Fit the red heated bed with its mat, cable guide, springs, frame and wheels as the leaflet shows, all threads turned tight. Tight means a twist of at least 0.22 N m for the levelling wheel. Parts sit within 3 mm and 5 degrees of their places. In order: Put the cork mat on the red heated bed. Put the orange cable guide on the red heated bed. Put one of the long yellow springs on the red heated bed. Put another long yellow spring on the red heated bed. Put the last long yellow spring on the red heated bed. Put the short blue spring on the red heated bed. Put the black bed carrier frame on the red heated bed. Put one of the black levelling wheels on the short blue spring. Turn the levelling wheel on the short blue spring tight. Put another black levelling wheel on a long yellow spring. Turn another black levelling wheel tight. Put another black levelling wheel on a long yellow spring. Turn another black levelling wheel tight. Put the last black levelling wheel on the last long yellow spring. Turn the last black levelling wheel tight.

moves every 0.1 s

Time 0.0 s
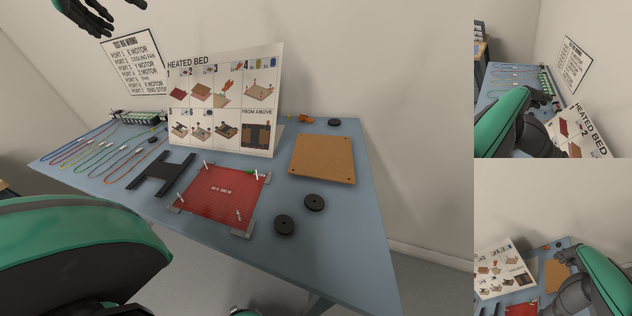C540 R552499283428550548565524572096t515488623i521606624m504606625r487607622l472604602e610533200 L443487361536563569590495458096t515512623i521394624m504394625r487393622l472396602e390502277 E538527

hold
R499497499 L499497499
R499491498e498492498 L499491498e498497504
R498484498e496484494 L498484497501500500500e497491506
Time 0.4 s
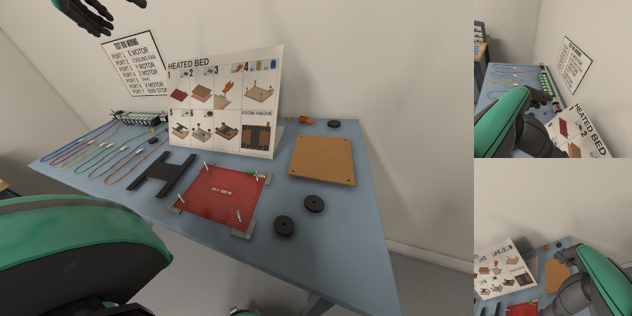C539 R552499283428550548565524572096t515488623i521606624m504606625r487607622l472604602e610534201 L443486361536563569590495457096t515512623i521394624m504394625r487393622l472396602e390504278 E538527

R498478497501500499500e495478492 L498478497501500499500e496483505
R499475498e494476493 L498474498e498478504
R500474499e494475495 L499474499e499475503
R500476500e494476494 L501476500e498475501
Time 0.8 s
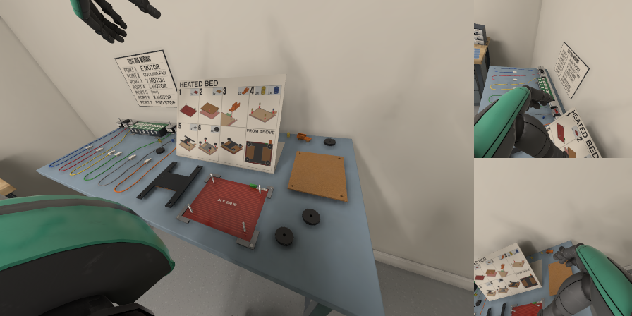C537 R555500287429550549565523572096t515488623i521606624m504606625r487607622l472604602e612535203 L447487365537562569590495457096t515512623i521394624m504394625r487393622l472396602e393507285 E538527

R500479501e495477493 L501478501e498476500
R500480500e495479492 L500481501e497478500
R501480500e495479493 L500479500e498477499
R500480500e495479493 L500480500e498477499
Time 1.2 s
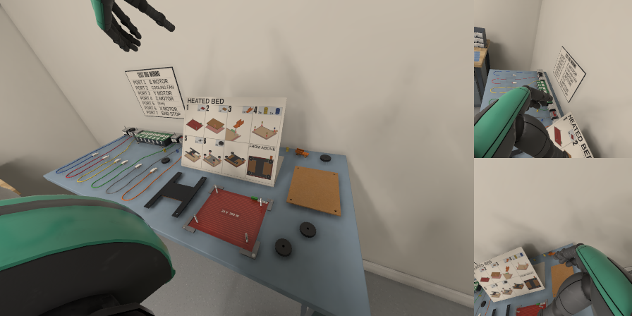C535 R559502291429550549566523572096t515488623i521606624m504606625r487607622l472604602e613537204 L451489370537562569590495457096t515512623i521394624m504394625r487393622l472396602e396508290 E538527

R501481500e496479494 L501481500e498477499
R501480501e496479494 L501481500e498477499
R501480501e496479495 L501479501e499476499
R500480501e496479496 L500479501e499476499
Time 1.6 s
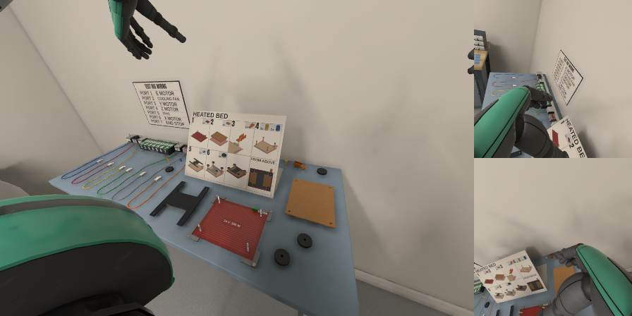C533 R562504295429550550566523571096t515488623i521606624m504606625r487607622l472604602e613538205 L455491374537563569590495456096t515512623i521394624m504394625r487393622l472396602e398508293 E538527

R500480500e496479496 L500480501e499477499
R501481501e496479496 L501481501e499478500
R501483501e496481495 L502483501e499479501
R501487501e497483493 L501487501e498482502
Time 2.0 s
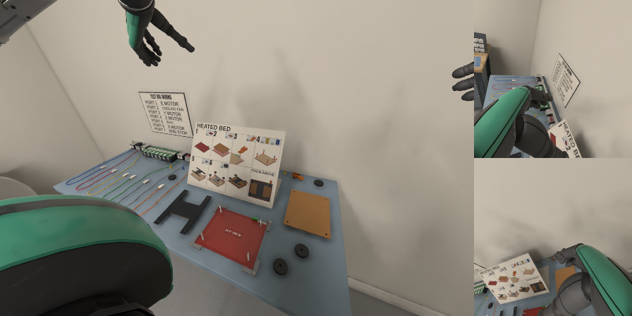C532 R565507299429550550566523571096t515488623i521606624m504606625r487607622l472604602e614540206 L458494378537563569590495456096t515512623i521394624m504394625r487393622l472396602e401509297 E538527

R501494501499500501500e498490495 L501493501500500501500e499491503
L501499501e501498503
R501501501 L501501501499500500500e501501502
hold
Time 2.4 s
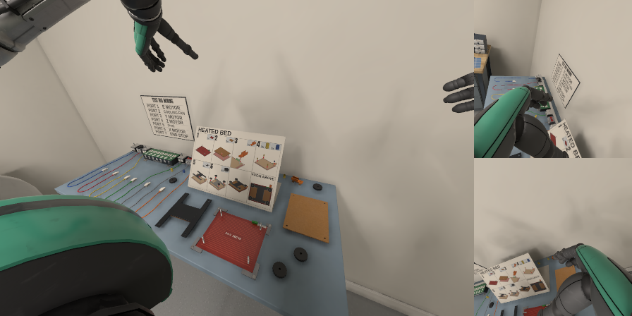C531 R566509300429550549566525571096t515488623i521606624m504606625r487607622l472604602e614540205 L459496379537563568590495456096t515512623i521394624m504394625r487393622l472396602e401509299 E538527

hold
hold
E492504
E468514
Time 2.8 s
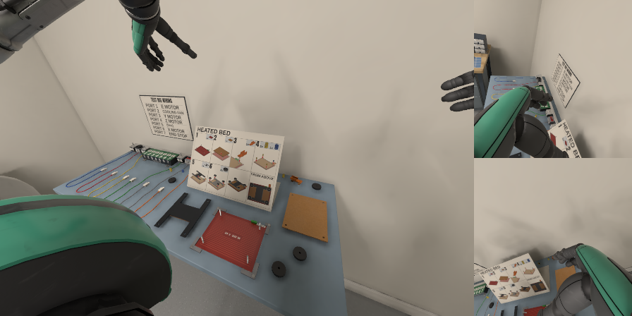C532 R565509301428550548565524572096t515488623i521606624m504606625r487607622l472604602e615540207 L456496379536563569590495458096t515512623i521394624m504394625r487393622l472396602e400509297 E538528

E435529
E404543
E386551
E387551
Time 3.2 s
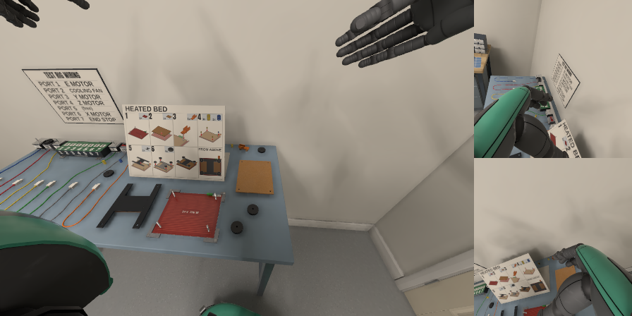C542 R533505321415550517533524591096t515488623i521606624m504606625r487607622l472604602e614536254 L403492352507563577600495495096t515512623i521394624m504394625r487393622l472396602e381505256 E515538

E407542
E441527
hold
hold
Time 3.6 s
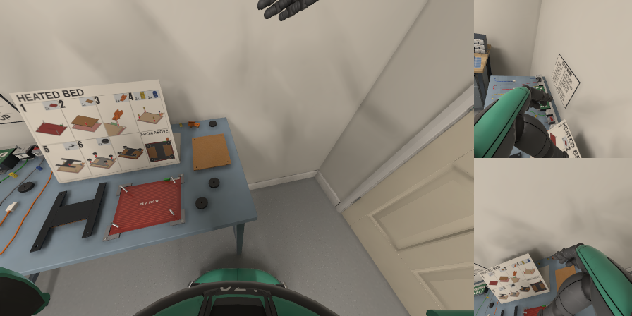C549 R508502328413550495508524597096t515488623i521606624m504606625r487607622l472604602e604533283 L374489325487563576598495521096t515512623i521394624m504394625r487393622l472396602e378502226 E500545

hold
hold
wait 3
Li499500500m500507500r500502500
Li497500500m500533494r500520501l501508504
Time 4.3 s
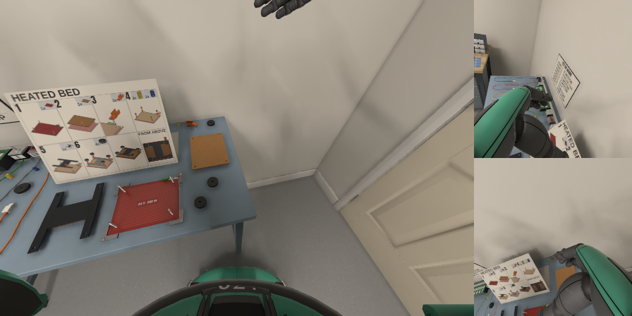C550 R507502328413550494508524597096t515488623i521606624m504606625r487607622l472604602e603533284 L373489324486563576598495521096t515512623i521394624m504398625r487395622l472396602e378502225 E500545

Li495500500m501555473r501552487l503537506
Li495500500m502551457r502562457l507561486
Lm502528460r502542447l506554460
Lr502515460l505527455
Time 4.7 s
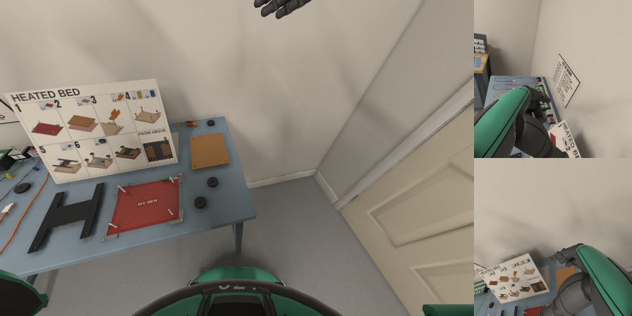C550 R507502328413550494508524597096t515488623i521606624m504606625r487607622l472604602e603533284 L373489324486563576598495521072t515512623i515395624m506455582r489460576l479461579e378502225 E500545

Lm500502492r501502487l501504473
Lm500501495r500500498l500500491
Lr500500498
R499500499 Lr500499497l500500498
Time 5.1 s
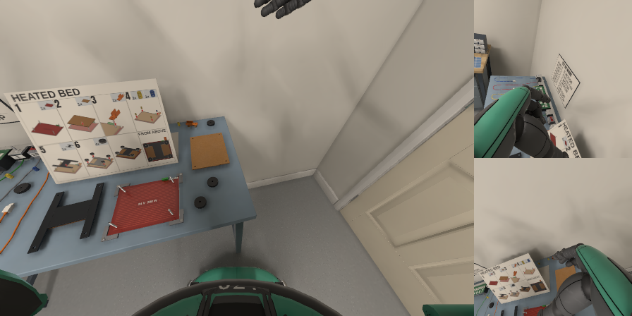C550 R507502328413550494508524597096t515488623i521606624m504606625r487607622l472604602e603533284 L373489324486563576598495521072t515512623i515395624m506457575r490460568l479462563e378502225 E500545

R498500497498499502500 Lr500500498
R495501495496497504500 Lr500500498l500500498
R493501492494495506500 Lr500500499l500500498
R491501489492494508500
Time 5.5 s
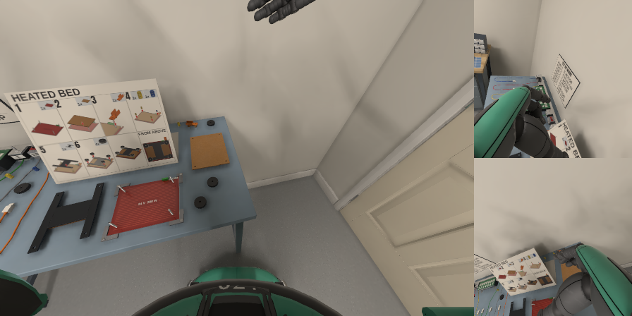C550 R505502325411543487501531595096t515488623i521606624m504606625r487607622l472604602e603535284 L373489324486563576598495521072t515512623i515395624m506457575r490460566l478461560e378502225 E500545

R490500486489493511500
R489498484486492513500e501511499
R489496482484490515500e500511499
R490494480481489517500e501514498
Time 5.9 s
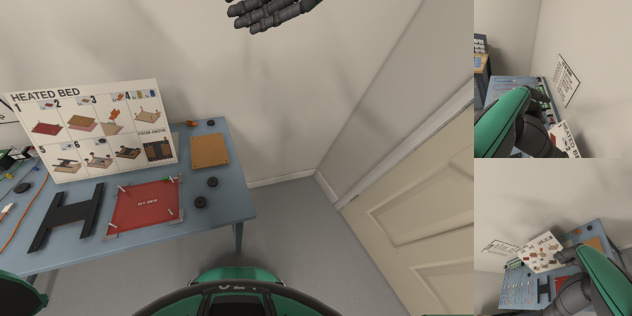C550 R500500317407520468481549585096t515488623i521606624m504606625r487607622l472604602e603539284 L373489324486563576598495521072t515512623i515395624m506457575r490460566l478461560e378502225 E500545

R492490479479489519500e500517498
R496486479476489520500e499519498
R500481480473488522500e498521497
R504477483470487524500e498522496
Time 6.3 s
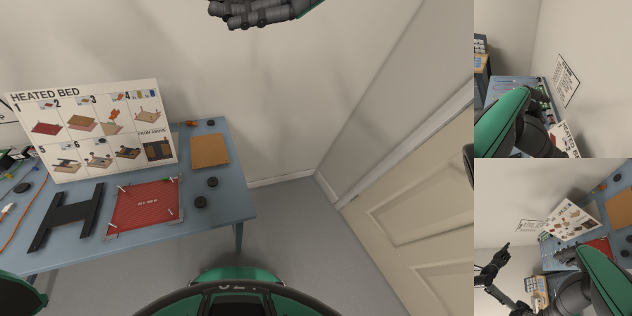C550 R499492308415477453451565558096t515488623i521606624m504606625r487607622l472604602e603547283 L373489324486563576598495521072t515512623i515395624m506457575r490460566l478461560e378502225 E500545

R510474488467487525500e498523495
R517473495464487525500e498525494
R524472503462487526500e498525492
R530473512460486527500e498526490
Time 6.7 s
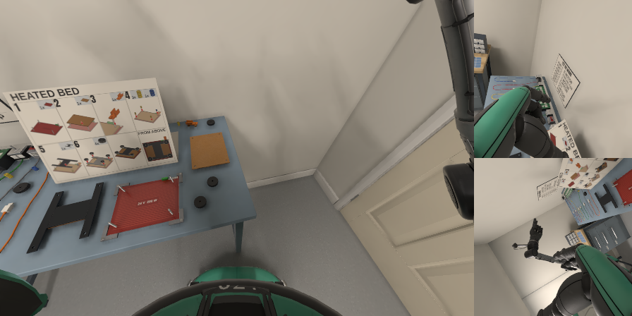C550 R508478307441427466420560510096t515488623i521606624m504606625r487607622l472604602e602557280 L373489324487563576598495521072t515512623i515395624m506457575r490460566l478461560e378502225 E500545

R536477521457486527500e497527488
R541483530455485527500e497528486
R544492538454484527500e497527484
R546503546453483527500e497527483
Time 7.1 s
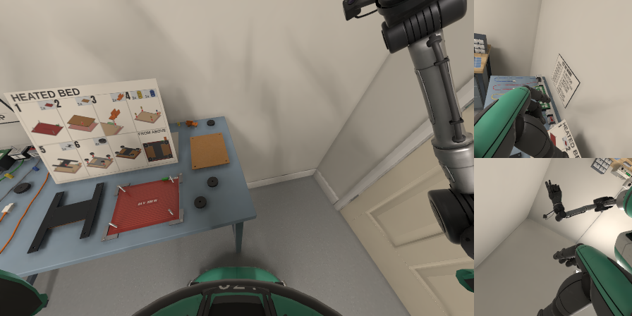C550 R527472323477404516408515463096t515488623i521606624m504606625r487607622l472604602e601568275 L373489324487563576598495521072t515512623i515395624m506457575r490460566l478461560e378502225 E500545

R547515552452483528500e497527481
R546528554451482528500e497527479
R542540553452481527500e497525477
R537552550453480527500e496524475
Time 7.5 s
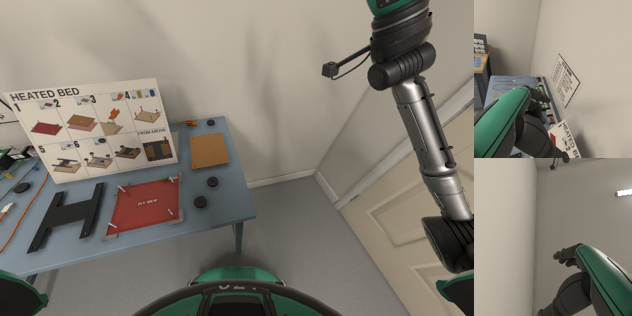C550 R546485347498433574428449452096t515488623i521606624m504606625r487607622l472604602e601578266 L373489324487563576598495521072t515512623i515395624m506457575r490460566l478461560e378502225 E500545

R532561544453479528500e496522474
R525568537454478528500e496521473
R518573528456478528500e496520472
R513574518458478528500
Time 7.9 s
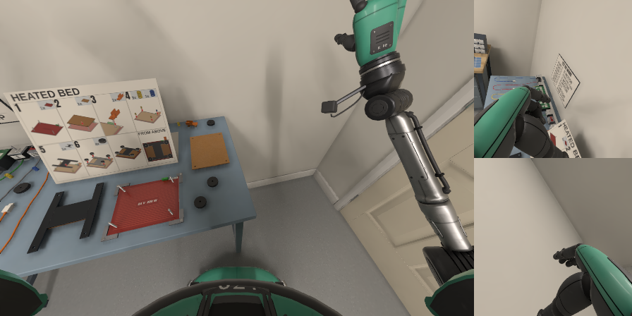C550 R555517363483490598470406485096t515488623i521606624m504606625r487607622l472604602e600585255 L373489324487563576598495521072t515512623i515395624m506457575r490460566l478461560e378502225 E500545

R509575509460478528500
R507575500460478529500e497513468
R507576490460479528500e498511465
R510574481460481526500e500507462
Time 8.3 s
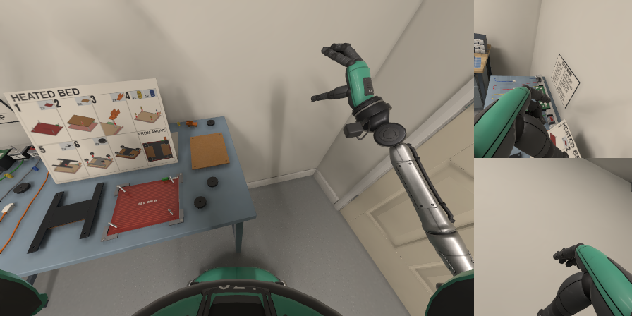C550 R557550361448530580506408539096t515488623i521606624m504606625r487607622l472604602e601590241 L373489324487563576598495521072t515512623i515395624m506457575r490460566l478461560e378502225 E500545

R517570475462484523500e505501462
R522562471465488517500e511493464
R526555469468491511500e514488467
R530548469470494506500e515484471
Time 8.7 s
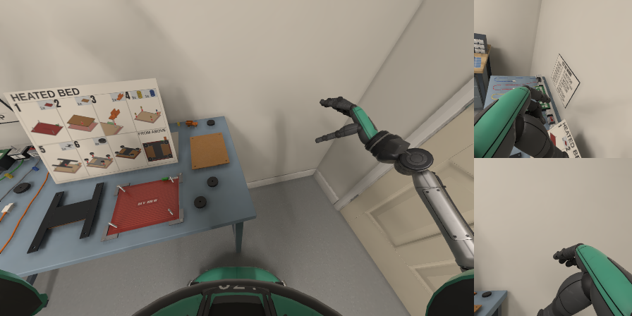C550 R566576348428549549515441580096t515488623i521606624m504606625r487607622l472604602e603589225 L373489324487563576598495521072t515512623i515395624m506457575r490460566l478461560e378502225 E500545

R531542470472496503500e515482475 L500500500
R530536471474498501500e515481479
R529530473477499499500e513482483
R527525475479500498500e512483486
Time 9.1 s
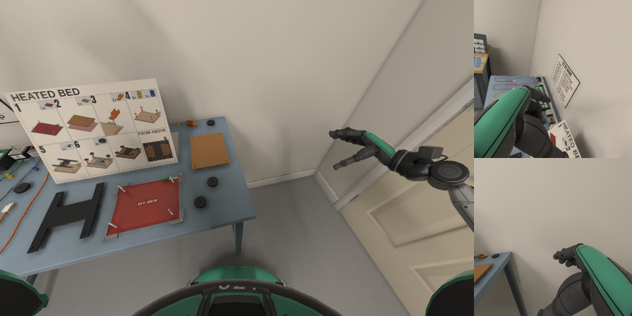C550 R578592335426561527514474596096t515488623i521606624m504606625r487607622l472604602e609582216 L373489324487563576598495521072t515512623i515395624m506457575r490460566l478461560e378502225 E500545

R523519477482501498500
R519515480484501499500
R516511484487501499500
R513508488490500499500
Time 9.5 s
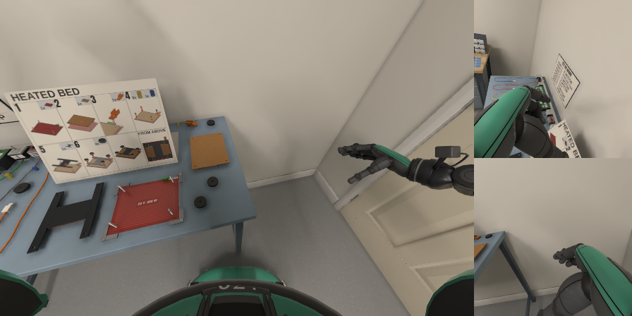C550 R586598326427567514515495599096t515488623i521606624m504606625r487607622l472604602e612576211 L373489324486563576598495521072t515512623i515395624m506457575r490460566l478461560e378502225 E500545

R508505491493500499500
R504502495
R501501498
hold
hold
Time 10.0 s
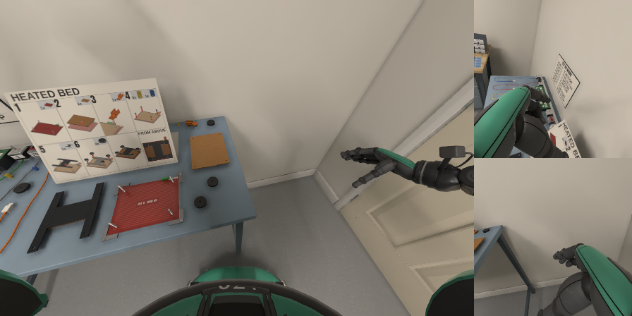C550 R588600324428568511515500599096t515488623i521606624m504606625r487607622l472604602e613574210 L373489324486563576598495521072t515512623i515395624m506457575r490460566l478461560e378502225 E500545

hold
Rm500499500
Ri498500500m500488501r500494501l500499501
Ri496500500m500457488r500467498l502482507
Ri495500500m502442464r502438474l505451500
Rm502456455r502445453l507437474
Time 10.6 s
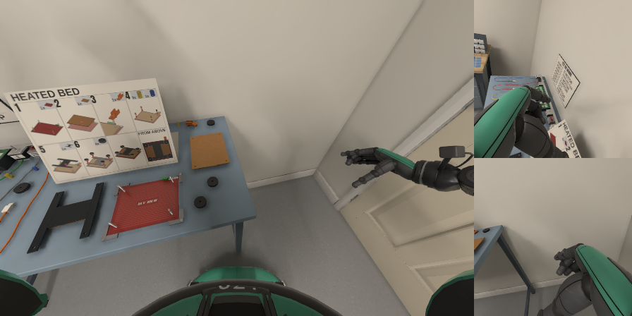C550 R588600324428568511515500599082t515488623i517606624m504563613r487570618l474583609e613574211 L373489324486563576598495521072t515512623i515395624m506457575r490460566l478461560e378502225 E500545

Ri498500500m502480465r503469452l505456454
Rl503484459
Rm500498493r500499491l500500480
Rm500499495l501500496
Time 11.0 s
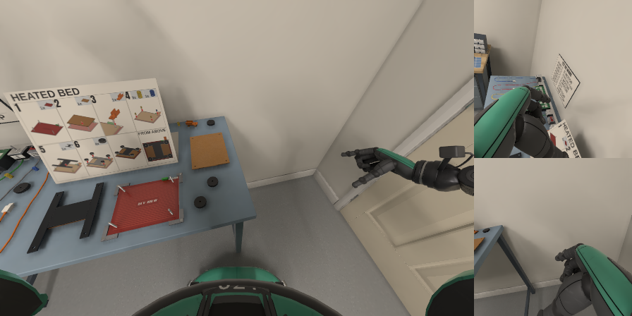C550 R588600324428568511515500599072t515488623i516605624m506544578r490540571l478539562e613574211 L373489324486563576598495521072t515512623i515395624m506457575r490460566l478461560e378502225 E500545

Rm500500497r501500498l501500498
hold
Rr500500498
Rr500500498l500500499
hold
Rr500500498
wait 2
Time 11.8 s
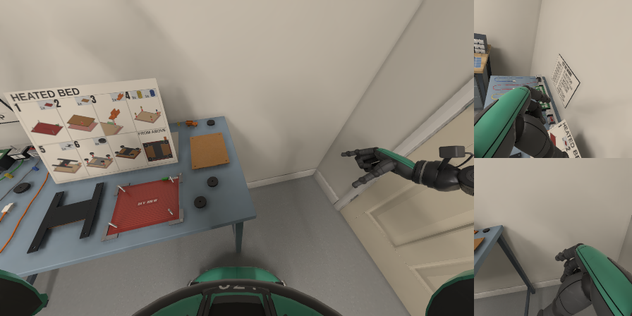C550 R588600324428568511515500599072t515488623i516606624m506544575r490540566l479539560e613574211 L373489324486563576598495521072t515512623i515395624m506457575r490460566l478461560e378502225 E500545

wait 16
B500498504
B499493512
B498486522
B498479532
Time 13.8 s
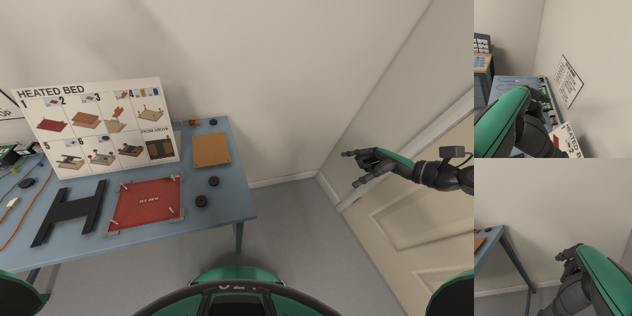C550 R588599324428568511515500599072t515488623i516606624m506544575r490540566l479539560e614574210 L373490324487563576598495521072t515512623i515395624m506457575r490460566l478461560e379502224 E500545

B498473542
B497468551
B497463559
B497459566
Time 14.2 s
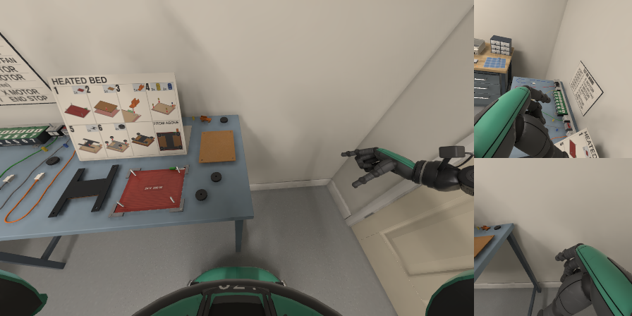C550 R588599324428568511515500599072t515488623i516606624m506544575r490540566l479539560e613574211 L373489324487563576598495521072t515512623i515395624m506457575r490460566l478461560e378502225 E500545

B497456572
B497453576
B497450579
B497448582
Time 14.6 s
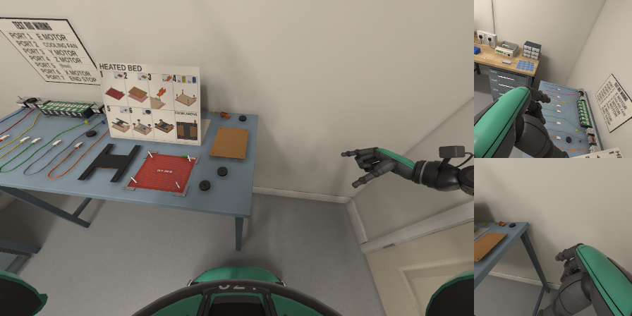C549 R588599324428568511515500599072t515488623i516606624m506544575r490540566l479539560e614574211 L373489324487563576598495521072t515512623i515395624m506457575r490460566l478461560e378502225 E500545

B497448583
R501500501 B497449582
B497451580
B497452577
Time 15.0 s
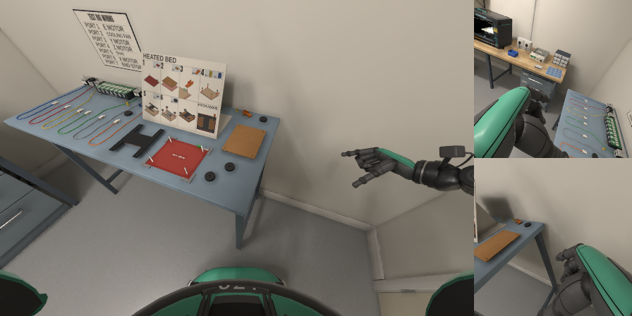C549 R588600324428568511515500599072t515488623i516606624m506544575r490540566l479539560e613574211 L373489324487563576598495521072t515512623i515395624m506457575r490460566l478461560e378502225 E500545

B497455572
B497458566
B497463560
B497467553
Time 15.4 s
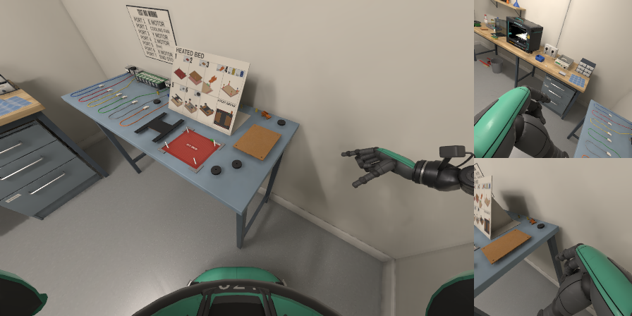C550 R588600324428568511515500599072t515488623i516606624m506544575r490540566l479539560e613574211 L373489324486563576598495521072t515512623i515395624m506457575r490460566l478461560e378502225 E500545

B497473544
B498479534
B498485524
B499491514
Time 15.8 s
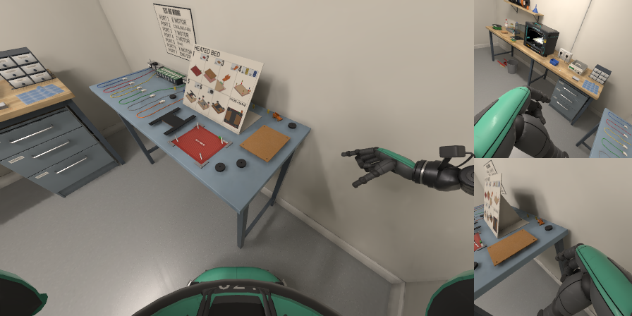C550 R588600324428568511515500599072t515488623i516606624m506544575r490540566l479539560e613574211 L374489324486563576598495521072t515512623i515395624m506457575r490460566l478461560e378502225 E500545

hold
hold
hold
hold
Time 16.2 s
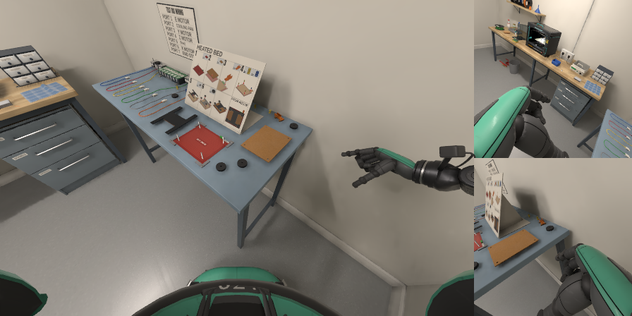C550 R588599324428568511515500599072t515488623i516606624m506544575r490540566l479539560e614574211 L373489324487563576598495521072t515512623i515395624m506457575r490460566l478461560e378502225 E500545

hold
hold
hold
hold
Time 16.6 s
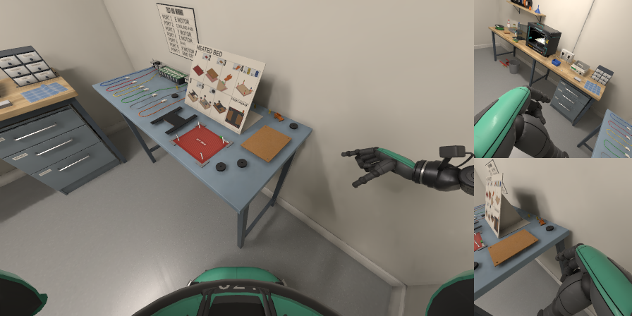C550 R588600324428568511515500599072t515488623i516606624m506544575r490540566l479539560e613574211 L373489324486563576598495521072t515512623i515395624m506457575r490460566l478461560e378502225 E500545

hold
hold
hold
hold
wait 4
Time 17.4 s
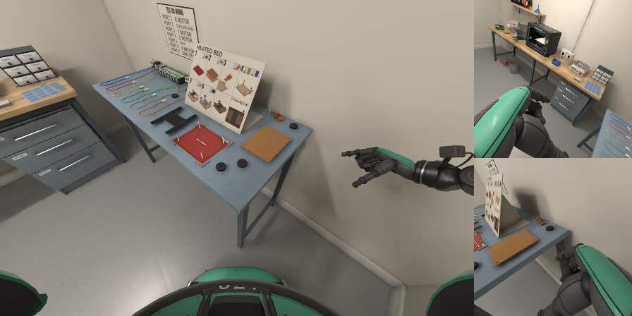C550 R588599324428568511515500599072t515488623i516606624m506544575r490540566l479539560e613574211 L373489324486563576598495521072t515512623i515395624m506457575r490460566l478461560e378502225 E500545

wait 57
L500501501
L498507505499502499500
L497516511498505498500
L495527517496508498500e493515505
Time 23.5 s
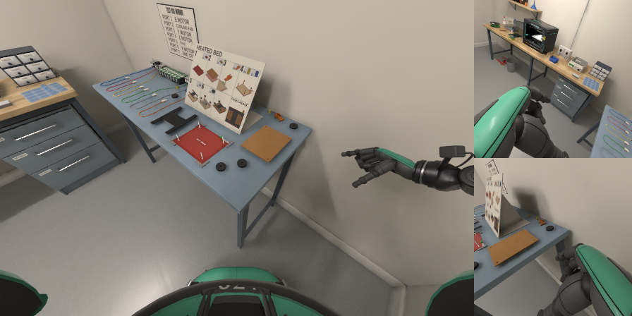C550 R588600324428568511515500599072t515488623i516606624m506544575r490540566l479539560e613574211 L373494327491565576598494517072t515512623i515395624m506457575r490460566l478461560e377504226 E500545

L496539524495511497500e492519506
L499550530494514496500e491524509
L504561535494517495500e490531512
L512571538494521495500e490538515
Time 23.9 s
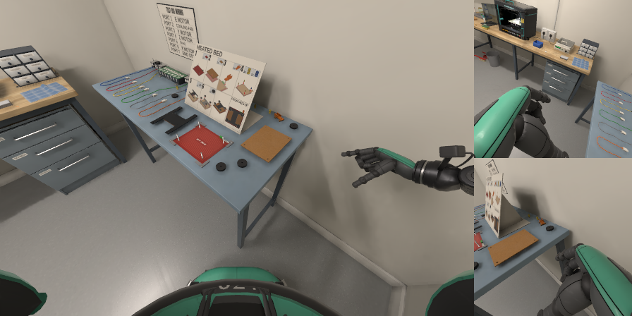C550 R588599324428568511515500599072t515488623i516606624m506544575r490540566l479539560e613574211 L374517340511571569599488496072t515512623i515395624m506457575r490460566l478461560e373514230 E500545

L524580540494525494500e492543519
L539587540495528493500
L554591538497530492500e498552522
L569589534499531492500e504554525
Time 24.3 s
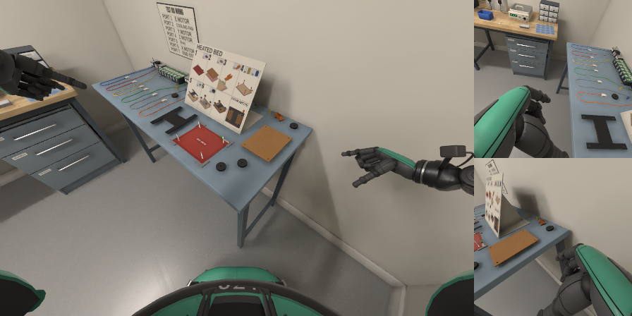C550 R588599324428568511515500599072t515488623i516606624m506544575r490540566l479539560e613574211 L394554355544573553588477458072t515512623i515395624m506457575r490460566l478461560e371534238 E500545

L582583528501532492500e509552526
L589575521502531493500e514549527
L590565516503528496500e520549530
L586554514503525499500e526546533
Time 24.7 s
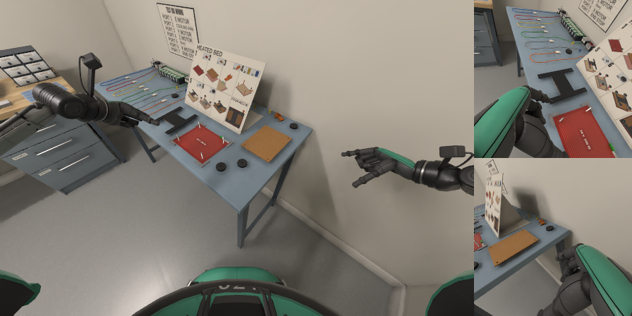C550 R588599324428568511515500599072t515488623i516606624m506544575r490540566l479539560e613574211 L431585363568567529560473425072t515512623i515395624m506457575r490460566l478461560e377556250 E500545

L580544513502522503500e531540536
L574534514502519507500e535533538
L569526514501517510500
L566519513501516513500
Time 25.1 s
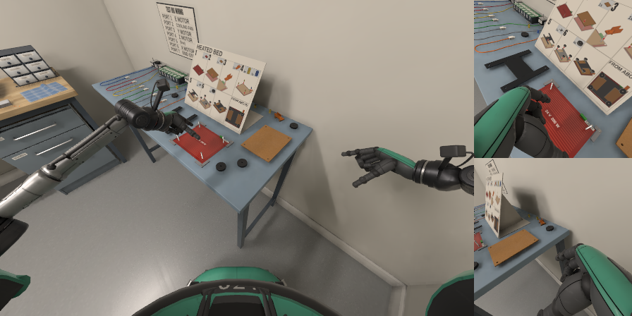C550 R588599324428568511515500599072t515488623i516606624m506544575r490540566l479539560e613574211 L462599367566574511539479410072t515512623i515395624m506457575r490460566l478461560e392570266 E500545

L564513511502515515500
L561508508503515515500
L557504505503514515500
L553500502504513515500
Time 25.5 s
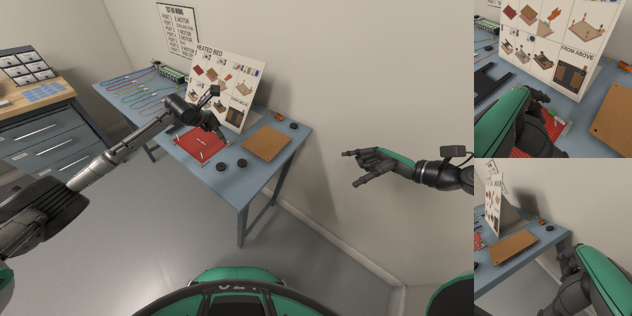C550 R588599324428568511515500599072t515488623i516606624m506544575r490540566l479539560e613574210 L487603370549587501522489403072t515512623i515395624m506457575r490460566l478461560e409573281 E500545

L547498500504512514500
L540496499504510512500
L533495499504508510500
L525496499504507508500e522498509
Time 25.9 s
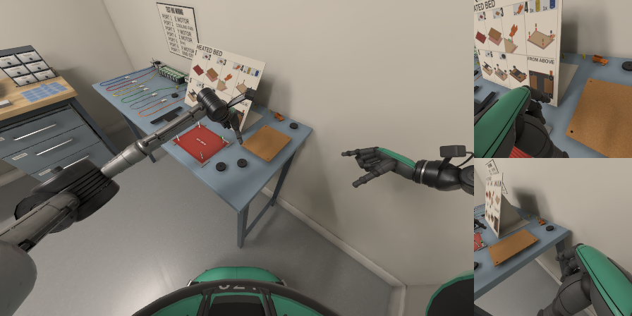C550 R588599324428568511515500599072t515488623i516606624m506544575r490540566l479539560e613574211 L503602370534594501508498400072t515512623i515395624m506457575r490460566l478461560e423571289 E500545

L518497499503505506500
L510498499
L504498499501501501500
hold
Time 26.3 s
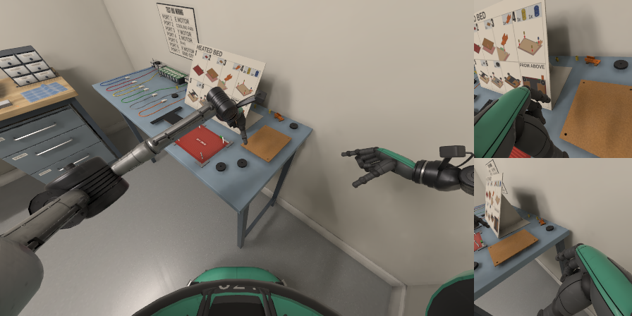C550 R588599324428568511515500599072t515488623i516606624m506544575r490540566l479539560e613574211 L506602369529596501505500400072t515512623i515395624m506457575r490460566l478461560e427571291 E500545

hold
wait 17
R499500501 Li500502501
R495503509500499497500t500506501i500495501 Lt500494502i500512502
R490506519500498495500t500511501i500489501 Lt500489501i500517499
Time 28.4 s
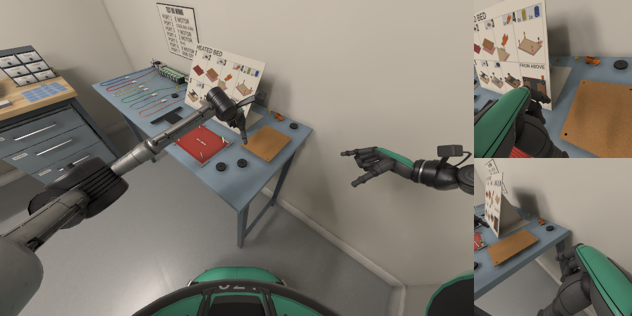C550 R587600326429569511515499599070t515489623i516604624m506544575r490540566l479539560e614574212 L506602370530596502505500400069t515511623i515398625m506457575r490460566l478461560e427571291 E500545

R484509531499497492500t500511501i500489501 Lt500489501i500514497
R480512539499497490500t500510500i500488496 Lt500489500i500510490
R479513542500496488500t500511494i500486487 Lt500491496i501510484
R479514542500496488500t500512486i501486483 Lt500489489i501511486
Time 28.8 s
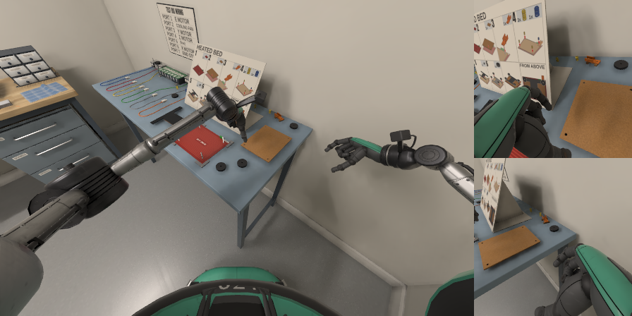C550 R579605340438578506509499600046t515504624i516586621m506544575r490540566l479539560e620568229 L506602369530596502505500400044t515496624i515418615m506457575r490460566l478461560e427571291 E500545

R478515544500496487500t501512483i501489487 Lt500488483i501510492
R475515546500496487500t501509487i501491494 Lt500491486i500503498
R473515547500496487500i500497499 Lt501490492i501504500
R473516547499496487500t500503498i500497500 Lt500498501i501504499m500500499
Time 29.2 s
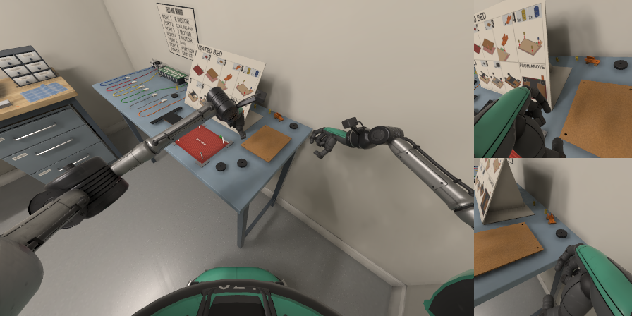C550 R570612359453588502502499600026t517517607i517573608m506544575r490540566l479539560e612575251 L506602370530596502505500400027t516483607i516426607m506457575r490460566l478461560e427571291 E500545

R474515545500496487500t500504500i500499500 Lt500502500i500501500
R476513540500496488500t500503500i501497499m500500499r500501499l500501499 Lt501498498i500501500
R481510531500497491500t499500500i500499500r500501500l500501500 Lt500499498
R486507522500498493500t500499500i500499500 Lt500498498m500500501
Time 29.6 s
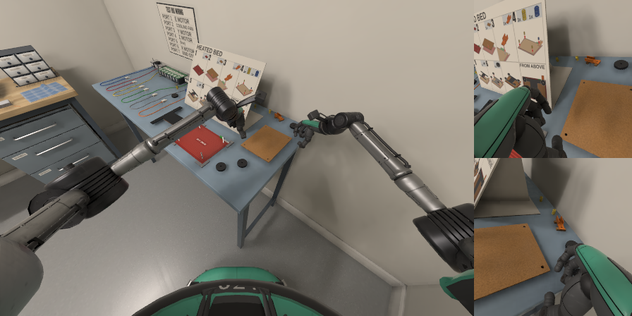C550 R562618376467594498496500600022t516520606i517571607m506544574r490540566l479539559e598577269 L506602369530596502505500400023t517481607i517429607m506457574r490460566l478461560e427571291 E500545

R492504512t500504499i500496499m500500499r500500499l500500499 Lt500498499i500502499
R497501505t501503500i500501500m500500501r500499500l500499500 Lt500492498i501508497m500500498r500499498l501499498
Ri500498500m501500500r500500499 Lt501498500i500499500m500499500r500499500l501500500
Ri500502501m500500501r500500501l500500501 L500500500t500500501m500500501r500500501
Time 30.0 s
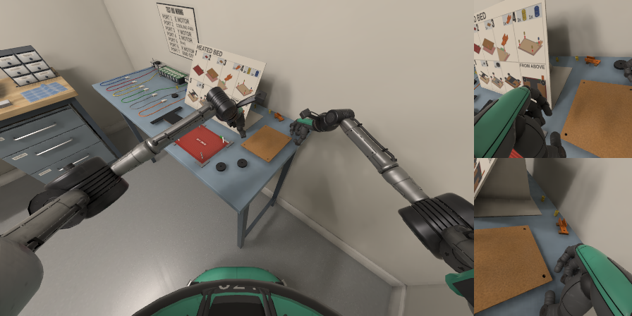C550 R560619379470595498495500600019t517523606i517570607m506544574r490540566l479539559e595577273 L506602369530596502505500400016t516476605i518433606m506457573r490459565l479461559e427571291 E500545

L500508500t500502501i499495502m500500501l500500501
L500518500
L500529500
L500535500
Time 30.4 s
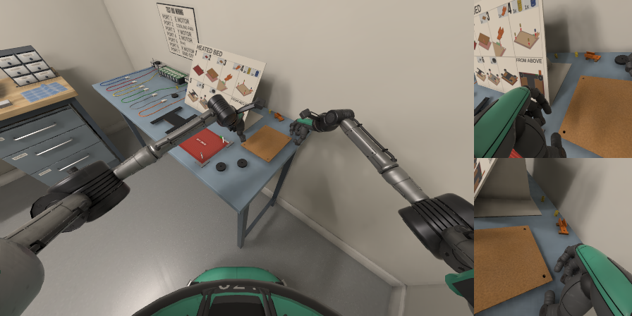C550 R560619379470595499495500600020t517523606i517571608m506544574r490540567l478539560e595577273 L506609370529596501504500400020t516478606i517429608m506456574r490460566l479461560e428573289 E500545

L500531500
L500523500
L500513500
L500505499
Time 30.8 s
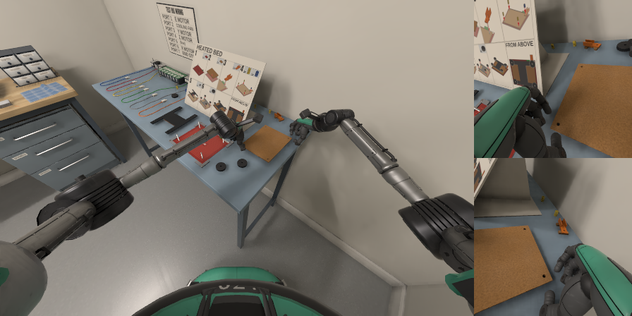C550 R560619379470595499495500600020t517523606i517571608m506544574r490540567l478539560e595577273 L506619370530596501504500400020t516478606i517429608m506456574r490460566l479461560e429577287 E500545

hold
hold
L500500500499500500500
hold
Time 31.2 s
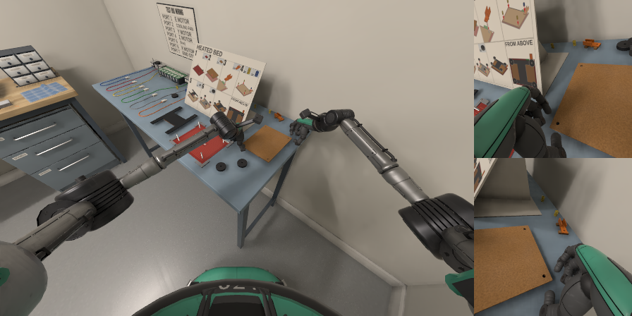C550 R560619379470595499495500600020t517523606i517571608m506544574r490540567l478539560e595577273 L506620369530596501504500400020t516478606i517429608m506456574r490460566l479461560e429577287 E500545

R498501500 L499501501
R495502502500499500500 L497507502
R493505502500498501500 L496512502500499500500
R495506502 L498513501
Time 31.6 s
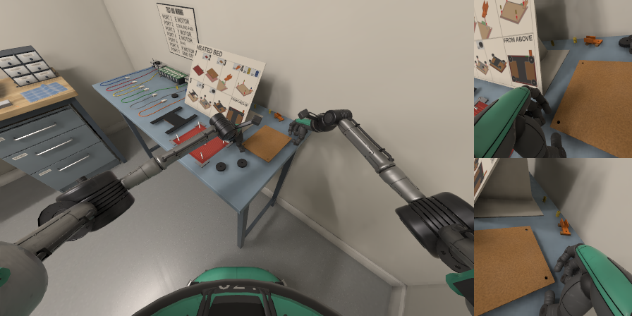C550 R558620380470595498494500600020t517523606i517571608m506544574r490540567l478539560e594577274 L505622370529596501505499400020t516478606i517429608m506456574r490460566l479461560e429577287 E500545

R497507500 L500510500
R497503500 L502505500
R496501499 L504501500
R496499500 L505499500
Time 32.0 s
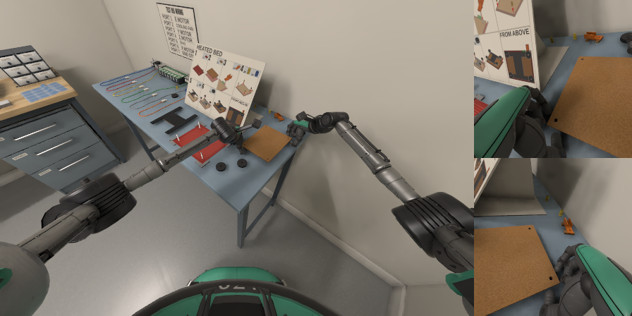C550 R557622380469595498494500600020t517523606i517571608m506544574r490540567l478539560e593578274 L506625370530596501505499400020t516478606i517429608m506456574r490460566l479461560e430578287 E500545

R496500500 L504499500
R496500500 L504499500
R495500499 L504500500
R495499499 L504500500
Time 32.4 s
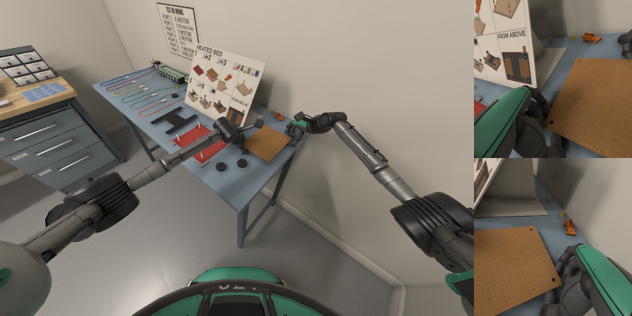C550 R555622380470595498494500600020t517523606i517572608m506544574r490540567l478539560e592578274 L508625370529596501505499400021t516478606i517428608m506456574r490460566l479461560e432578287 E500545

R495499499 L504499500t501500500
R495500499 L504499500
L504499500t502500500i500501500
Rt500499500i500498499 Lt503500500
Rt501499500
Ri500497499
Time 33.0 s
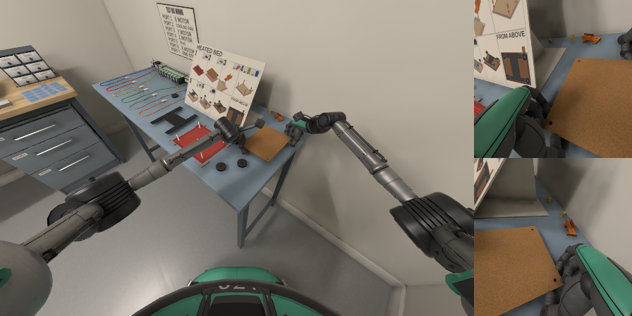C550 R555622380470595498494500600022t516522606i516573608m506544574r490540567l478539560e592578274 L508625371529596501505499400021t515478606i517428608m506456574r490460566l479461560e432578287 E500545

Lt504499501
R495497500t501502500r500500499 L504496499i500502500e500496502
R495489499t501504499i501496499m500500497r500500497l501500498 L505488499
R494480499t501505499i501495499 L505479500t504498500
R494474499m500500497r500500497l501500497 L505472500t505498500
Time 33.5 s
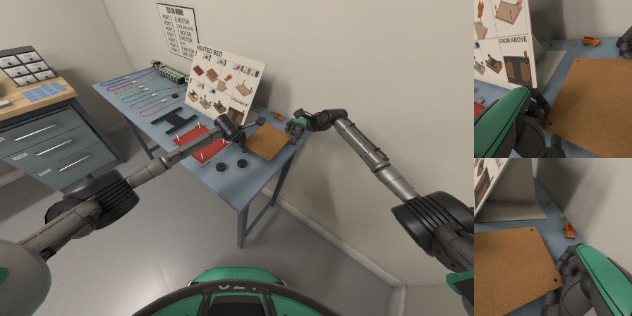C550 R555618380470595498495500600021t515523606i516574608m506544572r490540564l479539558e593577275 L508621370529596501506499400022t515479607i517428608m506456574r490460566l479461560e431577288 E500545

R494473499t502504499i501494498m500500497r500500497 L505471500
R495477499t502504499m500500497r500500497l501500497 L505476500500501499500t506497499
R495485498m500500497r500500497 L505483500i501502499
R494492498500499500500m500500497r500500497l500500498 L504490500t506496499
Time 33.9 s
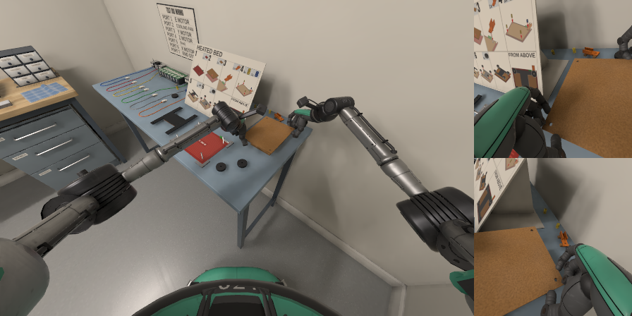C550 R555609380470595499495500600020t515524605i516574607m506544569r491540561l480539555e594575276 L508612371530595501505499400022t516479606i517428608m506456574r490460566l479461560e431574290 E500545

Rm501500497r500500497l500500498
L505498499t506496500i500502499
Rt502504500m500500497r499501498l500501498
Lt506495500 B500501499
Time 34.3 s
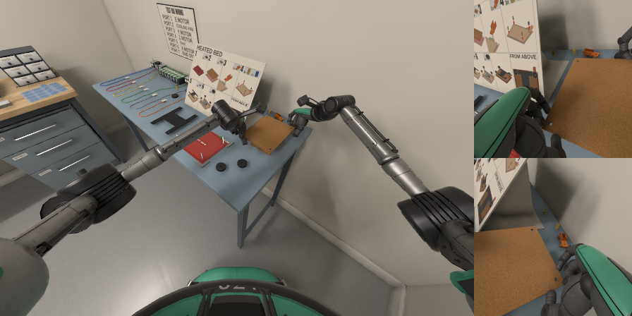C550 R555608380470595499495500600020t515524606i516574607m506544565r490540558l479540553e594575276 L508611371530595501505499400022t516479606i517428607m506456574r490460566l479461560e430574290 E500545

B500504496
Rm500501498r500501499l500501499 B499509491
B499515486
Lt507494499 B498521481
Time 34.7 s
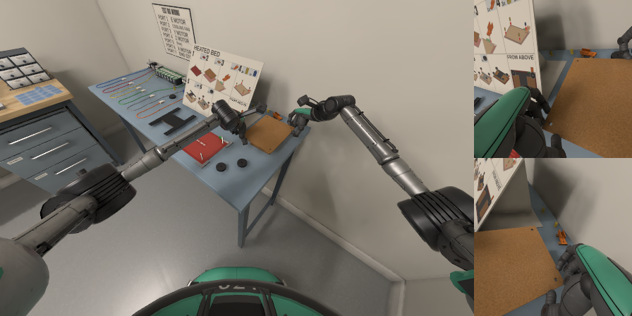C550 R554608380470595499495500600020t515524606i516574607m506545562r490541557l478541552e594575276 L508612371530596501505499400022t516479607i517428607m506456574r490460566l479461560e430574289 E500545

Rr500501499l500501499 B498527475
R493499499 B498532470
B498537466
Lt506493499 B498542461
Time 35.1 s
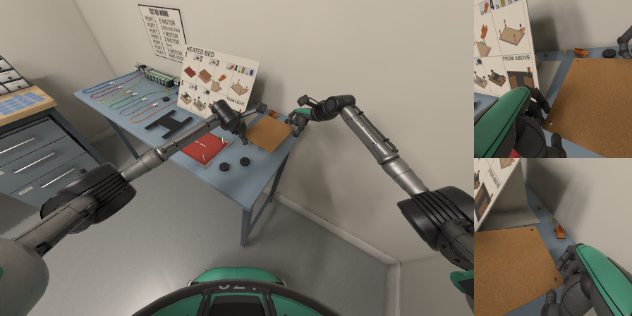C550 R554608380470595498495500600020t515524606i516574607m506545562r490542556l478542551e595574277 L508612371530595501505499400021t517479606i517428607m506456574r490460566l479461560e431574289 E500545

B498546457
Li500503500 B498550453
B497553450
B498557447
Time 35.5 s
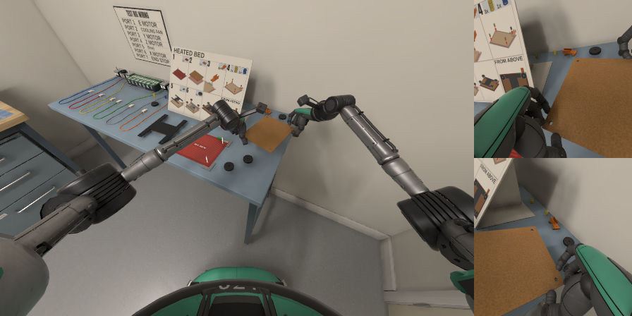C550 R555608380470595498495500600020t515524606i516574607m506545562r490542556l478542551e596574278 L508611371530595501505499400021t517478606i517428608m506456574r490460566l479461560e432574289 E500545

B498560445
Lt507493499 B498562442
B497564440
B498565439
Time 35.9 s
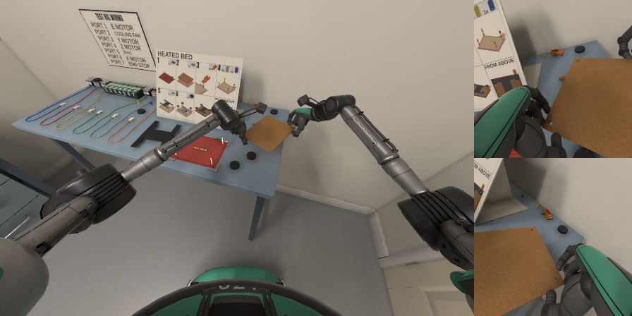C550 R555608380470595498495500600020t515524606i516574607m506545562r490542556l478542551e596574278 L508611371530595501505499400021t517478606i517428608m506456574r490460566l479461560e432574288 E500545

B498566439
L505499500t506494500 B498566438
B498566438
B498565439
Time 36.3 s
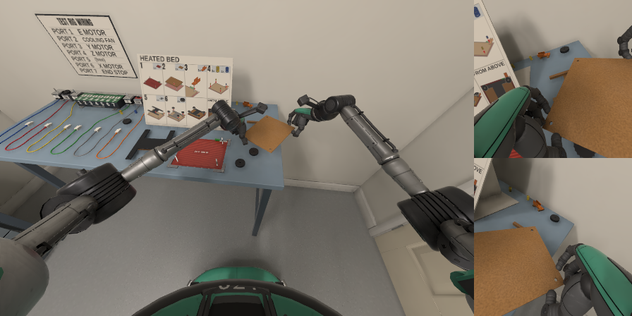C549 R555608380470595499495500600020t515524606i516574607m506545562r490542556l478542551e597575278 L508611371530595501505500400021t517478607i517428608m506456574r490460566l479461560e432574289 E500545

B498564440
Li501504499 B498563441
B498560444
B497557447
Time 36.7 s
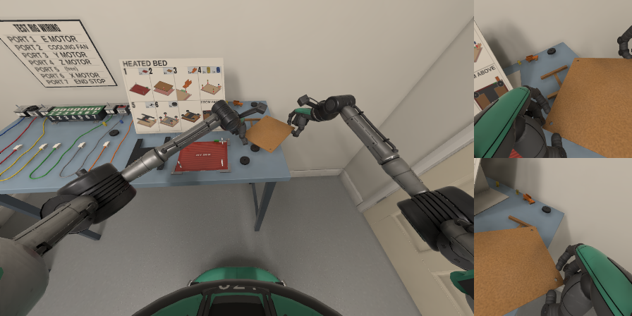C549 R555608380470595499495500600020t515524606i516574607m506545562r490542556l478542551e597575278 L508612371530595501505499400021t517478607i517429608m506456574r490460566l479461560e432574289 E500545

B497554449
B498551452
B498547456
B498543460
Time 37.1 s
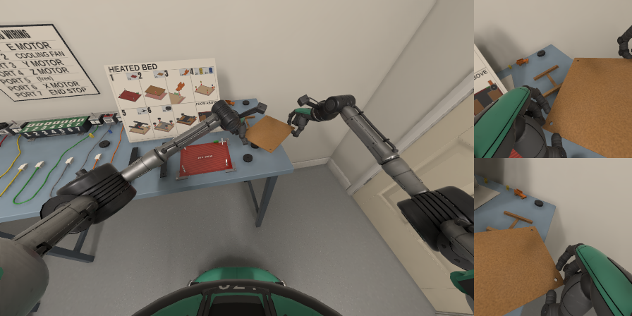C550 R555608380470595499495500600020t515524606i516574607m506545562r490542556l478542551e596574278 L508612371530595501505499400021t517478607i517429608m506456574r490460566l479461560e432574289 E500545

B498538464
B498533469
Lt506494499i500503498 B498528474
B498523479
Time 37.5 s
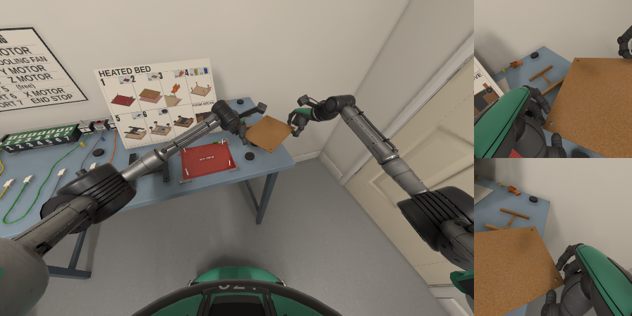C550 R555608380470595499495500600020t515524606i516574607m506545562r490542556l478542551e595574277 L508612371530595501505499400021t517478607i517429607m506456574r490460566l479461560e431574289 E500545

Rt504503499r499501500 B499517484
B499511490
B500505495
hold
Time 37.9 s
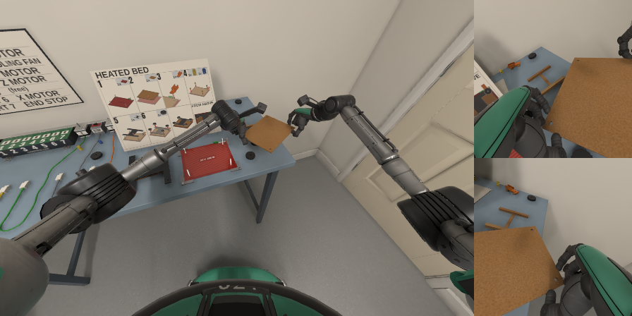C550 R555608380470595499495500600020t516524606i516574607m506545562r489543556l478542551e595575276 L508612371530595501505499400021t517478607i517428607m506456574r490460566l479461560e431574290 E500545

Rt503504500
Li500503500
hold
hold
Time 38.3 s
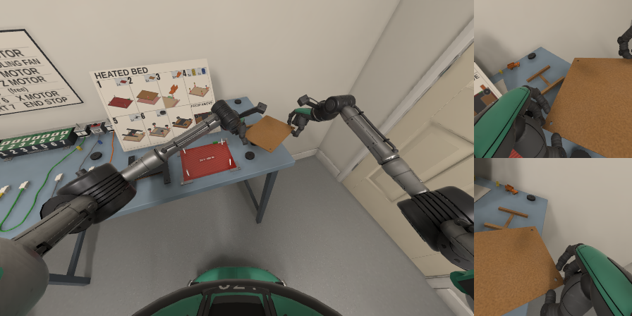C550 R555608380470595499495500600020t516524606i516574607m506545562r489543556l478542551e594574276 L508612371530595501505499400021t517478607i517428608m506456574r490460566l479461560e430574290 E500545

hold
hold
R487500494500501500500 L498498498500502499500
R478500490500503500500 L488498497500504499500t506495499
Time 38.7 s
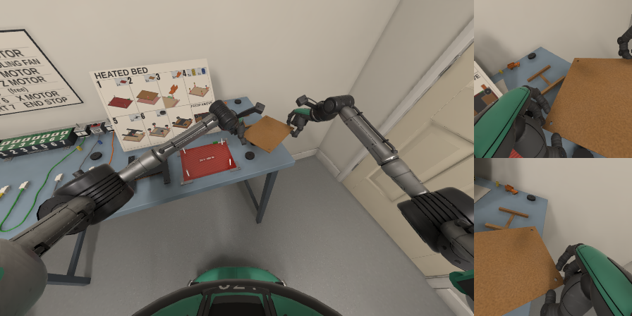C550 R553608379470595499497500600020t516524606i516574607m506545562r489543556l478542551e594575275 L506612370530595500503499400021t517478607i517428608m506456574r490460566l479461560e429574289 E500545

R469500485500505500500 L478498496500506500500
R463500482500507500500 L473498495500507500500
R459500480500508500500 L470498495500509500500t506495500
R458500480500508500500 L469498495500510500500
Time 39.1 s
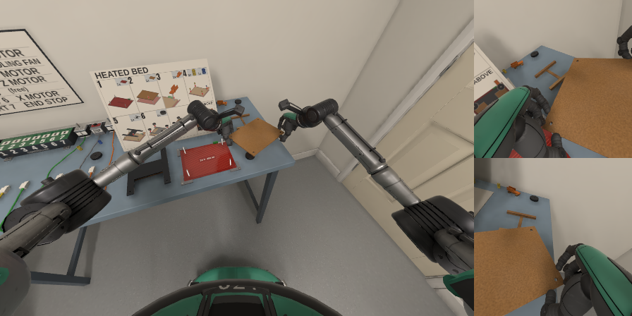C550 R540608372470595503508500600020t516524606i516574607m506545562r489543556l478542551e593579273 L493611369530595497492499400021t517479607i517428608m506456574r490460566l479461560e418574285 E500545

R457499479500508500500 L469498495500510499500
R456499479500508500500 L468499494500509499500
R456499479500508500500 L469499494500509500500e475491489
R456500479500508500500 L470498495500510500500i501504499
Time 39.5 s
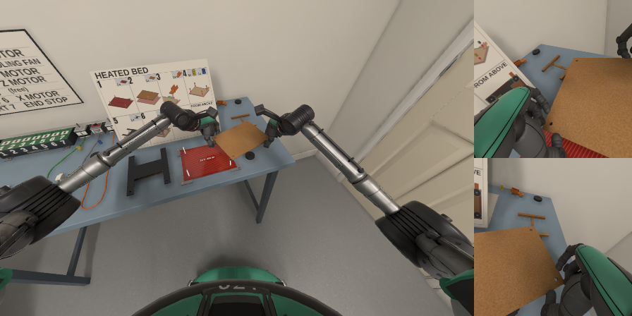C550 R525608365471595507521500598020t515524606i516574607m506545562r489543556l478542551e587584272 L477611367529595494479500402022t517479607i517428608m506456574r490460566l479461560e406572280 E500545

R456499479500508500500 L470497495500510500500
R455500479500508500500 L470499494499510500500
R455499479500508500500 L471499494499510499500
R455500480500508500500e470506508 L472499494500510499500
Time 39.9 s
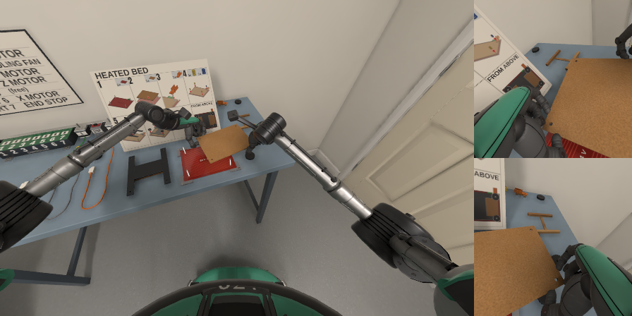C550 R509608356471595511534500594020t515524606i516574607m506545562r489543556l478542551e577588273 L462611365529595489466500406022t517479607i517429608m506457574r490460566l479461560e398568275 E500545

R458499481500507499500 L474500494500509500500
R462500484500506499500 L479501494500508500500i501503499
R471503488500504500500 L487503495500506500500t505494499
R479505491500503500500 L494505496500504500500
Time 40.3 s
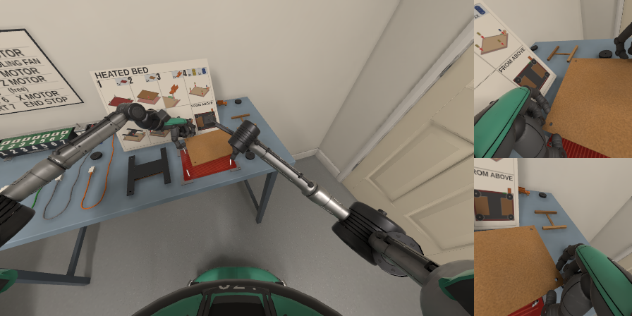C550 R498609351473595513543499590021t515524606i516574607m506545562r489543556l478542551e568590275 L452612364527595487458500409022t517479607i517429607m506456574r490460566l479461560e394567272 E500545

R487504495t504505499i501492498 L501505497
hold
hold
hold
R488502493499501501500 L502502495499503500500
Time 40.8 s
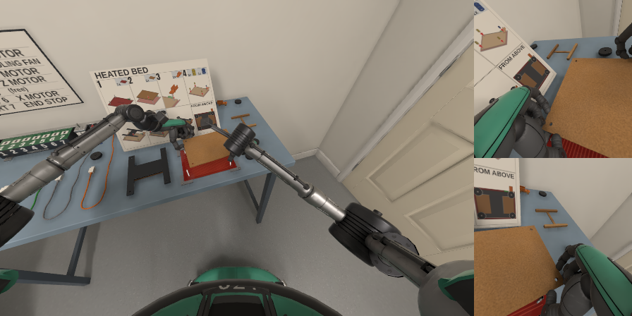C550 R496610350474595513544499590020t515524606i516574607m506545562r489543556l478542551e566591274 L450613364527595487457500410022t517479607i517428607m506456574r490460566l479461560e393567271 E500545

R482505487499503501500 L498505492498505500500
R481506486499504500500 L497508491498505499500
R485506490499503500500 L500509493499504499500
R489504495 L504506496499503500500
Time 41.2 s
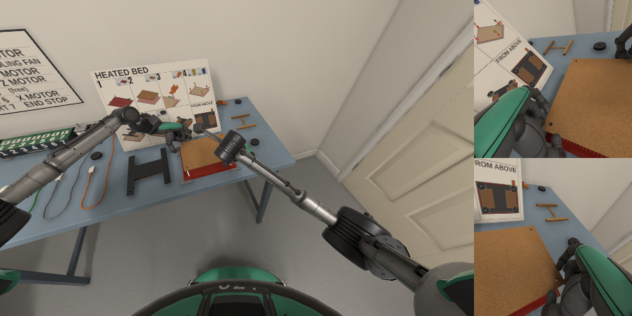C550 R492613346474595513549501587020t515524606i516574607m506545562r489543556l478542551e562592273 L447616362527595484452498412022t516479607i517428607m506457574r490460566l479461560e393567270 E500545

hold
L508500498500501500500
hold
R494499499
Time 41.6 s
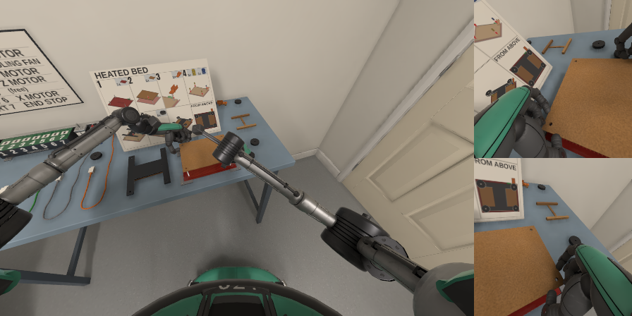C550 R491613345473595513549502587020t515524606i516574607m506545562r489543556l478542551e561593273 L446616361526595483451498413022t516479607i517428607m506457574r490460566l479461560e393567270 E500545

R495500499 L507500497
R495501499 L506502498
R495502500 Li501503500
L507502498
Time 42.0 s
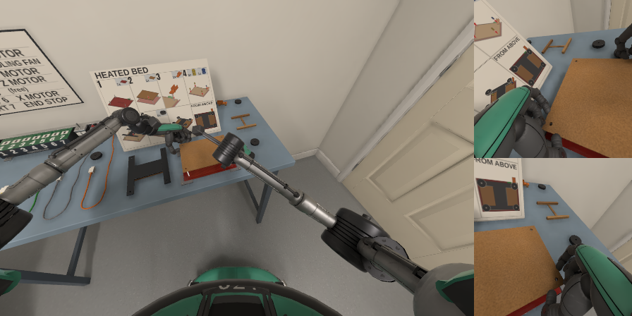C550 R491614345473595513549502587020t515524606i516574607m506545562r489543556l478542551e561593272 L446617361526595483451498413022t516479607i517428607m506456574r490460566l479461560e393568270 E500545

R496501500 L507502498
Lt506494499
R495501500t505504500 L506502498
R495501500 L506502498
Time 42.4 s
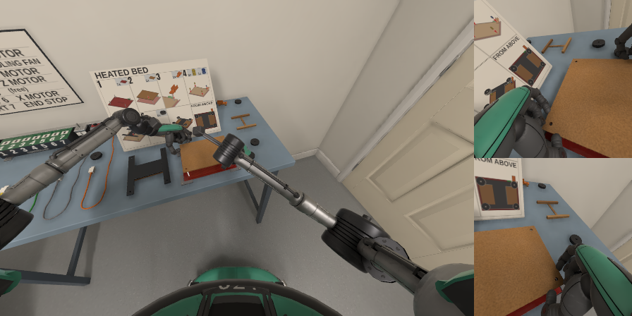C550 R491615345473596513549502587020t515524606i516574607m506545562r489543556l478542551e561593272 L446617361526595483451498413022t517479607i517428608m506457574r490460566l479461560e393568270 E500545

R495501500
L507502498
R496501500
L507502497i501504499
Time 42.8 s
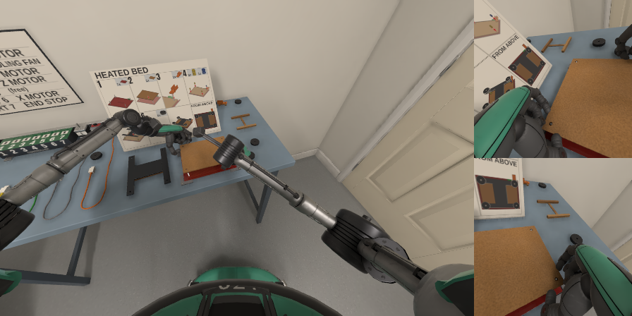C550 R491615345473595513549502587020t516524606i516574607m506545562r489543556l478542551e562593272 L446618362526595483451498413022t517479607i517428608m506456574r490460566l479461560e393568270 E500545

R495501500 L507502497
hold
R495500500 L506501498
hold
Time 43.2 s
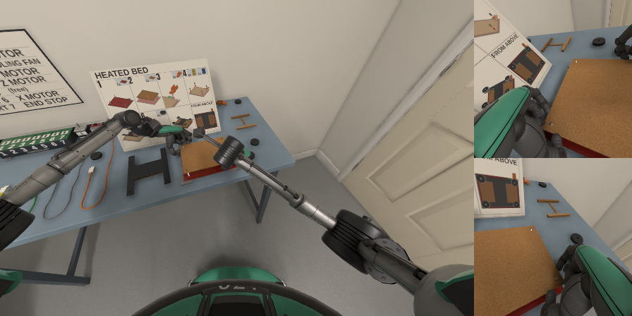C550 R491616345473595513549502587020t516524606i516574607m506545562r489543556l478542551e562593272 L446619361526595483451498413022t517479607i517428608m506456574r490460566l479461560e393568270 E500545

hold
hold
R495501500 L507502498
R495503500 L507504498
R495504500 L507506497
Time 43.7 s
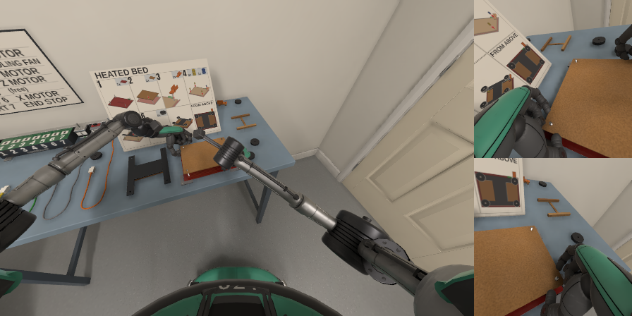C550 R491617345473596513549502587020t516524606i516574607m506545562r489543556l478542551e562594271 L446620361526595483451498413022t517479607i517428608m506456574r490460566l479461560e394569270 E500545

R496505500 L507506497t505494500
R495505500 L507506498
R495505500 L506505498
R495504500 L506505498
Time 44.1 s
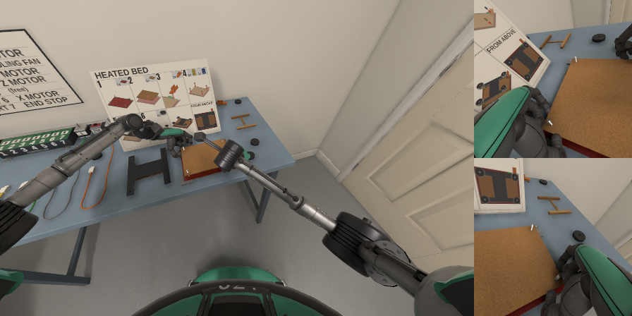C550 R491619345473595513549502587020t516524606i516574607m506545562r489543556l478542551e562594271 L446622361526595483451498413022t517479607i517429608m506456574r490460566l479461560e394569270 E500545

R495504500 L507505498t505494499
R495505500 L507506498
R495505500 L507506498
R496503500 L507505498
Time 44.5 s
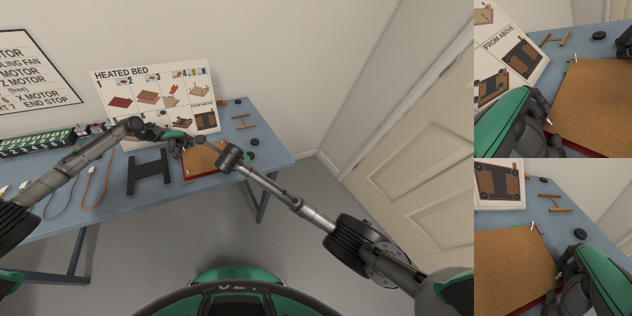C550 R491622345473596513549502587020t516524606i516574607m506545562r489543556l478542551e562595270 L446625361526595483451498413022t517479607i517429608m506456574r490460566l479461560e395570270 E500545

R496502500
hold
L506501498i501503498
hold
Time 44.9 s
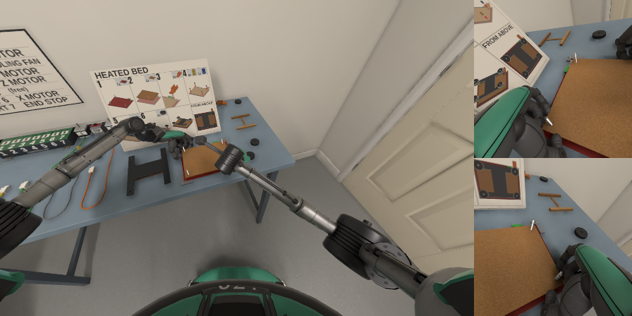C550 R492622345473595513549502587020t516524606i516574607m506545562r489543556l478542551e562595270 L446625361526595483451498413022t517479607i517429607m506457574r490460566l479461560e395571270 E500545

hold
R498498499t503503500i500494499 L504500499t505498500i500499500
R500498498t501501500i500498500 L502500500t504499500i500498500
R502499497t500499500i500501500 L500500501t504500500i500498500
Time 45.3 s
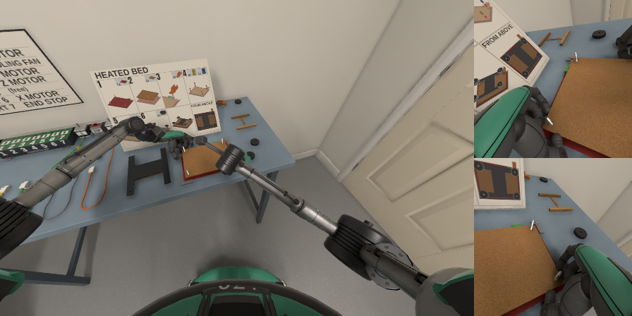C550 R492622344473595513549502587021t516524606i516574608m506545562r489543556l478542551e563595269 L446625362526595483451498413023t518479607i517427607m506457574r490460566l479461560e395571270 E500545

R503498497t499498500i500502500e505498501 L498498501i500498500
R503490498 L498490501t502501500
R503481499 L498480501i500498501
R502472500t500497500m500499503r500499502l500499501 L498471500t500501500
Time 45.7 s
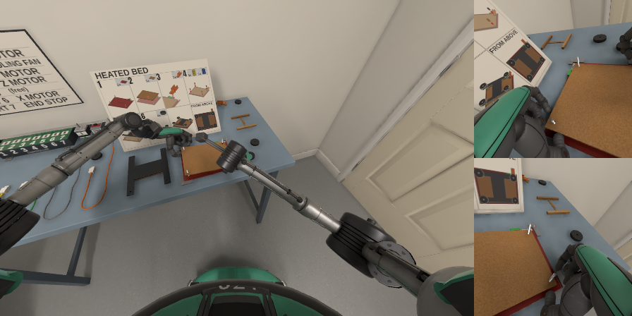C550 R493617344473595513549502587023t515522606i516576608m506545562r489543556l478542551e564594270 L445620362526595483451498413025t520480607i517425607m506457574r490460566l479461560e395569270 E500545

R501467500m500499507r501497503l501497503 L499467500t497501500
R500471499t501497500m500499509r500498506l500499504 L499471500e493487502
R500479500r500499504l501499503 L500480500t497501500
R500489500m500500505r500500503l501499505 L500489500
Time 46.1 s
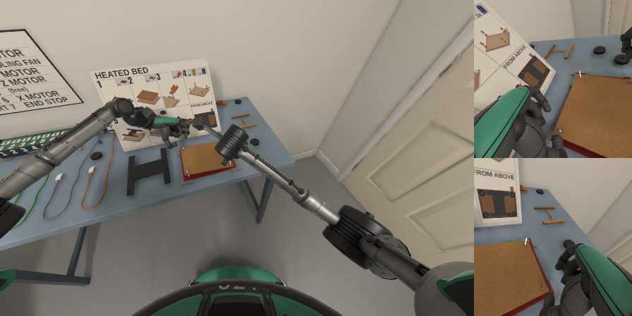C550 R493606344473595513549502587026t516519606i516576608m506543571r490540561l478540555e562592274 L445609362526595483451498413026t517481607i517424608m506457574r490460566l479461560e392565271 E500545

Rt500499500r500500502
Rm500500502r500500502l500500504
Rr500500502l500500502
Rr500500502 L501500498
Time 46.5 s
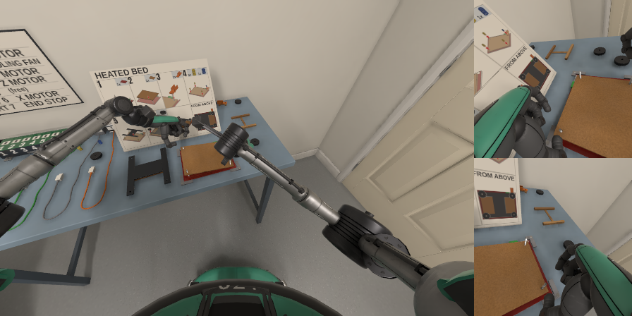C550 R493606344473595513549502587026t516518606i516576608m506543574r490540564l478539559e562592274 L445609362526595483451498413026t517482607i517424608m506456574r490460566l479461560e392564271 E500545

Rr500500502 L505501491
L509502483
L515503473
L519504466
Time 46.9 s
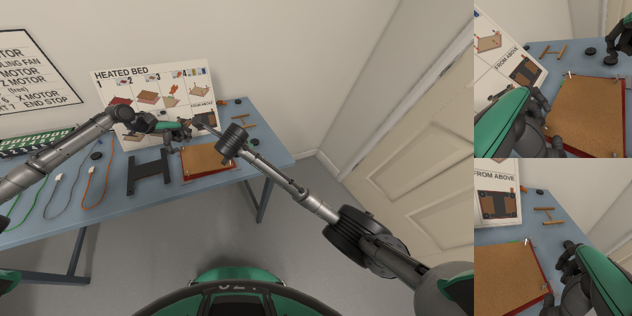C550 R493606344473595513549502587026t516518606i516576608m506543574r490540566l479539559e562592274 L450610354526595483451498413026t517482607i517424608m506456574r490460566l479461560e389565267 E500545

L519508466
L516512471
L510515482
L505515493
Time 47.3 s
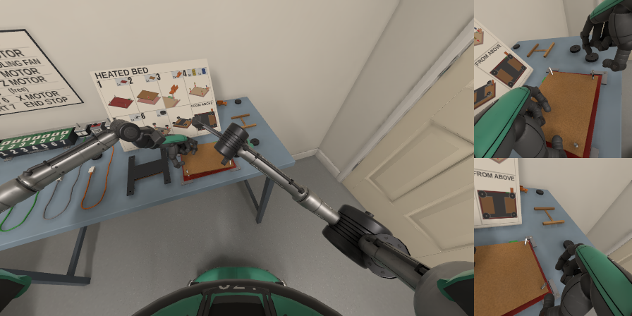C550 R493606344473595513549502587026t516518606i516576608m506543574r490540566l479539559e562592274 L455615344526595483451498413026t517482607i517424608m506457574r490460566l479461560e385565260 E500545

L501510499
hold
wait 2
L500501499
L500503500
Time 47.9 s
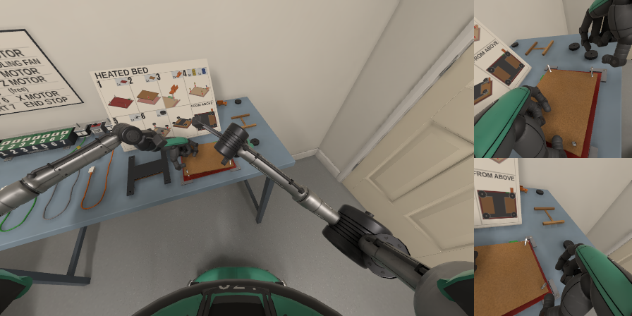C550 R493606344473595513549502587026t516518606i516576608m506543574r490540566l479539559e562592274 L455617344526595483451498413026t517482607i517424608m506456574r490460566l479461560e385566260 E500545

L500505500
L500505500
L500505500
L500505500
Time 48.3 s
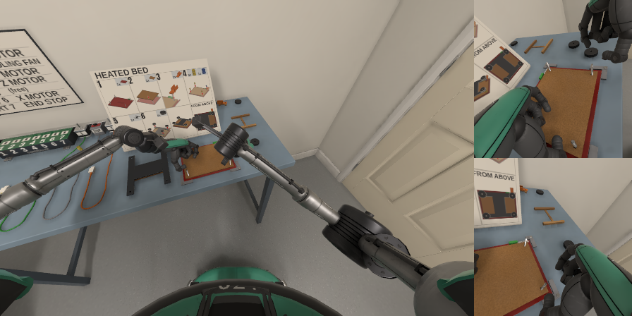C550 R493606344473595513549502587026t516518606i516576608m506543574r490540566l479539559e562592274 L455619344526595483451498413026t517482607i517424608m506456574r490460566l479461560e386566260 E500545

L501505500
L501505500
L500505500
L500505500
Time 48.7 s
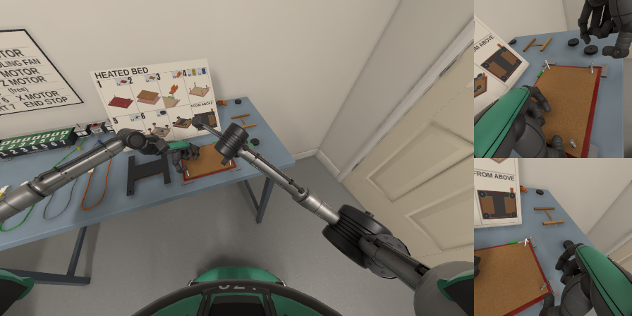C550 R493606344473595513549502587026t516518606i516576608m506543574r490540566l479539559e562592274 L456622344526595483451498413026t517482607i517424608m506456574r490460566l479461560e386567260 E500545

L500504500
L500505500
L500505500
L500505499
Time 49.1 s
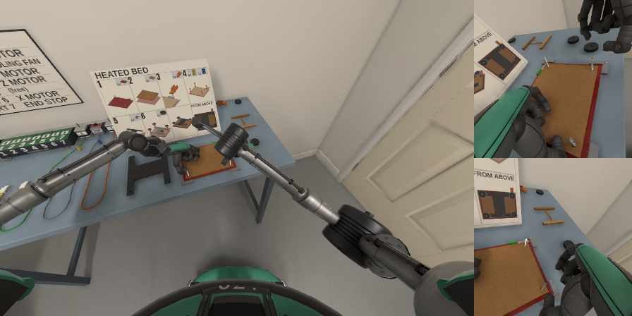C550 R493606344473595513549502587026t516518606i516576608m506543574r490540566l479539559e562592274 L455624344526595483451498413026t517482607i517424608m506457574r490460566l479461560e387568260 E500545

L500504499
Li499500500
Lt499500500
hold
Li499500501
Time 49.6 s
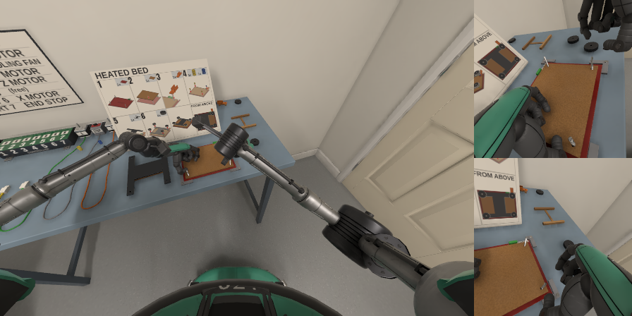C550 R493606344473595513549502587026t516518606i516576608m506543574r490540566l479539559e562592274 L455624344526595483451498413026t516481606i516425607m506456574r490460566l479461560e387568260 E500545

L500497500
L500488499
L500478500
L499473500
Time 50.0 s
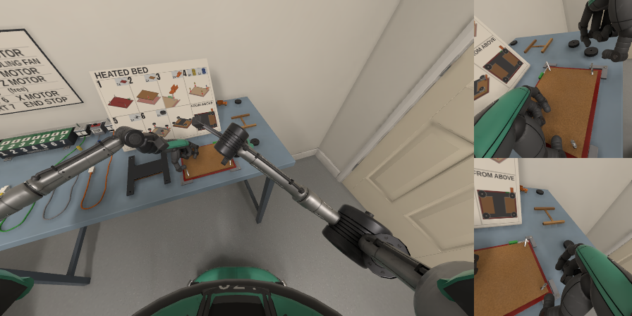C550 R493606343473595513549502587026t516518606i516576608m506543574r490540566l479539559e562592274 L455618344526595483451498413026t516481607i516424608m506456574r490460566l479461560e386567260 E500545

L500472499i500500499
L500476499
L500483500
hold
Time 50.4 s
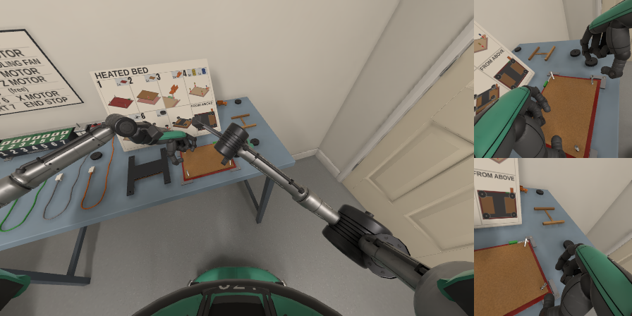C550 R493606344473595513549502587026t516518606i516576608m506543574r490540566l479539559e562592274 L455609344526595483451498413026t516481607i516424607m506457574r490460566l479461560e384564260 E500545

Li500500501
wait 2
Lt501501501i500499502
Lt502505508i499493510
Lt502514516i498482516
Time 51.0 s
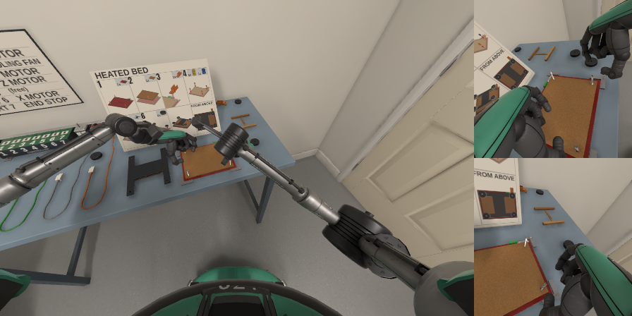C550 R493606344473595513549502587026t516518606i516576608m506543574r490540566l479539559e562592274 L455610344526595483451498413032t517485611i515419615m506457574r490460566l479461560e384564260 E500545

Lt500524515i499477513
Lt497525508i500482506
Lt499516501i501492501
L500499500t499506499i501495499
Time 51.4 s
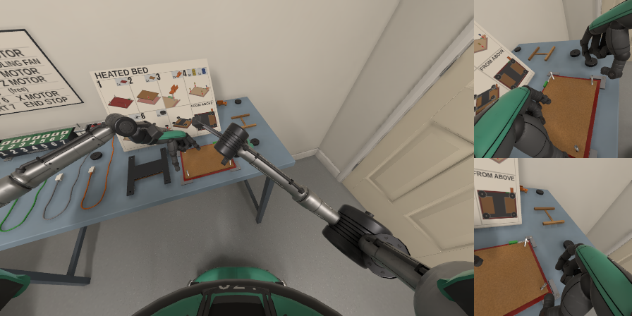C550 R493606344473595513549502587026t516518606i516576608m506543574r490540566l479539559e562592274 L455610344526595483451498413069t516510623i515397625m506456574r490460566l479461560e384564260 E500545

Lt499502499
hold
hold
L500499501500500501500t500499501i500503501
L496498506501500502500t500488502i499512502
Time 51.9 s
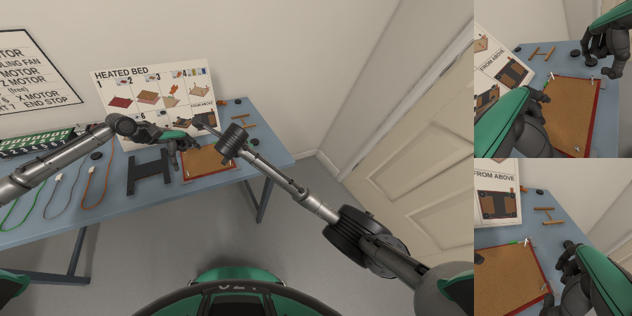C550 R493606344473595513549502587026t516518606i516576608m506543574r490540566l479539559e562592274 L455609344526595483451498413071t515512623i515395624m506456574r490460566l479461560e385564261 E500545

L492495513503501504500t500483502i499517502
L488492521504501506500i500514501
L485491526505502508500t500490500i500510500
L484491527505502508500t500491499i500509499e506494515
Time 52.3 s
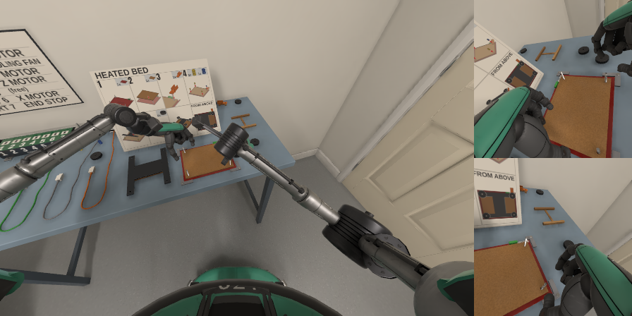C550 R493606344473595513549502587026t516518606i516576608m506543574r490540566l479539559e562592274 L450607352518598487449498414045t515495625i515413626m506456574r490460566l479461560e387563265 E500545

L485491525505501508500t500489500i500510500
L488492519504501507500t500489500i500511500
L492494513503501505500t500491500i500505500
L496497507t500498500i500504500
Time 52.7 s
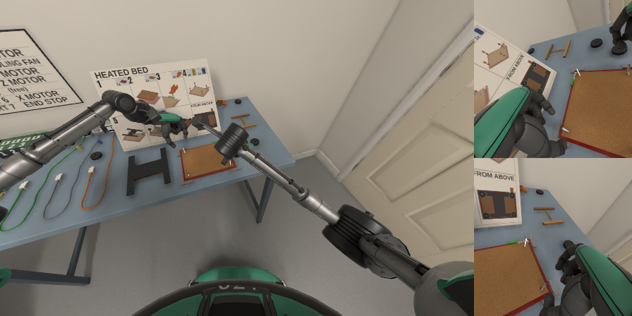C550 R493606343473595513549502587026t516518606i516576608m506543574r490540566l479539559e562592274 L445604361508599492448498415027t515482625i515425626m506457574r490460566l479461560e389561270 E500545

Lt500498500i500502500
Li500504500r500500499
Lt501492499i501510499m500500498r500500498l500500498
Lt500499500i500501500m500500501r500500499l500501500 B499500500
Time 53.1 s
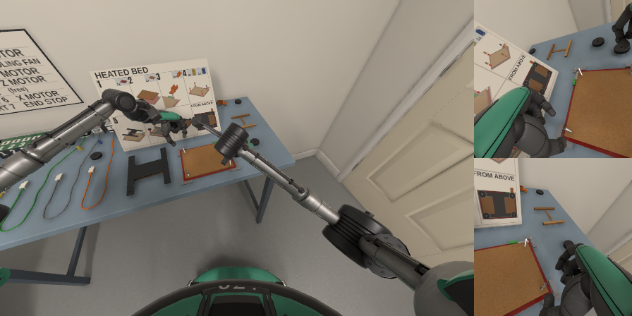C550 R493606344473595513549502587026t516518606i516576608m506543574r490540566l479539559e562592274 L445604361508599493448498415022t515479625i515429625m506457573r490460566l479461559e389561270 E500545

Li500498500m500500501l500500501 B491497500
Lr500500501l500500501 B477492500
L501497497501500500500 B462487500
L502494493 B453484500
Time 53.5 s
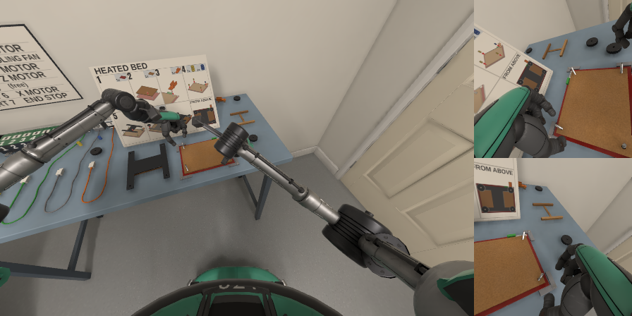C550 R493606343474596512549502587026t516518606i516576608m506543574r490540566l479539559e563591272 L445605361508599492448498415023t515480625i515427626m506457574r490460566l478461560e390561268 E500545

B450483500
B456485500
B467489500
B484494500
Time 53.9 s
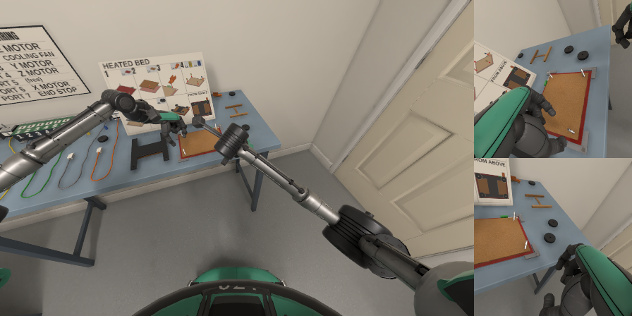C549 R493605344473595514549501587026t516518606i516576608m506543574r490540566l479539559e562592276 L444603362508600494448499415023t515480625i515427626m506457574r490460566l478461560e388561272 E500545

B497497500
B504496502
B506490505
B508484508
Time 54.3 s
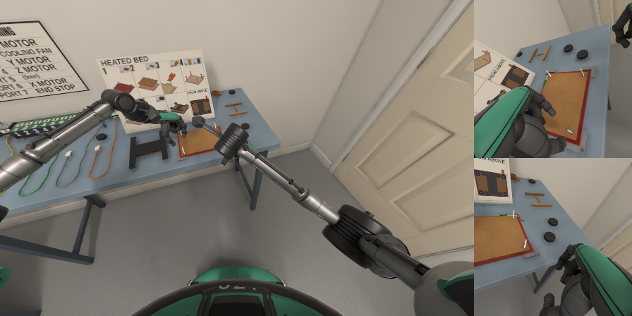C550 R494606343474596513549502587026t516518606i516576608m506543574r490540566l479539559e563592273 L445604361508599493448499415023t515480625i515427626m506457574r490460566l478461560e390561269 E500545

B509479510
B511475512
B514470515
B517466517
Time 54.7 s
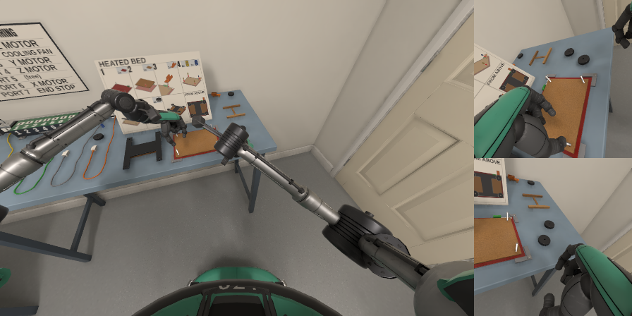C549 R493606344473595513549501587026t516518606i516576608m506543574r490540566l479539559e562592274 L444603361508599494448499415023t515480625i515427626m506457574r490460566l478461560e389561270 E500545

B519461519
B521457521
B523453523
B525450525
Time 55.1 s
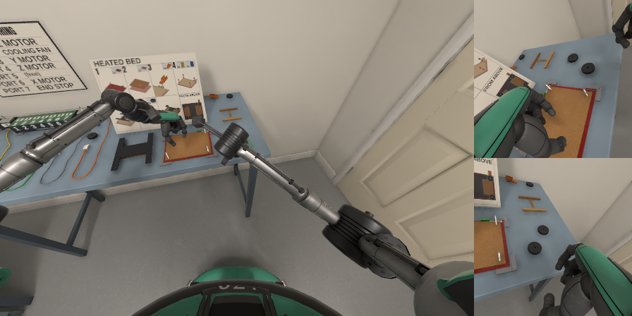C549 R493606344473595513549501587026t516518606i516576608m506543574r490540566l479539559e562592274 L444604361508599494448499415023t515480625i515427626m506457574r490460566l478461560e389561270 E500545

B527447527
B529444528
B530442529
B531439530
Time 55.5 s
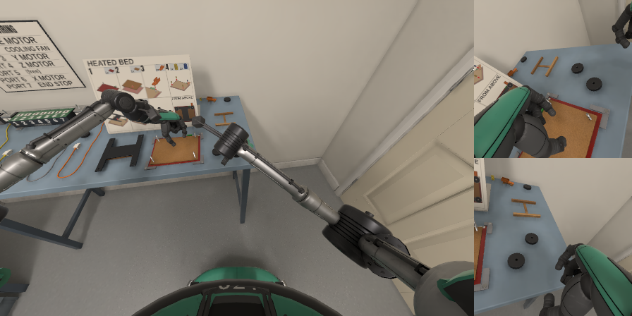C550 R493606344473596513549502587026t516518606i516576608m506543574r490540566l479539559e562592274 L444604361508599494448499415023t515480625i515427626m506457574r490460566l478461560e389561270 E500545

B532437532
B533435532
B533434533
B534433533
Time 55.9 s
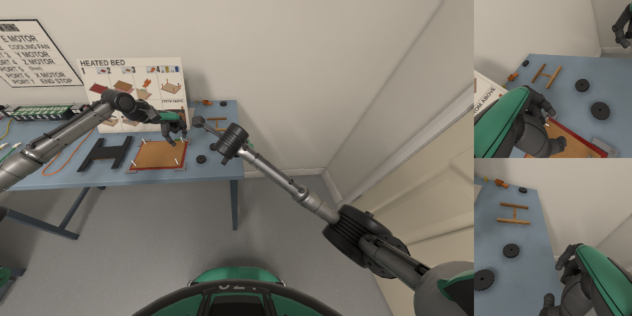C550 R493606344473595513549502587026t516518606i516576608m506543574r490540566l479539559e562592274 L444604361508599494448499415023t515480625i515427626m506457574r490460566l478461560e389561270 E500545

B534432534
B535432534
B534432534
B534433533
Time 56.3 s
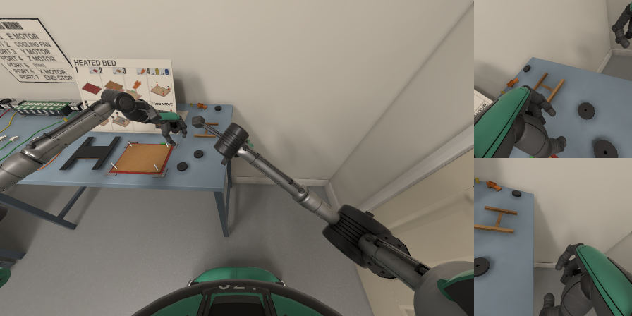C550 R493606344473595513549502587026t516518606i516576608m506543574r490540566l479539559e562592274 L444604361508599494448499415023t515480625i515427626m506457574r490460566l478461560e389561270 E500545

B534434533
B534435533
B532437532
B531439530
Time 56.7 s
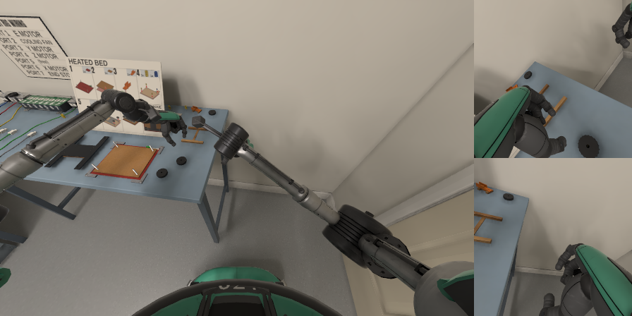C550 R493606343473595513549502587026t516518606i516576608m506543574r490540566l479539559e562592274 L444604361508599494448499415023t515480625i515427626m506457574r490460566l478461560e389561270 E500545

B530441529
B528443528
B526446527
B525449525
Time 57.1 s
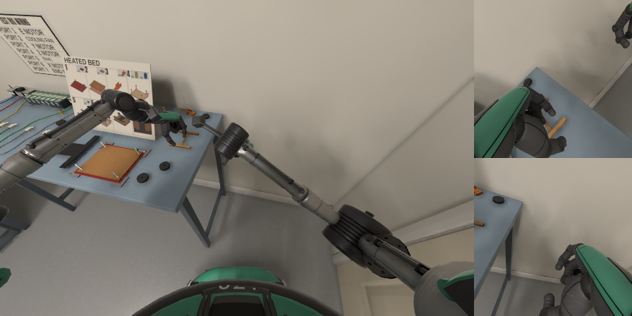C550 R493606343473595513549502587026t516518606i516576608m506543574r490540566l479539559e562592274 L444604361508599493448498415023t515480625i515427626m506457574r490460566l478461560e389561270 E500545

B524453523
B522457521
B519461520
B517465518
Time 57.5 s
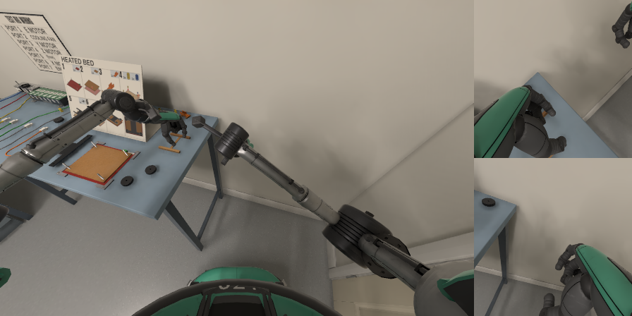C550 R493606343473595513549502587026t516518606i516576608m506543574r490540566l479539559e562592273 L444604361508599493448498415023t515480625i515427626m506457574r490460566l478461560e389561269 E500545

B515470515
B513474512
L499500500 B510479510
B507484508
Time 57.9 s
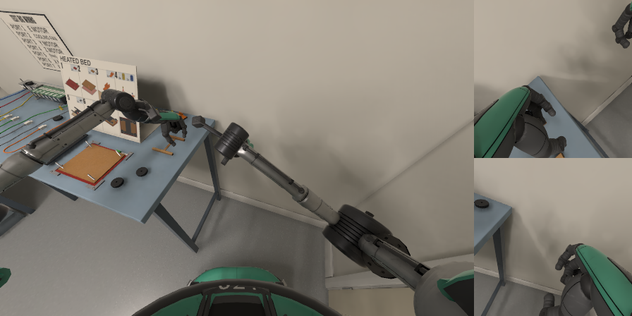C550 R493606343473595513549502587026t516518606i516576608m506543574r490540566l479539559e562592274 L444604361508599493448498415023t515480625i515427626m506457574r490460566l478461560e389561269 E500545

B505489506
B503493503
B503497501
B507497500
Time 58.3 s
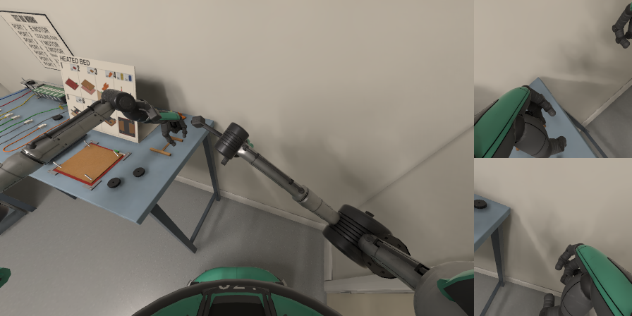C550 R493606344473595513549502587026t516518606i516576608m506543574r490540566l479539559e562592274 L444604361508599494448499415023t515480625i515427626m506457574r490460566l478461560e389561270 E500545

B515495500
B524492500
B530489500
B534487499
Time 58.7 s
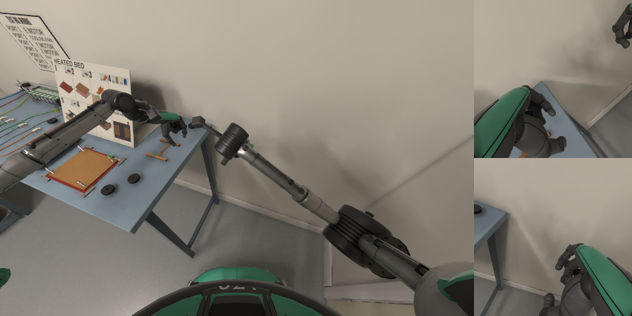C549 R493606344473595513549501587026t516518606i516576608m506543574r490540566l479539559e563592274 L444604361508599494448499415023t515480625i515427626m506457574r490460566l478461560e389561270 E500545

B535487499
B534488500
B530489500
B524491500
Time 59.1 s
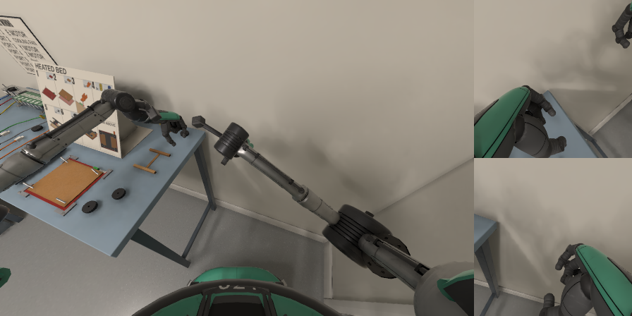C550 R493606343473595513549502587026t516518606i516576608m506543574r490540566l479539559e562592273 L444604361508599493448498415023t515480625i515427626m506457574r490460566l478461560e389561269 E500545

B517494500
B509497500
hold
hold
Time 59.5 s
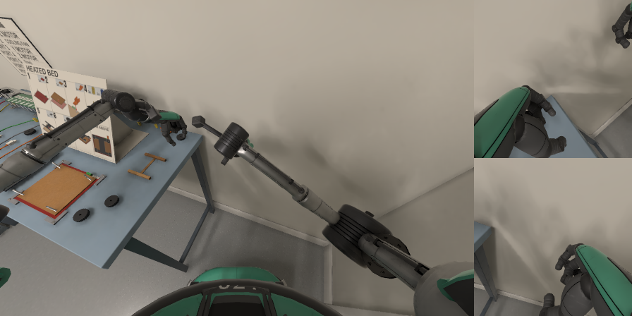C550 R493606343473595513549502587026t516518606i516576608m506543574r490540566l479539559e562592273 L444604361508599493448498415023t515480625i515427626m506457574r490460566l478461560e389561269 E500545

hold
hold
hold
L495501507501500502500
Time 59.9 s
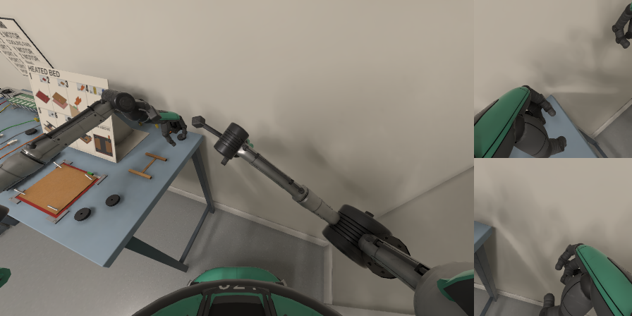C550 R493606343473595513549502587026t516518606i516576608m506543574r490540566l479539559e562592274 L444604361508599494448499415023t515480625i515427626m506457574r490460566l478461560e389561270 E500545

L489501514503501504500
L483502521505502506500
L479504527506502508500
L476505532506502509500
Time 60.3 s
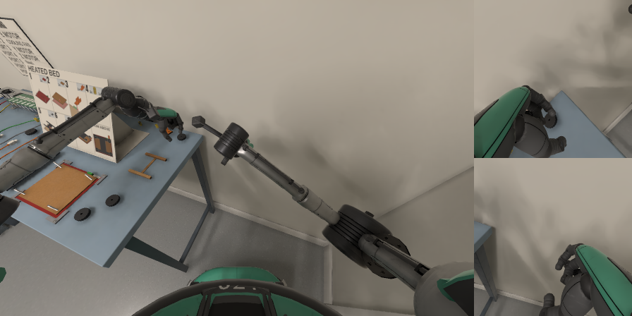C550 R493606344473595513549502587026t516518606i516576608m506543574r490540566l479539559e562592274 L437605370500600499446499416023t515480625i515427626m506457574r490460566l478461560e392561273 E500545

L474505535507502510500
L473505536508502510500
L473505535508502510500
L476504532507502509500
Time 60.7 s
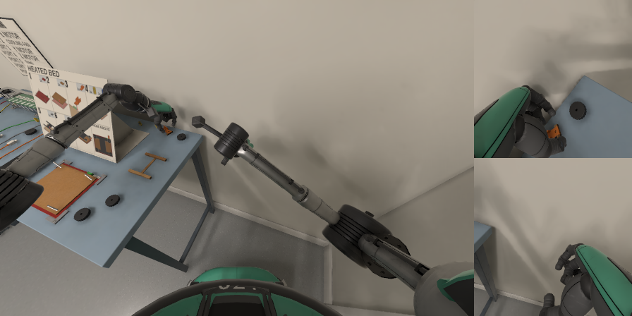C550 R493606343473595513549502587026t516518606i516576608m506543574r490540566l479539559e562592274 L426607385486599509443500418023t515480625i515427626m506457574r490460566l478461560e398561280 E500545

L479504527506502508500
L484503521505501506500
L489502514504501505500
L495501507
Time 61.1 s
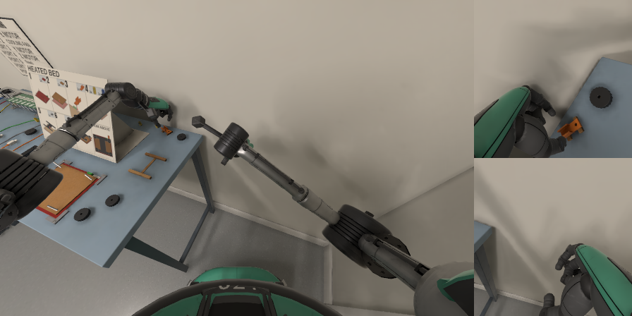C550 R493606343473595513549502587026t516518606i516576608m506543574r490540566l479539559e562592274 L418609394477596516441499419023t515480625i515427626m506457574r490460566l478461560e404559285 E500545

hold
hold
L500499500
L499500500
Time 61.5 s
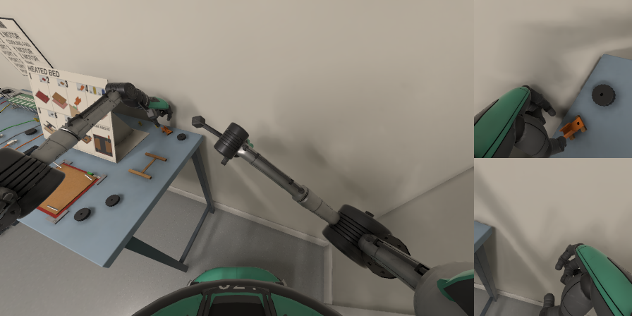C550 R493606344473595513549502587026t516518606i516576608m506543574r490540566l479539559e562592274 L418609395476596517441499419023t515480625i515427626m506457574r490460566l478461560e404559286 E500545

L497506503
L494513505500501500500
L493519505500502500500
L494521505501502500500
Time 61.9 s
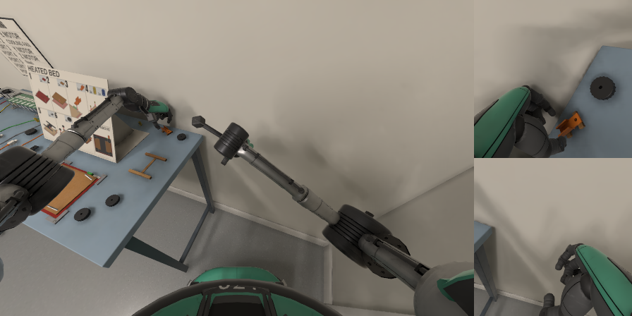C550 R493606343473595513549502587026t516518606i516576608m506543574r490540566l479539559e562592274 L415615397476596517440499420023t515480625i515427626m506457574r490460566l478461560e407560288 E500545

L496519503
L499514501
L500507499
hold
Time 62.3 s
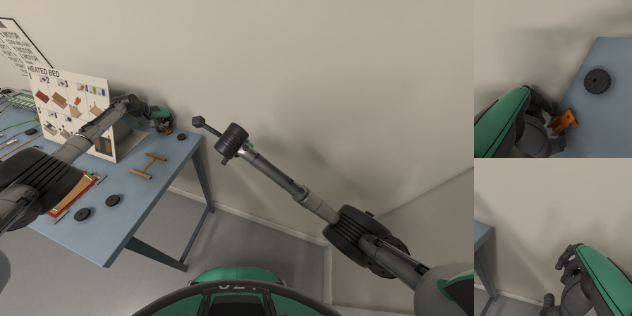C550 R493606343473595513549502587026t516518606i516576608m506543574r490540566l479539559e562592274 L415620397476596518439500420023t515480625i515427626m506457574r490460566l478461560e410562288 E500545

L500500500
Lt500495500i500503500
Lt500493500i500505500
hold
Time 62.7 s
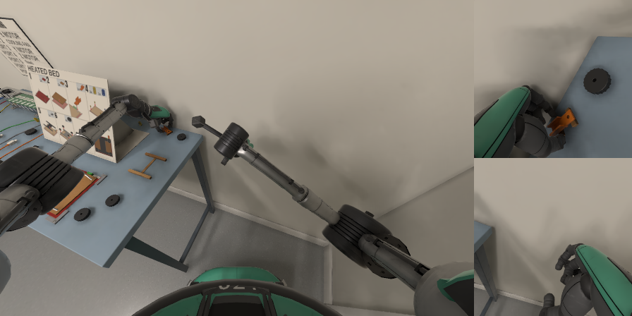C550 R493606343473595513549502587026t516518606i516576608m506543574r490540566l479539559e562592274 L415620397476595518439500420017t515475625i515430626m506457574r490460566l478461560e410562288 E500545

Lt500494500i499505500
Lt500495500i500505500
Lt500495500i500506500
Lt500499500i500502500
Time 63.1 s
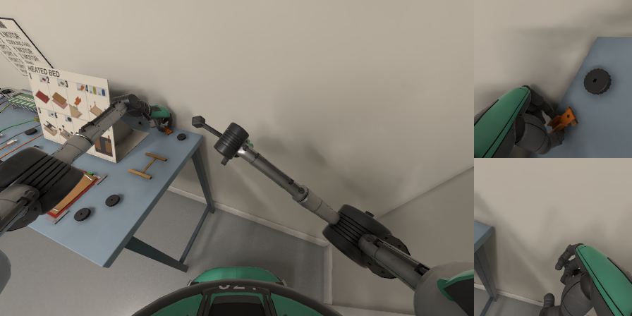C550 R493606344473595513549502587026t516518606i516576608m506543574r490540566l479539559e562592274 L415620397476595518439500420009t515470625i515435626m506457574r490460566l478461560e410562289 E500545

Lt501493498i501508498m500500499r500500499l500500499
Lt501489497i501511497m500500497r500500497l501500497
hold
Lm500500497r500500497l501499497
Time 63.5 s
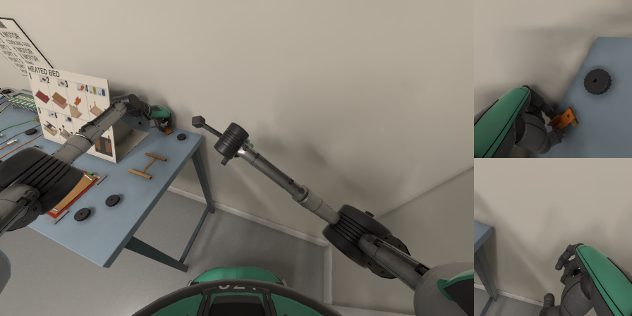C550 R493606344473595513549502587026t516518606i516576608m506543574r490540566l479539559e562592274 L415620397476595518439500420005t515467624i515438625m506457572r490460563l479461557e410562289 E500545

Lm500500497r500500497l501499497
Lm500500497
Lm500500497r500500497l500500498
hold
R500500499 L500499500m500500497r500499497l500500498
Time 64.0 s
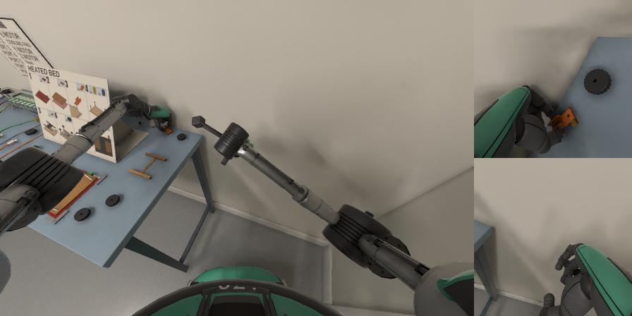C550 R493606344473595513549502587026t516518606i516576608m506543574r490540566l479539559e562592274 L415620397476595518439500420005t515467624i515438625m506456568r490460559l479460554e410562289 E500545

R500500492 L500491499t501490497i502510497m500500497l500499498
R500499484 L500482498t501492498i501508498m500500497l500499498
R500499476 L500477492m500500497r499499498
R500500470 L499477483500498500500m500499498l500499499e474495484
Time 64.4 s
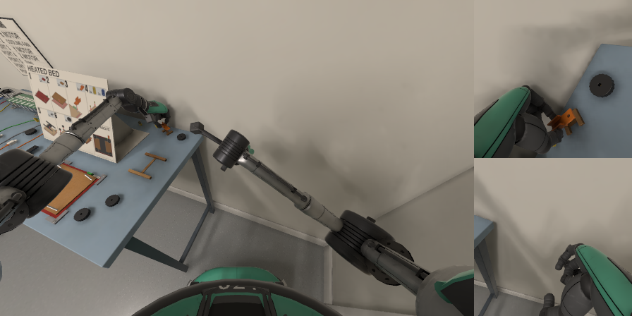C550 R493606336473595513549502587026t516518606i516576608m506543574r490540566l479539559e563593271 L415613395476595518440500420005t515467624i515438625m506456564r490459557l478459552e406561286 E500545

R499500468 L498480470499496500500r499499499l500499499
R499499470 L499482460499495500500t501490497i502510497m500499499r500498499
R500500477 L500485457500495500500t501488496i502512496
R500500484 L500487461500496499500t501486495i502514495
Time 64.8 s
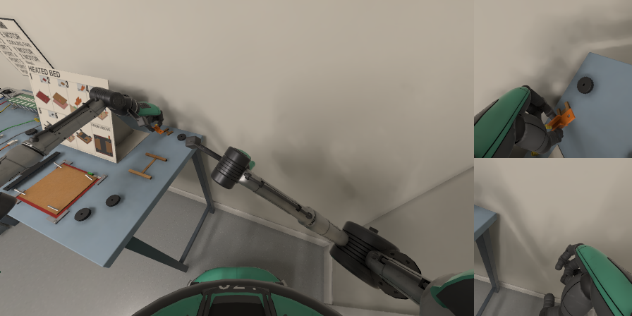C549 R493606325473595513549501587026t516518606i516576608m506543574r490540566l479539559e565596267 L414606380475595517445500416005t515466624i516439625m507455563r490457556l478458551e391559274 E500545

R500500492 L499490470499497499500t501485495i502516494
R500500498 L499493480499498500500t502483494i503517493
L500496490t502482494i503518493
Lt502485495i503515495
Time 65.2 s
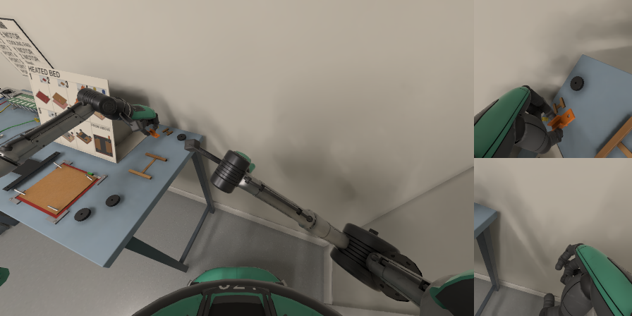C550 R493606324473595513549502587026t516518606i516576608m506543574r490540566l479539559e565597265 L414604372474595516447500415004t515466624i516439625m507455563r490457556l478458551e385557266 E500545

Lt501491497i502509497
R500499500 Lt501493498i501507498
hold
hold
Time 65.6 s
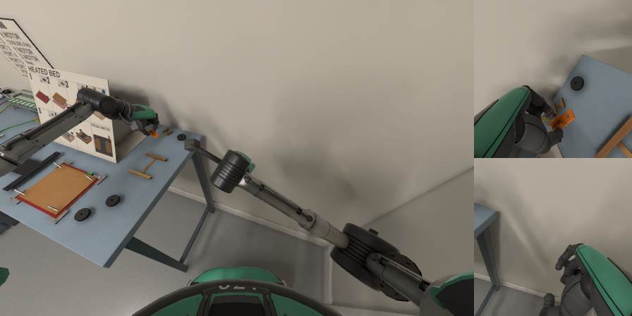C550 R493606324473595513549502587026t516518606i516576608m506543574r490540566l479539559e565597266 L414604372475595515447500415005t515467624i516439625m507455563r490457556l478458551e385557266 E500545

hold
R500499499 L500499500500499500500
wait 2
R500500500
hold
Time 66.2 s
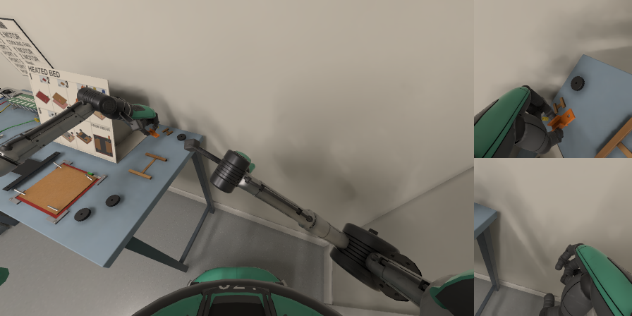C550 R493606323473595513549502587026t516518606i516576608m506543574r490540566l479539559e565597266 L414603372474595515448500415005t515467624i516439625m507455563r490457556l478458551e385557266 E500545

B498501500
B493505500
B485510499
B477515499
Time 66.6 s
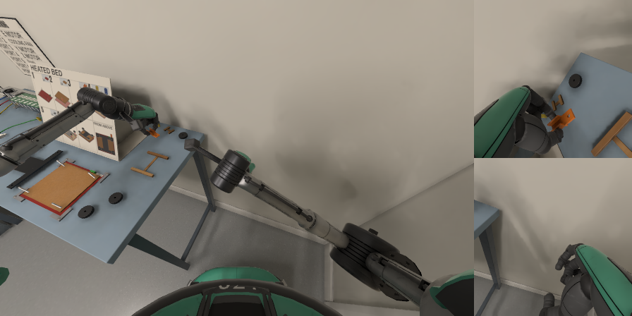C550 R493606323473595513549502587026t516518606i516576608m506543574r490540566l479539559e565597266 L414604372474596515448499415005t515467624i516439625m507455563r490457556l478458551e385557266 E500545

B470519498
B465523498
B461526498
B458528498
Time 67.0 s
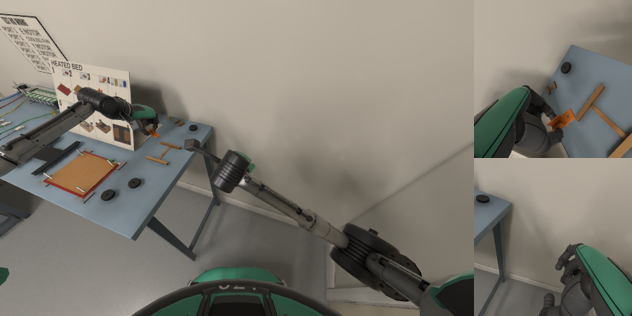C550 R493606323473595513549502587026t516518606i516576608m506543574r490540566l479539559e566597268 L414603372474595515448499415005t515467624i516439625m507455563r490457556l478458551e386557268 E500545

B457529497
B456529497
B457528498
B460526498
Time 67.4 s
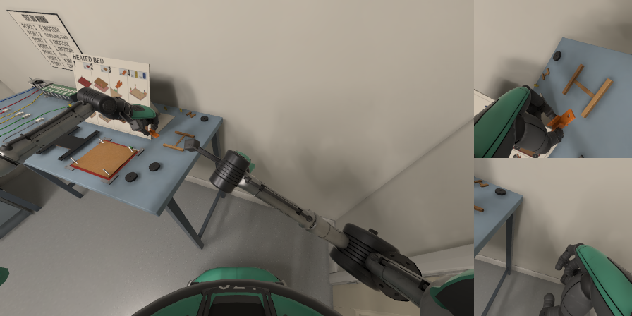C549 R493606324473595513549502587026t516518606i516576608m506543574r490540566l479539559e567597268 L414603372475595515448500415005t515467624i516439625m507455563r490457556l478458551e386557268 E500545

B465523498
B471519499
B477515499
B484511499
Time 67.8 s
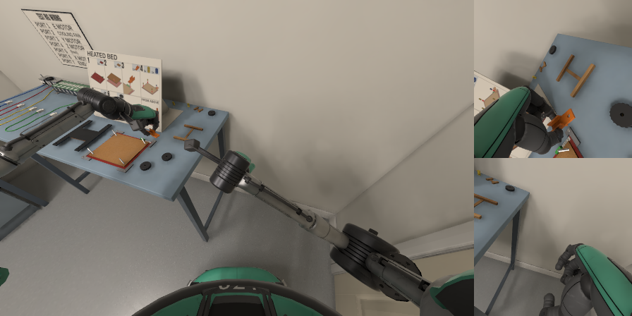C549 R493606324473595513549501587026t516518606i516576608m506543574r490540566l479539559e566597267 L414603372475596515448500415005t515467624i516439625m507455563r490457556l478458551e386557267 E500545

B491506499
B498503500
B500505499
B501511498
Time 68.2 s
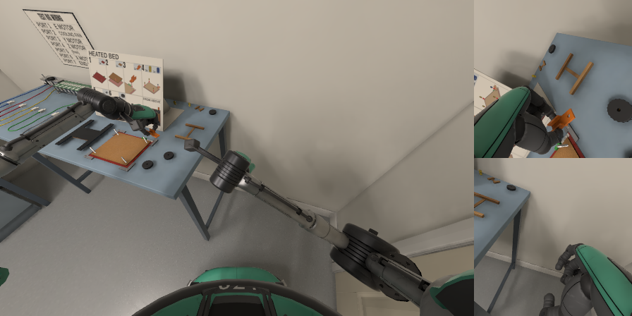C550 R493606323473595513549502587026t516518606i516576608m506543574r490540566l479539559e565597265 L414603372474595515448499415005t515467624i516439625m507455563r490457556l478458551e384557265 E500545

B500518497
B500524497
B500530496
B501535496
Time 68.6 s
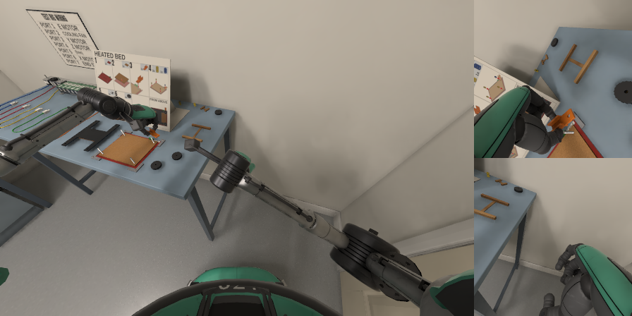C549 R493606324473595513549502587026t516518606i516576608m506543574r490540566l479539559e567597266 L414603372474595515448500415005t515467624i516439625m507455563r490457556l478458551e387557266 E500545

B501539495
B501543494
B501547493
L499500499 B501551493
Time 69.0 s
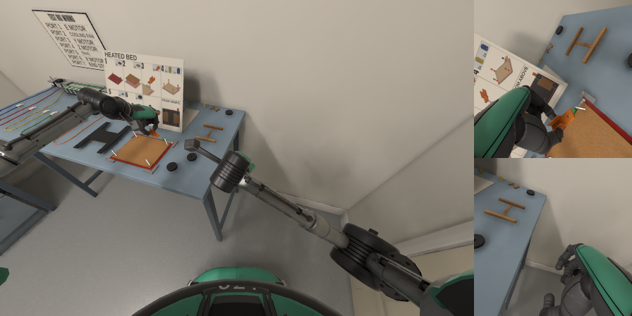C550 R493606323473595513549502587026t516518606i516576608m506543574r490540566l479539559e567597266 L414603372474595515448500415005t515467624i516439625m507455563r490457556l478458551e387557266 E500545

B501554492
B501556492
B501558492
B501559492
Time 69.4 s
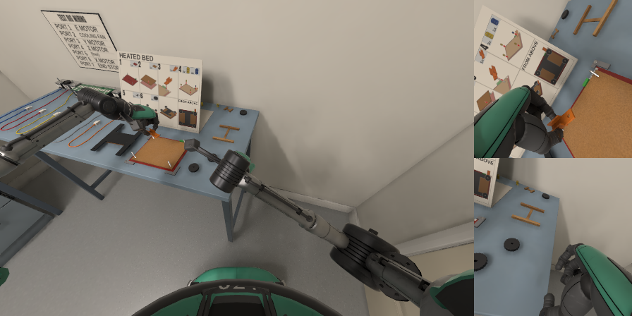C550 R493606323473595513549502587026t516518606i516576608m506543574r490540566l479539559e568597266 L414603372474595515448500415005t515467624i516439625m507455563r490457556l478458551e388557266 E500545

B501560491
B501559491
B501559491
B501558492
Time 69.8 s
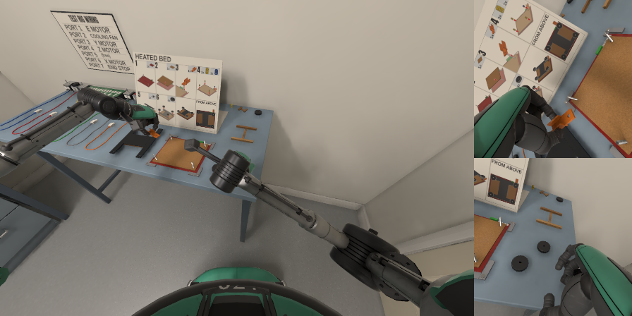C550 R493606323473595513549502587026t516518606i516576608m506543574r490540566l479539559e568597266 L414603372474595515448500415005t515467624i516439625m507455563r490457556l478458551e388557266 E500545

B501556492
B501553493
B501551493
B501548493
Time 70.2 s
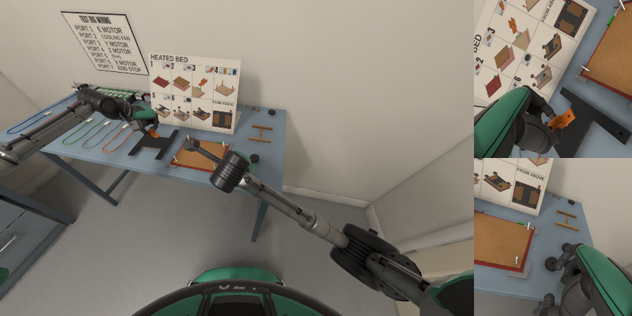C550 R493606323473595513549502587026t516518606i516576608m506543574r490540566l479539559e568597266 L414603372475596515448500415005t515467624i516439625m507455563r490457556l478458551e388557266 E500545

B501543494
B501538495
B501534495
B501529496
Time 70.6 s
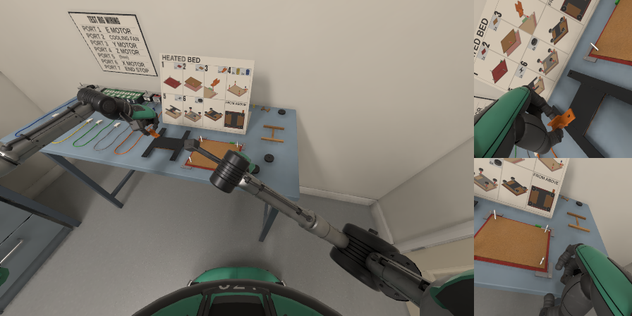C550 R493606323473595513549502587026t516518606i516576608m506543574r490540566l479539559e567597266 L414604372475596515448500415005t515467624i516439625m507455563r490457556l478458551e387557266 E500545

B500523497
B500517498
B500512498
B500506499
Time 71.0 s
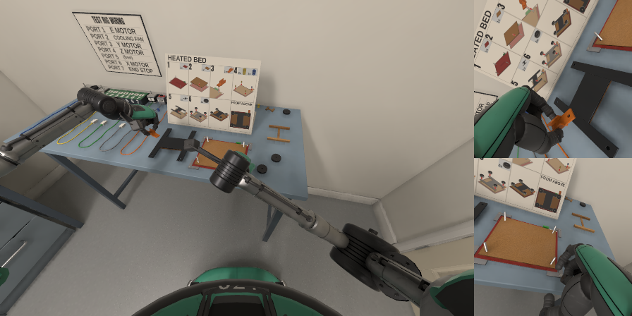C549 R493606323473595513549502587026t516518606i516576608m506543574r490540566l479539559e566597266 L414604372475596515448500415005t515467624i516439625m507455563r490457556l478458551e386557266 E500545

B502503499
B507504499
B513507499
B518511498
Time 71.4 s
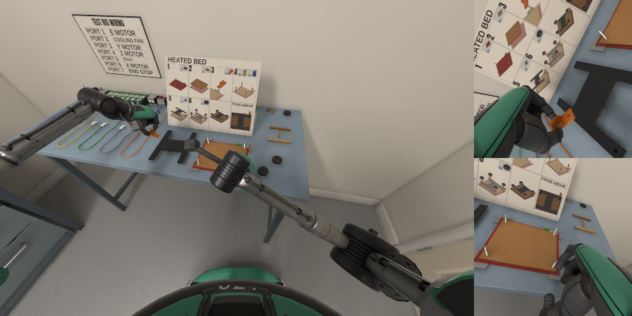C549 R493606324473595513549502587026t516518606i516576608m506543574r490540566l479539559e565597265 L414603372474595515448500415005t515467624i516439625m507455563r490457556l478458551e385558266 E500545

B524515497
B529518496
B533520496
B536522496
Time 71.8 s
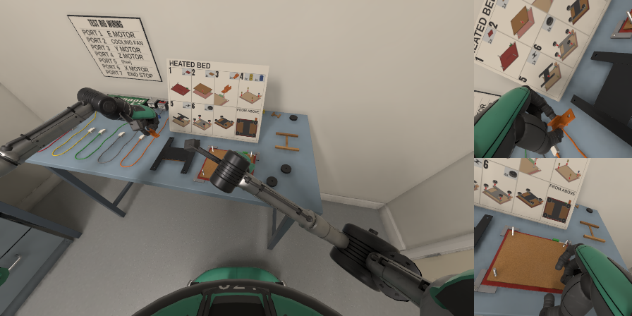C549 R493606324473595513549502587026t516518606i516576608m506543574r490540566l479539559e566597264 L414603372474595515448500415005t515467624i516439625m507455563r490457556l478458551e386557264 E500545

B539524496
B541525495
B541526495
B541525495
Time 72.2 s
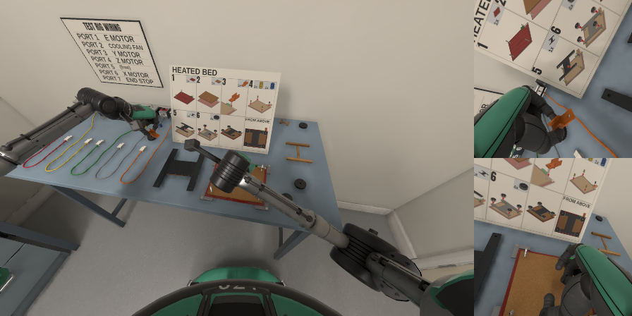C550 R493606323473595513549502587026t516518606i516576608m506543574r490540566l479539559e567597263 L414604372474596515448500415005t515467624i516439625m507455563r490457556l478458551e386557263 E500545

B541525495
B539523495
B536522496
B532520496
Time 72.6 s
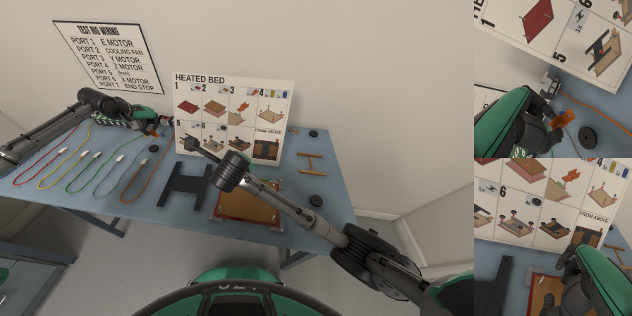C550 R493606323473595513549502587026t516518606i516576608m506543574r490540566l479539559e566597263 L414604372475596515448499415005t515467624i516439625m507455563r490457556l478458551e386557264 E500545

B528517496
B523514497
B517511498
B512507499
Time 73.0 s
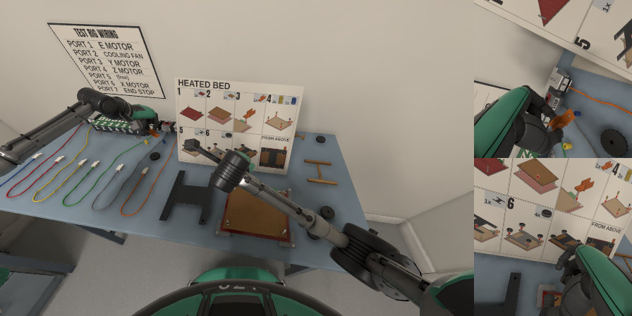C550 R493606323473596513549502587026t516518606i516576608m506543574r490540566l479539559e566597264 L414604372475596515448499415005t515467624i516439625m507455563r490457556l478458551e385557265 E500545

B506503499
hold
hold
hold
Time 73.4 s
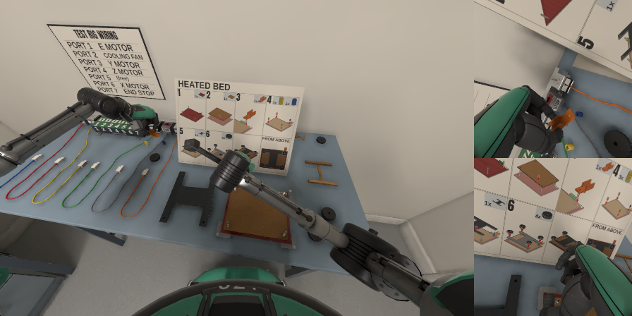C549 R493606324473595513549502587026t516518606i516576608m506543574r490540566l479539559e565597266 L414603372474595515448500415005t515467624i516439625m507455563r490457556l478458551e385557266 E500545

hold
hold
R501489501500499501500 L505495492500502500500
R503476501501499502500 L510488482500505500500
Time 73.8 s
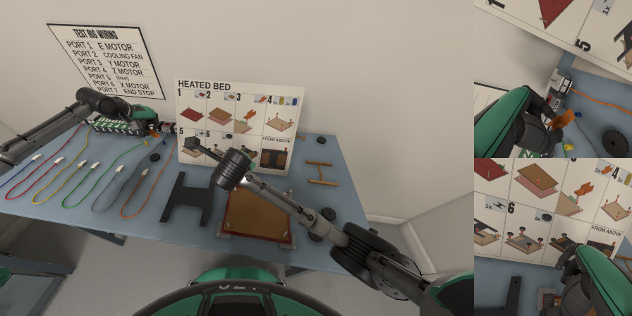C550 R493603324472595513548502588026t516518606i516576608m506543574r490540566l479539559e565597265 L415602370475595516446500416005t515467624i516439625m507455563r490457556l478458551e384557265 E500545

R505462501502498503500 L516482473500507500500
R506453502502497504500e498489517 L520479466500509500500t500491498i501509498
R506447503502497504500e507476531 L522476462500510500500t500489497i502511497
R507444504502497504500e526453548 L524474460499511500500t500487496i502513496
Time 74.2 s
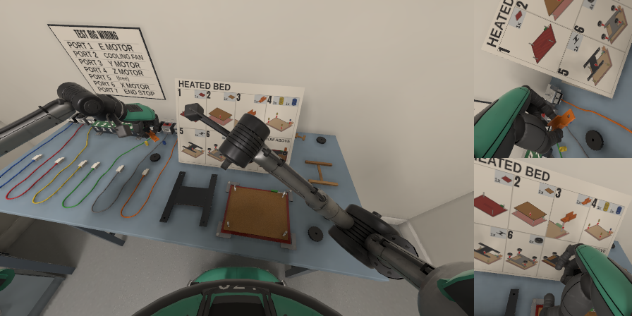C549 R495583325466593515544501590026t516518606i516576608m506543574r490540566l479539559e566591274 L424593356477595520436500423005t514467624i516439625m507455562r490457556l478458551e379552257 E500545

R510443505502497505500e533441548 L527475459499511500500t501486495i502515494
R514446505502497505500e531446534 L530478460499512500500t502484495i503517494
R524458509502496505500e534464513 L536483464499512500500t502482494i503518493
R535472513502496505500e539483494 L541489469499512499500
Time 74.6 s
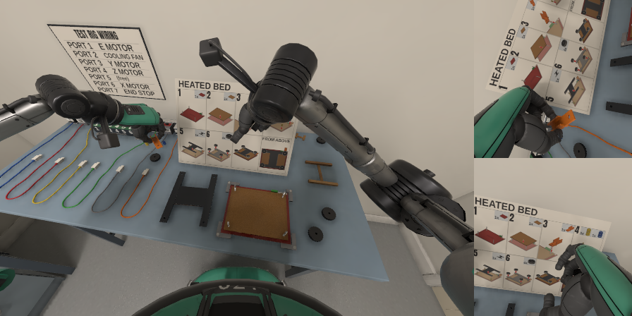C549 R503563328460590516539501592026t516518606i516576608m506543574r490540566l479539559e580570288 L438584340480595523424500435004t514467624i516439625m507455562r490457556l478458551e375546251 E500545

R546486515502496505500 L547495475499511499500t503482493
R553495515502496505500 L549498478499511500500t502485495i502515495
R557500513502497505500 L550499479500511500500t502491497i502509497
R557501510502497505500 L549499479500511500500t501493498i501507498
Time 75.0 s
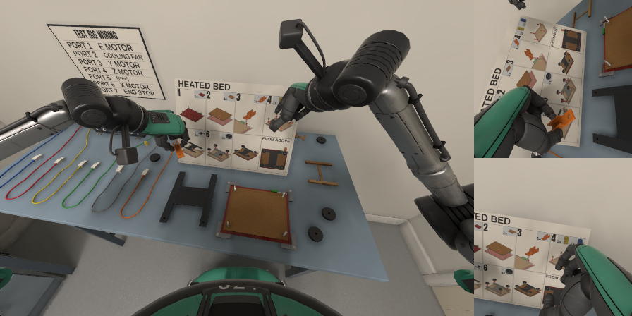C550 R525561333453586517534501594026t516518606i516576608m506543574r490540566l479539559e599570275 L458583331485595526414500449005t515467624i516439625m507455562r490457556l478458551e378550256 E500545

R557501506502497505500 L549499479500511500500
R558500503502497505500 L549500479500511499500
R558499500502497505500 L549500479500511499500
R557499497502497505500 L549499479500511500500e525513530
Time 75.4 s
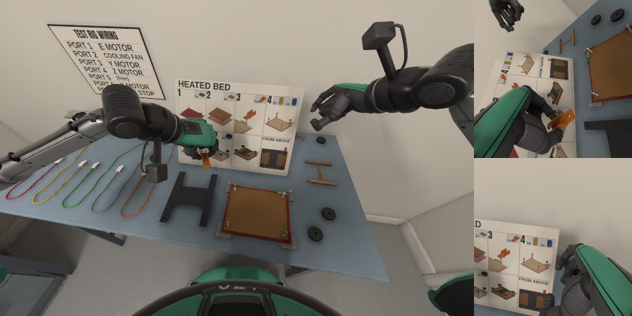C550 R549561334446582516529501596026t516518606i516576608m506543574r490540566l479539559e616567252 L480584322489596527407500463005t515467624i515439625m507455562r490457556l478458551e386558268 E500545

R556499494502497505500e511504451 L549499479500511500500
R556500491502496505500e497519460 L548500479500511500500
R556501487501497505500e489527468 L548500479500511500500
R554504485501497505500e486527474 L549500479500511499500
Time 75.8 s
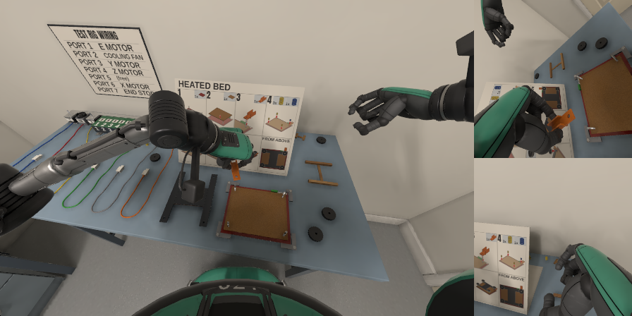C550 R572561330439578515525500597026t516518606i516576608m506543574r490540566l479539559e617572234 L501583313493595529402499479005t515467624i515439625m507455562r490457556l478458551e400563280 E500545

R544519486501497505500 L549500480500511499500
R533536488501496505500 L549502483500512500500
R521549491501496505500 L546512494500512500500
R513554494501497505500 L543523507500512499500t501491498i501509498
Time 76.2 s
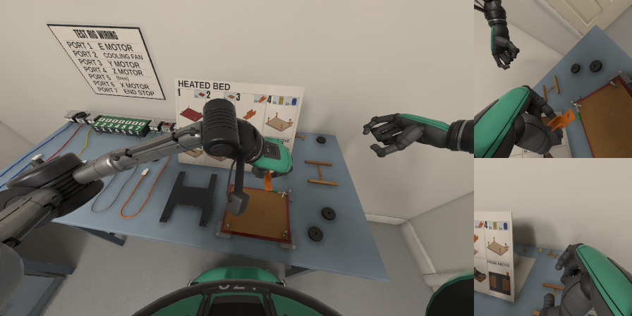C550 R584576325432572513519500598026t516518606i516576608m506543574r490540566l479539559e608584224 L521587308498596530400499496005t515467624i515439625m507455562r490457556l478458551e417566290 E500545

R509553496500497504500 L537530518500512499500t502489497i502511497
R507548497500497504500 L533533523500512499500t502487496i502513495
R505537497500498503500 L529533524500510499500t502486495i503515494
R504525498500499502500 L524531521500508499500t502483495i503516494
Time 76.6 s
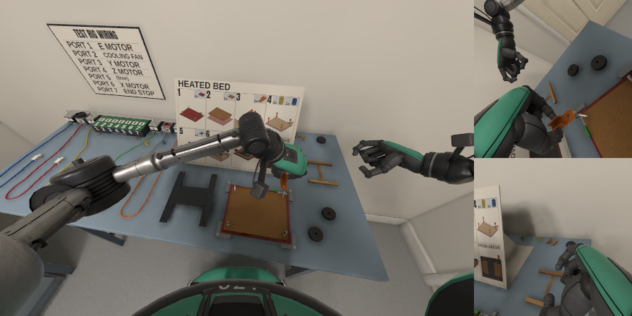C550 R587594324428569511516500599026t516518606i516576608m506543574r490540566l479539559e600591218 L535601317503596529401499512005t515467624i516439625m507455562r490457556l478458551e429570292 E500545

R502512499 L515525514500506499500t502481493i503518493
L507520507
L501511503
L499504501t502488496i502512496
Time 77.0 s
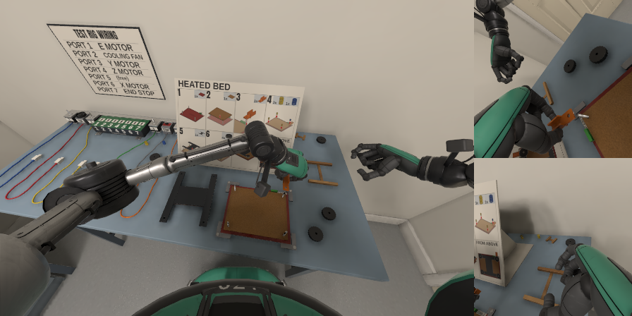C550 R588596324428568511515500599026t516518606i516576608m506543574r490540566l479539559e599591218 L539607319505596529401500516004t515466624i516439625m507455562r490457556l478458551e433572291 E500545

Lt501493498i501507498
R500500500
hold
hold
L499504498499500499500
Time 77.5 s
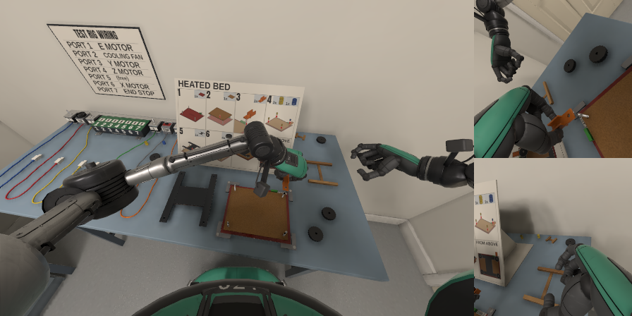C550 R588596324428568511515500599026t516518606i516576608m506543574r490540566l479539559e599591218 L538608320505596529401500516005t515467624i515439625m507455562r490457556l478458551e432572291 E500545

L499507496498499498500
L499506496498499499500
hold
hold
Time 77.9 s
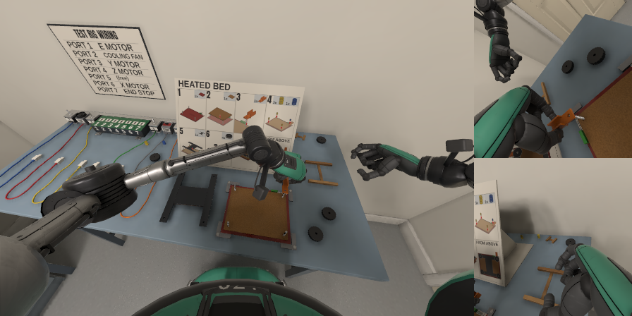C550 R588596324428568511516500599026t516518606i516576608m506543574r490540566l479539559e599591218 L538610318506596527401502515005t515467624i515439625m507455562r490457556l478458551e432574290 E500545

hold
L500500500
L500502500
L500503500
L500502500
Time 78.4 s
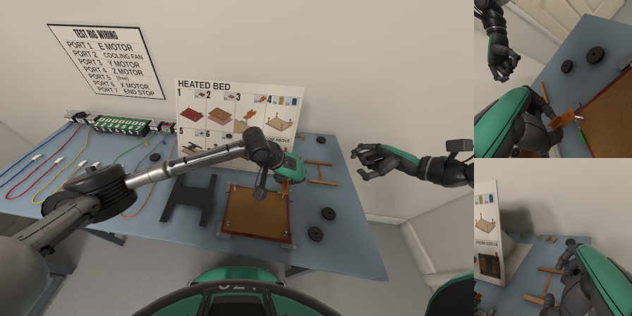C550 R588596324428568511516500599026t516518606i516576608m506543574r490540566l479539559e599591218 L538611318506596527401502515005t515467624i515439625m507455562r490457556l478458551e432574290 E500545

L500502500
L500502500
L500502500
L500502500
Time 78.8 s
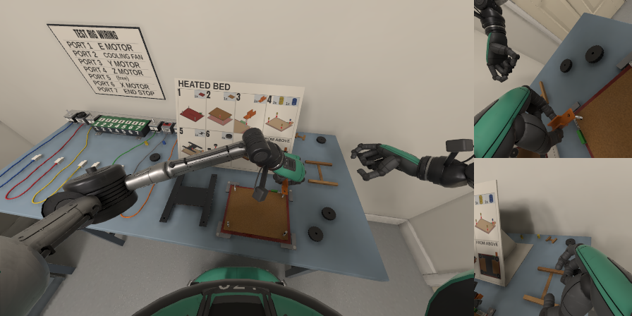C550 R588596324428568511516500599026t516518606i516576608m506543574r490540566l479539559e599591218 L538612318506596527401502515005t515467624i515439625m507455562r490457556l478458551e432574290 E500545

L500502500
L500503500
L500504500
hold
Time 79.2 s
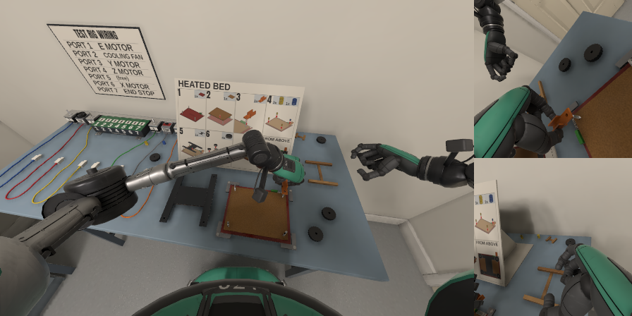C550 R588596324428568511516500599026t516518606i516576608m506543574r490540566l479539559e599591218 L538613318506596527401502515005t515467624i515439625m507455562r490457556l478458551e432575289 E500545

hold
hold
L500495500
L500491500
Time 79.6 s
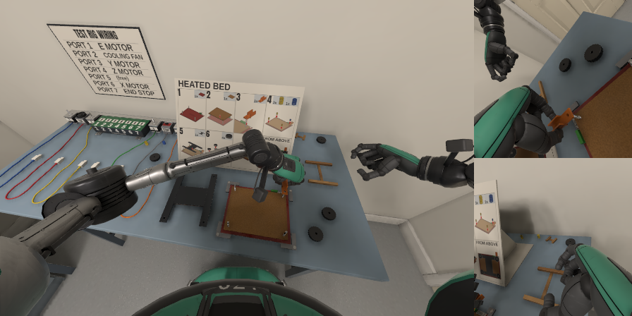C550 R588596324428568511516500599026t516518606i516576608m506543574r490540566l479539559e599591218 L538612318506596527401502515005t515467624i515439625m507455562r490457556l478458551e432575290 E500545

L500488499
L501490499
L503496499
L505501499
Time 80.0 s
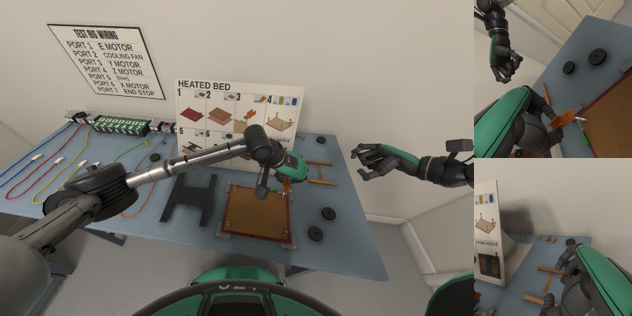C550 R588596324428568511516500599026t516518606i516576608m506543574r490540566l479539559e599591218 L539609318506596527401502515005t515467624i515439625m507455562r490457556l478458551e432573290 E500545

L504502499
hold
hold
hold
L497501500500500499500
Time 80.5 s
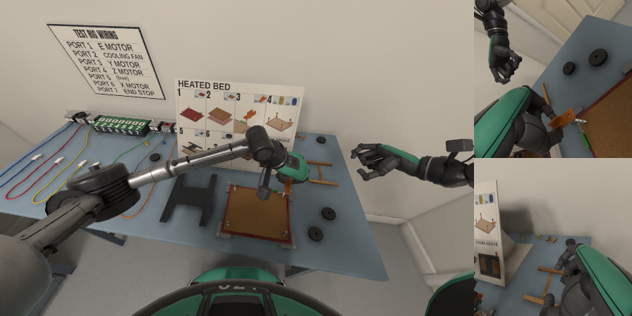C550 R588596324428568511516500599026t516518606i516576608m506543574r490540566l479539559e599591218 L540610318506596527401502515005t515467624i515439625m507455562r490457556l478458551e433574290 E500545

L495502501
L495501501
L498500501
hold
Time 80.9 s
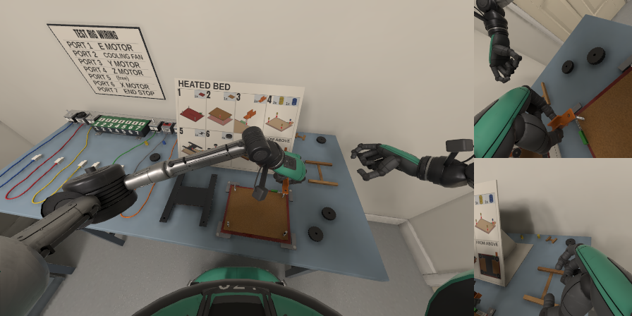C550 R588596324428568511516500599026t516518606i516576608m506543574r490540566l479539559e599591218 L539610318507596527401503515005t515467624i515439625m507455562r490457556l478458551e432574290 E500545

hold
hold
L500501500
L500502500
L500502500
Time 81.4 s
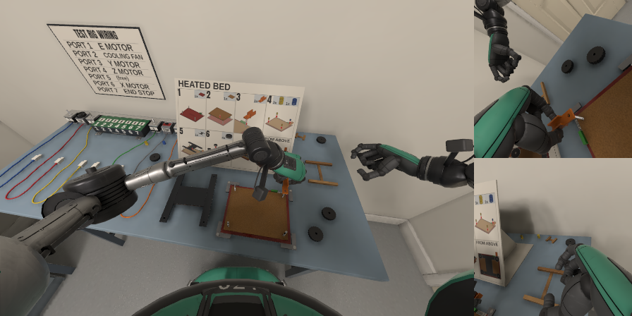C550 R588596324428568511516500599026t516518606i516576608m506543574r490540566l479539559e599591218 L539611318507596527401503515005t515467624i515439625m507455562r490457556l478458551e432574290 E500545

L500502500
L500502500
L500502500
L500502500
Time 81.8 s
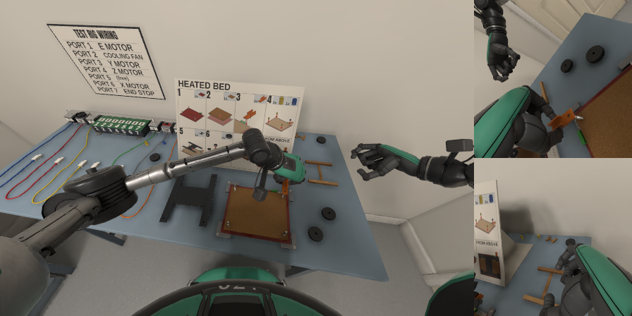C550 R588596324428568511516500599026t516518606i516576608m506543574r490540566l479539559e599591218 L539612318507596527401503515005t515467624i515439625m507455562r490457556l478458551e432575290 E500545

L500502500
L500503500
L500504500
L500503499
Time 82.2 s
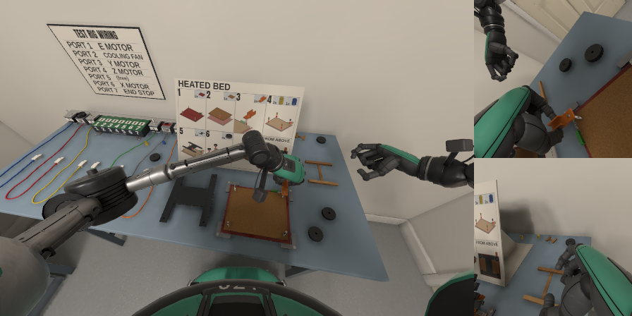C550 R588596324428568511516500599026t516518606i516576608m506543574r490540566l479539559e599591218 L539613318507596527401503515005t515467624i515439625m507455562r490457556l478458551e432575289 E500545

hold
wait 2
L499501500
L499503500
L500505500
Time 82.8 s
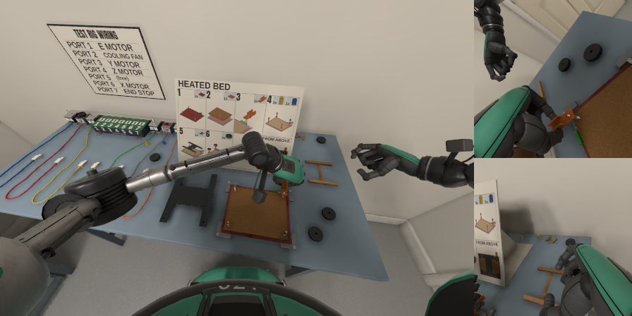C550 R588596324428568511516500599026t516518606i516576608m506543574r490540566l479539559e599591218 L538614318507596527401503515005t515467624i515439625m507455562r490457556l478458551e432575289 E500545

L500506500
L500505500
L500505500
L500505500
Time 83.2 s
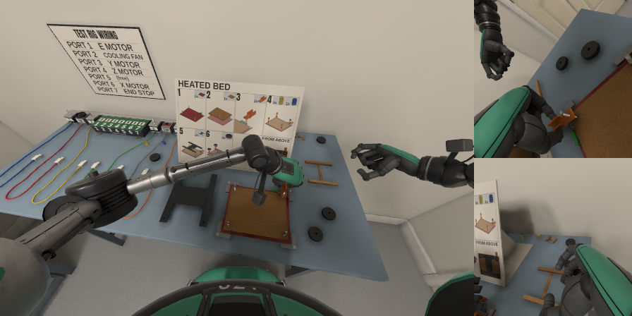C550 R588596324428568511516500599026t516518606i516576608m506543574r490540566l479539559e599591218 L538617318507596527401503515005t515467624i515439625m507455562r490457556l478458551e432576288 E500545

L500505500t499492498
L500505500
L500506500
L500504500
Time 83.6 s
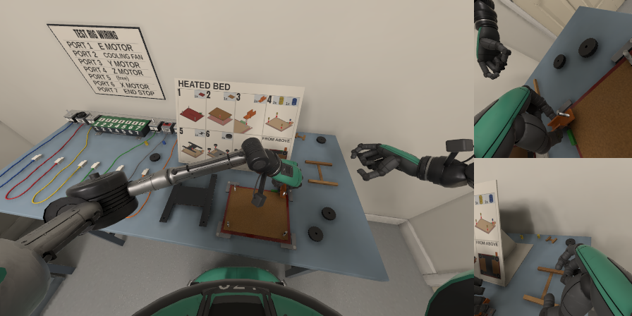C550 R588596324428568511516500599026t516518606i516576608m506543574r490540566l479539559e599591218 L539619318507596527401503515005t514467624i515439625m507455562r490457556l478458551e432577288 E500545

L500502500
hold
hold
hold
Lt501496499i501504499
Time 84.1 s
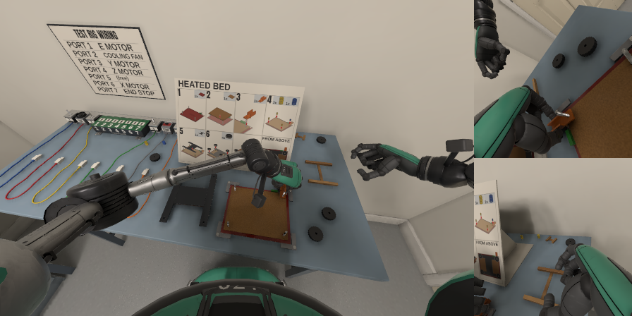C550 R588596324428568511516500599026t516518606i516576608m506543574r490540566l479539559e599591218 L539620318507596527401503515005t514467624i515439625m507455562r490457556l478458551e432577288 E500545

Lt501500500i500501500
Lt500501500i500499500
Lt500502500i500498500
Lt500502500i500498500
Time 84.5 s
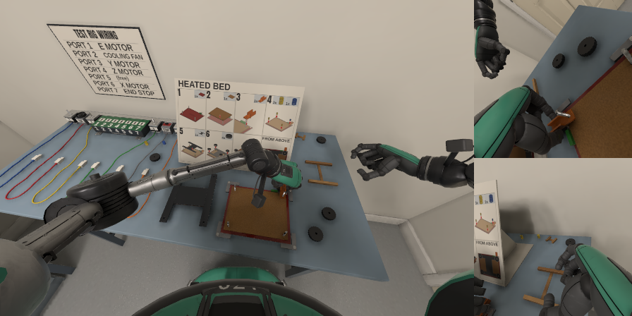C550 R588596324428568511516500599026t516518606i516576608m506543574r490540566l479539559e599591218 L539620318507596527401503515008t514469624i515437625m507455562r490457556l478458551e432577288 E500545

Lt500503500i500497500
Lt500507500i500494500m500501504r500502504l500501503
Lm500501506
Lm500500507r500502507l501502506
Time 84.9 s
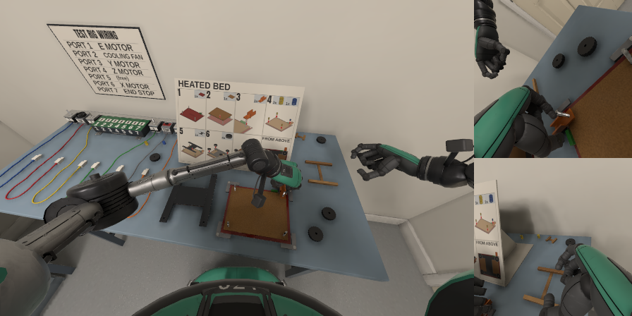C550 R588596324428568511516500599026t516518606i516576608m506543574r490540566l479539559e599591218 L539620318507596527401503515016t514475624i516432625m507456566r490458559l478459553e432577288 E500545

Lm500500506r500500504l500501503
L500494500t501501500m500500506r500500504l500500503
L500484499m500500502r500500502l500500502
L499474499500499500500t500499500m500500502r500501503l501501503
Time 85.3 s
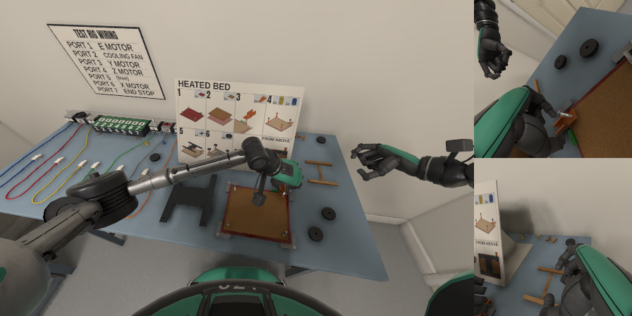C550 R588596324428568511516500599026t516518606i516576608m506543574r490540566l479539559e599591218 L539617318507596527401503515018t515477624i516430625m507456573r490459564l478460557e432576288 E500545

L499468500499497500500t500499500r500500502
L498465501498493500500r500500502
L496464502496488500500m500500501r500500501e499487508
L495463503495484499500
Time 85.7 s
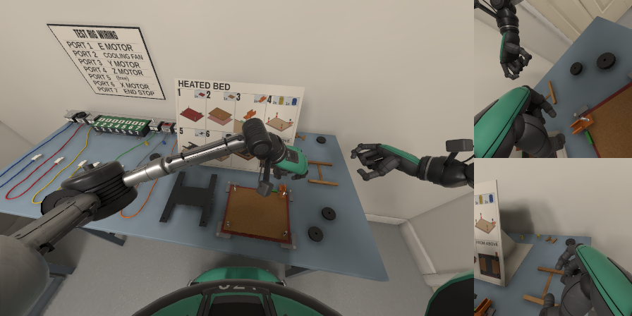C550 R588596324428568511516500599026t516518606i516576608m506543574r490540566l479539559e599591218 L538602319504597524400503505018t515476624i516430625m507456574r490459566l479461559e432572291 E500545

L494463503494482499500
L493463503493482499500
L493463504494482499500
L491467504494482499500
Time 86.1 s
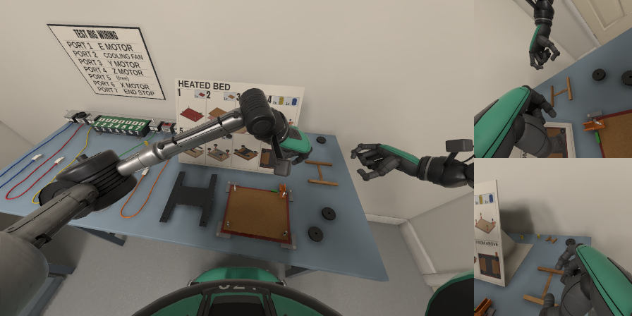C550 R588596324428568511516500599026t516518606i516576608m506543574r490540566l479539559e599591218 L535587320501599516403504478017t515476624i516430625m507456574r490460566l479461560e432567294 E500545

L488471505494482499500
L483476506494482498500
L479480508495481498500
L475485510495481498500
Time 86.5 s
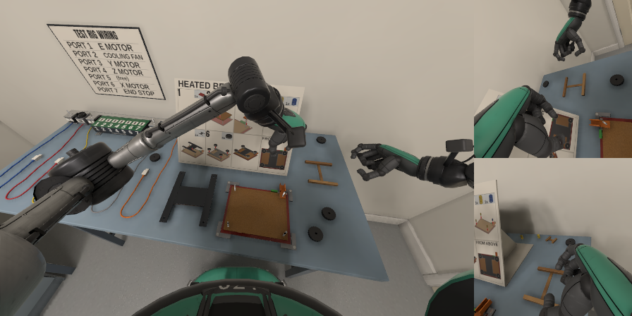C550 R588596324428568511516500599026t516518606i516576608m506543574r490540566l479539559e599591218 L528576322500600507412504452017t515476624i516430625m507456574r490460566l479461560e431564295 E500545

L471490511495482497500
L467495512494482497500
L465498513495482496500
L464499513496482496500
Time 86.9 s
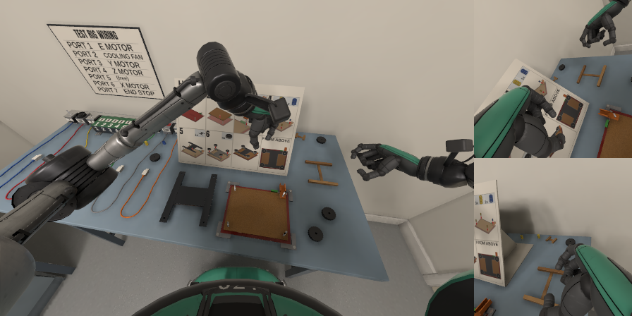C550 R588596324428568511516500599026t516518606i516576608m506543574r490540566l479539559e599591218 L515573327504600500428503430017t515476624i516430625m507456574r490460566l479461560e422565292 E500545

L463500513496482496500
L463500513496482496500
L463500513497482495500e473500485
L463500512497482495500
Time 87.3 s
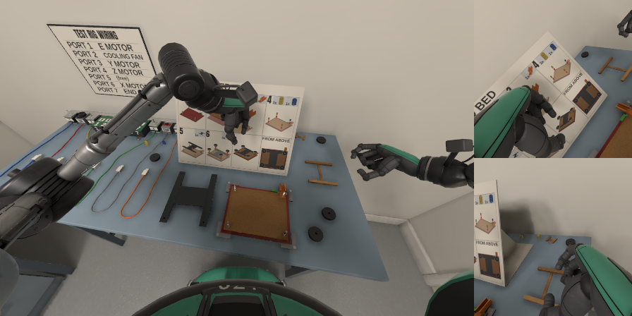C550 R588596324428568511516500599026t516518606i516576608m506543574r490540566l479539559e599591218 L499573333512599497450503414017t515476624i516430625m507456574r490460566l479461560e411567286 E500545

L463500512497483495500
L463500512497483494500
L463500513498482494500
L463500513499481494500
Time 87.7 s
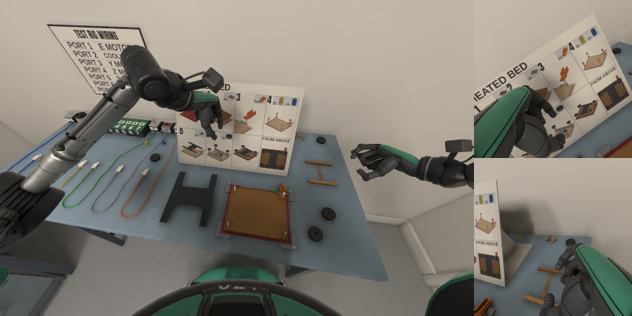C549 R588596324428568511516500599026t516518606i516576608m506543574r490540566l479539559e599591218 L484574338521598497474503403017t515476624i516430625m507456574r490460566l479461560e401567279 E500545

L464500512499482494500
L464500512499482494500
L463500512499482495500
L463500512500482495500
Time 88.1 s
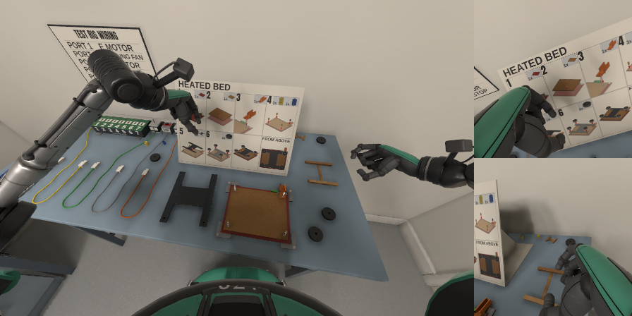C549 R588596324428568511516500599026t516518606i516576608m506543574r490540566l479539559e599591218 L468574344530595503501502400017t515476624i516430625m507456574r490460566l479461560e394567271 E500545

L463500512501482494500
L463500512501482494500
L463500511501482494500
L464500511502482494500e487494484
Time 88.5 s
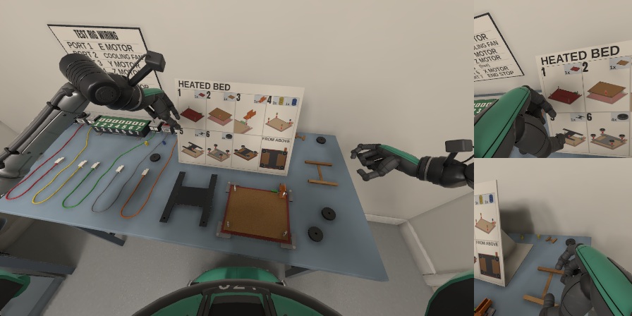C549 R588596324428568511516500599026t516518606i516576608m506543574r490540566l479539559e599591218 L453574349536592513528502404017t515476624i516430625m507456574r490460566l479461560e388566264 E500545

L464500511502482494500
L464500512502482494500
L464500512503482495500
L464500511503482495500
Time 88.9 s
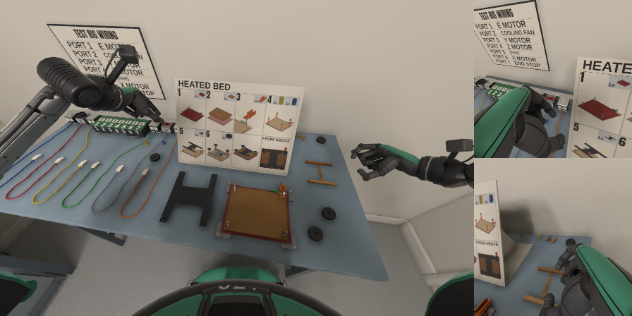C550 R588596324428568511516500599026t516518606i516576608m506543574r490540566l479539559e599591218 L437573355539588526552502415017t515476624i516430625m507456574r490460566l479461560e383564258 E500545

L464500511503481495500
L465501511504481495500
L465501511504482496500
L467503510505482496500
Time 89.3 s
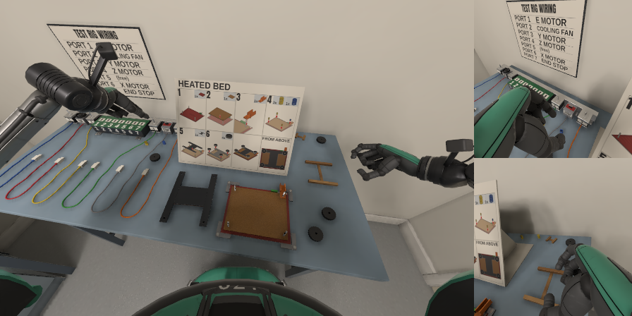C550 R588596324428568511516500599026t516518606i516576608m506543574r490540566l479539559e599591218 L422573360536584541573501432017t515476624i516430625m507456574r490460566l479461560e382564254 E500545

L470507509505482496500e500502496
L475512508505482497500i499501500e502505497
L479517507505481497500e505510499
L483522505506481498500
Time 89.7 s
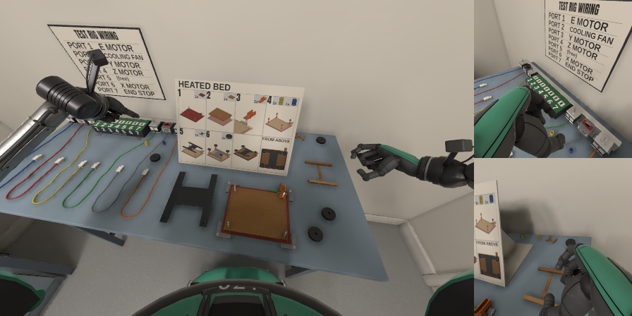C549 R588596324428568511516500599026t516518606i516576608m506543574r490540566l479539559e599591218 L410578364528579555589501454017t515476624i515431625m507456574r490460566l479461560e383567253 E500545

L487527504506482498500
L490531503506482498500
L494535502506481498500
L496537502506481499500
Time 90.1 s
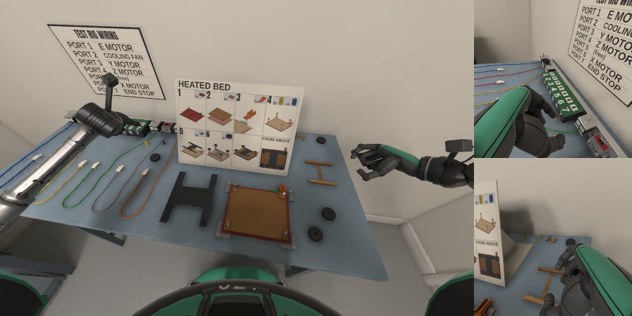C549 R588596324428568511516500599026t516518606i516576608m506543574r490540566l479539559e599591218 L405591366513573567598501480017t515476624i515431625m507456574r490460566l479461560e388575253 E500545

L496538502507482499500e520522504
L496537502506483499500e520519505
L497535502505484499500e521518507
L498530504504487499500e519515508
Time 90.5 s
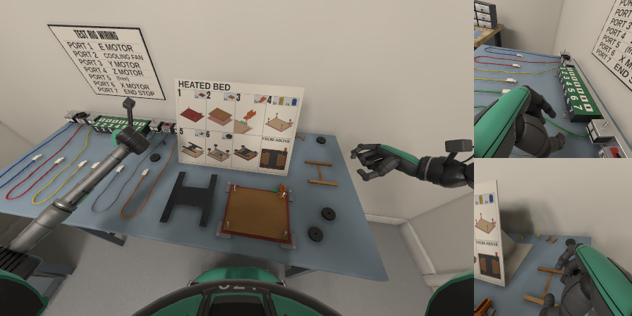C549 R588596324428568511516500599026t516518606i516576608m506543574r490540566l479539559e599591218 L403607367496567575600501504017t515476624i515431625m507456574r490460566l479461560e397584255 E500545

L498524507503492500500
L498514507502496500500
L499506503
hold
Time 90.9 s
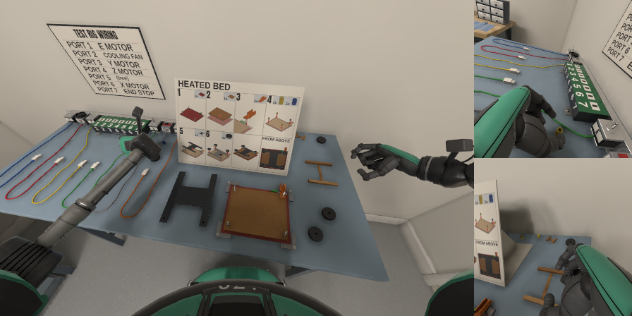C550 R588596324428568511516500599026t516518606i516576608m506543574r490540566l479539559e599591217 L402614369491564576599500512017t515476624i515431625m507456574r490460566l479461560e401587257 E500545

hold
hold
L500507504
L499514507
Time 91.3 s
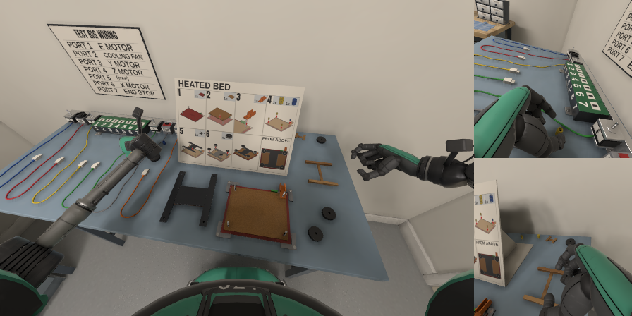C550 R588596324428568511516500599026t516518606i516576608m506543574r490540566l479539559e599591218 L402615370491564576599500512017t515476624i515431625m507456574r490460566l479461560e402587257 E500545

L499515508
L499511508
L500506505
hold
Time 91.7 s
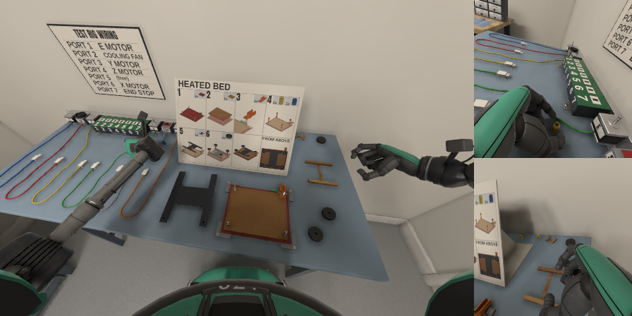C550 R588596324428568511516500599026t516518606i516576608m506543574r490540566l479539559e599591218 L402620372491564576599500512017t515476624i515431625m507456574r490460566l479461560e404588259 E500545

hold
Lt500498500i500502500
Lt500495500i500505500
hold
Lt500496500i500505500
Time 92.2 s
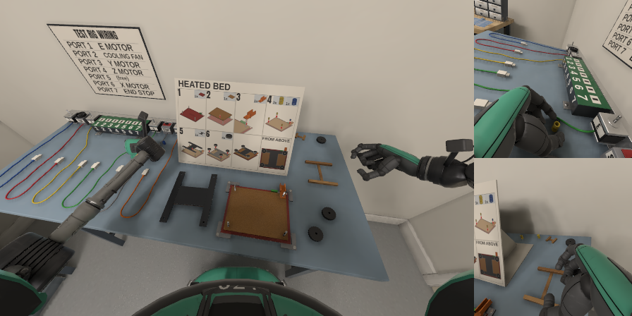C550 R588596324428568511516500599026t516518606i516576608m506543574r490540566l479539559e599591218 L402620372491564576599500512012t515472624i515434625m507456574r490460566l479461560e404588259 E500545

Lt500496500i501505500
Lt500496500i501505500
Lt500496500i501505500
Lt500496500i500505500
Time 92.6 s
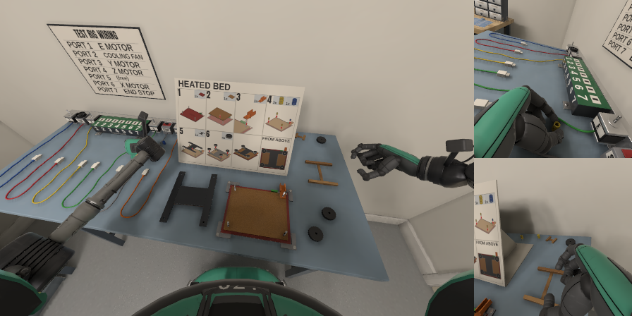C550 R588596324428568511516500599026t516518606i516576608m506543574r490540566l479539559e599591218 L402620372491564576599500512004t515467624i516440625m507456574r490460566l479461560e404588259 E500545

Lt500496500i500505500
Lt500496500i501505500
Lt500497499i501504499r500500499
Lt500496498i501504498m500500497r500500497l500499498
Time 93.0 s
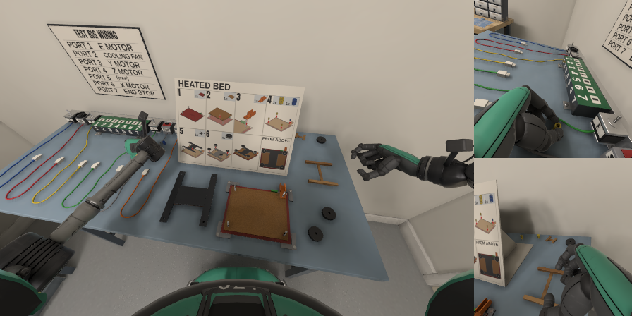C550 R588596324428568511516500599026t516518606i516576608m506543574r490540566l479539559e599591218 L402620372491564576599500512001t515466625i516443626m507456574r490460566l479461560e404588259 E500545

Lt500493498i500507498l500500497
Lm500500497r500500497
Lm500500497r500500497l500500498
hold
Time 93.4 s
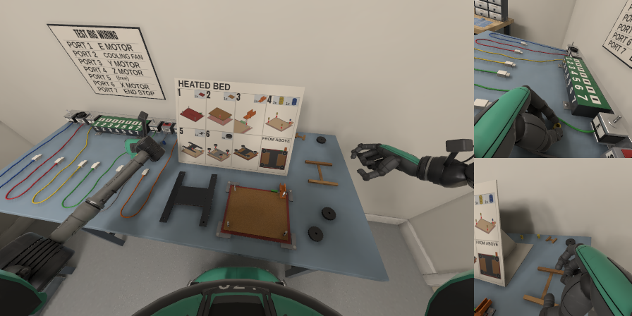C550 R588596324428568511516500599026t516518606i516576608m506543574r490540566l479539559e599591218 L402620372491564576599500512000t515465624i516443626m507456570r490460562l478461556e404588259 E500545

hold
L500490500
L500480499500501500500
L502475497500504500500
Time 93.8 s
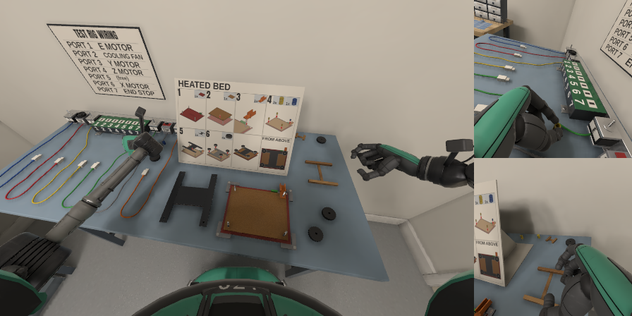C550 R588596324428568511516500599026t516518606i516576608m506543574r490540566l479539559e599591217 L402615372492564576599500511000t515465624i516443626m507456569r490460561l478461556e403588259 E500545

L506476494500508500500e483490491
L509478490500513500500
L511479488500517500500
L514480487500519500500
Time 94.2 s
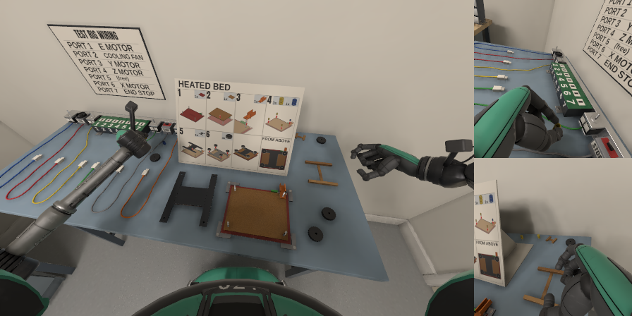C549 R588596324428568511515500599026t516518606i516576608m506543574r490540566l479539559e599591218 L407605368507564576600500491000t515465624i516443626m507456569r490460561l478461556e395583253 E500545

L514479487500519500500
L514480487500519500500
L515481487500519500500
L516483486500520500500e476471483
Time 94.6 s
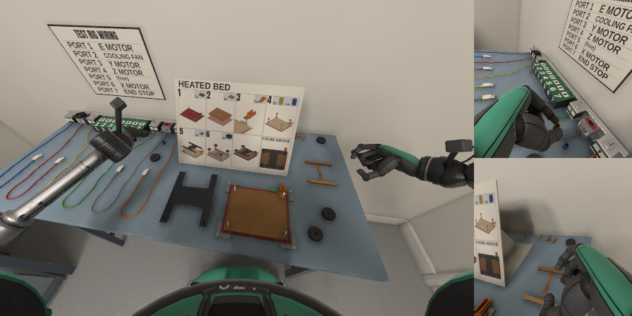C549 R588596324428568511515500599026t516518606i516576608m506543574r490540566l479539559e599591218 L414597362528564572593500464000t515465624i516443626m507456569r490460561l478461556e385575245 E500545

L516485486500520501500e477467484
L517489485500519500500
L518493484499519500500
L520497483499519500500t502494499m500500499r500499499l501499499
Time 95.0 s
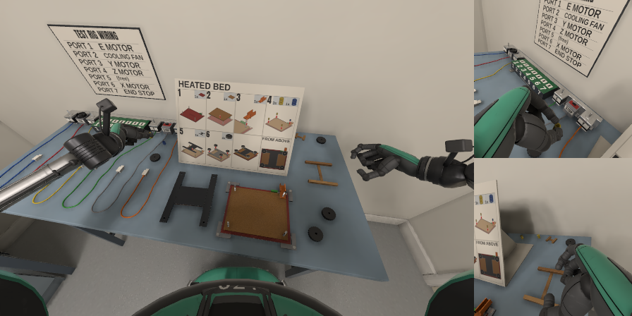C549 R588596324428568511515500599026t516518606i516576608m506543574r490540566l479539559e599591218 L422593356546565561580500440000t515465624i516443626m507456569r490460561l478460556e377562239 E500545

L520499484500520500500
L521500483500520500500
L521500483500519500500
L521500483500519500500
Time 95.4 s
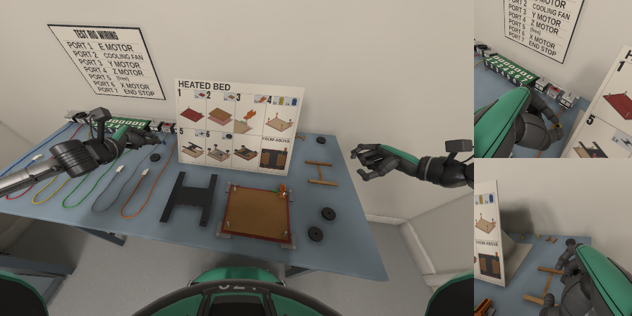C549 R588596324428568511516500599026t516518606i516576608m506543574r490540566l479539559e599591218 L432593348561565546560500420001t516465625i516443626m507456568r490459560l479460555e372547236 E500545

L521501483500519500500
L521500484500519500500
L521500484499519500500
L520500483499520500500
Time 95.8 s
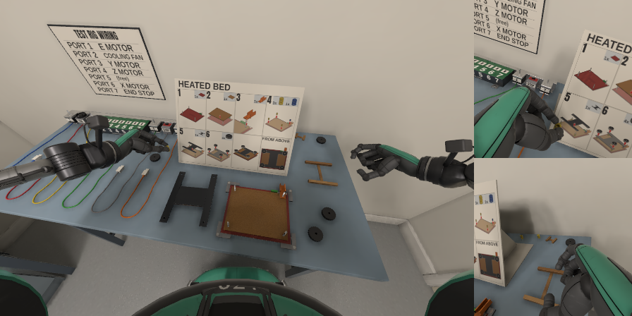C549 R588596324428568511516500599026t516518606i516576608m506543574r490540566l479539559e599591218 L441593340571565527535500406001t516465625i516443626m507456568r490459560l479460555e371535237 E500545

L520500483500520500500
L521500484500519500500
L522500484500519500500
L523500483500519500500t500494498i501506498
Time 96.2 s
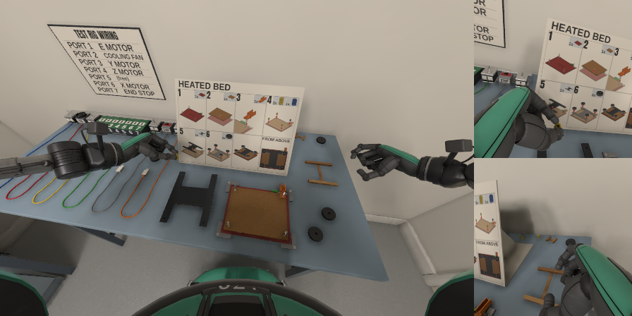C549 R588596324428568511516500599026t516518606i516576608m506543574r490540566l479539559e599591218 L450593332576565506507501400001t516465625i516443626m507456568r490459560l479460555e373522244 E500545

L523500483499519499500
L522500483499519499500
L522501484500519500500
L522500484500519500500
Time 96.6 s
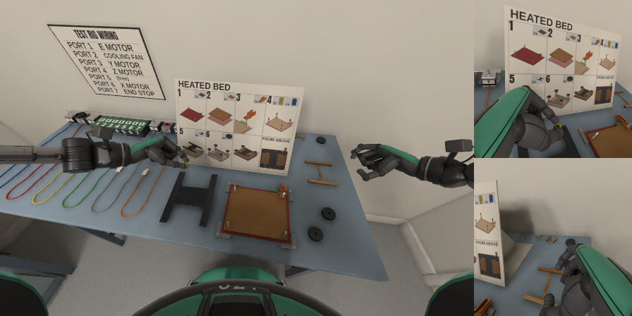C549 R588596324428568511516500599026t516518606i516576608m506543574r490540566l479539559e599591218 L460593324575564485480500402001t515465625i516443626m507456568r490459560l479460555e380510255 E500545

L522500484500519500500
L523500483500519500500
L523500483500519500500
L522500484500519500500
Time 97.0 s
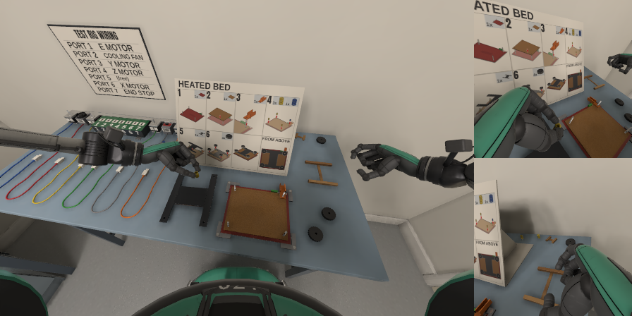C549 R588596324428568511516500599026t516518606i516576608m506543574r490540566l479539559e599591218 L470593316568565464453500412001t515465625i516443626m507456568r490459560l479460555e388504266 E500545

L523500484500519500500
L523503484500519500500e517501522
L522506484500519500500e512509520
L521509485500518500500e510515520
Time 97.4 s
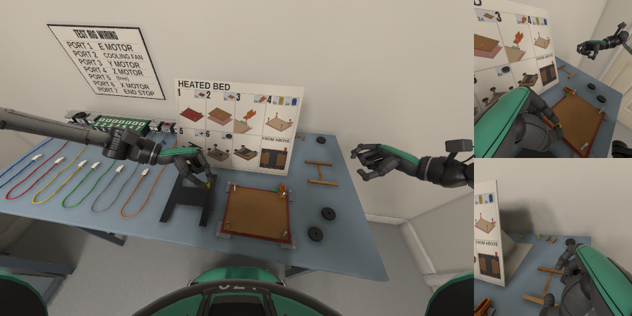C550 R588596324428568511516500599026t516518606i516576608m506543574r490540566l479539559e599591218 L479595309555565447430500428001t515465625i516443626m507456568r490459560l479460555e395504275 E500545

L521511485500518500500e512516521
L522512485500519500500e515515522
L522512485500519500500e517516522
L520511486500517499500e515517519
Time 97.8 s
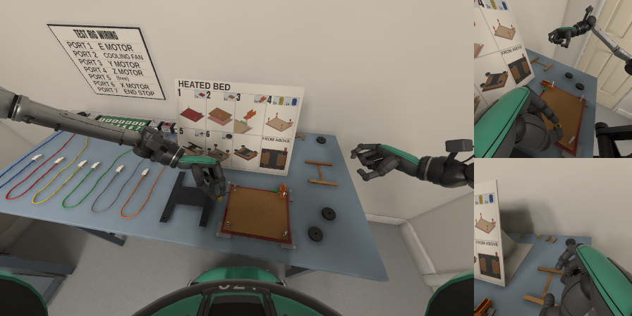C550 R588596324428568511516500599026t516518606i516576608m506543574r490540566l479539559e599591218 L487600302538564433413500450001t515465625i516443626m507456568r490459560l479460555e401511285 E500545

L517511487500515499500e515517517
L512513491500510500500e514514514
L507515496500505500500e510511510
L503510498500502500500e504508505
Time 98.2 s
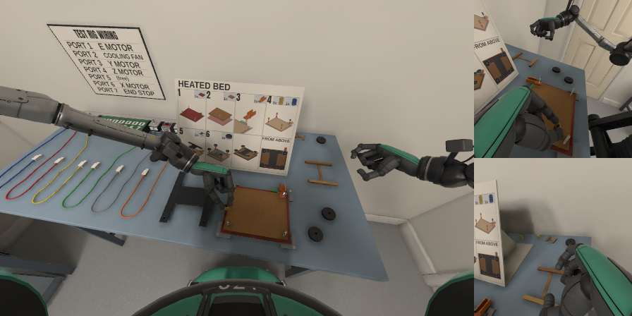C549 R588596324428568511516500599026t516518606i516576608m506543574r490540566l479539559e599591218 L492606299529564429407500462001t515465625i516443626m507456568r490459560l479460555e407517291 E500545

hold
hold
hold
L501500491
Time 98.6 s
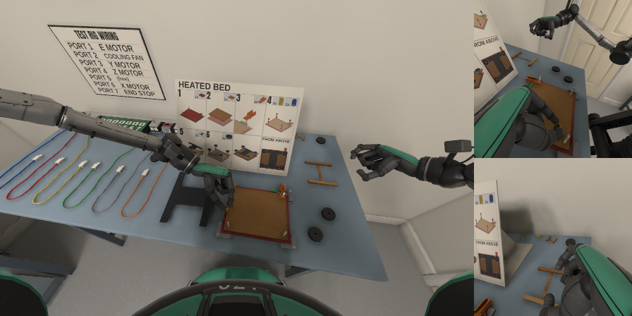C549 R588596324428568511516500599026t516518606i516576608m506543574r490540566l479539559e599591218 L492606298529564429407500462001t515465625i516443626m507456568r490459560l479460555e407518291 E500545

L502501482
L502503480
L502504484
L501503490
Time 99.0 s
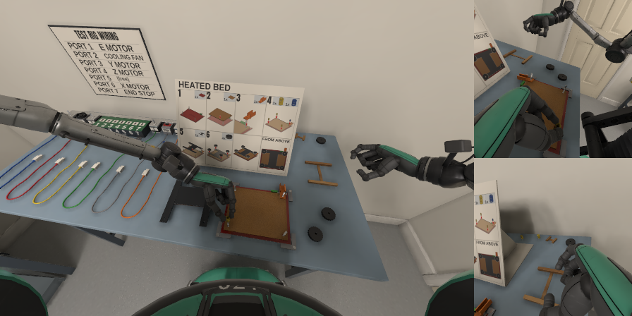C549 R588596324428568511516500599026t516518606i516576608m506543574r490540566l479539559e599591218 L493608291529564429407500462001t515465625i516443626m507456568r490459560l479460555e406518290 E500545

hold
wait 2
L500500500
L500501500
L500502500
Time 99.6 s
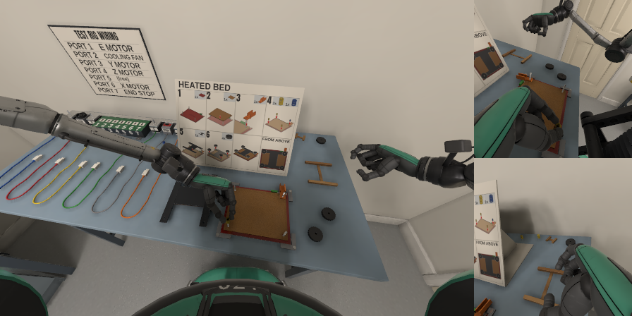C549 R588596324428568511516500599026t516518606i516576608m506543574r490540566l479539559e599591218 L493608290529564429407500462001t515465625i516443626m507456568r490459560l479460555e405519290 E500545

L500503500
L500503500
L500502500
L500502500
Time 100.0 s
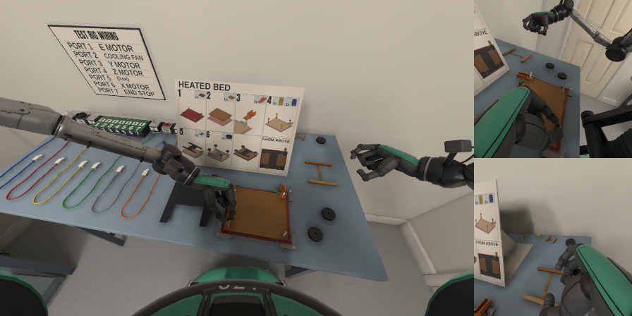C549 R588596324428568511516500599026t516518606i516576608m506543574r490540566l479539559e599591218 L493609291529564429407500462001t515465625i516443626m507456568r490459560l479460555e406519290 E500545

L500502500
L500503500
L500504500e504498503
L500504500e504498502
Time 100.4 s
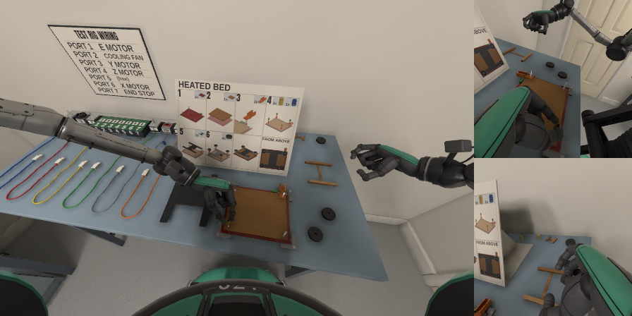C549 R588596324428568511516500599026t516518606i516576608m506543574r490540566l479539559e599591218 L493611290529564429407500462001t515465625i516443626m507456568r490459560l479460555e407520291 E500545

L499504499501500500500e503499502
hold
hold
L500500500
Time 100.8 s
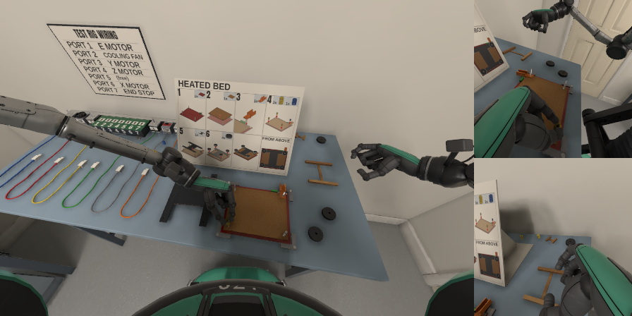C550 R588596324428568511516500599026t516518606i516576608m506543574r490540566l479539559e599591218 L492611290529565429407500462001t515465625i516443626m507456568r490459560l479460555e407519291 E500545

hold
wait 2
L499501500500498500500
L499503499500494500500e496501498
L499505499500492500500
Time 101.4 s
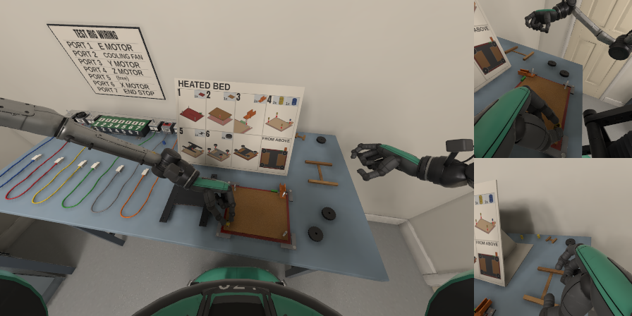C550 R588596324428568511516500599026t516518606i516576608m506543574r490540566l479539559e599591218 L492612290531565431409500459001t515465625i516443626m507456568r490459560l479460555e406519291 E500545

L498505499500491500500e493501496
L498505499500491500500e495501497
L499505499500491500500e495501497
L499505500500491500500e495504497
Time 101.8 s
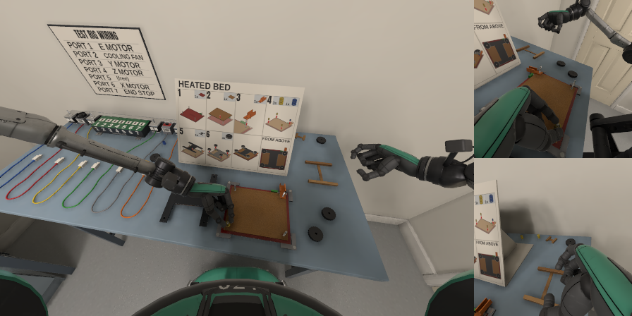C549 R588596324428568511516500599026t516518606i516576608m506543574r490540566l479539559e599591218 L492615290540565435415500447001t515465625i516443626m507456568r490459560l479460555e404520290 E500545

L499505499500491500500e495503497
L498504499500493500500e495501497
hold
hold
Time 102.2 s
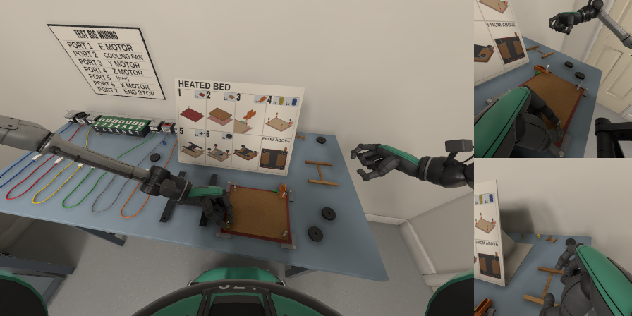C550 R588596324428568511516500599026t516518606i516576608m506543574r490540566l479539559e599591218 L492616290546564439420500439001t515465625i516443626m507456568r490459560l479460555e402521288 E500545

hold
hold
Rt500500501i499501502
Rt501495508i498507510
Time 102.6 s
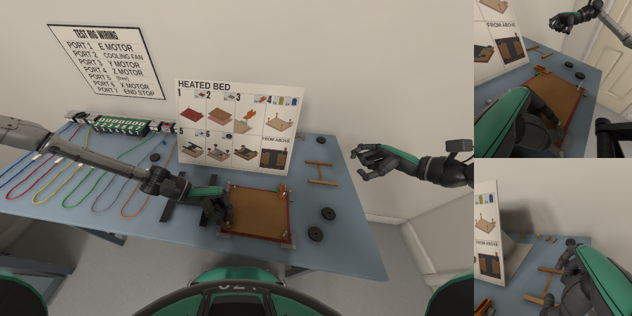C550 R588596324428568511516500599027t516518607i516577609m506543574r490540566l479539559e599591218 L492616290546565439420500439001t515465625i516443626m507456568r490459560l479460555e402521288 E500545

Rt501486516i498518516
Rt498476515i500523513
Rt499475508i501518506
Rt501483501i501508501 Lt499494499i501507498
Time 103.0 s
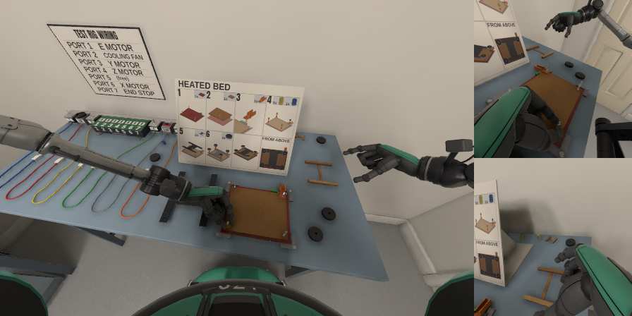C550 R588596324428568511516500599066t516492624i515602624m506543574r490540566l479539559e599591218 L492616290546565439420500440001t515465625i516443626m507456568r490459560l479460555e402521288 E500545

Rt500493499i501505499
Rt499497499i500503499
Rt498499500
hold
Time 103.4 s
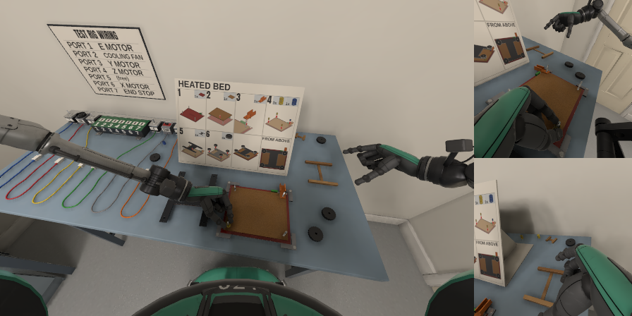C550 R588596324428568511516500599072t515487623i515606623m506543574r490540566l479539559e599591218 L492616290546565439420500440001t514466625i516444626m507456568r490459560l479460555e402521288 E500545

hold
hold
Lt502494498i501506498
hold
hold
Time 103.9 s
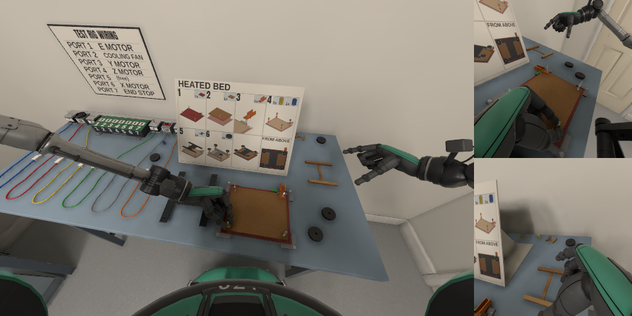C550 R588596324428568511516500599072t515488623i515606623m506543574r490540566l479539559e599591218 L492616290546565439420500440001t515466625i516444626m507456568r490459560l479460555e402521288 E500545

hold
hold
Li501505499
Lt500498499i500502499
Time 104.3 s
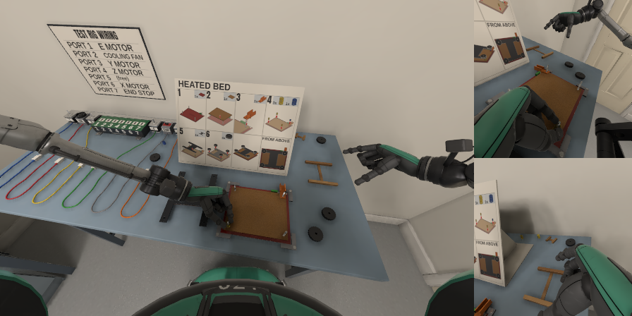C550 R588596324428568511516500599072t515488623i515606623m506543574r490540566l479539559e599591218 L492616290546565439420500440001t515466625i516443626m507456568r490459560l479460555e402521288 E500545

Lt500501500i500500499
Lt500502500i500499500
Lt500502500i500498500
Lt500502500i500498500
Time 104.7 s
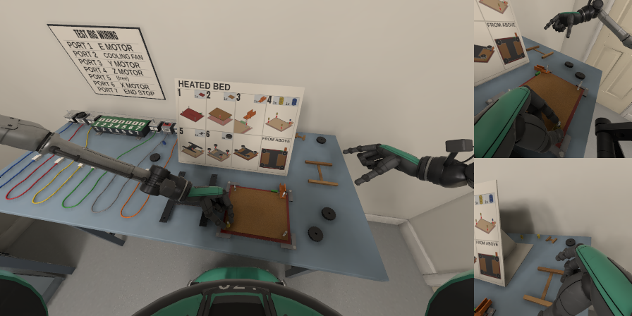C550 R588596324428568511516500599072t515488623i515606623m506543574r490540566l479539559e599591218 L492616290546565439420500440004t515468625i516442626m507456568r490459560l479460555e402521288 E500545

Lt500504500i499495500
Lt500508500i499490500m500500502r500500502l500500502
Lt500505500i499492500m500501503
Lm500500505r499500503
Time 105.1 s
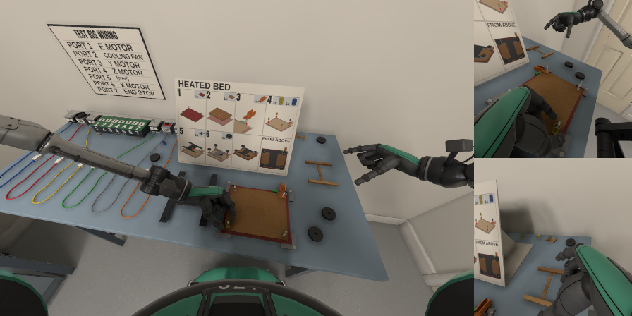C550 R588596324428568511516500599072t515488623i515606623m506543574r490540566l479539559e599591218 L492616290546565439420500440014t515474625i515433626m507457571r490459562l479460556e402521288 E500545

Lm500501503l500500502
Lm499500502r500500502
Rt500506502i500494502 Lt500499500m499500502r500500502
R497501507500501500500t500512502i500487502 L500492500l500501501
R493504516500502500500t500516501i500483501 L500481500r500501501
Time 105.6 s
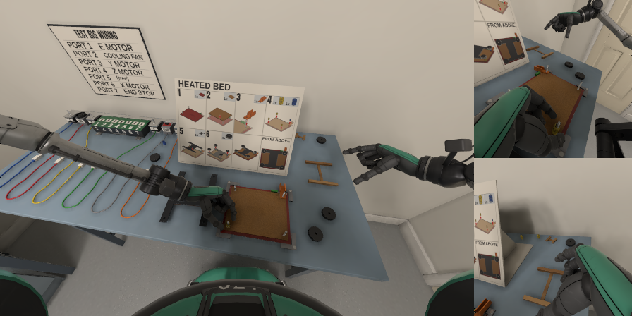C550 R587596325428568512516500599064t515493624i515600625m506543574r490540566l479539559e599591218 L492615290546565439420500440014t515474625i515432626m506457574r490459565l478460558e402520288 E500545

R489507527500504500500i500487500 L493476503500498501500r500501501
R486509536501506501500t500508499i500490500 L485476508500494501500l501501501
R482510543501507501500t500509500i500488500 L472482516500489500500
R480511546501507501500t500513500i500488500 L460489522500484500500
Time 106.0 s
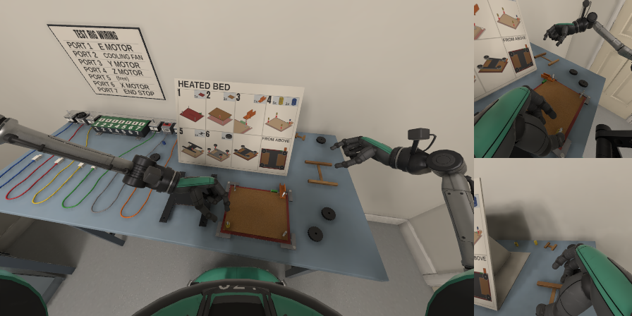C549 R581600340428567517523500597041t515507624i515583626m506543574r490540566l479539559e598593228 L486606294551565444426500433014t515474625i515432626m506457574r490460566l479461560e396511281 E500545

R480510547501507500500t500512500i500488500 L453493525500482500500
R480511547501508500500t500510500i500489500 L452493526500482500500
R481511547501508501500t500509500i500495500 L452493526501481501500
R481512547500508501500t500502500 L452493525501481501500
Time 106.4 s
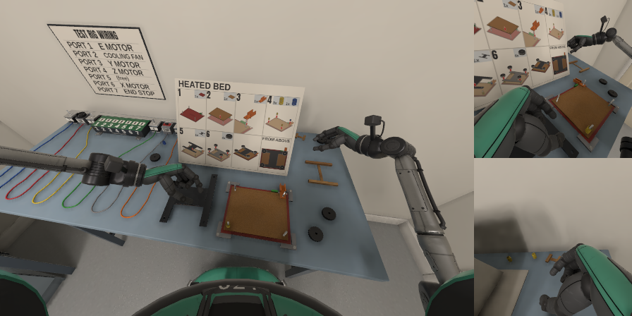C550 R574604360429566525532500595021t515521625i515569625m506543574r490540566l479539559e594594243 L466603305564566460447500415014t515474625i515432626m506457574r490460566l479461560e386508266 E500545

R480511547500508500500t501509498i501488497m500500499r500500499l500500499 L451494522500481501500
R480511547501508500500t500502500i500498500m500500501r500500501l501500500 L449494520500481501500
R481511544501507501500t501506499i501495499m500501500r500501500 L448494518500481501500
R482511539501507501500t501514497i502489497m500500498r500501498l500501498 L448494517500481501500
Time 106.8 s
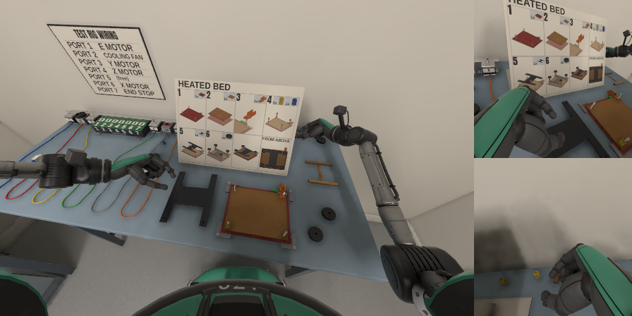C550 R566609380431565532542500591013t515526624i516565625m506543574r490540566l479539559e585594258 L445600315572566480473500404014t515474625i515432626m506457574r490460566l479461560e380506252 E500545

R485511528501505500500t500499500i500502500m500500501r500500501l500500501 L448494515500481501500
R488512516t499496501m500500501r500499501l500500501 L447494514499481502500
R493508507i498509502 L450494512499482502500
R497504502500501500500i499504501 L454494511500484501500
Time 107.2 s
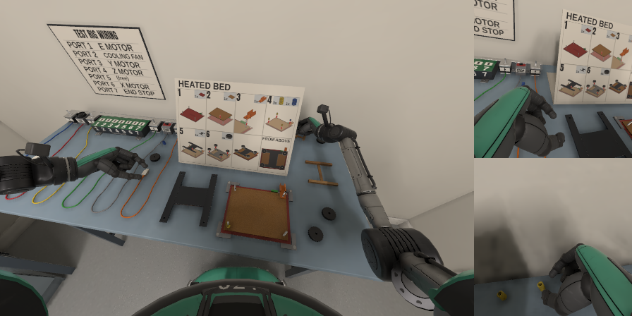C550 R561613388432564535545500589013t515527624i516566625m506544574r490540566l479539560e580593265 L423597321574568500500499400014t515474625i515432626m506457574r490460566l479461560e379503243 E500545

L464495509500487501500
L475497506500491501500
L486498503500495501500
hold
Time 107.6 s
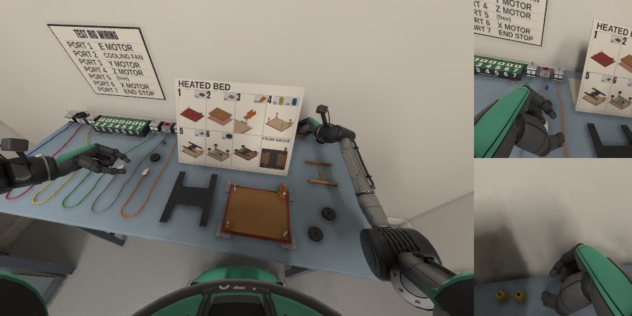C550 R561614388432564535546500589015t515526624i515567625m506544574r490540566l479539560e579593265 L412596325572568510514500401014t515474625i515432626m506457574r490460566l479461560e379502240 E500545

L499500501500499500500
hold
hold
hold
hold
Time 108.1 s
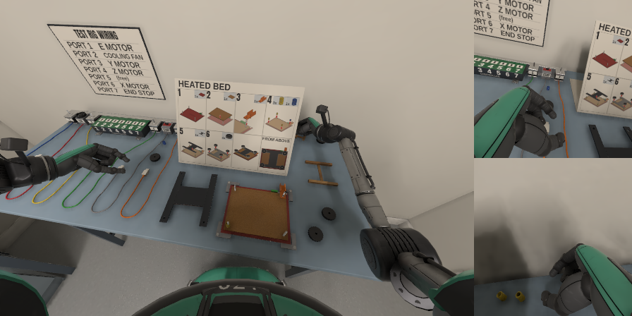C550 R561614388432564535546500589015t515526624i515567625m506544574r490540566l479539560e579593265 L412596325572568511515500401014t515474625i515432626m506457574r490460566l479461560e379502240 E500545

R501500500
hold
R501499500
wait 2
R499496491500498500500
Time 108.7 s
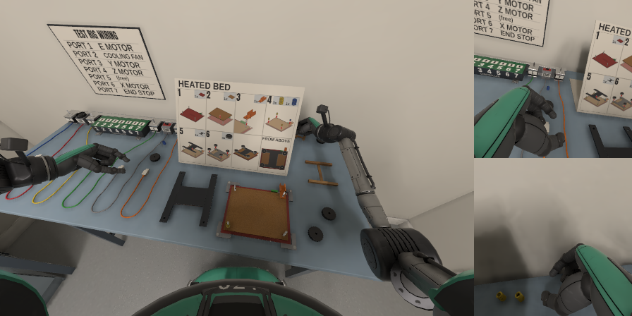C550 R561614388432564535546500589015t515526624i515567625m506544574r490540566l479539560e579593265 L412596325572568511515500401014t515474625i515432626m506457574r490460566l479461560e379502240 E500545

R497492480500496500500
R496488468500494500500
R494485462500492500500
R490484462500490500500
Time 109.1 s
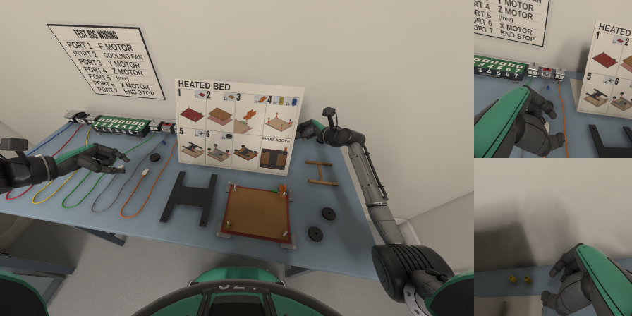C550 R559609376430565530539499592015t515526624i515567625m506544574r490540566l479539560e584596256 L412596325572568511515500401014t515474625i515432626m506457574r490460566l479461560e379502240 E500545

R485487470500489501500
R485495502500489501500 L500500500
R488504534499489500500
R491508548499490500500
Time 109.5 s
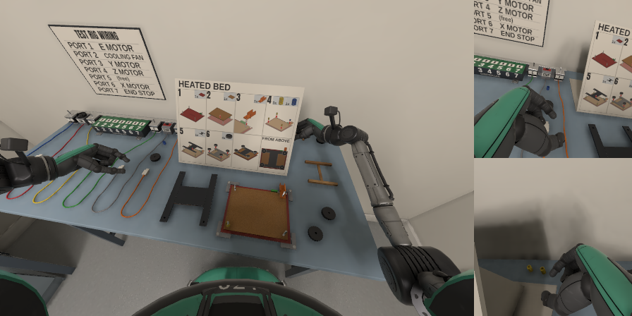C549 R553607376426565519524499597015t515526624i515567625m506544574r490540566l479539560e585594260 L412596325572568511515500401014t515474625i515432626m506457574r490460566l479461560e379502241 E500545

R493509544500492500500
R492510529501495500500
R491510514
R494507505500500500500
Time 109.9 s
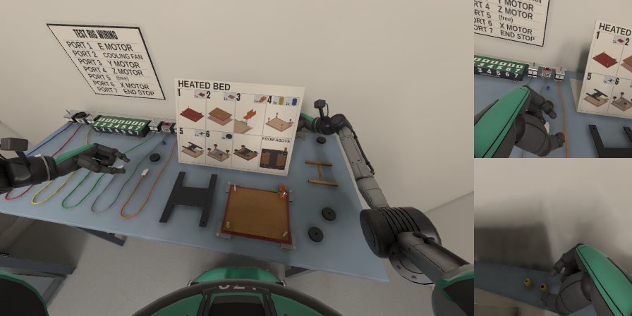C550 R550611388424564512516500599015t515526624i515567625m506544574r490540566l479539560e579587274 L412596325572568511515500401014t515474625i515432626m506457574r490460566l479461560e379502240 E500545

hold
hold
hold
R495506500
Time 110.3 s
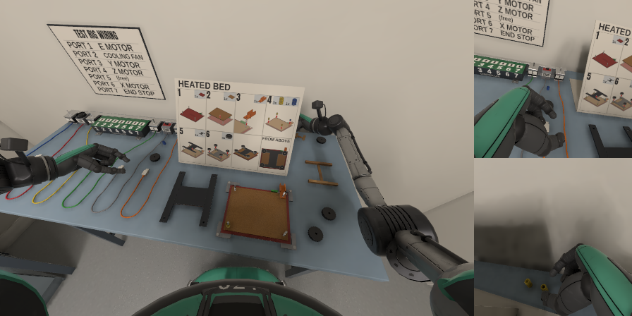C550 R549612389425564512516500599015t515526624i515567625m506544574r490540566l479539560e579587274 L412596325572568511515500401014t515474625i515432626m506457574r490460566l479461560e379502240 E500545

R490512501
R488515501
R491512501
R495507501
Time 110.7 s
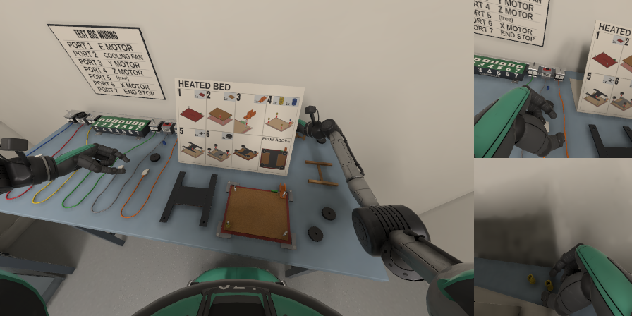C550 R545617389424564512516500599015t515526624i515567625m506544574r490540566l479539560e576587275 L412596325572568511515500401014t515474625i515432626m506457574r490460566l479461560e379502240 E500545

R498502500
hold
Rt500503500i499498500
Rt500505500i500496500
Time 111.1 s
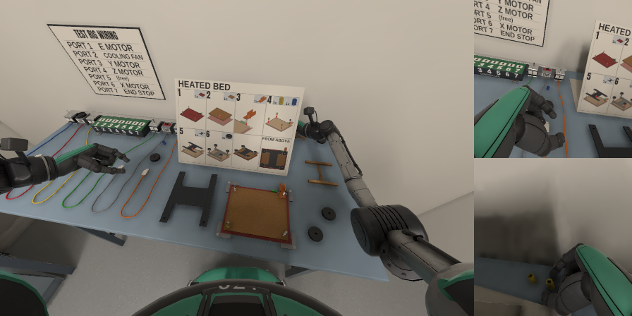C550 R545618389424564512516500599013t515527624i515566625m506544574r490540566l479539560e576588275 L412596325572568511515500401014t515474625i515432626m506457574r490460566l479461560e379502240 E500545

Ri500496500
Rt500504500i500495500
Rt500504500i500496500
Rt500504500i500495500
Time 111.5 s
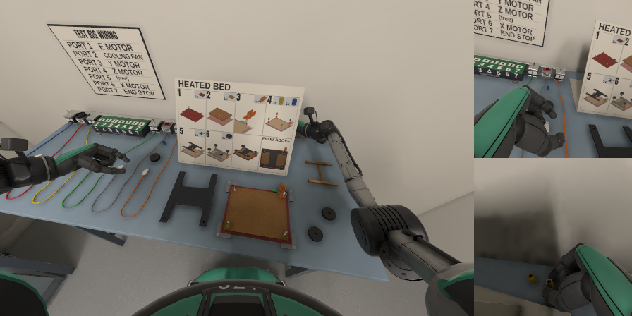C550 R545618389425564512516500599005t515533624i515561625m506544574r490540566l479539560e576588275 L412596325572568511515500401014t515474625i515432626m506457574r490460566l479461560e379502240 E500545

Rt500504500i501495500
Rt500504500i501495500
Rt500501500i500499500
Rt500504498i500496498m500500498r500501498l500500498
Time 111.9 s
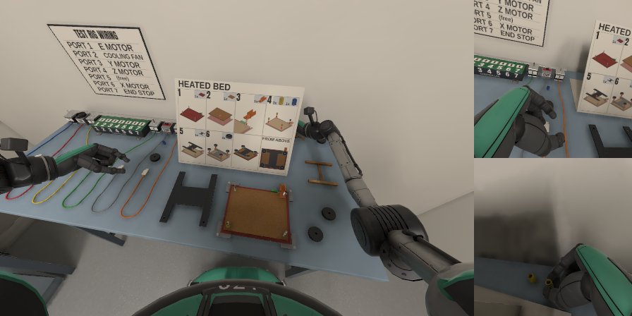C550 R545618389425564512516500599002t515534625i516559626m506544574r490540566l479539560e576588275 L412596325572568511515500401014t515474625i515432626m506457574r490460566l479461560e379502240 E500545

Rm500500497r500500497l500500497
Rt501506499i501494499m500500497r500500497
Rm500500497r500500497l501501498
Rm500500497l501501498
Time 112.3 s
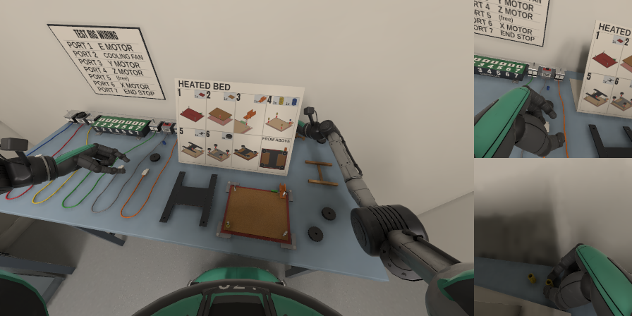C550 R545618389425564512516500599001t515535625i516558626m506544570r490540562l479540556e576588275 L412596325572568511515500401014t515474625i515432626m506457574r490460566l479461560e379502240 E500545

Rr500501498l500501498
R501499500
R505492499
R511484498
R521482494
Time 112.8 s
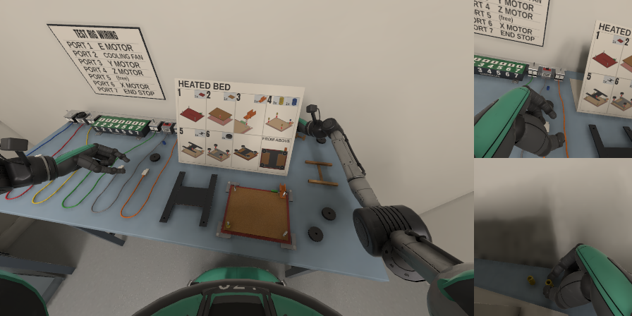C550 R547615389425564512516500599001t515535625i516558626m507544569r490541561l478540555e577587274 L412596325572568511515500401014t515474625i515432626m506457574r490460566l479461560e379502240 E500545

R529482490
R535482483500498500500
R536483476500496500500
R523485465500491501500
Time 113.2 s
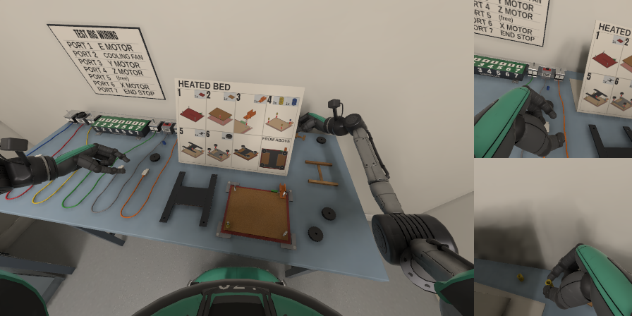C550 R560607382425565511514499599001t515535625i516558626m507544569r490541561l478540555e586587269 L412596325572568511515500401014t515474625i515432626m506457574r490460566l479461560e379502240 E500545

R507488455500487501500
R496489450500485500500
R493490448500484500500
R492491448500483501500
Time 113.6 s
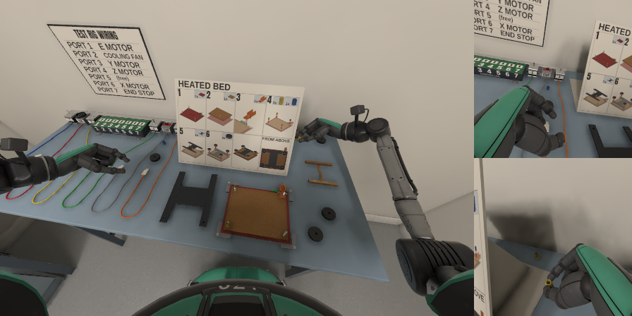C550 R561603361424565496494499600001t515535625i516558626m507544569r490541561l478540555e593590257 L412596325572568511515500401014t515474625i515432626m506457574r490460566l479461560e379502240 E500545

R491492449499483501500
R490493450499483501500
R489495449499483501500
R487497449500483501500
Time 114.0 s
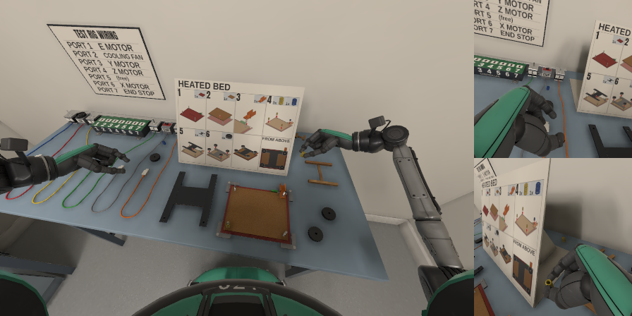C550 R557600339427565478471500596001t515535625i516558626m507544569r490541561l478540555e597592245 L412596325572568511515500401014t515474625i515432626m506457574r490460566l479461560e379502240 E500545

R485498449500484501500
R484499450499484501500
R484499450499483500500
R484500450500483500500
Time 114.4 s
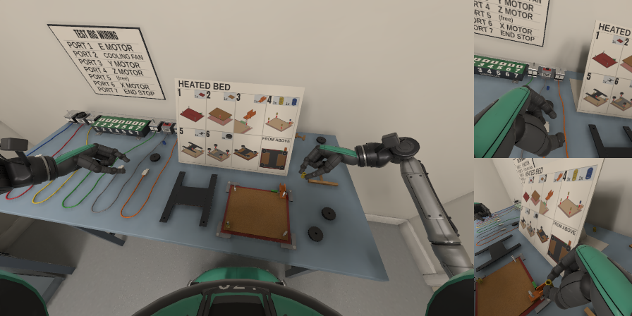C549 R551599317434565462450500587001t515535625i516558626m507544569r490541561l478540555e599592235 L412596325572568511515500401014t515474625i515432626m506457574r490460566l479461560e379502240 E500545

R484500450500484501500
R483501450499484501500
R481502452499483501500
R478506466499483501500
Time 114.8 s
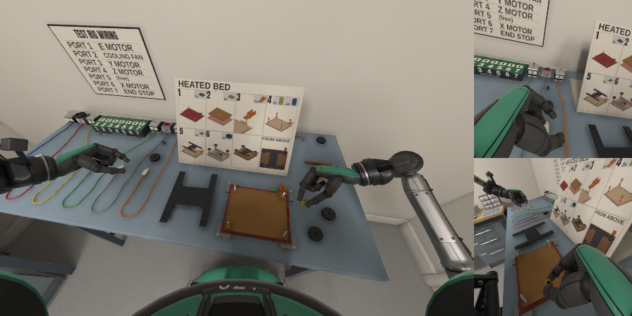C549 R544600295445565448431500573001t515535625i516558626m507544569r490541561l478540555e600592224 L412596325572568511515500401014t515474625i515432626m506457574r490460566l479461560e379502240 E500545

R476511482500485500500
R482515495500491500500
R490516501499496500500
R496511501
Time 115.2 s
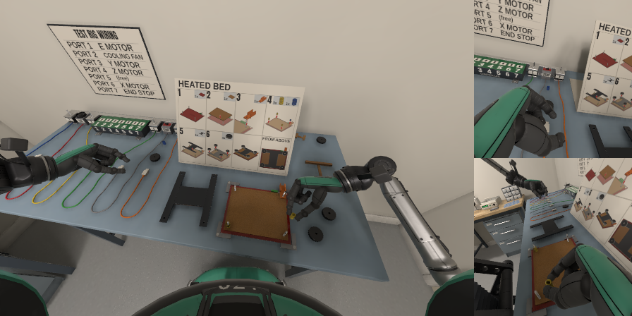C550 R537605291453565440421500562001t515535625i516558626m507544569r490541561l478540555e598593226 L412596325572568511515500401014t515474625i515432626m506457574r490460566l479461560e379502240 E500545

R499504500
hold
hold
R495498491501500500500
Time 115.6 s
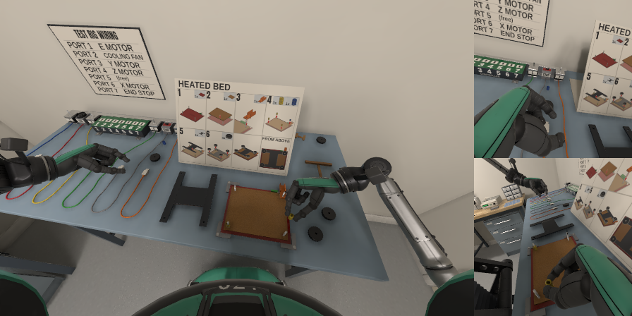C549 R537607291453564440421500562001t515535625i516558626m507544569r490541561l478540555e598593227 L412596325572568511515500401014t515474625i515432626m506457574r490460566l479461560e379502240 E500545

R491498481
R491500478e496501480
R493501482501500499500
R496501490
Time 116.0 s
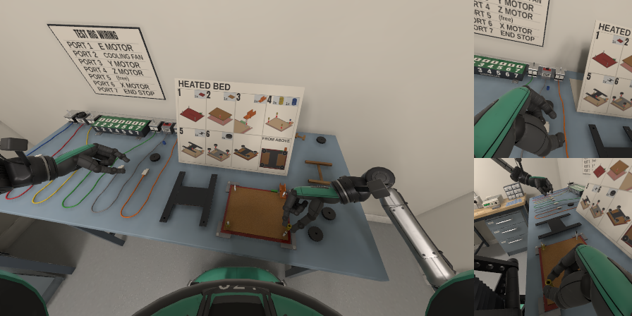C549 R534606283453566441421500562001t515535625i516558626m507544569r490541561l478540555e597593219 L412596325572568511515500401014t515474625i515432626m506457574r490460566l479461560e379502240 E500545

hold
hold
hold
hold
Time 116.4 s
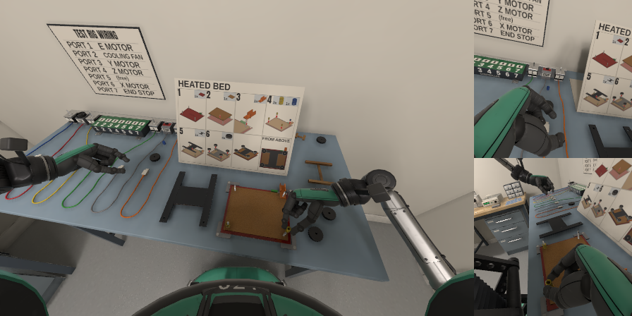C550 R533607282454566441421500562001t515535625i516558626m507544569r490541561l478540555e597593218 L412596325572568511515500401014t515474625i515432626m506457574r490460566l479461560e379502240 E500545

R500501500t502504499m500500499
R500502500
R500503500
hold
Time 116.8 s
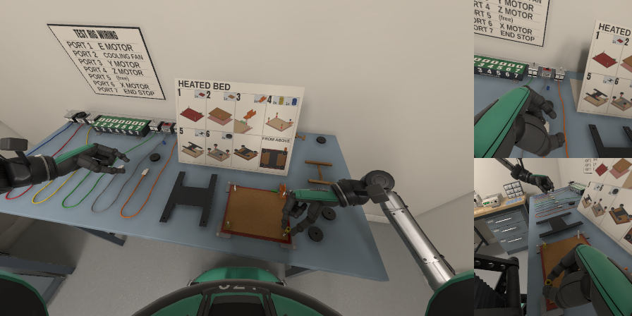C550 R533608282454566441421500562001t516535625i516558626m507544568r490541561l478540555e597593218 L412596325572568511515500401014t515474625i515432626m506457574r490460566l479461560e379502240 E500545

R500502500
R500502500
R500502499
R500502499
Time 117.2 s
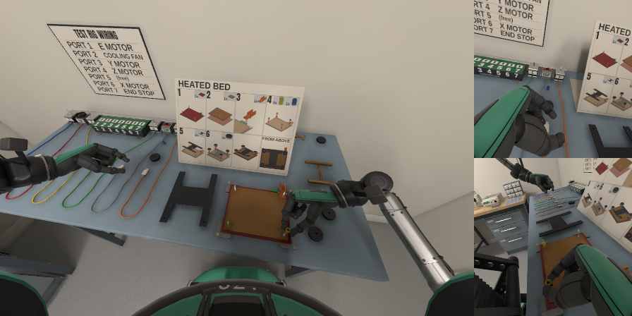C550 R533608282454566441421500562001t516535625i516558626m507544568r490541561l478540555e597593218 L412596325572568511515500401014t515474625i515432626m506457574r490460566l479461560e379502240 E500545

R500504500
R501505500
R501505500
R500505500
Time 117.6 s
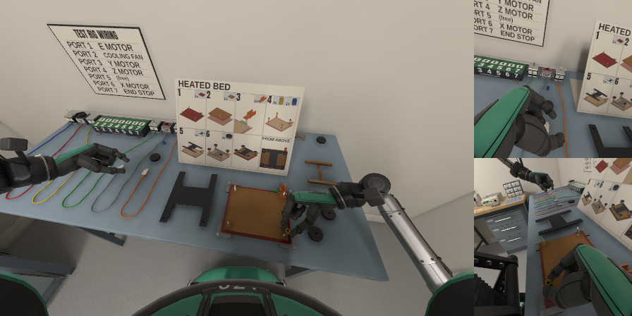C550 R533611282454566441421500562001t516535625i516558626m507544568r490541561l478540555e596593218 L412596325572568511515500401014t515474625i515432626m506457574r490460566l479461560e379502240 E500545

R500506500
R500506500
R500505500
R500505500
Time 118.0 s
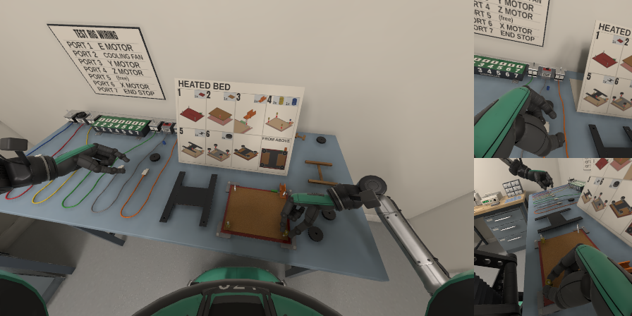C550 R533613282454566441421500562001t516535625i516558626m507544568r490541561l478540555e596594217 L412596325572568511515500401014t515474625i515432626m506457574r490460566l479461560e379502240 E500545

R500505500
R500505500
R500505500
R500505500
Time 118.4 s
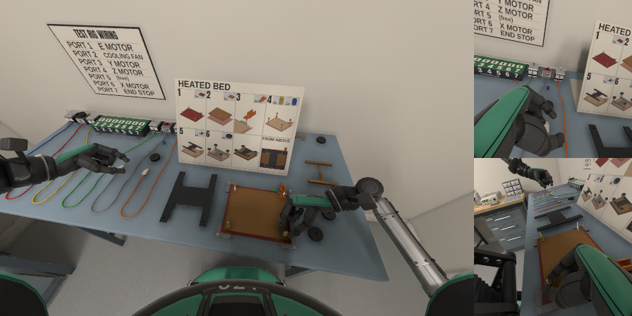C550 R533615282454566441421500562001t516535625i516558626m507544568r490541561l478540555e596594217 L412596325572568511515500401014t515474625i515432626m506457574r490460566l479461560e379502240 E500545

R500504499
Rt500504499
hold
R500499500
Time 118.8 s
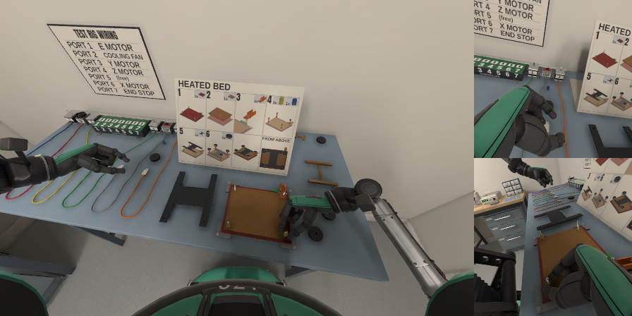C550 R533616282454566441421500562001t515535625i516558626m507544568r490541561l478540555e595594217 L412596325572568511515500401014t515474625i515432626m506457574r490460566l479461560e379502240 E500545

Rt500503499i500496499
Rt500501500i500499500
Rt500499500i500501500
Ri500501500
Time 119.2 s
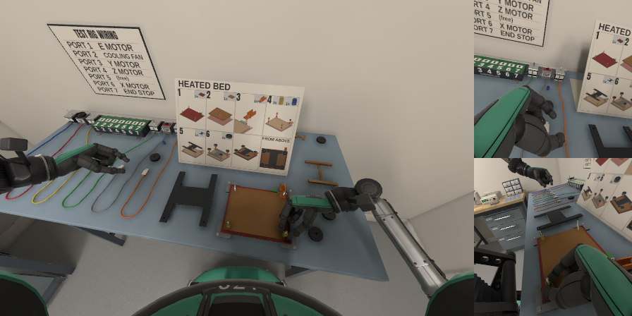C550 R533616282454566441421500562003t515534625i516559626m507544568r490541561l478540555e595594217 L412596325572568511515500401014t515474625i515432626m506457574r490460566l479461560e379502240 E500545

Rt501498500i500502500
Rt501498500i500503500
Rt500495500i499506500m500500501r500500501l500500501
Rt499493499i499508499m500500502r500500502l500500502
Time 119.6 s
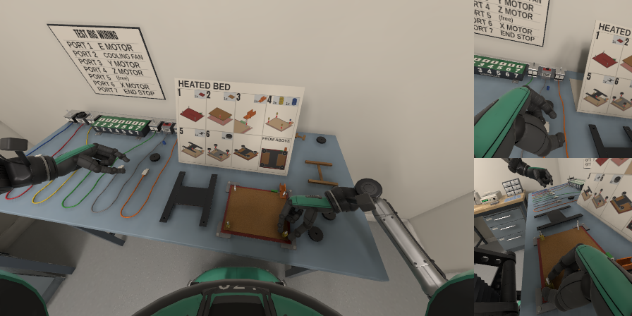C550 R533616282454566441421500562008t516530625i515563626m507544569r490541561l478540555e596594217 L412596325572568511515500401014t515474625i515432626m506457574r490460566l479461560e379502240 E500545

Rr500499503
Rt500497500m500500502r500499503l500500502
Ri500501500m500500502r500500502
Rm500500502r500500502l500500501
R500498500m500500502
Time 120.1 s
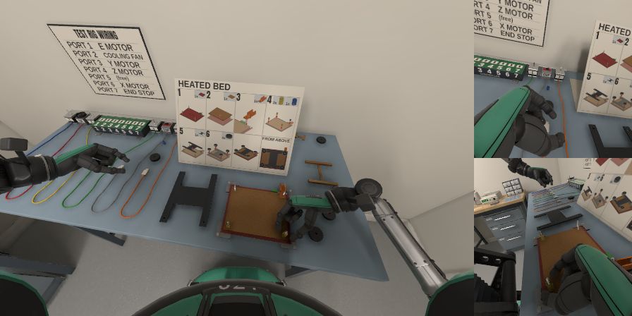C550 R533616282454566441421500562015t515526625i515568625m507544572r490540565l478540558e596594217 L412596325572568511515500401014t515474625i515432626m506457574r490460566l479461560e379502240 E500545

R500489500m500500502l501499501
R501480502t500501500i500499500l501499502
R505476508500503501500m499500502l500499501
R510477517499506501500i500499500l500500501
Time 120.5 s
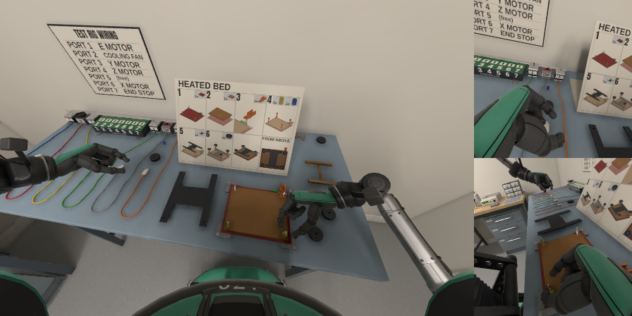C550 R534609284452566442422499563014t515527625i515567626m507544574r490540566l479539559e597593218 L412596325572568511515500401014t515474625i515432626m506457574r490460566l479461560e379502240 E500545

R519484529498511501500
R525492539498515501500
R528495544498518501500
R528495546498518501500
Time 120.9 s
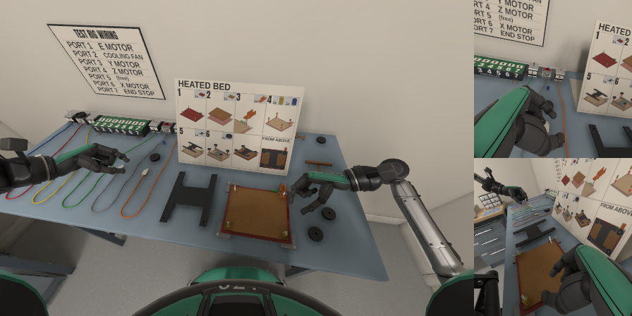C550 R543604299441563451436501577013t515527625i515567626m506544574r490540566l479539560e598593224 L412596325572568511515500401014t515474625i515432626m506457574r490460566l479461560e379502240 E500545

R527495546498517501500
R525496546498517501500
R523497547498517501500
R521499549499517500500
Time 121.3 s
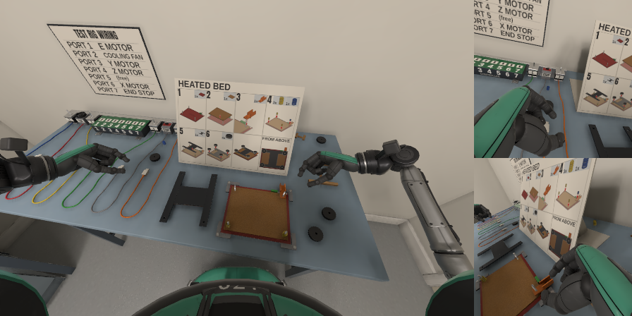C550 R554602319429561465457502590013t515527625i515567626m506544574r490540566l479539560e599593233 L412596325572568511515500401014t515474625i515432626m506457574r490460566l479461560e379502240 E500545

R518500550499516500500
R516501550499515501500
R513501551499514501500
R511502551499513501500
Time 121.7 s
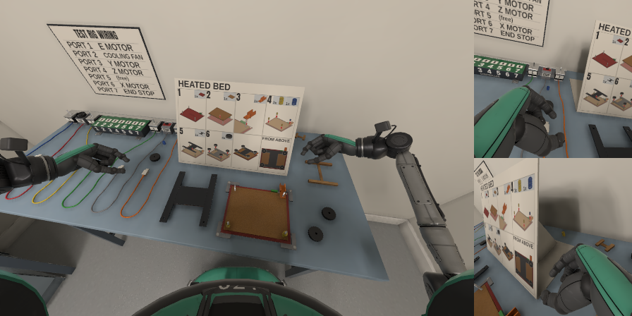C550 R560602341422559480477504597013t515527625i515567626m506544574r490540566l479539560e597591246 L412596325572568511515500401014t515474625i515432626m506457574r490460566l479461560e379502240 E500545

R510503551499513500500
R509504551500513500500
R508504551500513500500
R505505549500512500500
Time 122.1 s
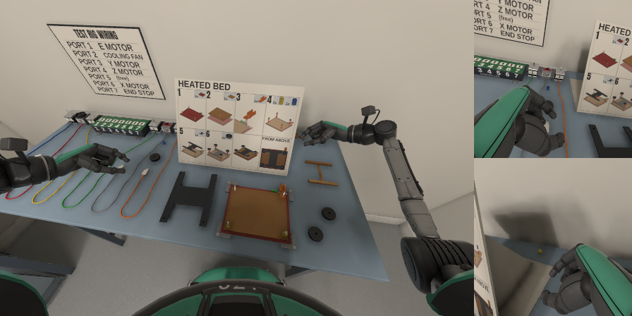C550 R565603364418557493495505600013t515527625i515567626m506544574r490540566l479539560e593588261 L412596325572568511515500401014t515474625i515432626m506457574r490460566l479461560e379502240 E500545

R499506542500510500500
R492507534500507500500
R486508527500505500500
R481510521
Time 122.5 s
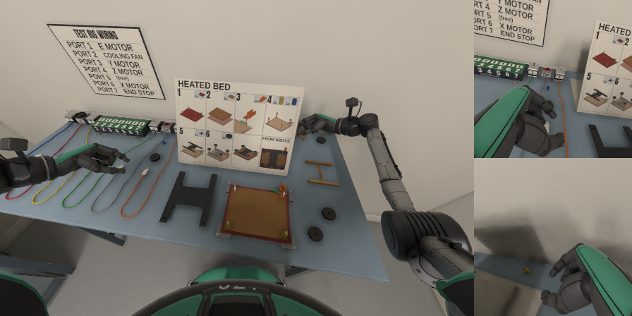C550 R562606379417556502506506600013t515527625i515567626m506544574r490540566l479539560e587584272 L412596325572568511515500401014t515474625i515432626m506457574r490460566l479461560e379502240 E500545

R479510517
R478510515500501499500
R477509513
R477510512
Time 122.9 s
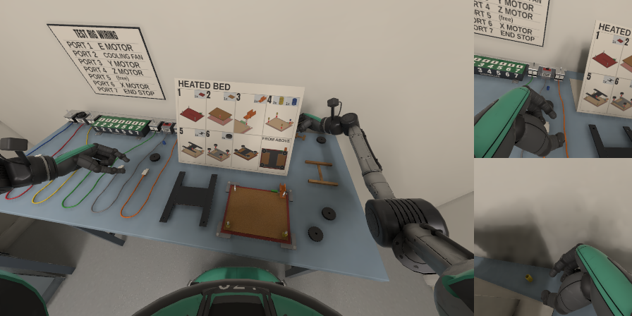C550 R553610386417556502507506600013t515527625i515567626m506544574r490540566l479539560e581583277 L412596325572568511515500401014t515474625i515432626m506457574r490460566l479461560e379502240 E500545

R479508510
R481507507
R483506506
R485506504
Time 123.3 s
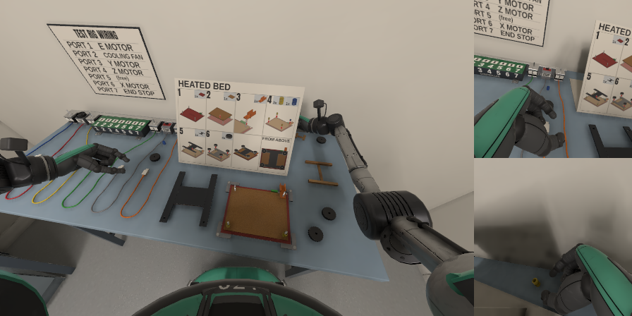C550 R545613390418556503507506600013t515527625i515567626m506544574r490540566l479539560e576582281 L412596325572568511515500401014t515474625i515432626m506457574r490460566l479461560e379502240 E500545

R491503502
R497501501
hold
hold
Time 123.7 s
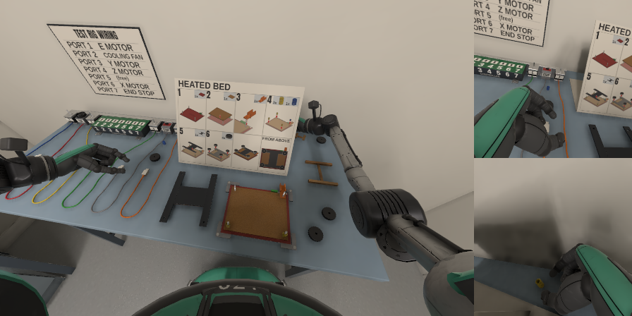C550 R543614391418556503507506600013t515527625i515567626m506544574r490540566l479539560e575582281 L412596325572568511515500401014t515474625i515432626m506457574r490460566l479461560e379502240 E500545

R495501501
R490504502
R486505503
R486506503
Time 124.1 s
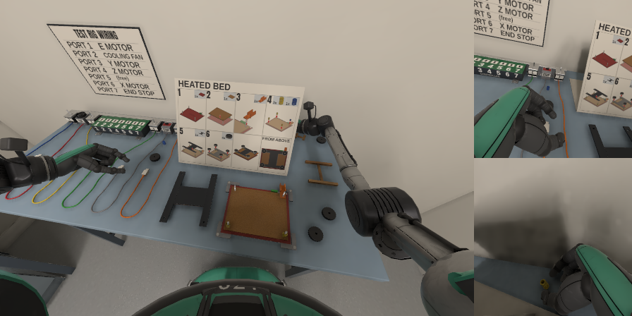C550 R538616392417556503507505600013t515527625i515567626m506544574r490540566l479539560e573582282 L412596325572568511515500401014t515474625i515432626m506457574r490460566l479461560e379502240 E500545

R487505502
R489504501
hold
hold
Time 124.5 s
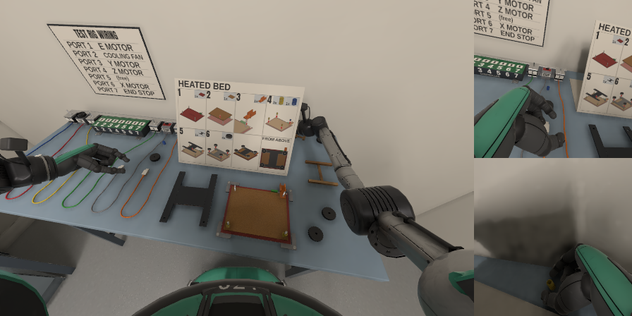C550 R535617392418557503507505600013t515527625i515567626m506544574r490540566l479539560e570582283 L412596325572568511515500401014t515474625i515432626m506457574r490460566l479461560e379502240 E500545

R500500500
Rt500506500i500494500
hold
Rt500506500i500494500
Rt500505500i501494500
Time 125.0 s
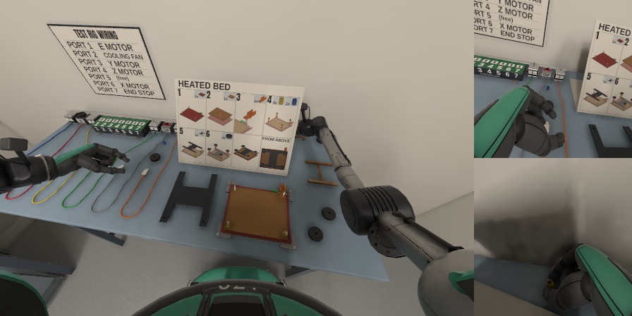C550 R535617392418557503507505600004t515533625i515561626m506544574r490540566l479539560e570582283 L412596325572568511515500401014t515474625i515432626m506457574r490460566l479461560e379502240 E500545

Rt500505500i501494500
Rt500505500i501494500
Rt500503499i500496499
Rt500505498i500495498m501500497r500500498l500500498
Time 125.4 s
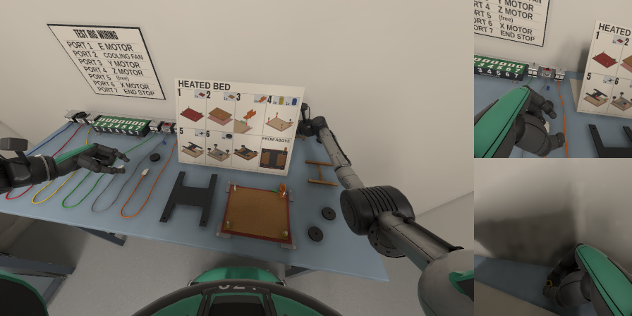C550 R535617392418557503507505600001t515535625i516558626m506544574r490540566l479539560e570582283 L412596325572568511515500401014t515474625i515432626m506457574r490460566l479461560e379502240 E500545

Rr500500497
Rm500500497l500500497
Rm500500497r500500497
Rm500500497r500501498l500501498
hold
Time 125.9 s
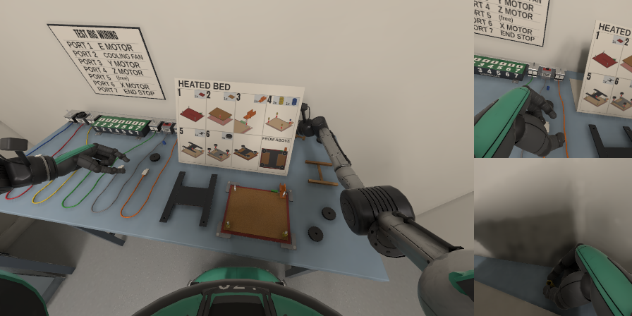C550 R535617392418556503507505600001t515535625i516558626m506544569r490540562l478540556e570582283 L412596325572568511515500401014t515474625i515432626m506457574r490460566l479461560e379502240 E500545

R503498499
R507495499
R513492497
R519491496
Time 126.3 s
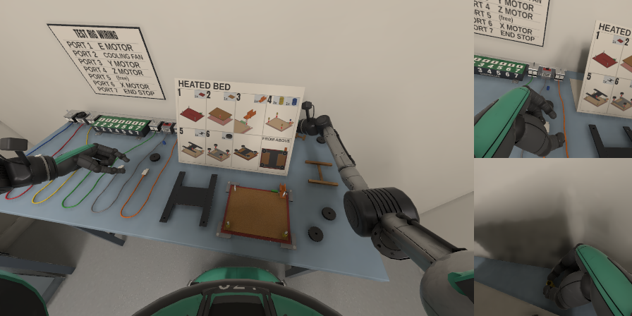C550 R539615391418557503507505600001t515535624i516558626m507544569r490541561l478541556e572582282 L412596325572568511515500401014t515474625i515432626m506457574r490460566l479461560e379502240 E500545

R523491494
R525490492
R527489488
R530487483
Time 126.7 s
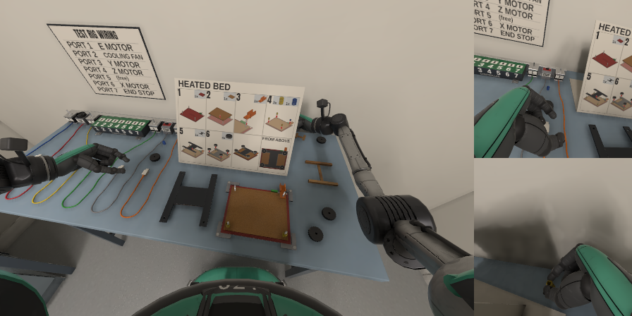C550 R550611387418557503507505600001t515535624i516558626m507544569r490541561l478541556e578583278 L412596325572568511515500401014t515474625i515432626m506457574r490460566l479461560e379502240 E500545

R532485476500499500500
R532484469500498501500
R526484461500496501500
R515487454501493501500
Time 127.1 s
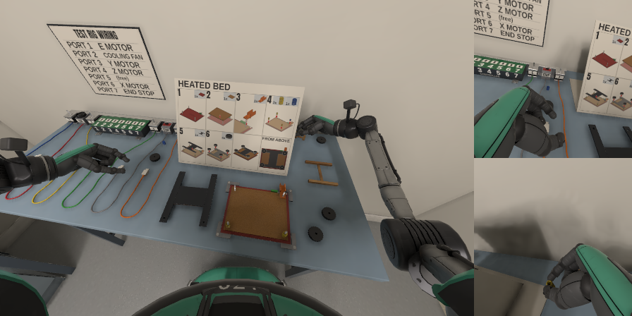C550 R561605373418557500504505600001t515535624i516558626m507544569r490541561l478541556e588587267 L412596325572568511515500401014t515474625i515432626m506457574r490460566l479461560e379502240 E500545

R504490451501491500500
R496493449501490500500
R492494449501489501500
R490495449501489501500
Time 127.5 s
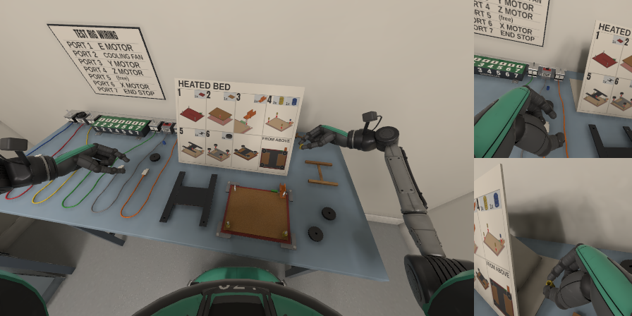C550 R560602351418557490490503599001t515535624i516558626m507544569r490541561l478541556e594592251 L412596325572568511515500401014t515474625i515432626m506457574r490460566l479461560e379502240 E500545

R489494450501491501500
R487494450500493501500
R484494450500495501500
R481494451500496501500
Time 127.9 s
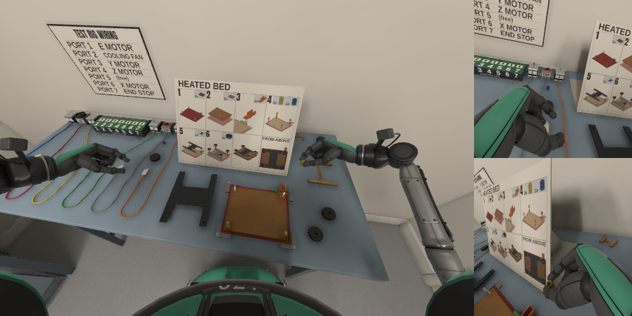C550 R554599329420557484482502598001t515535624i516558626m507544569r490541561l478541556e596595235 L412596325572568511515500401014t515474625i515432626m506457574r490460566l479461560e379502240 E500545

R477494452499498501500
R474494454499500501500
R469495457499501501500
R464496462499501500500
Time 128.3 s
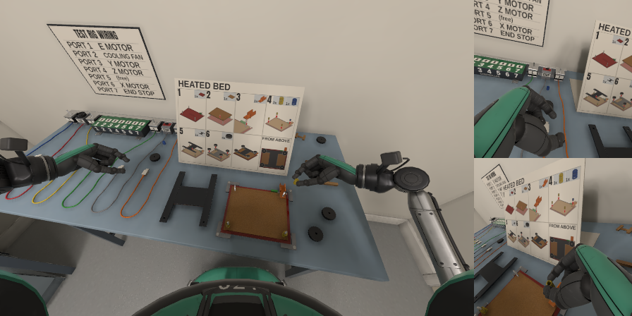C550 R542597310419557484483503598001t515535624i516558626m507544569r490541561l478541556e593595216 L412596325572568511515500401014t515474625i515432626m506457574r490460566l479461560e379502240 E500545

R458498472499501500500
R453501484499502500500
R452505501e483510505
R456510518500502500500t502504499m500500499r500500499l501500499
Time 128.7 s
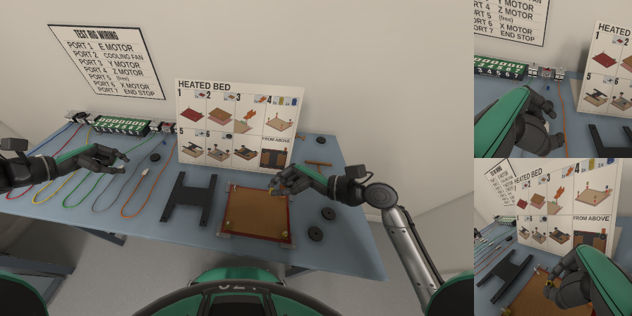C549 R523598307419557486485504599001t515535624i516558626m507544569r490541561l478541556e587598210 L412596325572568511515500401014t515474625i515432626m506457574r490460566l479461560e379502240 E500545

R462512529
R469513531499502500500
R479513526
R489515516
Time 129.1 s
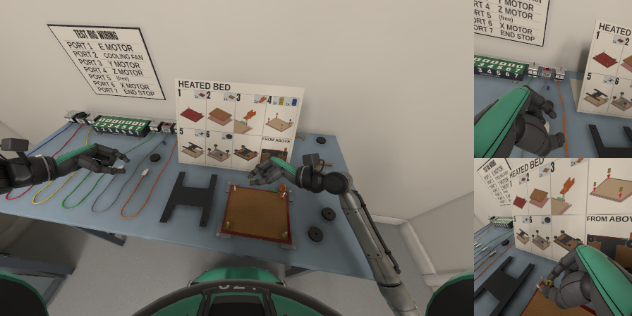C550 R511604318418556487487505599001t516535625i516558626m507544568r490541561l479541555e580603223 L412596325572568511515500401014t515474625i515432626m506457574r490460566l479461560e379503240 E500545

R496513507
R499507502
hold
hold
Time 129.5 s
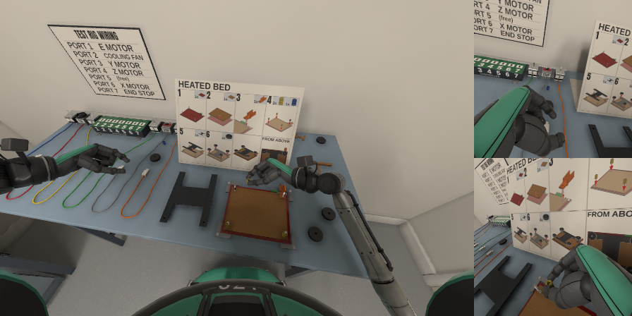C549 R510607319418556487487505599001t516535625i516558626m507544568r490541560l479541555e579603224 L412596325572568511515500401014t515474625i515432626m506457574r490460566l479461560e379503240 E500545

Rt500504498
R496499500
R489498499501500498500
R482497498501500497500
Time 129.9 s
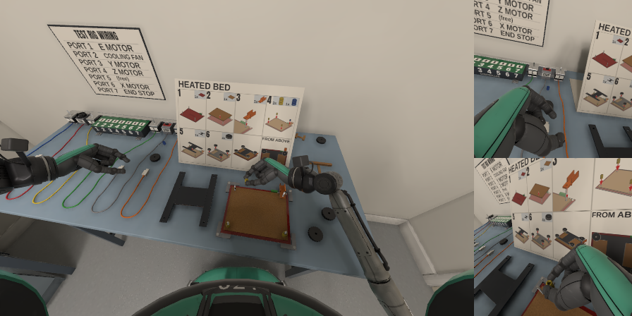C549 R507606319419558487487504599001t516535624i516558626m507544568r490541560l479541555e578604224 L412596325572568511515500401014t515474625i515432626m506457574r490460566l479461560e379503240 E500545

R477497497501500496500
R478499498501500497500
R483501499501500498500
R490502499
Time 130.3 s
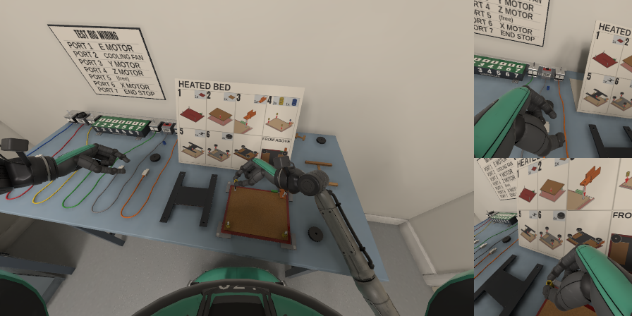C549 R499606318422561488488504599001t516535624i516558626m507544568r490541560l479541555e574605226 L412596325572568511515500401014t515474625i515432626m506457574r490460566l479461560e379503240 E500545

R496501499500500499500
hold
Rt499504499i501495498
hold
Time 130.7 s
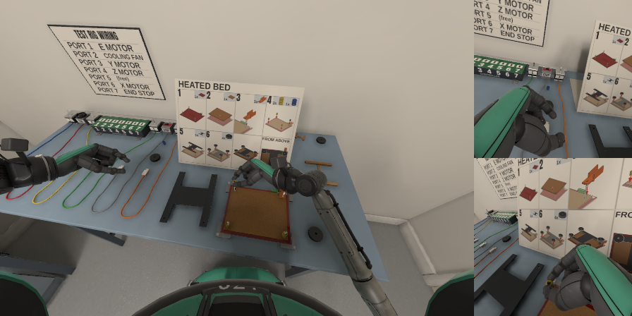C549 R499606318422562488488504599001t515535624i516557626m507544568r490541560l479541555e573605226 L412596325572568511515500401014t515474625i515432626m506457574r490460566l479461560e379503240 E500545

hold
R501501499
R501503499
hold
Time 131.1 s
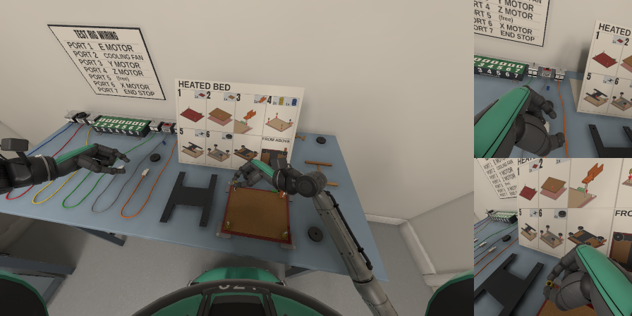C549 R499607318422562488488504599001t515535624i516557625m507544568r490541560l479541555e573605226 L412596325572568511515500401014t515474625i515432626m506457574r490460566l479461560e379503240 E500545

R500502500
R500502500
R500503500
Rt501504500
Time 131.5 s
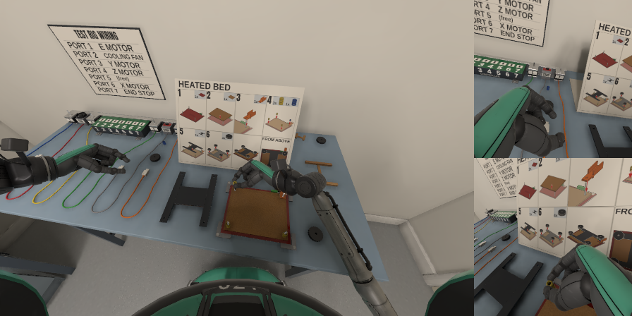C549 R499608318422562488488504599001t515535624i516557625m507544568r490541560l479541555e573605226 L412596325572568511515500401014t515474625i515432626m506457574r490460566l479461560e379503240 E500545

R500503500
R500504500
R500506499
R501506500
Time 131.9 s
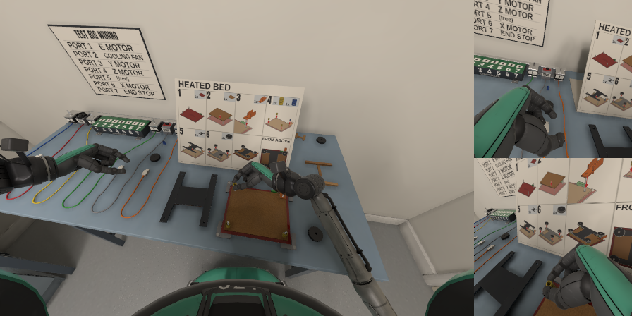C549 R499610318422561488488504599001t515534625i516557625m507544568r490541560l479541555e574605225 L412596325572568511515500401014t515474625i515432626m506457574r490460566l479461560e379503240 E500545

R501505500
R500505500
R500505499
R500505500
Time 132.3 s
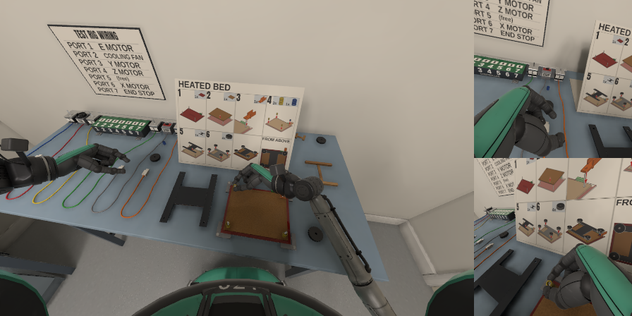C549 R499612318422561488488504599001t515535625i516557625m507544568r490541560l479541555e574605224 L412596325572568511515500401014t515474625i515432626m506457574r490460566l479461560e379503240 E500545

R500506500t502505498
R500506500
R500505499
R500505500
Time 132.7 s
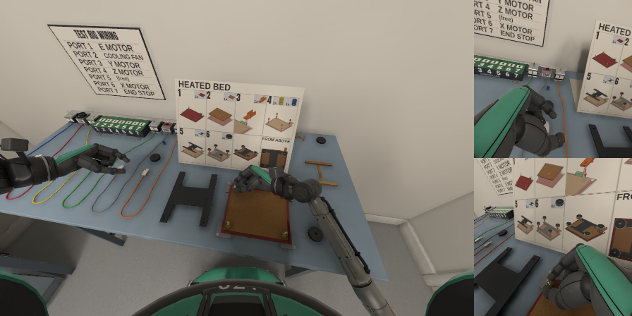C549 R499615318422562488488504599001t516535624i516557625m507544568r490541560l479541555e574605224 L412596325572568511515500401014t515474625i515432626m506457574r490460566l479461560e379503240 E500545

R500504500
hold
hold
hold
L499499501
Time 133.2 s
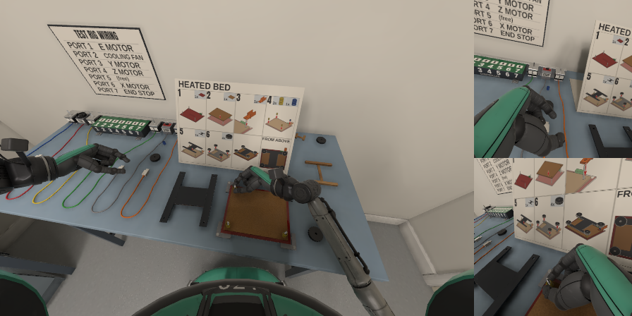C549 R499616318422562488488504599001t516535624i516557625m507544568r490541560l479541555e574605224 L412596325572568511515500401014t515474625i515432626m506457574r490460566l479461560e379503240 E500545

L496499505502499501500
L490498514505496503500e497507498
R500500500 L482497523508493506500
L474496531509491508500
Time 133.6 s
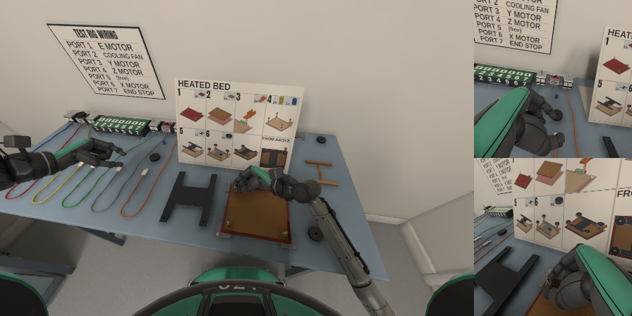C550 R499615318422561488488504599001t516535624i516557625m507544568r490541560l479541555e574605223 L406595332567571521522509403014t515474625i515432626m506457574r490460566l479461560e377505239 E500545

L467494537510488509500
Rt500504499 L462495540510485509500e488534491
L459496541508484509500
L458499539504484508500
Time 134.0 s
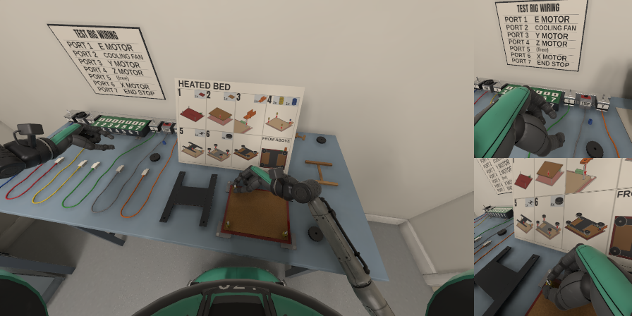C550 R499615318422562488488504599001t516535624i516557625m507544568r490541560l479541555e574605224 L389593350551575542539524411014t515474625i515432626m506457574r490460566l479461560e373518236 E500545

L462503536501484506500e493553498
L470508533497487503500
L483512531494492499500
L498515527491498496500e508554518
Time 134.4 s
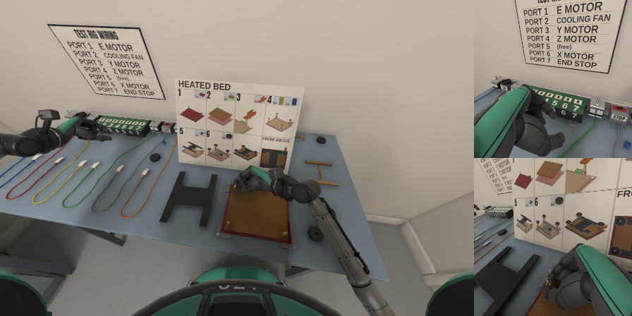C549 R499616318422562488488504599001t516535624i516557625m507544568r490541560l479541555e574605224 L379598363543578545552519417014t515473625i515432626m506457574r490460566l479461560e372542238 E500545

L512515524491503494500e512545524
L528511522492508491500e515539527
L539508519493513489500e519537528
L546501516496516489500
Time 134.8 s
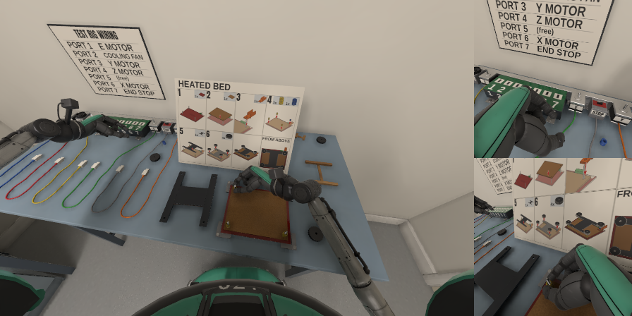C550 R499616318422562488488504599001t516535624i516557625m507544568r490541560l479541555e574605223 L392603371559576528541503409014t515474625i515432626m506457574r490460566l479461560e378559249 E500545

L548496513499518490500
L545493510500518491500
L539491508501516492500
L530491505502512493500
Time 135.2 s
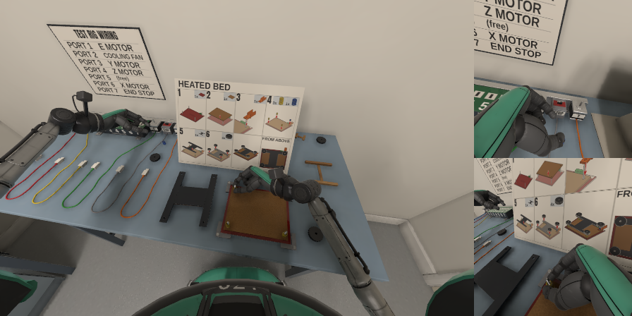C550 R499616318422562488488504599001t516535624i516557625m507544568r490541560l479541555e574605223 L411600374573567512517499401014t515474625i515432626m506457574r490460566l479461560e386567260 E500545

L520493502502508495500
L509496501
L502498500
hold
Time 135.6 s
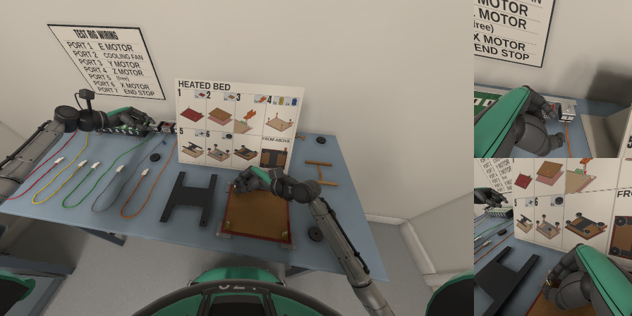C549 R499616318422562488488504599001t516535624i516557625m507544568r490541560l479541555e574605223 L415598375576565509512500401014t515474625i515432626m506457574r490460566l479461560e388569262 E500545

hold
hold
Rt500502500i500498500
R500498500t499500500i500499500 L500501500t500502500i500499500
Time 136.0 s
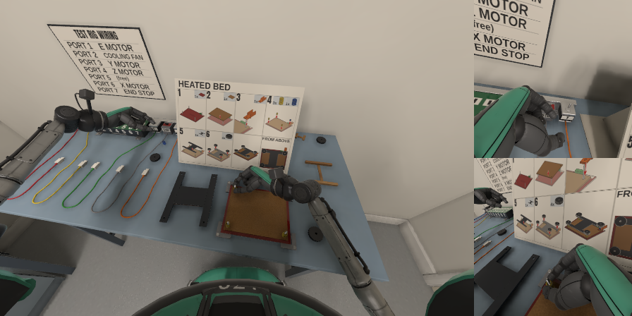C550 R499616318422561488488504599002t516534624i516558626m507544568r490541560l479541555e574605223 L415599375576565509513500401014t515474625i515432626m506457574r490460566l479461560e388569262 E500545

R500489500t500499500i500501500 L499509500
R501479500t500498500i500502500 L497519500
R510475502500501500500t501498500i500503500 L496527500
R521478505500502500500t501497500i500503500 L497531500501500500500
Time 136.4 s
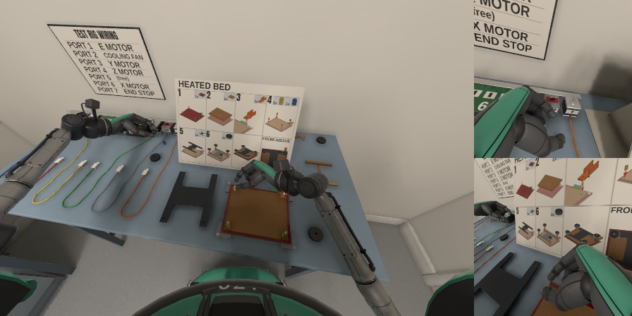C550 R502607318422562489489504599005t516532625i516560626m507544568r490541560l479541555e575605225 L414607375576564509512500401016t515475625i515431626m506457574r490460566l479461560e390571263 E500545

R536484507500503499500t500494500i499507500m500500502r500500502l500500502e513496500 L502527500
R547489509501504499500i499507500m500499503 L505518501
R553493510501505499500m500499504 L504508501
R554493510501505499500m500499503r500500502l500500502
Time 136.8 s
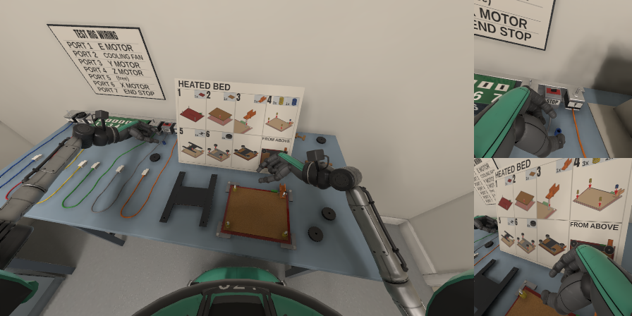C550 R522603322422563495495503600013t515527625i515567626m507543572r491541562l479540557e582602224 L415614375576564510512501401016t515475625i515431626m506457575r490460566l479461560e393574264 E500545

R555493509501505498500m500500502
R555493508501505498500m500501502r500500502
R554494506500505499500r499500502l500499501e514492495
R554493504500505499500e512493494
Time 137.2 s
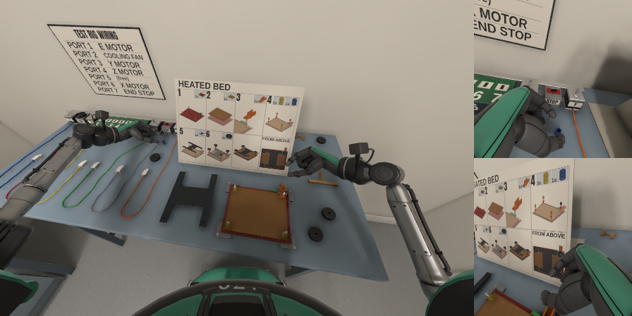C550 R545601325424565501502502600014t515526625i515567626m507544574r490541565l478540559e590598221 L415614375576565510512500401016t515475625i515431626m506457575r490460566l479461560e393574264 E500545

R555493501501505498500e512492493
R555494499501505498500r500500501l500499501
R555494498500504498500
R554493497500504498500
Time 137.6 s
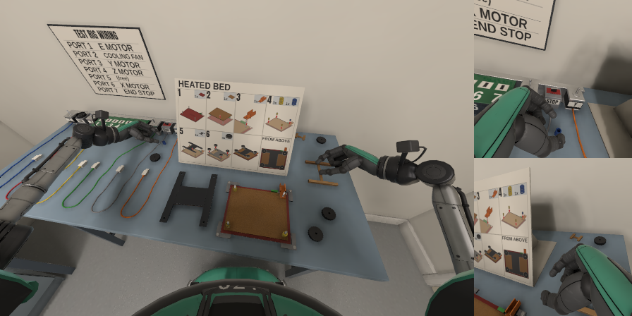C549 R569598325426567506509501600014t515526625i515567626m507544574r490540566l478539560e595595219 L415614375576565510512500401016t515475625i515431626m506457575r490460566l479461560e393574264 E500545

R551494497501504499500 L500500500
R545495497501504499500l501500500
R534496498500503499500
R524497498500502499500
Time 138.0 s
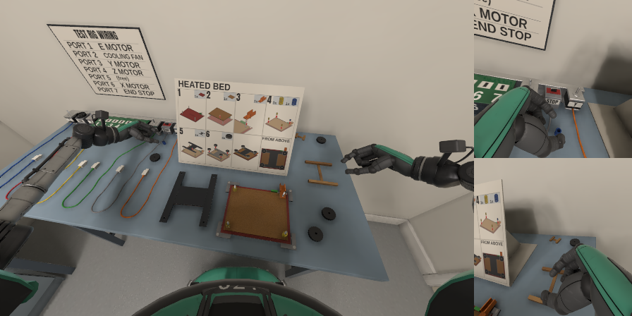C550 R586596324427568511514500599014t515526625i515567626m507544574r490540566l479539560e598592218 L415614375576565510512500401016t515475625i515431626m506457575r490460566l479461560e393574264 E500545

R513498499
hold
hold
hold
hold
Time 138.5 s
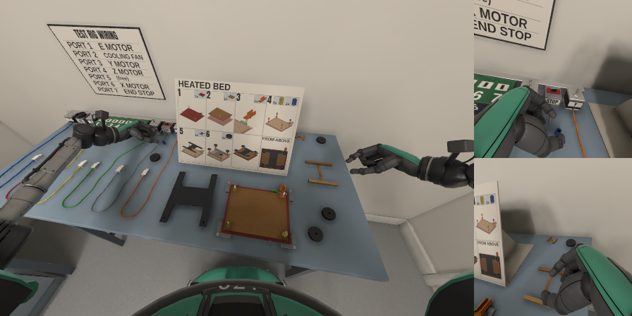C550 R588596324427568511515500599014t515526625i515567626m507544574r490540566l479539560e599591218 L415614375576565510512500401016t515475625i515431626m506457575r490460566l479461560e393574264 E500545

L503508500
L505516501
L507518502
L508514502
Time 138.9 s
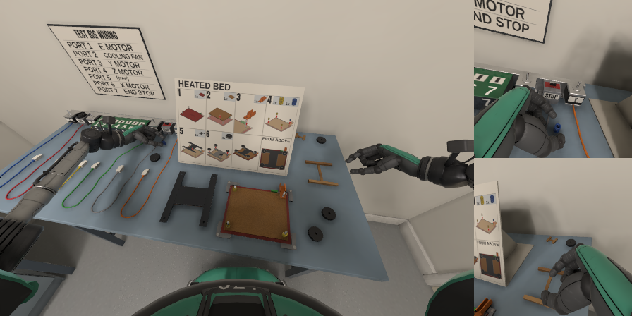C550 R588596324428568511515500599014t515526625i515567626m507544574r490540566l479539560e599591218 L417620375576564510512500401016t515475625i515431626m506457575r490460566l479461560e395576265 E500545

L505508501
L502503500
hold
Lt501495500i500505500
Lt500493500i500507500
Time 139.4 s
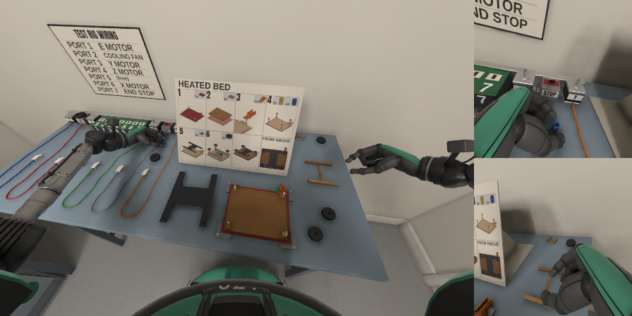C550 R588596324427568511515500599014t515526625i515567626m507544574r490540566l479539560e599591218 L418622375576565510512500401013t515473625i515433626m506457574r490460566l479461560e397577265 E500545

Li500507500
Lt500494500i501507500
Lt500494500i501507500
Lt500494500i501507500
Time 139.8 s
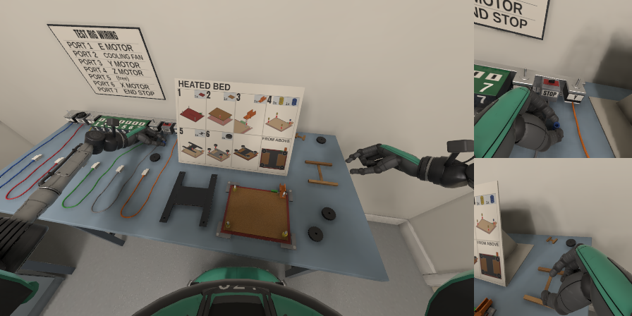C550 R588596324427568511515500599014t515526625i515567626m507544574r490540566l479539560e599591218 L418622375576565510512500401002t515466625i516442626m506457575r490460566l479461560e396577265 E500545

Lt500494499i501507499
Li501506498m500500499l500500499
Lt501495498i501506497m500500497r500500497l500500498
Ll500500497
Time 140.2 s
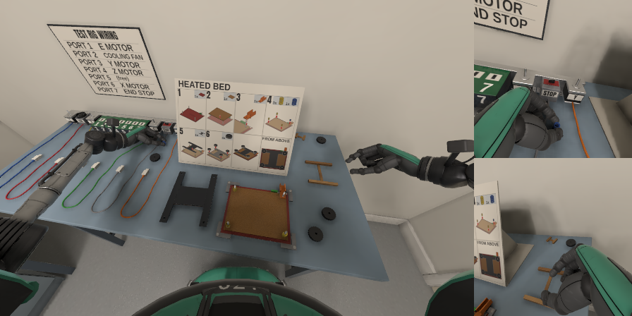C550 R588596324427568511515500599014t515526625i515567626m507544574r490540566l479539560e599591218 L418622375576565510512500401001t515466625i516443626m506457573r490460564l479461558e396577265 E500545

Lm501500497r500500497
Li500505499m500500497r500499498l501499498
hold
L500498500
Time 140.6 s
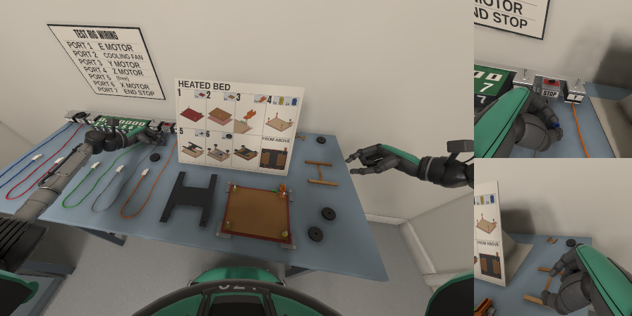C550 R588596324427568511515500599014t515526625i515567626m507544574r490540566l479539560e599591218 L418622375576565510512500401001t515465625i516443626m506457569r490459562l479460556e396577265 E500545

L500490500
L500481499
L501474498500499500500
L503470496500498500500m500499499r500500499l500500499
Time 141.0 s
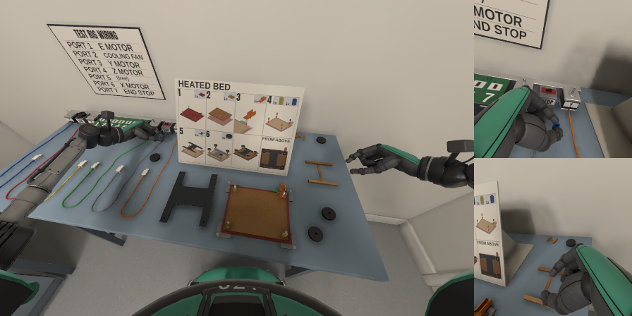C550 R588596324427568511515500599014t515526625i515567626m507544574r490540566l479539560e599591218 L418613375576565511513501401001t515465625i516443626m506457569r490459562l479460556e394575263 E500545

L505463494500496500500
L508456492500494499500
L509451490499493499500e476475483
L510450489499493500500
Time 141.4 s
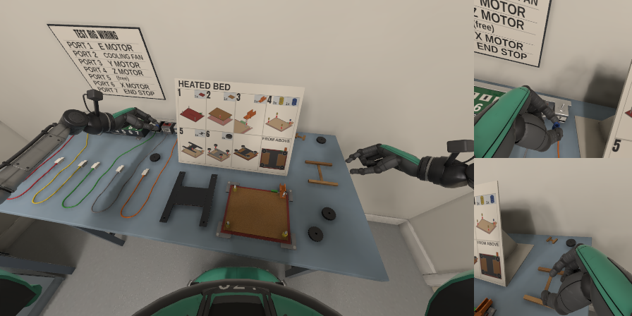C550 R588596324427568511515500599014t515526625i515567626m507544574r490540566l479539560e599591218 L422594372574565517522500403001t515465625i516443626m506456568r490459561l479460555e385568256 E500545

L512450489500492500500
L515452487500491500500
R500500500 L522462480500491499500
L528477474500491499500
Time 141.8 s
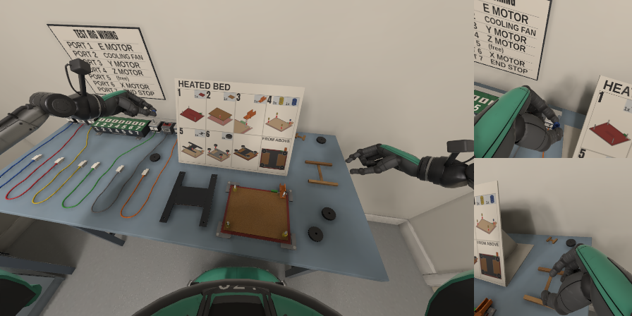C550 R588596324427568511515500599014t515526625i515567626m507544574r490540566l479539560e599591218 L429576365571565527535501406001t515465625i516443626m506456568r490459561l479460555e377556250 E500545

L531503473499491499500
L529524475500491499500
L523536480500493499500
L518535485500494499500
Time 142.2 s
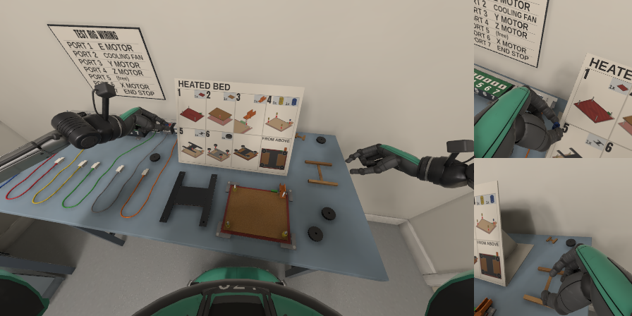C550 R588596324427568511515500599014t515526625i515567626m507544574r490540566l479539560e599591218 L440586356568564535545500411001t515465625i516443626m506456568r490459561l479460555e375555244 E500545

L512528490500495499500
L508519493500496500500
L503510497
L501503499
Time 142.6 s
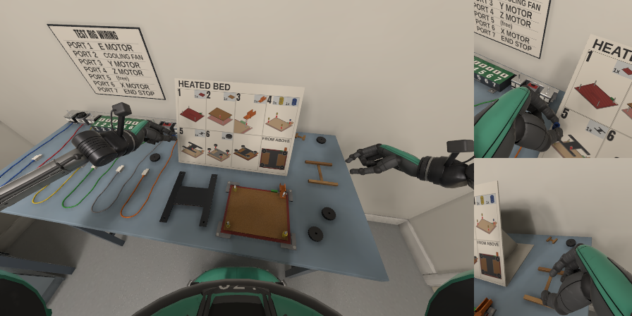C549 R588596324427568511515500599014t515526625i515567626m507544574r490540566l479539560e599591218 L443593354567564538549500413001t515465625i516443626m506456568r490459561l479460555e377561242 E500545

hold
L500500500
B499500499
B492500493
B480501481
B466502467
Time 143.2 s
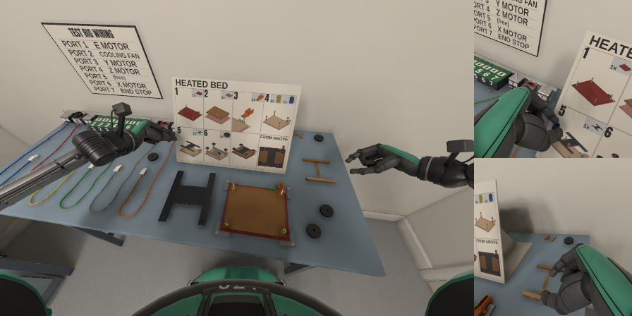C550 R588596323428568510515501599014t515526625i515567626m507544574r490540566l479539560e599591216 L443594353567565537549500413001t515465625i516443626m506456568r490459561l479460555e377561240 E500545

R500497494501501500500 B453504456
B444505448
B440505443
B439505441
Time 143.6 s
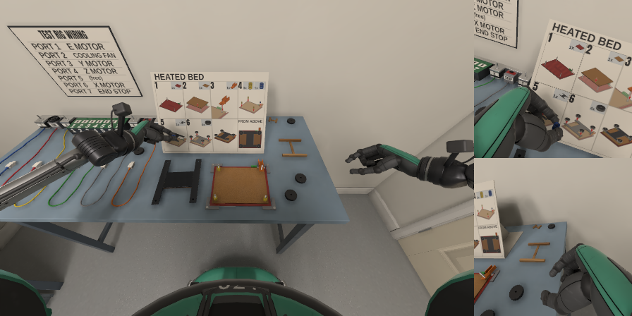C549 R588596324428568512516500599014t515526625i515567626m507544574r490540566l479539560e598592218 L443593354567564538549500413001t515465625i516443626m506456568r490459561l479460555e377561243 E500545

B442506444
B449505451
B459503461
B472502472
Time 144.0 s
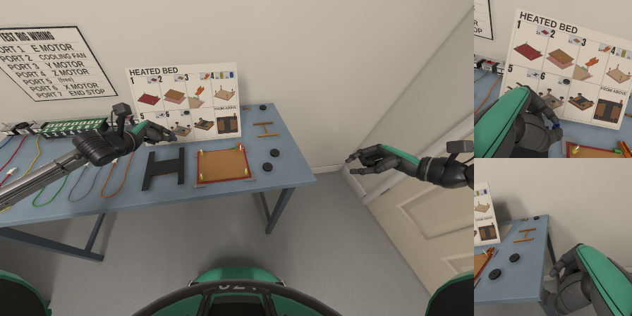C549 R588596324428568512516499599014t515526625i515567626m507544574r490540566l479539560e599592219 L443593354567564538549501413001t515465625i516443626m506456568r490459561l479460555e377561244 E500545

B486501485
hold
hold
hold
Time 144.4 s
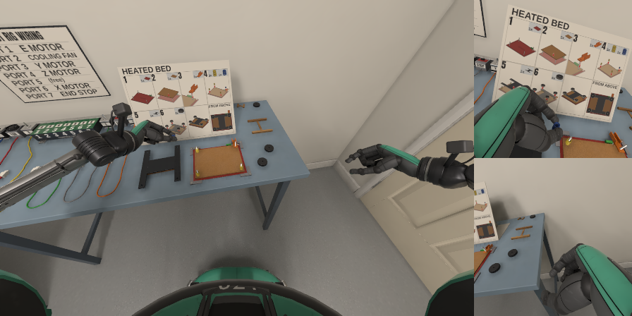C550 R588596324428568512516500599014t515526625i515567626m507544574r490540566l479539560e599592217 L443594353567565538549500413001t515465625i516443626m506456568r490459561l479460555e377561242 E500545

hold
hold
hold
hold
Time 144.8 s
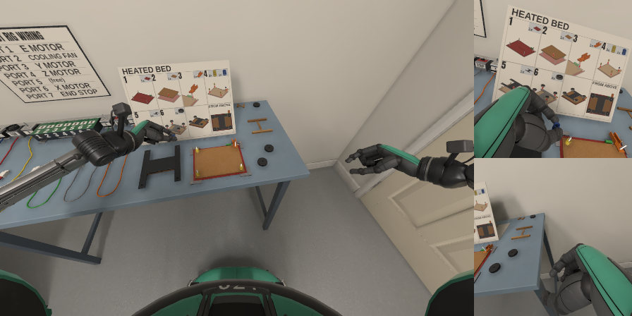C549 R588596324428568512516499599014t515526625i515567626m507544574r490540566l479539560e599592218 L443593354567564538549500413001t515465625i516443626m506456568r490459561l479460555e377561243 E500545

hold
hold
hold
L508501502500496500500
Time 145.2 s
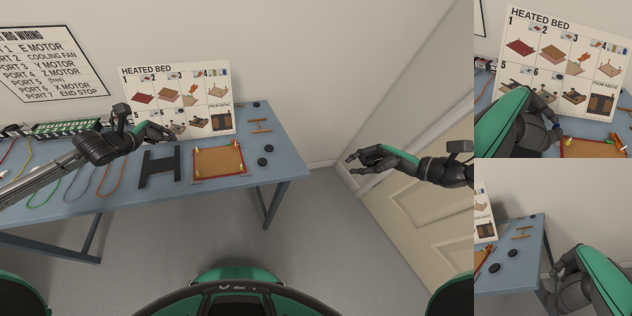C550 R588596324428568512516500599014t515526625i515567626m507544574r490540566l479539560e599592217 L443593353567564538549500413001t515465625i516443626m506456568r490459561l479460555e377561242 E500545

L516503505500492500500
L526505508500488500500
L532507510500485500500
L538507511501482499500
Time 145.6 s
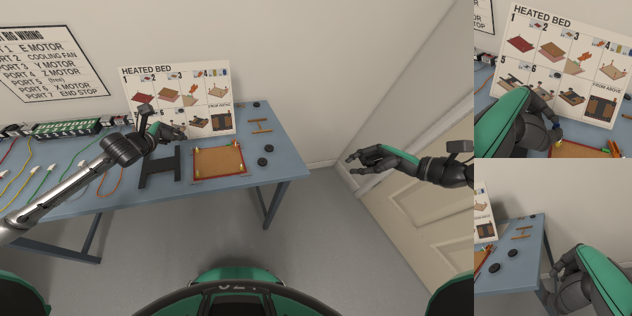C550 R588596324428568512516500599014t515526625i515567626m507544574r490540566l479539560e599592218 L453596357560565547562500422001t515465625i516443626m506456568r490459561l479460555e388577248 E500545

L540508512500481500500
L541508512500480500500e557535529
L541508513500481500500e558525529
L541509513500481500500e560519527
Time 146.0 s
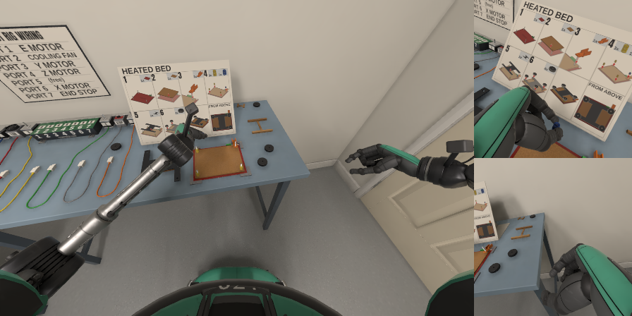C550 R588596324428568512516500599014t515526625i515567626m507544574r490540566l479539560e599592218 L469600362545565562581500441001t515465625i516443626m506456568r490459561l479460555e411593259 E500545

L541509512500481499500e561512526
L539508511500482500500e557505523
L534507510500485500500
L523510507500490500500
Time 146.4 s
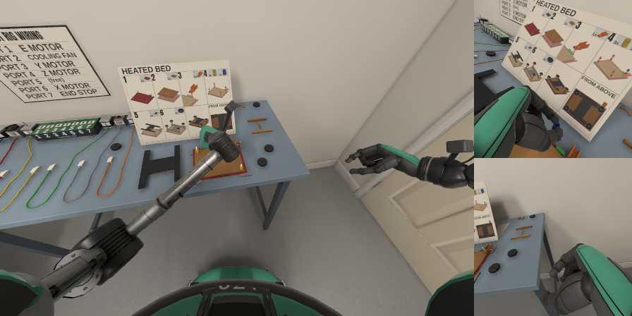C550 R588596324428568512516500599014t515526625i515567626m507544574r490540566l479539560e599592217 L485603368528565571593500464001t515465625i516443626m506456568r490459561l479460555e435595269 E500545

L512513503500494500500
L504510501
hold
hold
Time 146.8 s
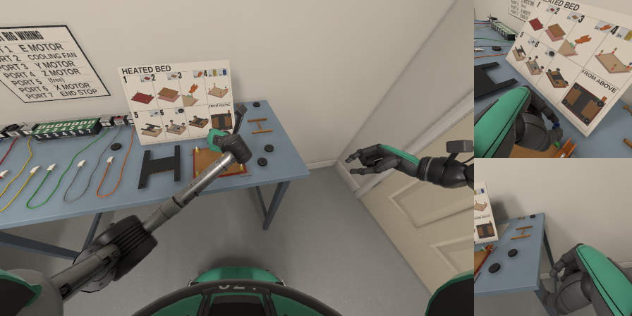C550 R588596324428568512516500599014t515526625i515567626m507544574r490540566l479539560e599592218 L488607369524565572595500469001t515465625i516443626m506456568r490459561l479460555e441595270 E500545

hold
L506501500
L513502500499500500500
L518502500498500501500
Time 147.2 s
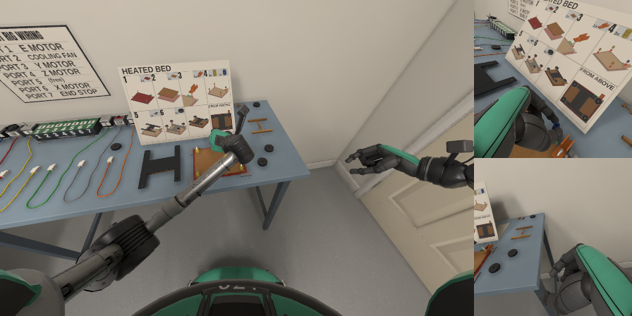C550 R588596324428568512516500599014t515526625i515567626m507544574r490540566l479539560e599592218 L491608369524565572595500469001t515465625i516443626m506456568r490459561l479460555e443595270 E500545

L519503499497500501500
L516505499
L511505499499500500500
L505503500
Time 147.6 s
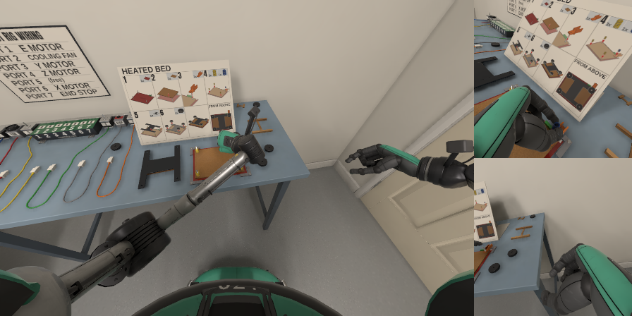C550 R588596324428568512516500599014t515526625i515567626m507544574r490540566l479539560e599592218 L497610368523567570595500469001t515465625i516443626m506456568r490459561l479460555e448594271 E500545

hold
hold
hold
hold
L500502500
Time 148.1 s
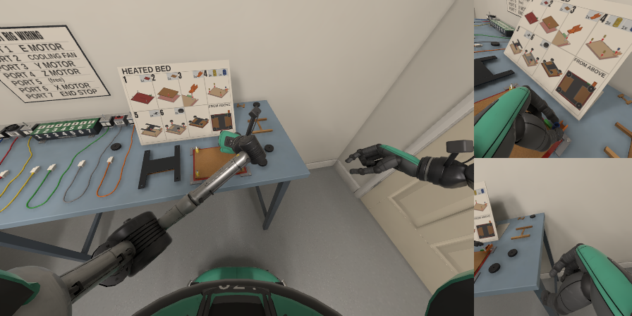C550 R588596324428568512516500599014t515526625i515567626m507544574r490540566l479539560e599592218 L498610368523567570595500469001t515465625i516443626m506456568r490459561l479460555e449594271 E500545

L500503500
hold
L500502499
L500502499
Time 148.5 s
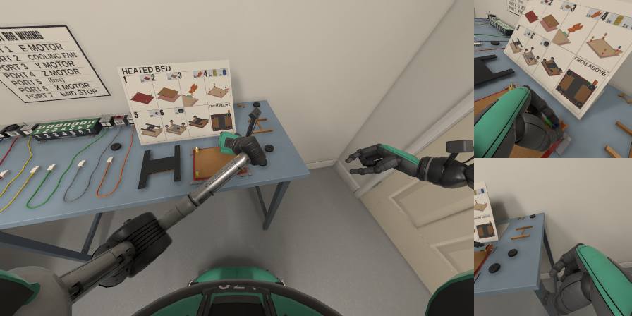C550 R588596324428568512516500599014t515526625i515567626m507544574r490540566l479539560e599592218 L498611368523567570595500469001t515465625i516443626m506456568r490459561l479460555e449594271 E500545

L500503500
hold
L500503500
L500504500e498499502
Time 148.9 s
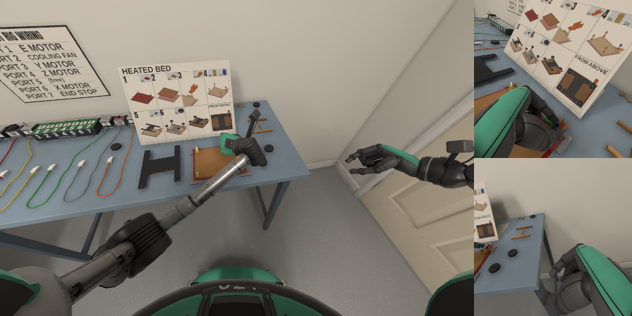C550 R588596324428568512516500599014t515526625i515567626m507544574r490540566l479539560e599592218 L498612368523567570595500469001t515465625i516443626m506456568r490459561l479460555e449595271 E500545

L500505500
L500505500
L500506500
L500505500
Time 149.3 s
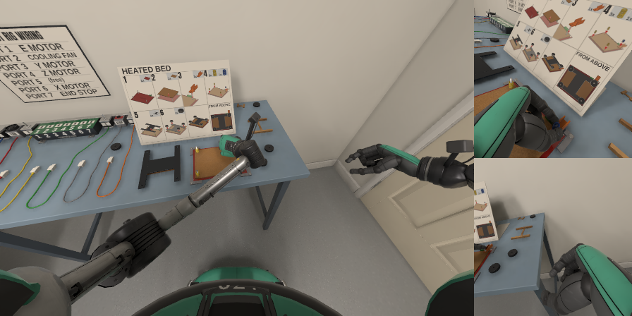C550 R588596324428568512516500599014t515526625i515567626m507544574r490540566l479539560e599592218 L498615368523567570595500469001t515465625i516443626m506456568r490459561l479460555e448595271 E500545

L500505500
L500506499
L500506499
L500505500
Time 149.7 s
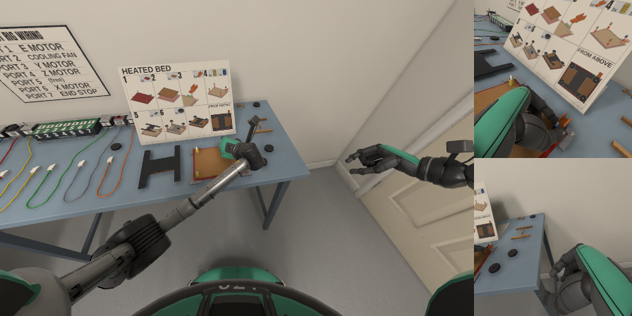C550 R588596324428568512516500599014t515526625i515567626m507544574r490540566l479539560e599592218 L498617368523567570595500469001t515465625i516443626m506456568r490459561l479460555e448595270 E500545

L500504500
hold
hold
hold
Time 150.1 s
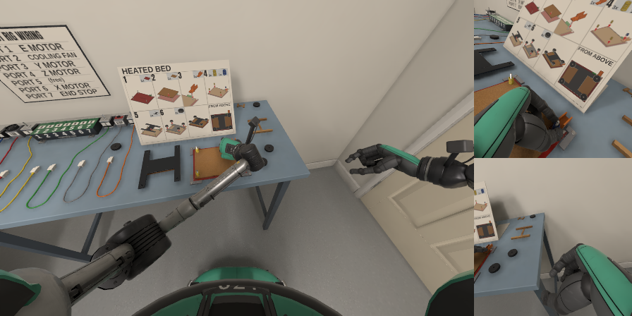C550 R588596324428568512516500599014t515526625i515567626m507544574r490540566l479539560e599592218 L498618368523567570595500469001t515465625i516443626m506456568r490459561l479460555e448595270 E500545

Lt500498499i501503499
Lt499500500i500501500
Lt500501500i500499500
Lt500502500i499498500
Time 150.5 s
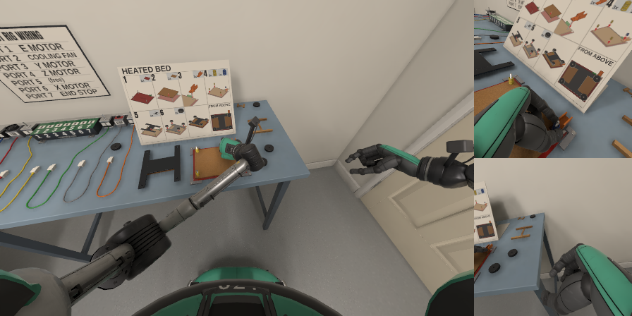C550 R588596324428568512516500599014t515526625i515567626m507544574r490540566l479539560e599592218 L498618368523567570595500469003t514467625i516442626m506456568r490459561l479460555e448595270 E500545

Lt501502500i500497500
Lt501503500i500497500
Lt500507500i499491500m500500502r500500502l500500502
Lt500506500i499492499
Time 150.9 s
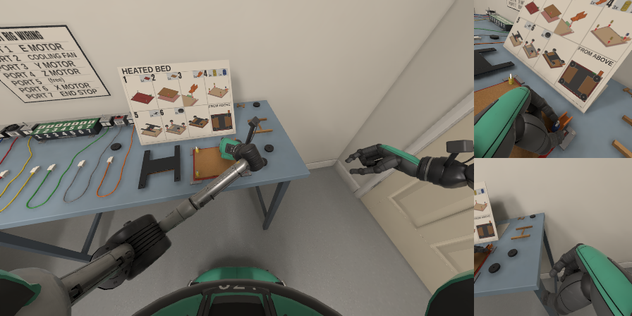C550 R588596324428568512516500599014t515526625i515567626m507544574r490540566l479539560e599592218 L498618368523567570595500469011t515472625i515436626m506456570r490459562l479460556e448595270 E500545

Lt500504500m500500502l500500503
Lm500500502r500500502
Lm500500502r500500502l500500502
Lm500500502r500500502
L500495500m500500502
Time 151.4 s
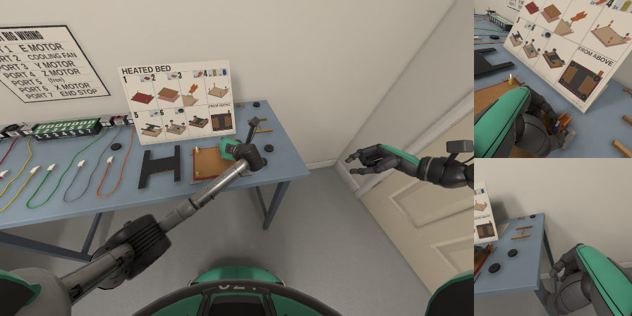C550 R588596324428568512516500599014t515526625i515567626m507544574r490540566l479539560e599592218 L498618368523567570595500469015t515474625i515432625m506456573r490459565l478460559e448595270 E500545

L500487500r500501501l501501501
L500478500m500501501
L500473499r500500501
L500474500
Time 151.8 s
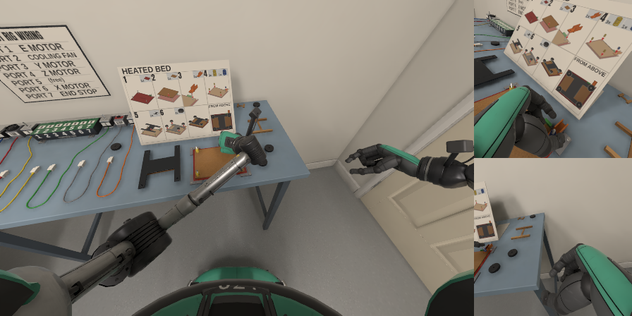C550 R588596324428568512516500599014t515526625i515567626m507544574r490540566l479539560e599592218 L498609368523567570595500469015t515474625i515432625m506457574r490460566l479461560e449594271 E500545

L499479500e499495507
L500486500
L500494500
L500498500
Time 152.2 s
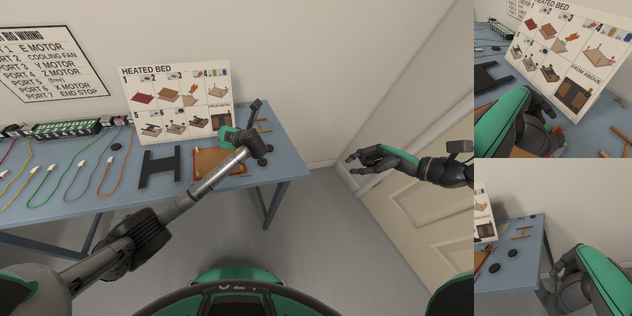C550 R588596324428568512516500599014t515526625i515567626m507544574r490540566l479539560e599592218 L498604368523567570595500469015t515474625i515432625m506457574r490460566l479461560e449593273 E500545

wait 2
Lt500501500i500499501m500500501
Lt500508501i500489502m499499509
Lt500522502i503478502m498486535
Lt501530500i506470499m498463547
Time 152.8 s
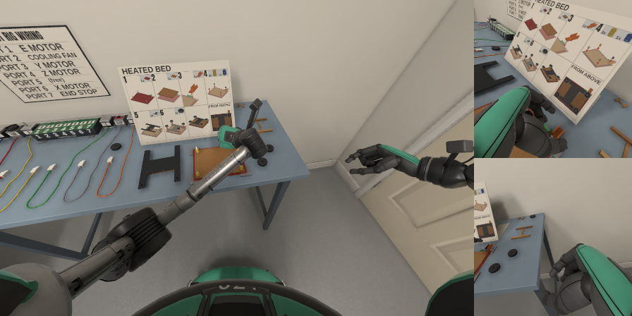C550 R588596324428568512516500599014t515526625i515567626m507544574r490540566l479539560e599592218 L498604368523567570595500469040t515488627i517416628m505452597r490460566l479461560e448593273 E500545

Lt500529497i505476498m499442539
Lt500518496i506484496m502456517
Lm502474502
Lm502488499
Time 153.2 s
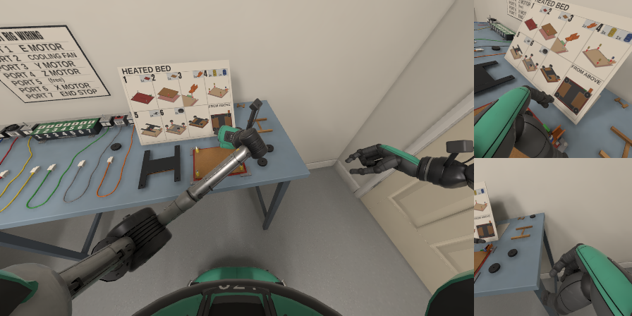C550 R588596324428568512516500599014t515526625i515567626m507544574r490540566l479539560e599592218 L498604368523567570595500469096t515511623i523398626m506400625r490460566l479461560e448593273 E500545

hold
hold
hold
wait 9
L493498498498503501500t500491502i500501500m500504501
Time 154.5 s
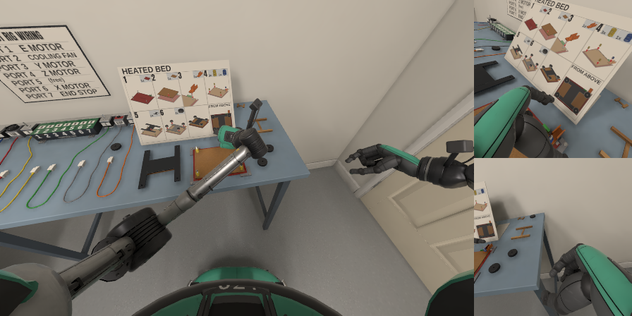C550 R588596324428568512516500599014t515526625i515567626m507544574r490540566l479539560e599592218 L498604368523567570595500469096t515512623i523398626m507394625r490460566l479461560e448593273 E500545

L484496495495506502500t500490502i500502500m500506501
L475494492493509504500m500505500
L469493491492512505500i501498499m500504500
L464494490490513505500m500504500e461500494
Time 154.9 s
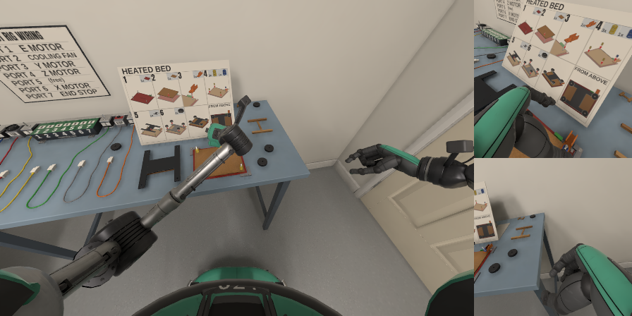C550 R588596324428568512516500599014t515526625i515567626m507544574r490540566l479539560e599592218 L489602365528575560590501457085t515502625i523405627m506400625r490460566l479461560e438594271 E500545

L462494489490514506500i501496498m500505500e460497494
L462495489490514506500t500499500i500493498m500501500e461495493
L463495489490514507500t500496501i500494499m500501500r500500497l500500498e463493492
L463496489490515508500t500500499i500497498m500501500r499500500l500499500e464491492
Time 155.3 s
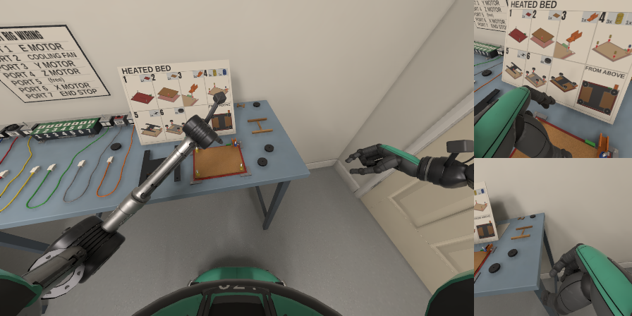C550 R588596324428568512516500599014t515526625i515567626m507544574r490540566l479539560e599592218 L473600360531585543580501439084t515501625i523402627m506403626r490460566l479461560e422592268 E500545

L463498489491515508500e464489490
L463500488491514508500t500502499i500502499r500500501l500500501e465488489
L463499488492514509500t500501500i500499500e467486488
L464500489492514509500i500503500e468485488
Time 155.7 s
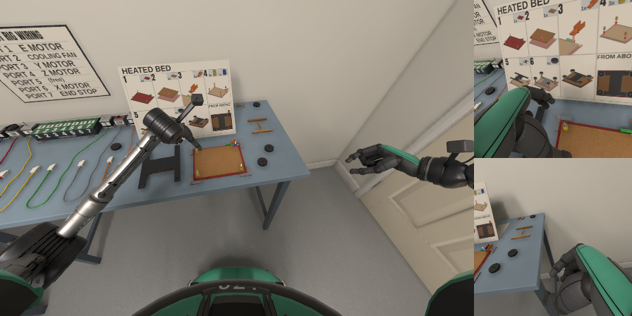C550 R588596324428568512516500599014t515526625i515567626m507544574r490540566l479539560e599592218 L457600354528593525565501424084t515502624i523402625m506404626r490460566l479461560e407587263 E500545

L465502489493514510500e469483487
L466506489493514510500
L466509490494514510500
L467513489495514511500
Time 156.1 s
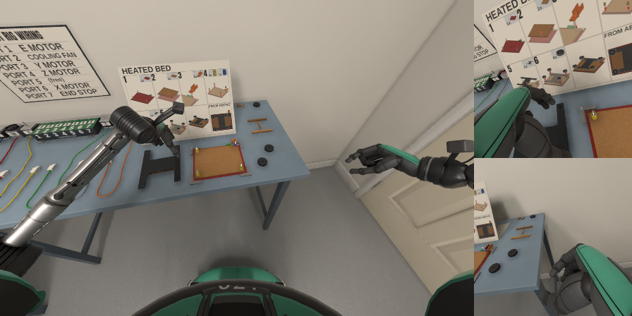C550 R588596324428568512516500599014t515526625i515567626m507544574r490540566l479539560e599592218 L441602349518598510547501412082t515502624i523405625m506404626r490460566l479461560e394580257 E500545

L468515489495514511500
L471516490495513510500
L475515492496512509500
L481512494497509507500
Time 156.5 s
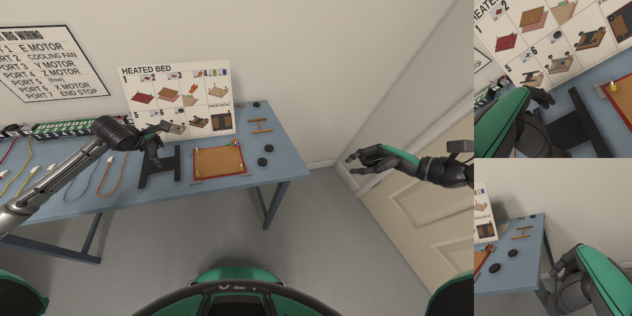C550 R588596324428568512516500599014t515526625i515567626m507544574r490540566l479539560e599592218 L429609345504600502529500404082t515502624i523405625m506404626r490460566l479461560e386574250 E500545

L487508496498506504500
L493504498499503502500
L498501499
hold
hold
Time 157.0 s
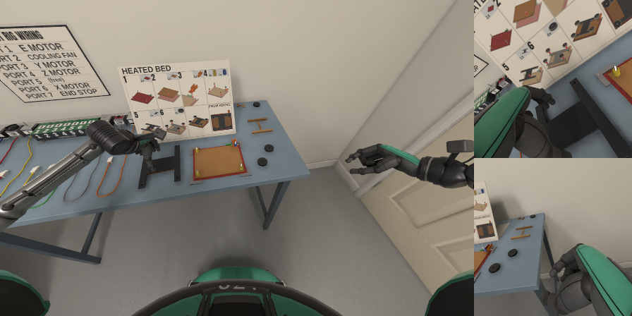C550 R588596324428568512516500599014t515526625i515567626m507544574r490540566l479539560e599592218 L425611343500600500524500403082t515502624i523405625m506404626r490460566l479461560e384571248 E500545

L503505502
L505511503
L505516503
L504517502
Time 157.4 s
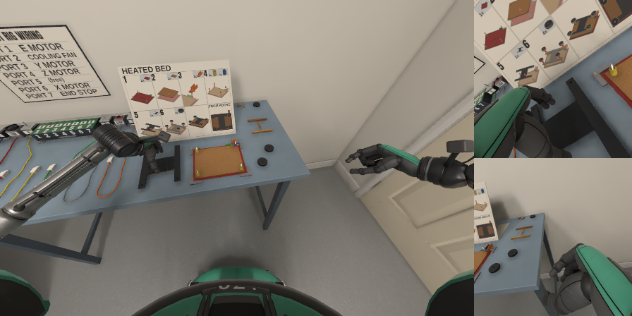C550 R588596324428568512516500599014t515526625i515567626m507544574r490540566l479539560e599592218 L426615344500600500524500403082t515502624i523405625m506404626r490460566l479461560e385574249 E500545

L502515501
L501512501
L500507500
hold
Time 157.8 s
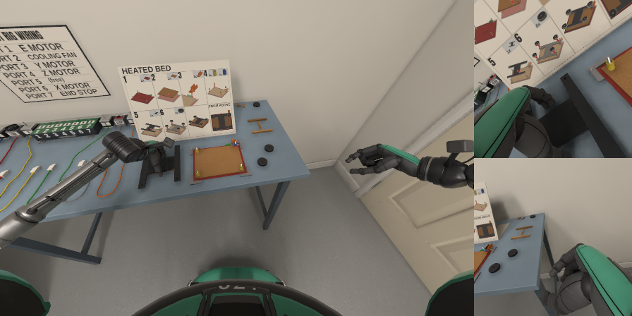C550 R588596324428568512516500599014t515526625i515567626m507544574r490540566l479539560e599592218 L427621345500600500524500403082t515502624i523405625m506404626r490460566l479461560e387576248 E500545

hold
Lt500497500i500503500m500502500
Lt500495500i500505500m500505500
Lt500495500i500505500
Lt500495500i500505500m500505500
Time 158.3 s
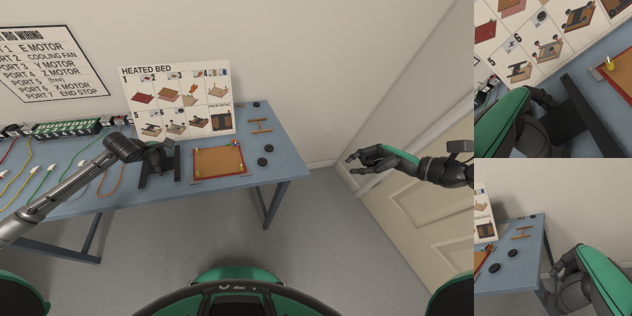C550 R588596324428568512516500599014t515526625i515567626m507544574r490540566l479539560e599592218 L427621345500600500524500403073t515497624i523410625m506409626r490460566l479461560e387576248 E500545

Lt500495500i500505500m500505500
Lt500495500i500505500m500505500
Lt500495500i500505500m500505500
Lt500496500i500505500m500505500
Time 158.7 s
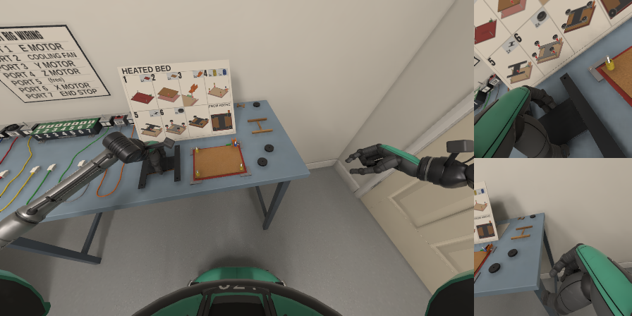C550 R588596324428568512516500599014t515526625i515567626m507544574r490540566l479539560e599592217 L427621345500600500524500403062t515492624i523415625m506415626r490460566l479461560e387576248 E500545

Lt500501500i501500500m500505500
Lt500496500i500502500m500502499
Lt501487500i500505500m500504499r500500498l500500498
Lt501478498i499510499m500508498r500500497l501500497
Lt501477497i499511499m500510498
Lt501477497i499512499m500511498r500500497l501499497
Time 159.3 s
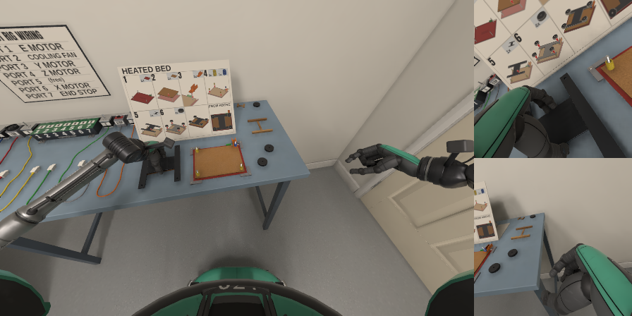C550 R588596324428568512516500599014t515526625i515567626m507544574r490540566l479539560e599592218 L427621345500600500524500403059t515490624i524416625m507416625r490460563l479461557e387576248 E500545

Lr500500497
Ll500500498
Lr500500497l500500498
L500498500
L500490500m499511498r500499497l500499498
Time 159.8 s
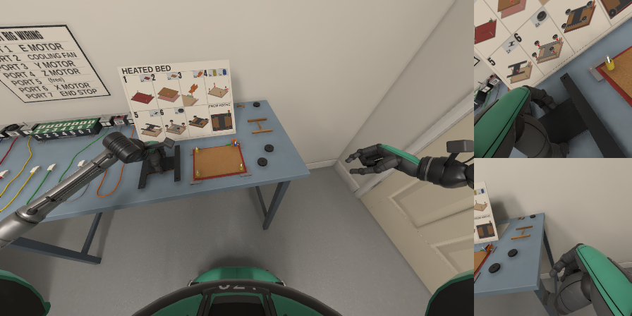C550 R588596324428568512516500599014t515526625i515567626m507544574r490540566l479539560e599592218 L427620344500600500524500403059t515490624i524416625m507416625r490460559l479460554e387576248 E500545

L500480500500501500500
L503474500500503500500
L507474501500506500500r499499498l500499498
L511479503500511500500
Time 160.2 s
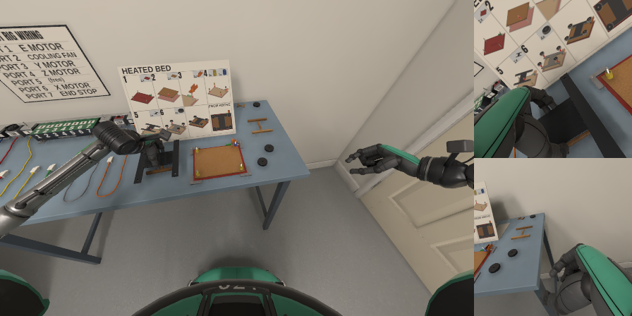C550 R588596324428568512516500599014t515526625i515567626m507544574r490540566l479539560e599592218 L428611345500600500519500402059t515490624i524416625m506416625r490459557l479459552e386573250 E500545

L516484504500516500500
L519488504500518500500r500498499
L520489505500519500500
L521489505500520500500
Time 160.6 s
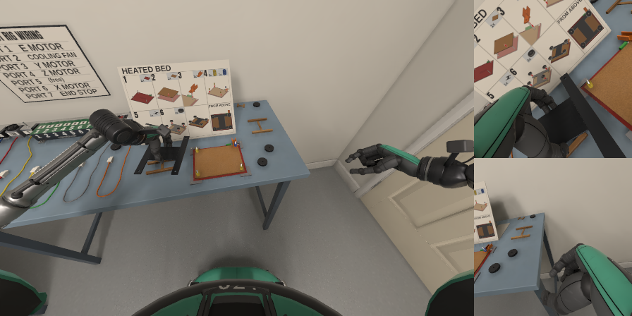C550 R588596324428568512516500599014t515526625i515567626m507544574r490540566l479539560e599592217 L436606347500600500494500400059t515490624i524416625m506416625r490457556l478459551e386572254 E500545

L521490505500520500500
L521491505500519500500
L521493505500519500500
L521495505500520500500
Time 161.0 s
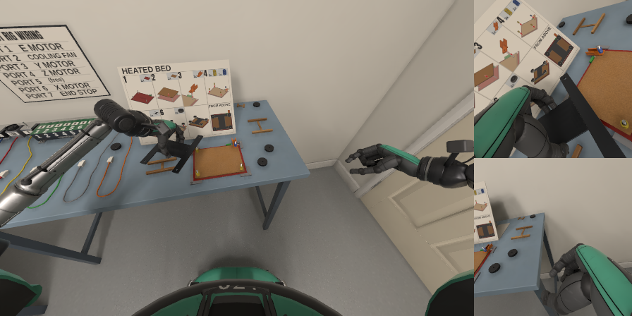C550 R588596324428568512516500599014t515526625i515567626m507544574r490540566l479539560e599592217 L445602349500600499466499406059t515490624i524416625m506416625r490457555l478459551e389572259 E500545

L522497505500520499500
L523499505500519499500
L523499505501519500500
L523499506501519500500
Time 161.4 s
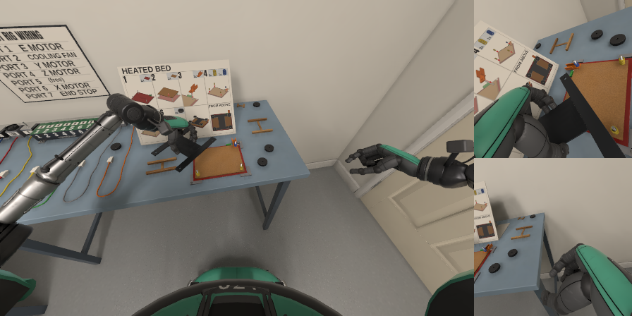C550 R588596324428568512516500599014t515526625i515567626m507544574r490540566l479539560e599592217 L454602351500600500440500420059t515490624i524416625m506416625r490457555l478459551e393573265 E500545

L522499506500519500500
L523501505500520500500
L523501505500520500500
L522502505500519500500
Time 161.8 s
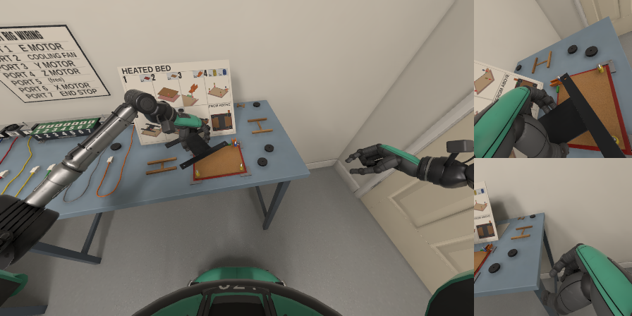C550 R588596324428568512516500599014t515526625i515567626m507544574r490540566l479539560e599592217 L464602354500600500420500440059t515490624i524416625m506416625r490457555l478459551e400574273 E500545

L522503506500519500500
L522504505500519500500
L522503505500519500500
L521504505500518500500
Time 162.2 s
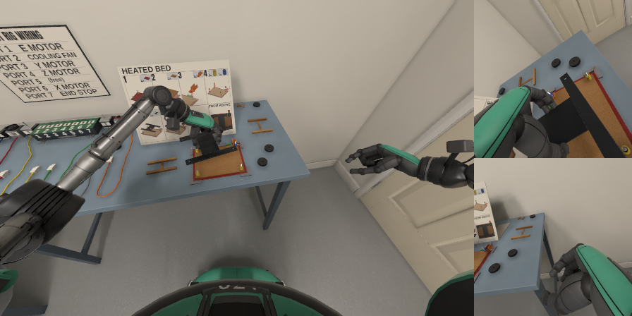C550 R588596324428568512516500599014t515526625i515567626m507544574r490540566l479539560e599592217 L474604356500600499406499465059t515490624i524416625m506416625r490457555l478459551e409573281 E500545

L518504505501516500500
L513509503501511500500
L507511501500506499500
L502509500500503499500
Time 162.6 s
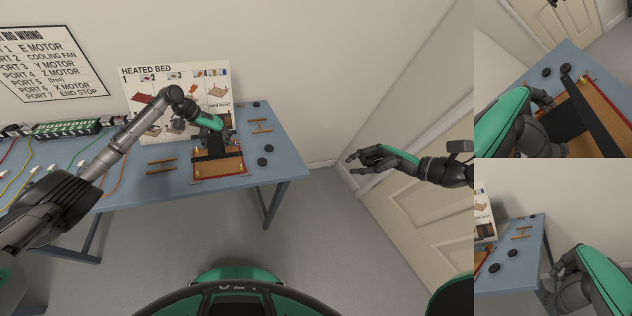C550 R588596324428568512516500599014t515526625i515567626m507544574r490540566l479539560e599592217 L479608357500600500402500482059t515490624i524416625m506416625r490457555l478459551e415573285 E500545

L500503500500501500500
L500500500
hold
L500499498
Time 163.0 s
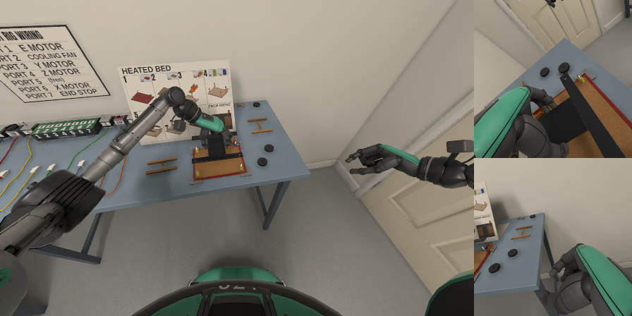C550 R588596324428568512516500599014t515526625i515567626m507544574r490540566l479539560e599592217 L480609358500600500402500483059t515490624i524416625m506416625r490457555l478459551e416573285 E500545

L502501492
L503503485500499500500
L504505483
L503505486
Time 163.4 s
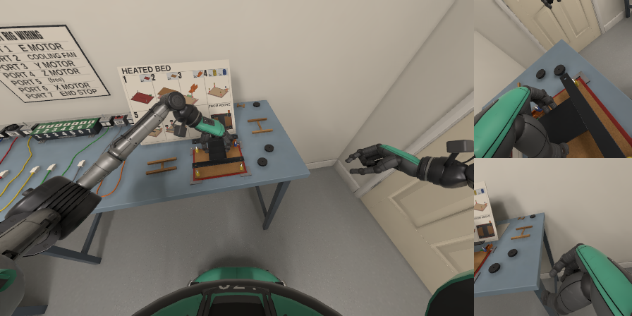C550 R588596324428568512516500599014t515526625i515567626m507544574r490540566l479539560e599592217 L481610353500600500402500482059t515490624i524416625m506416625r490457555l478459551e413576282 E500545

L502503493
hold
hold
hold
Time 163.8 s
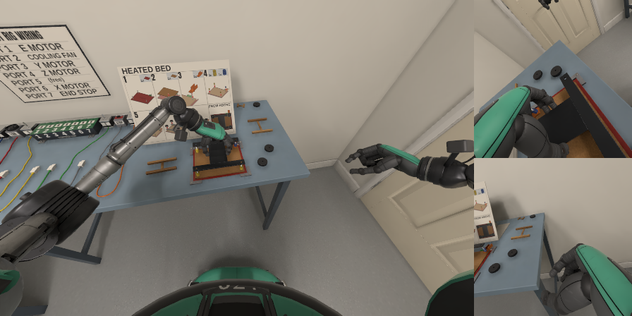C550 R588596324428568512516500599014t515526625i515567626m507544574r490540566l479539560e599592217 L481611351500600500402500482059t515490624i524416625m506416625r490457555l478459551e413576281 E500545

L500500499
L500502499
L500502500500499500500
L500502500
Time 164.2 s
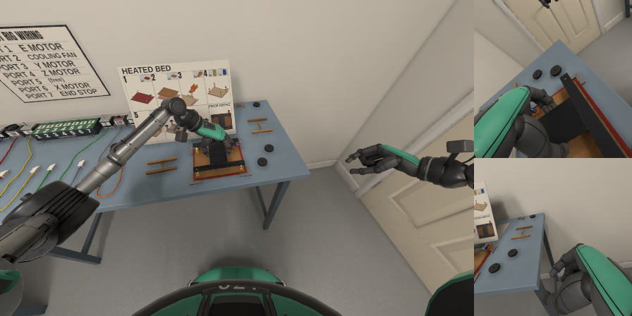C550 R588596324428568512516500599014t515526625i515567626m507544574r490540566l479539560e599592217 L481612351500600500402500481059t515490624i524416625m506416625r490457555l478459551e413577280 E500545

L500501500
L500501500
L500501500
L500502500
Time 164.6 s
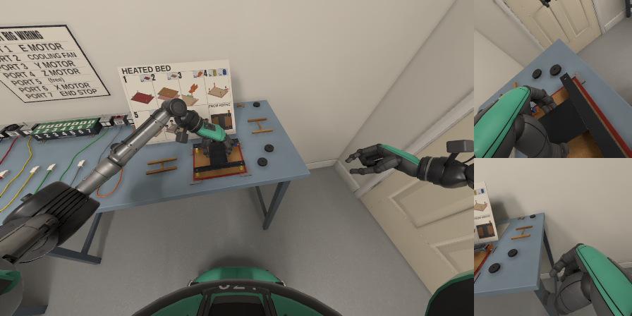C550 R588596324428568512516500599014t515526625i515567626m507544574r490540566l479539560e599592217 L481613351500600500402500481059t515490624i524416625m506416625r490457555l478459551e413577280 E500545

L500503500
L500504499
L500504499
L500504500
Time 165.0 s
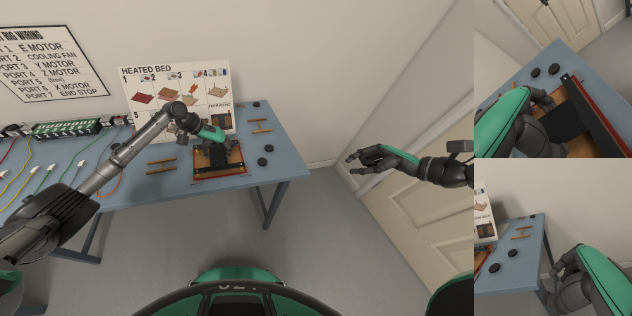C550 R588596324428568512516500599014t515526625i515567626m507544574r490540566l479539560e599592217 L481615351500600500402500481059t515490624i524416625m506416625r490457555l478459551e413578280 E500545

hold
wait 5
L500499499
Lt500478497m500511499
hold
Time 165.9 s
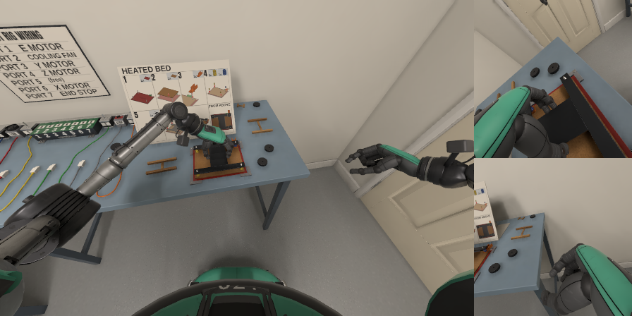C550 R588596324428568512516500599014t515526625i515567626m507544574r490540566l479539560e599592217 L481616351500600500402500481059t515490624i524416625m506416625r490457555l478459551e413578280 E500545

hold
Lt500489499i500506500m500506499
Lt501500500i500500501m500500499
Lt501501500i500499500m500499500
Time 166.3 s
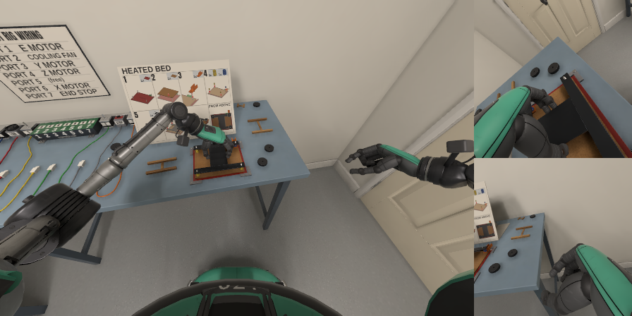C550 R588596324428568512516500599014t515526625i515567626m507544574r490540566l479539560e599592217 L481616351500600500402500481060t514491624i524416626m506416626r490457555l478459551e413578280 E500545

Lt501501500i500498500m500498500
Lt500501500i500498499m500498500
Lt500502500i500497500m500497500
Lt500507500i500494500m500494500r500502504l500500502
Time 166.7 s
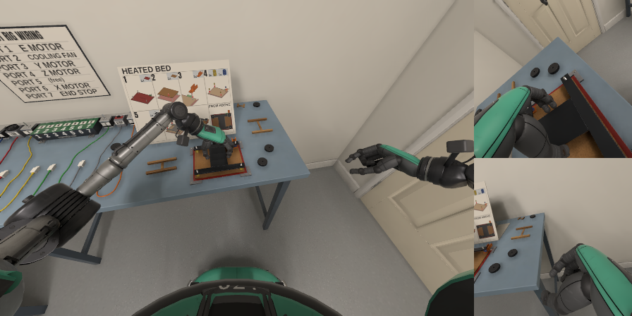C550 R588596324428568512516500599014t515526625i515567626m507544574r490540566l479539560e599592218 L481615351500600500402500481065t515493624i524413625m506413625r490457555l478459551e413578280 E500545

Ll500501503
Lr500502507l501502506
Lr500500504
L500494500r500500503l500500503
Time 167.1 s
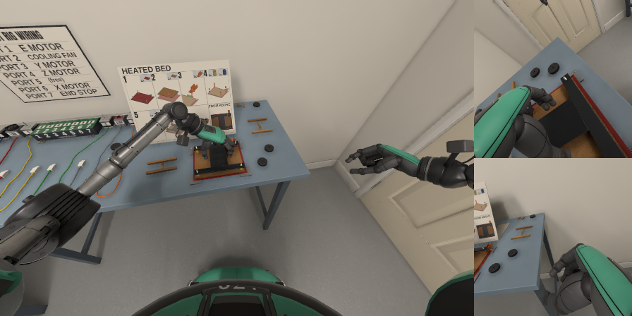C550 R588596324428568512516500599014t515526625i515567626m507544574r490540566l479539560e599592218 L481615351500600500402500481076t515499624i524408625m506408626r490459562l479461556e413578280 E500545

L499485500r500500502l500500502
L498474500500499500500t500494500i500505500m500505500r500501504l500501503
L497466500500496500500t500489500i500511500m500511500r500501503e492488505
L495458500500492500500t500495500i500502500m500502499l501500501
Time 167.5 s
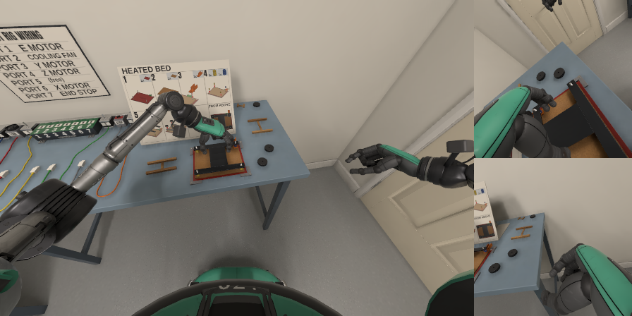C550 R588596324428568512516500599014t515526625i515567626m507544574r490540566l479539560e599592217 L481606351500600500402500479066t515494624i524413625m506413626r490460566l478461559e411575281 E500545

L492453500500488500500i500501500m500501500
L489449501500486500500t500497500i500503500m500503500
L487448502500485500500t501494500i500504500m500505500
L479453503500485500500t501486499i499507500m500508499r500500497l500500498
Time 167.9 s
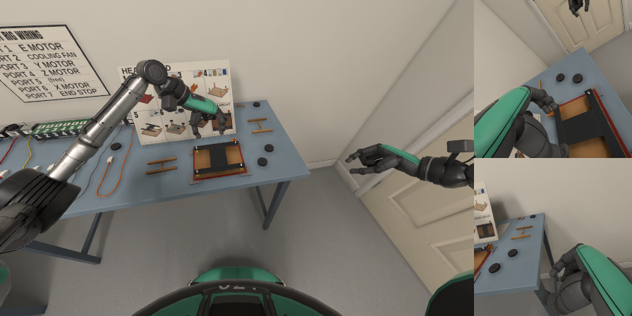C550 R588596324428568512516500599014t515526625i515567626m507544574r490540566l479539560e599592218 L476584352500600500408500460058t515489624i524417626m506417625r490460566l479461559e407568283 E500545

L469461504500484500500t500498500i500502500m500502500r500500501l500500501
L459473506500484500500r500500501l500500501
L452487508499485500500
L448497508499485500500i500499500m500499500
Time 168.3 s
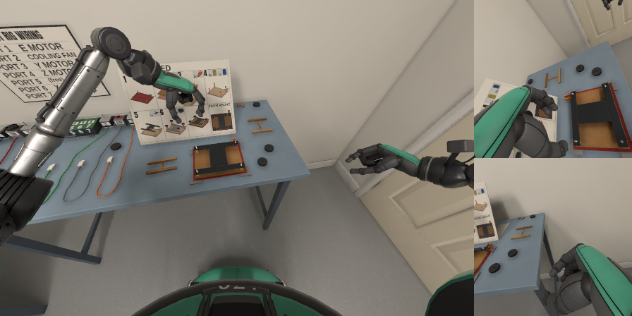C550 R588596324428568512516500599014t515526625i515567626m507544574r490540566l479539560e599592218 L460572354500600500420500440052t515487624i524419626m506419625r490460566l479461560e399563280 E500545

L447501508500486500500t500501500
L447501508500486500500
L447500509500486500500
L447499509500486501500
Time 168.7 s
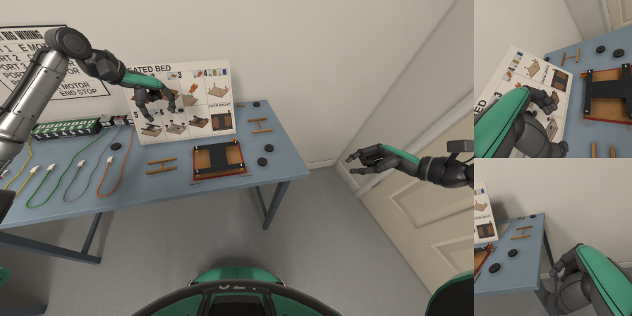C550 R588596324428568512516500599014t515526625i515567626m507544574r490540566l479539560e599592218 L438573358501600500434500425054t515487624i524419626m506419625r490460566l479461560e391561272 E500545

L447499509500487501500
L447500509500487500500e487490487
L447500508500486500500
L447500508500486501500
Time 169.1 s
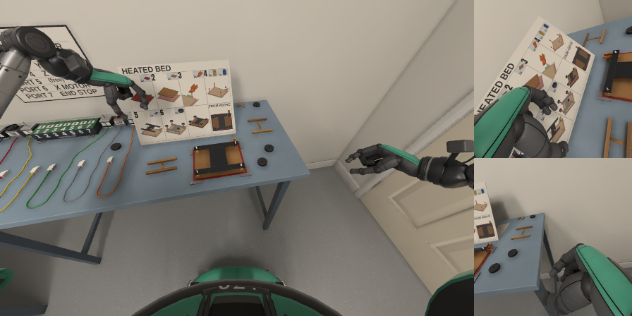C550 R588596324428568512516500599014t515526625i515567626m507544574r490540566l479539560e599592217 L415573361501600500451500413054t515487624i524419626m506419625r490460566l479461560e385558267 E500545

L448500509500486501500
L448499509500486500500
L447499509500486500500
L448504508501486501500
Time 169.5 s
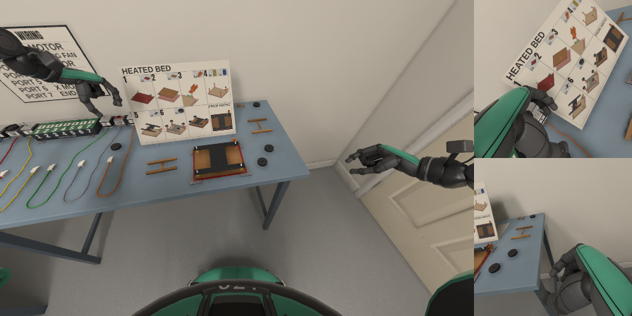C550 R588596324428568512516500599014t515526625i515567626m507544574r490540566l479539560e599592218 L392573365501600499470500405054t515487624i524419626m506419625r490460566l479461560e384555266 E500545

L451511508501484501500
L458524507500483500500
L470537506500484500500
L481548504500485501500
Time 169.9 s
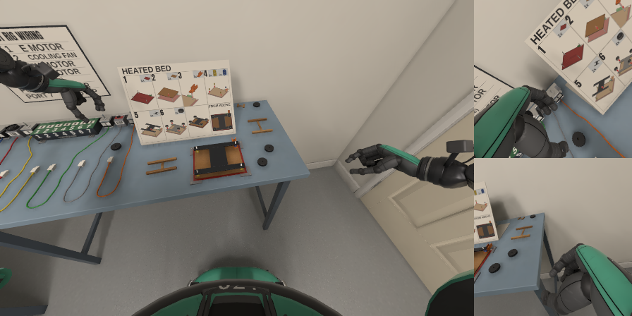C550 R588596324428568512516500599014t515526625i515567626m507544574r490540566l479539560e599592218 L374582368501600500492500400054t515487624i524419626m506419625r490460566l479461560e383556265 E500545

L488552503500485501500
L492551502501486500500
L494547501501488500500
L495538501500490501500
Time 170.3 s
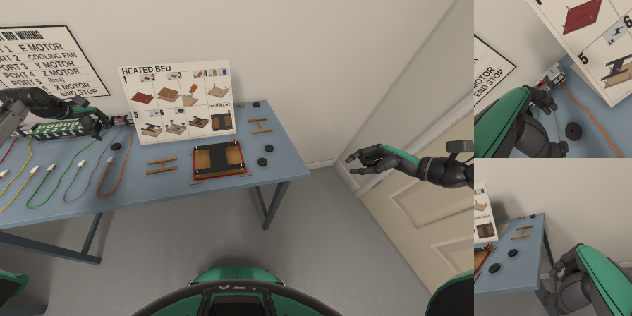C550 R588596324428568512516500599014t515526625i515567626m507544574r490540566l479539560e599592218 L370604369501600500513500401054t515487624i524419626m506419625r490460566l479461560e385562262 E500545

L496528501500492501500
L498517501500495500500
L500507500
hold
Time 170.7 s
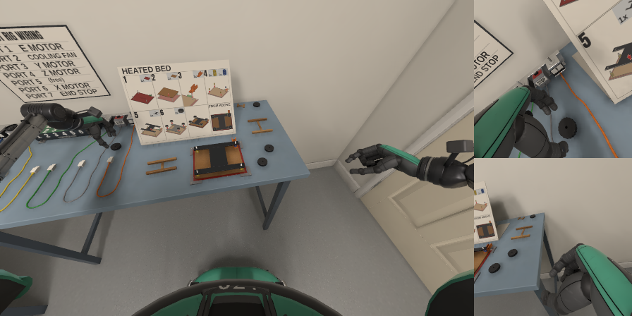C550 R588596324428568512516500599014t515526625i515567626m507544574r490540566l479539560e599592217 L369612369500600500520500402054t515487624i524419626m506419625r490460566l479461560e386565262 E500545

hold
hold
L500501500
L501503500
L502505501e500499500
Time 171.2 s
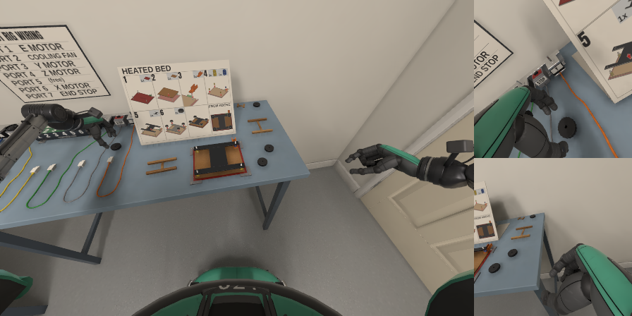C550 R588596324428568512516500599014t515526625i515567626m507544574r490540566l479539560e599592218 L369613369500600500520500402054t515487624i524419626m506419625r490460566l479461560e386565262 E500545

L502505501
L501505500
L501506500
L501506500
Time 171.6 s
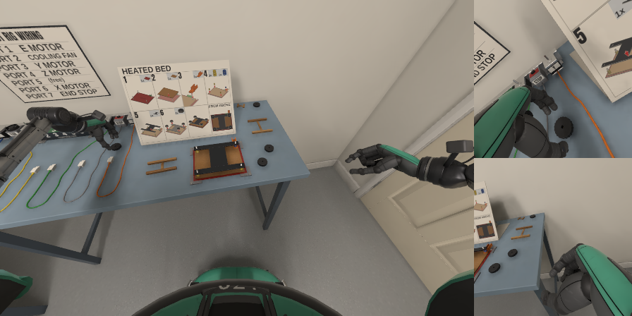C549 R588596324428568512516500599014t515526625i515567626m507544574r490540566l479539560e599592218 L370615369500600500520500402054t515487624i524419626m506419625r490460566l479461560e386565262 E500545

L501505500
L501505500
L501505501
L501506501
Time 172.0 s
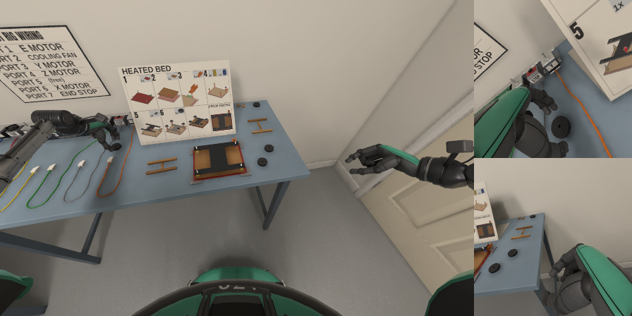C549 R588596324428568512516500599014t515526625i515567626m507544574r490540566l479539560e599592218 L370618369500600500520500402054t515487624i524419626m506419625r490460566l479461560e387566262 E500545

L501505500
L500506500
L500505500
L500504500
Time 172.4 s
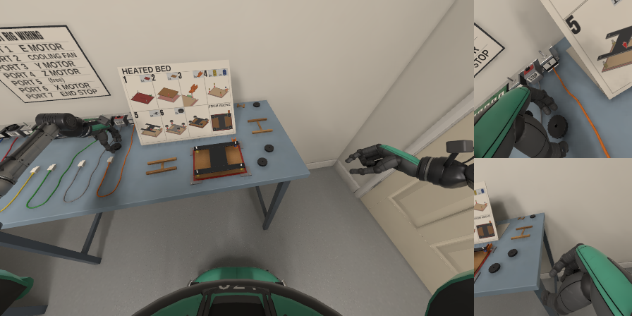C549 R588596324428568512516500599014t515526625i515567626m507544574r490540566l479539560e599592218 L370620369500600500520500402054t515487624i524419626m506419625r490460566l479461560e388567263 E500545

L500503500
L500502500
L500502500
L500502500
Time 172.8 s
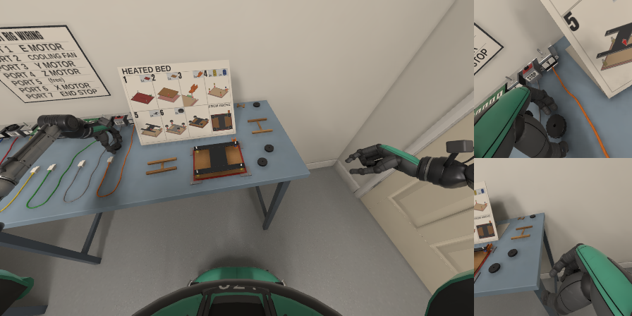C550 R588596324428568512516500599014t515526625i515567626m507544574r490540566l479539560e599592218 L370621369500600500520500402054t515487624i524419626m506419625r490460566l479461560e388567263 E500545

L500502500
L500502500
L500503500
L500504500
L500500500
hold
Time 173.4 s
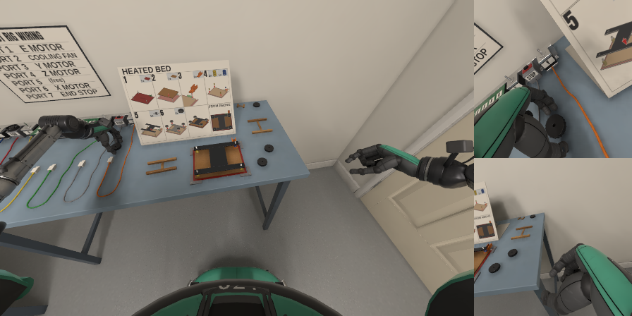C549 R588596324428568512516500599014t515526625i515567626m507544574r490540566l479539560e599592218 L370622370500600500520500402054t515488624i524419626m506419625r490460566l479461560e388568263 E500545

hold
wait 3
Lt500497500i500503500m500502500
Lt500495500i500505500m500505500
hold
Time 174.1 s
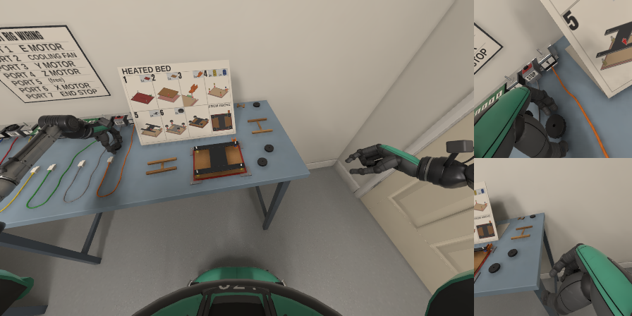C549 R588596324428568512516500599014t515526625i515567626m507544574r490540566l479539560e599592218 L370622370500600500520500402050t515486624i524421626m506421625r490460566l479461560e388568263 E500545

Lt500495500i500505500m500505500
Lt500496500i500505500m500505500
Lt500496500i500505500m500505500
Lt500496500i500506500m500505500
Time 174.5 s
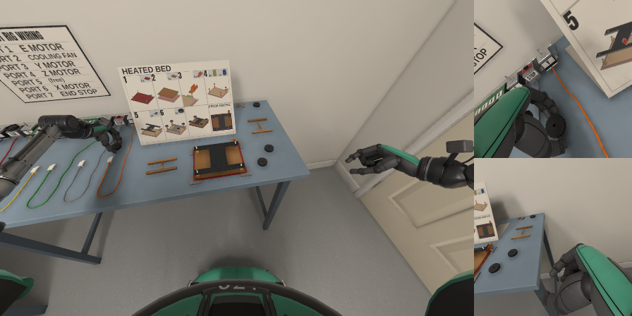C549 R588596324428568512516500599014t515526625i515567626m507544574r490540566l479539560e599592218 L370622370500600500520500402040t515482625i524427626m506427625r490460566l479461560e388568263 E500545

Lt500495500i500505500m500505500
Lt500495500i500506500m500505500
Lt500495500i500506500m500505500
Lt500498500i500501500m500501500
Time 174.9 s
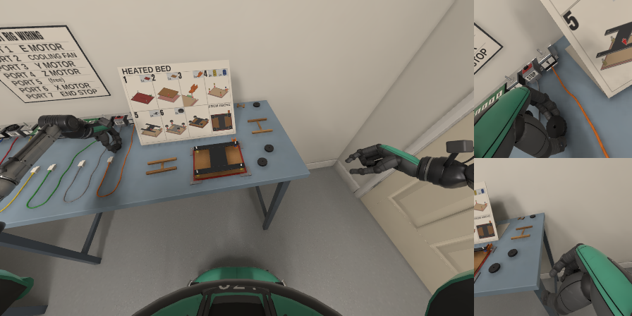C549 R588596324428568512516500599014t515526625i515567626m507544574r490540566l479539560e599592218 L370622370500600500520500402033t515480625i524433626m506432626r490460566l479461560e388568263 E500545

Lt500493499i500502499m500502499r500500499l500500499
Lt501487497i499504498m500504498r500500497l500500497
Lt501484497i499506498m500506498
Lt501486497r500500497l501500497
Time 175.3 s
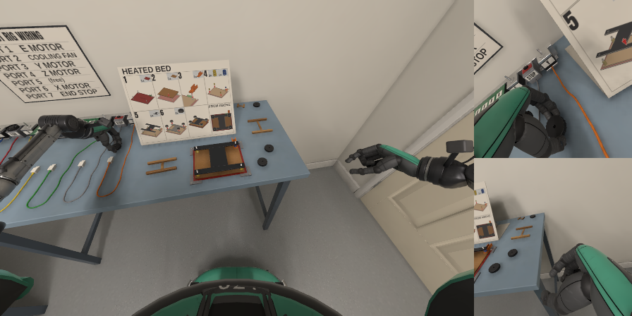C549 R588596324428568512516500599014t515526625i515567626m507544574r490540566l479539560e599592218 L370622370500600500520500402031t515478624i524433625m506432625r490460564l479461557e388568263 E500545

Lt501490498r500500497l501499497
Lr500500497
Lr500500497l500500498
Lr500500497l500500498
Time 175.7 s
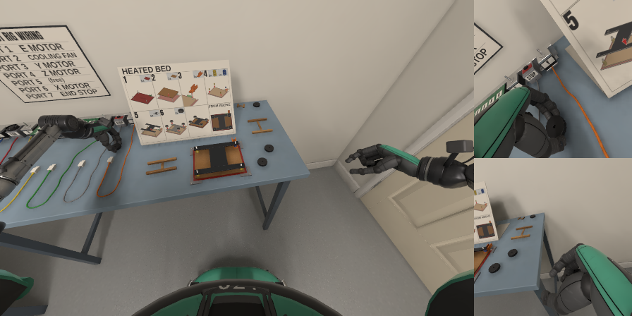C549 R588596324428568512516500599014t515526625i515567626m507544574r490540566l479539560e599592218 L370622370500600500520500402031t515479624i524433625m506432625r490460561l479460555e388568263 E500545

L500499499
L500491499r500499497l500499498
L501481500
L504474502501499500500
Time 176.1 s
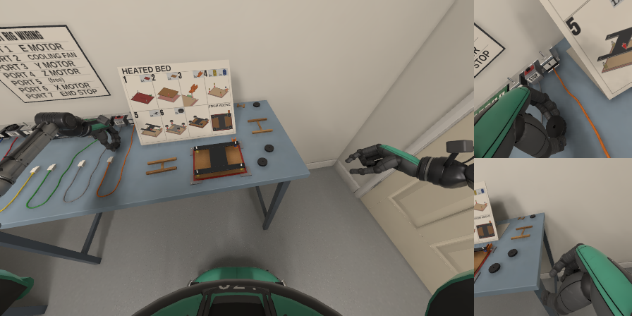C550 R588596324428568512516500599014t515526625i515567626m507544574r490540566l479539560e599592217 L370618369500600500520500402031t515479624i524433625m506432625r490459557l479459552e387567262 E500545

L509471503r499499499l500499499
L516466505500497501500
L522461507500496501500
L526458509500496500500t501489498r500498499
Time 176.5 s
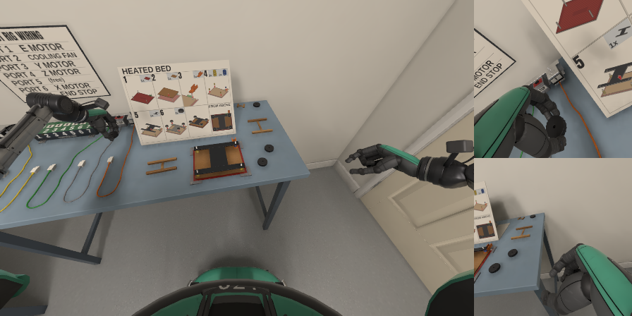C549 R588596324428568512516500599014t515526625i515567626m507544574r490540566l479539560e599592218 L377604372499600501524501403031t515479624i524433625m506432625r490459556l478458551e386564264 E500545

L529458510500496500500t501487498
L532459511500495500500t501486497i499507499m500507498
L536464512499495500500t501485497
L542477512499495500500
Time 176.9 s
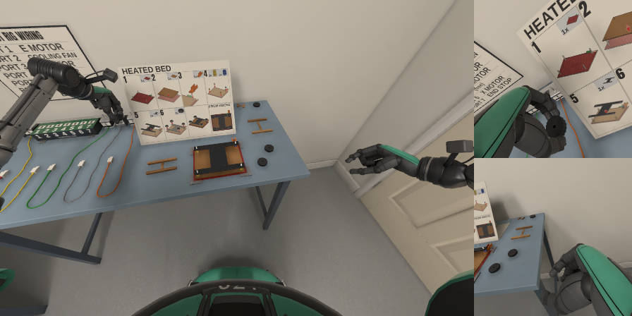C549 R588596324428568512516500599014t515526625i515567626m507544574r490540566l479539560e599592218 L390587376500600500531500405031t515478624i524433626m507432625r490457556l478458551e390561271 E500545

L548489512500495500500t501488498i499506499m499506498
L551497511500495500500t501489498i500505499
L552499509500496499500t501488498i499506499
L552500507500496500500t501489498e521502518
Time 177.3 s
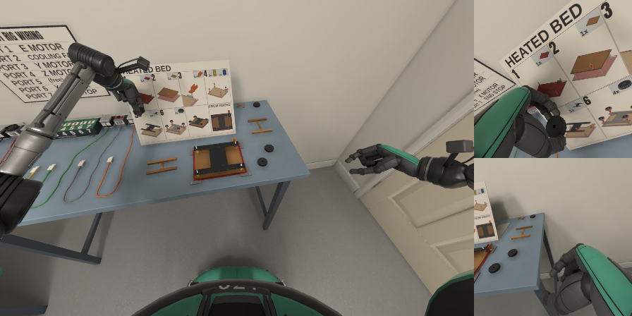C550 R588596324428568512516500599014t515526625i515567626m507544574r490540566l479539560e599592217 L411584381500600500537500407031t515478624i524433626m506432625r490457556l478458551e399563280 E500545

L552500505500495500500t501490498i499505498m500505498
L553499503500495500500t501488498i499506498m500506498
L553499501500496500500t501487498
L553500499500496500500t501485497i499507498m500507498
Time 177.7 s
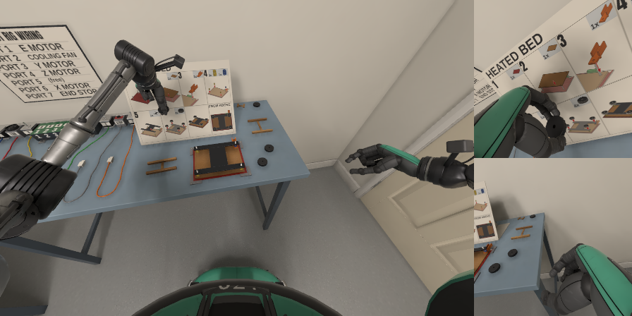C550 R588596324428568512516500599014t515526625i515567626m507544574r490540566l479539560e599592217 L434584382500600500544500410031t515479625i523433625m506432625r490457556l478458551e409563287 E500545

L552500497500496500500
L552500495500496500500t501487497i500506498m500506498
L552500493500495499500t502486497m500507498e529499512
L552500492500495499500t501487498i499506499m500506498e529498511
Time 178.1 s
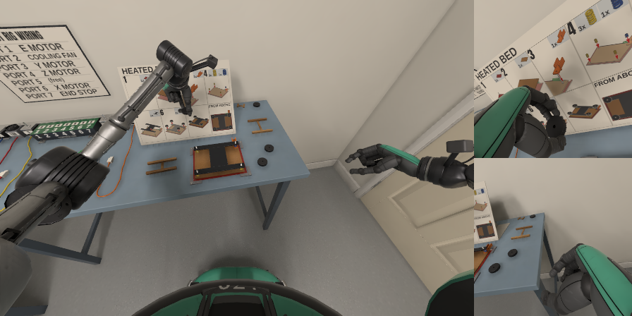C550 R588596324428568512516500599014t515526625i515567626m507544574r490540566l479539560e599592218 L456585380500600500549500413031t515478624i524433625m506432625r490457556l478458551e422564293 E500545

L551501490500495500500t501486497m500507498
L549510488500496500500t501488498m500506498
L545519487500496500500t501489498i499505499
L540529486500495500500t501490498m500505498
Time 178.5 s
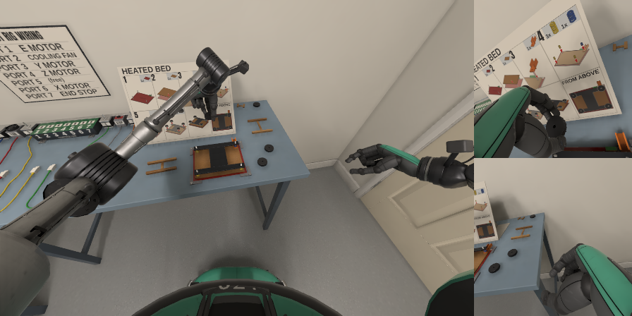C550 R588596324428568512516500599014t515526625i515567626m507544574r490540566l479539560e599592218 L477589376500600500555500417031t515479625i524433626m506432625r490457556l478458551e434566295 E500545

L537534487500495500500
L533533489500496500500
L528530491500497499500
L518525494500498499500
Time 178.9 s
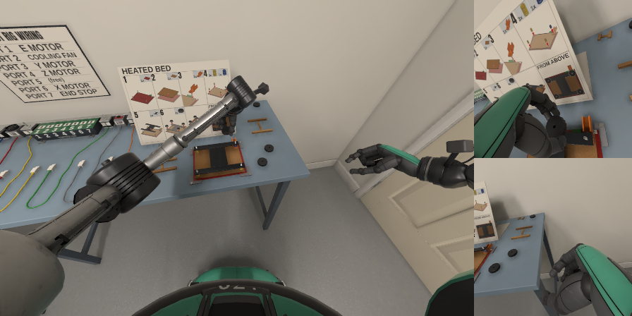C550 R588596324428568512516500599014t515526625i515567626m507544574r490540566l479539560e599592217 L491602371500600500560500420031t515479625i523433626m506432625r490457556l478458551e445571293 E500545

L508519497
L503511499
L500504499500500500500
hold
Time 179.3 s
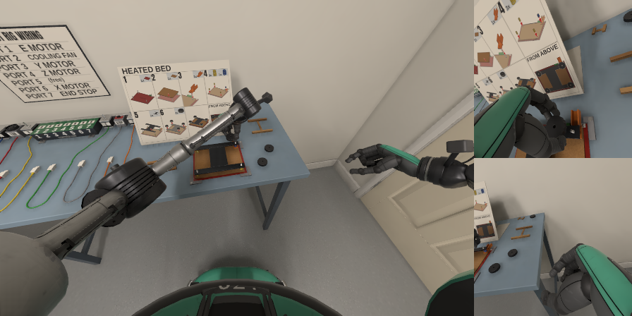C550 R588596324428568512516500599014t515526625i515567626m507544574r490540566l479539560e599592217 L494608370500600500561500421031t515479625i523433626m506432625r490457556l478458551e447573292 E500545

hold
L506501501
L511503501
L512504501
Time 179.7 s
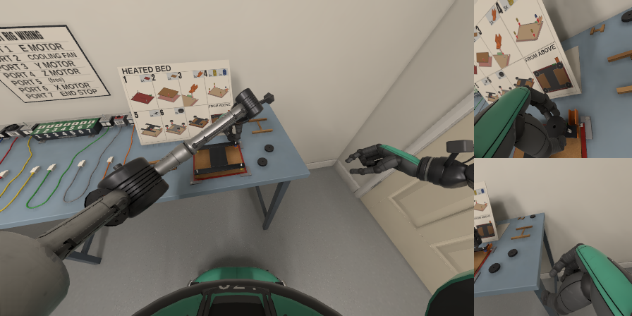C550 R588596324428568512516500599014t515526625i515567626m507544574r490540566l479539560e599592218 L496609370500600500561500421031t515479625i523433626m506432625r490457556l478458551e449572292 E500545

L509505501
hold
L501501500
hold
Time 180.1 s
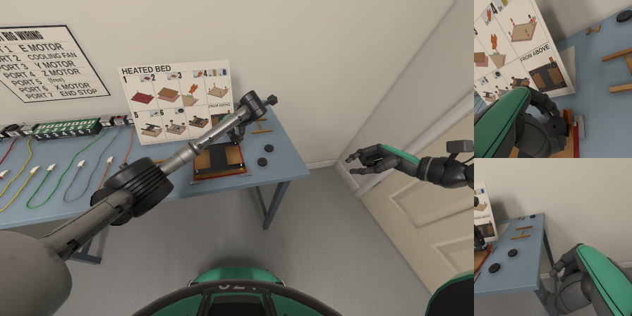C550 R588596324428568512516500599014t515526625i515567626m507544574r490540566l479539560e599592218 L498610370500600500561500421031t515479625i523433626m506432625r490457556l478458551e451572292 E500545

hold
hold
L500501500e498497502
L500502499
L500502500
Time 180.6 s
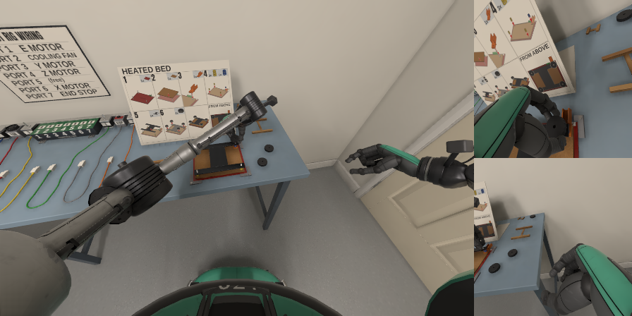C550 R588596324428568512516500599014t515526625i515567626m507544574r490540566l479539560e599592218 L498611370500600500561500421031t515479625i523433626m506432625r490457556l478458551e450572292 E500545

L501502500
L500502500t500489498
L500502499
L500502500
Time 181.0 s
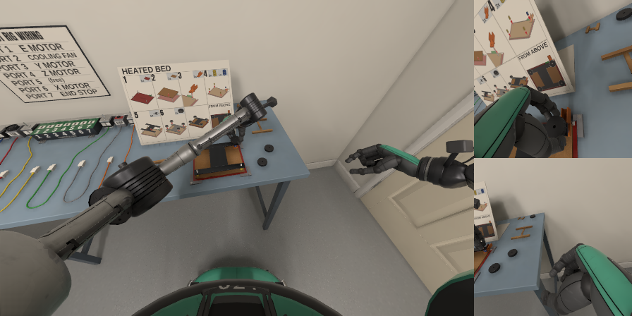C550 R588596324428568512516500599014t515526625i515567626m507544574r490540566l479539560e599592218 L498612370500600500561500421031t515479624i523433626m506432625r490457556l478458551e450572292 E500545

L500502500
L500503500
L500504500
L500504500
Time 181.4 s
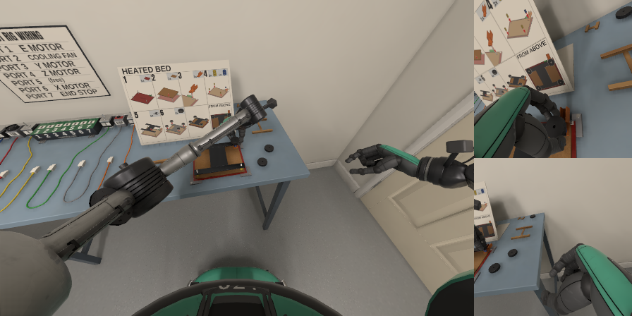C550 R588596324428568512516500599014t515526625i515567626m507544574r490540566l479539560e599592218 L498613370500600500561500421031t515479624i523433626m506432625r490457556l478458551e451572292 E500545

L500503500
hold
hold
L500501499500503500500t501486497i500507498m500507498
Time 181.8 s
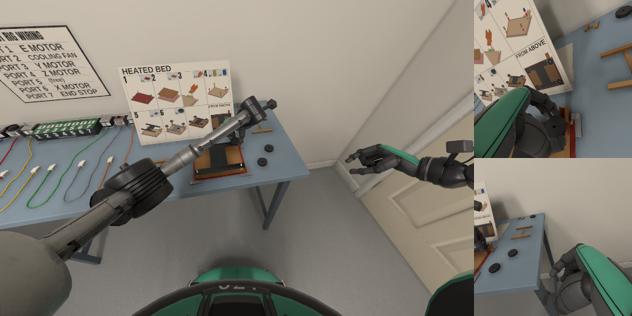C549 R588596324428568512516500599014t515526625i515567626m507544574r490540566l479539560e599592218 L498614370500600500561500421031t515479624i523433626m506432625r490457556l478458551e451572292 E500545

L500501499500507500500t501484497i499508498m500508498
L500501499500515500500t501483496
L500501500500524500500m500508497
L500501499500538501500i499508498
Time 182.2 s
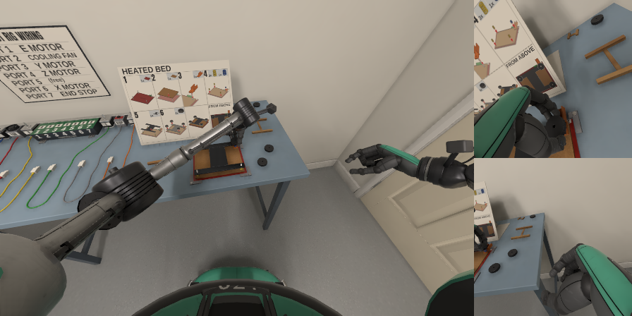C549 R588596324428568512516500599014t515526625i515567626m507544574r490540566l479539560e599592218 L498614370500600500537500407030t515478624i524433625m506432625r490457556l478458551e445574291 E500545

L501502499500550501500
L501502499500557500500e457498495
L501501498499557500500t501488497i499506498m500506498
L500501498500550500500t500496500i500502500m500502500
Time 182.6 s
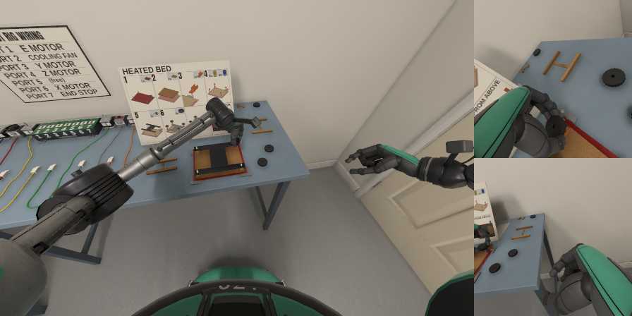C549 R588596324428568512516500599014t515526625i515567626m507544574r490540566l479539560e599592218 L499614370499600500460500408031t515478624i524433625m506432625r490457556l478458551e429574290 E500545

L500501499500539499500t500501500i500499500m500499500
L500501499500518499500t500501500
L500501500500499499500t500501500i500498500m500498500
L500500500500494499500t500502500i500497500m500497500
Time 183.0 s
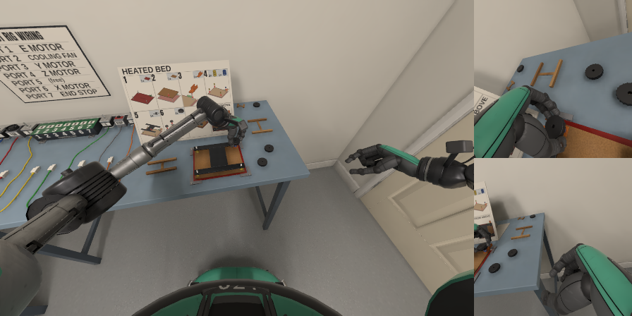C549 R588596324428568512516500599014t515526625i515567626m507544574r490540566l479539560e599592218 L499614370500600500443500418035t515480624i524431626m506430625r490457556l478458551e426573289 E500545

L500500500500497500500t500505500i500493500m500494500r500501501l500501501
Li500492500m500494500r500501502l500500503
Lt500502500r500502506l500501503
L500499500500496500500r500501504l501503504
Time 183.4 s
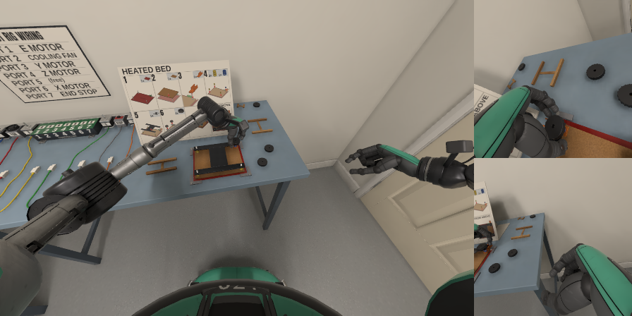C549 R588596324428568512516500599014t515526625i515567626m507544574r490540566l479539560e599592218 L499614370500600500445500417046t515484624i524423626m506424625r490459560l478459554e426573289 E500545

L499500500500477500500t500499500r500503504l501502505
L499500499500456500500r500502503l500500503
L500499500500445500500r500501503l500499503e528506503
L501498501501442500500l500500502
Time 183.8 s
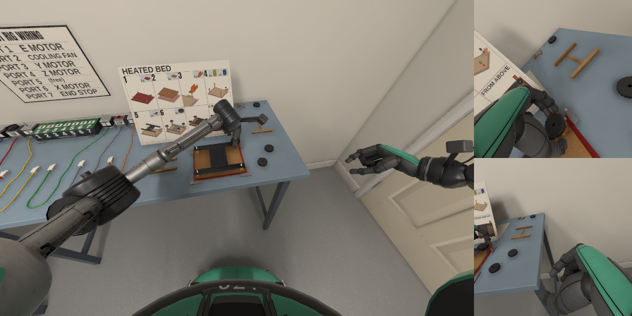C549 R588596324428568512516500599014t515526625i515567626m507544574r490540566l479539560e599592218 L498614369500600499504499400046t515484624i524423626m506423625r490461564l478460558e432575289 E500545

L501499501501442500500r500500502
L500499501501446500500r500499502
L500499500500466501500
L500499499500487501500
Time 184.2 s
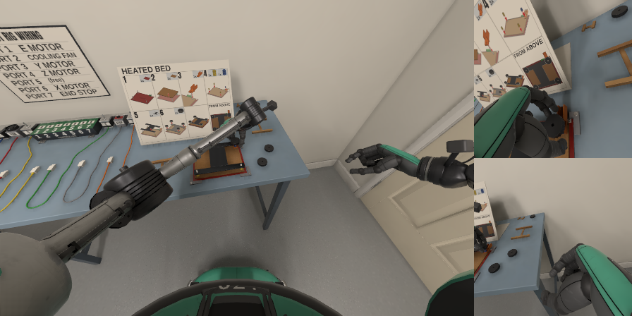C550 R588596324428568512516500599014t515526625i515567626m507544574r490540566l479539560e598592217 L498614369500600500561500420046t515484624i524423626m506423625r490460566l478461559e450574291 E500545

hold
hold
L500500500500501500500t500497500i500503500m500502500
L501500501500502500500t500491500i500509500m500508500
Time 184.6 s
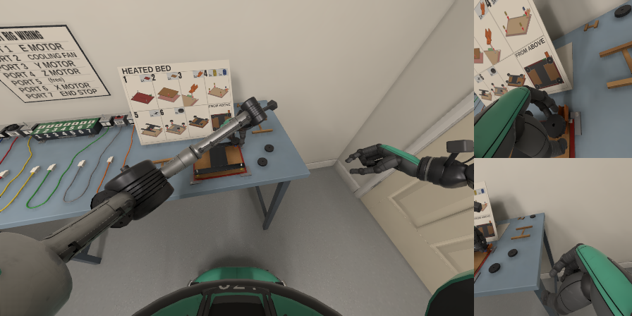C550 R588596324428568512516500599014t515526625i515567626m507544574r490540566l479539560e599592218 L498614370500600500560500420043t515482624i524424626m506424625r490460566l478461559e451573291 E500545

L501500501500503500500t500498500i500503500m500502500
L500499500500505500500t500493499i499503499m500503499r500500499l501500499
L500499499500513500500t501487497i499506498m500506498r500500497l501500497e485501500
L500500499500524500500t502479495i499511498m500510497
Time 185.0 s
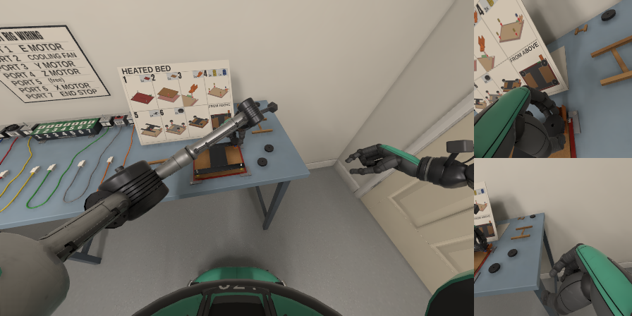C549 R588596324428568512516500599014t515526625i515567626m507544574r490540566l479539560e599592218 L499614370500600500548500412031t516475624i523431625m506429624r490460564l479461558e448574291 E500545

L499500499500539500500r500500497
L499500499500551500500m500509498r500500497l501499498
L499500499500556500500t500482495l501499498e456498495
L499500499500556500500t500486497i499506499m500507499
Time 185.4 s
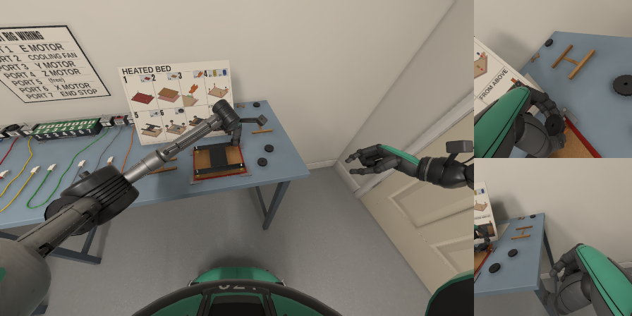C549 R588596324428568512516500599014t515526625i515567626m507544574r490540566l479539560e599592218 L499614369500600500478500402030t516475624i524431625m506429625r490460561l479460555e432575289 E500545

L499500499500550500500t500495499i500502499m500502499r500500501l500501501
L499500500500539500500t500501500i500499500m500499500
L499500500500517499500t500501500i500499500
L500500500500494499500t499502500i500498500m500498500
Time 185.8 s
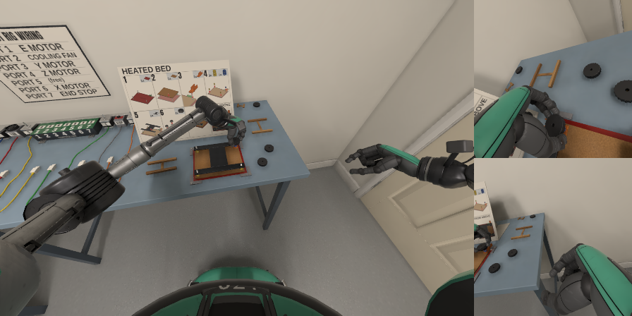C550 R588596324428568512516500599014t515526625i515567626m507544574r490540566l479539560e599592217 L498614369500600500441500419033t517477624i524430625m506428625r490460562l479461556e425572289 E500545

L500501500500470500500t499502500i500497500m500497500
L501500500500453500500t499505500i500494500m500495500r500500501l500500501
L501499501500444499500t499505500r500500502l500500502
L501499502500442499500t499497500i500503500m500503500r500500504l500500503e540501506
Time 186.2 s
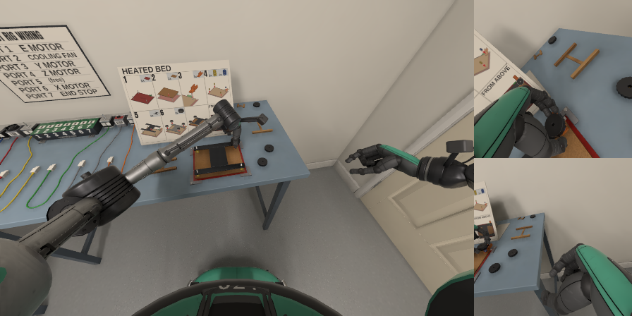C549 R588596324428568512516500599014t515526625i515567626m507544574r490540566l479539560e599592218 L498614369501600500504500400043t516482624i524424625m506423625r490460564l479461558e432575289 E500545

L501500502500442500500i500507500m500510500
L501499502501446501500i500510500m500511500
L501499500501467501500t499500500i500504500m500505500
L500499499500491501500t500499500i500499500m500501499
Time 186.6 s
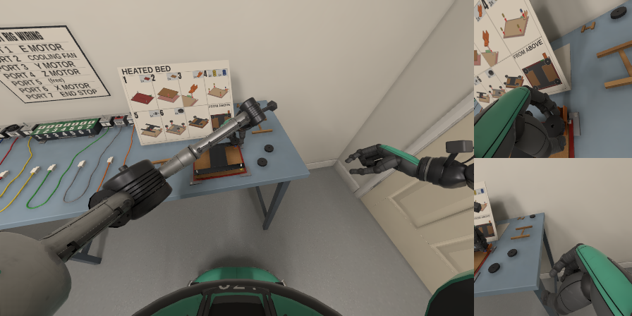C550 R588596324428568512516500599014t515526625i515567626m507544574r490540566l479539560e598592217 L498614370500600501559500419033t515479624i524432625m507430626r490460566l479461559e450573291 E500545

L499499499500511501500t501491498i499501499m500504498r500499499l500500499
L499499498500526501500t502483496i499506498m499508497r500500497l500500497
L499500498500541500500t502479495i499509498m499511497l501500497e459505496
L499500499500551500500t500481495r500500497
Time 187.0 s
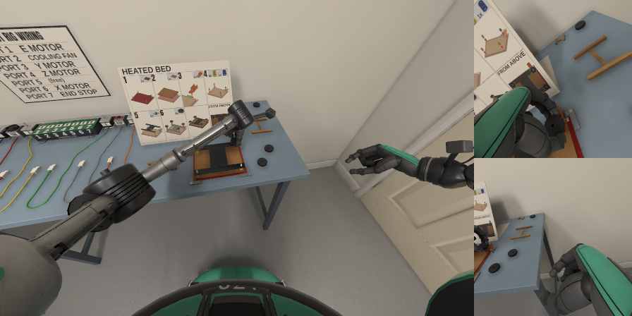C549 R588596324428568512516500599014t515526625i515567626m507544574r490540566l479539560e598592218 L499614370500600500519500402030t517476624i524432625m506430625r491460564l479461557e440575290 E500545

L499499498500556500500i499509498m500511496r500500497l501499498
L499500498500556500500t499486497i499507499m500508498r500500498l500500498
L499500499500550500500t500495499i500502499m500503499r500500501l500501500
L498499499500539500500t500501500i500499500m500499500l500501501
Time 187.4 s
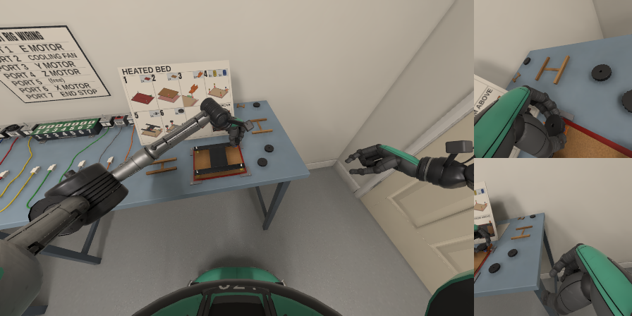C549 R588596324428568512516500599014t515526625i515567626m507544574r490540566l479539560e599592218 L499614369499600501447500415031t517476624i524432625m506430626r491460562l479461555e426573289 E500545

L499499500500518499500t500501500i500499500m500499500
L500499500500495499500t499502500i500499500m500498500
L500500500499470500500t499502500i500498500m500498500
L500500501499452500500t499505500i500494500m500494500r500500501l500500501e517506501
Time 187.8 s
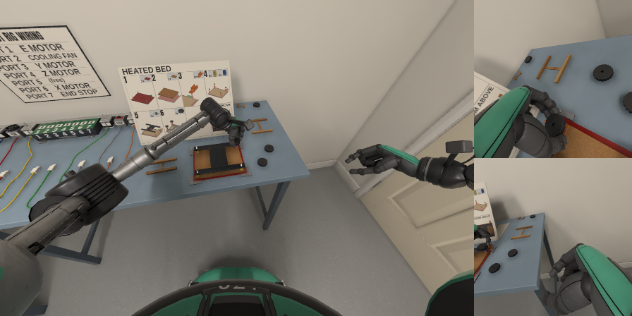C549 R588596324428568512516500599014t515526625i515567626m507544574r490540566l479539560e599592218 L498614369500600499464499407036t517479624i524429625m506427626r491460563l479461556e427574289 E500545

L501500501500444499500t499505500i500494500r500500502
L501499502501443500500t498497500i500503500m501505499r499500503l500500503
L501499502501442500500t498494500i500505500m501506499
L501498502500446501500
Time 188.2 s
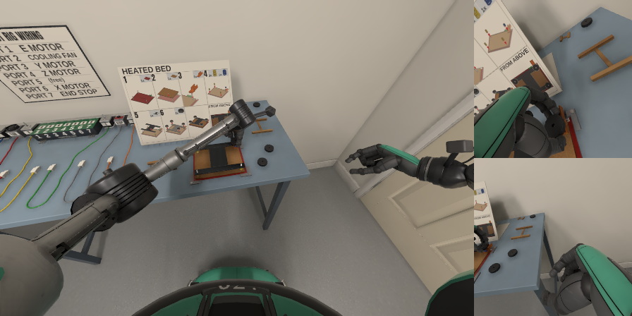C549 R588596324428568512516500599014t515526625i515567626m507544574r490540566l479539560e599592218 L499614370501600500544500410034t515478624i524430625m507429625r490460566l479461559e442575290 E500545

L500499500500467501500t500501500i500505500m500505500
L500499499500491501500t501501500i500505500m499500500
L499499499500511501500t501496499i499501500m499502499e487500501
L499500499500526501500t501487498i499503499m499505498r500500497l500499498
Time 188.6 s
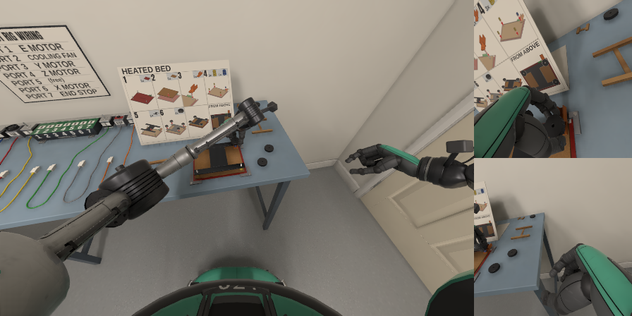C550 R588596324428568512516500599014t515526625i515567626m507544574r490540566l479539560e599592217 L499614370499600500549500413033t515478624i524432626m506429625r490460566l479461559e448573291 E500545

L499500499500541500500t501482496i499506498m500509497l501500497
L499500498500551500500t500481495i499508497l501499497
L499500498500556500500t500481495i499509497m500509497r500500497l501499497e456498494
L499500499500556500500t500487497i499507498m500507498l500500498
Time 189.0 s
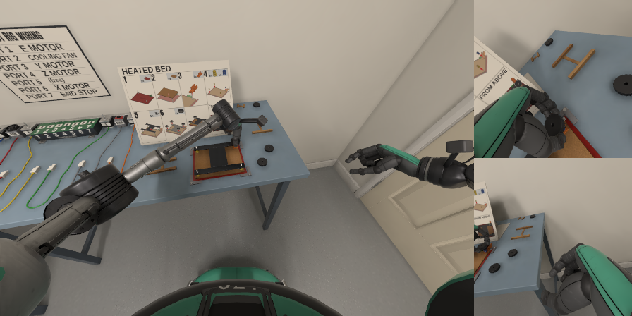C549 R588596324428568512516500599014t515526625i515567626m507544574r490540566l479539560e599592218 L499614369499600500479500402030t516475624i524432625m506430625r490460562l479460555e431575289 E500545

L499499499500550500500t500496499i500502500m500503499r500500501l500501500
L499499499500540499500t500501500i500499500m500499500l500500502
L499499500500518499500t500502500i500499500m500499500l500500502
L500499501500495499500t500502500i500498500m500498500
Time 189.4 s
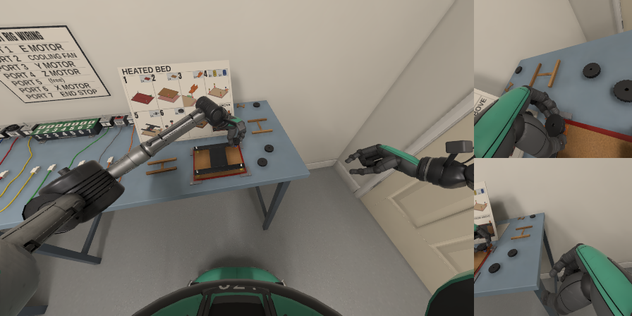C549 R588596324428568512516500599014t515526625i515567626m507544574r490540566l479539560e599592217 L498614369500600500441500419034t517477624i524430625m506428625r490460564l478461557e425572289 E500545

L500500501500470499500t499502500i500498500m500498500
L500500501500452500500t499505500i500494500m500495500
L501500501500444500500t499505500m500496500r500500501l501500501
L502499501501443500500t499497500i500503500m500503500r500500502l501500503e540502507
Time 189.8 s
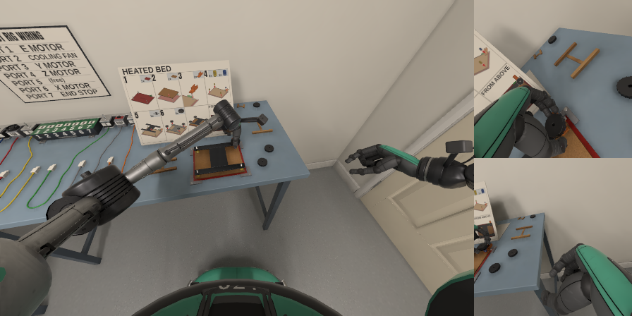C549 R588596324428568512516500599014t515526625i515567626m507544574r490540566l479539560e599592218 L498615369500600499504499400043t516482624i524425625m506424625r490460564l479461557e432575289 E500545

L501499502501442500500i500506500m500510500
L500498502500446500500i500509500m500510500
L500499500500467501500t500501500i500504500m500505500
L500499499500491501500t501500500i500501500m500501499
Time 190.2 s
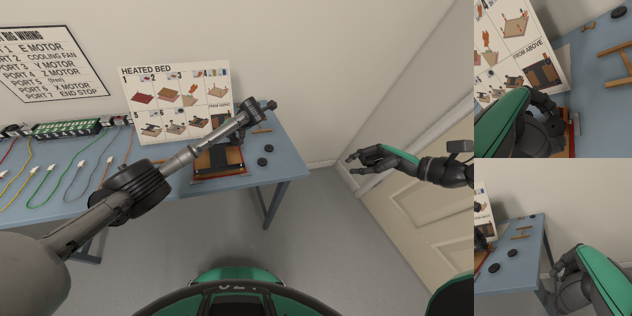C550 R588596324428568512516500599014t515526625i515567626m507544574r490540566l479539560e598592217 L498614370500600500559500419033t515479624i524432625m506430626r490460566l479461560e449573292 E500545

L500500498500511501500t501492499i499501500m500505498r500500499l500500499
L500500498500526500500t501484497i499505499m500508497r500500497l500500497
L500500498500541500500t501480495i499509498m499511496e459504496
L500500498500551500500r500500497l501500497
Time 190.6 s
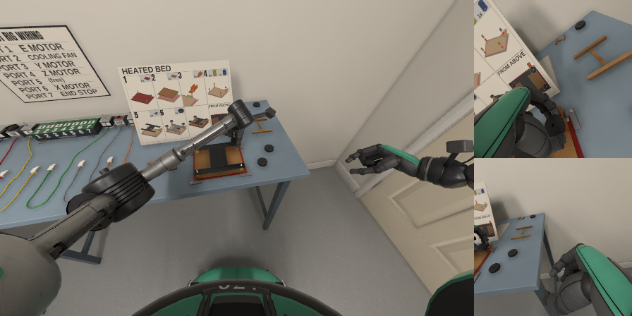C549 R588596324428568512516500599014t515526625i515567626m507544574r490540566l479539560e599592218 L499614370500600500519500402030t516476624i524432625m506430625r490460563l479461557e440575291 E500545

L499500498500556501500t500481495i499510497m500513496r500500497l501499498
L499500499500556500500t500486497i499508498m500510497r500500498
L499499499500550500500t500496499i500503499m500503499r500500501l500500501
L499499499500539499500t500501500i500499500m500499500
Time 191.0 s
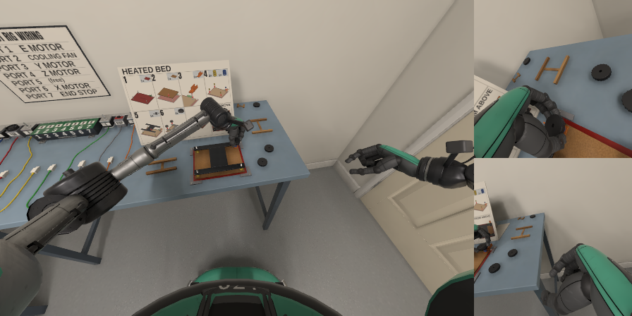C549 R588596324428568512516500599014t515526625i515567626m507544574r490540566l479539560e599592217 L498614369499600501447500415031t517477624i524432625m506430626r490460562l479460556e426573289 E500545

L499499500500517499500t500501500i500498500m500498500
L499499500500494499500t500502500i500498500m500498500
L500500500500470500500t499502500i500498500m500498500
L501500501500453500500t499505500i500493500m500495500r500500501e518506501
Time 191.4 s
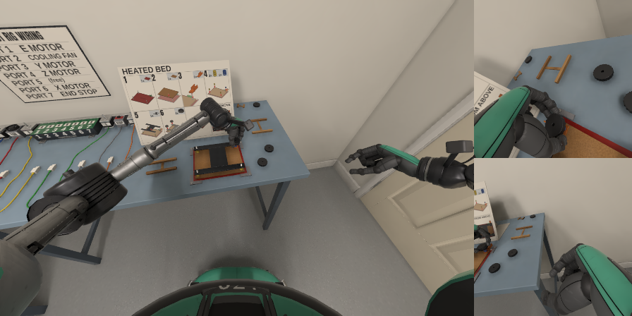C549 R588596324428568512516500599014t515526625i515567626m507544574r490540566l479539560e599592218 L498614369500600500463500407036t517479624i524429625m506427626r490460563l479461557e426573289 E500545

L501500501500444499500r500500502l500500502
L501499502500442499500t499497500i500503500m500504499r500500503l500500503
L501499502500442500500t499494500
L501499501500446501500i500507500m500505500e552490508
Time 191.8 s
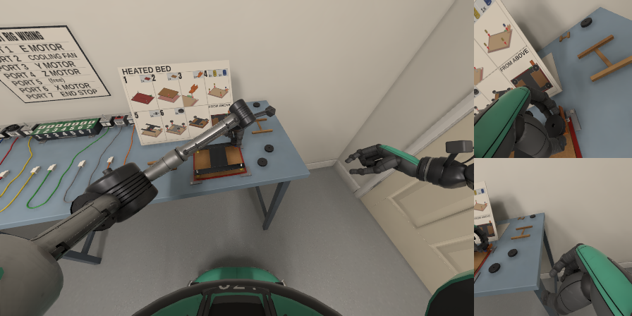C549 R588596324428568512516500599014t515526625i515567626m507544574r490540566l479539560e599592218 L499614370501600500543499410034t515478624i524430625m506429625r490460566l478461560e442575291 E500545

L500499500500466501500t499500500i500505500m500504500
L500499500500490501500t500498500i499501500m500502500
L499499499500512501500t501490498i499504499m500506498r500499498l501500498
L499500498500523501500t502481496i499506498m500509497r500500497
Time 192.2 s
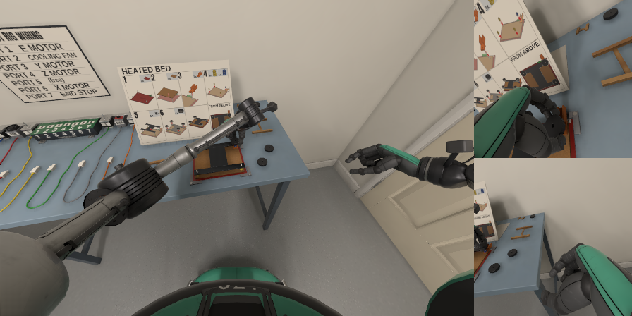C550 R588596324428568512516500599014t515526625i515567626m507544574r490540566l479539560e599592217 L499614370500600500550500413031t516477624i524432625m506429625r490460565l479461559e448573292 E500545

L499500499500518500500t502480495i499508498m500510497l501500497
Lt500480495i499510498m500511497r500500497
L500499500r500500497l500500498
Lt498487497i499507498m500508497r500500497l500500498
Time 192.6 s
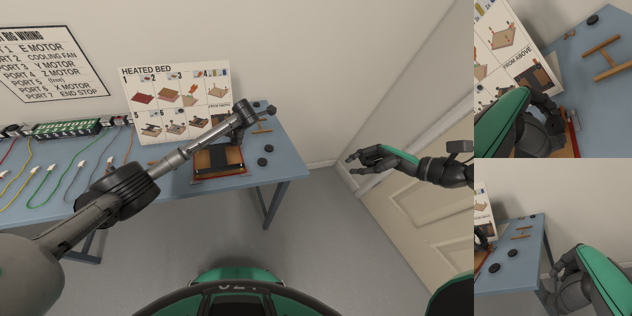C550 R588596324428568512516500599014t515526625i515567626m507544574r490540566l479539560e599592217 L498614370500600500540500408030t517476624i524433625m506430626r490460562l479460556e443574291 E500545

L500500499500504500500r500500497l500500498
L500500499500523500500r500500497l500499498
L500500499500544500500l500499498e461501495
L499500498500555500500t499485497r500499498l500499498
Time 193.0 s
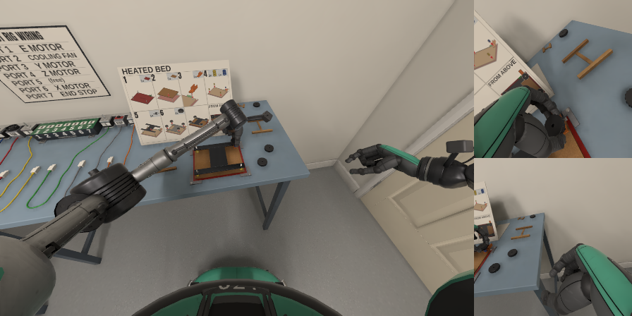C549 R588596324428568512516500599014t515526625i515567626m507544574r490540566l479539560e599592218 L499614370500600500499500400030t516476624i524433625m506430625r490460559l478459553e435575290 E500545

L498500498500556500500t499488497i500505499m500507498
L498500499500550500500t500496499i500502499m500502499r500500501l500500501
L499500499501539500500t500501500i499500500m500499500
L499500500501517499500t500502500i499499500
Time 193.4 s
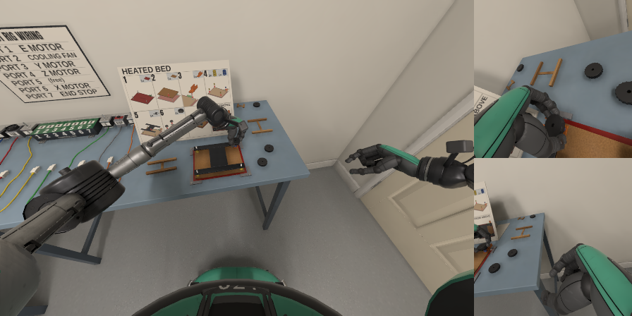C550 R588596324428568512516500599014t515526625i515567626m507544574r490540566l479539560e599592218 L498614369499600501440500420033t517477624i524431625m506428625r490460559l478459554e425572290 E500545

L499500500500495499500t499502500i500498500m500498500
L500500500499470499500t499502500i500498500m500498500e506503500
L500500501500452500500t499505500i500494500m500494500r500500501l500501501
L501499502501444500500i500493500r500500503l501501503
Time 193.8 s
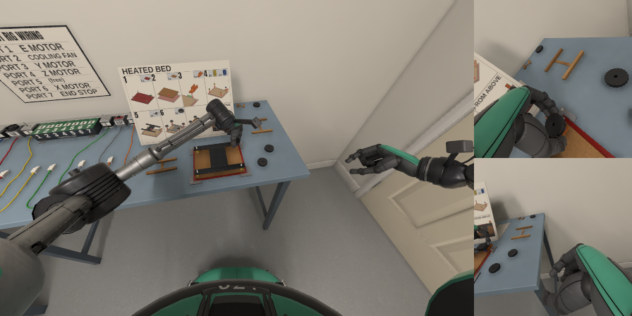C549 R588596324428568512516500599014t515526625i515567626m507544574r490540566l479539560e599592218 L498615369500600500484500401041t516481624i524427625m507424625r490460560l478460554e428573290 E500545

L501499501500443500500t499496500i500501500m500503500r500500507l501501506
L501499501500443500500i500506500m500511500
L501499501500447500500i500510500m500511500e552491508
L501499500500467501500t501500500i500504500m500505500
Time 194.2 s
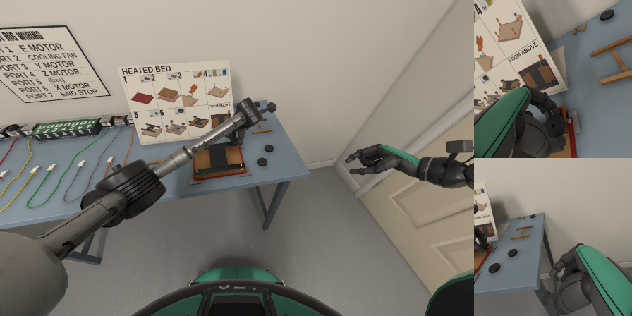C549 R588596324428568512516500599014t515526625i515567626m507544574r490540566l479539560e599592218 L498614370501600500557500418033t514478625i524432625m507430626r490460566l479461560e446573292 E500545

L500499500500490501500t501500500i500504500m500500499
L500500499500511501500t501492499i500501500m499505498r500500499l500500499
L500500498500527501500t501483497i499505499m499509497r500500497l500500497
L500500498500541500500t501481495i499506498m499510497
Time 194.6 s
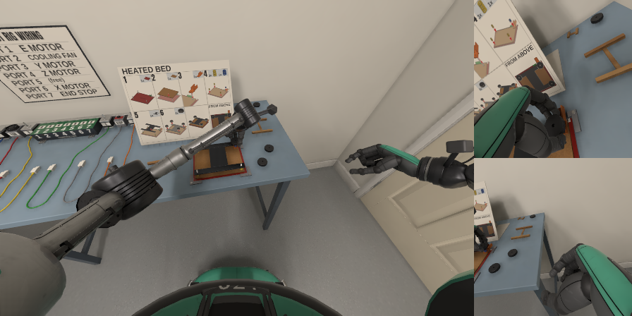C549 R588596324428568512516500599014t515526625i515567626m507544574r490540566l479539560e599592218 L499614370499600500537500407030t516476625i524432626m506430626r491460564l479461558e445574291 E500545

L499500499500551500500t500485496m500509497r500500497l501500497e453502494
L499500498500556500500t499484496i499507498m500510497r500500497l501499497
L499500498500556500500t499487497i499506499m500508498r500500498l500500498
L499500499500550500500t499496499i500502499m500503499r500500501l500500501
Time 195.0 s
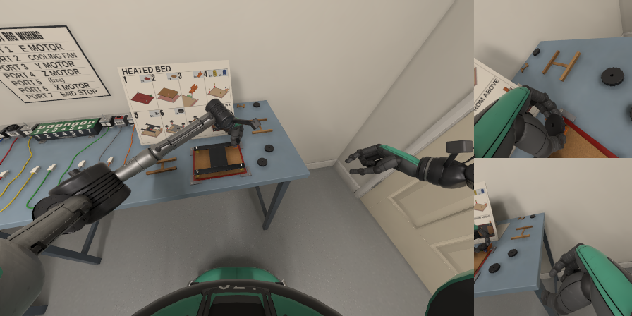C549 R588596324428568512516500599014t515526625i515567626m507544574r490540566l479539560e599592218 L499614369499600500460500408030t516476624i523432625m506430626r491460561l479460555e428573289 E500545

L499499499500539499500t500501500i500499500m500499500
L499499500500518499500t500501500i500499500m500499500l500500502
L499500500500495499500t500502500i500498500m500498500
L500500500500470500500t500502500i500498500m500498500
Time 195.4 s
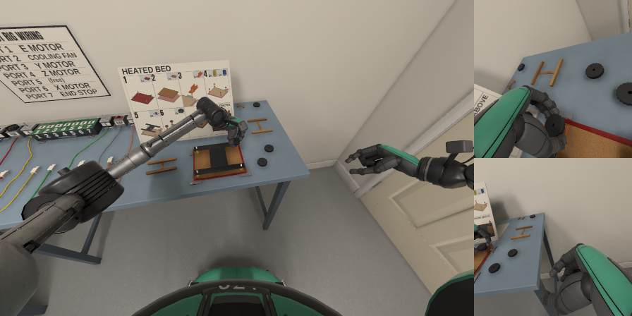C549 R588596324428568512516500599014t515526625i515567626m507544574r490540566l479539560e599592217 L498615369500600500448500415035t517478624i524429625m506427626r491460563l479460557e425572289 E500545

L500500501500452500500t499506500i500494500m500494500r500500501e517506502
L501499502500444500500t499505500i500493500r500500502l500500501
L501499502500442500500t499496500i500502500m500504499r499500503l500501502
L501499502500442500500i500505500m500507499
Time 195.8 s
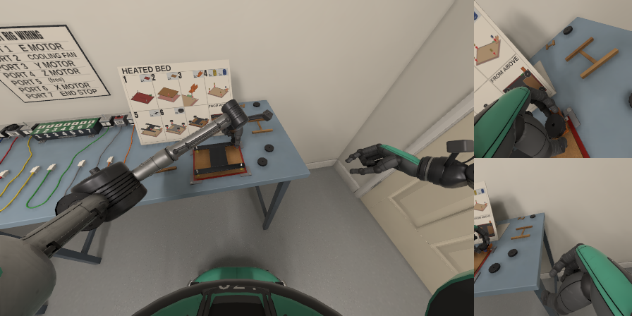C550 R588596324428568512516500599014t515526625i515567626m507544574r490540566l479539560e599592217 L498614370500600499525499403039t516480624i524426625m506426625r490460566l479461559e436574291 E500545

L501499501501446500500t499494500i500510500m500511500
L501498500501467501500t499500500i500505500m500505500
L500499500500491501500i500505500m500499500
L500500499500512501500t501492498i500502499m500505497r500499499e487500500
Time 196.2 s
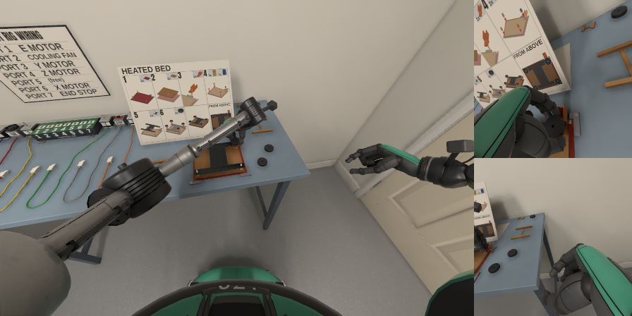C550 R588596324428568512516500599014t515526625i515567626m507544574r490540566l479539560e598592217 L498614370500600500557500418033t514479625i524433626m506429626r490460566l478461559e449573292 E500545

L500499498500526500500t502483497i499504499m500508497r500500497l501499498
L499499498500540500500t502484497
L499499499500551500500i499506499m500508498r500500497l501499497
L499500499500556501500t500485496i499508498m500509497r500500497e456497495
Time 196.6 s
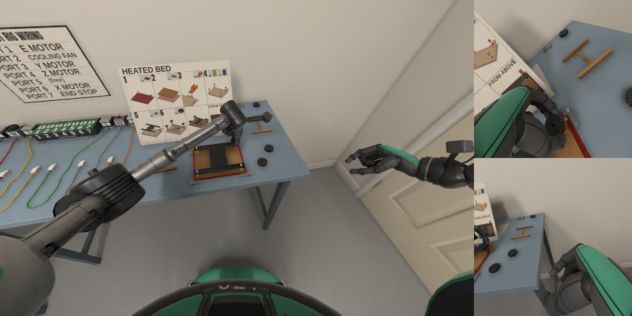C549 R588596324428568512516500599014t515526625i515567626m507544574r490540566l479539560e599592218 L499614369500600500499500400030t517476624i524432626m506430625r490460563l479460557e435574290 E500545

L499500499500556500500t499488497i499506498m500507498r500500498
L499499499500550500500t499496499i500502499m500502499r500500501l500500501
L499499499500539499500t500501500i500499500m500499500
L499499500500517499500t500502500i500498500m500499500
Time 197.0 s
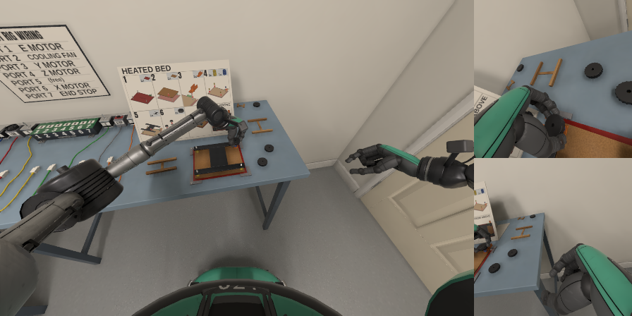C550 R588596324428568512516500599014t515526625i515567626m507544574r490540566l479539560e599592217 L498614369500600500440500420033t517477624i524430625m506429625r490460563l479460557e424571290 E500545

L500499500500494499500t500502500i500498500m500498500
L500500500500470500500t499502500i500498500m500497500
L500500501500453500500t499505500i500494500m500494500r500500501
L501499502500444499500i500494500l500500501
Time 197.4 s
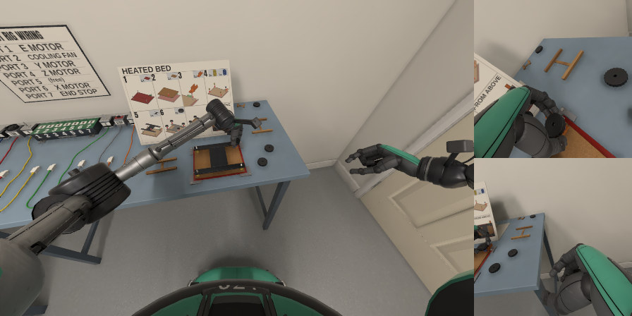C550 R588596324428568512516500599014t515526625i515567626m507544574r490540566l479539560e599592218 L498614369500600500483500401041t516481624i524426625m506424626r490460564l479460557e428573290 E500545

L501499502500442499500t498496500i500499500m500504500r500500502l500501502e541501507
L501499501500442500500t499494500i500500501m500511500r500500502
L501499501500446501500i500500501m500511500
L501499500500467501500t500501500i500499500m500506500
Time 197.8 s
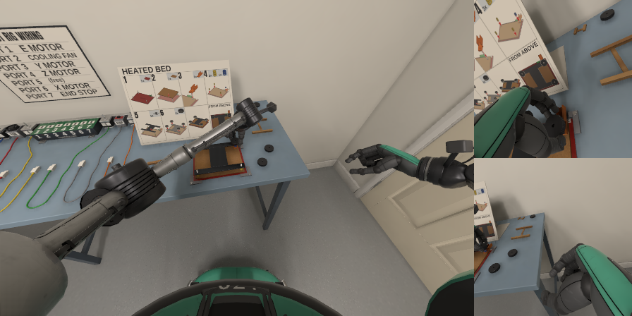C549 R588596324428568512516500599014t515526625i515567626m507544574r490540566l479539560e599592218 L499614370501600500557500418036t515478625i524424626m506430627r490460566l478461559e446573292 E500545

L500499499500491501500t501495499i500504499m500502498
L500499499500511501500t501487497i499508498m500506497r500499498l501499498
L500500499500526501500t502480495i499511498m500510496r500500497
L499500499500541500500t501481495m500511496l501499497e459504496
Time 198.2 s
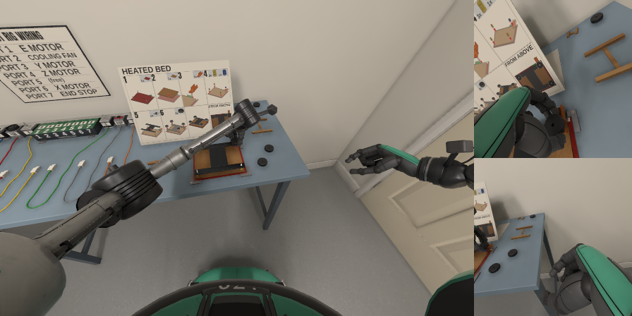C549 R588596324428568512516500599014t515526625i515567626m507544574r490540566l479539560e599592218 L499615370499600500537500407030t516475624i523431625m506429626r490460564l479460557e445573292 E500545

L499499499500551500500t500482495i500507499m500512496r500500497
L499499499500556500500m500513496r500500497l500500498
L499499499500556500500t499486497i499505499m500510497r500500498
L499499499500550500500t500495499i499501499m500503499r500500501l501500500
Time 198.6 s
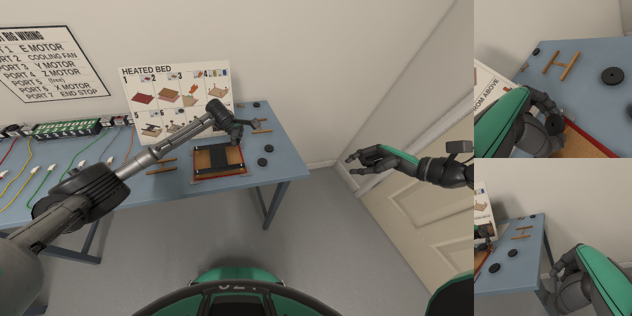C549 R588596324428568512516500599014t515526625i515567626m507544574r490540566l479539560e599592218 L498615369499600500460500408030t517475624i524431625m506429626r490460561l479460555e428573290 E500545

L499499499500539499500t500501500i500499500m500499500l500500501
L500499500500517499500t500501500i500498500m500499500e493494502
L500499500500495499500t500502500i500498500m500498500r500500501l500500501
L500500500500470499500t500502500i500497500m500498500
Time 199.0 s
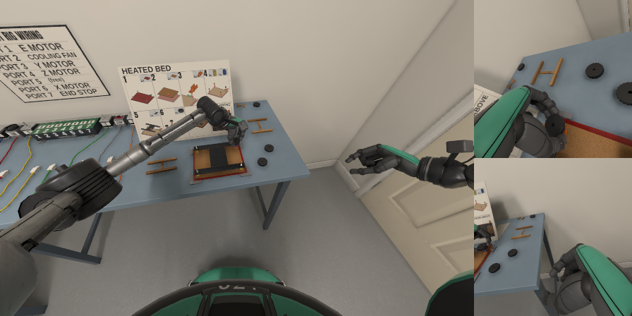C550 R588596324428568512516500599014t515526625i515567626m507544574r490540566l479539560e599592217 L498614369500600500448500415035t517477624i523428625m506427626r490460563l479460556e424571290 E500545

L500500501500452499500t499505500i500496500m500495500r500500501
L501500501500444500500i500496500r500500502l500500501
L502498502500443500500t498497500i500502500m500505499r500500503l500501503
L501499502500442500500i500509500m500506499e550496508
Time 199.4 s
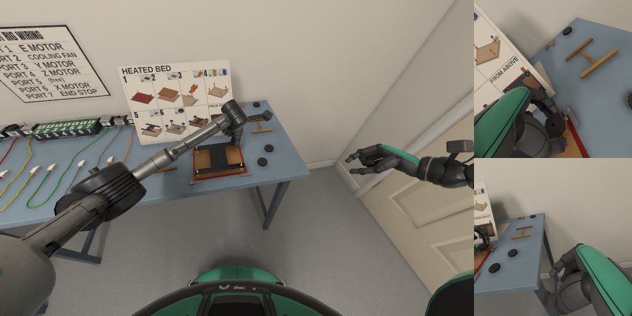C550 R588596324428568512516500599014t515526625i515567626m507544574r490540566l479539560e599592218 L499614370501600499524499403038t516479624i523427625m506427625r490460565l479461559e436574291 E500545

L500499501501446501500
L500499500501466501500t500501500i500503501m500505500
L500499499500490501500t501496499i500498500m500502499
L500499499500512501500t502488498i499502499m500506498r500499498l500500498
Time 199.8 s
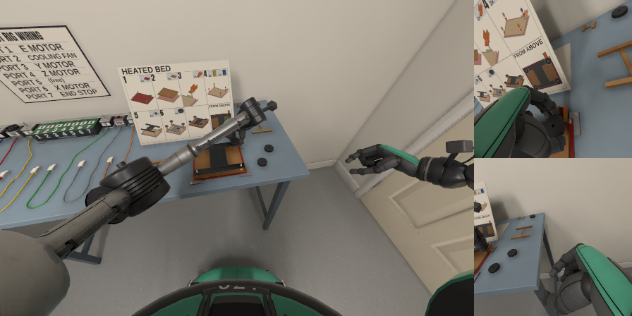C550 R588596324428568512516500599014t515526625i515567626m507544574r490540566l479539560e598592217 L498614370500600500557500418033t515478624i524431625m506429625r490460566l479461559e449572292 E500545

L500500499500523501500t502482496i499506498m500508497r500500497l501500497
L499499499500517500500t500490498i500504499m500505498
L499499500500507500500t499489497i500505499m500506498r500500497l501499497
Lm500507498r500500497
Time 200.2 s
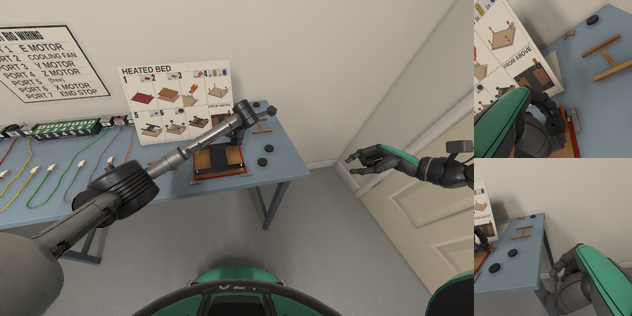C550 R588596324428568512516500599014t515526625i515567626m507544574r490540566l479539560e599592217 L499614370499600500540501408031t517476624i524431625m506429625r490460562l479461556e443573291 E500545

L500499500t498487497i499506499r500500497l501500498
L500499500500504500500t499486497i499506499m500508498r500500497l500500498
L500499500500523500500l500500498
L499500499500544500500r500499497l500500498e461500496
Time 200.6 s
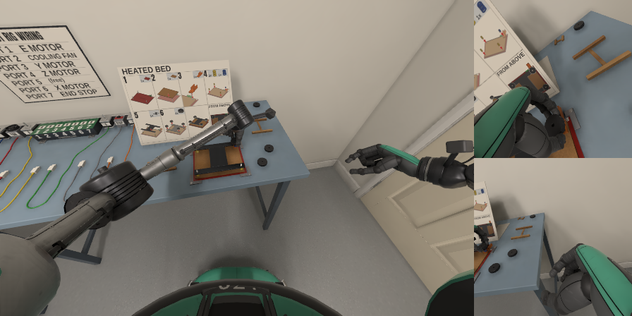C549 R588596324428568512516500599014t515526625i515567626m507544574r490540566l479539560e598592218 L499614370499600500519500402030t516476624i524432625m506430625r491460559l479460553e439574291 E500545

L499500498500554500500t499484496m500508497l500499498
L499500498500556500500t499487497m500507498
L499500499500550500500t500496499i500502499m500502499r500500501l500500501
L499500499500539499500t500501500i500499500m500499500
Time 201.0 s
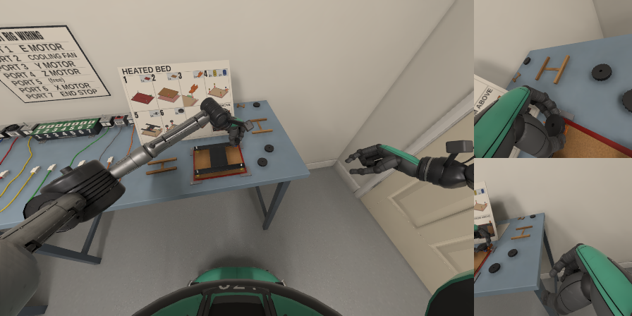C549 R588596324428568512516500599014t515526625i515567626m507544574r490540566l479539560e599592218 L498614369499600501447500415031t516476624i524431625m506429625r491459558l479460552e425572290 E500545

L499500500500518499500t500502500r500501501
L500499500500495499500t500502500i500498500m500498500
L500500500499471500500t499502500i500498500m500498500
L500500500499454500500t499505500i500494500m500495500r500500501l500500501
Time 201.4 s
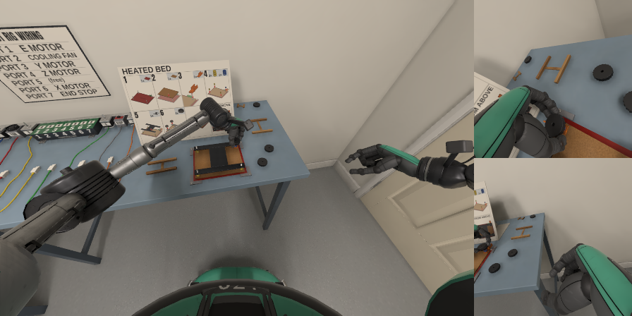C549 R588596324428568512516500599014t515526625i515567626m507544574r490540566l479539560e599592218 L498615369500600499463499407036t516479624i524428625m506426625r491460559l479460553e425572290 E500545

L501500501500446500500r500500502l501501502e528505504
L501499502501443500500t499498500i500499500m500503500r499500507l500501506
L501499502501442500500t500494500i500499500m500509500
L501499501500445500500t500495500m500511500
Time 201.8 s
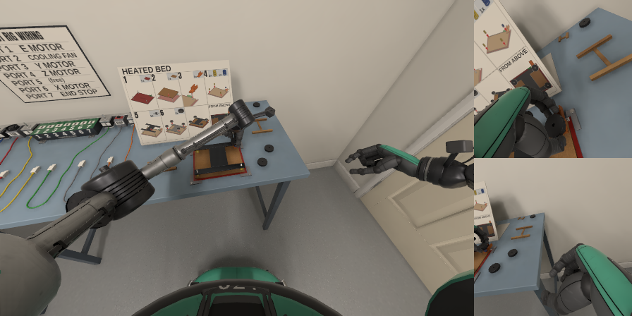C549 R588596324428568512516500599014t515526625i515567626m507544574r490540566l479539560e599592218 L498615370501600500542500409036t515478624i524425625m506429626r490460565l478461559e440574291 E500545

L501499500500465501500t500496500m500505500
L501499499500488501500i500502500m500502499
L500499499500510501500t501489498i499506500m500505498r500499498l501499498
L499500499500525501500t502482496i499509499m499509496r500500497e473503499
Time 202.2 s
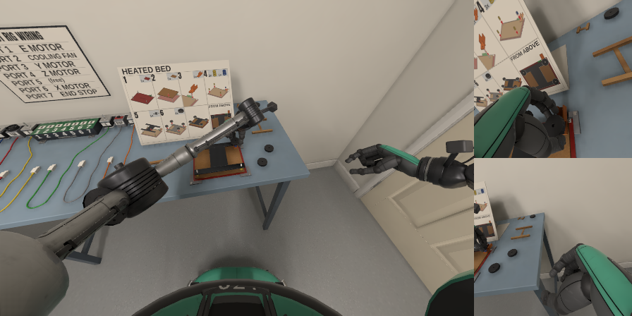C549 R588596324428568512516500599014t515526625i515567626m507544574r490540566l479539560e599592218 L499614370500600500550500413033t516476624i523428625m507429626r490459565l479461558e448572292 E500545

L499500499500539500500t502481495i499508498m499510496l501499497
L499499499500550500500t500481495i499508498m499513495r500500497
L500499498500556500500m500513496r500500497l501500498
L500499498500557500500t499485496i500506499m500510497l500500498e462492496
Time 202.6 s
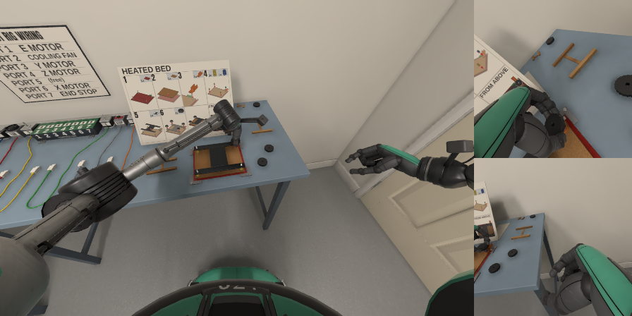C550 R588596324428568512516500599014t515526625i515567626m507544574r490540566l479539560e599592217 L499615369499600500480499402030t517475624i523430625m505430625r490460561l479460555e431573290 E500545

L499499499500551499500t499494499i500502500m500504499r500500501l501500500
L499499499501541499500t500501500i500499500m500499500l500500501
L500499500501520499500t500501500i500499500m500499500
L500499500500497499500t500502500i500498500m500498500l500500501
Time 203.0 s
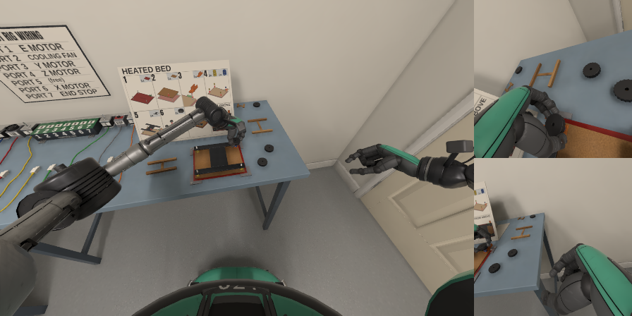C550 R588596324428568512516500599014t515526625i515567626m507544574r490540566l479539560e599592217 L498614369500600501440501420033t518477624i523429625m505428626r490460562l479460556e424570290 E500545

L500500500499473500500t499502500i500498500m500498500
L500500501500456500500t499505500i500495500m500495500r500500501
L501499501500446500500t499505500i500495500r500500502l500500502
L502499501501443499500t498498500i500501500m501503499r500500503l500501503e539503506
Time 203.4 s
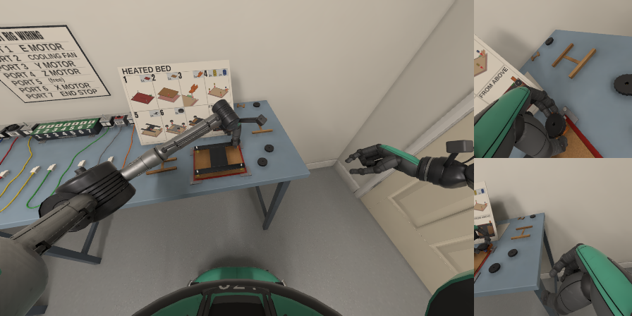C549 R588596324428568512516500599014t515526625i515567626m507544574r490540566l479539560e599592218 L498614369500600499500499400043t517481624i523424625m505423626r490460564l479460558e430573290 E500545

L501499502501442500500t498495500i500508500m501506499
L500499502500444501500i500511500m501508499
L501499500500462501500t499500500i500503500m500505500
L501499500500486501500t501500500i500499500m500499500
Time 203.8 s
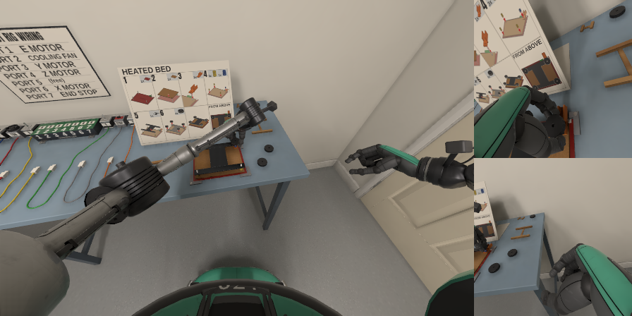C549 R588596324428568512516500599014t515526625i515567626m507544574r490540566l479539560e598592217 L498615370500600500559500420034t514478624i524431625m506429626r490460566l478461559e448572292 E500545

L499500499500508501500t501493499i500501500m500503499
L499500499500523500500t502485497i499506499m500507498r500500497l501500498
L499500499500538500500t501484497i499507499m500508498e460505497
L499500499500550500500t500485496i499507498r500500497l501499497
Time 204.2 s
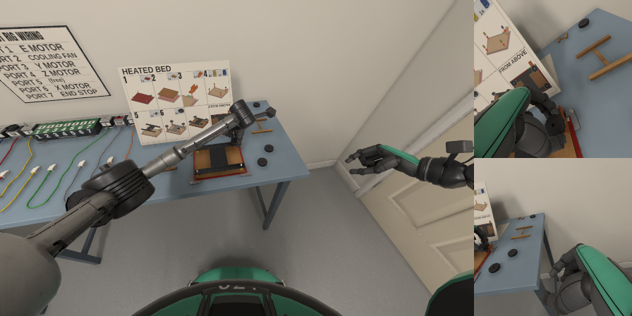C549 R588596324428568512516500599014t515526625i515567626m507544574r490540566l479539560e599591218 L499614370500600500523500403030t517476624i523431625m506430625r490460563l479461558e440573292 E500545

L499500498500556500500t499483495i500508498m500508497r500500497l501499497
L499500498500556500500t499485496i500507498m500507497
L499500499500551500500t500494499i500503499m500503499r500500499l500501500
L499499499500543499500t500501500i499500500m500501500r500500502l500500502e484489501
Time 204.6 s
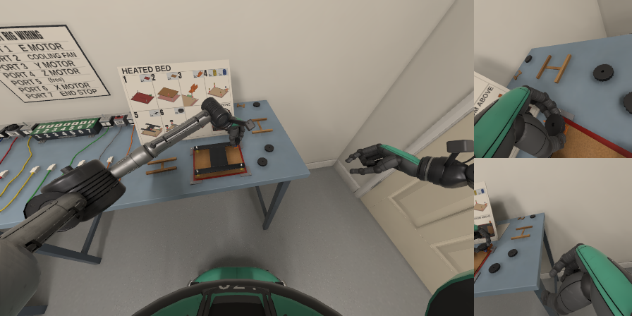C550 R588596324428568512516500599014t515526625i515567626m507544574r490540566l479539560e599592218 L498614369499600500449500414031t517476624i524431625m507429625r490460561l479461556e426572290 E500545

Lt500502500i499499500m500499500l500500502
L500499500500499499500t500502500i499498500m500499500l500500501
L500500500500475500500t500502500i500498500m500498500
L500500500500457500500t500505500i500495500m500496500
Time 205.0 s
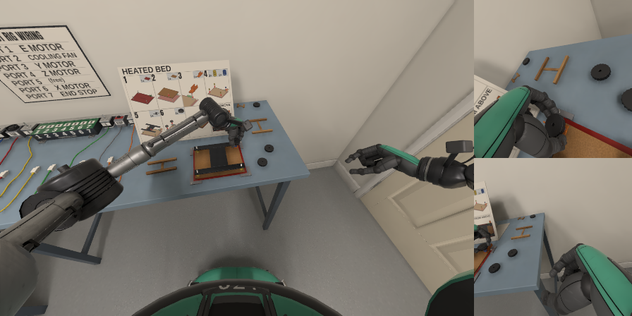C549 R588596324428568512516500599014t515526625i515567626m507544574r490540566l479539560e599592218 L498614369500600500459500409036t517478624i523428625m507427625r490460563l479461557e425571290 E500545

L501500501500447500500t499505500i500494500m500495500r500500501l500500501
L501499502500444500500t498499500i501500500m500501500r500500503l500500503
L501499502501443500500t499494500i500505500m500507500e546499508
L501499502501443500500t499494500i500510500m500511500
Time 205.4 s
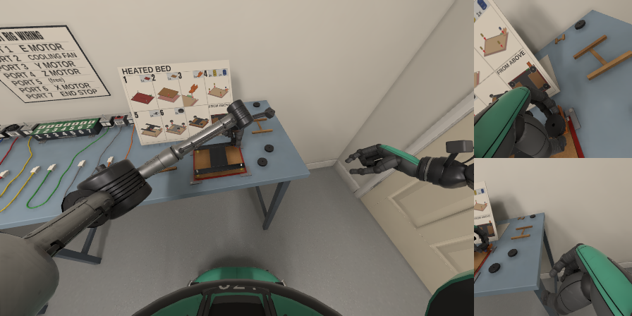C550 R588596324428568512516500599014t515526625i515567626m507544574r490540566l479539560e599592217 L498615370501600500538500407035t515478624i524428625m507428625r490460566l478461560e439573292 E500545

L500499501500459501500t500495500i500505500m500505500
L500499499500483501500t500501500i500505500m499500500
L500499499500506501500t501495499i500501499m499504498l501500499
L499499499500522500500t502487497i499505499m499509497r500500497l501500497
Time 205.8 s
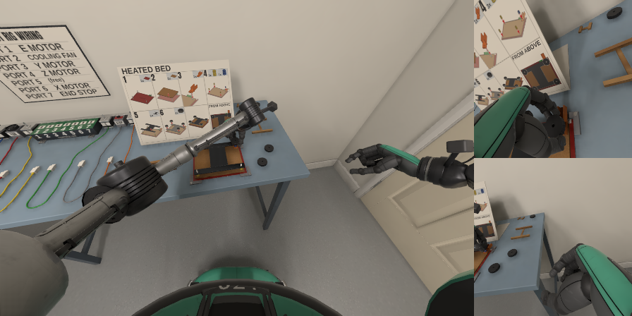C550 R588596324428568512516500599014t515526625i515567626m507544574r490540566l479539560e599592217 L499614370500600500552500415032t515478624i524432625m506430626r490460566l479461560e448572292 E500545

L500499498500537500500t502483496i499506498m500510497e462504496
L500500498500549501500t500486497r500500497l501500497
L500500498500556501500t499485496i499507498r500500497l501500497
L499500498499557500500l500500498
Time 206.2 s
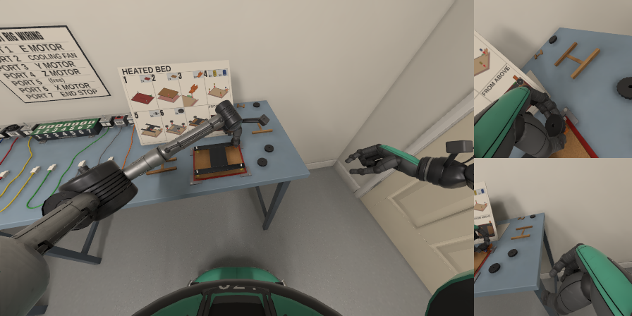C549 R588596324428568512516500599014t515526625i515567626m507544574r490540566l479539560e599592218 L499615369499600500484500401030t517476624i523432625m506430625r490460562l479461556e431573291 E500545

L499499498500552499500t499493499i500503500m500504499r500500499l500499500
L499499499500544499500t500501500i500501500m500501500r500500502l500500502
L499499499500524499500t500502500i500499500m500499500r500500502
L499499500500502499500t500502500i500498500m500499500e497497501
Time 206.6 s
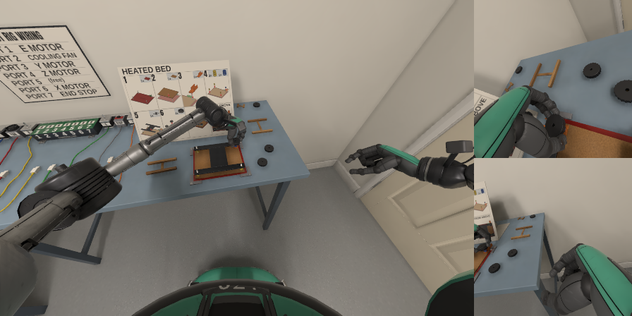C550 R588596324428568512516500599014t515526625i515567626m507544574r490540566l479539560e599592217 L498614369500600500440500420034t517478624i524430625m506429626r490460563l479461557e424570290 E500545

L500500500500478500500t500502500i500498500m500498500e502501500
L500500500500459500500t500504500i500496500m500496500
L501499501500447499500t499504500i500494500m500494499r500500501l500500501
L501499502500443499500t498500500i500498500m500499499r500500503l500500502
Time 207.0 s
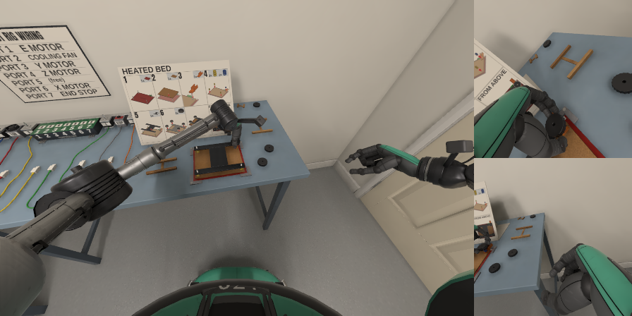C549 R588596324428568512516500599014t515526625i515567626m507544574r490540566l479539560e599592218 L498614370501600500496500400042t516481624i524425625m506424625r490460564l479461558e429572290 E500545

L501499502500443500500t498495500i500505500m500506499l500500502
L501499501500443501500i500505500m500511500e554493508
L501499500500457501500t500495500i500505500m500505500
Lt501501500i500505500m500499500
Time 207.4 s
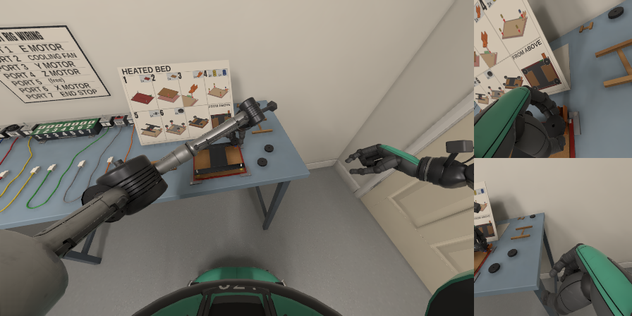C550 R588596324428568512516500599014t515526625i515567626m507544574r490540566l479539560e598592217 L498614370500600500560500420033t514478624i524431625m506429626r490460566l479461559e447571293 E500545

L500500499500504501500t501496499i500502499m500503498
L499500499500521500500t502488498i499505499m500508498r500500498l500500498
L500500499500521500500t501483496i499507498m500510497r500500497
L500499499500511500500t500487497i499506498m500507498l501500497
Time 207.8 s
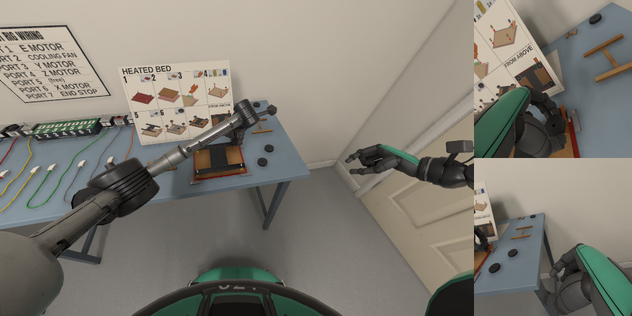C549 R588596324428568512516500599014t515526625i515567626m507544574r490540566l479539560e599592218 L499614370500600500541500409030t517476624i524432625m506430625r491460564l479461558e443572292 E500545

Lt499486497i499507498m500507498r500500497
Lt498489497i499506498r500500497l501499498
Li499506499l500500498
L500499499500514500500r500500497l500500498
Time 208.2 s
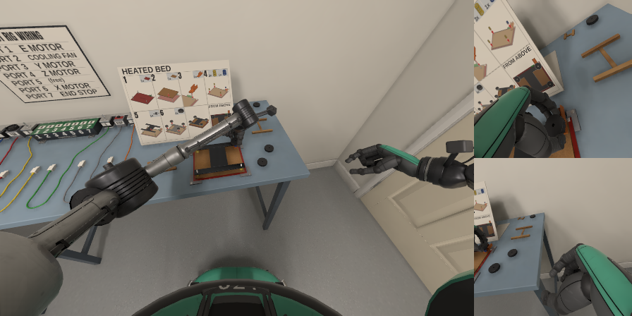C550 R588596324428568512516500599014t515526625i515567626m507544574r490540566l479539560e599592217 L499614370500600500538500408030t516476624i524432625m507430625r491460561l479460555e442573292 E500545

L500500499500537500500e466500496
L499500498500552500500r499500497l500499498
L498500498500557500500t499487498l500500498
L499500498500553500500t500494499i500503499m500504499r500500499l500500499
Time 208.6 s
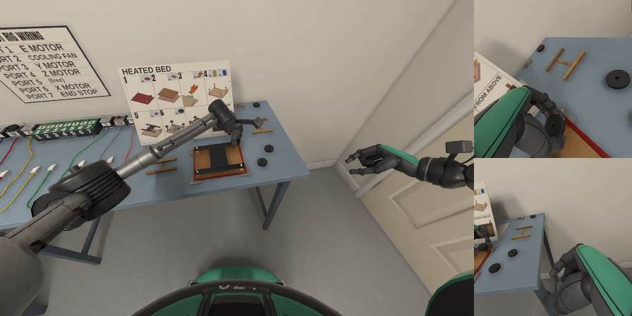C549 R588596324428568512516500599014t515526625i515567626m507544574r490540566l479539560e599592218 L499615369499600500467500406030t515476624i524432625m507430625r490460558l479460552e428572290 E500545

L499500499500545500500t500501500i500501500m500501500r501500501l500501501
L499500499500527499500i500499500m500499500
L499499500500504499500t500502500i500498500m500498500
L499500500500480500500t499502500i500498500m500498500
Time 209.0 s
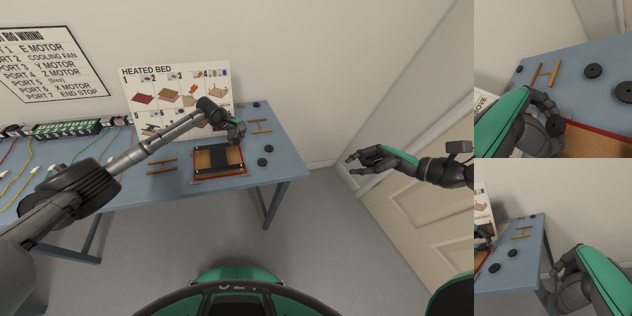C549 R588596324428568512516500599014t515526625i515567626m507544574r490540566l479539560e599592217 L498614369500600500444500417035t516478624i524430625m507428626r491460559l478461554e424570290 E500545

L500500500500460500500t499504500i500497500m500497500e511505501
L501500500500448499500t500504500i500494500m500495500r499500503l501500502
L501499502500444499500t500503500i500493500
L501499502500443500500t500495500i500499500m500506500r499499506l500500506
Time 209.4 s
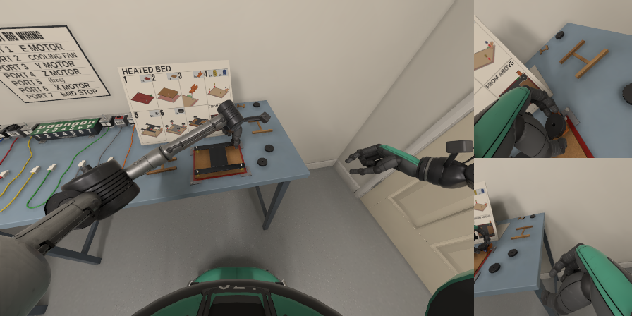C549 R588596324428568512516500599014t515526625i515567626m507544574r490540566l479539560e599592218 L498615370501600500514499401044t515482624i524423625m507423626r490460562l479461556e433573291 E500545

L501499501500442501500t500495500i499500500m500509500e553494508
L501499500500455501500t500495500i499500500l500500503
Lt500500501i500499500m500501499
L500499499500503501500t501494499i500504500m499505498
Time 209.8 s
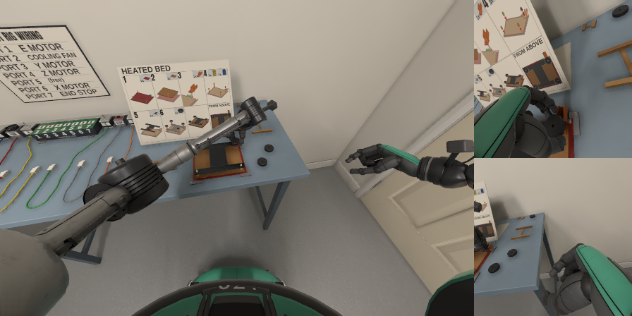C550 R588596324428568512516500599014t515526625i515567626m507544574r490540566l479539560e598592217 L498614370500600500559500419038t515478625i523424625m507428626r490459566l479461560e448571293 E500545

L499499499500519501500t501486497i500508499m499509497r500500497l500500497
L499500499500534500500t501481495i499510498m499511496l501500497
L499500499500547500500m500511496r500500497
L499499498500554500500t499482495i500506499m500513496r500500497l501499497e453498494
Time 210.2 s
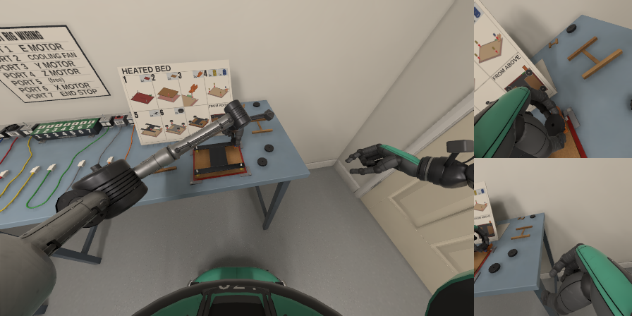C550 R588596324428568512516500599014t515526625i515567626m507544574r490540566l479539560e599592218 L499614369499600500509500400030t517475624i523430624m506429625r490460562l479461557e436573292 E500545

L499499498500557500500
L499499499500554500500t499491498i500503499m500507498r500500499l500500499
L499499499500546499500t500501500i499500500m500501500r500500502l500501502
L500499500500529499500t500501500i499499500m500499500r500500502l500500502
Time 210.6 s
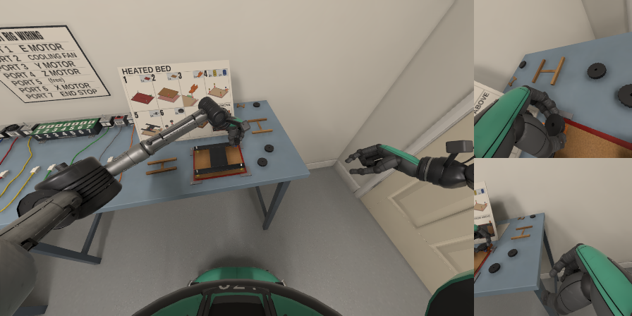C549 R588596324428568512516500599014t515526625i515567626m507544574r490540566l479539560e599592217 L498614369500600500442500418032t518476624i523430624m506429626r490460562l479461556e424570290 E500545

L500499500501506499500t500502500i500498500m500499500l500500501
L500499500500482499500t499502500i500498500m500498500
L500500500500462500500t499502500i500497500m500497500
L501499501500450500500t500503500i500497500m500496499e522506503
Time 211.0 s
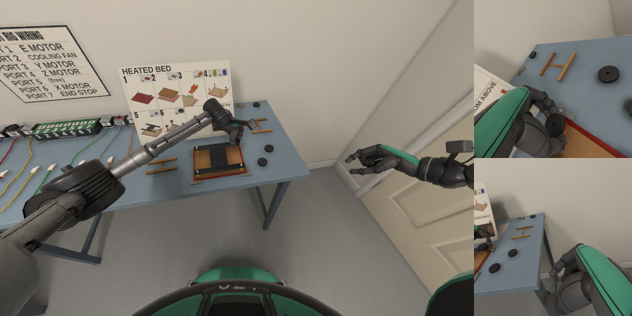C549 R588596324428568512516500599014t515526625i515567626m507544574r490540566l479539560e599592218 L498615369500600500472500404037t517478624i523427625m506426626r490460563l479461556e426571290 E500545

L501499502500444500500i500498500m500498499
L501499502500443500500t498496501i501503501m500506500r500500504l500500503
L501500501500443500500t498496500i501509501m500509500
L500499500500454501500t498496500m500505500r500500503e546491506
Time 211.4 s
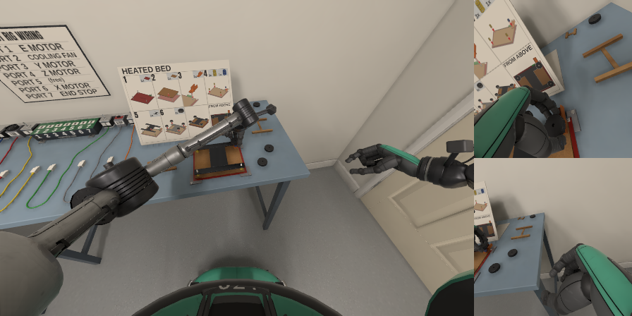C550 R588596324428568512516500599014t515526625i515567626m507544574r490540566l479539560e599592217 L499614370501600500550499413033t515478625i524431626m506429626r490460566l478461559e443572292 E500545

L500499500500476501500t499500500i500505500m501500500
L500499499500500501500t501493499i499501499m500504499r500500499
L500499499500518501500t502486497i499504498m500508497r500500497l501500497
L499500499500532500500t502484496i499505498m499509497
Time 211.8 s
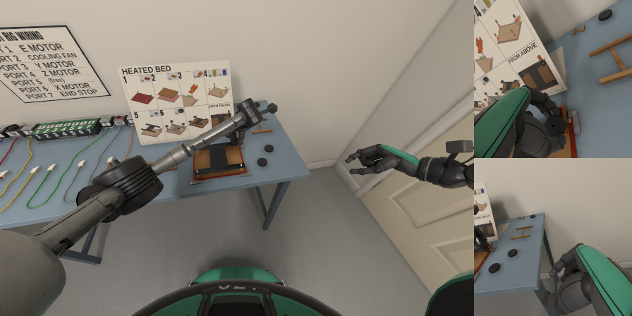C549 R588596324428568512516500599014t515526625i515567626m507544574r490540566l479539560e599592218 L499614370499600500545500411031t516476624i524432625m506430625r490460564l479461558e446571293 E500545

L499500499500545500500i499507498r500500497
L499499498500554500500r500500497l501500498e453499494
L499500498500557500500t499484496i499508498m500509497r500500497l500500498
L499500498500554500500t499491498i500504499m500505498r500500499l500500499
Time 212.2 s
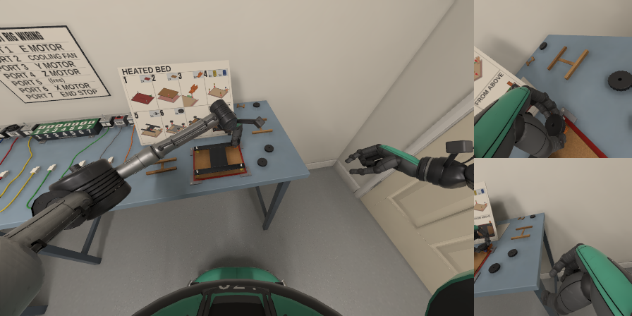C549 R588596324428568512516500599014t515526625i515567626m507544574r490540566l479539560e599592217 L499615369499600500471500404030t517475624i524431625m506430625r490460561l479461555e428572291 E500545

L499499499500547500500t500499500i500501500m500501500r500500502l500500501
L499499500500531499500t500501500i500499500m500499500r500500502
L499499500500509499500t500502500i500499500m500499500
L500500500500485499500t500502500i500498500m500498500
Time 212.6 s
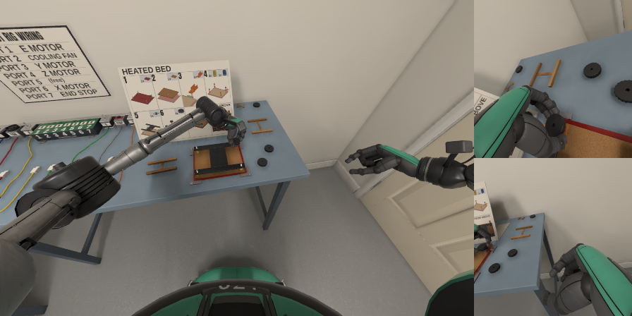C549 R588596324428568512516500599014t515526625i515567626m507544574r490540566l479539560e599592217 L498614369500600500443500418034t517478624i524429625m506428626r490460563l479461556e424569290 E500545

L500500500500463499500t500503500i500498500m500498500
L501500500500450500500t499505500i500494500m500495500r500500501l500500501e520506503
L501499501500445500500r500500502l500500502
L501499502501443500500t498495500i499500500m501505500r500500503l500500503
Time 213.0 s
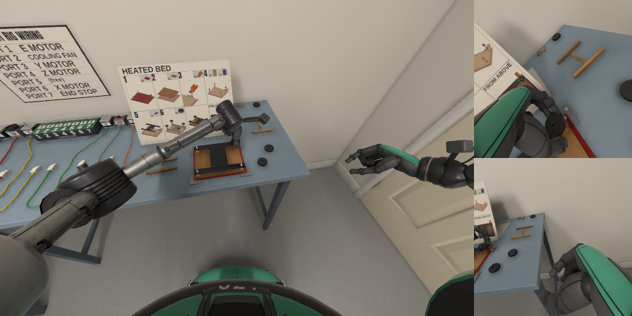C550 R588596324428568512516500599014t515526625i515567626m507544574r490540566l479539560e599592218 L499614369501600500510500400043t516482624i524424625m506423626r490460564l479461558e431572291 E500545

L501499502500442500500t498494500i499500500m501508500
L500499501500451501500
L500498500500474501500t500501500i500499500
L500499499500498501500t501494499i500504500m499504498e502496502
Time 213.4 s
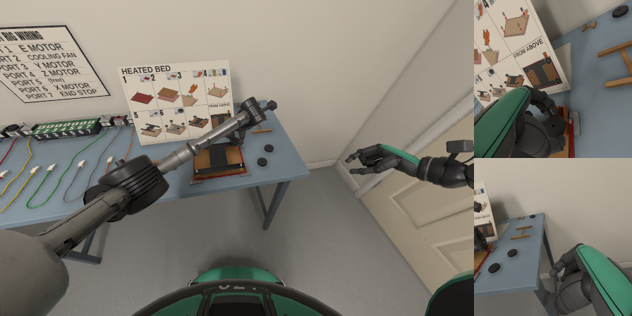C550 R588596324428568512516500599014t515526625i515567626m507544574r490540566l479539560e598592217 L498614370500600500559500420037t514478624i523425625m507429626r490460566l479461559e448571293 E500545

L500500499500517501500t502486497i500508499m499508497r500500497l500500497e482500500
L499499499500531501500t502479495i500510498m499511496
L499499499500544500500t501481495r500500497l501500497
L500500499500553500500t499481495i499507499m500513496r500500497l501499498
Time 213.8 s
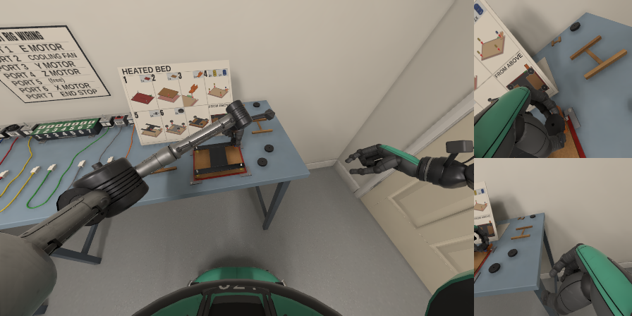C549 R588596324428568512516500599014t515526625i515567626m507544574r490540566l479539560e599592218 L498615370499600500513500401030t517474624i524430625m506429626r490460563l479461556e437572292 E500545

L499499498500557500500l501499498e457495495
L499499498500555500500t499489498i500504500m500508498r500500499l500500499
L499499499500548499500t500498500i500501500m500501500r500500501l500501501
L500499500500533499500t500501500i500499500m500499500r500500502
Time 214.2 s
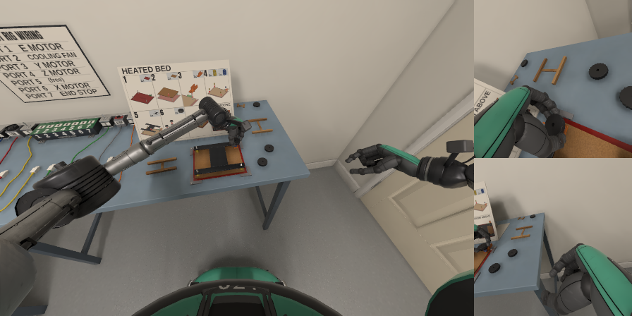C550 R588596324428568512516500599014t515526625i515567626m507544574r490540566l479539560e599592217 L498614369500600500444500417031t517476625i524430625m506429626r491460562l479461556e424569291 E500545

L500500500500511499500t500501500m500499500
L500500500500488499500t500502499i500498499m500498499
L500500500500465500500t500502500i500497500m500497500
L501500501500451500500t499506500i500495500m500495500r500500501l500500501
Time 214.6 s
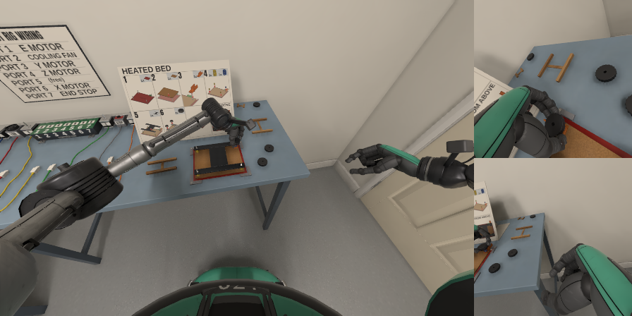C550 R588596324428568512516500599014t515526625i515567626m507544574r490540566l479539560e599592218 L498614369500600500468500405037t517478624i524427625m506426626r491460563l479461556e425570290 E500545

L501499501500445500500i500495500r500500502l500500502e532505505
L501499502500443500500t498496500i500503500m501506499r499500503l500500503
L501499502501442500500t499494500i500510500m501508499
L501499501501449500500m500506499
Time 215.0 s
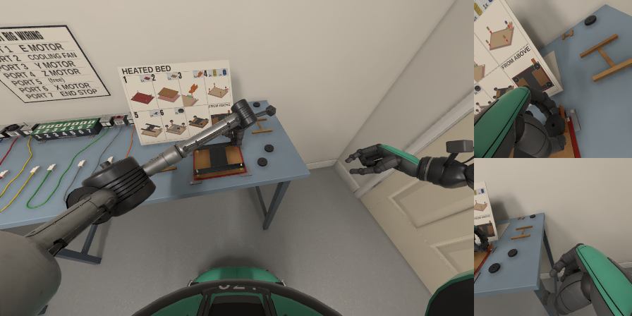C550 R588596324428568512516500599014t515526625i515567626m507544574r490540566l479539560e599592218 L499615370501600500547500412033t515477624i524431625m507428625r490460566l479461559e441572292 E500545

L500498500500471501500t500501500i500504500m500502500
L500499499500495501500t501495499i500499500m500503499
L499499499500515501500t501487497i499503499m500507498r500499498l500500498e483500500
L499499498500523501500t502479495i499507498m500510497r500500497l501500497
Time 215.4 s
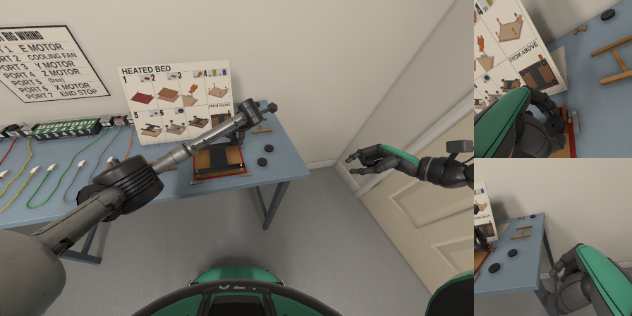C549 R588596324428568512516500599014t515526625i515567626m507544574r490540566l479539560e599592218 L499614370500600500548500412031t516476624i524431625m506429625r490460565l479461558e446571293 E500545

L499499499500516500500i499509498
Lt499481495i499510497m499511496r500500497l501499497
Lm499512496r500500497
Ll500500498
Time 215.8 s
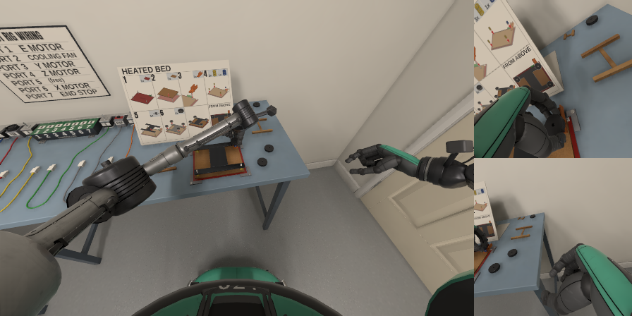C550 R588596324428568512516500599014t515526625i515567626m507544574r490540566l479539560e598592217 L498614370500600500540500408029t517475624i524432625m506429625r490460561l479460555e441571293 E500545

L500499500500505500500i499509498r500500497l500500498
L499499500500525500500
L498499499500546501500t499481495m500511497r500499497l500499498
L498500499500555501500e457495495
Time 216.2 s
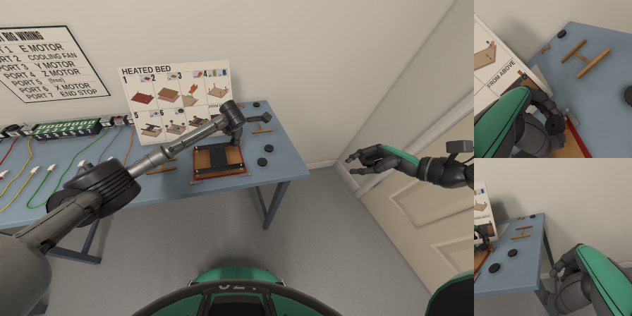C549 R588596324428568512516500599014t515526625i515567626m507544574r490540566l479539560e599592218 L498614370499600500496500400029t516475624i524432625m506429625r490460558l478459553e433572291 E500545

L498500499500555500500t499487497i499506499m500508498
L498499499500549499500t500496499i500502499m500502499r500500501
L499499500500538499500t500501500i500499500m500499500r500501501l500501501
L499500500500516499500t500501500i500499500
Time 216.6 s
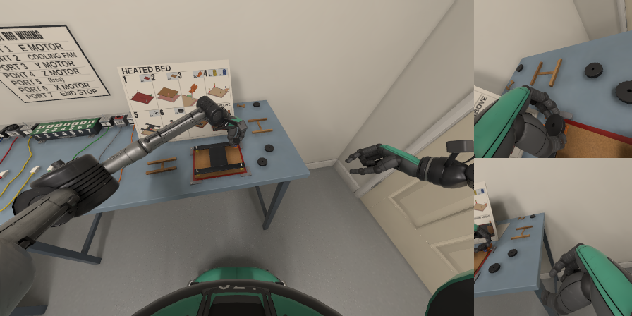C550 R588596324428568512516500599014t515526625i515567626m507544574r490540566l479539560e599592217 L498614369500600500439500421032t517477624i524430625m506428626r490460559l478460553e423569291 E500545

L500499500500492499500t499502500i500498500m500498500
L500500500500469500500t499502500i500498500m500497500
L500500501500453500500t499507500i500494500m500494500r500500502l501500501
L501500501500446500500t499506500l501500502
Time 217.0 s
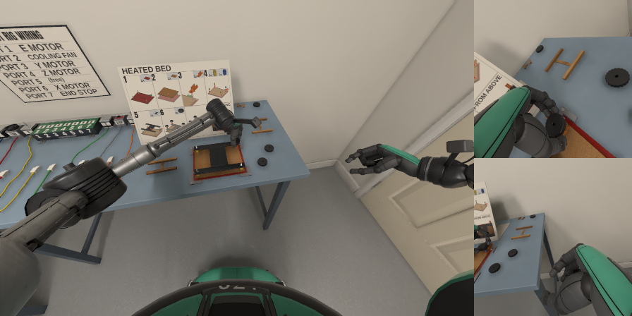C550 R588596324428568512516500599014t515526625i515567626m507544574r490540566l479539560e599592218 L498614370500600500484500401041t516481624i524426625m506424626r490460560l478460554e427571291 E500545

L501499501500443500500t499496500i500503500m500504500r500500507l501501506e540502507
L501499501501442500500m500510500
L501499502501446501500t499494500i500507500m500511500
L501499500500467501500t499500500i500505500r500499501
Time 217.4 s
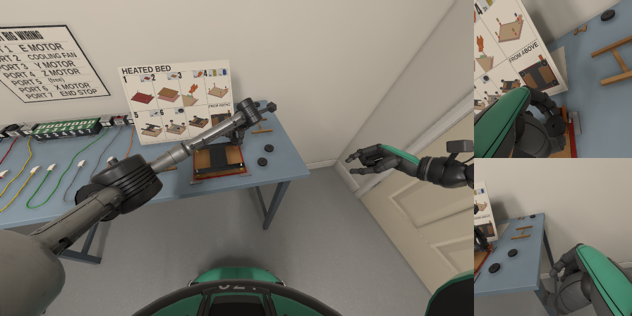C550 R588596324428568512516500599014t515526625i515567626m507544574r490540566l479539560e599592218 L498614370500600500557500418033t514478625i524431625m506430627r490460566l479461559e445571293 E500545

L500499499500491501500t500499500i500502500m500502499
L499500499500512500500t502491498i499502499m500505497r500500499l500500499
L499500499500526500500t502482496i499505498m500508496r500500497l500500498
L499500499500540501500t502478494i499508498m500511496l501500497e460502496
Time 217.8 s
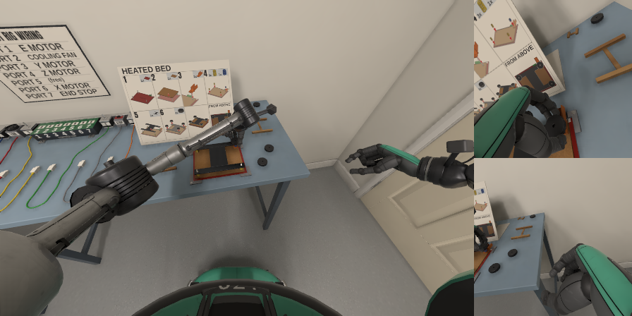C550 R588596324428568512516500599014t515526625i515567626m507544574r490540566l479539560e599592218 L498614370500600500537500407030t517477624i524432625m506431625r490460564l479461558e443571293 E500545

L500499498500551501500t500479495m500510497r500500497
L499499498500556500500t499480495r500500497l501499497
L499500498500556500500t499485496i499507498m500508497r500500498l500500498
L499499499500550500500t499496499i500503499m500503499r500500501l500500501
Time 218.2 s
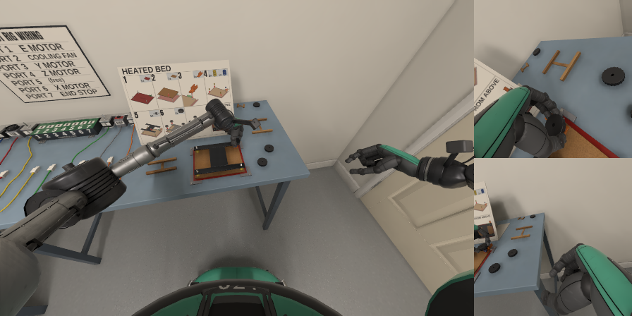C550 R588596324428568512516500599014t515526625i515567626m507544574r490540566l479539560e599592217 L498614369499600500461500408030t517476624i524431625m506430626r490460561l479461555e426571291 E500545

L499499500500540499500t500501500i500500499m500500499e486490502
L499499500500518499500t500502500i500499500m500499500
L499499500500495499500t499502500i500498500m500498500
L500500500499471500500t499502500i500498500m500498500
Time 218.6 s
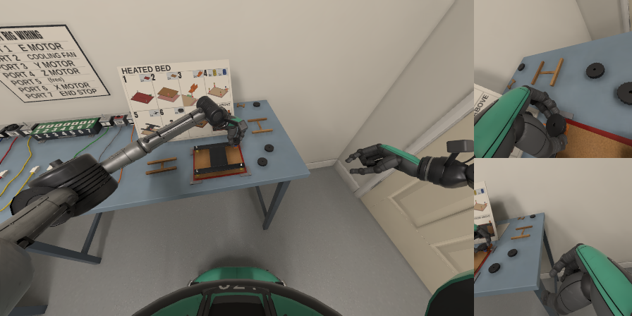C550 R588596324428568512516500599014t515526625i515567626m507544574r490540566l479539560e599592217 L498614369500600500448500415035t517478624i524429625m506428626r490460563l479461557e423568291 E500545

L500500500500454500500t499505500i500495500m500494500r500500501
L501499501501446500500t499504500i499494501r500500502l500500502
L501499502501443499500t498497500i499501501m500503500r500500503l500500503
L501499502500443500500t498494500i500505500m500506500e549498508
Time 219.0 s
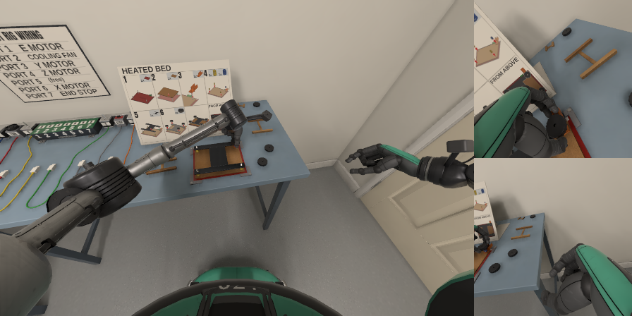C550 R588596324428568512516500599014t515526625i515567626m507544574r490540566l479539560e599592218 L498614370501600500523500403039t516480624i523426626m506426626r490460565l479461559e434572292 E500545

L501499501500445500500m500508500
L501499500500464501500t500499500i500506500m500506500
L501500500500488501500t501501500i500505500m500501500
L499500500500510501500t501497500i500501500m500503499
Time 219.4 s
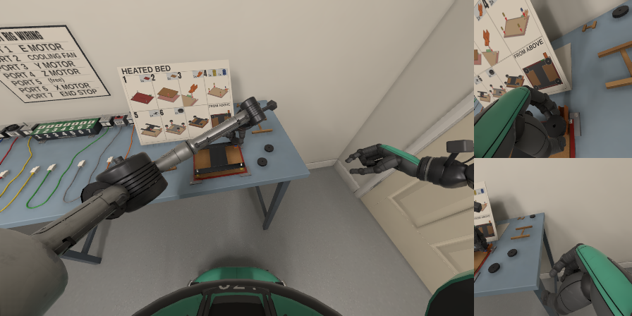C550 R588596324428568512516500599014t515526625i515567626m507544574r490540566l479539560e598592217 L498614370500600500558500419034t514480625i524432626m506430626r490460566l479461560e448570294 E500545

L499500499500525500500t502488498i499502499m500505498r500500498l500500498
L499500498500540500500t501482496i499504498m500507497r500500497e460503496
L500500498500551501500t499482495i499506498m500508497l501500497
L499500498500556501500t498482495i499508498m500509497r500500497l501499497
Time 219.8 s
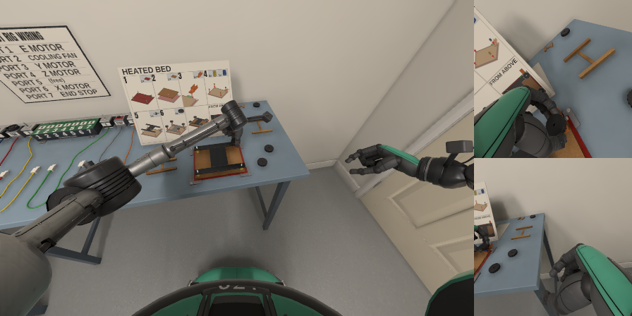C549 R588596324428568512516500599014t515526625i515567626m507544574r490540566l479539560e599592218 L498615370499600500501500400030t518476624i524431625m506430625r490460563l479461557e434571292 E500545

L499500498500556500500t498485496i499507498m500508497l501500498
L499499499500551499500t499495499i500503499m500503499r499500500l500500501
L499499499500542499500t500501500i501500500m500499500r500500502
L500499500500520499500t499502500i500499500e493493502
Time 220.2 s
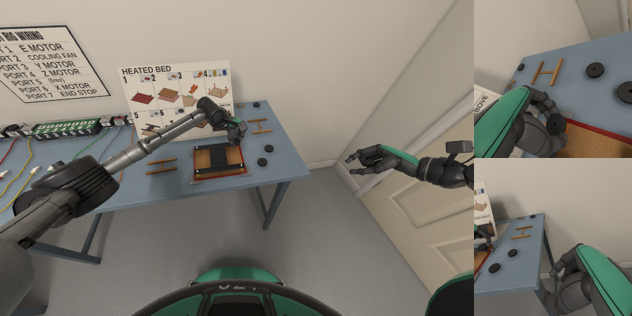C550 R588596324428568512516500599014t515526625i515567626m507544574r490540566l479539560e599592217 L498614369500600501440500420032t520476624i524429625m506429626r490460563l479461557e423569291 E500545

L500499500500497499500t498503500i500499500m500498500l500500501
L500500500500474500500t498503500i499498500m500498500
L500500500499456500500t498505500i500495500m500495500
L501499501500446499500t498505500i500495500m500495500r500500501l500500501
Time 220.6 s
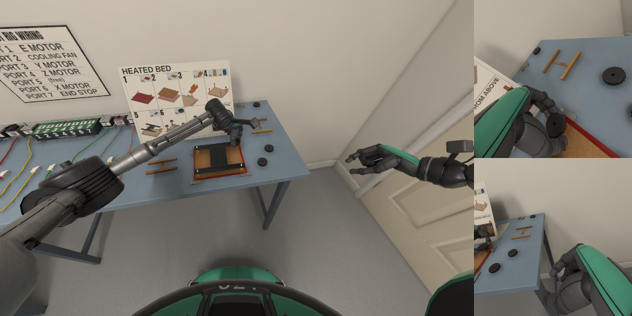C549 R588596324428568512516500599014t515526625i515567626m507544574r490540566l479539560e599592218 L498614370500600499479500402041t517481624i523425625m506425626r491460564l479461558e426570291 E500545

L501499502501443500500t497498500i500501500m500503500r500500502l500500502
L501500501500443500500t498494500i500508500e549500508
L501499501500444500500t499494500i500510500m500506500
L501499501500462501500t499500500i500504500m500506500
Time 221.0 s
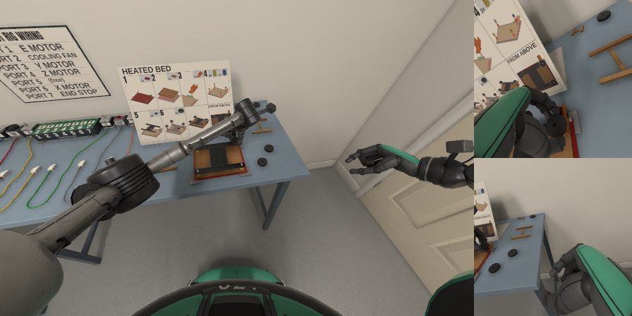C549 R588596324428568512516500599014t515526625i515567626m507544574r490540566l479539560e599592218 L498614370501600500555500417034t514478624i524431626m506429626r491460566l479461560e444570293 E500545

L501499500500486501500t501498500m500501500
L499499499500508501500t501490498i499503499m500505498r499500499l500500498
L499500498500523501500t502482496i499507498m500508496r500500497
L499500498500538500500t501480495i499509498m500510496l501500497e461503497
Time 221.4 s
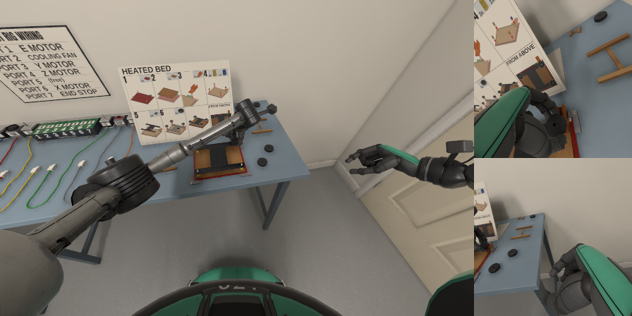C550 R588596324428568512516500599014t515526625i515567626m507544574r490540566l479539560e599592218 L498615370499600500540500409031t517476624i523431625m506431625r490460564l478461558e444571293 E500545

L500499499500549500500r500500497
L500499499500543500500t497481495i499511497m500510497r500500497l501499497
L500499499500530500500r500500497
L500499499500522500500t496481495m500509497r500500497l500500498
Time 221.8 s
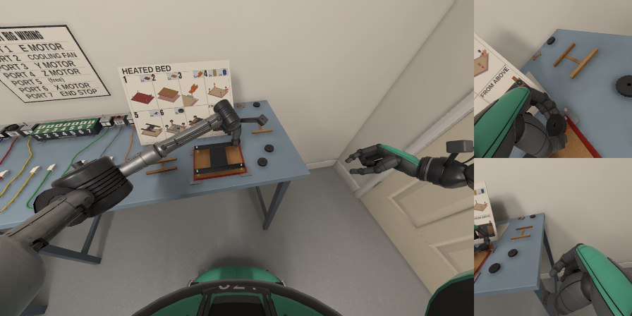C550 R588596324428568512516500599014t515526625i515567626m507544574r490540566l479539560e599592217 L498614370499600500488500401030t518476624i523431625m506432625r490460561l479460555e430571292 E500545

L500499499500520499500r500500497l500500498
L500499499500520499500
L500499499500519500500t496484496i499509498m500508498l500500498
L500499499500517500500t498493499i500504499m500503499l501500500
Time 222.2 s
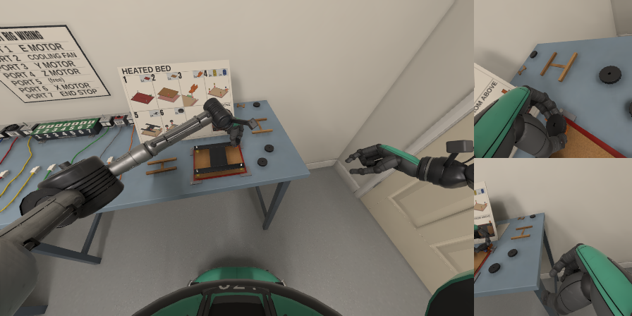C550 R588596324428568512516500599014t515526625i515567626m507544574r490540566l479539560e599592217 L498614370500600500461500408030t518476624i523431625m506431625r491460558l479460553e425570291 E500545

L500499500500496500500t500501500i500499500m500499500r500500501l500500501
Lt500501500
Lt500502500i500498500m500498500
Lt500502500i500498500m500498500
Lt500504500i500496500m500495500r500500501l500500501
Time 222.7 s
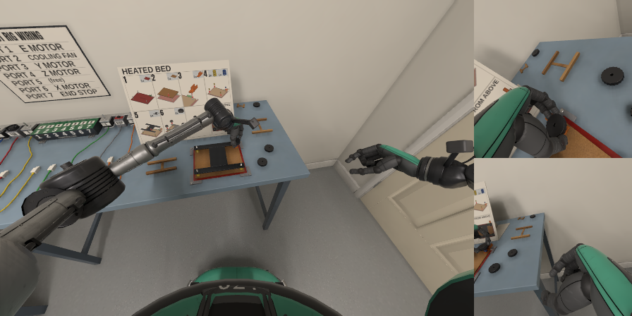C549 R588596324428568512516500599014t515526625i515567626m507544574r490540566l479539560e599592218 L498614370500600500467500406035t518479624i524429625m506429626r491460559l479460554e426570291 E500545

Lt498504500i500495500m500495500r500500502l500500502
L500500499
L500500499500495499500t498502500r500500502l500500502
L499500500500478499500i500499500m500499500r500500502
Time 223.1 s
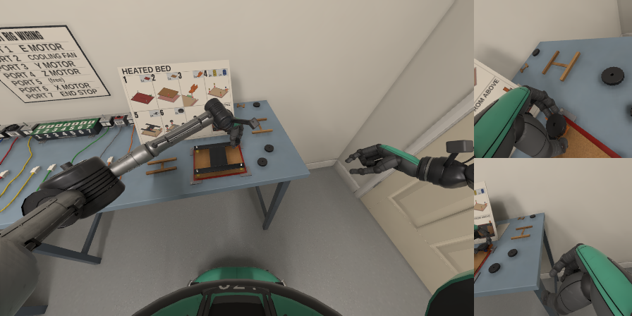C550 R588596324428568512516500599014t515526625i515567626m507544574r490540566l479539560e599592218 L498614369500600500470500405044t516483624i524424625m506424626r491460561l478460556e426570291 E500545

L500500501500462500500l500500502
L501499501500455500500t499500500r500500502
L501499501501454500500t499495500i500504500m500505500r499499503l501501503e538499507
L500500501500454500500t499490500i500509500m500510500
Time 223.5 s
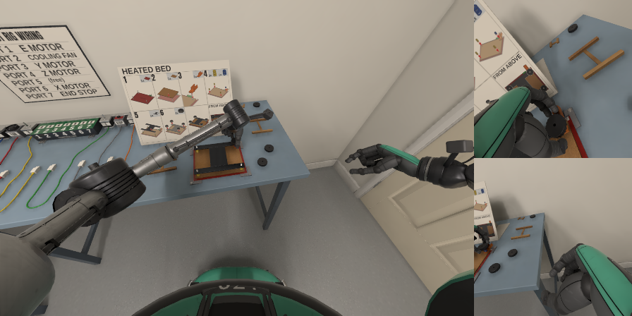C550 R588596324428568512516500599014t515526625i515567626m507544574r490540566l479539560e599592218 L498614370501600500528500404043t515482624i524424625m506424626r490460564l478460558e438572292 E500545

L500499501500460501500t500496499i500502500m500502499
L500499500500478501500t501487497i499505499m500505498r500500499l500500498
Lt503478494i499509498m500509496r500500497
L499499500500501500500t503473492i499512497m500513496l501500497
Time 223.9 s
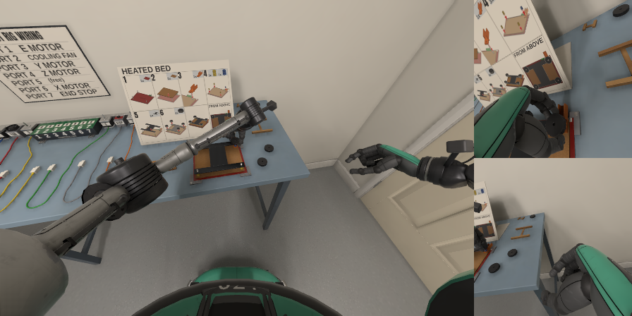C550 R588596324428568512516500599014t515526625i515567626m507544574r490540566l479539560e598592217 L498614370500600500560500420031t514476624i523429625m506429625r490460564l479461558e448570293 E500545

L499499500500504500500i499512497r500500497l501499497
L500499500500510500500t503474492i498514497m500513496r500500497
L500499500500514500500l500500498
L500499500501516500500r500500497l500500498
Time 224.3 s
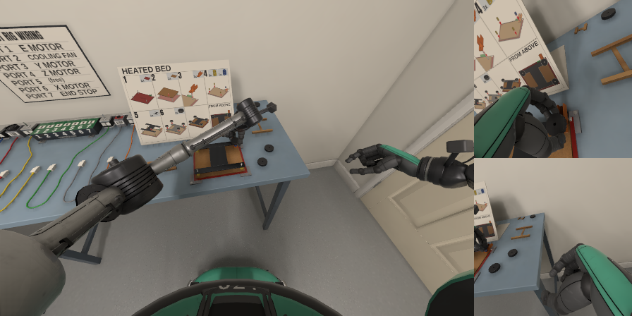C550 R588596324428568512516500599014t515526625i515567626m507544574r490540566l479539560e599592218 L498614370500600500549500413030t517475624i523430625m506431625r490460561l479460555e445571293 E500545

L500499500501515500500t500473491l500500498
L501499500500512500500
L501499500500508500500t497473491i499514496r500499498l500499498
L501499500500506500500
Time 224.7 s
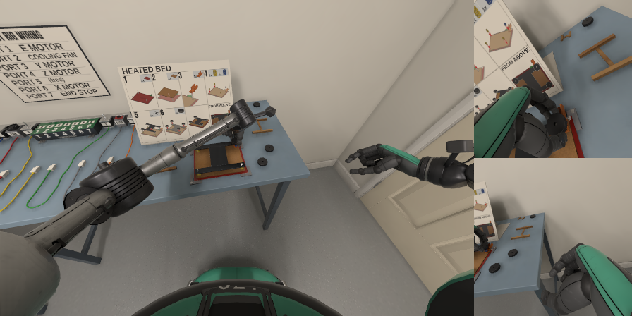C550 R588596324428568512516500599014t515526625i515567626m507544574r490540566l479539560e599592218 L498614370500600500534500406029t519475624i523430625m506432625r490460558l478460553e440572292 E500545

L501499500500506500500t495473491e493497501
L500500500500500500500r500499499l500499499
hold
hold
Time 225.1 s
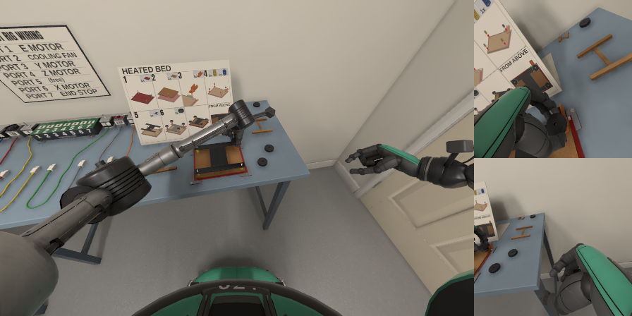C549 R588596324428568512516500599014t515526625i515567626m507544574r490540566l479539560e599592218 L498614370500600500533500406029t518475624i524430625m506432625r490458557l478458551e439571293 E500545

Lt495473491r499499499
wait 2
Rt499498500i500503500m499500502 Lt494474491m500510496r500499500
Rt499488502i500514502m499499514
Rt499475501i502524501m498515536
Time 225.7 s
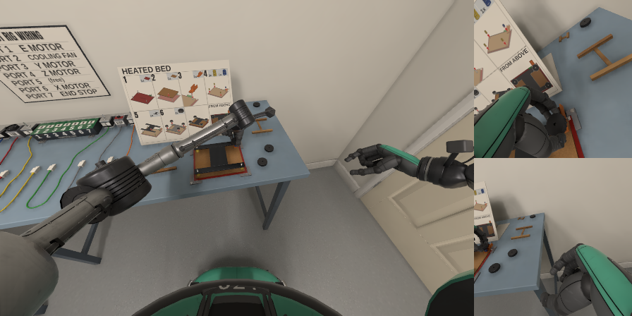C549 R588596324428568512516500599025t515520626i515576627m506543583r490540566l479539560e599592218 L498614370500600500533500406029t517475624i524430625m506432625r490457556l478458551e439571293 E500545

Rt500468499i506530499m498547547
Rt501473497i508524497m499560535 Lt493474491i499513496
Ri506515497m502542514
Rm502523501
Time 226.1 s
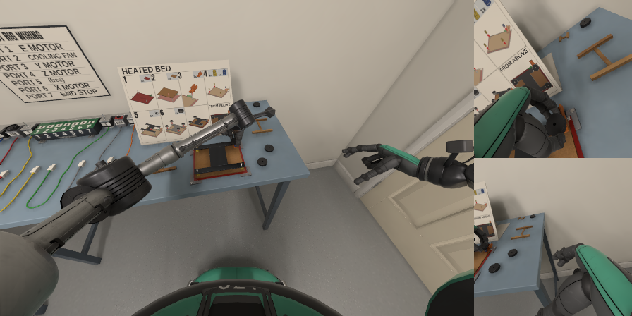C550 R588596324428568512516500599096t515489624i523605624m505599626r490540566l479539560e599592218 L498615370500600500533500406029t515475624i524430625m506431625r490457556l478458551e439571293 E500545

hold
Lt497477493i499511498
Lt498489498i499505499m500505499
Lt500501500i499500500m500499500
Lt500501500i500499500
Lt500501500i500498500m500498500
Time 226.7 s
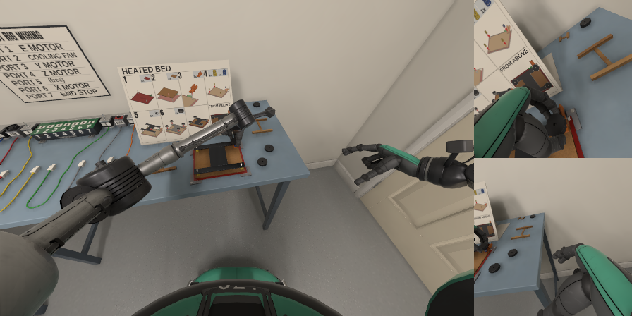C550 R588596324428568512516500599096t515488623i523606624m506606625r490540566l479539560e599592218 L498614370500600500533500406033t516478624i524429625m505430625r490457556l478458551e439571293 E500545

Lt499501500i500498500m500498500
Lt499503500i500496500m500496500
Lt499508500i500494500m500493500r500502503l501502502
Lt500507500m501494500r500503504l500501503
Lt500504500r500502506l501502506
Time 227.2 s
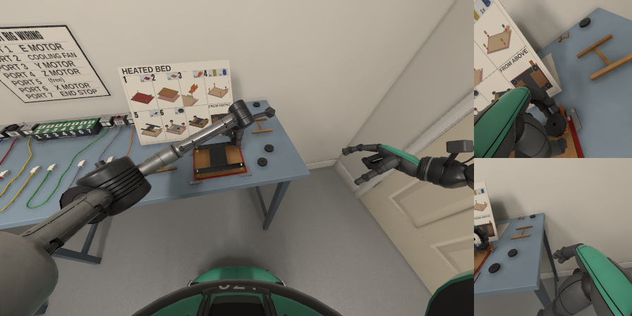C550 R588596324428568512516500599096t515488623i523606624m506606625r490540566l479539560e599592218 L498615370500600500533500405046t515484624i524423625m506423625r490459559l478460553e439571293 E500545

hold
Ll500500503
Ri500497501m500499500 L500499500r500500502l500500502
R502501504499502498500t500506501i500489501m500494500 L499492499r500500502l500500502
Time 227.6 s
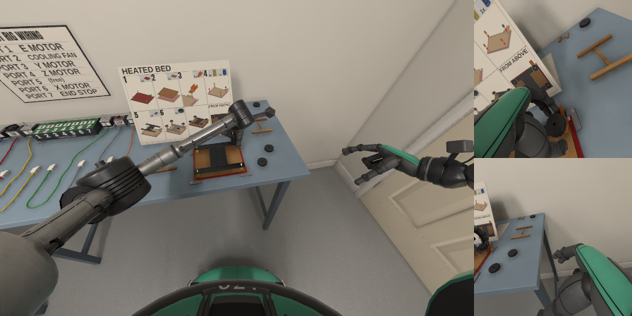C550 R588596324428568512516500599096t515488623i523605624m506606625r490540566l479539560e599592218 L498614370500600500533500405048t515485624i524422625m506422625r490460563l478460558e439571293 E500545

R504502510498504496500t500511501i500484501m500488500 L498481497r500500502
R507504517497507493500t500512501m500488500 L490475488501500497500r500500502
R510507522495510490500t500512500i501489500m500488500 L480474477502501494500
R511507526495512488500t500512500i501495500m500488500 L471478467502502493500
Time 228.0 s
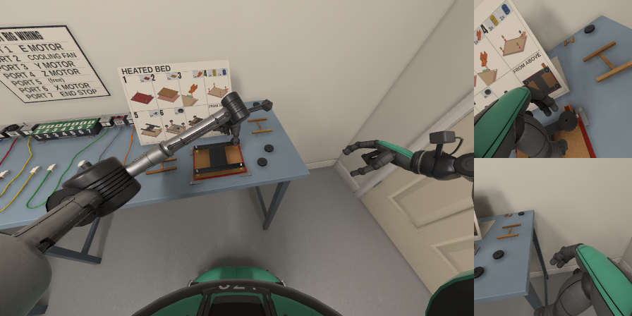C550 R591598331435575515525503597074t515501625i523589625m506592625r490540566l479539560e602590221 L494605365504600502532501405048t515485624i524422625m506422625r490460566l478461559e431572291 E500545

R511507528494513486500t500511500i500495500m500489500 L465483461502503492500
R511508530494514486500t500505500i500496500m500495500 L463491457502503491500
R512508530494514486500t500499500i500499500m501500500 L462499456502502491500
R513508530494513487500t500503500i500497500m500498500r500500499l500500499 L464505458502502491500
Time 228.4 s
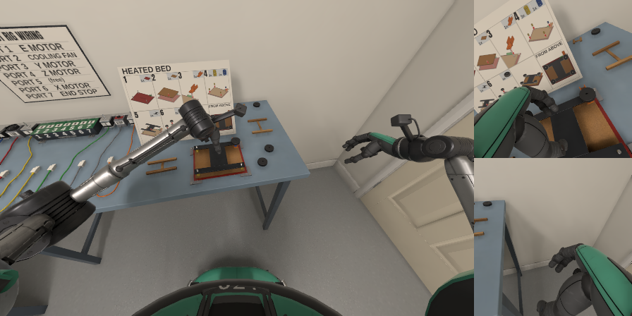C550 R597602343454587518544504590058t515510624i524583625m506583625r490540566l479539560e607585231 L480601348517598506529501404048t515485624i524422625m506422625r490460566l478461559e408577278 E500545

R513509530494513487500t500502500m500498500r500499500l500501500 L468508462502502492500
R511509528495513487500t500503500r500500499l500500499 L475508469501502494500
R510508526495512487500r500500501l500500501 L482507478500502496500
R509506522496509490500 L490504487500501497500
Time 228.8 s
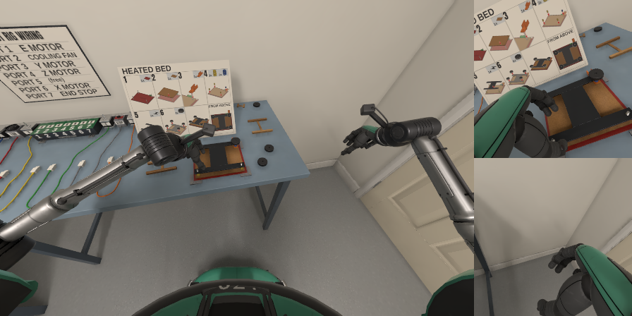C549 R602606355474595517560502580054t515512625i524581625m506581625r490540566l479539559e607583245 L469604335526596508526501404048t515485624i524422625m506422625r490460566l478461559e392575262 E500545

R506504516497507493500 L496502495
R503502508499504496500
R501501503
hold
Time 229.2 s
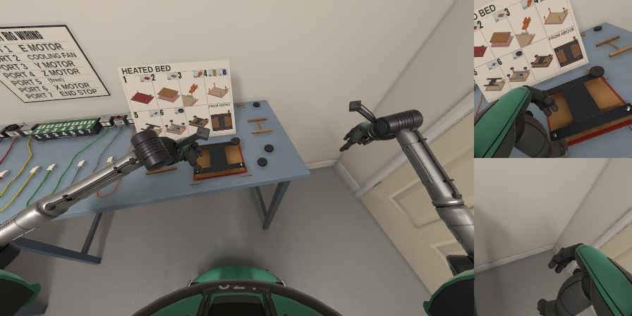C550 R604607360482597516565500576054t515513625i524581625m506581625r490540567l478539560e605582250 L468604334528596508526500404048t515485624i524422625m506422625r490460566l478461559e390574259 E500545

R500500500500500500500
hold
hold
hold
R499499499
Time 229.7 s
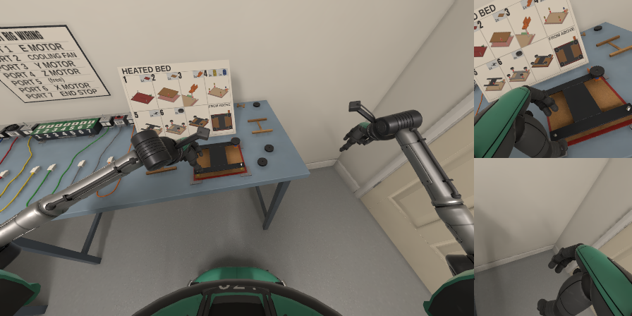C550 R605608360482597516565500576054t515513625i524581625m506581625r490540567l478539560e605583251 L468604334528596508526500404048t515485624i524422625m506422625r490460566l478461559e390574259 E500545

L499500500
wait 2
L500500500
hold
B501500501
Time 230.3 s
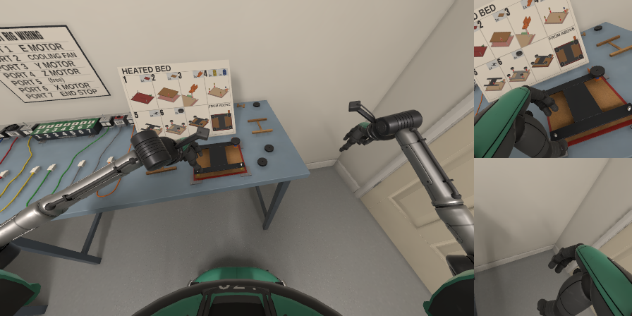C550 R604607360482597516565500576054t515513625i524581625m506581625r490540567l478539560e605583250 L468604334528596508526500404048t515485624i524422625m506422625r490460566l478461559e390574259 E500545

B504501505
B511502512
B518504520
B525506527
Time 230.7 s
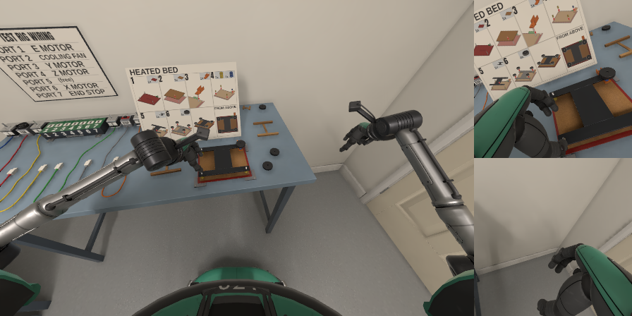C549 R604607360481597516565500576054t515513625i524581625m506581625r490540567l478539560e606583249 L468604334527596508526501404048t515485624i524422625m506422625r490460566l478461559e391574260 E500545

B530507533
B535508538
R500500501 B538509542
B540510544
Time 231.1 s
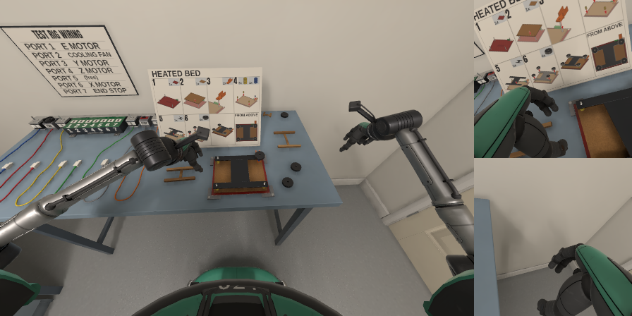C549 R604607360481597516565500576054t515513625i524581625m506581625r490540567l478539560e606583247 L468604334527596508526500404048t515485624i524422625m506422625r490460566l478461559e391574259 E500545

B540510545
B540510545
B538510543
B536509540
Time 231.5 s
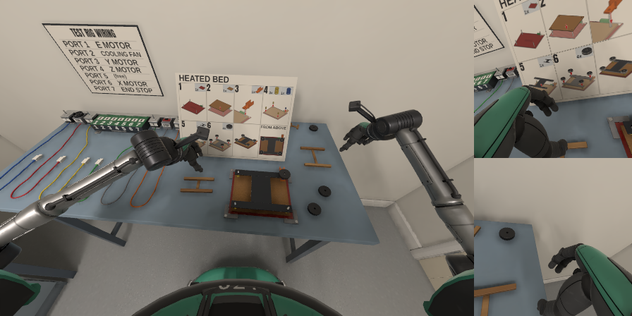C550 R604608360481597516565500576054t515513625i524581625m506581625r490540567l478539560e606582247 L468604334528596508526500404048t515485624i524422625m506422625r490460566l478461559e391574259 E500545

B532507536
B527506530
B521505523
B514503516
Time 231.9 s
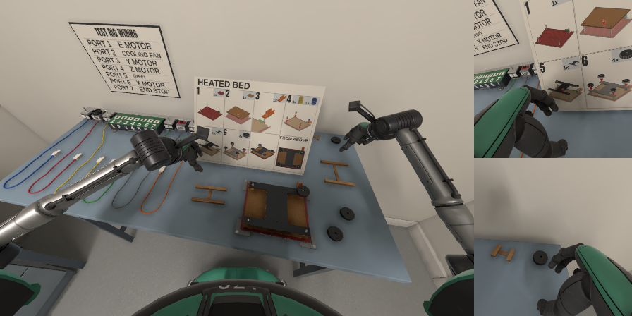C550 R604608360482597516565500576054t515513625i524581625m506581625r490540567l478539560e606582248 L468604334528596508526500404048t515485624i524422625m506422625r490460566l478461559e391574259 E500545

B507501509
hold
hold
hold
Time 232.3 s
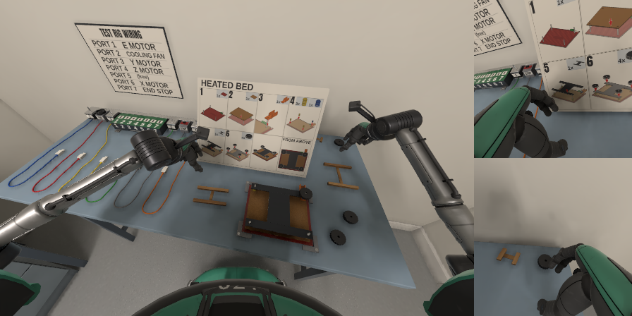C549 R604607360481597516565500576054t515513625i524581625m506581625r490540567l478539560e605583251 L468604334528596508526500404048t515485624i524422625m506422625r490460566l478461559e390574260 E500545

hold
hold
R501490502499501499500 L490499502500501498500
R503479504498503498500 L480497503501501495500
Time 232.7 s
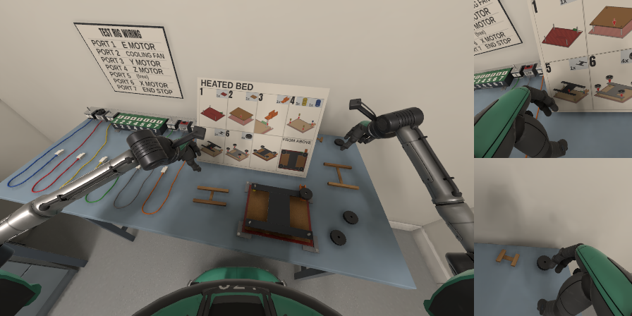C550 R605605360483597515566500575054t515513625i524581625m506581625r490540567l478539560e605582251 L465604334529595508526500403048t515485624i524422625m506422625r490460566l478461559e389573258 E500545

R504467508497505497500 L468495504502502492500
R505462511496506496500 L460495505503503490500
R509467518495507495500 L453495503503503488500
R513481523494508494500 L451494498502503487500
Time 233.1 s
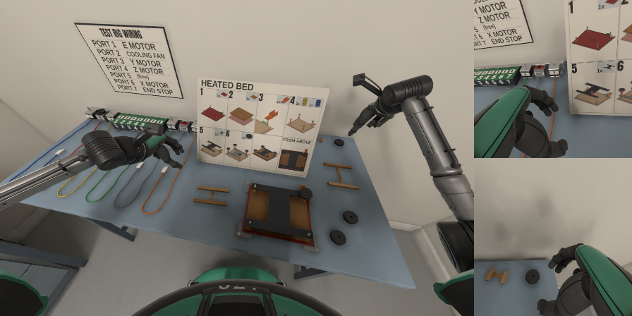C549 R609592366490599511573500569054t515513625i524581625m506581625r490540567l478539560e604576263 L448602336544589510522500403048t515485624i524422625m506422625r490460566l478461559e377558245 E500545

R513509521494508494500 L452494490502503486500
R510533515494507495500 L455495484502503487500
R506536509496505496500 L464495485502503489500e500429485
R504526505498504497500 L471495490502502492500e507444497
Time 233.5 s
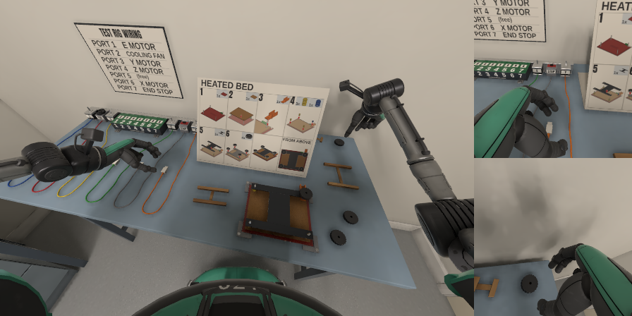C550 R612602372497600503579500562054t515513625i524581625m506581625r490540567l478539560e599574272 L431599331559580511518500402048t515485624i524422625m506422625r490460566l478461559e371525235 E500545

R502520503499503498500 L473496494502500494500e518435518
R501518503498503498500 L477498494501500494500
R501519503498502498500 L480498491500503492500
R502518503498502498500 L471496490501502491500
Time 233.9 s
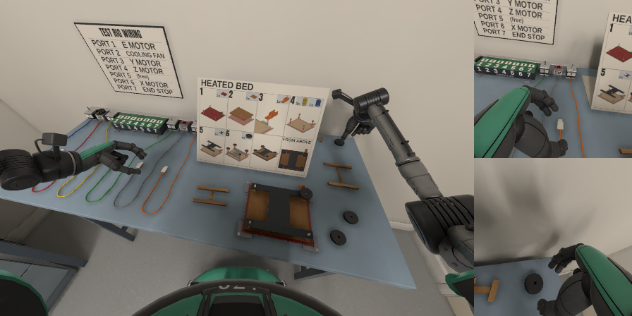C550 R613610373499600501581500559054t515513625i524581625m506581625r490540567l478539560e596575273 L420597328566574511517500401048t515485624i524422625m506422625r490460566l478461559e380501244 E500545

R502513501499502499500 L470496489501502492500
R500505500 L475496491501502493500
L485498495
R500500500 L494499498500501498500
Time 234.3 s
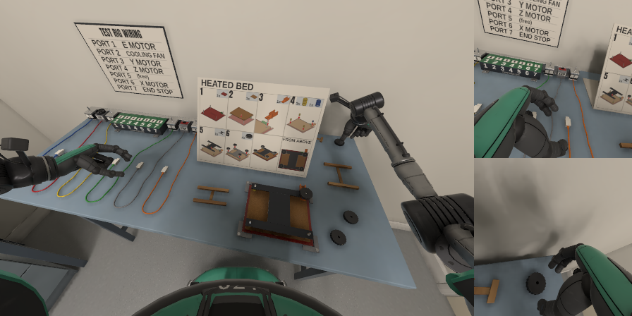C550 R614612374500600500582500557054t515513625i524581625m506581625r490540567l478539560e595576274 L412596325572569510514500401048t515485624i524422625m506422625r490460566l478461559e384497247 E500545

hold
hold
hold
R499500500
R497501502
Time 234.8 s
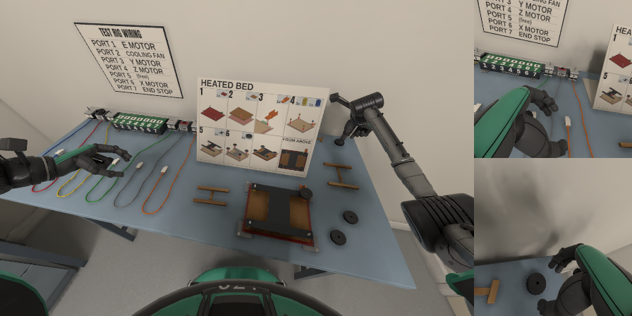C550 R613612374500600500582500557054t515513625i524581625m506581625r490540567l478539560e595576274 L412596324573568510514500401048t515485624i524422625m506422625r490460566l478461559e383497248 E500545

R496502504
R496502504
R496502504
R497503503
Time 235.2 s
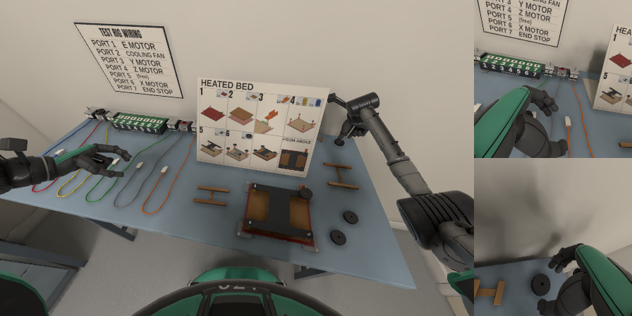C550 R612613375500600500582500557054t515513625i524581625m506581625r490540567l478539560e593576275 L412596324572568510514500401048t515485624i524422625m506422625r490460566l478461559e383497247 E500545

R498504502
R499505501
R499506501
R499506501
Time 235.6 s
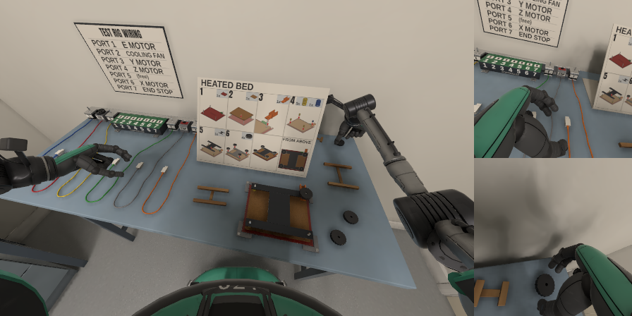C550 R611616376500600500582500557054t515513625i524581625m506581625r490540567l478539560e592576276 L412596324572568510514500401048t515485624i524422625m506422625r490460566l478461559e383497248 E500545

R499505501
R499505501
R499504501
R499504500
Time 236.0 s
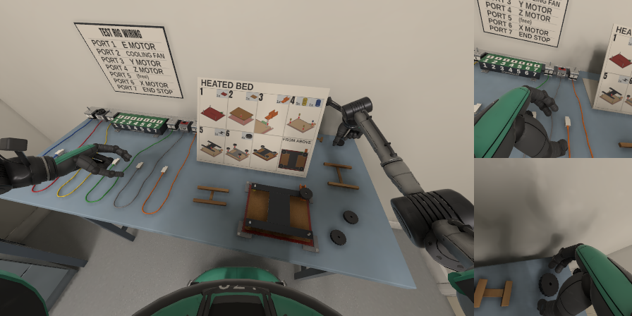C550 R611618377500600500582500557054t515513625i524581625m506581625r490540567l478539560e592576276 L412596324573568510514500401048t515485624i524422625m506422625r490460566l478461559e383497247 E500545

R500503500
R500503499
R500502500
R500502500
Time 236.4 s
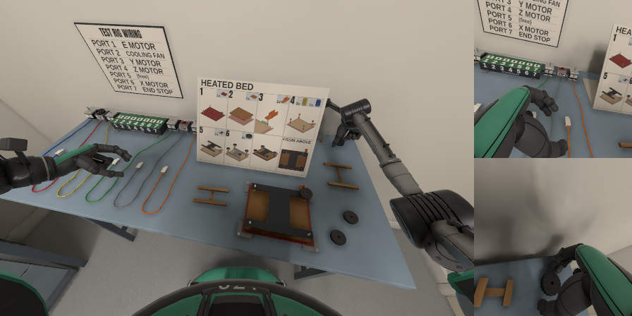C550 R611619377500600500582500557053t515513625i524581625m506581625r490540567l478539560e591577276 L412596324573568510514500401048t515485624i524422625m506422625r490460566l478461559e383497248 E500545

R500502500
R500503500i500501500
R500504500m500501500
R500500500
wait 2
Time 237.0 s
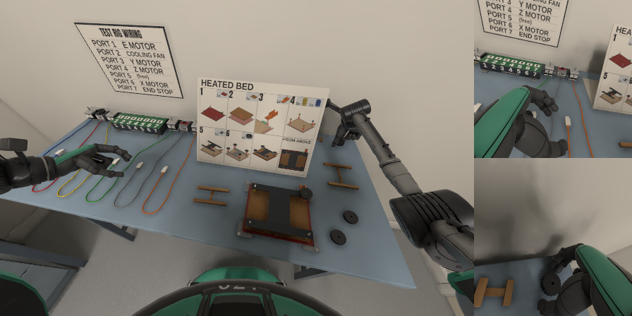C550 R611619377500600500582500557054t515513624i524581625m506581625r490540567l478539560e591577276 L412596324573568510514500401048t515485624i524422625m506422625r490460566l478461559e383497248 E500545

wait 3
Rt500502500i500498500m500498500
R500500499t500505500i500495500m500495500
hold
Rt500505500i500495500m500495500
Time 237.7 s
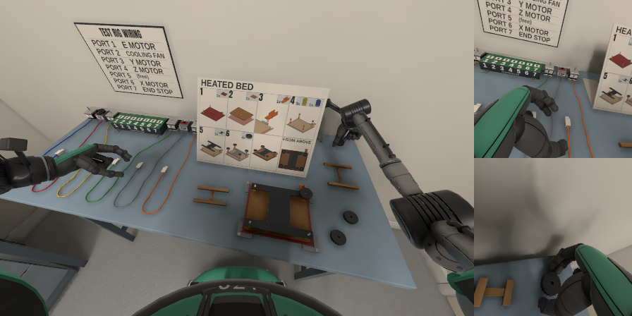C550 R611619377500600500582500557047t515516625i524578625m506578625r490540567l478539560e592577276 L412596324572568510514500401048t515485624i524422625m506422625r490460566l478461559e383497248 E500545

Rt500504500i500495500m500495500
Rt499504500i500495500m500495500
Rt499504500i500495500m500495500
Rt500504500i500495500m500495500
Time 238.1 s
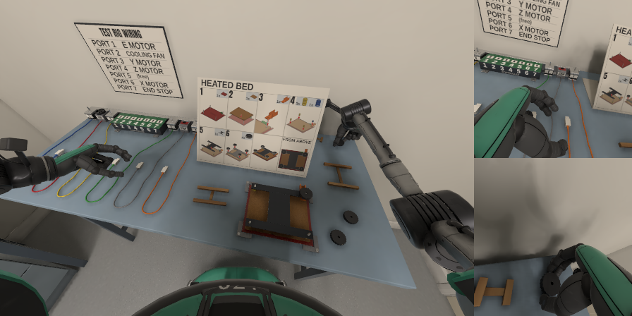C550 R611619377500600500582500557037t515520625i524573625m506572625r490540567l478539560e592577276 L412596324573568510514500401048t515485624i524422625m506422625r490460566l478461559e384497248 E500545

Rt500505500i500495500m500495500
Rt500500499i500495500m501500500
Ri500495500m500501500
Rt500504499i500499499m500498499r500500499
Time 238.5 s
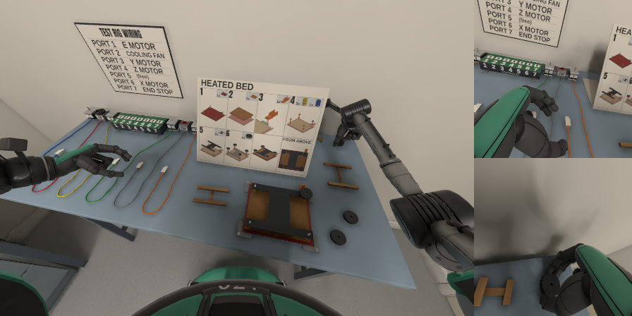C550 R611619377500600500582500557034t515520624i524568626m506571626r490540567l478539560e592577276 L412596324573568510514500401048t515485624i524422625m506422625r490460566l478461559e383497248 E500545

Rt501510499i499498499m500495499r500500498l501500498
Rt501515498i499496499m500493498r500500497l501500497
Rt501511498m500495498r500500497
Rm500494498r500500497l501500497
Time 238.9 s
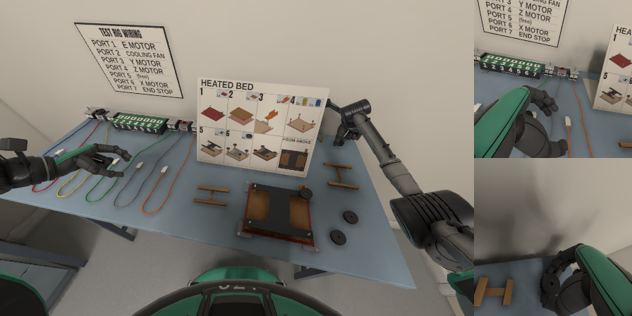C550 R611619377500600500582500557031t515523624i524569625m506570625r490540564l479539558e592577276 L412596324573568510514500401048t515485624i524422625m506422625r490460566l478461559e384497248 E500545

Rr500500497
Rr500500497l501500498
Rt500511498r500500497l500500498
R500499500l500500498
R500492500i499495499r500501497l500500498
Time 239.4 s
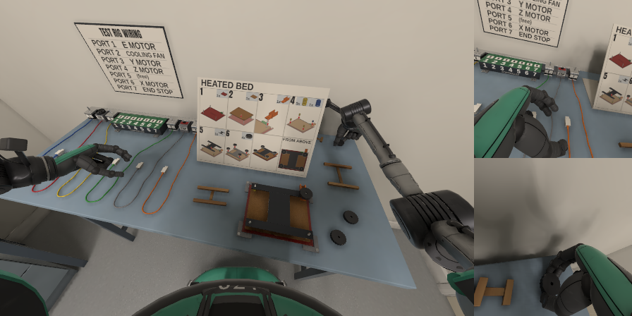C550 R611619377500600500582500557031t515523624i524568625m506570625r490540560l479539554e592577276 L412596324573568510514500401048t515485624i524422625m506422625r490460566l478461559e383497248 E500545

R500482500l500501498
R500473500499499500500t501512498m500493498r500501498
R500469500r500501498l500501499
R500461500500497500500i500494499l500501499
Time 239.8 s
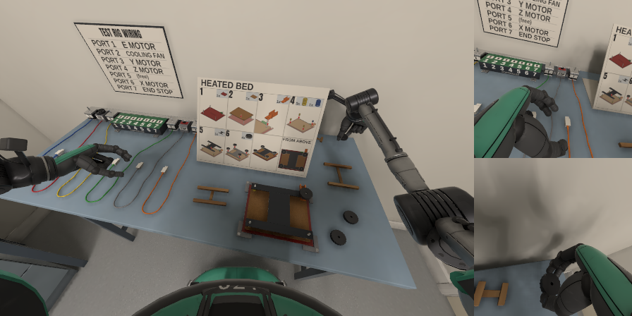C550 R611609376500600499581500558031t515523624i524568625m506570625r490541557l479540552e593574277 L412596324573568510514500401048t515485624i524422625m506422625r490460566l478461559e383497248 E500545

R499453499500495500500r499501499
R499449498500493500500t501513497r499502499l500501499
R499447499500493500500
R500446499500493500500
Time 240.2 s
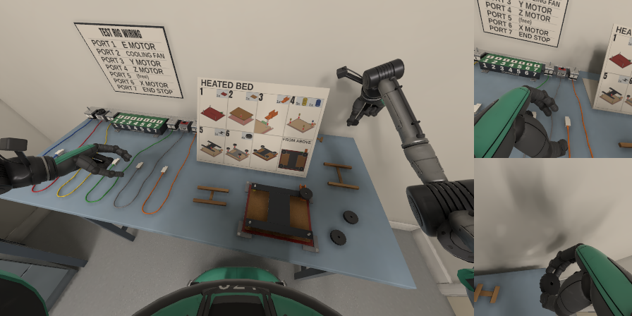C550 R610589376500600500576500565031t515523624i524568626m507570625r490543556l478541551e596569279 L412596324572568510514500401048t515485624i524422625m506422625r490460566l478461559e383497248 E500545

R499446498500493500500i499494498
R498446496499493500500
R496448491499493501500e507479506
R491459479500492501500
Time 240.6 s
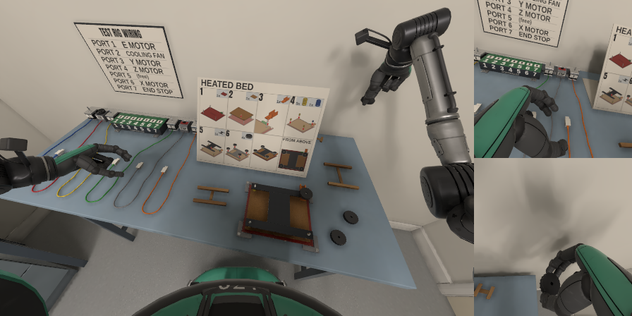C550 R609566374500600499569500573031t515523624i524568625m507570625r490543556l478542551e598560282 L412596324573568510514500401048t515485624i524422625m506422625r490460566l478461559e384497247 E500545

R486475468500491500500
R486503467500491500500
R488530473500492500500
R492548483499492501500
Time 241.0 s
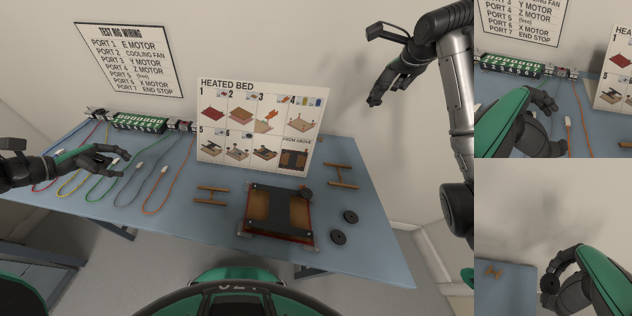C550 R604565361501600500559499581031t515523624i524568625m507570625r490543556l478542551e604566273 L412596324573568510514500401048t515485624i524422625m506422625r490460566l478461559e384497248 E500545

R496553491499493501500
R499551496499494500500
R499545497500494500500
R499535498500496500500
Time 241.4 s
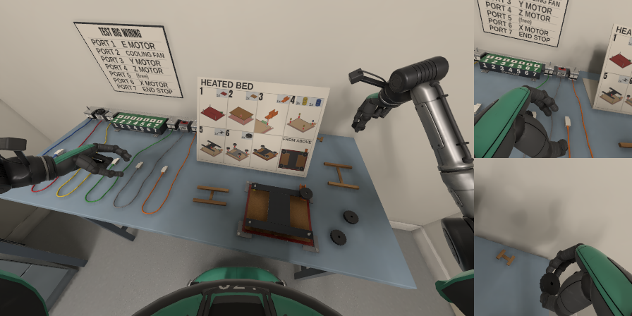C550 R602586359501600499551500586031t515523624i524568625m507570625r490543556l478542551e605575262 L412596324573568510514500401048t515485624i524422625m506422625r490460566l478461559e384497247 E500545

R500525498500497500500
R500513499
hold
hold
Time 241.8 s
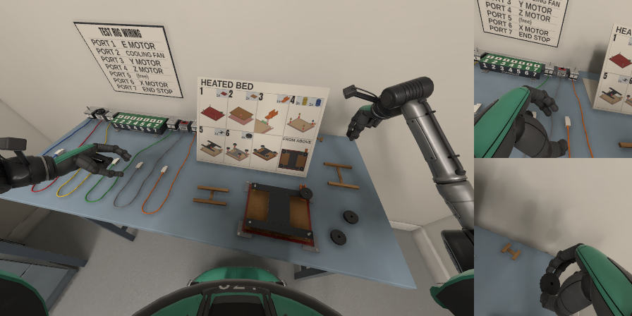C550 R602593358501600499548500588031t515523624i524568625m507570625r490543556l478542551e605578259 L412596324572568510514500401048t515485624i524422625m506422625r490460566l478461559e384497247 E500545

hold
hold
B499501499
B497504495
B493510489
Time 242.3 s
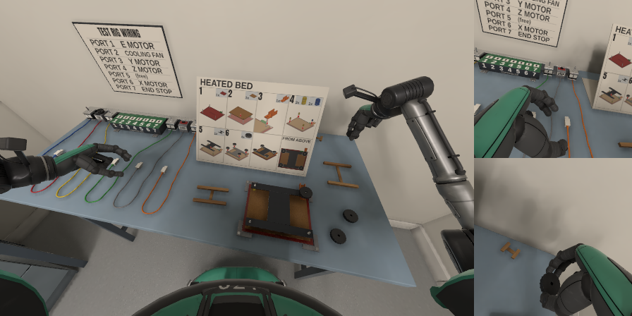C550 R602593358500600499548500587031t515523624i524568625m507570625r490543556l478542551e605577260 L412595324572568510514499401048t515485624i524422625m506422625r490460566l478461559e383497247 E500545

B489516483
B485521477
B482526471
B480531466
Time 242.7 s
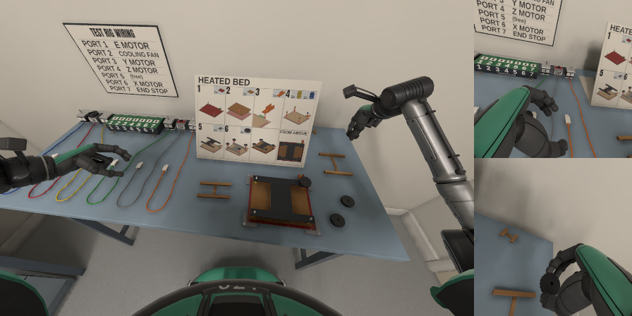C550 R602593358500600499548500587031t515523624i524568625m507570625r490543556l478542551e606578262 L412595324572568510514500401048t515485624i524422625m506422625r490460566l478461559e385497247 E500545

B478534462
B475537458
B473540455
B472543454
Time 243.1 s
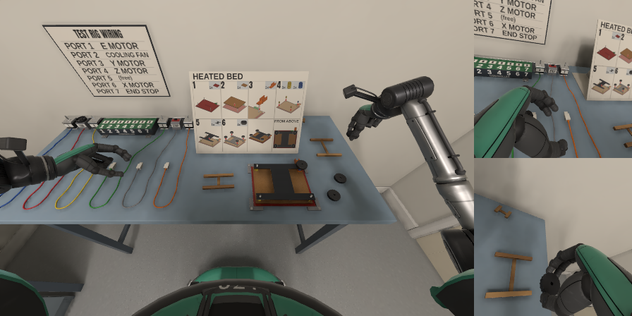C550 R602593358500600499548500587031t515523624i524568625m507570625r490543556l478542551e606578263 L412595324572568510514500401048t515485624i524422625m506422625r490460566l478461559e385497247 E500545

B472544453
B471544452
B472543452
B472542453
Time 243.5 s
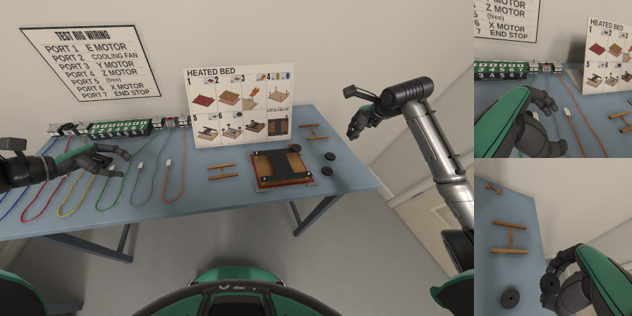C550 R602593358501600500548500587031t515523624i524568625m507570625r490543556l478542551e607578263 L412596324573568510514500401048t515485624i524422625m506422625r490460566l478461559e385497247 E500545

B474540456
B475537459
B478533463
B480530467
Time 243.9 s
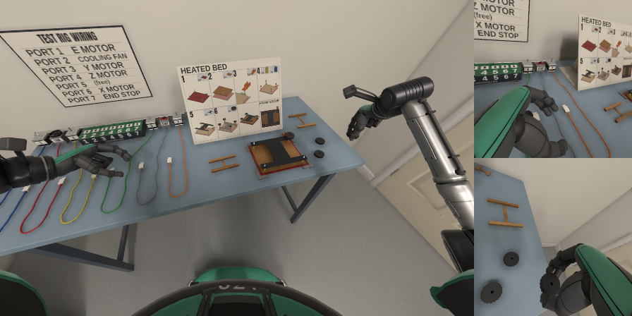C549 R602593358501600500548500587031t515523624i524568625m507570625r490543556l478542551e607578262 L412596325573568510514500401048t515485624i524422625m506422625r490460566l478461559e385497248 E500545

B483525472
B486520477
B490515483
B493510489
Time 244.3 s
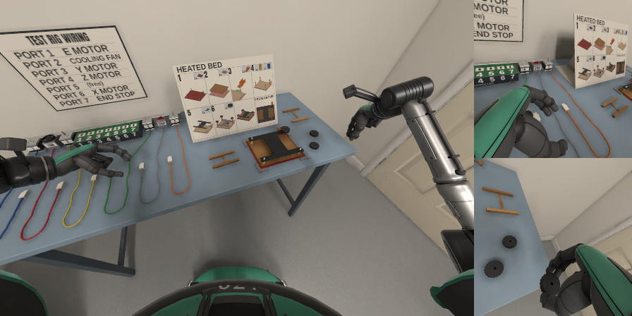C549 R602593358501600500548500587031t515523624i524568625m507570625r490543556l478542551e606578261 L412596325573568510514500401048t515485624i524422625m506422625r490460566l478461559e384497248 E500545

hold
hold
hold
hold
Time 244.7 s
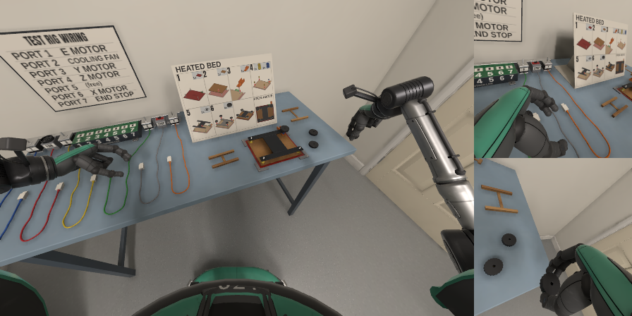C550 R602593358500600499548500587031t515523624i524568625m507570625r490543556l478542551e605578259 L412596324572568510514499401048t515485624i524422625m506422625r490460566l478461559e383497247 E500545

hold
R499499499
hold
hold
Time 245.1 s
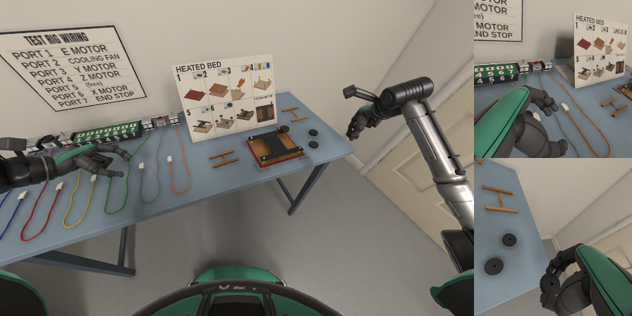C550 R602593358501600499548500587031t515523624i524568625m507570625r490543556l478542551e605578260 L412596324573568510514500401048t515485624i524422625m506422625r490460566l478461559e384497248 E500545

Rm499492498
hold
hold
R493500501500497500500
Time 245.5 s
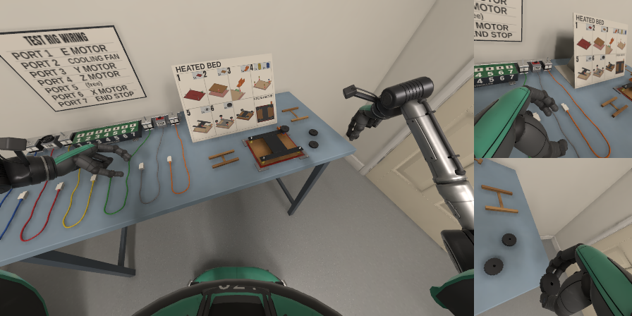C550 R602593358501600499548500588031t515523624i524568625m506569625r490543556l478542551e605578260 L412596324573568510514500401048t515485624i524422625m506422625r490460566l478461559e384497247 E500545

R487501503500493500500
R479502505500488500500
R474503507500485500500
R470504508500483500500
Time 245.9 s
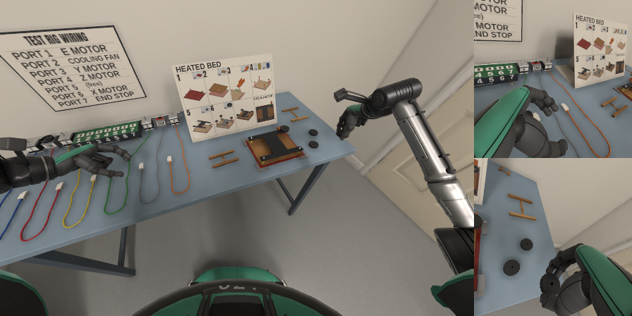C550 R593594361501600499531500595031t515523624i524568625m506569625r490543556l478542551e604578261 L412596324572568510514500401048t515485624i524422625m506422625r490460566l478461559e384497247 E500545

R468504508500482501500
R467504508500482501500
R468504508501482501500
R468504508500481501500
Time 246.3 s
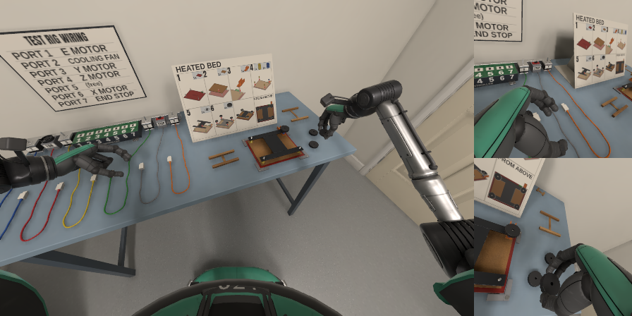C550 R579596364500600500505500600031t515523624i524568625m506569625r490543556l478542551e601579264 L412596324572568510514500401048t515485624i524422625m506422625r490460566l478461559e384497247 E500545

R468504508500481500500
R467504508500482500500
R467504507500482501500
R468503508501482501500
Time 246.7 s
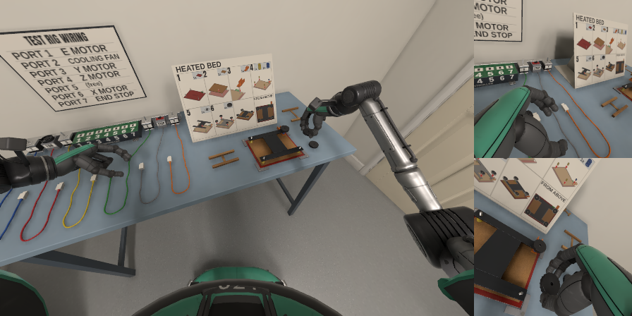C550 R565598367500600499477501597031t515523624i524568625m506569625r490543556l478542551e596579269 L412596324572568510514500401048t515485624i524422625m506422625r490460566l478461559e384497247 E500545

R468503508501482501500
R468504508500482500500
R468504508500482500500
R467504508500482501500
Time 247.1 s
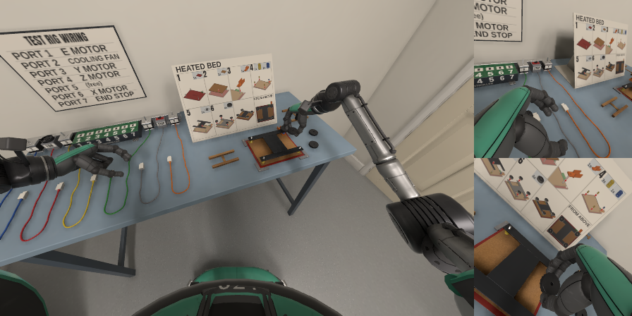C550 R551600371501600500452501588031t515523624i524568625m506569625r490543556l478542551e591579275 L412596324572568510514500401048t515485624i524422625m506422625r490460566l478461559e384497247 E500545

R467504508500482501500
R468503508500482500500
R468503507500482500500
R468503507501482501500
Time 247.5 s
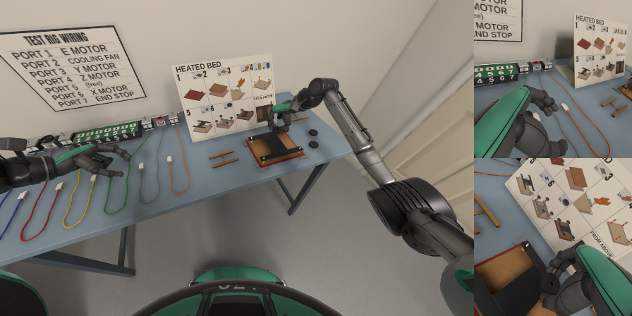C550 R537601374501600500431501572031t515523624i524568625m506569625r490543556l478542551e583576282 L412596324572568510514500401048t515485624i524422625m506422625r490460566l478461559e384497247 E500545

R468504508501482501500
R468504508500482501500
R468504508500482500500
R470503507500483500500
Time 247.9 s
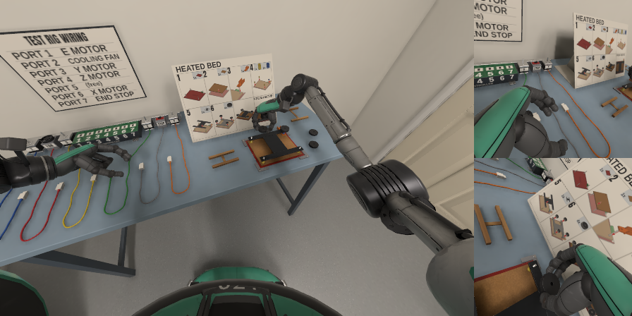C550 R524603378500600500414500551031t515523624i524568625m506569625r490543556l478542551e572572290 L412596324572568510514500401048t515485624i524422625m506422625r490460566l478461559e384497247 E500545

R474504506500486500500
R483508504500490500500
R491511502501495500500
R497508501501498501500
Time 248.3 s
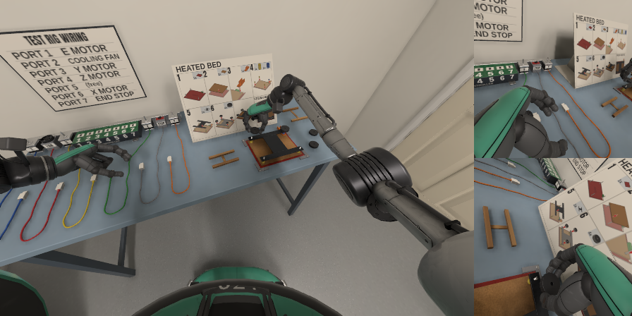C550 R517607379500600500408500540031t515523624i524568625m506569625r490543556l478542551e565567294 L412596324573568510514500401048t515485624i524422625m506422625r490460566l478461559e384497247 E500545

hold
hold
hold
R496499494t500513498i498494499m501492497
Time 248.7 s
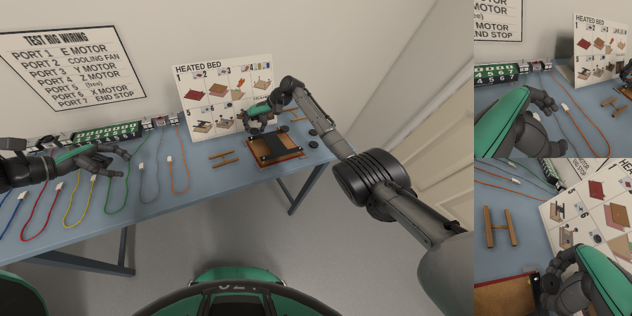C550 R517607379500600500408500539031t515523624i524568625m506569625r490543556l478542551e564568294 L412596324573568510514500401048t515485624i524422625m506422625r490460566l478461559e384497247 E500545

R493498489
R493500488
R495501491
R497502495
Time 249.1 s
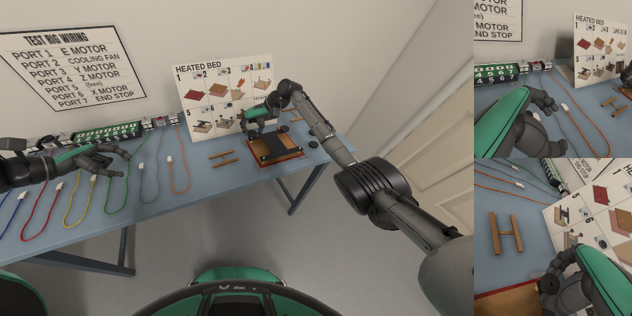C550 R514607375500600500408500539031t515522625i523567625m507569625r490543556l478542551e566571291 L412596324573568510514500401048t515485624i524422625m506422625r490460566l478461559e384497247 E500545

hold
hold
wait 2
R501500499
R501502500
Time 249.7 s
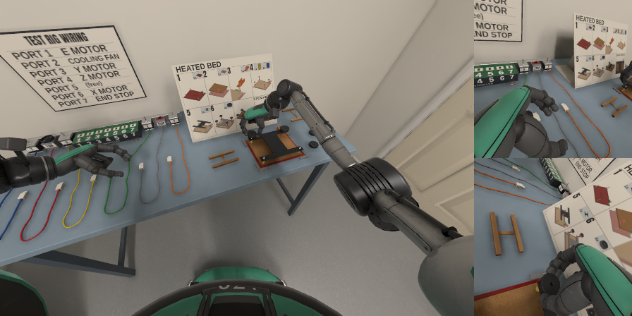C550 R514607375500600500408500539031t515522625i523567625m507569625r490543556l478542551e566572291 L412596324573568510514500401048t515485624i524422625m506422625r490460566l478461559e384497247 E500545

R501503500
R500502500
R500502500
R500502500
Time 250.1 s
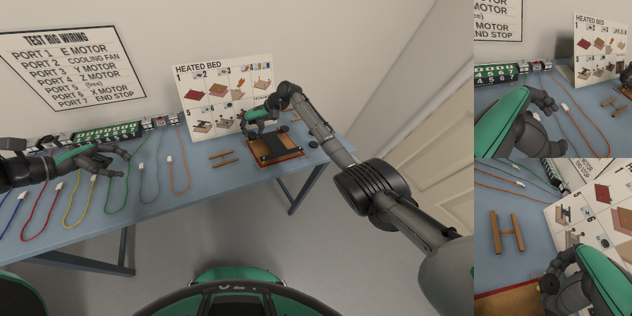C550 R514609375500600500408500539031t515522625i523567625m507569625r490543556l478542551e566572291 L412596324573568510514500401048t515485624i524422625m506422625r490460566l478461559e384497247 E500545

R500502499
R500502499
R501503500
R501504500
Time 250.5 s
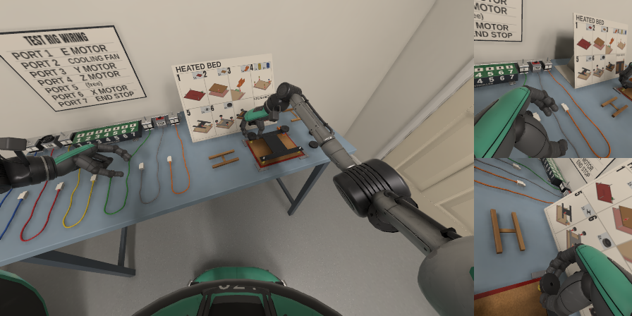C550 R514610375500600500408499539031t515522625i523568625m507569625r490543556l478542551e566572291 L412596324573568510514500401048t515485624i524422625m506422625r490460566l478461559e384497247 E500545

R500504500
R500504500
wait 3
R500500500
hold
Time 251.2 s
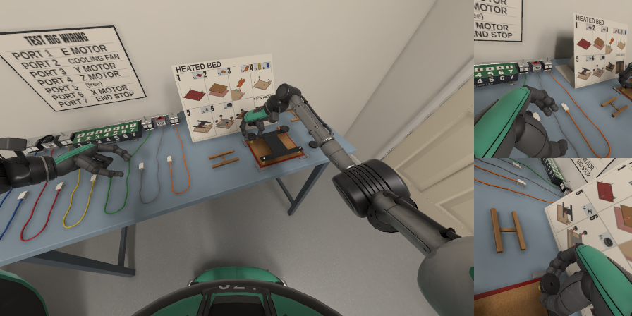C550 R514611375500600500408500539031t515522625i523567625m507569625r490543556l478542551e566573291 L412596324573568510514500401048t515485624i524422625m506422625r490460566l478461559e384497247 E500545

hold
hold
R500500500
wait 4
R500501500500503500500t500517496i500494498
R500502500500508500500m499492497
R500502500500515500500
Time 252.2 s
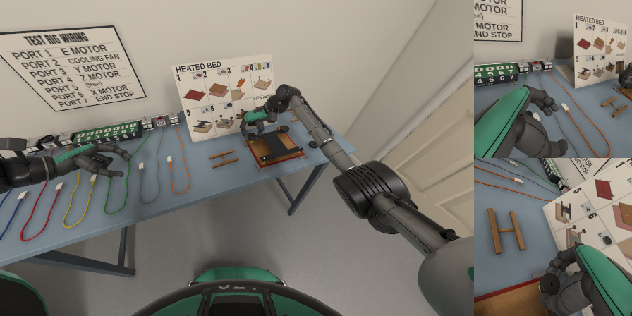C550 R514611375500600500410500544031t514522625i524567625m507569625r490543556l478542551e566574290 L412596324573568510514500401048t515485624i524422625m506422625r490460566l478461559e384497248 E500545

R500502500500524499500
R500502500500538499500
R500503500500550499500
R500503500500556499500
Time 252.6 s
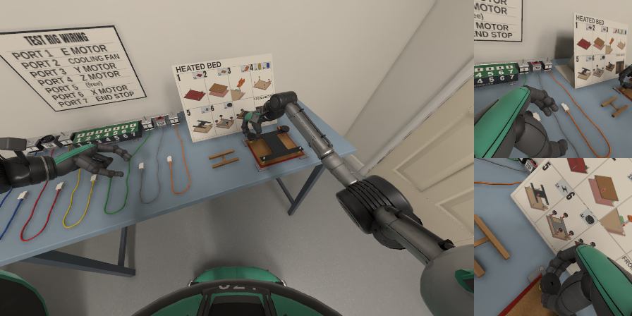C550 R514611375500600500443500582030t514523625i524568625m506569625r490543556l478542551e569580284 L412596324573568510514500401048t515485624i524422625m506422625r490460566l478461559e384497248 E500545

R500502500500556500500t502512497i499495499m500493498e484509495
R500502501500550500500t501504500i500498500m500497500e487499504
R501502500500540499500t500499500i500501500m500499500
R501502500500518499500t500499500m500501500
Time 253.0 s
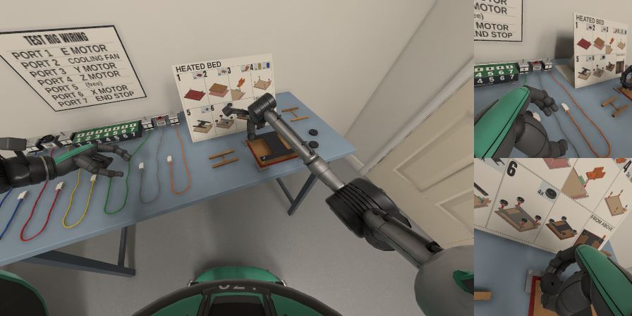C550 R514610376499600500511500599032t513522625i525568625m506570625r490543556l478542551e563581285 L412596324573568510514500401048t515485624i524422625m506422625r490460566l478461559e384497247 E500545

R500502500500499499500t500498500i500502500m500502500
R501501499500493499500t500498500i500502500m500502500
Rt501494500i500506500m500506500r500499501l500499501
Rt501495500i499506500m500505500r500499502
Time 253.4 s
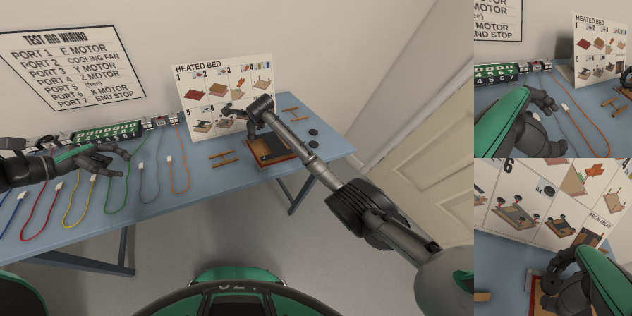C550 R514611375500600500508500600039t513519625i525572625m506573625r490543556l478541551e563581284 L412595324572568510514500401048t515485624i524422625m506422625r490460566l478461559e384496247 E500545

Rt501497500i499505500r500498506l501498505
Rt501500500r500499504l501499504
Rr500498504l501498504
R500500500500488501500r500498503l500500504
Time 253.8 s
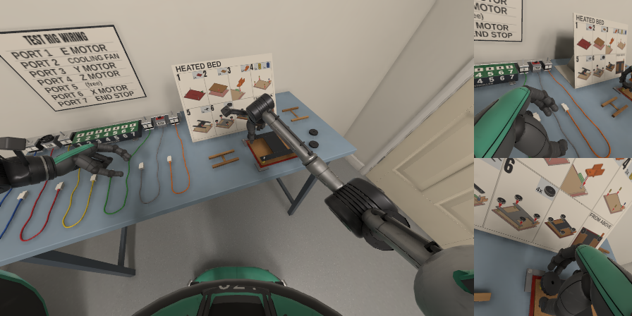C550 R514611375500600500508500600045t515517625i524577625m506577625r490541561l478539556e563581284 L412595324573568510514500401048t515485624i524422625m506422625r490460566l478461559e384496247 E500545

R499500500499466501500r500499503
R500500500499449501500
R502498500500444501500r500500502l501500501
R502498500501443502500r500500502
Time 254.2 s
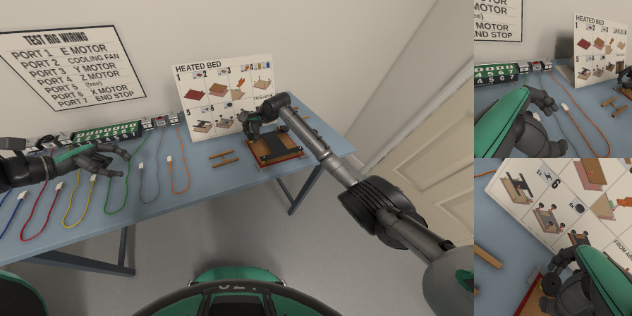C550 R514611375501600499448501585045t515517625i524577625m506577625r490539564l478539559e571579285 L412595324572568510514500401048t515485624i524422625m506422625r490460566l478461559e384496247 E500545

R502498499500443502500
R500498499500455502500r500501501
R499498500501477502500
R500499500
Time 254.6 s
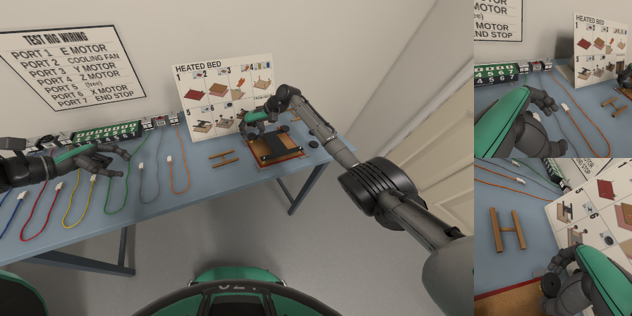C550 R514611375500600500408500540045t515517625i524577625m506577625r490540566l479539559e568571291 L412595324573568510514499401048t515485624i524422625m506422625r490460566l478461559e384496247 E500545

hold
hold
R501501499500501500500t500506500i500495500m500494500
R501501499499502499500t500512500i500489500m500489500
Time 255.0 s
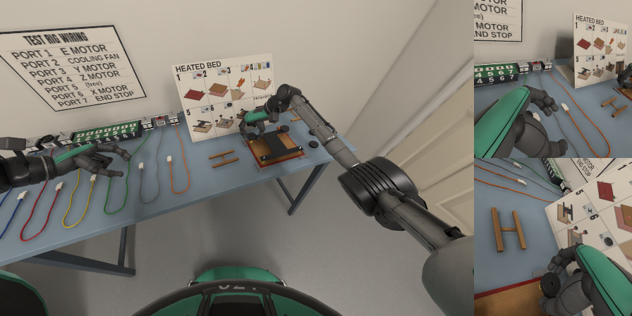C550 R514611375500600501408499540043t515518625i524576625m506576625r490540566l479539559e568571291 L412595324572568510514500401048t515485624i524422625m506422625r490460566l478461559e384496247 E500545

R500500499499503499500t500504499i500499500m500499499
R500500500500505500500t501508498i500498499m500497498r500500498l500500499
R500500500501514500500t502514496i499496499m500494497r500500497l500500497
R499499500500525500500t502518496i499492499m500491498
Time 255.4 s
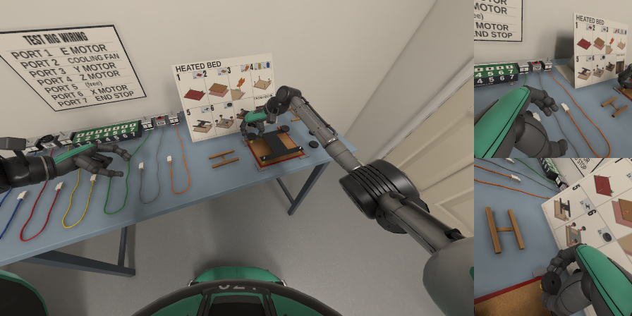C550 R515611375500600500413500549032t515524624i524571625m506572624r490540564l479539558e570573289 L412595324573568510514500401048t515485624i524422625m506422625r490460566l478461559e384496247 E500545

R499500500500539500500r500500497
R498500501500550499500t502518495i499492498m500490497r500500497l501501498
R498500501500555499500i499492498m499489497l501501498
R498500502501555499500t501514497i499494499m500492498
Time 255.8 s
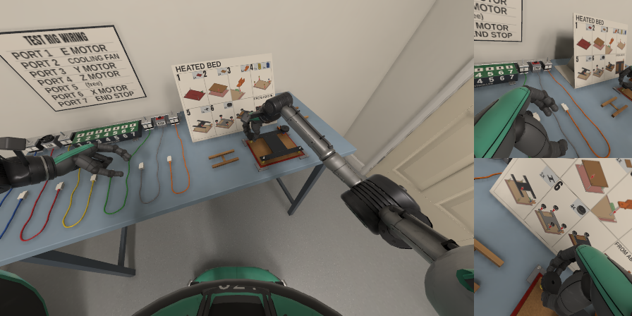C550 R514611375500600499462501592030t515525624i524569625m506572625r490540561l479540555e571579285 L412595324572568510514500401048t515485624i524422625m506422625r490460566l478461559e384496248 E500545

R499500502501549499500t501505499i500498500m500497500r500500501l500499501
R499500502501539499500t501500500i500501500m500501500
R500500501500518499500t501500500i500502500m500502500
R500500500499495499500t501499500i500503500m500503500
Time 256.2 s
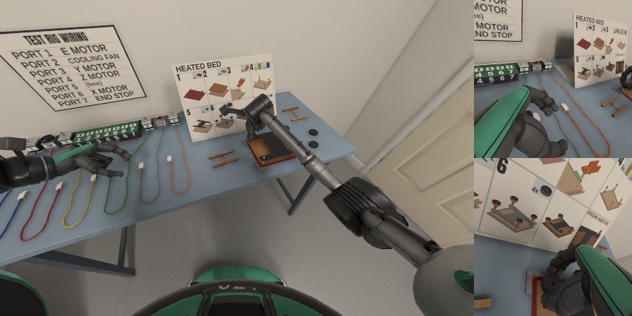C550 R514611376500600500514500599034t514523624i524570625m506573625r490540562l479539556e563581285 L412595324573568510514500401048t515485624i524422625m506422625r490460566l478461559e384496247 E500545

R501500500499470500500t501499500i500504500m500503500e520496499
R501500499499453501500t501495500i500505500m500504500r500500501l500500501
R502500498500445501500t500494500i500504500m500502500r500500502l500500502
R502500498500443501500t500503500i500498500m500497500r500500504l500500503
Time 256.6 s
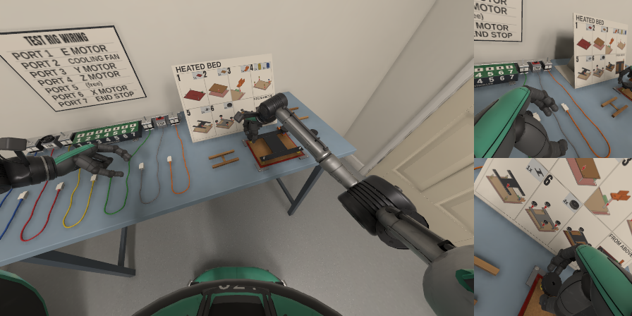C550 R514612375501600499457501590042t515519624i524575625m506577625r490540563l479539557e571579285 L412596324572568510514500401048t515485624i524422625m506422625r490460566l478461559e383497247 E500545

R502499499500443501500i500491500m500491500
R502498499500447502500i500490500m500490500
R500498499500466502500t500505500i500496500m500501500
R500499499500490501500t500504499i500499499m500499499
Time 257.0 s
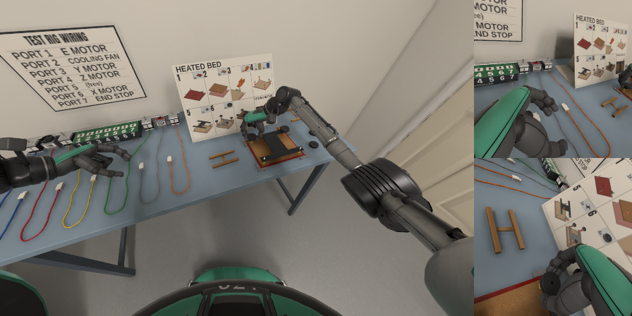C550 R514612375500600500409500542033t515522625i524569626m506570626r490540566l478539559e570571290 L412596324573568510514499401048t515485624i524422625m506422625r490460566l478461559e384497247 E500545

R501499499500512500500t500512497i499497499m500496498r500501498l501500499
R500499500500527500500t501518495i499493498m500491497r500500497l501500497
R499499501500540500500t501513497i499494499m500493498
R498500501500550500500t502513497i499493498m500493498r500500497
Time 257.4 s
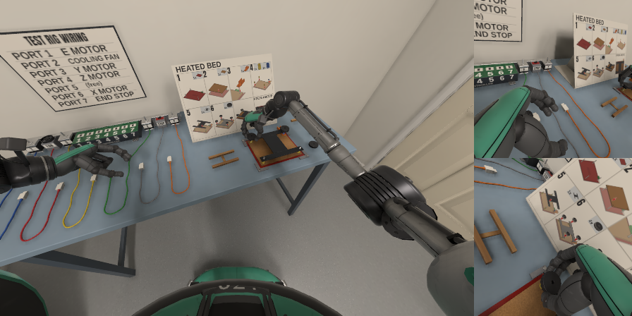C550 R514611375500600500429500570031t514525624i524570625m506571625r490540564l479539557e573575287 L412596324572568510514500401048t515485624i524422625m506422625r490460566l478461559e383497247 E500545

R498500501500555499500i499492498m500492498r500500497l501500498
R498499501500556499500t502511498i499494499m500494499r500500498l500500498
R498499502501550499500t501504500i500498500m500498500r500500501l500501500
R498499502501539499500t501500500i500501500m500501500l500500501
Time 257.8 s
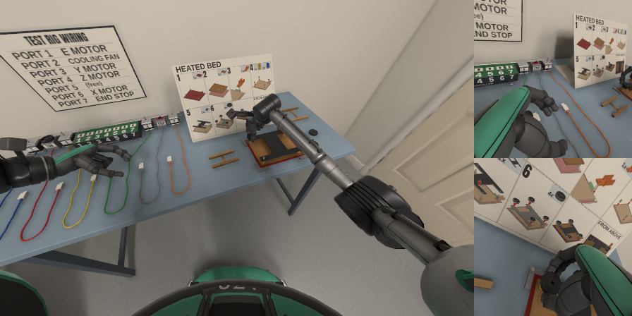C550 R514611376500600500498500600031t514523624i524569625m506570625r490540561l479539555e567580285 L412596324572568510514500401048t515485624i524422625m506422625r490460566l478461559e384497247 E500545

R499499501500518499500t500500499i500502500m500502500
R499500500500495500500t501500499i500503500m500503499r500500501
R500500499499470500500t501499500i500504500m500503500
R501500498499455500500t501496500i500506500m500504500r500500501l500500501
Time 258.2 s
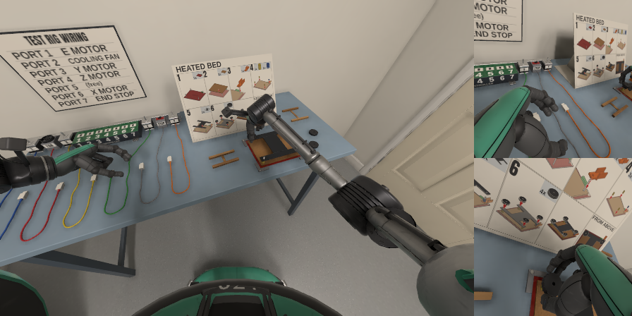C550 R514611376500600500496500600036t514521624i524572625m506573625r490540563l479539556e567580285 L412596324573568510514500401048t515485624i524422625m506422625r490460566l478461559e384497247 E500545

R502499499500460500500r500500502l500500502
R502500499500472501500
R500500499500479501500m500501500r500500502l500500502
R500499499500481501500
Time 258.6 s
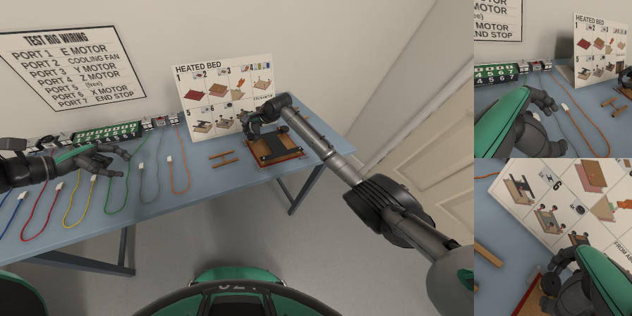C550 R514611375500600500451500587044t514518624i524577625m506576625r490540565l479539558e572578285 L412596324572568510514500401048t515485624i524422625m506422625r490460566l478461559e384497247 E500545

R501499499500482501500
R501500499500479500500t501502500i500498500m500497500l500500501
R502500499499466500500t501508500i500492500m500492500
R501499499499456500500t501501500i500497500m500498500
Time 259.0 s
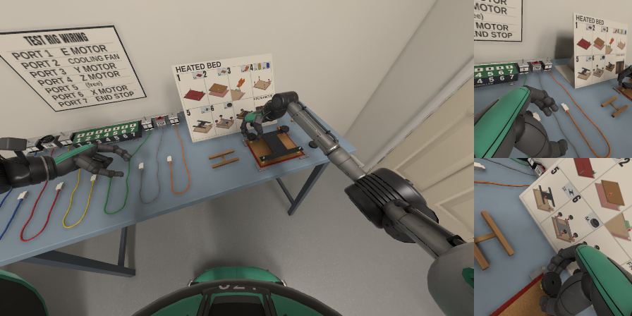C550 R514611375501600500423501564039t515520624i524574625m506574625r490540566l479539559e572575288 L412596324572568510514500401048t515485624i524422625m506422625r490460566l478461559e383497248 E500545

R500499500500469501500t500505500i499498500m500499500r500501499l500500499
R500499500500491501500t501510498i499498499m500497498r500500497l501500497
R501500499500512500500t501520495i499491498m500491497
R500500500500527500500r500500497l501501497
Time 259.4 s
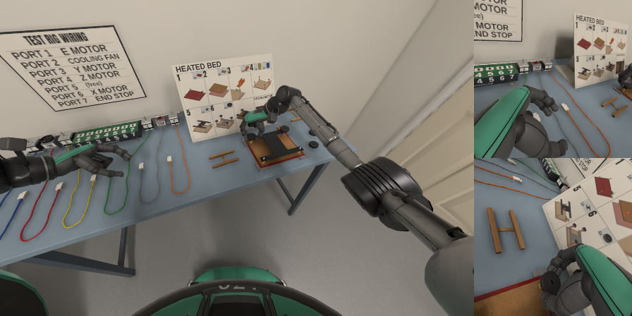C550 R515611375500600500412500548031t515525623i524571625m507572624r491540563l479539557e571572290 L412596324573568510514500401048t515485624i524422625m506422625r490460566l478461559e384497247 E500545

R499500501500540499500t502517496i499492499m499491498r500500497l501500498
R499500501500550499500m499490498l500500498
R498500501501556499500r500500497l500500498
R498500502501556499500t502513497i499494499m500493498
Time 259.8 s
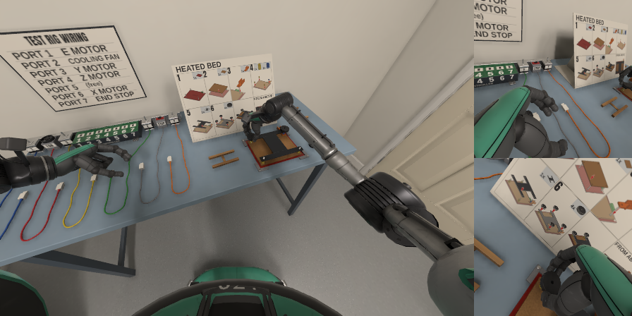C550 R514611375500600499462500592030t515525624i523570625m506571625r491540560l479539555e572578285 L412596324572568510514500401048t515485624i524422625m506422625r490460566l478461559e384497248 E500545

R499500502501549499500t500505499i500498499m500498499r500501500l501500500
R499500502500539499500t500500499i500501500m500501500r500500502l500500501
R499500501500518499500t500499500i500502500m500502500
R500500500500495500500i500503500m500503500l500500501
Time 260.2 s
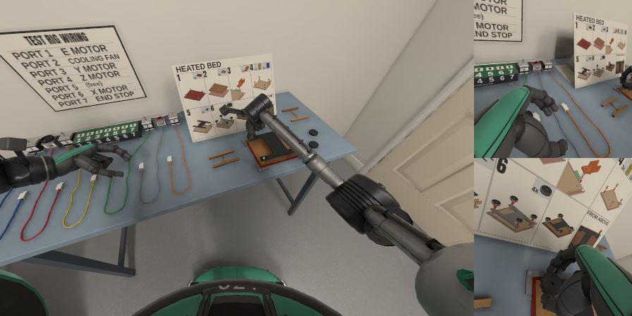C550 R514611376500600500514500599034t514522624i523570625m506572625r491540561l479540555e564580286 L412596324573568510514500401048t515485624i524422625m506422625r490460566l478461559e384497247 E500545

R501501499499470500500t501499500i500504500m500503500e521497498
R501500499499453500500t501498500i500504500m500503500
R502499499500445501500
R502499498500443501500t500502501i500498501m500498501r499500505l500499504
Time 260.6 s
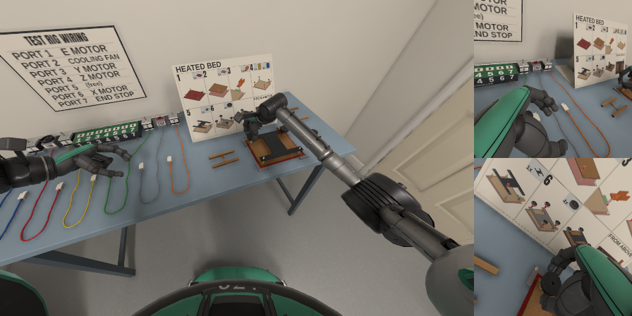C550 R514611375501600500457501590040t515520624i524575625m506575625r491540561l479540555e572577286 L412596324572568510514500401048t515485624i524422625m506422625r490460566l478461559e383497247 E500545

R502499499500444501500t500504501i500492501m500492501
R502498500500447502500i500491500m500490500
R500498499499466502500t500505500i500499500m500500499
R500499499499489501500t500505499i500497499m500498499
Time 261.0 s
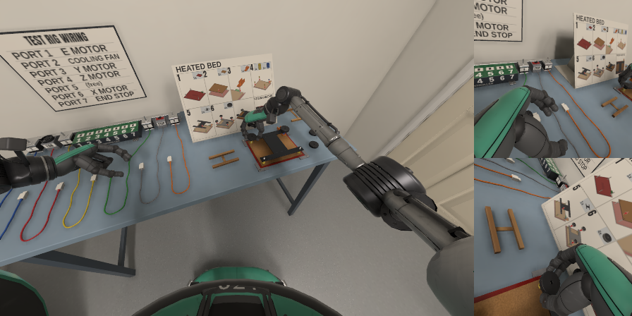C550 R515611375501600500409501542033t515522625i524570626m506570626r490540566l479539559e571570291 L412596324573568510514499401048t515485624i524422625m506422625r490460566l478461559e384497247 E500545

R500499499500510501500t501513497i499494498m500495498r500501498l500501498
R500499499500524500500t501519494i499489497m500490497r500500497l501500497
R499500500500538500500t502521494i499489497m500490496l501501497
R498500501500548499500i498488497m500489496r500500497l501501497
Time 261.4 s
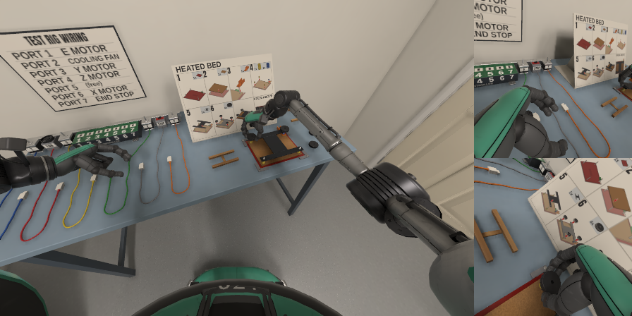C550 R514612375500600499427501568030t514525624i524569625m506570625r490540564l479539557e574574288 L412596324573568510514500401048t515485624i524422625m506422625r490460566l478461559e383497247 E500545

R498499501501554499500r500500497
R498499501501556499500t503517496i498491498m500491498
R498499502501551500500t501507498i500496499m500496499r500500501
R499499502501542500500t501500500i501501500m500501500l500499501
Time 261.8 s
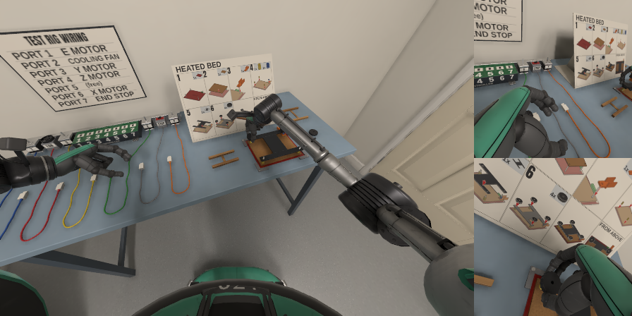C550 R514611375500600500495500600031t513524624i524569625m506570625r490540561l479540555e569579286 L412596324572568510514500401048t515485624i524422625m506422625r490460566l478461559e384497247 E500545

R499499501500522499500t500499500i500502500r500500502
R499499500500500499500t501500500i500503500m500502500
R500500499499475500500t501499500i500503500m500503500
R501500499499455500500t501497500i500505500m500505500l500500501
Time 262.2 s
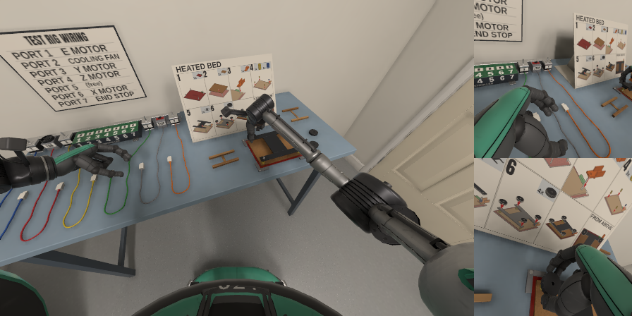C550 R514611376500600500499500600036t513521624i524572625m506572625r490540563l479539556e568579286 L412596324573568510514500401048t515485624i524422625m506422625r490460566l478461559e384497247 E500545

R502500499499445500500t501495500i500505500m500505500r500500502l500500502
R503499498500443501500t501502500i499499500m500498500r500500503l500500504
R502499498500444502500t501506500i499495500m500493500
R502499499500446502500t501506500i499490500m500490500
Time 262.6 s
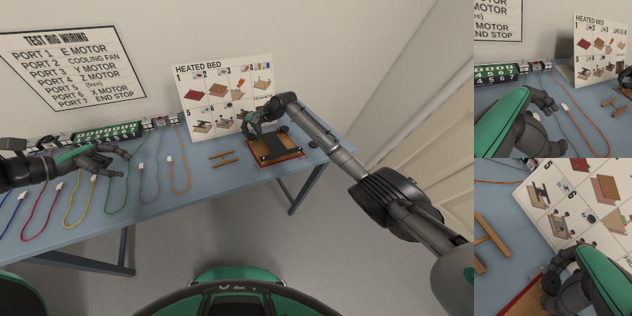C550 R514612375501600500427501569037t514521624i524573625m506573625r490540566l478539559e574574288 L412596324572568510514500401048t515485624i524422625m506422625r490460566l478461559e383497247 E500545

R501498500500462502500t501505500i500501500m500501500
Rt500501500i500500499m500499500
R500499499500506500500t500510498i500497499m500496498r500501499l501500498
R499499499500521500500t500516496i499492499m500491497r500500497
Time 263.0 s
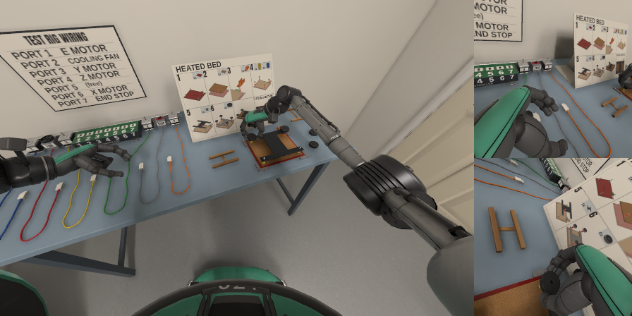C550 R515611375500600500411500545033t515523625i524571625m506571626r490540566l479539560e572571290 L412596324573568510514500401048t515485624i524422625m506422625r490460566l478461559e384497247 E500545

R500499500500521500500t501520494i499490498m500489496l501500497
Rr500500497
Rt503520495i499490498m500489497r500500497l501500497
R499499500r500500497
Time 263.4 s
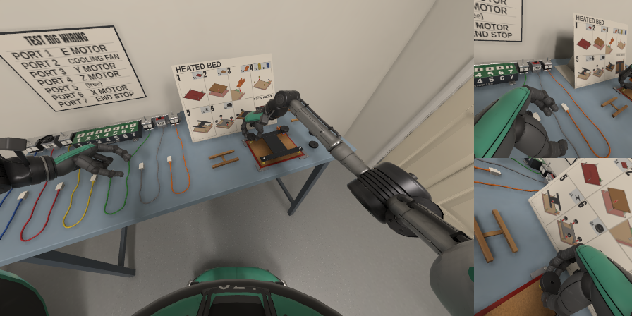C550 R514611375500600500421500561030t514525624i524569625m507570625r490540562l479539556e574573288 L412596324573568510514500401048t515485624i524422625m506422625r490460566l478461559e384497247 E500545

R500499500500501500500i498491498r500500497l500500498
R499500500500516500500r500500497l500500498
R499500500500537499500
R499500500500550499500t503521494r500501498l500501498
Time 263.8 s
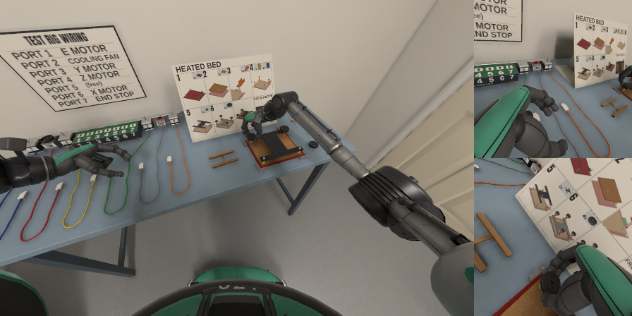C550 R514611375500600500438500579030t514524624i524569625m507570625r491540559l479539554e575575287 L412596324572568510514500401048t515485624i524422625m506422625r490460566l478461559e384497247 E500545

R498501501500555499500t503520494i499492498
R498500502501552499500t501510498i499496499m500495498
R498500502501545499500t501500500i500501500m500501500r500499501l500499501
R499500501500527499500t500499500
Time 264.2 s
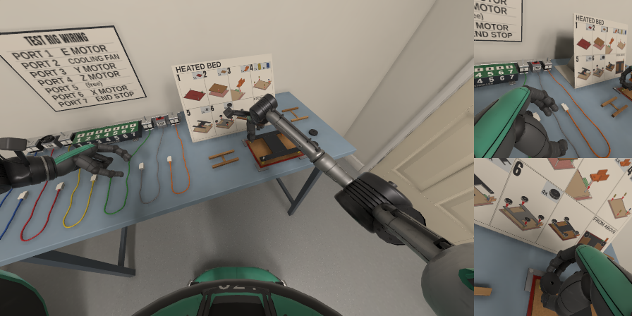C550 R514611376499600500507500600032t513523625i524569625m507570625r491540558l479540553e567579286 L412596324572568510514500401048t515485624i524422625m506422625r490460566l478461559e384497248 E500545

R499500500500504499500t501499500i500502500m500502500
R500500499500479500500t501499500i500503500m500502500e515497499
R501501498499459500500t501498500i500504500m500504500
R502500499500457500500t501494500i500506500m500506500r500500503l501500502
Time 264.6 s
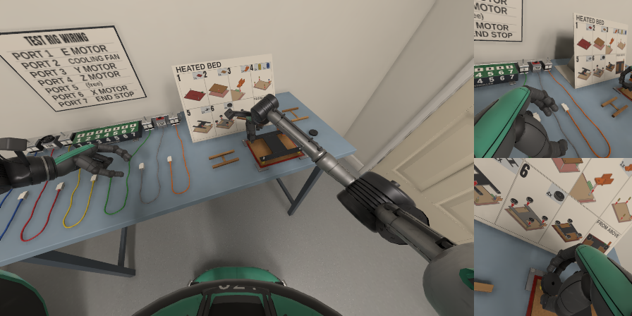C550 R514612375500600500484500599037t514521625i524572625m507573626r491539559l479539553e571578286 L412596324573568510514500401048t515485624i524422625m506422625r490460566l478461559e384497247 E500545

R501499500500468501500t501495500i500504500m500504500l500500502
R500499500500478501500t501497500l500501504
R501499499500481501500r500500502l500500503
R501500499500482501500r500500502l500500504
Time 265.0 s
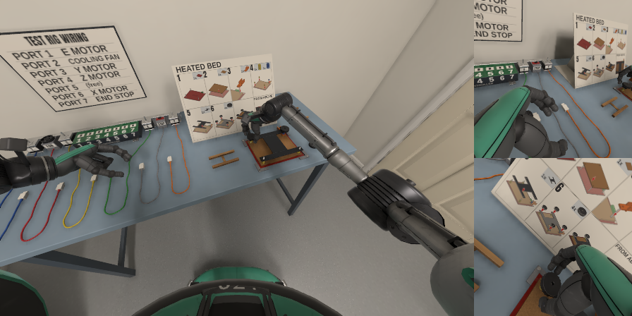C550 R514612375500600500448500585045t515516625i524576625m507577626r491539562l478540557e575576286 L412596324573568510514500401048t515485624i524422625m506422625r490460566l478461559e384497247 E500545

R501499499500482500500r500500502l500500502
R501499499500475500500t500506500i500496501m500494500r499501503
R501499499499462500500t500512500i500490501m500489500
R501500499500460501500t500504499i500499500m500498499
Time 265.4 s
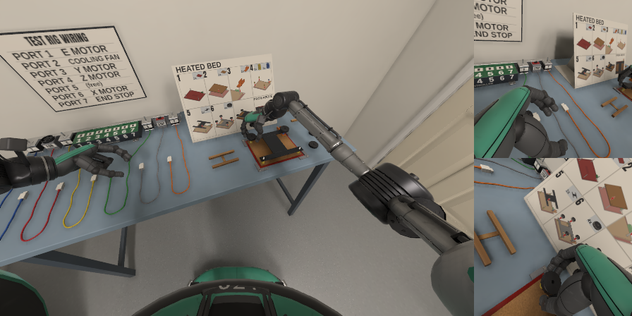C550 R514612375501600500419501559036t515521625i524573626m507573626r490540565l478539559e573572289 L412596324572568510514500401048t515485624i524422625m506422625r490460566l478461559e383497248 E500545

R500499499500476501500t501509498i499497499m500496498r500501499l501500499
R500500499500498500500t501515496i499495498m499494497r500500497l501500497
R500499500500516500500t501518496i499492498m499492498
R500499500500530500500t501518495i499492498m499490497r500500497
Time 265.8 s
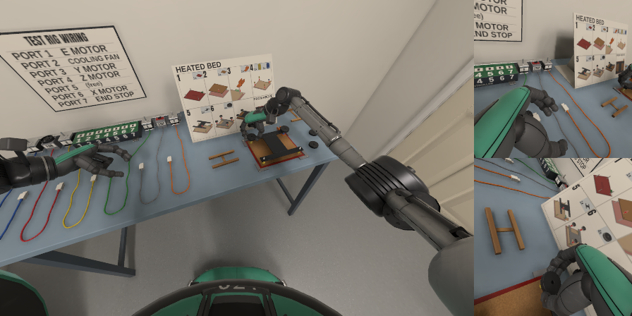C550 R514612374500600500413500550031t515525624i523570625m506571625r490540563l479540557e573571290 L412596324573568510514500401048t515485624i524422625m506422625r490460566l478461559e384497247 E500545

R499500501500543499500t501513497i499494499m500492498r500500497l501500498
R498500501501551499500t501512497l501501498
R498500502501555499500t501514497i499493499m500492498r500500497l500500498
R499500502500554499500t501510498i500496499m500494499r500500499l500500499
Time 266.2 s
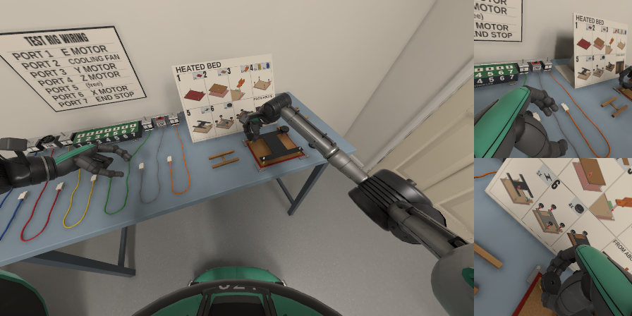C550 R514612375500600500466500594031t514524624i523570625m506571625r490540560l479540555e574576286 L412596324572568510514500401048t515485624i524422625m506422625r490460566l478461559e383497248 E500545

R499500502500548499500t500503500i500499500m500499500r500500501l500500501
R499500502501536499500t501500500i500501500m500501500
R500500501501514499500t501499500i500502500m500502500
R500500500500489500500i500503500m500503500
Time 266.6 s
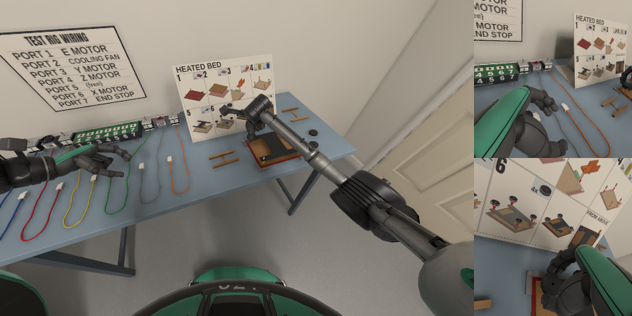C550 R514611376500600501514499599034t513522624i523570625m506572625r490540561l479540555e566578287 L412596324573568510514500401048t515485624i524422625m506422625r490460566l478461559e384497248 E500545

R501500499499466500500t501499500i500504500m500503500e524496498
R501500498499455500500t501497500i500504500m500503500
R502499499500463500500
R501499500500475501500t500497500r500500501l500499501
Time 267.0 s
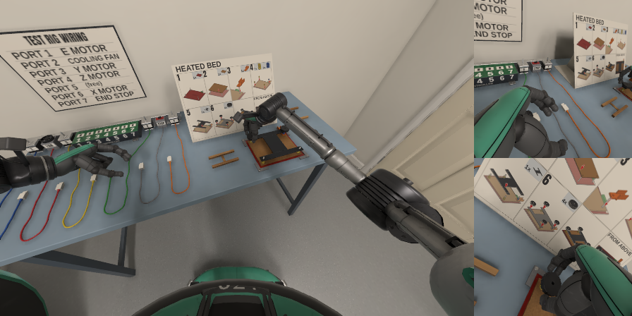C550 R514611375501600500464500593041t515519624i523575625m506575625r490540561l479540555e574576286 L412595324572568510514500401048t515485624i524422625m506422625r490460566l478461559e383497247 E500545

R500500499500481501500i500501500m500501500r500500502l500500502
R500499499500482501500i500501500m500501500r500500503l500500502
R501499499500482501500t500499500i500501500l500500502
R501499500500480500500t500503500i500498500m500498500r500500503l501499503
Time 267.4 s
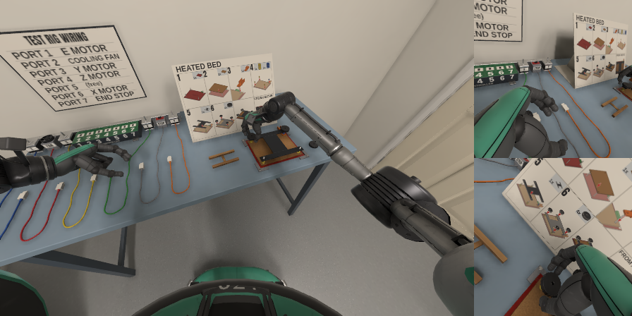C550 R514611375500600501440500580043t515518624i524576625m506576625r490540564l478540558e576574287 L412595324573568510514500401048t515485624i524422625m506422625r490460566l478461559e384497247 E500545

R502501499499469500500t500509500i500493500m500492500
R501500499499457500500t500502500i500498500m500498500
R501499499500467501500t501500500m500499500
Rt500502500i500499500m500499500
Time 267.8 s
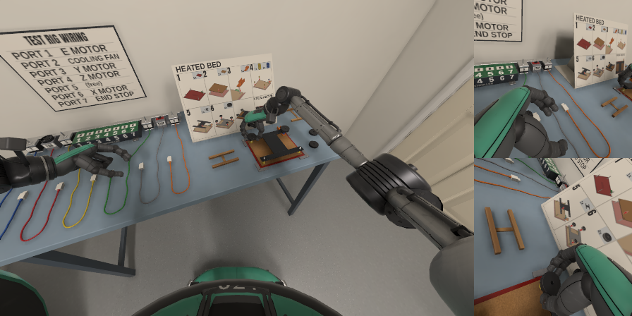C550 R514611374500600500410500543037t515521624i524573625m506573625r490540566l479539560e572569291 L412596324572568510514500401048t515485624i524422625m506422625r490460566l478461559e384497247 E500545

R500499500500508500500t501511498i500495500m500494499r500501498l500500498
R499499500500524500500t501518496i499491499m500491498r500500497l500500497
R499500500500537499500t502520495i499491498m500490497e509518486
R498500500500547499500i499493498r500500497l501500497
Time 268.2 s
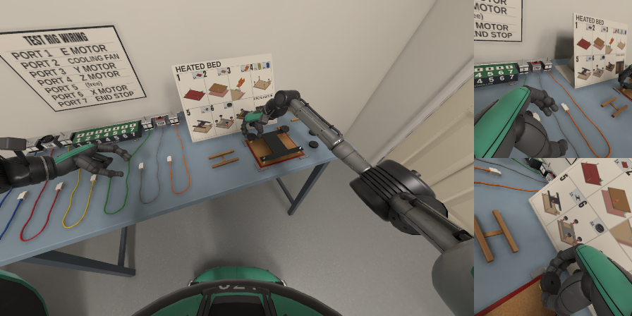C550 R514611375500600499426501567031t515524624i523569625m506571625r490540564l479539557e575573288 L412595324572568510514500401048t515485624i524422625m506422625r490460566l478461559e383497247 E500545

R498500501501553499500t502520495i499492498m500489497r500500497
R498500502501556499500t502518495m500490497
R498500502501552499500t501508499i500497500m500496499r499500500
R499500502501544499500t501500500i500501500m500501500r500500502l500500501
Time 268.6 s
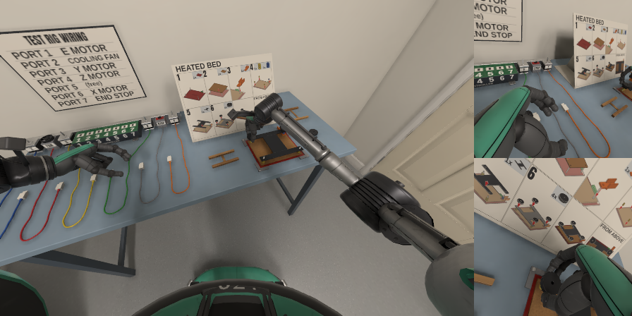C550 R514611375500600500493500600031t514524624i524569625m506570625r490540561l479539555e570578286 L412595324572568510514500401048t515485624i524422625m506422625r490460566l478461559e384496247 E500545

R499500501500524499500t501499500
R500500500500502499500t501499500i500502500m500502500l500500501
R500500500500477500500t501499500i500503500m500502500
R501500499499457500500t501497500i500505500m500504500
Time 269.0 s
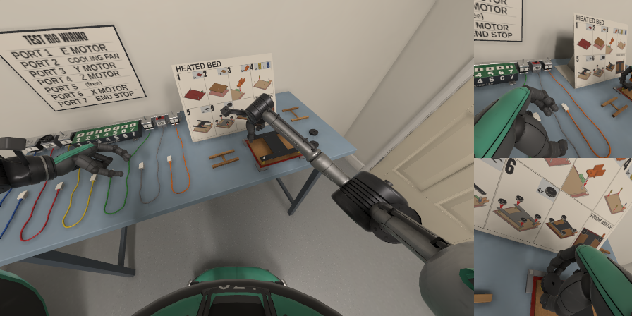C550 R514611375500600500501500600035t514521625i524571625m506573625r491540563l479539557e568578286 L412595324573568510514500401048t515485624i524422625m506422625r490460566l478461559e384496247 E500545

R502500498499446500500t500495500i500505500m500504500r500500502l500500502
R502499498500443501500t500502500i500500501m500498500r499500503l500500503
R502499499500443502500t500506500i500495501m500495500
R502499500500445502500i500493500
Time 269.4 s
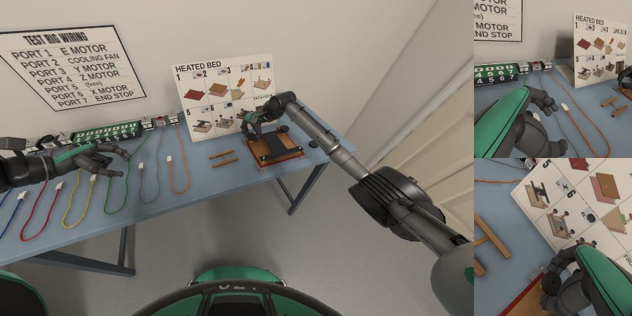C550 R514611375501600499429501570037t515521625i524573626m506573626r490540565l479539559e574574288 L412595324572568510514500401048t515485624i524422625m506422625r490460566l478461559e384496247 E500545

R501498499500460502500t500506500i500493500m500499500
Rt500502499i500497499m500498499
R500499499500504500500t500510498i499495499m500495499r500501499l500500499
R500499500500520500500t501517495i499492497m500491497r500500497l501500497
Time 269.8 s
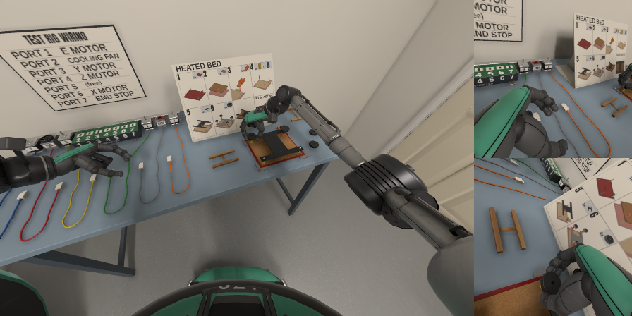C550 R514611374500600500410500545032t515523625i524569626m506571625r490540566l479539559e572570290 L412595324573568510514499401048t515485624i524422625m506422625r490460566l478461559e384496247 E500545

R500499501500535500500t502521494i499490497m500490497
R499499501500546499500r500500497l501501497
R498499501501552499500i499490498m499489497r500500497l501501497
R498499501501555499500
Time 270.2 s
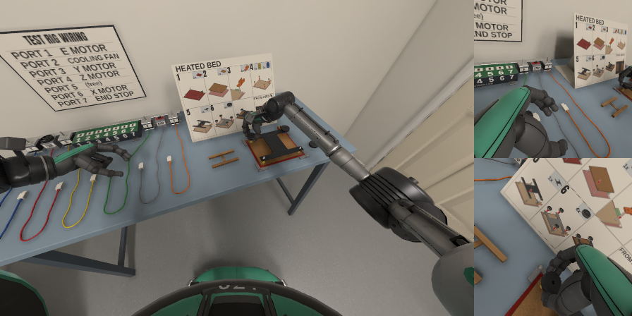C550 R514611375500600499452501588030t514525624i524569625m507571625r490540562l479540556e575576286 L412595324572568510514500401048t515485624i524422625m506422625r490460566l478461559e384496247 E500545

R498499501501553500500t501510498i499495499m500495499r500500499l500500499
R499499502501546500500t500501500i500501500m501500500r500500502l500499502
R499499501500529499500t500499500m501501500r500500502
R500499501499507499500t501499500i500502500m500502500
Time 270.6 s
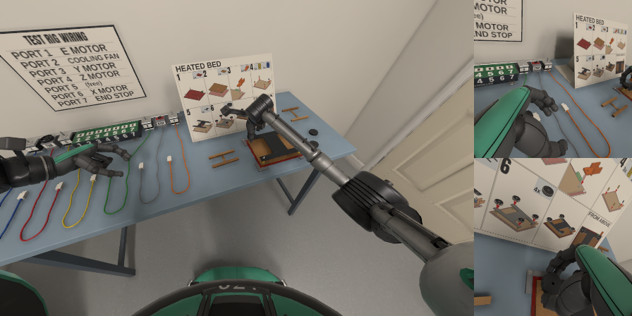C550 R514611376499600500513500599033t513523624i524569625m507572626r490540562l479539556e566578287 L412595324572568510514500401048t515485624i524422625m506422625r490460566l478461559e384496247 E500545

R500500500499482499500t501499500i500503500m500502500
R501500499499460500500t501499500i500504500m500503500
R502500498500448501500t501495500i500506500m500504500r500500501l500500501
R502499498500445501500t501494500r500500502l500500502
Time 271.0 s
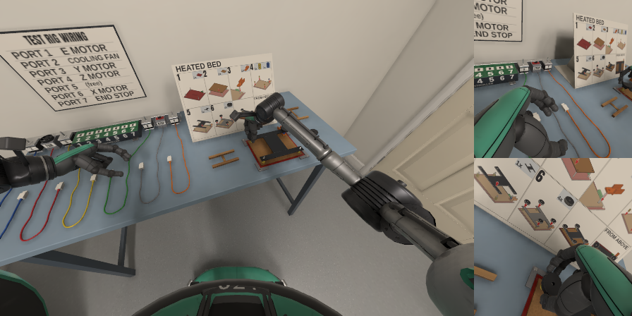C550 R514611375501600500467501594039t515520625i524574625m507575626r490540563l479539557e573577286 L412595324573568510514500401048t515485624i524422625m506422625r490460566l478461559e384496247 E500545

R502499498500445501500t500501500i499495500m499494500r500500503l500500503
R502499499500446501500t500502500i499495500m499493500
R501499499500454502500t500502500i500495500
R500499499500475502500t500502500i500499500m500498499
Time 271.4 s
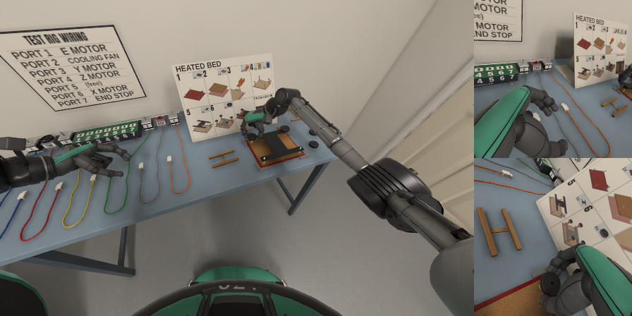C550 R514611374501600500411501546036t515520625i524571625m506571626r490540566l478539560e572570290 L412595324572568510514500401048t515485624i524422625m506422625r490460566l478461559e384496247 E500545

R500499499500498501500t500507499i500497500m500497499r500500499l501500499
R500499500500517500500t501515497i499493499m500494498r500500497l501500497
R500499500500523500500t502521495i499490498m500490497
R499499500500514500500m500490496r500500497l501500497
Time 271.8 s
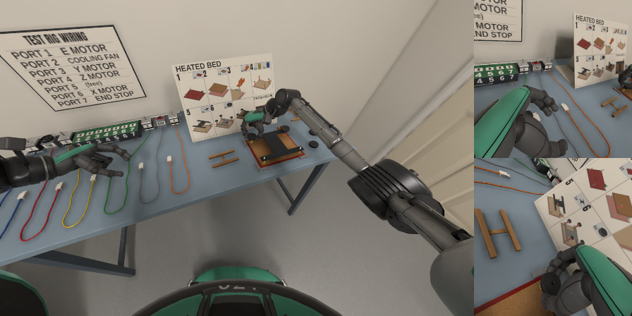C550 R514611375500600500418500558031t514523624i524568625m506570625r490540563l479539557e574572289 L412595324573568510514500401048t515485624i524422625m506422625r490460566l478461559e384496247 E500545

Rt503520495i499490497m499488496r500500497l501500497
R499499500500501500500m499488496
Rr500500497l500500498
Rr500501497l500500498
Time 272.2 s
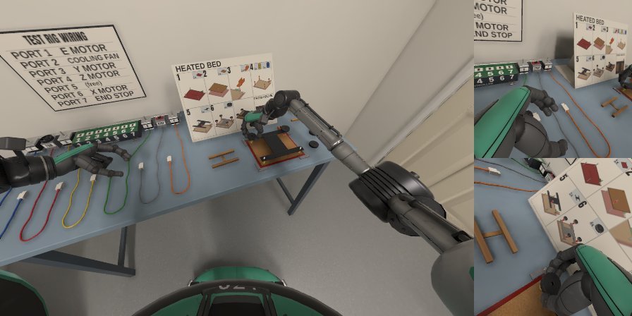C550 R514611374500600500421500561030t514523624i524567625m506569625r490540560l479539554e574572288 L412595324573568510514500401048t515485624i524422625m506422625r490460566l478461559e384496247 E500545

R500499500500508500500
R500500501500528499500
R500500501500546499500r500501498l500501499
R500500501500554500500
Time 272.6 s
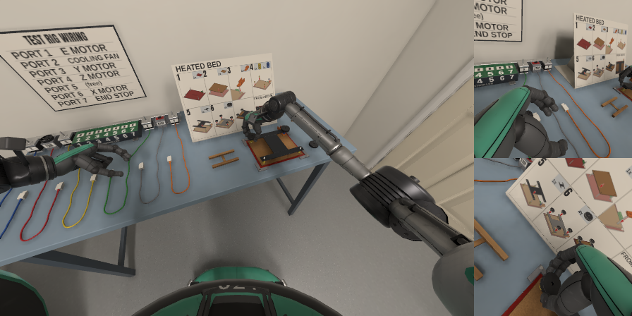C550 R514611375501600500448501585030t515523624i524567625m506569625r490541558l479539553e575575286 L412595324572568510514500401048t515485624i524422625m506422625r490460566l478461559e384496247 E500545

R499500501501554500500t502514497i499494499m500493498r500501499
R499500501501548499500t500503500i500499500m500498500r500500501l500499501
R499500501500535499500t500499500i500501500m500501500r500499501
R499500501500513499500t500499500i500501500m500501500
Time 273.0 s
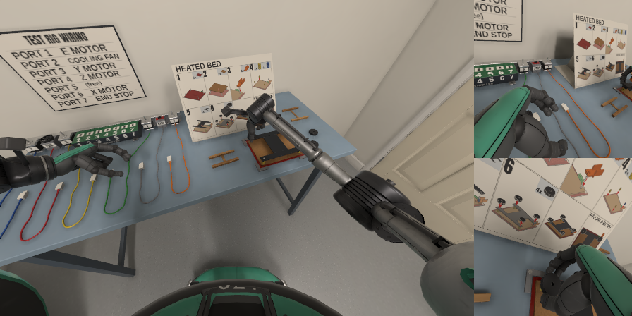C550 R514611376500600500512500599032t514521625i524568625m506570626r491541558l478539553e567578287 L412595324572568510514500401048t515485624i524422625m506422625r490460566l478461559e384496247 E500545

R500500500500490500500t501499500i500502500m500502500e508496500
R501500499499466500500t501498500i500503500m500503500
R502500498499451500500t501495500i500507500m500506500r500500502l501500502
R502500498499445501500t500495500i500507500r500500504
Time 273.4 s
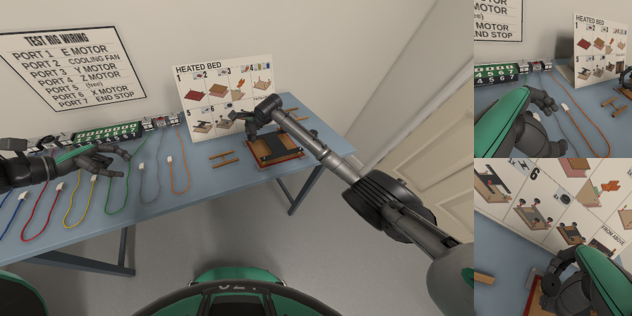C550 R514612375501600500473501596039t515519625i524571625m506573626r491540558l479539554e573576286 L412596325573568510514500401048t515485624i524422625m506422625r490460566l478461559e383497248 E500545

R502499498500445502500t500506500i500496500m500495500r499500508l500500506
R502499499500445502500t500507500i500495500m500495500
R502499500500449502500t500507500m500494500
R500498499500468502500t500506500i499500500m500500499r500500501
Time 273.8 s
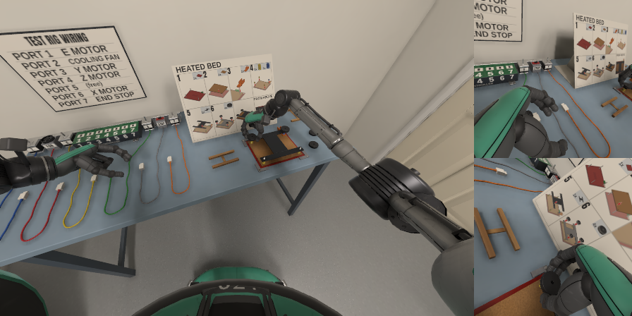C550 R515612375501600500413501549034t515522625i524571625m506571626r490540566l478539559e573570290 L412596324572568510514500401048t515485624i524422625m506422625r490460566l478461559e383497247 E500545

R500498499500491501500t500505499i499497500m500497499
R500499500500512500500t500513497i499493499m500494498r500500497l501501498
R499500500500527500500t501519494i499490497m500490497
R498500500500540500500t501520494i499490497m500490497r500500497l501501497e508519486
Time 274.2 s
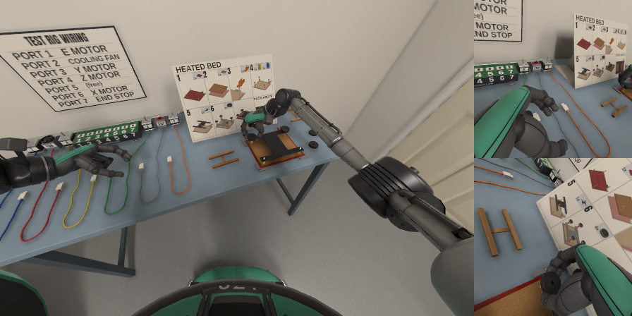C550 R514612375500600500418500557031t514524624i524569625m506570625r490540564l479539558e574571289 L412596324573568510514500401048t515485624i524422625m506422625r490460566l478461559e383497248 E500545

R499500501500549499500t502521494i499490497m500489496r500500497
R499499502500554499500i499490498m500489497l501500498
R498499502501555499500t502517496i499492499m500491498l500500498
R499499502501550499500t501507499i499497500m500497500r500500501l500501500
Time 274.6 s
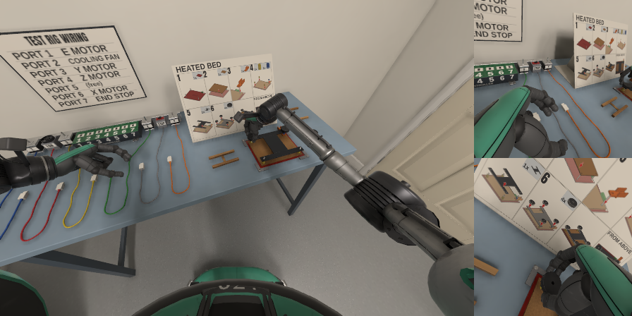C550 R514612375500600499479501598030t514524624i524568625m507570625r490540561l479540555e572578286 L412596324572568510514500401048t515485624i524422625m506422625r490460566l478461559e384497248 E500545

R499499502501541499500t500500499i500501500m500501500l500500501
R499500501500520499500t500499500i500502500m500501500
R500500500500497500500t500499500i500503500m500502500
R501500499499472500500t501499500i500503500m500503500
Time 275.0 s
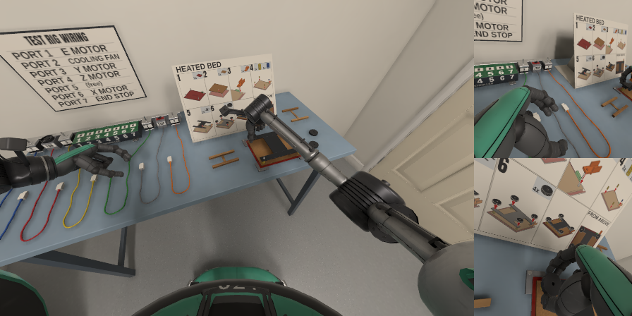C550 R514611376500600500510500599035t513521624i524570625m507572626r490540563l479540556e566578286 L412596324573568510514500401048t515485624i524422625m506422625r490460566l478461559e384497247 E500545

R501500498499454500500t501496500i500505500m500505500l500500501
R502500498499445501500t501495500i500505500r500500502l500500502
R502499498500443501500t501503500i500497500m500496500r500500503l500499503
R502498499500444502500t501506500
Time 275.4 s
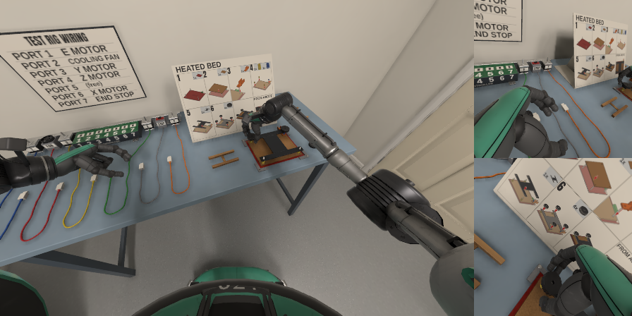C550 R514612375501600500441501581042t515518624i524574625m507575626r490540564l478539558e574575287 L412596324572568510514500401048t515485624i524422625m506422625r490460566l478461559e383497248 E500545

R501499499500446502500m500494500
R500498499500463502500t500505500i500499500m500500499
R500498499500487501500t500502499i499498499m500498499
R500499500500509500500t499510498i499494499m499495498r500500498l501501499
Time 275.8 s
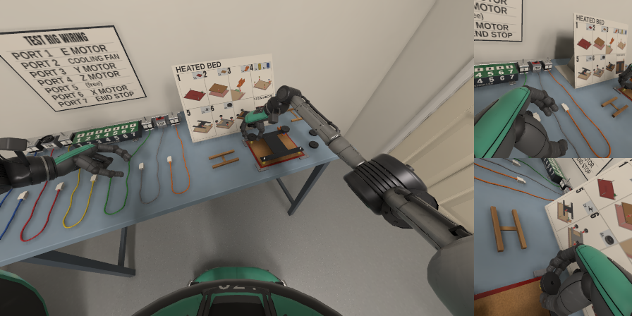C550 R515612374500600500409500541034t516523625i524571625m507572625r490540566l478539559e571570291 L412596324573568510514499401048t515485624i524422625m506422625r490460566l478461559e384497247 E500545

R500500501500524500500t500517495i499491498m499490497r500500497l501501497
R500500501500537500500t501520495i499490498m499490497
R499500501500547500500t502520495m500490497r500500497l501500497
R499500501500553499500r500500497
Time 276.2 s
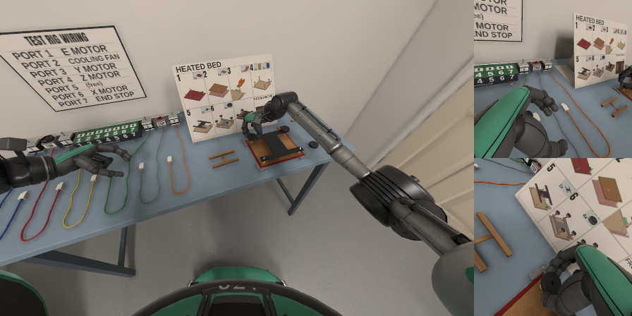C550 R514612375500600500439500579030t515524624i524569625m506570625r490540563l479540556e575575287 L412596324573568510514500401048t515485624i524422625m506422625r490460566l478461559e384497248 E500545

R499500502500556499500t502517495i499492498l500500498
R499500502501552499500t501508498i500496499m500496499r500501500l500501500
R500499502501544499500t501500500i500501500m499500500r500500502l500500501
R500499501500525500500t500499500i500502500m499501500
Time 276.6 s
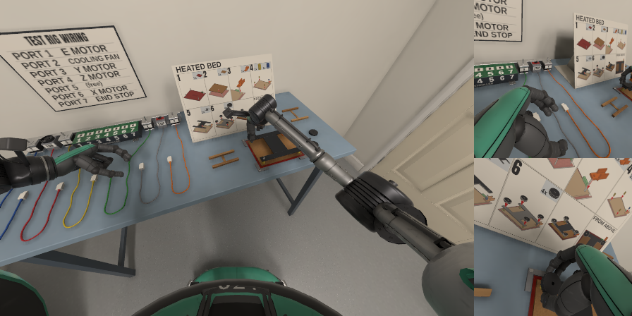C550 R514612376500600500508500600032t514523624i524568625m507570625r490540561l479540555e567578287 L412596324572568510514500401048t515485624i524422625m506422625r490460566l478461559e384497248 E500545

R500499500500502500500t500499500i500503500m500502500
R501500499500477500500t500499500i500503500m500503500
R501500499499456500500t500497500i500504500m500504500
R502500499499447500500t500495500i500505500m500504500r500500502l500500502
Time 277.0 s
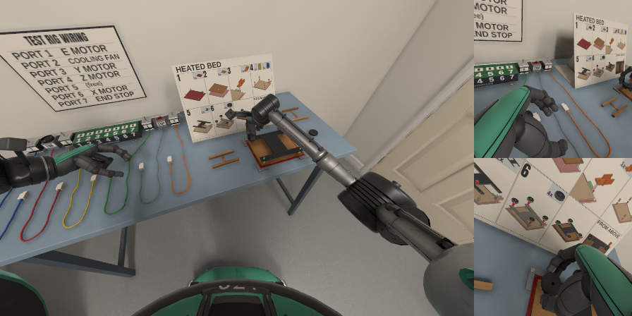C550 R514612375500600500482501598037t515521624i524572625m506574625r490540563l479540556e571578286 L412596324573568510514500401048t515485624i524422625m506422625r490460566l478461559e384497248 E500545

R502499499500445501500t500499500i500501500m501500500r500500504l500499504
R501499499500445502500t501506500i500496500m500495500
R501499499500445502500t501506500i500493500m500490500
R500498499500458502500t500505500i500496500m500495500
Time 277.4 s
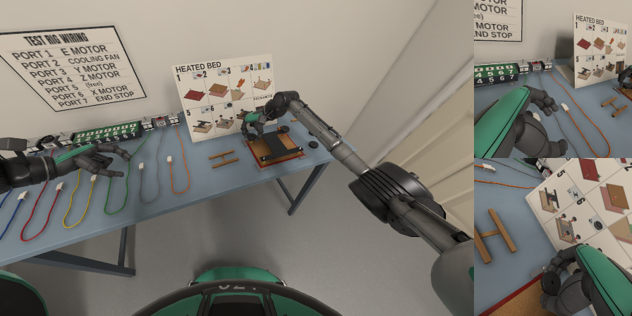C550 R515612375501600500417501556034t515522624i524571625m506571626r490540566l479539560e573572289 L412596324572568510514500401048t515485624i524422625m506422625r490460566l478461559e383497247 E500545

R500498499500480501500t499500500i499500500m500499500
R500499499500502501500t499508498i499498499m500498498r500501499l500500499
R500499499500519500500t500516496i499494498m500494497r500500497l501500497
R500500500500534500500t501521495i499491498m500491497
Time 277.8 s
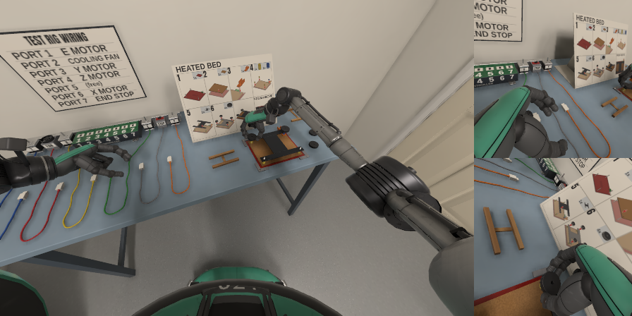C550 R515612375500600500414500552032t514524624i524570625m506571625r490540565l479539559e573571290 L412596324573568510514500401048t515485624i524422625m506422625r490460566l478461559e384497247 E500545

R499500501500545499500t503519495m499490497r500500497l501501497
R498500501500552499500t503517496r500500497l501500497
R498500502501555500500t503518495i499491498r500500497
R498499502501553500500t501510498i499495499m500494498r500500499l500500499
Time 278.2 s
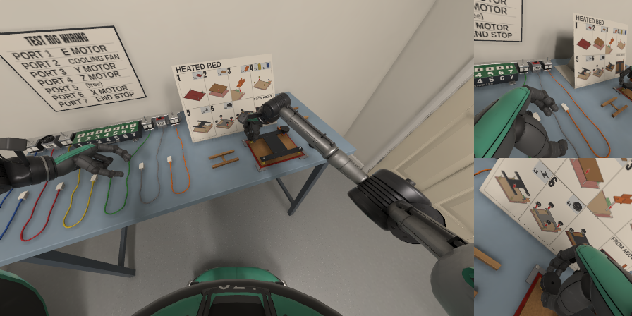C550 R514612375500600500469500595030t515524624i524569625m506570625r491540561l480539555e574576286 L412596324572568510514500401048t515485624i524422625m506422625r490460566l478461559e384497248 E500545

R499499502500547499500t500501500i500499500m501500500r500500502l500500501
R499499501500532499500t500499500i500501500m501501500r500500502
R499499501500509499500i500502500m500502500
R500500500500484500500t501499500i500503500m500503500l500500501
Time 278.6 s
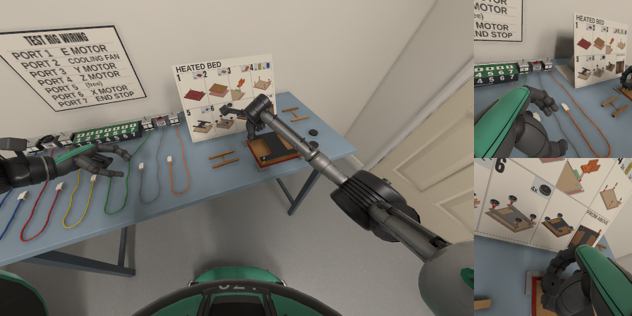C550 R514611376500600500514500599034t514522624i524570625m507572625r491540563l479539556e566578287 L412596324573568510514500401048t515485624i524422625m506422625r490460566l478461559e384497247 E500545

R501501498499462500500t501499500i500504500m500503500e526495497
R502500498499449500500t500496500i500505500m500504500r500500501l500500501
R502499499500445501500t500496500m500503500r500500502l500500502
R502499499500445502500t501505500i500496500m500495500r499500503l500500503
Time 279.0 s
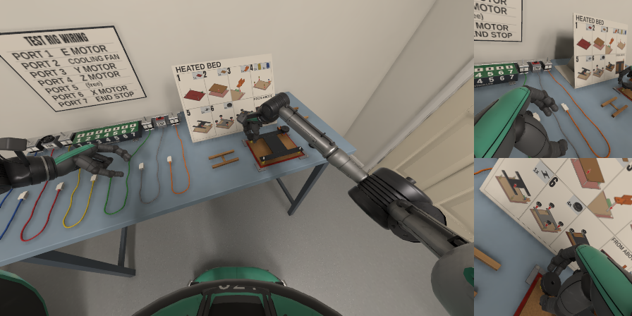C550 R514612375501600500451501587042t514519624i524575625m506576625r491540564l479539557e575575287 L412596324572568510514500401048t515485624i524422625m506422625r490460566l478461559e383497248 E500545

R502499499499445502500t501506500i500490500m500491500
R501498499500452502500m500493500
R500498499500473502500t500501500i500502500m500501500
R500499499500496501500t500507499i500500499m500498499r500501499l500500499
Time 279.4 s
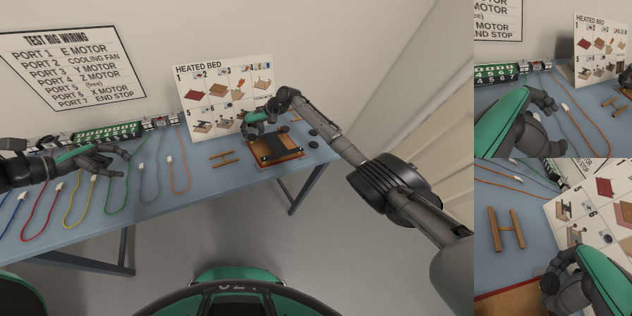C550 R515612375500600500409500541033t516522625i524570625m506571626r490540566l479539560e572569291 L412596324573568510514499401048t515485624i524422625m506422625r490460566l478461559e384497247 E500545

R500499499500515500500t500515497i499496499m500494498r500500497l501500497
R500499499500522500500t501521494i499491498m499490496
R499499500500516500500r500500497l501501497
Rt503519495i499490498m499488496r500500497l501500497
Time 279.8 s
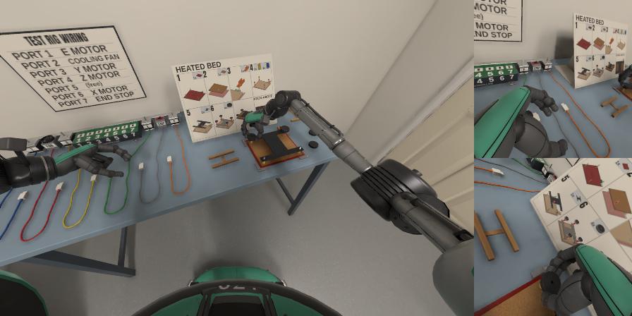C550 R514612375500600500420500560030t514525624i524569625m506571625r490540563l479539557e575571289 L412596324572568510514500401048t515485624i524422625m506422625r490460566l478461559e383497248 E500545

Rl501500498
R500499500r500500497l500500498
R500499500500506500500t503520495l500500498
R499500500500526499500e499514491
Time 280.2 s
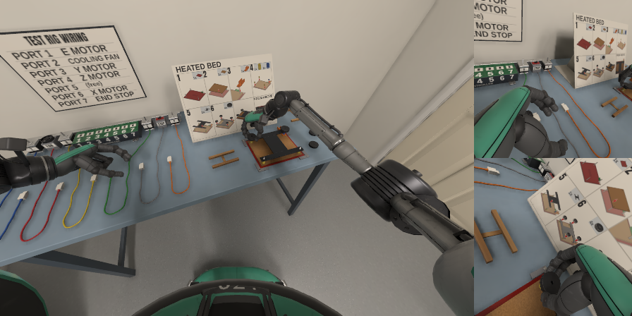C550 R514612375500600500423500564030t515524624i524569625m506570625r490540560l479539554e575572289 L412596324572568510514500401048t515485624i524422625m506422625r490460566l478461559e384497247 E500545

R499500500500544499500m500490497r500501497l500501498
R498500501500554499500
R498500501501555499500t502515497i499494499m500493498r500500499
R499500501501549499500t501504499i500498499m500498499r500499501l500499501
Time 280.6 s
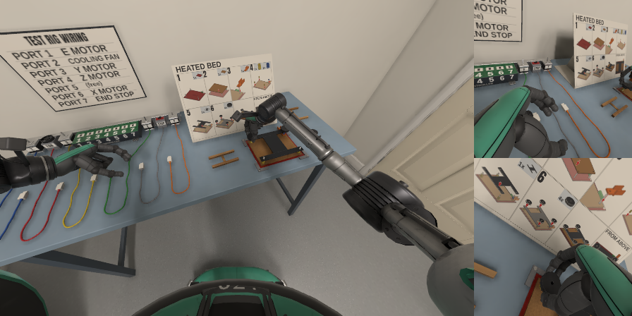C550 R514611375500600500483500599030t515524624i524568625m506570625r490540557l478540552e571578286 L412595324572568510514500401048t515485624i524422625m506422625r490460566l478461559e383497248 E500545

R499500501501537499500t500499500i500501500m500501500l500499501
R499500501500515499500t500499500i500502500m500501500r500500501
R500500500500492500500t501499500i500503500m500502500r500500501
R501500499499468500500t501499500i500503500m500503500
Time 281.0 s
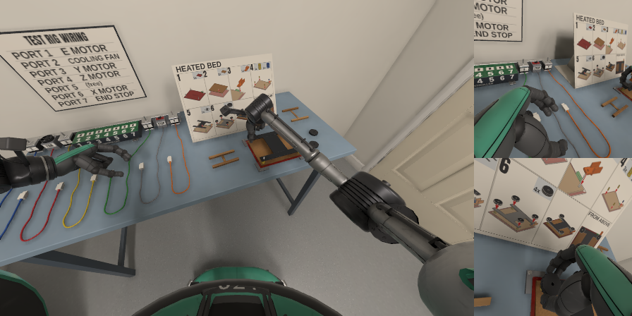C550 R514611376500600500508500600035t514521625i524570625m506572625r490540559l478539553e567579286 L412596324573568510514500401048t515485624i524422625m506422625r490460566l478461559e384497247 E500545

R501500498499452500500t501494500i500506500m500506500r500500502l501500502
R502500498500446501500t500495500m500504500l501500504
R502499499500446501500t500505500i500498501m501496500r500501507l501500506
R502498499500446501500i500492500m501490500l500500505
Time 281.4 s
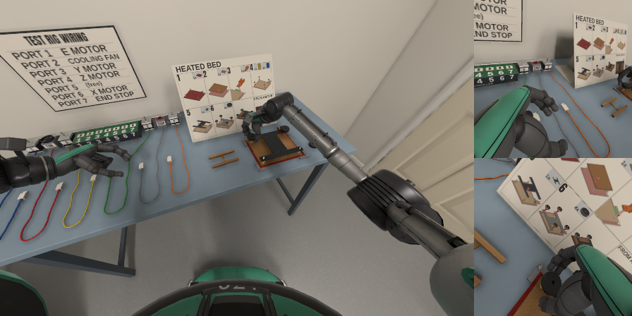C550 R514612375501600500439501579042t515518625i524575625m506575625r490540562l479539557e574575287 L412595324572568510514500401048t515485624i524422625m506422625r490460566l478461559e383497247 E500545

R501499499500448502500i500490500m500490500
R501499499500466502500t500506500i500497500m500500499
R501499499500489501500t500508498i499497499m500498498r500500499
R501500499500510500500t501516496i499495498m500495497r500500497l500500497
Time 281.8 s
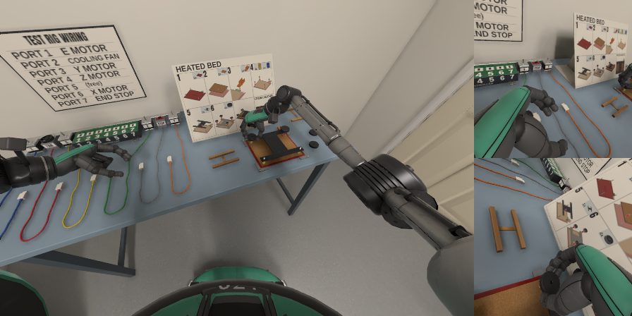C550 R515611375500600500409500542032t515524625i524570626m506571625r490540566l479539560e571570291 L412596324573568510514499401048t515485624i524422625m506422625r490460566l478461559e384497247 E500545

R500500500500525500500i499493498m500492498l501500497
R499500500500538500500i499492498r500500497
R498500501500548499500m500492498r500500497l501501497
R498500501500553499500t502516496i498491498m500491498
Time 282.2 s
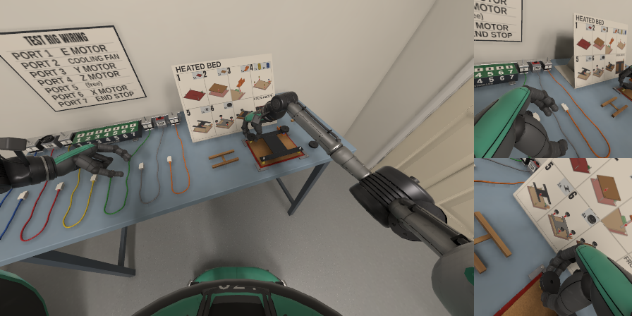C550 R514612375501600500441501581030t514525624i524570625m506570625r490540562l479540556e575575287 L412595324573568510514500401048t515485624i524422625m506422625r490460566l478461559e383497248 E500545

R498500502500555500500t502515497i498492499m500492498r500500498l500500498
R499500502501551500500t501506499i499497500m500497500r500500501l500499501
R499499502501543499500t500501500i501501500m500501500
Rt501500500i501502500m500502500
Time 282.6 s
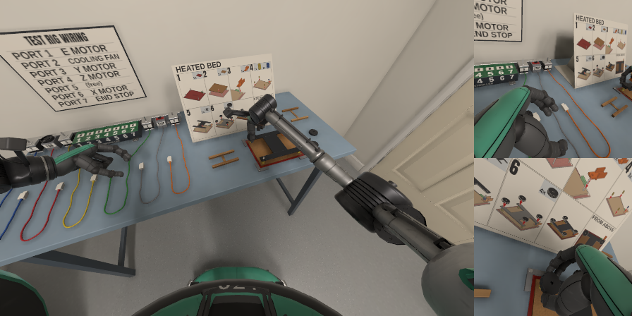C550 R514611376500600500509500600032t514523625i524569626m506570626r490540562l479539556e567578286 L412596324572568510514500401048t515485624i524422625m506422625r490460566l478461559e384497248 E500545

R499500500499500499500t501499500i500503500m500503500l500500501
R500500499499475500500t502499500i500504500m500503500
R501500499499455501500t501496500i500505500m500505500
R502500498499446501500t501495500i500504500r500500502l500500502
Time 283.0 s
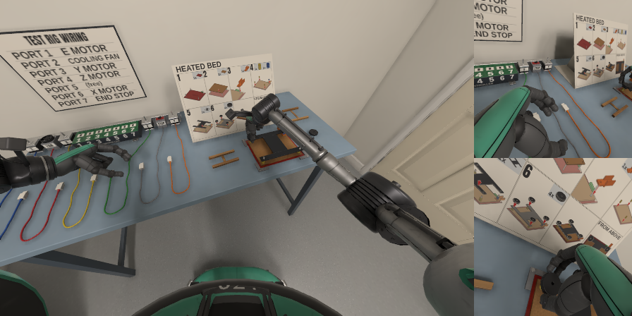C550 R514611375500600500481501598038t514521625i525574625m506574625r490540562l479539557e571578286 L412596324573568510514500401048t515485624i524422625m506422625r490460566l478461559e384497247 E500545

R502499498500445501500t501503500i499498500m500498500r500500504l500500503
R502499499500445501500t501507500i499495500m500493500
R502499499500446501500i499495500m500493500
R500498499500460502500t500506500i500499500m500500499
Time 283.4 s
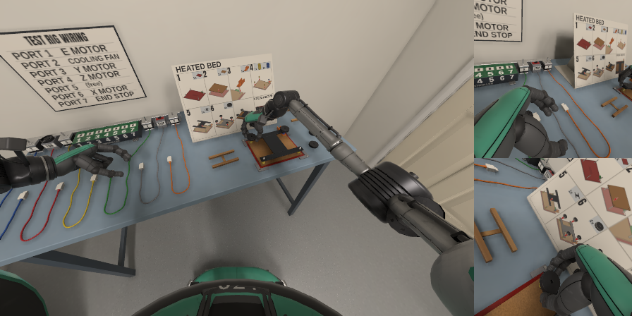C550 R515612375502600500416501555033t516524625i524573626m506571626r490540566l479539559e573572289 L412596324572568510514500401048t515485624i524422625m506422625r490460566l478461559e384497247 E500545

Rt500505499i500496499m500498499
R500499499500504501500t500513497i499493499m500494498r500500497l500500498
R500499500500520500500t501520494i499490498m500490497l501500497
R499500501500535500500t502520494
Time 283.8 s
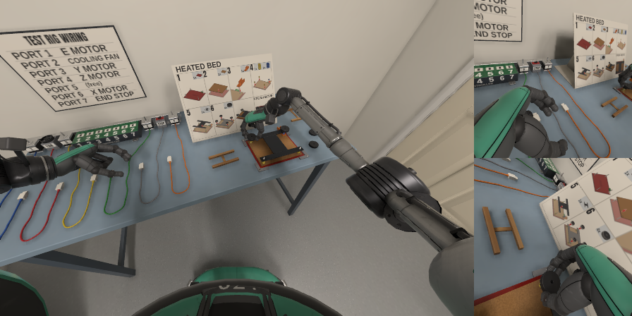C550 R515612375500600500415500553031t515525625i524571626m506571625r490540564l479539558e573571290 L412596324573568510514500401048t515485624i524422625m506422625r490460566l478461559e384497247 E500545

R498500501500546500500t502521494i499489498m499489497r500500497l501501497
R498500501500552500500
R498500501500555499500t503521494r500500497l500500498
R499500502500553499500t501511498i499495499m500495499r500500499e480505502
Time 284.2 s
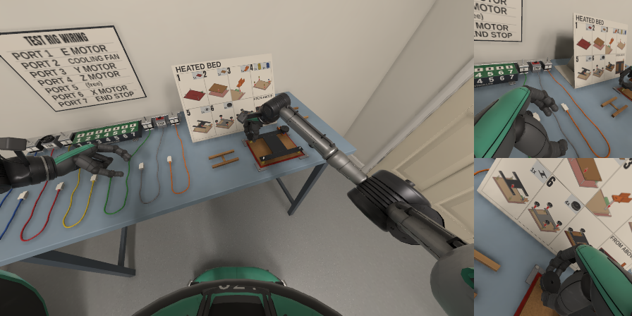C550 R514611375500600499471500596030t514525625i524570626m506570625r491540561l479540555e573577286 L412595324572568510514500401048t515485624i524422625m506422625r490460566l478461559e383497248 E500545

R499499502501546499500t501500500i500501500m501500500r500500502l500500501
R499499502501529499500t500499500m501501500r500500502l500500502
R499500501500507499500i500503500m500502500
R500500500499482499500t501500500i500503500m500503500
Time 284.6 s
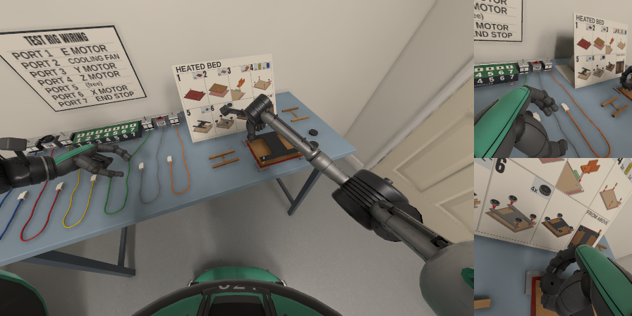C550 R514611376500600500513500599035t513522625i524571626m506571625r491540562l479540556e567577287 L412596324573568510514500401048t515485624i524422625m506422625r490460566l478461559e384497247 E500545

R501500499499460500500t502499500i500504500m500504500
R502500498499448501500t501494500i500505500m500506500r500500502l500500501
R502500498500445501500t501493499m500503500l500500502
R502499499500445501500t500507500i499494500m500495500r499500503l500499503
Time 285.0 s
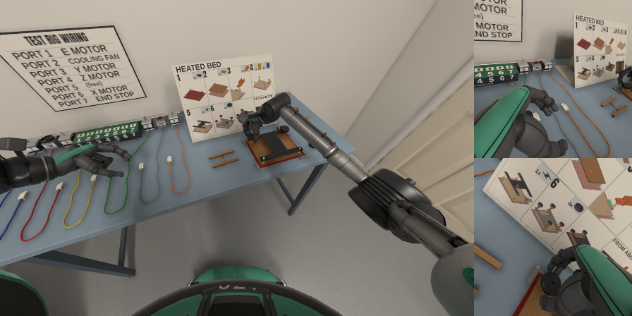C550 R514612375501600499449501586045t515517625i524577626m506577625r491540564l479540557e575575287 L412596324572568510514500401048t515485624i524422625m506422625r490460566l478461559e383497247 E500545

R502499499500445501500t500507500m500488500
R501498499500454502500t500506500i500494500
R500499499500475502500t500503499m500499499
R500499499500498501500t500509498i500496499m500499498l500500499
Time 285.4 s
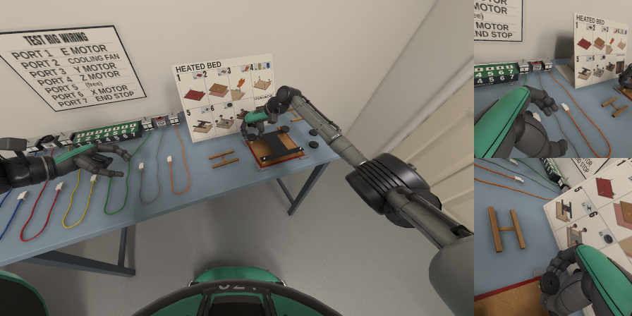C550 R515612375500600500409500541033t515522625i524571626m506570626r490540566l478539560e572569291 L412596324573568510514499401048t515485624i524422625m506422625r490460566l478461559e384497247 E500545

R500499499500517500500t501518496i499493498m500495497r500500497l501501498
R499499500500530499500t501520495i499491498m500492498l501501497
R499500501500542499500t502515496i499493498m500493498r500500497e506518486
R498500501500551499500r500500497l501500498
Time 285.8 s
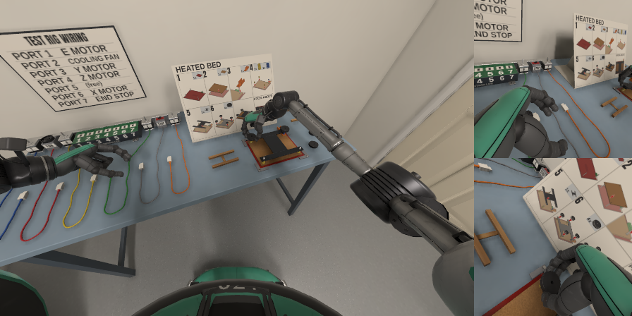C550 R514612375501600500432501573030t514525624i524570625m506570625r490540563l479540557e575574287 L412596324572568510514500401048t515485624i524422625m506422625r490460566l478461559e383497248 E500545

R498500501500555500500t503517496i498492498m500492497l500500498
R498499502501554499500t502512498i499495499m500495499
R499499502501548499500t501503500i500499500m500499500r500500501l500500501
R499499502501536499500t500499500i500501500m500501500
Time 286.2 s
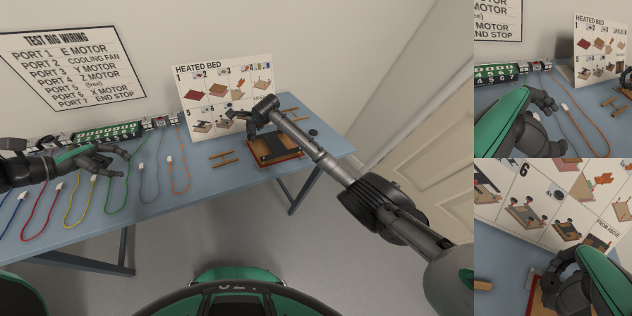C550 R514611376499600500501500600032t513523625i524570625m506570625r490540561l479540555e568578286 L412596324572568510514500401048t515485624i524422625m506422625r490460566l478461559e384497247 E500545

R499499501500514499500i500502500m500502500
R500500500500490499500t501499500i500503500m500503500
R501501499499466500500t501499500i500503500m500503500
R501500498499450500500t501495500i500505500m500505500r500500501l500500501
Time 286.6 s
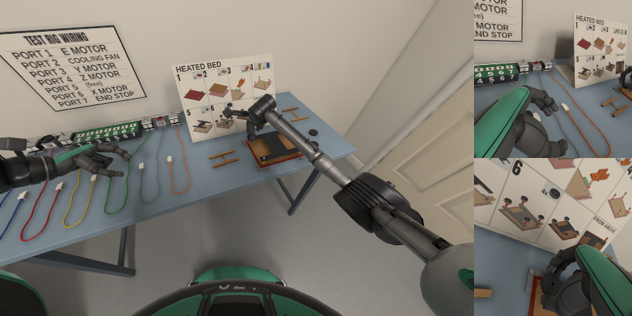C550 R514612376500600500492500600037t514521625i524572625m506573625r490540562l479540556e569578286 L412596324573568510514500401048t515485624i524422625m506422625r490460566l478461559e384497247 E500545

R502499498500445501500t501495500r500500502l500500502
R502499499500445501500t501506500i499496500m500496500r500500503l500499503
R502499499500446501500t501507500i499493500m500491500
R501499499500449502500i500493500m500490500
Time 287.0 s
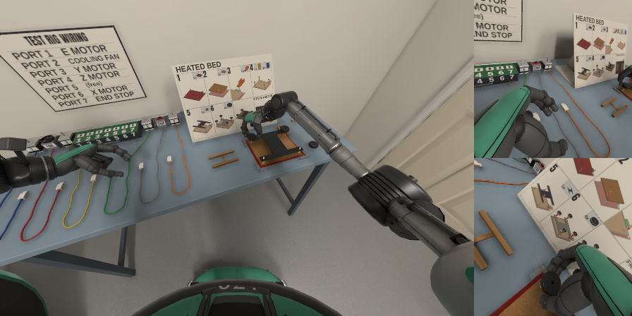C550 R514612375501600500423501564034t515523625i524572625m506572625r490540565l478539559e574573288 L412596324572568510514500401048t515485624i524422625m506422625r490460566l478461559e383497247 E500545

R501499499500468502500i500501500m500501500
R501499499499491501500t500509498i500497499m500499499l501500499
R500499499499512500500t501517496i499493499m500495498r500500497l501501498
R499499500500523500500t501521494i499489498m500490497l501501497
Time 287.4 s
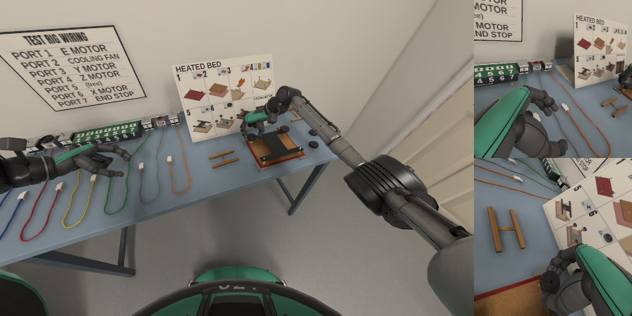C550 R515612375500600500412500547032t514525624i524571625m506571625r490540565l479539559e572571290 L412596324573568510514500401048t515485624i524422625m506422625r490460566l478461559e384497247 E500545

R499499500501518500500r500500497
Rt503520494i498489497m499489496r500500497l501500498
Rr500500497l500500498
Rl500500498
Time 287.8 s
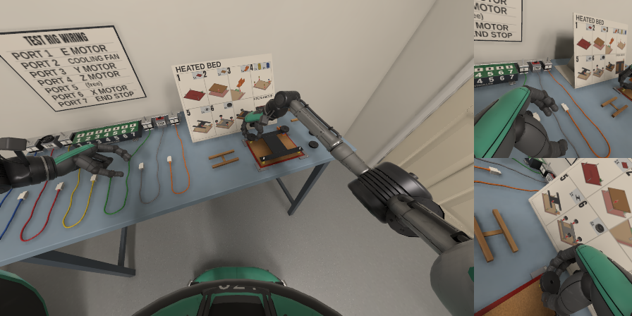C550 R514612375500600500421500561030t514525624i523570625m506570625r490540561l479540555e574573288 L412596324573568510514500401048t515485624i524422625m506422625r490460566l478461559e384497247 E500545

Rt504521494m500491497r500500497l500500498
hold
Rr500501497l500501498
R500498500
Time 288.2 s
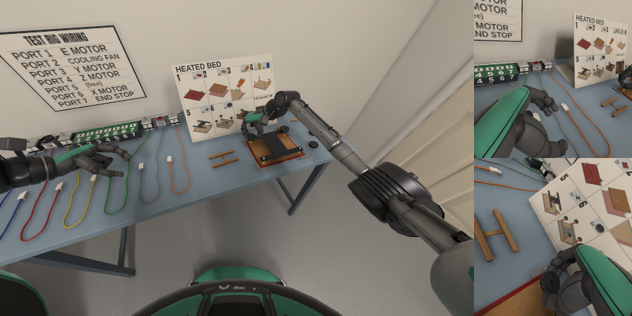C550 R514612375500600500420500561030t515525624i523570625m506570625r490540558l478540553e574573288 L412596324572568510514500401048t515485624i524422625m506422625r490460566l478461559e384497247 E500545

hold
Rt503521494r500501499l500501499
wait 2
R499499500500522500500r499502499l500501499
R498499500500544499500
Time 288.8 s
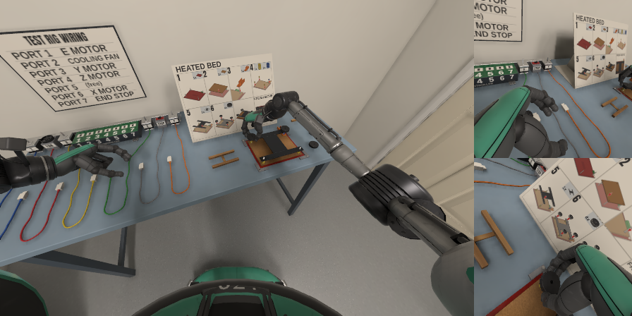C550 R514612375500600500435500576030t514525624i523570625m506570625r490542556l478542551e575574287 L412596324572568510514499401048t515485624i524422625m506422625r490460566l478461559e384497247 E500545

R497499499500554499500
R497499500500556500500t502517496i499491498m500493498
R497499501501551500500t501507499i500497500m500497500
R498498502501541499500t501500500i500501500m500501500r500499500
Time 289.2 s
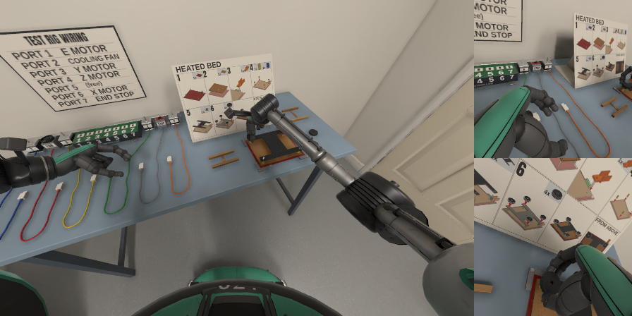C550 R514611375499600500503500600032t513524625i523570625m506570626r490543556l478542551e569578286 L412596324572568510514500401048t515485624i524422625m506422625r490460566l478461559e384497247 E500545

R498499501501520499500t501499500i500502500
R499499500500499499500t502499500i500503500m500502500
R500500499500487500500t502499500i500503500m500503500
R500499499500482500500t502495500i500505500m500505500r500500501l500499501
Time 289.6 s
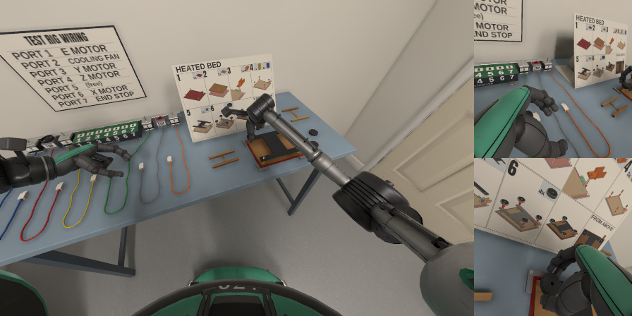C550 R513611375500600500502500600037t514521625i523573625m506573625r490542556l478542551e567578286 L412596324572568510514500401048t515485624i524422625m506422625r490460566l478461559e384497247 E500545

R501500499500481500500t501495500m500505500r501498503l501498504
R501500499500481500500r500499506l500499503
R501500499500481500500t500499500r500499504l501498505
R500500499500482500500l500500503
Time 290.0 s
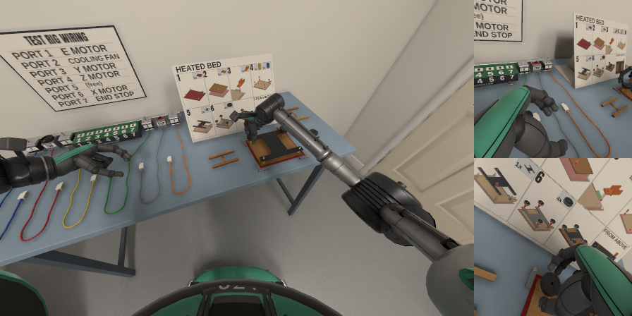C550 R514611375500600500474500596045t515517625i523577625m506577625r490540561l478540556e572578286 L412596324573568510514500401048t515485624i524422625m506422625r490460566l478461559e384497247 E500545

R501500500500482501500r500501504l500500503
R500500500500482501500l500500502e508494502
R501499500500482500500
R501499499500482500500r500500502
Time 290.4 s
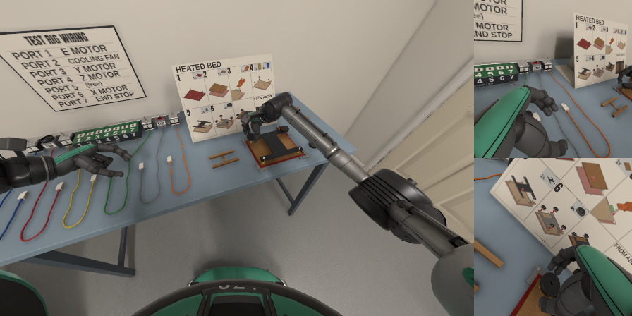C550 R514611375500600501449500586045t515517625i523577625m506577625r490541565l478540558e575576286 L412596324573568510514500401048t515485624i524422625m506422625r490460566l478461559e384497247 E500545

R501500499499482501500l501500501
R500499499499482501500t500502500i500499500m500499500r500499501l501499502
R501499499500472500500t500507500i500493500m500493500
R502500499500458500500t500511500i500489500m500488500
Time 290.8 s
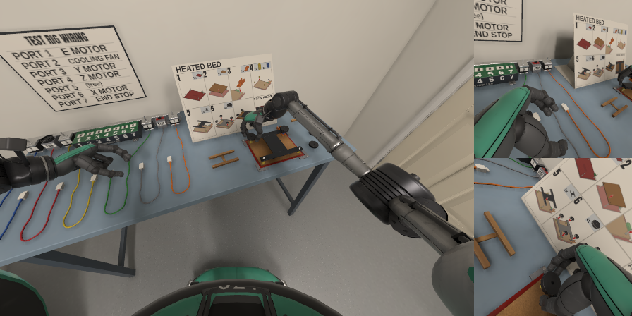C550 R514611375501600500422501562038t515521625i523573625m506573626r490540566l479539560e575573288 L412596324573568510514500401048t515485624i524422625m506422625r490460566l478461559e384497247 E500545

R501499499500463501500t501506499i500498500m500497499l500500499
Rt501511497i500497499m500496498r500500497l500500498
R500500499500504500500t501518495i499494498m500494497l501500497
R500499500500520499500t501518495i499493498r500500497
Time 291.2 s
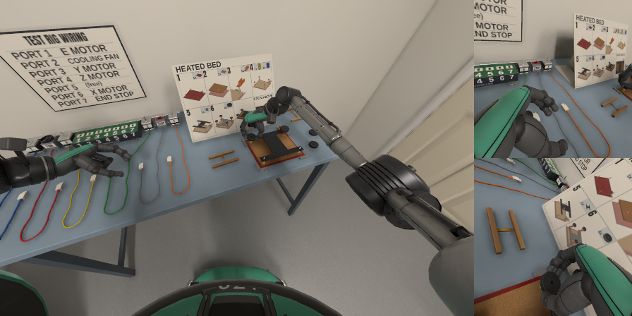C550 R514611374500600499412500548031t515525624i524570625m506571625r490540563l479539557e572570291 L412596324573568510514500401048t515485624i524422625m506422625r490460566l478461559e384497247 E500545

R499499500500535499500t501519495i499491498m500490497r500500497l501501497
R498500501501546499500r500500497
R498500501501552500500r500500497l500500498
R498500502501555500500r500500497l500500498
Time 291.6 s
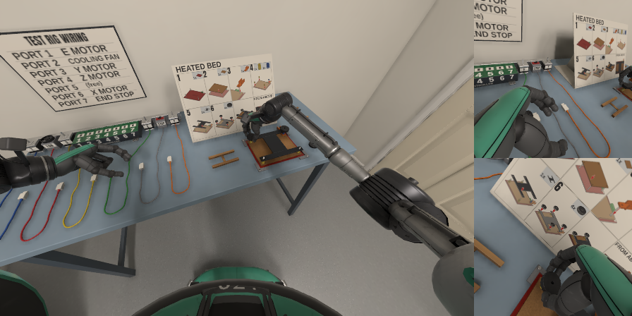C550 R514611375500600500461500592030t514525624i524569625m506571625r490540560l479539555e575575286 L412596324572568510514500401048t515485624i524422625m506422625r490460566l478461559e383497248 E500545

R499499502500553499500t501510498i499496499m500495499r500500499l500500499
R499499502500546499500t501500500i500501500m499500500r500500501l500500501
R499499502501529499500t501499500m500501500
R500499501500507499500t501499500i500502500m500502500
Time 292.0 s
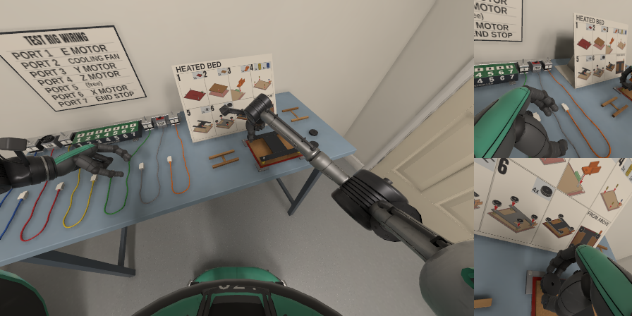C550 R513611376499600501514500599034t513522624i524570625m506572625r490540561l479539555e567577287 L412596324573568510514500401048t515485624i524422625m506422625r490460566l478461559e384497247 E500545

R500500500500490499500t502500500i500503500m500503500
R501500499500483500500t501499500i500504500m500503500
R501500499500482500500t501496500i500504500m500503500r500500502l501500502
R501500499499482500500t500495500i500504501m501503500r500500503l500500502
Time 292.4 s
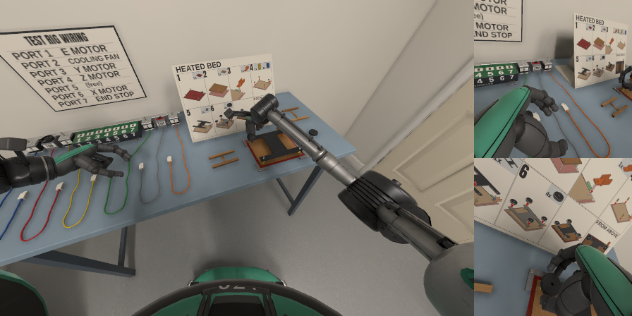C550 R513611375500600500491500600041t515519624i524575625m506575625r490540562l479539556e570577286 L412596324572568510514500401048t515485624i524422625m506422625r490460566l478461559e384497247 E500545

R500500499499481500500r500501503l500500503
R501499500500481500500t500498500r500500502
R501500499500474501500r500500502l500500502
R501500498499460501500
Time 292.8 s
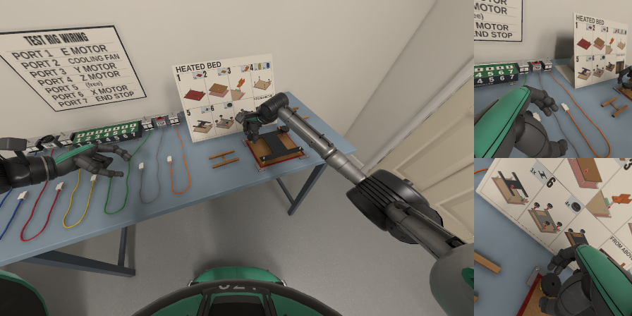C550 R514611375501600500456501590045t514516624i524577626m507577625r490540565l478539559e574576286 L412596324573568510514500401048t515485624i524422625m506422625r490460566l478461559e384497247 E500545

R502500499499450501500t501506500i500494500m500495500
R502499499500446501500t501512500i500489500m500489500r500500501
R501498499501454502500t501504500i500497500m500498500
R500498499500476502500t501509498i499495498m500496498r500500498l501500499
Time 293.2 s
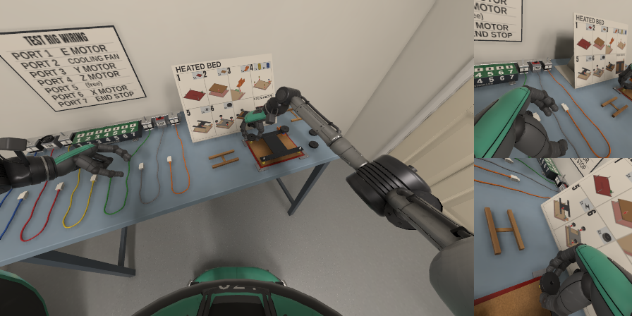C550 R514611374500600500409500542034t516522625i524571626m506572626r490540566l478539559e572570290 L412596324572568510514499401048t515485624i524422625m506422625r490460566l478461559e384497247 E500545

R500499499500498500500t500516495i499493497m500494497r500500497l501500497
R500500500500516499500t501519495i499492498m499492497
R499500500500530500500t501519495i499491498m499491497r500500497
R498500500500543500500t503518496r500500497l500500498e507518486
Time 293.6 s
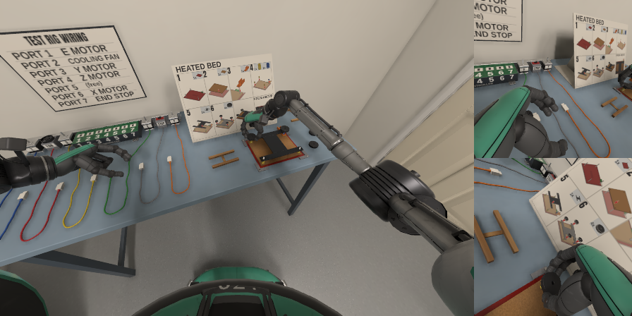C550 R514611375500600500425500566030t512525624i524569625m506571624r491540562l479539556e574572289 L412596324573568510514500401048t515485624i524422625m506422625r490460566l478461559e383497247 E500545

R498500501500551499500t505518496l500500498
R498500502500555499500t506518496r500500497l500501498
R499500502501555499500t504512498i499495499m500494499r500500499l500500499
R499499502501549499500t501503500i500499500m500499500r500500501l500500501
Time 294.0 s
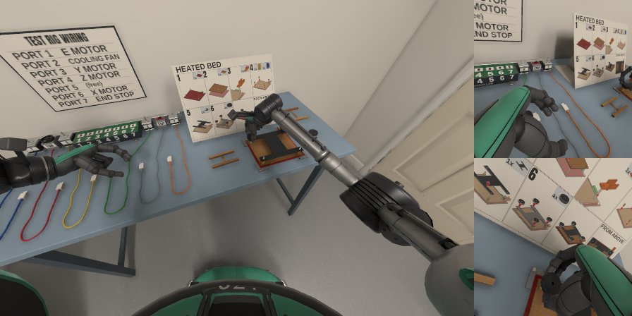C550 R514611375499600500493500600031t512524624i524568625m506571625r491540560l479540554e571578286 L412596324572568510514500401048t515485624i524422625m506422625r490460566l478461559e384497248 E500545

R499499501501536499500t500500499i500501500m500501500
R500500501500513499500t501499500i500502500m500502500
R501500500500494499500t501499500i500503500m500502500
R501500499500485500500t501498500i500503500m500503500
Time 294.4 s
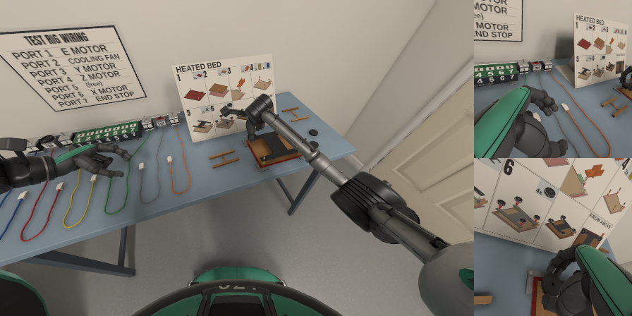C550 R513611376500600501506499600035t512522624i524571625m506574625r491540561l479540555e566578286 L412596324573568510514500401048t515485624i524422625m506422625r490460566l478461559e384497247 E500545

R501500499500482500500t501495500i500505500m500504500r500500501l500500501
R501500499499481500500t502495500i500505500m500502500r500500502l500500502
R500500499499481500500r499501503
R500500500500481500500r499500503l500500502
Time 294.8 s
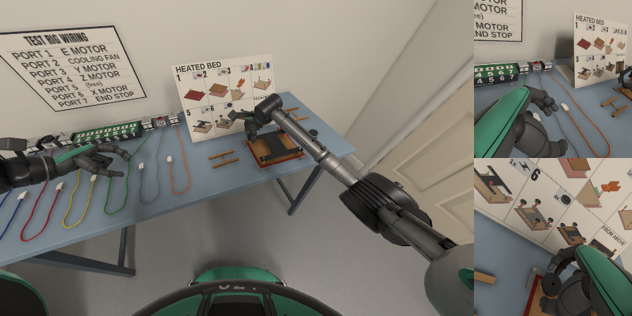C550 R513611375500600500479500598044t514517624i524576625m506576625r490540564l478540557e571578286 L412596324573568510514500401048t515485624i524422625m506422625r490460566l478461559e384497247 E500545

R501500499500477501500i500501500m500501500l500500502
R502499498500463501500t501500500r500500502
R502499498499451501500t501504500i499497500m500497500l501499501
R502499500500446501500t501510500i499491500m500491500
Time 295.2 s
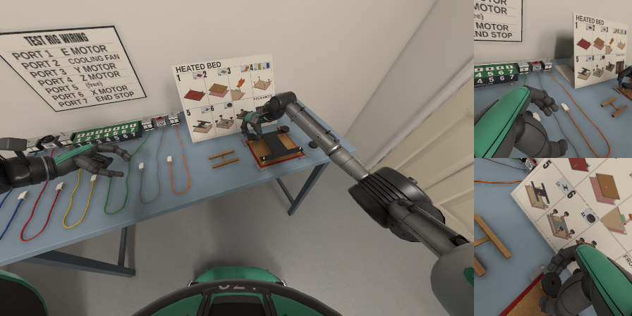C550 R514612375501600499429501570041t515519624i524575625m506575625r490540566l479539559e574575287 L412596324572568510514500401048t515485624i524422625m506422625r490460566l478461559e383497248 E500545

R501499500500451501500t500508501i500492501m500492501
R500498499500471501500t500505500i500499500m500499500
R499499499500493501500t500510497i499498499m500497498r500500497l500501498
R500499500500513500500t500518495i499495498m500494497l501500497
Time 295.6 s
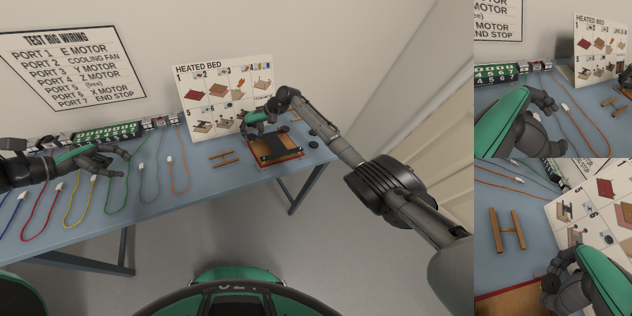C550 R514612374500600500410500544032t516524624i523570625m506571625r490540564l479539558e571570291 L412596324573568510514500401048t515485624i524422625m506422625r490460566l478461559e384497247 E500545

R500499500500528500500t499514496i499496499m500495498r500500497l501500497
R499499501500541499500t500515496i500495499m500493498r500500497l501500498
R498500502501550499500t503513497i499496499m500493498r500500497l500500498
R498500502501554499500t506515496i499495499m499491497l500500498
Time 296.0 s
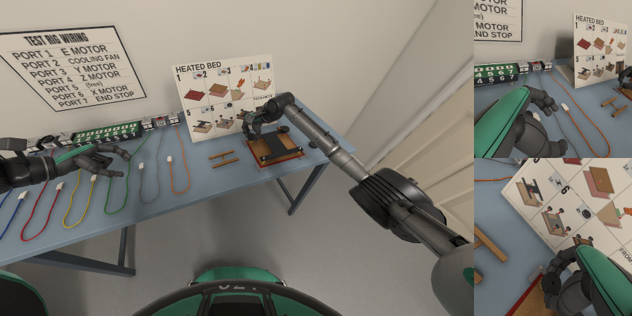C550 R514612375500600500452500588030t509525623i524569625m507572625r490540561l479539555e575575287 L412596324573568510514500401048t515485624i524422625m506422625r490460566l478461559e384497248 E500545

R498499502501553500500t507511497i499497499m499494498
R500500500500493500500t503504500i500499500m500498500r500500501l501500500
Rt501500500i500501500m501501500l500500501
Rt500499500i500501500m501502500
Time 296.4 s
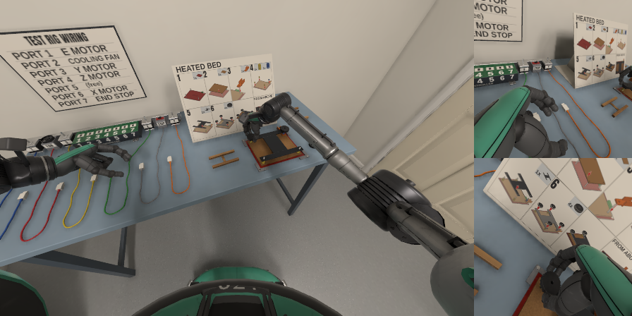C550 R514611375500600500456500590033t513524624i524570625m506573625r490540561l479539555e575576286 L412596324572568510514500401048t515485624i524422625m506422625r490460566l478461559e384497247 E500545

Rt498499500i500501500m501503500l500500501
Rt498498500i500502500m500503500
Rt499496500i500504500m500504500
Ri500503500m500502500
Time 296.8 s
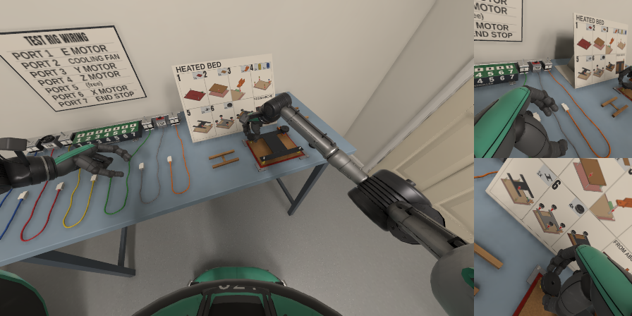C550 R514612375500600500456500590039t510521624i524573625m507577625r490540562l479539556e575576286 L412596324573568510514500401048t515485624i524422625m506422625r490460566l478461559e384497247 E500545

R499499499500499500500t502496500i500503500r500500502l500500502
R499499498500483500500t503497500
R500500498500463500500t504503501i500499501m500499501r500500504l500500504
R503500499500453501500t503506501i500493501m500493501
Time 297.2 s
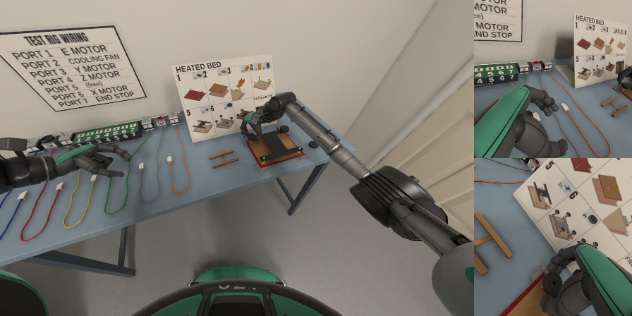C550 R514612374501600500428501570041t514519624i524575625m507576625r490540565l479539559e575574287 L412596324573568510514500401048t515485624i524422625m506422625r490460566l478461559e384497248 E500545

R502498500500454502500t502507500m500492500
R501498500500470501500t501507499i499497499m499496499r500501500l500500499
Rt501515496i499495498m499494497r500500498l501500497
R500499499500500500500t501525492i498490497m499490496r500500497
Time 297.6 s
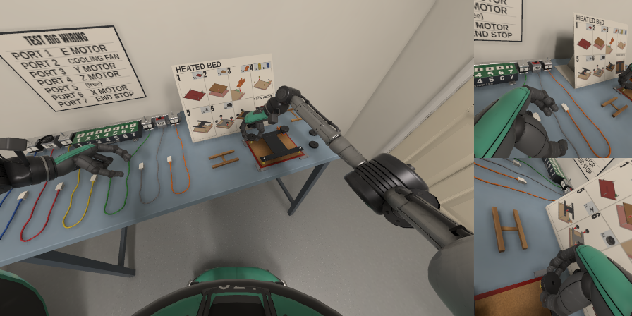C550 R514612374501600500409501540030t516525624i524570625m506571625r490540565l479539558e572569291 L412596324573568510514500401048t515485624i524422625m506422625r490460566l478461559e384497247 E500545

R500498500500504500500t501526491i499489497m500489496r500500497l501501497
R499498500500508500500t501526492i499487497m500487496r500500497
R499498500500513500500m500486496r500500497l500500498
R499499500501516500500r500500497l500500498
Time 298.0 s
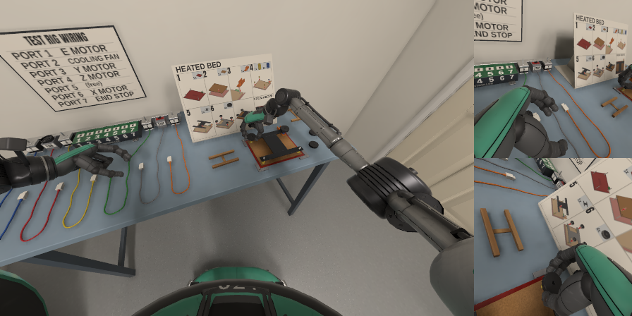C550 R514612374500600500415500553029t513526624i524568625m506572625r491540561l479540555e573571290 L412596324573568510514499401048t515485624i524422625m506422625r490460566l478461559e384497247 E500545

R499499500501517500500t503526491r500500497l500500498
R500498501500517500500
R500499501500516500500t507525492i498491497r500501497l500501498
R500499502500516500500
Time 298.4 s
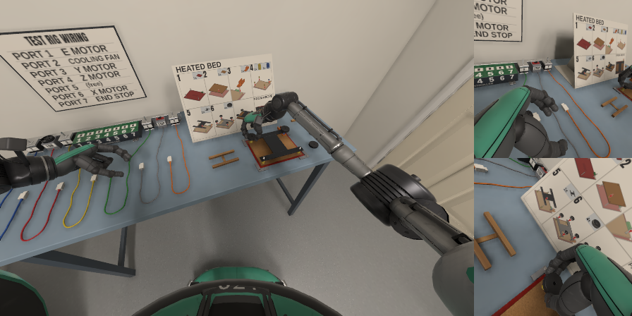C550 R514612374500600500430500571028t508526624i524566624m507572625r491540558l479540553e575574288 L412596324572568510514500401048t515485624i524422625m506422625r490460566l478461559e384497248 E500545

R500499502500516500500t511524493i498493498m499486495l500501498
R500499502500512500500t511523493i498494498m499487495r499501499
Rt511523494l500501499
Rt511523493m498488496r499501499
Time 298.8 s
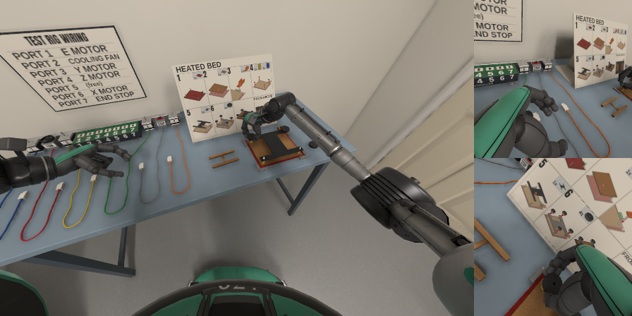C550 R514612374500600500440500580029t510525624i524567624m507572625r490541557l478542551e576575287 L412596324572568510514500401048t515485624i524422625m506422625r490460566l478461559e384497248 E500545

hold
Rt509519495i499495499m499490497r500501500
Rt503507499i500498500m500496499
R501499501500499499500t499500500i500501500m501500500r500499500
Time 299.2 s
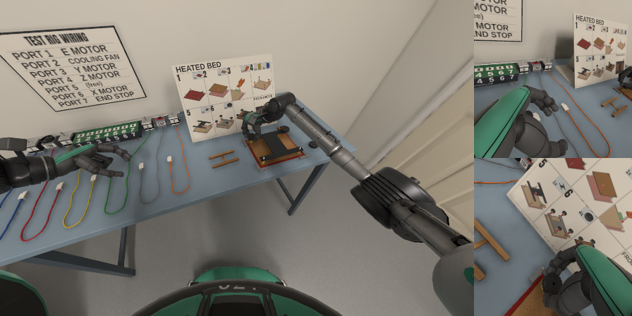C550 R514612374500600500439500580030t511524624i524567625m507572625r490542556l478542551e576575287 L412596324572568510514500401048t515485624i524422625m506422625r490460566l478461559e384497248 E500545

Rt499499500m500501500r500499500
R501499500500498500500t500499500i500502500m500502500
R500499499500497500500t500498500i500502500m500503500
R500500500500497500500t501495500i500505500m500505500r500500501l500499501
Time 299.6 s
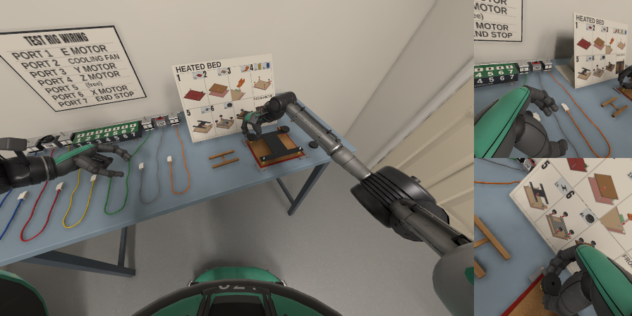C550 R514611374500600500437500577036t510522624i524570625m507575625r490541556l478542551e576574287 L412596324572568510514500401048t515485624i524422625m506422625r490460566l478461559e384497247 E500545

R500500500t503493500i500507500r500499502l501498503
Rt503495500m499501500r500499506l501497504
Rt503498500r500499505l501499505
hold
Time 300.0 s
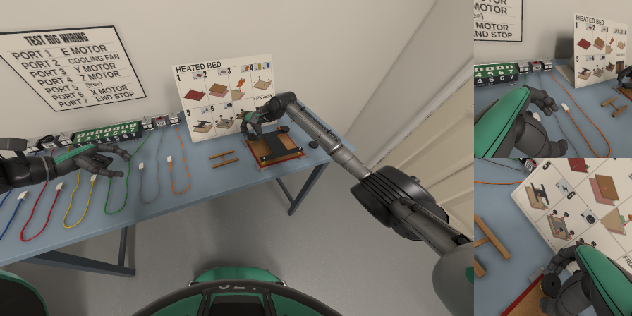C550 R514611375500600500436500577045t514516624i524576625m506577625r490540562l479539556e576574287 L412596324573568510514500401048t515485624i524422625m506422625r490460566l478461559e384497247 E500545

Rr500500502l500499502
Rt501500500r500500502l500500502
Rr500500502
R500501499r500500502l500500502
Rr500500502
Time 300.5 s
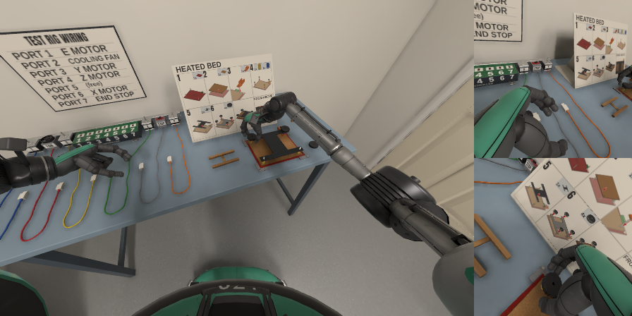C550 R514612374500600500436500577045t515516624i524576625m506577625r490540565l478539559e576574287 L412596324573568510514500401048t515485624i524422625m506422625r490460566l478461559e384497247 E500545

hold
hold
R500499501
R501498501500499500500
R501498501500488500500
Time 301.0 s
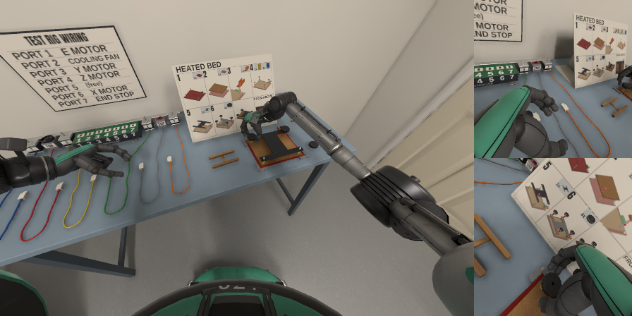C550 R514611375500600500434500575045t515516624i524576625m506577625r490540566l478539559e575574287 L412596324573568510514500401048t515485624i524422625m506422625r490460566l478461559e384497247 E500545

R501499500500475500500t500503500i499498501m500497500
R501499499500468501500t500509500i499493501m500491500
R501499499500470501500t500502500i500498500m500498500
R500499500500482501500t501509499i500496499m500496499r500501499l501500499
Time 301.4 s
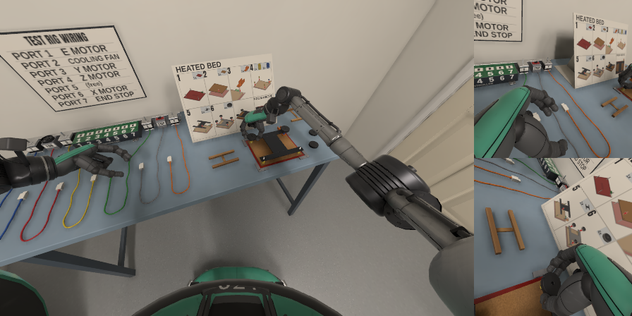C550 R514611374500600500409500542036t515521624i524572625m506573626r490540566l478539559e572570291 L412596324572568510514500401048t515485624i524422625m506422625r490460566l478461559e384497247 E500545

R500500500500495500500t501516496i499493498m500492497r500500497l501501498
Rt502525493i499488497m500488496l501501497
R500499499500504500500t501519495i499493499m500490497r500500497
R499499500500509500500i499493499m499489497r500500497l500500498
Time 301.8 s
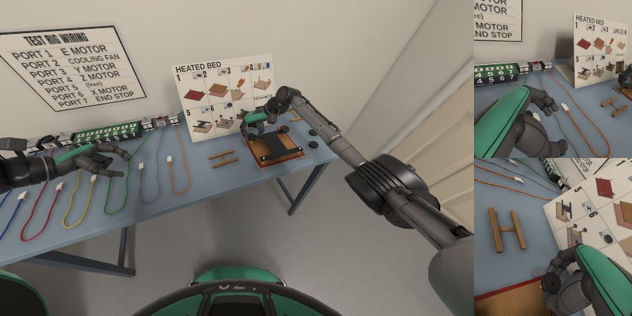C550 R514611374500600500410500544031t514525624i524569625m507572625r490540562l479540556e572570291 L412596324572568510514500401048t515485624i524422625m506422625r490460566l478461559e383497247 E500545

R499499500500514500500r500500497l500500498
R499499500501516500500t503518496r500500497l500500498
R500499501501516499500t504521494i499493498m500488496r500500497l501501498
R500500502500517499500t506524493i499492498m500486495l500501498
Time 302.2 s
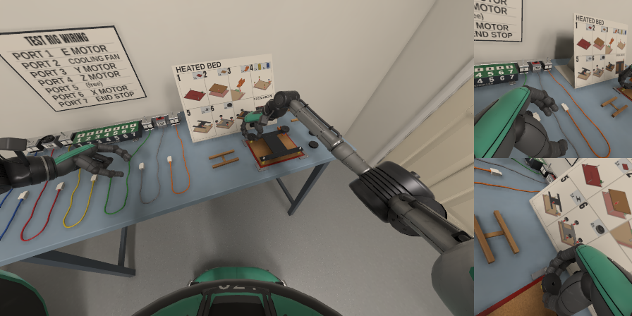C550 R514611374500600500422500563030t511525624i524567625m507571625r490540559l479540554e575572289 L412596324573568510514500401048t515485624i524422625m506422625r490460566l478461559e384497248 E500545

R500500502500517500500t508527492i499491498m499485495r500501498l500501498
R501499502500517500500i498492498l500501498
R501499503500516500500r500501499
R502500503500511500500t510526492r499501499
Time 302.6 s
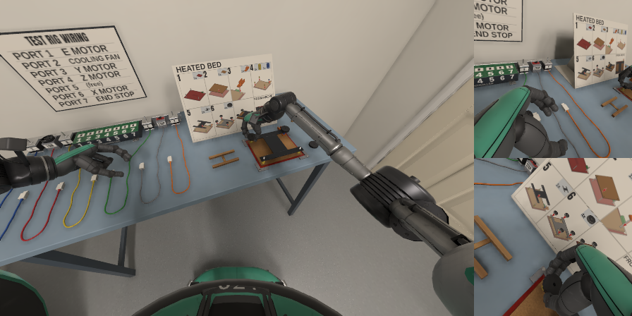C550 R513611374500600500438500578028t510525624i524565624m506571625r490541557l479541552e576574287 L412596325573568510514500401048t515485624i524422625m506422625r490460566l478461559e384497248 E500545

hold
R500500501500499500500t512525492i499494498m499486495r499501499
hold
R501500501
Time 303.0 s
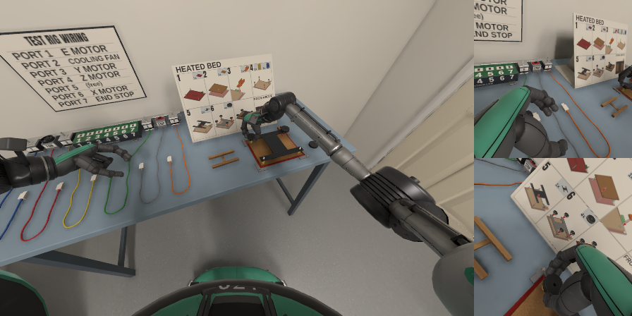C550 R513611374499600499437500577028t511525624i524565624m507571625r490542556l478541551e575574287 L412596324572568510514500401048t515485624i524422625m506422625r490460566l478461559e383497248 E500545

hold
Rt512525492m499485495r500501499l500500499
Rt509518496i499496499m499489497
Rt502505499i500499500m500497499r500501500l500500501
Rt499500500i500501500m500501500r500499501l500500501
Rt500499500i500502500m500501500
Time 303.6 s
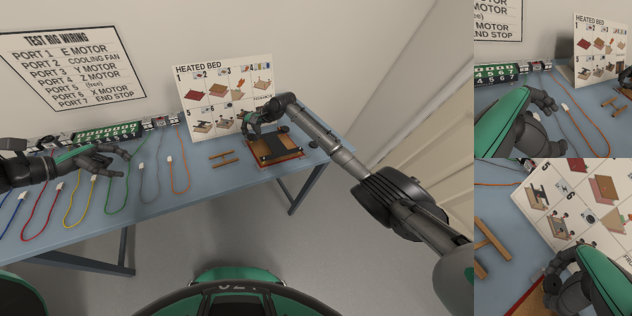C550 R513611374499600500437500578031t510523624i525566624m507573625r490542557l478542552e576574287 L412596324573568510514500401048t515485624i524422625m506422625r490460566l478461559e384497248 E500545

Rt501499500i500502500m500502500
Rt501498500i500502500m500502500
Rt501493500i500507500m500506500r500500501l501500501
Rt503492500i499509501m500506500r500498503l501498503
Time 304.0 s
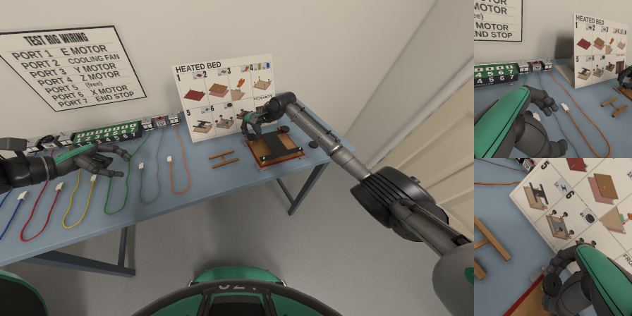C550 R513611374499600500437500578040t511519624i524571625m507577626r490541557l478541552e575574287 L412596324573568510514500401048t515485624i524422625m506422625r490460566l478461559e384497247 E500545

Rt503494500i499508501m500503500r500499506l500499503
Rl501498505
Ri500502500r500500503
Rt501500500r500500502l501499504
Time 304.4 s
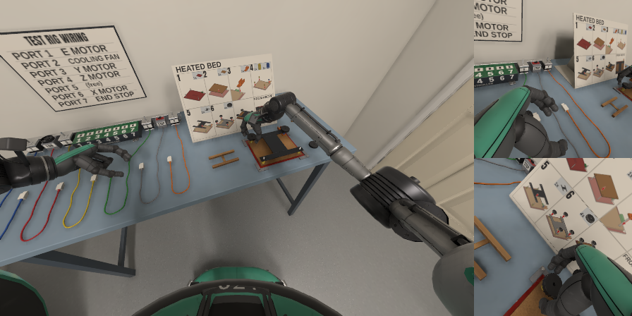C550 R513611374500600500438500578048t514515624i524578625m507579626r490540563l479539557e575574287 L412596324573568510514500401048t515485624i524422625m506422625r490460566l478461559e384497247 E500545

R500498500r500500502l500500502
R502489500500501500500r500500502
R507481501500503500500t500497500i500503500m499503500r500500502l500500501
R520481504500508500500
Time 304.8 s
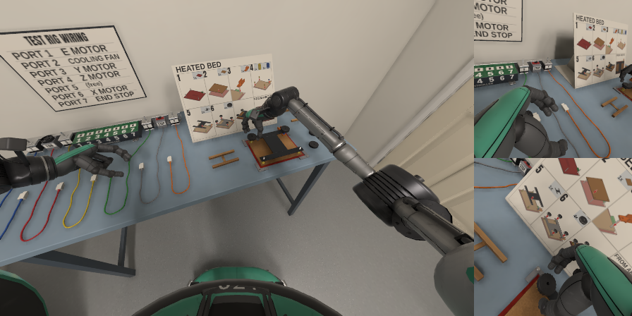C550 R516606375500600500440500580051t515514624i524579625m506580626r490540565l478539559e577573287 L412596324573568510514500401048t515485624i524422625m506422625r490460566l478461559e384497247 E500545

R533486507500513500500
R542490508500516500500m500501500
R545492508500518500500
R546495509500519499500
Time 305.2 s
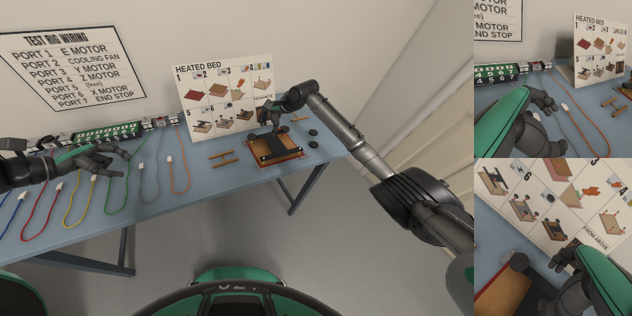C550 R533602378499600500461500592054t514512624i524581625m506581626r490540566l478539560e583572285 L412596324573568510514500401048t515485624i524422625m506422625r490460566l478461559e383497247 E500545

R547497509500519499500
R547498509500518499500
R547499509500518500500
R547500509500518500500
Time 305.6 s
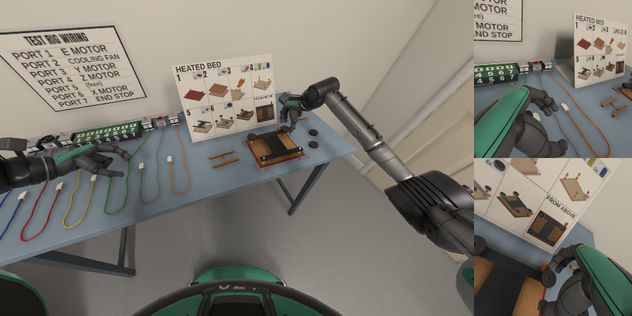C550 R553602382499600500488500599054t514512624i524581625m506581626r490540566l478539560e589571282 L412596324573568510514500401048t515485624i524422625m506422625r490460566l478461559e384497247 E500545

R547501509500519499500
R546503509500519499500
R546506509500519499500
R544510508500518499500e505495500
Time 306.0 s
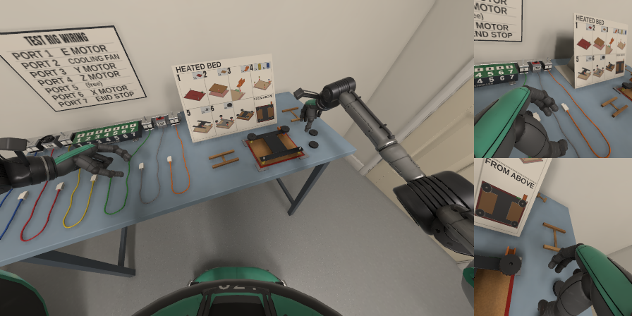C550 R573604386500600499515501599054t514512624i524581625m506581626r490540566l478539560e592570281 L412596324573568510514500401048t515485624i524422625m506422625r490460566l478461559e384497247 E500545

R542514508500518500500
R539516507501517500500
R533515506500515499500
R524512504500511499500
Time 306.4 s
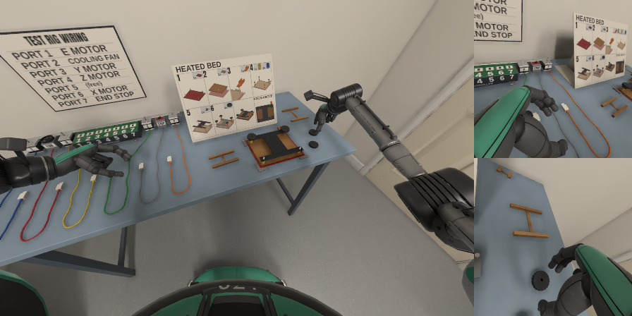C550 R588610389500600499538501593054t514512624i524581625m506581626r490540566l478539560e592569282 L412596324572568510514500401048t515485624i524422625m506422625r490460566l478461559e383497247 E500545

R516508503500507499500
R509505501
hold
hold
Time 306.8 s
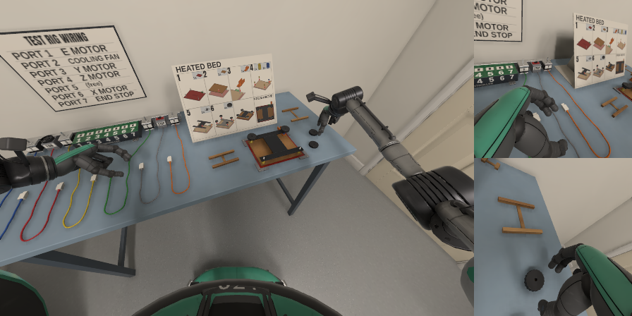C550 R592612390500600499542500591054t514512624i524581625m506581626r490540566l478539560e591568283 L412596324572568510514500401048t515485624i524422625m506422625r490460566l478461559e384497247 E500545

R500499500500501500500
hold
hold
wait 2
R498500500
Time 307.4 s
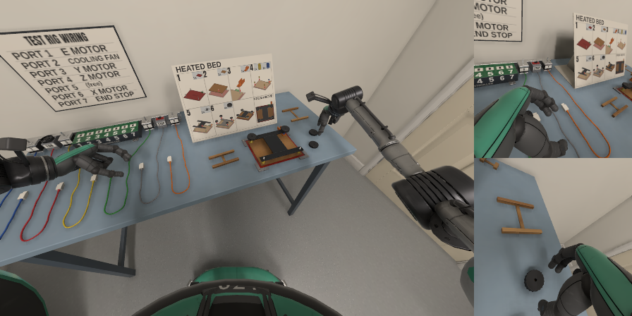C550 R592612390500600499543501590054t514512624i524581625m506581626r490540566l478539560e591568283 L412596324572568510514500401048t515485624i524422625m506422625r490460566l478461559e384497247 E500545

R496501501
R495501502
R495501503
R495501503
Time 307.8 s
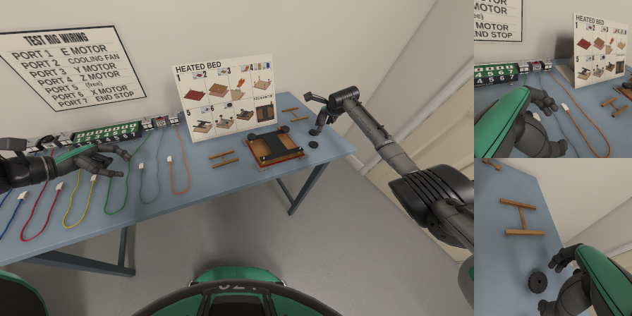C550 R590613391500600499543501590054t514512624i524581625m506581626r490540566l478539560e590568284 L412596324572568510514500401048t515485624i524422625m506422625r490460566l478461559e384497247 E500545

R495502502
R496502501
R497504501
R497505501
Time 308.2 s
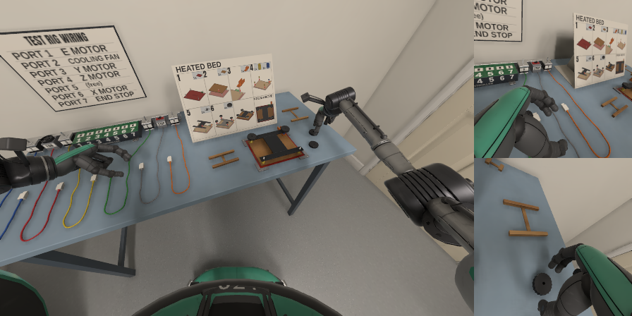C550 R588614391500600499543501591054t514512624i524581625m506581626r490540566l478539560e589568284 L412596324572568510514500401048t515485624i524422625m506422625r490460566l478461559e384497247 E500545

R497505501
R497505501
R498505501
R498505501
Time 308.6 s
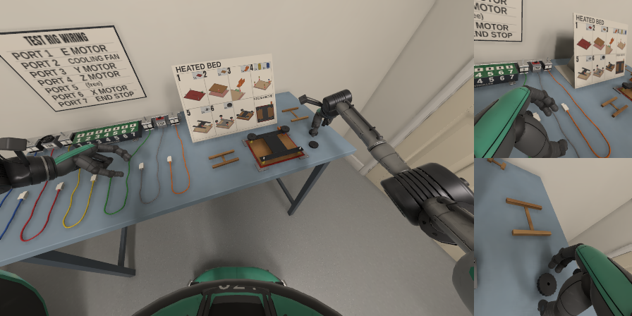C550 R587616392500600499543501591054t514512624i524581625m506581626r490540566l478539560e587569285 L412596324572568510514500401048t515485624i524422625m506422625r490460566l478461559e384497247 E500545

R499505500
R499504500
R500503500
R500503500
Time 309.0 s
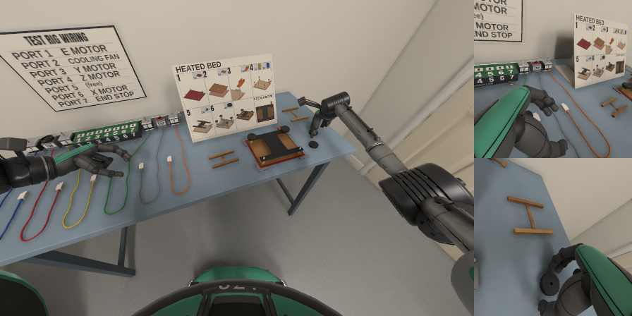C550 R587618392500600499543501590054t514512624i524581625m506581626r490540566l478539560e586569285 L412596324572568510514500401048t515485624i524422625m506422625r490460566l478461559e384497247 E500545

R500503500
R500502500
R500502500
hold
R500503499
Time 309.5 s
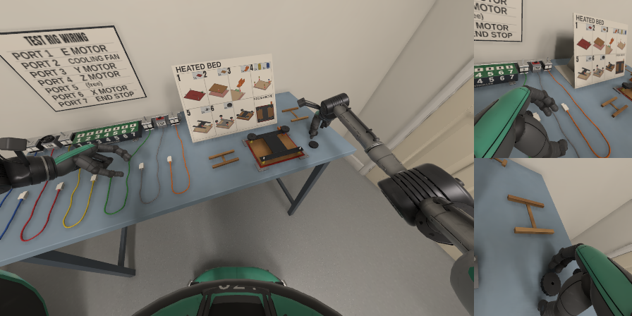C550 R587619392500600500543500590054t514512624i524581625m506581625r490540566l478539560e586570285 L412596324573568510514500401048t515485624i524422625m506422625r490460566l478461559e384497248 E500545

R500504500i500501500
R500500500500500500500
hold
hold
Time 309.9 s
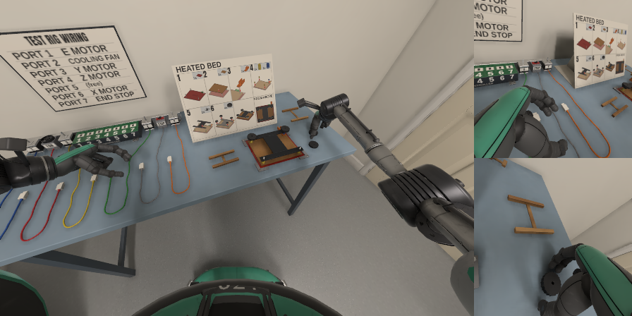C550 R586619392500600500543500590054t514512624i524581625m506581625r490540566l478539560e586570285 L412596324573568510514500401048t515485624i524422625m506422625r490460566l478461559e384497248 E500545

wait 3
Rt501502500i500498500m500498500
Rt501506500i500495500m500495500
hold
Ri500495500m500495500
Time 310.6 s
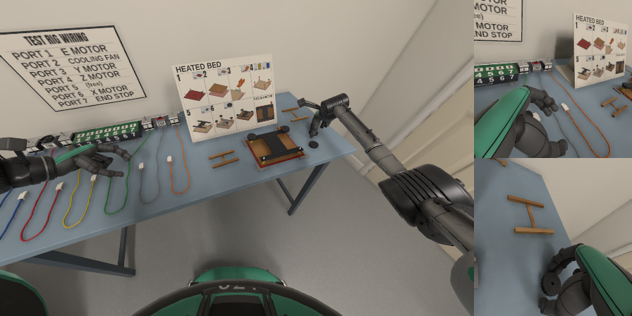C550 R587619392500600500543500590046t515516624i524578625m506577625r490540566l478539560e586570285 L412596324573568510514500401048t515485624i524422625m506422625r490460566l478461559e384497247 E500545

Rt500504500i500495500m500495500
Ri500495500m500495500
Rt500503500i500495500m500495500
Rt500503500i500495500m500495500
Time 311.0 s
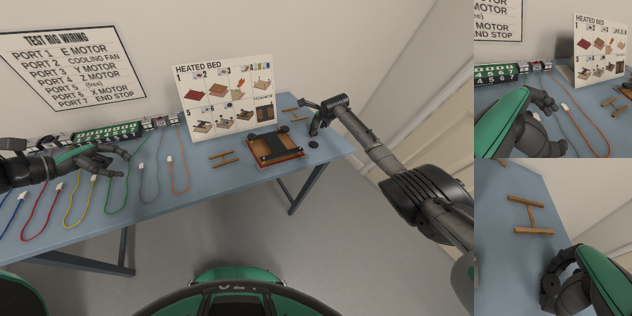C550 R586619392500600500543500590037t515520624i524573625m506572625r490540566l478539560e586570285 L412596324572568510514500401048t515485624i524422625m506422625r490460566l478461559e384497247 E500545

Rt500504500i500495500m500495500
Rt500499500i500495500m500499500
Ri500495500
Ri500495500
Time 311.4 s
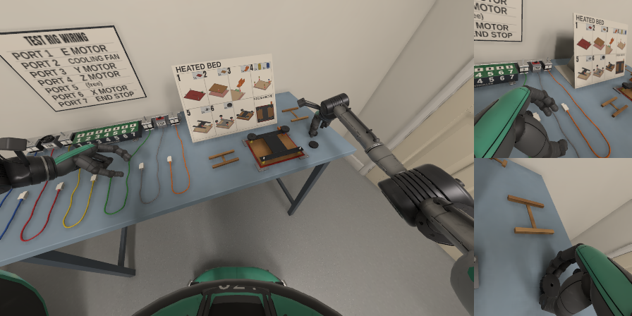C550 R586619392500600500543500590034t515520624i524567625m506570626r490540566l478539560e586570285 L412596324573568510514500401048t515485624i524422625m506422625r490460566l478461559e384497247 E500545

Ri500495500
Ri500494500
Rt500503500i500498500m500498500
Rt500509499i499497499m500496499r500500499l501500499
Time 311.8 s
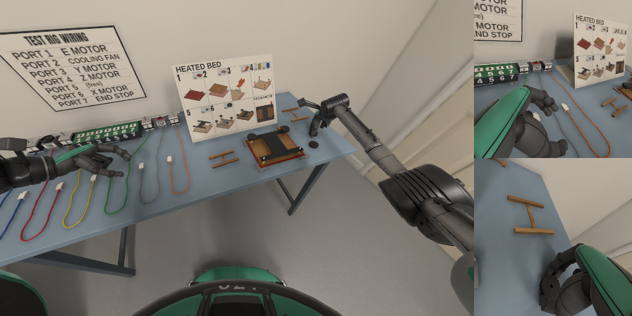C550 R587619392500600500543500590033t515518624i524564626m506569626r490540566l478539560e586570285 L412596324573568510514500401048t515485624i524422625m506422625r490460566l478461559e384497248 E500545

Rt501514498i499495498m500494498r500500497l501500497
Rt501514498i499494498
Rt501514498i499492498m500493498r500500497
Rt501514497r500500497l501501497
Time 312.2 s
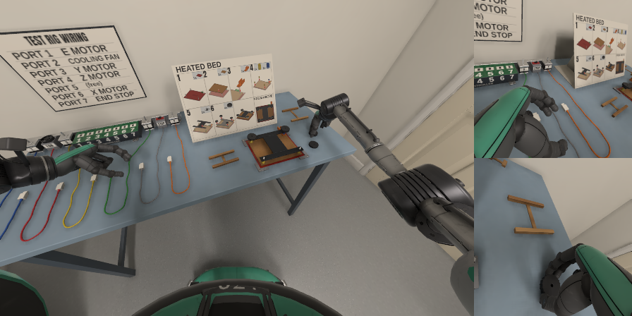C550 R586619392500600500543500590030t515521624i524564626m506568625r490540562l479539557e586570285 L412596324573568510514500401048t515485624i524422625m506422625r490460566l478461559e384497247 E500545

hold
Rr500500497
Rr500501497l500500498
hold
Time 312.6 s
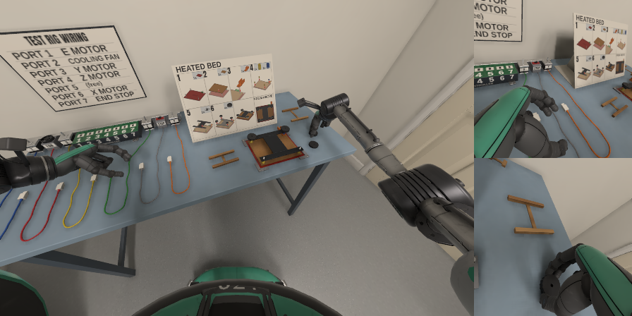C550 R586619392500600500543500590030t515521624i524564626m506568625r490540559l479540554e586570285 L412596324573568510514500401048t515485624i524422625m506422625r490460566l478461559e384497248 E500545

R499493499500499500500r500501497l500500498
R499483499500498500500
R496476498500495500500
R492476494500492501500r499501499l500501499
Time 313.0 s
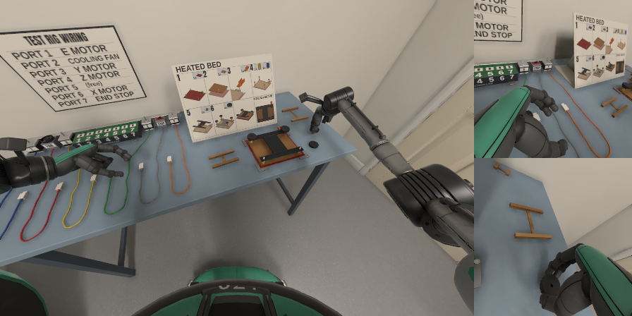C550 R585612391500600500538500593030t515521624i524564626m506568625r490541557l479540552e588569284 L412596324573568510514500401048t515485624i524422625m506422625r490460566l478461559e384497247 E500545

R486480490500488501500
R482484488500484500500
R478486486499482500500r500502499l500501499
R478486485499482500500
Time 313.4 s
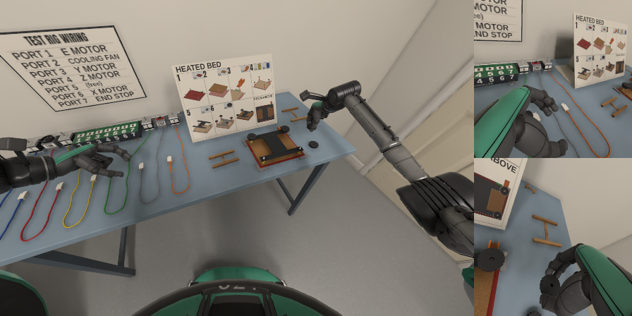C550 R577605386500600500515500599030t515521624i524564626m506568625r490543556l478541551e593570280 L412596324573568510514500401048t515485624i524422625m506422625r490460566l478461559e384497247 E500545

R477487485500481501500
R477489484500481501500
R476491484500481501500
R476494483499481500500
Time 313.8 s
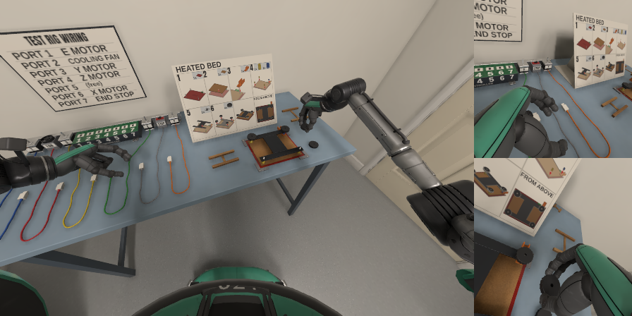C550 R567601379500600500487500599030t515521624i524564626m506568625r490543556l478542551e597571277 L412596324573568510514500401048t515485624i524422625m506422625r490460566l478461559e384497247 E500545

R475497483499481500500
R475499483500482501500
R475500483500482501500
R475499483500481501500
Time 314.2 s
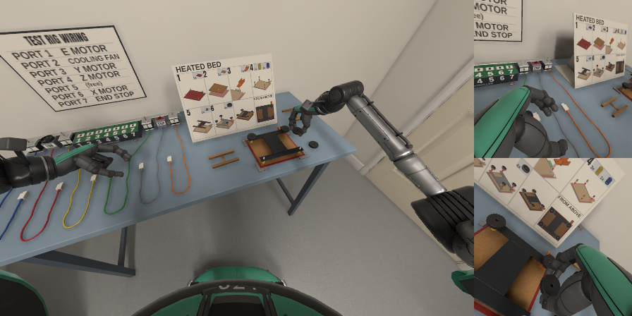C550 R556600372500600500461500592030t515521624i524564626m506568625r490543556l478542551e598572274 L412596324573568510514500401048t515485624i524422625m506422625r490460566l478461559e384497247 E500545

R474500483499481500500
R474500483499481500500e501499500
R474500483500481501500
R475501483500482501500
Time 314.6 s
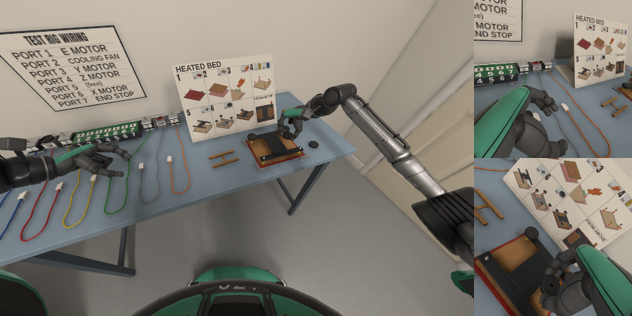C550 R545601364500600500437500578030t515521624i524564626m506568625r490543556l478542551e599572274 L412596324573568510514500401048t515485624i524422625m506422625r490460566l478461559e384497247 E500545

R475503483499482500500
R475503483499481500500
R474503483500481501500
R475505483500481501500
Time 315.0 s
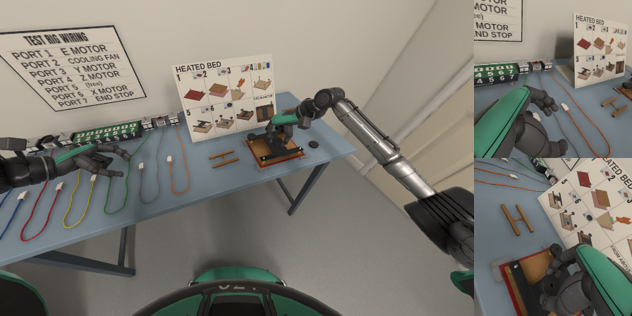C550 R535602357500600500418500558030t515521624i524564626m506568625r490543556l478542551e597574275 L412596324572568510514500401048t515485624i524422625m506422625r490460566l478461559e384497247 E500545

R477505484500483500500
R479505486500485500500
R485508490500489500500
R491513494499493500500
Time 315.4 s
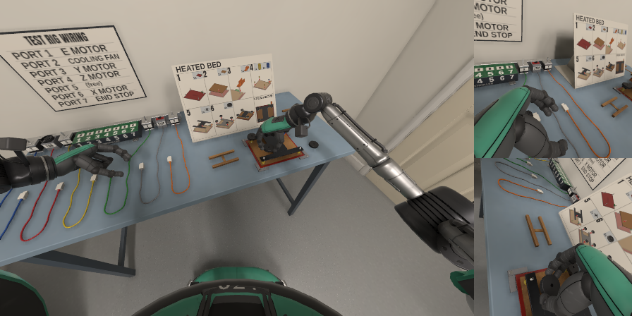C550 R527605352501600500409501540030t515521624i524564626m506568625r490543556l478542551e594575276 L412596324573568510514500401048t515485624i524422625m506422625r490460566l478461559e384497247 E500545

R496510497
R499504499500499501500
hold
hold
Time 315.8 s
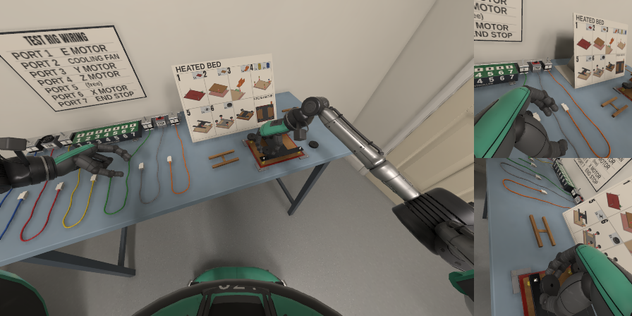C550 R526607351500600500408500539030t515521624i524564626m506568625r490543556l478542551e593576275 L412596324572568510514500401048t515485624i524422625m506422625r490460566l478461559e384497247 E500545

R497498494
R493497488
R493499487
R494501490
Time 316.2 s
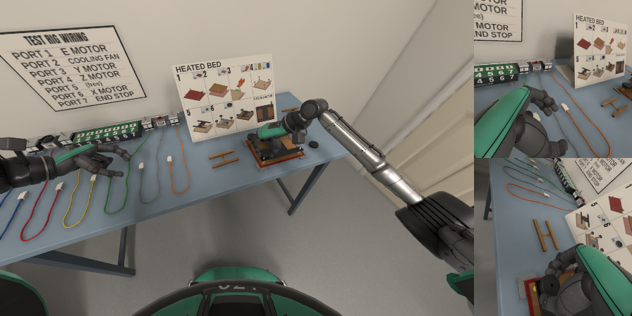C550 R524607347500600500408500539030t515521624i524564626m506568625r490543556l478542551e594577274 L412596324573568510514500401048t515485624i524422625m506422625r490460566l478461559e384497247 E500545

R497501495
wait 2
R500500500
R500501500t502514497
R500502499
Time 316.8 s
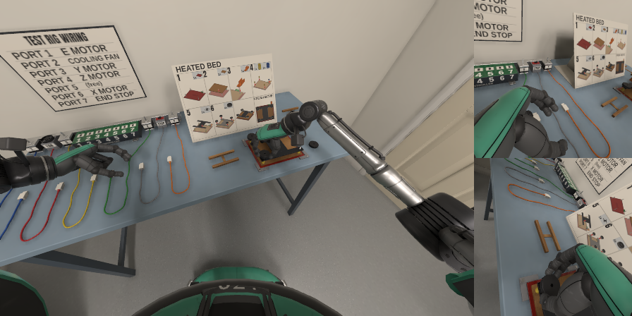C550 R523607346500600500408500539030t515521624i524564626m506568625r490543556l478542551e594577273 L412596324573568510514500401048t515485624i524422625m506422625r490460566l478461559e384497247 E500545

R500503499
R500502500
R500502500
R500502500
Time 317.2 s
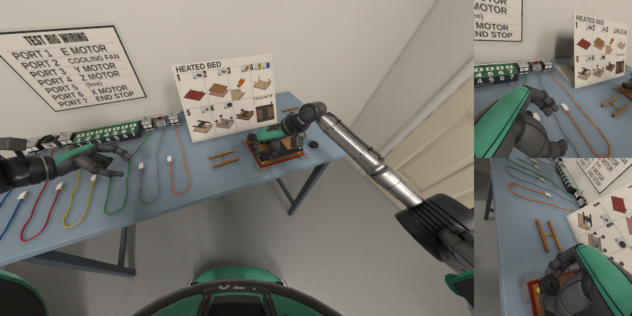C550 R523609346500600500408500539030t516521624i524564626m506568625r490543556l478542551e594578273 L412596324573568510514500401048t515485624i524422625m506422625r490460566l478461559e384497247 E500545

R500502500
R500502500
R500503500
R500504500
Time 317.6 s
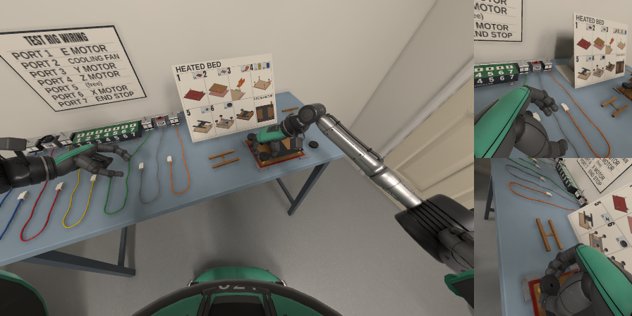C550 R523610346500600500408500539030t516521624i524564626m506568625r490543556l478542551e594578273 L412596324573568510514500401048t515485624i524422625m506422625r490460566l478461559e384497247 E500545

R500504500
R500503500
hold
hold
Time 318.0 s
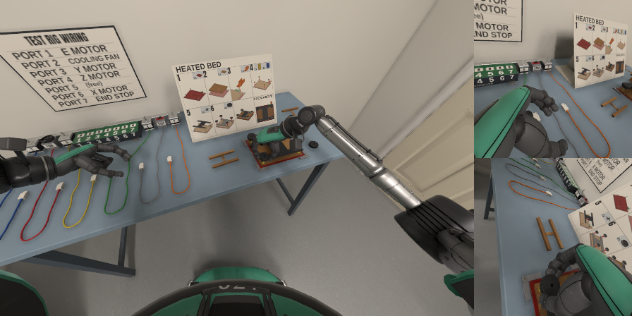C550 R523611347500600500408500539030t516521624i524564626m506567625r490543556l478542551e594578273 L412596324572568510514500401048t515485624i524422625m506422625r490460566l478461559e384497248 E500545

R500502500500503499500t501516497i498491497
R500502500500508499500t500517496m500493498
R500502500500515500500
R501502500500524500500
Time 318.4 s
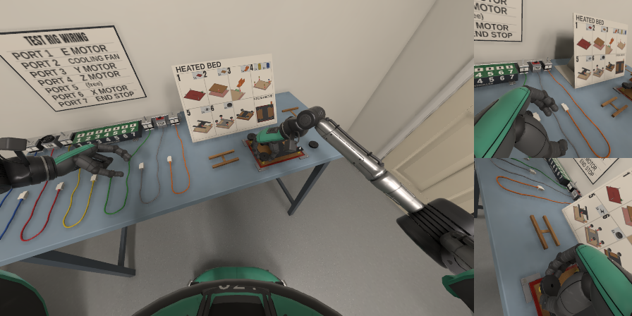C550 R523611347500600500415500553030t515521624i524563625m506567625r490543556l478542551e595579271 L412596324573568510514500401048t515485624i524422625m506422625r490460566l478461559e384497248 E500545

R501503501499538499500
R501503501499550499500
R501503501500556499500
R501503501501556499500t502513498i499493498m500494498
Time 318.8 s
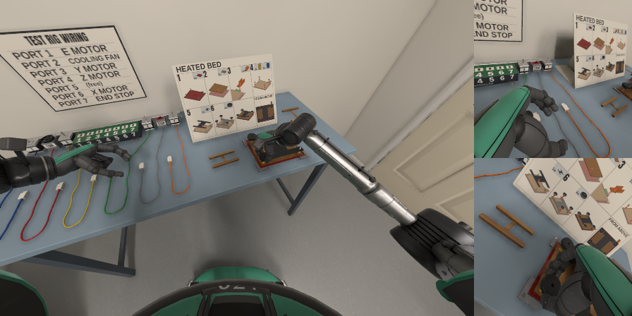C550 R523611347500600500470500595030t514521624i524564625m506568625r490543556l478542551e593583268 L412596324573568510514500401048t515485624i524422625m506422625r490460566l478461559e384497248 E500545

R502503500500550499500t501504499i500498499m500498499
R502502500500540499500t500499500i500501500m500501500
R501502499500519499500t500498500
R501502499500499499500t500498500i499501500m500501500
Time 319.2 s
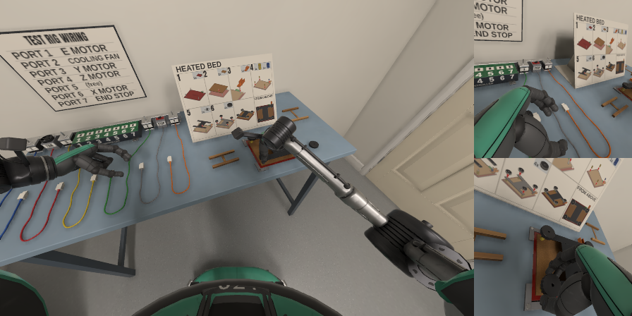C550 R524611348500600500512500599033t514520624i524566626m507570625r490543556l478542551e583588269 L412596324573568510514499401048t515485624i524422625m506422625r490460566l478461559e384497247 E500545

R501502498500493499500t500497500i500502500m500502500
R501501499500497500500t500495500i500507500m500506500r500499501l500499501
Ri500512500m500508500r500499502l501497503
Rt501499500i499511499m500505500r500498506l500499504
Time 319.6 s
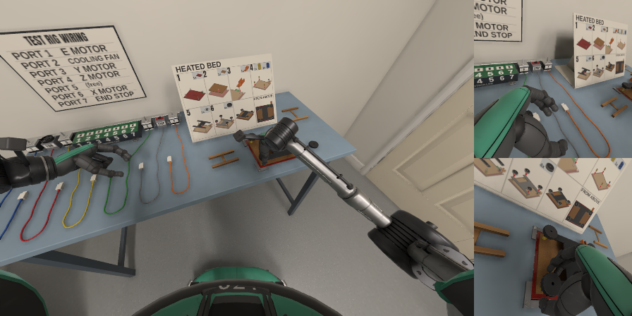C550 R524611347500600500508500600046t514515624i524575626m507577625r490542557l478540552e584588269 L412596324572568510514500401048t515485624i524422625m506422625r490460566l478461559e384497247 E500545

Ri500505500r500499504l501499503
R500499500500496500500i500499500r500499506l501500506
R500500499499477500500t500501500i500498500r500499505l501499504
R501500498499456500500l500500504
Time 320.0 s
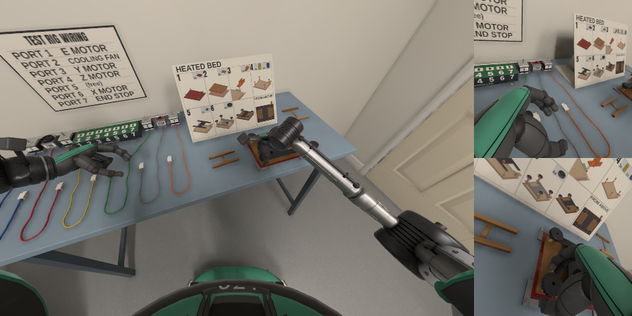C550 R524612347501600499485501599046t515516624i524577625m507577625r490540564l479539558e587587268 L412596324573568510514500401048t515485624i524422625m506422625r490460566l478461559e384497247 E500545

R502499498500445501500
R502498499500443502500r500500501l500500501
R501498499500443502500
R501498500500447502500
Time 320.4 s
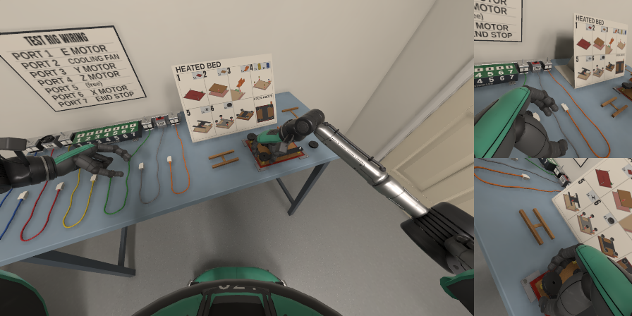C550 R524612346501600500418501557046t515517624i523577625m507577625r490540566l478539559e596579269 L412595324572568510514500401048t515485624i524422625m506422625r490460566l478461559e383497247 E500545

R500498500500466502500
hold
hold
hold
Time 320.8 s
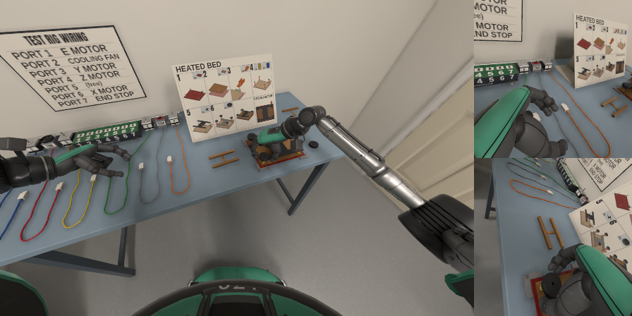C550 R524611346500600500408500539045t515517624i523577625m507577625r490540566l478539559e595577272 L412596324573568510514500401048t515485624i524422625m506422625r490460566l478461559e384497247 E500545

R501500500500501500500t500505500i500495500m500494500
R501500500500502500500t500511500i500489500m500488500
R501500500500503500500t500503500i500499500m500498499
R500500500500504500500t501508499i500497500m499497499r500500498l500500499
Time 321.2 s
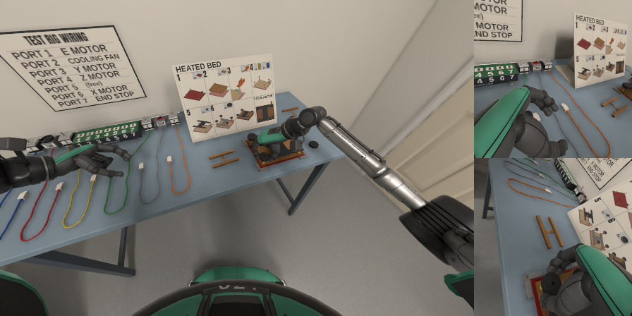C550 R524611346500600500409500542035t515522624i524571625m507572625r490540566l478539559e596577272 L412596324573568510514500401048t515485624i524422625m506422625r490460566l478461559e384497247 E500545

R500500500500513500500t501514497i499496499m499495497r500500497l501500497
R500500500500525500500t502518495i499492498m499492497
R499500500500539499500r500500497l501501497
R498500501500550499500t502517495i499491498m500489497r500500497l501501498
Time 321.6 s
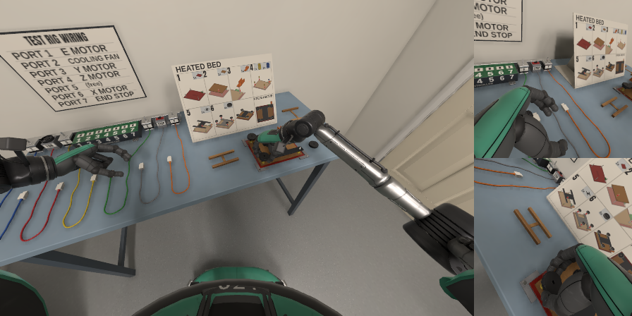C550 R524612346501600499435501576030t515526623i523570625m506572624r490540562l479540556e597579269 L412596324572568510514500401048t515485624i524422625m506422625r490460566l478461559e384497247 E500545

R498500501501555499500t501515497i499492499m500490498l501500498
R499500502501555499500t501512497i500494499m500492498l500500499
R499500502500550499500t500505499i500498499m500498499r500500501
R499500501500540499500t500501500i500501500m500501500l500500501
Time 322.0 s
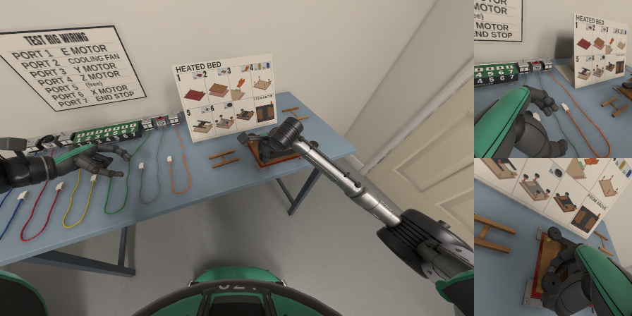C550 R524611347499600500504500600031t514524624i524569625m506571625r490540561l479540555e588586269 L412596324572568510514500401048t515485624i524422625m506422625r490460566l478461559e384497248 E500545

R500500500500518499500t501500500i500503500m500502500
R500500500500494499500t501499500i500503500m500503500
R501500499499470500500t501499500i500503500m500503500
R501500499499455500500t500498500i500503500m500503500
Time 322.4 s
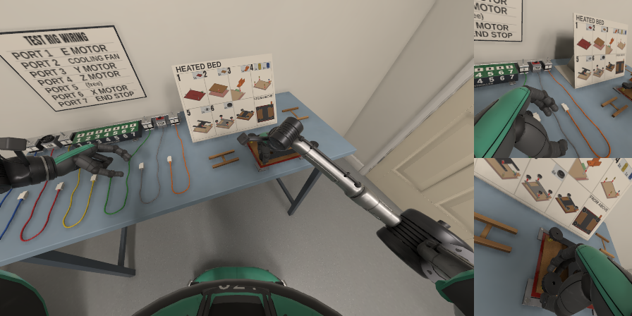C550 R524611347500600499486501599037t516522624i524573625m506575625r490540562l479540556e588586269 L412596324573568510514500401048t515485624i524422625m506422625r490460566l478461559e384497247 E500545

R502499499500460501500t500498499m500501500
R501499500500472501500
R500500499500479501500t500497500i500501500r500500502l500500502
R500500499500481501500t500497501i500502500m500501500
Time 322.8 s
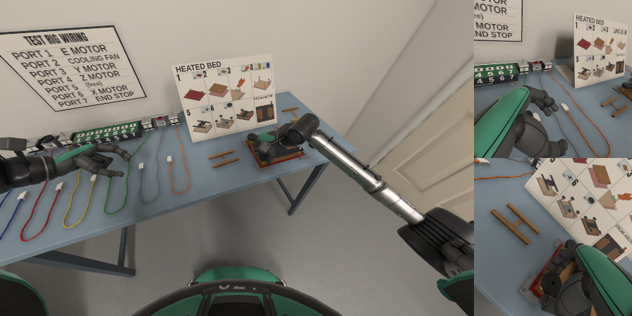C550 R524611346501600500447500585040t515520623i524575625m506575625r490540563l479540557e595582268 L412596324573568510514500401048t515485624i524422625m506422625r490460566l478461559e384497247 E500545

R501499500500482501500t500497501r500500502
R501499500500479501500t500502501i500498501m500498501r500500503l500499503
R502500499499466500500t500508500i500492500m500492500
R501500499500456500500t500502500i500499500m500499500
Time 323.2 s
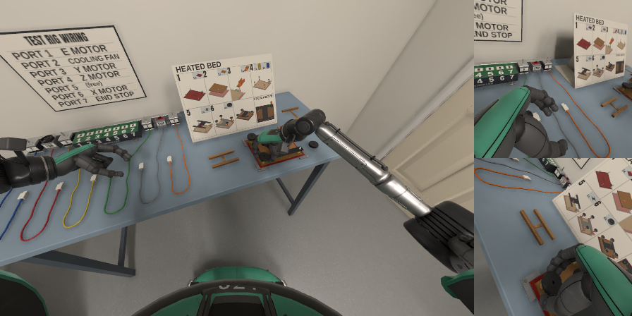C550 R524611346501600500417501556035t515522624i524571625m506572626r490540566l479539560e597578270 L412596324572568510514500401048t515485624i524422625m506422625r490460566l478461559e384497248 E500545

R501499500500469501500t500508499i500497500m500497499r500500499l500501499
R500499500500491501500t501514497i499496499m500495498r500500497l501500497
R500499500500512500500t501520495i499491498m500491497l501500497
R499500500500527500500t500514496i499494498m500493498r500500497l501501497
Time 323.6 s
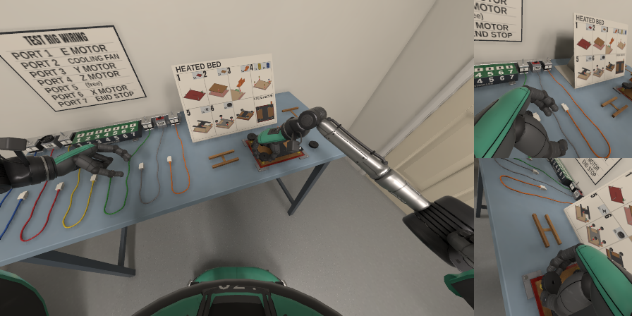C550 R524611346500600500414501552031t516525624i524570625m506572625r490540563l479539557e597577271 L412596324573568510514500401048t515485624i524422625m506422625r490460566l478461559e384497247 E500545

R499500501500540499500t500515496i499492498m500491497r500500497l501501497
R499500501500550499500t501516496m499491498
R498500501501556499500t501517496m499490498r500500497l500500498
R499500502501556499500t501513497i499494499m500492498
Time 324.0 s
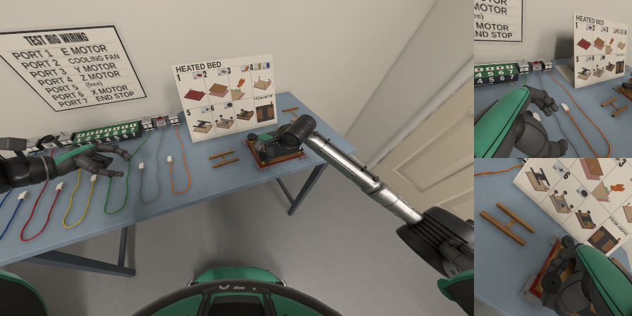C550 R524611347500600500471500596030t515525624i524569625m506571625r491540560l479540554e595582268 L412596324572568510514500401048t515485624i524422625m506422625r490460566l478461559e384497248 E500545

R499500502501550500500t500505499i500498500m501498499r499500500l500501500
R500500501500539500500t501500500i500501500m501501500r500500502l500500501
R500500501500518499500t500499500i500502500m500502500
R500500500500494499500t501499500i500503500m500502500
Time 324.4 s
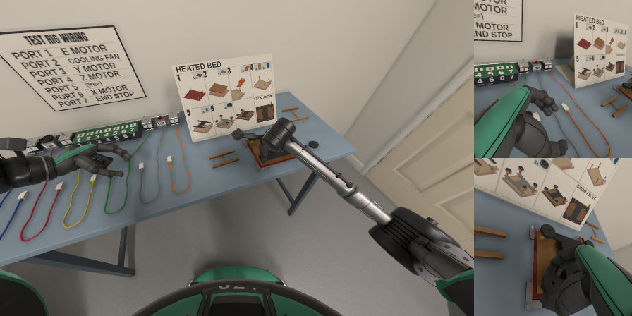C550 R524611347500600500512500599034t515523624i524571625m507573625r491540561l479540555e585587270 L412596324573568510514500401048t515485624i524422625m506422625r490460566l478461559e384497247 E500545

R501500499499470500500t501499500i500503500m500503500
R502500499499455500500t501497500i500503500m500503500
R502500499500460501500
R501499500500472501500t500496500i500502500r500500501l501500501
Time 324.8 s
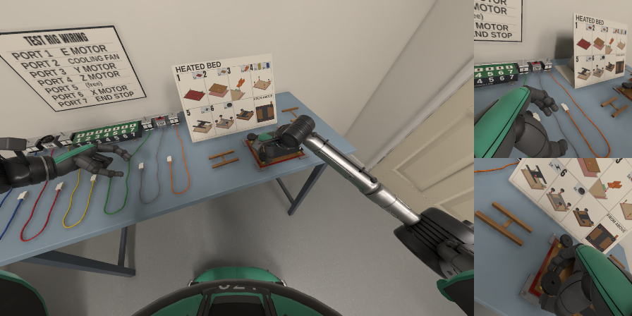C550 R524612346500600500460501592040t516520624i524574625m507576625r491540561l479540555e594582268 L412595324572568510514500401048t515485624i524422625m506422625r490460566l478461559e383497247 E500545

R500499500500479501500t499497500i500502500r500500502l500500502
R500499500500481501500m500501500r499500503
R501500499500482501500l500500502
R501500499500479500500t500503500i500498500m500497500r500500503l500499503
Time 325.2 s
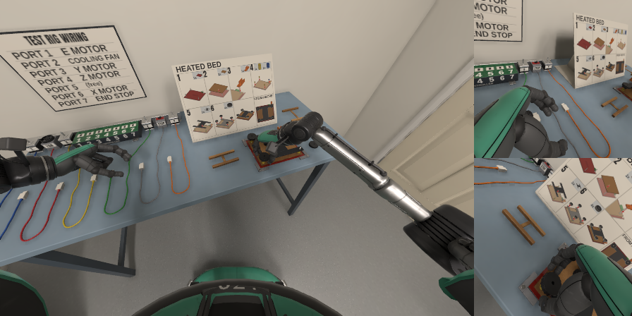C550 R524611346500600500436500577044t515518624i524576625m507577625r490540564l479540557e597580268 L412596324573568510514500401048t515485624i524422625m506422625r490460566l478461559e384497247 E500545

R501500499500466500500t500509500i500492500m500491500r500500502
R501499499500456501500t500502500i500500501m499500500
R501499500500469501500t500507499i500497500m499498499r500501499l500500499
R500499500500491500500t500513497i499495499m500495498r500500497l501500497
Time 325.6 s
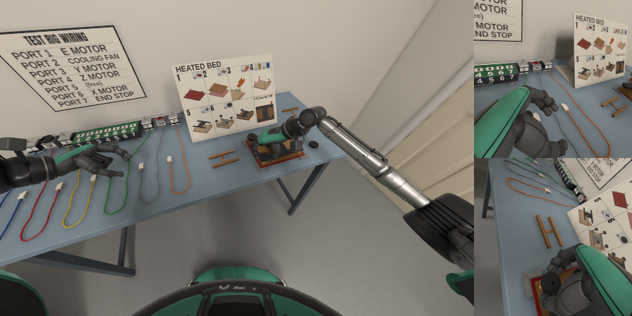C550 R524611346500600500408500540034t516523624i524572625m506573625r490540565l478539559e597576272 L412596324572568510514499401048t515485624i524422625m506422625r490460566l478461559e384497247 E500545

R500500500500512500500t501519495i499491498m500491498r500500497
R499500500500527500500r500500497l501501497
R499500500500541500500t502518495i499492498m500490497r500500497
R498500501500550499500r500500497l501501498
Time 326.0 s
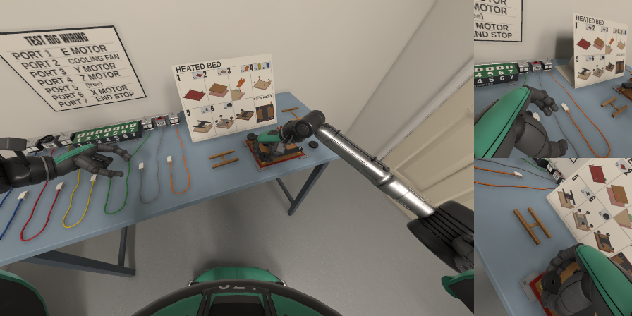C550 R524612346500600499435500576030t515526624i524570625m506572625r490540561l479540555e598578269 L412595324572568510514500401048t515485624i524422625m506422625r490460566l478461559e383497248 E500545

R498500501500555499500i499492498r500500497l500500498
R498500501501556499500t501513497i499494499m500493498
R499500502501550499500t500505499i500498500m500498500r500500501l500500501
R499500502500540499500t500500499i500501500m500501500
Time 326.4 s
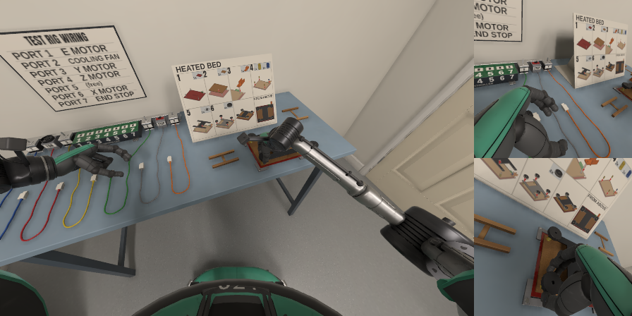C550 R524611347499600500504500600032t515524624i524570625m507572625r490540560l479540554e589585270 L412596324572568510514500401048t515485624i524422625m506422625r490460566l478461559e384497248 E500545

R500500501500518499500t500499500i500502500m500502500
R500500500500495499500i500503500m500503500
R501500499500470500500t501499500i500503500m500503500
R501500499500455500500t501498500i500503500m500503500
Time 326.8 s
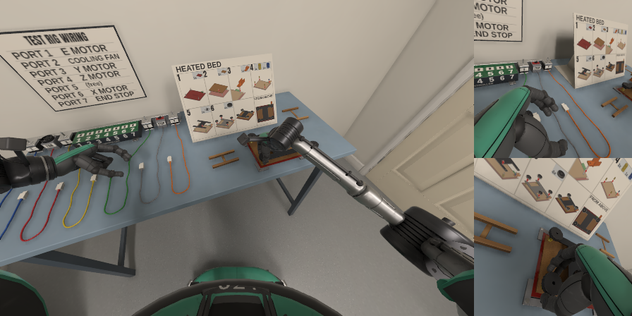C550 R524612347500600500486500599037t515522624i524573625m507575625r490540561l479540555e589585269 L412596324573568510514500401048t515485624i524422625m506422625r490460566l478461559e384497247 E500545

R502499499500460501500m500501500
R501498500500473501500t500497500i500502500r500500501l500500501
R500499500500479501500t500497500i500502500m500501500r500500502l500500502
R500500500500481500500l500499503
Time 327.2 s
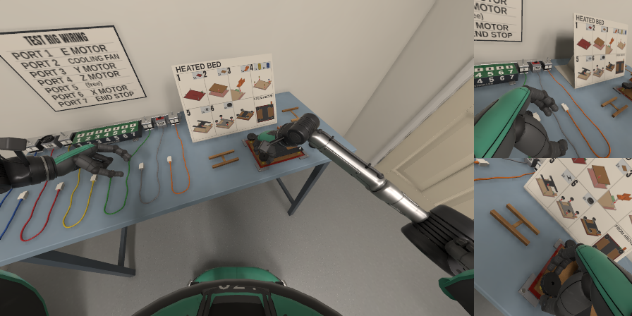C550 R524611347500600500447500585042t515519624i524576625m507576625r490540563l479540557e596580268 L412596324573568510514500401048t515485624i524422625m506422625r490460566l478461559e384497247 E500545

R501500499500482500500t500498501r500500502
R501499499500479501500t500502501i500498501m500498501r500500503l500499503
R502500499499466501500t500508500i500492500m500492500
R502500500499456500500t500502500i500498500m500498500
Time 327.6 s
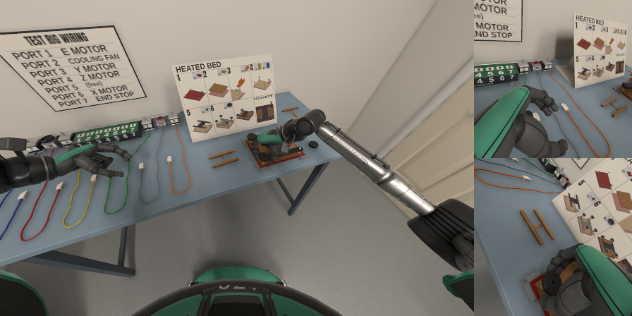C550 R524612346501600500417501556035t515522624i524572625m507573625r490540566l478539560e598577270 L412596324572568510514500401048t515485624i524422625m506422625r490460566l478461559e384497248 E500545

R501499500500469501500t500507499i499497499m500497499r499500500l501501499
R499499500500491501500t501513497i499496499m500496498r500500497l501500497
R499499500500512500500t502520495i499491499m499492498r500500497l501500497
R499499500500526499500i499492499m499492498r500500497l501500497
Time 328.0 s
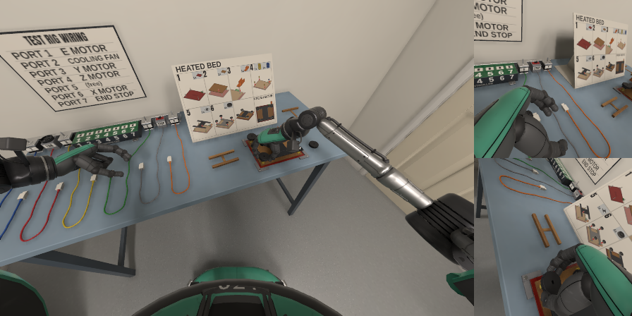C550 R524611346500600499414501552031t515525624i523570625m506572625r490540563l479539557e597576272 L412596324573568510514500401048t515485624i524422625m506422625r490460566l478461559e384497247 E500545

R499500500500540499500t502518495i499492498m499490497r500500497l501500497
R499500500501551499500t502518495i499491498r500500497
R499500501501556499500r500500497l500500498
R499500501501556499500t501514497i499494499m500493499
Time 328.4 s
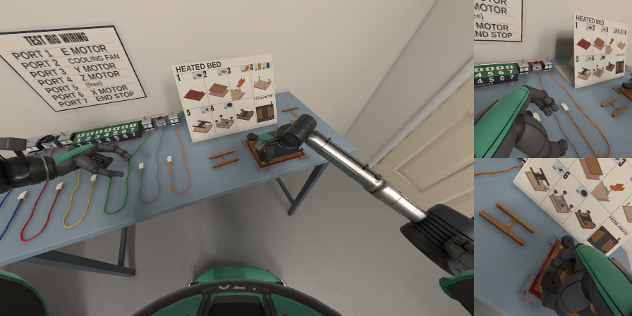C550 R524611347500600499470501596030t515525624i523569625m506571624r490540560l479539554e596580269 L412596324572568510514500401048t515485624i524422625m506422625r490460566l478461559e384497248 E500545

R499500501501550499500t500505499i500498500m500498500r500500501l500500501
R499500501500539499500t500499500i500501500m500501500
R500500501500518499500i500502500m500501500
R500500500500495499500t501499500i500503500m500502500
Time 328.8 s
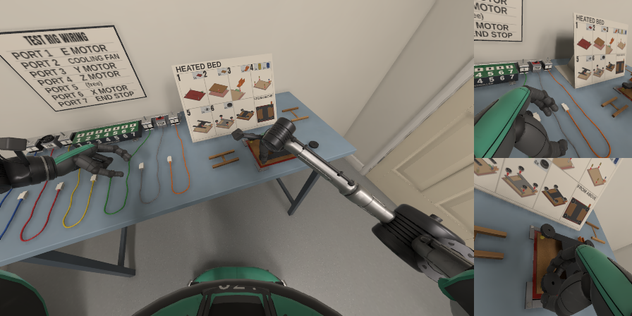C550 R524611347500600500512500599034t514523624i523571625m506573625r491540561l479539555e586585271 L412596324573568510514500401048t515485624i524422625m506422625r490460566l478461559e384497247 E500545

R501500499500470500500t501499500i500503500m500503500
R502500499499455500500t501497500i500504500m500504500
R502499499500460500500m500501500
R501499500500472501500t500497500
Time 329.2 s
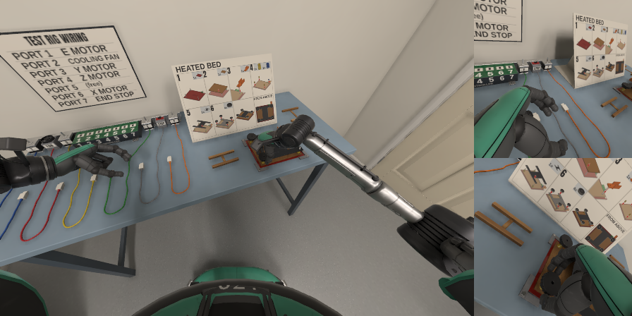C550 R524611346501600500460500592040t515520624i523575625m506576625r491540561l479539555e595581269 L412595324572568510514500401048t515485624i524422625m506422625r490460566l478461559e383497247 E500545

R500500500500479501500t500497500i500501500m501500500r500500502l500500502
R501499500500481501500i500501500m500501500r500501503
R501499500500482501500t500498500i500501500r500501504
R501499499500479500500t500503500i500498500m500498500l500500503
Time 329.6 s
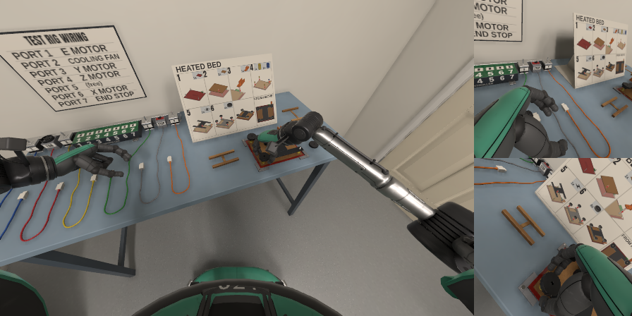C550 R524611346500600500436500577044t515518624i523576625m506576625r491540565l479539557e598578269 L412596324573568510514500401048t515485624i524422625m506422625r490460566l478461559e384497247 E500545

R502501499499466500500t500509500i500492500m500492500
R501500499499456500500t500502500i500499500m501500500
R500499500500469501500t500507499i500498499m500498499r499500499l500500499
R500499500500491501500t501512497i499496499m500496498r499500497l501500497
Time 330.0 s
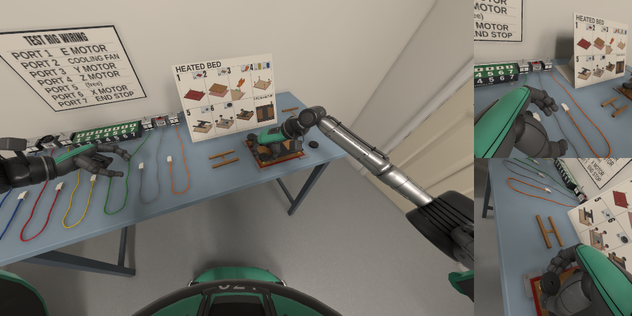C550 R524611346500600500409500540035t516523624i523572625m506573625r490540565l479539559e598575273 L412596324572568510514499401048t515485624i524422625m506422625r490460566l478461559e384497247 E500545

R500499500500512500500t501518496i499492499m500492498
R500499500500523500500t501513497i500495499m500494499r500500497l501501497
R499499500501518500500t501511498i500494499m500493499r500500497
Rl500500498
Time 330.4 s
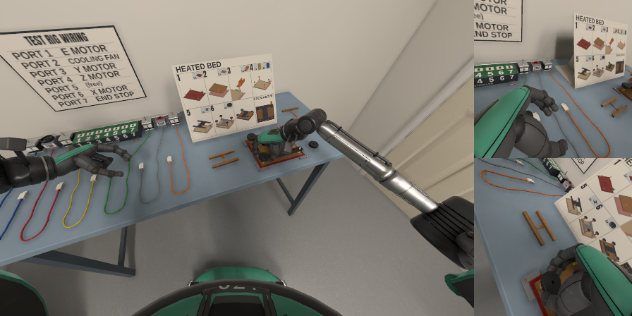C550 R524611346500600500420500560031t515525624i524570625m507571625r490540561l479540555e599576271 L412596324573568510514500401048t515485624i524422625m506422625r490460566l478461559e384497248 E500545

R500499500500501500500t501512497r500500497l500500498
Rt502513497l500500498
R500500500500504500500
R499500500500523499500r500501498l500501498
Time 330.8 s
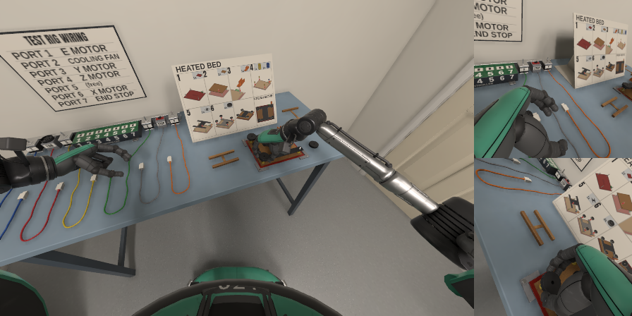C550 R524611346500600500424500565031t515525624i524570625m507571625r490540559l479540553e599576270 L412596324572568510514500401048t515485624i524422625m506422625r490460566l478461559e384497247 E500545

R498501500500543499500
R498501501500554499500t502514497m499493498r500501498
R498501501500555500500t502511497m499494498
R498501501501550499500t501504500i500499500m500498500r500500501
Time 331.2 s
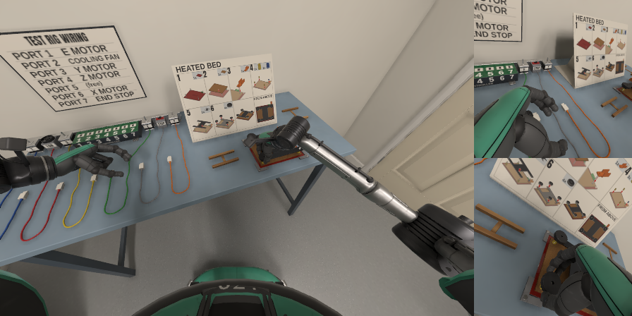C550 R524611347499600500489500599031t515524624i524569625m506571625r490541557l478541552e593582270 L412596324572568510514500401048t515485624i524422625m506422625r490460566l478461559e384497248 E500545

R499500501500539499500t500499500i500501500m501501500l500500501
R499500501500518499500t500499500i500502500m501502500
R500501500500495499500t501499500i500503500m500502500
R501501499499470500500t501499500i500503500m500503500e523488495
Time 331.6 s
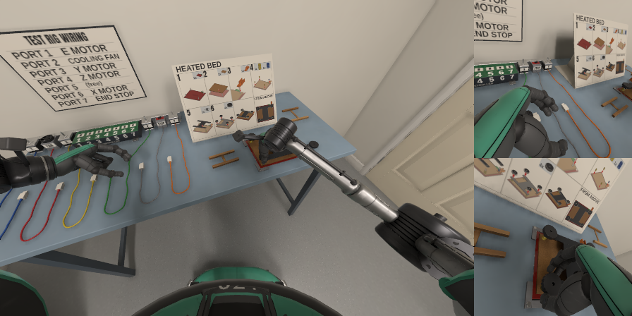C550 R523611347500600500503500600036t515522624i524572625m507573625r490541558l478541553e587585271 L412596324573568510514500401048t515485624i524422625m506422625r490460566l478461559e384497247 E500545

R501500498499452500500t501497500i500504500m500504500
R502499499500444501500m500503500
R502499499500443501500t500503500i500498500m500497500r500499508l501498507
R502499499500443501500t500505500i500492500m499490500
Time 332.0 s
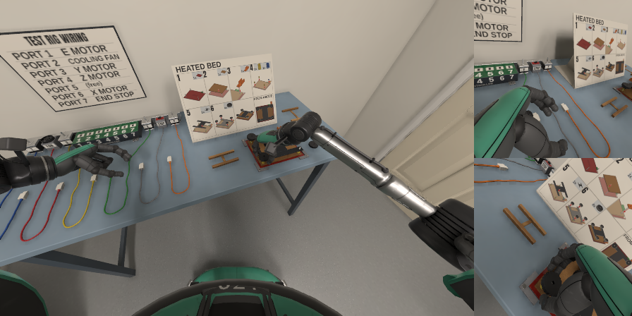C550 R524612346502600500431501572037t516521624i524573625m507574625r490540562l479539556e598577270 L412596324572568510514500401048t515485624i524422625m506422625r490460566l478461559e383497248 E500545

R502498500500447502500i500491500
R501498500500467502500t499504500i500496500m500501500
R500499500500491501500t499505499i499501500m500500499
R499499500500511501500t499513497i499498499m500496498r500500498l500501498
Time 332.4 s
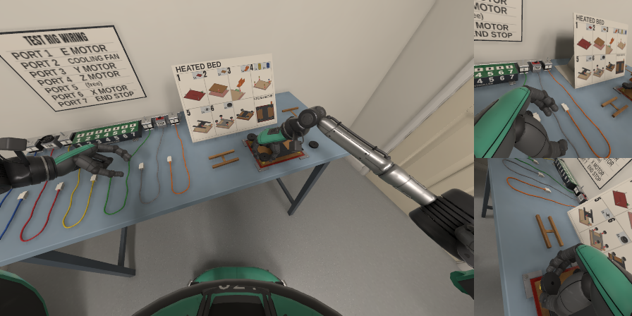C550 R524612346501600500410501543033t516523624i524570625m506572625r490540566l479539560e598573273 L412596324573568510514500401048t515485624i524422625m506422625r490460566l478461559e384497247 E500545

R499500500500526500500t500518495i499494498m500491497r500500497l501500497
R499500500500540500500t501513497i499494499m500493498l501500497
R499500501500551499500t501513497i499494499m500492498r500500497l501501497
R498500501500556499500t502515497i499493499m499491498r500500497l501500497
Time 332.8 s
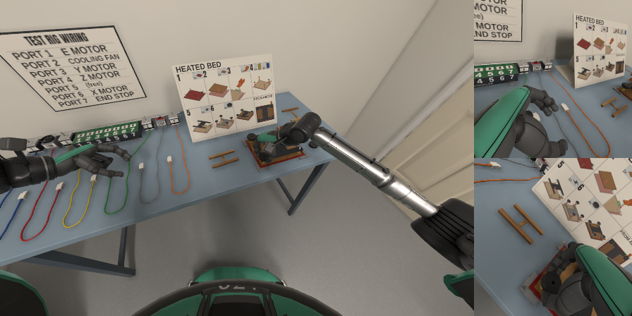C550 R524612346501600499452501588030t515525624i523569625m506571625r490540562l479540556e599576270 L412596324572568510514500401048t515485624i524422625m506422625r490460566l478461559e384497248 E500545

R498500501500556500500t501512497i499494499m500493498r500500498l500500499
R499500501501549500500t501504499i500499499m500498499r500500501l500499501
R499500501500539499500t501500500i500501500m500501500
R499500500500518499500t501499500i500502500m500502500r500500502
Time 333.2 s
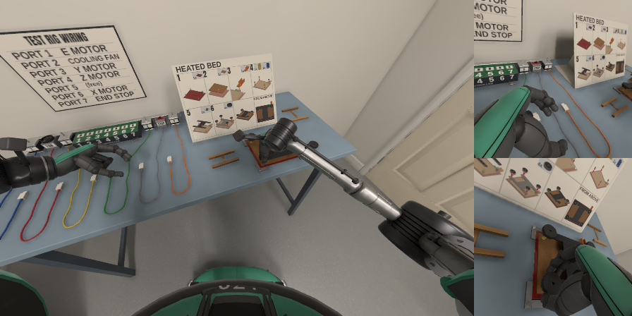C550 R523611347499600500513500599033t514523624i524570625m506572625r490540562l479539556e588583272 L412596324572568510514500401048t515485624i524422625m506422625r490460566l478461559e384497247 E500545

R500500500500495499500t501499500i500503500m500502500
R501500499499470499500t500498500i500504500m500503500
R502500498499452500500t500495500i500505500m500505500l500500501
R502500498499445501500t500495500i500504500m500503500r500500502
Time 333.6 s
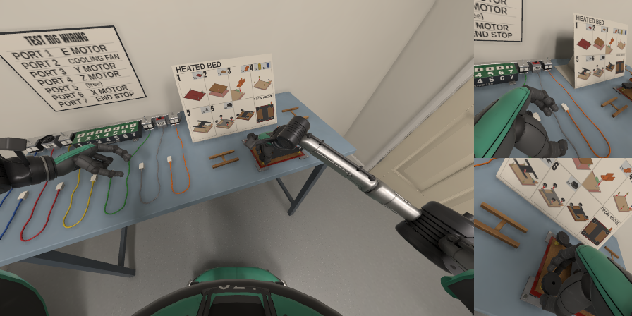C550 R524612346501600500466501594041t515520624i523574625m506576625r490540563l479539557e594580270 L412596324573568510514500401048t515485624i524422625m506422625r490460566l478461559e384497247 E500545

R502499499499443501500t500504500i500498500m500497500r500500503l500500503
R501498500500444502500i500492500m500490500
R501499500500448502500i500490500m500489500
R501499500500466502500t500505500i500496500m500501500
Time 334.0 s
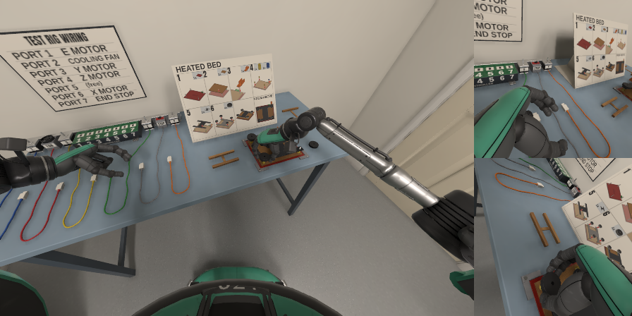C550 R524612346501600500410501544032t516522625i524568625m506570626r490540566l479539559e599573272 L412596324572568510514500401048t515485624i524422625m506422625r490460566l478461559e384497247 E500545

R500499500500489501500t500504499i500501500m500499499
R500499499500510500500t500512497i499498499m500496498r500501498l500501498
R499500499500525500500t500518495i499493498m500490497r500500497l501500497
R499500500500538500500t501520495i499490498m500489497l501500497
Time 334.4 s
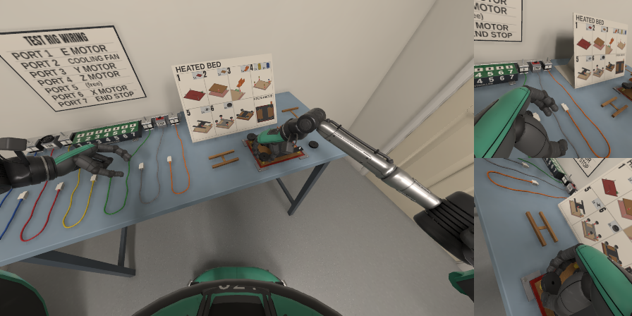C550 R524612346501600500421500561030t515525624i524569625m507571625r491540564l479539557e600573272 L412596324573568510514500401048t515485624i524422625m506422625r490460566l478461559e383497247 E500545

R499500501500548500500m499489497r500500497l501500497
R499500501500554499500r500500497
R499500501500556499500t502516496i499493498m499490497l500500498
R499500502500551500500t501507499i500497499m500496499r500500501l500500501
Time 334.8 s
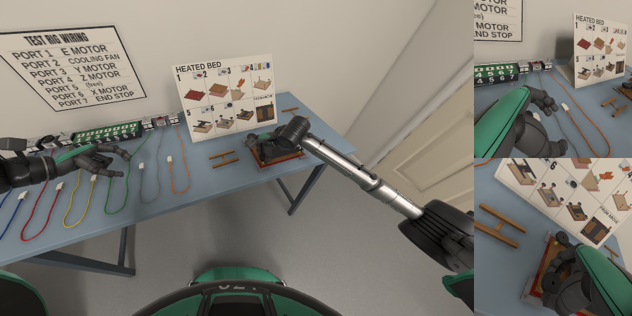C550 R524611347500600500486500599030t514525624i524568625m506571625r491540561l479539555e595579270 L412596324572568510514500401048t515485624i524422625m506422625r490460566l478461559e384497248 E500545

R499500501501542500500t500499500i500501500m501500500
R499500500500522499500i500502500m501502500
R500500500499500499500t500499500i500502500m500502500r500500501
R501500499499475499500t501499500i500503500m500502500
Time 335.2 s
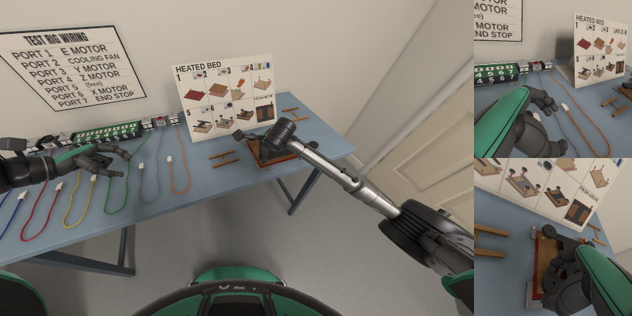C550 R524611347500600499506501600034t514522624i524570625m507573625r491540563l479539556e589583272 L412596324573568510514500401048t515485624i524422625m506422625r490460566l478461559e384497247 E500545

R501500499500455500500t501496500i500505500m500504500e531482492
R502500498500445501500t501494500i500506500r500500502l500500502
R502499499499443501500t500502500i500499500m500497500r499500503l500500503
R501499499499444501500t500506500i500496500m500494500l500500503
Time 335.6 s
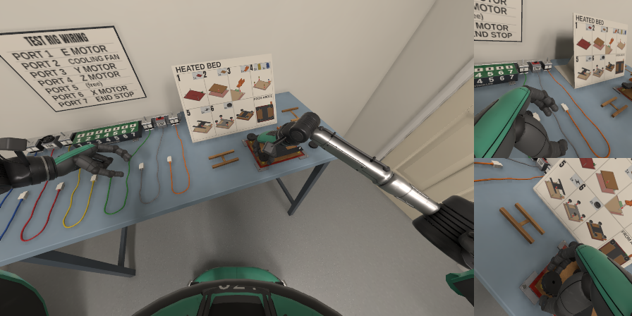C550 R524612346502600499434502575039t515520624i524574625m507574626r490540565l479539558e599575271 L412596324572568510514500401048t515485624i524422625m506422625r490460566l478461559e383497248 E500545

R501498500500445502500t500506500i500490500
R501498500500462502500t500505500i500496500m500499500
Rt500501500i499500500m500498499
R500499500500506501500t500509498i499498499m500495498r500500499l500500499
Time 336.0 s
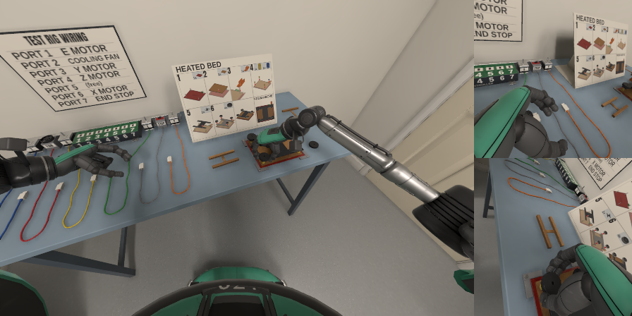C550 R524612346501600500409501542033t516523625i524570625m507572626r490540566l479539560e599572274 L412596324573568510514499401048t515485624i524422625m506422625r490460566l478461559e384497247 E500545

R500499500500522501500t500516495i499494498m499492497r500500497l500500497
R499500500500536500500t501521494i499491498m499490497l501500497
R499500501500546499500r500500497
R498499501501553499500m500489497r500500497l501501498
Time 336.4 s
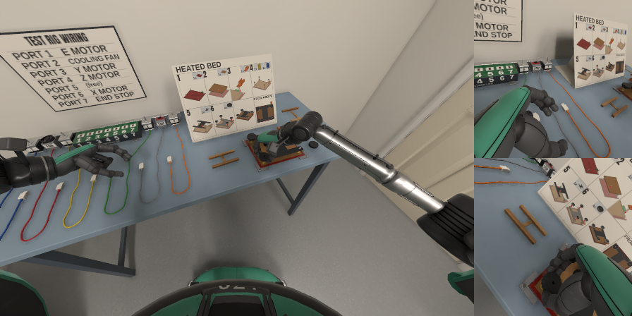C550 R524612346501600499445501583030t515525624i524569625m506571625r490540563l479539556e601574271 L412596324572568510514500401048t515485624i524422625m506422625r490460566l478461559e383497248 E500545

R498500501501556499500t502518495m500490497l500500498
R499500502501552500500t501509498i500496499m500495499r500500499l500500499
R499499502500545500500t501500500i500501500m499500500r500500502l500499501
R499499501500527499500t500499500m500501500r500500502
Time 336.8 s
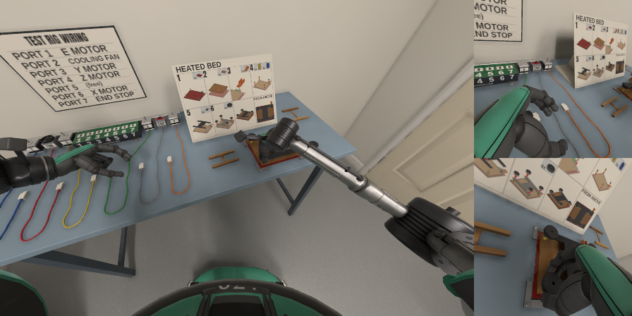C550 R523611347499600500511500599032t514523624i524569625m506572626r490540562l479539556e591581273 L412596324572568510514500401048t515485624i524422625m506422625r490460566l478461559e384497248 E500545

R499500500500504499500t501499500i500502500m500502500
R500500499499479499500t501499500i500503500m500502500
R501500498499458500500t501498500i500504500m500504500
R502500498499447501500t500495500i500505500m500504500r500500501l500500501
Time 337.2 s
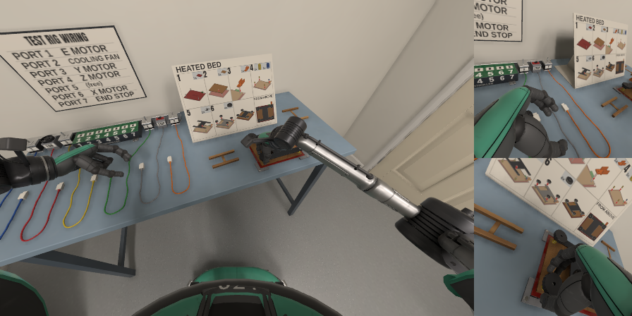C550 R523612347501600499474501596038t515522624i524573625m506575626r490540563l479539556e594579272 L412596324573568510514500401048t515485624i524422625m506422625r490460566l478461559e384497248 E500545

R502499499500443501500t500499500i500501500m500499500r500501503l500500503
R502498500500443501500t500505500i500496500m500494500
R502499500500445502500t500505500i500492500m500489500
R501498500500458502500t500505500i500496500m500494500r500500501
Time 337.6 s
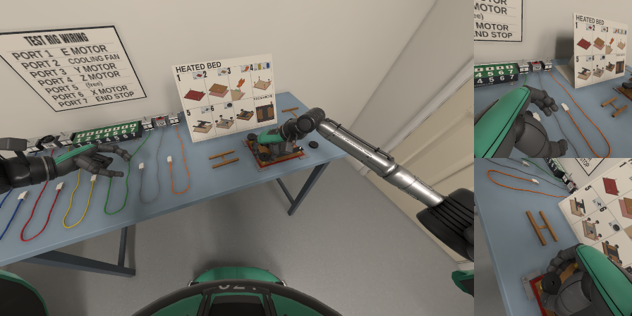C550 R524612346501600500413501549032t516523624i524569625m506571626r490540566l478539559e600572272 L412596324572568510514500401048t515485624i524422625m506422625r490460566l478461559e384497247 E500545

R500498500500480502500t500499500i500496500m500500499
R500499500500502501500t500506499i500499500m500497498
R500500500500519500500t500514497i499496499m500494497r500500497l501501498
R500499500500522500500t501519495i499494498m500491497
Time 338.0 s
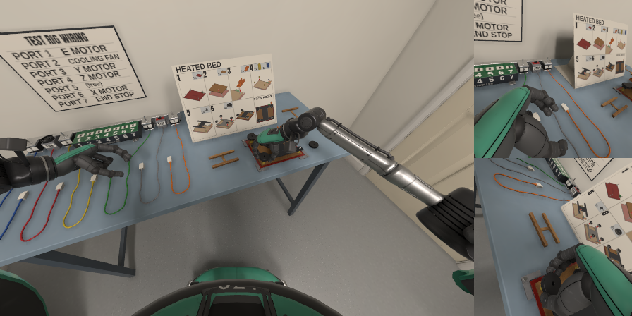C550 R524612346500600500416500555031t515524624i524568625m506571625r490540565l479539558e600572273 L412596324573568510514500401048t515485624i524422625m506422625r490460566l478461559e384497248 E500545

Rt501514497i499495499m500492498r500500497l501501497
Rt501514497m500491498r500500497
R500499500500501500500r500500497l500500498
Rr500500497l500500498
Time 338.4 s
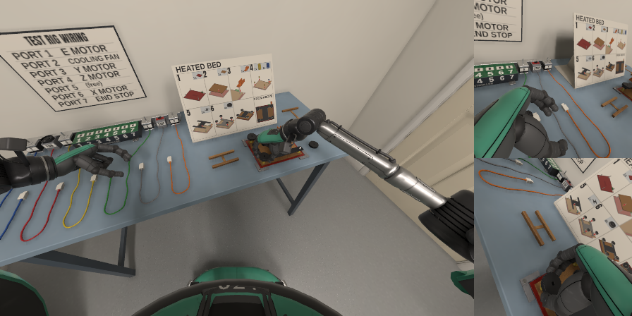C550 R524612346500600500420500561030t515524624i524568625m506570626r490540561l479540555e601572272 L412596324572568510514500401048t515485624i524422625m506422625r490460566l478461559e384497247 E500545

hold
Rr500501497l500501498
R500500500500511500500
R499500500500532499500
R499500500500548499500r500501498l500501498
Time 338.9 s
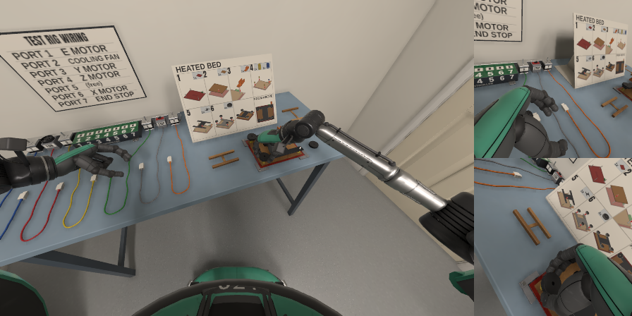C550 R524612346500600500434501575030t515524624i524568625m506570626r490541558l479541553e601573271 L412596324572568510514500401048t515485624i524422625m506422625r490460566l478461559e384497247 E500545

R498501501500555499500t502515496i499494498
R499500501500553499500t501508498i500497499m500495498r500500499l500500499
R499500501501547499500t500501500i500500501m500499500r500499501l500499501
R499500500501531499500t500499500i500501500m500501500
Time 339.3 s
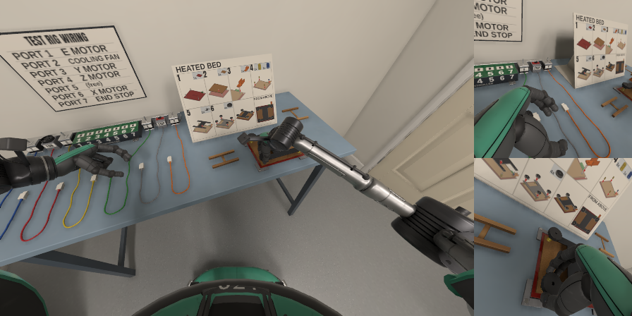C550 R524612347500600500503500600031t515523624i524568625m506571626r490541557l478541552e591580273 L412596324572568510514500401048t515485624i524422625m506422625r490460566l478461559e384497247 E500545

R499500499500509500500t500499500i500502500m500502500r500500501e494500504
R500501499499484500500t501498500i500503500m500502500
R501500499499462500500t501497500i500503500m500502500
R501500498499448500500t500495500i500507500m500505500r500500502l500500502
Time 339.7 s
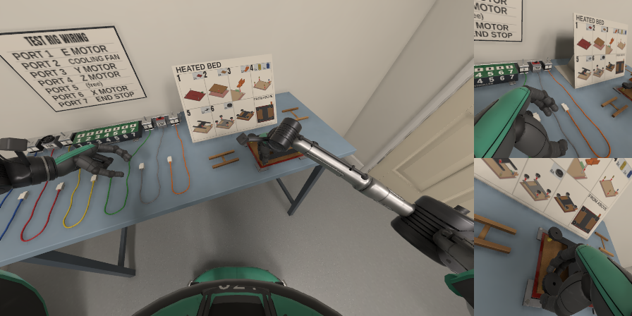C550 R523612347500600499488501599036t515521624i524571625m506573626r491541558l478541553e595578272 L412596324573568510514500401048t515485624i524422625m506422625r490460566l478461559e384497248 E500545

R502499498500443501500
R502499499500443501500t500506500i500495500m500494499r500499508l501499507
R502498500500445502500t500506500i500494500
R501498500500454502500t500506500m500494500l501499504
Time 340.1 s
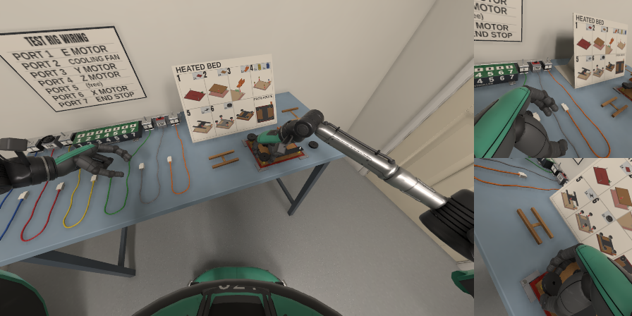C550 R524612346501600499419501559034t515522624i524570625m506572625r491540565l479539559e601571272 L412596324572568510514500401048t515485624i524422625m506422625r490460566l478461559e383497248 E500545

R500498500500475502500t500502500i500495500m500501500
R499499500500498501500t500507499i499497500m500497499r499500499
R500499500500516500500t500515497i499494499m500494498r500500497l500500497
R499500500500530500500t500514496i499496498e504507490
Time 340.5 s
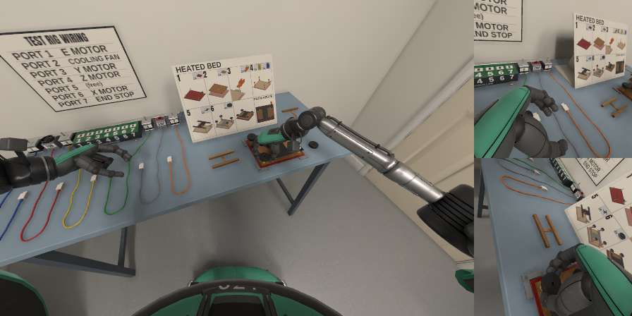C550 R524612346500600500413501549031t515524625i524568626m507571625r490540565l479539559e601571273 L412596324573568510514500401048t515485624i524422625m506422625r490460566l478461559e383497248 E500545

R498501500500544499500t501513497i499495498r500500497l501500497e498516489
R498500501500553499500t502514496i499494498m499493497r500500497l501501497
R499500502501556499500t502516496i499493498m499491497r500500497
R499500502501554499500t501510498i500496499m500495499r500500499l500500499
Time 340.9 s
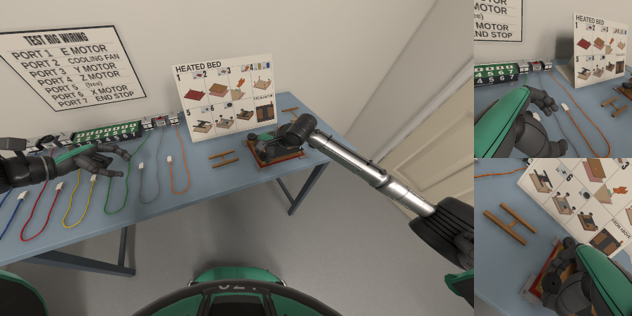C550 R524612347500600499466501594030t515525624i523568625m506571625r490540561l479540555e597577270 L412595324572568510514500401048t515485624i524422625m506422625r490460566l478461559e384497247 E500545

R499499501501548499500t500502500i500499500m501500500r500500501l500499501
R499500500500534499500t500499500i500501500m501501500r500500502
R500500500500511499500t500499500i500502500m500502500l500500502
R500500499500487499500t501498500i500503500m500502500l500500501
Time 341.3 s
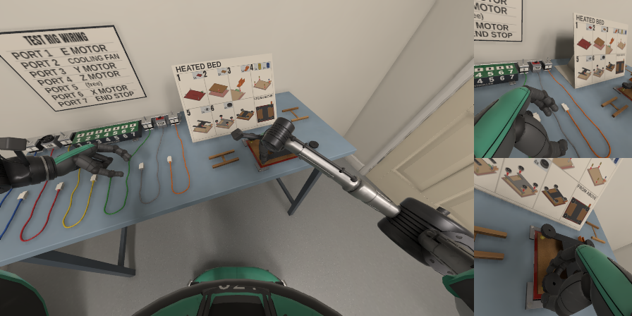C550 R523611347500600500513500599033t514523624i524569625m507573625r491540562l479539556e589582273 L412596324573568510514500401048t515485624i524422625m506422625r490460566l478461559e384497247 E500545

R501500498499464500500t500498500i500503500m500503500
R502500498499449501500t500494500i500505500m500504500r500500501l500500501
R502499499500443501500i500505500r500500502l500500502
R502499499500443501500t501506500i500496500m499495500r499500503l500500503
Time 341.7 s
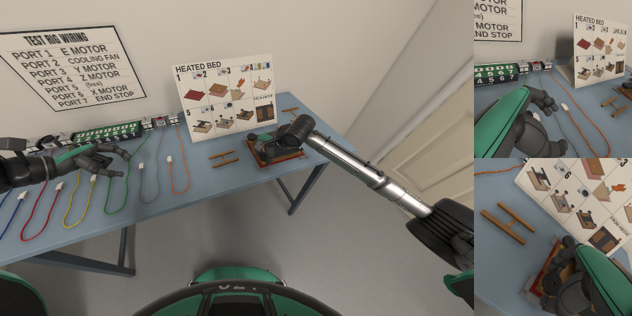C550 R523612346501600499451501587043t514518624i524575625m507577625r491540564l479539558e599576270 L412595324572568510514500401048t515485624i524422625m506422625r490460566l478461559e383497248 E500545

R502498500500445501500t501506500m499489500
R501498500500452502500t501506500
R500499500500473502500i500496500m500501500
R500499500500496501500t499500500i500496500
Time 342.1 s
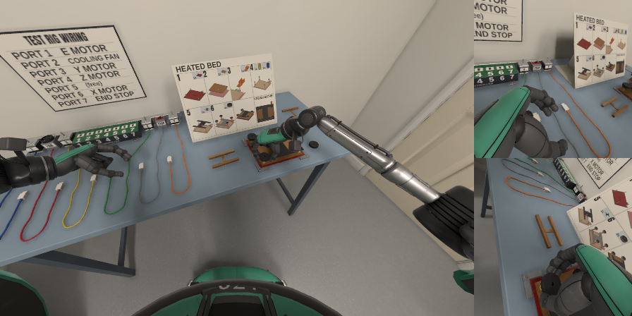C550 R524612346501600500409501541032t516522625i524569625m506570626r490540566l478539560e599572273 L412596324573568510514499401048t515485624i524422625m506422625r490460566l478461559e384497247 E500545

R500499500500515500500t500507499i499499500m500495499l500500499
R499500500500529500500t500514497i499496499m500490498r500500497l501500497
R499501500500541500500t501513497i499497499m500491498
R499501500500550500500t502515496i499495498m500492497
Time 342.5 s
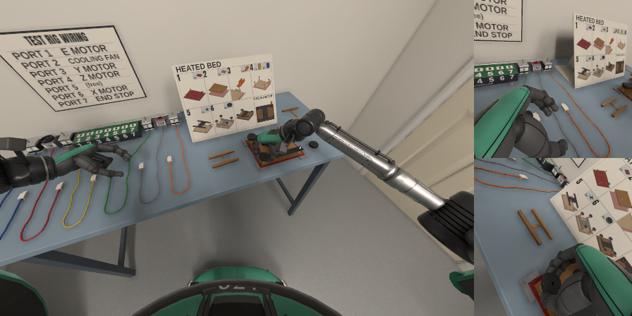C550 R524612346500600500430501571030t515524624i524568625m506570626r490540564l479539557e601573271 L412595324573568510514500401048t515485624i524422625m506422625r490460566l478461559e384497247 E500545

R498501501500555499500t502516496i499494499m500491497r500500497l501500498
R498500501500555499500t501512498i499495499m500493498r500500498
R499500501501549499500t500503500i500499500m500498500r500501500l500501500
R499500501501537499500t500499500i500501500m500501500r500500502l500500501
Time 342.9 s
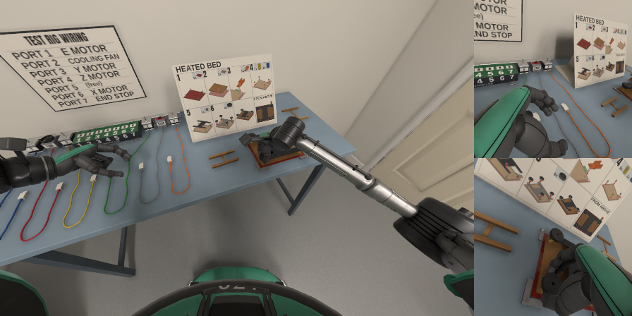C550 R524611347499600500499500600031t514523625i523568625m506571626r490540562l479540556e592580272 L412596324572568510514500401048t515485624i524422625m506422625r490460566l478461559e384497247 E500545

R499500500500515499500t501499500i500502500m500501500
R500500499499495499500t501498500i500503500m500502500
R500500499499485500500t501498500i500503500m500502500
R500500499500482500500t500494500i500506500m500506500l500500501
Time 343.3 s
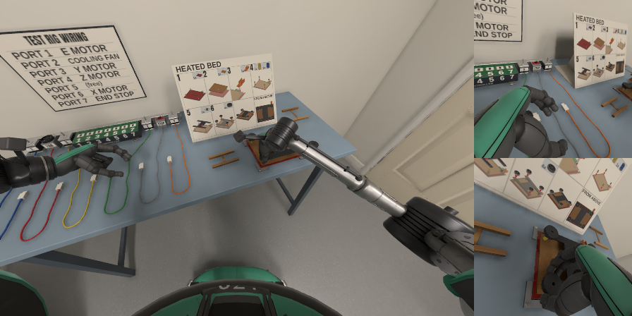C550 R523611347500600500503500600036t515521625i524571625m506573626r490539563l479539557e591581273 L412596324573568510514500401048t515485624i524422625m506422625r490460566l478461559e384497247 E500545

R501500499500481500500t500496499i500506500m500505499r500501501l500500502
R501500499500481500500t500497500m500503499r500500502
R500500499500482501500r500500502e513490497
R501500500500478501500l500500501
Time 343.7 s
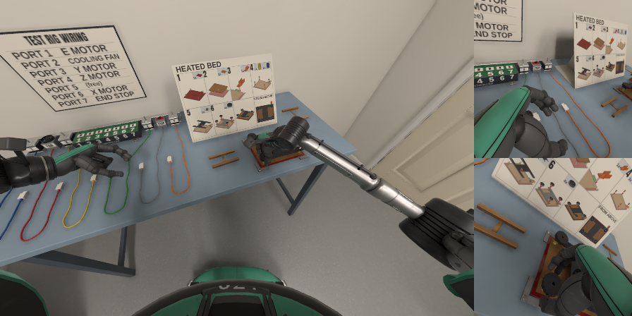C550 R523612347500600500475500597045t514517624i524577625m506577625r490540565l478539559e596578271 L412596324573568510514500401048t515485624i524422625m506422625r490460566l478461559e384497247 E500545

R502500500499464500500r500501501
R501499499499451500500t501504500i500497500m500497500
R501499499500446501500t501510500i500491500m500491500
R502498500500450502500t500508500
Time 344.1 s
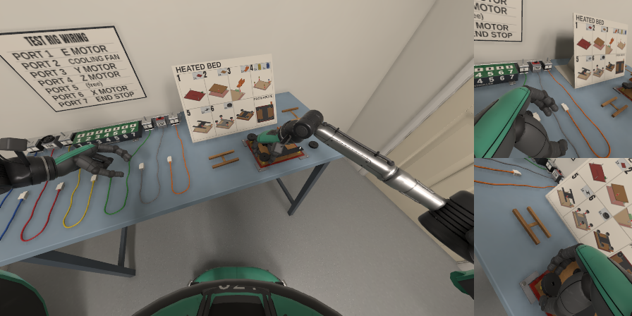C550 R524612346501600500422501563039t515520625i524573625m506574625r490540566l478539559e601572272 L412596324572568510514500401048t515485624i524422625m506422625r490460566l478461559e383497248 E500545

R501498500500469502500t500506499i500498500m500498500r500500499l501500500
R499499500500491501500t500511497i499497499m500497498r500500497l501500498
R499500499500512500500t500519495i499494498m500493497
R499500500500527500500t501519495r500500497l501500497
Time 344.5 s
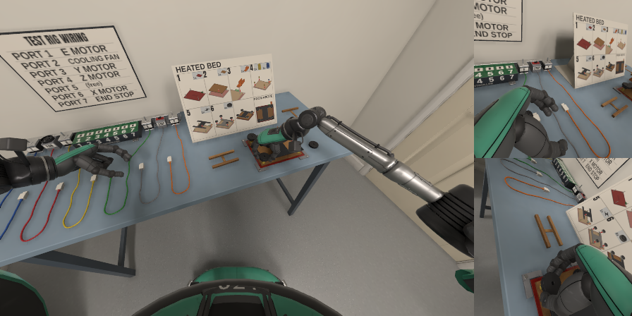C550 R524612346500600500412500547031t515524624i523569625m506571625r490540564l479539558e600571273 L412596324572568510514500401048t515485624i524422625m506422625r490460566l478461559e383497247 E500545

R499500500500540500500t502519495i499492499m500491498r500500497
R498500501500549499500i499493499r500500497l501500498
R498500501500554499500i499492498r500500497l500500498
R498500502500555499500t502515497i499494499m499492498
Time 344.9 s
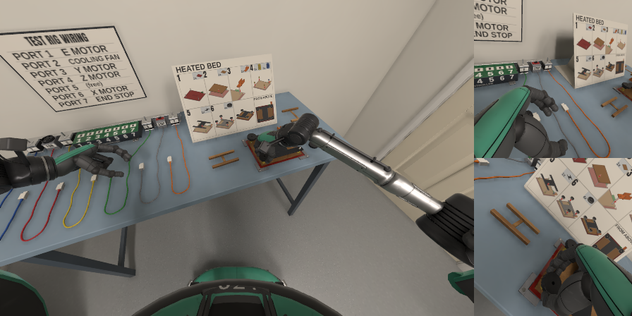C550 R524612347500600499459501591030t515525624i523568625m507571625r490540561l479540555e599575271 L412596324572568510514500401048t515485624i524422625m506422625r490460566l478461559e383497248 E500545

R499500502500550499500t501506499i500498500m500497499r500501500l500500501
R499500501501541499500t500500499i500501500m500501500r500500502
Rt500499500i500502500m500502500
R500500499500498499500t501499500i500503500m500502500
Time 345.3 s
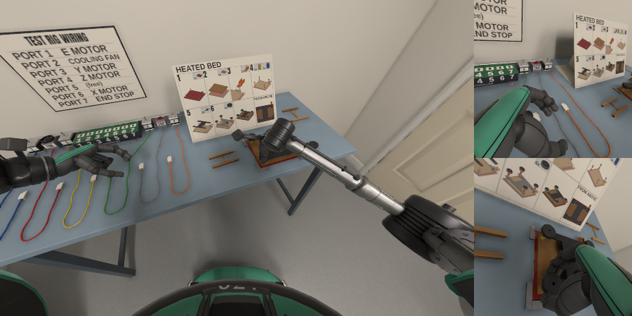C550 R524612347499600500514500599033t514523624i523570625m506572625r490540562l479539556e590581274 L412596324573568510514500401048t515485624i524422625m506422625r490460566l478461559e384497247 E500545

R501500499499472500500t501499500i500503500m500503500
R501500498499453500500t501495500i500505500m500505500
R502499498500445501500t500495500i500505500m500504500r500500502l500500502
R502499499500444501500t500502500i500498500m500497500r500500504l500500504
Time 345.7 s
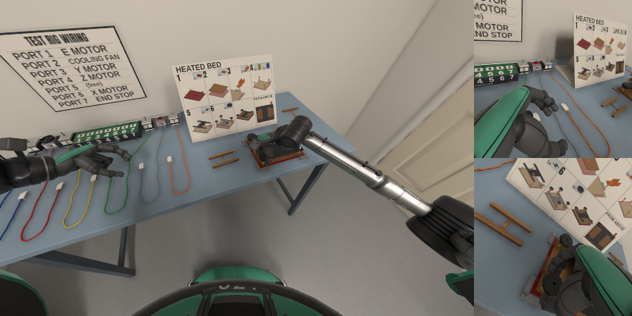C550 R523612346501600499458501591042t515519624i523575625m506577625r490540562l479539556e599575271 L412596324572568510514500401048t515485624i524422625m506422625r490460566l478461559e383497248 E500545

R502499500500444501500t500505500i500495500m500490500
R501498500500446501500i500490500m500489500
R501498500500464502500t500504500i500496500m500501500
R500499500500487502500t499499500i500496500m500503499
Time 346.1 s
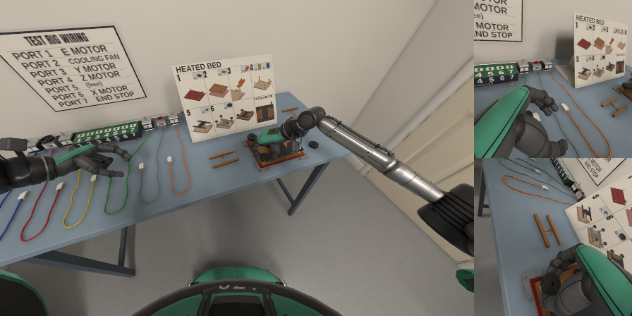C550 R524612346501600500409501542032t516522625i524568625m506570626r490540566l479539560e600570274 L412596324573568510514499401048t515485624i524422625m506422625r490460566l478461559e384497247 E500545

R500499500500509501500t499507499i500499500m500496499l500500499
R500499500500522500500t500515497i500495499m500490498r500500497l500500497
R499499500500519500500t501517496i499495498
R500500500500509500500t502514497r500500497l501500497
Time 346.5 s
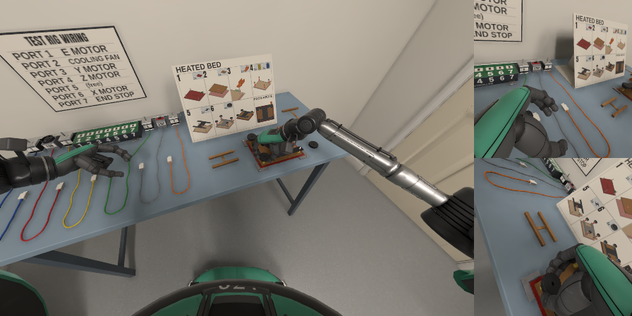C550 R524612346500600500419500559030t515523624i524567625m507570625r490540564l479539558e601571272 L412596324573568510514500401048t515485624i524422625m506422625r490460566l478461559e383497248 E500545

Rr500500497l501501498
R500499500t502514497i499495499l501501498
R500499500500501500500r500500497l500500498
R499500500500518499500t502515496m499491497r500500497l500500498e497510495
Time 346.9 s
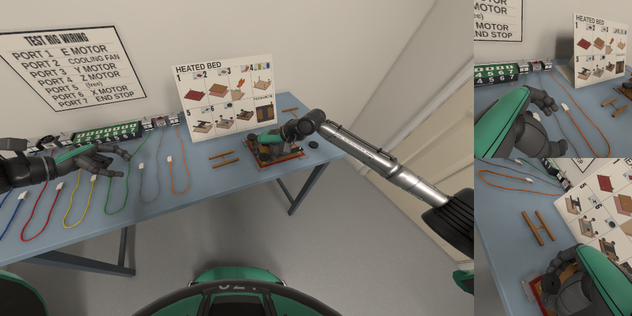C550 R524612346500600500421500561030t515524624i523568625m507570625r491540561l479540555e602571272 L412596324573568510514500401048t515485624i524422625m506422625r490460566l478461559e384497247 E500545

R499501501500540499500
R499501501500553499500t502517496i499493498r499501497l500501498
R499500501500556499500t501515496i499494498r500501498
R499500501500552500500t500506499i500497499m500497499r500501500
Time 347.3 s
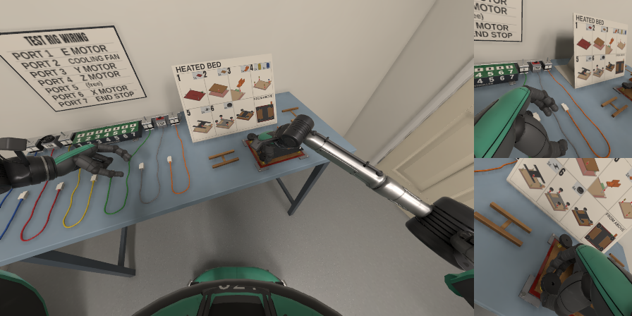C550 R524612347500600499476501597030t516524624i523568625m506570625r490541557l479541552e596578271 L412596324572568510514500401048t515485624i524422625m506422625r490460566l478461559e384497248 E500545

R499500501501543500500t500499500i500501500m500501500r500499502l500499501
Rt500499500
R500500499500500499500t501499500i500502500m500502500
R500500499499475499500t501498500i500503500m500502500
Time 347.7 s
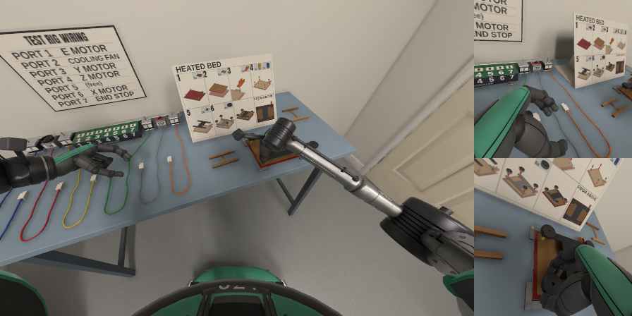C550 R524611347500600500510500599034t515522624i523569625m506572625r490540559l478540553e590582273 L412596324573568510514500401048t515485624i524422625m506422625r490460566l478461559e384497247 E500545

R501500498499455500500t501496500i500505500m500505500
R502500498500445501500t500495500i500506500m500505500r500500503l501499502
R502499499500443501500t499502500i500499500m501498500r500501507l501499506
R501498499500444501500t499506500i500496500m501494500
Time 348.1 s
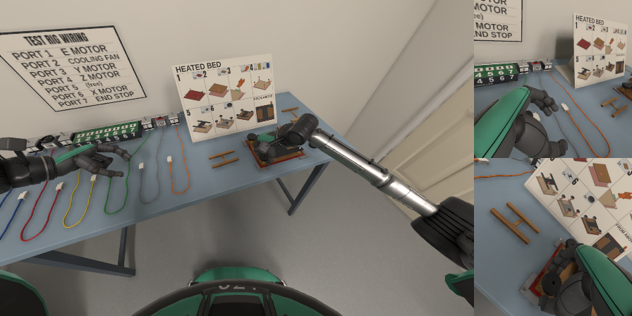C550 R524612346501600499442501581042t516518624i523574625m506576625r490540562l479539556e600575271 L412595324572568510514500401048t515485624i524422625m506422625r490460566l478461559e383497248 E500545

R501498500500446502500i500491500m500490500
R501499500500462502500t500505500i500496500m500499500l500500501
R500499500t500501500i500501500m500499499
R500499500500507500500t500510498i500499499m500497498r500500499l500500499
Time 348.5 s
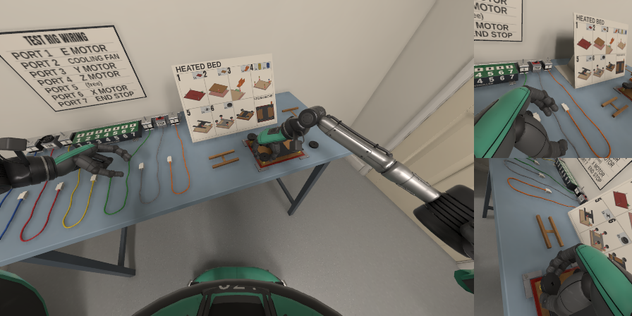C550 R524612346501600500408500540033t516522625i524569625m506571626r490541566l479539559e599571274 L412596324573568510514499401048t515485624i524422625m506422625r490460566l478461559e384497247 E500545

R500499500500522500500t500516496i499495499m500493498r500500497l500500497
R500500500500536500500t500512497i499496499m500494498l501500497
R499500501500547500500t501513497i499495499m500493498r500500497
R498500501500553499500t501514497i499494499m499492498r500500497l501501497
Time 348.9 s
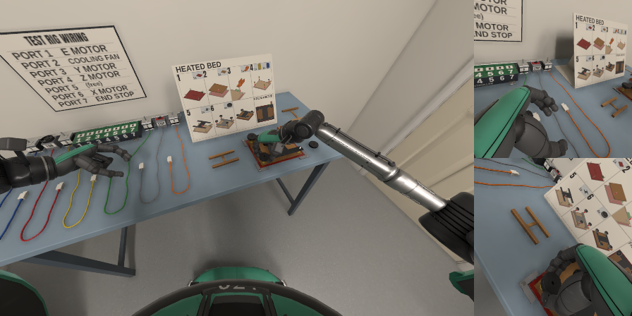C550 R524612346500600499437501578031t515524624i523569625m507571625r490540563l479539557e601573271 L412596324573568510514500401048t515485624i524422625m506422625r490460566l478461559e384497248 E500545

R498500501500555499500t501515497m499491498l500500498
R499500501501552499500t501507499i500497500m500496499r500500499l500500499
R499500501501545499500t501500500i500501500m501500500r500500502l500500502
R499500501500527499500t500499500i500502500m501501500r500500502l500500502
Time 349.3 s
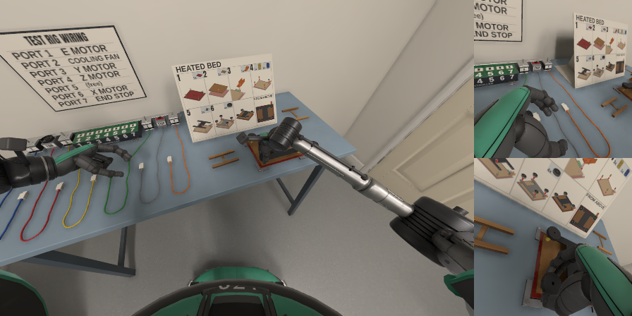C550 R524611347500600500506500600032t514523624i523569625m507571625r491540562l479539555e591580273 L412596324572568510514500401048t515485624i524422625m506422625r490460566l478461559e384497247 E500545

R499500500500504500500t501499500i500503500m500502500
R500500499499479500500t501498500i500503500m500503500
R501501498499458500500t501497500i500504500m500504500
R502500498499447500500t500495500i500504500m500504500r500500501l500500501
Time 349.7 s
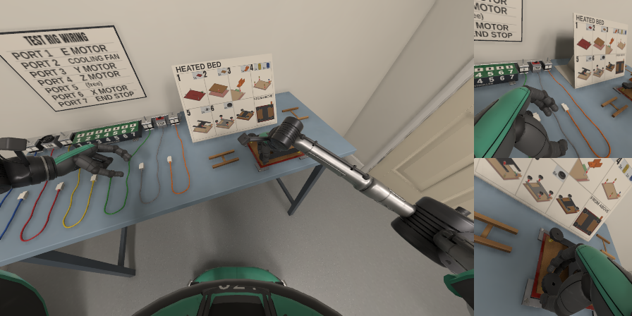C550 R523612347500600499483501599038t515521624i523573625m507575626r491540563l479539557e595579272 L412596324573568510514500401048t515485624i524422625m506422625r490460566l478461559e384497247 E500545

R502499499500443501500t500499500i500501500m499499500r500500503l500500503
R502498500500443502500t500506500i500496500m499494500
R502499500500445502500t500506500m500489500
R501498500500458502500t500506500i500496500m500494500
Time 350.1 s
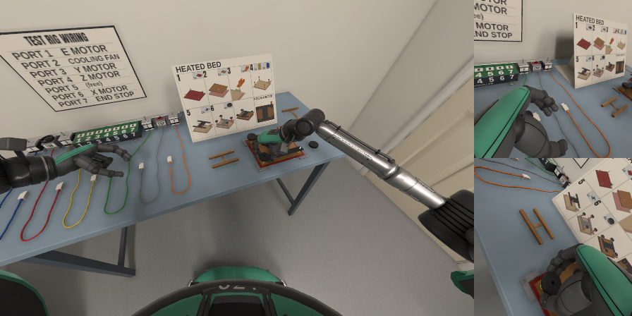C550 R524612346501600500417501556034t515523625i523571625m506572626r491540566l479539559e601572272 L412596324572568510514500401048t515485624i524422625m506422625r490460566l478461559e384497247 E500545

Rt500500499i500496500m500500499
R500499500500502501500t499500500i500496500
R500499500500519500500t499503499i500501500m500497499
R499500499500534499500t500511498i500498499m500493498r500500499l500500499e503508489
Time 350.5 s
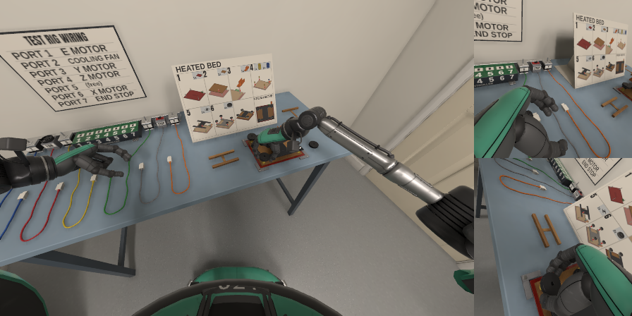C550 R524612346500600500414500551033t515522625i524569625m506571625r491540566l479539560e600571273 L412596324573568510514500401048t515485624i524422625m506422625r490460566l478461559e384497247 E500545

R499500500500546499500t502518496i499494498m500489497r500500497l500500497e497516489
R498500501500554500500t503519495i499492498m500488496l501500497
R498500501501557499500t503520495i499491498m499487496r500500497
R498500501501553499500t501510498i500496499m500494498r500500499
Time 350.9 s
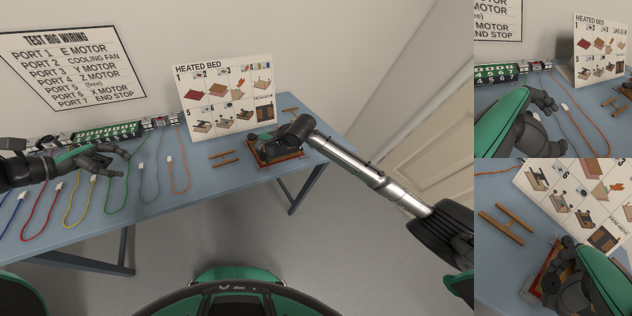C550 R524611347500600499471501596030t515524624i524568625m507570625r491540563l479539557e596578270 L412595324572568510514500401048t515485624i524422625m506422625r490460566l478461559e384497247 E500545

R499500501501546499500t499500500i500501500m500501500r500500502l499500501
R499500500500529499500t500499500i500502500r500500502
R499500500500506499500t500498500i500503500m500502500
R500500499499482500500t501498500i500503500m500502500l500500501
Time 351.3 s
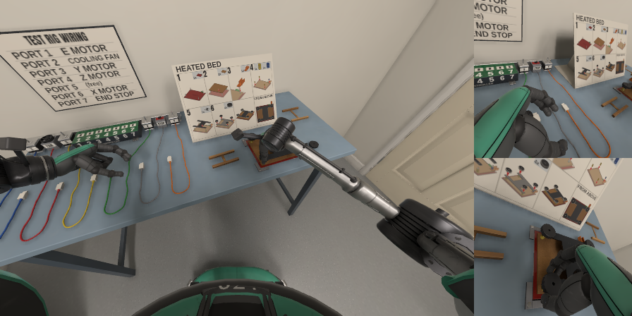C550 R524611347500600500512500599034t514522624i524570625m507573625r491540564l478539558e588583273 L412596324573568510514500401048t515485624i524422625m506422625r490460566l478461559e384496247 E500545

R501500499499460500500t501497500i500503500m500503500
R502500498500447500500t501495500i500505500m500504500r500500501
R502499499500443501500l501500501
R502498499500444502500t501506500i500496501m500495500r499500502
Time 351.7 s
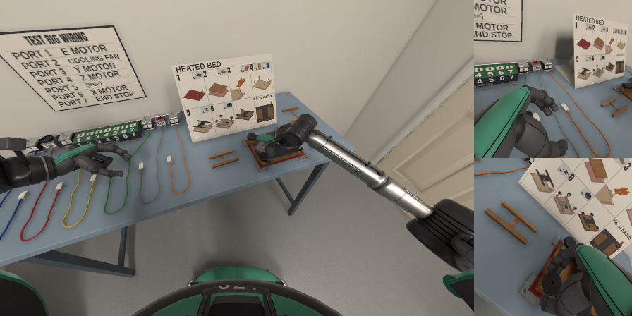C550 R524612346501600499447501585043t515518624i524575625m507576625r491540565l478539558e598576270 L412595324572568510514500401048t515485624i524422625m506422625r490460566l478461559e383497248 E500545

R502498500500445502500t500506500i500491501m500490500
R501498500500456502500i500494500m500493500l500500501
R500498500500477502500t500504500i500495500m500500499
R500499500500500501500t500507499i499497499m500497499r500500499
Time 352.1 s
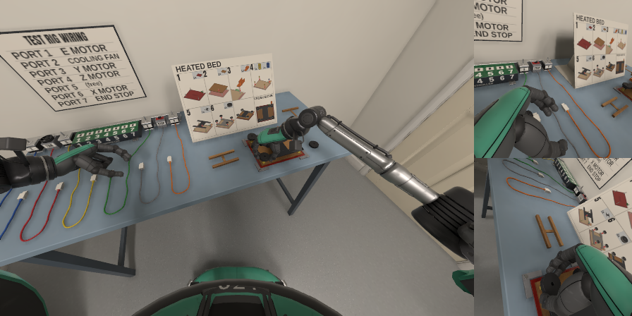C550 R524612346500600500408500540033t516522625i524568626m507571626r490540566l479539560e599572273 L412596324573568510514499401048t515485624i524422625m506422625r490460566l478461559e384497247 E500545

R500499500500518500500t500515496i499494498m500494497r500500497l500500497
R499500500500532499500t501521494i499491497m499489497l501500497
R499500501500544499500r500500497
R499500501500551500500i499490498r500500497l501501497
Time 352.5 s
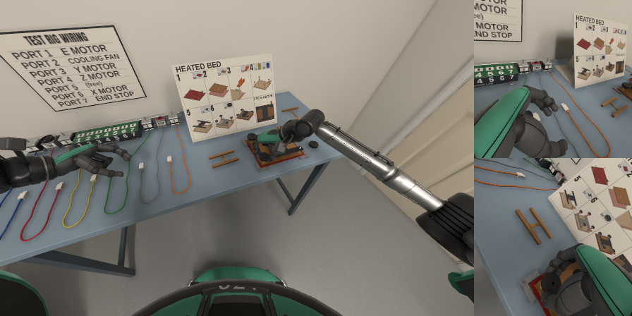C550 R524612346501600499433501574030t515525624i524568625m506570625r490540563l479539557e600574271 L412595324573568510514500401048t515485624i524422625m506422625r490460566l478461559e384497247 E500545

R499500501500555500500
R499500501501554499500t501512497i499494499m500493498r500500499l500500499
R499500501501547499500t500502500i500499500m500499500r500500501l500499501
R499500501500533499500t500499500i500501500m500501500r500500502l500500502
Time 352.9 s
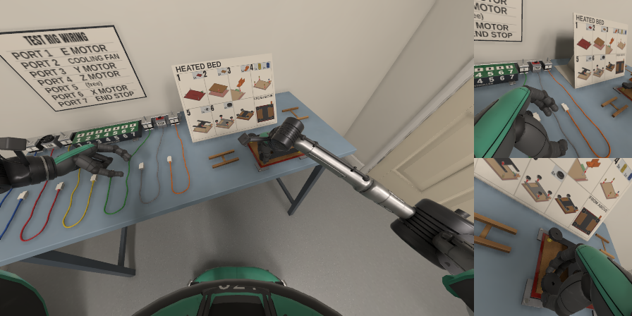C550 R524611347499600500501500600031t514524624i524567626m506571625r490540562l479539555e591581272 L412596324572568510514500401048t515485624i524422625m506422625r490460566l478461559e384497247 E500545

R500500500499511499500t501499500i500502500m500502500l500500502
R500500499499487499500t501499500i500503500m500502500
R501500499499464500500t501498500i500503500m500502500e526485493
R501500499500450501500t500495500i500507500m500505500r500500501
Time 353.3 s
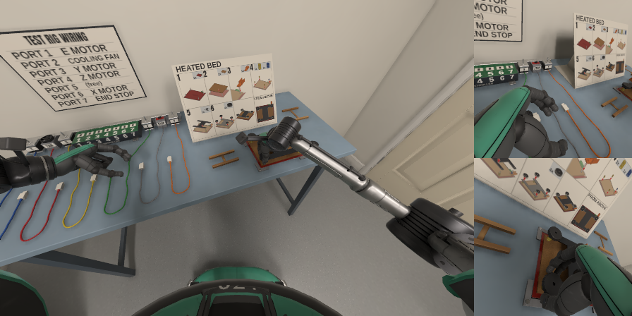C550 R524612347501600499489501599035t515522624i524570626m506573626r490540563l478539557e593580272 L412596324573568510514500401048t515485624i524422625m506422625r490460566l478461559e384497247 E500545

R502499498500444501500m500503500r500500502l501500501
R502499499500443501500t500506500i499494500m500494500r500500503l501500502
R502498500500444502500t500506500i499494500m500491500r500500502
R501498500500452502500i500494500m500494500
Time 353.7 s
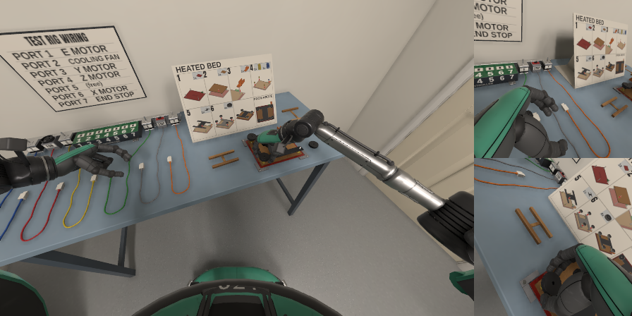C550 R524612346502600500420501560033t515523624i524570626m506572626r490540566l479539559e601572272 L412596324572568510514500401048t515485624i524422625m506422625r490460566l478461559e383497248 E500545

R500498500500473502500t500501500m500498499
R500499500500496501500t500510498i500495499m500496498r500500499l500500499
R500500500500515500500t500517496i499492498m500493497r500500497l500500497
R500500500500523500500t499518496i499492498
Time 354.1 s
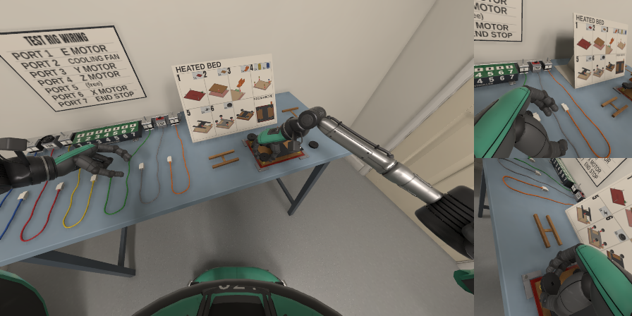C550 R524612346501600500413500548030t515524624i524568625m506570625r490540565l479539558e600571273 L412596324573568510514500401048t515485624i524422625m506422625r490460566l478461559e384497247 E500545

R500499501500516500500t500515497r500500497
R500499501t502514497r500500497l501501498
Rt503515496m500492497l501501498
Rt503517495i498492498m499491497r500500497l501501498
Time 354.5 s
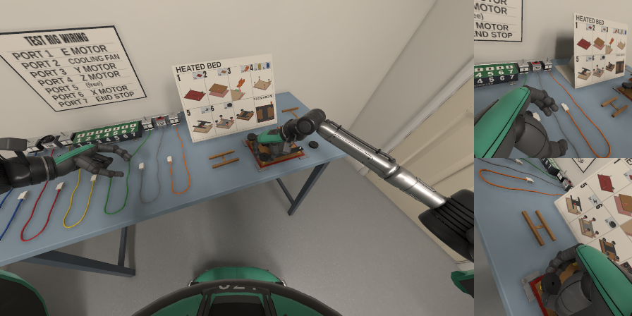C550 R524612346500600500420500560030t514524624i524567625m507570625r490540561l479540555e601572272 L412596324573568510514500401048t515485624i524422625m506422625r490460566l478461559e384497247 E500545

R500499501500507500500t503520494i498491497m499490497r500500497l500500498
R500500501500526500500l500500498
R499500501500544499500r500501497l500500498
R499500501500554499500t502517496i499492499m500492498l500501498
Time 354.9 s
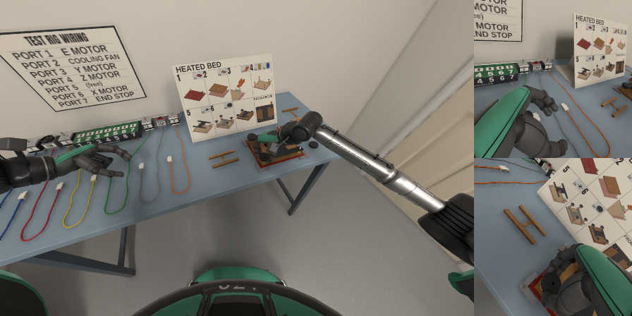C550 R524612347501600499445501583029t515524624i524567625m506570625r490540558l479540552e600574271 L412596324572568510514500401048t515485624i524422625m506422625r490460566l478461559e384497248 E500545

R499500501501555500500t501510498i499495499m500495499r500500499
R499500501501549499500t501503500i500499500m500498500r500499501l500500501
R500500501500537499500t501500500i500501500m499500500
R500500500500516499500t502499500i500502500m500501500
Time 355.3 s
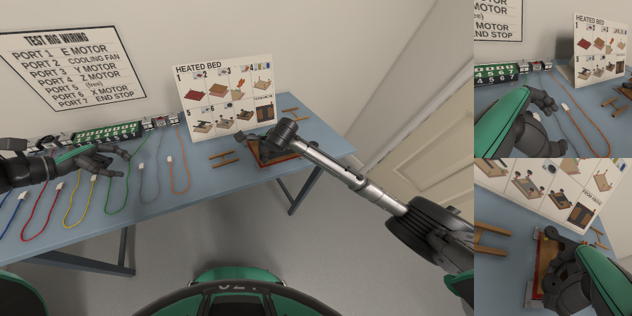C550 R524612347500600500511500599032t512523624i524568625m506572626r490540558l478541552e590581273 L412596324573568510514500401048t515485624i524422625m506422625r490460566l478461559e384497247 E500545

R500500499500492500500t503499500i500503500m500501500
R501500499499468500500t502498500i500503500m500502500
R501500499499451500500t501495500i500507500m500505499r500500502l500500501
R501499499500444501500r500500503l500500503e529477494
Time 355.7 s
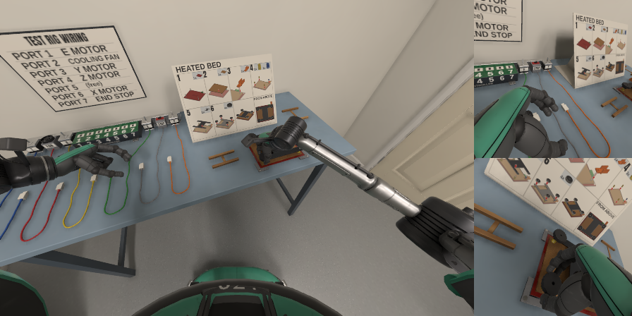C550 R524612347501600499474501596038t515520624i524572625m506574626r490540559l478541553e596578271 L412596324573568510514500401048t515485624i524422625m506422625r490460566l478461559e383497248 E500545

R502498499500443502500t500505500i499495500m500494500r500501507l501498507
R502498499500444502500t500506500i500495500m500490500
R501498500500449502500i500494500m500490500
R500498500500469502500t500501500i500499500m500499500l500500501
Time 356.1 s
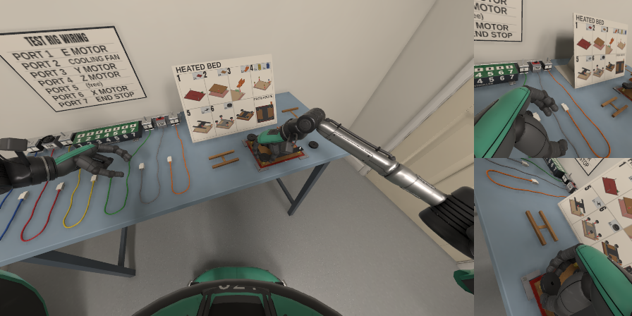C550 R524612346501600500413501549033t515522625i524570626m506570626r490540565l479539560e600570273 L412596324572568510514500401048t515485624i524422625m506422625r490460566l478461559e383497248 E500545

R499499500500491501500t500509498i499496499m500498498l500500499
R500499499500512500500t500517496i499492498m500495497r500500497l500500497
R499499499500527500500t500516496i499493498
R498500500500540500500m500493498l501500497e500515487
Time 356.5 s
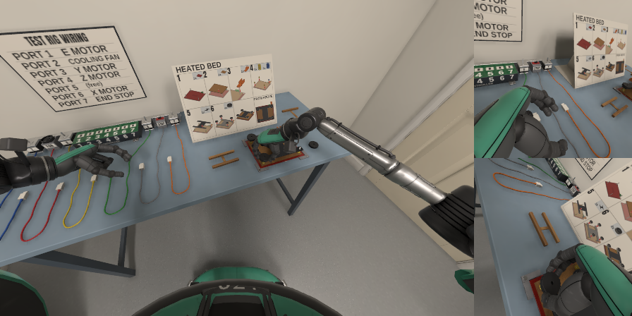C550 R524612346501600499418501557031t512524624i524568625m506571625r491540563l479539557e601571273 L412596324573568510514500401048t515485624i524422625m506422625r490460566l478461559e383497248 E500545

R499500501500550500500t504513498m500492498r500500497l501501497
R499500501501556499500t507515497i499493499m500491498
R499500502501556499500t506512498i499494499m500492498l500500499
R499500502501550499500t502504499i499498499m500498499r500500501l500499501
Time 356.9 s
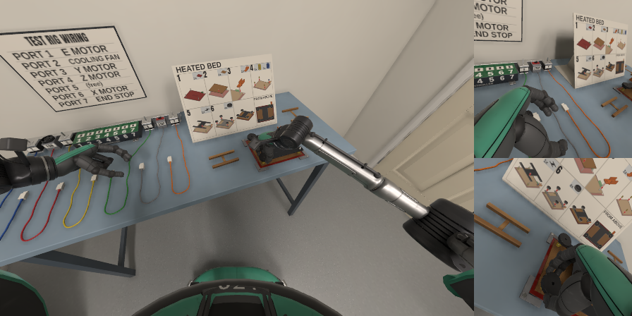C550 R524612347500600500479500598030t510524624i524567625m507571625r491540561l479540555e595579271 L412596324572568510514500401048t515485624i524422625m506422625r490460566l478461559e383497248 E500545

R499500501500540499500t501500500i500501500m500501500r500500502
R500500500500489500500t502499500i500503500m499502500
Rt503499500i500503500m499502500
R503499499t501499500i500503500m500503500
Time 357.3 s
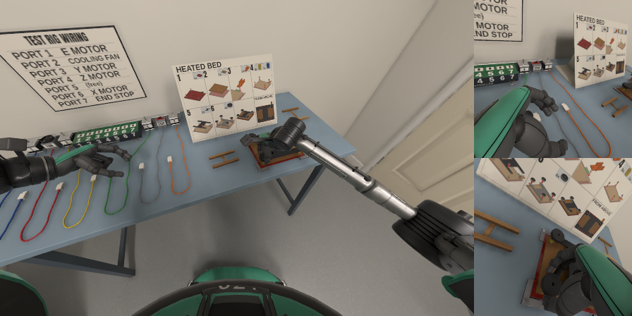C550 R524612347500600500487500599035t510521624i524570625m506573625r491540562l479539556e594580271 L412596324573568510514500401048t515485624i524422625m506422625r490460566l478461559e384497247 E500545

Rt500496500i500506500m500505500r500500501l500500501
Rt502496500i499506500m500504500r500500502l500500502
Rt503496500m500502500
R499500500500501500500t504498500r499500502l500500502
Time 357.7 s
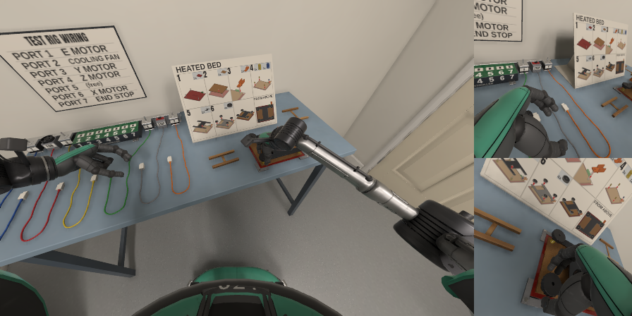C550 R524612347499600500487500599044t512518624i524576625m506577626r491540564l479539558e594580271 L412596324573568510514500401048t515485624i524422625m506422625r490460566l478461559e384497247 E500545

R500500500500495499500
R500500499499477499500
R501500499499461500500r500500501l500501501
R502499499500454501500
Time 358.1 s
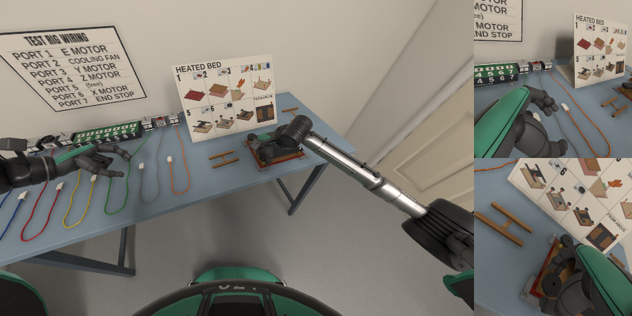C550 R523612347501600499458501591045t515517624i523577625m506577626r490540565l479539559e597577270 L412596324573568510514500401048t515485624i524422625m506422625r490460566l478461559e384497248 E500545

R502499499500453502500t500504501i500497501m500496500
R501498500500452502500t500510501i500491501m500490500
R501498500500458501500t500502500i500499500m500499500
R500499500500477501500t501511498i500494499m500494499r500500499l500500499
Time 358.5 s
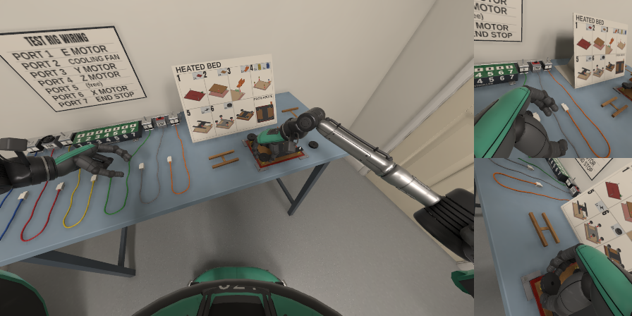C550 R524612346501600500411501546034t515522625i524571626m506571626r490540566l478539559e599572273 L412596324572568510514500401048t515485624i524422625m506422625r490460566l478461559e383497248 E500545

Rt501520494i499491497m500490496r500500497l500500497
R500499500500502501500t502530491i499485497m500485495l501500497
R499499500500505500500i499488497r500500497
R499499500500510500500m499486495r500500497l501501498
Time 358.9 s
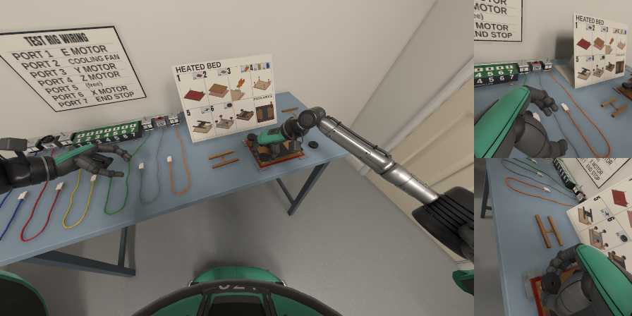C550 R524612346500600500410500543029t516525624i524568625m506570625r490540563l479539557e599572274 L412596324572568510514500401048t515485624i524422625m506422625r490460566l478461559e383497248 E500545

R499499501500514500500i498489497m499486495l501501498
R499499501500516500500t503528491r500500497l500500498
R500499501501517500500t505528491r500500497l500500498
R500499502501517500500t507527491i498491497l500500498
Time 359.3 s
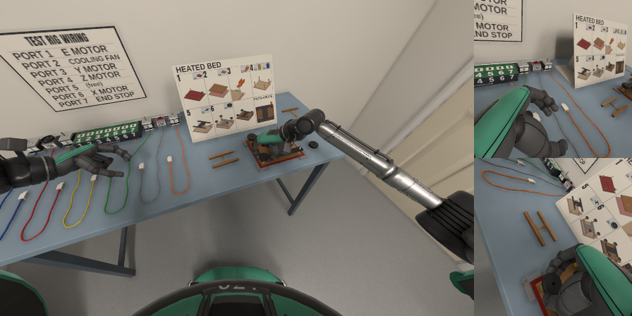C550 R524612346500600500421500561029t511524624i524567625m506570625r490540560l479540554e600573272 L412596325573568510514500401048t515485624i524422625m506422625r490460566l478461559e383497248 E500545

R500499502500517500500t509526492i498492498m499487496r500501497l500501498
R500499502500517500500t510525492l500501498
R500499502500516500500i499493498e500500500
Rt510524493r500501499l500501499
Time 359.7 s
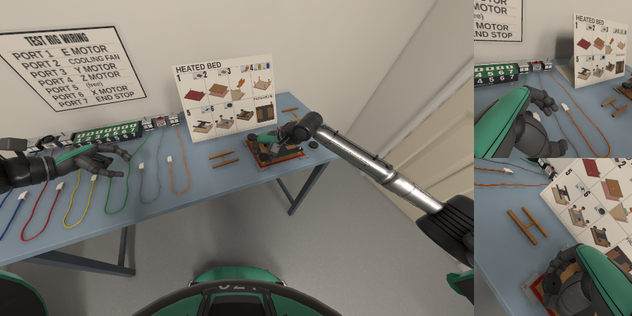C550 R523612346500600499437500577029t511525624i524567625m506570625r490541557l478541552e601574271 L412596325572568510514500401048t515485624i524422625m506422625r490460566l478461559e383497248 E500545

R501499502501504499500t510523493
hold
R501499502500502500500t511523493i498494498r499502499
Rm499488495
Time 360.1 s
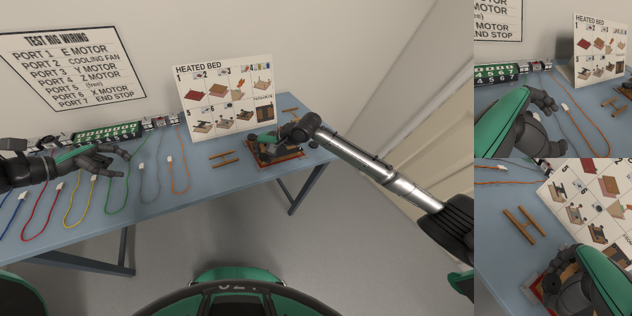C550 R523612346500600500439500579029t512524624i524567625m506570625r490542556l478542551e601574271 L412596324573568510514500401048t515485624i524422625m506422625r490460566l478461559e384497248 E500545

R501499502500503500500
R501499501500506500500t509524492i499493498m499487495
R500499501500509500500t509526492i499492498
R501499502500509500500i499491498
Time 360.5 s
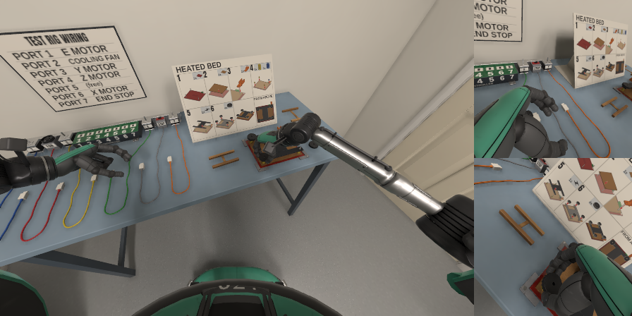C550 R523612346500600499444501583029t514525624i524567625m506570625r490543556l478542551e600574270 L412596324573568510514500401048t515485624i524422625m506422625r490460566l478461559e384497248 E500545

R501499501501506500500t509526491m500486495
R501499501501505500500
R501499501500505499500t509525492
R501499501500505499500
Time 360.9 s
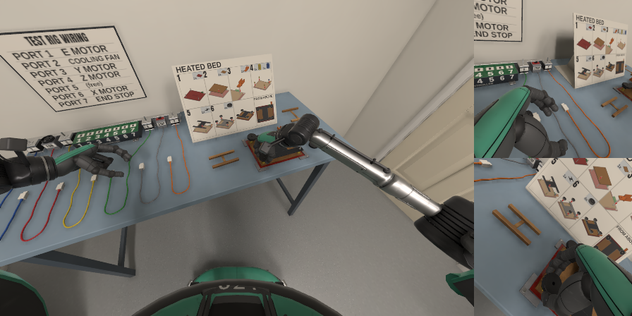C550 R523612346500600500449500586029t514525624i524567625m507571625r490543556l478542551e600575270 L412596324573568510514500401048t515485624i524422625m506422625r490460566l478461559e384497248 E500545

R501500501500505500500
R501500501500505500500
R501499501500505500500t509524493i498493498m498487496
R501499501500505500500
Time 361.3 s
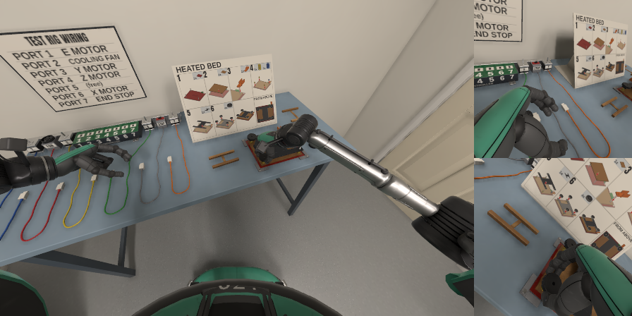C550 R523612346500600500454500589029t515525624i524567625m507571625r490543556l478542551e599575270 L412596324573568510514500401048t515485624i524422625m506422625r490460566l478461559e384497248 E500545

R501500501500505500500
R501500501500505500500
R501500501500506500500t510523493
R501500501500509500500
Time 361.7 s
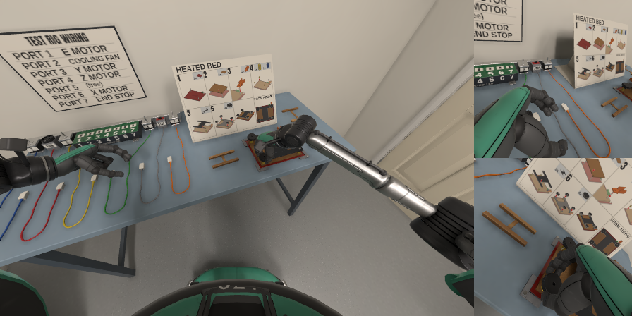C550 R523612346500600500459500591029t515525624i524567625m506571625r490543556l478542551e599576270 L412596325573568510514500401048t515485624i524422625m506422625r490460566l478461559e384497248 E500545

R501500501500510499500
hold
R502500500500503500500
R500500500500499500500
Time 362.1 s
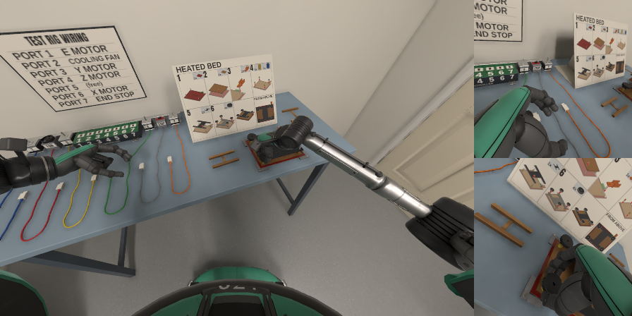C550 R523612346500600500466500594029t515525624i524567625m506571625r490543556l478542551e598577270 L412596324573568510514500401048t515485624i524422625m506422625r490460566l478461559e384497248 E500545

hold
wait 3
Rt505512497i499496499m500493498
Rt501500500i501500500m500499500
Rt500499500i500501500m500501500
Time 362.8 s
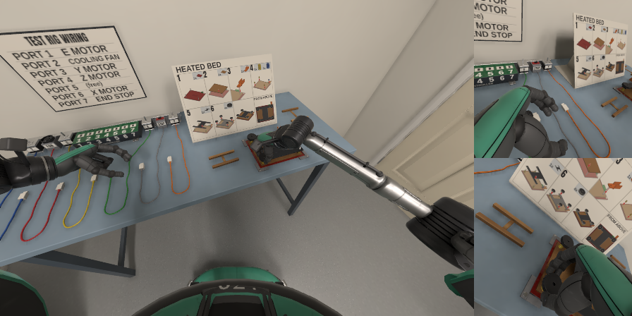C550 R523612346500600500465500594030t515524624i524567625m506571625r490543556l478542551e598577271 L412596324573568510514500401048t515485624i524422625m506422625r490460566l478461559e384497248 E500545

Rt500499500i500502500m500502500
Rt501499500i499503500m500502500
Rt501498500i500503500m500503500
Rt500491500i500508500m500507500r500498504l501498502
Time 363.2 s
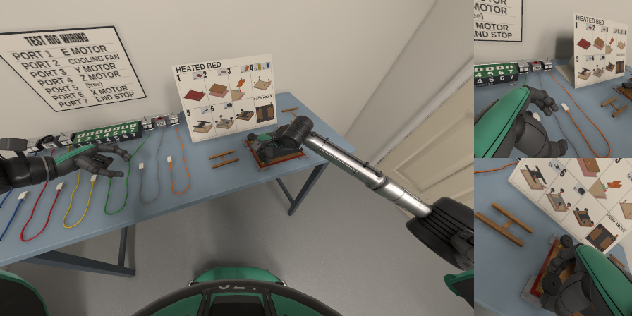C550 R523612346500600500465500594036t516521624i524571625m506575626r490543556l478542551e598577271 L412596324572568510514500401048t515485624i524422625m506422625r490460566l478461559e383497248 E500545

Rt500493500i500508500m500505500r500499503l500499503
Rr500498507l501498506
Rt500499500l500500504
R501494500t500497500i500504500m500503499r500500504l500500502
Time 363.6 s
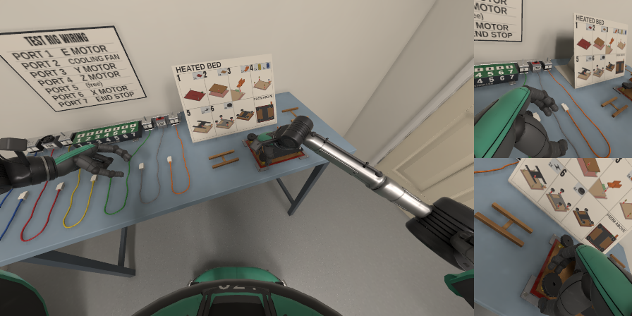C550 R523612346500600500465500594049t515515624i524578625m506579626r490541563l478540557e598577271 L412596324573568510514500401048t515485624i524422625m506422625r490460566l478461559e384497247 E500545

R503485501r500500502l500500502
R512480505m500502500r500500502
R527482511
R540487516r500500502l501500501
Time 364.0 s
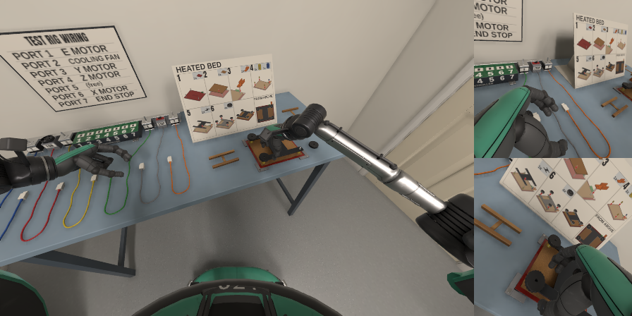C550 R531605350500600500465500594054t515513624i524581625m506581625r490541565l478540558e601574271 L412596324573568510514500401048t515485624i524422625m506422625r490460566l478461559e384497248 E500545

R547491519
R550493519500500501500
R550495520l500499501
R550499520r500499500
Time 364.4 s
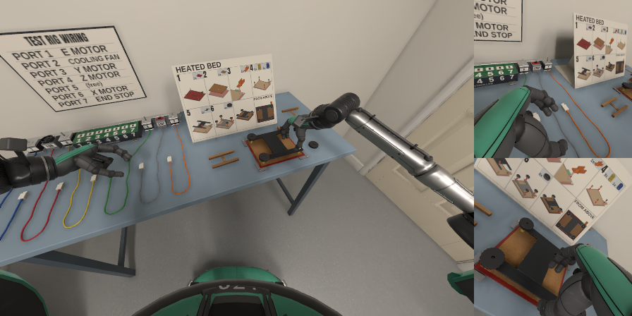C550 R552602358500600499465501594054t515512624i524581625m506581625r490541566l479539559e607568267 L412596324573568510514500401048t515485624i524422625m506422625r490460566l478461559e383497248 E500545

R550502520
R550506519
R549511519
R546515517
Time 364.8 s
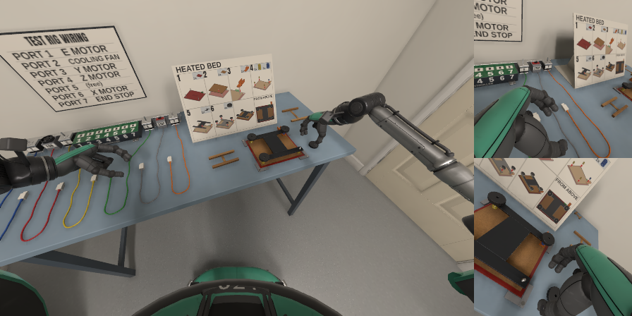C550 R573606366499600499465501594054t515512624i524581625m506581625r490540566l478539560e610566265 L412596324572568510514500401048t515485624i524422625m506422625r490460566l478461559e383497248 E500545

R542516516
R534515513501501500500
R524512509
R514508505
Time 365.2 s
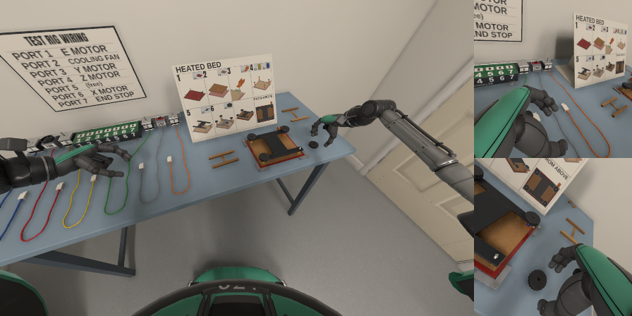C550 R586612371499600500466500594054t515512624i524581625m506581625r490540566l478539560e609566266 L412596324572568510514500401048t515485624i524422625m506422625r490460566l478461559e383497247 E500545

hold
hold
hold
hold
hold
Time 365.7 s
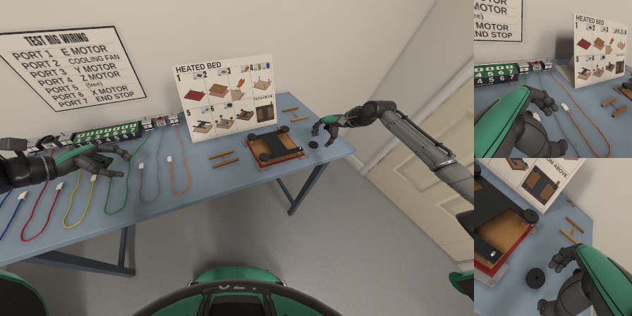C550 R586612372499600500466500594054t515512624i524581625m506581625r490540566l478539560e609566267 L412596324572568510514500401048t515485624i524422625m506422625r490460566l478461559e383497247 E500545

R498501500
R495501499
R494501499e501498500
R494501499
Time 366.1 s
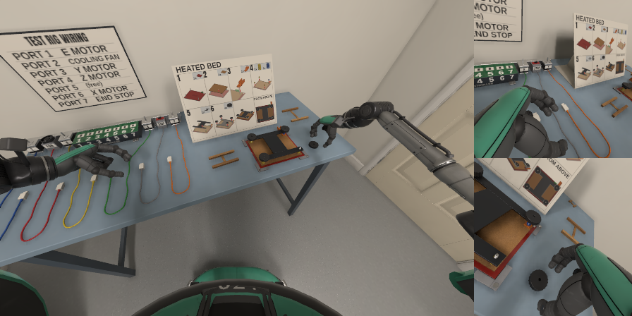C550 R584613371500600500466500594054t515512624i524581625m506581625r490540566l478539560e609566267 L412596324573568510514500401048t515485624i524422625m506422625r490460566l478461559e384497247 E500545

R495501499
R494502499
R495503500
R497505500
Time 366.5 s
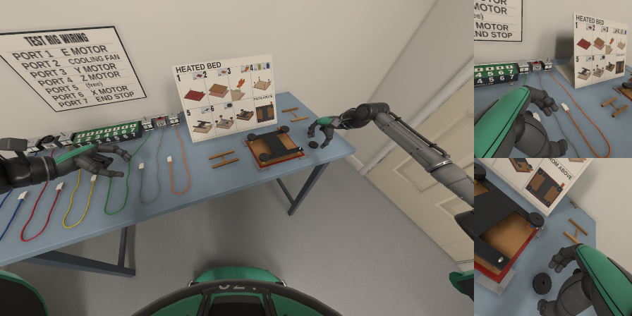C550 R582614371499600500466500594054t515512624i524581625m506581625r490540566l478539560e609566267 L412596324572568510514500401048t515485624i524422625m506422625r490460566l478461559e383497248 E500545

R498505499
R498505499
R497505500
R497505500
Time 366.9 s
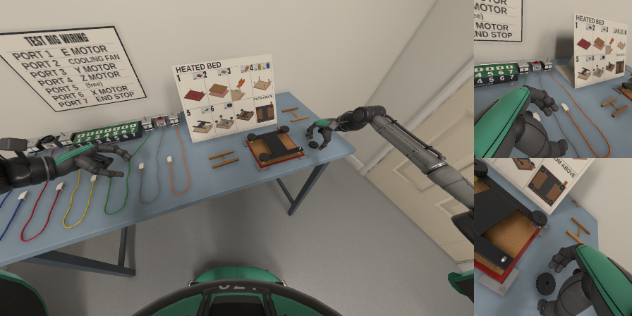C550 R581616371500600500466500594054t515512624i524581625m506581625r490540566l478539560e608567267 L412596324572568510514500401048t515485624i524422625m506422625r490460566l478461559e383497248 E500545

R497505499
R498504499
R499504500
R500503500
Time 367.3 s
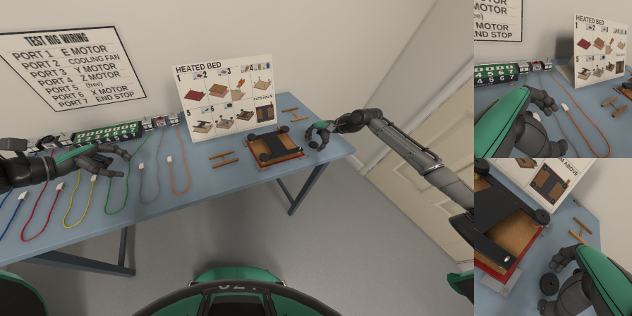C550 R580618371499600500466500594054t515512624i524581625m506581625r490540566l478539560e608568267 L412596324572568510514500401048t515485624i524422625m506422625r490460566l478461559e383497248 E500545

R500503500
R500502500
R500502500
R500502500
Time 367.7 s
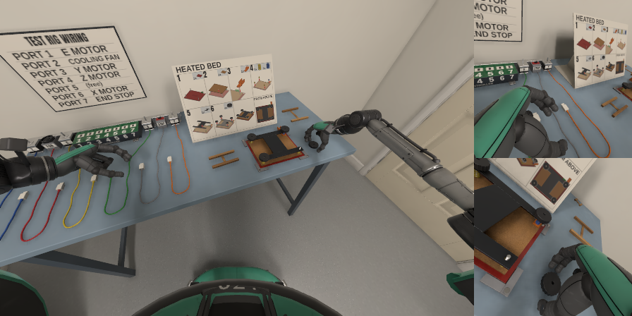C550 R580619371499600500466500594054t515512624i524581625m506581625r490540566l478539560e608569267 L412596324572568510514500401048t515485624i524422625m506422625r490460566l478461559e383497248 E500545

R500502500
R501502500
R501503499
hold
R500500500500500500500
Rm500501500
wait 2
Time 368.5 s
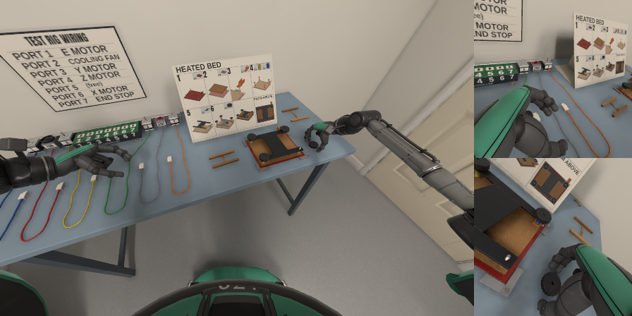C550 R580619371499600500466499594054t515512624i524581625m506582625r490540566l478539560e608569266 L412596324573568510514500401048t515485624i524422625m506422625r490460566l478461559e383497248 E500545

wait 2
Rt500501500i500499500
R500500499499500500500t500505500i500495500m500495500
hold
Rt500505500i500495500
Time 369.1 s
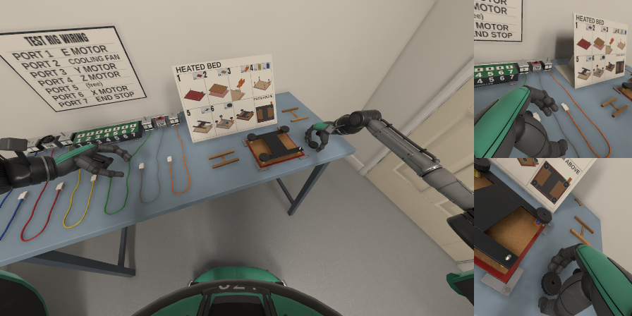C550 R580619371499600500466500594046t515516624i524577625m506578625r490540566l478539560e608569267 L412596324573568510514500401048t515485624i524422625m506422625r490460566l478461559e383497248 E500545

Rt500504500i500496500m500495500
R501500500t500504500i500496500
Rt500504500i500496500m500495500
Rt500504500i500496500m500496500
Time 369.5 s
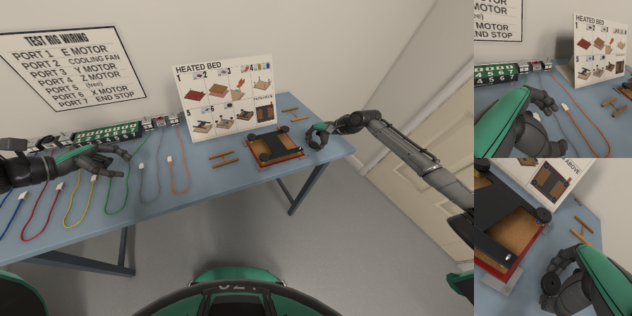C550 R581619371499600500466500594037t516521624i524572625m506573625r490540566l478539560e608569267 L412596324572568510514500401048t515485624i524422625m506422625r490460566l478461559e383497248 E500545

Rt499504500i500496500m500496500
Rt499504500i500496500m500496500
Rt500501500i500496500m500500501
Rt500499500i500496500m500501500
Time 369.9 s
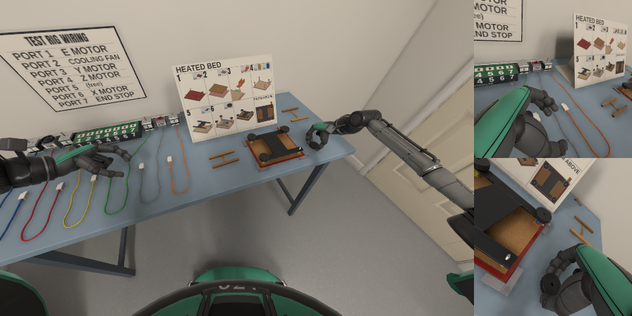C550 R581619371499600500466500594033t515522625i524568625m506571625r490540566l478539560e608569267 L412596324573568510514500401048t515485624i524422625m506422625r490460566l478461559e384497248 E500545

Rt500501500i500501500m500499500
Rt500508499i499500500m500497499r500500499l501500499
Rt501512498i499498500m500495499r500500497l501500497
Ri499496499
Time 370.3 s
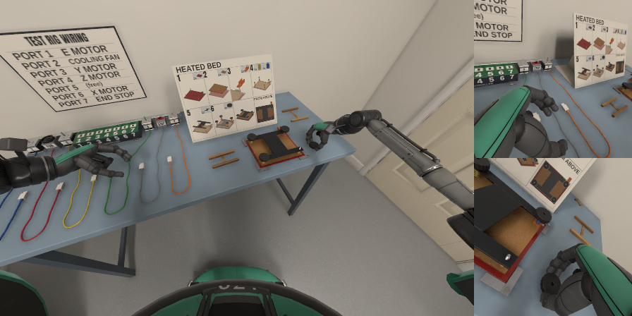C550 R581619371499600500466500594031t515524625i523568625m506571625r490540564l479539558e608569267 L412596324573568510514500401048t515485624i524422625m506422625r490460566l478461559e383497248 E500545

Ri500495499m500494499r500500497l501500497
Rm500494498r500500497l501501497
hold
Rt500510498r500500497l500500498
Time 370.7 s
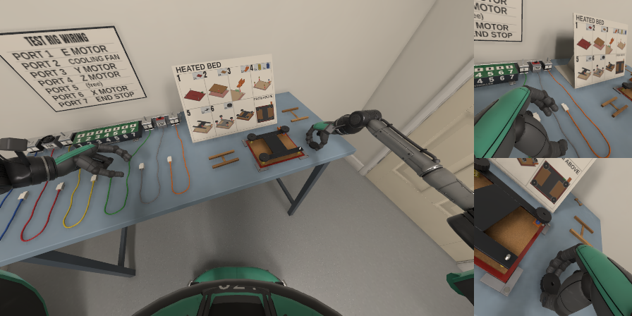C550 R581619371499600500466500594030t515524625i524568625m507570625r490540561l479540555e608569267 L412596324573568510514500401048t515485624i524422625m506422625r490460566l478461559e383497248 E500545

Rr500501497l500500498
hold
R500494500500499499500
R499485500r500501498l500501498
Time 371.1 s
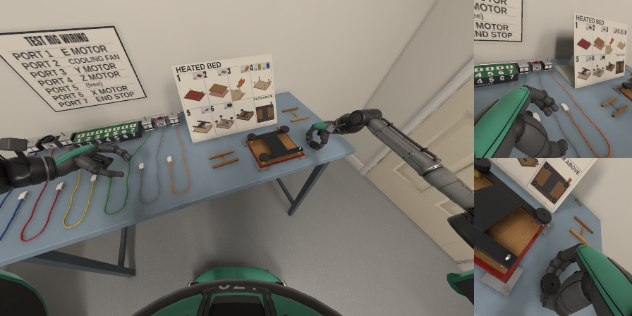C550 R581618371500600500465501594030t515524625i524568625m507570625r490541559l479540553e608568267 L412596324572568510514500401048t515485624i524422625m506422625r490460566l478461559e383497247 E500545

R497478499501497500500
R493478496501493500500
R488482493500489500500r500501499l500501499
R484487491500486500500
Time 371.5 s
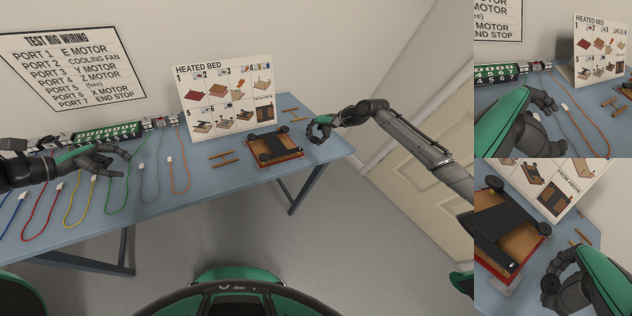C550 R577610369500600500454500589030t515524625i524568625m507570625r490542557l478541551e609566267 L412596325573568510514500401048t515485624i524422625m506422625r490460566l478461559e383497248 E500545

R482489489500484500500
R481490488500482500500r499501499
R482490489499483500500
R483492491499485501500
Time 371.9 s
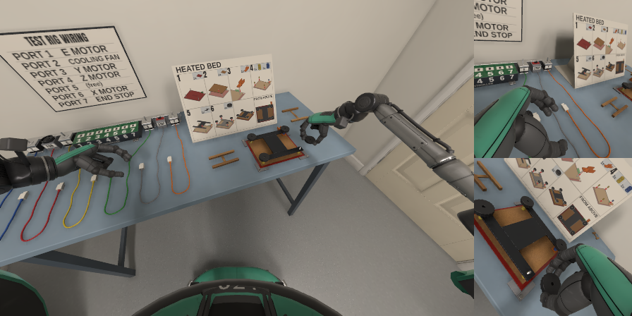C550 R569606364501600500434500575030t515524625i524568625m507570625r490543556l478541551e609565267 L412596324572568510514500401048t515485624i524422625m506422625r490460566l478461559e383497248 E500545

R488498493500489501500
R493506495500494500500
R497508498500497500500
hold
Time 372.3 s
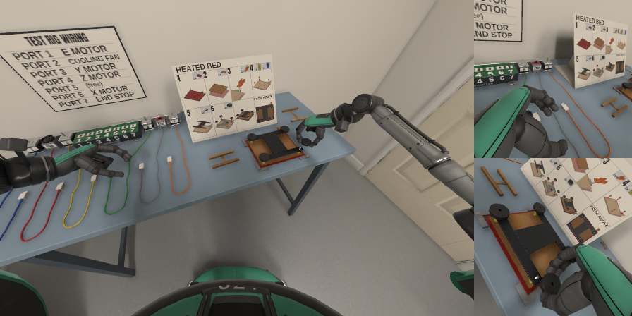C550 R566608362500600501427500569030t515524625i524568625m507570625r490543556l478541551e608566267 L412596324572568510514500401048t515485624i524422625m506422625r490460566l478461559e383497248 E500545

hold
hold
R494499496
R488499493
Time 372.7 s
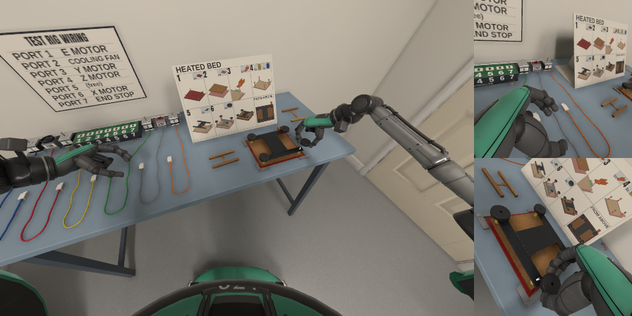C550 R565607361500600501428500569030t515524625i524568625m507570625r490543556l478541551e608566267 L412596324572568510514500401048t515485624i524422625m506422625r490460566l478461559e383497247 E500545

R487501493
R490502495
R494502497
hold
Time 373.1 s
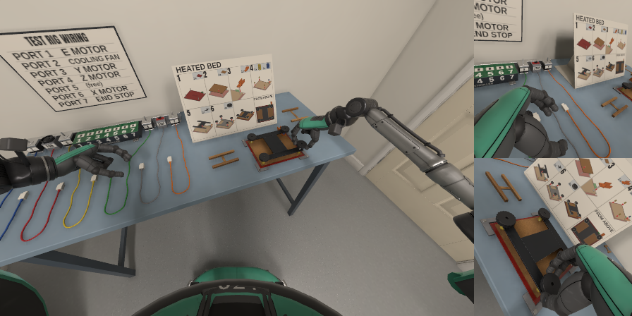C550 R561608360500600501428500569030t515524625i524568625m507570625r490543556l478541551e609567266 L412596324573568510514500401048t515485624i524422625m506422625r490460566l478461559e383497248 E500545

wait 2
R500500499
R501501499
R501502500
R501502500
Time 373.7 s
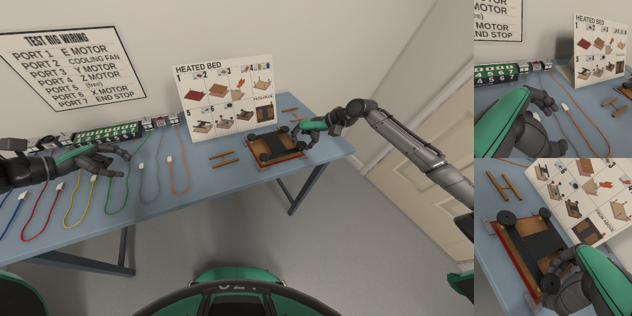C550 R561609360500600501428500569030t515524625i524568625m507570625r490543556l478541551e609567266 L412596324573568510514500401048t515485624i524422625m506422625r490460566l478461559e383497248 E500545

R500502500
R500502500
R500502500
R500502500
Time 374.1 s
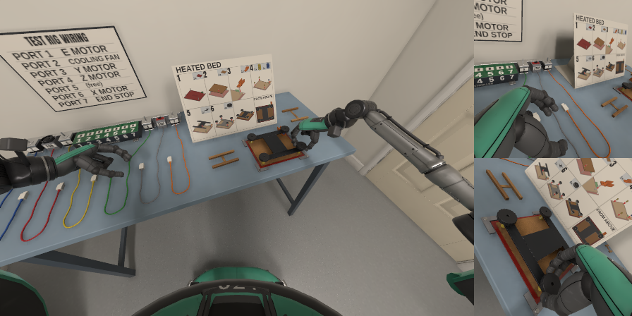C550 R561610360500600501428500569030t515524625i524568625m507570625r490543556l478541551e609568266 L412596324572568510514500401048t515485624i524422625m506422625r490460566l478461559e383497248 E500545

R500503500
R500504499
R500504499
R500504500
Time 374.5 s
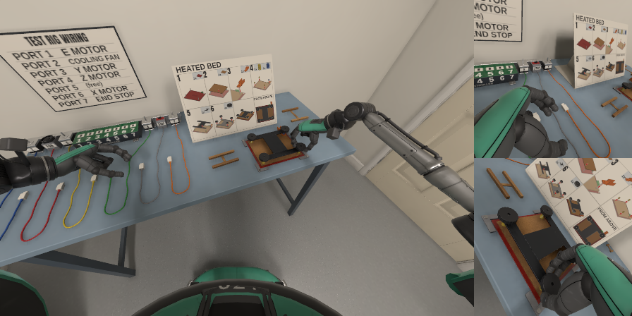C550 R561611360500600501428500569030t515524625i524568625m507570625r490543556l478541551e608568266 L412596324572568510514500401048t515485624i524422625m506422625r490460566l478461559e383497247 E500545

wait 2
Rt501512498i499495499
Rt501513497m499493499
Rt501514497i499494499
R500500500
Rm500493498
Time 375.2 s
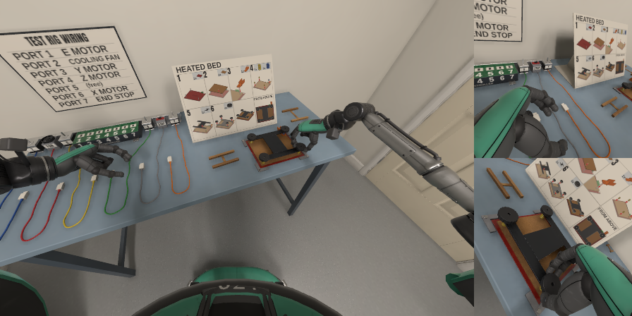C550 R561611360500600501428500569030t515523625i524567625m506570626r490543556l478541551e608568266 L412596324573568510514500401048t515485624i524422625m506422625r490460566l478461559e383497248 E500545

hold
hold
R500500500
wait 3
R500501500500503500500
R500502500500508500500t500512497i500496498m500494498r500501500
R500503500500516500500t500513497i499495498
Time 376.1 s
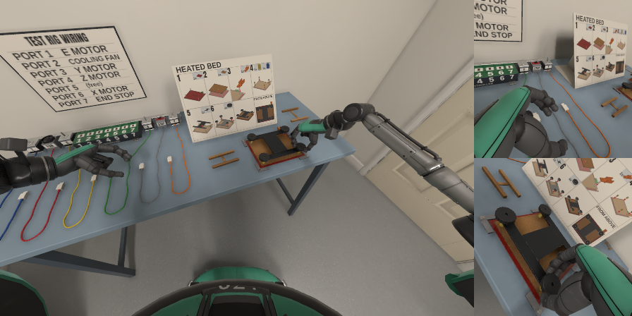C550 R561611360500600501431499573030t515523625i524567625m506570626r490543556l478541551e609568265 L412596325573568510514500401048t515485624i524422625m506422625r490460566l478461559e383497248 E500545

R500503500500524500500t501514497m500493498
R500503500499536499500t502516497i499494499e497512492
R500503501499547499500t502517496m500492497
R500503501500554499500
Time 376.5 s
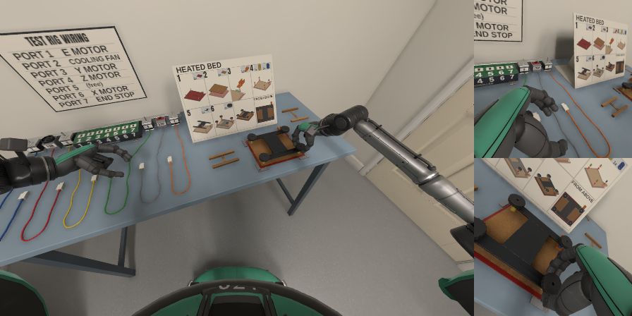C549 R561611360500600500474500597030t514524624i524567625m507570625r490543556l478541551e608572263 L412596325573568510514500401048t515485624i524422625m506422625r490460566l478461559e383497248 E500545

R500503501500556499500t502513497i499494499m499493498
R500503500500551499500t501505499i500498499m500497499
R500503500500542499500t500499500i500500499m500500501
R500503499500521499500t500498500i500501500m500501500
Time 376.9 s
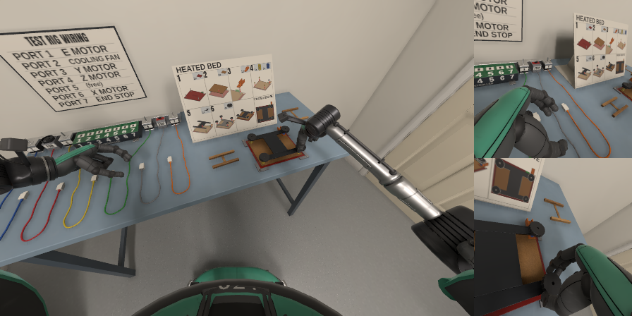C550 R561611361500600500544500590031t514524624i524568625m507572625r490543556l478541551e598579268 L412596324573568510514500401048t515485624i524422625m506422625r490460566l478461559e384497248 E500545

R500502499499500500500t500498500i500502500m500501500
R501501499499493500500t500497500i500502500m500501499
Rt500495500i500505500m500504500r500499501l500500501
Rt500494500i499507500m500505500r500498503l500499503
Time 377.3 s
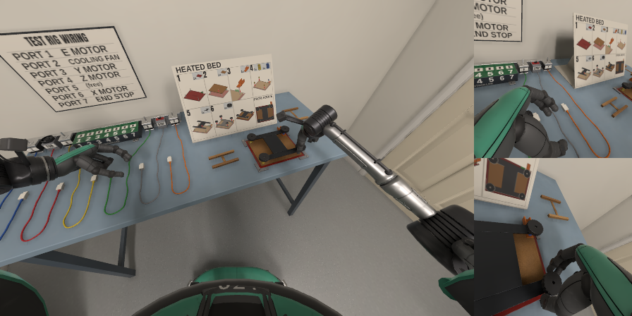C550 R561612361500600500542500591037t514521624i524571625m507574625r490543556l478541551e598579268 L412596325572568510514500401048t515485624i524422625m506422625r490460566l478461559e383497248 E500545

Rt501496500m500503500r500497505l501497504
Ri500503500r500498506l501498505
Rr500500504l501499503
R501500500500490500500r500500502
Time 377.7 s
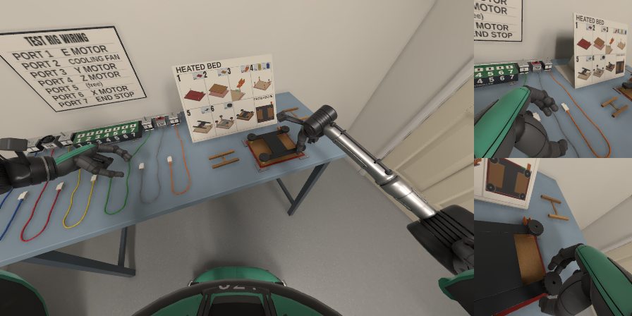C550 R561612361500600500543500590045t515517624i524577625m507577625r490540562l478539556e598579268 L412596324573568510514500401048t515485624i524422625m506422625r490460566l478461559e383497247 E500545

R501500499500468500500r500500502l500500502
R501499499500451501500r500500502
R501498499500445501500r500500502
R501498499500446501500r500500502l501500502
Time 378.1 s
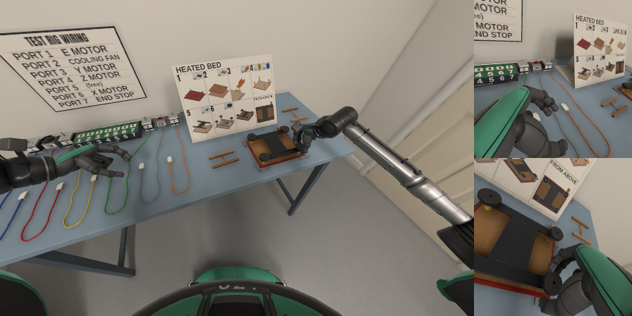C549 R561612360501600499484501599046t515517624i524577625m507577625r490541564l478539558e606573263 L412596325573568510514500401048t515485624i524422625m506422625r490460566l478461559e383497248 E500545

R501498500501447502500e509483504
R501498500501453502500
R501498500501471502500
hold
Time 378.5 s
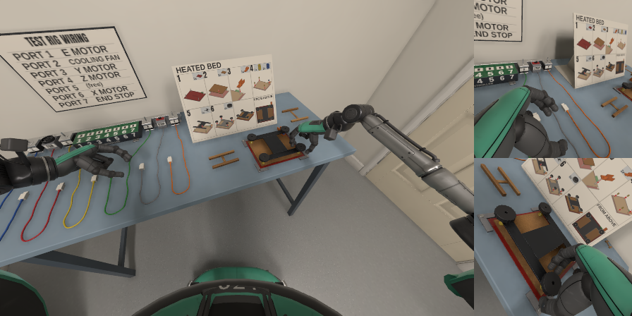C550 R562612360500600500429500570046t515517624i524577625m507577625r490540566l479539559e608569265 L412596325573568510514500401048t515485624i524422625m506422625r490460566l478461559e383497247 E500545

R500499500
R500499500500500500500
hold
Rt500503500i500498500m500497500
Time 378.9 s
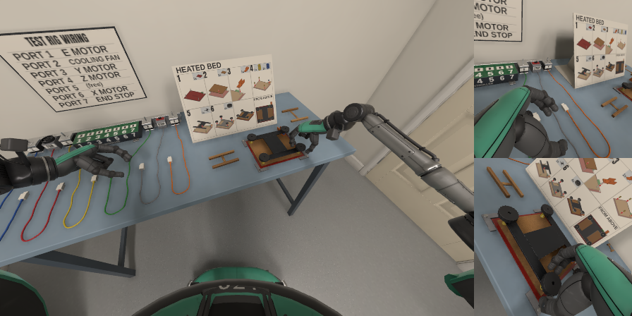C549 R562612360500600500428500569045t515517624i524577625m507577625r490540566l479539559e608569266 L412596325573568510514500401048t515485624i524422625m506422625r490460566l478461559e383497248 E500545

R500500500500501500500t500509500i500492500m500491500
R500500500500503500500t500511500i500489500m500489500
R500500500500503500500t500503500i500500501m500499500
R500500500500505500500t501508498i499499499m499498498r500500498l500501499
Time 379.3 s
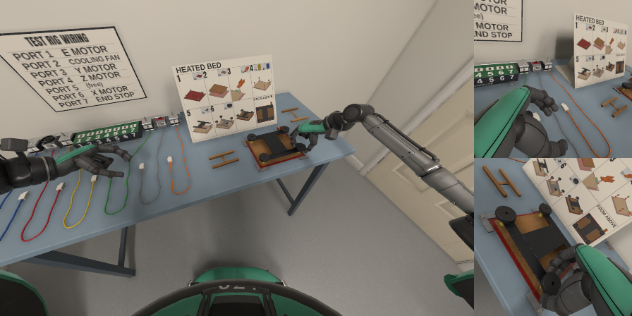C549 R562612360500600500430500571034t515522625i524571626m507571626r490540566l479539559e608569266 L412596325573568510514500401048t515485624i524422625m506422625r490460566l478461559e383497248 E500545

R500500500500514500500t501516496i499496499m499494497r500500497l500500497
R499500500500526499500t502518495i499493498m499491497l501500497
R499500501500539499500t502519495i499492498m500490497r500500497l501500497e498512492
R499500501500549499500m500489497r500500497
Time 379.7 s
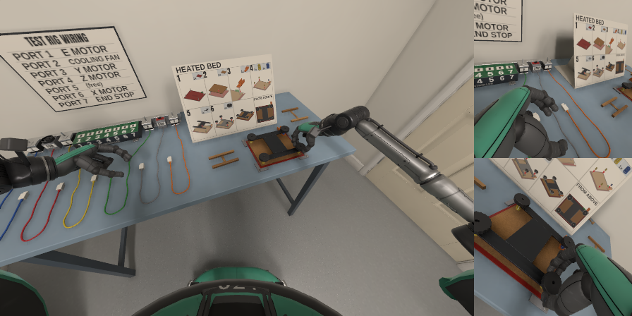C550 R561612360501600500467500594030t515525624i523569625m506571625r490540562l479539556e609571263 L412596324572568510514500401048t515485624i524422625m506422625r490460566l478461559e383497248 E500545

R499500501500554500500l500500498
R500500502500555499500t501513497i499494499m500492498
R500500501500550499500t501505499i500498500m500497499r500500501l501500500
R500500501500539499500t500499500i500501500m500501500l500500501
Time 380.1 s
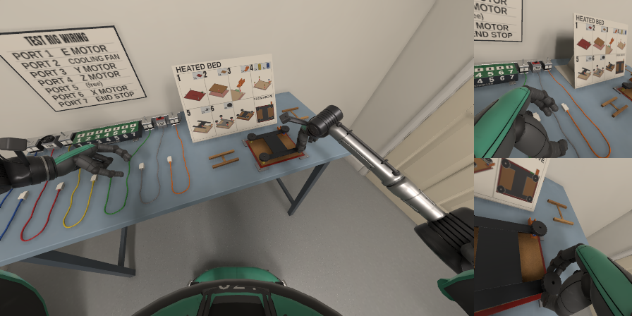C550 R562612361500600500540500592032t515524624i524570625m506571625r490540561l479539555e600578266 L412596324572568510514500401048t515485624i524422625m506422625r490460566l478461559e384497247 E500545

R500500500500518499500i500502500m500502500
R500500499500495499500t501499500i500502500m500502500
R501501499499470500500t501498500i500503500m500502500
R501500499499455500500t500496500i500503500m500503500
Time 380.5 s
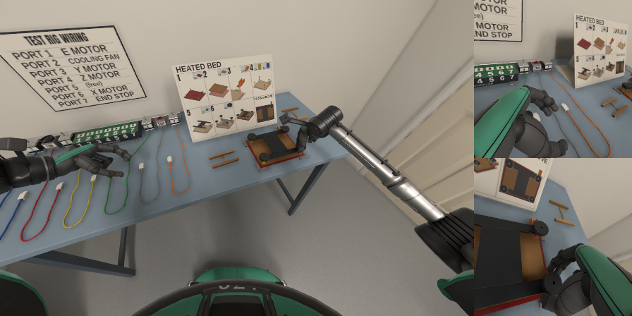C550 R562612361501600499522500597037t515521624i523572625m506574625r490540562l479539556e600578266 L412596324573568510514500401048t515485624i524422625m506422625r490460566l478461559e384497247 E500545

R501499499500460501500
R500498499501473501500t500497500i500502500r500500501l501500501
R500499499500480501500t500498500i500502500m500501500r500500502l500500502
R500500500500481501500t500498500
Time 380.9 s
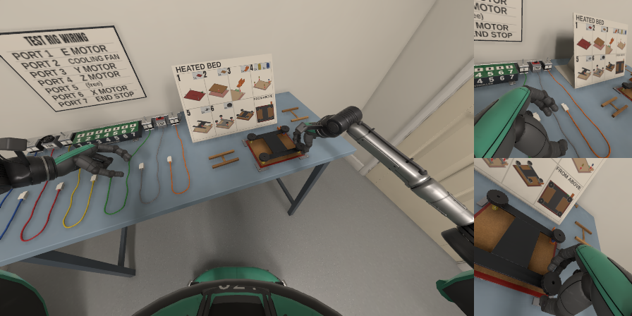C550 R561612360501600500482500598042t515518624i523575625m507576625r490540563l479539557e607574262 L412596324573568510514500401048t515485624i524422625m506422625r490460566l478461559e384497247 E500545

R500500500500482501500m500501500r500500502l500500502
R500500499500481500500t500502500i500500501m500499500r500500503l500500502
R501499499500471500500t500508500i500494500m500493500r500500502e505488504
R501499499500458501500t500505500i500495500m500495500
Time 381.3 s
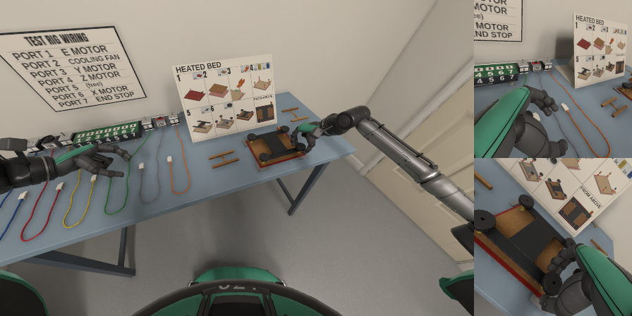C550 R561612360501600500447500585036t515522624i524573625m507573625r490540566l478539559e608571263 L412596325573568510514500401048t515485624i524422625m506422625r490460566l478461559e383497248 E500545

R501499500500465501500t500507499m500497499r500500499l501500500
Rt500498500i500497500m499500500r499500500l501500501
R499500500500505500500i500496500
R500499500500520500500m500501500r500500501
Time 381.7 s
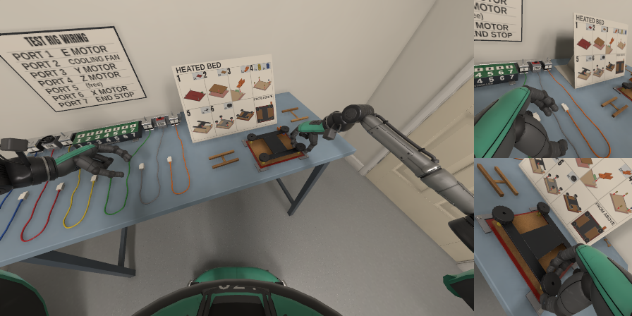C550 R561612360500600500435500576035t515521624i524569625m506572625r489540566l479539560e608570265 L412596324573568510514500401048t515485624i524422625m506422625r490460566l478461559e383497247 E500545

R499500500500535499500t500502500i500501500m501499500e500510490
R499501501500547499500t500508499i499498499m500497499r500500498l500500498e491520492
R500501501500554499500t501513498i499495499m500494499r500500497
R501500501501557499500t501516497i499493499m500492498r500500498l501500498
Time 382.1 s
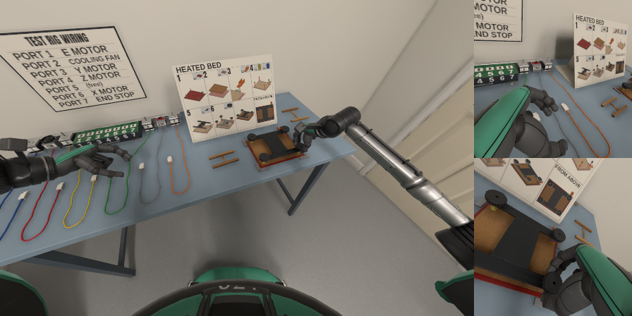C550 R561612360500600499498501600031t515524624i523569625m506572625r490540564l479539558e605576263 L412596325572568510514500401048t515485624i524422625m506422625r490460566l478461559e383497248 E500545

R501499501501553499500t500506499i500497500m500496499l501500500
R501499501500545499500t500498500i500501500m500501500r500500502l500500502
R501499501500529499500t500497500i500502500m500501500
R500500500500511499500t500497500i500502500m500502500l500500501
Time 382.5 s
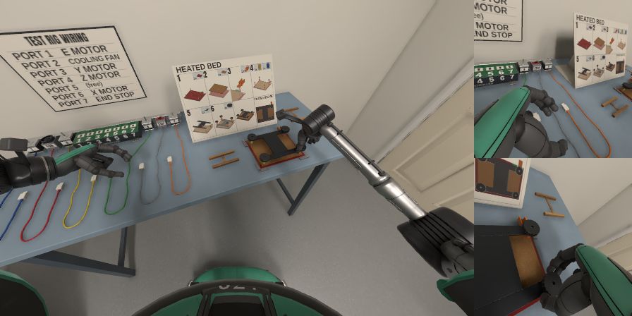C550 R562612361500600500551500586035t515522624i524570625m507573625r490540566l479539560e595581268 L412596324573568510514499401048t515485624i524422625m506422625r490460566l478461559e384497247 E500545

R500500499500499500500t500497500i500503500m500502500
R500499499500495500500t500496500i500503500m500503500
R500499500500494500500i500504500
R500500500500494500500i500504500
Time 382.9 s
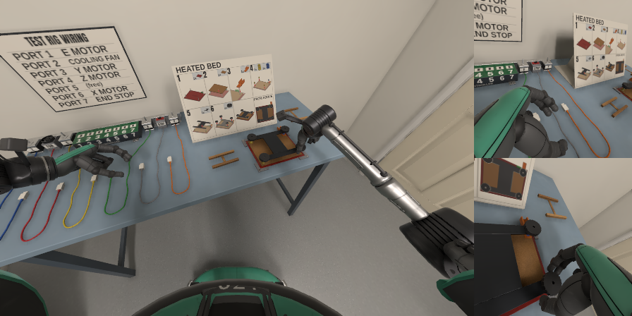C550 R562612361500600500545500589042t515518624i524574625m507576625r490540566l479539559e596581268 L412596325572568510514500401048t515485624i524422625m506422625r490460566l478461559e383497248 E500545

R500500500500491500500
R500500500500486500500t500499500
R500500499500483500500
R500500499500482500500
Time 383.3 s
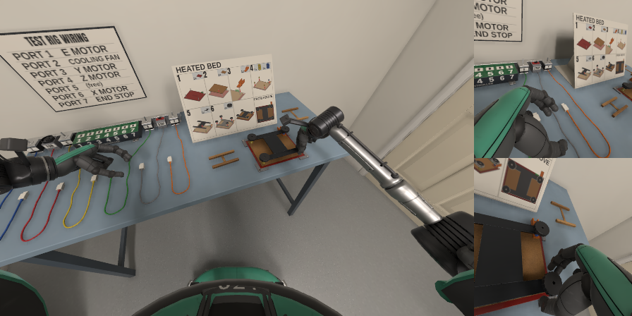C550 R561612361501600500525500597044t515517624i524576625m507577625r490540566l479539559e599580265 L412596324573568510514500401048t515485624i524422625m506422625r490460566l478461559e383497248 E500545

R500499500500481501500
R500499500500481501500
R501500499500472500500
R500500498500457500500m500499500
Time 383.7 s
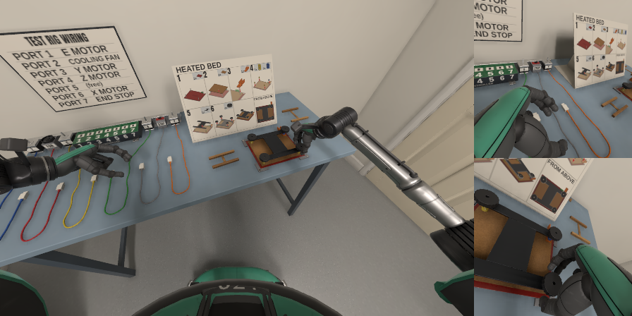C550 R561612360501600500488500599044t515517624i524577625m507577625r490540566l479539559e604577263 L412596324573568510514500401048t515485624i524422625m506422625r490460566l478461559e384497248 E500545

R501499498500447501500t500506500i500494500m500494500
R502499499500446502500t500511500i500489500m500489500
R501498500500458502500t500506499i500497499m500498499r500500499
R499499500500480501500t500501500i500498500m500501500r500501500
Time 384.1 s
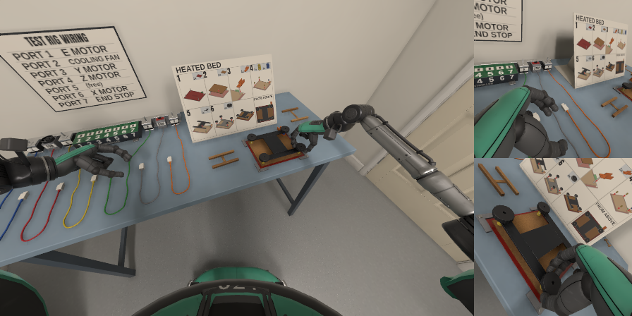C550 R562612360500600500429500571033t515523624i524570625m507572625r490540566l479539559e606572265 L412596324572568510514500401048t515485624i524422625m506422625r490460566l478461559e383497247 E500545

R499499500500502500500t500504499i500497499m500496498
R500499500500520500500t501512498i499493499m499491498r500500498l500500498
R499500500500534500500t501520495i499490498m499488497r500500497l501500497e500510489
R499500501500546499500e492518491
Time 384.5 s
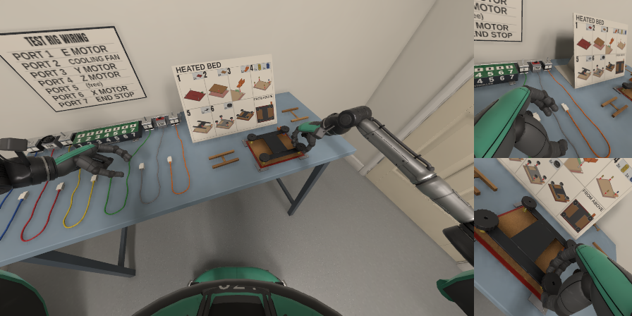C550 R561612360500600500457500590030t515524624i524567625m506570625r490540564l479539557e607573263 L412596324572568510514500401048t515485624i524422625m506422625r490460566l478461559e383497248 E500545

R499500501500554499500t502519495r500500497l501501497
R500500501500557499500r500500497
R500500501500553499500t501510498i499496499m500494498r500500499l500500499
R500500501500546499500t500499500i500499500m500499500r500500502l500499501
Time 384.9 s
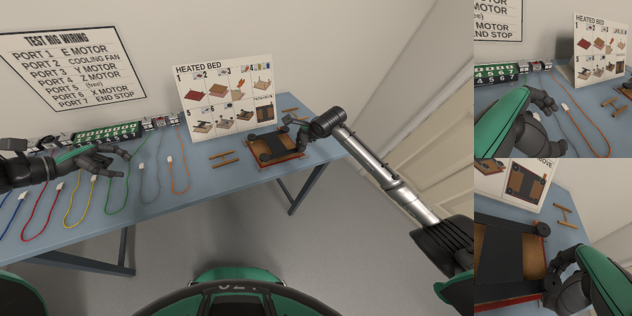C550 R562612361499600500533500594030t514524624i524568625m506571625r490540561l479540555e599581264 L412596324572568510514500401048t515485624i524422625m506422625r490460566l478461559e384497247 E500545

R500500500500529499500i500501500m500501500r500500502
R500500499500506499500t500499500i500502500m500502500
R500500499499482499500t501499500i500503500m500502500l500500501
R501500499499461500500t500497500i500503500m500502500
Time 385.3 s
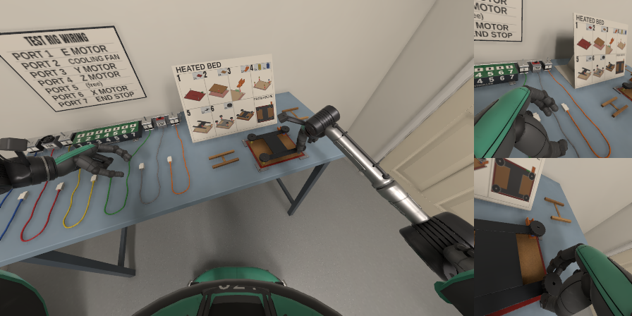C550 R561612361500600500531500595035t514522624i524570625m506573625r490540563l479539557e596582266 L412596324573568510514500401048t515485624i524422625m506422625r490460566l478461559e384497247 E500545

R501500499500456500500t500495500i500506500m500504500r500500501l500500502
R501499499501466501500i500506500r500500502
R500499499501476501500t501497500l500500502
R500499499500480501500r500500502
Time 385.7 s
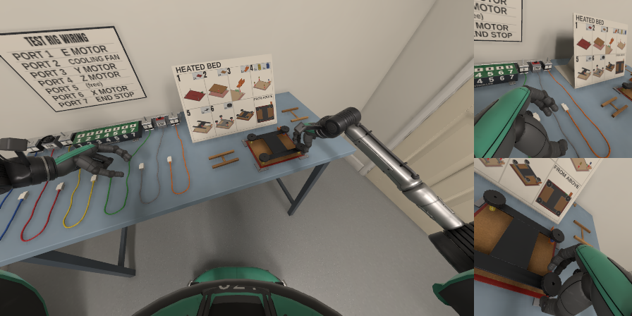C550 R561612360501600500485500599044t515517624i524576625m506577625r490540565l478539559e604578262 L412596324572568510514500401048t515485624i524422625m506422625r490460566l478461559e383497248 E500545

R500499500500481500500
R500499500500482500500
R501500499500474500500t500506500i500495500m500494500
R501500499499460501500t500511500i500489500m500489500
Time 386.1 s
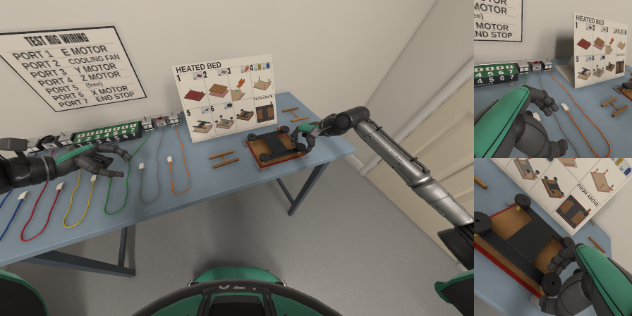C550 R562612360501600500451500587039t515520624i524574625m506574626r490540566l478539559e606575262 L412596324573568510514500401048t515485624i524422625m506422625r490460566l478461559e383497248 E500545

R500499499500460501500t500504500i500499500m500498499
Rt501509498i499497499m500496498r500500498l501500498
R500499500500501500500t500516496i499495499m500494497r500500497
R500499501500518500500t500516496l501501497
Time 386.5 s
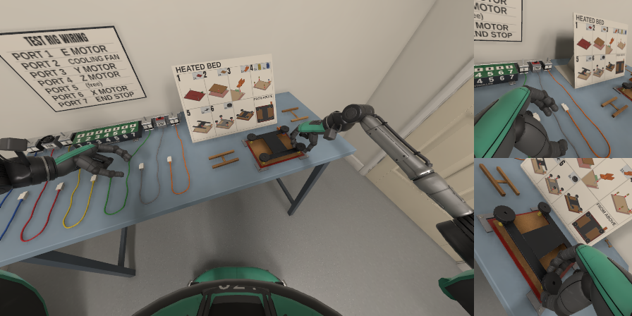C550 R562612360501600500434500575030t515525624i523569625m506571625r490540564l479539557e605573265 L412596324572568510514500401048t515485624i524422625m506422625r490460566l478461559e383497247 E500545

R500500501500531500500t501515497i499494499m500492498r500500497
R500500501500543499500t501515497m500490498r500500497l501500498
R500500501500551499500t502516496i499494498l500500498
R500500501500555499500t502518495i499492498m499488497r500500497l500500498
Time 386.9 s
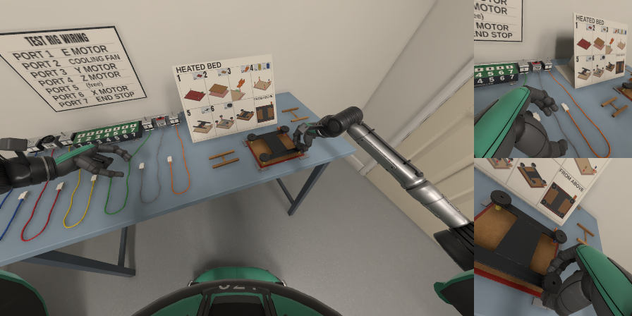C550 R561612360500600500492500600030t516525624i523569625m507571625r491540561l479540555e605576262 L412596324573568510514500401048t515485624i524422625m506422625r490460566l478461559e384497248 E500545

R500500501500554499500t501511497i500495499m499493498r500500499
R500500501500548499500t500502500i500499500m500499500r500500501l500500501
R501500500500534499500t499499500i500501500m501501500
R501500500500511499500t500499500i500502500m500502500
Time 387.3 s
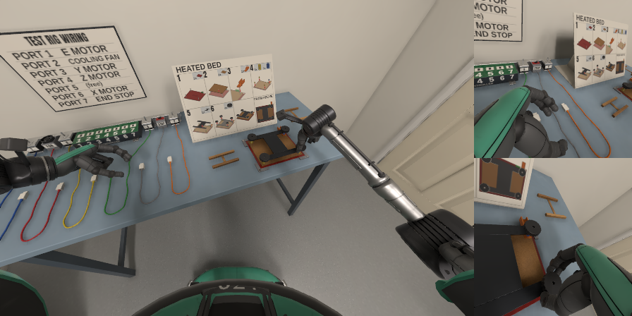C550 R562612361500600500549500587033t515524624i524570625m507573626r491540561l479540555e595582267 L412596324573568510514499401048t515485624i524422625m506422625r490460566l478461559e384497247 E500545

R500500499500492500500t500498500i500503500m500502500
R500500499500484500500t500498500i500503500m500503500
R501500499500482500500t500494500i500505500m500505500r500500502l500500501
R500500500500481500500m500503500l500500502
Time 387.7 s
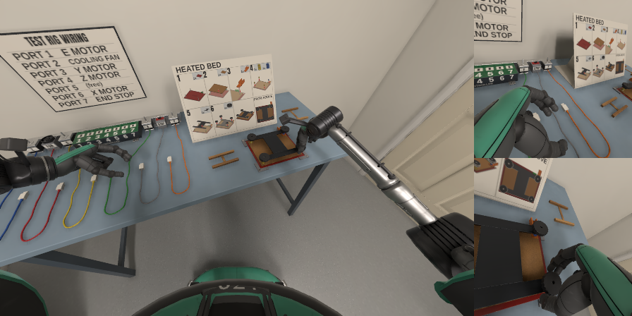C550 R562612361501600500528500596041t515520624i524574625m507577625r491540562l479540556e598581265 L412596325572568510514500401048t515485624i524422625m506422625r490460566l478461559e383497248 E500545

R500500500500481501500t500496500
R500499499500481501500r500500502l500500502
R500499499500481501500i500501500l500500502
R500499500500481500500r500500502
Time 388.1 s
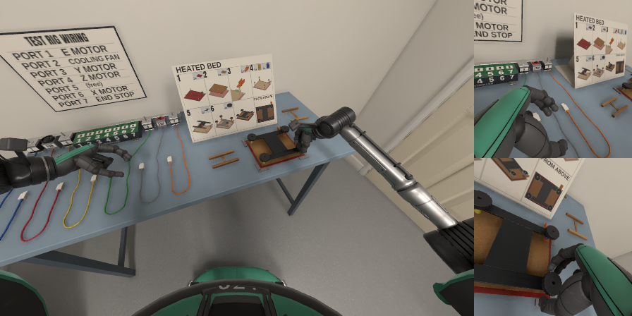C550 R561612360500600500500500600045t515517624i524576625m507577625r491540564l478540558e602579263 L412596324573568510514500401048t515485624i524422625m506422625r490460566l478461559e383497248 E500545

R500500500500482500500
R500499500500482501500r499500501
R501499499500481501500l501499501
R501499499500481500500e508491500
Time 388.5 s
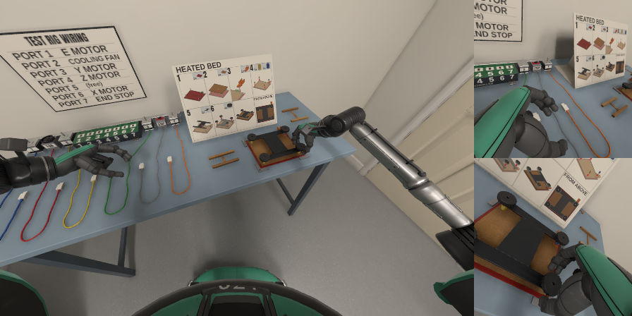C550 R562612360501600500472500596045t515517624i524577625m507577625r490540566l479539559e605576262 L412596324573568510514500401048t515485624i524422625m506422625r490460566l478461559e383497247 E500545

R500500499500476500500t500504500i500496500m500495500
R501500499500463501500t500510500i500491500m500490500
R501499500500459501500t500502500i500500501m500499500
R500499500500474501500t500507499i500498500m500497499r500500499l500500499
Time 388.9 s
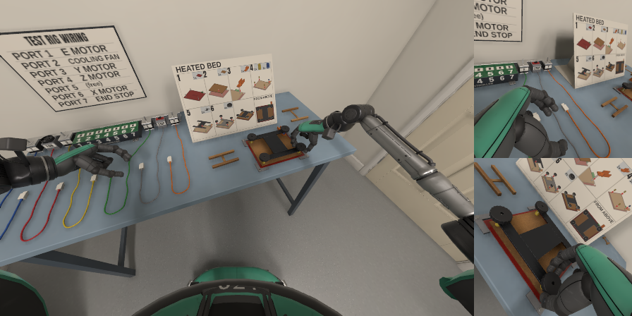C550 R562612360500600500430500572036t516522624i524573626m507573626r490540566l479539560e606572264 L412596324572568510514500401048t515485624i524422625m506422625r490460566l478461559e383497247 E500545

R499500500500496500500t500512497i499496499m499495497r500500497l500500497
R500500500500515500500t500519495i499491498m499491497l501500497
R500499500500523500500t500513497i499495499m500494498r500500497
R500499500501516500500m500493499r500500497l501501497
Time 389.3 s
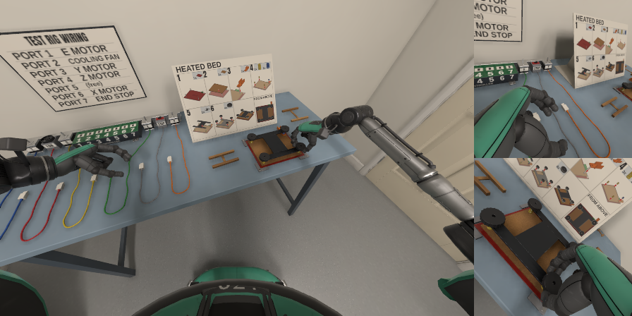C550 R561612360500600500445500584030t515525624i523569625m506572625r490540563l479539557e607573263 L412596324573568510514500401048t515485624i524422625m506422625r490460566l478461559e384497248 E500545

Ri500496499m500492498
Rr500500497l500500498
Rt501513497i500495499r500501497l500500498
R500499501500506500500
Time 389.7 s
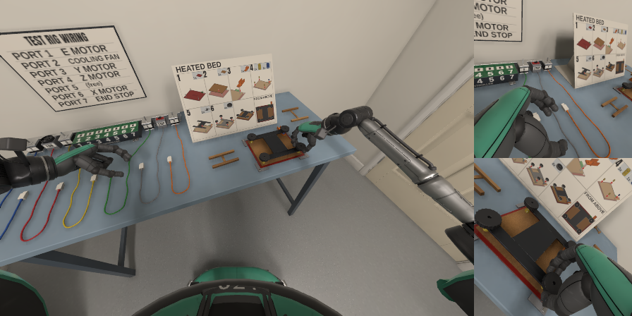C550 R561612360500600501448499585030t515525624i524569625m506571625r490540559l479540553e607573263 L412596324572568510514500401048t515485624i524422625m506422625r490460566l478461559e384497247 E500545

R500500501499526499500
R500501501499545499500m500492498r500501498l500501498
R500501502500554499500t501515497i499495499m499491498
R500500502500554499500t501511497i499496499m500493498l500500499
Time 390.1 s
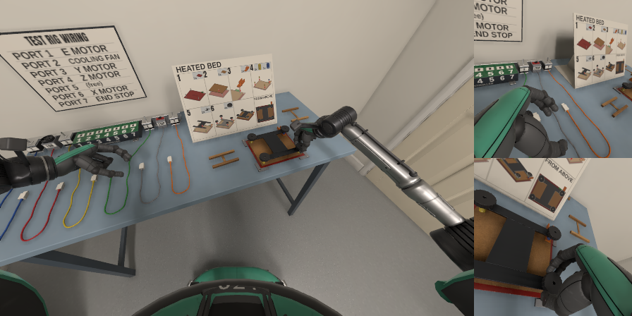C550 R561612361500600500509500600030t516525624i524569625m506571625r490541557l478541552e604577263 L412596324573568510514500401048t515485624i524422625m506422625r490460566l478461559e384497248 E500545

R501500501501549499500t500503500i500499500m500498500r500500501l500499501
R501500501501538499500t500499500i500501500m500501500
R501500500500515500500t500499500i500502500r500499501
R501501499499491500500t500498500i500502500m500502500
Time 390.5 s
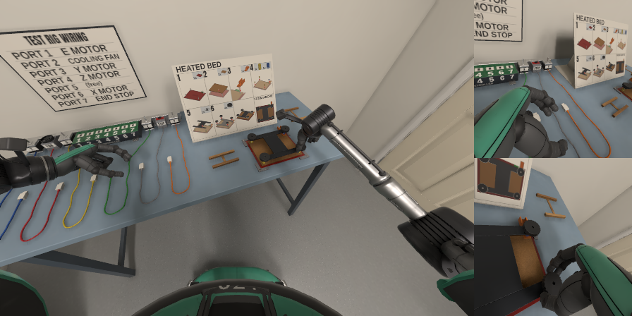C550 R562612361500600500546500589034t516523624i524570625m506573625r490540558l478539553e595581268 L412596324573568510514499401048t515485624i524422625m506422625r490460566l478461559e384497247 E500545

R501500499499468500500t500498500i500503500m500503500
R500500499500452500500t499495500i500504500m500505500r500500502l501500502
R500499499500444501500t499495500i500504500m500503500
R500499498500442502500t499504500i500497501m500496500r500500508l501500507
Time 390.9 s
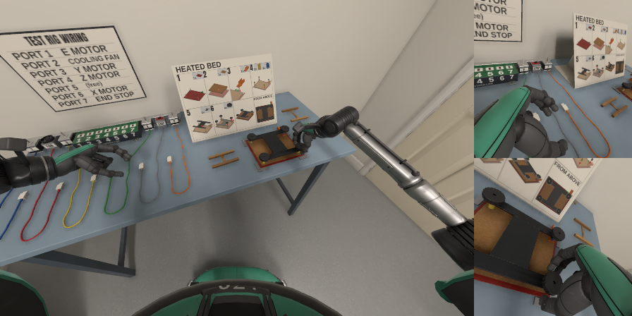C550 R561612360502600499479502598042t515518624i524575625m506577625r490540560l479539554e604576263 L412596324572568510514500401048t515485624i524422625m506422625r490460566l478461559e383497248 E500545

R501498499501444502500t499505500i500494501m500489500
R501497500501449502500t500505500i499496500m500489500l500500504
R500498501501468502500t500504500i499494500m500500499
R499498500501491501500t500505499i499496499m500499498
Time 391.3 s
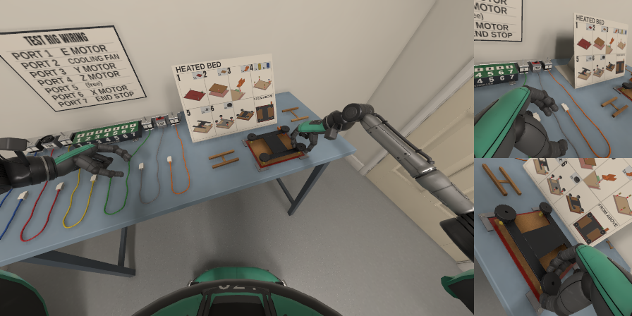C550 R562612360501600500429500570033t516522625i524569626m506571625r490540566l479539560e606572265 L412596324572568510514499401048t515485624i524422625m506422625r490460566l478461559e384497247 E500545

R499498500501512500500t499514497i499494499m500496498r500500497l500500498
R500499500500526500500t500516496i499494498m500493498l501500497
R499500501500540500500r500500497e496513490
R499500501500551500500i499493498m499492498r500500497l501501497
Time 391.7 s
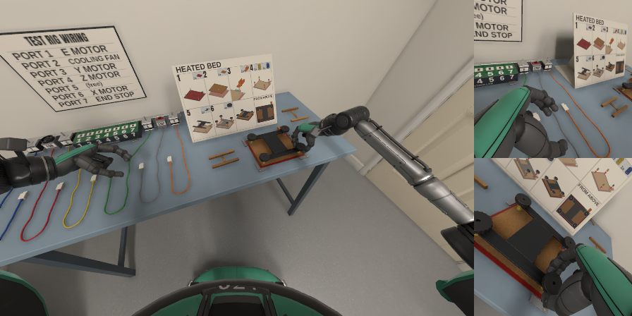C550 R561612360501600500466500594031t514524624i523568625m507571625r490540563l479539557e606574263 L412596324572568510514500401048t515485624i524422625m506422625r490460566l478461559e383497248 E500545

R499500501500556500500t502515497i499492498r500500497
R500500501500555499500t502512498i500494499m500493499r500500498l500500499
R500499501500549499500t501504499i500498499m500498499r500500501l500499501
R500499501500540499500t500499500i500501500m501501500r500500502
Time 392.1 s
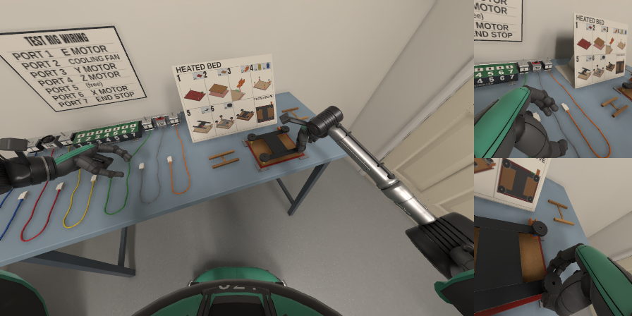C550 R562612361500600500539500592032t514523624i524569625m507571625r491540562l479539556e598581265 L412596324572568510514500401048t515485624i524422625m506422625r490460566l478461559e384497247 E500545

R500500500500518499500t500499500i499502500m500501500
R500500499500497499500t500498500i499502500m500502500
R500500499499485499500t500498500i500503500m500502500
R500500499499482500500t500495500i500506500m500505500r500500501l500500501
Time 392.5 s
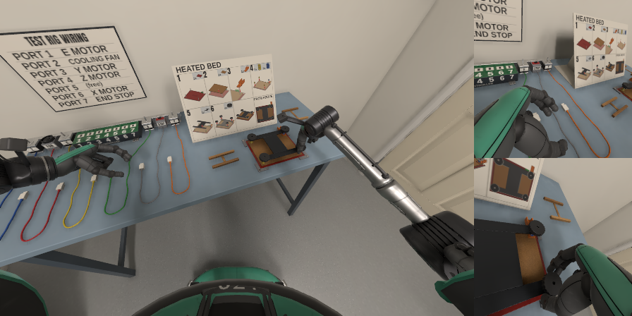C550 R561612361501600500536500593037t514521624i523572625m507574625r491540563l479539556e596582267 L412596325572568510514500401048t515485624i524422625m506422625r490460566l478461559e383497248 E500545

R500500500500481501500t501496500r500500502l500500502
R500500500500481501500m500502500
R500499499500481500500r500500502l500500502
R500499499500482500500
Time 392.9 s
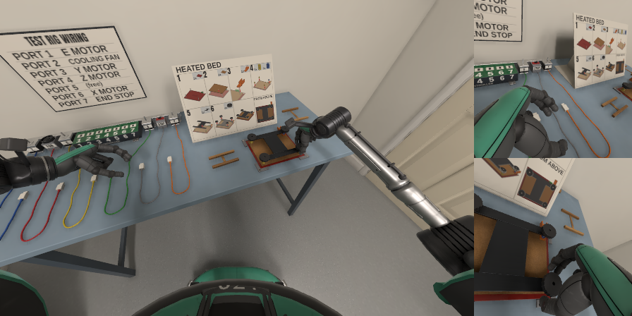C550 R561612361501600500509500600044t515518624i523576625m507577625r491540565l479539559e601580264 L412596324573568510514500401048t515485624i524422625m506422625r490460566l478461559e383497248 E500545

R500499499500482501500
R501499500500481501500
R501499500500481500500
R501500500500482500500
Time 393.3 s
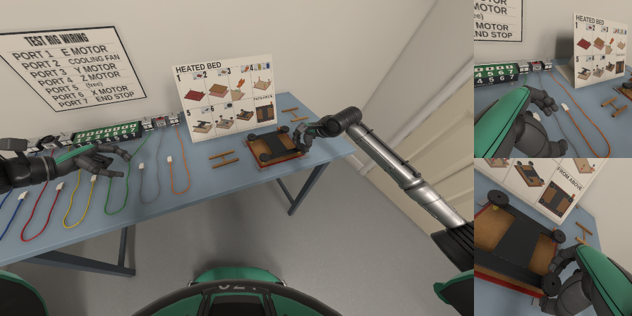C550 R561612360501600500481500598044t515517624i523576625m507577625r491540566l479539559e604577262 L412596324573568510514500401048t515485624i524422625m506422625r490460566l478461559e383497248 E500545

R500500499500482501500
R500499499500479501500t500503500i500497500m500497500
R500500499500467500500t500508500i500492500m500492500
R500500499500457500500t500502500i500499500m500499500
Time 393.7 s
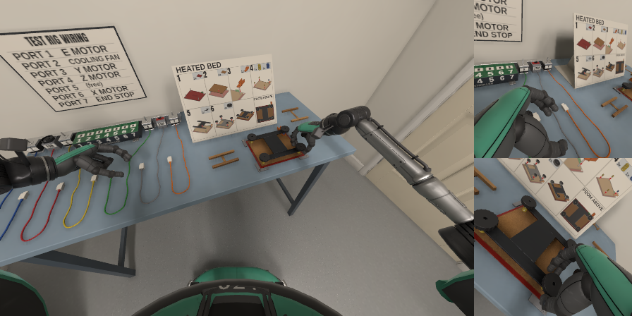C550 R561612360501600500444501583035t515522624i523572625m507572625r491540566l479539559e606574263 L412596325573568510514500401048t515485624i524422625m506422625r490460566l478461559e383497248 E500545

R501499500500468501500t500501500i500499500m500499500
R500499500500489501500t500499500i500496500m500499500
R500500500500510500500i500495500m500499500
R500500500500525500500i500495500
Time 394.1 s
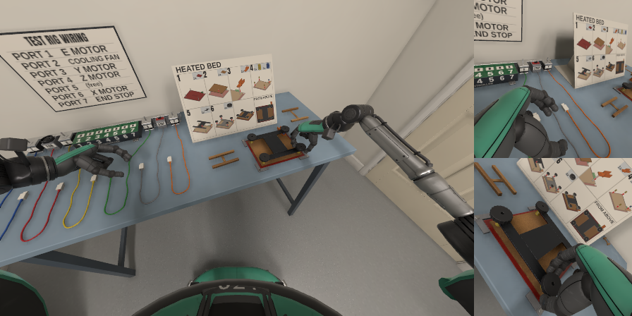C550 R562612360501600500437500578035t515520624i523569626m507572625r491540566l479539559e606573265 L412596324573568510514500401048t515485624i524422625m506422625r490460566l478461559e383497247 E500545

R500500500500538500500t500504500i500499500m500498500
R500500500500548499500t500510499i500497499m499495499r499501498l500500499
R500501501500554499500t501515497i499494498m499492498r500500497l501500497
R500500502500556499500t501515496i499492498m499492497r500500498l501500498
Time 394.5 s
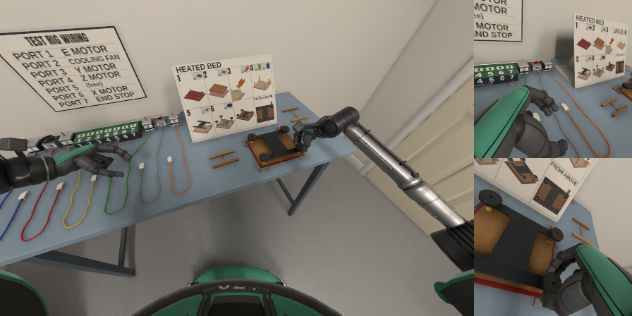C550 R561612361500600500503500600030t515524624i524568625m506571625r490540563l479539557e604577263 L412596325572568510514500401048t515485624i524422625m506422625r490460566l478461559e383497248 E500545

R500500501500551499500t501505499i500497500m500497499r500499500l501500500
R500500501501542499500t500498500i500501500m501501500r500500502l500500502
Rt500497500i500502500m501502500
R500500499499500499500t500497500i500503500m500503500
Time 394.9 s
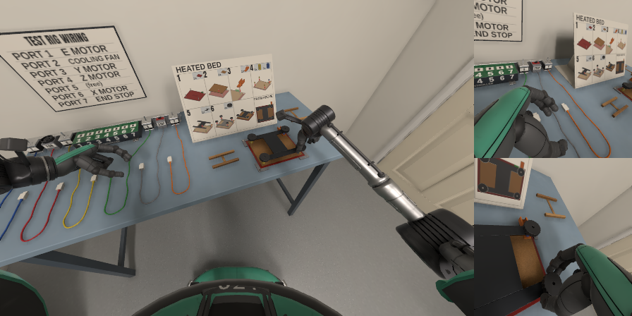C550 R562612361500600500547500588035t515521624i524569625m507573625r490540565l479539559e595582268 L412596324573568510514499401048t515485624i524422625m506422625r490460566l478461559e384497247 E500545

R500500499499475500500t500497500i500503500m500503500
R500500499499455501500t500495500i500505500m500505500
R501499499500445501500t500496500i500506500m500503500r500500501
R501499498500443501500t500503500i500498500m500498500l500500501
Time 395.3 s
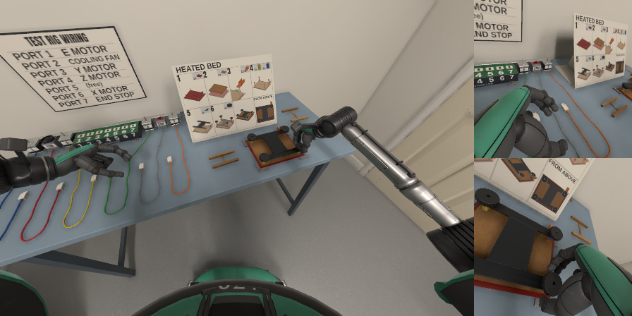C550 R561612360501600499485501599044t515517624i524575625m507577625r490540565l479539559e603578263 L412596325572568510514500401048t515485624i524422625m506422625r490460566l478461559e383497248 E500545

R501499499500444501500t500506500i500495500m500491500
R501498500501446502500m500489500
R500497500501462502500t500505500i500495500m500495500
Rt500501500i500499500m500498499
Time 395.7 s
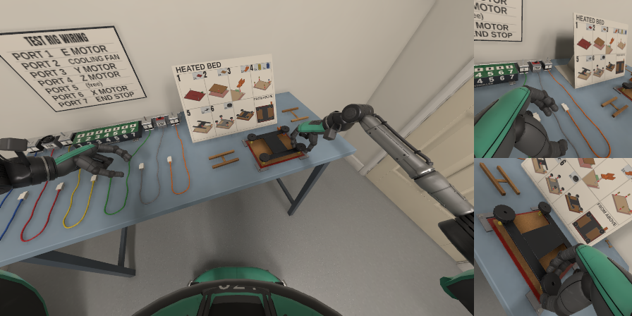C550 R561612360501600500429501571033t515522625i524569625m507570626r490540566l479539560e606572265 L412596324572568510514499401048t515485624i524422625m506422625r490460566l478461559e383497247 E500545

R500499500500506501500t500509498i499497499m499496498r500500499l500500499
R500499500500522501500t501517496i499494498m499493497r500500497l501500497
R500499500500536500500t501520495i499492498m499490497
R500500501500547499500t502519495i499492498r500500497
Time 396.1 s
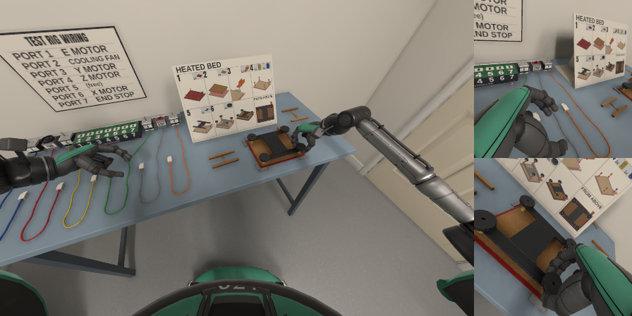C550 R561612360500600499460501592030t515524624i524568625m506570626r491540563l479539557e607573263 L412596324573568510514500401048t515485624i524422625m506422625r490460566l478461559e383497248 E500545

R499500501500553499500t502519495i499490498m500488496r500500497l501500497
R500500501501555499500t501518495i499491498m500489496l500500498
R500499501501552499500t501509498i500496499m500495498r500500499l500500499
R500499501500545499500t500499500i500501500m499500500r500500502l500500502
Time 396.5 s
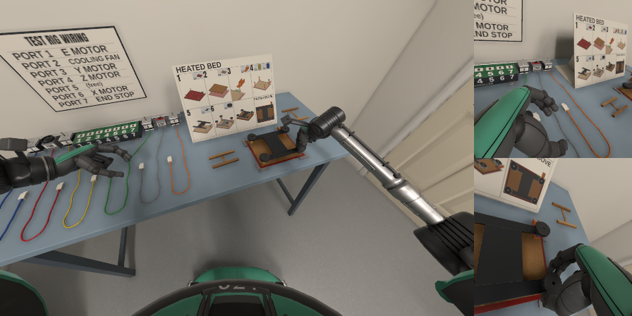C550 R562612361500600500534500594030t515524624i524568625m506571625r491540561l479539555e600579265 L412596324572568510514500401048t515485624i524422625m506422625r490460566l478461559e383497247 E500545

R500499501500527499500m500501500r500500502
R500500500500504500500t500499500i500502500m500502500
R500500499499479500500t501499500i500503500m500502500
R501500498499459500500t501497500i500504500m500503500
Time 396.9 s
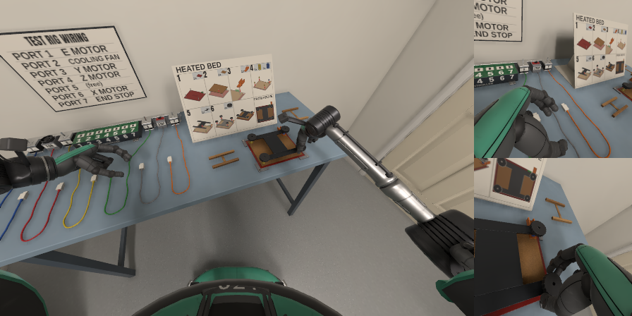C550 R561612361501600500529500596035t515522624i524571625m506573626r491540563l479539557e598581266 L412596324573568510514500401048t515485624i524422625m506422625r490460566l478461559e384497248 E500545

R501499499500457500500t500494500i500506500m500505500r500500501l500500501
R500499500501468501500t500495500m500504500r500500502l500500502
R500500500500477501500t500498500i500504500
R500500499500481501500r499500502
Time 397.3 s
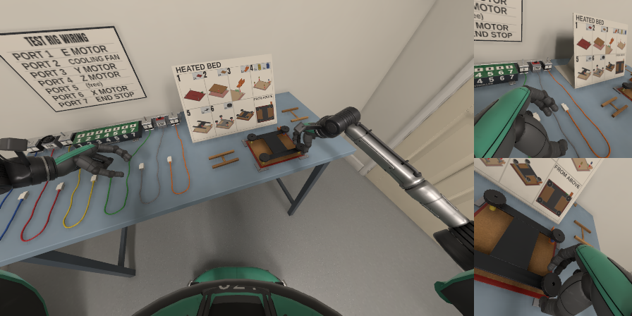C550 R561612361501600500484500599045t515517624i524576625m506577626r491540565l479539559e605576262 L412596324573568510514500401048t515485624i524422625m506422625r490460566l478461559e383497248 E500545

R500499499500482501500l500500501
R500499499500481501500
R501499500500474500500t500506500i500495500m500494499
R501500499500460500500t500511500i500489500m500488499r500501500
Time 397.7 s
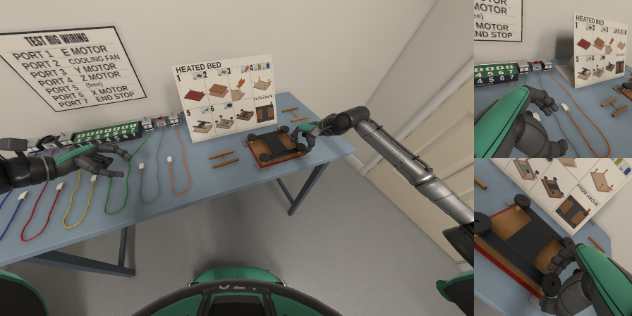C550 R561612360501600500451500587039t515520624i524574625m506574625r490540566l479539560e607574263 L412596325573568510514500401048t515485624i524422625m506422625r490460566l478461559e383497248 E500545

R500500499500460501500t500504500i499498500m500498499
R500499500t501510498i499497499m500496499r500501498l500500498
R500499500500501500500t500517496i499495499m500494498r500500497l501500497
R500500500500518500500m500493498r500500497
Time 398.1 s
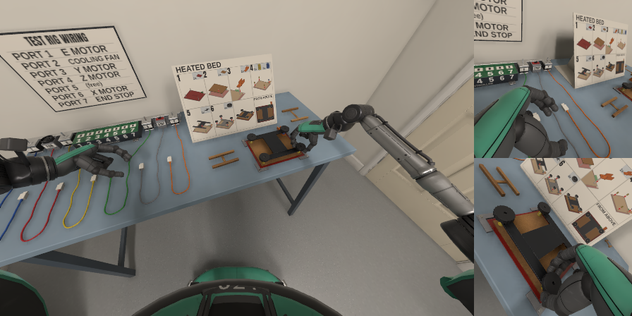C550 R562612360500600500434500575030t516525624i523569625m506571625r490540564l479539557e606572265 L412596324572568510514500401048t515485624i524422625m506422625r490460566l478461559e383497247 E500545

R500499501500522500500t500512497i500497499m500494498r500500497l501501497
R500499501500513500500t501510497r500500497
Rl500500498
Rr500500497l500500498
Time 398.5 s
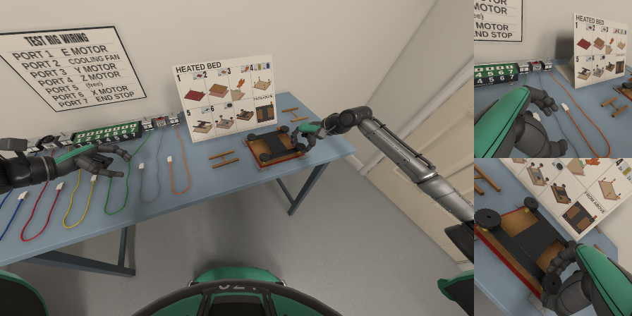C550 R561612360500600500447500585031t516524624i524569624m507571625r490540561l479540555e607573263 L412596324573568510514500401048t515485624i524422625m506422625r490460566l478461559e383497247 E500545

Rt501513498i499496500m499493499l500500498
R500499500500510499500t501516496i499494499m499492498r500501497l500501498e497506498
R500500501500532499500t501517496m499491498l500501498e492514496
R500501502500549499500t501518496i499493499m500490497r500501498
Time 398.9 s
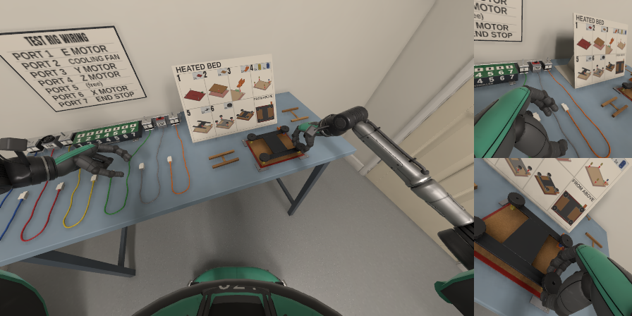C550 R561612360500600500474500597030t516525624i523569625m506571625r490541557l478541552e606575262 L412596324572568510514500401048t515485624i524422625m506422625r490460566l478461559e384497248 E500545

R500500502500556499500t501515496i499494499m500491497r500501499l500501499
R501500502500554499500t500509498i500497499m500495498
R501500501500547499500t500501500i500499500m500499500r500500501l500500501
R501500500500531499500t500499500i500501500m500501500
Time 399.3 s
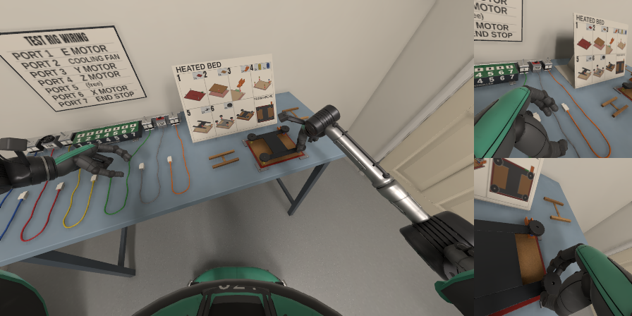C550 R562612361500600500544500590032t516524624i524569625m506572625r490541557l478541552e596582266 L412596324573568510514499401048t515485624i524422625m506422625r490460566l478461559e384497247 E500545

R500500500500508499500t500499500i500502500m500502500
R500500499500484500500t500498500i500502500m500502500
R501500499500462500500t500498500i500503500m500503500
R501500499500448501500t500494500i500505500m500504500r500500502l501499502
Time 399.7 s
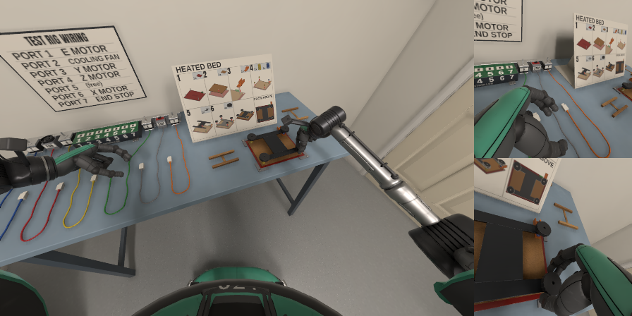C550 R562612361501600499514500599037t516521624i524572625m506574625r490541558l478541553e598581265 L412596324573568510514500401048t515485624i524422625m506422625r490460566l478461559e384497248 E500545

R500500499500443501500t499495500r500500504l501498503
R500499499500443501500t499505500i500496500m500495500r500499508l501498507
R501498499500445502500t499506500i500491500m500489500
R501497500501454502500i500491500
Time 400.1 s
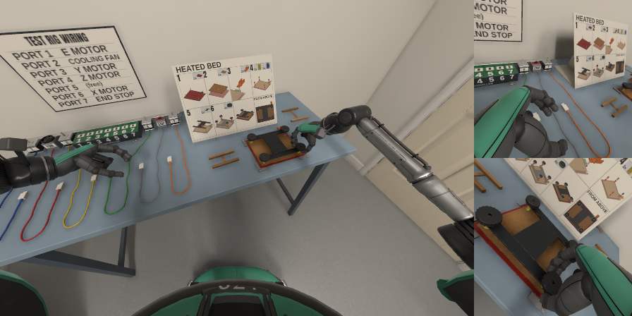C550 R562612360501600499439502579033t515522625i524570625m506570626r490540566l479539559e606574264 L412596324572568510514500401048t515485624i524422625m506422625r490460566l478461559e383497247 E500545

R500498500501475502500i500501500m500501500
R499499500501497501500t500508499i500500499m500499499r500500499l500500499
R500498500500516501500t500517496i499497499m500496498r500500497l500500498
R500499500500530500500t501517496i499494499m500493497l501500497
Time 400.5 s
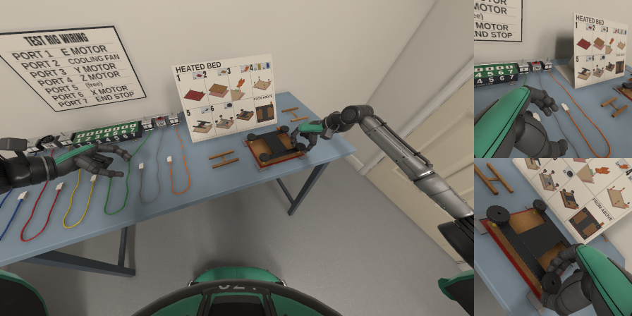C550 R562612360500600500441501581031t515525624i524570625m506571626r490540564l479539558e606573264 L412596324572568510514500401048t515485624i524422625m506422625r490460566l478461559e383497248 E500545

R499500501500543500500t502513497r500500497
R499500501500551499500t502514497i499493499m500491497r500500497l501501497
R499499501500555499500t502516496i499492498m499490497
R499499502501554499500t501511498i500495499m500493499l500500499
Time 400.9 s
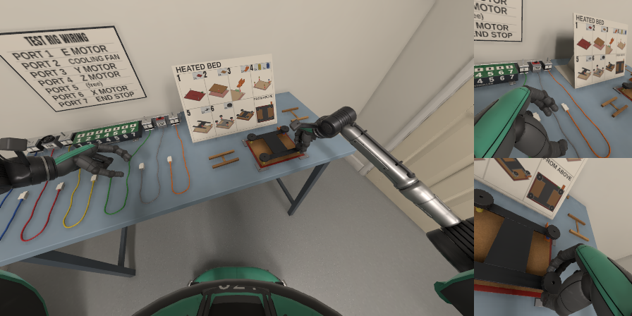C550 R562612361500600499511500599030t515524624i523569625m506571625r491540561l479540555e603578263 L412596324572568510514500401048t515485624i524422625m506422625r490460566l478461559e383497247 E500545

R500499501501548499500t500503500i500499500m500499500r500500501l500499501
R500499500500536499500t500499500i500501500m500501500r500500502
R500500500499513499500i500502500m500502499
R500500500499489500500t501498500i500503500m500502500l500500501
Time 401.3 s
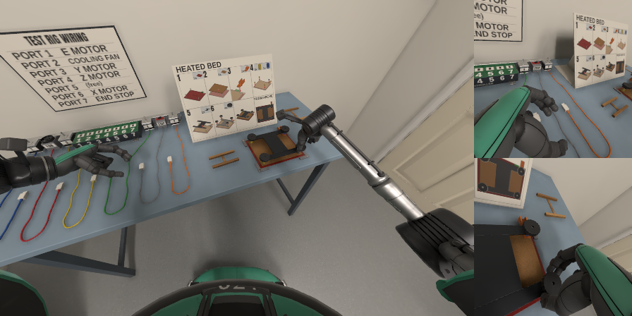C550 R562612361500600500545500589034t515522625i524570625m506572625r491540563l479539556e595582268 L412596324573568510514499401048t515485624i524422625m506422625r490460566l478461559e384497247 E500545

R500500499500466500500t501498500i500503500m500503500
R501500498500451500500t500494500i500505500m500505500r500500501l500500501
R501499498500444501500m500503500r500500502l500500502
R501499499500443502500t500506500i500496500m500495500r499500503l500500503
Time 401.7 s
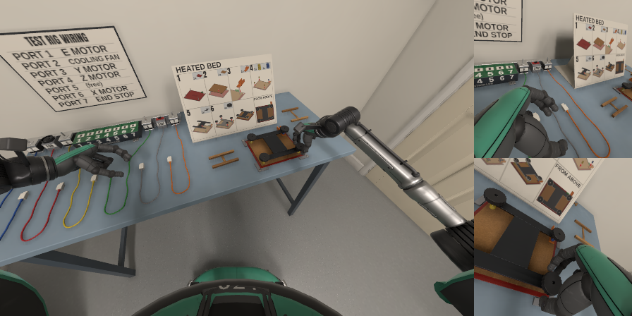C550 R561612360501600499477501597044t515517625i524575625m507577625r491540564l479539558e604577263 L412596325572568510514500401048t515485624i524422625m506422625r490460566l478461559e383497248 E500545

R501499499500444502500t500507500i500494500m500489500
R500499499501450501500i500496500m500493500
R500498500501470501500i500496500m500500499
R500499500500493501500t500505499i500499500m500497499
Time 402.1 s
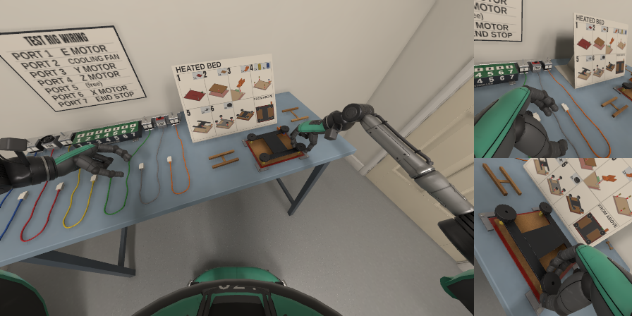C550 R562612360501600501429500570033t516522625i524569625m506571625r490540566l479539560e606572265 L412596324572568510514499401048t515485624i524422625m506422625r490460566l478461559e383497247 E500545

R500499500500514501500t500514497i499495499m500493498r500500498l501501498
R500499500500528500500t501520494i499493498m500490497r500500497l501500497
R500500501500540500500t501516496i499495499m499492498l501500497
R499500501500549500500t501514497i499495499r500500497l501500497
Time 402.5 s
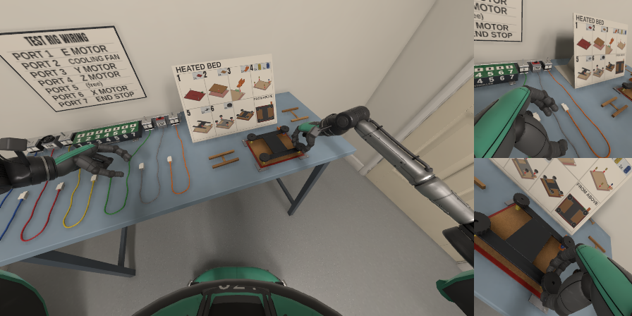C550 R562612360500600500467500594030t516525624i524569625m506571626r490540563l479539557e607574263 L412596324573568510514500401048t515485624i524422625m506422625r490460566l478461559e383497248 E500545

R499500501500554499500t501515496i499494498m499491497r500500497
R500500502500555499500t501512497i499495499m500493498r500500498
R500500501500550499500t500504499i500498500m500497499r500500501l500500501
R500499501500540499500t501500500i500501500m500501500
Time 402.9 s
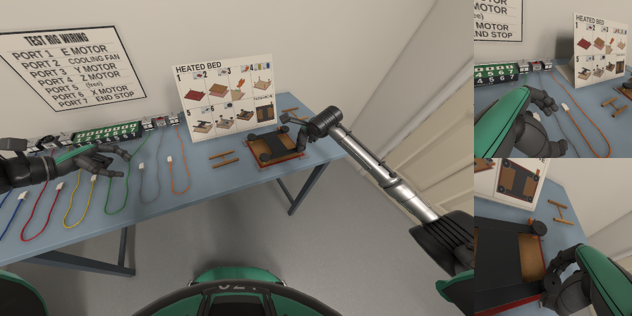C550 R562612361500600500540500592031t515524624i524569625m506571626r490540562l479539556e599580266 L412596324572568510514500401048t515485624i524422625m506422625r490460566l478461559e384497247 E500545

R500499500500518499500t500499500i500502500m500502500r500500502
R500500499500495499500t501499500i500503500m500502500
R501500499499470500500t501498500i500503500m500502500
R501500499499452501500t500494500i500506500m500505500l500500501
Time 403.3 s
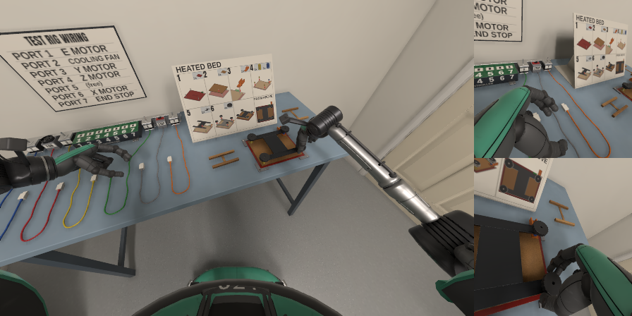C550 R562612361501600499522500598037t516521625i524572625m506574626r490540563l479539557e599580266 L412596324573568510514500401048t515485624i524422625m506422625r490460566l478461559e384497248 E500545

R501500499500444501500m500504500r500500502l500500502
R500499498500443501500t499504500i500497500m500496500r500500503l500500503
R501498499500445501500i500492500m500492500e513481503
R501498500500449502500i500490501m500494500
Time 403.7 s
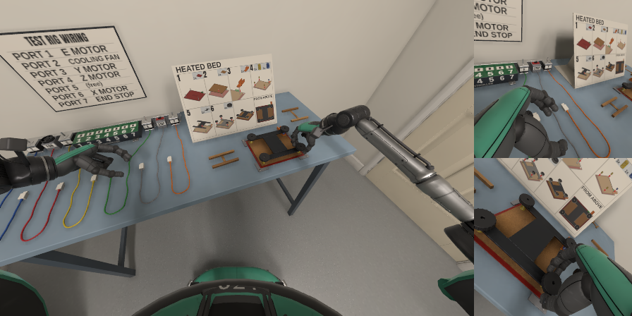C550 R562612360502600500445501583033t515523625i524570625m506572626r490540566l478539560e607572263 L412596324572568510514500401048t515485624i524422625m506422625r490460566l478461559e383497248 E500545

R500499500501466502500t500505499i500496500m500499499
R500499500501487502500t500504499i500499499m500497499
R500499500500508501500t500512497i499497498m500494498r500501498l501500498
R500499500500524500500t501519495i499493498m500491497r500500497l501500497
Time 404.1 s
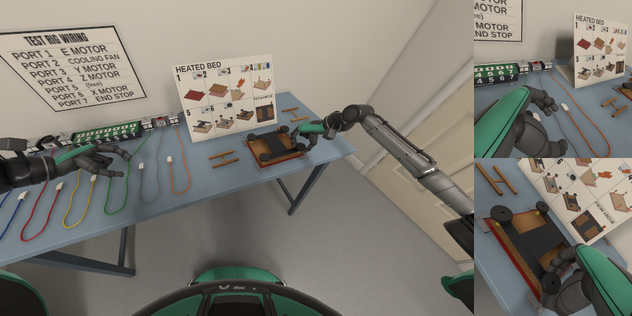C550 R562612360500600500436500577031t515524624i524569625m506571625r490540565l479539559e607571265 L412596324572568510514500401048t515485624i524422625m506422625r490460566l478461559e383497247 E500545

R498500500500538499500t501521495i499491498m500490497e498512489
R499500501500549499500m500489497r500500497l501500497e488521493
R499500501500555500500r500500497
R500500502500556499500t502516496i499493498m499490497
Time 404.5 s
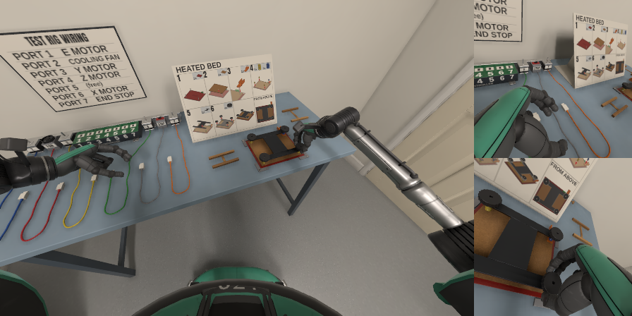C550 R562612361500600500502500600030t514525624i524568625m507571626r490540561l479539556e603578262 L412596325572568510514500401048t515485624i524422625m506422625r490460566l478461559e383497248 E500545

R500500502500551499500t501507499i499497500m499496499r500500501l500500501
R500500501500543499500t500499500i500501500m500501500
Rt500499500
R500500499500500499500t500499500i500502500m500502500
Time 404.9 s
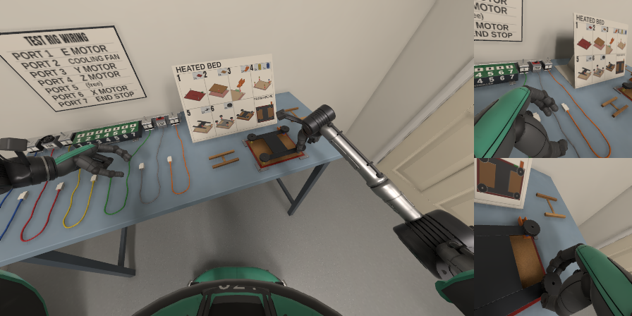C550 R562612361500600500548500588033t514522624i524569625m507572626r490540563l479539557e594583267 L412596324573568510514499401048t515485624i524422625m506422625r490460566l478461559e384497247 E500545

R500500499499474499500t500498500i500503500m500502500
R501500499499455500500t500495500i500505500m500504500
R501500498500446501500t501494500i500505500m500504500r500500502l500500502
R501499498500443501500t501503500i500498500m500497500r500500503l500500503
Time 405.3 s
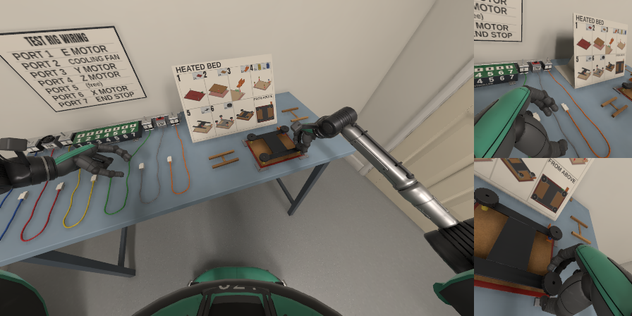C550 R561612360501600499485501599043t514518625i524575625m507576626r490540564l479539558e602579263 L412596325572568510514500401048t515485624i524422625m506422625r490460566l478461559e383497248 E500545

R501498499500443501500t501507500i500495500m500494500
R501498500500445502500t500507500
R500499500501462502500t500506500i500495500m500499499
Rt500502499i499499500m500498499
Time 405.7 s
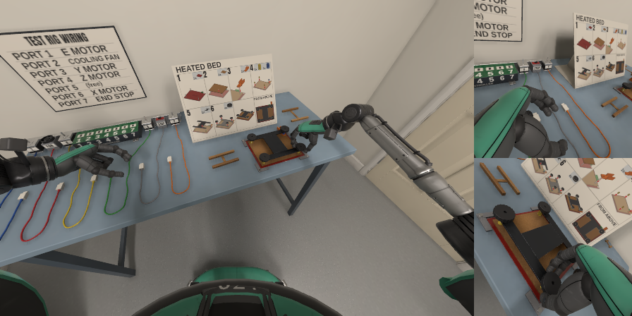C550 R562612360501600501429500571033t516523625i524569625m506572625r490540566l479539560e605573265 L412596324572568510514499401048t515485624i524422625m506422625r490460566l478461559e383497247 E500545

R499499500500506501500t500511497i499496499m500495498r500500499l500500499
R499499500500522500500t500518495i499493498m500491497r500500497l500500497
R499499500500521500500t501521494i499491498m499490497l501500497
Ri499492498m499490497r500500497
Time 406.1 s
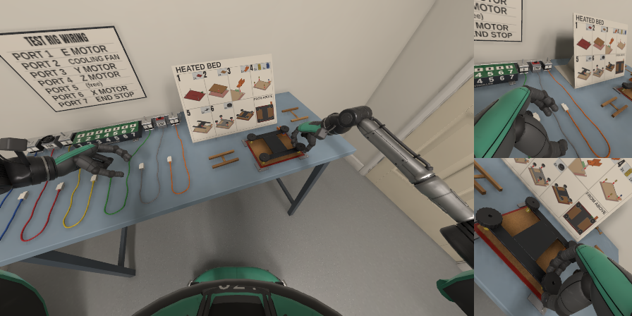C550 R561612360500600500447500585030t514525624i524568625m506571625r490540563l479539557e606574263 L412596324573568510514500401048t515485624i524422625m506422625r490460566l478461559e383497248 E500545

R500499501t503520495m499489497r500500497l501501497
hold
R500499501500501500500m500490497r500500497
R500499500500516500500r500500497l500500498
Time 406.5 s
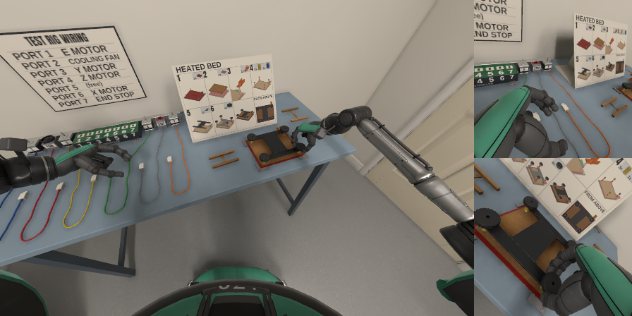C550 R561612360500600500449500586030t515524624i524568625m506570625r490540560l479540554e606574263 L412596324572568510514500401048t515485624i524422625m506422625r490460566l478461559e383497248 E500545

R500500501500537499500
R500500501500550499500r500501498l500500498
R500500501500555499500t501519495
R500500501500552499500t500509498i499496499m500495499
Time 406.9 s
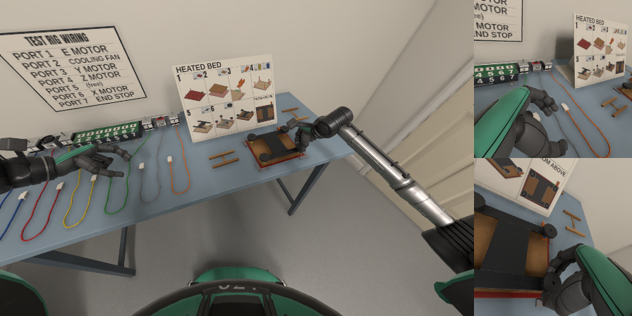C550 R562612361500600500518500598030t515525624i524568625m507570625r491541558l479540552e602579264 L412596324572568510514500401048t515485624i524422625m506422625r490460566l478461559e384497248 E500545

R500500501500545499500t500499500i499500500m500499500r500499501l500500501
R500500500500527499500i500501500m500501500
R500500499500504499500t500499500i500502500m500502500
R500500499500489500500t501499500i500503500m500502500
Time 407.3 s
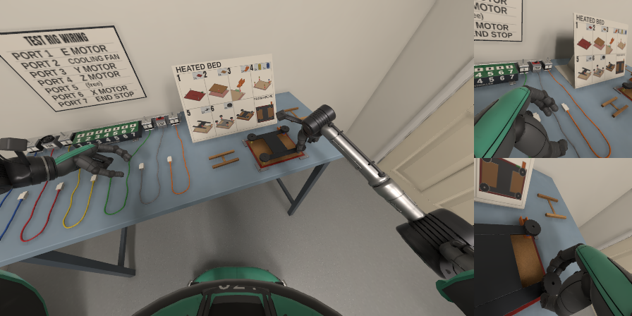C550 R562612361501600500544500590034t515522624i524570625m507572626r491540559l479540553e595582268 L412596324573568510514500401048t515485624i524422625m506422625r490460566l478461559e384497247 E500545

R500500499500483500500t501497500i500503500m500503500
R501500500500481500500t500494500i500506500m500505500r500500502l500500502
R500499500500481500500m500503500l501498503
R500499499500481501500t500497500m500502500r499501504l501498503
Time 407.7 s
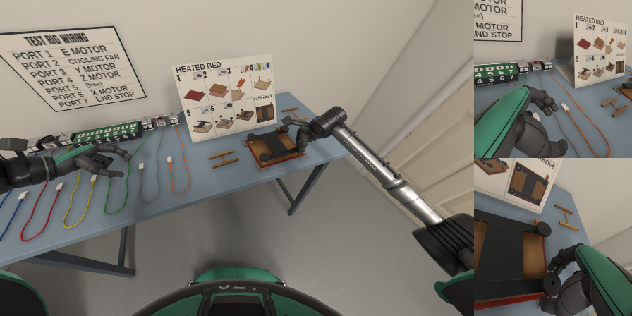C550 R562612361501600500519500598044t515517624i524576625m507577626r491540561l479539555e599580265 L412596324573568510514500401048t515485624i524422625m506422625r490460566l478461559e383497247 E500545

R500500499500481501500t500499500r499501504l501499503
R500500499500472501500l500500502
R500500499499457500500t500502500m500499500r500500504l500501503
R501499499500448500500t500507500i500494500m500493500
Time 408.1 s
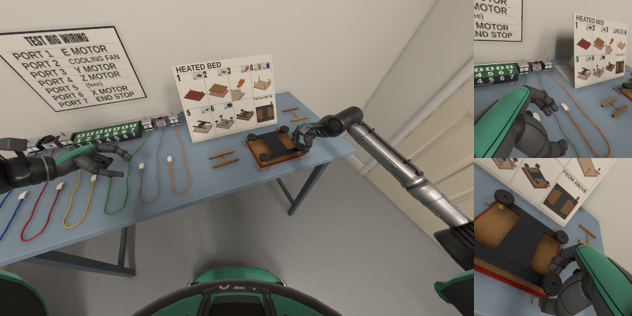C550 R561612360502600500469501595044t515518624i524577625m507576626r490540565l479539559e605576262 L412596324573568510514500401048t515485624i524422625m506422625r490460566l478461559e383497248 E500545

R502499499500445501500t500511500i500489500m500489500r500500502
R501498500500458502500t500505499i500498500m500497499r500500499
R500498500500480502500t501510498i500497499m499496498r500500497l500500498
R499499500500503501500t501517495i499495498m499493496
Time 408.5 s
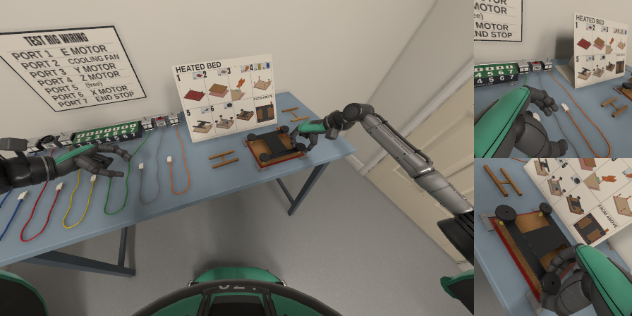C550 R562612360500600500429500571032t516523624i524570625m506571625r490540564l479539559e605572265 L412596324572568510514499401048t515485624i524422625m506422625r490460566l478461559e383497247 E500545

R499499500500520500500t500516496m500494498r500500497l501500497
R500499500500533499500t500517496m500493498r500500497l501501497
R500500501500545499500i499495499m500492498r500500497
R499500502500552499500t501511497i500497499m500494498r500500497l500500498
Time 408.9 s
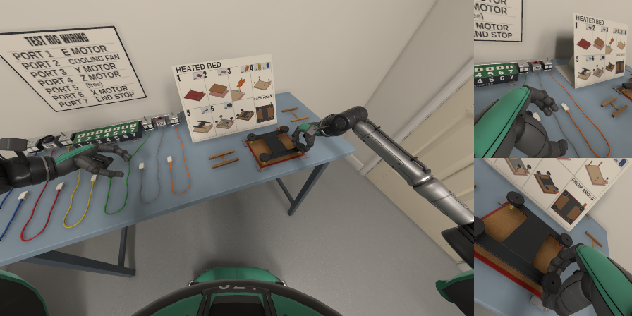C550 R562612360501600499475501597030t515525624i523570624m506571625r490540561l479540555e607574262 L412596325573568510514500401048t515485624i524422625m506422625r490460566l478461559e384497248 E500545

R499500502501555499500t501513497i499496500m500493498r500500497l500500498
R500500502501553499500t501507499i500498500m500496499r500500499l500500499
R500499501500547499500t500501500i499500500m500499500r500500501l500500501
R501499501500532499500t500499500i500501500m500501500
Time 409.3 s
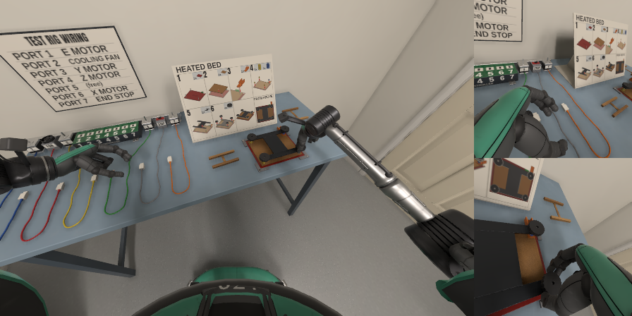C550 R562612361500600500544500590032t514523624i523570625m507572625r490540560l479540555e597581267 L412596324572568510514500401048t515485624i524422625m506422625r490460566l478461559e384497247 E500545

R500500500500509499500t500499500i500502500m500502500
R500500499499484500500t501499500i500503500m500502500
R500500499499462500500t501499500i500503500m500503500
R501500498499448500500t500495500i500504500m500504500r500500502l501500502
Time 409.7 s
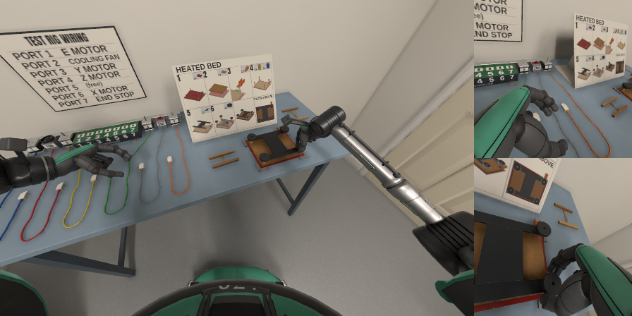C550 R561612361501600499514500599037t515521624i523573625m507574625r490540561l478540555e600580265 L412596324573568510514500401048t515485624i524422625m506422625r490460566l478461559e384497248 E500545

R501500498500443501500t500494500r500500503l501499502
R501499499500444502500t500501500i500496501m500495500r500500505l500499504
R501498500501446502500t500501500i500490501m500489500e510481506
R501498500501454502500t500507499i500499500m500498499r500501502
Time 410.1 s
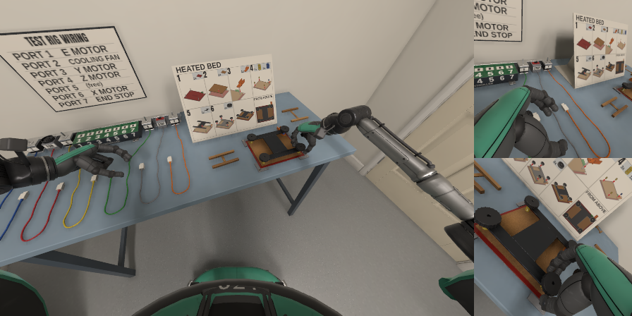C550 R562612360501600500440501580035t515520624i523569626m507570626r490540566l478539559e607572264 L412596324573568510514500401048t515485624i524422625m506422625r490460566l478461559e383497248 E500545

R500498500501474501500t500503500i500499500m500501500
R499499499500496501500i500496499m500498500
R500499500500515500500t501509499i500491499m499492499r500500498l501501498
R500500500500529500500t502517496i499489497m499489497r500500497
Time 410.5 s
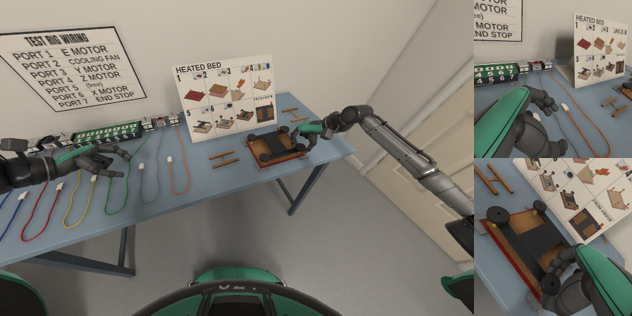C550 R561612360501600500440500580032t515522624i524567625m506569625r490541565l479539558e607571265 L412596325573568510514500401048t515485624i524422625m506422625r490460566l478461559e383497248 E500545

R499501500500542500500i499490498l501500497e494518490
R500501500500552499500t502518496i498489498m500490497r500500497l500500497
R500500501500557499500t502520495i498489497m500489497r500500497
R500500501500555499500t501513497i499493498m500493498r500500499
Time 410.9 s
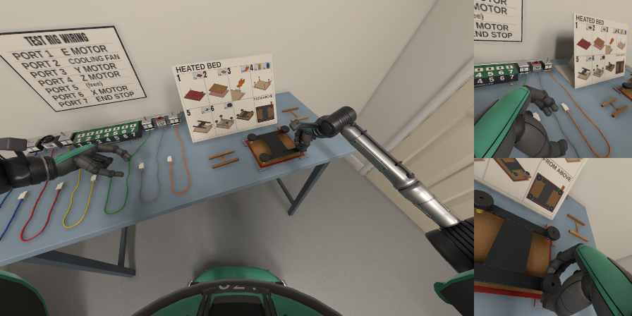C550 R562612361500600500511500599030t514523624i524566626m506569625r491540561l479540555e603578263 L412596324572568510514500401048t515485624i524422625m506422625r490460566l478461559e384497248 E500545

R500501501500548499500t500503499i500498499m500498499r500500501l500500501
R500500500500535499500t500499500i500501500m500501500r500500502
R500500499500513499500t501499500i500502500m500502500
R500500499499490500500t501498500i500502500m499502500
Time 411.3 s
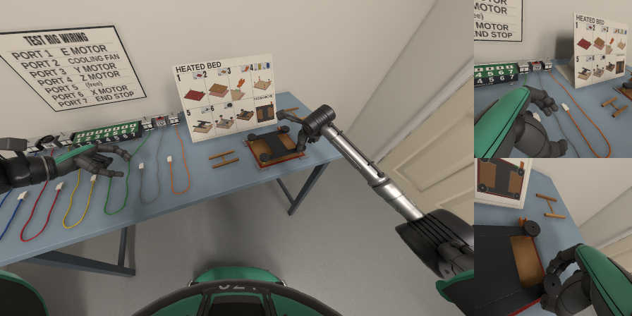C550 R562612361501600500545499589034t514521624i524568625m506571625r491540563l479539556e595582267 L412596324573568510514499401048t515485624i524422625m506422625r490460566l478461559e384497247 E500545

R500501499499466500500t501498500i500503500m499502500
R500500499499450501500t500495500i500508500m500506500r500500501l500500501
R501499498500444501500r500500502l500500502
R501499498500443501500t501505500i499494500m501495500r499500503l500500503
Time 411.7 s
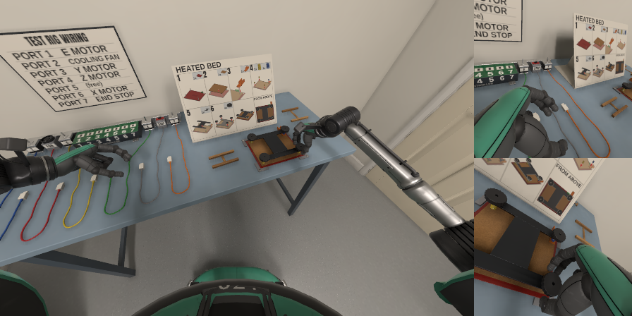C550 R562612360502600499477501597044t514517624i524576626m506576626r491540564l478539558e604577263 L412596324572568510514500401048t515485624i524422625m506422625r490460566l478461559e383497248 E500545

R501499499501444502500i499494500m500494500
R500498500501451502500t501508501i500494500
R500498500501471502500t500504500i500496499
R500498500500493501500t499505499m500497499
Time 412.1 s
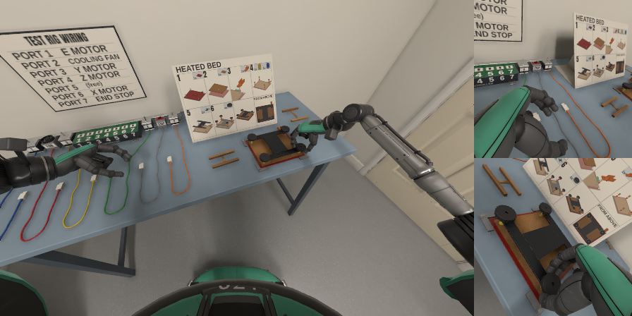C550 R562612360500600501429500571033t517522625i524568625m506571626r490540566l478539560e606573265 L412596324573568510514500401048t515485624i524422625m506422625r490460566l478461559e384497247 E500545

R500499501500513500500t499513497i499493499m500493498r500500497l501500498
R500500501500528500500t499517495i499492498m500491497
R500500501500541500500t499514497i499494499m500494498l501500497
R500500501500549499500t500515496i499493498m500493497r500500497l501500497
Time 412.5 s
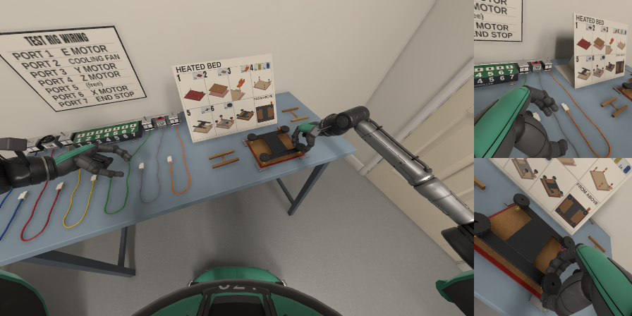C550 R561612360500600500467500595030t515523624i524567625m506570625r490540563l479540557e607574262 L412596324573568510514500401048t515485624i524422625m506422625r490460566l478461559e384497248 E500545

R500500501500554499500t501516496i499492498m500491497
R501500502500555499500t501513497i499494498m500493498
R501499502501550499500t501504499i499498499m500497499r500500501l500500501
R500499501501539499500t500499500i500501500m500501500r500500502
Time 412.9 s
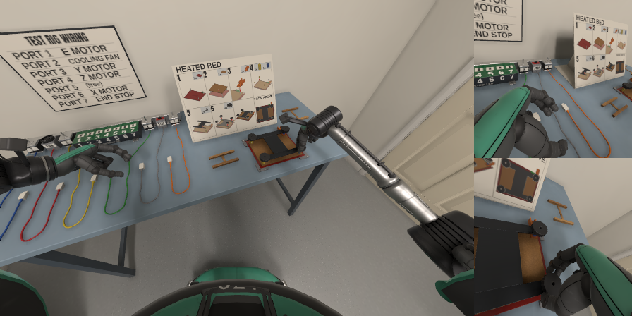C550 R562612361500600500540500592031t514523624i524568625m507570625r490540562l479540556e598580266 L412596324572568510514500401048t515485624i524422625m506422625r490460566l478461559e384497247 E500545

R500499500500518499500t500499500i500502500
R500499500499494500500t501498500i500502500m500502500
R501500499499470500500t501498500i500503500m500502500
R501500498500453501500t500495500i500507500m500506500l500500501
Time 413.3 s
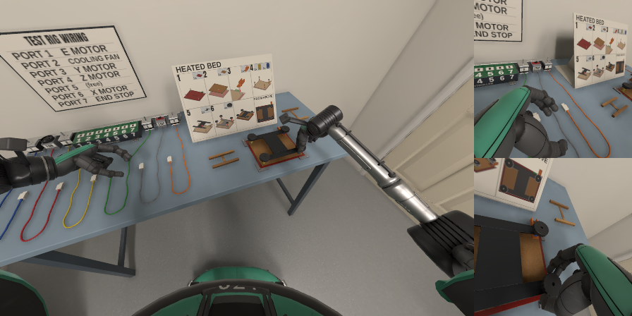C550 R562612361501600499522501597037t515520624i524571625m507573625r490540563l479540557e598580266 L412596324573568510514500401048t515485624i524422625m506422625r490460566l478461559e384497247 E500545

R501500498500444501500t500494500i500507500m500505500r500500502l500500502
R500499499500443501500t500503500i499497500m500496500r500500503l500500503
R501498499501444502500t500506500i499495500m500492500
R501498500501447502500t500511500i500493500m500490500
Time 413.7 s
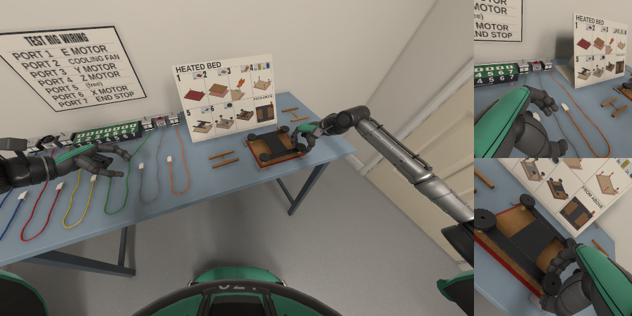C550 R562612360501600500444501583034t515522624i524570625m507571626r490540566l478539560e606573263 L412596324572568510514500401048t515485624i524422625m506422625r490460566l478461559e383497247 E500545

R500498500501466502500t500505500i500495500m500498500
R499498500501489501500t500502500i500499500m500498499
R500499500500510500500t500511498i499497499m500496498r500500498l501500498
R500499500500523500500t501516496i499496498m499493497r500500497
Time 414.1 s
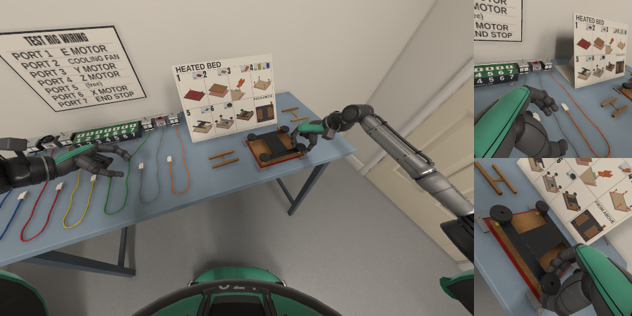C550 R562612360501600500437501578032t515522625i524569625m507570625r490540565l479540559e606572265 L412596324573568510514500401048t515485624i524422625m506422625r490460566l478461559e383497247 E500545

R499499500500519501500t501513497i499496499m499494498l501500497
Rt502513497i499495499m499493498r500500497
R500499501m500493498r500500497l501500498
Rl500500498
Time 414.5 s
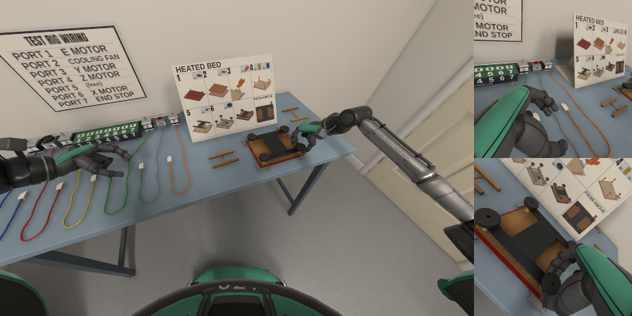C550 R562612360500600500447500585031t515523624i523569625m506570625r490540562l479540556e607573263 L412596324572568510514500401048t515485624i524422625m506422625r490460566l478461559e383497247 E500545

R500499500500503499500r500500497l500500498
R499500500500521499500e493512495
R499500500500542499500t501513497i500495499r500501497l500501498
R499500500500554499500t501514497l500501498
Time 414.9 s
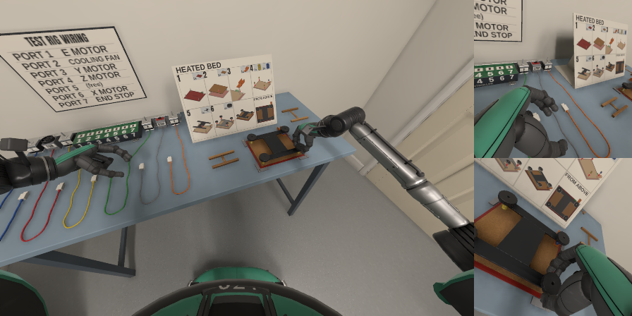C550 R562612360500600500484500599031t515523624i523569625m506570625r490540559l479540553e604577262 L412596325572568510514500401048t515485624i524422625m506422625r490460566l478461559e383497248 E500545

R499500501500556499500t501512497
R500500501501550499500t501504499i499498499m500497499r500500501l500499500
R500499501501541499500t501499500i499501500m500501500l500499501
R500499500500520499500t501499500i500502500r500499501
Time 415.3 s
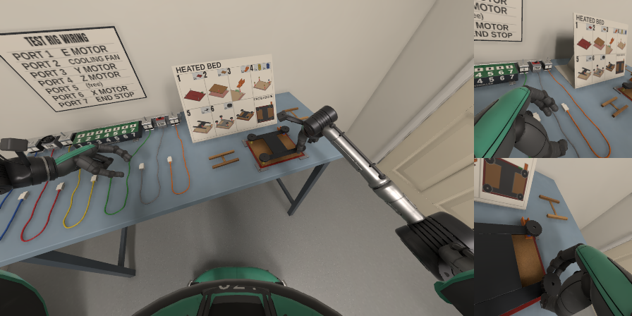C550 R562612361500600501548500588033t514522624i523569625m506571626r490540559l478540553e594583266 L412596324572568510514499401048t515485624i524422625m506422625r490460566l478461559e383497247 E500545

R499500499499497499500t501499500i500502500m500502500
R500500499499472500500t500498500i500503500m500502500
R501500498499456500500t500495500i500505500m500506500r500500501l501500501
R501500498500459500500i500505500r500500503l500500503
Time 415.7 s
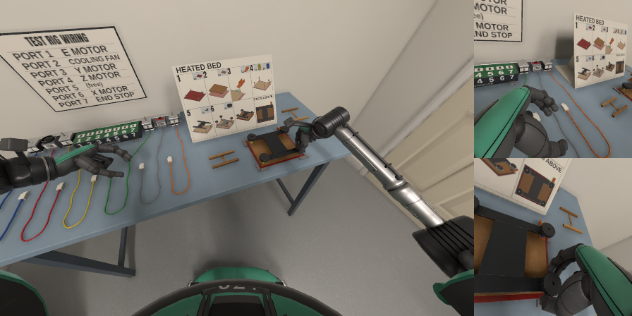C549 R562612361501600499507500600041t515519624i523573625m506575626r490540560l479540554e599581264 L412596325573568510514500401048t515485624i524422625m506422625r490460566l478461559e383497248 E500545

R500499499501471501500i500504500
R500499500500479501500r500501503l500500503
R500500500500481501500m500500499r500501504
R501500500500481501500l501500502
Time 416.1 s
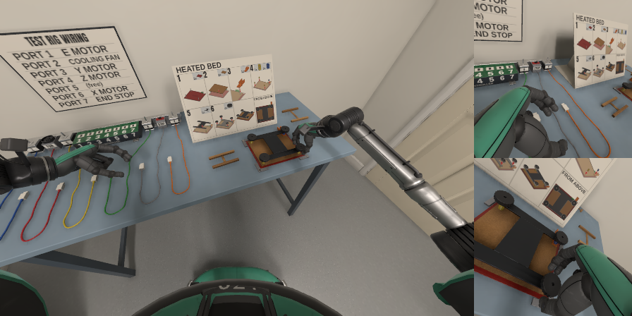C550 R561612360501600500475500597045t515517624i523576625m506577625r490540564l478539557e604577262 L412596324573568510514500401048t515485624i524422625m506422625r490460566l478461559e384497247 E500545

R501500499500480501500t500503500i501499500m500497500r500500503l501500502
R501499499500469500500t500509500i501493500m500492500
R500499499500457500500t500511500i500489500m500489500
R500499499500466501500t500504499i500499500m500499499
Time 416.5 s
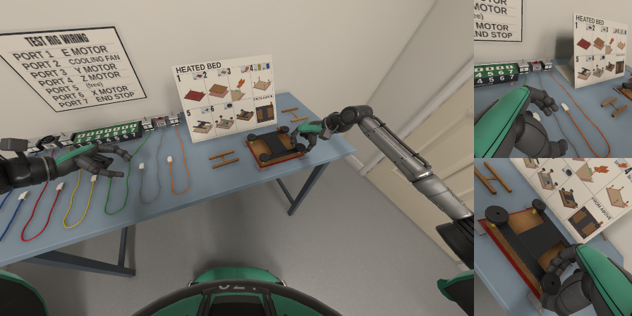C549 R562612360501600500433500574032t515523625i524569625m506570625r490540566l479539559e605574264 L412596325572568510514500401048t515485624i524422625m506422625r490460566l478461559e383497248 E500545

R500499500500487501500t500509498i499498500m500498499r500500497l500500498
R500500500500509500500t501517496i499496499m500495498
R500500500500524500500t501511498i499497499m500496499l501500497
R499500500500537499500t501508498i500497499m500496499r500500497
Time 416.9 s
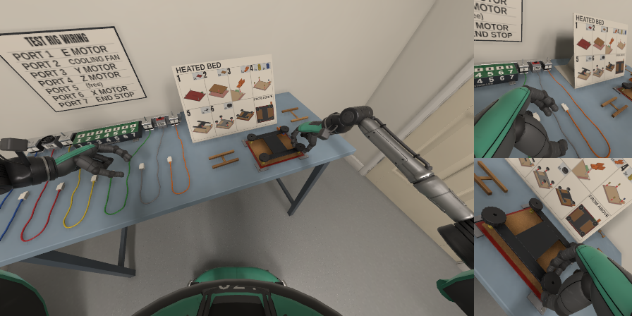C549 R562612360500600500447500585031t515525624i523570625m507572625r491540563l479539557e606574264 L412596325573568510514500401048t515485624i524422625m506422625r490460566l478461559e383497248 E500545

R499500501500547499500t501509498i500496499m499494498l501500498
R499500502500553499500t501512497i499494499m499492498r500500497l500500498
R500500502500556499500i499494499
R500500501501552499500t501506499i500498500m500497500r500500499
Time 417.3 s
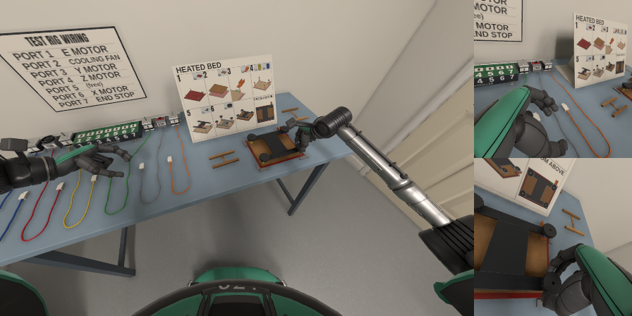C549 R562612361500600500520500598031t515525624i523569625m506571625r491540560l479540554e601579264 L412596325572568510514500401048t515485624i524422625m506422625r490460566l478461559e383497248 E500545

R500500501501544499500t500499500i500501500m501501500r500500501l500500501
R501500500500524499500i500502500m501502500
R501500500499502499500t501498500i500503500m500502500
R501500499499477499500t500498500i500503500m500502500
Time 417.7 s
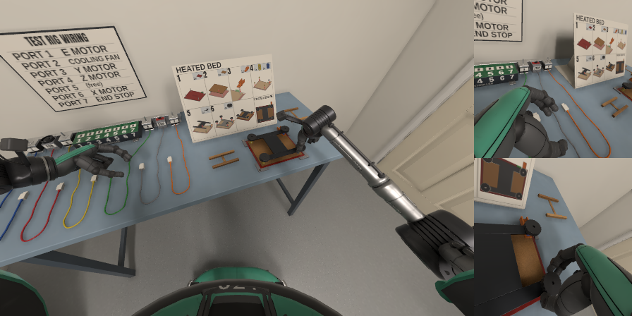C550 R562612361500600500542500591035t515522624i524572625m507573625r491540561l479540555e595583267 L412596324573568510514500401048t515485624i524422625m506422625r490460566l478461559e384497247 E500545

R500500499499457500500t500496500i500504500m500504500
R501499499500457501500t500497500i500502500m500502500
R501499499501469501500t500497500i500502500m500501500r500500501l501500501
R500499499501478501500t500498500r500500502l500500502
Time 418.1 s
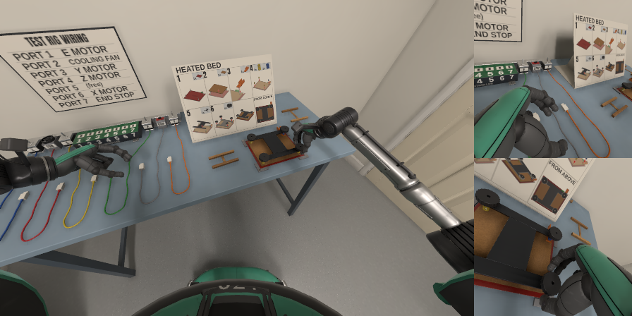C549 R561612361501600500490500600042t515519624i524575625m507576625r491540562l479539556e603578262 L412596325572568510514500401048t515485624i524422625m506422625r490460566l478461559e383497248 E500545

R500499499500481501500t500498500i500502500m500501500r499500503
R500499500500481500500l500500502
R500500500500481500500t500501500i500499500m500499500r500500503l500500503
R500500499499471501500t500507500i500493500m500493500r500500502
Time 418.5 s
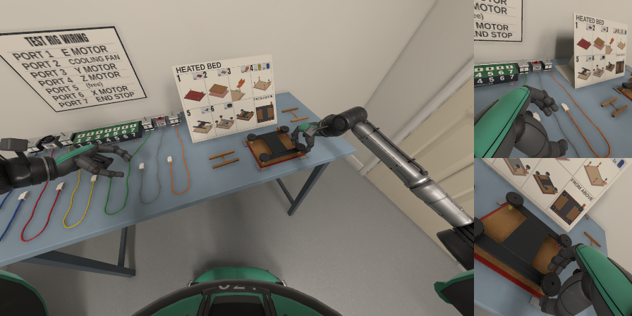C550 R561612360501600500462500592043t515518624i524576625m507576625r490540566l479539559e605576262 L412596325573568510514500401048t515485624i524422625m506422625r490460566l478461559e383497248 E500545

R501500498499458501500i500492500m500492500
R501499499501463501500t501506500i500498500m499497500r500500499l500500499
Rt500498500i500498500r500501500l500499500
R500500500500505500500t499505499m500497499r500500499l500500499
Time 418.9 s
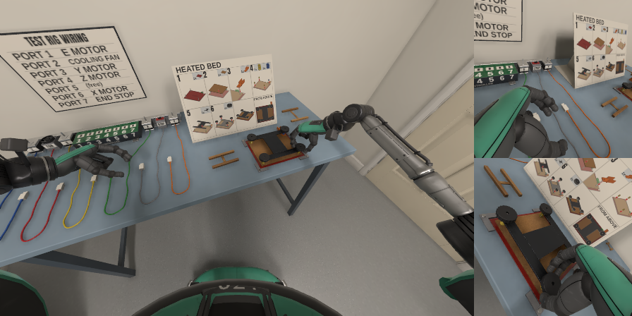C550 R562612360500600501430500571034t516522624i524570625m506572625r490540566l478539559e605573265 L412596324572568510514500401048t515485624i524422625m506422625r490460566l478461559e383497247 E500545

R500500500499521500500t500513497i499494499m500493498r500500497l501500498
R500500501500534499500t501520495i499491498m500490497
R500500501500545499500t502518496r500500497l501501497
R500500501500552499500t503518496i499491498m500489497r500500497
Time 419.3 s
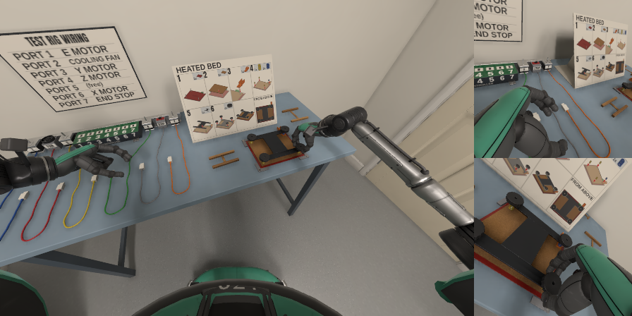C549 R561612360500600500476500597030t514525624i524568625m506571625r490540562l479540556e606575262 L412596325573568510514500401048t515485624i524422625m506422625r490460566l478461559e383497248 E500545

R500500502500556499500l500500498
R501500502501553499500t502509498i499496499m499494498r500500499
R501500501501546499500t501500500i500501500m499500500r500500502l500500501
R502500500500530499500t502499500i500502500m499501500r500500502
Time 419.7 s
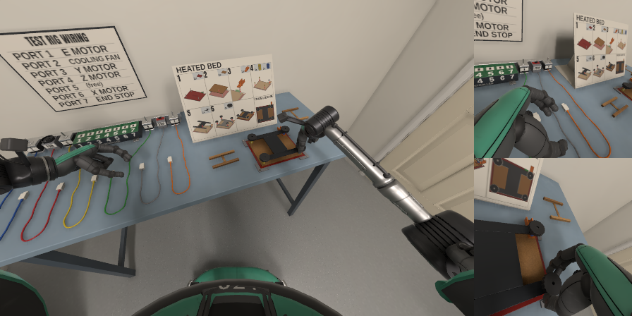C550 R562612361500600500545500589032t511524624i524568625m506573625r490540562l479540556e597581266 L412596324573568510514499401048t515485624i524422625m506422625r490460566l478461559e384497247 E500545

R501500500500507500500t503499500i500503500m500501500
R500500500500492500500t503498500i500503500m500502500
Rt502498500i500503500m500503500
Rt501495500i500505500m500504500r500500501l500500501
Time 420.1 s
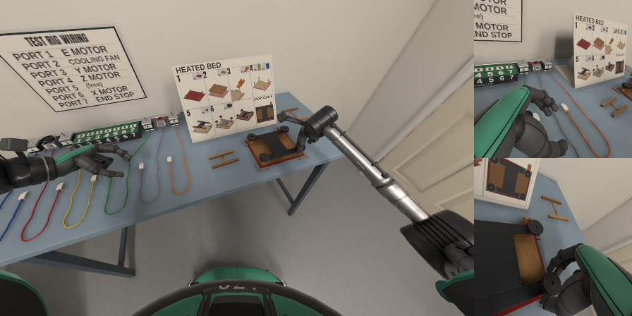C549 R562612361500600500541500591038t514521624i524572625m506575625r490540563l479540556e596582267 L412596325572568510514500401048t515485624i524422625m506422625r490460566l478461559e383497248 E500545

Rt501496500r500500502l500500502
Ri499503501l500499502
Rr500500502l500500501
R502499500i499501500l500500501
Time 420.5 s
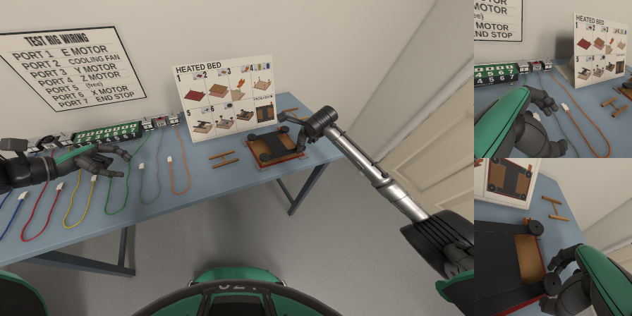C550 R562612361500600500541500591044t515518624i524576626m506577625r490540565l478539558e596582267 L412596325573568510514500401048t515485624i524422625m506422625r490460566l478461559e383497248 E500545

R502499500500488501500
R501500499500467501500
R500500499500450501500l501499501
R501499499500444501500t500499500
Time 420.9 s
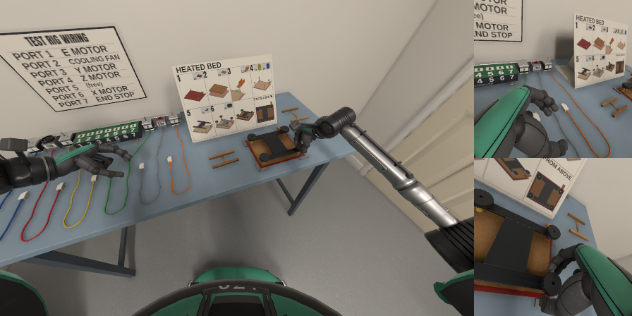C550 R562613361500600499490501600044t515518624i523577625m506577625r490540566l479539560e603578263 L412596325573568510514500401048t515485624i524422625m506422625r490460566l478461559e383497248 E500545

R501498499500445501500t500505500i500495500m500494500
R500498499500446502500t500511500i500489500m500488500
R500498500501456502500t500506500i500498500m500497499l500500499
Rt501514498i500495499m500494498r500501498l500500498
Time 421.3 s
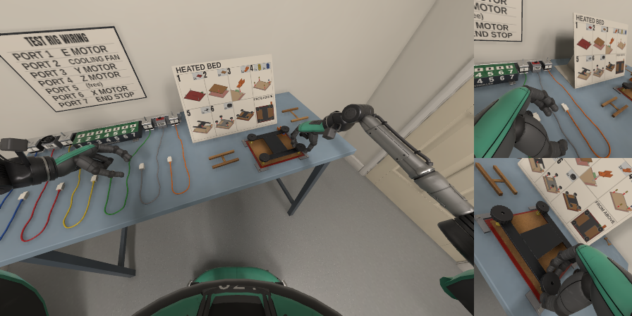C550 R562612360500600500430500571034t516523624i523571625m506571625r490540566l479539559e606573265 L412596324572568510514499401048t515485624i524422625m506422625r490460566l478461559e383497247 E500545

Rt501523493i499491497m500491495r500500497l500500497
R499499500500502500500t500524493m499489496
R499499500500505500500t500519494i499493498m499490496r500500497l501501497
R499499501500511500500t500517495i499494499m500491497r500500497
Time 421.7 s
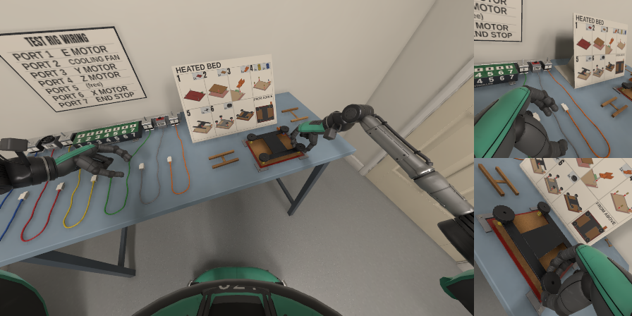C549 R562612360500600500433500574030t515525624i523569624m506571625r491540562l479539556e606573265 L412596325572568510514500401048t515485624i524422625m506422625r490460566l478461559e383497248 E500545

R500499501500515500500t501520494i499493499m500490497l501501498
R500499501500516500500t502518495i499494499m500492498r500500497l500500498
R500499501501517500500t503521494i499493498m500490497l500500498
R501499502501517500500t506523493i499492498m500488496r499501497l500500498
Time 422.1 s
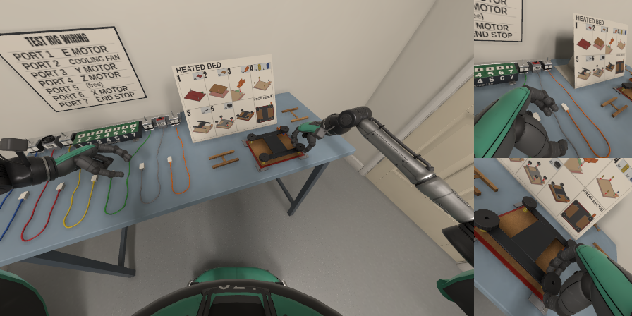C549 R561612360499600500452500588030t511525624i524568625m507571625r491540559l479540553e607573263 L412596325573568510514500401048t515485624i524422625m506422625r490460566l478461559e383497248 E500545

R501499502500517500500t507525492l500501498
R501499502500518499500t509525492i498492498
R501499502500516499500r500501499l500501499
R501499502500511500500
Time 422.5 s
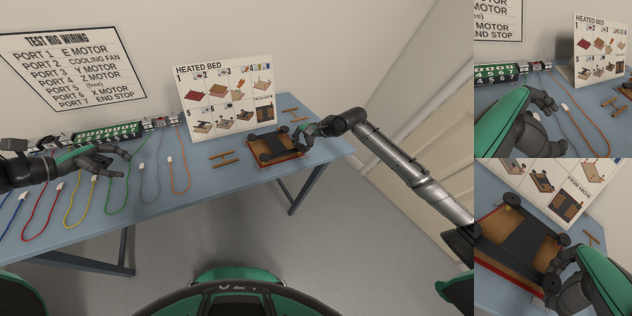C549 R561612360500600500472500596030t511525624i524568625m507571625r490541557l479541552e606575262 L412596325573568510514500401048t515485624i524422625m506422625r490460566l478461559e383497248 E500545

R501499502500508500500
R502499502500507500500t511525492r500501499l500501499
R502499502500507499500
R501499501501507499500
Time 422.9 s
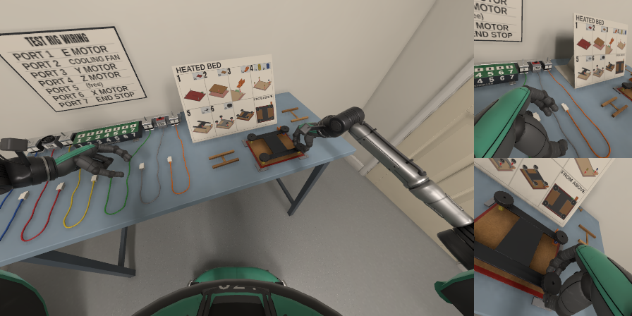C549 R561612360500600500480500598030t511525624i524568625m507571625r490542556l478542551e606575262 L412596325573568510514500401048t515485624i524422625m506422625r490460566l478461559e383497248 E500545

R501499501501507500500
R502499502500507500500t512525492r499501500
R502499502500507499500
R503499502500507499500
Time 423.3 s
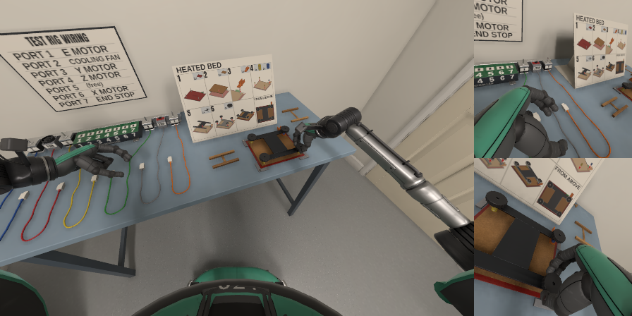C549 R561612360500600500488500599028t517526624i524567624m507571625r490543556l478542551e605576262 L412596325573568510514500401048t515485624i524422625m506422625r490460566l478461559e384497248 E500545

R503499501500507500500
R503499501500507500500
R503499502500506499500t505523492m498487496
hold
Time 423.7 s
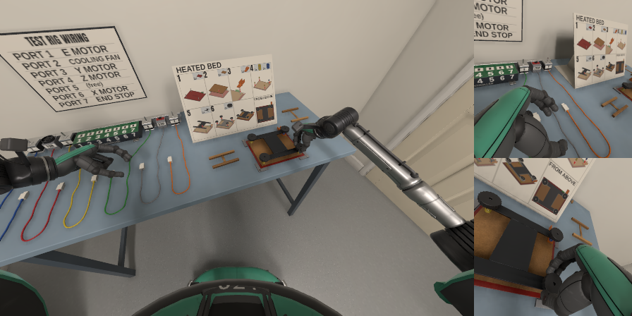C549 R561612361499600500495500600028t516526624i524566624m506571625r489543556l478542551e604577263 L412596325573568510514500401048t515485624i524422625m506422625r490460566l478461559e384497248 E500545

R504499501
hold
hold
R501500500500500500500
hold
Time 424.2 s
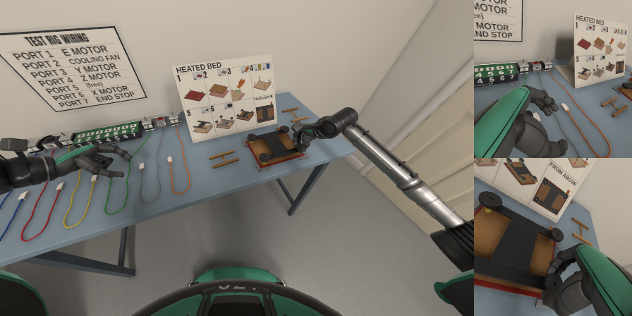C549 R561612360499600500494500600028t516527623i524566624m506572625r489543556l478542551e604577263 L412596325573568510514500401048t515485624i524422625m506422625r490460566l478461559e384497248 E500545

hold
hold
R500500500500500500500
hold
hold
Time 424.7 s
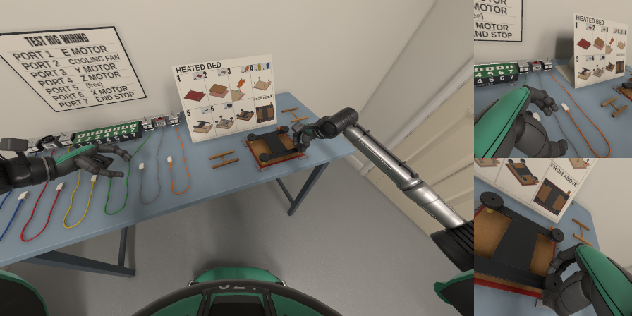C549 R560612360499600500493500600027t516527623i523566624m505572625r489543556l478542551e604577262 L412596325572568510514500401048t515485624i524422625m506422625r490460566l478461559e383497248 E500545

hold
Rt504517495i499495499m500490497
Rt501506499i500498500m500496499
Rt500499500i500501500m500501500
Ri500501500m500501500
Rt501499500i500502500m500502500
Rt501498500i500503500m500502500
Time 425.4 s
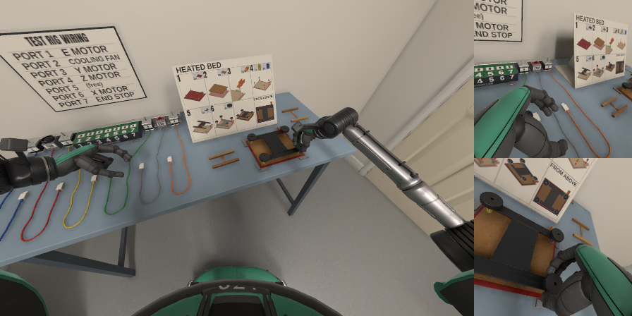C550 R560612360499600500493500600032t515524624i524568625m506574625r489543556l478542551e604577262 L412596325573568510514500401048t515485624i524422625m506422625r490460566l478461559e383497248 E500545

Rt501493500i500507500m500505500r500499501l500499501
Rt500491500i500509500m500505500r500500503
Rm500503500r500499504l501498505
Ri500504501r501497504l501499503
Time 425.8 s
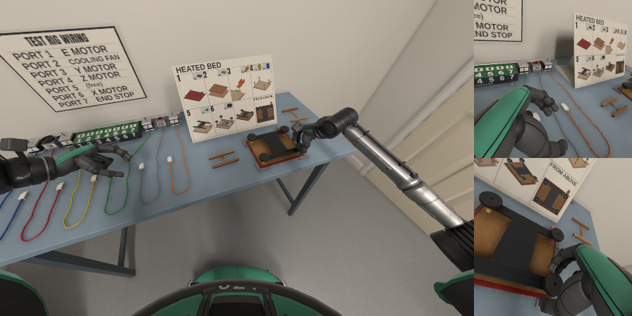C550 R561612360499600500493500600047t515516624i524577625m506579625r490542559l478541552e604577262 L412596325573568510514500401048t515485624i524422625m506422625r490460566l478461559e383497248 E500545

R500498500r500498506l501499506
R502488500500502500500t500500501r500499505
R505477498500503501500l500499504
R507470487500503505500r500500502
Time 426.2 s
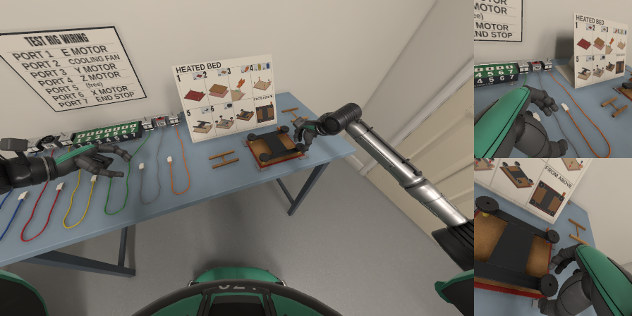C550 R561608360499600500496500600049t515515624i524578626m506579625r490540565l478539558e605576263 L412596324573568510514500401048t515485624i524422625m506422625r490460566l478461559e383497247 E500545

R509467475500502509500
R511465466500503513500
R512464461500504515500
R512463458500504516500
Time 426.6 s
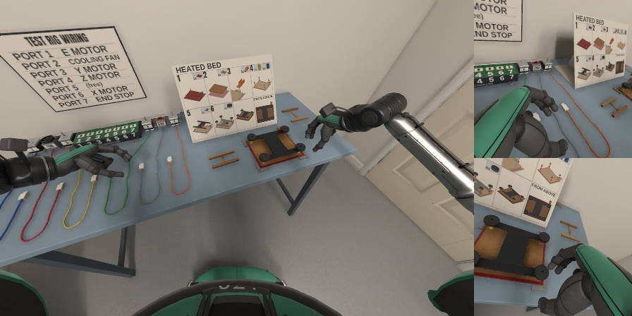C550 R565593347482598501501499600048t515515625i524578626m506579625r490540566l478539559e615570251 L412596325573568510514500401048t515485624i524422625m506422625r490460566l478461559e383497248 E500545

R511463458500503516500e526471454
R510467461500502515500e511492458
R510471463499502514500e496517463
R516479461499502514500e484534461
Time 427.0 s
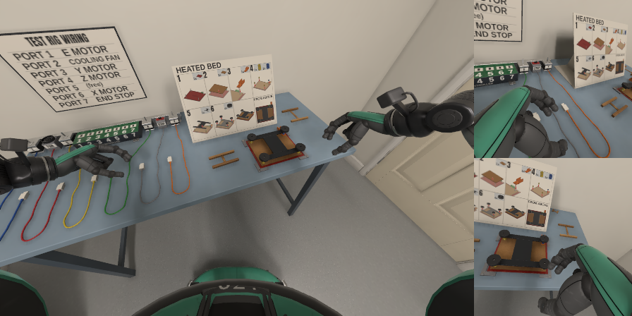C549 R569579331462592503505499600048t515515625i524578626m506579625r490540566l478539559e620567233 L412596325573568510514500401048t515485624i524422625m506422625r490460566l478461559e383497248 E500545

R525488457500503515500
R531505464500504516500
R532524482501504517500
R528537501501503517500
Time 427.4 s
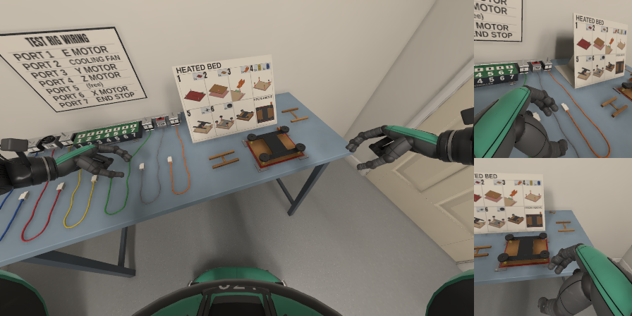C549 R580580318442581507511499599048t515515625i524578626m506579625r490540566l478539559e608583216 L412596325573568510514500401048t515485624i524422625m506422625r490460566l478461559e383497248 E500545

R523542514501503515500
R516537517501503512500
R511528514501503508500
R506517508500502504500
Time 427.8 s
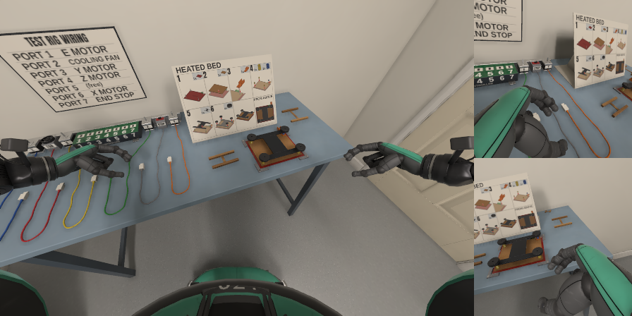C550 R587594323428569511514500599048t515515625i524578626m506579625r490540566l478539559e602589216 L412596324572568510514499401048t515485624i524422625m506422625r490460566l478461559e383497247 E500545

hold
R500501500500500500500
R500500500
hold
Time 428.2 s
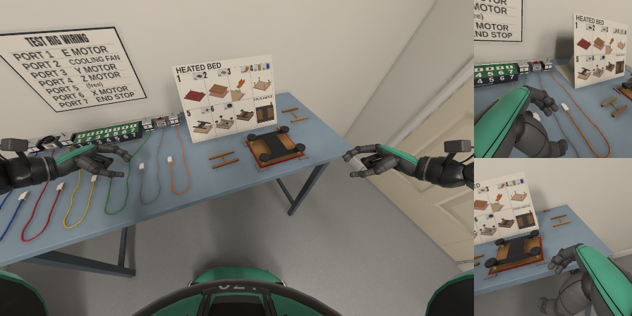C549 R587596324428568511515500599048t515515625i524578626m506579625r490540566l478539559e601589217 L412596325572568510514500401048t515485624i524422625m506422625r490460566l478461559e383497248 E500545

hold
hold
hold
hold
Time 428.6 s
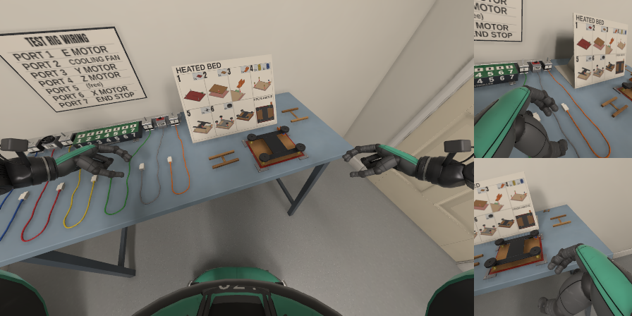C549 R587596324428568511515500599048t515515625i524578626m506579625r490540566l478539559e601589217 L412596325572568510514500401048t515485624i524422625m506422625r490460566l478461559e383497248 E500545

hold
hold
hold
hold
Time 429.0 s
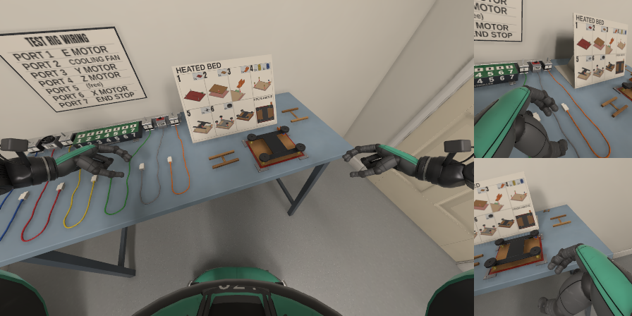C549 R587596324428568511515500599048t515515625i524578626m506579625r490540566l478539559e601589217 L412596325572568510514500401048t515485624i524422625m506422625r490460566l478461559e383497248 E500545

done
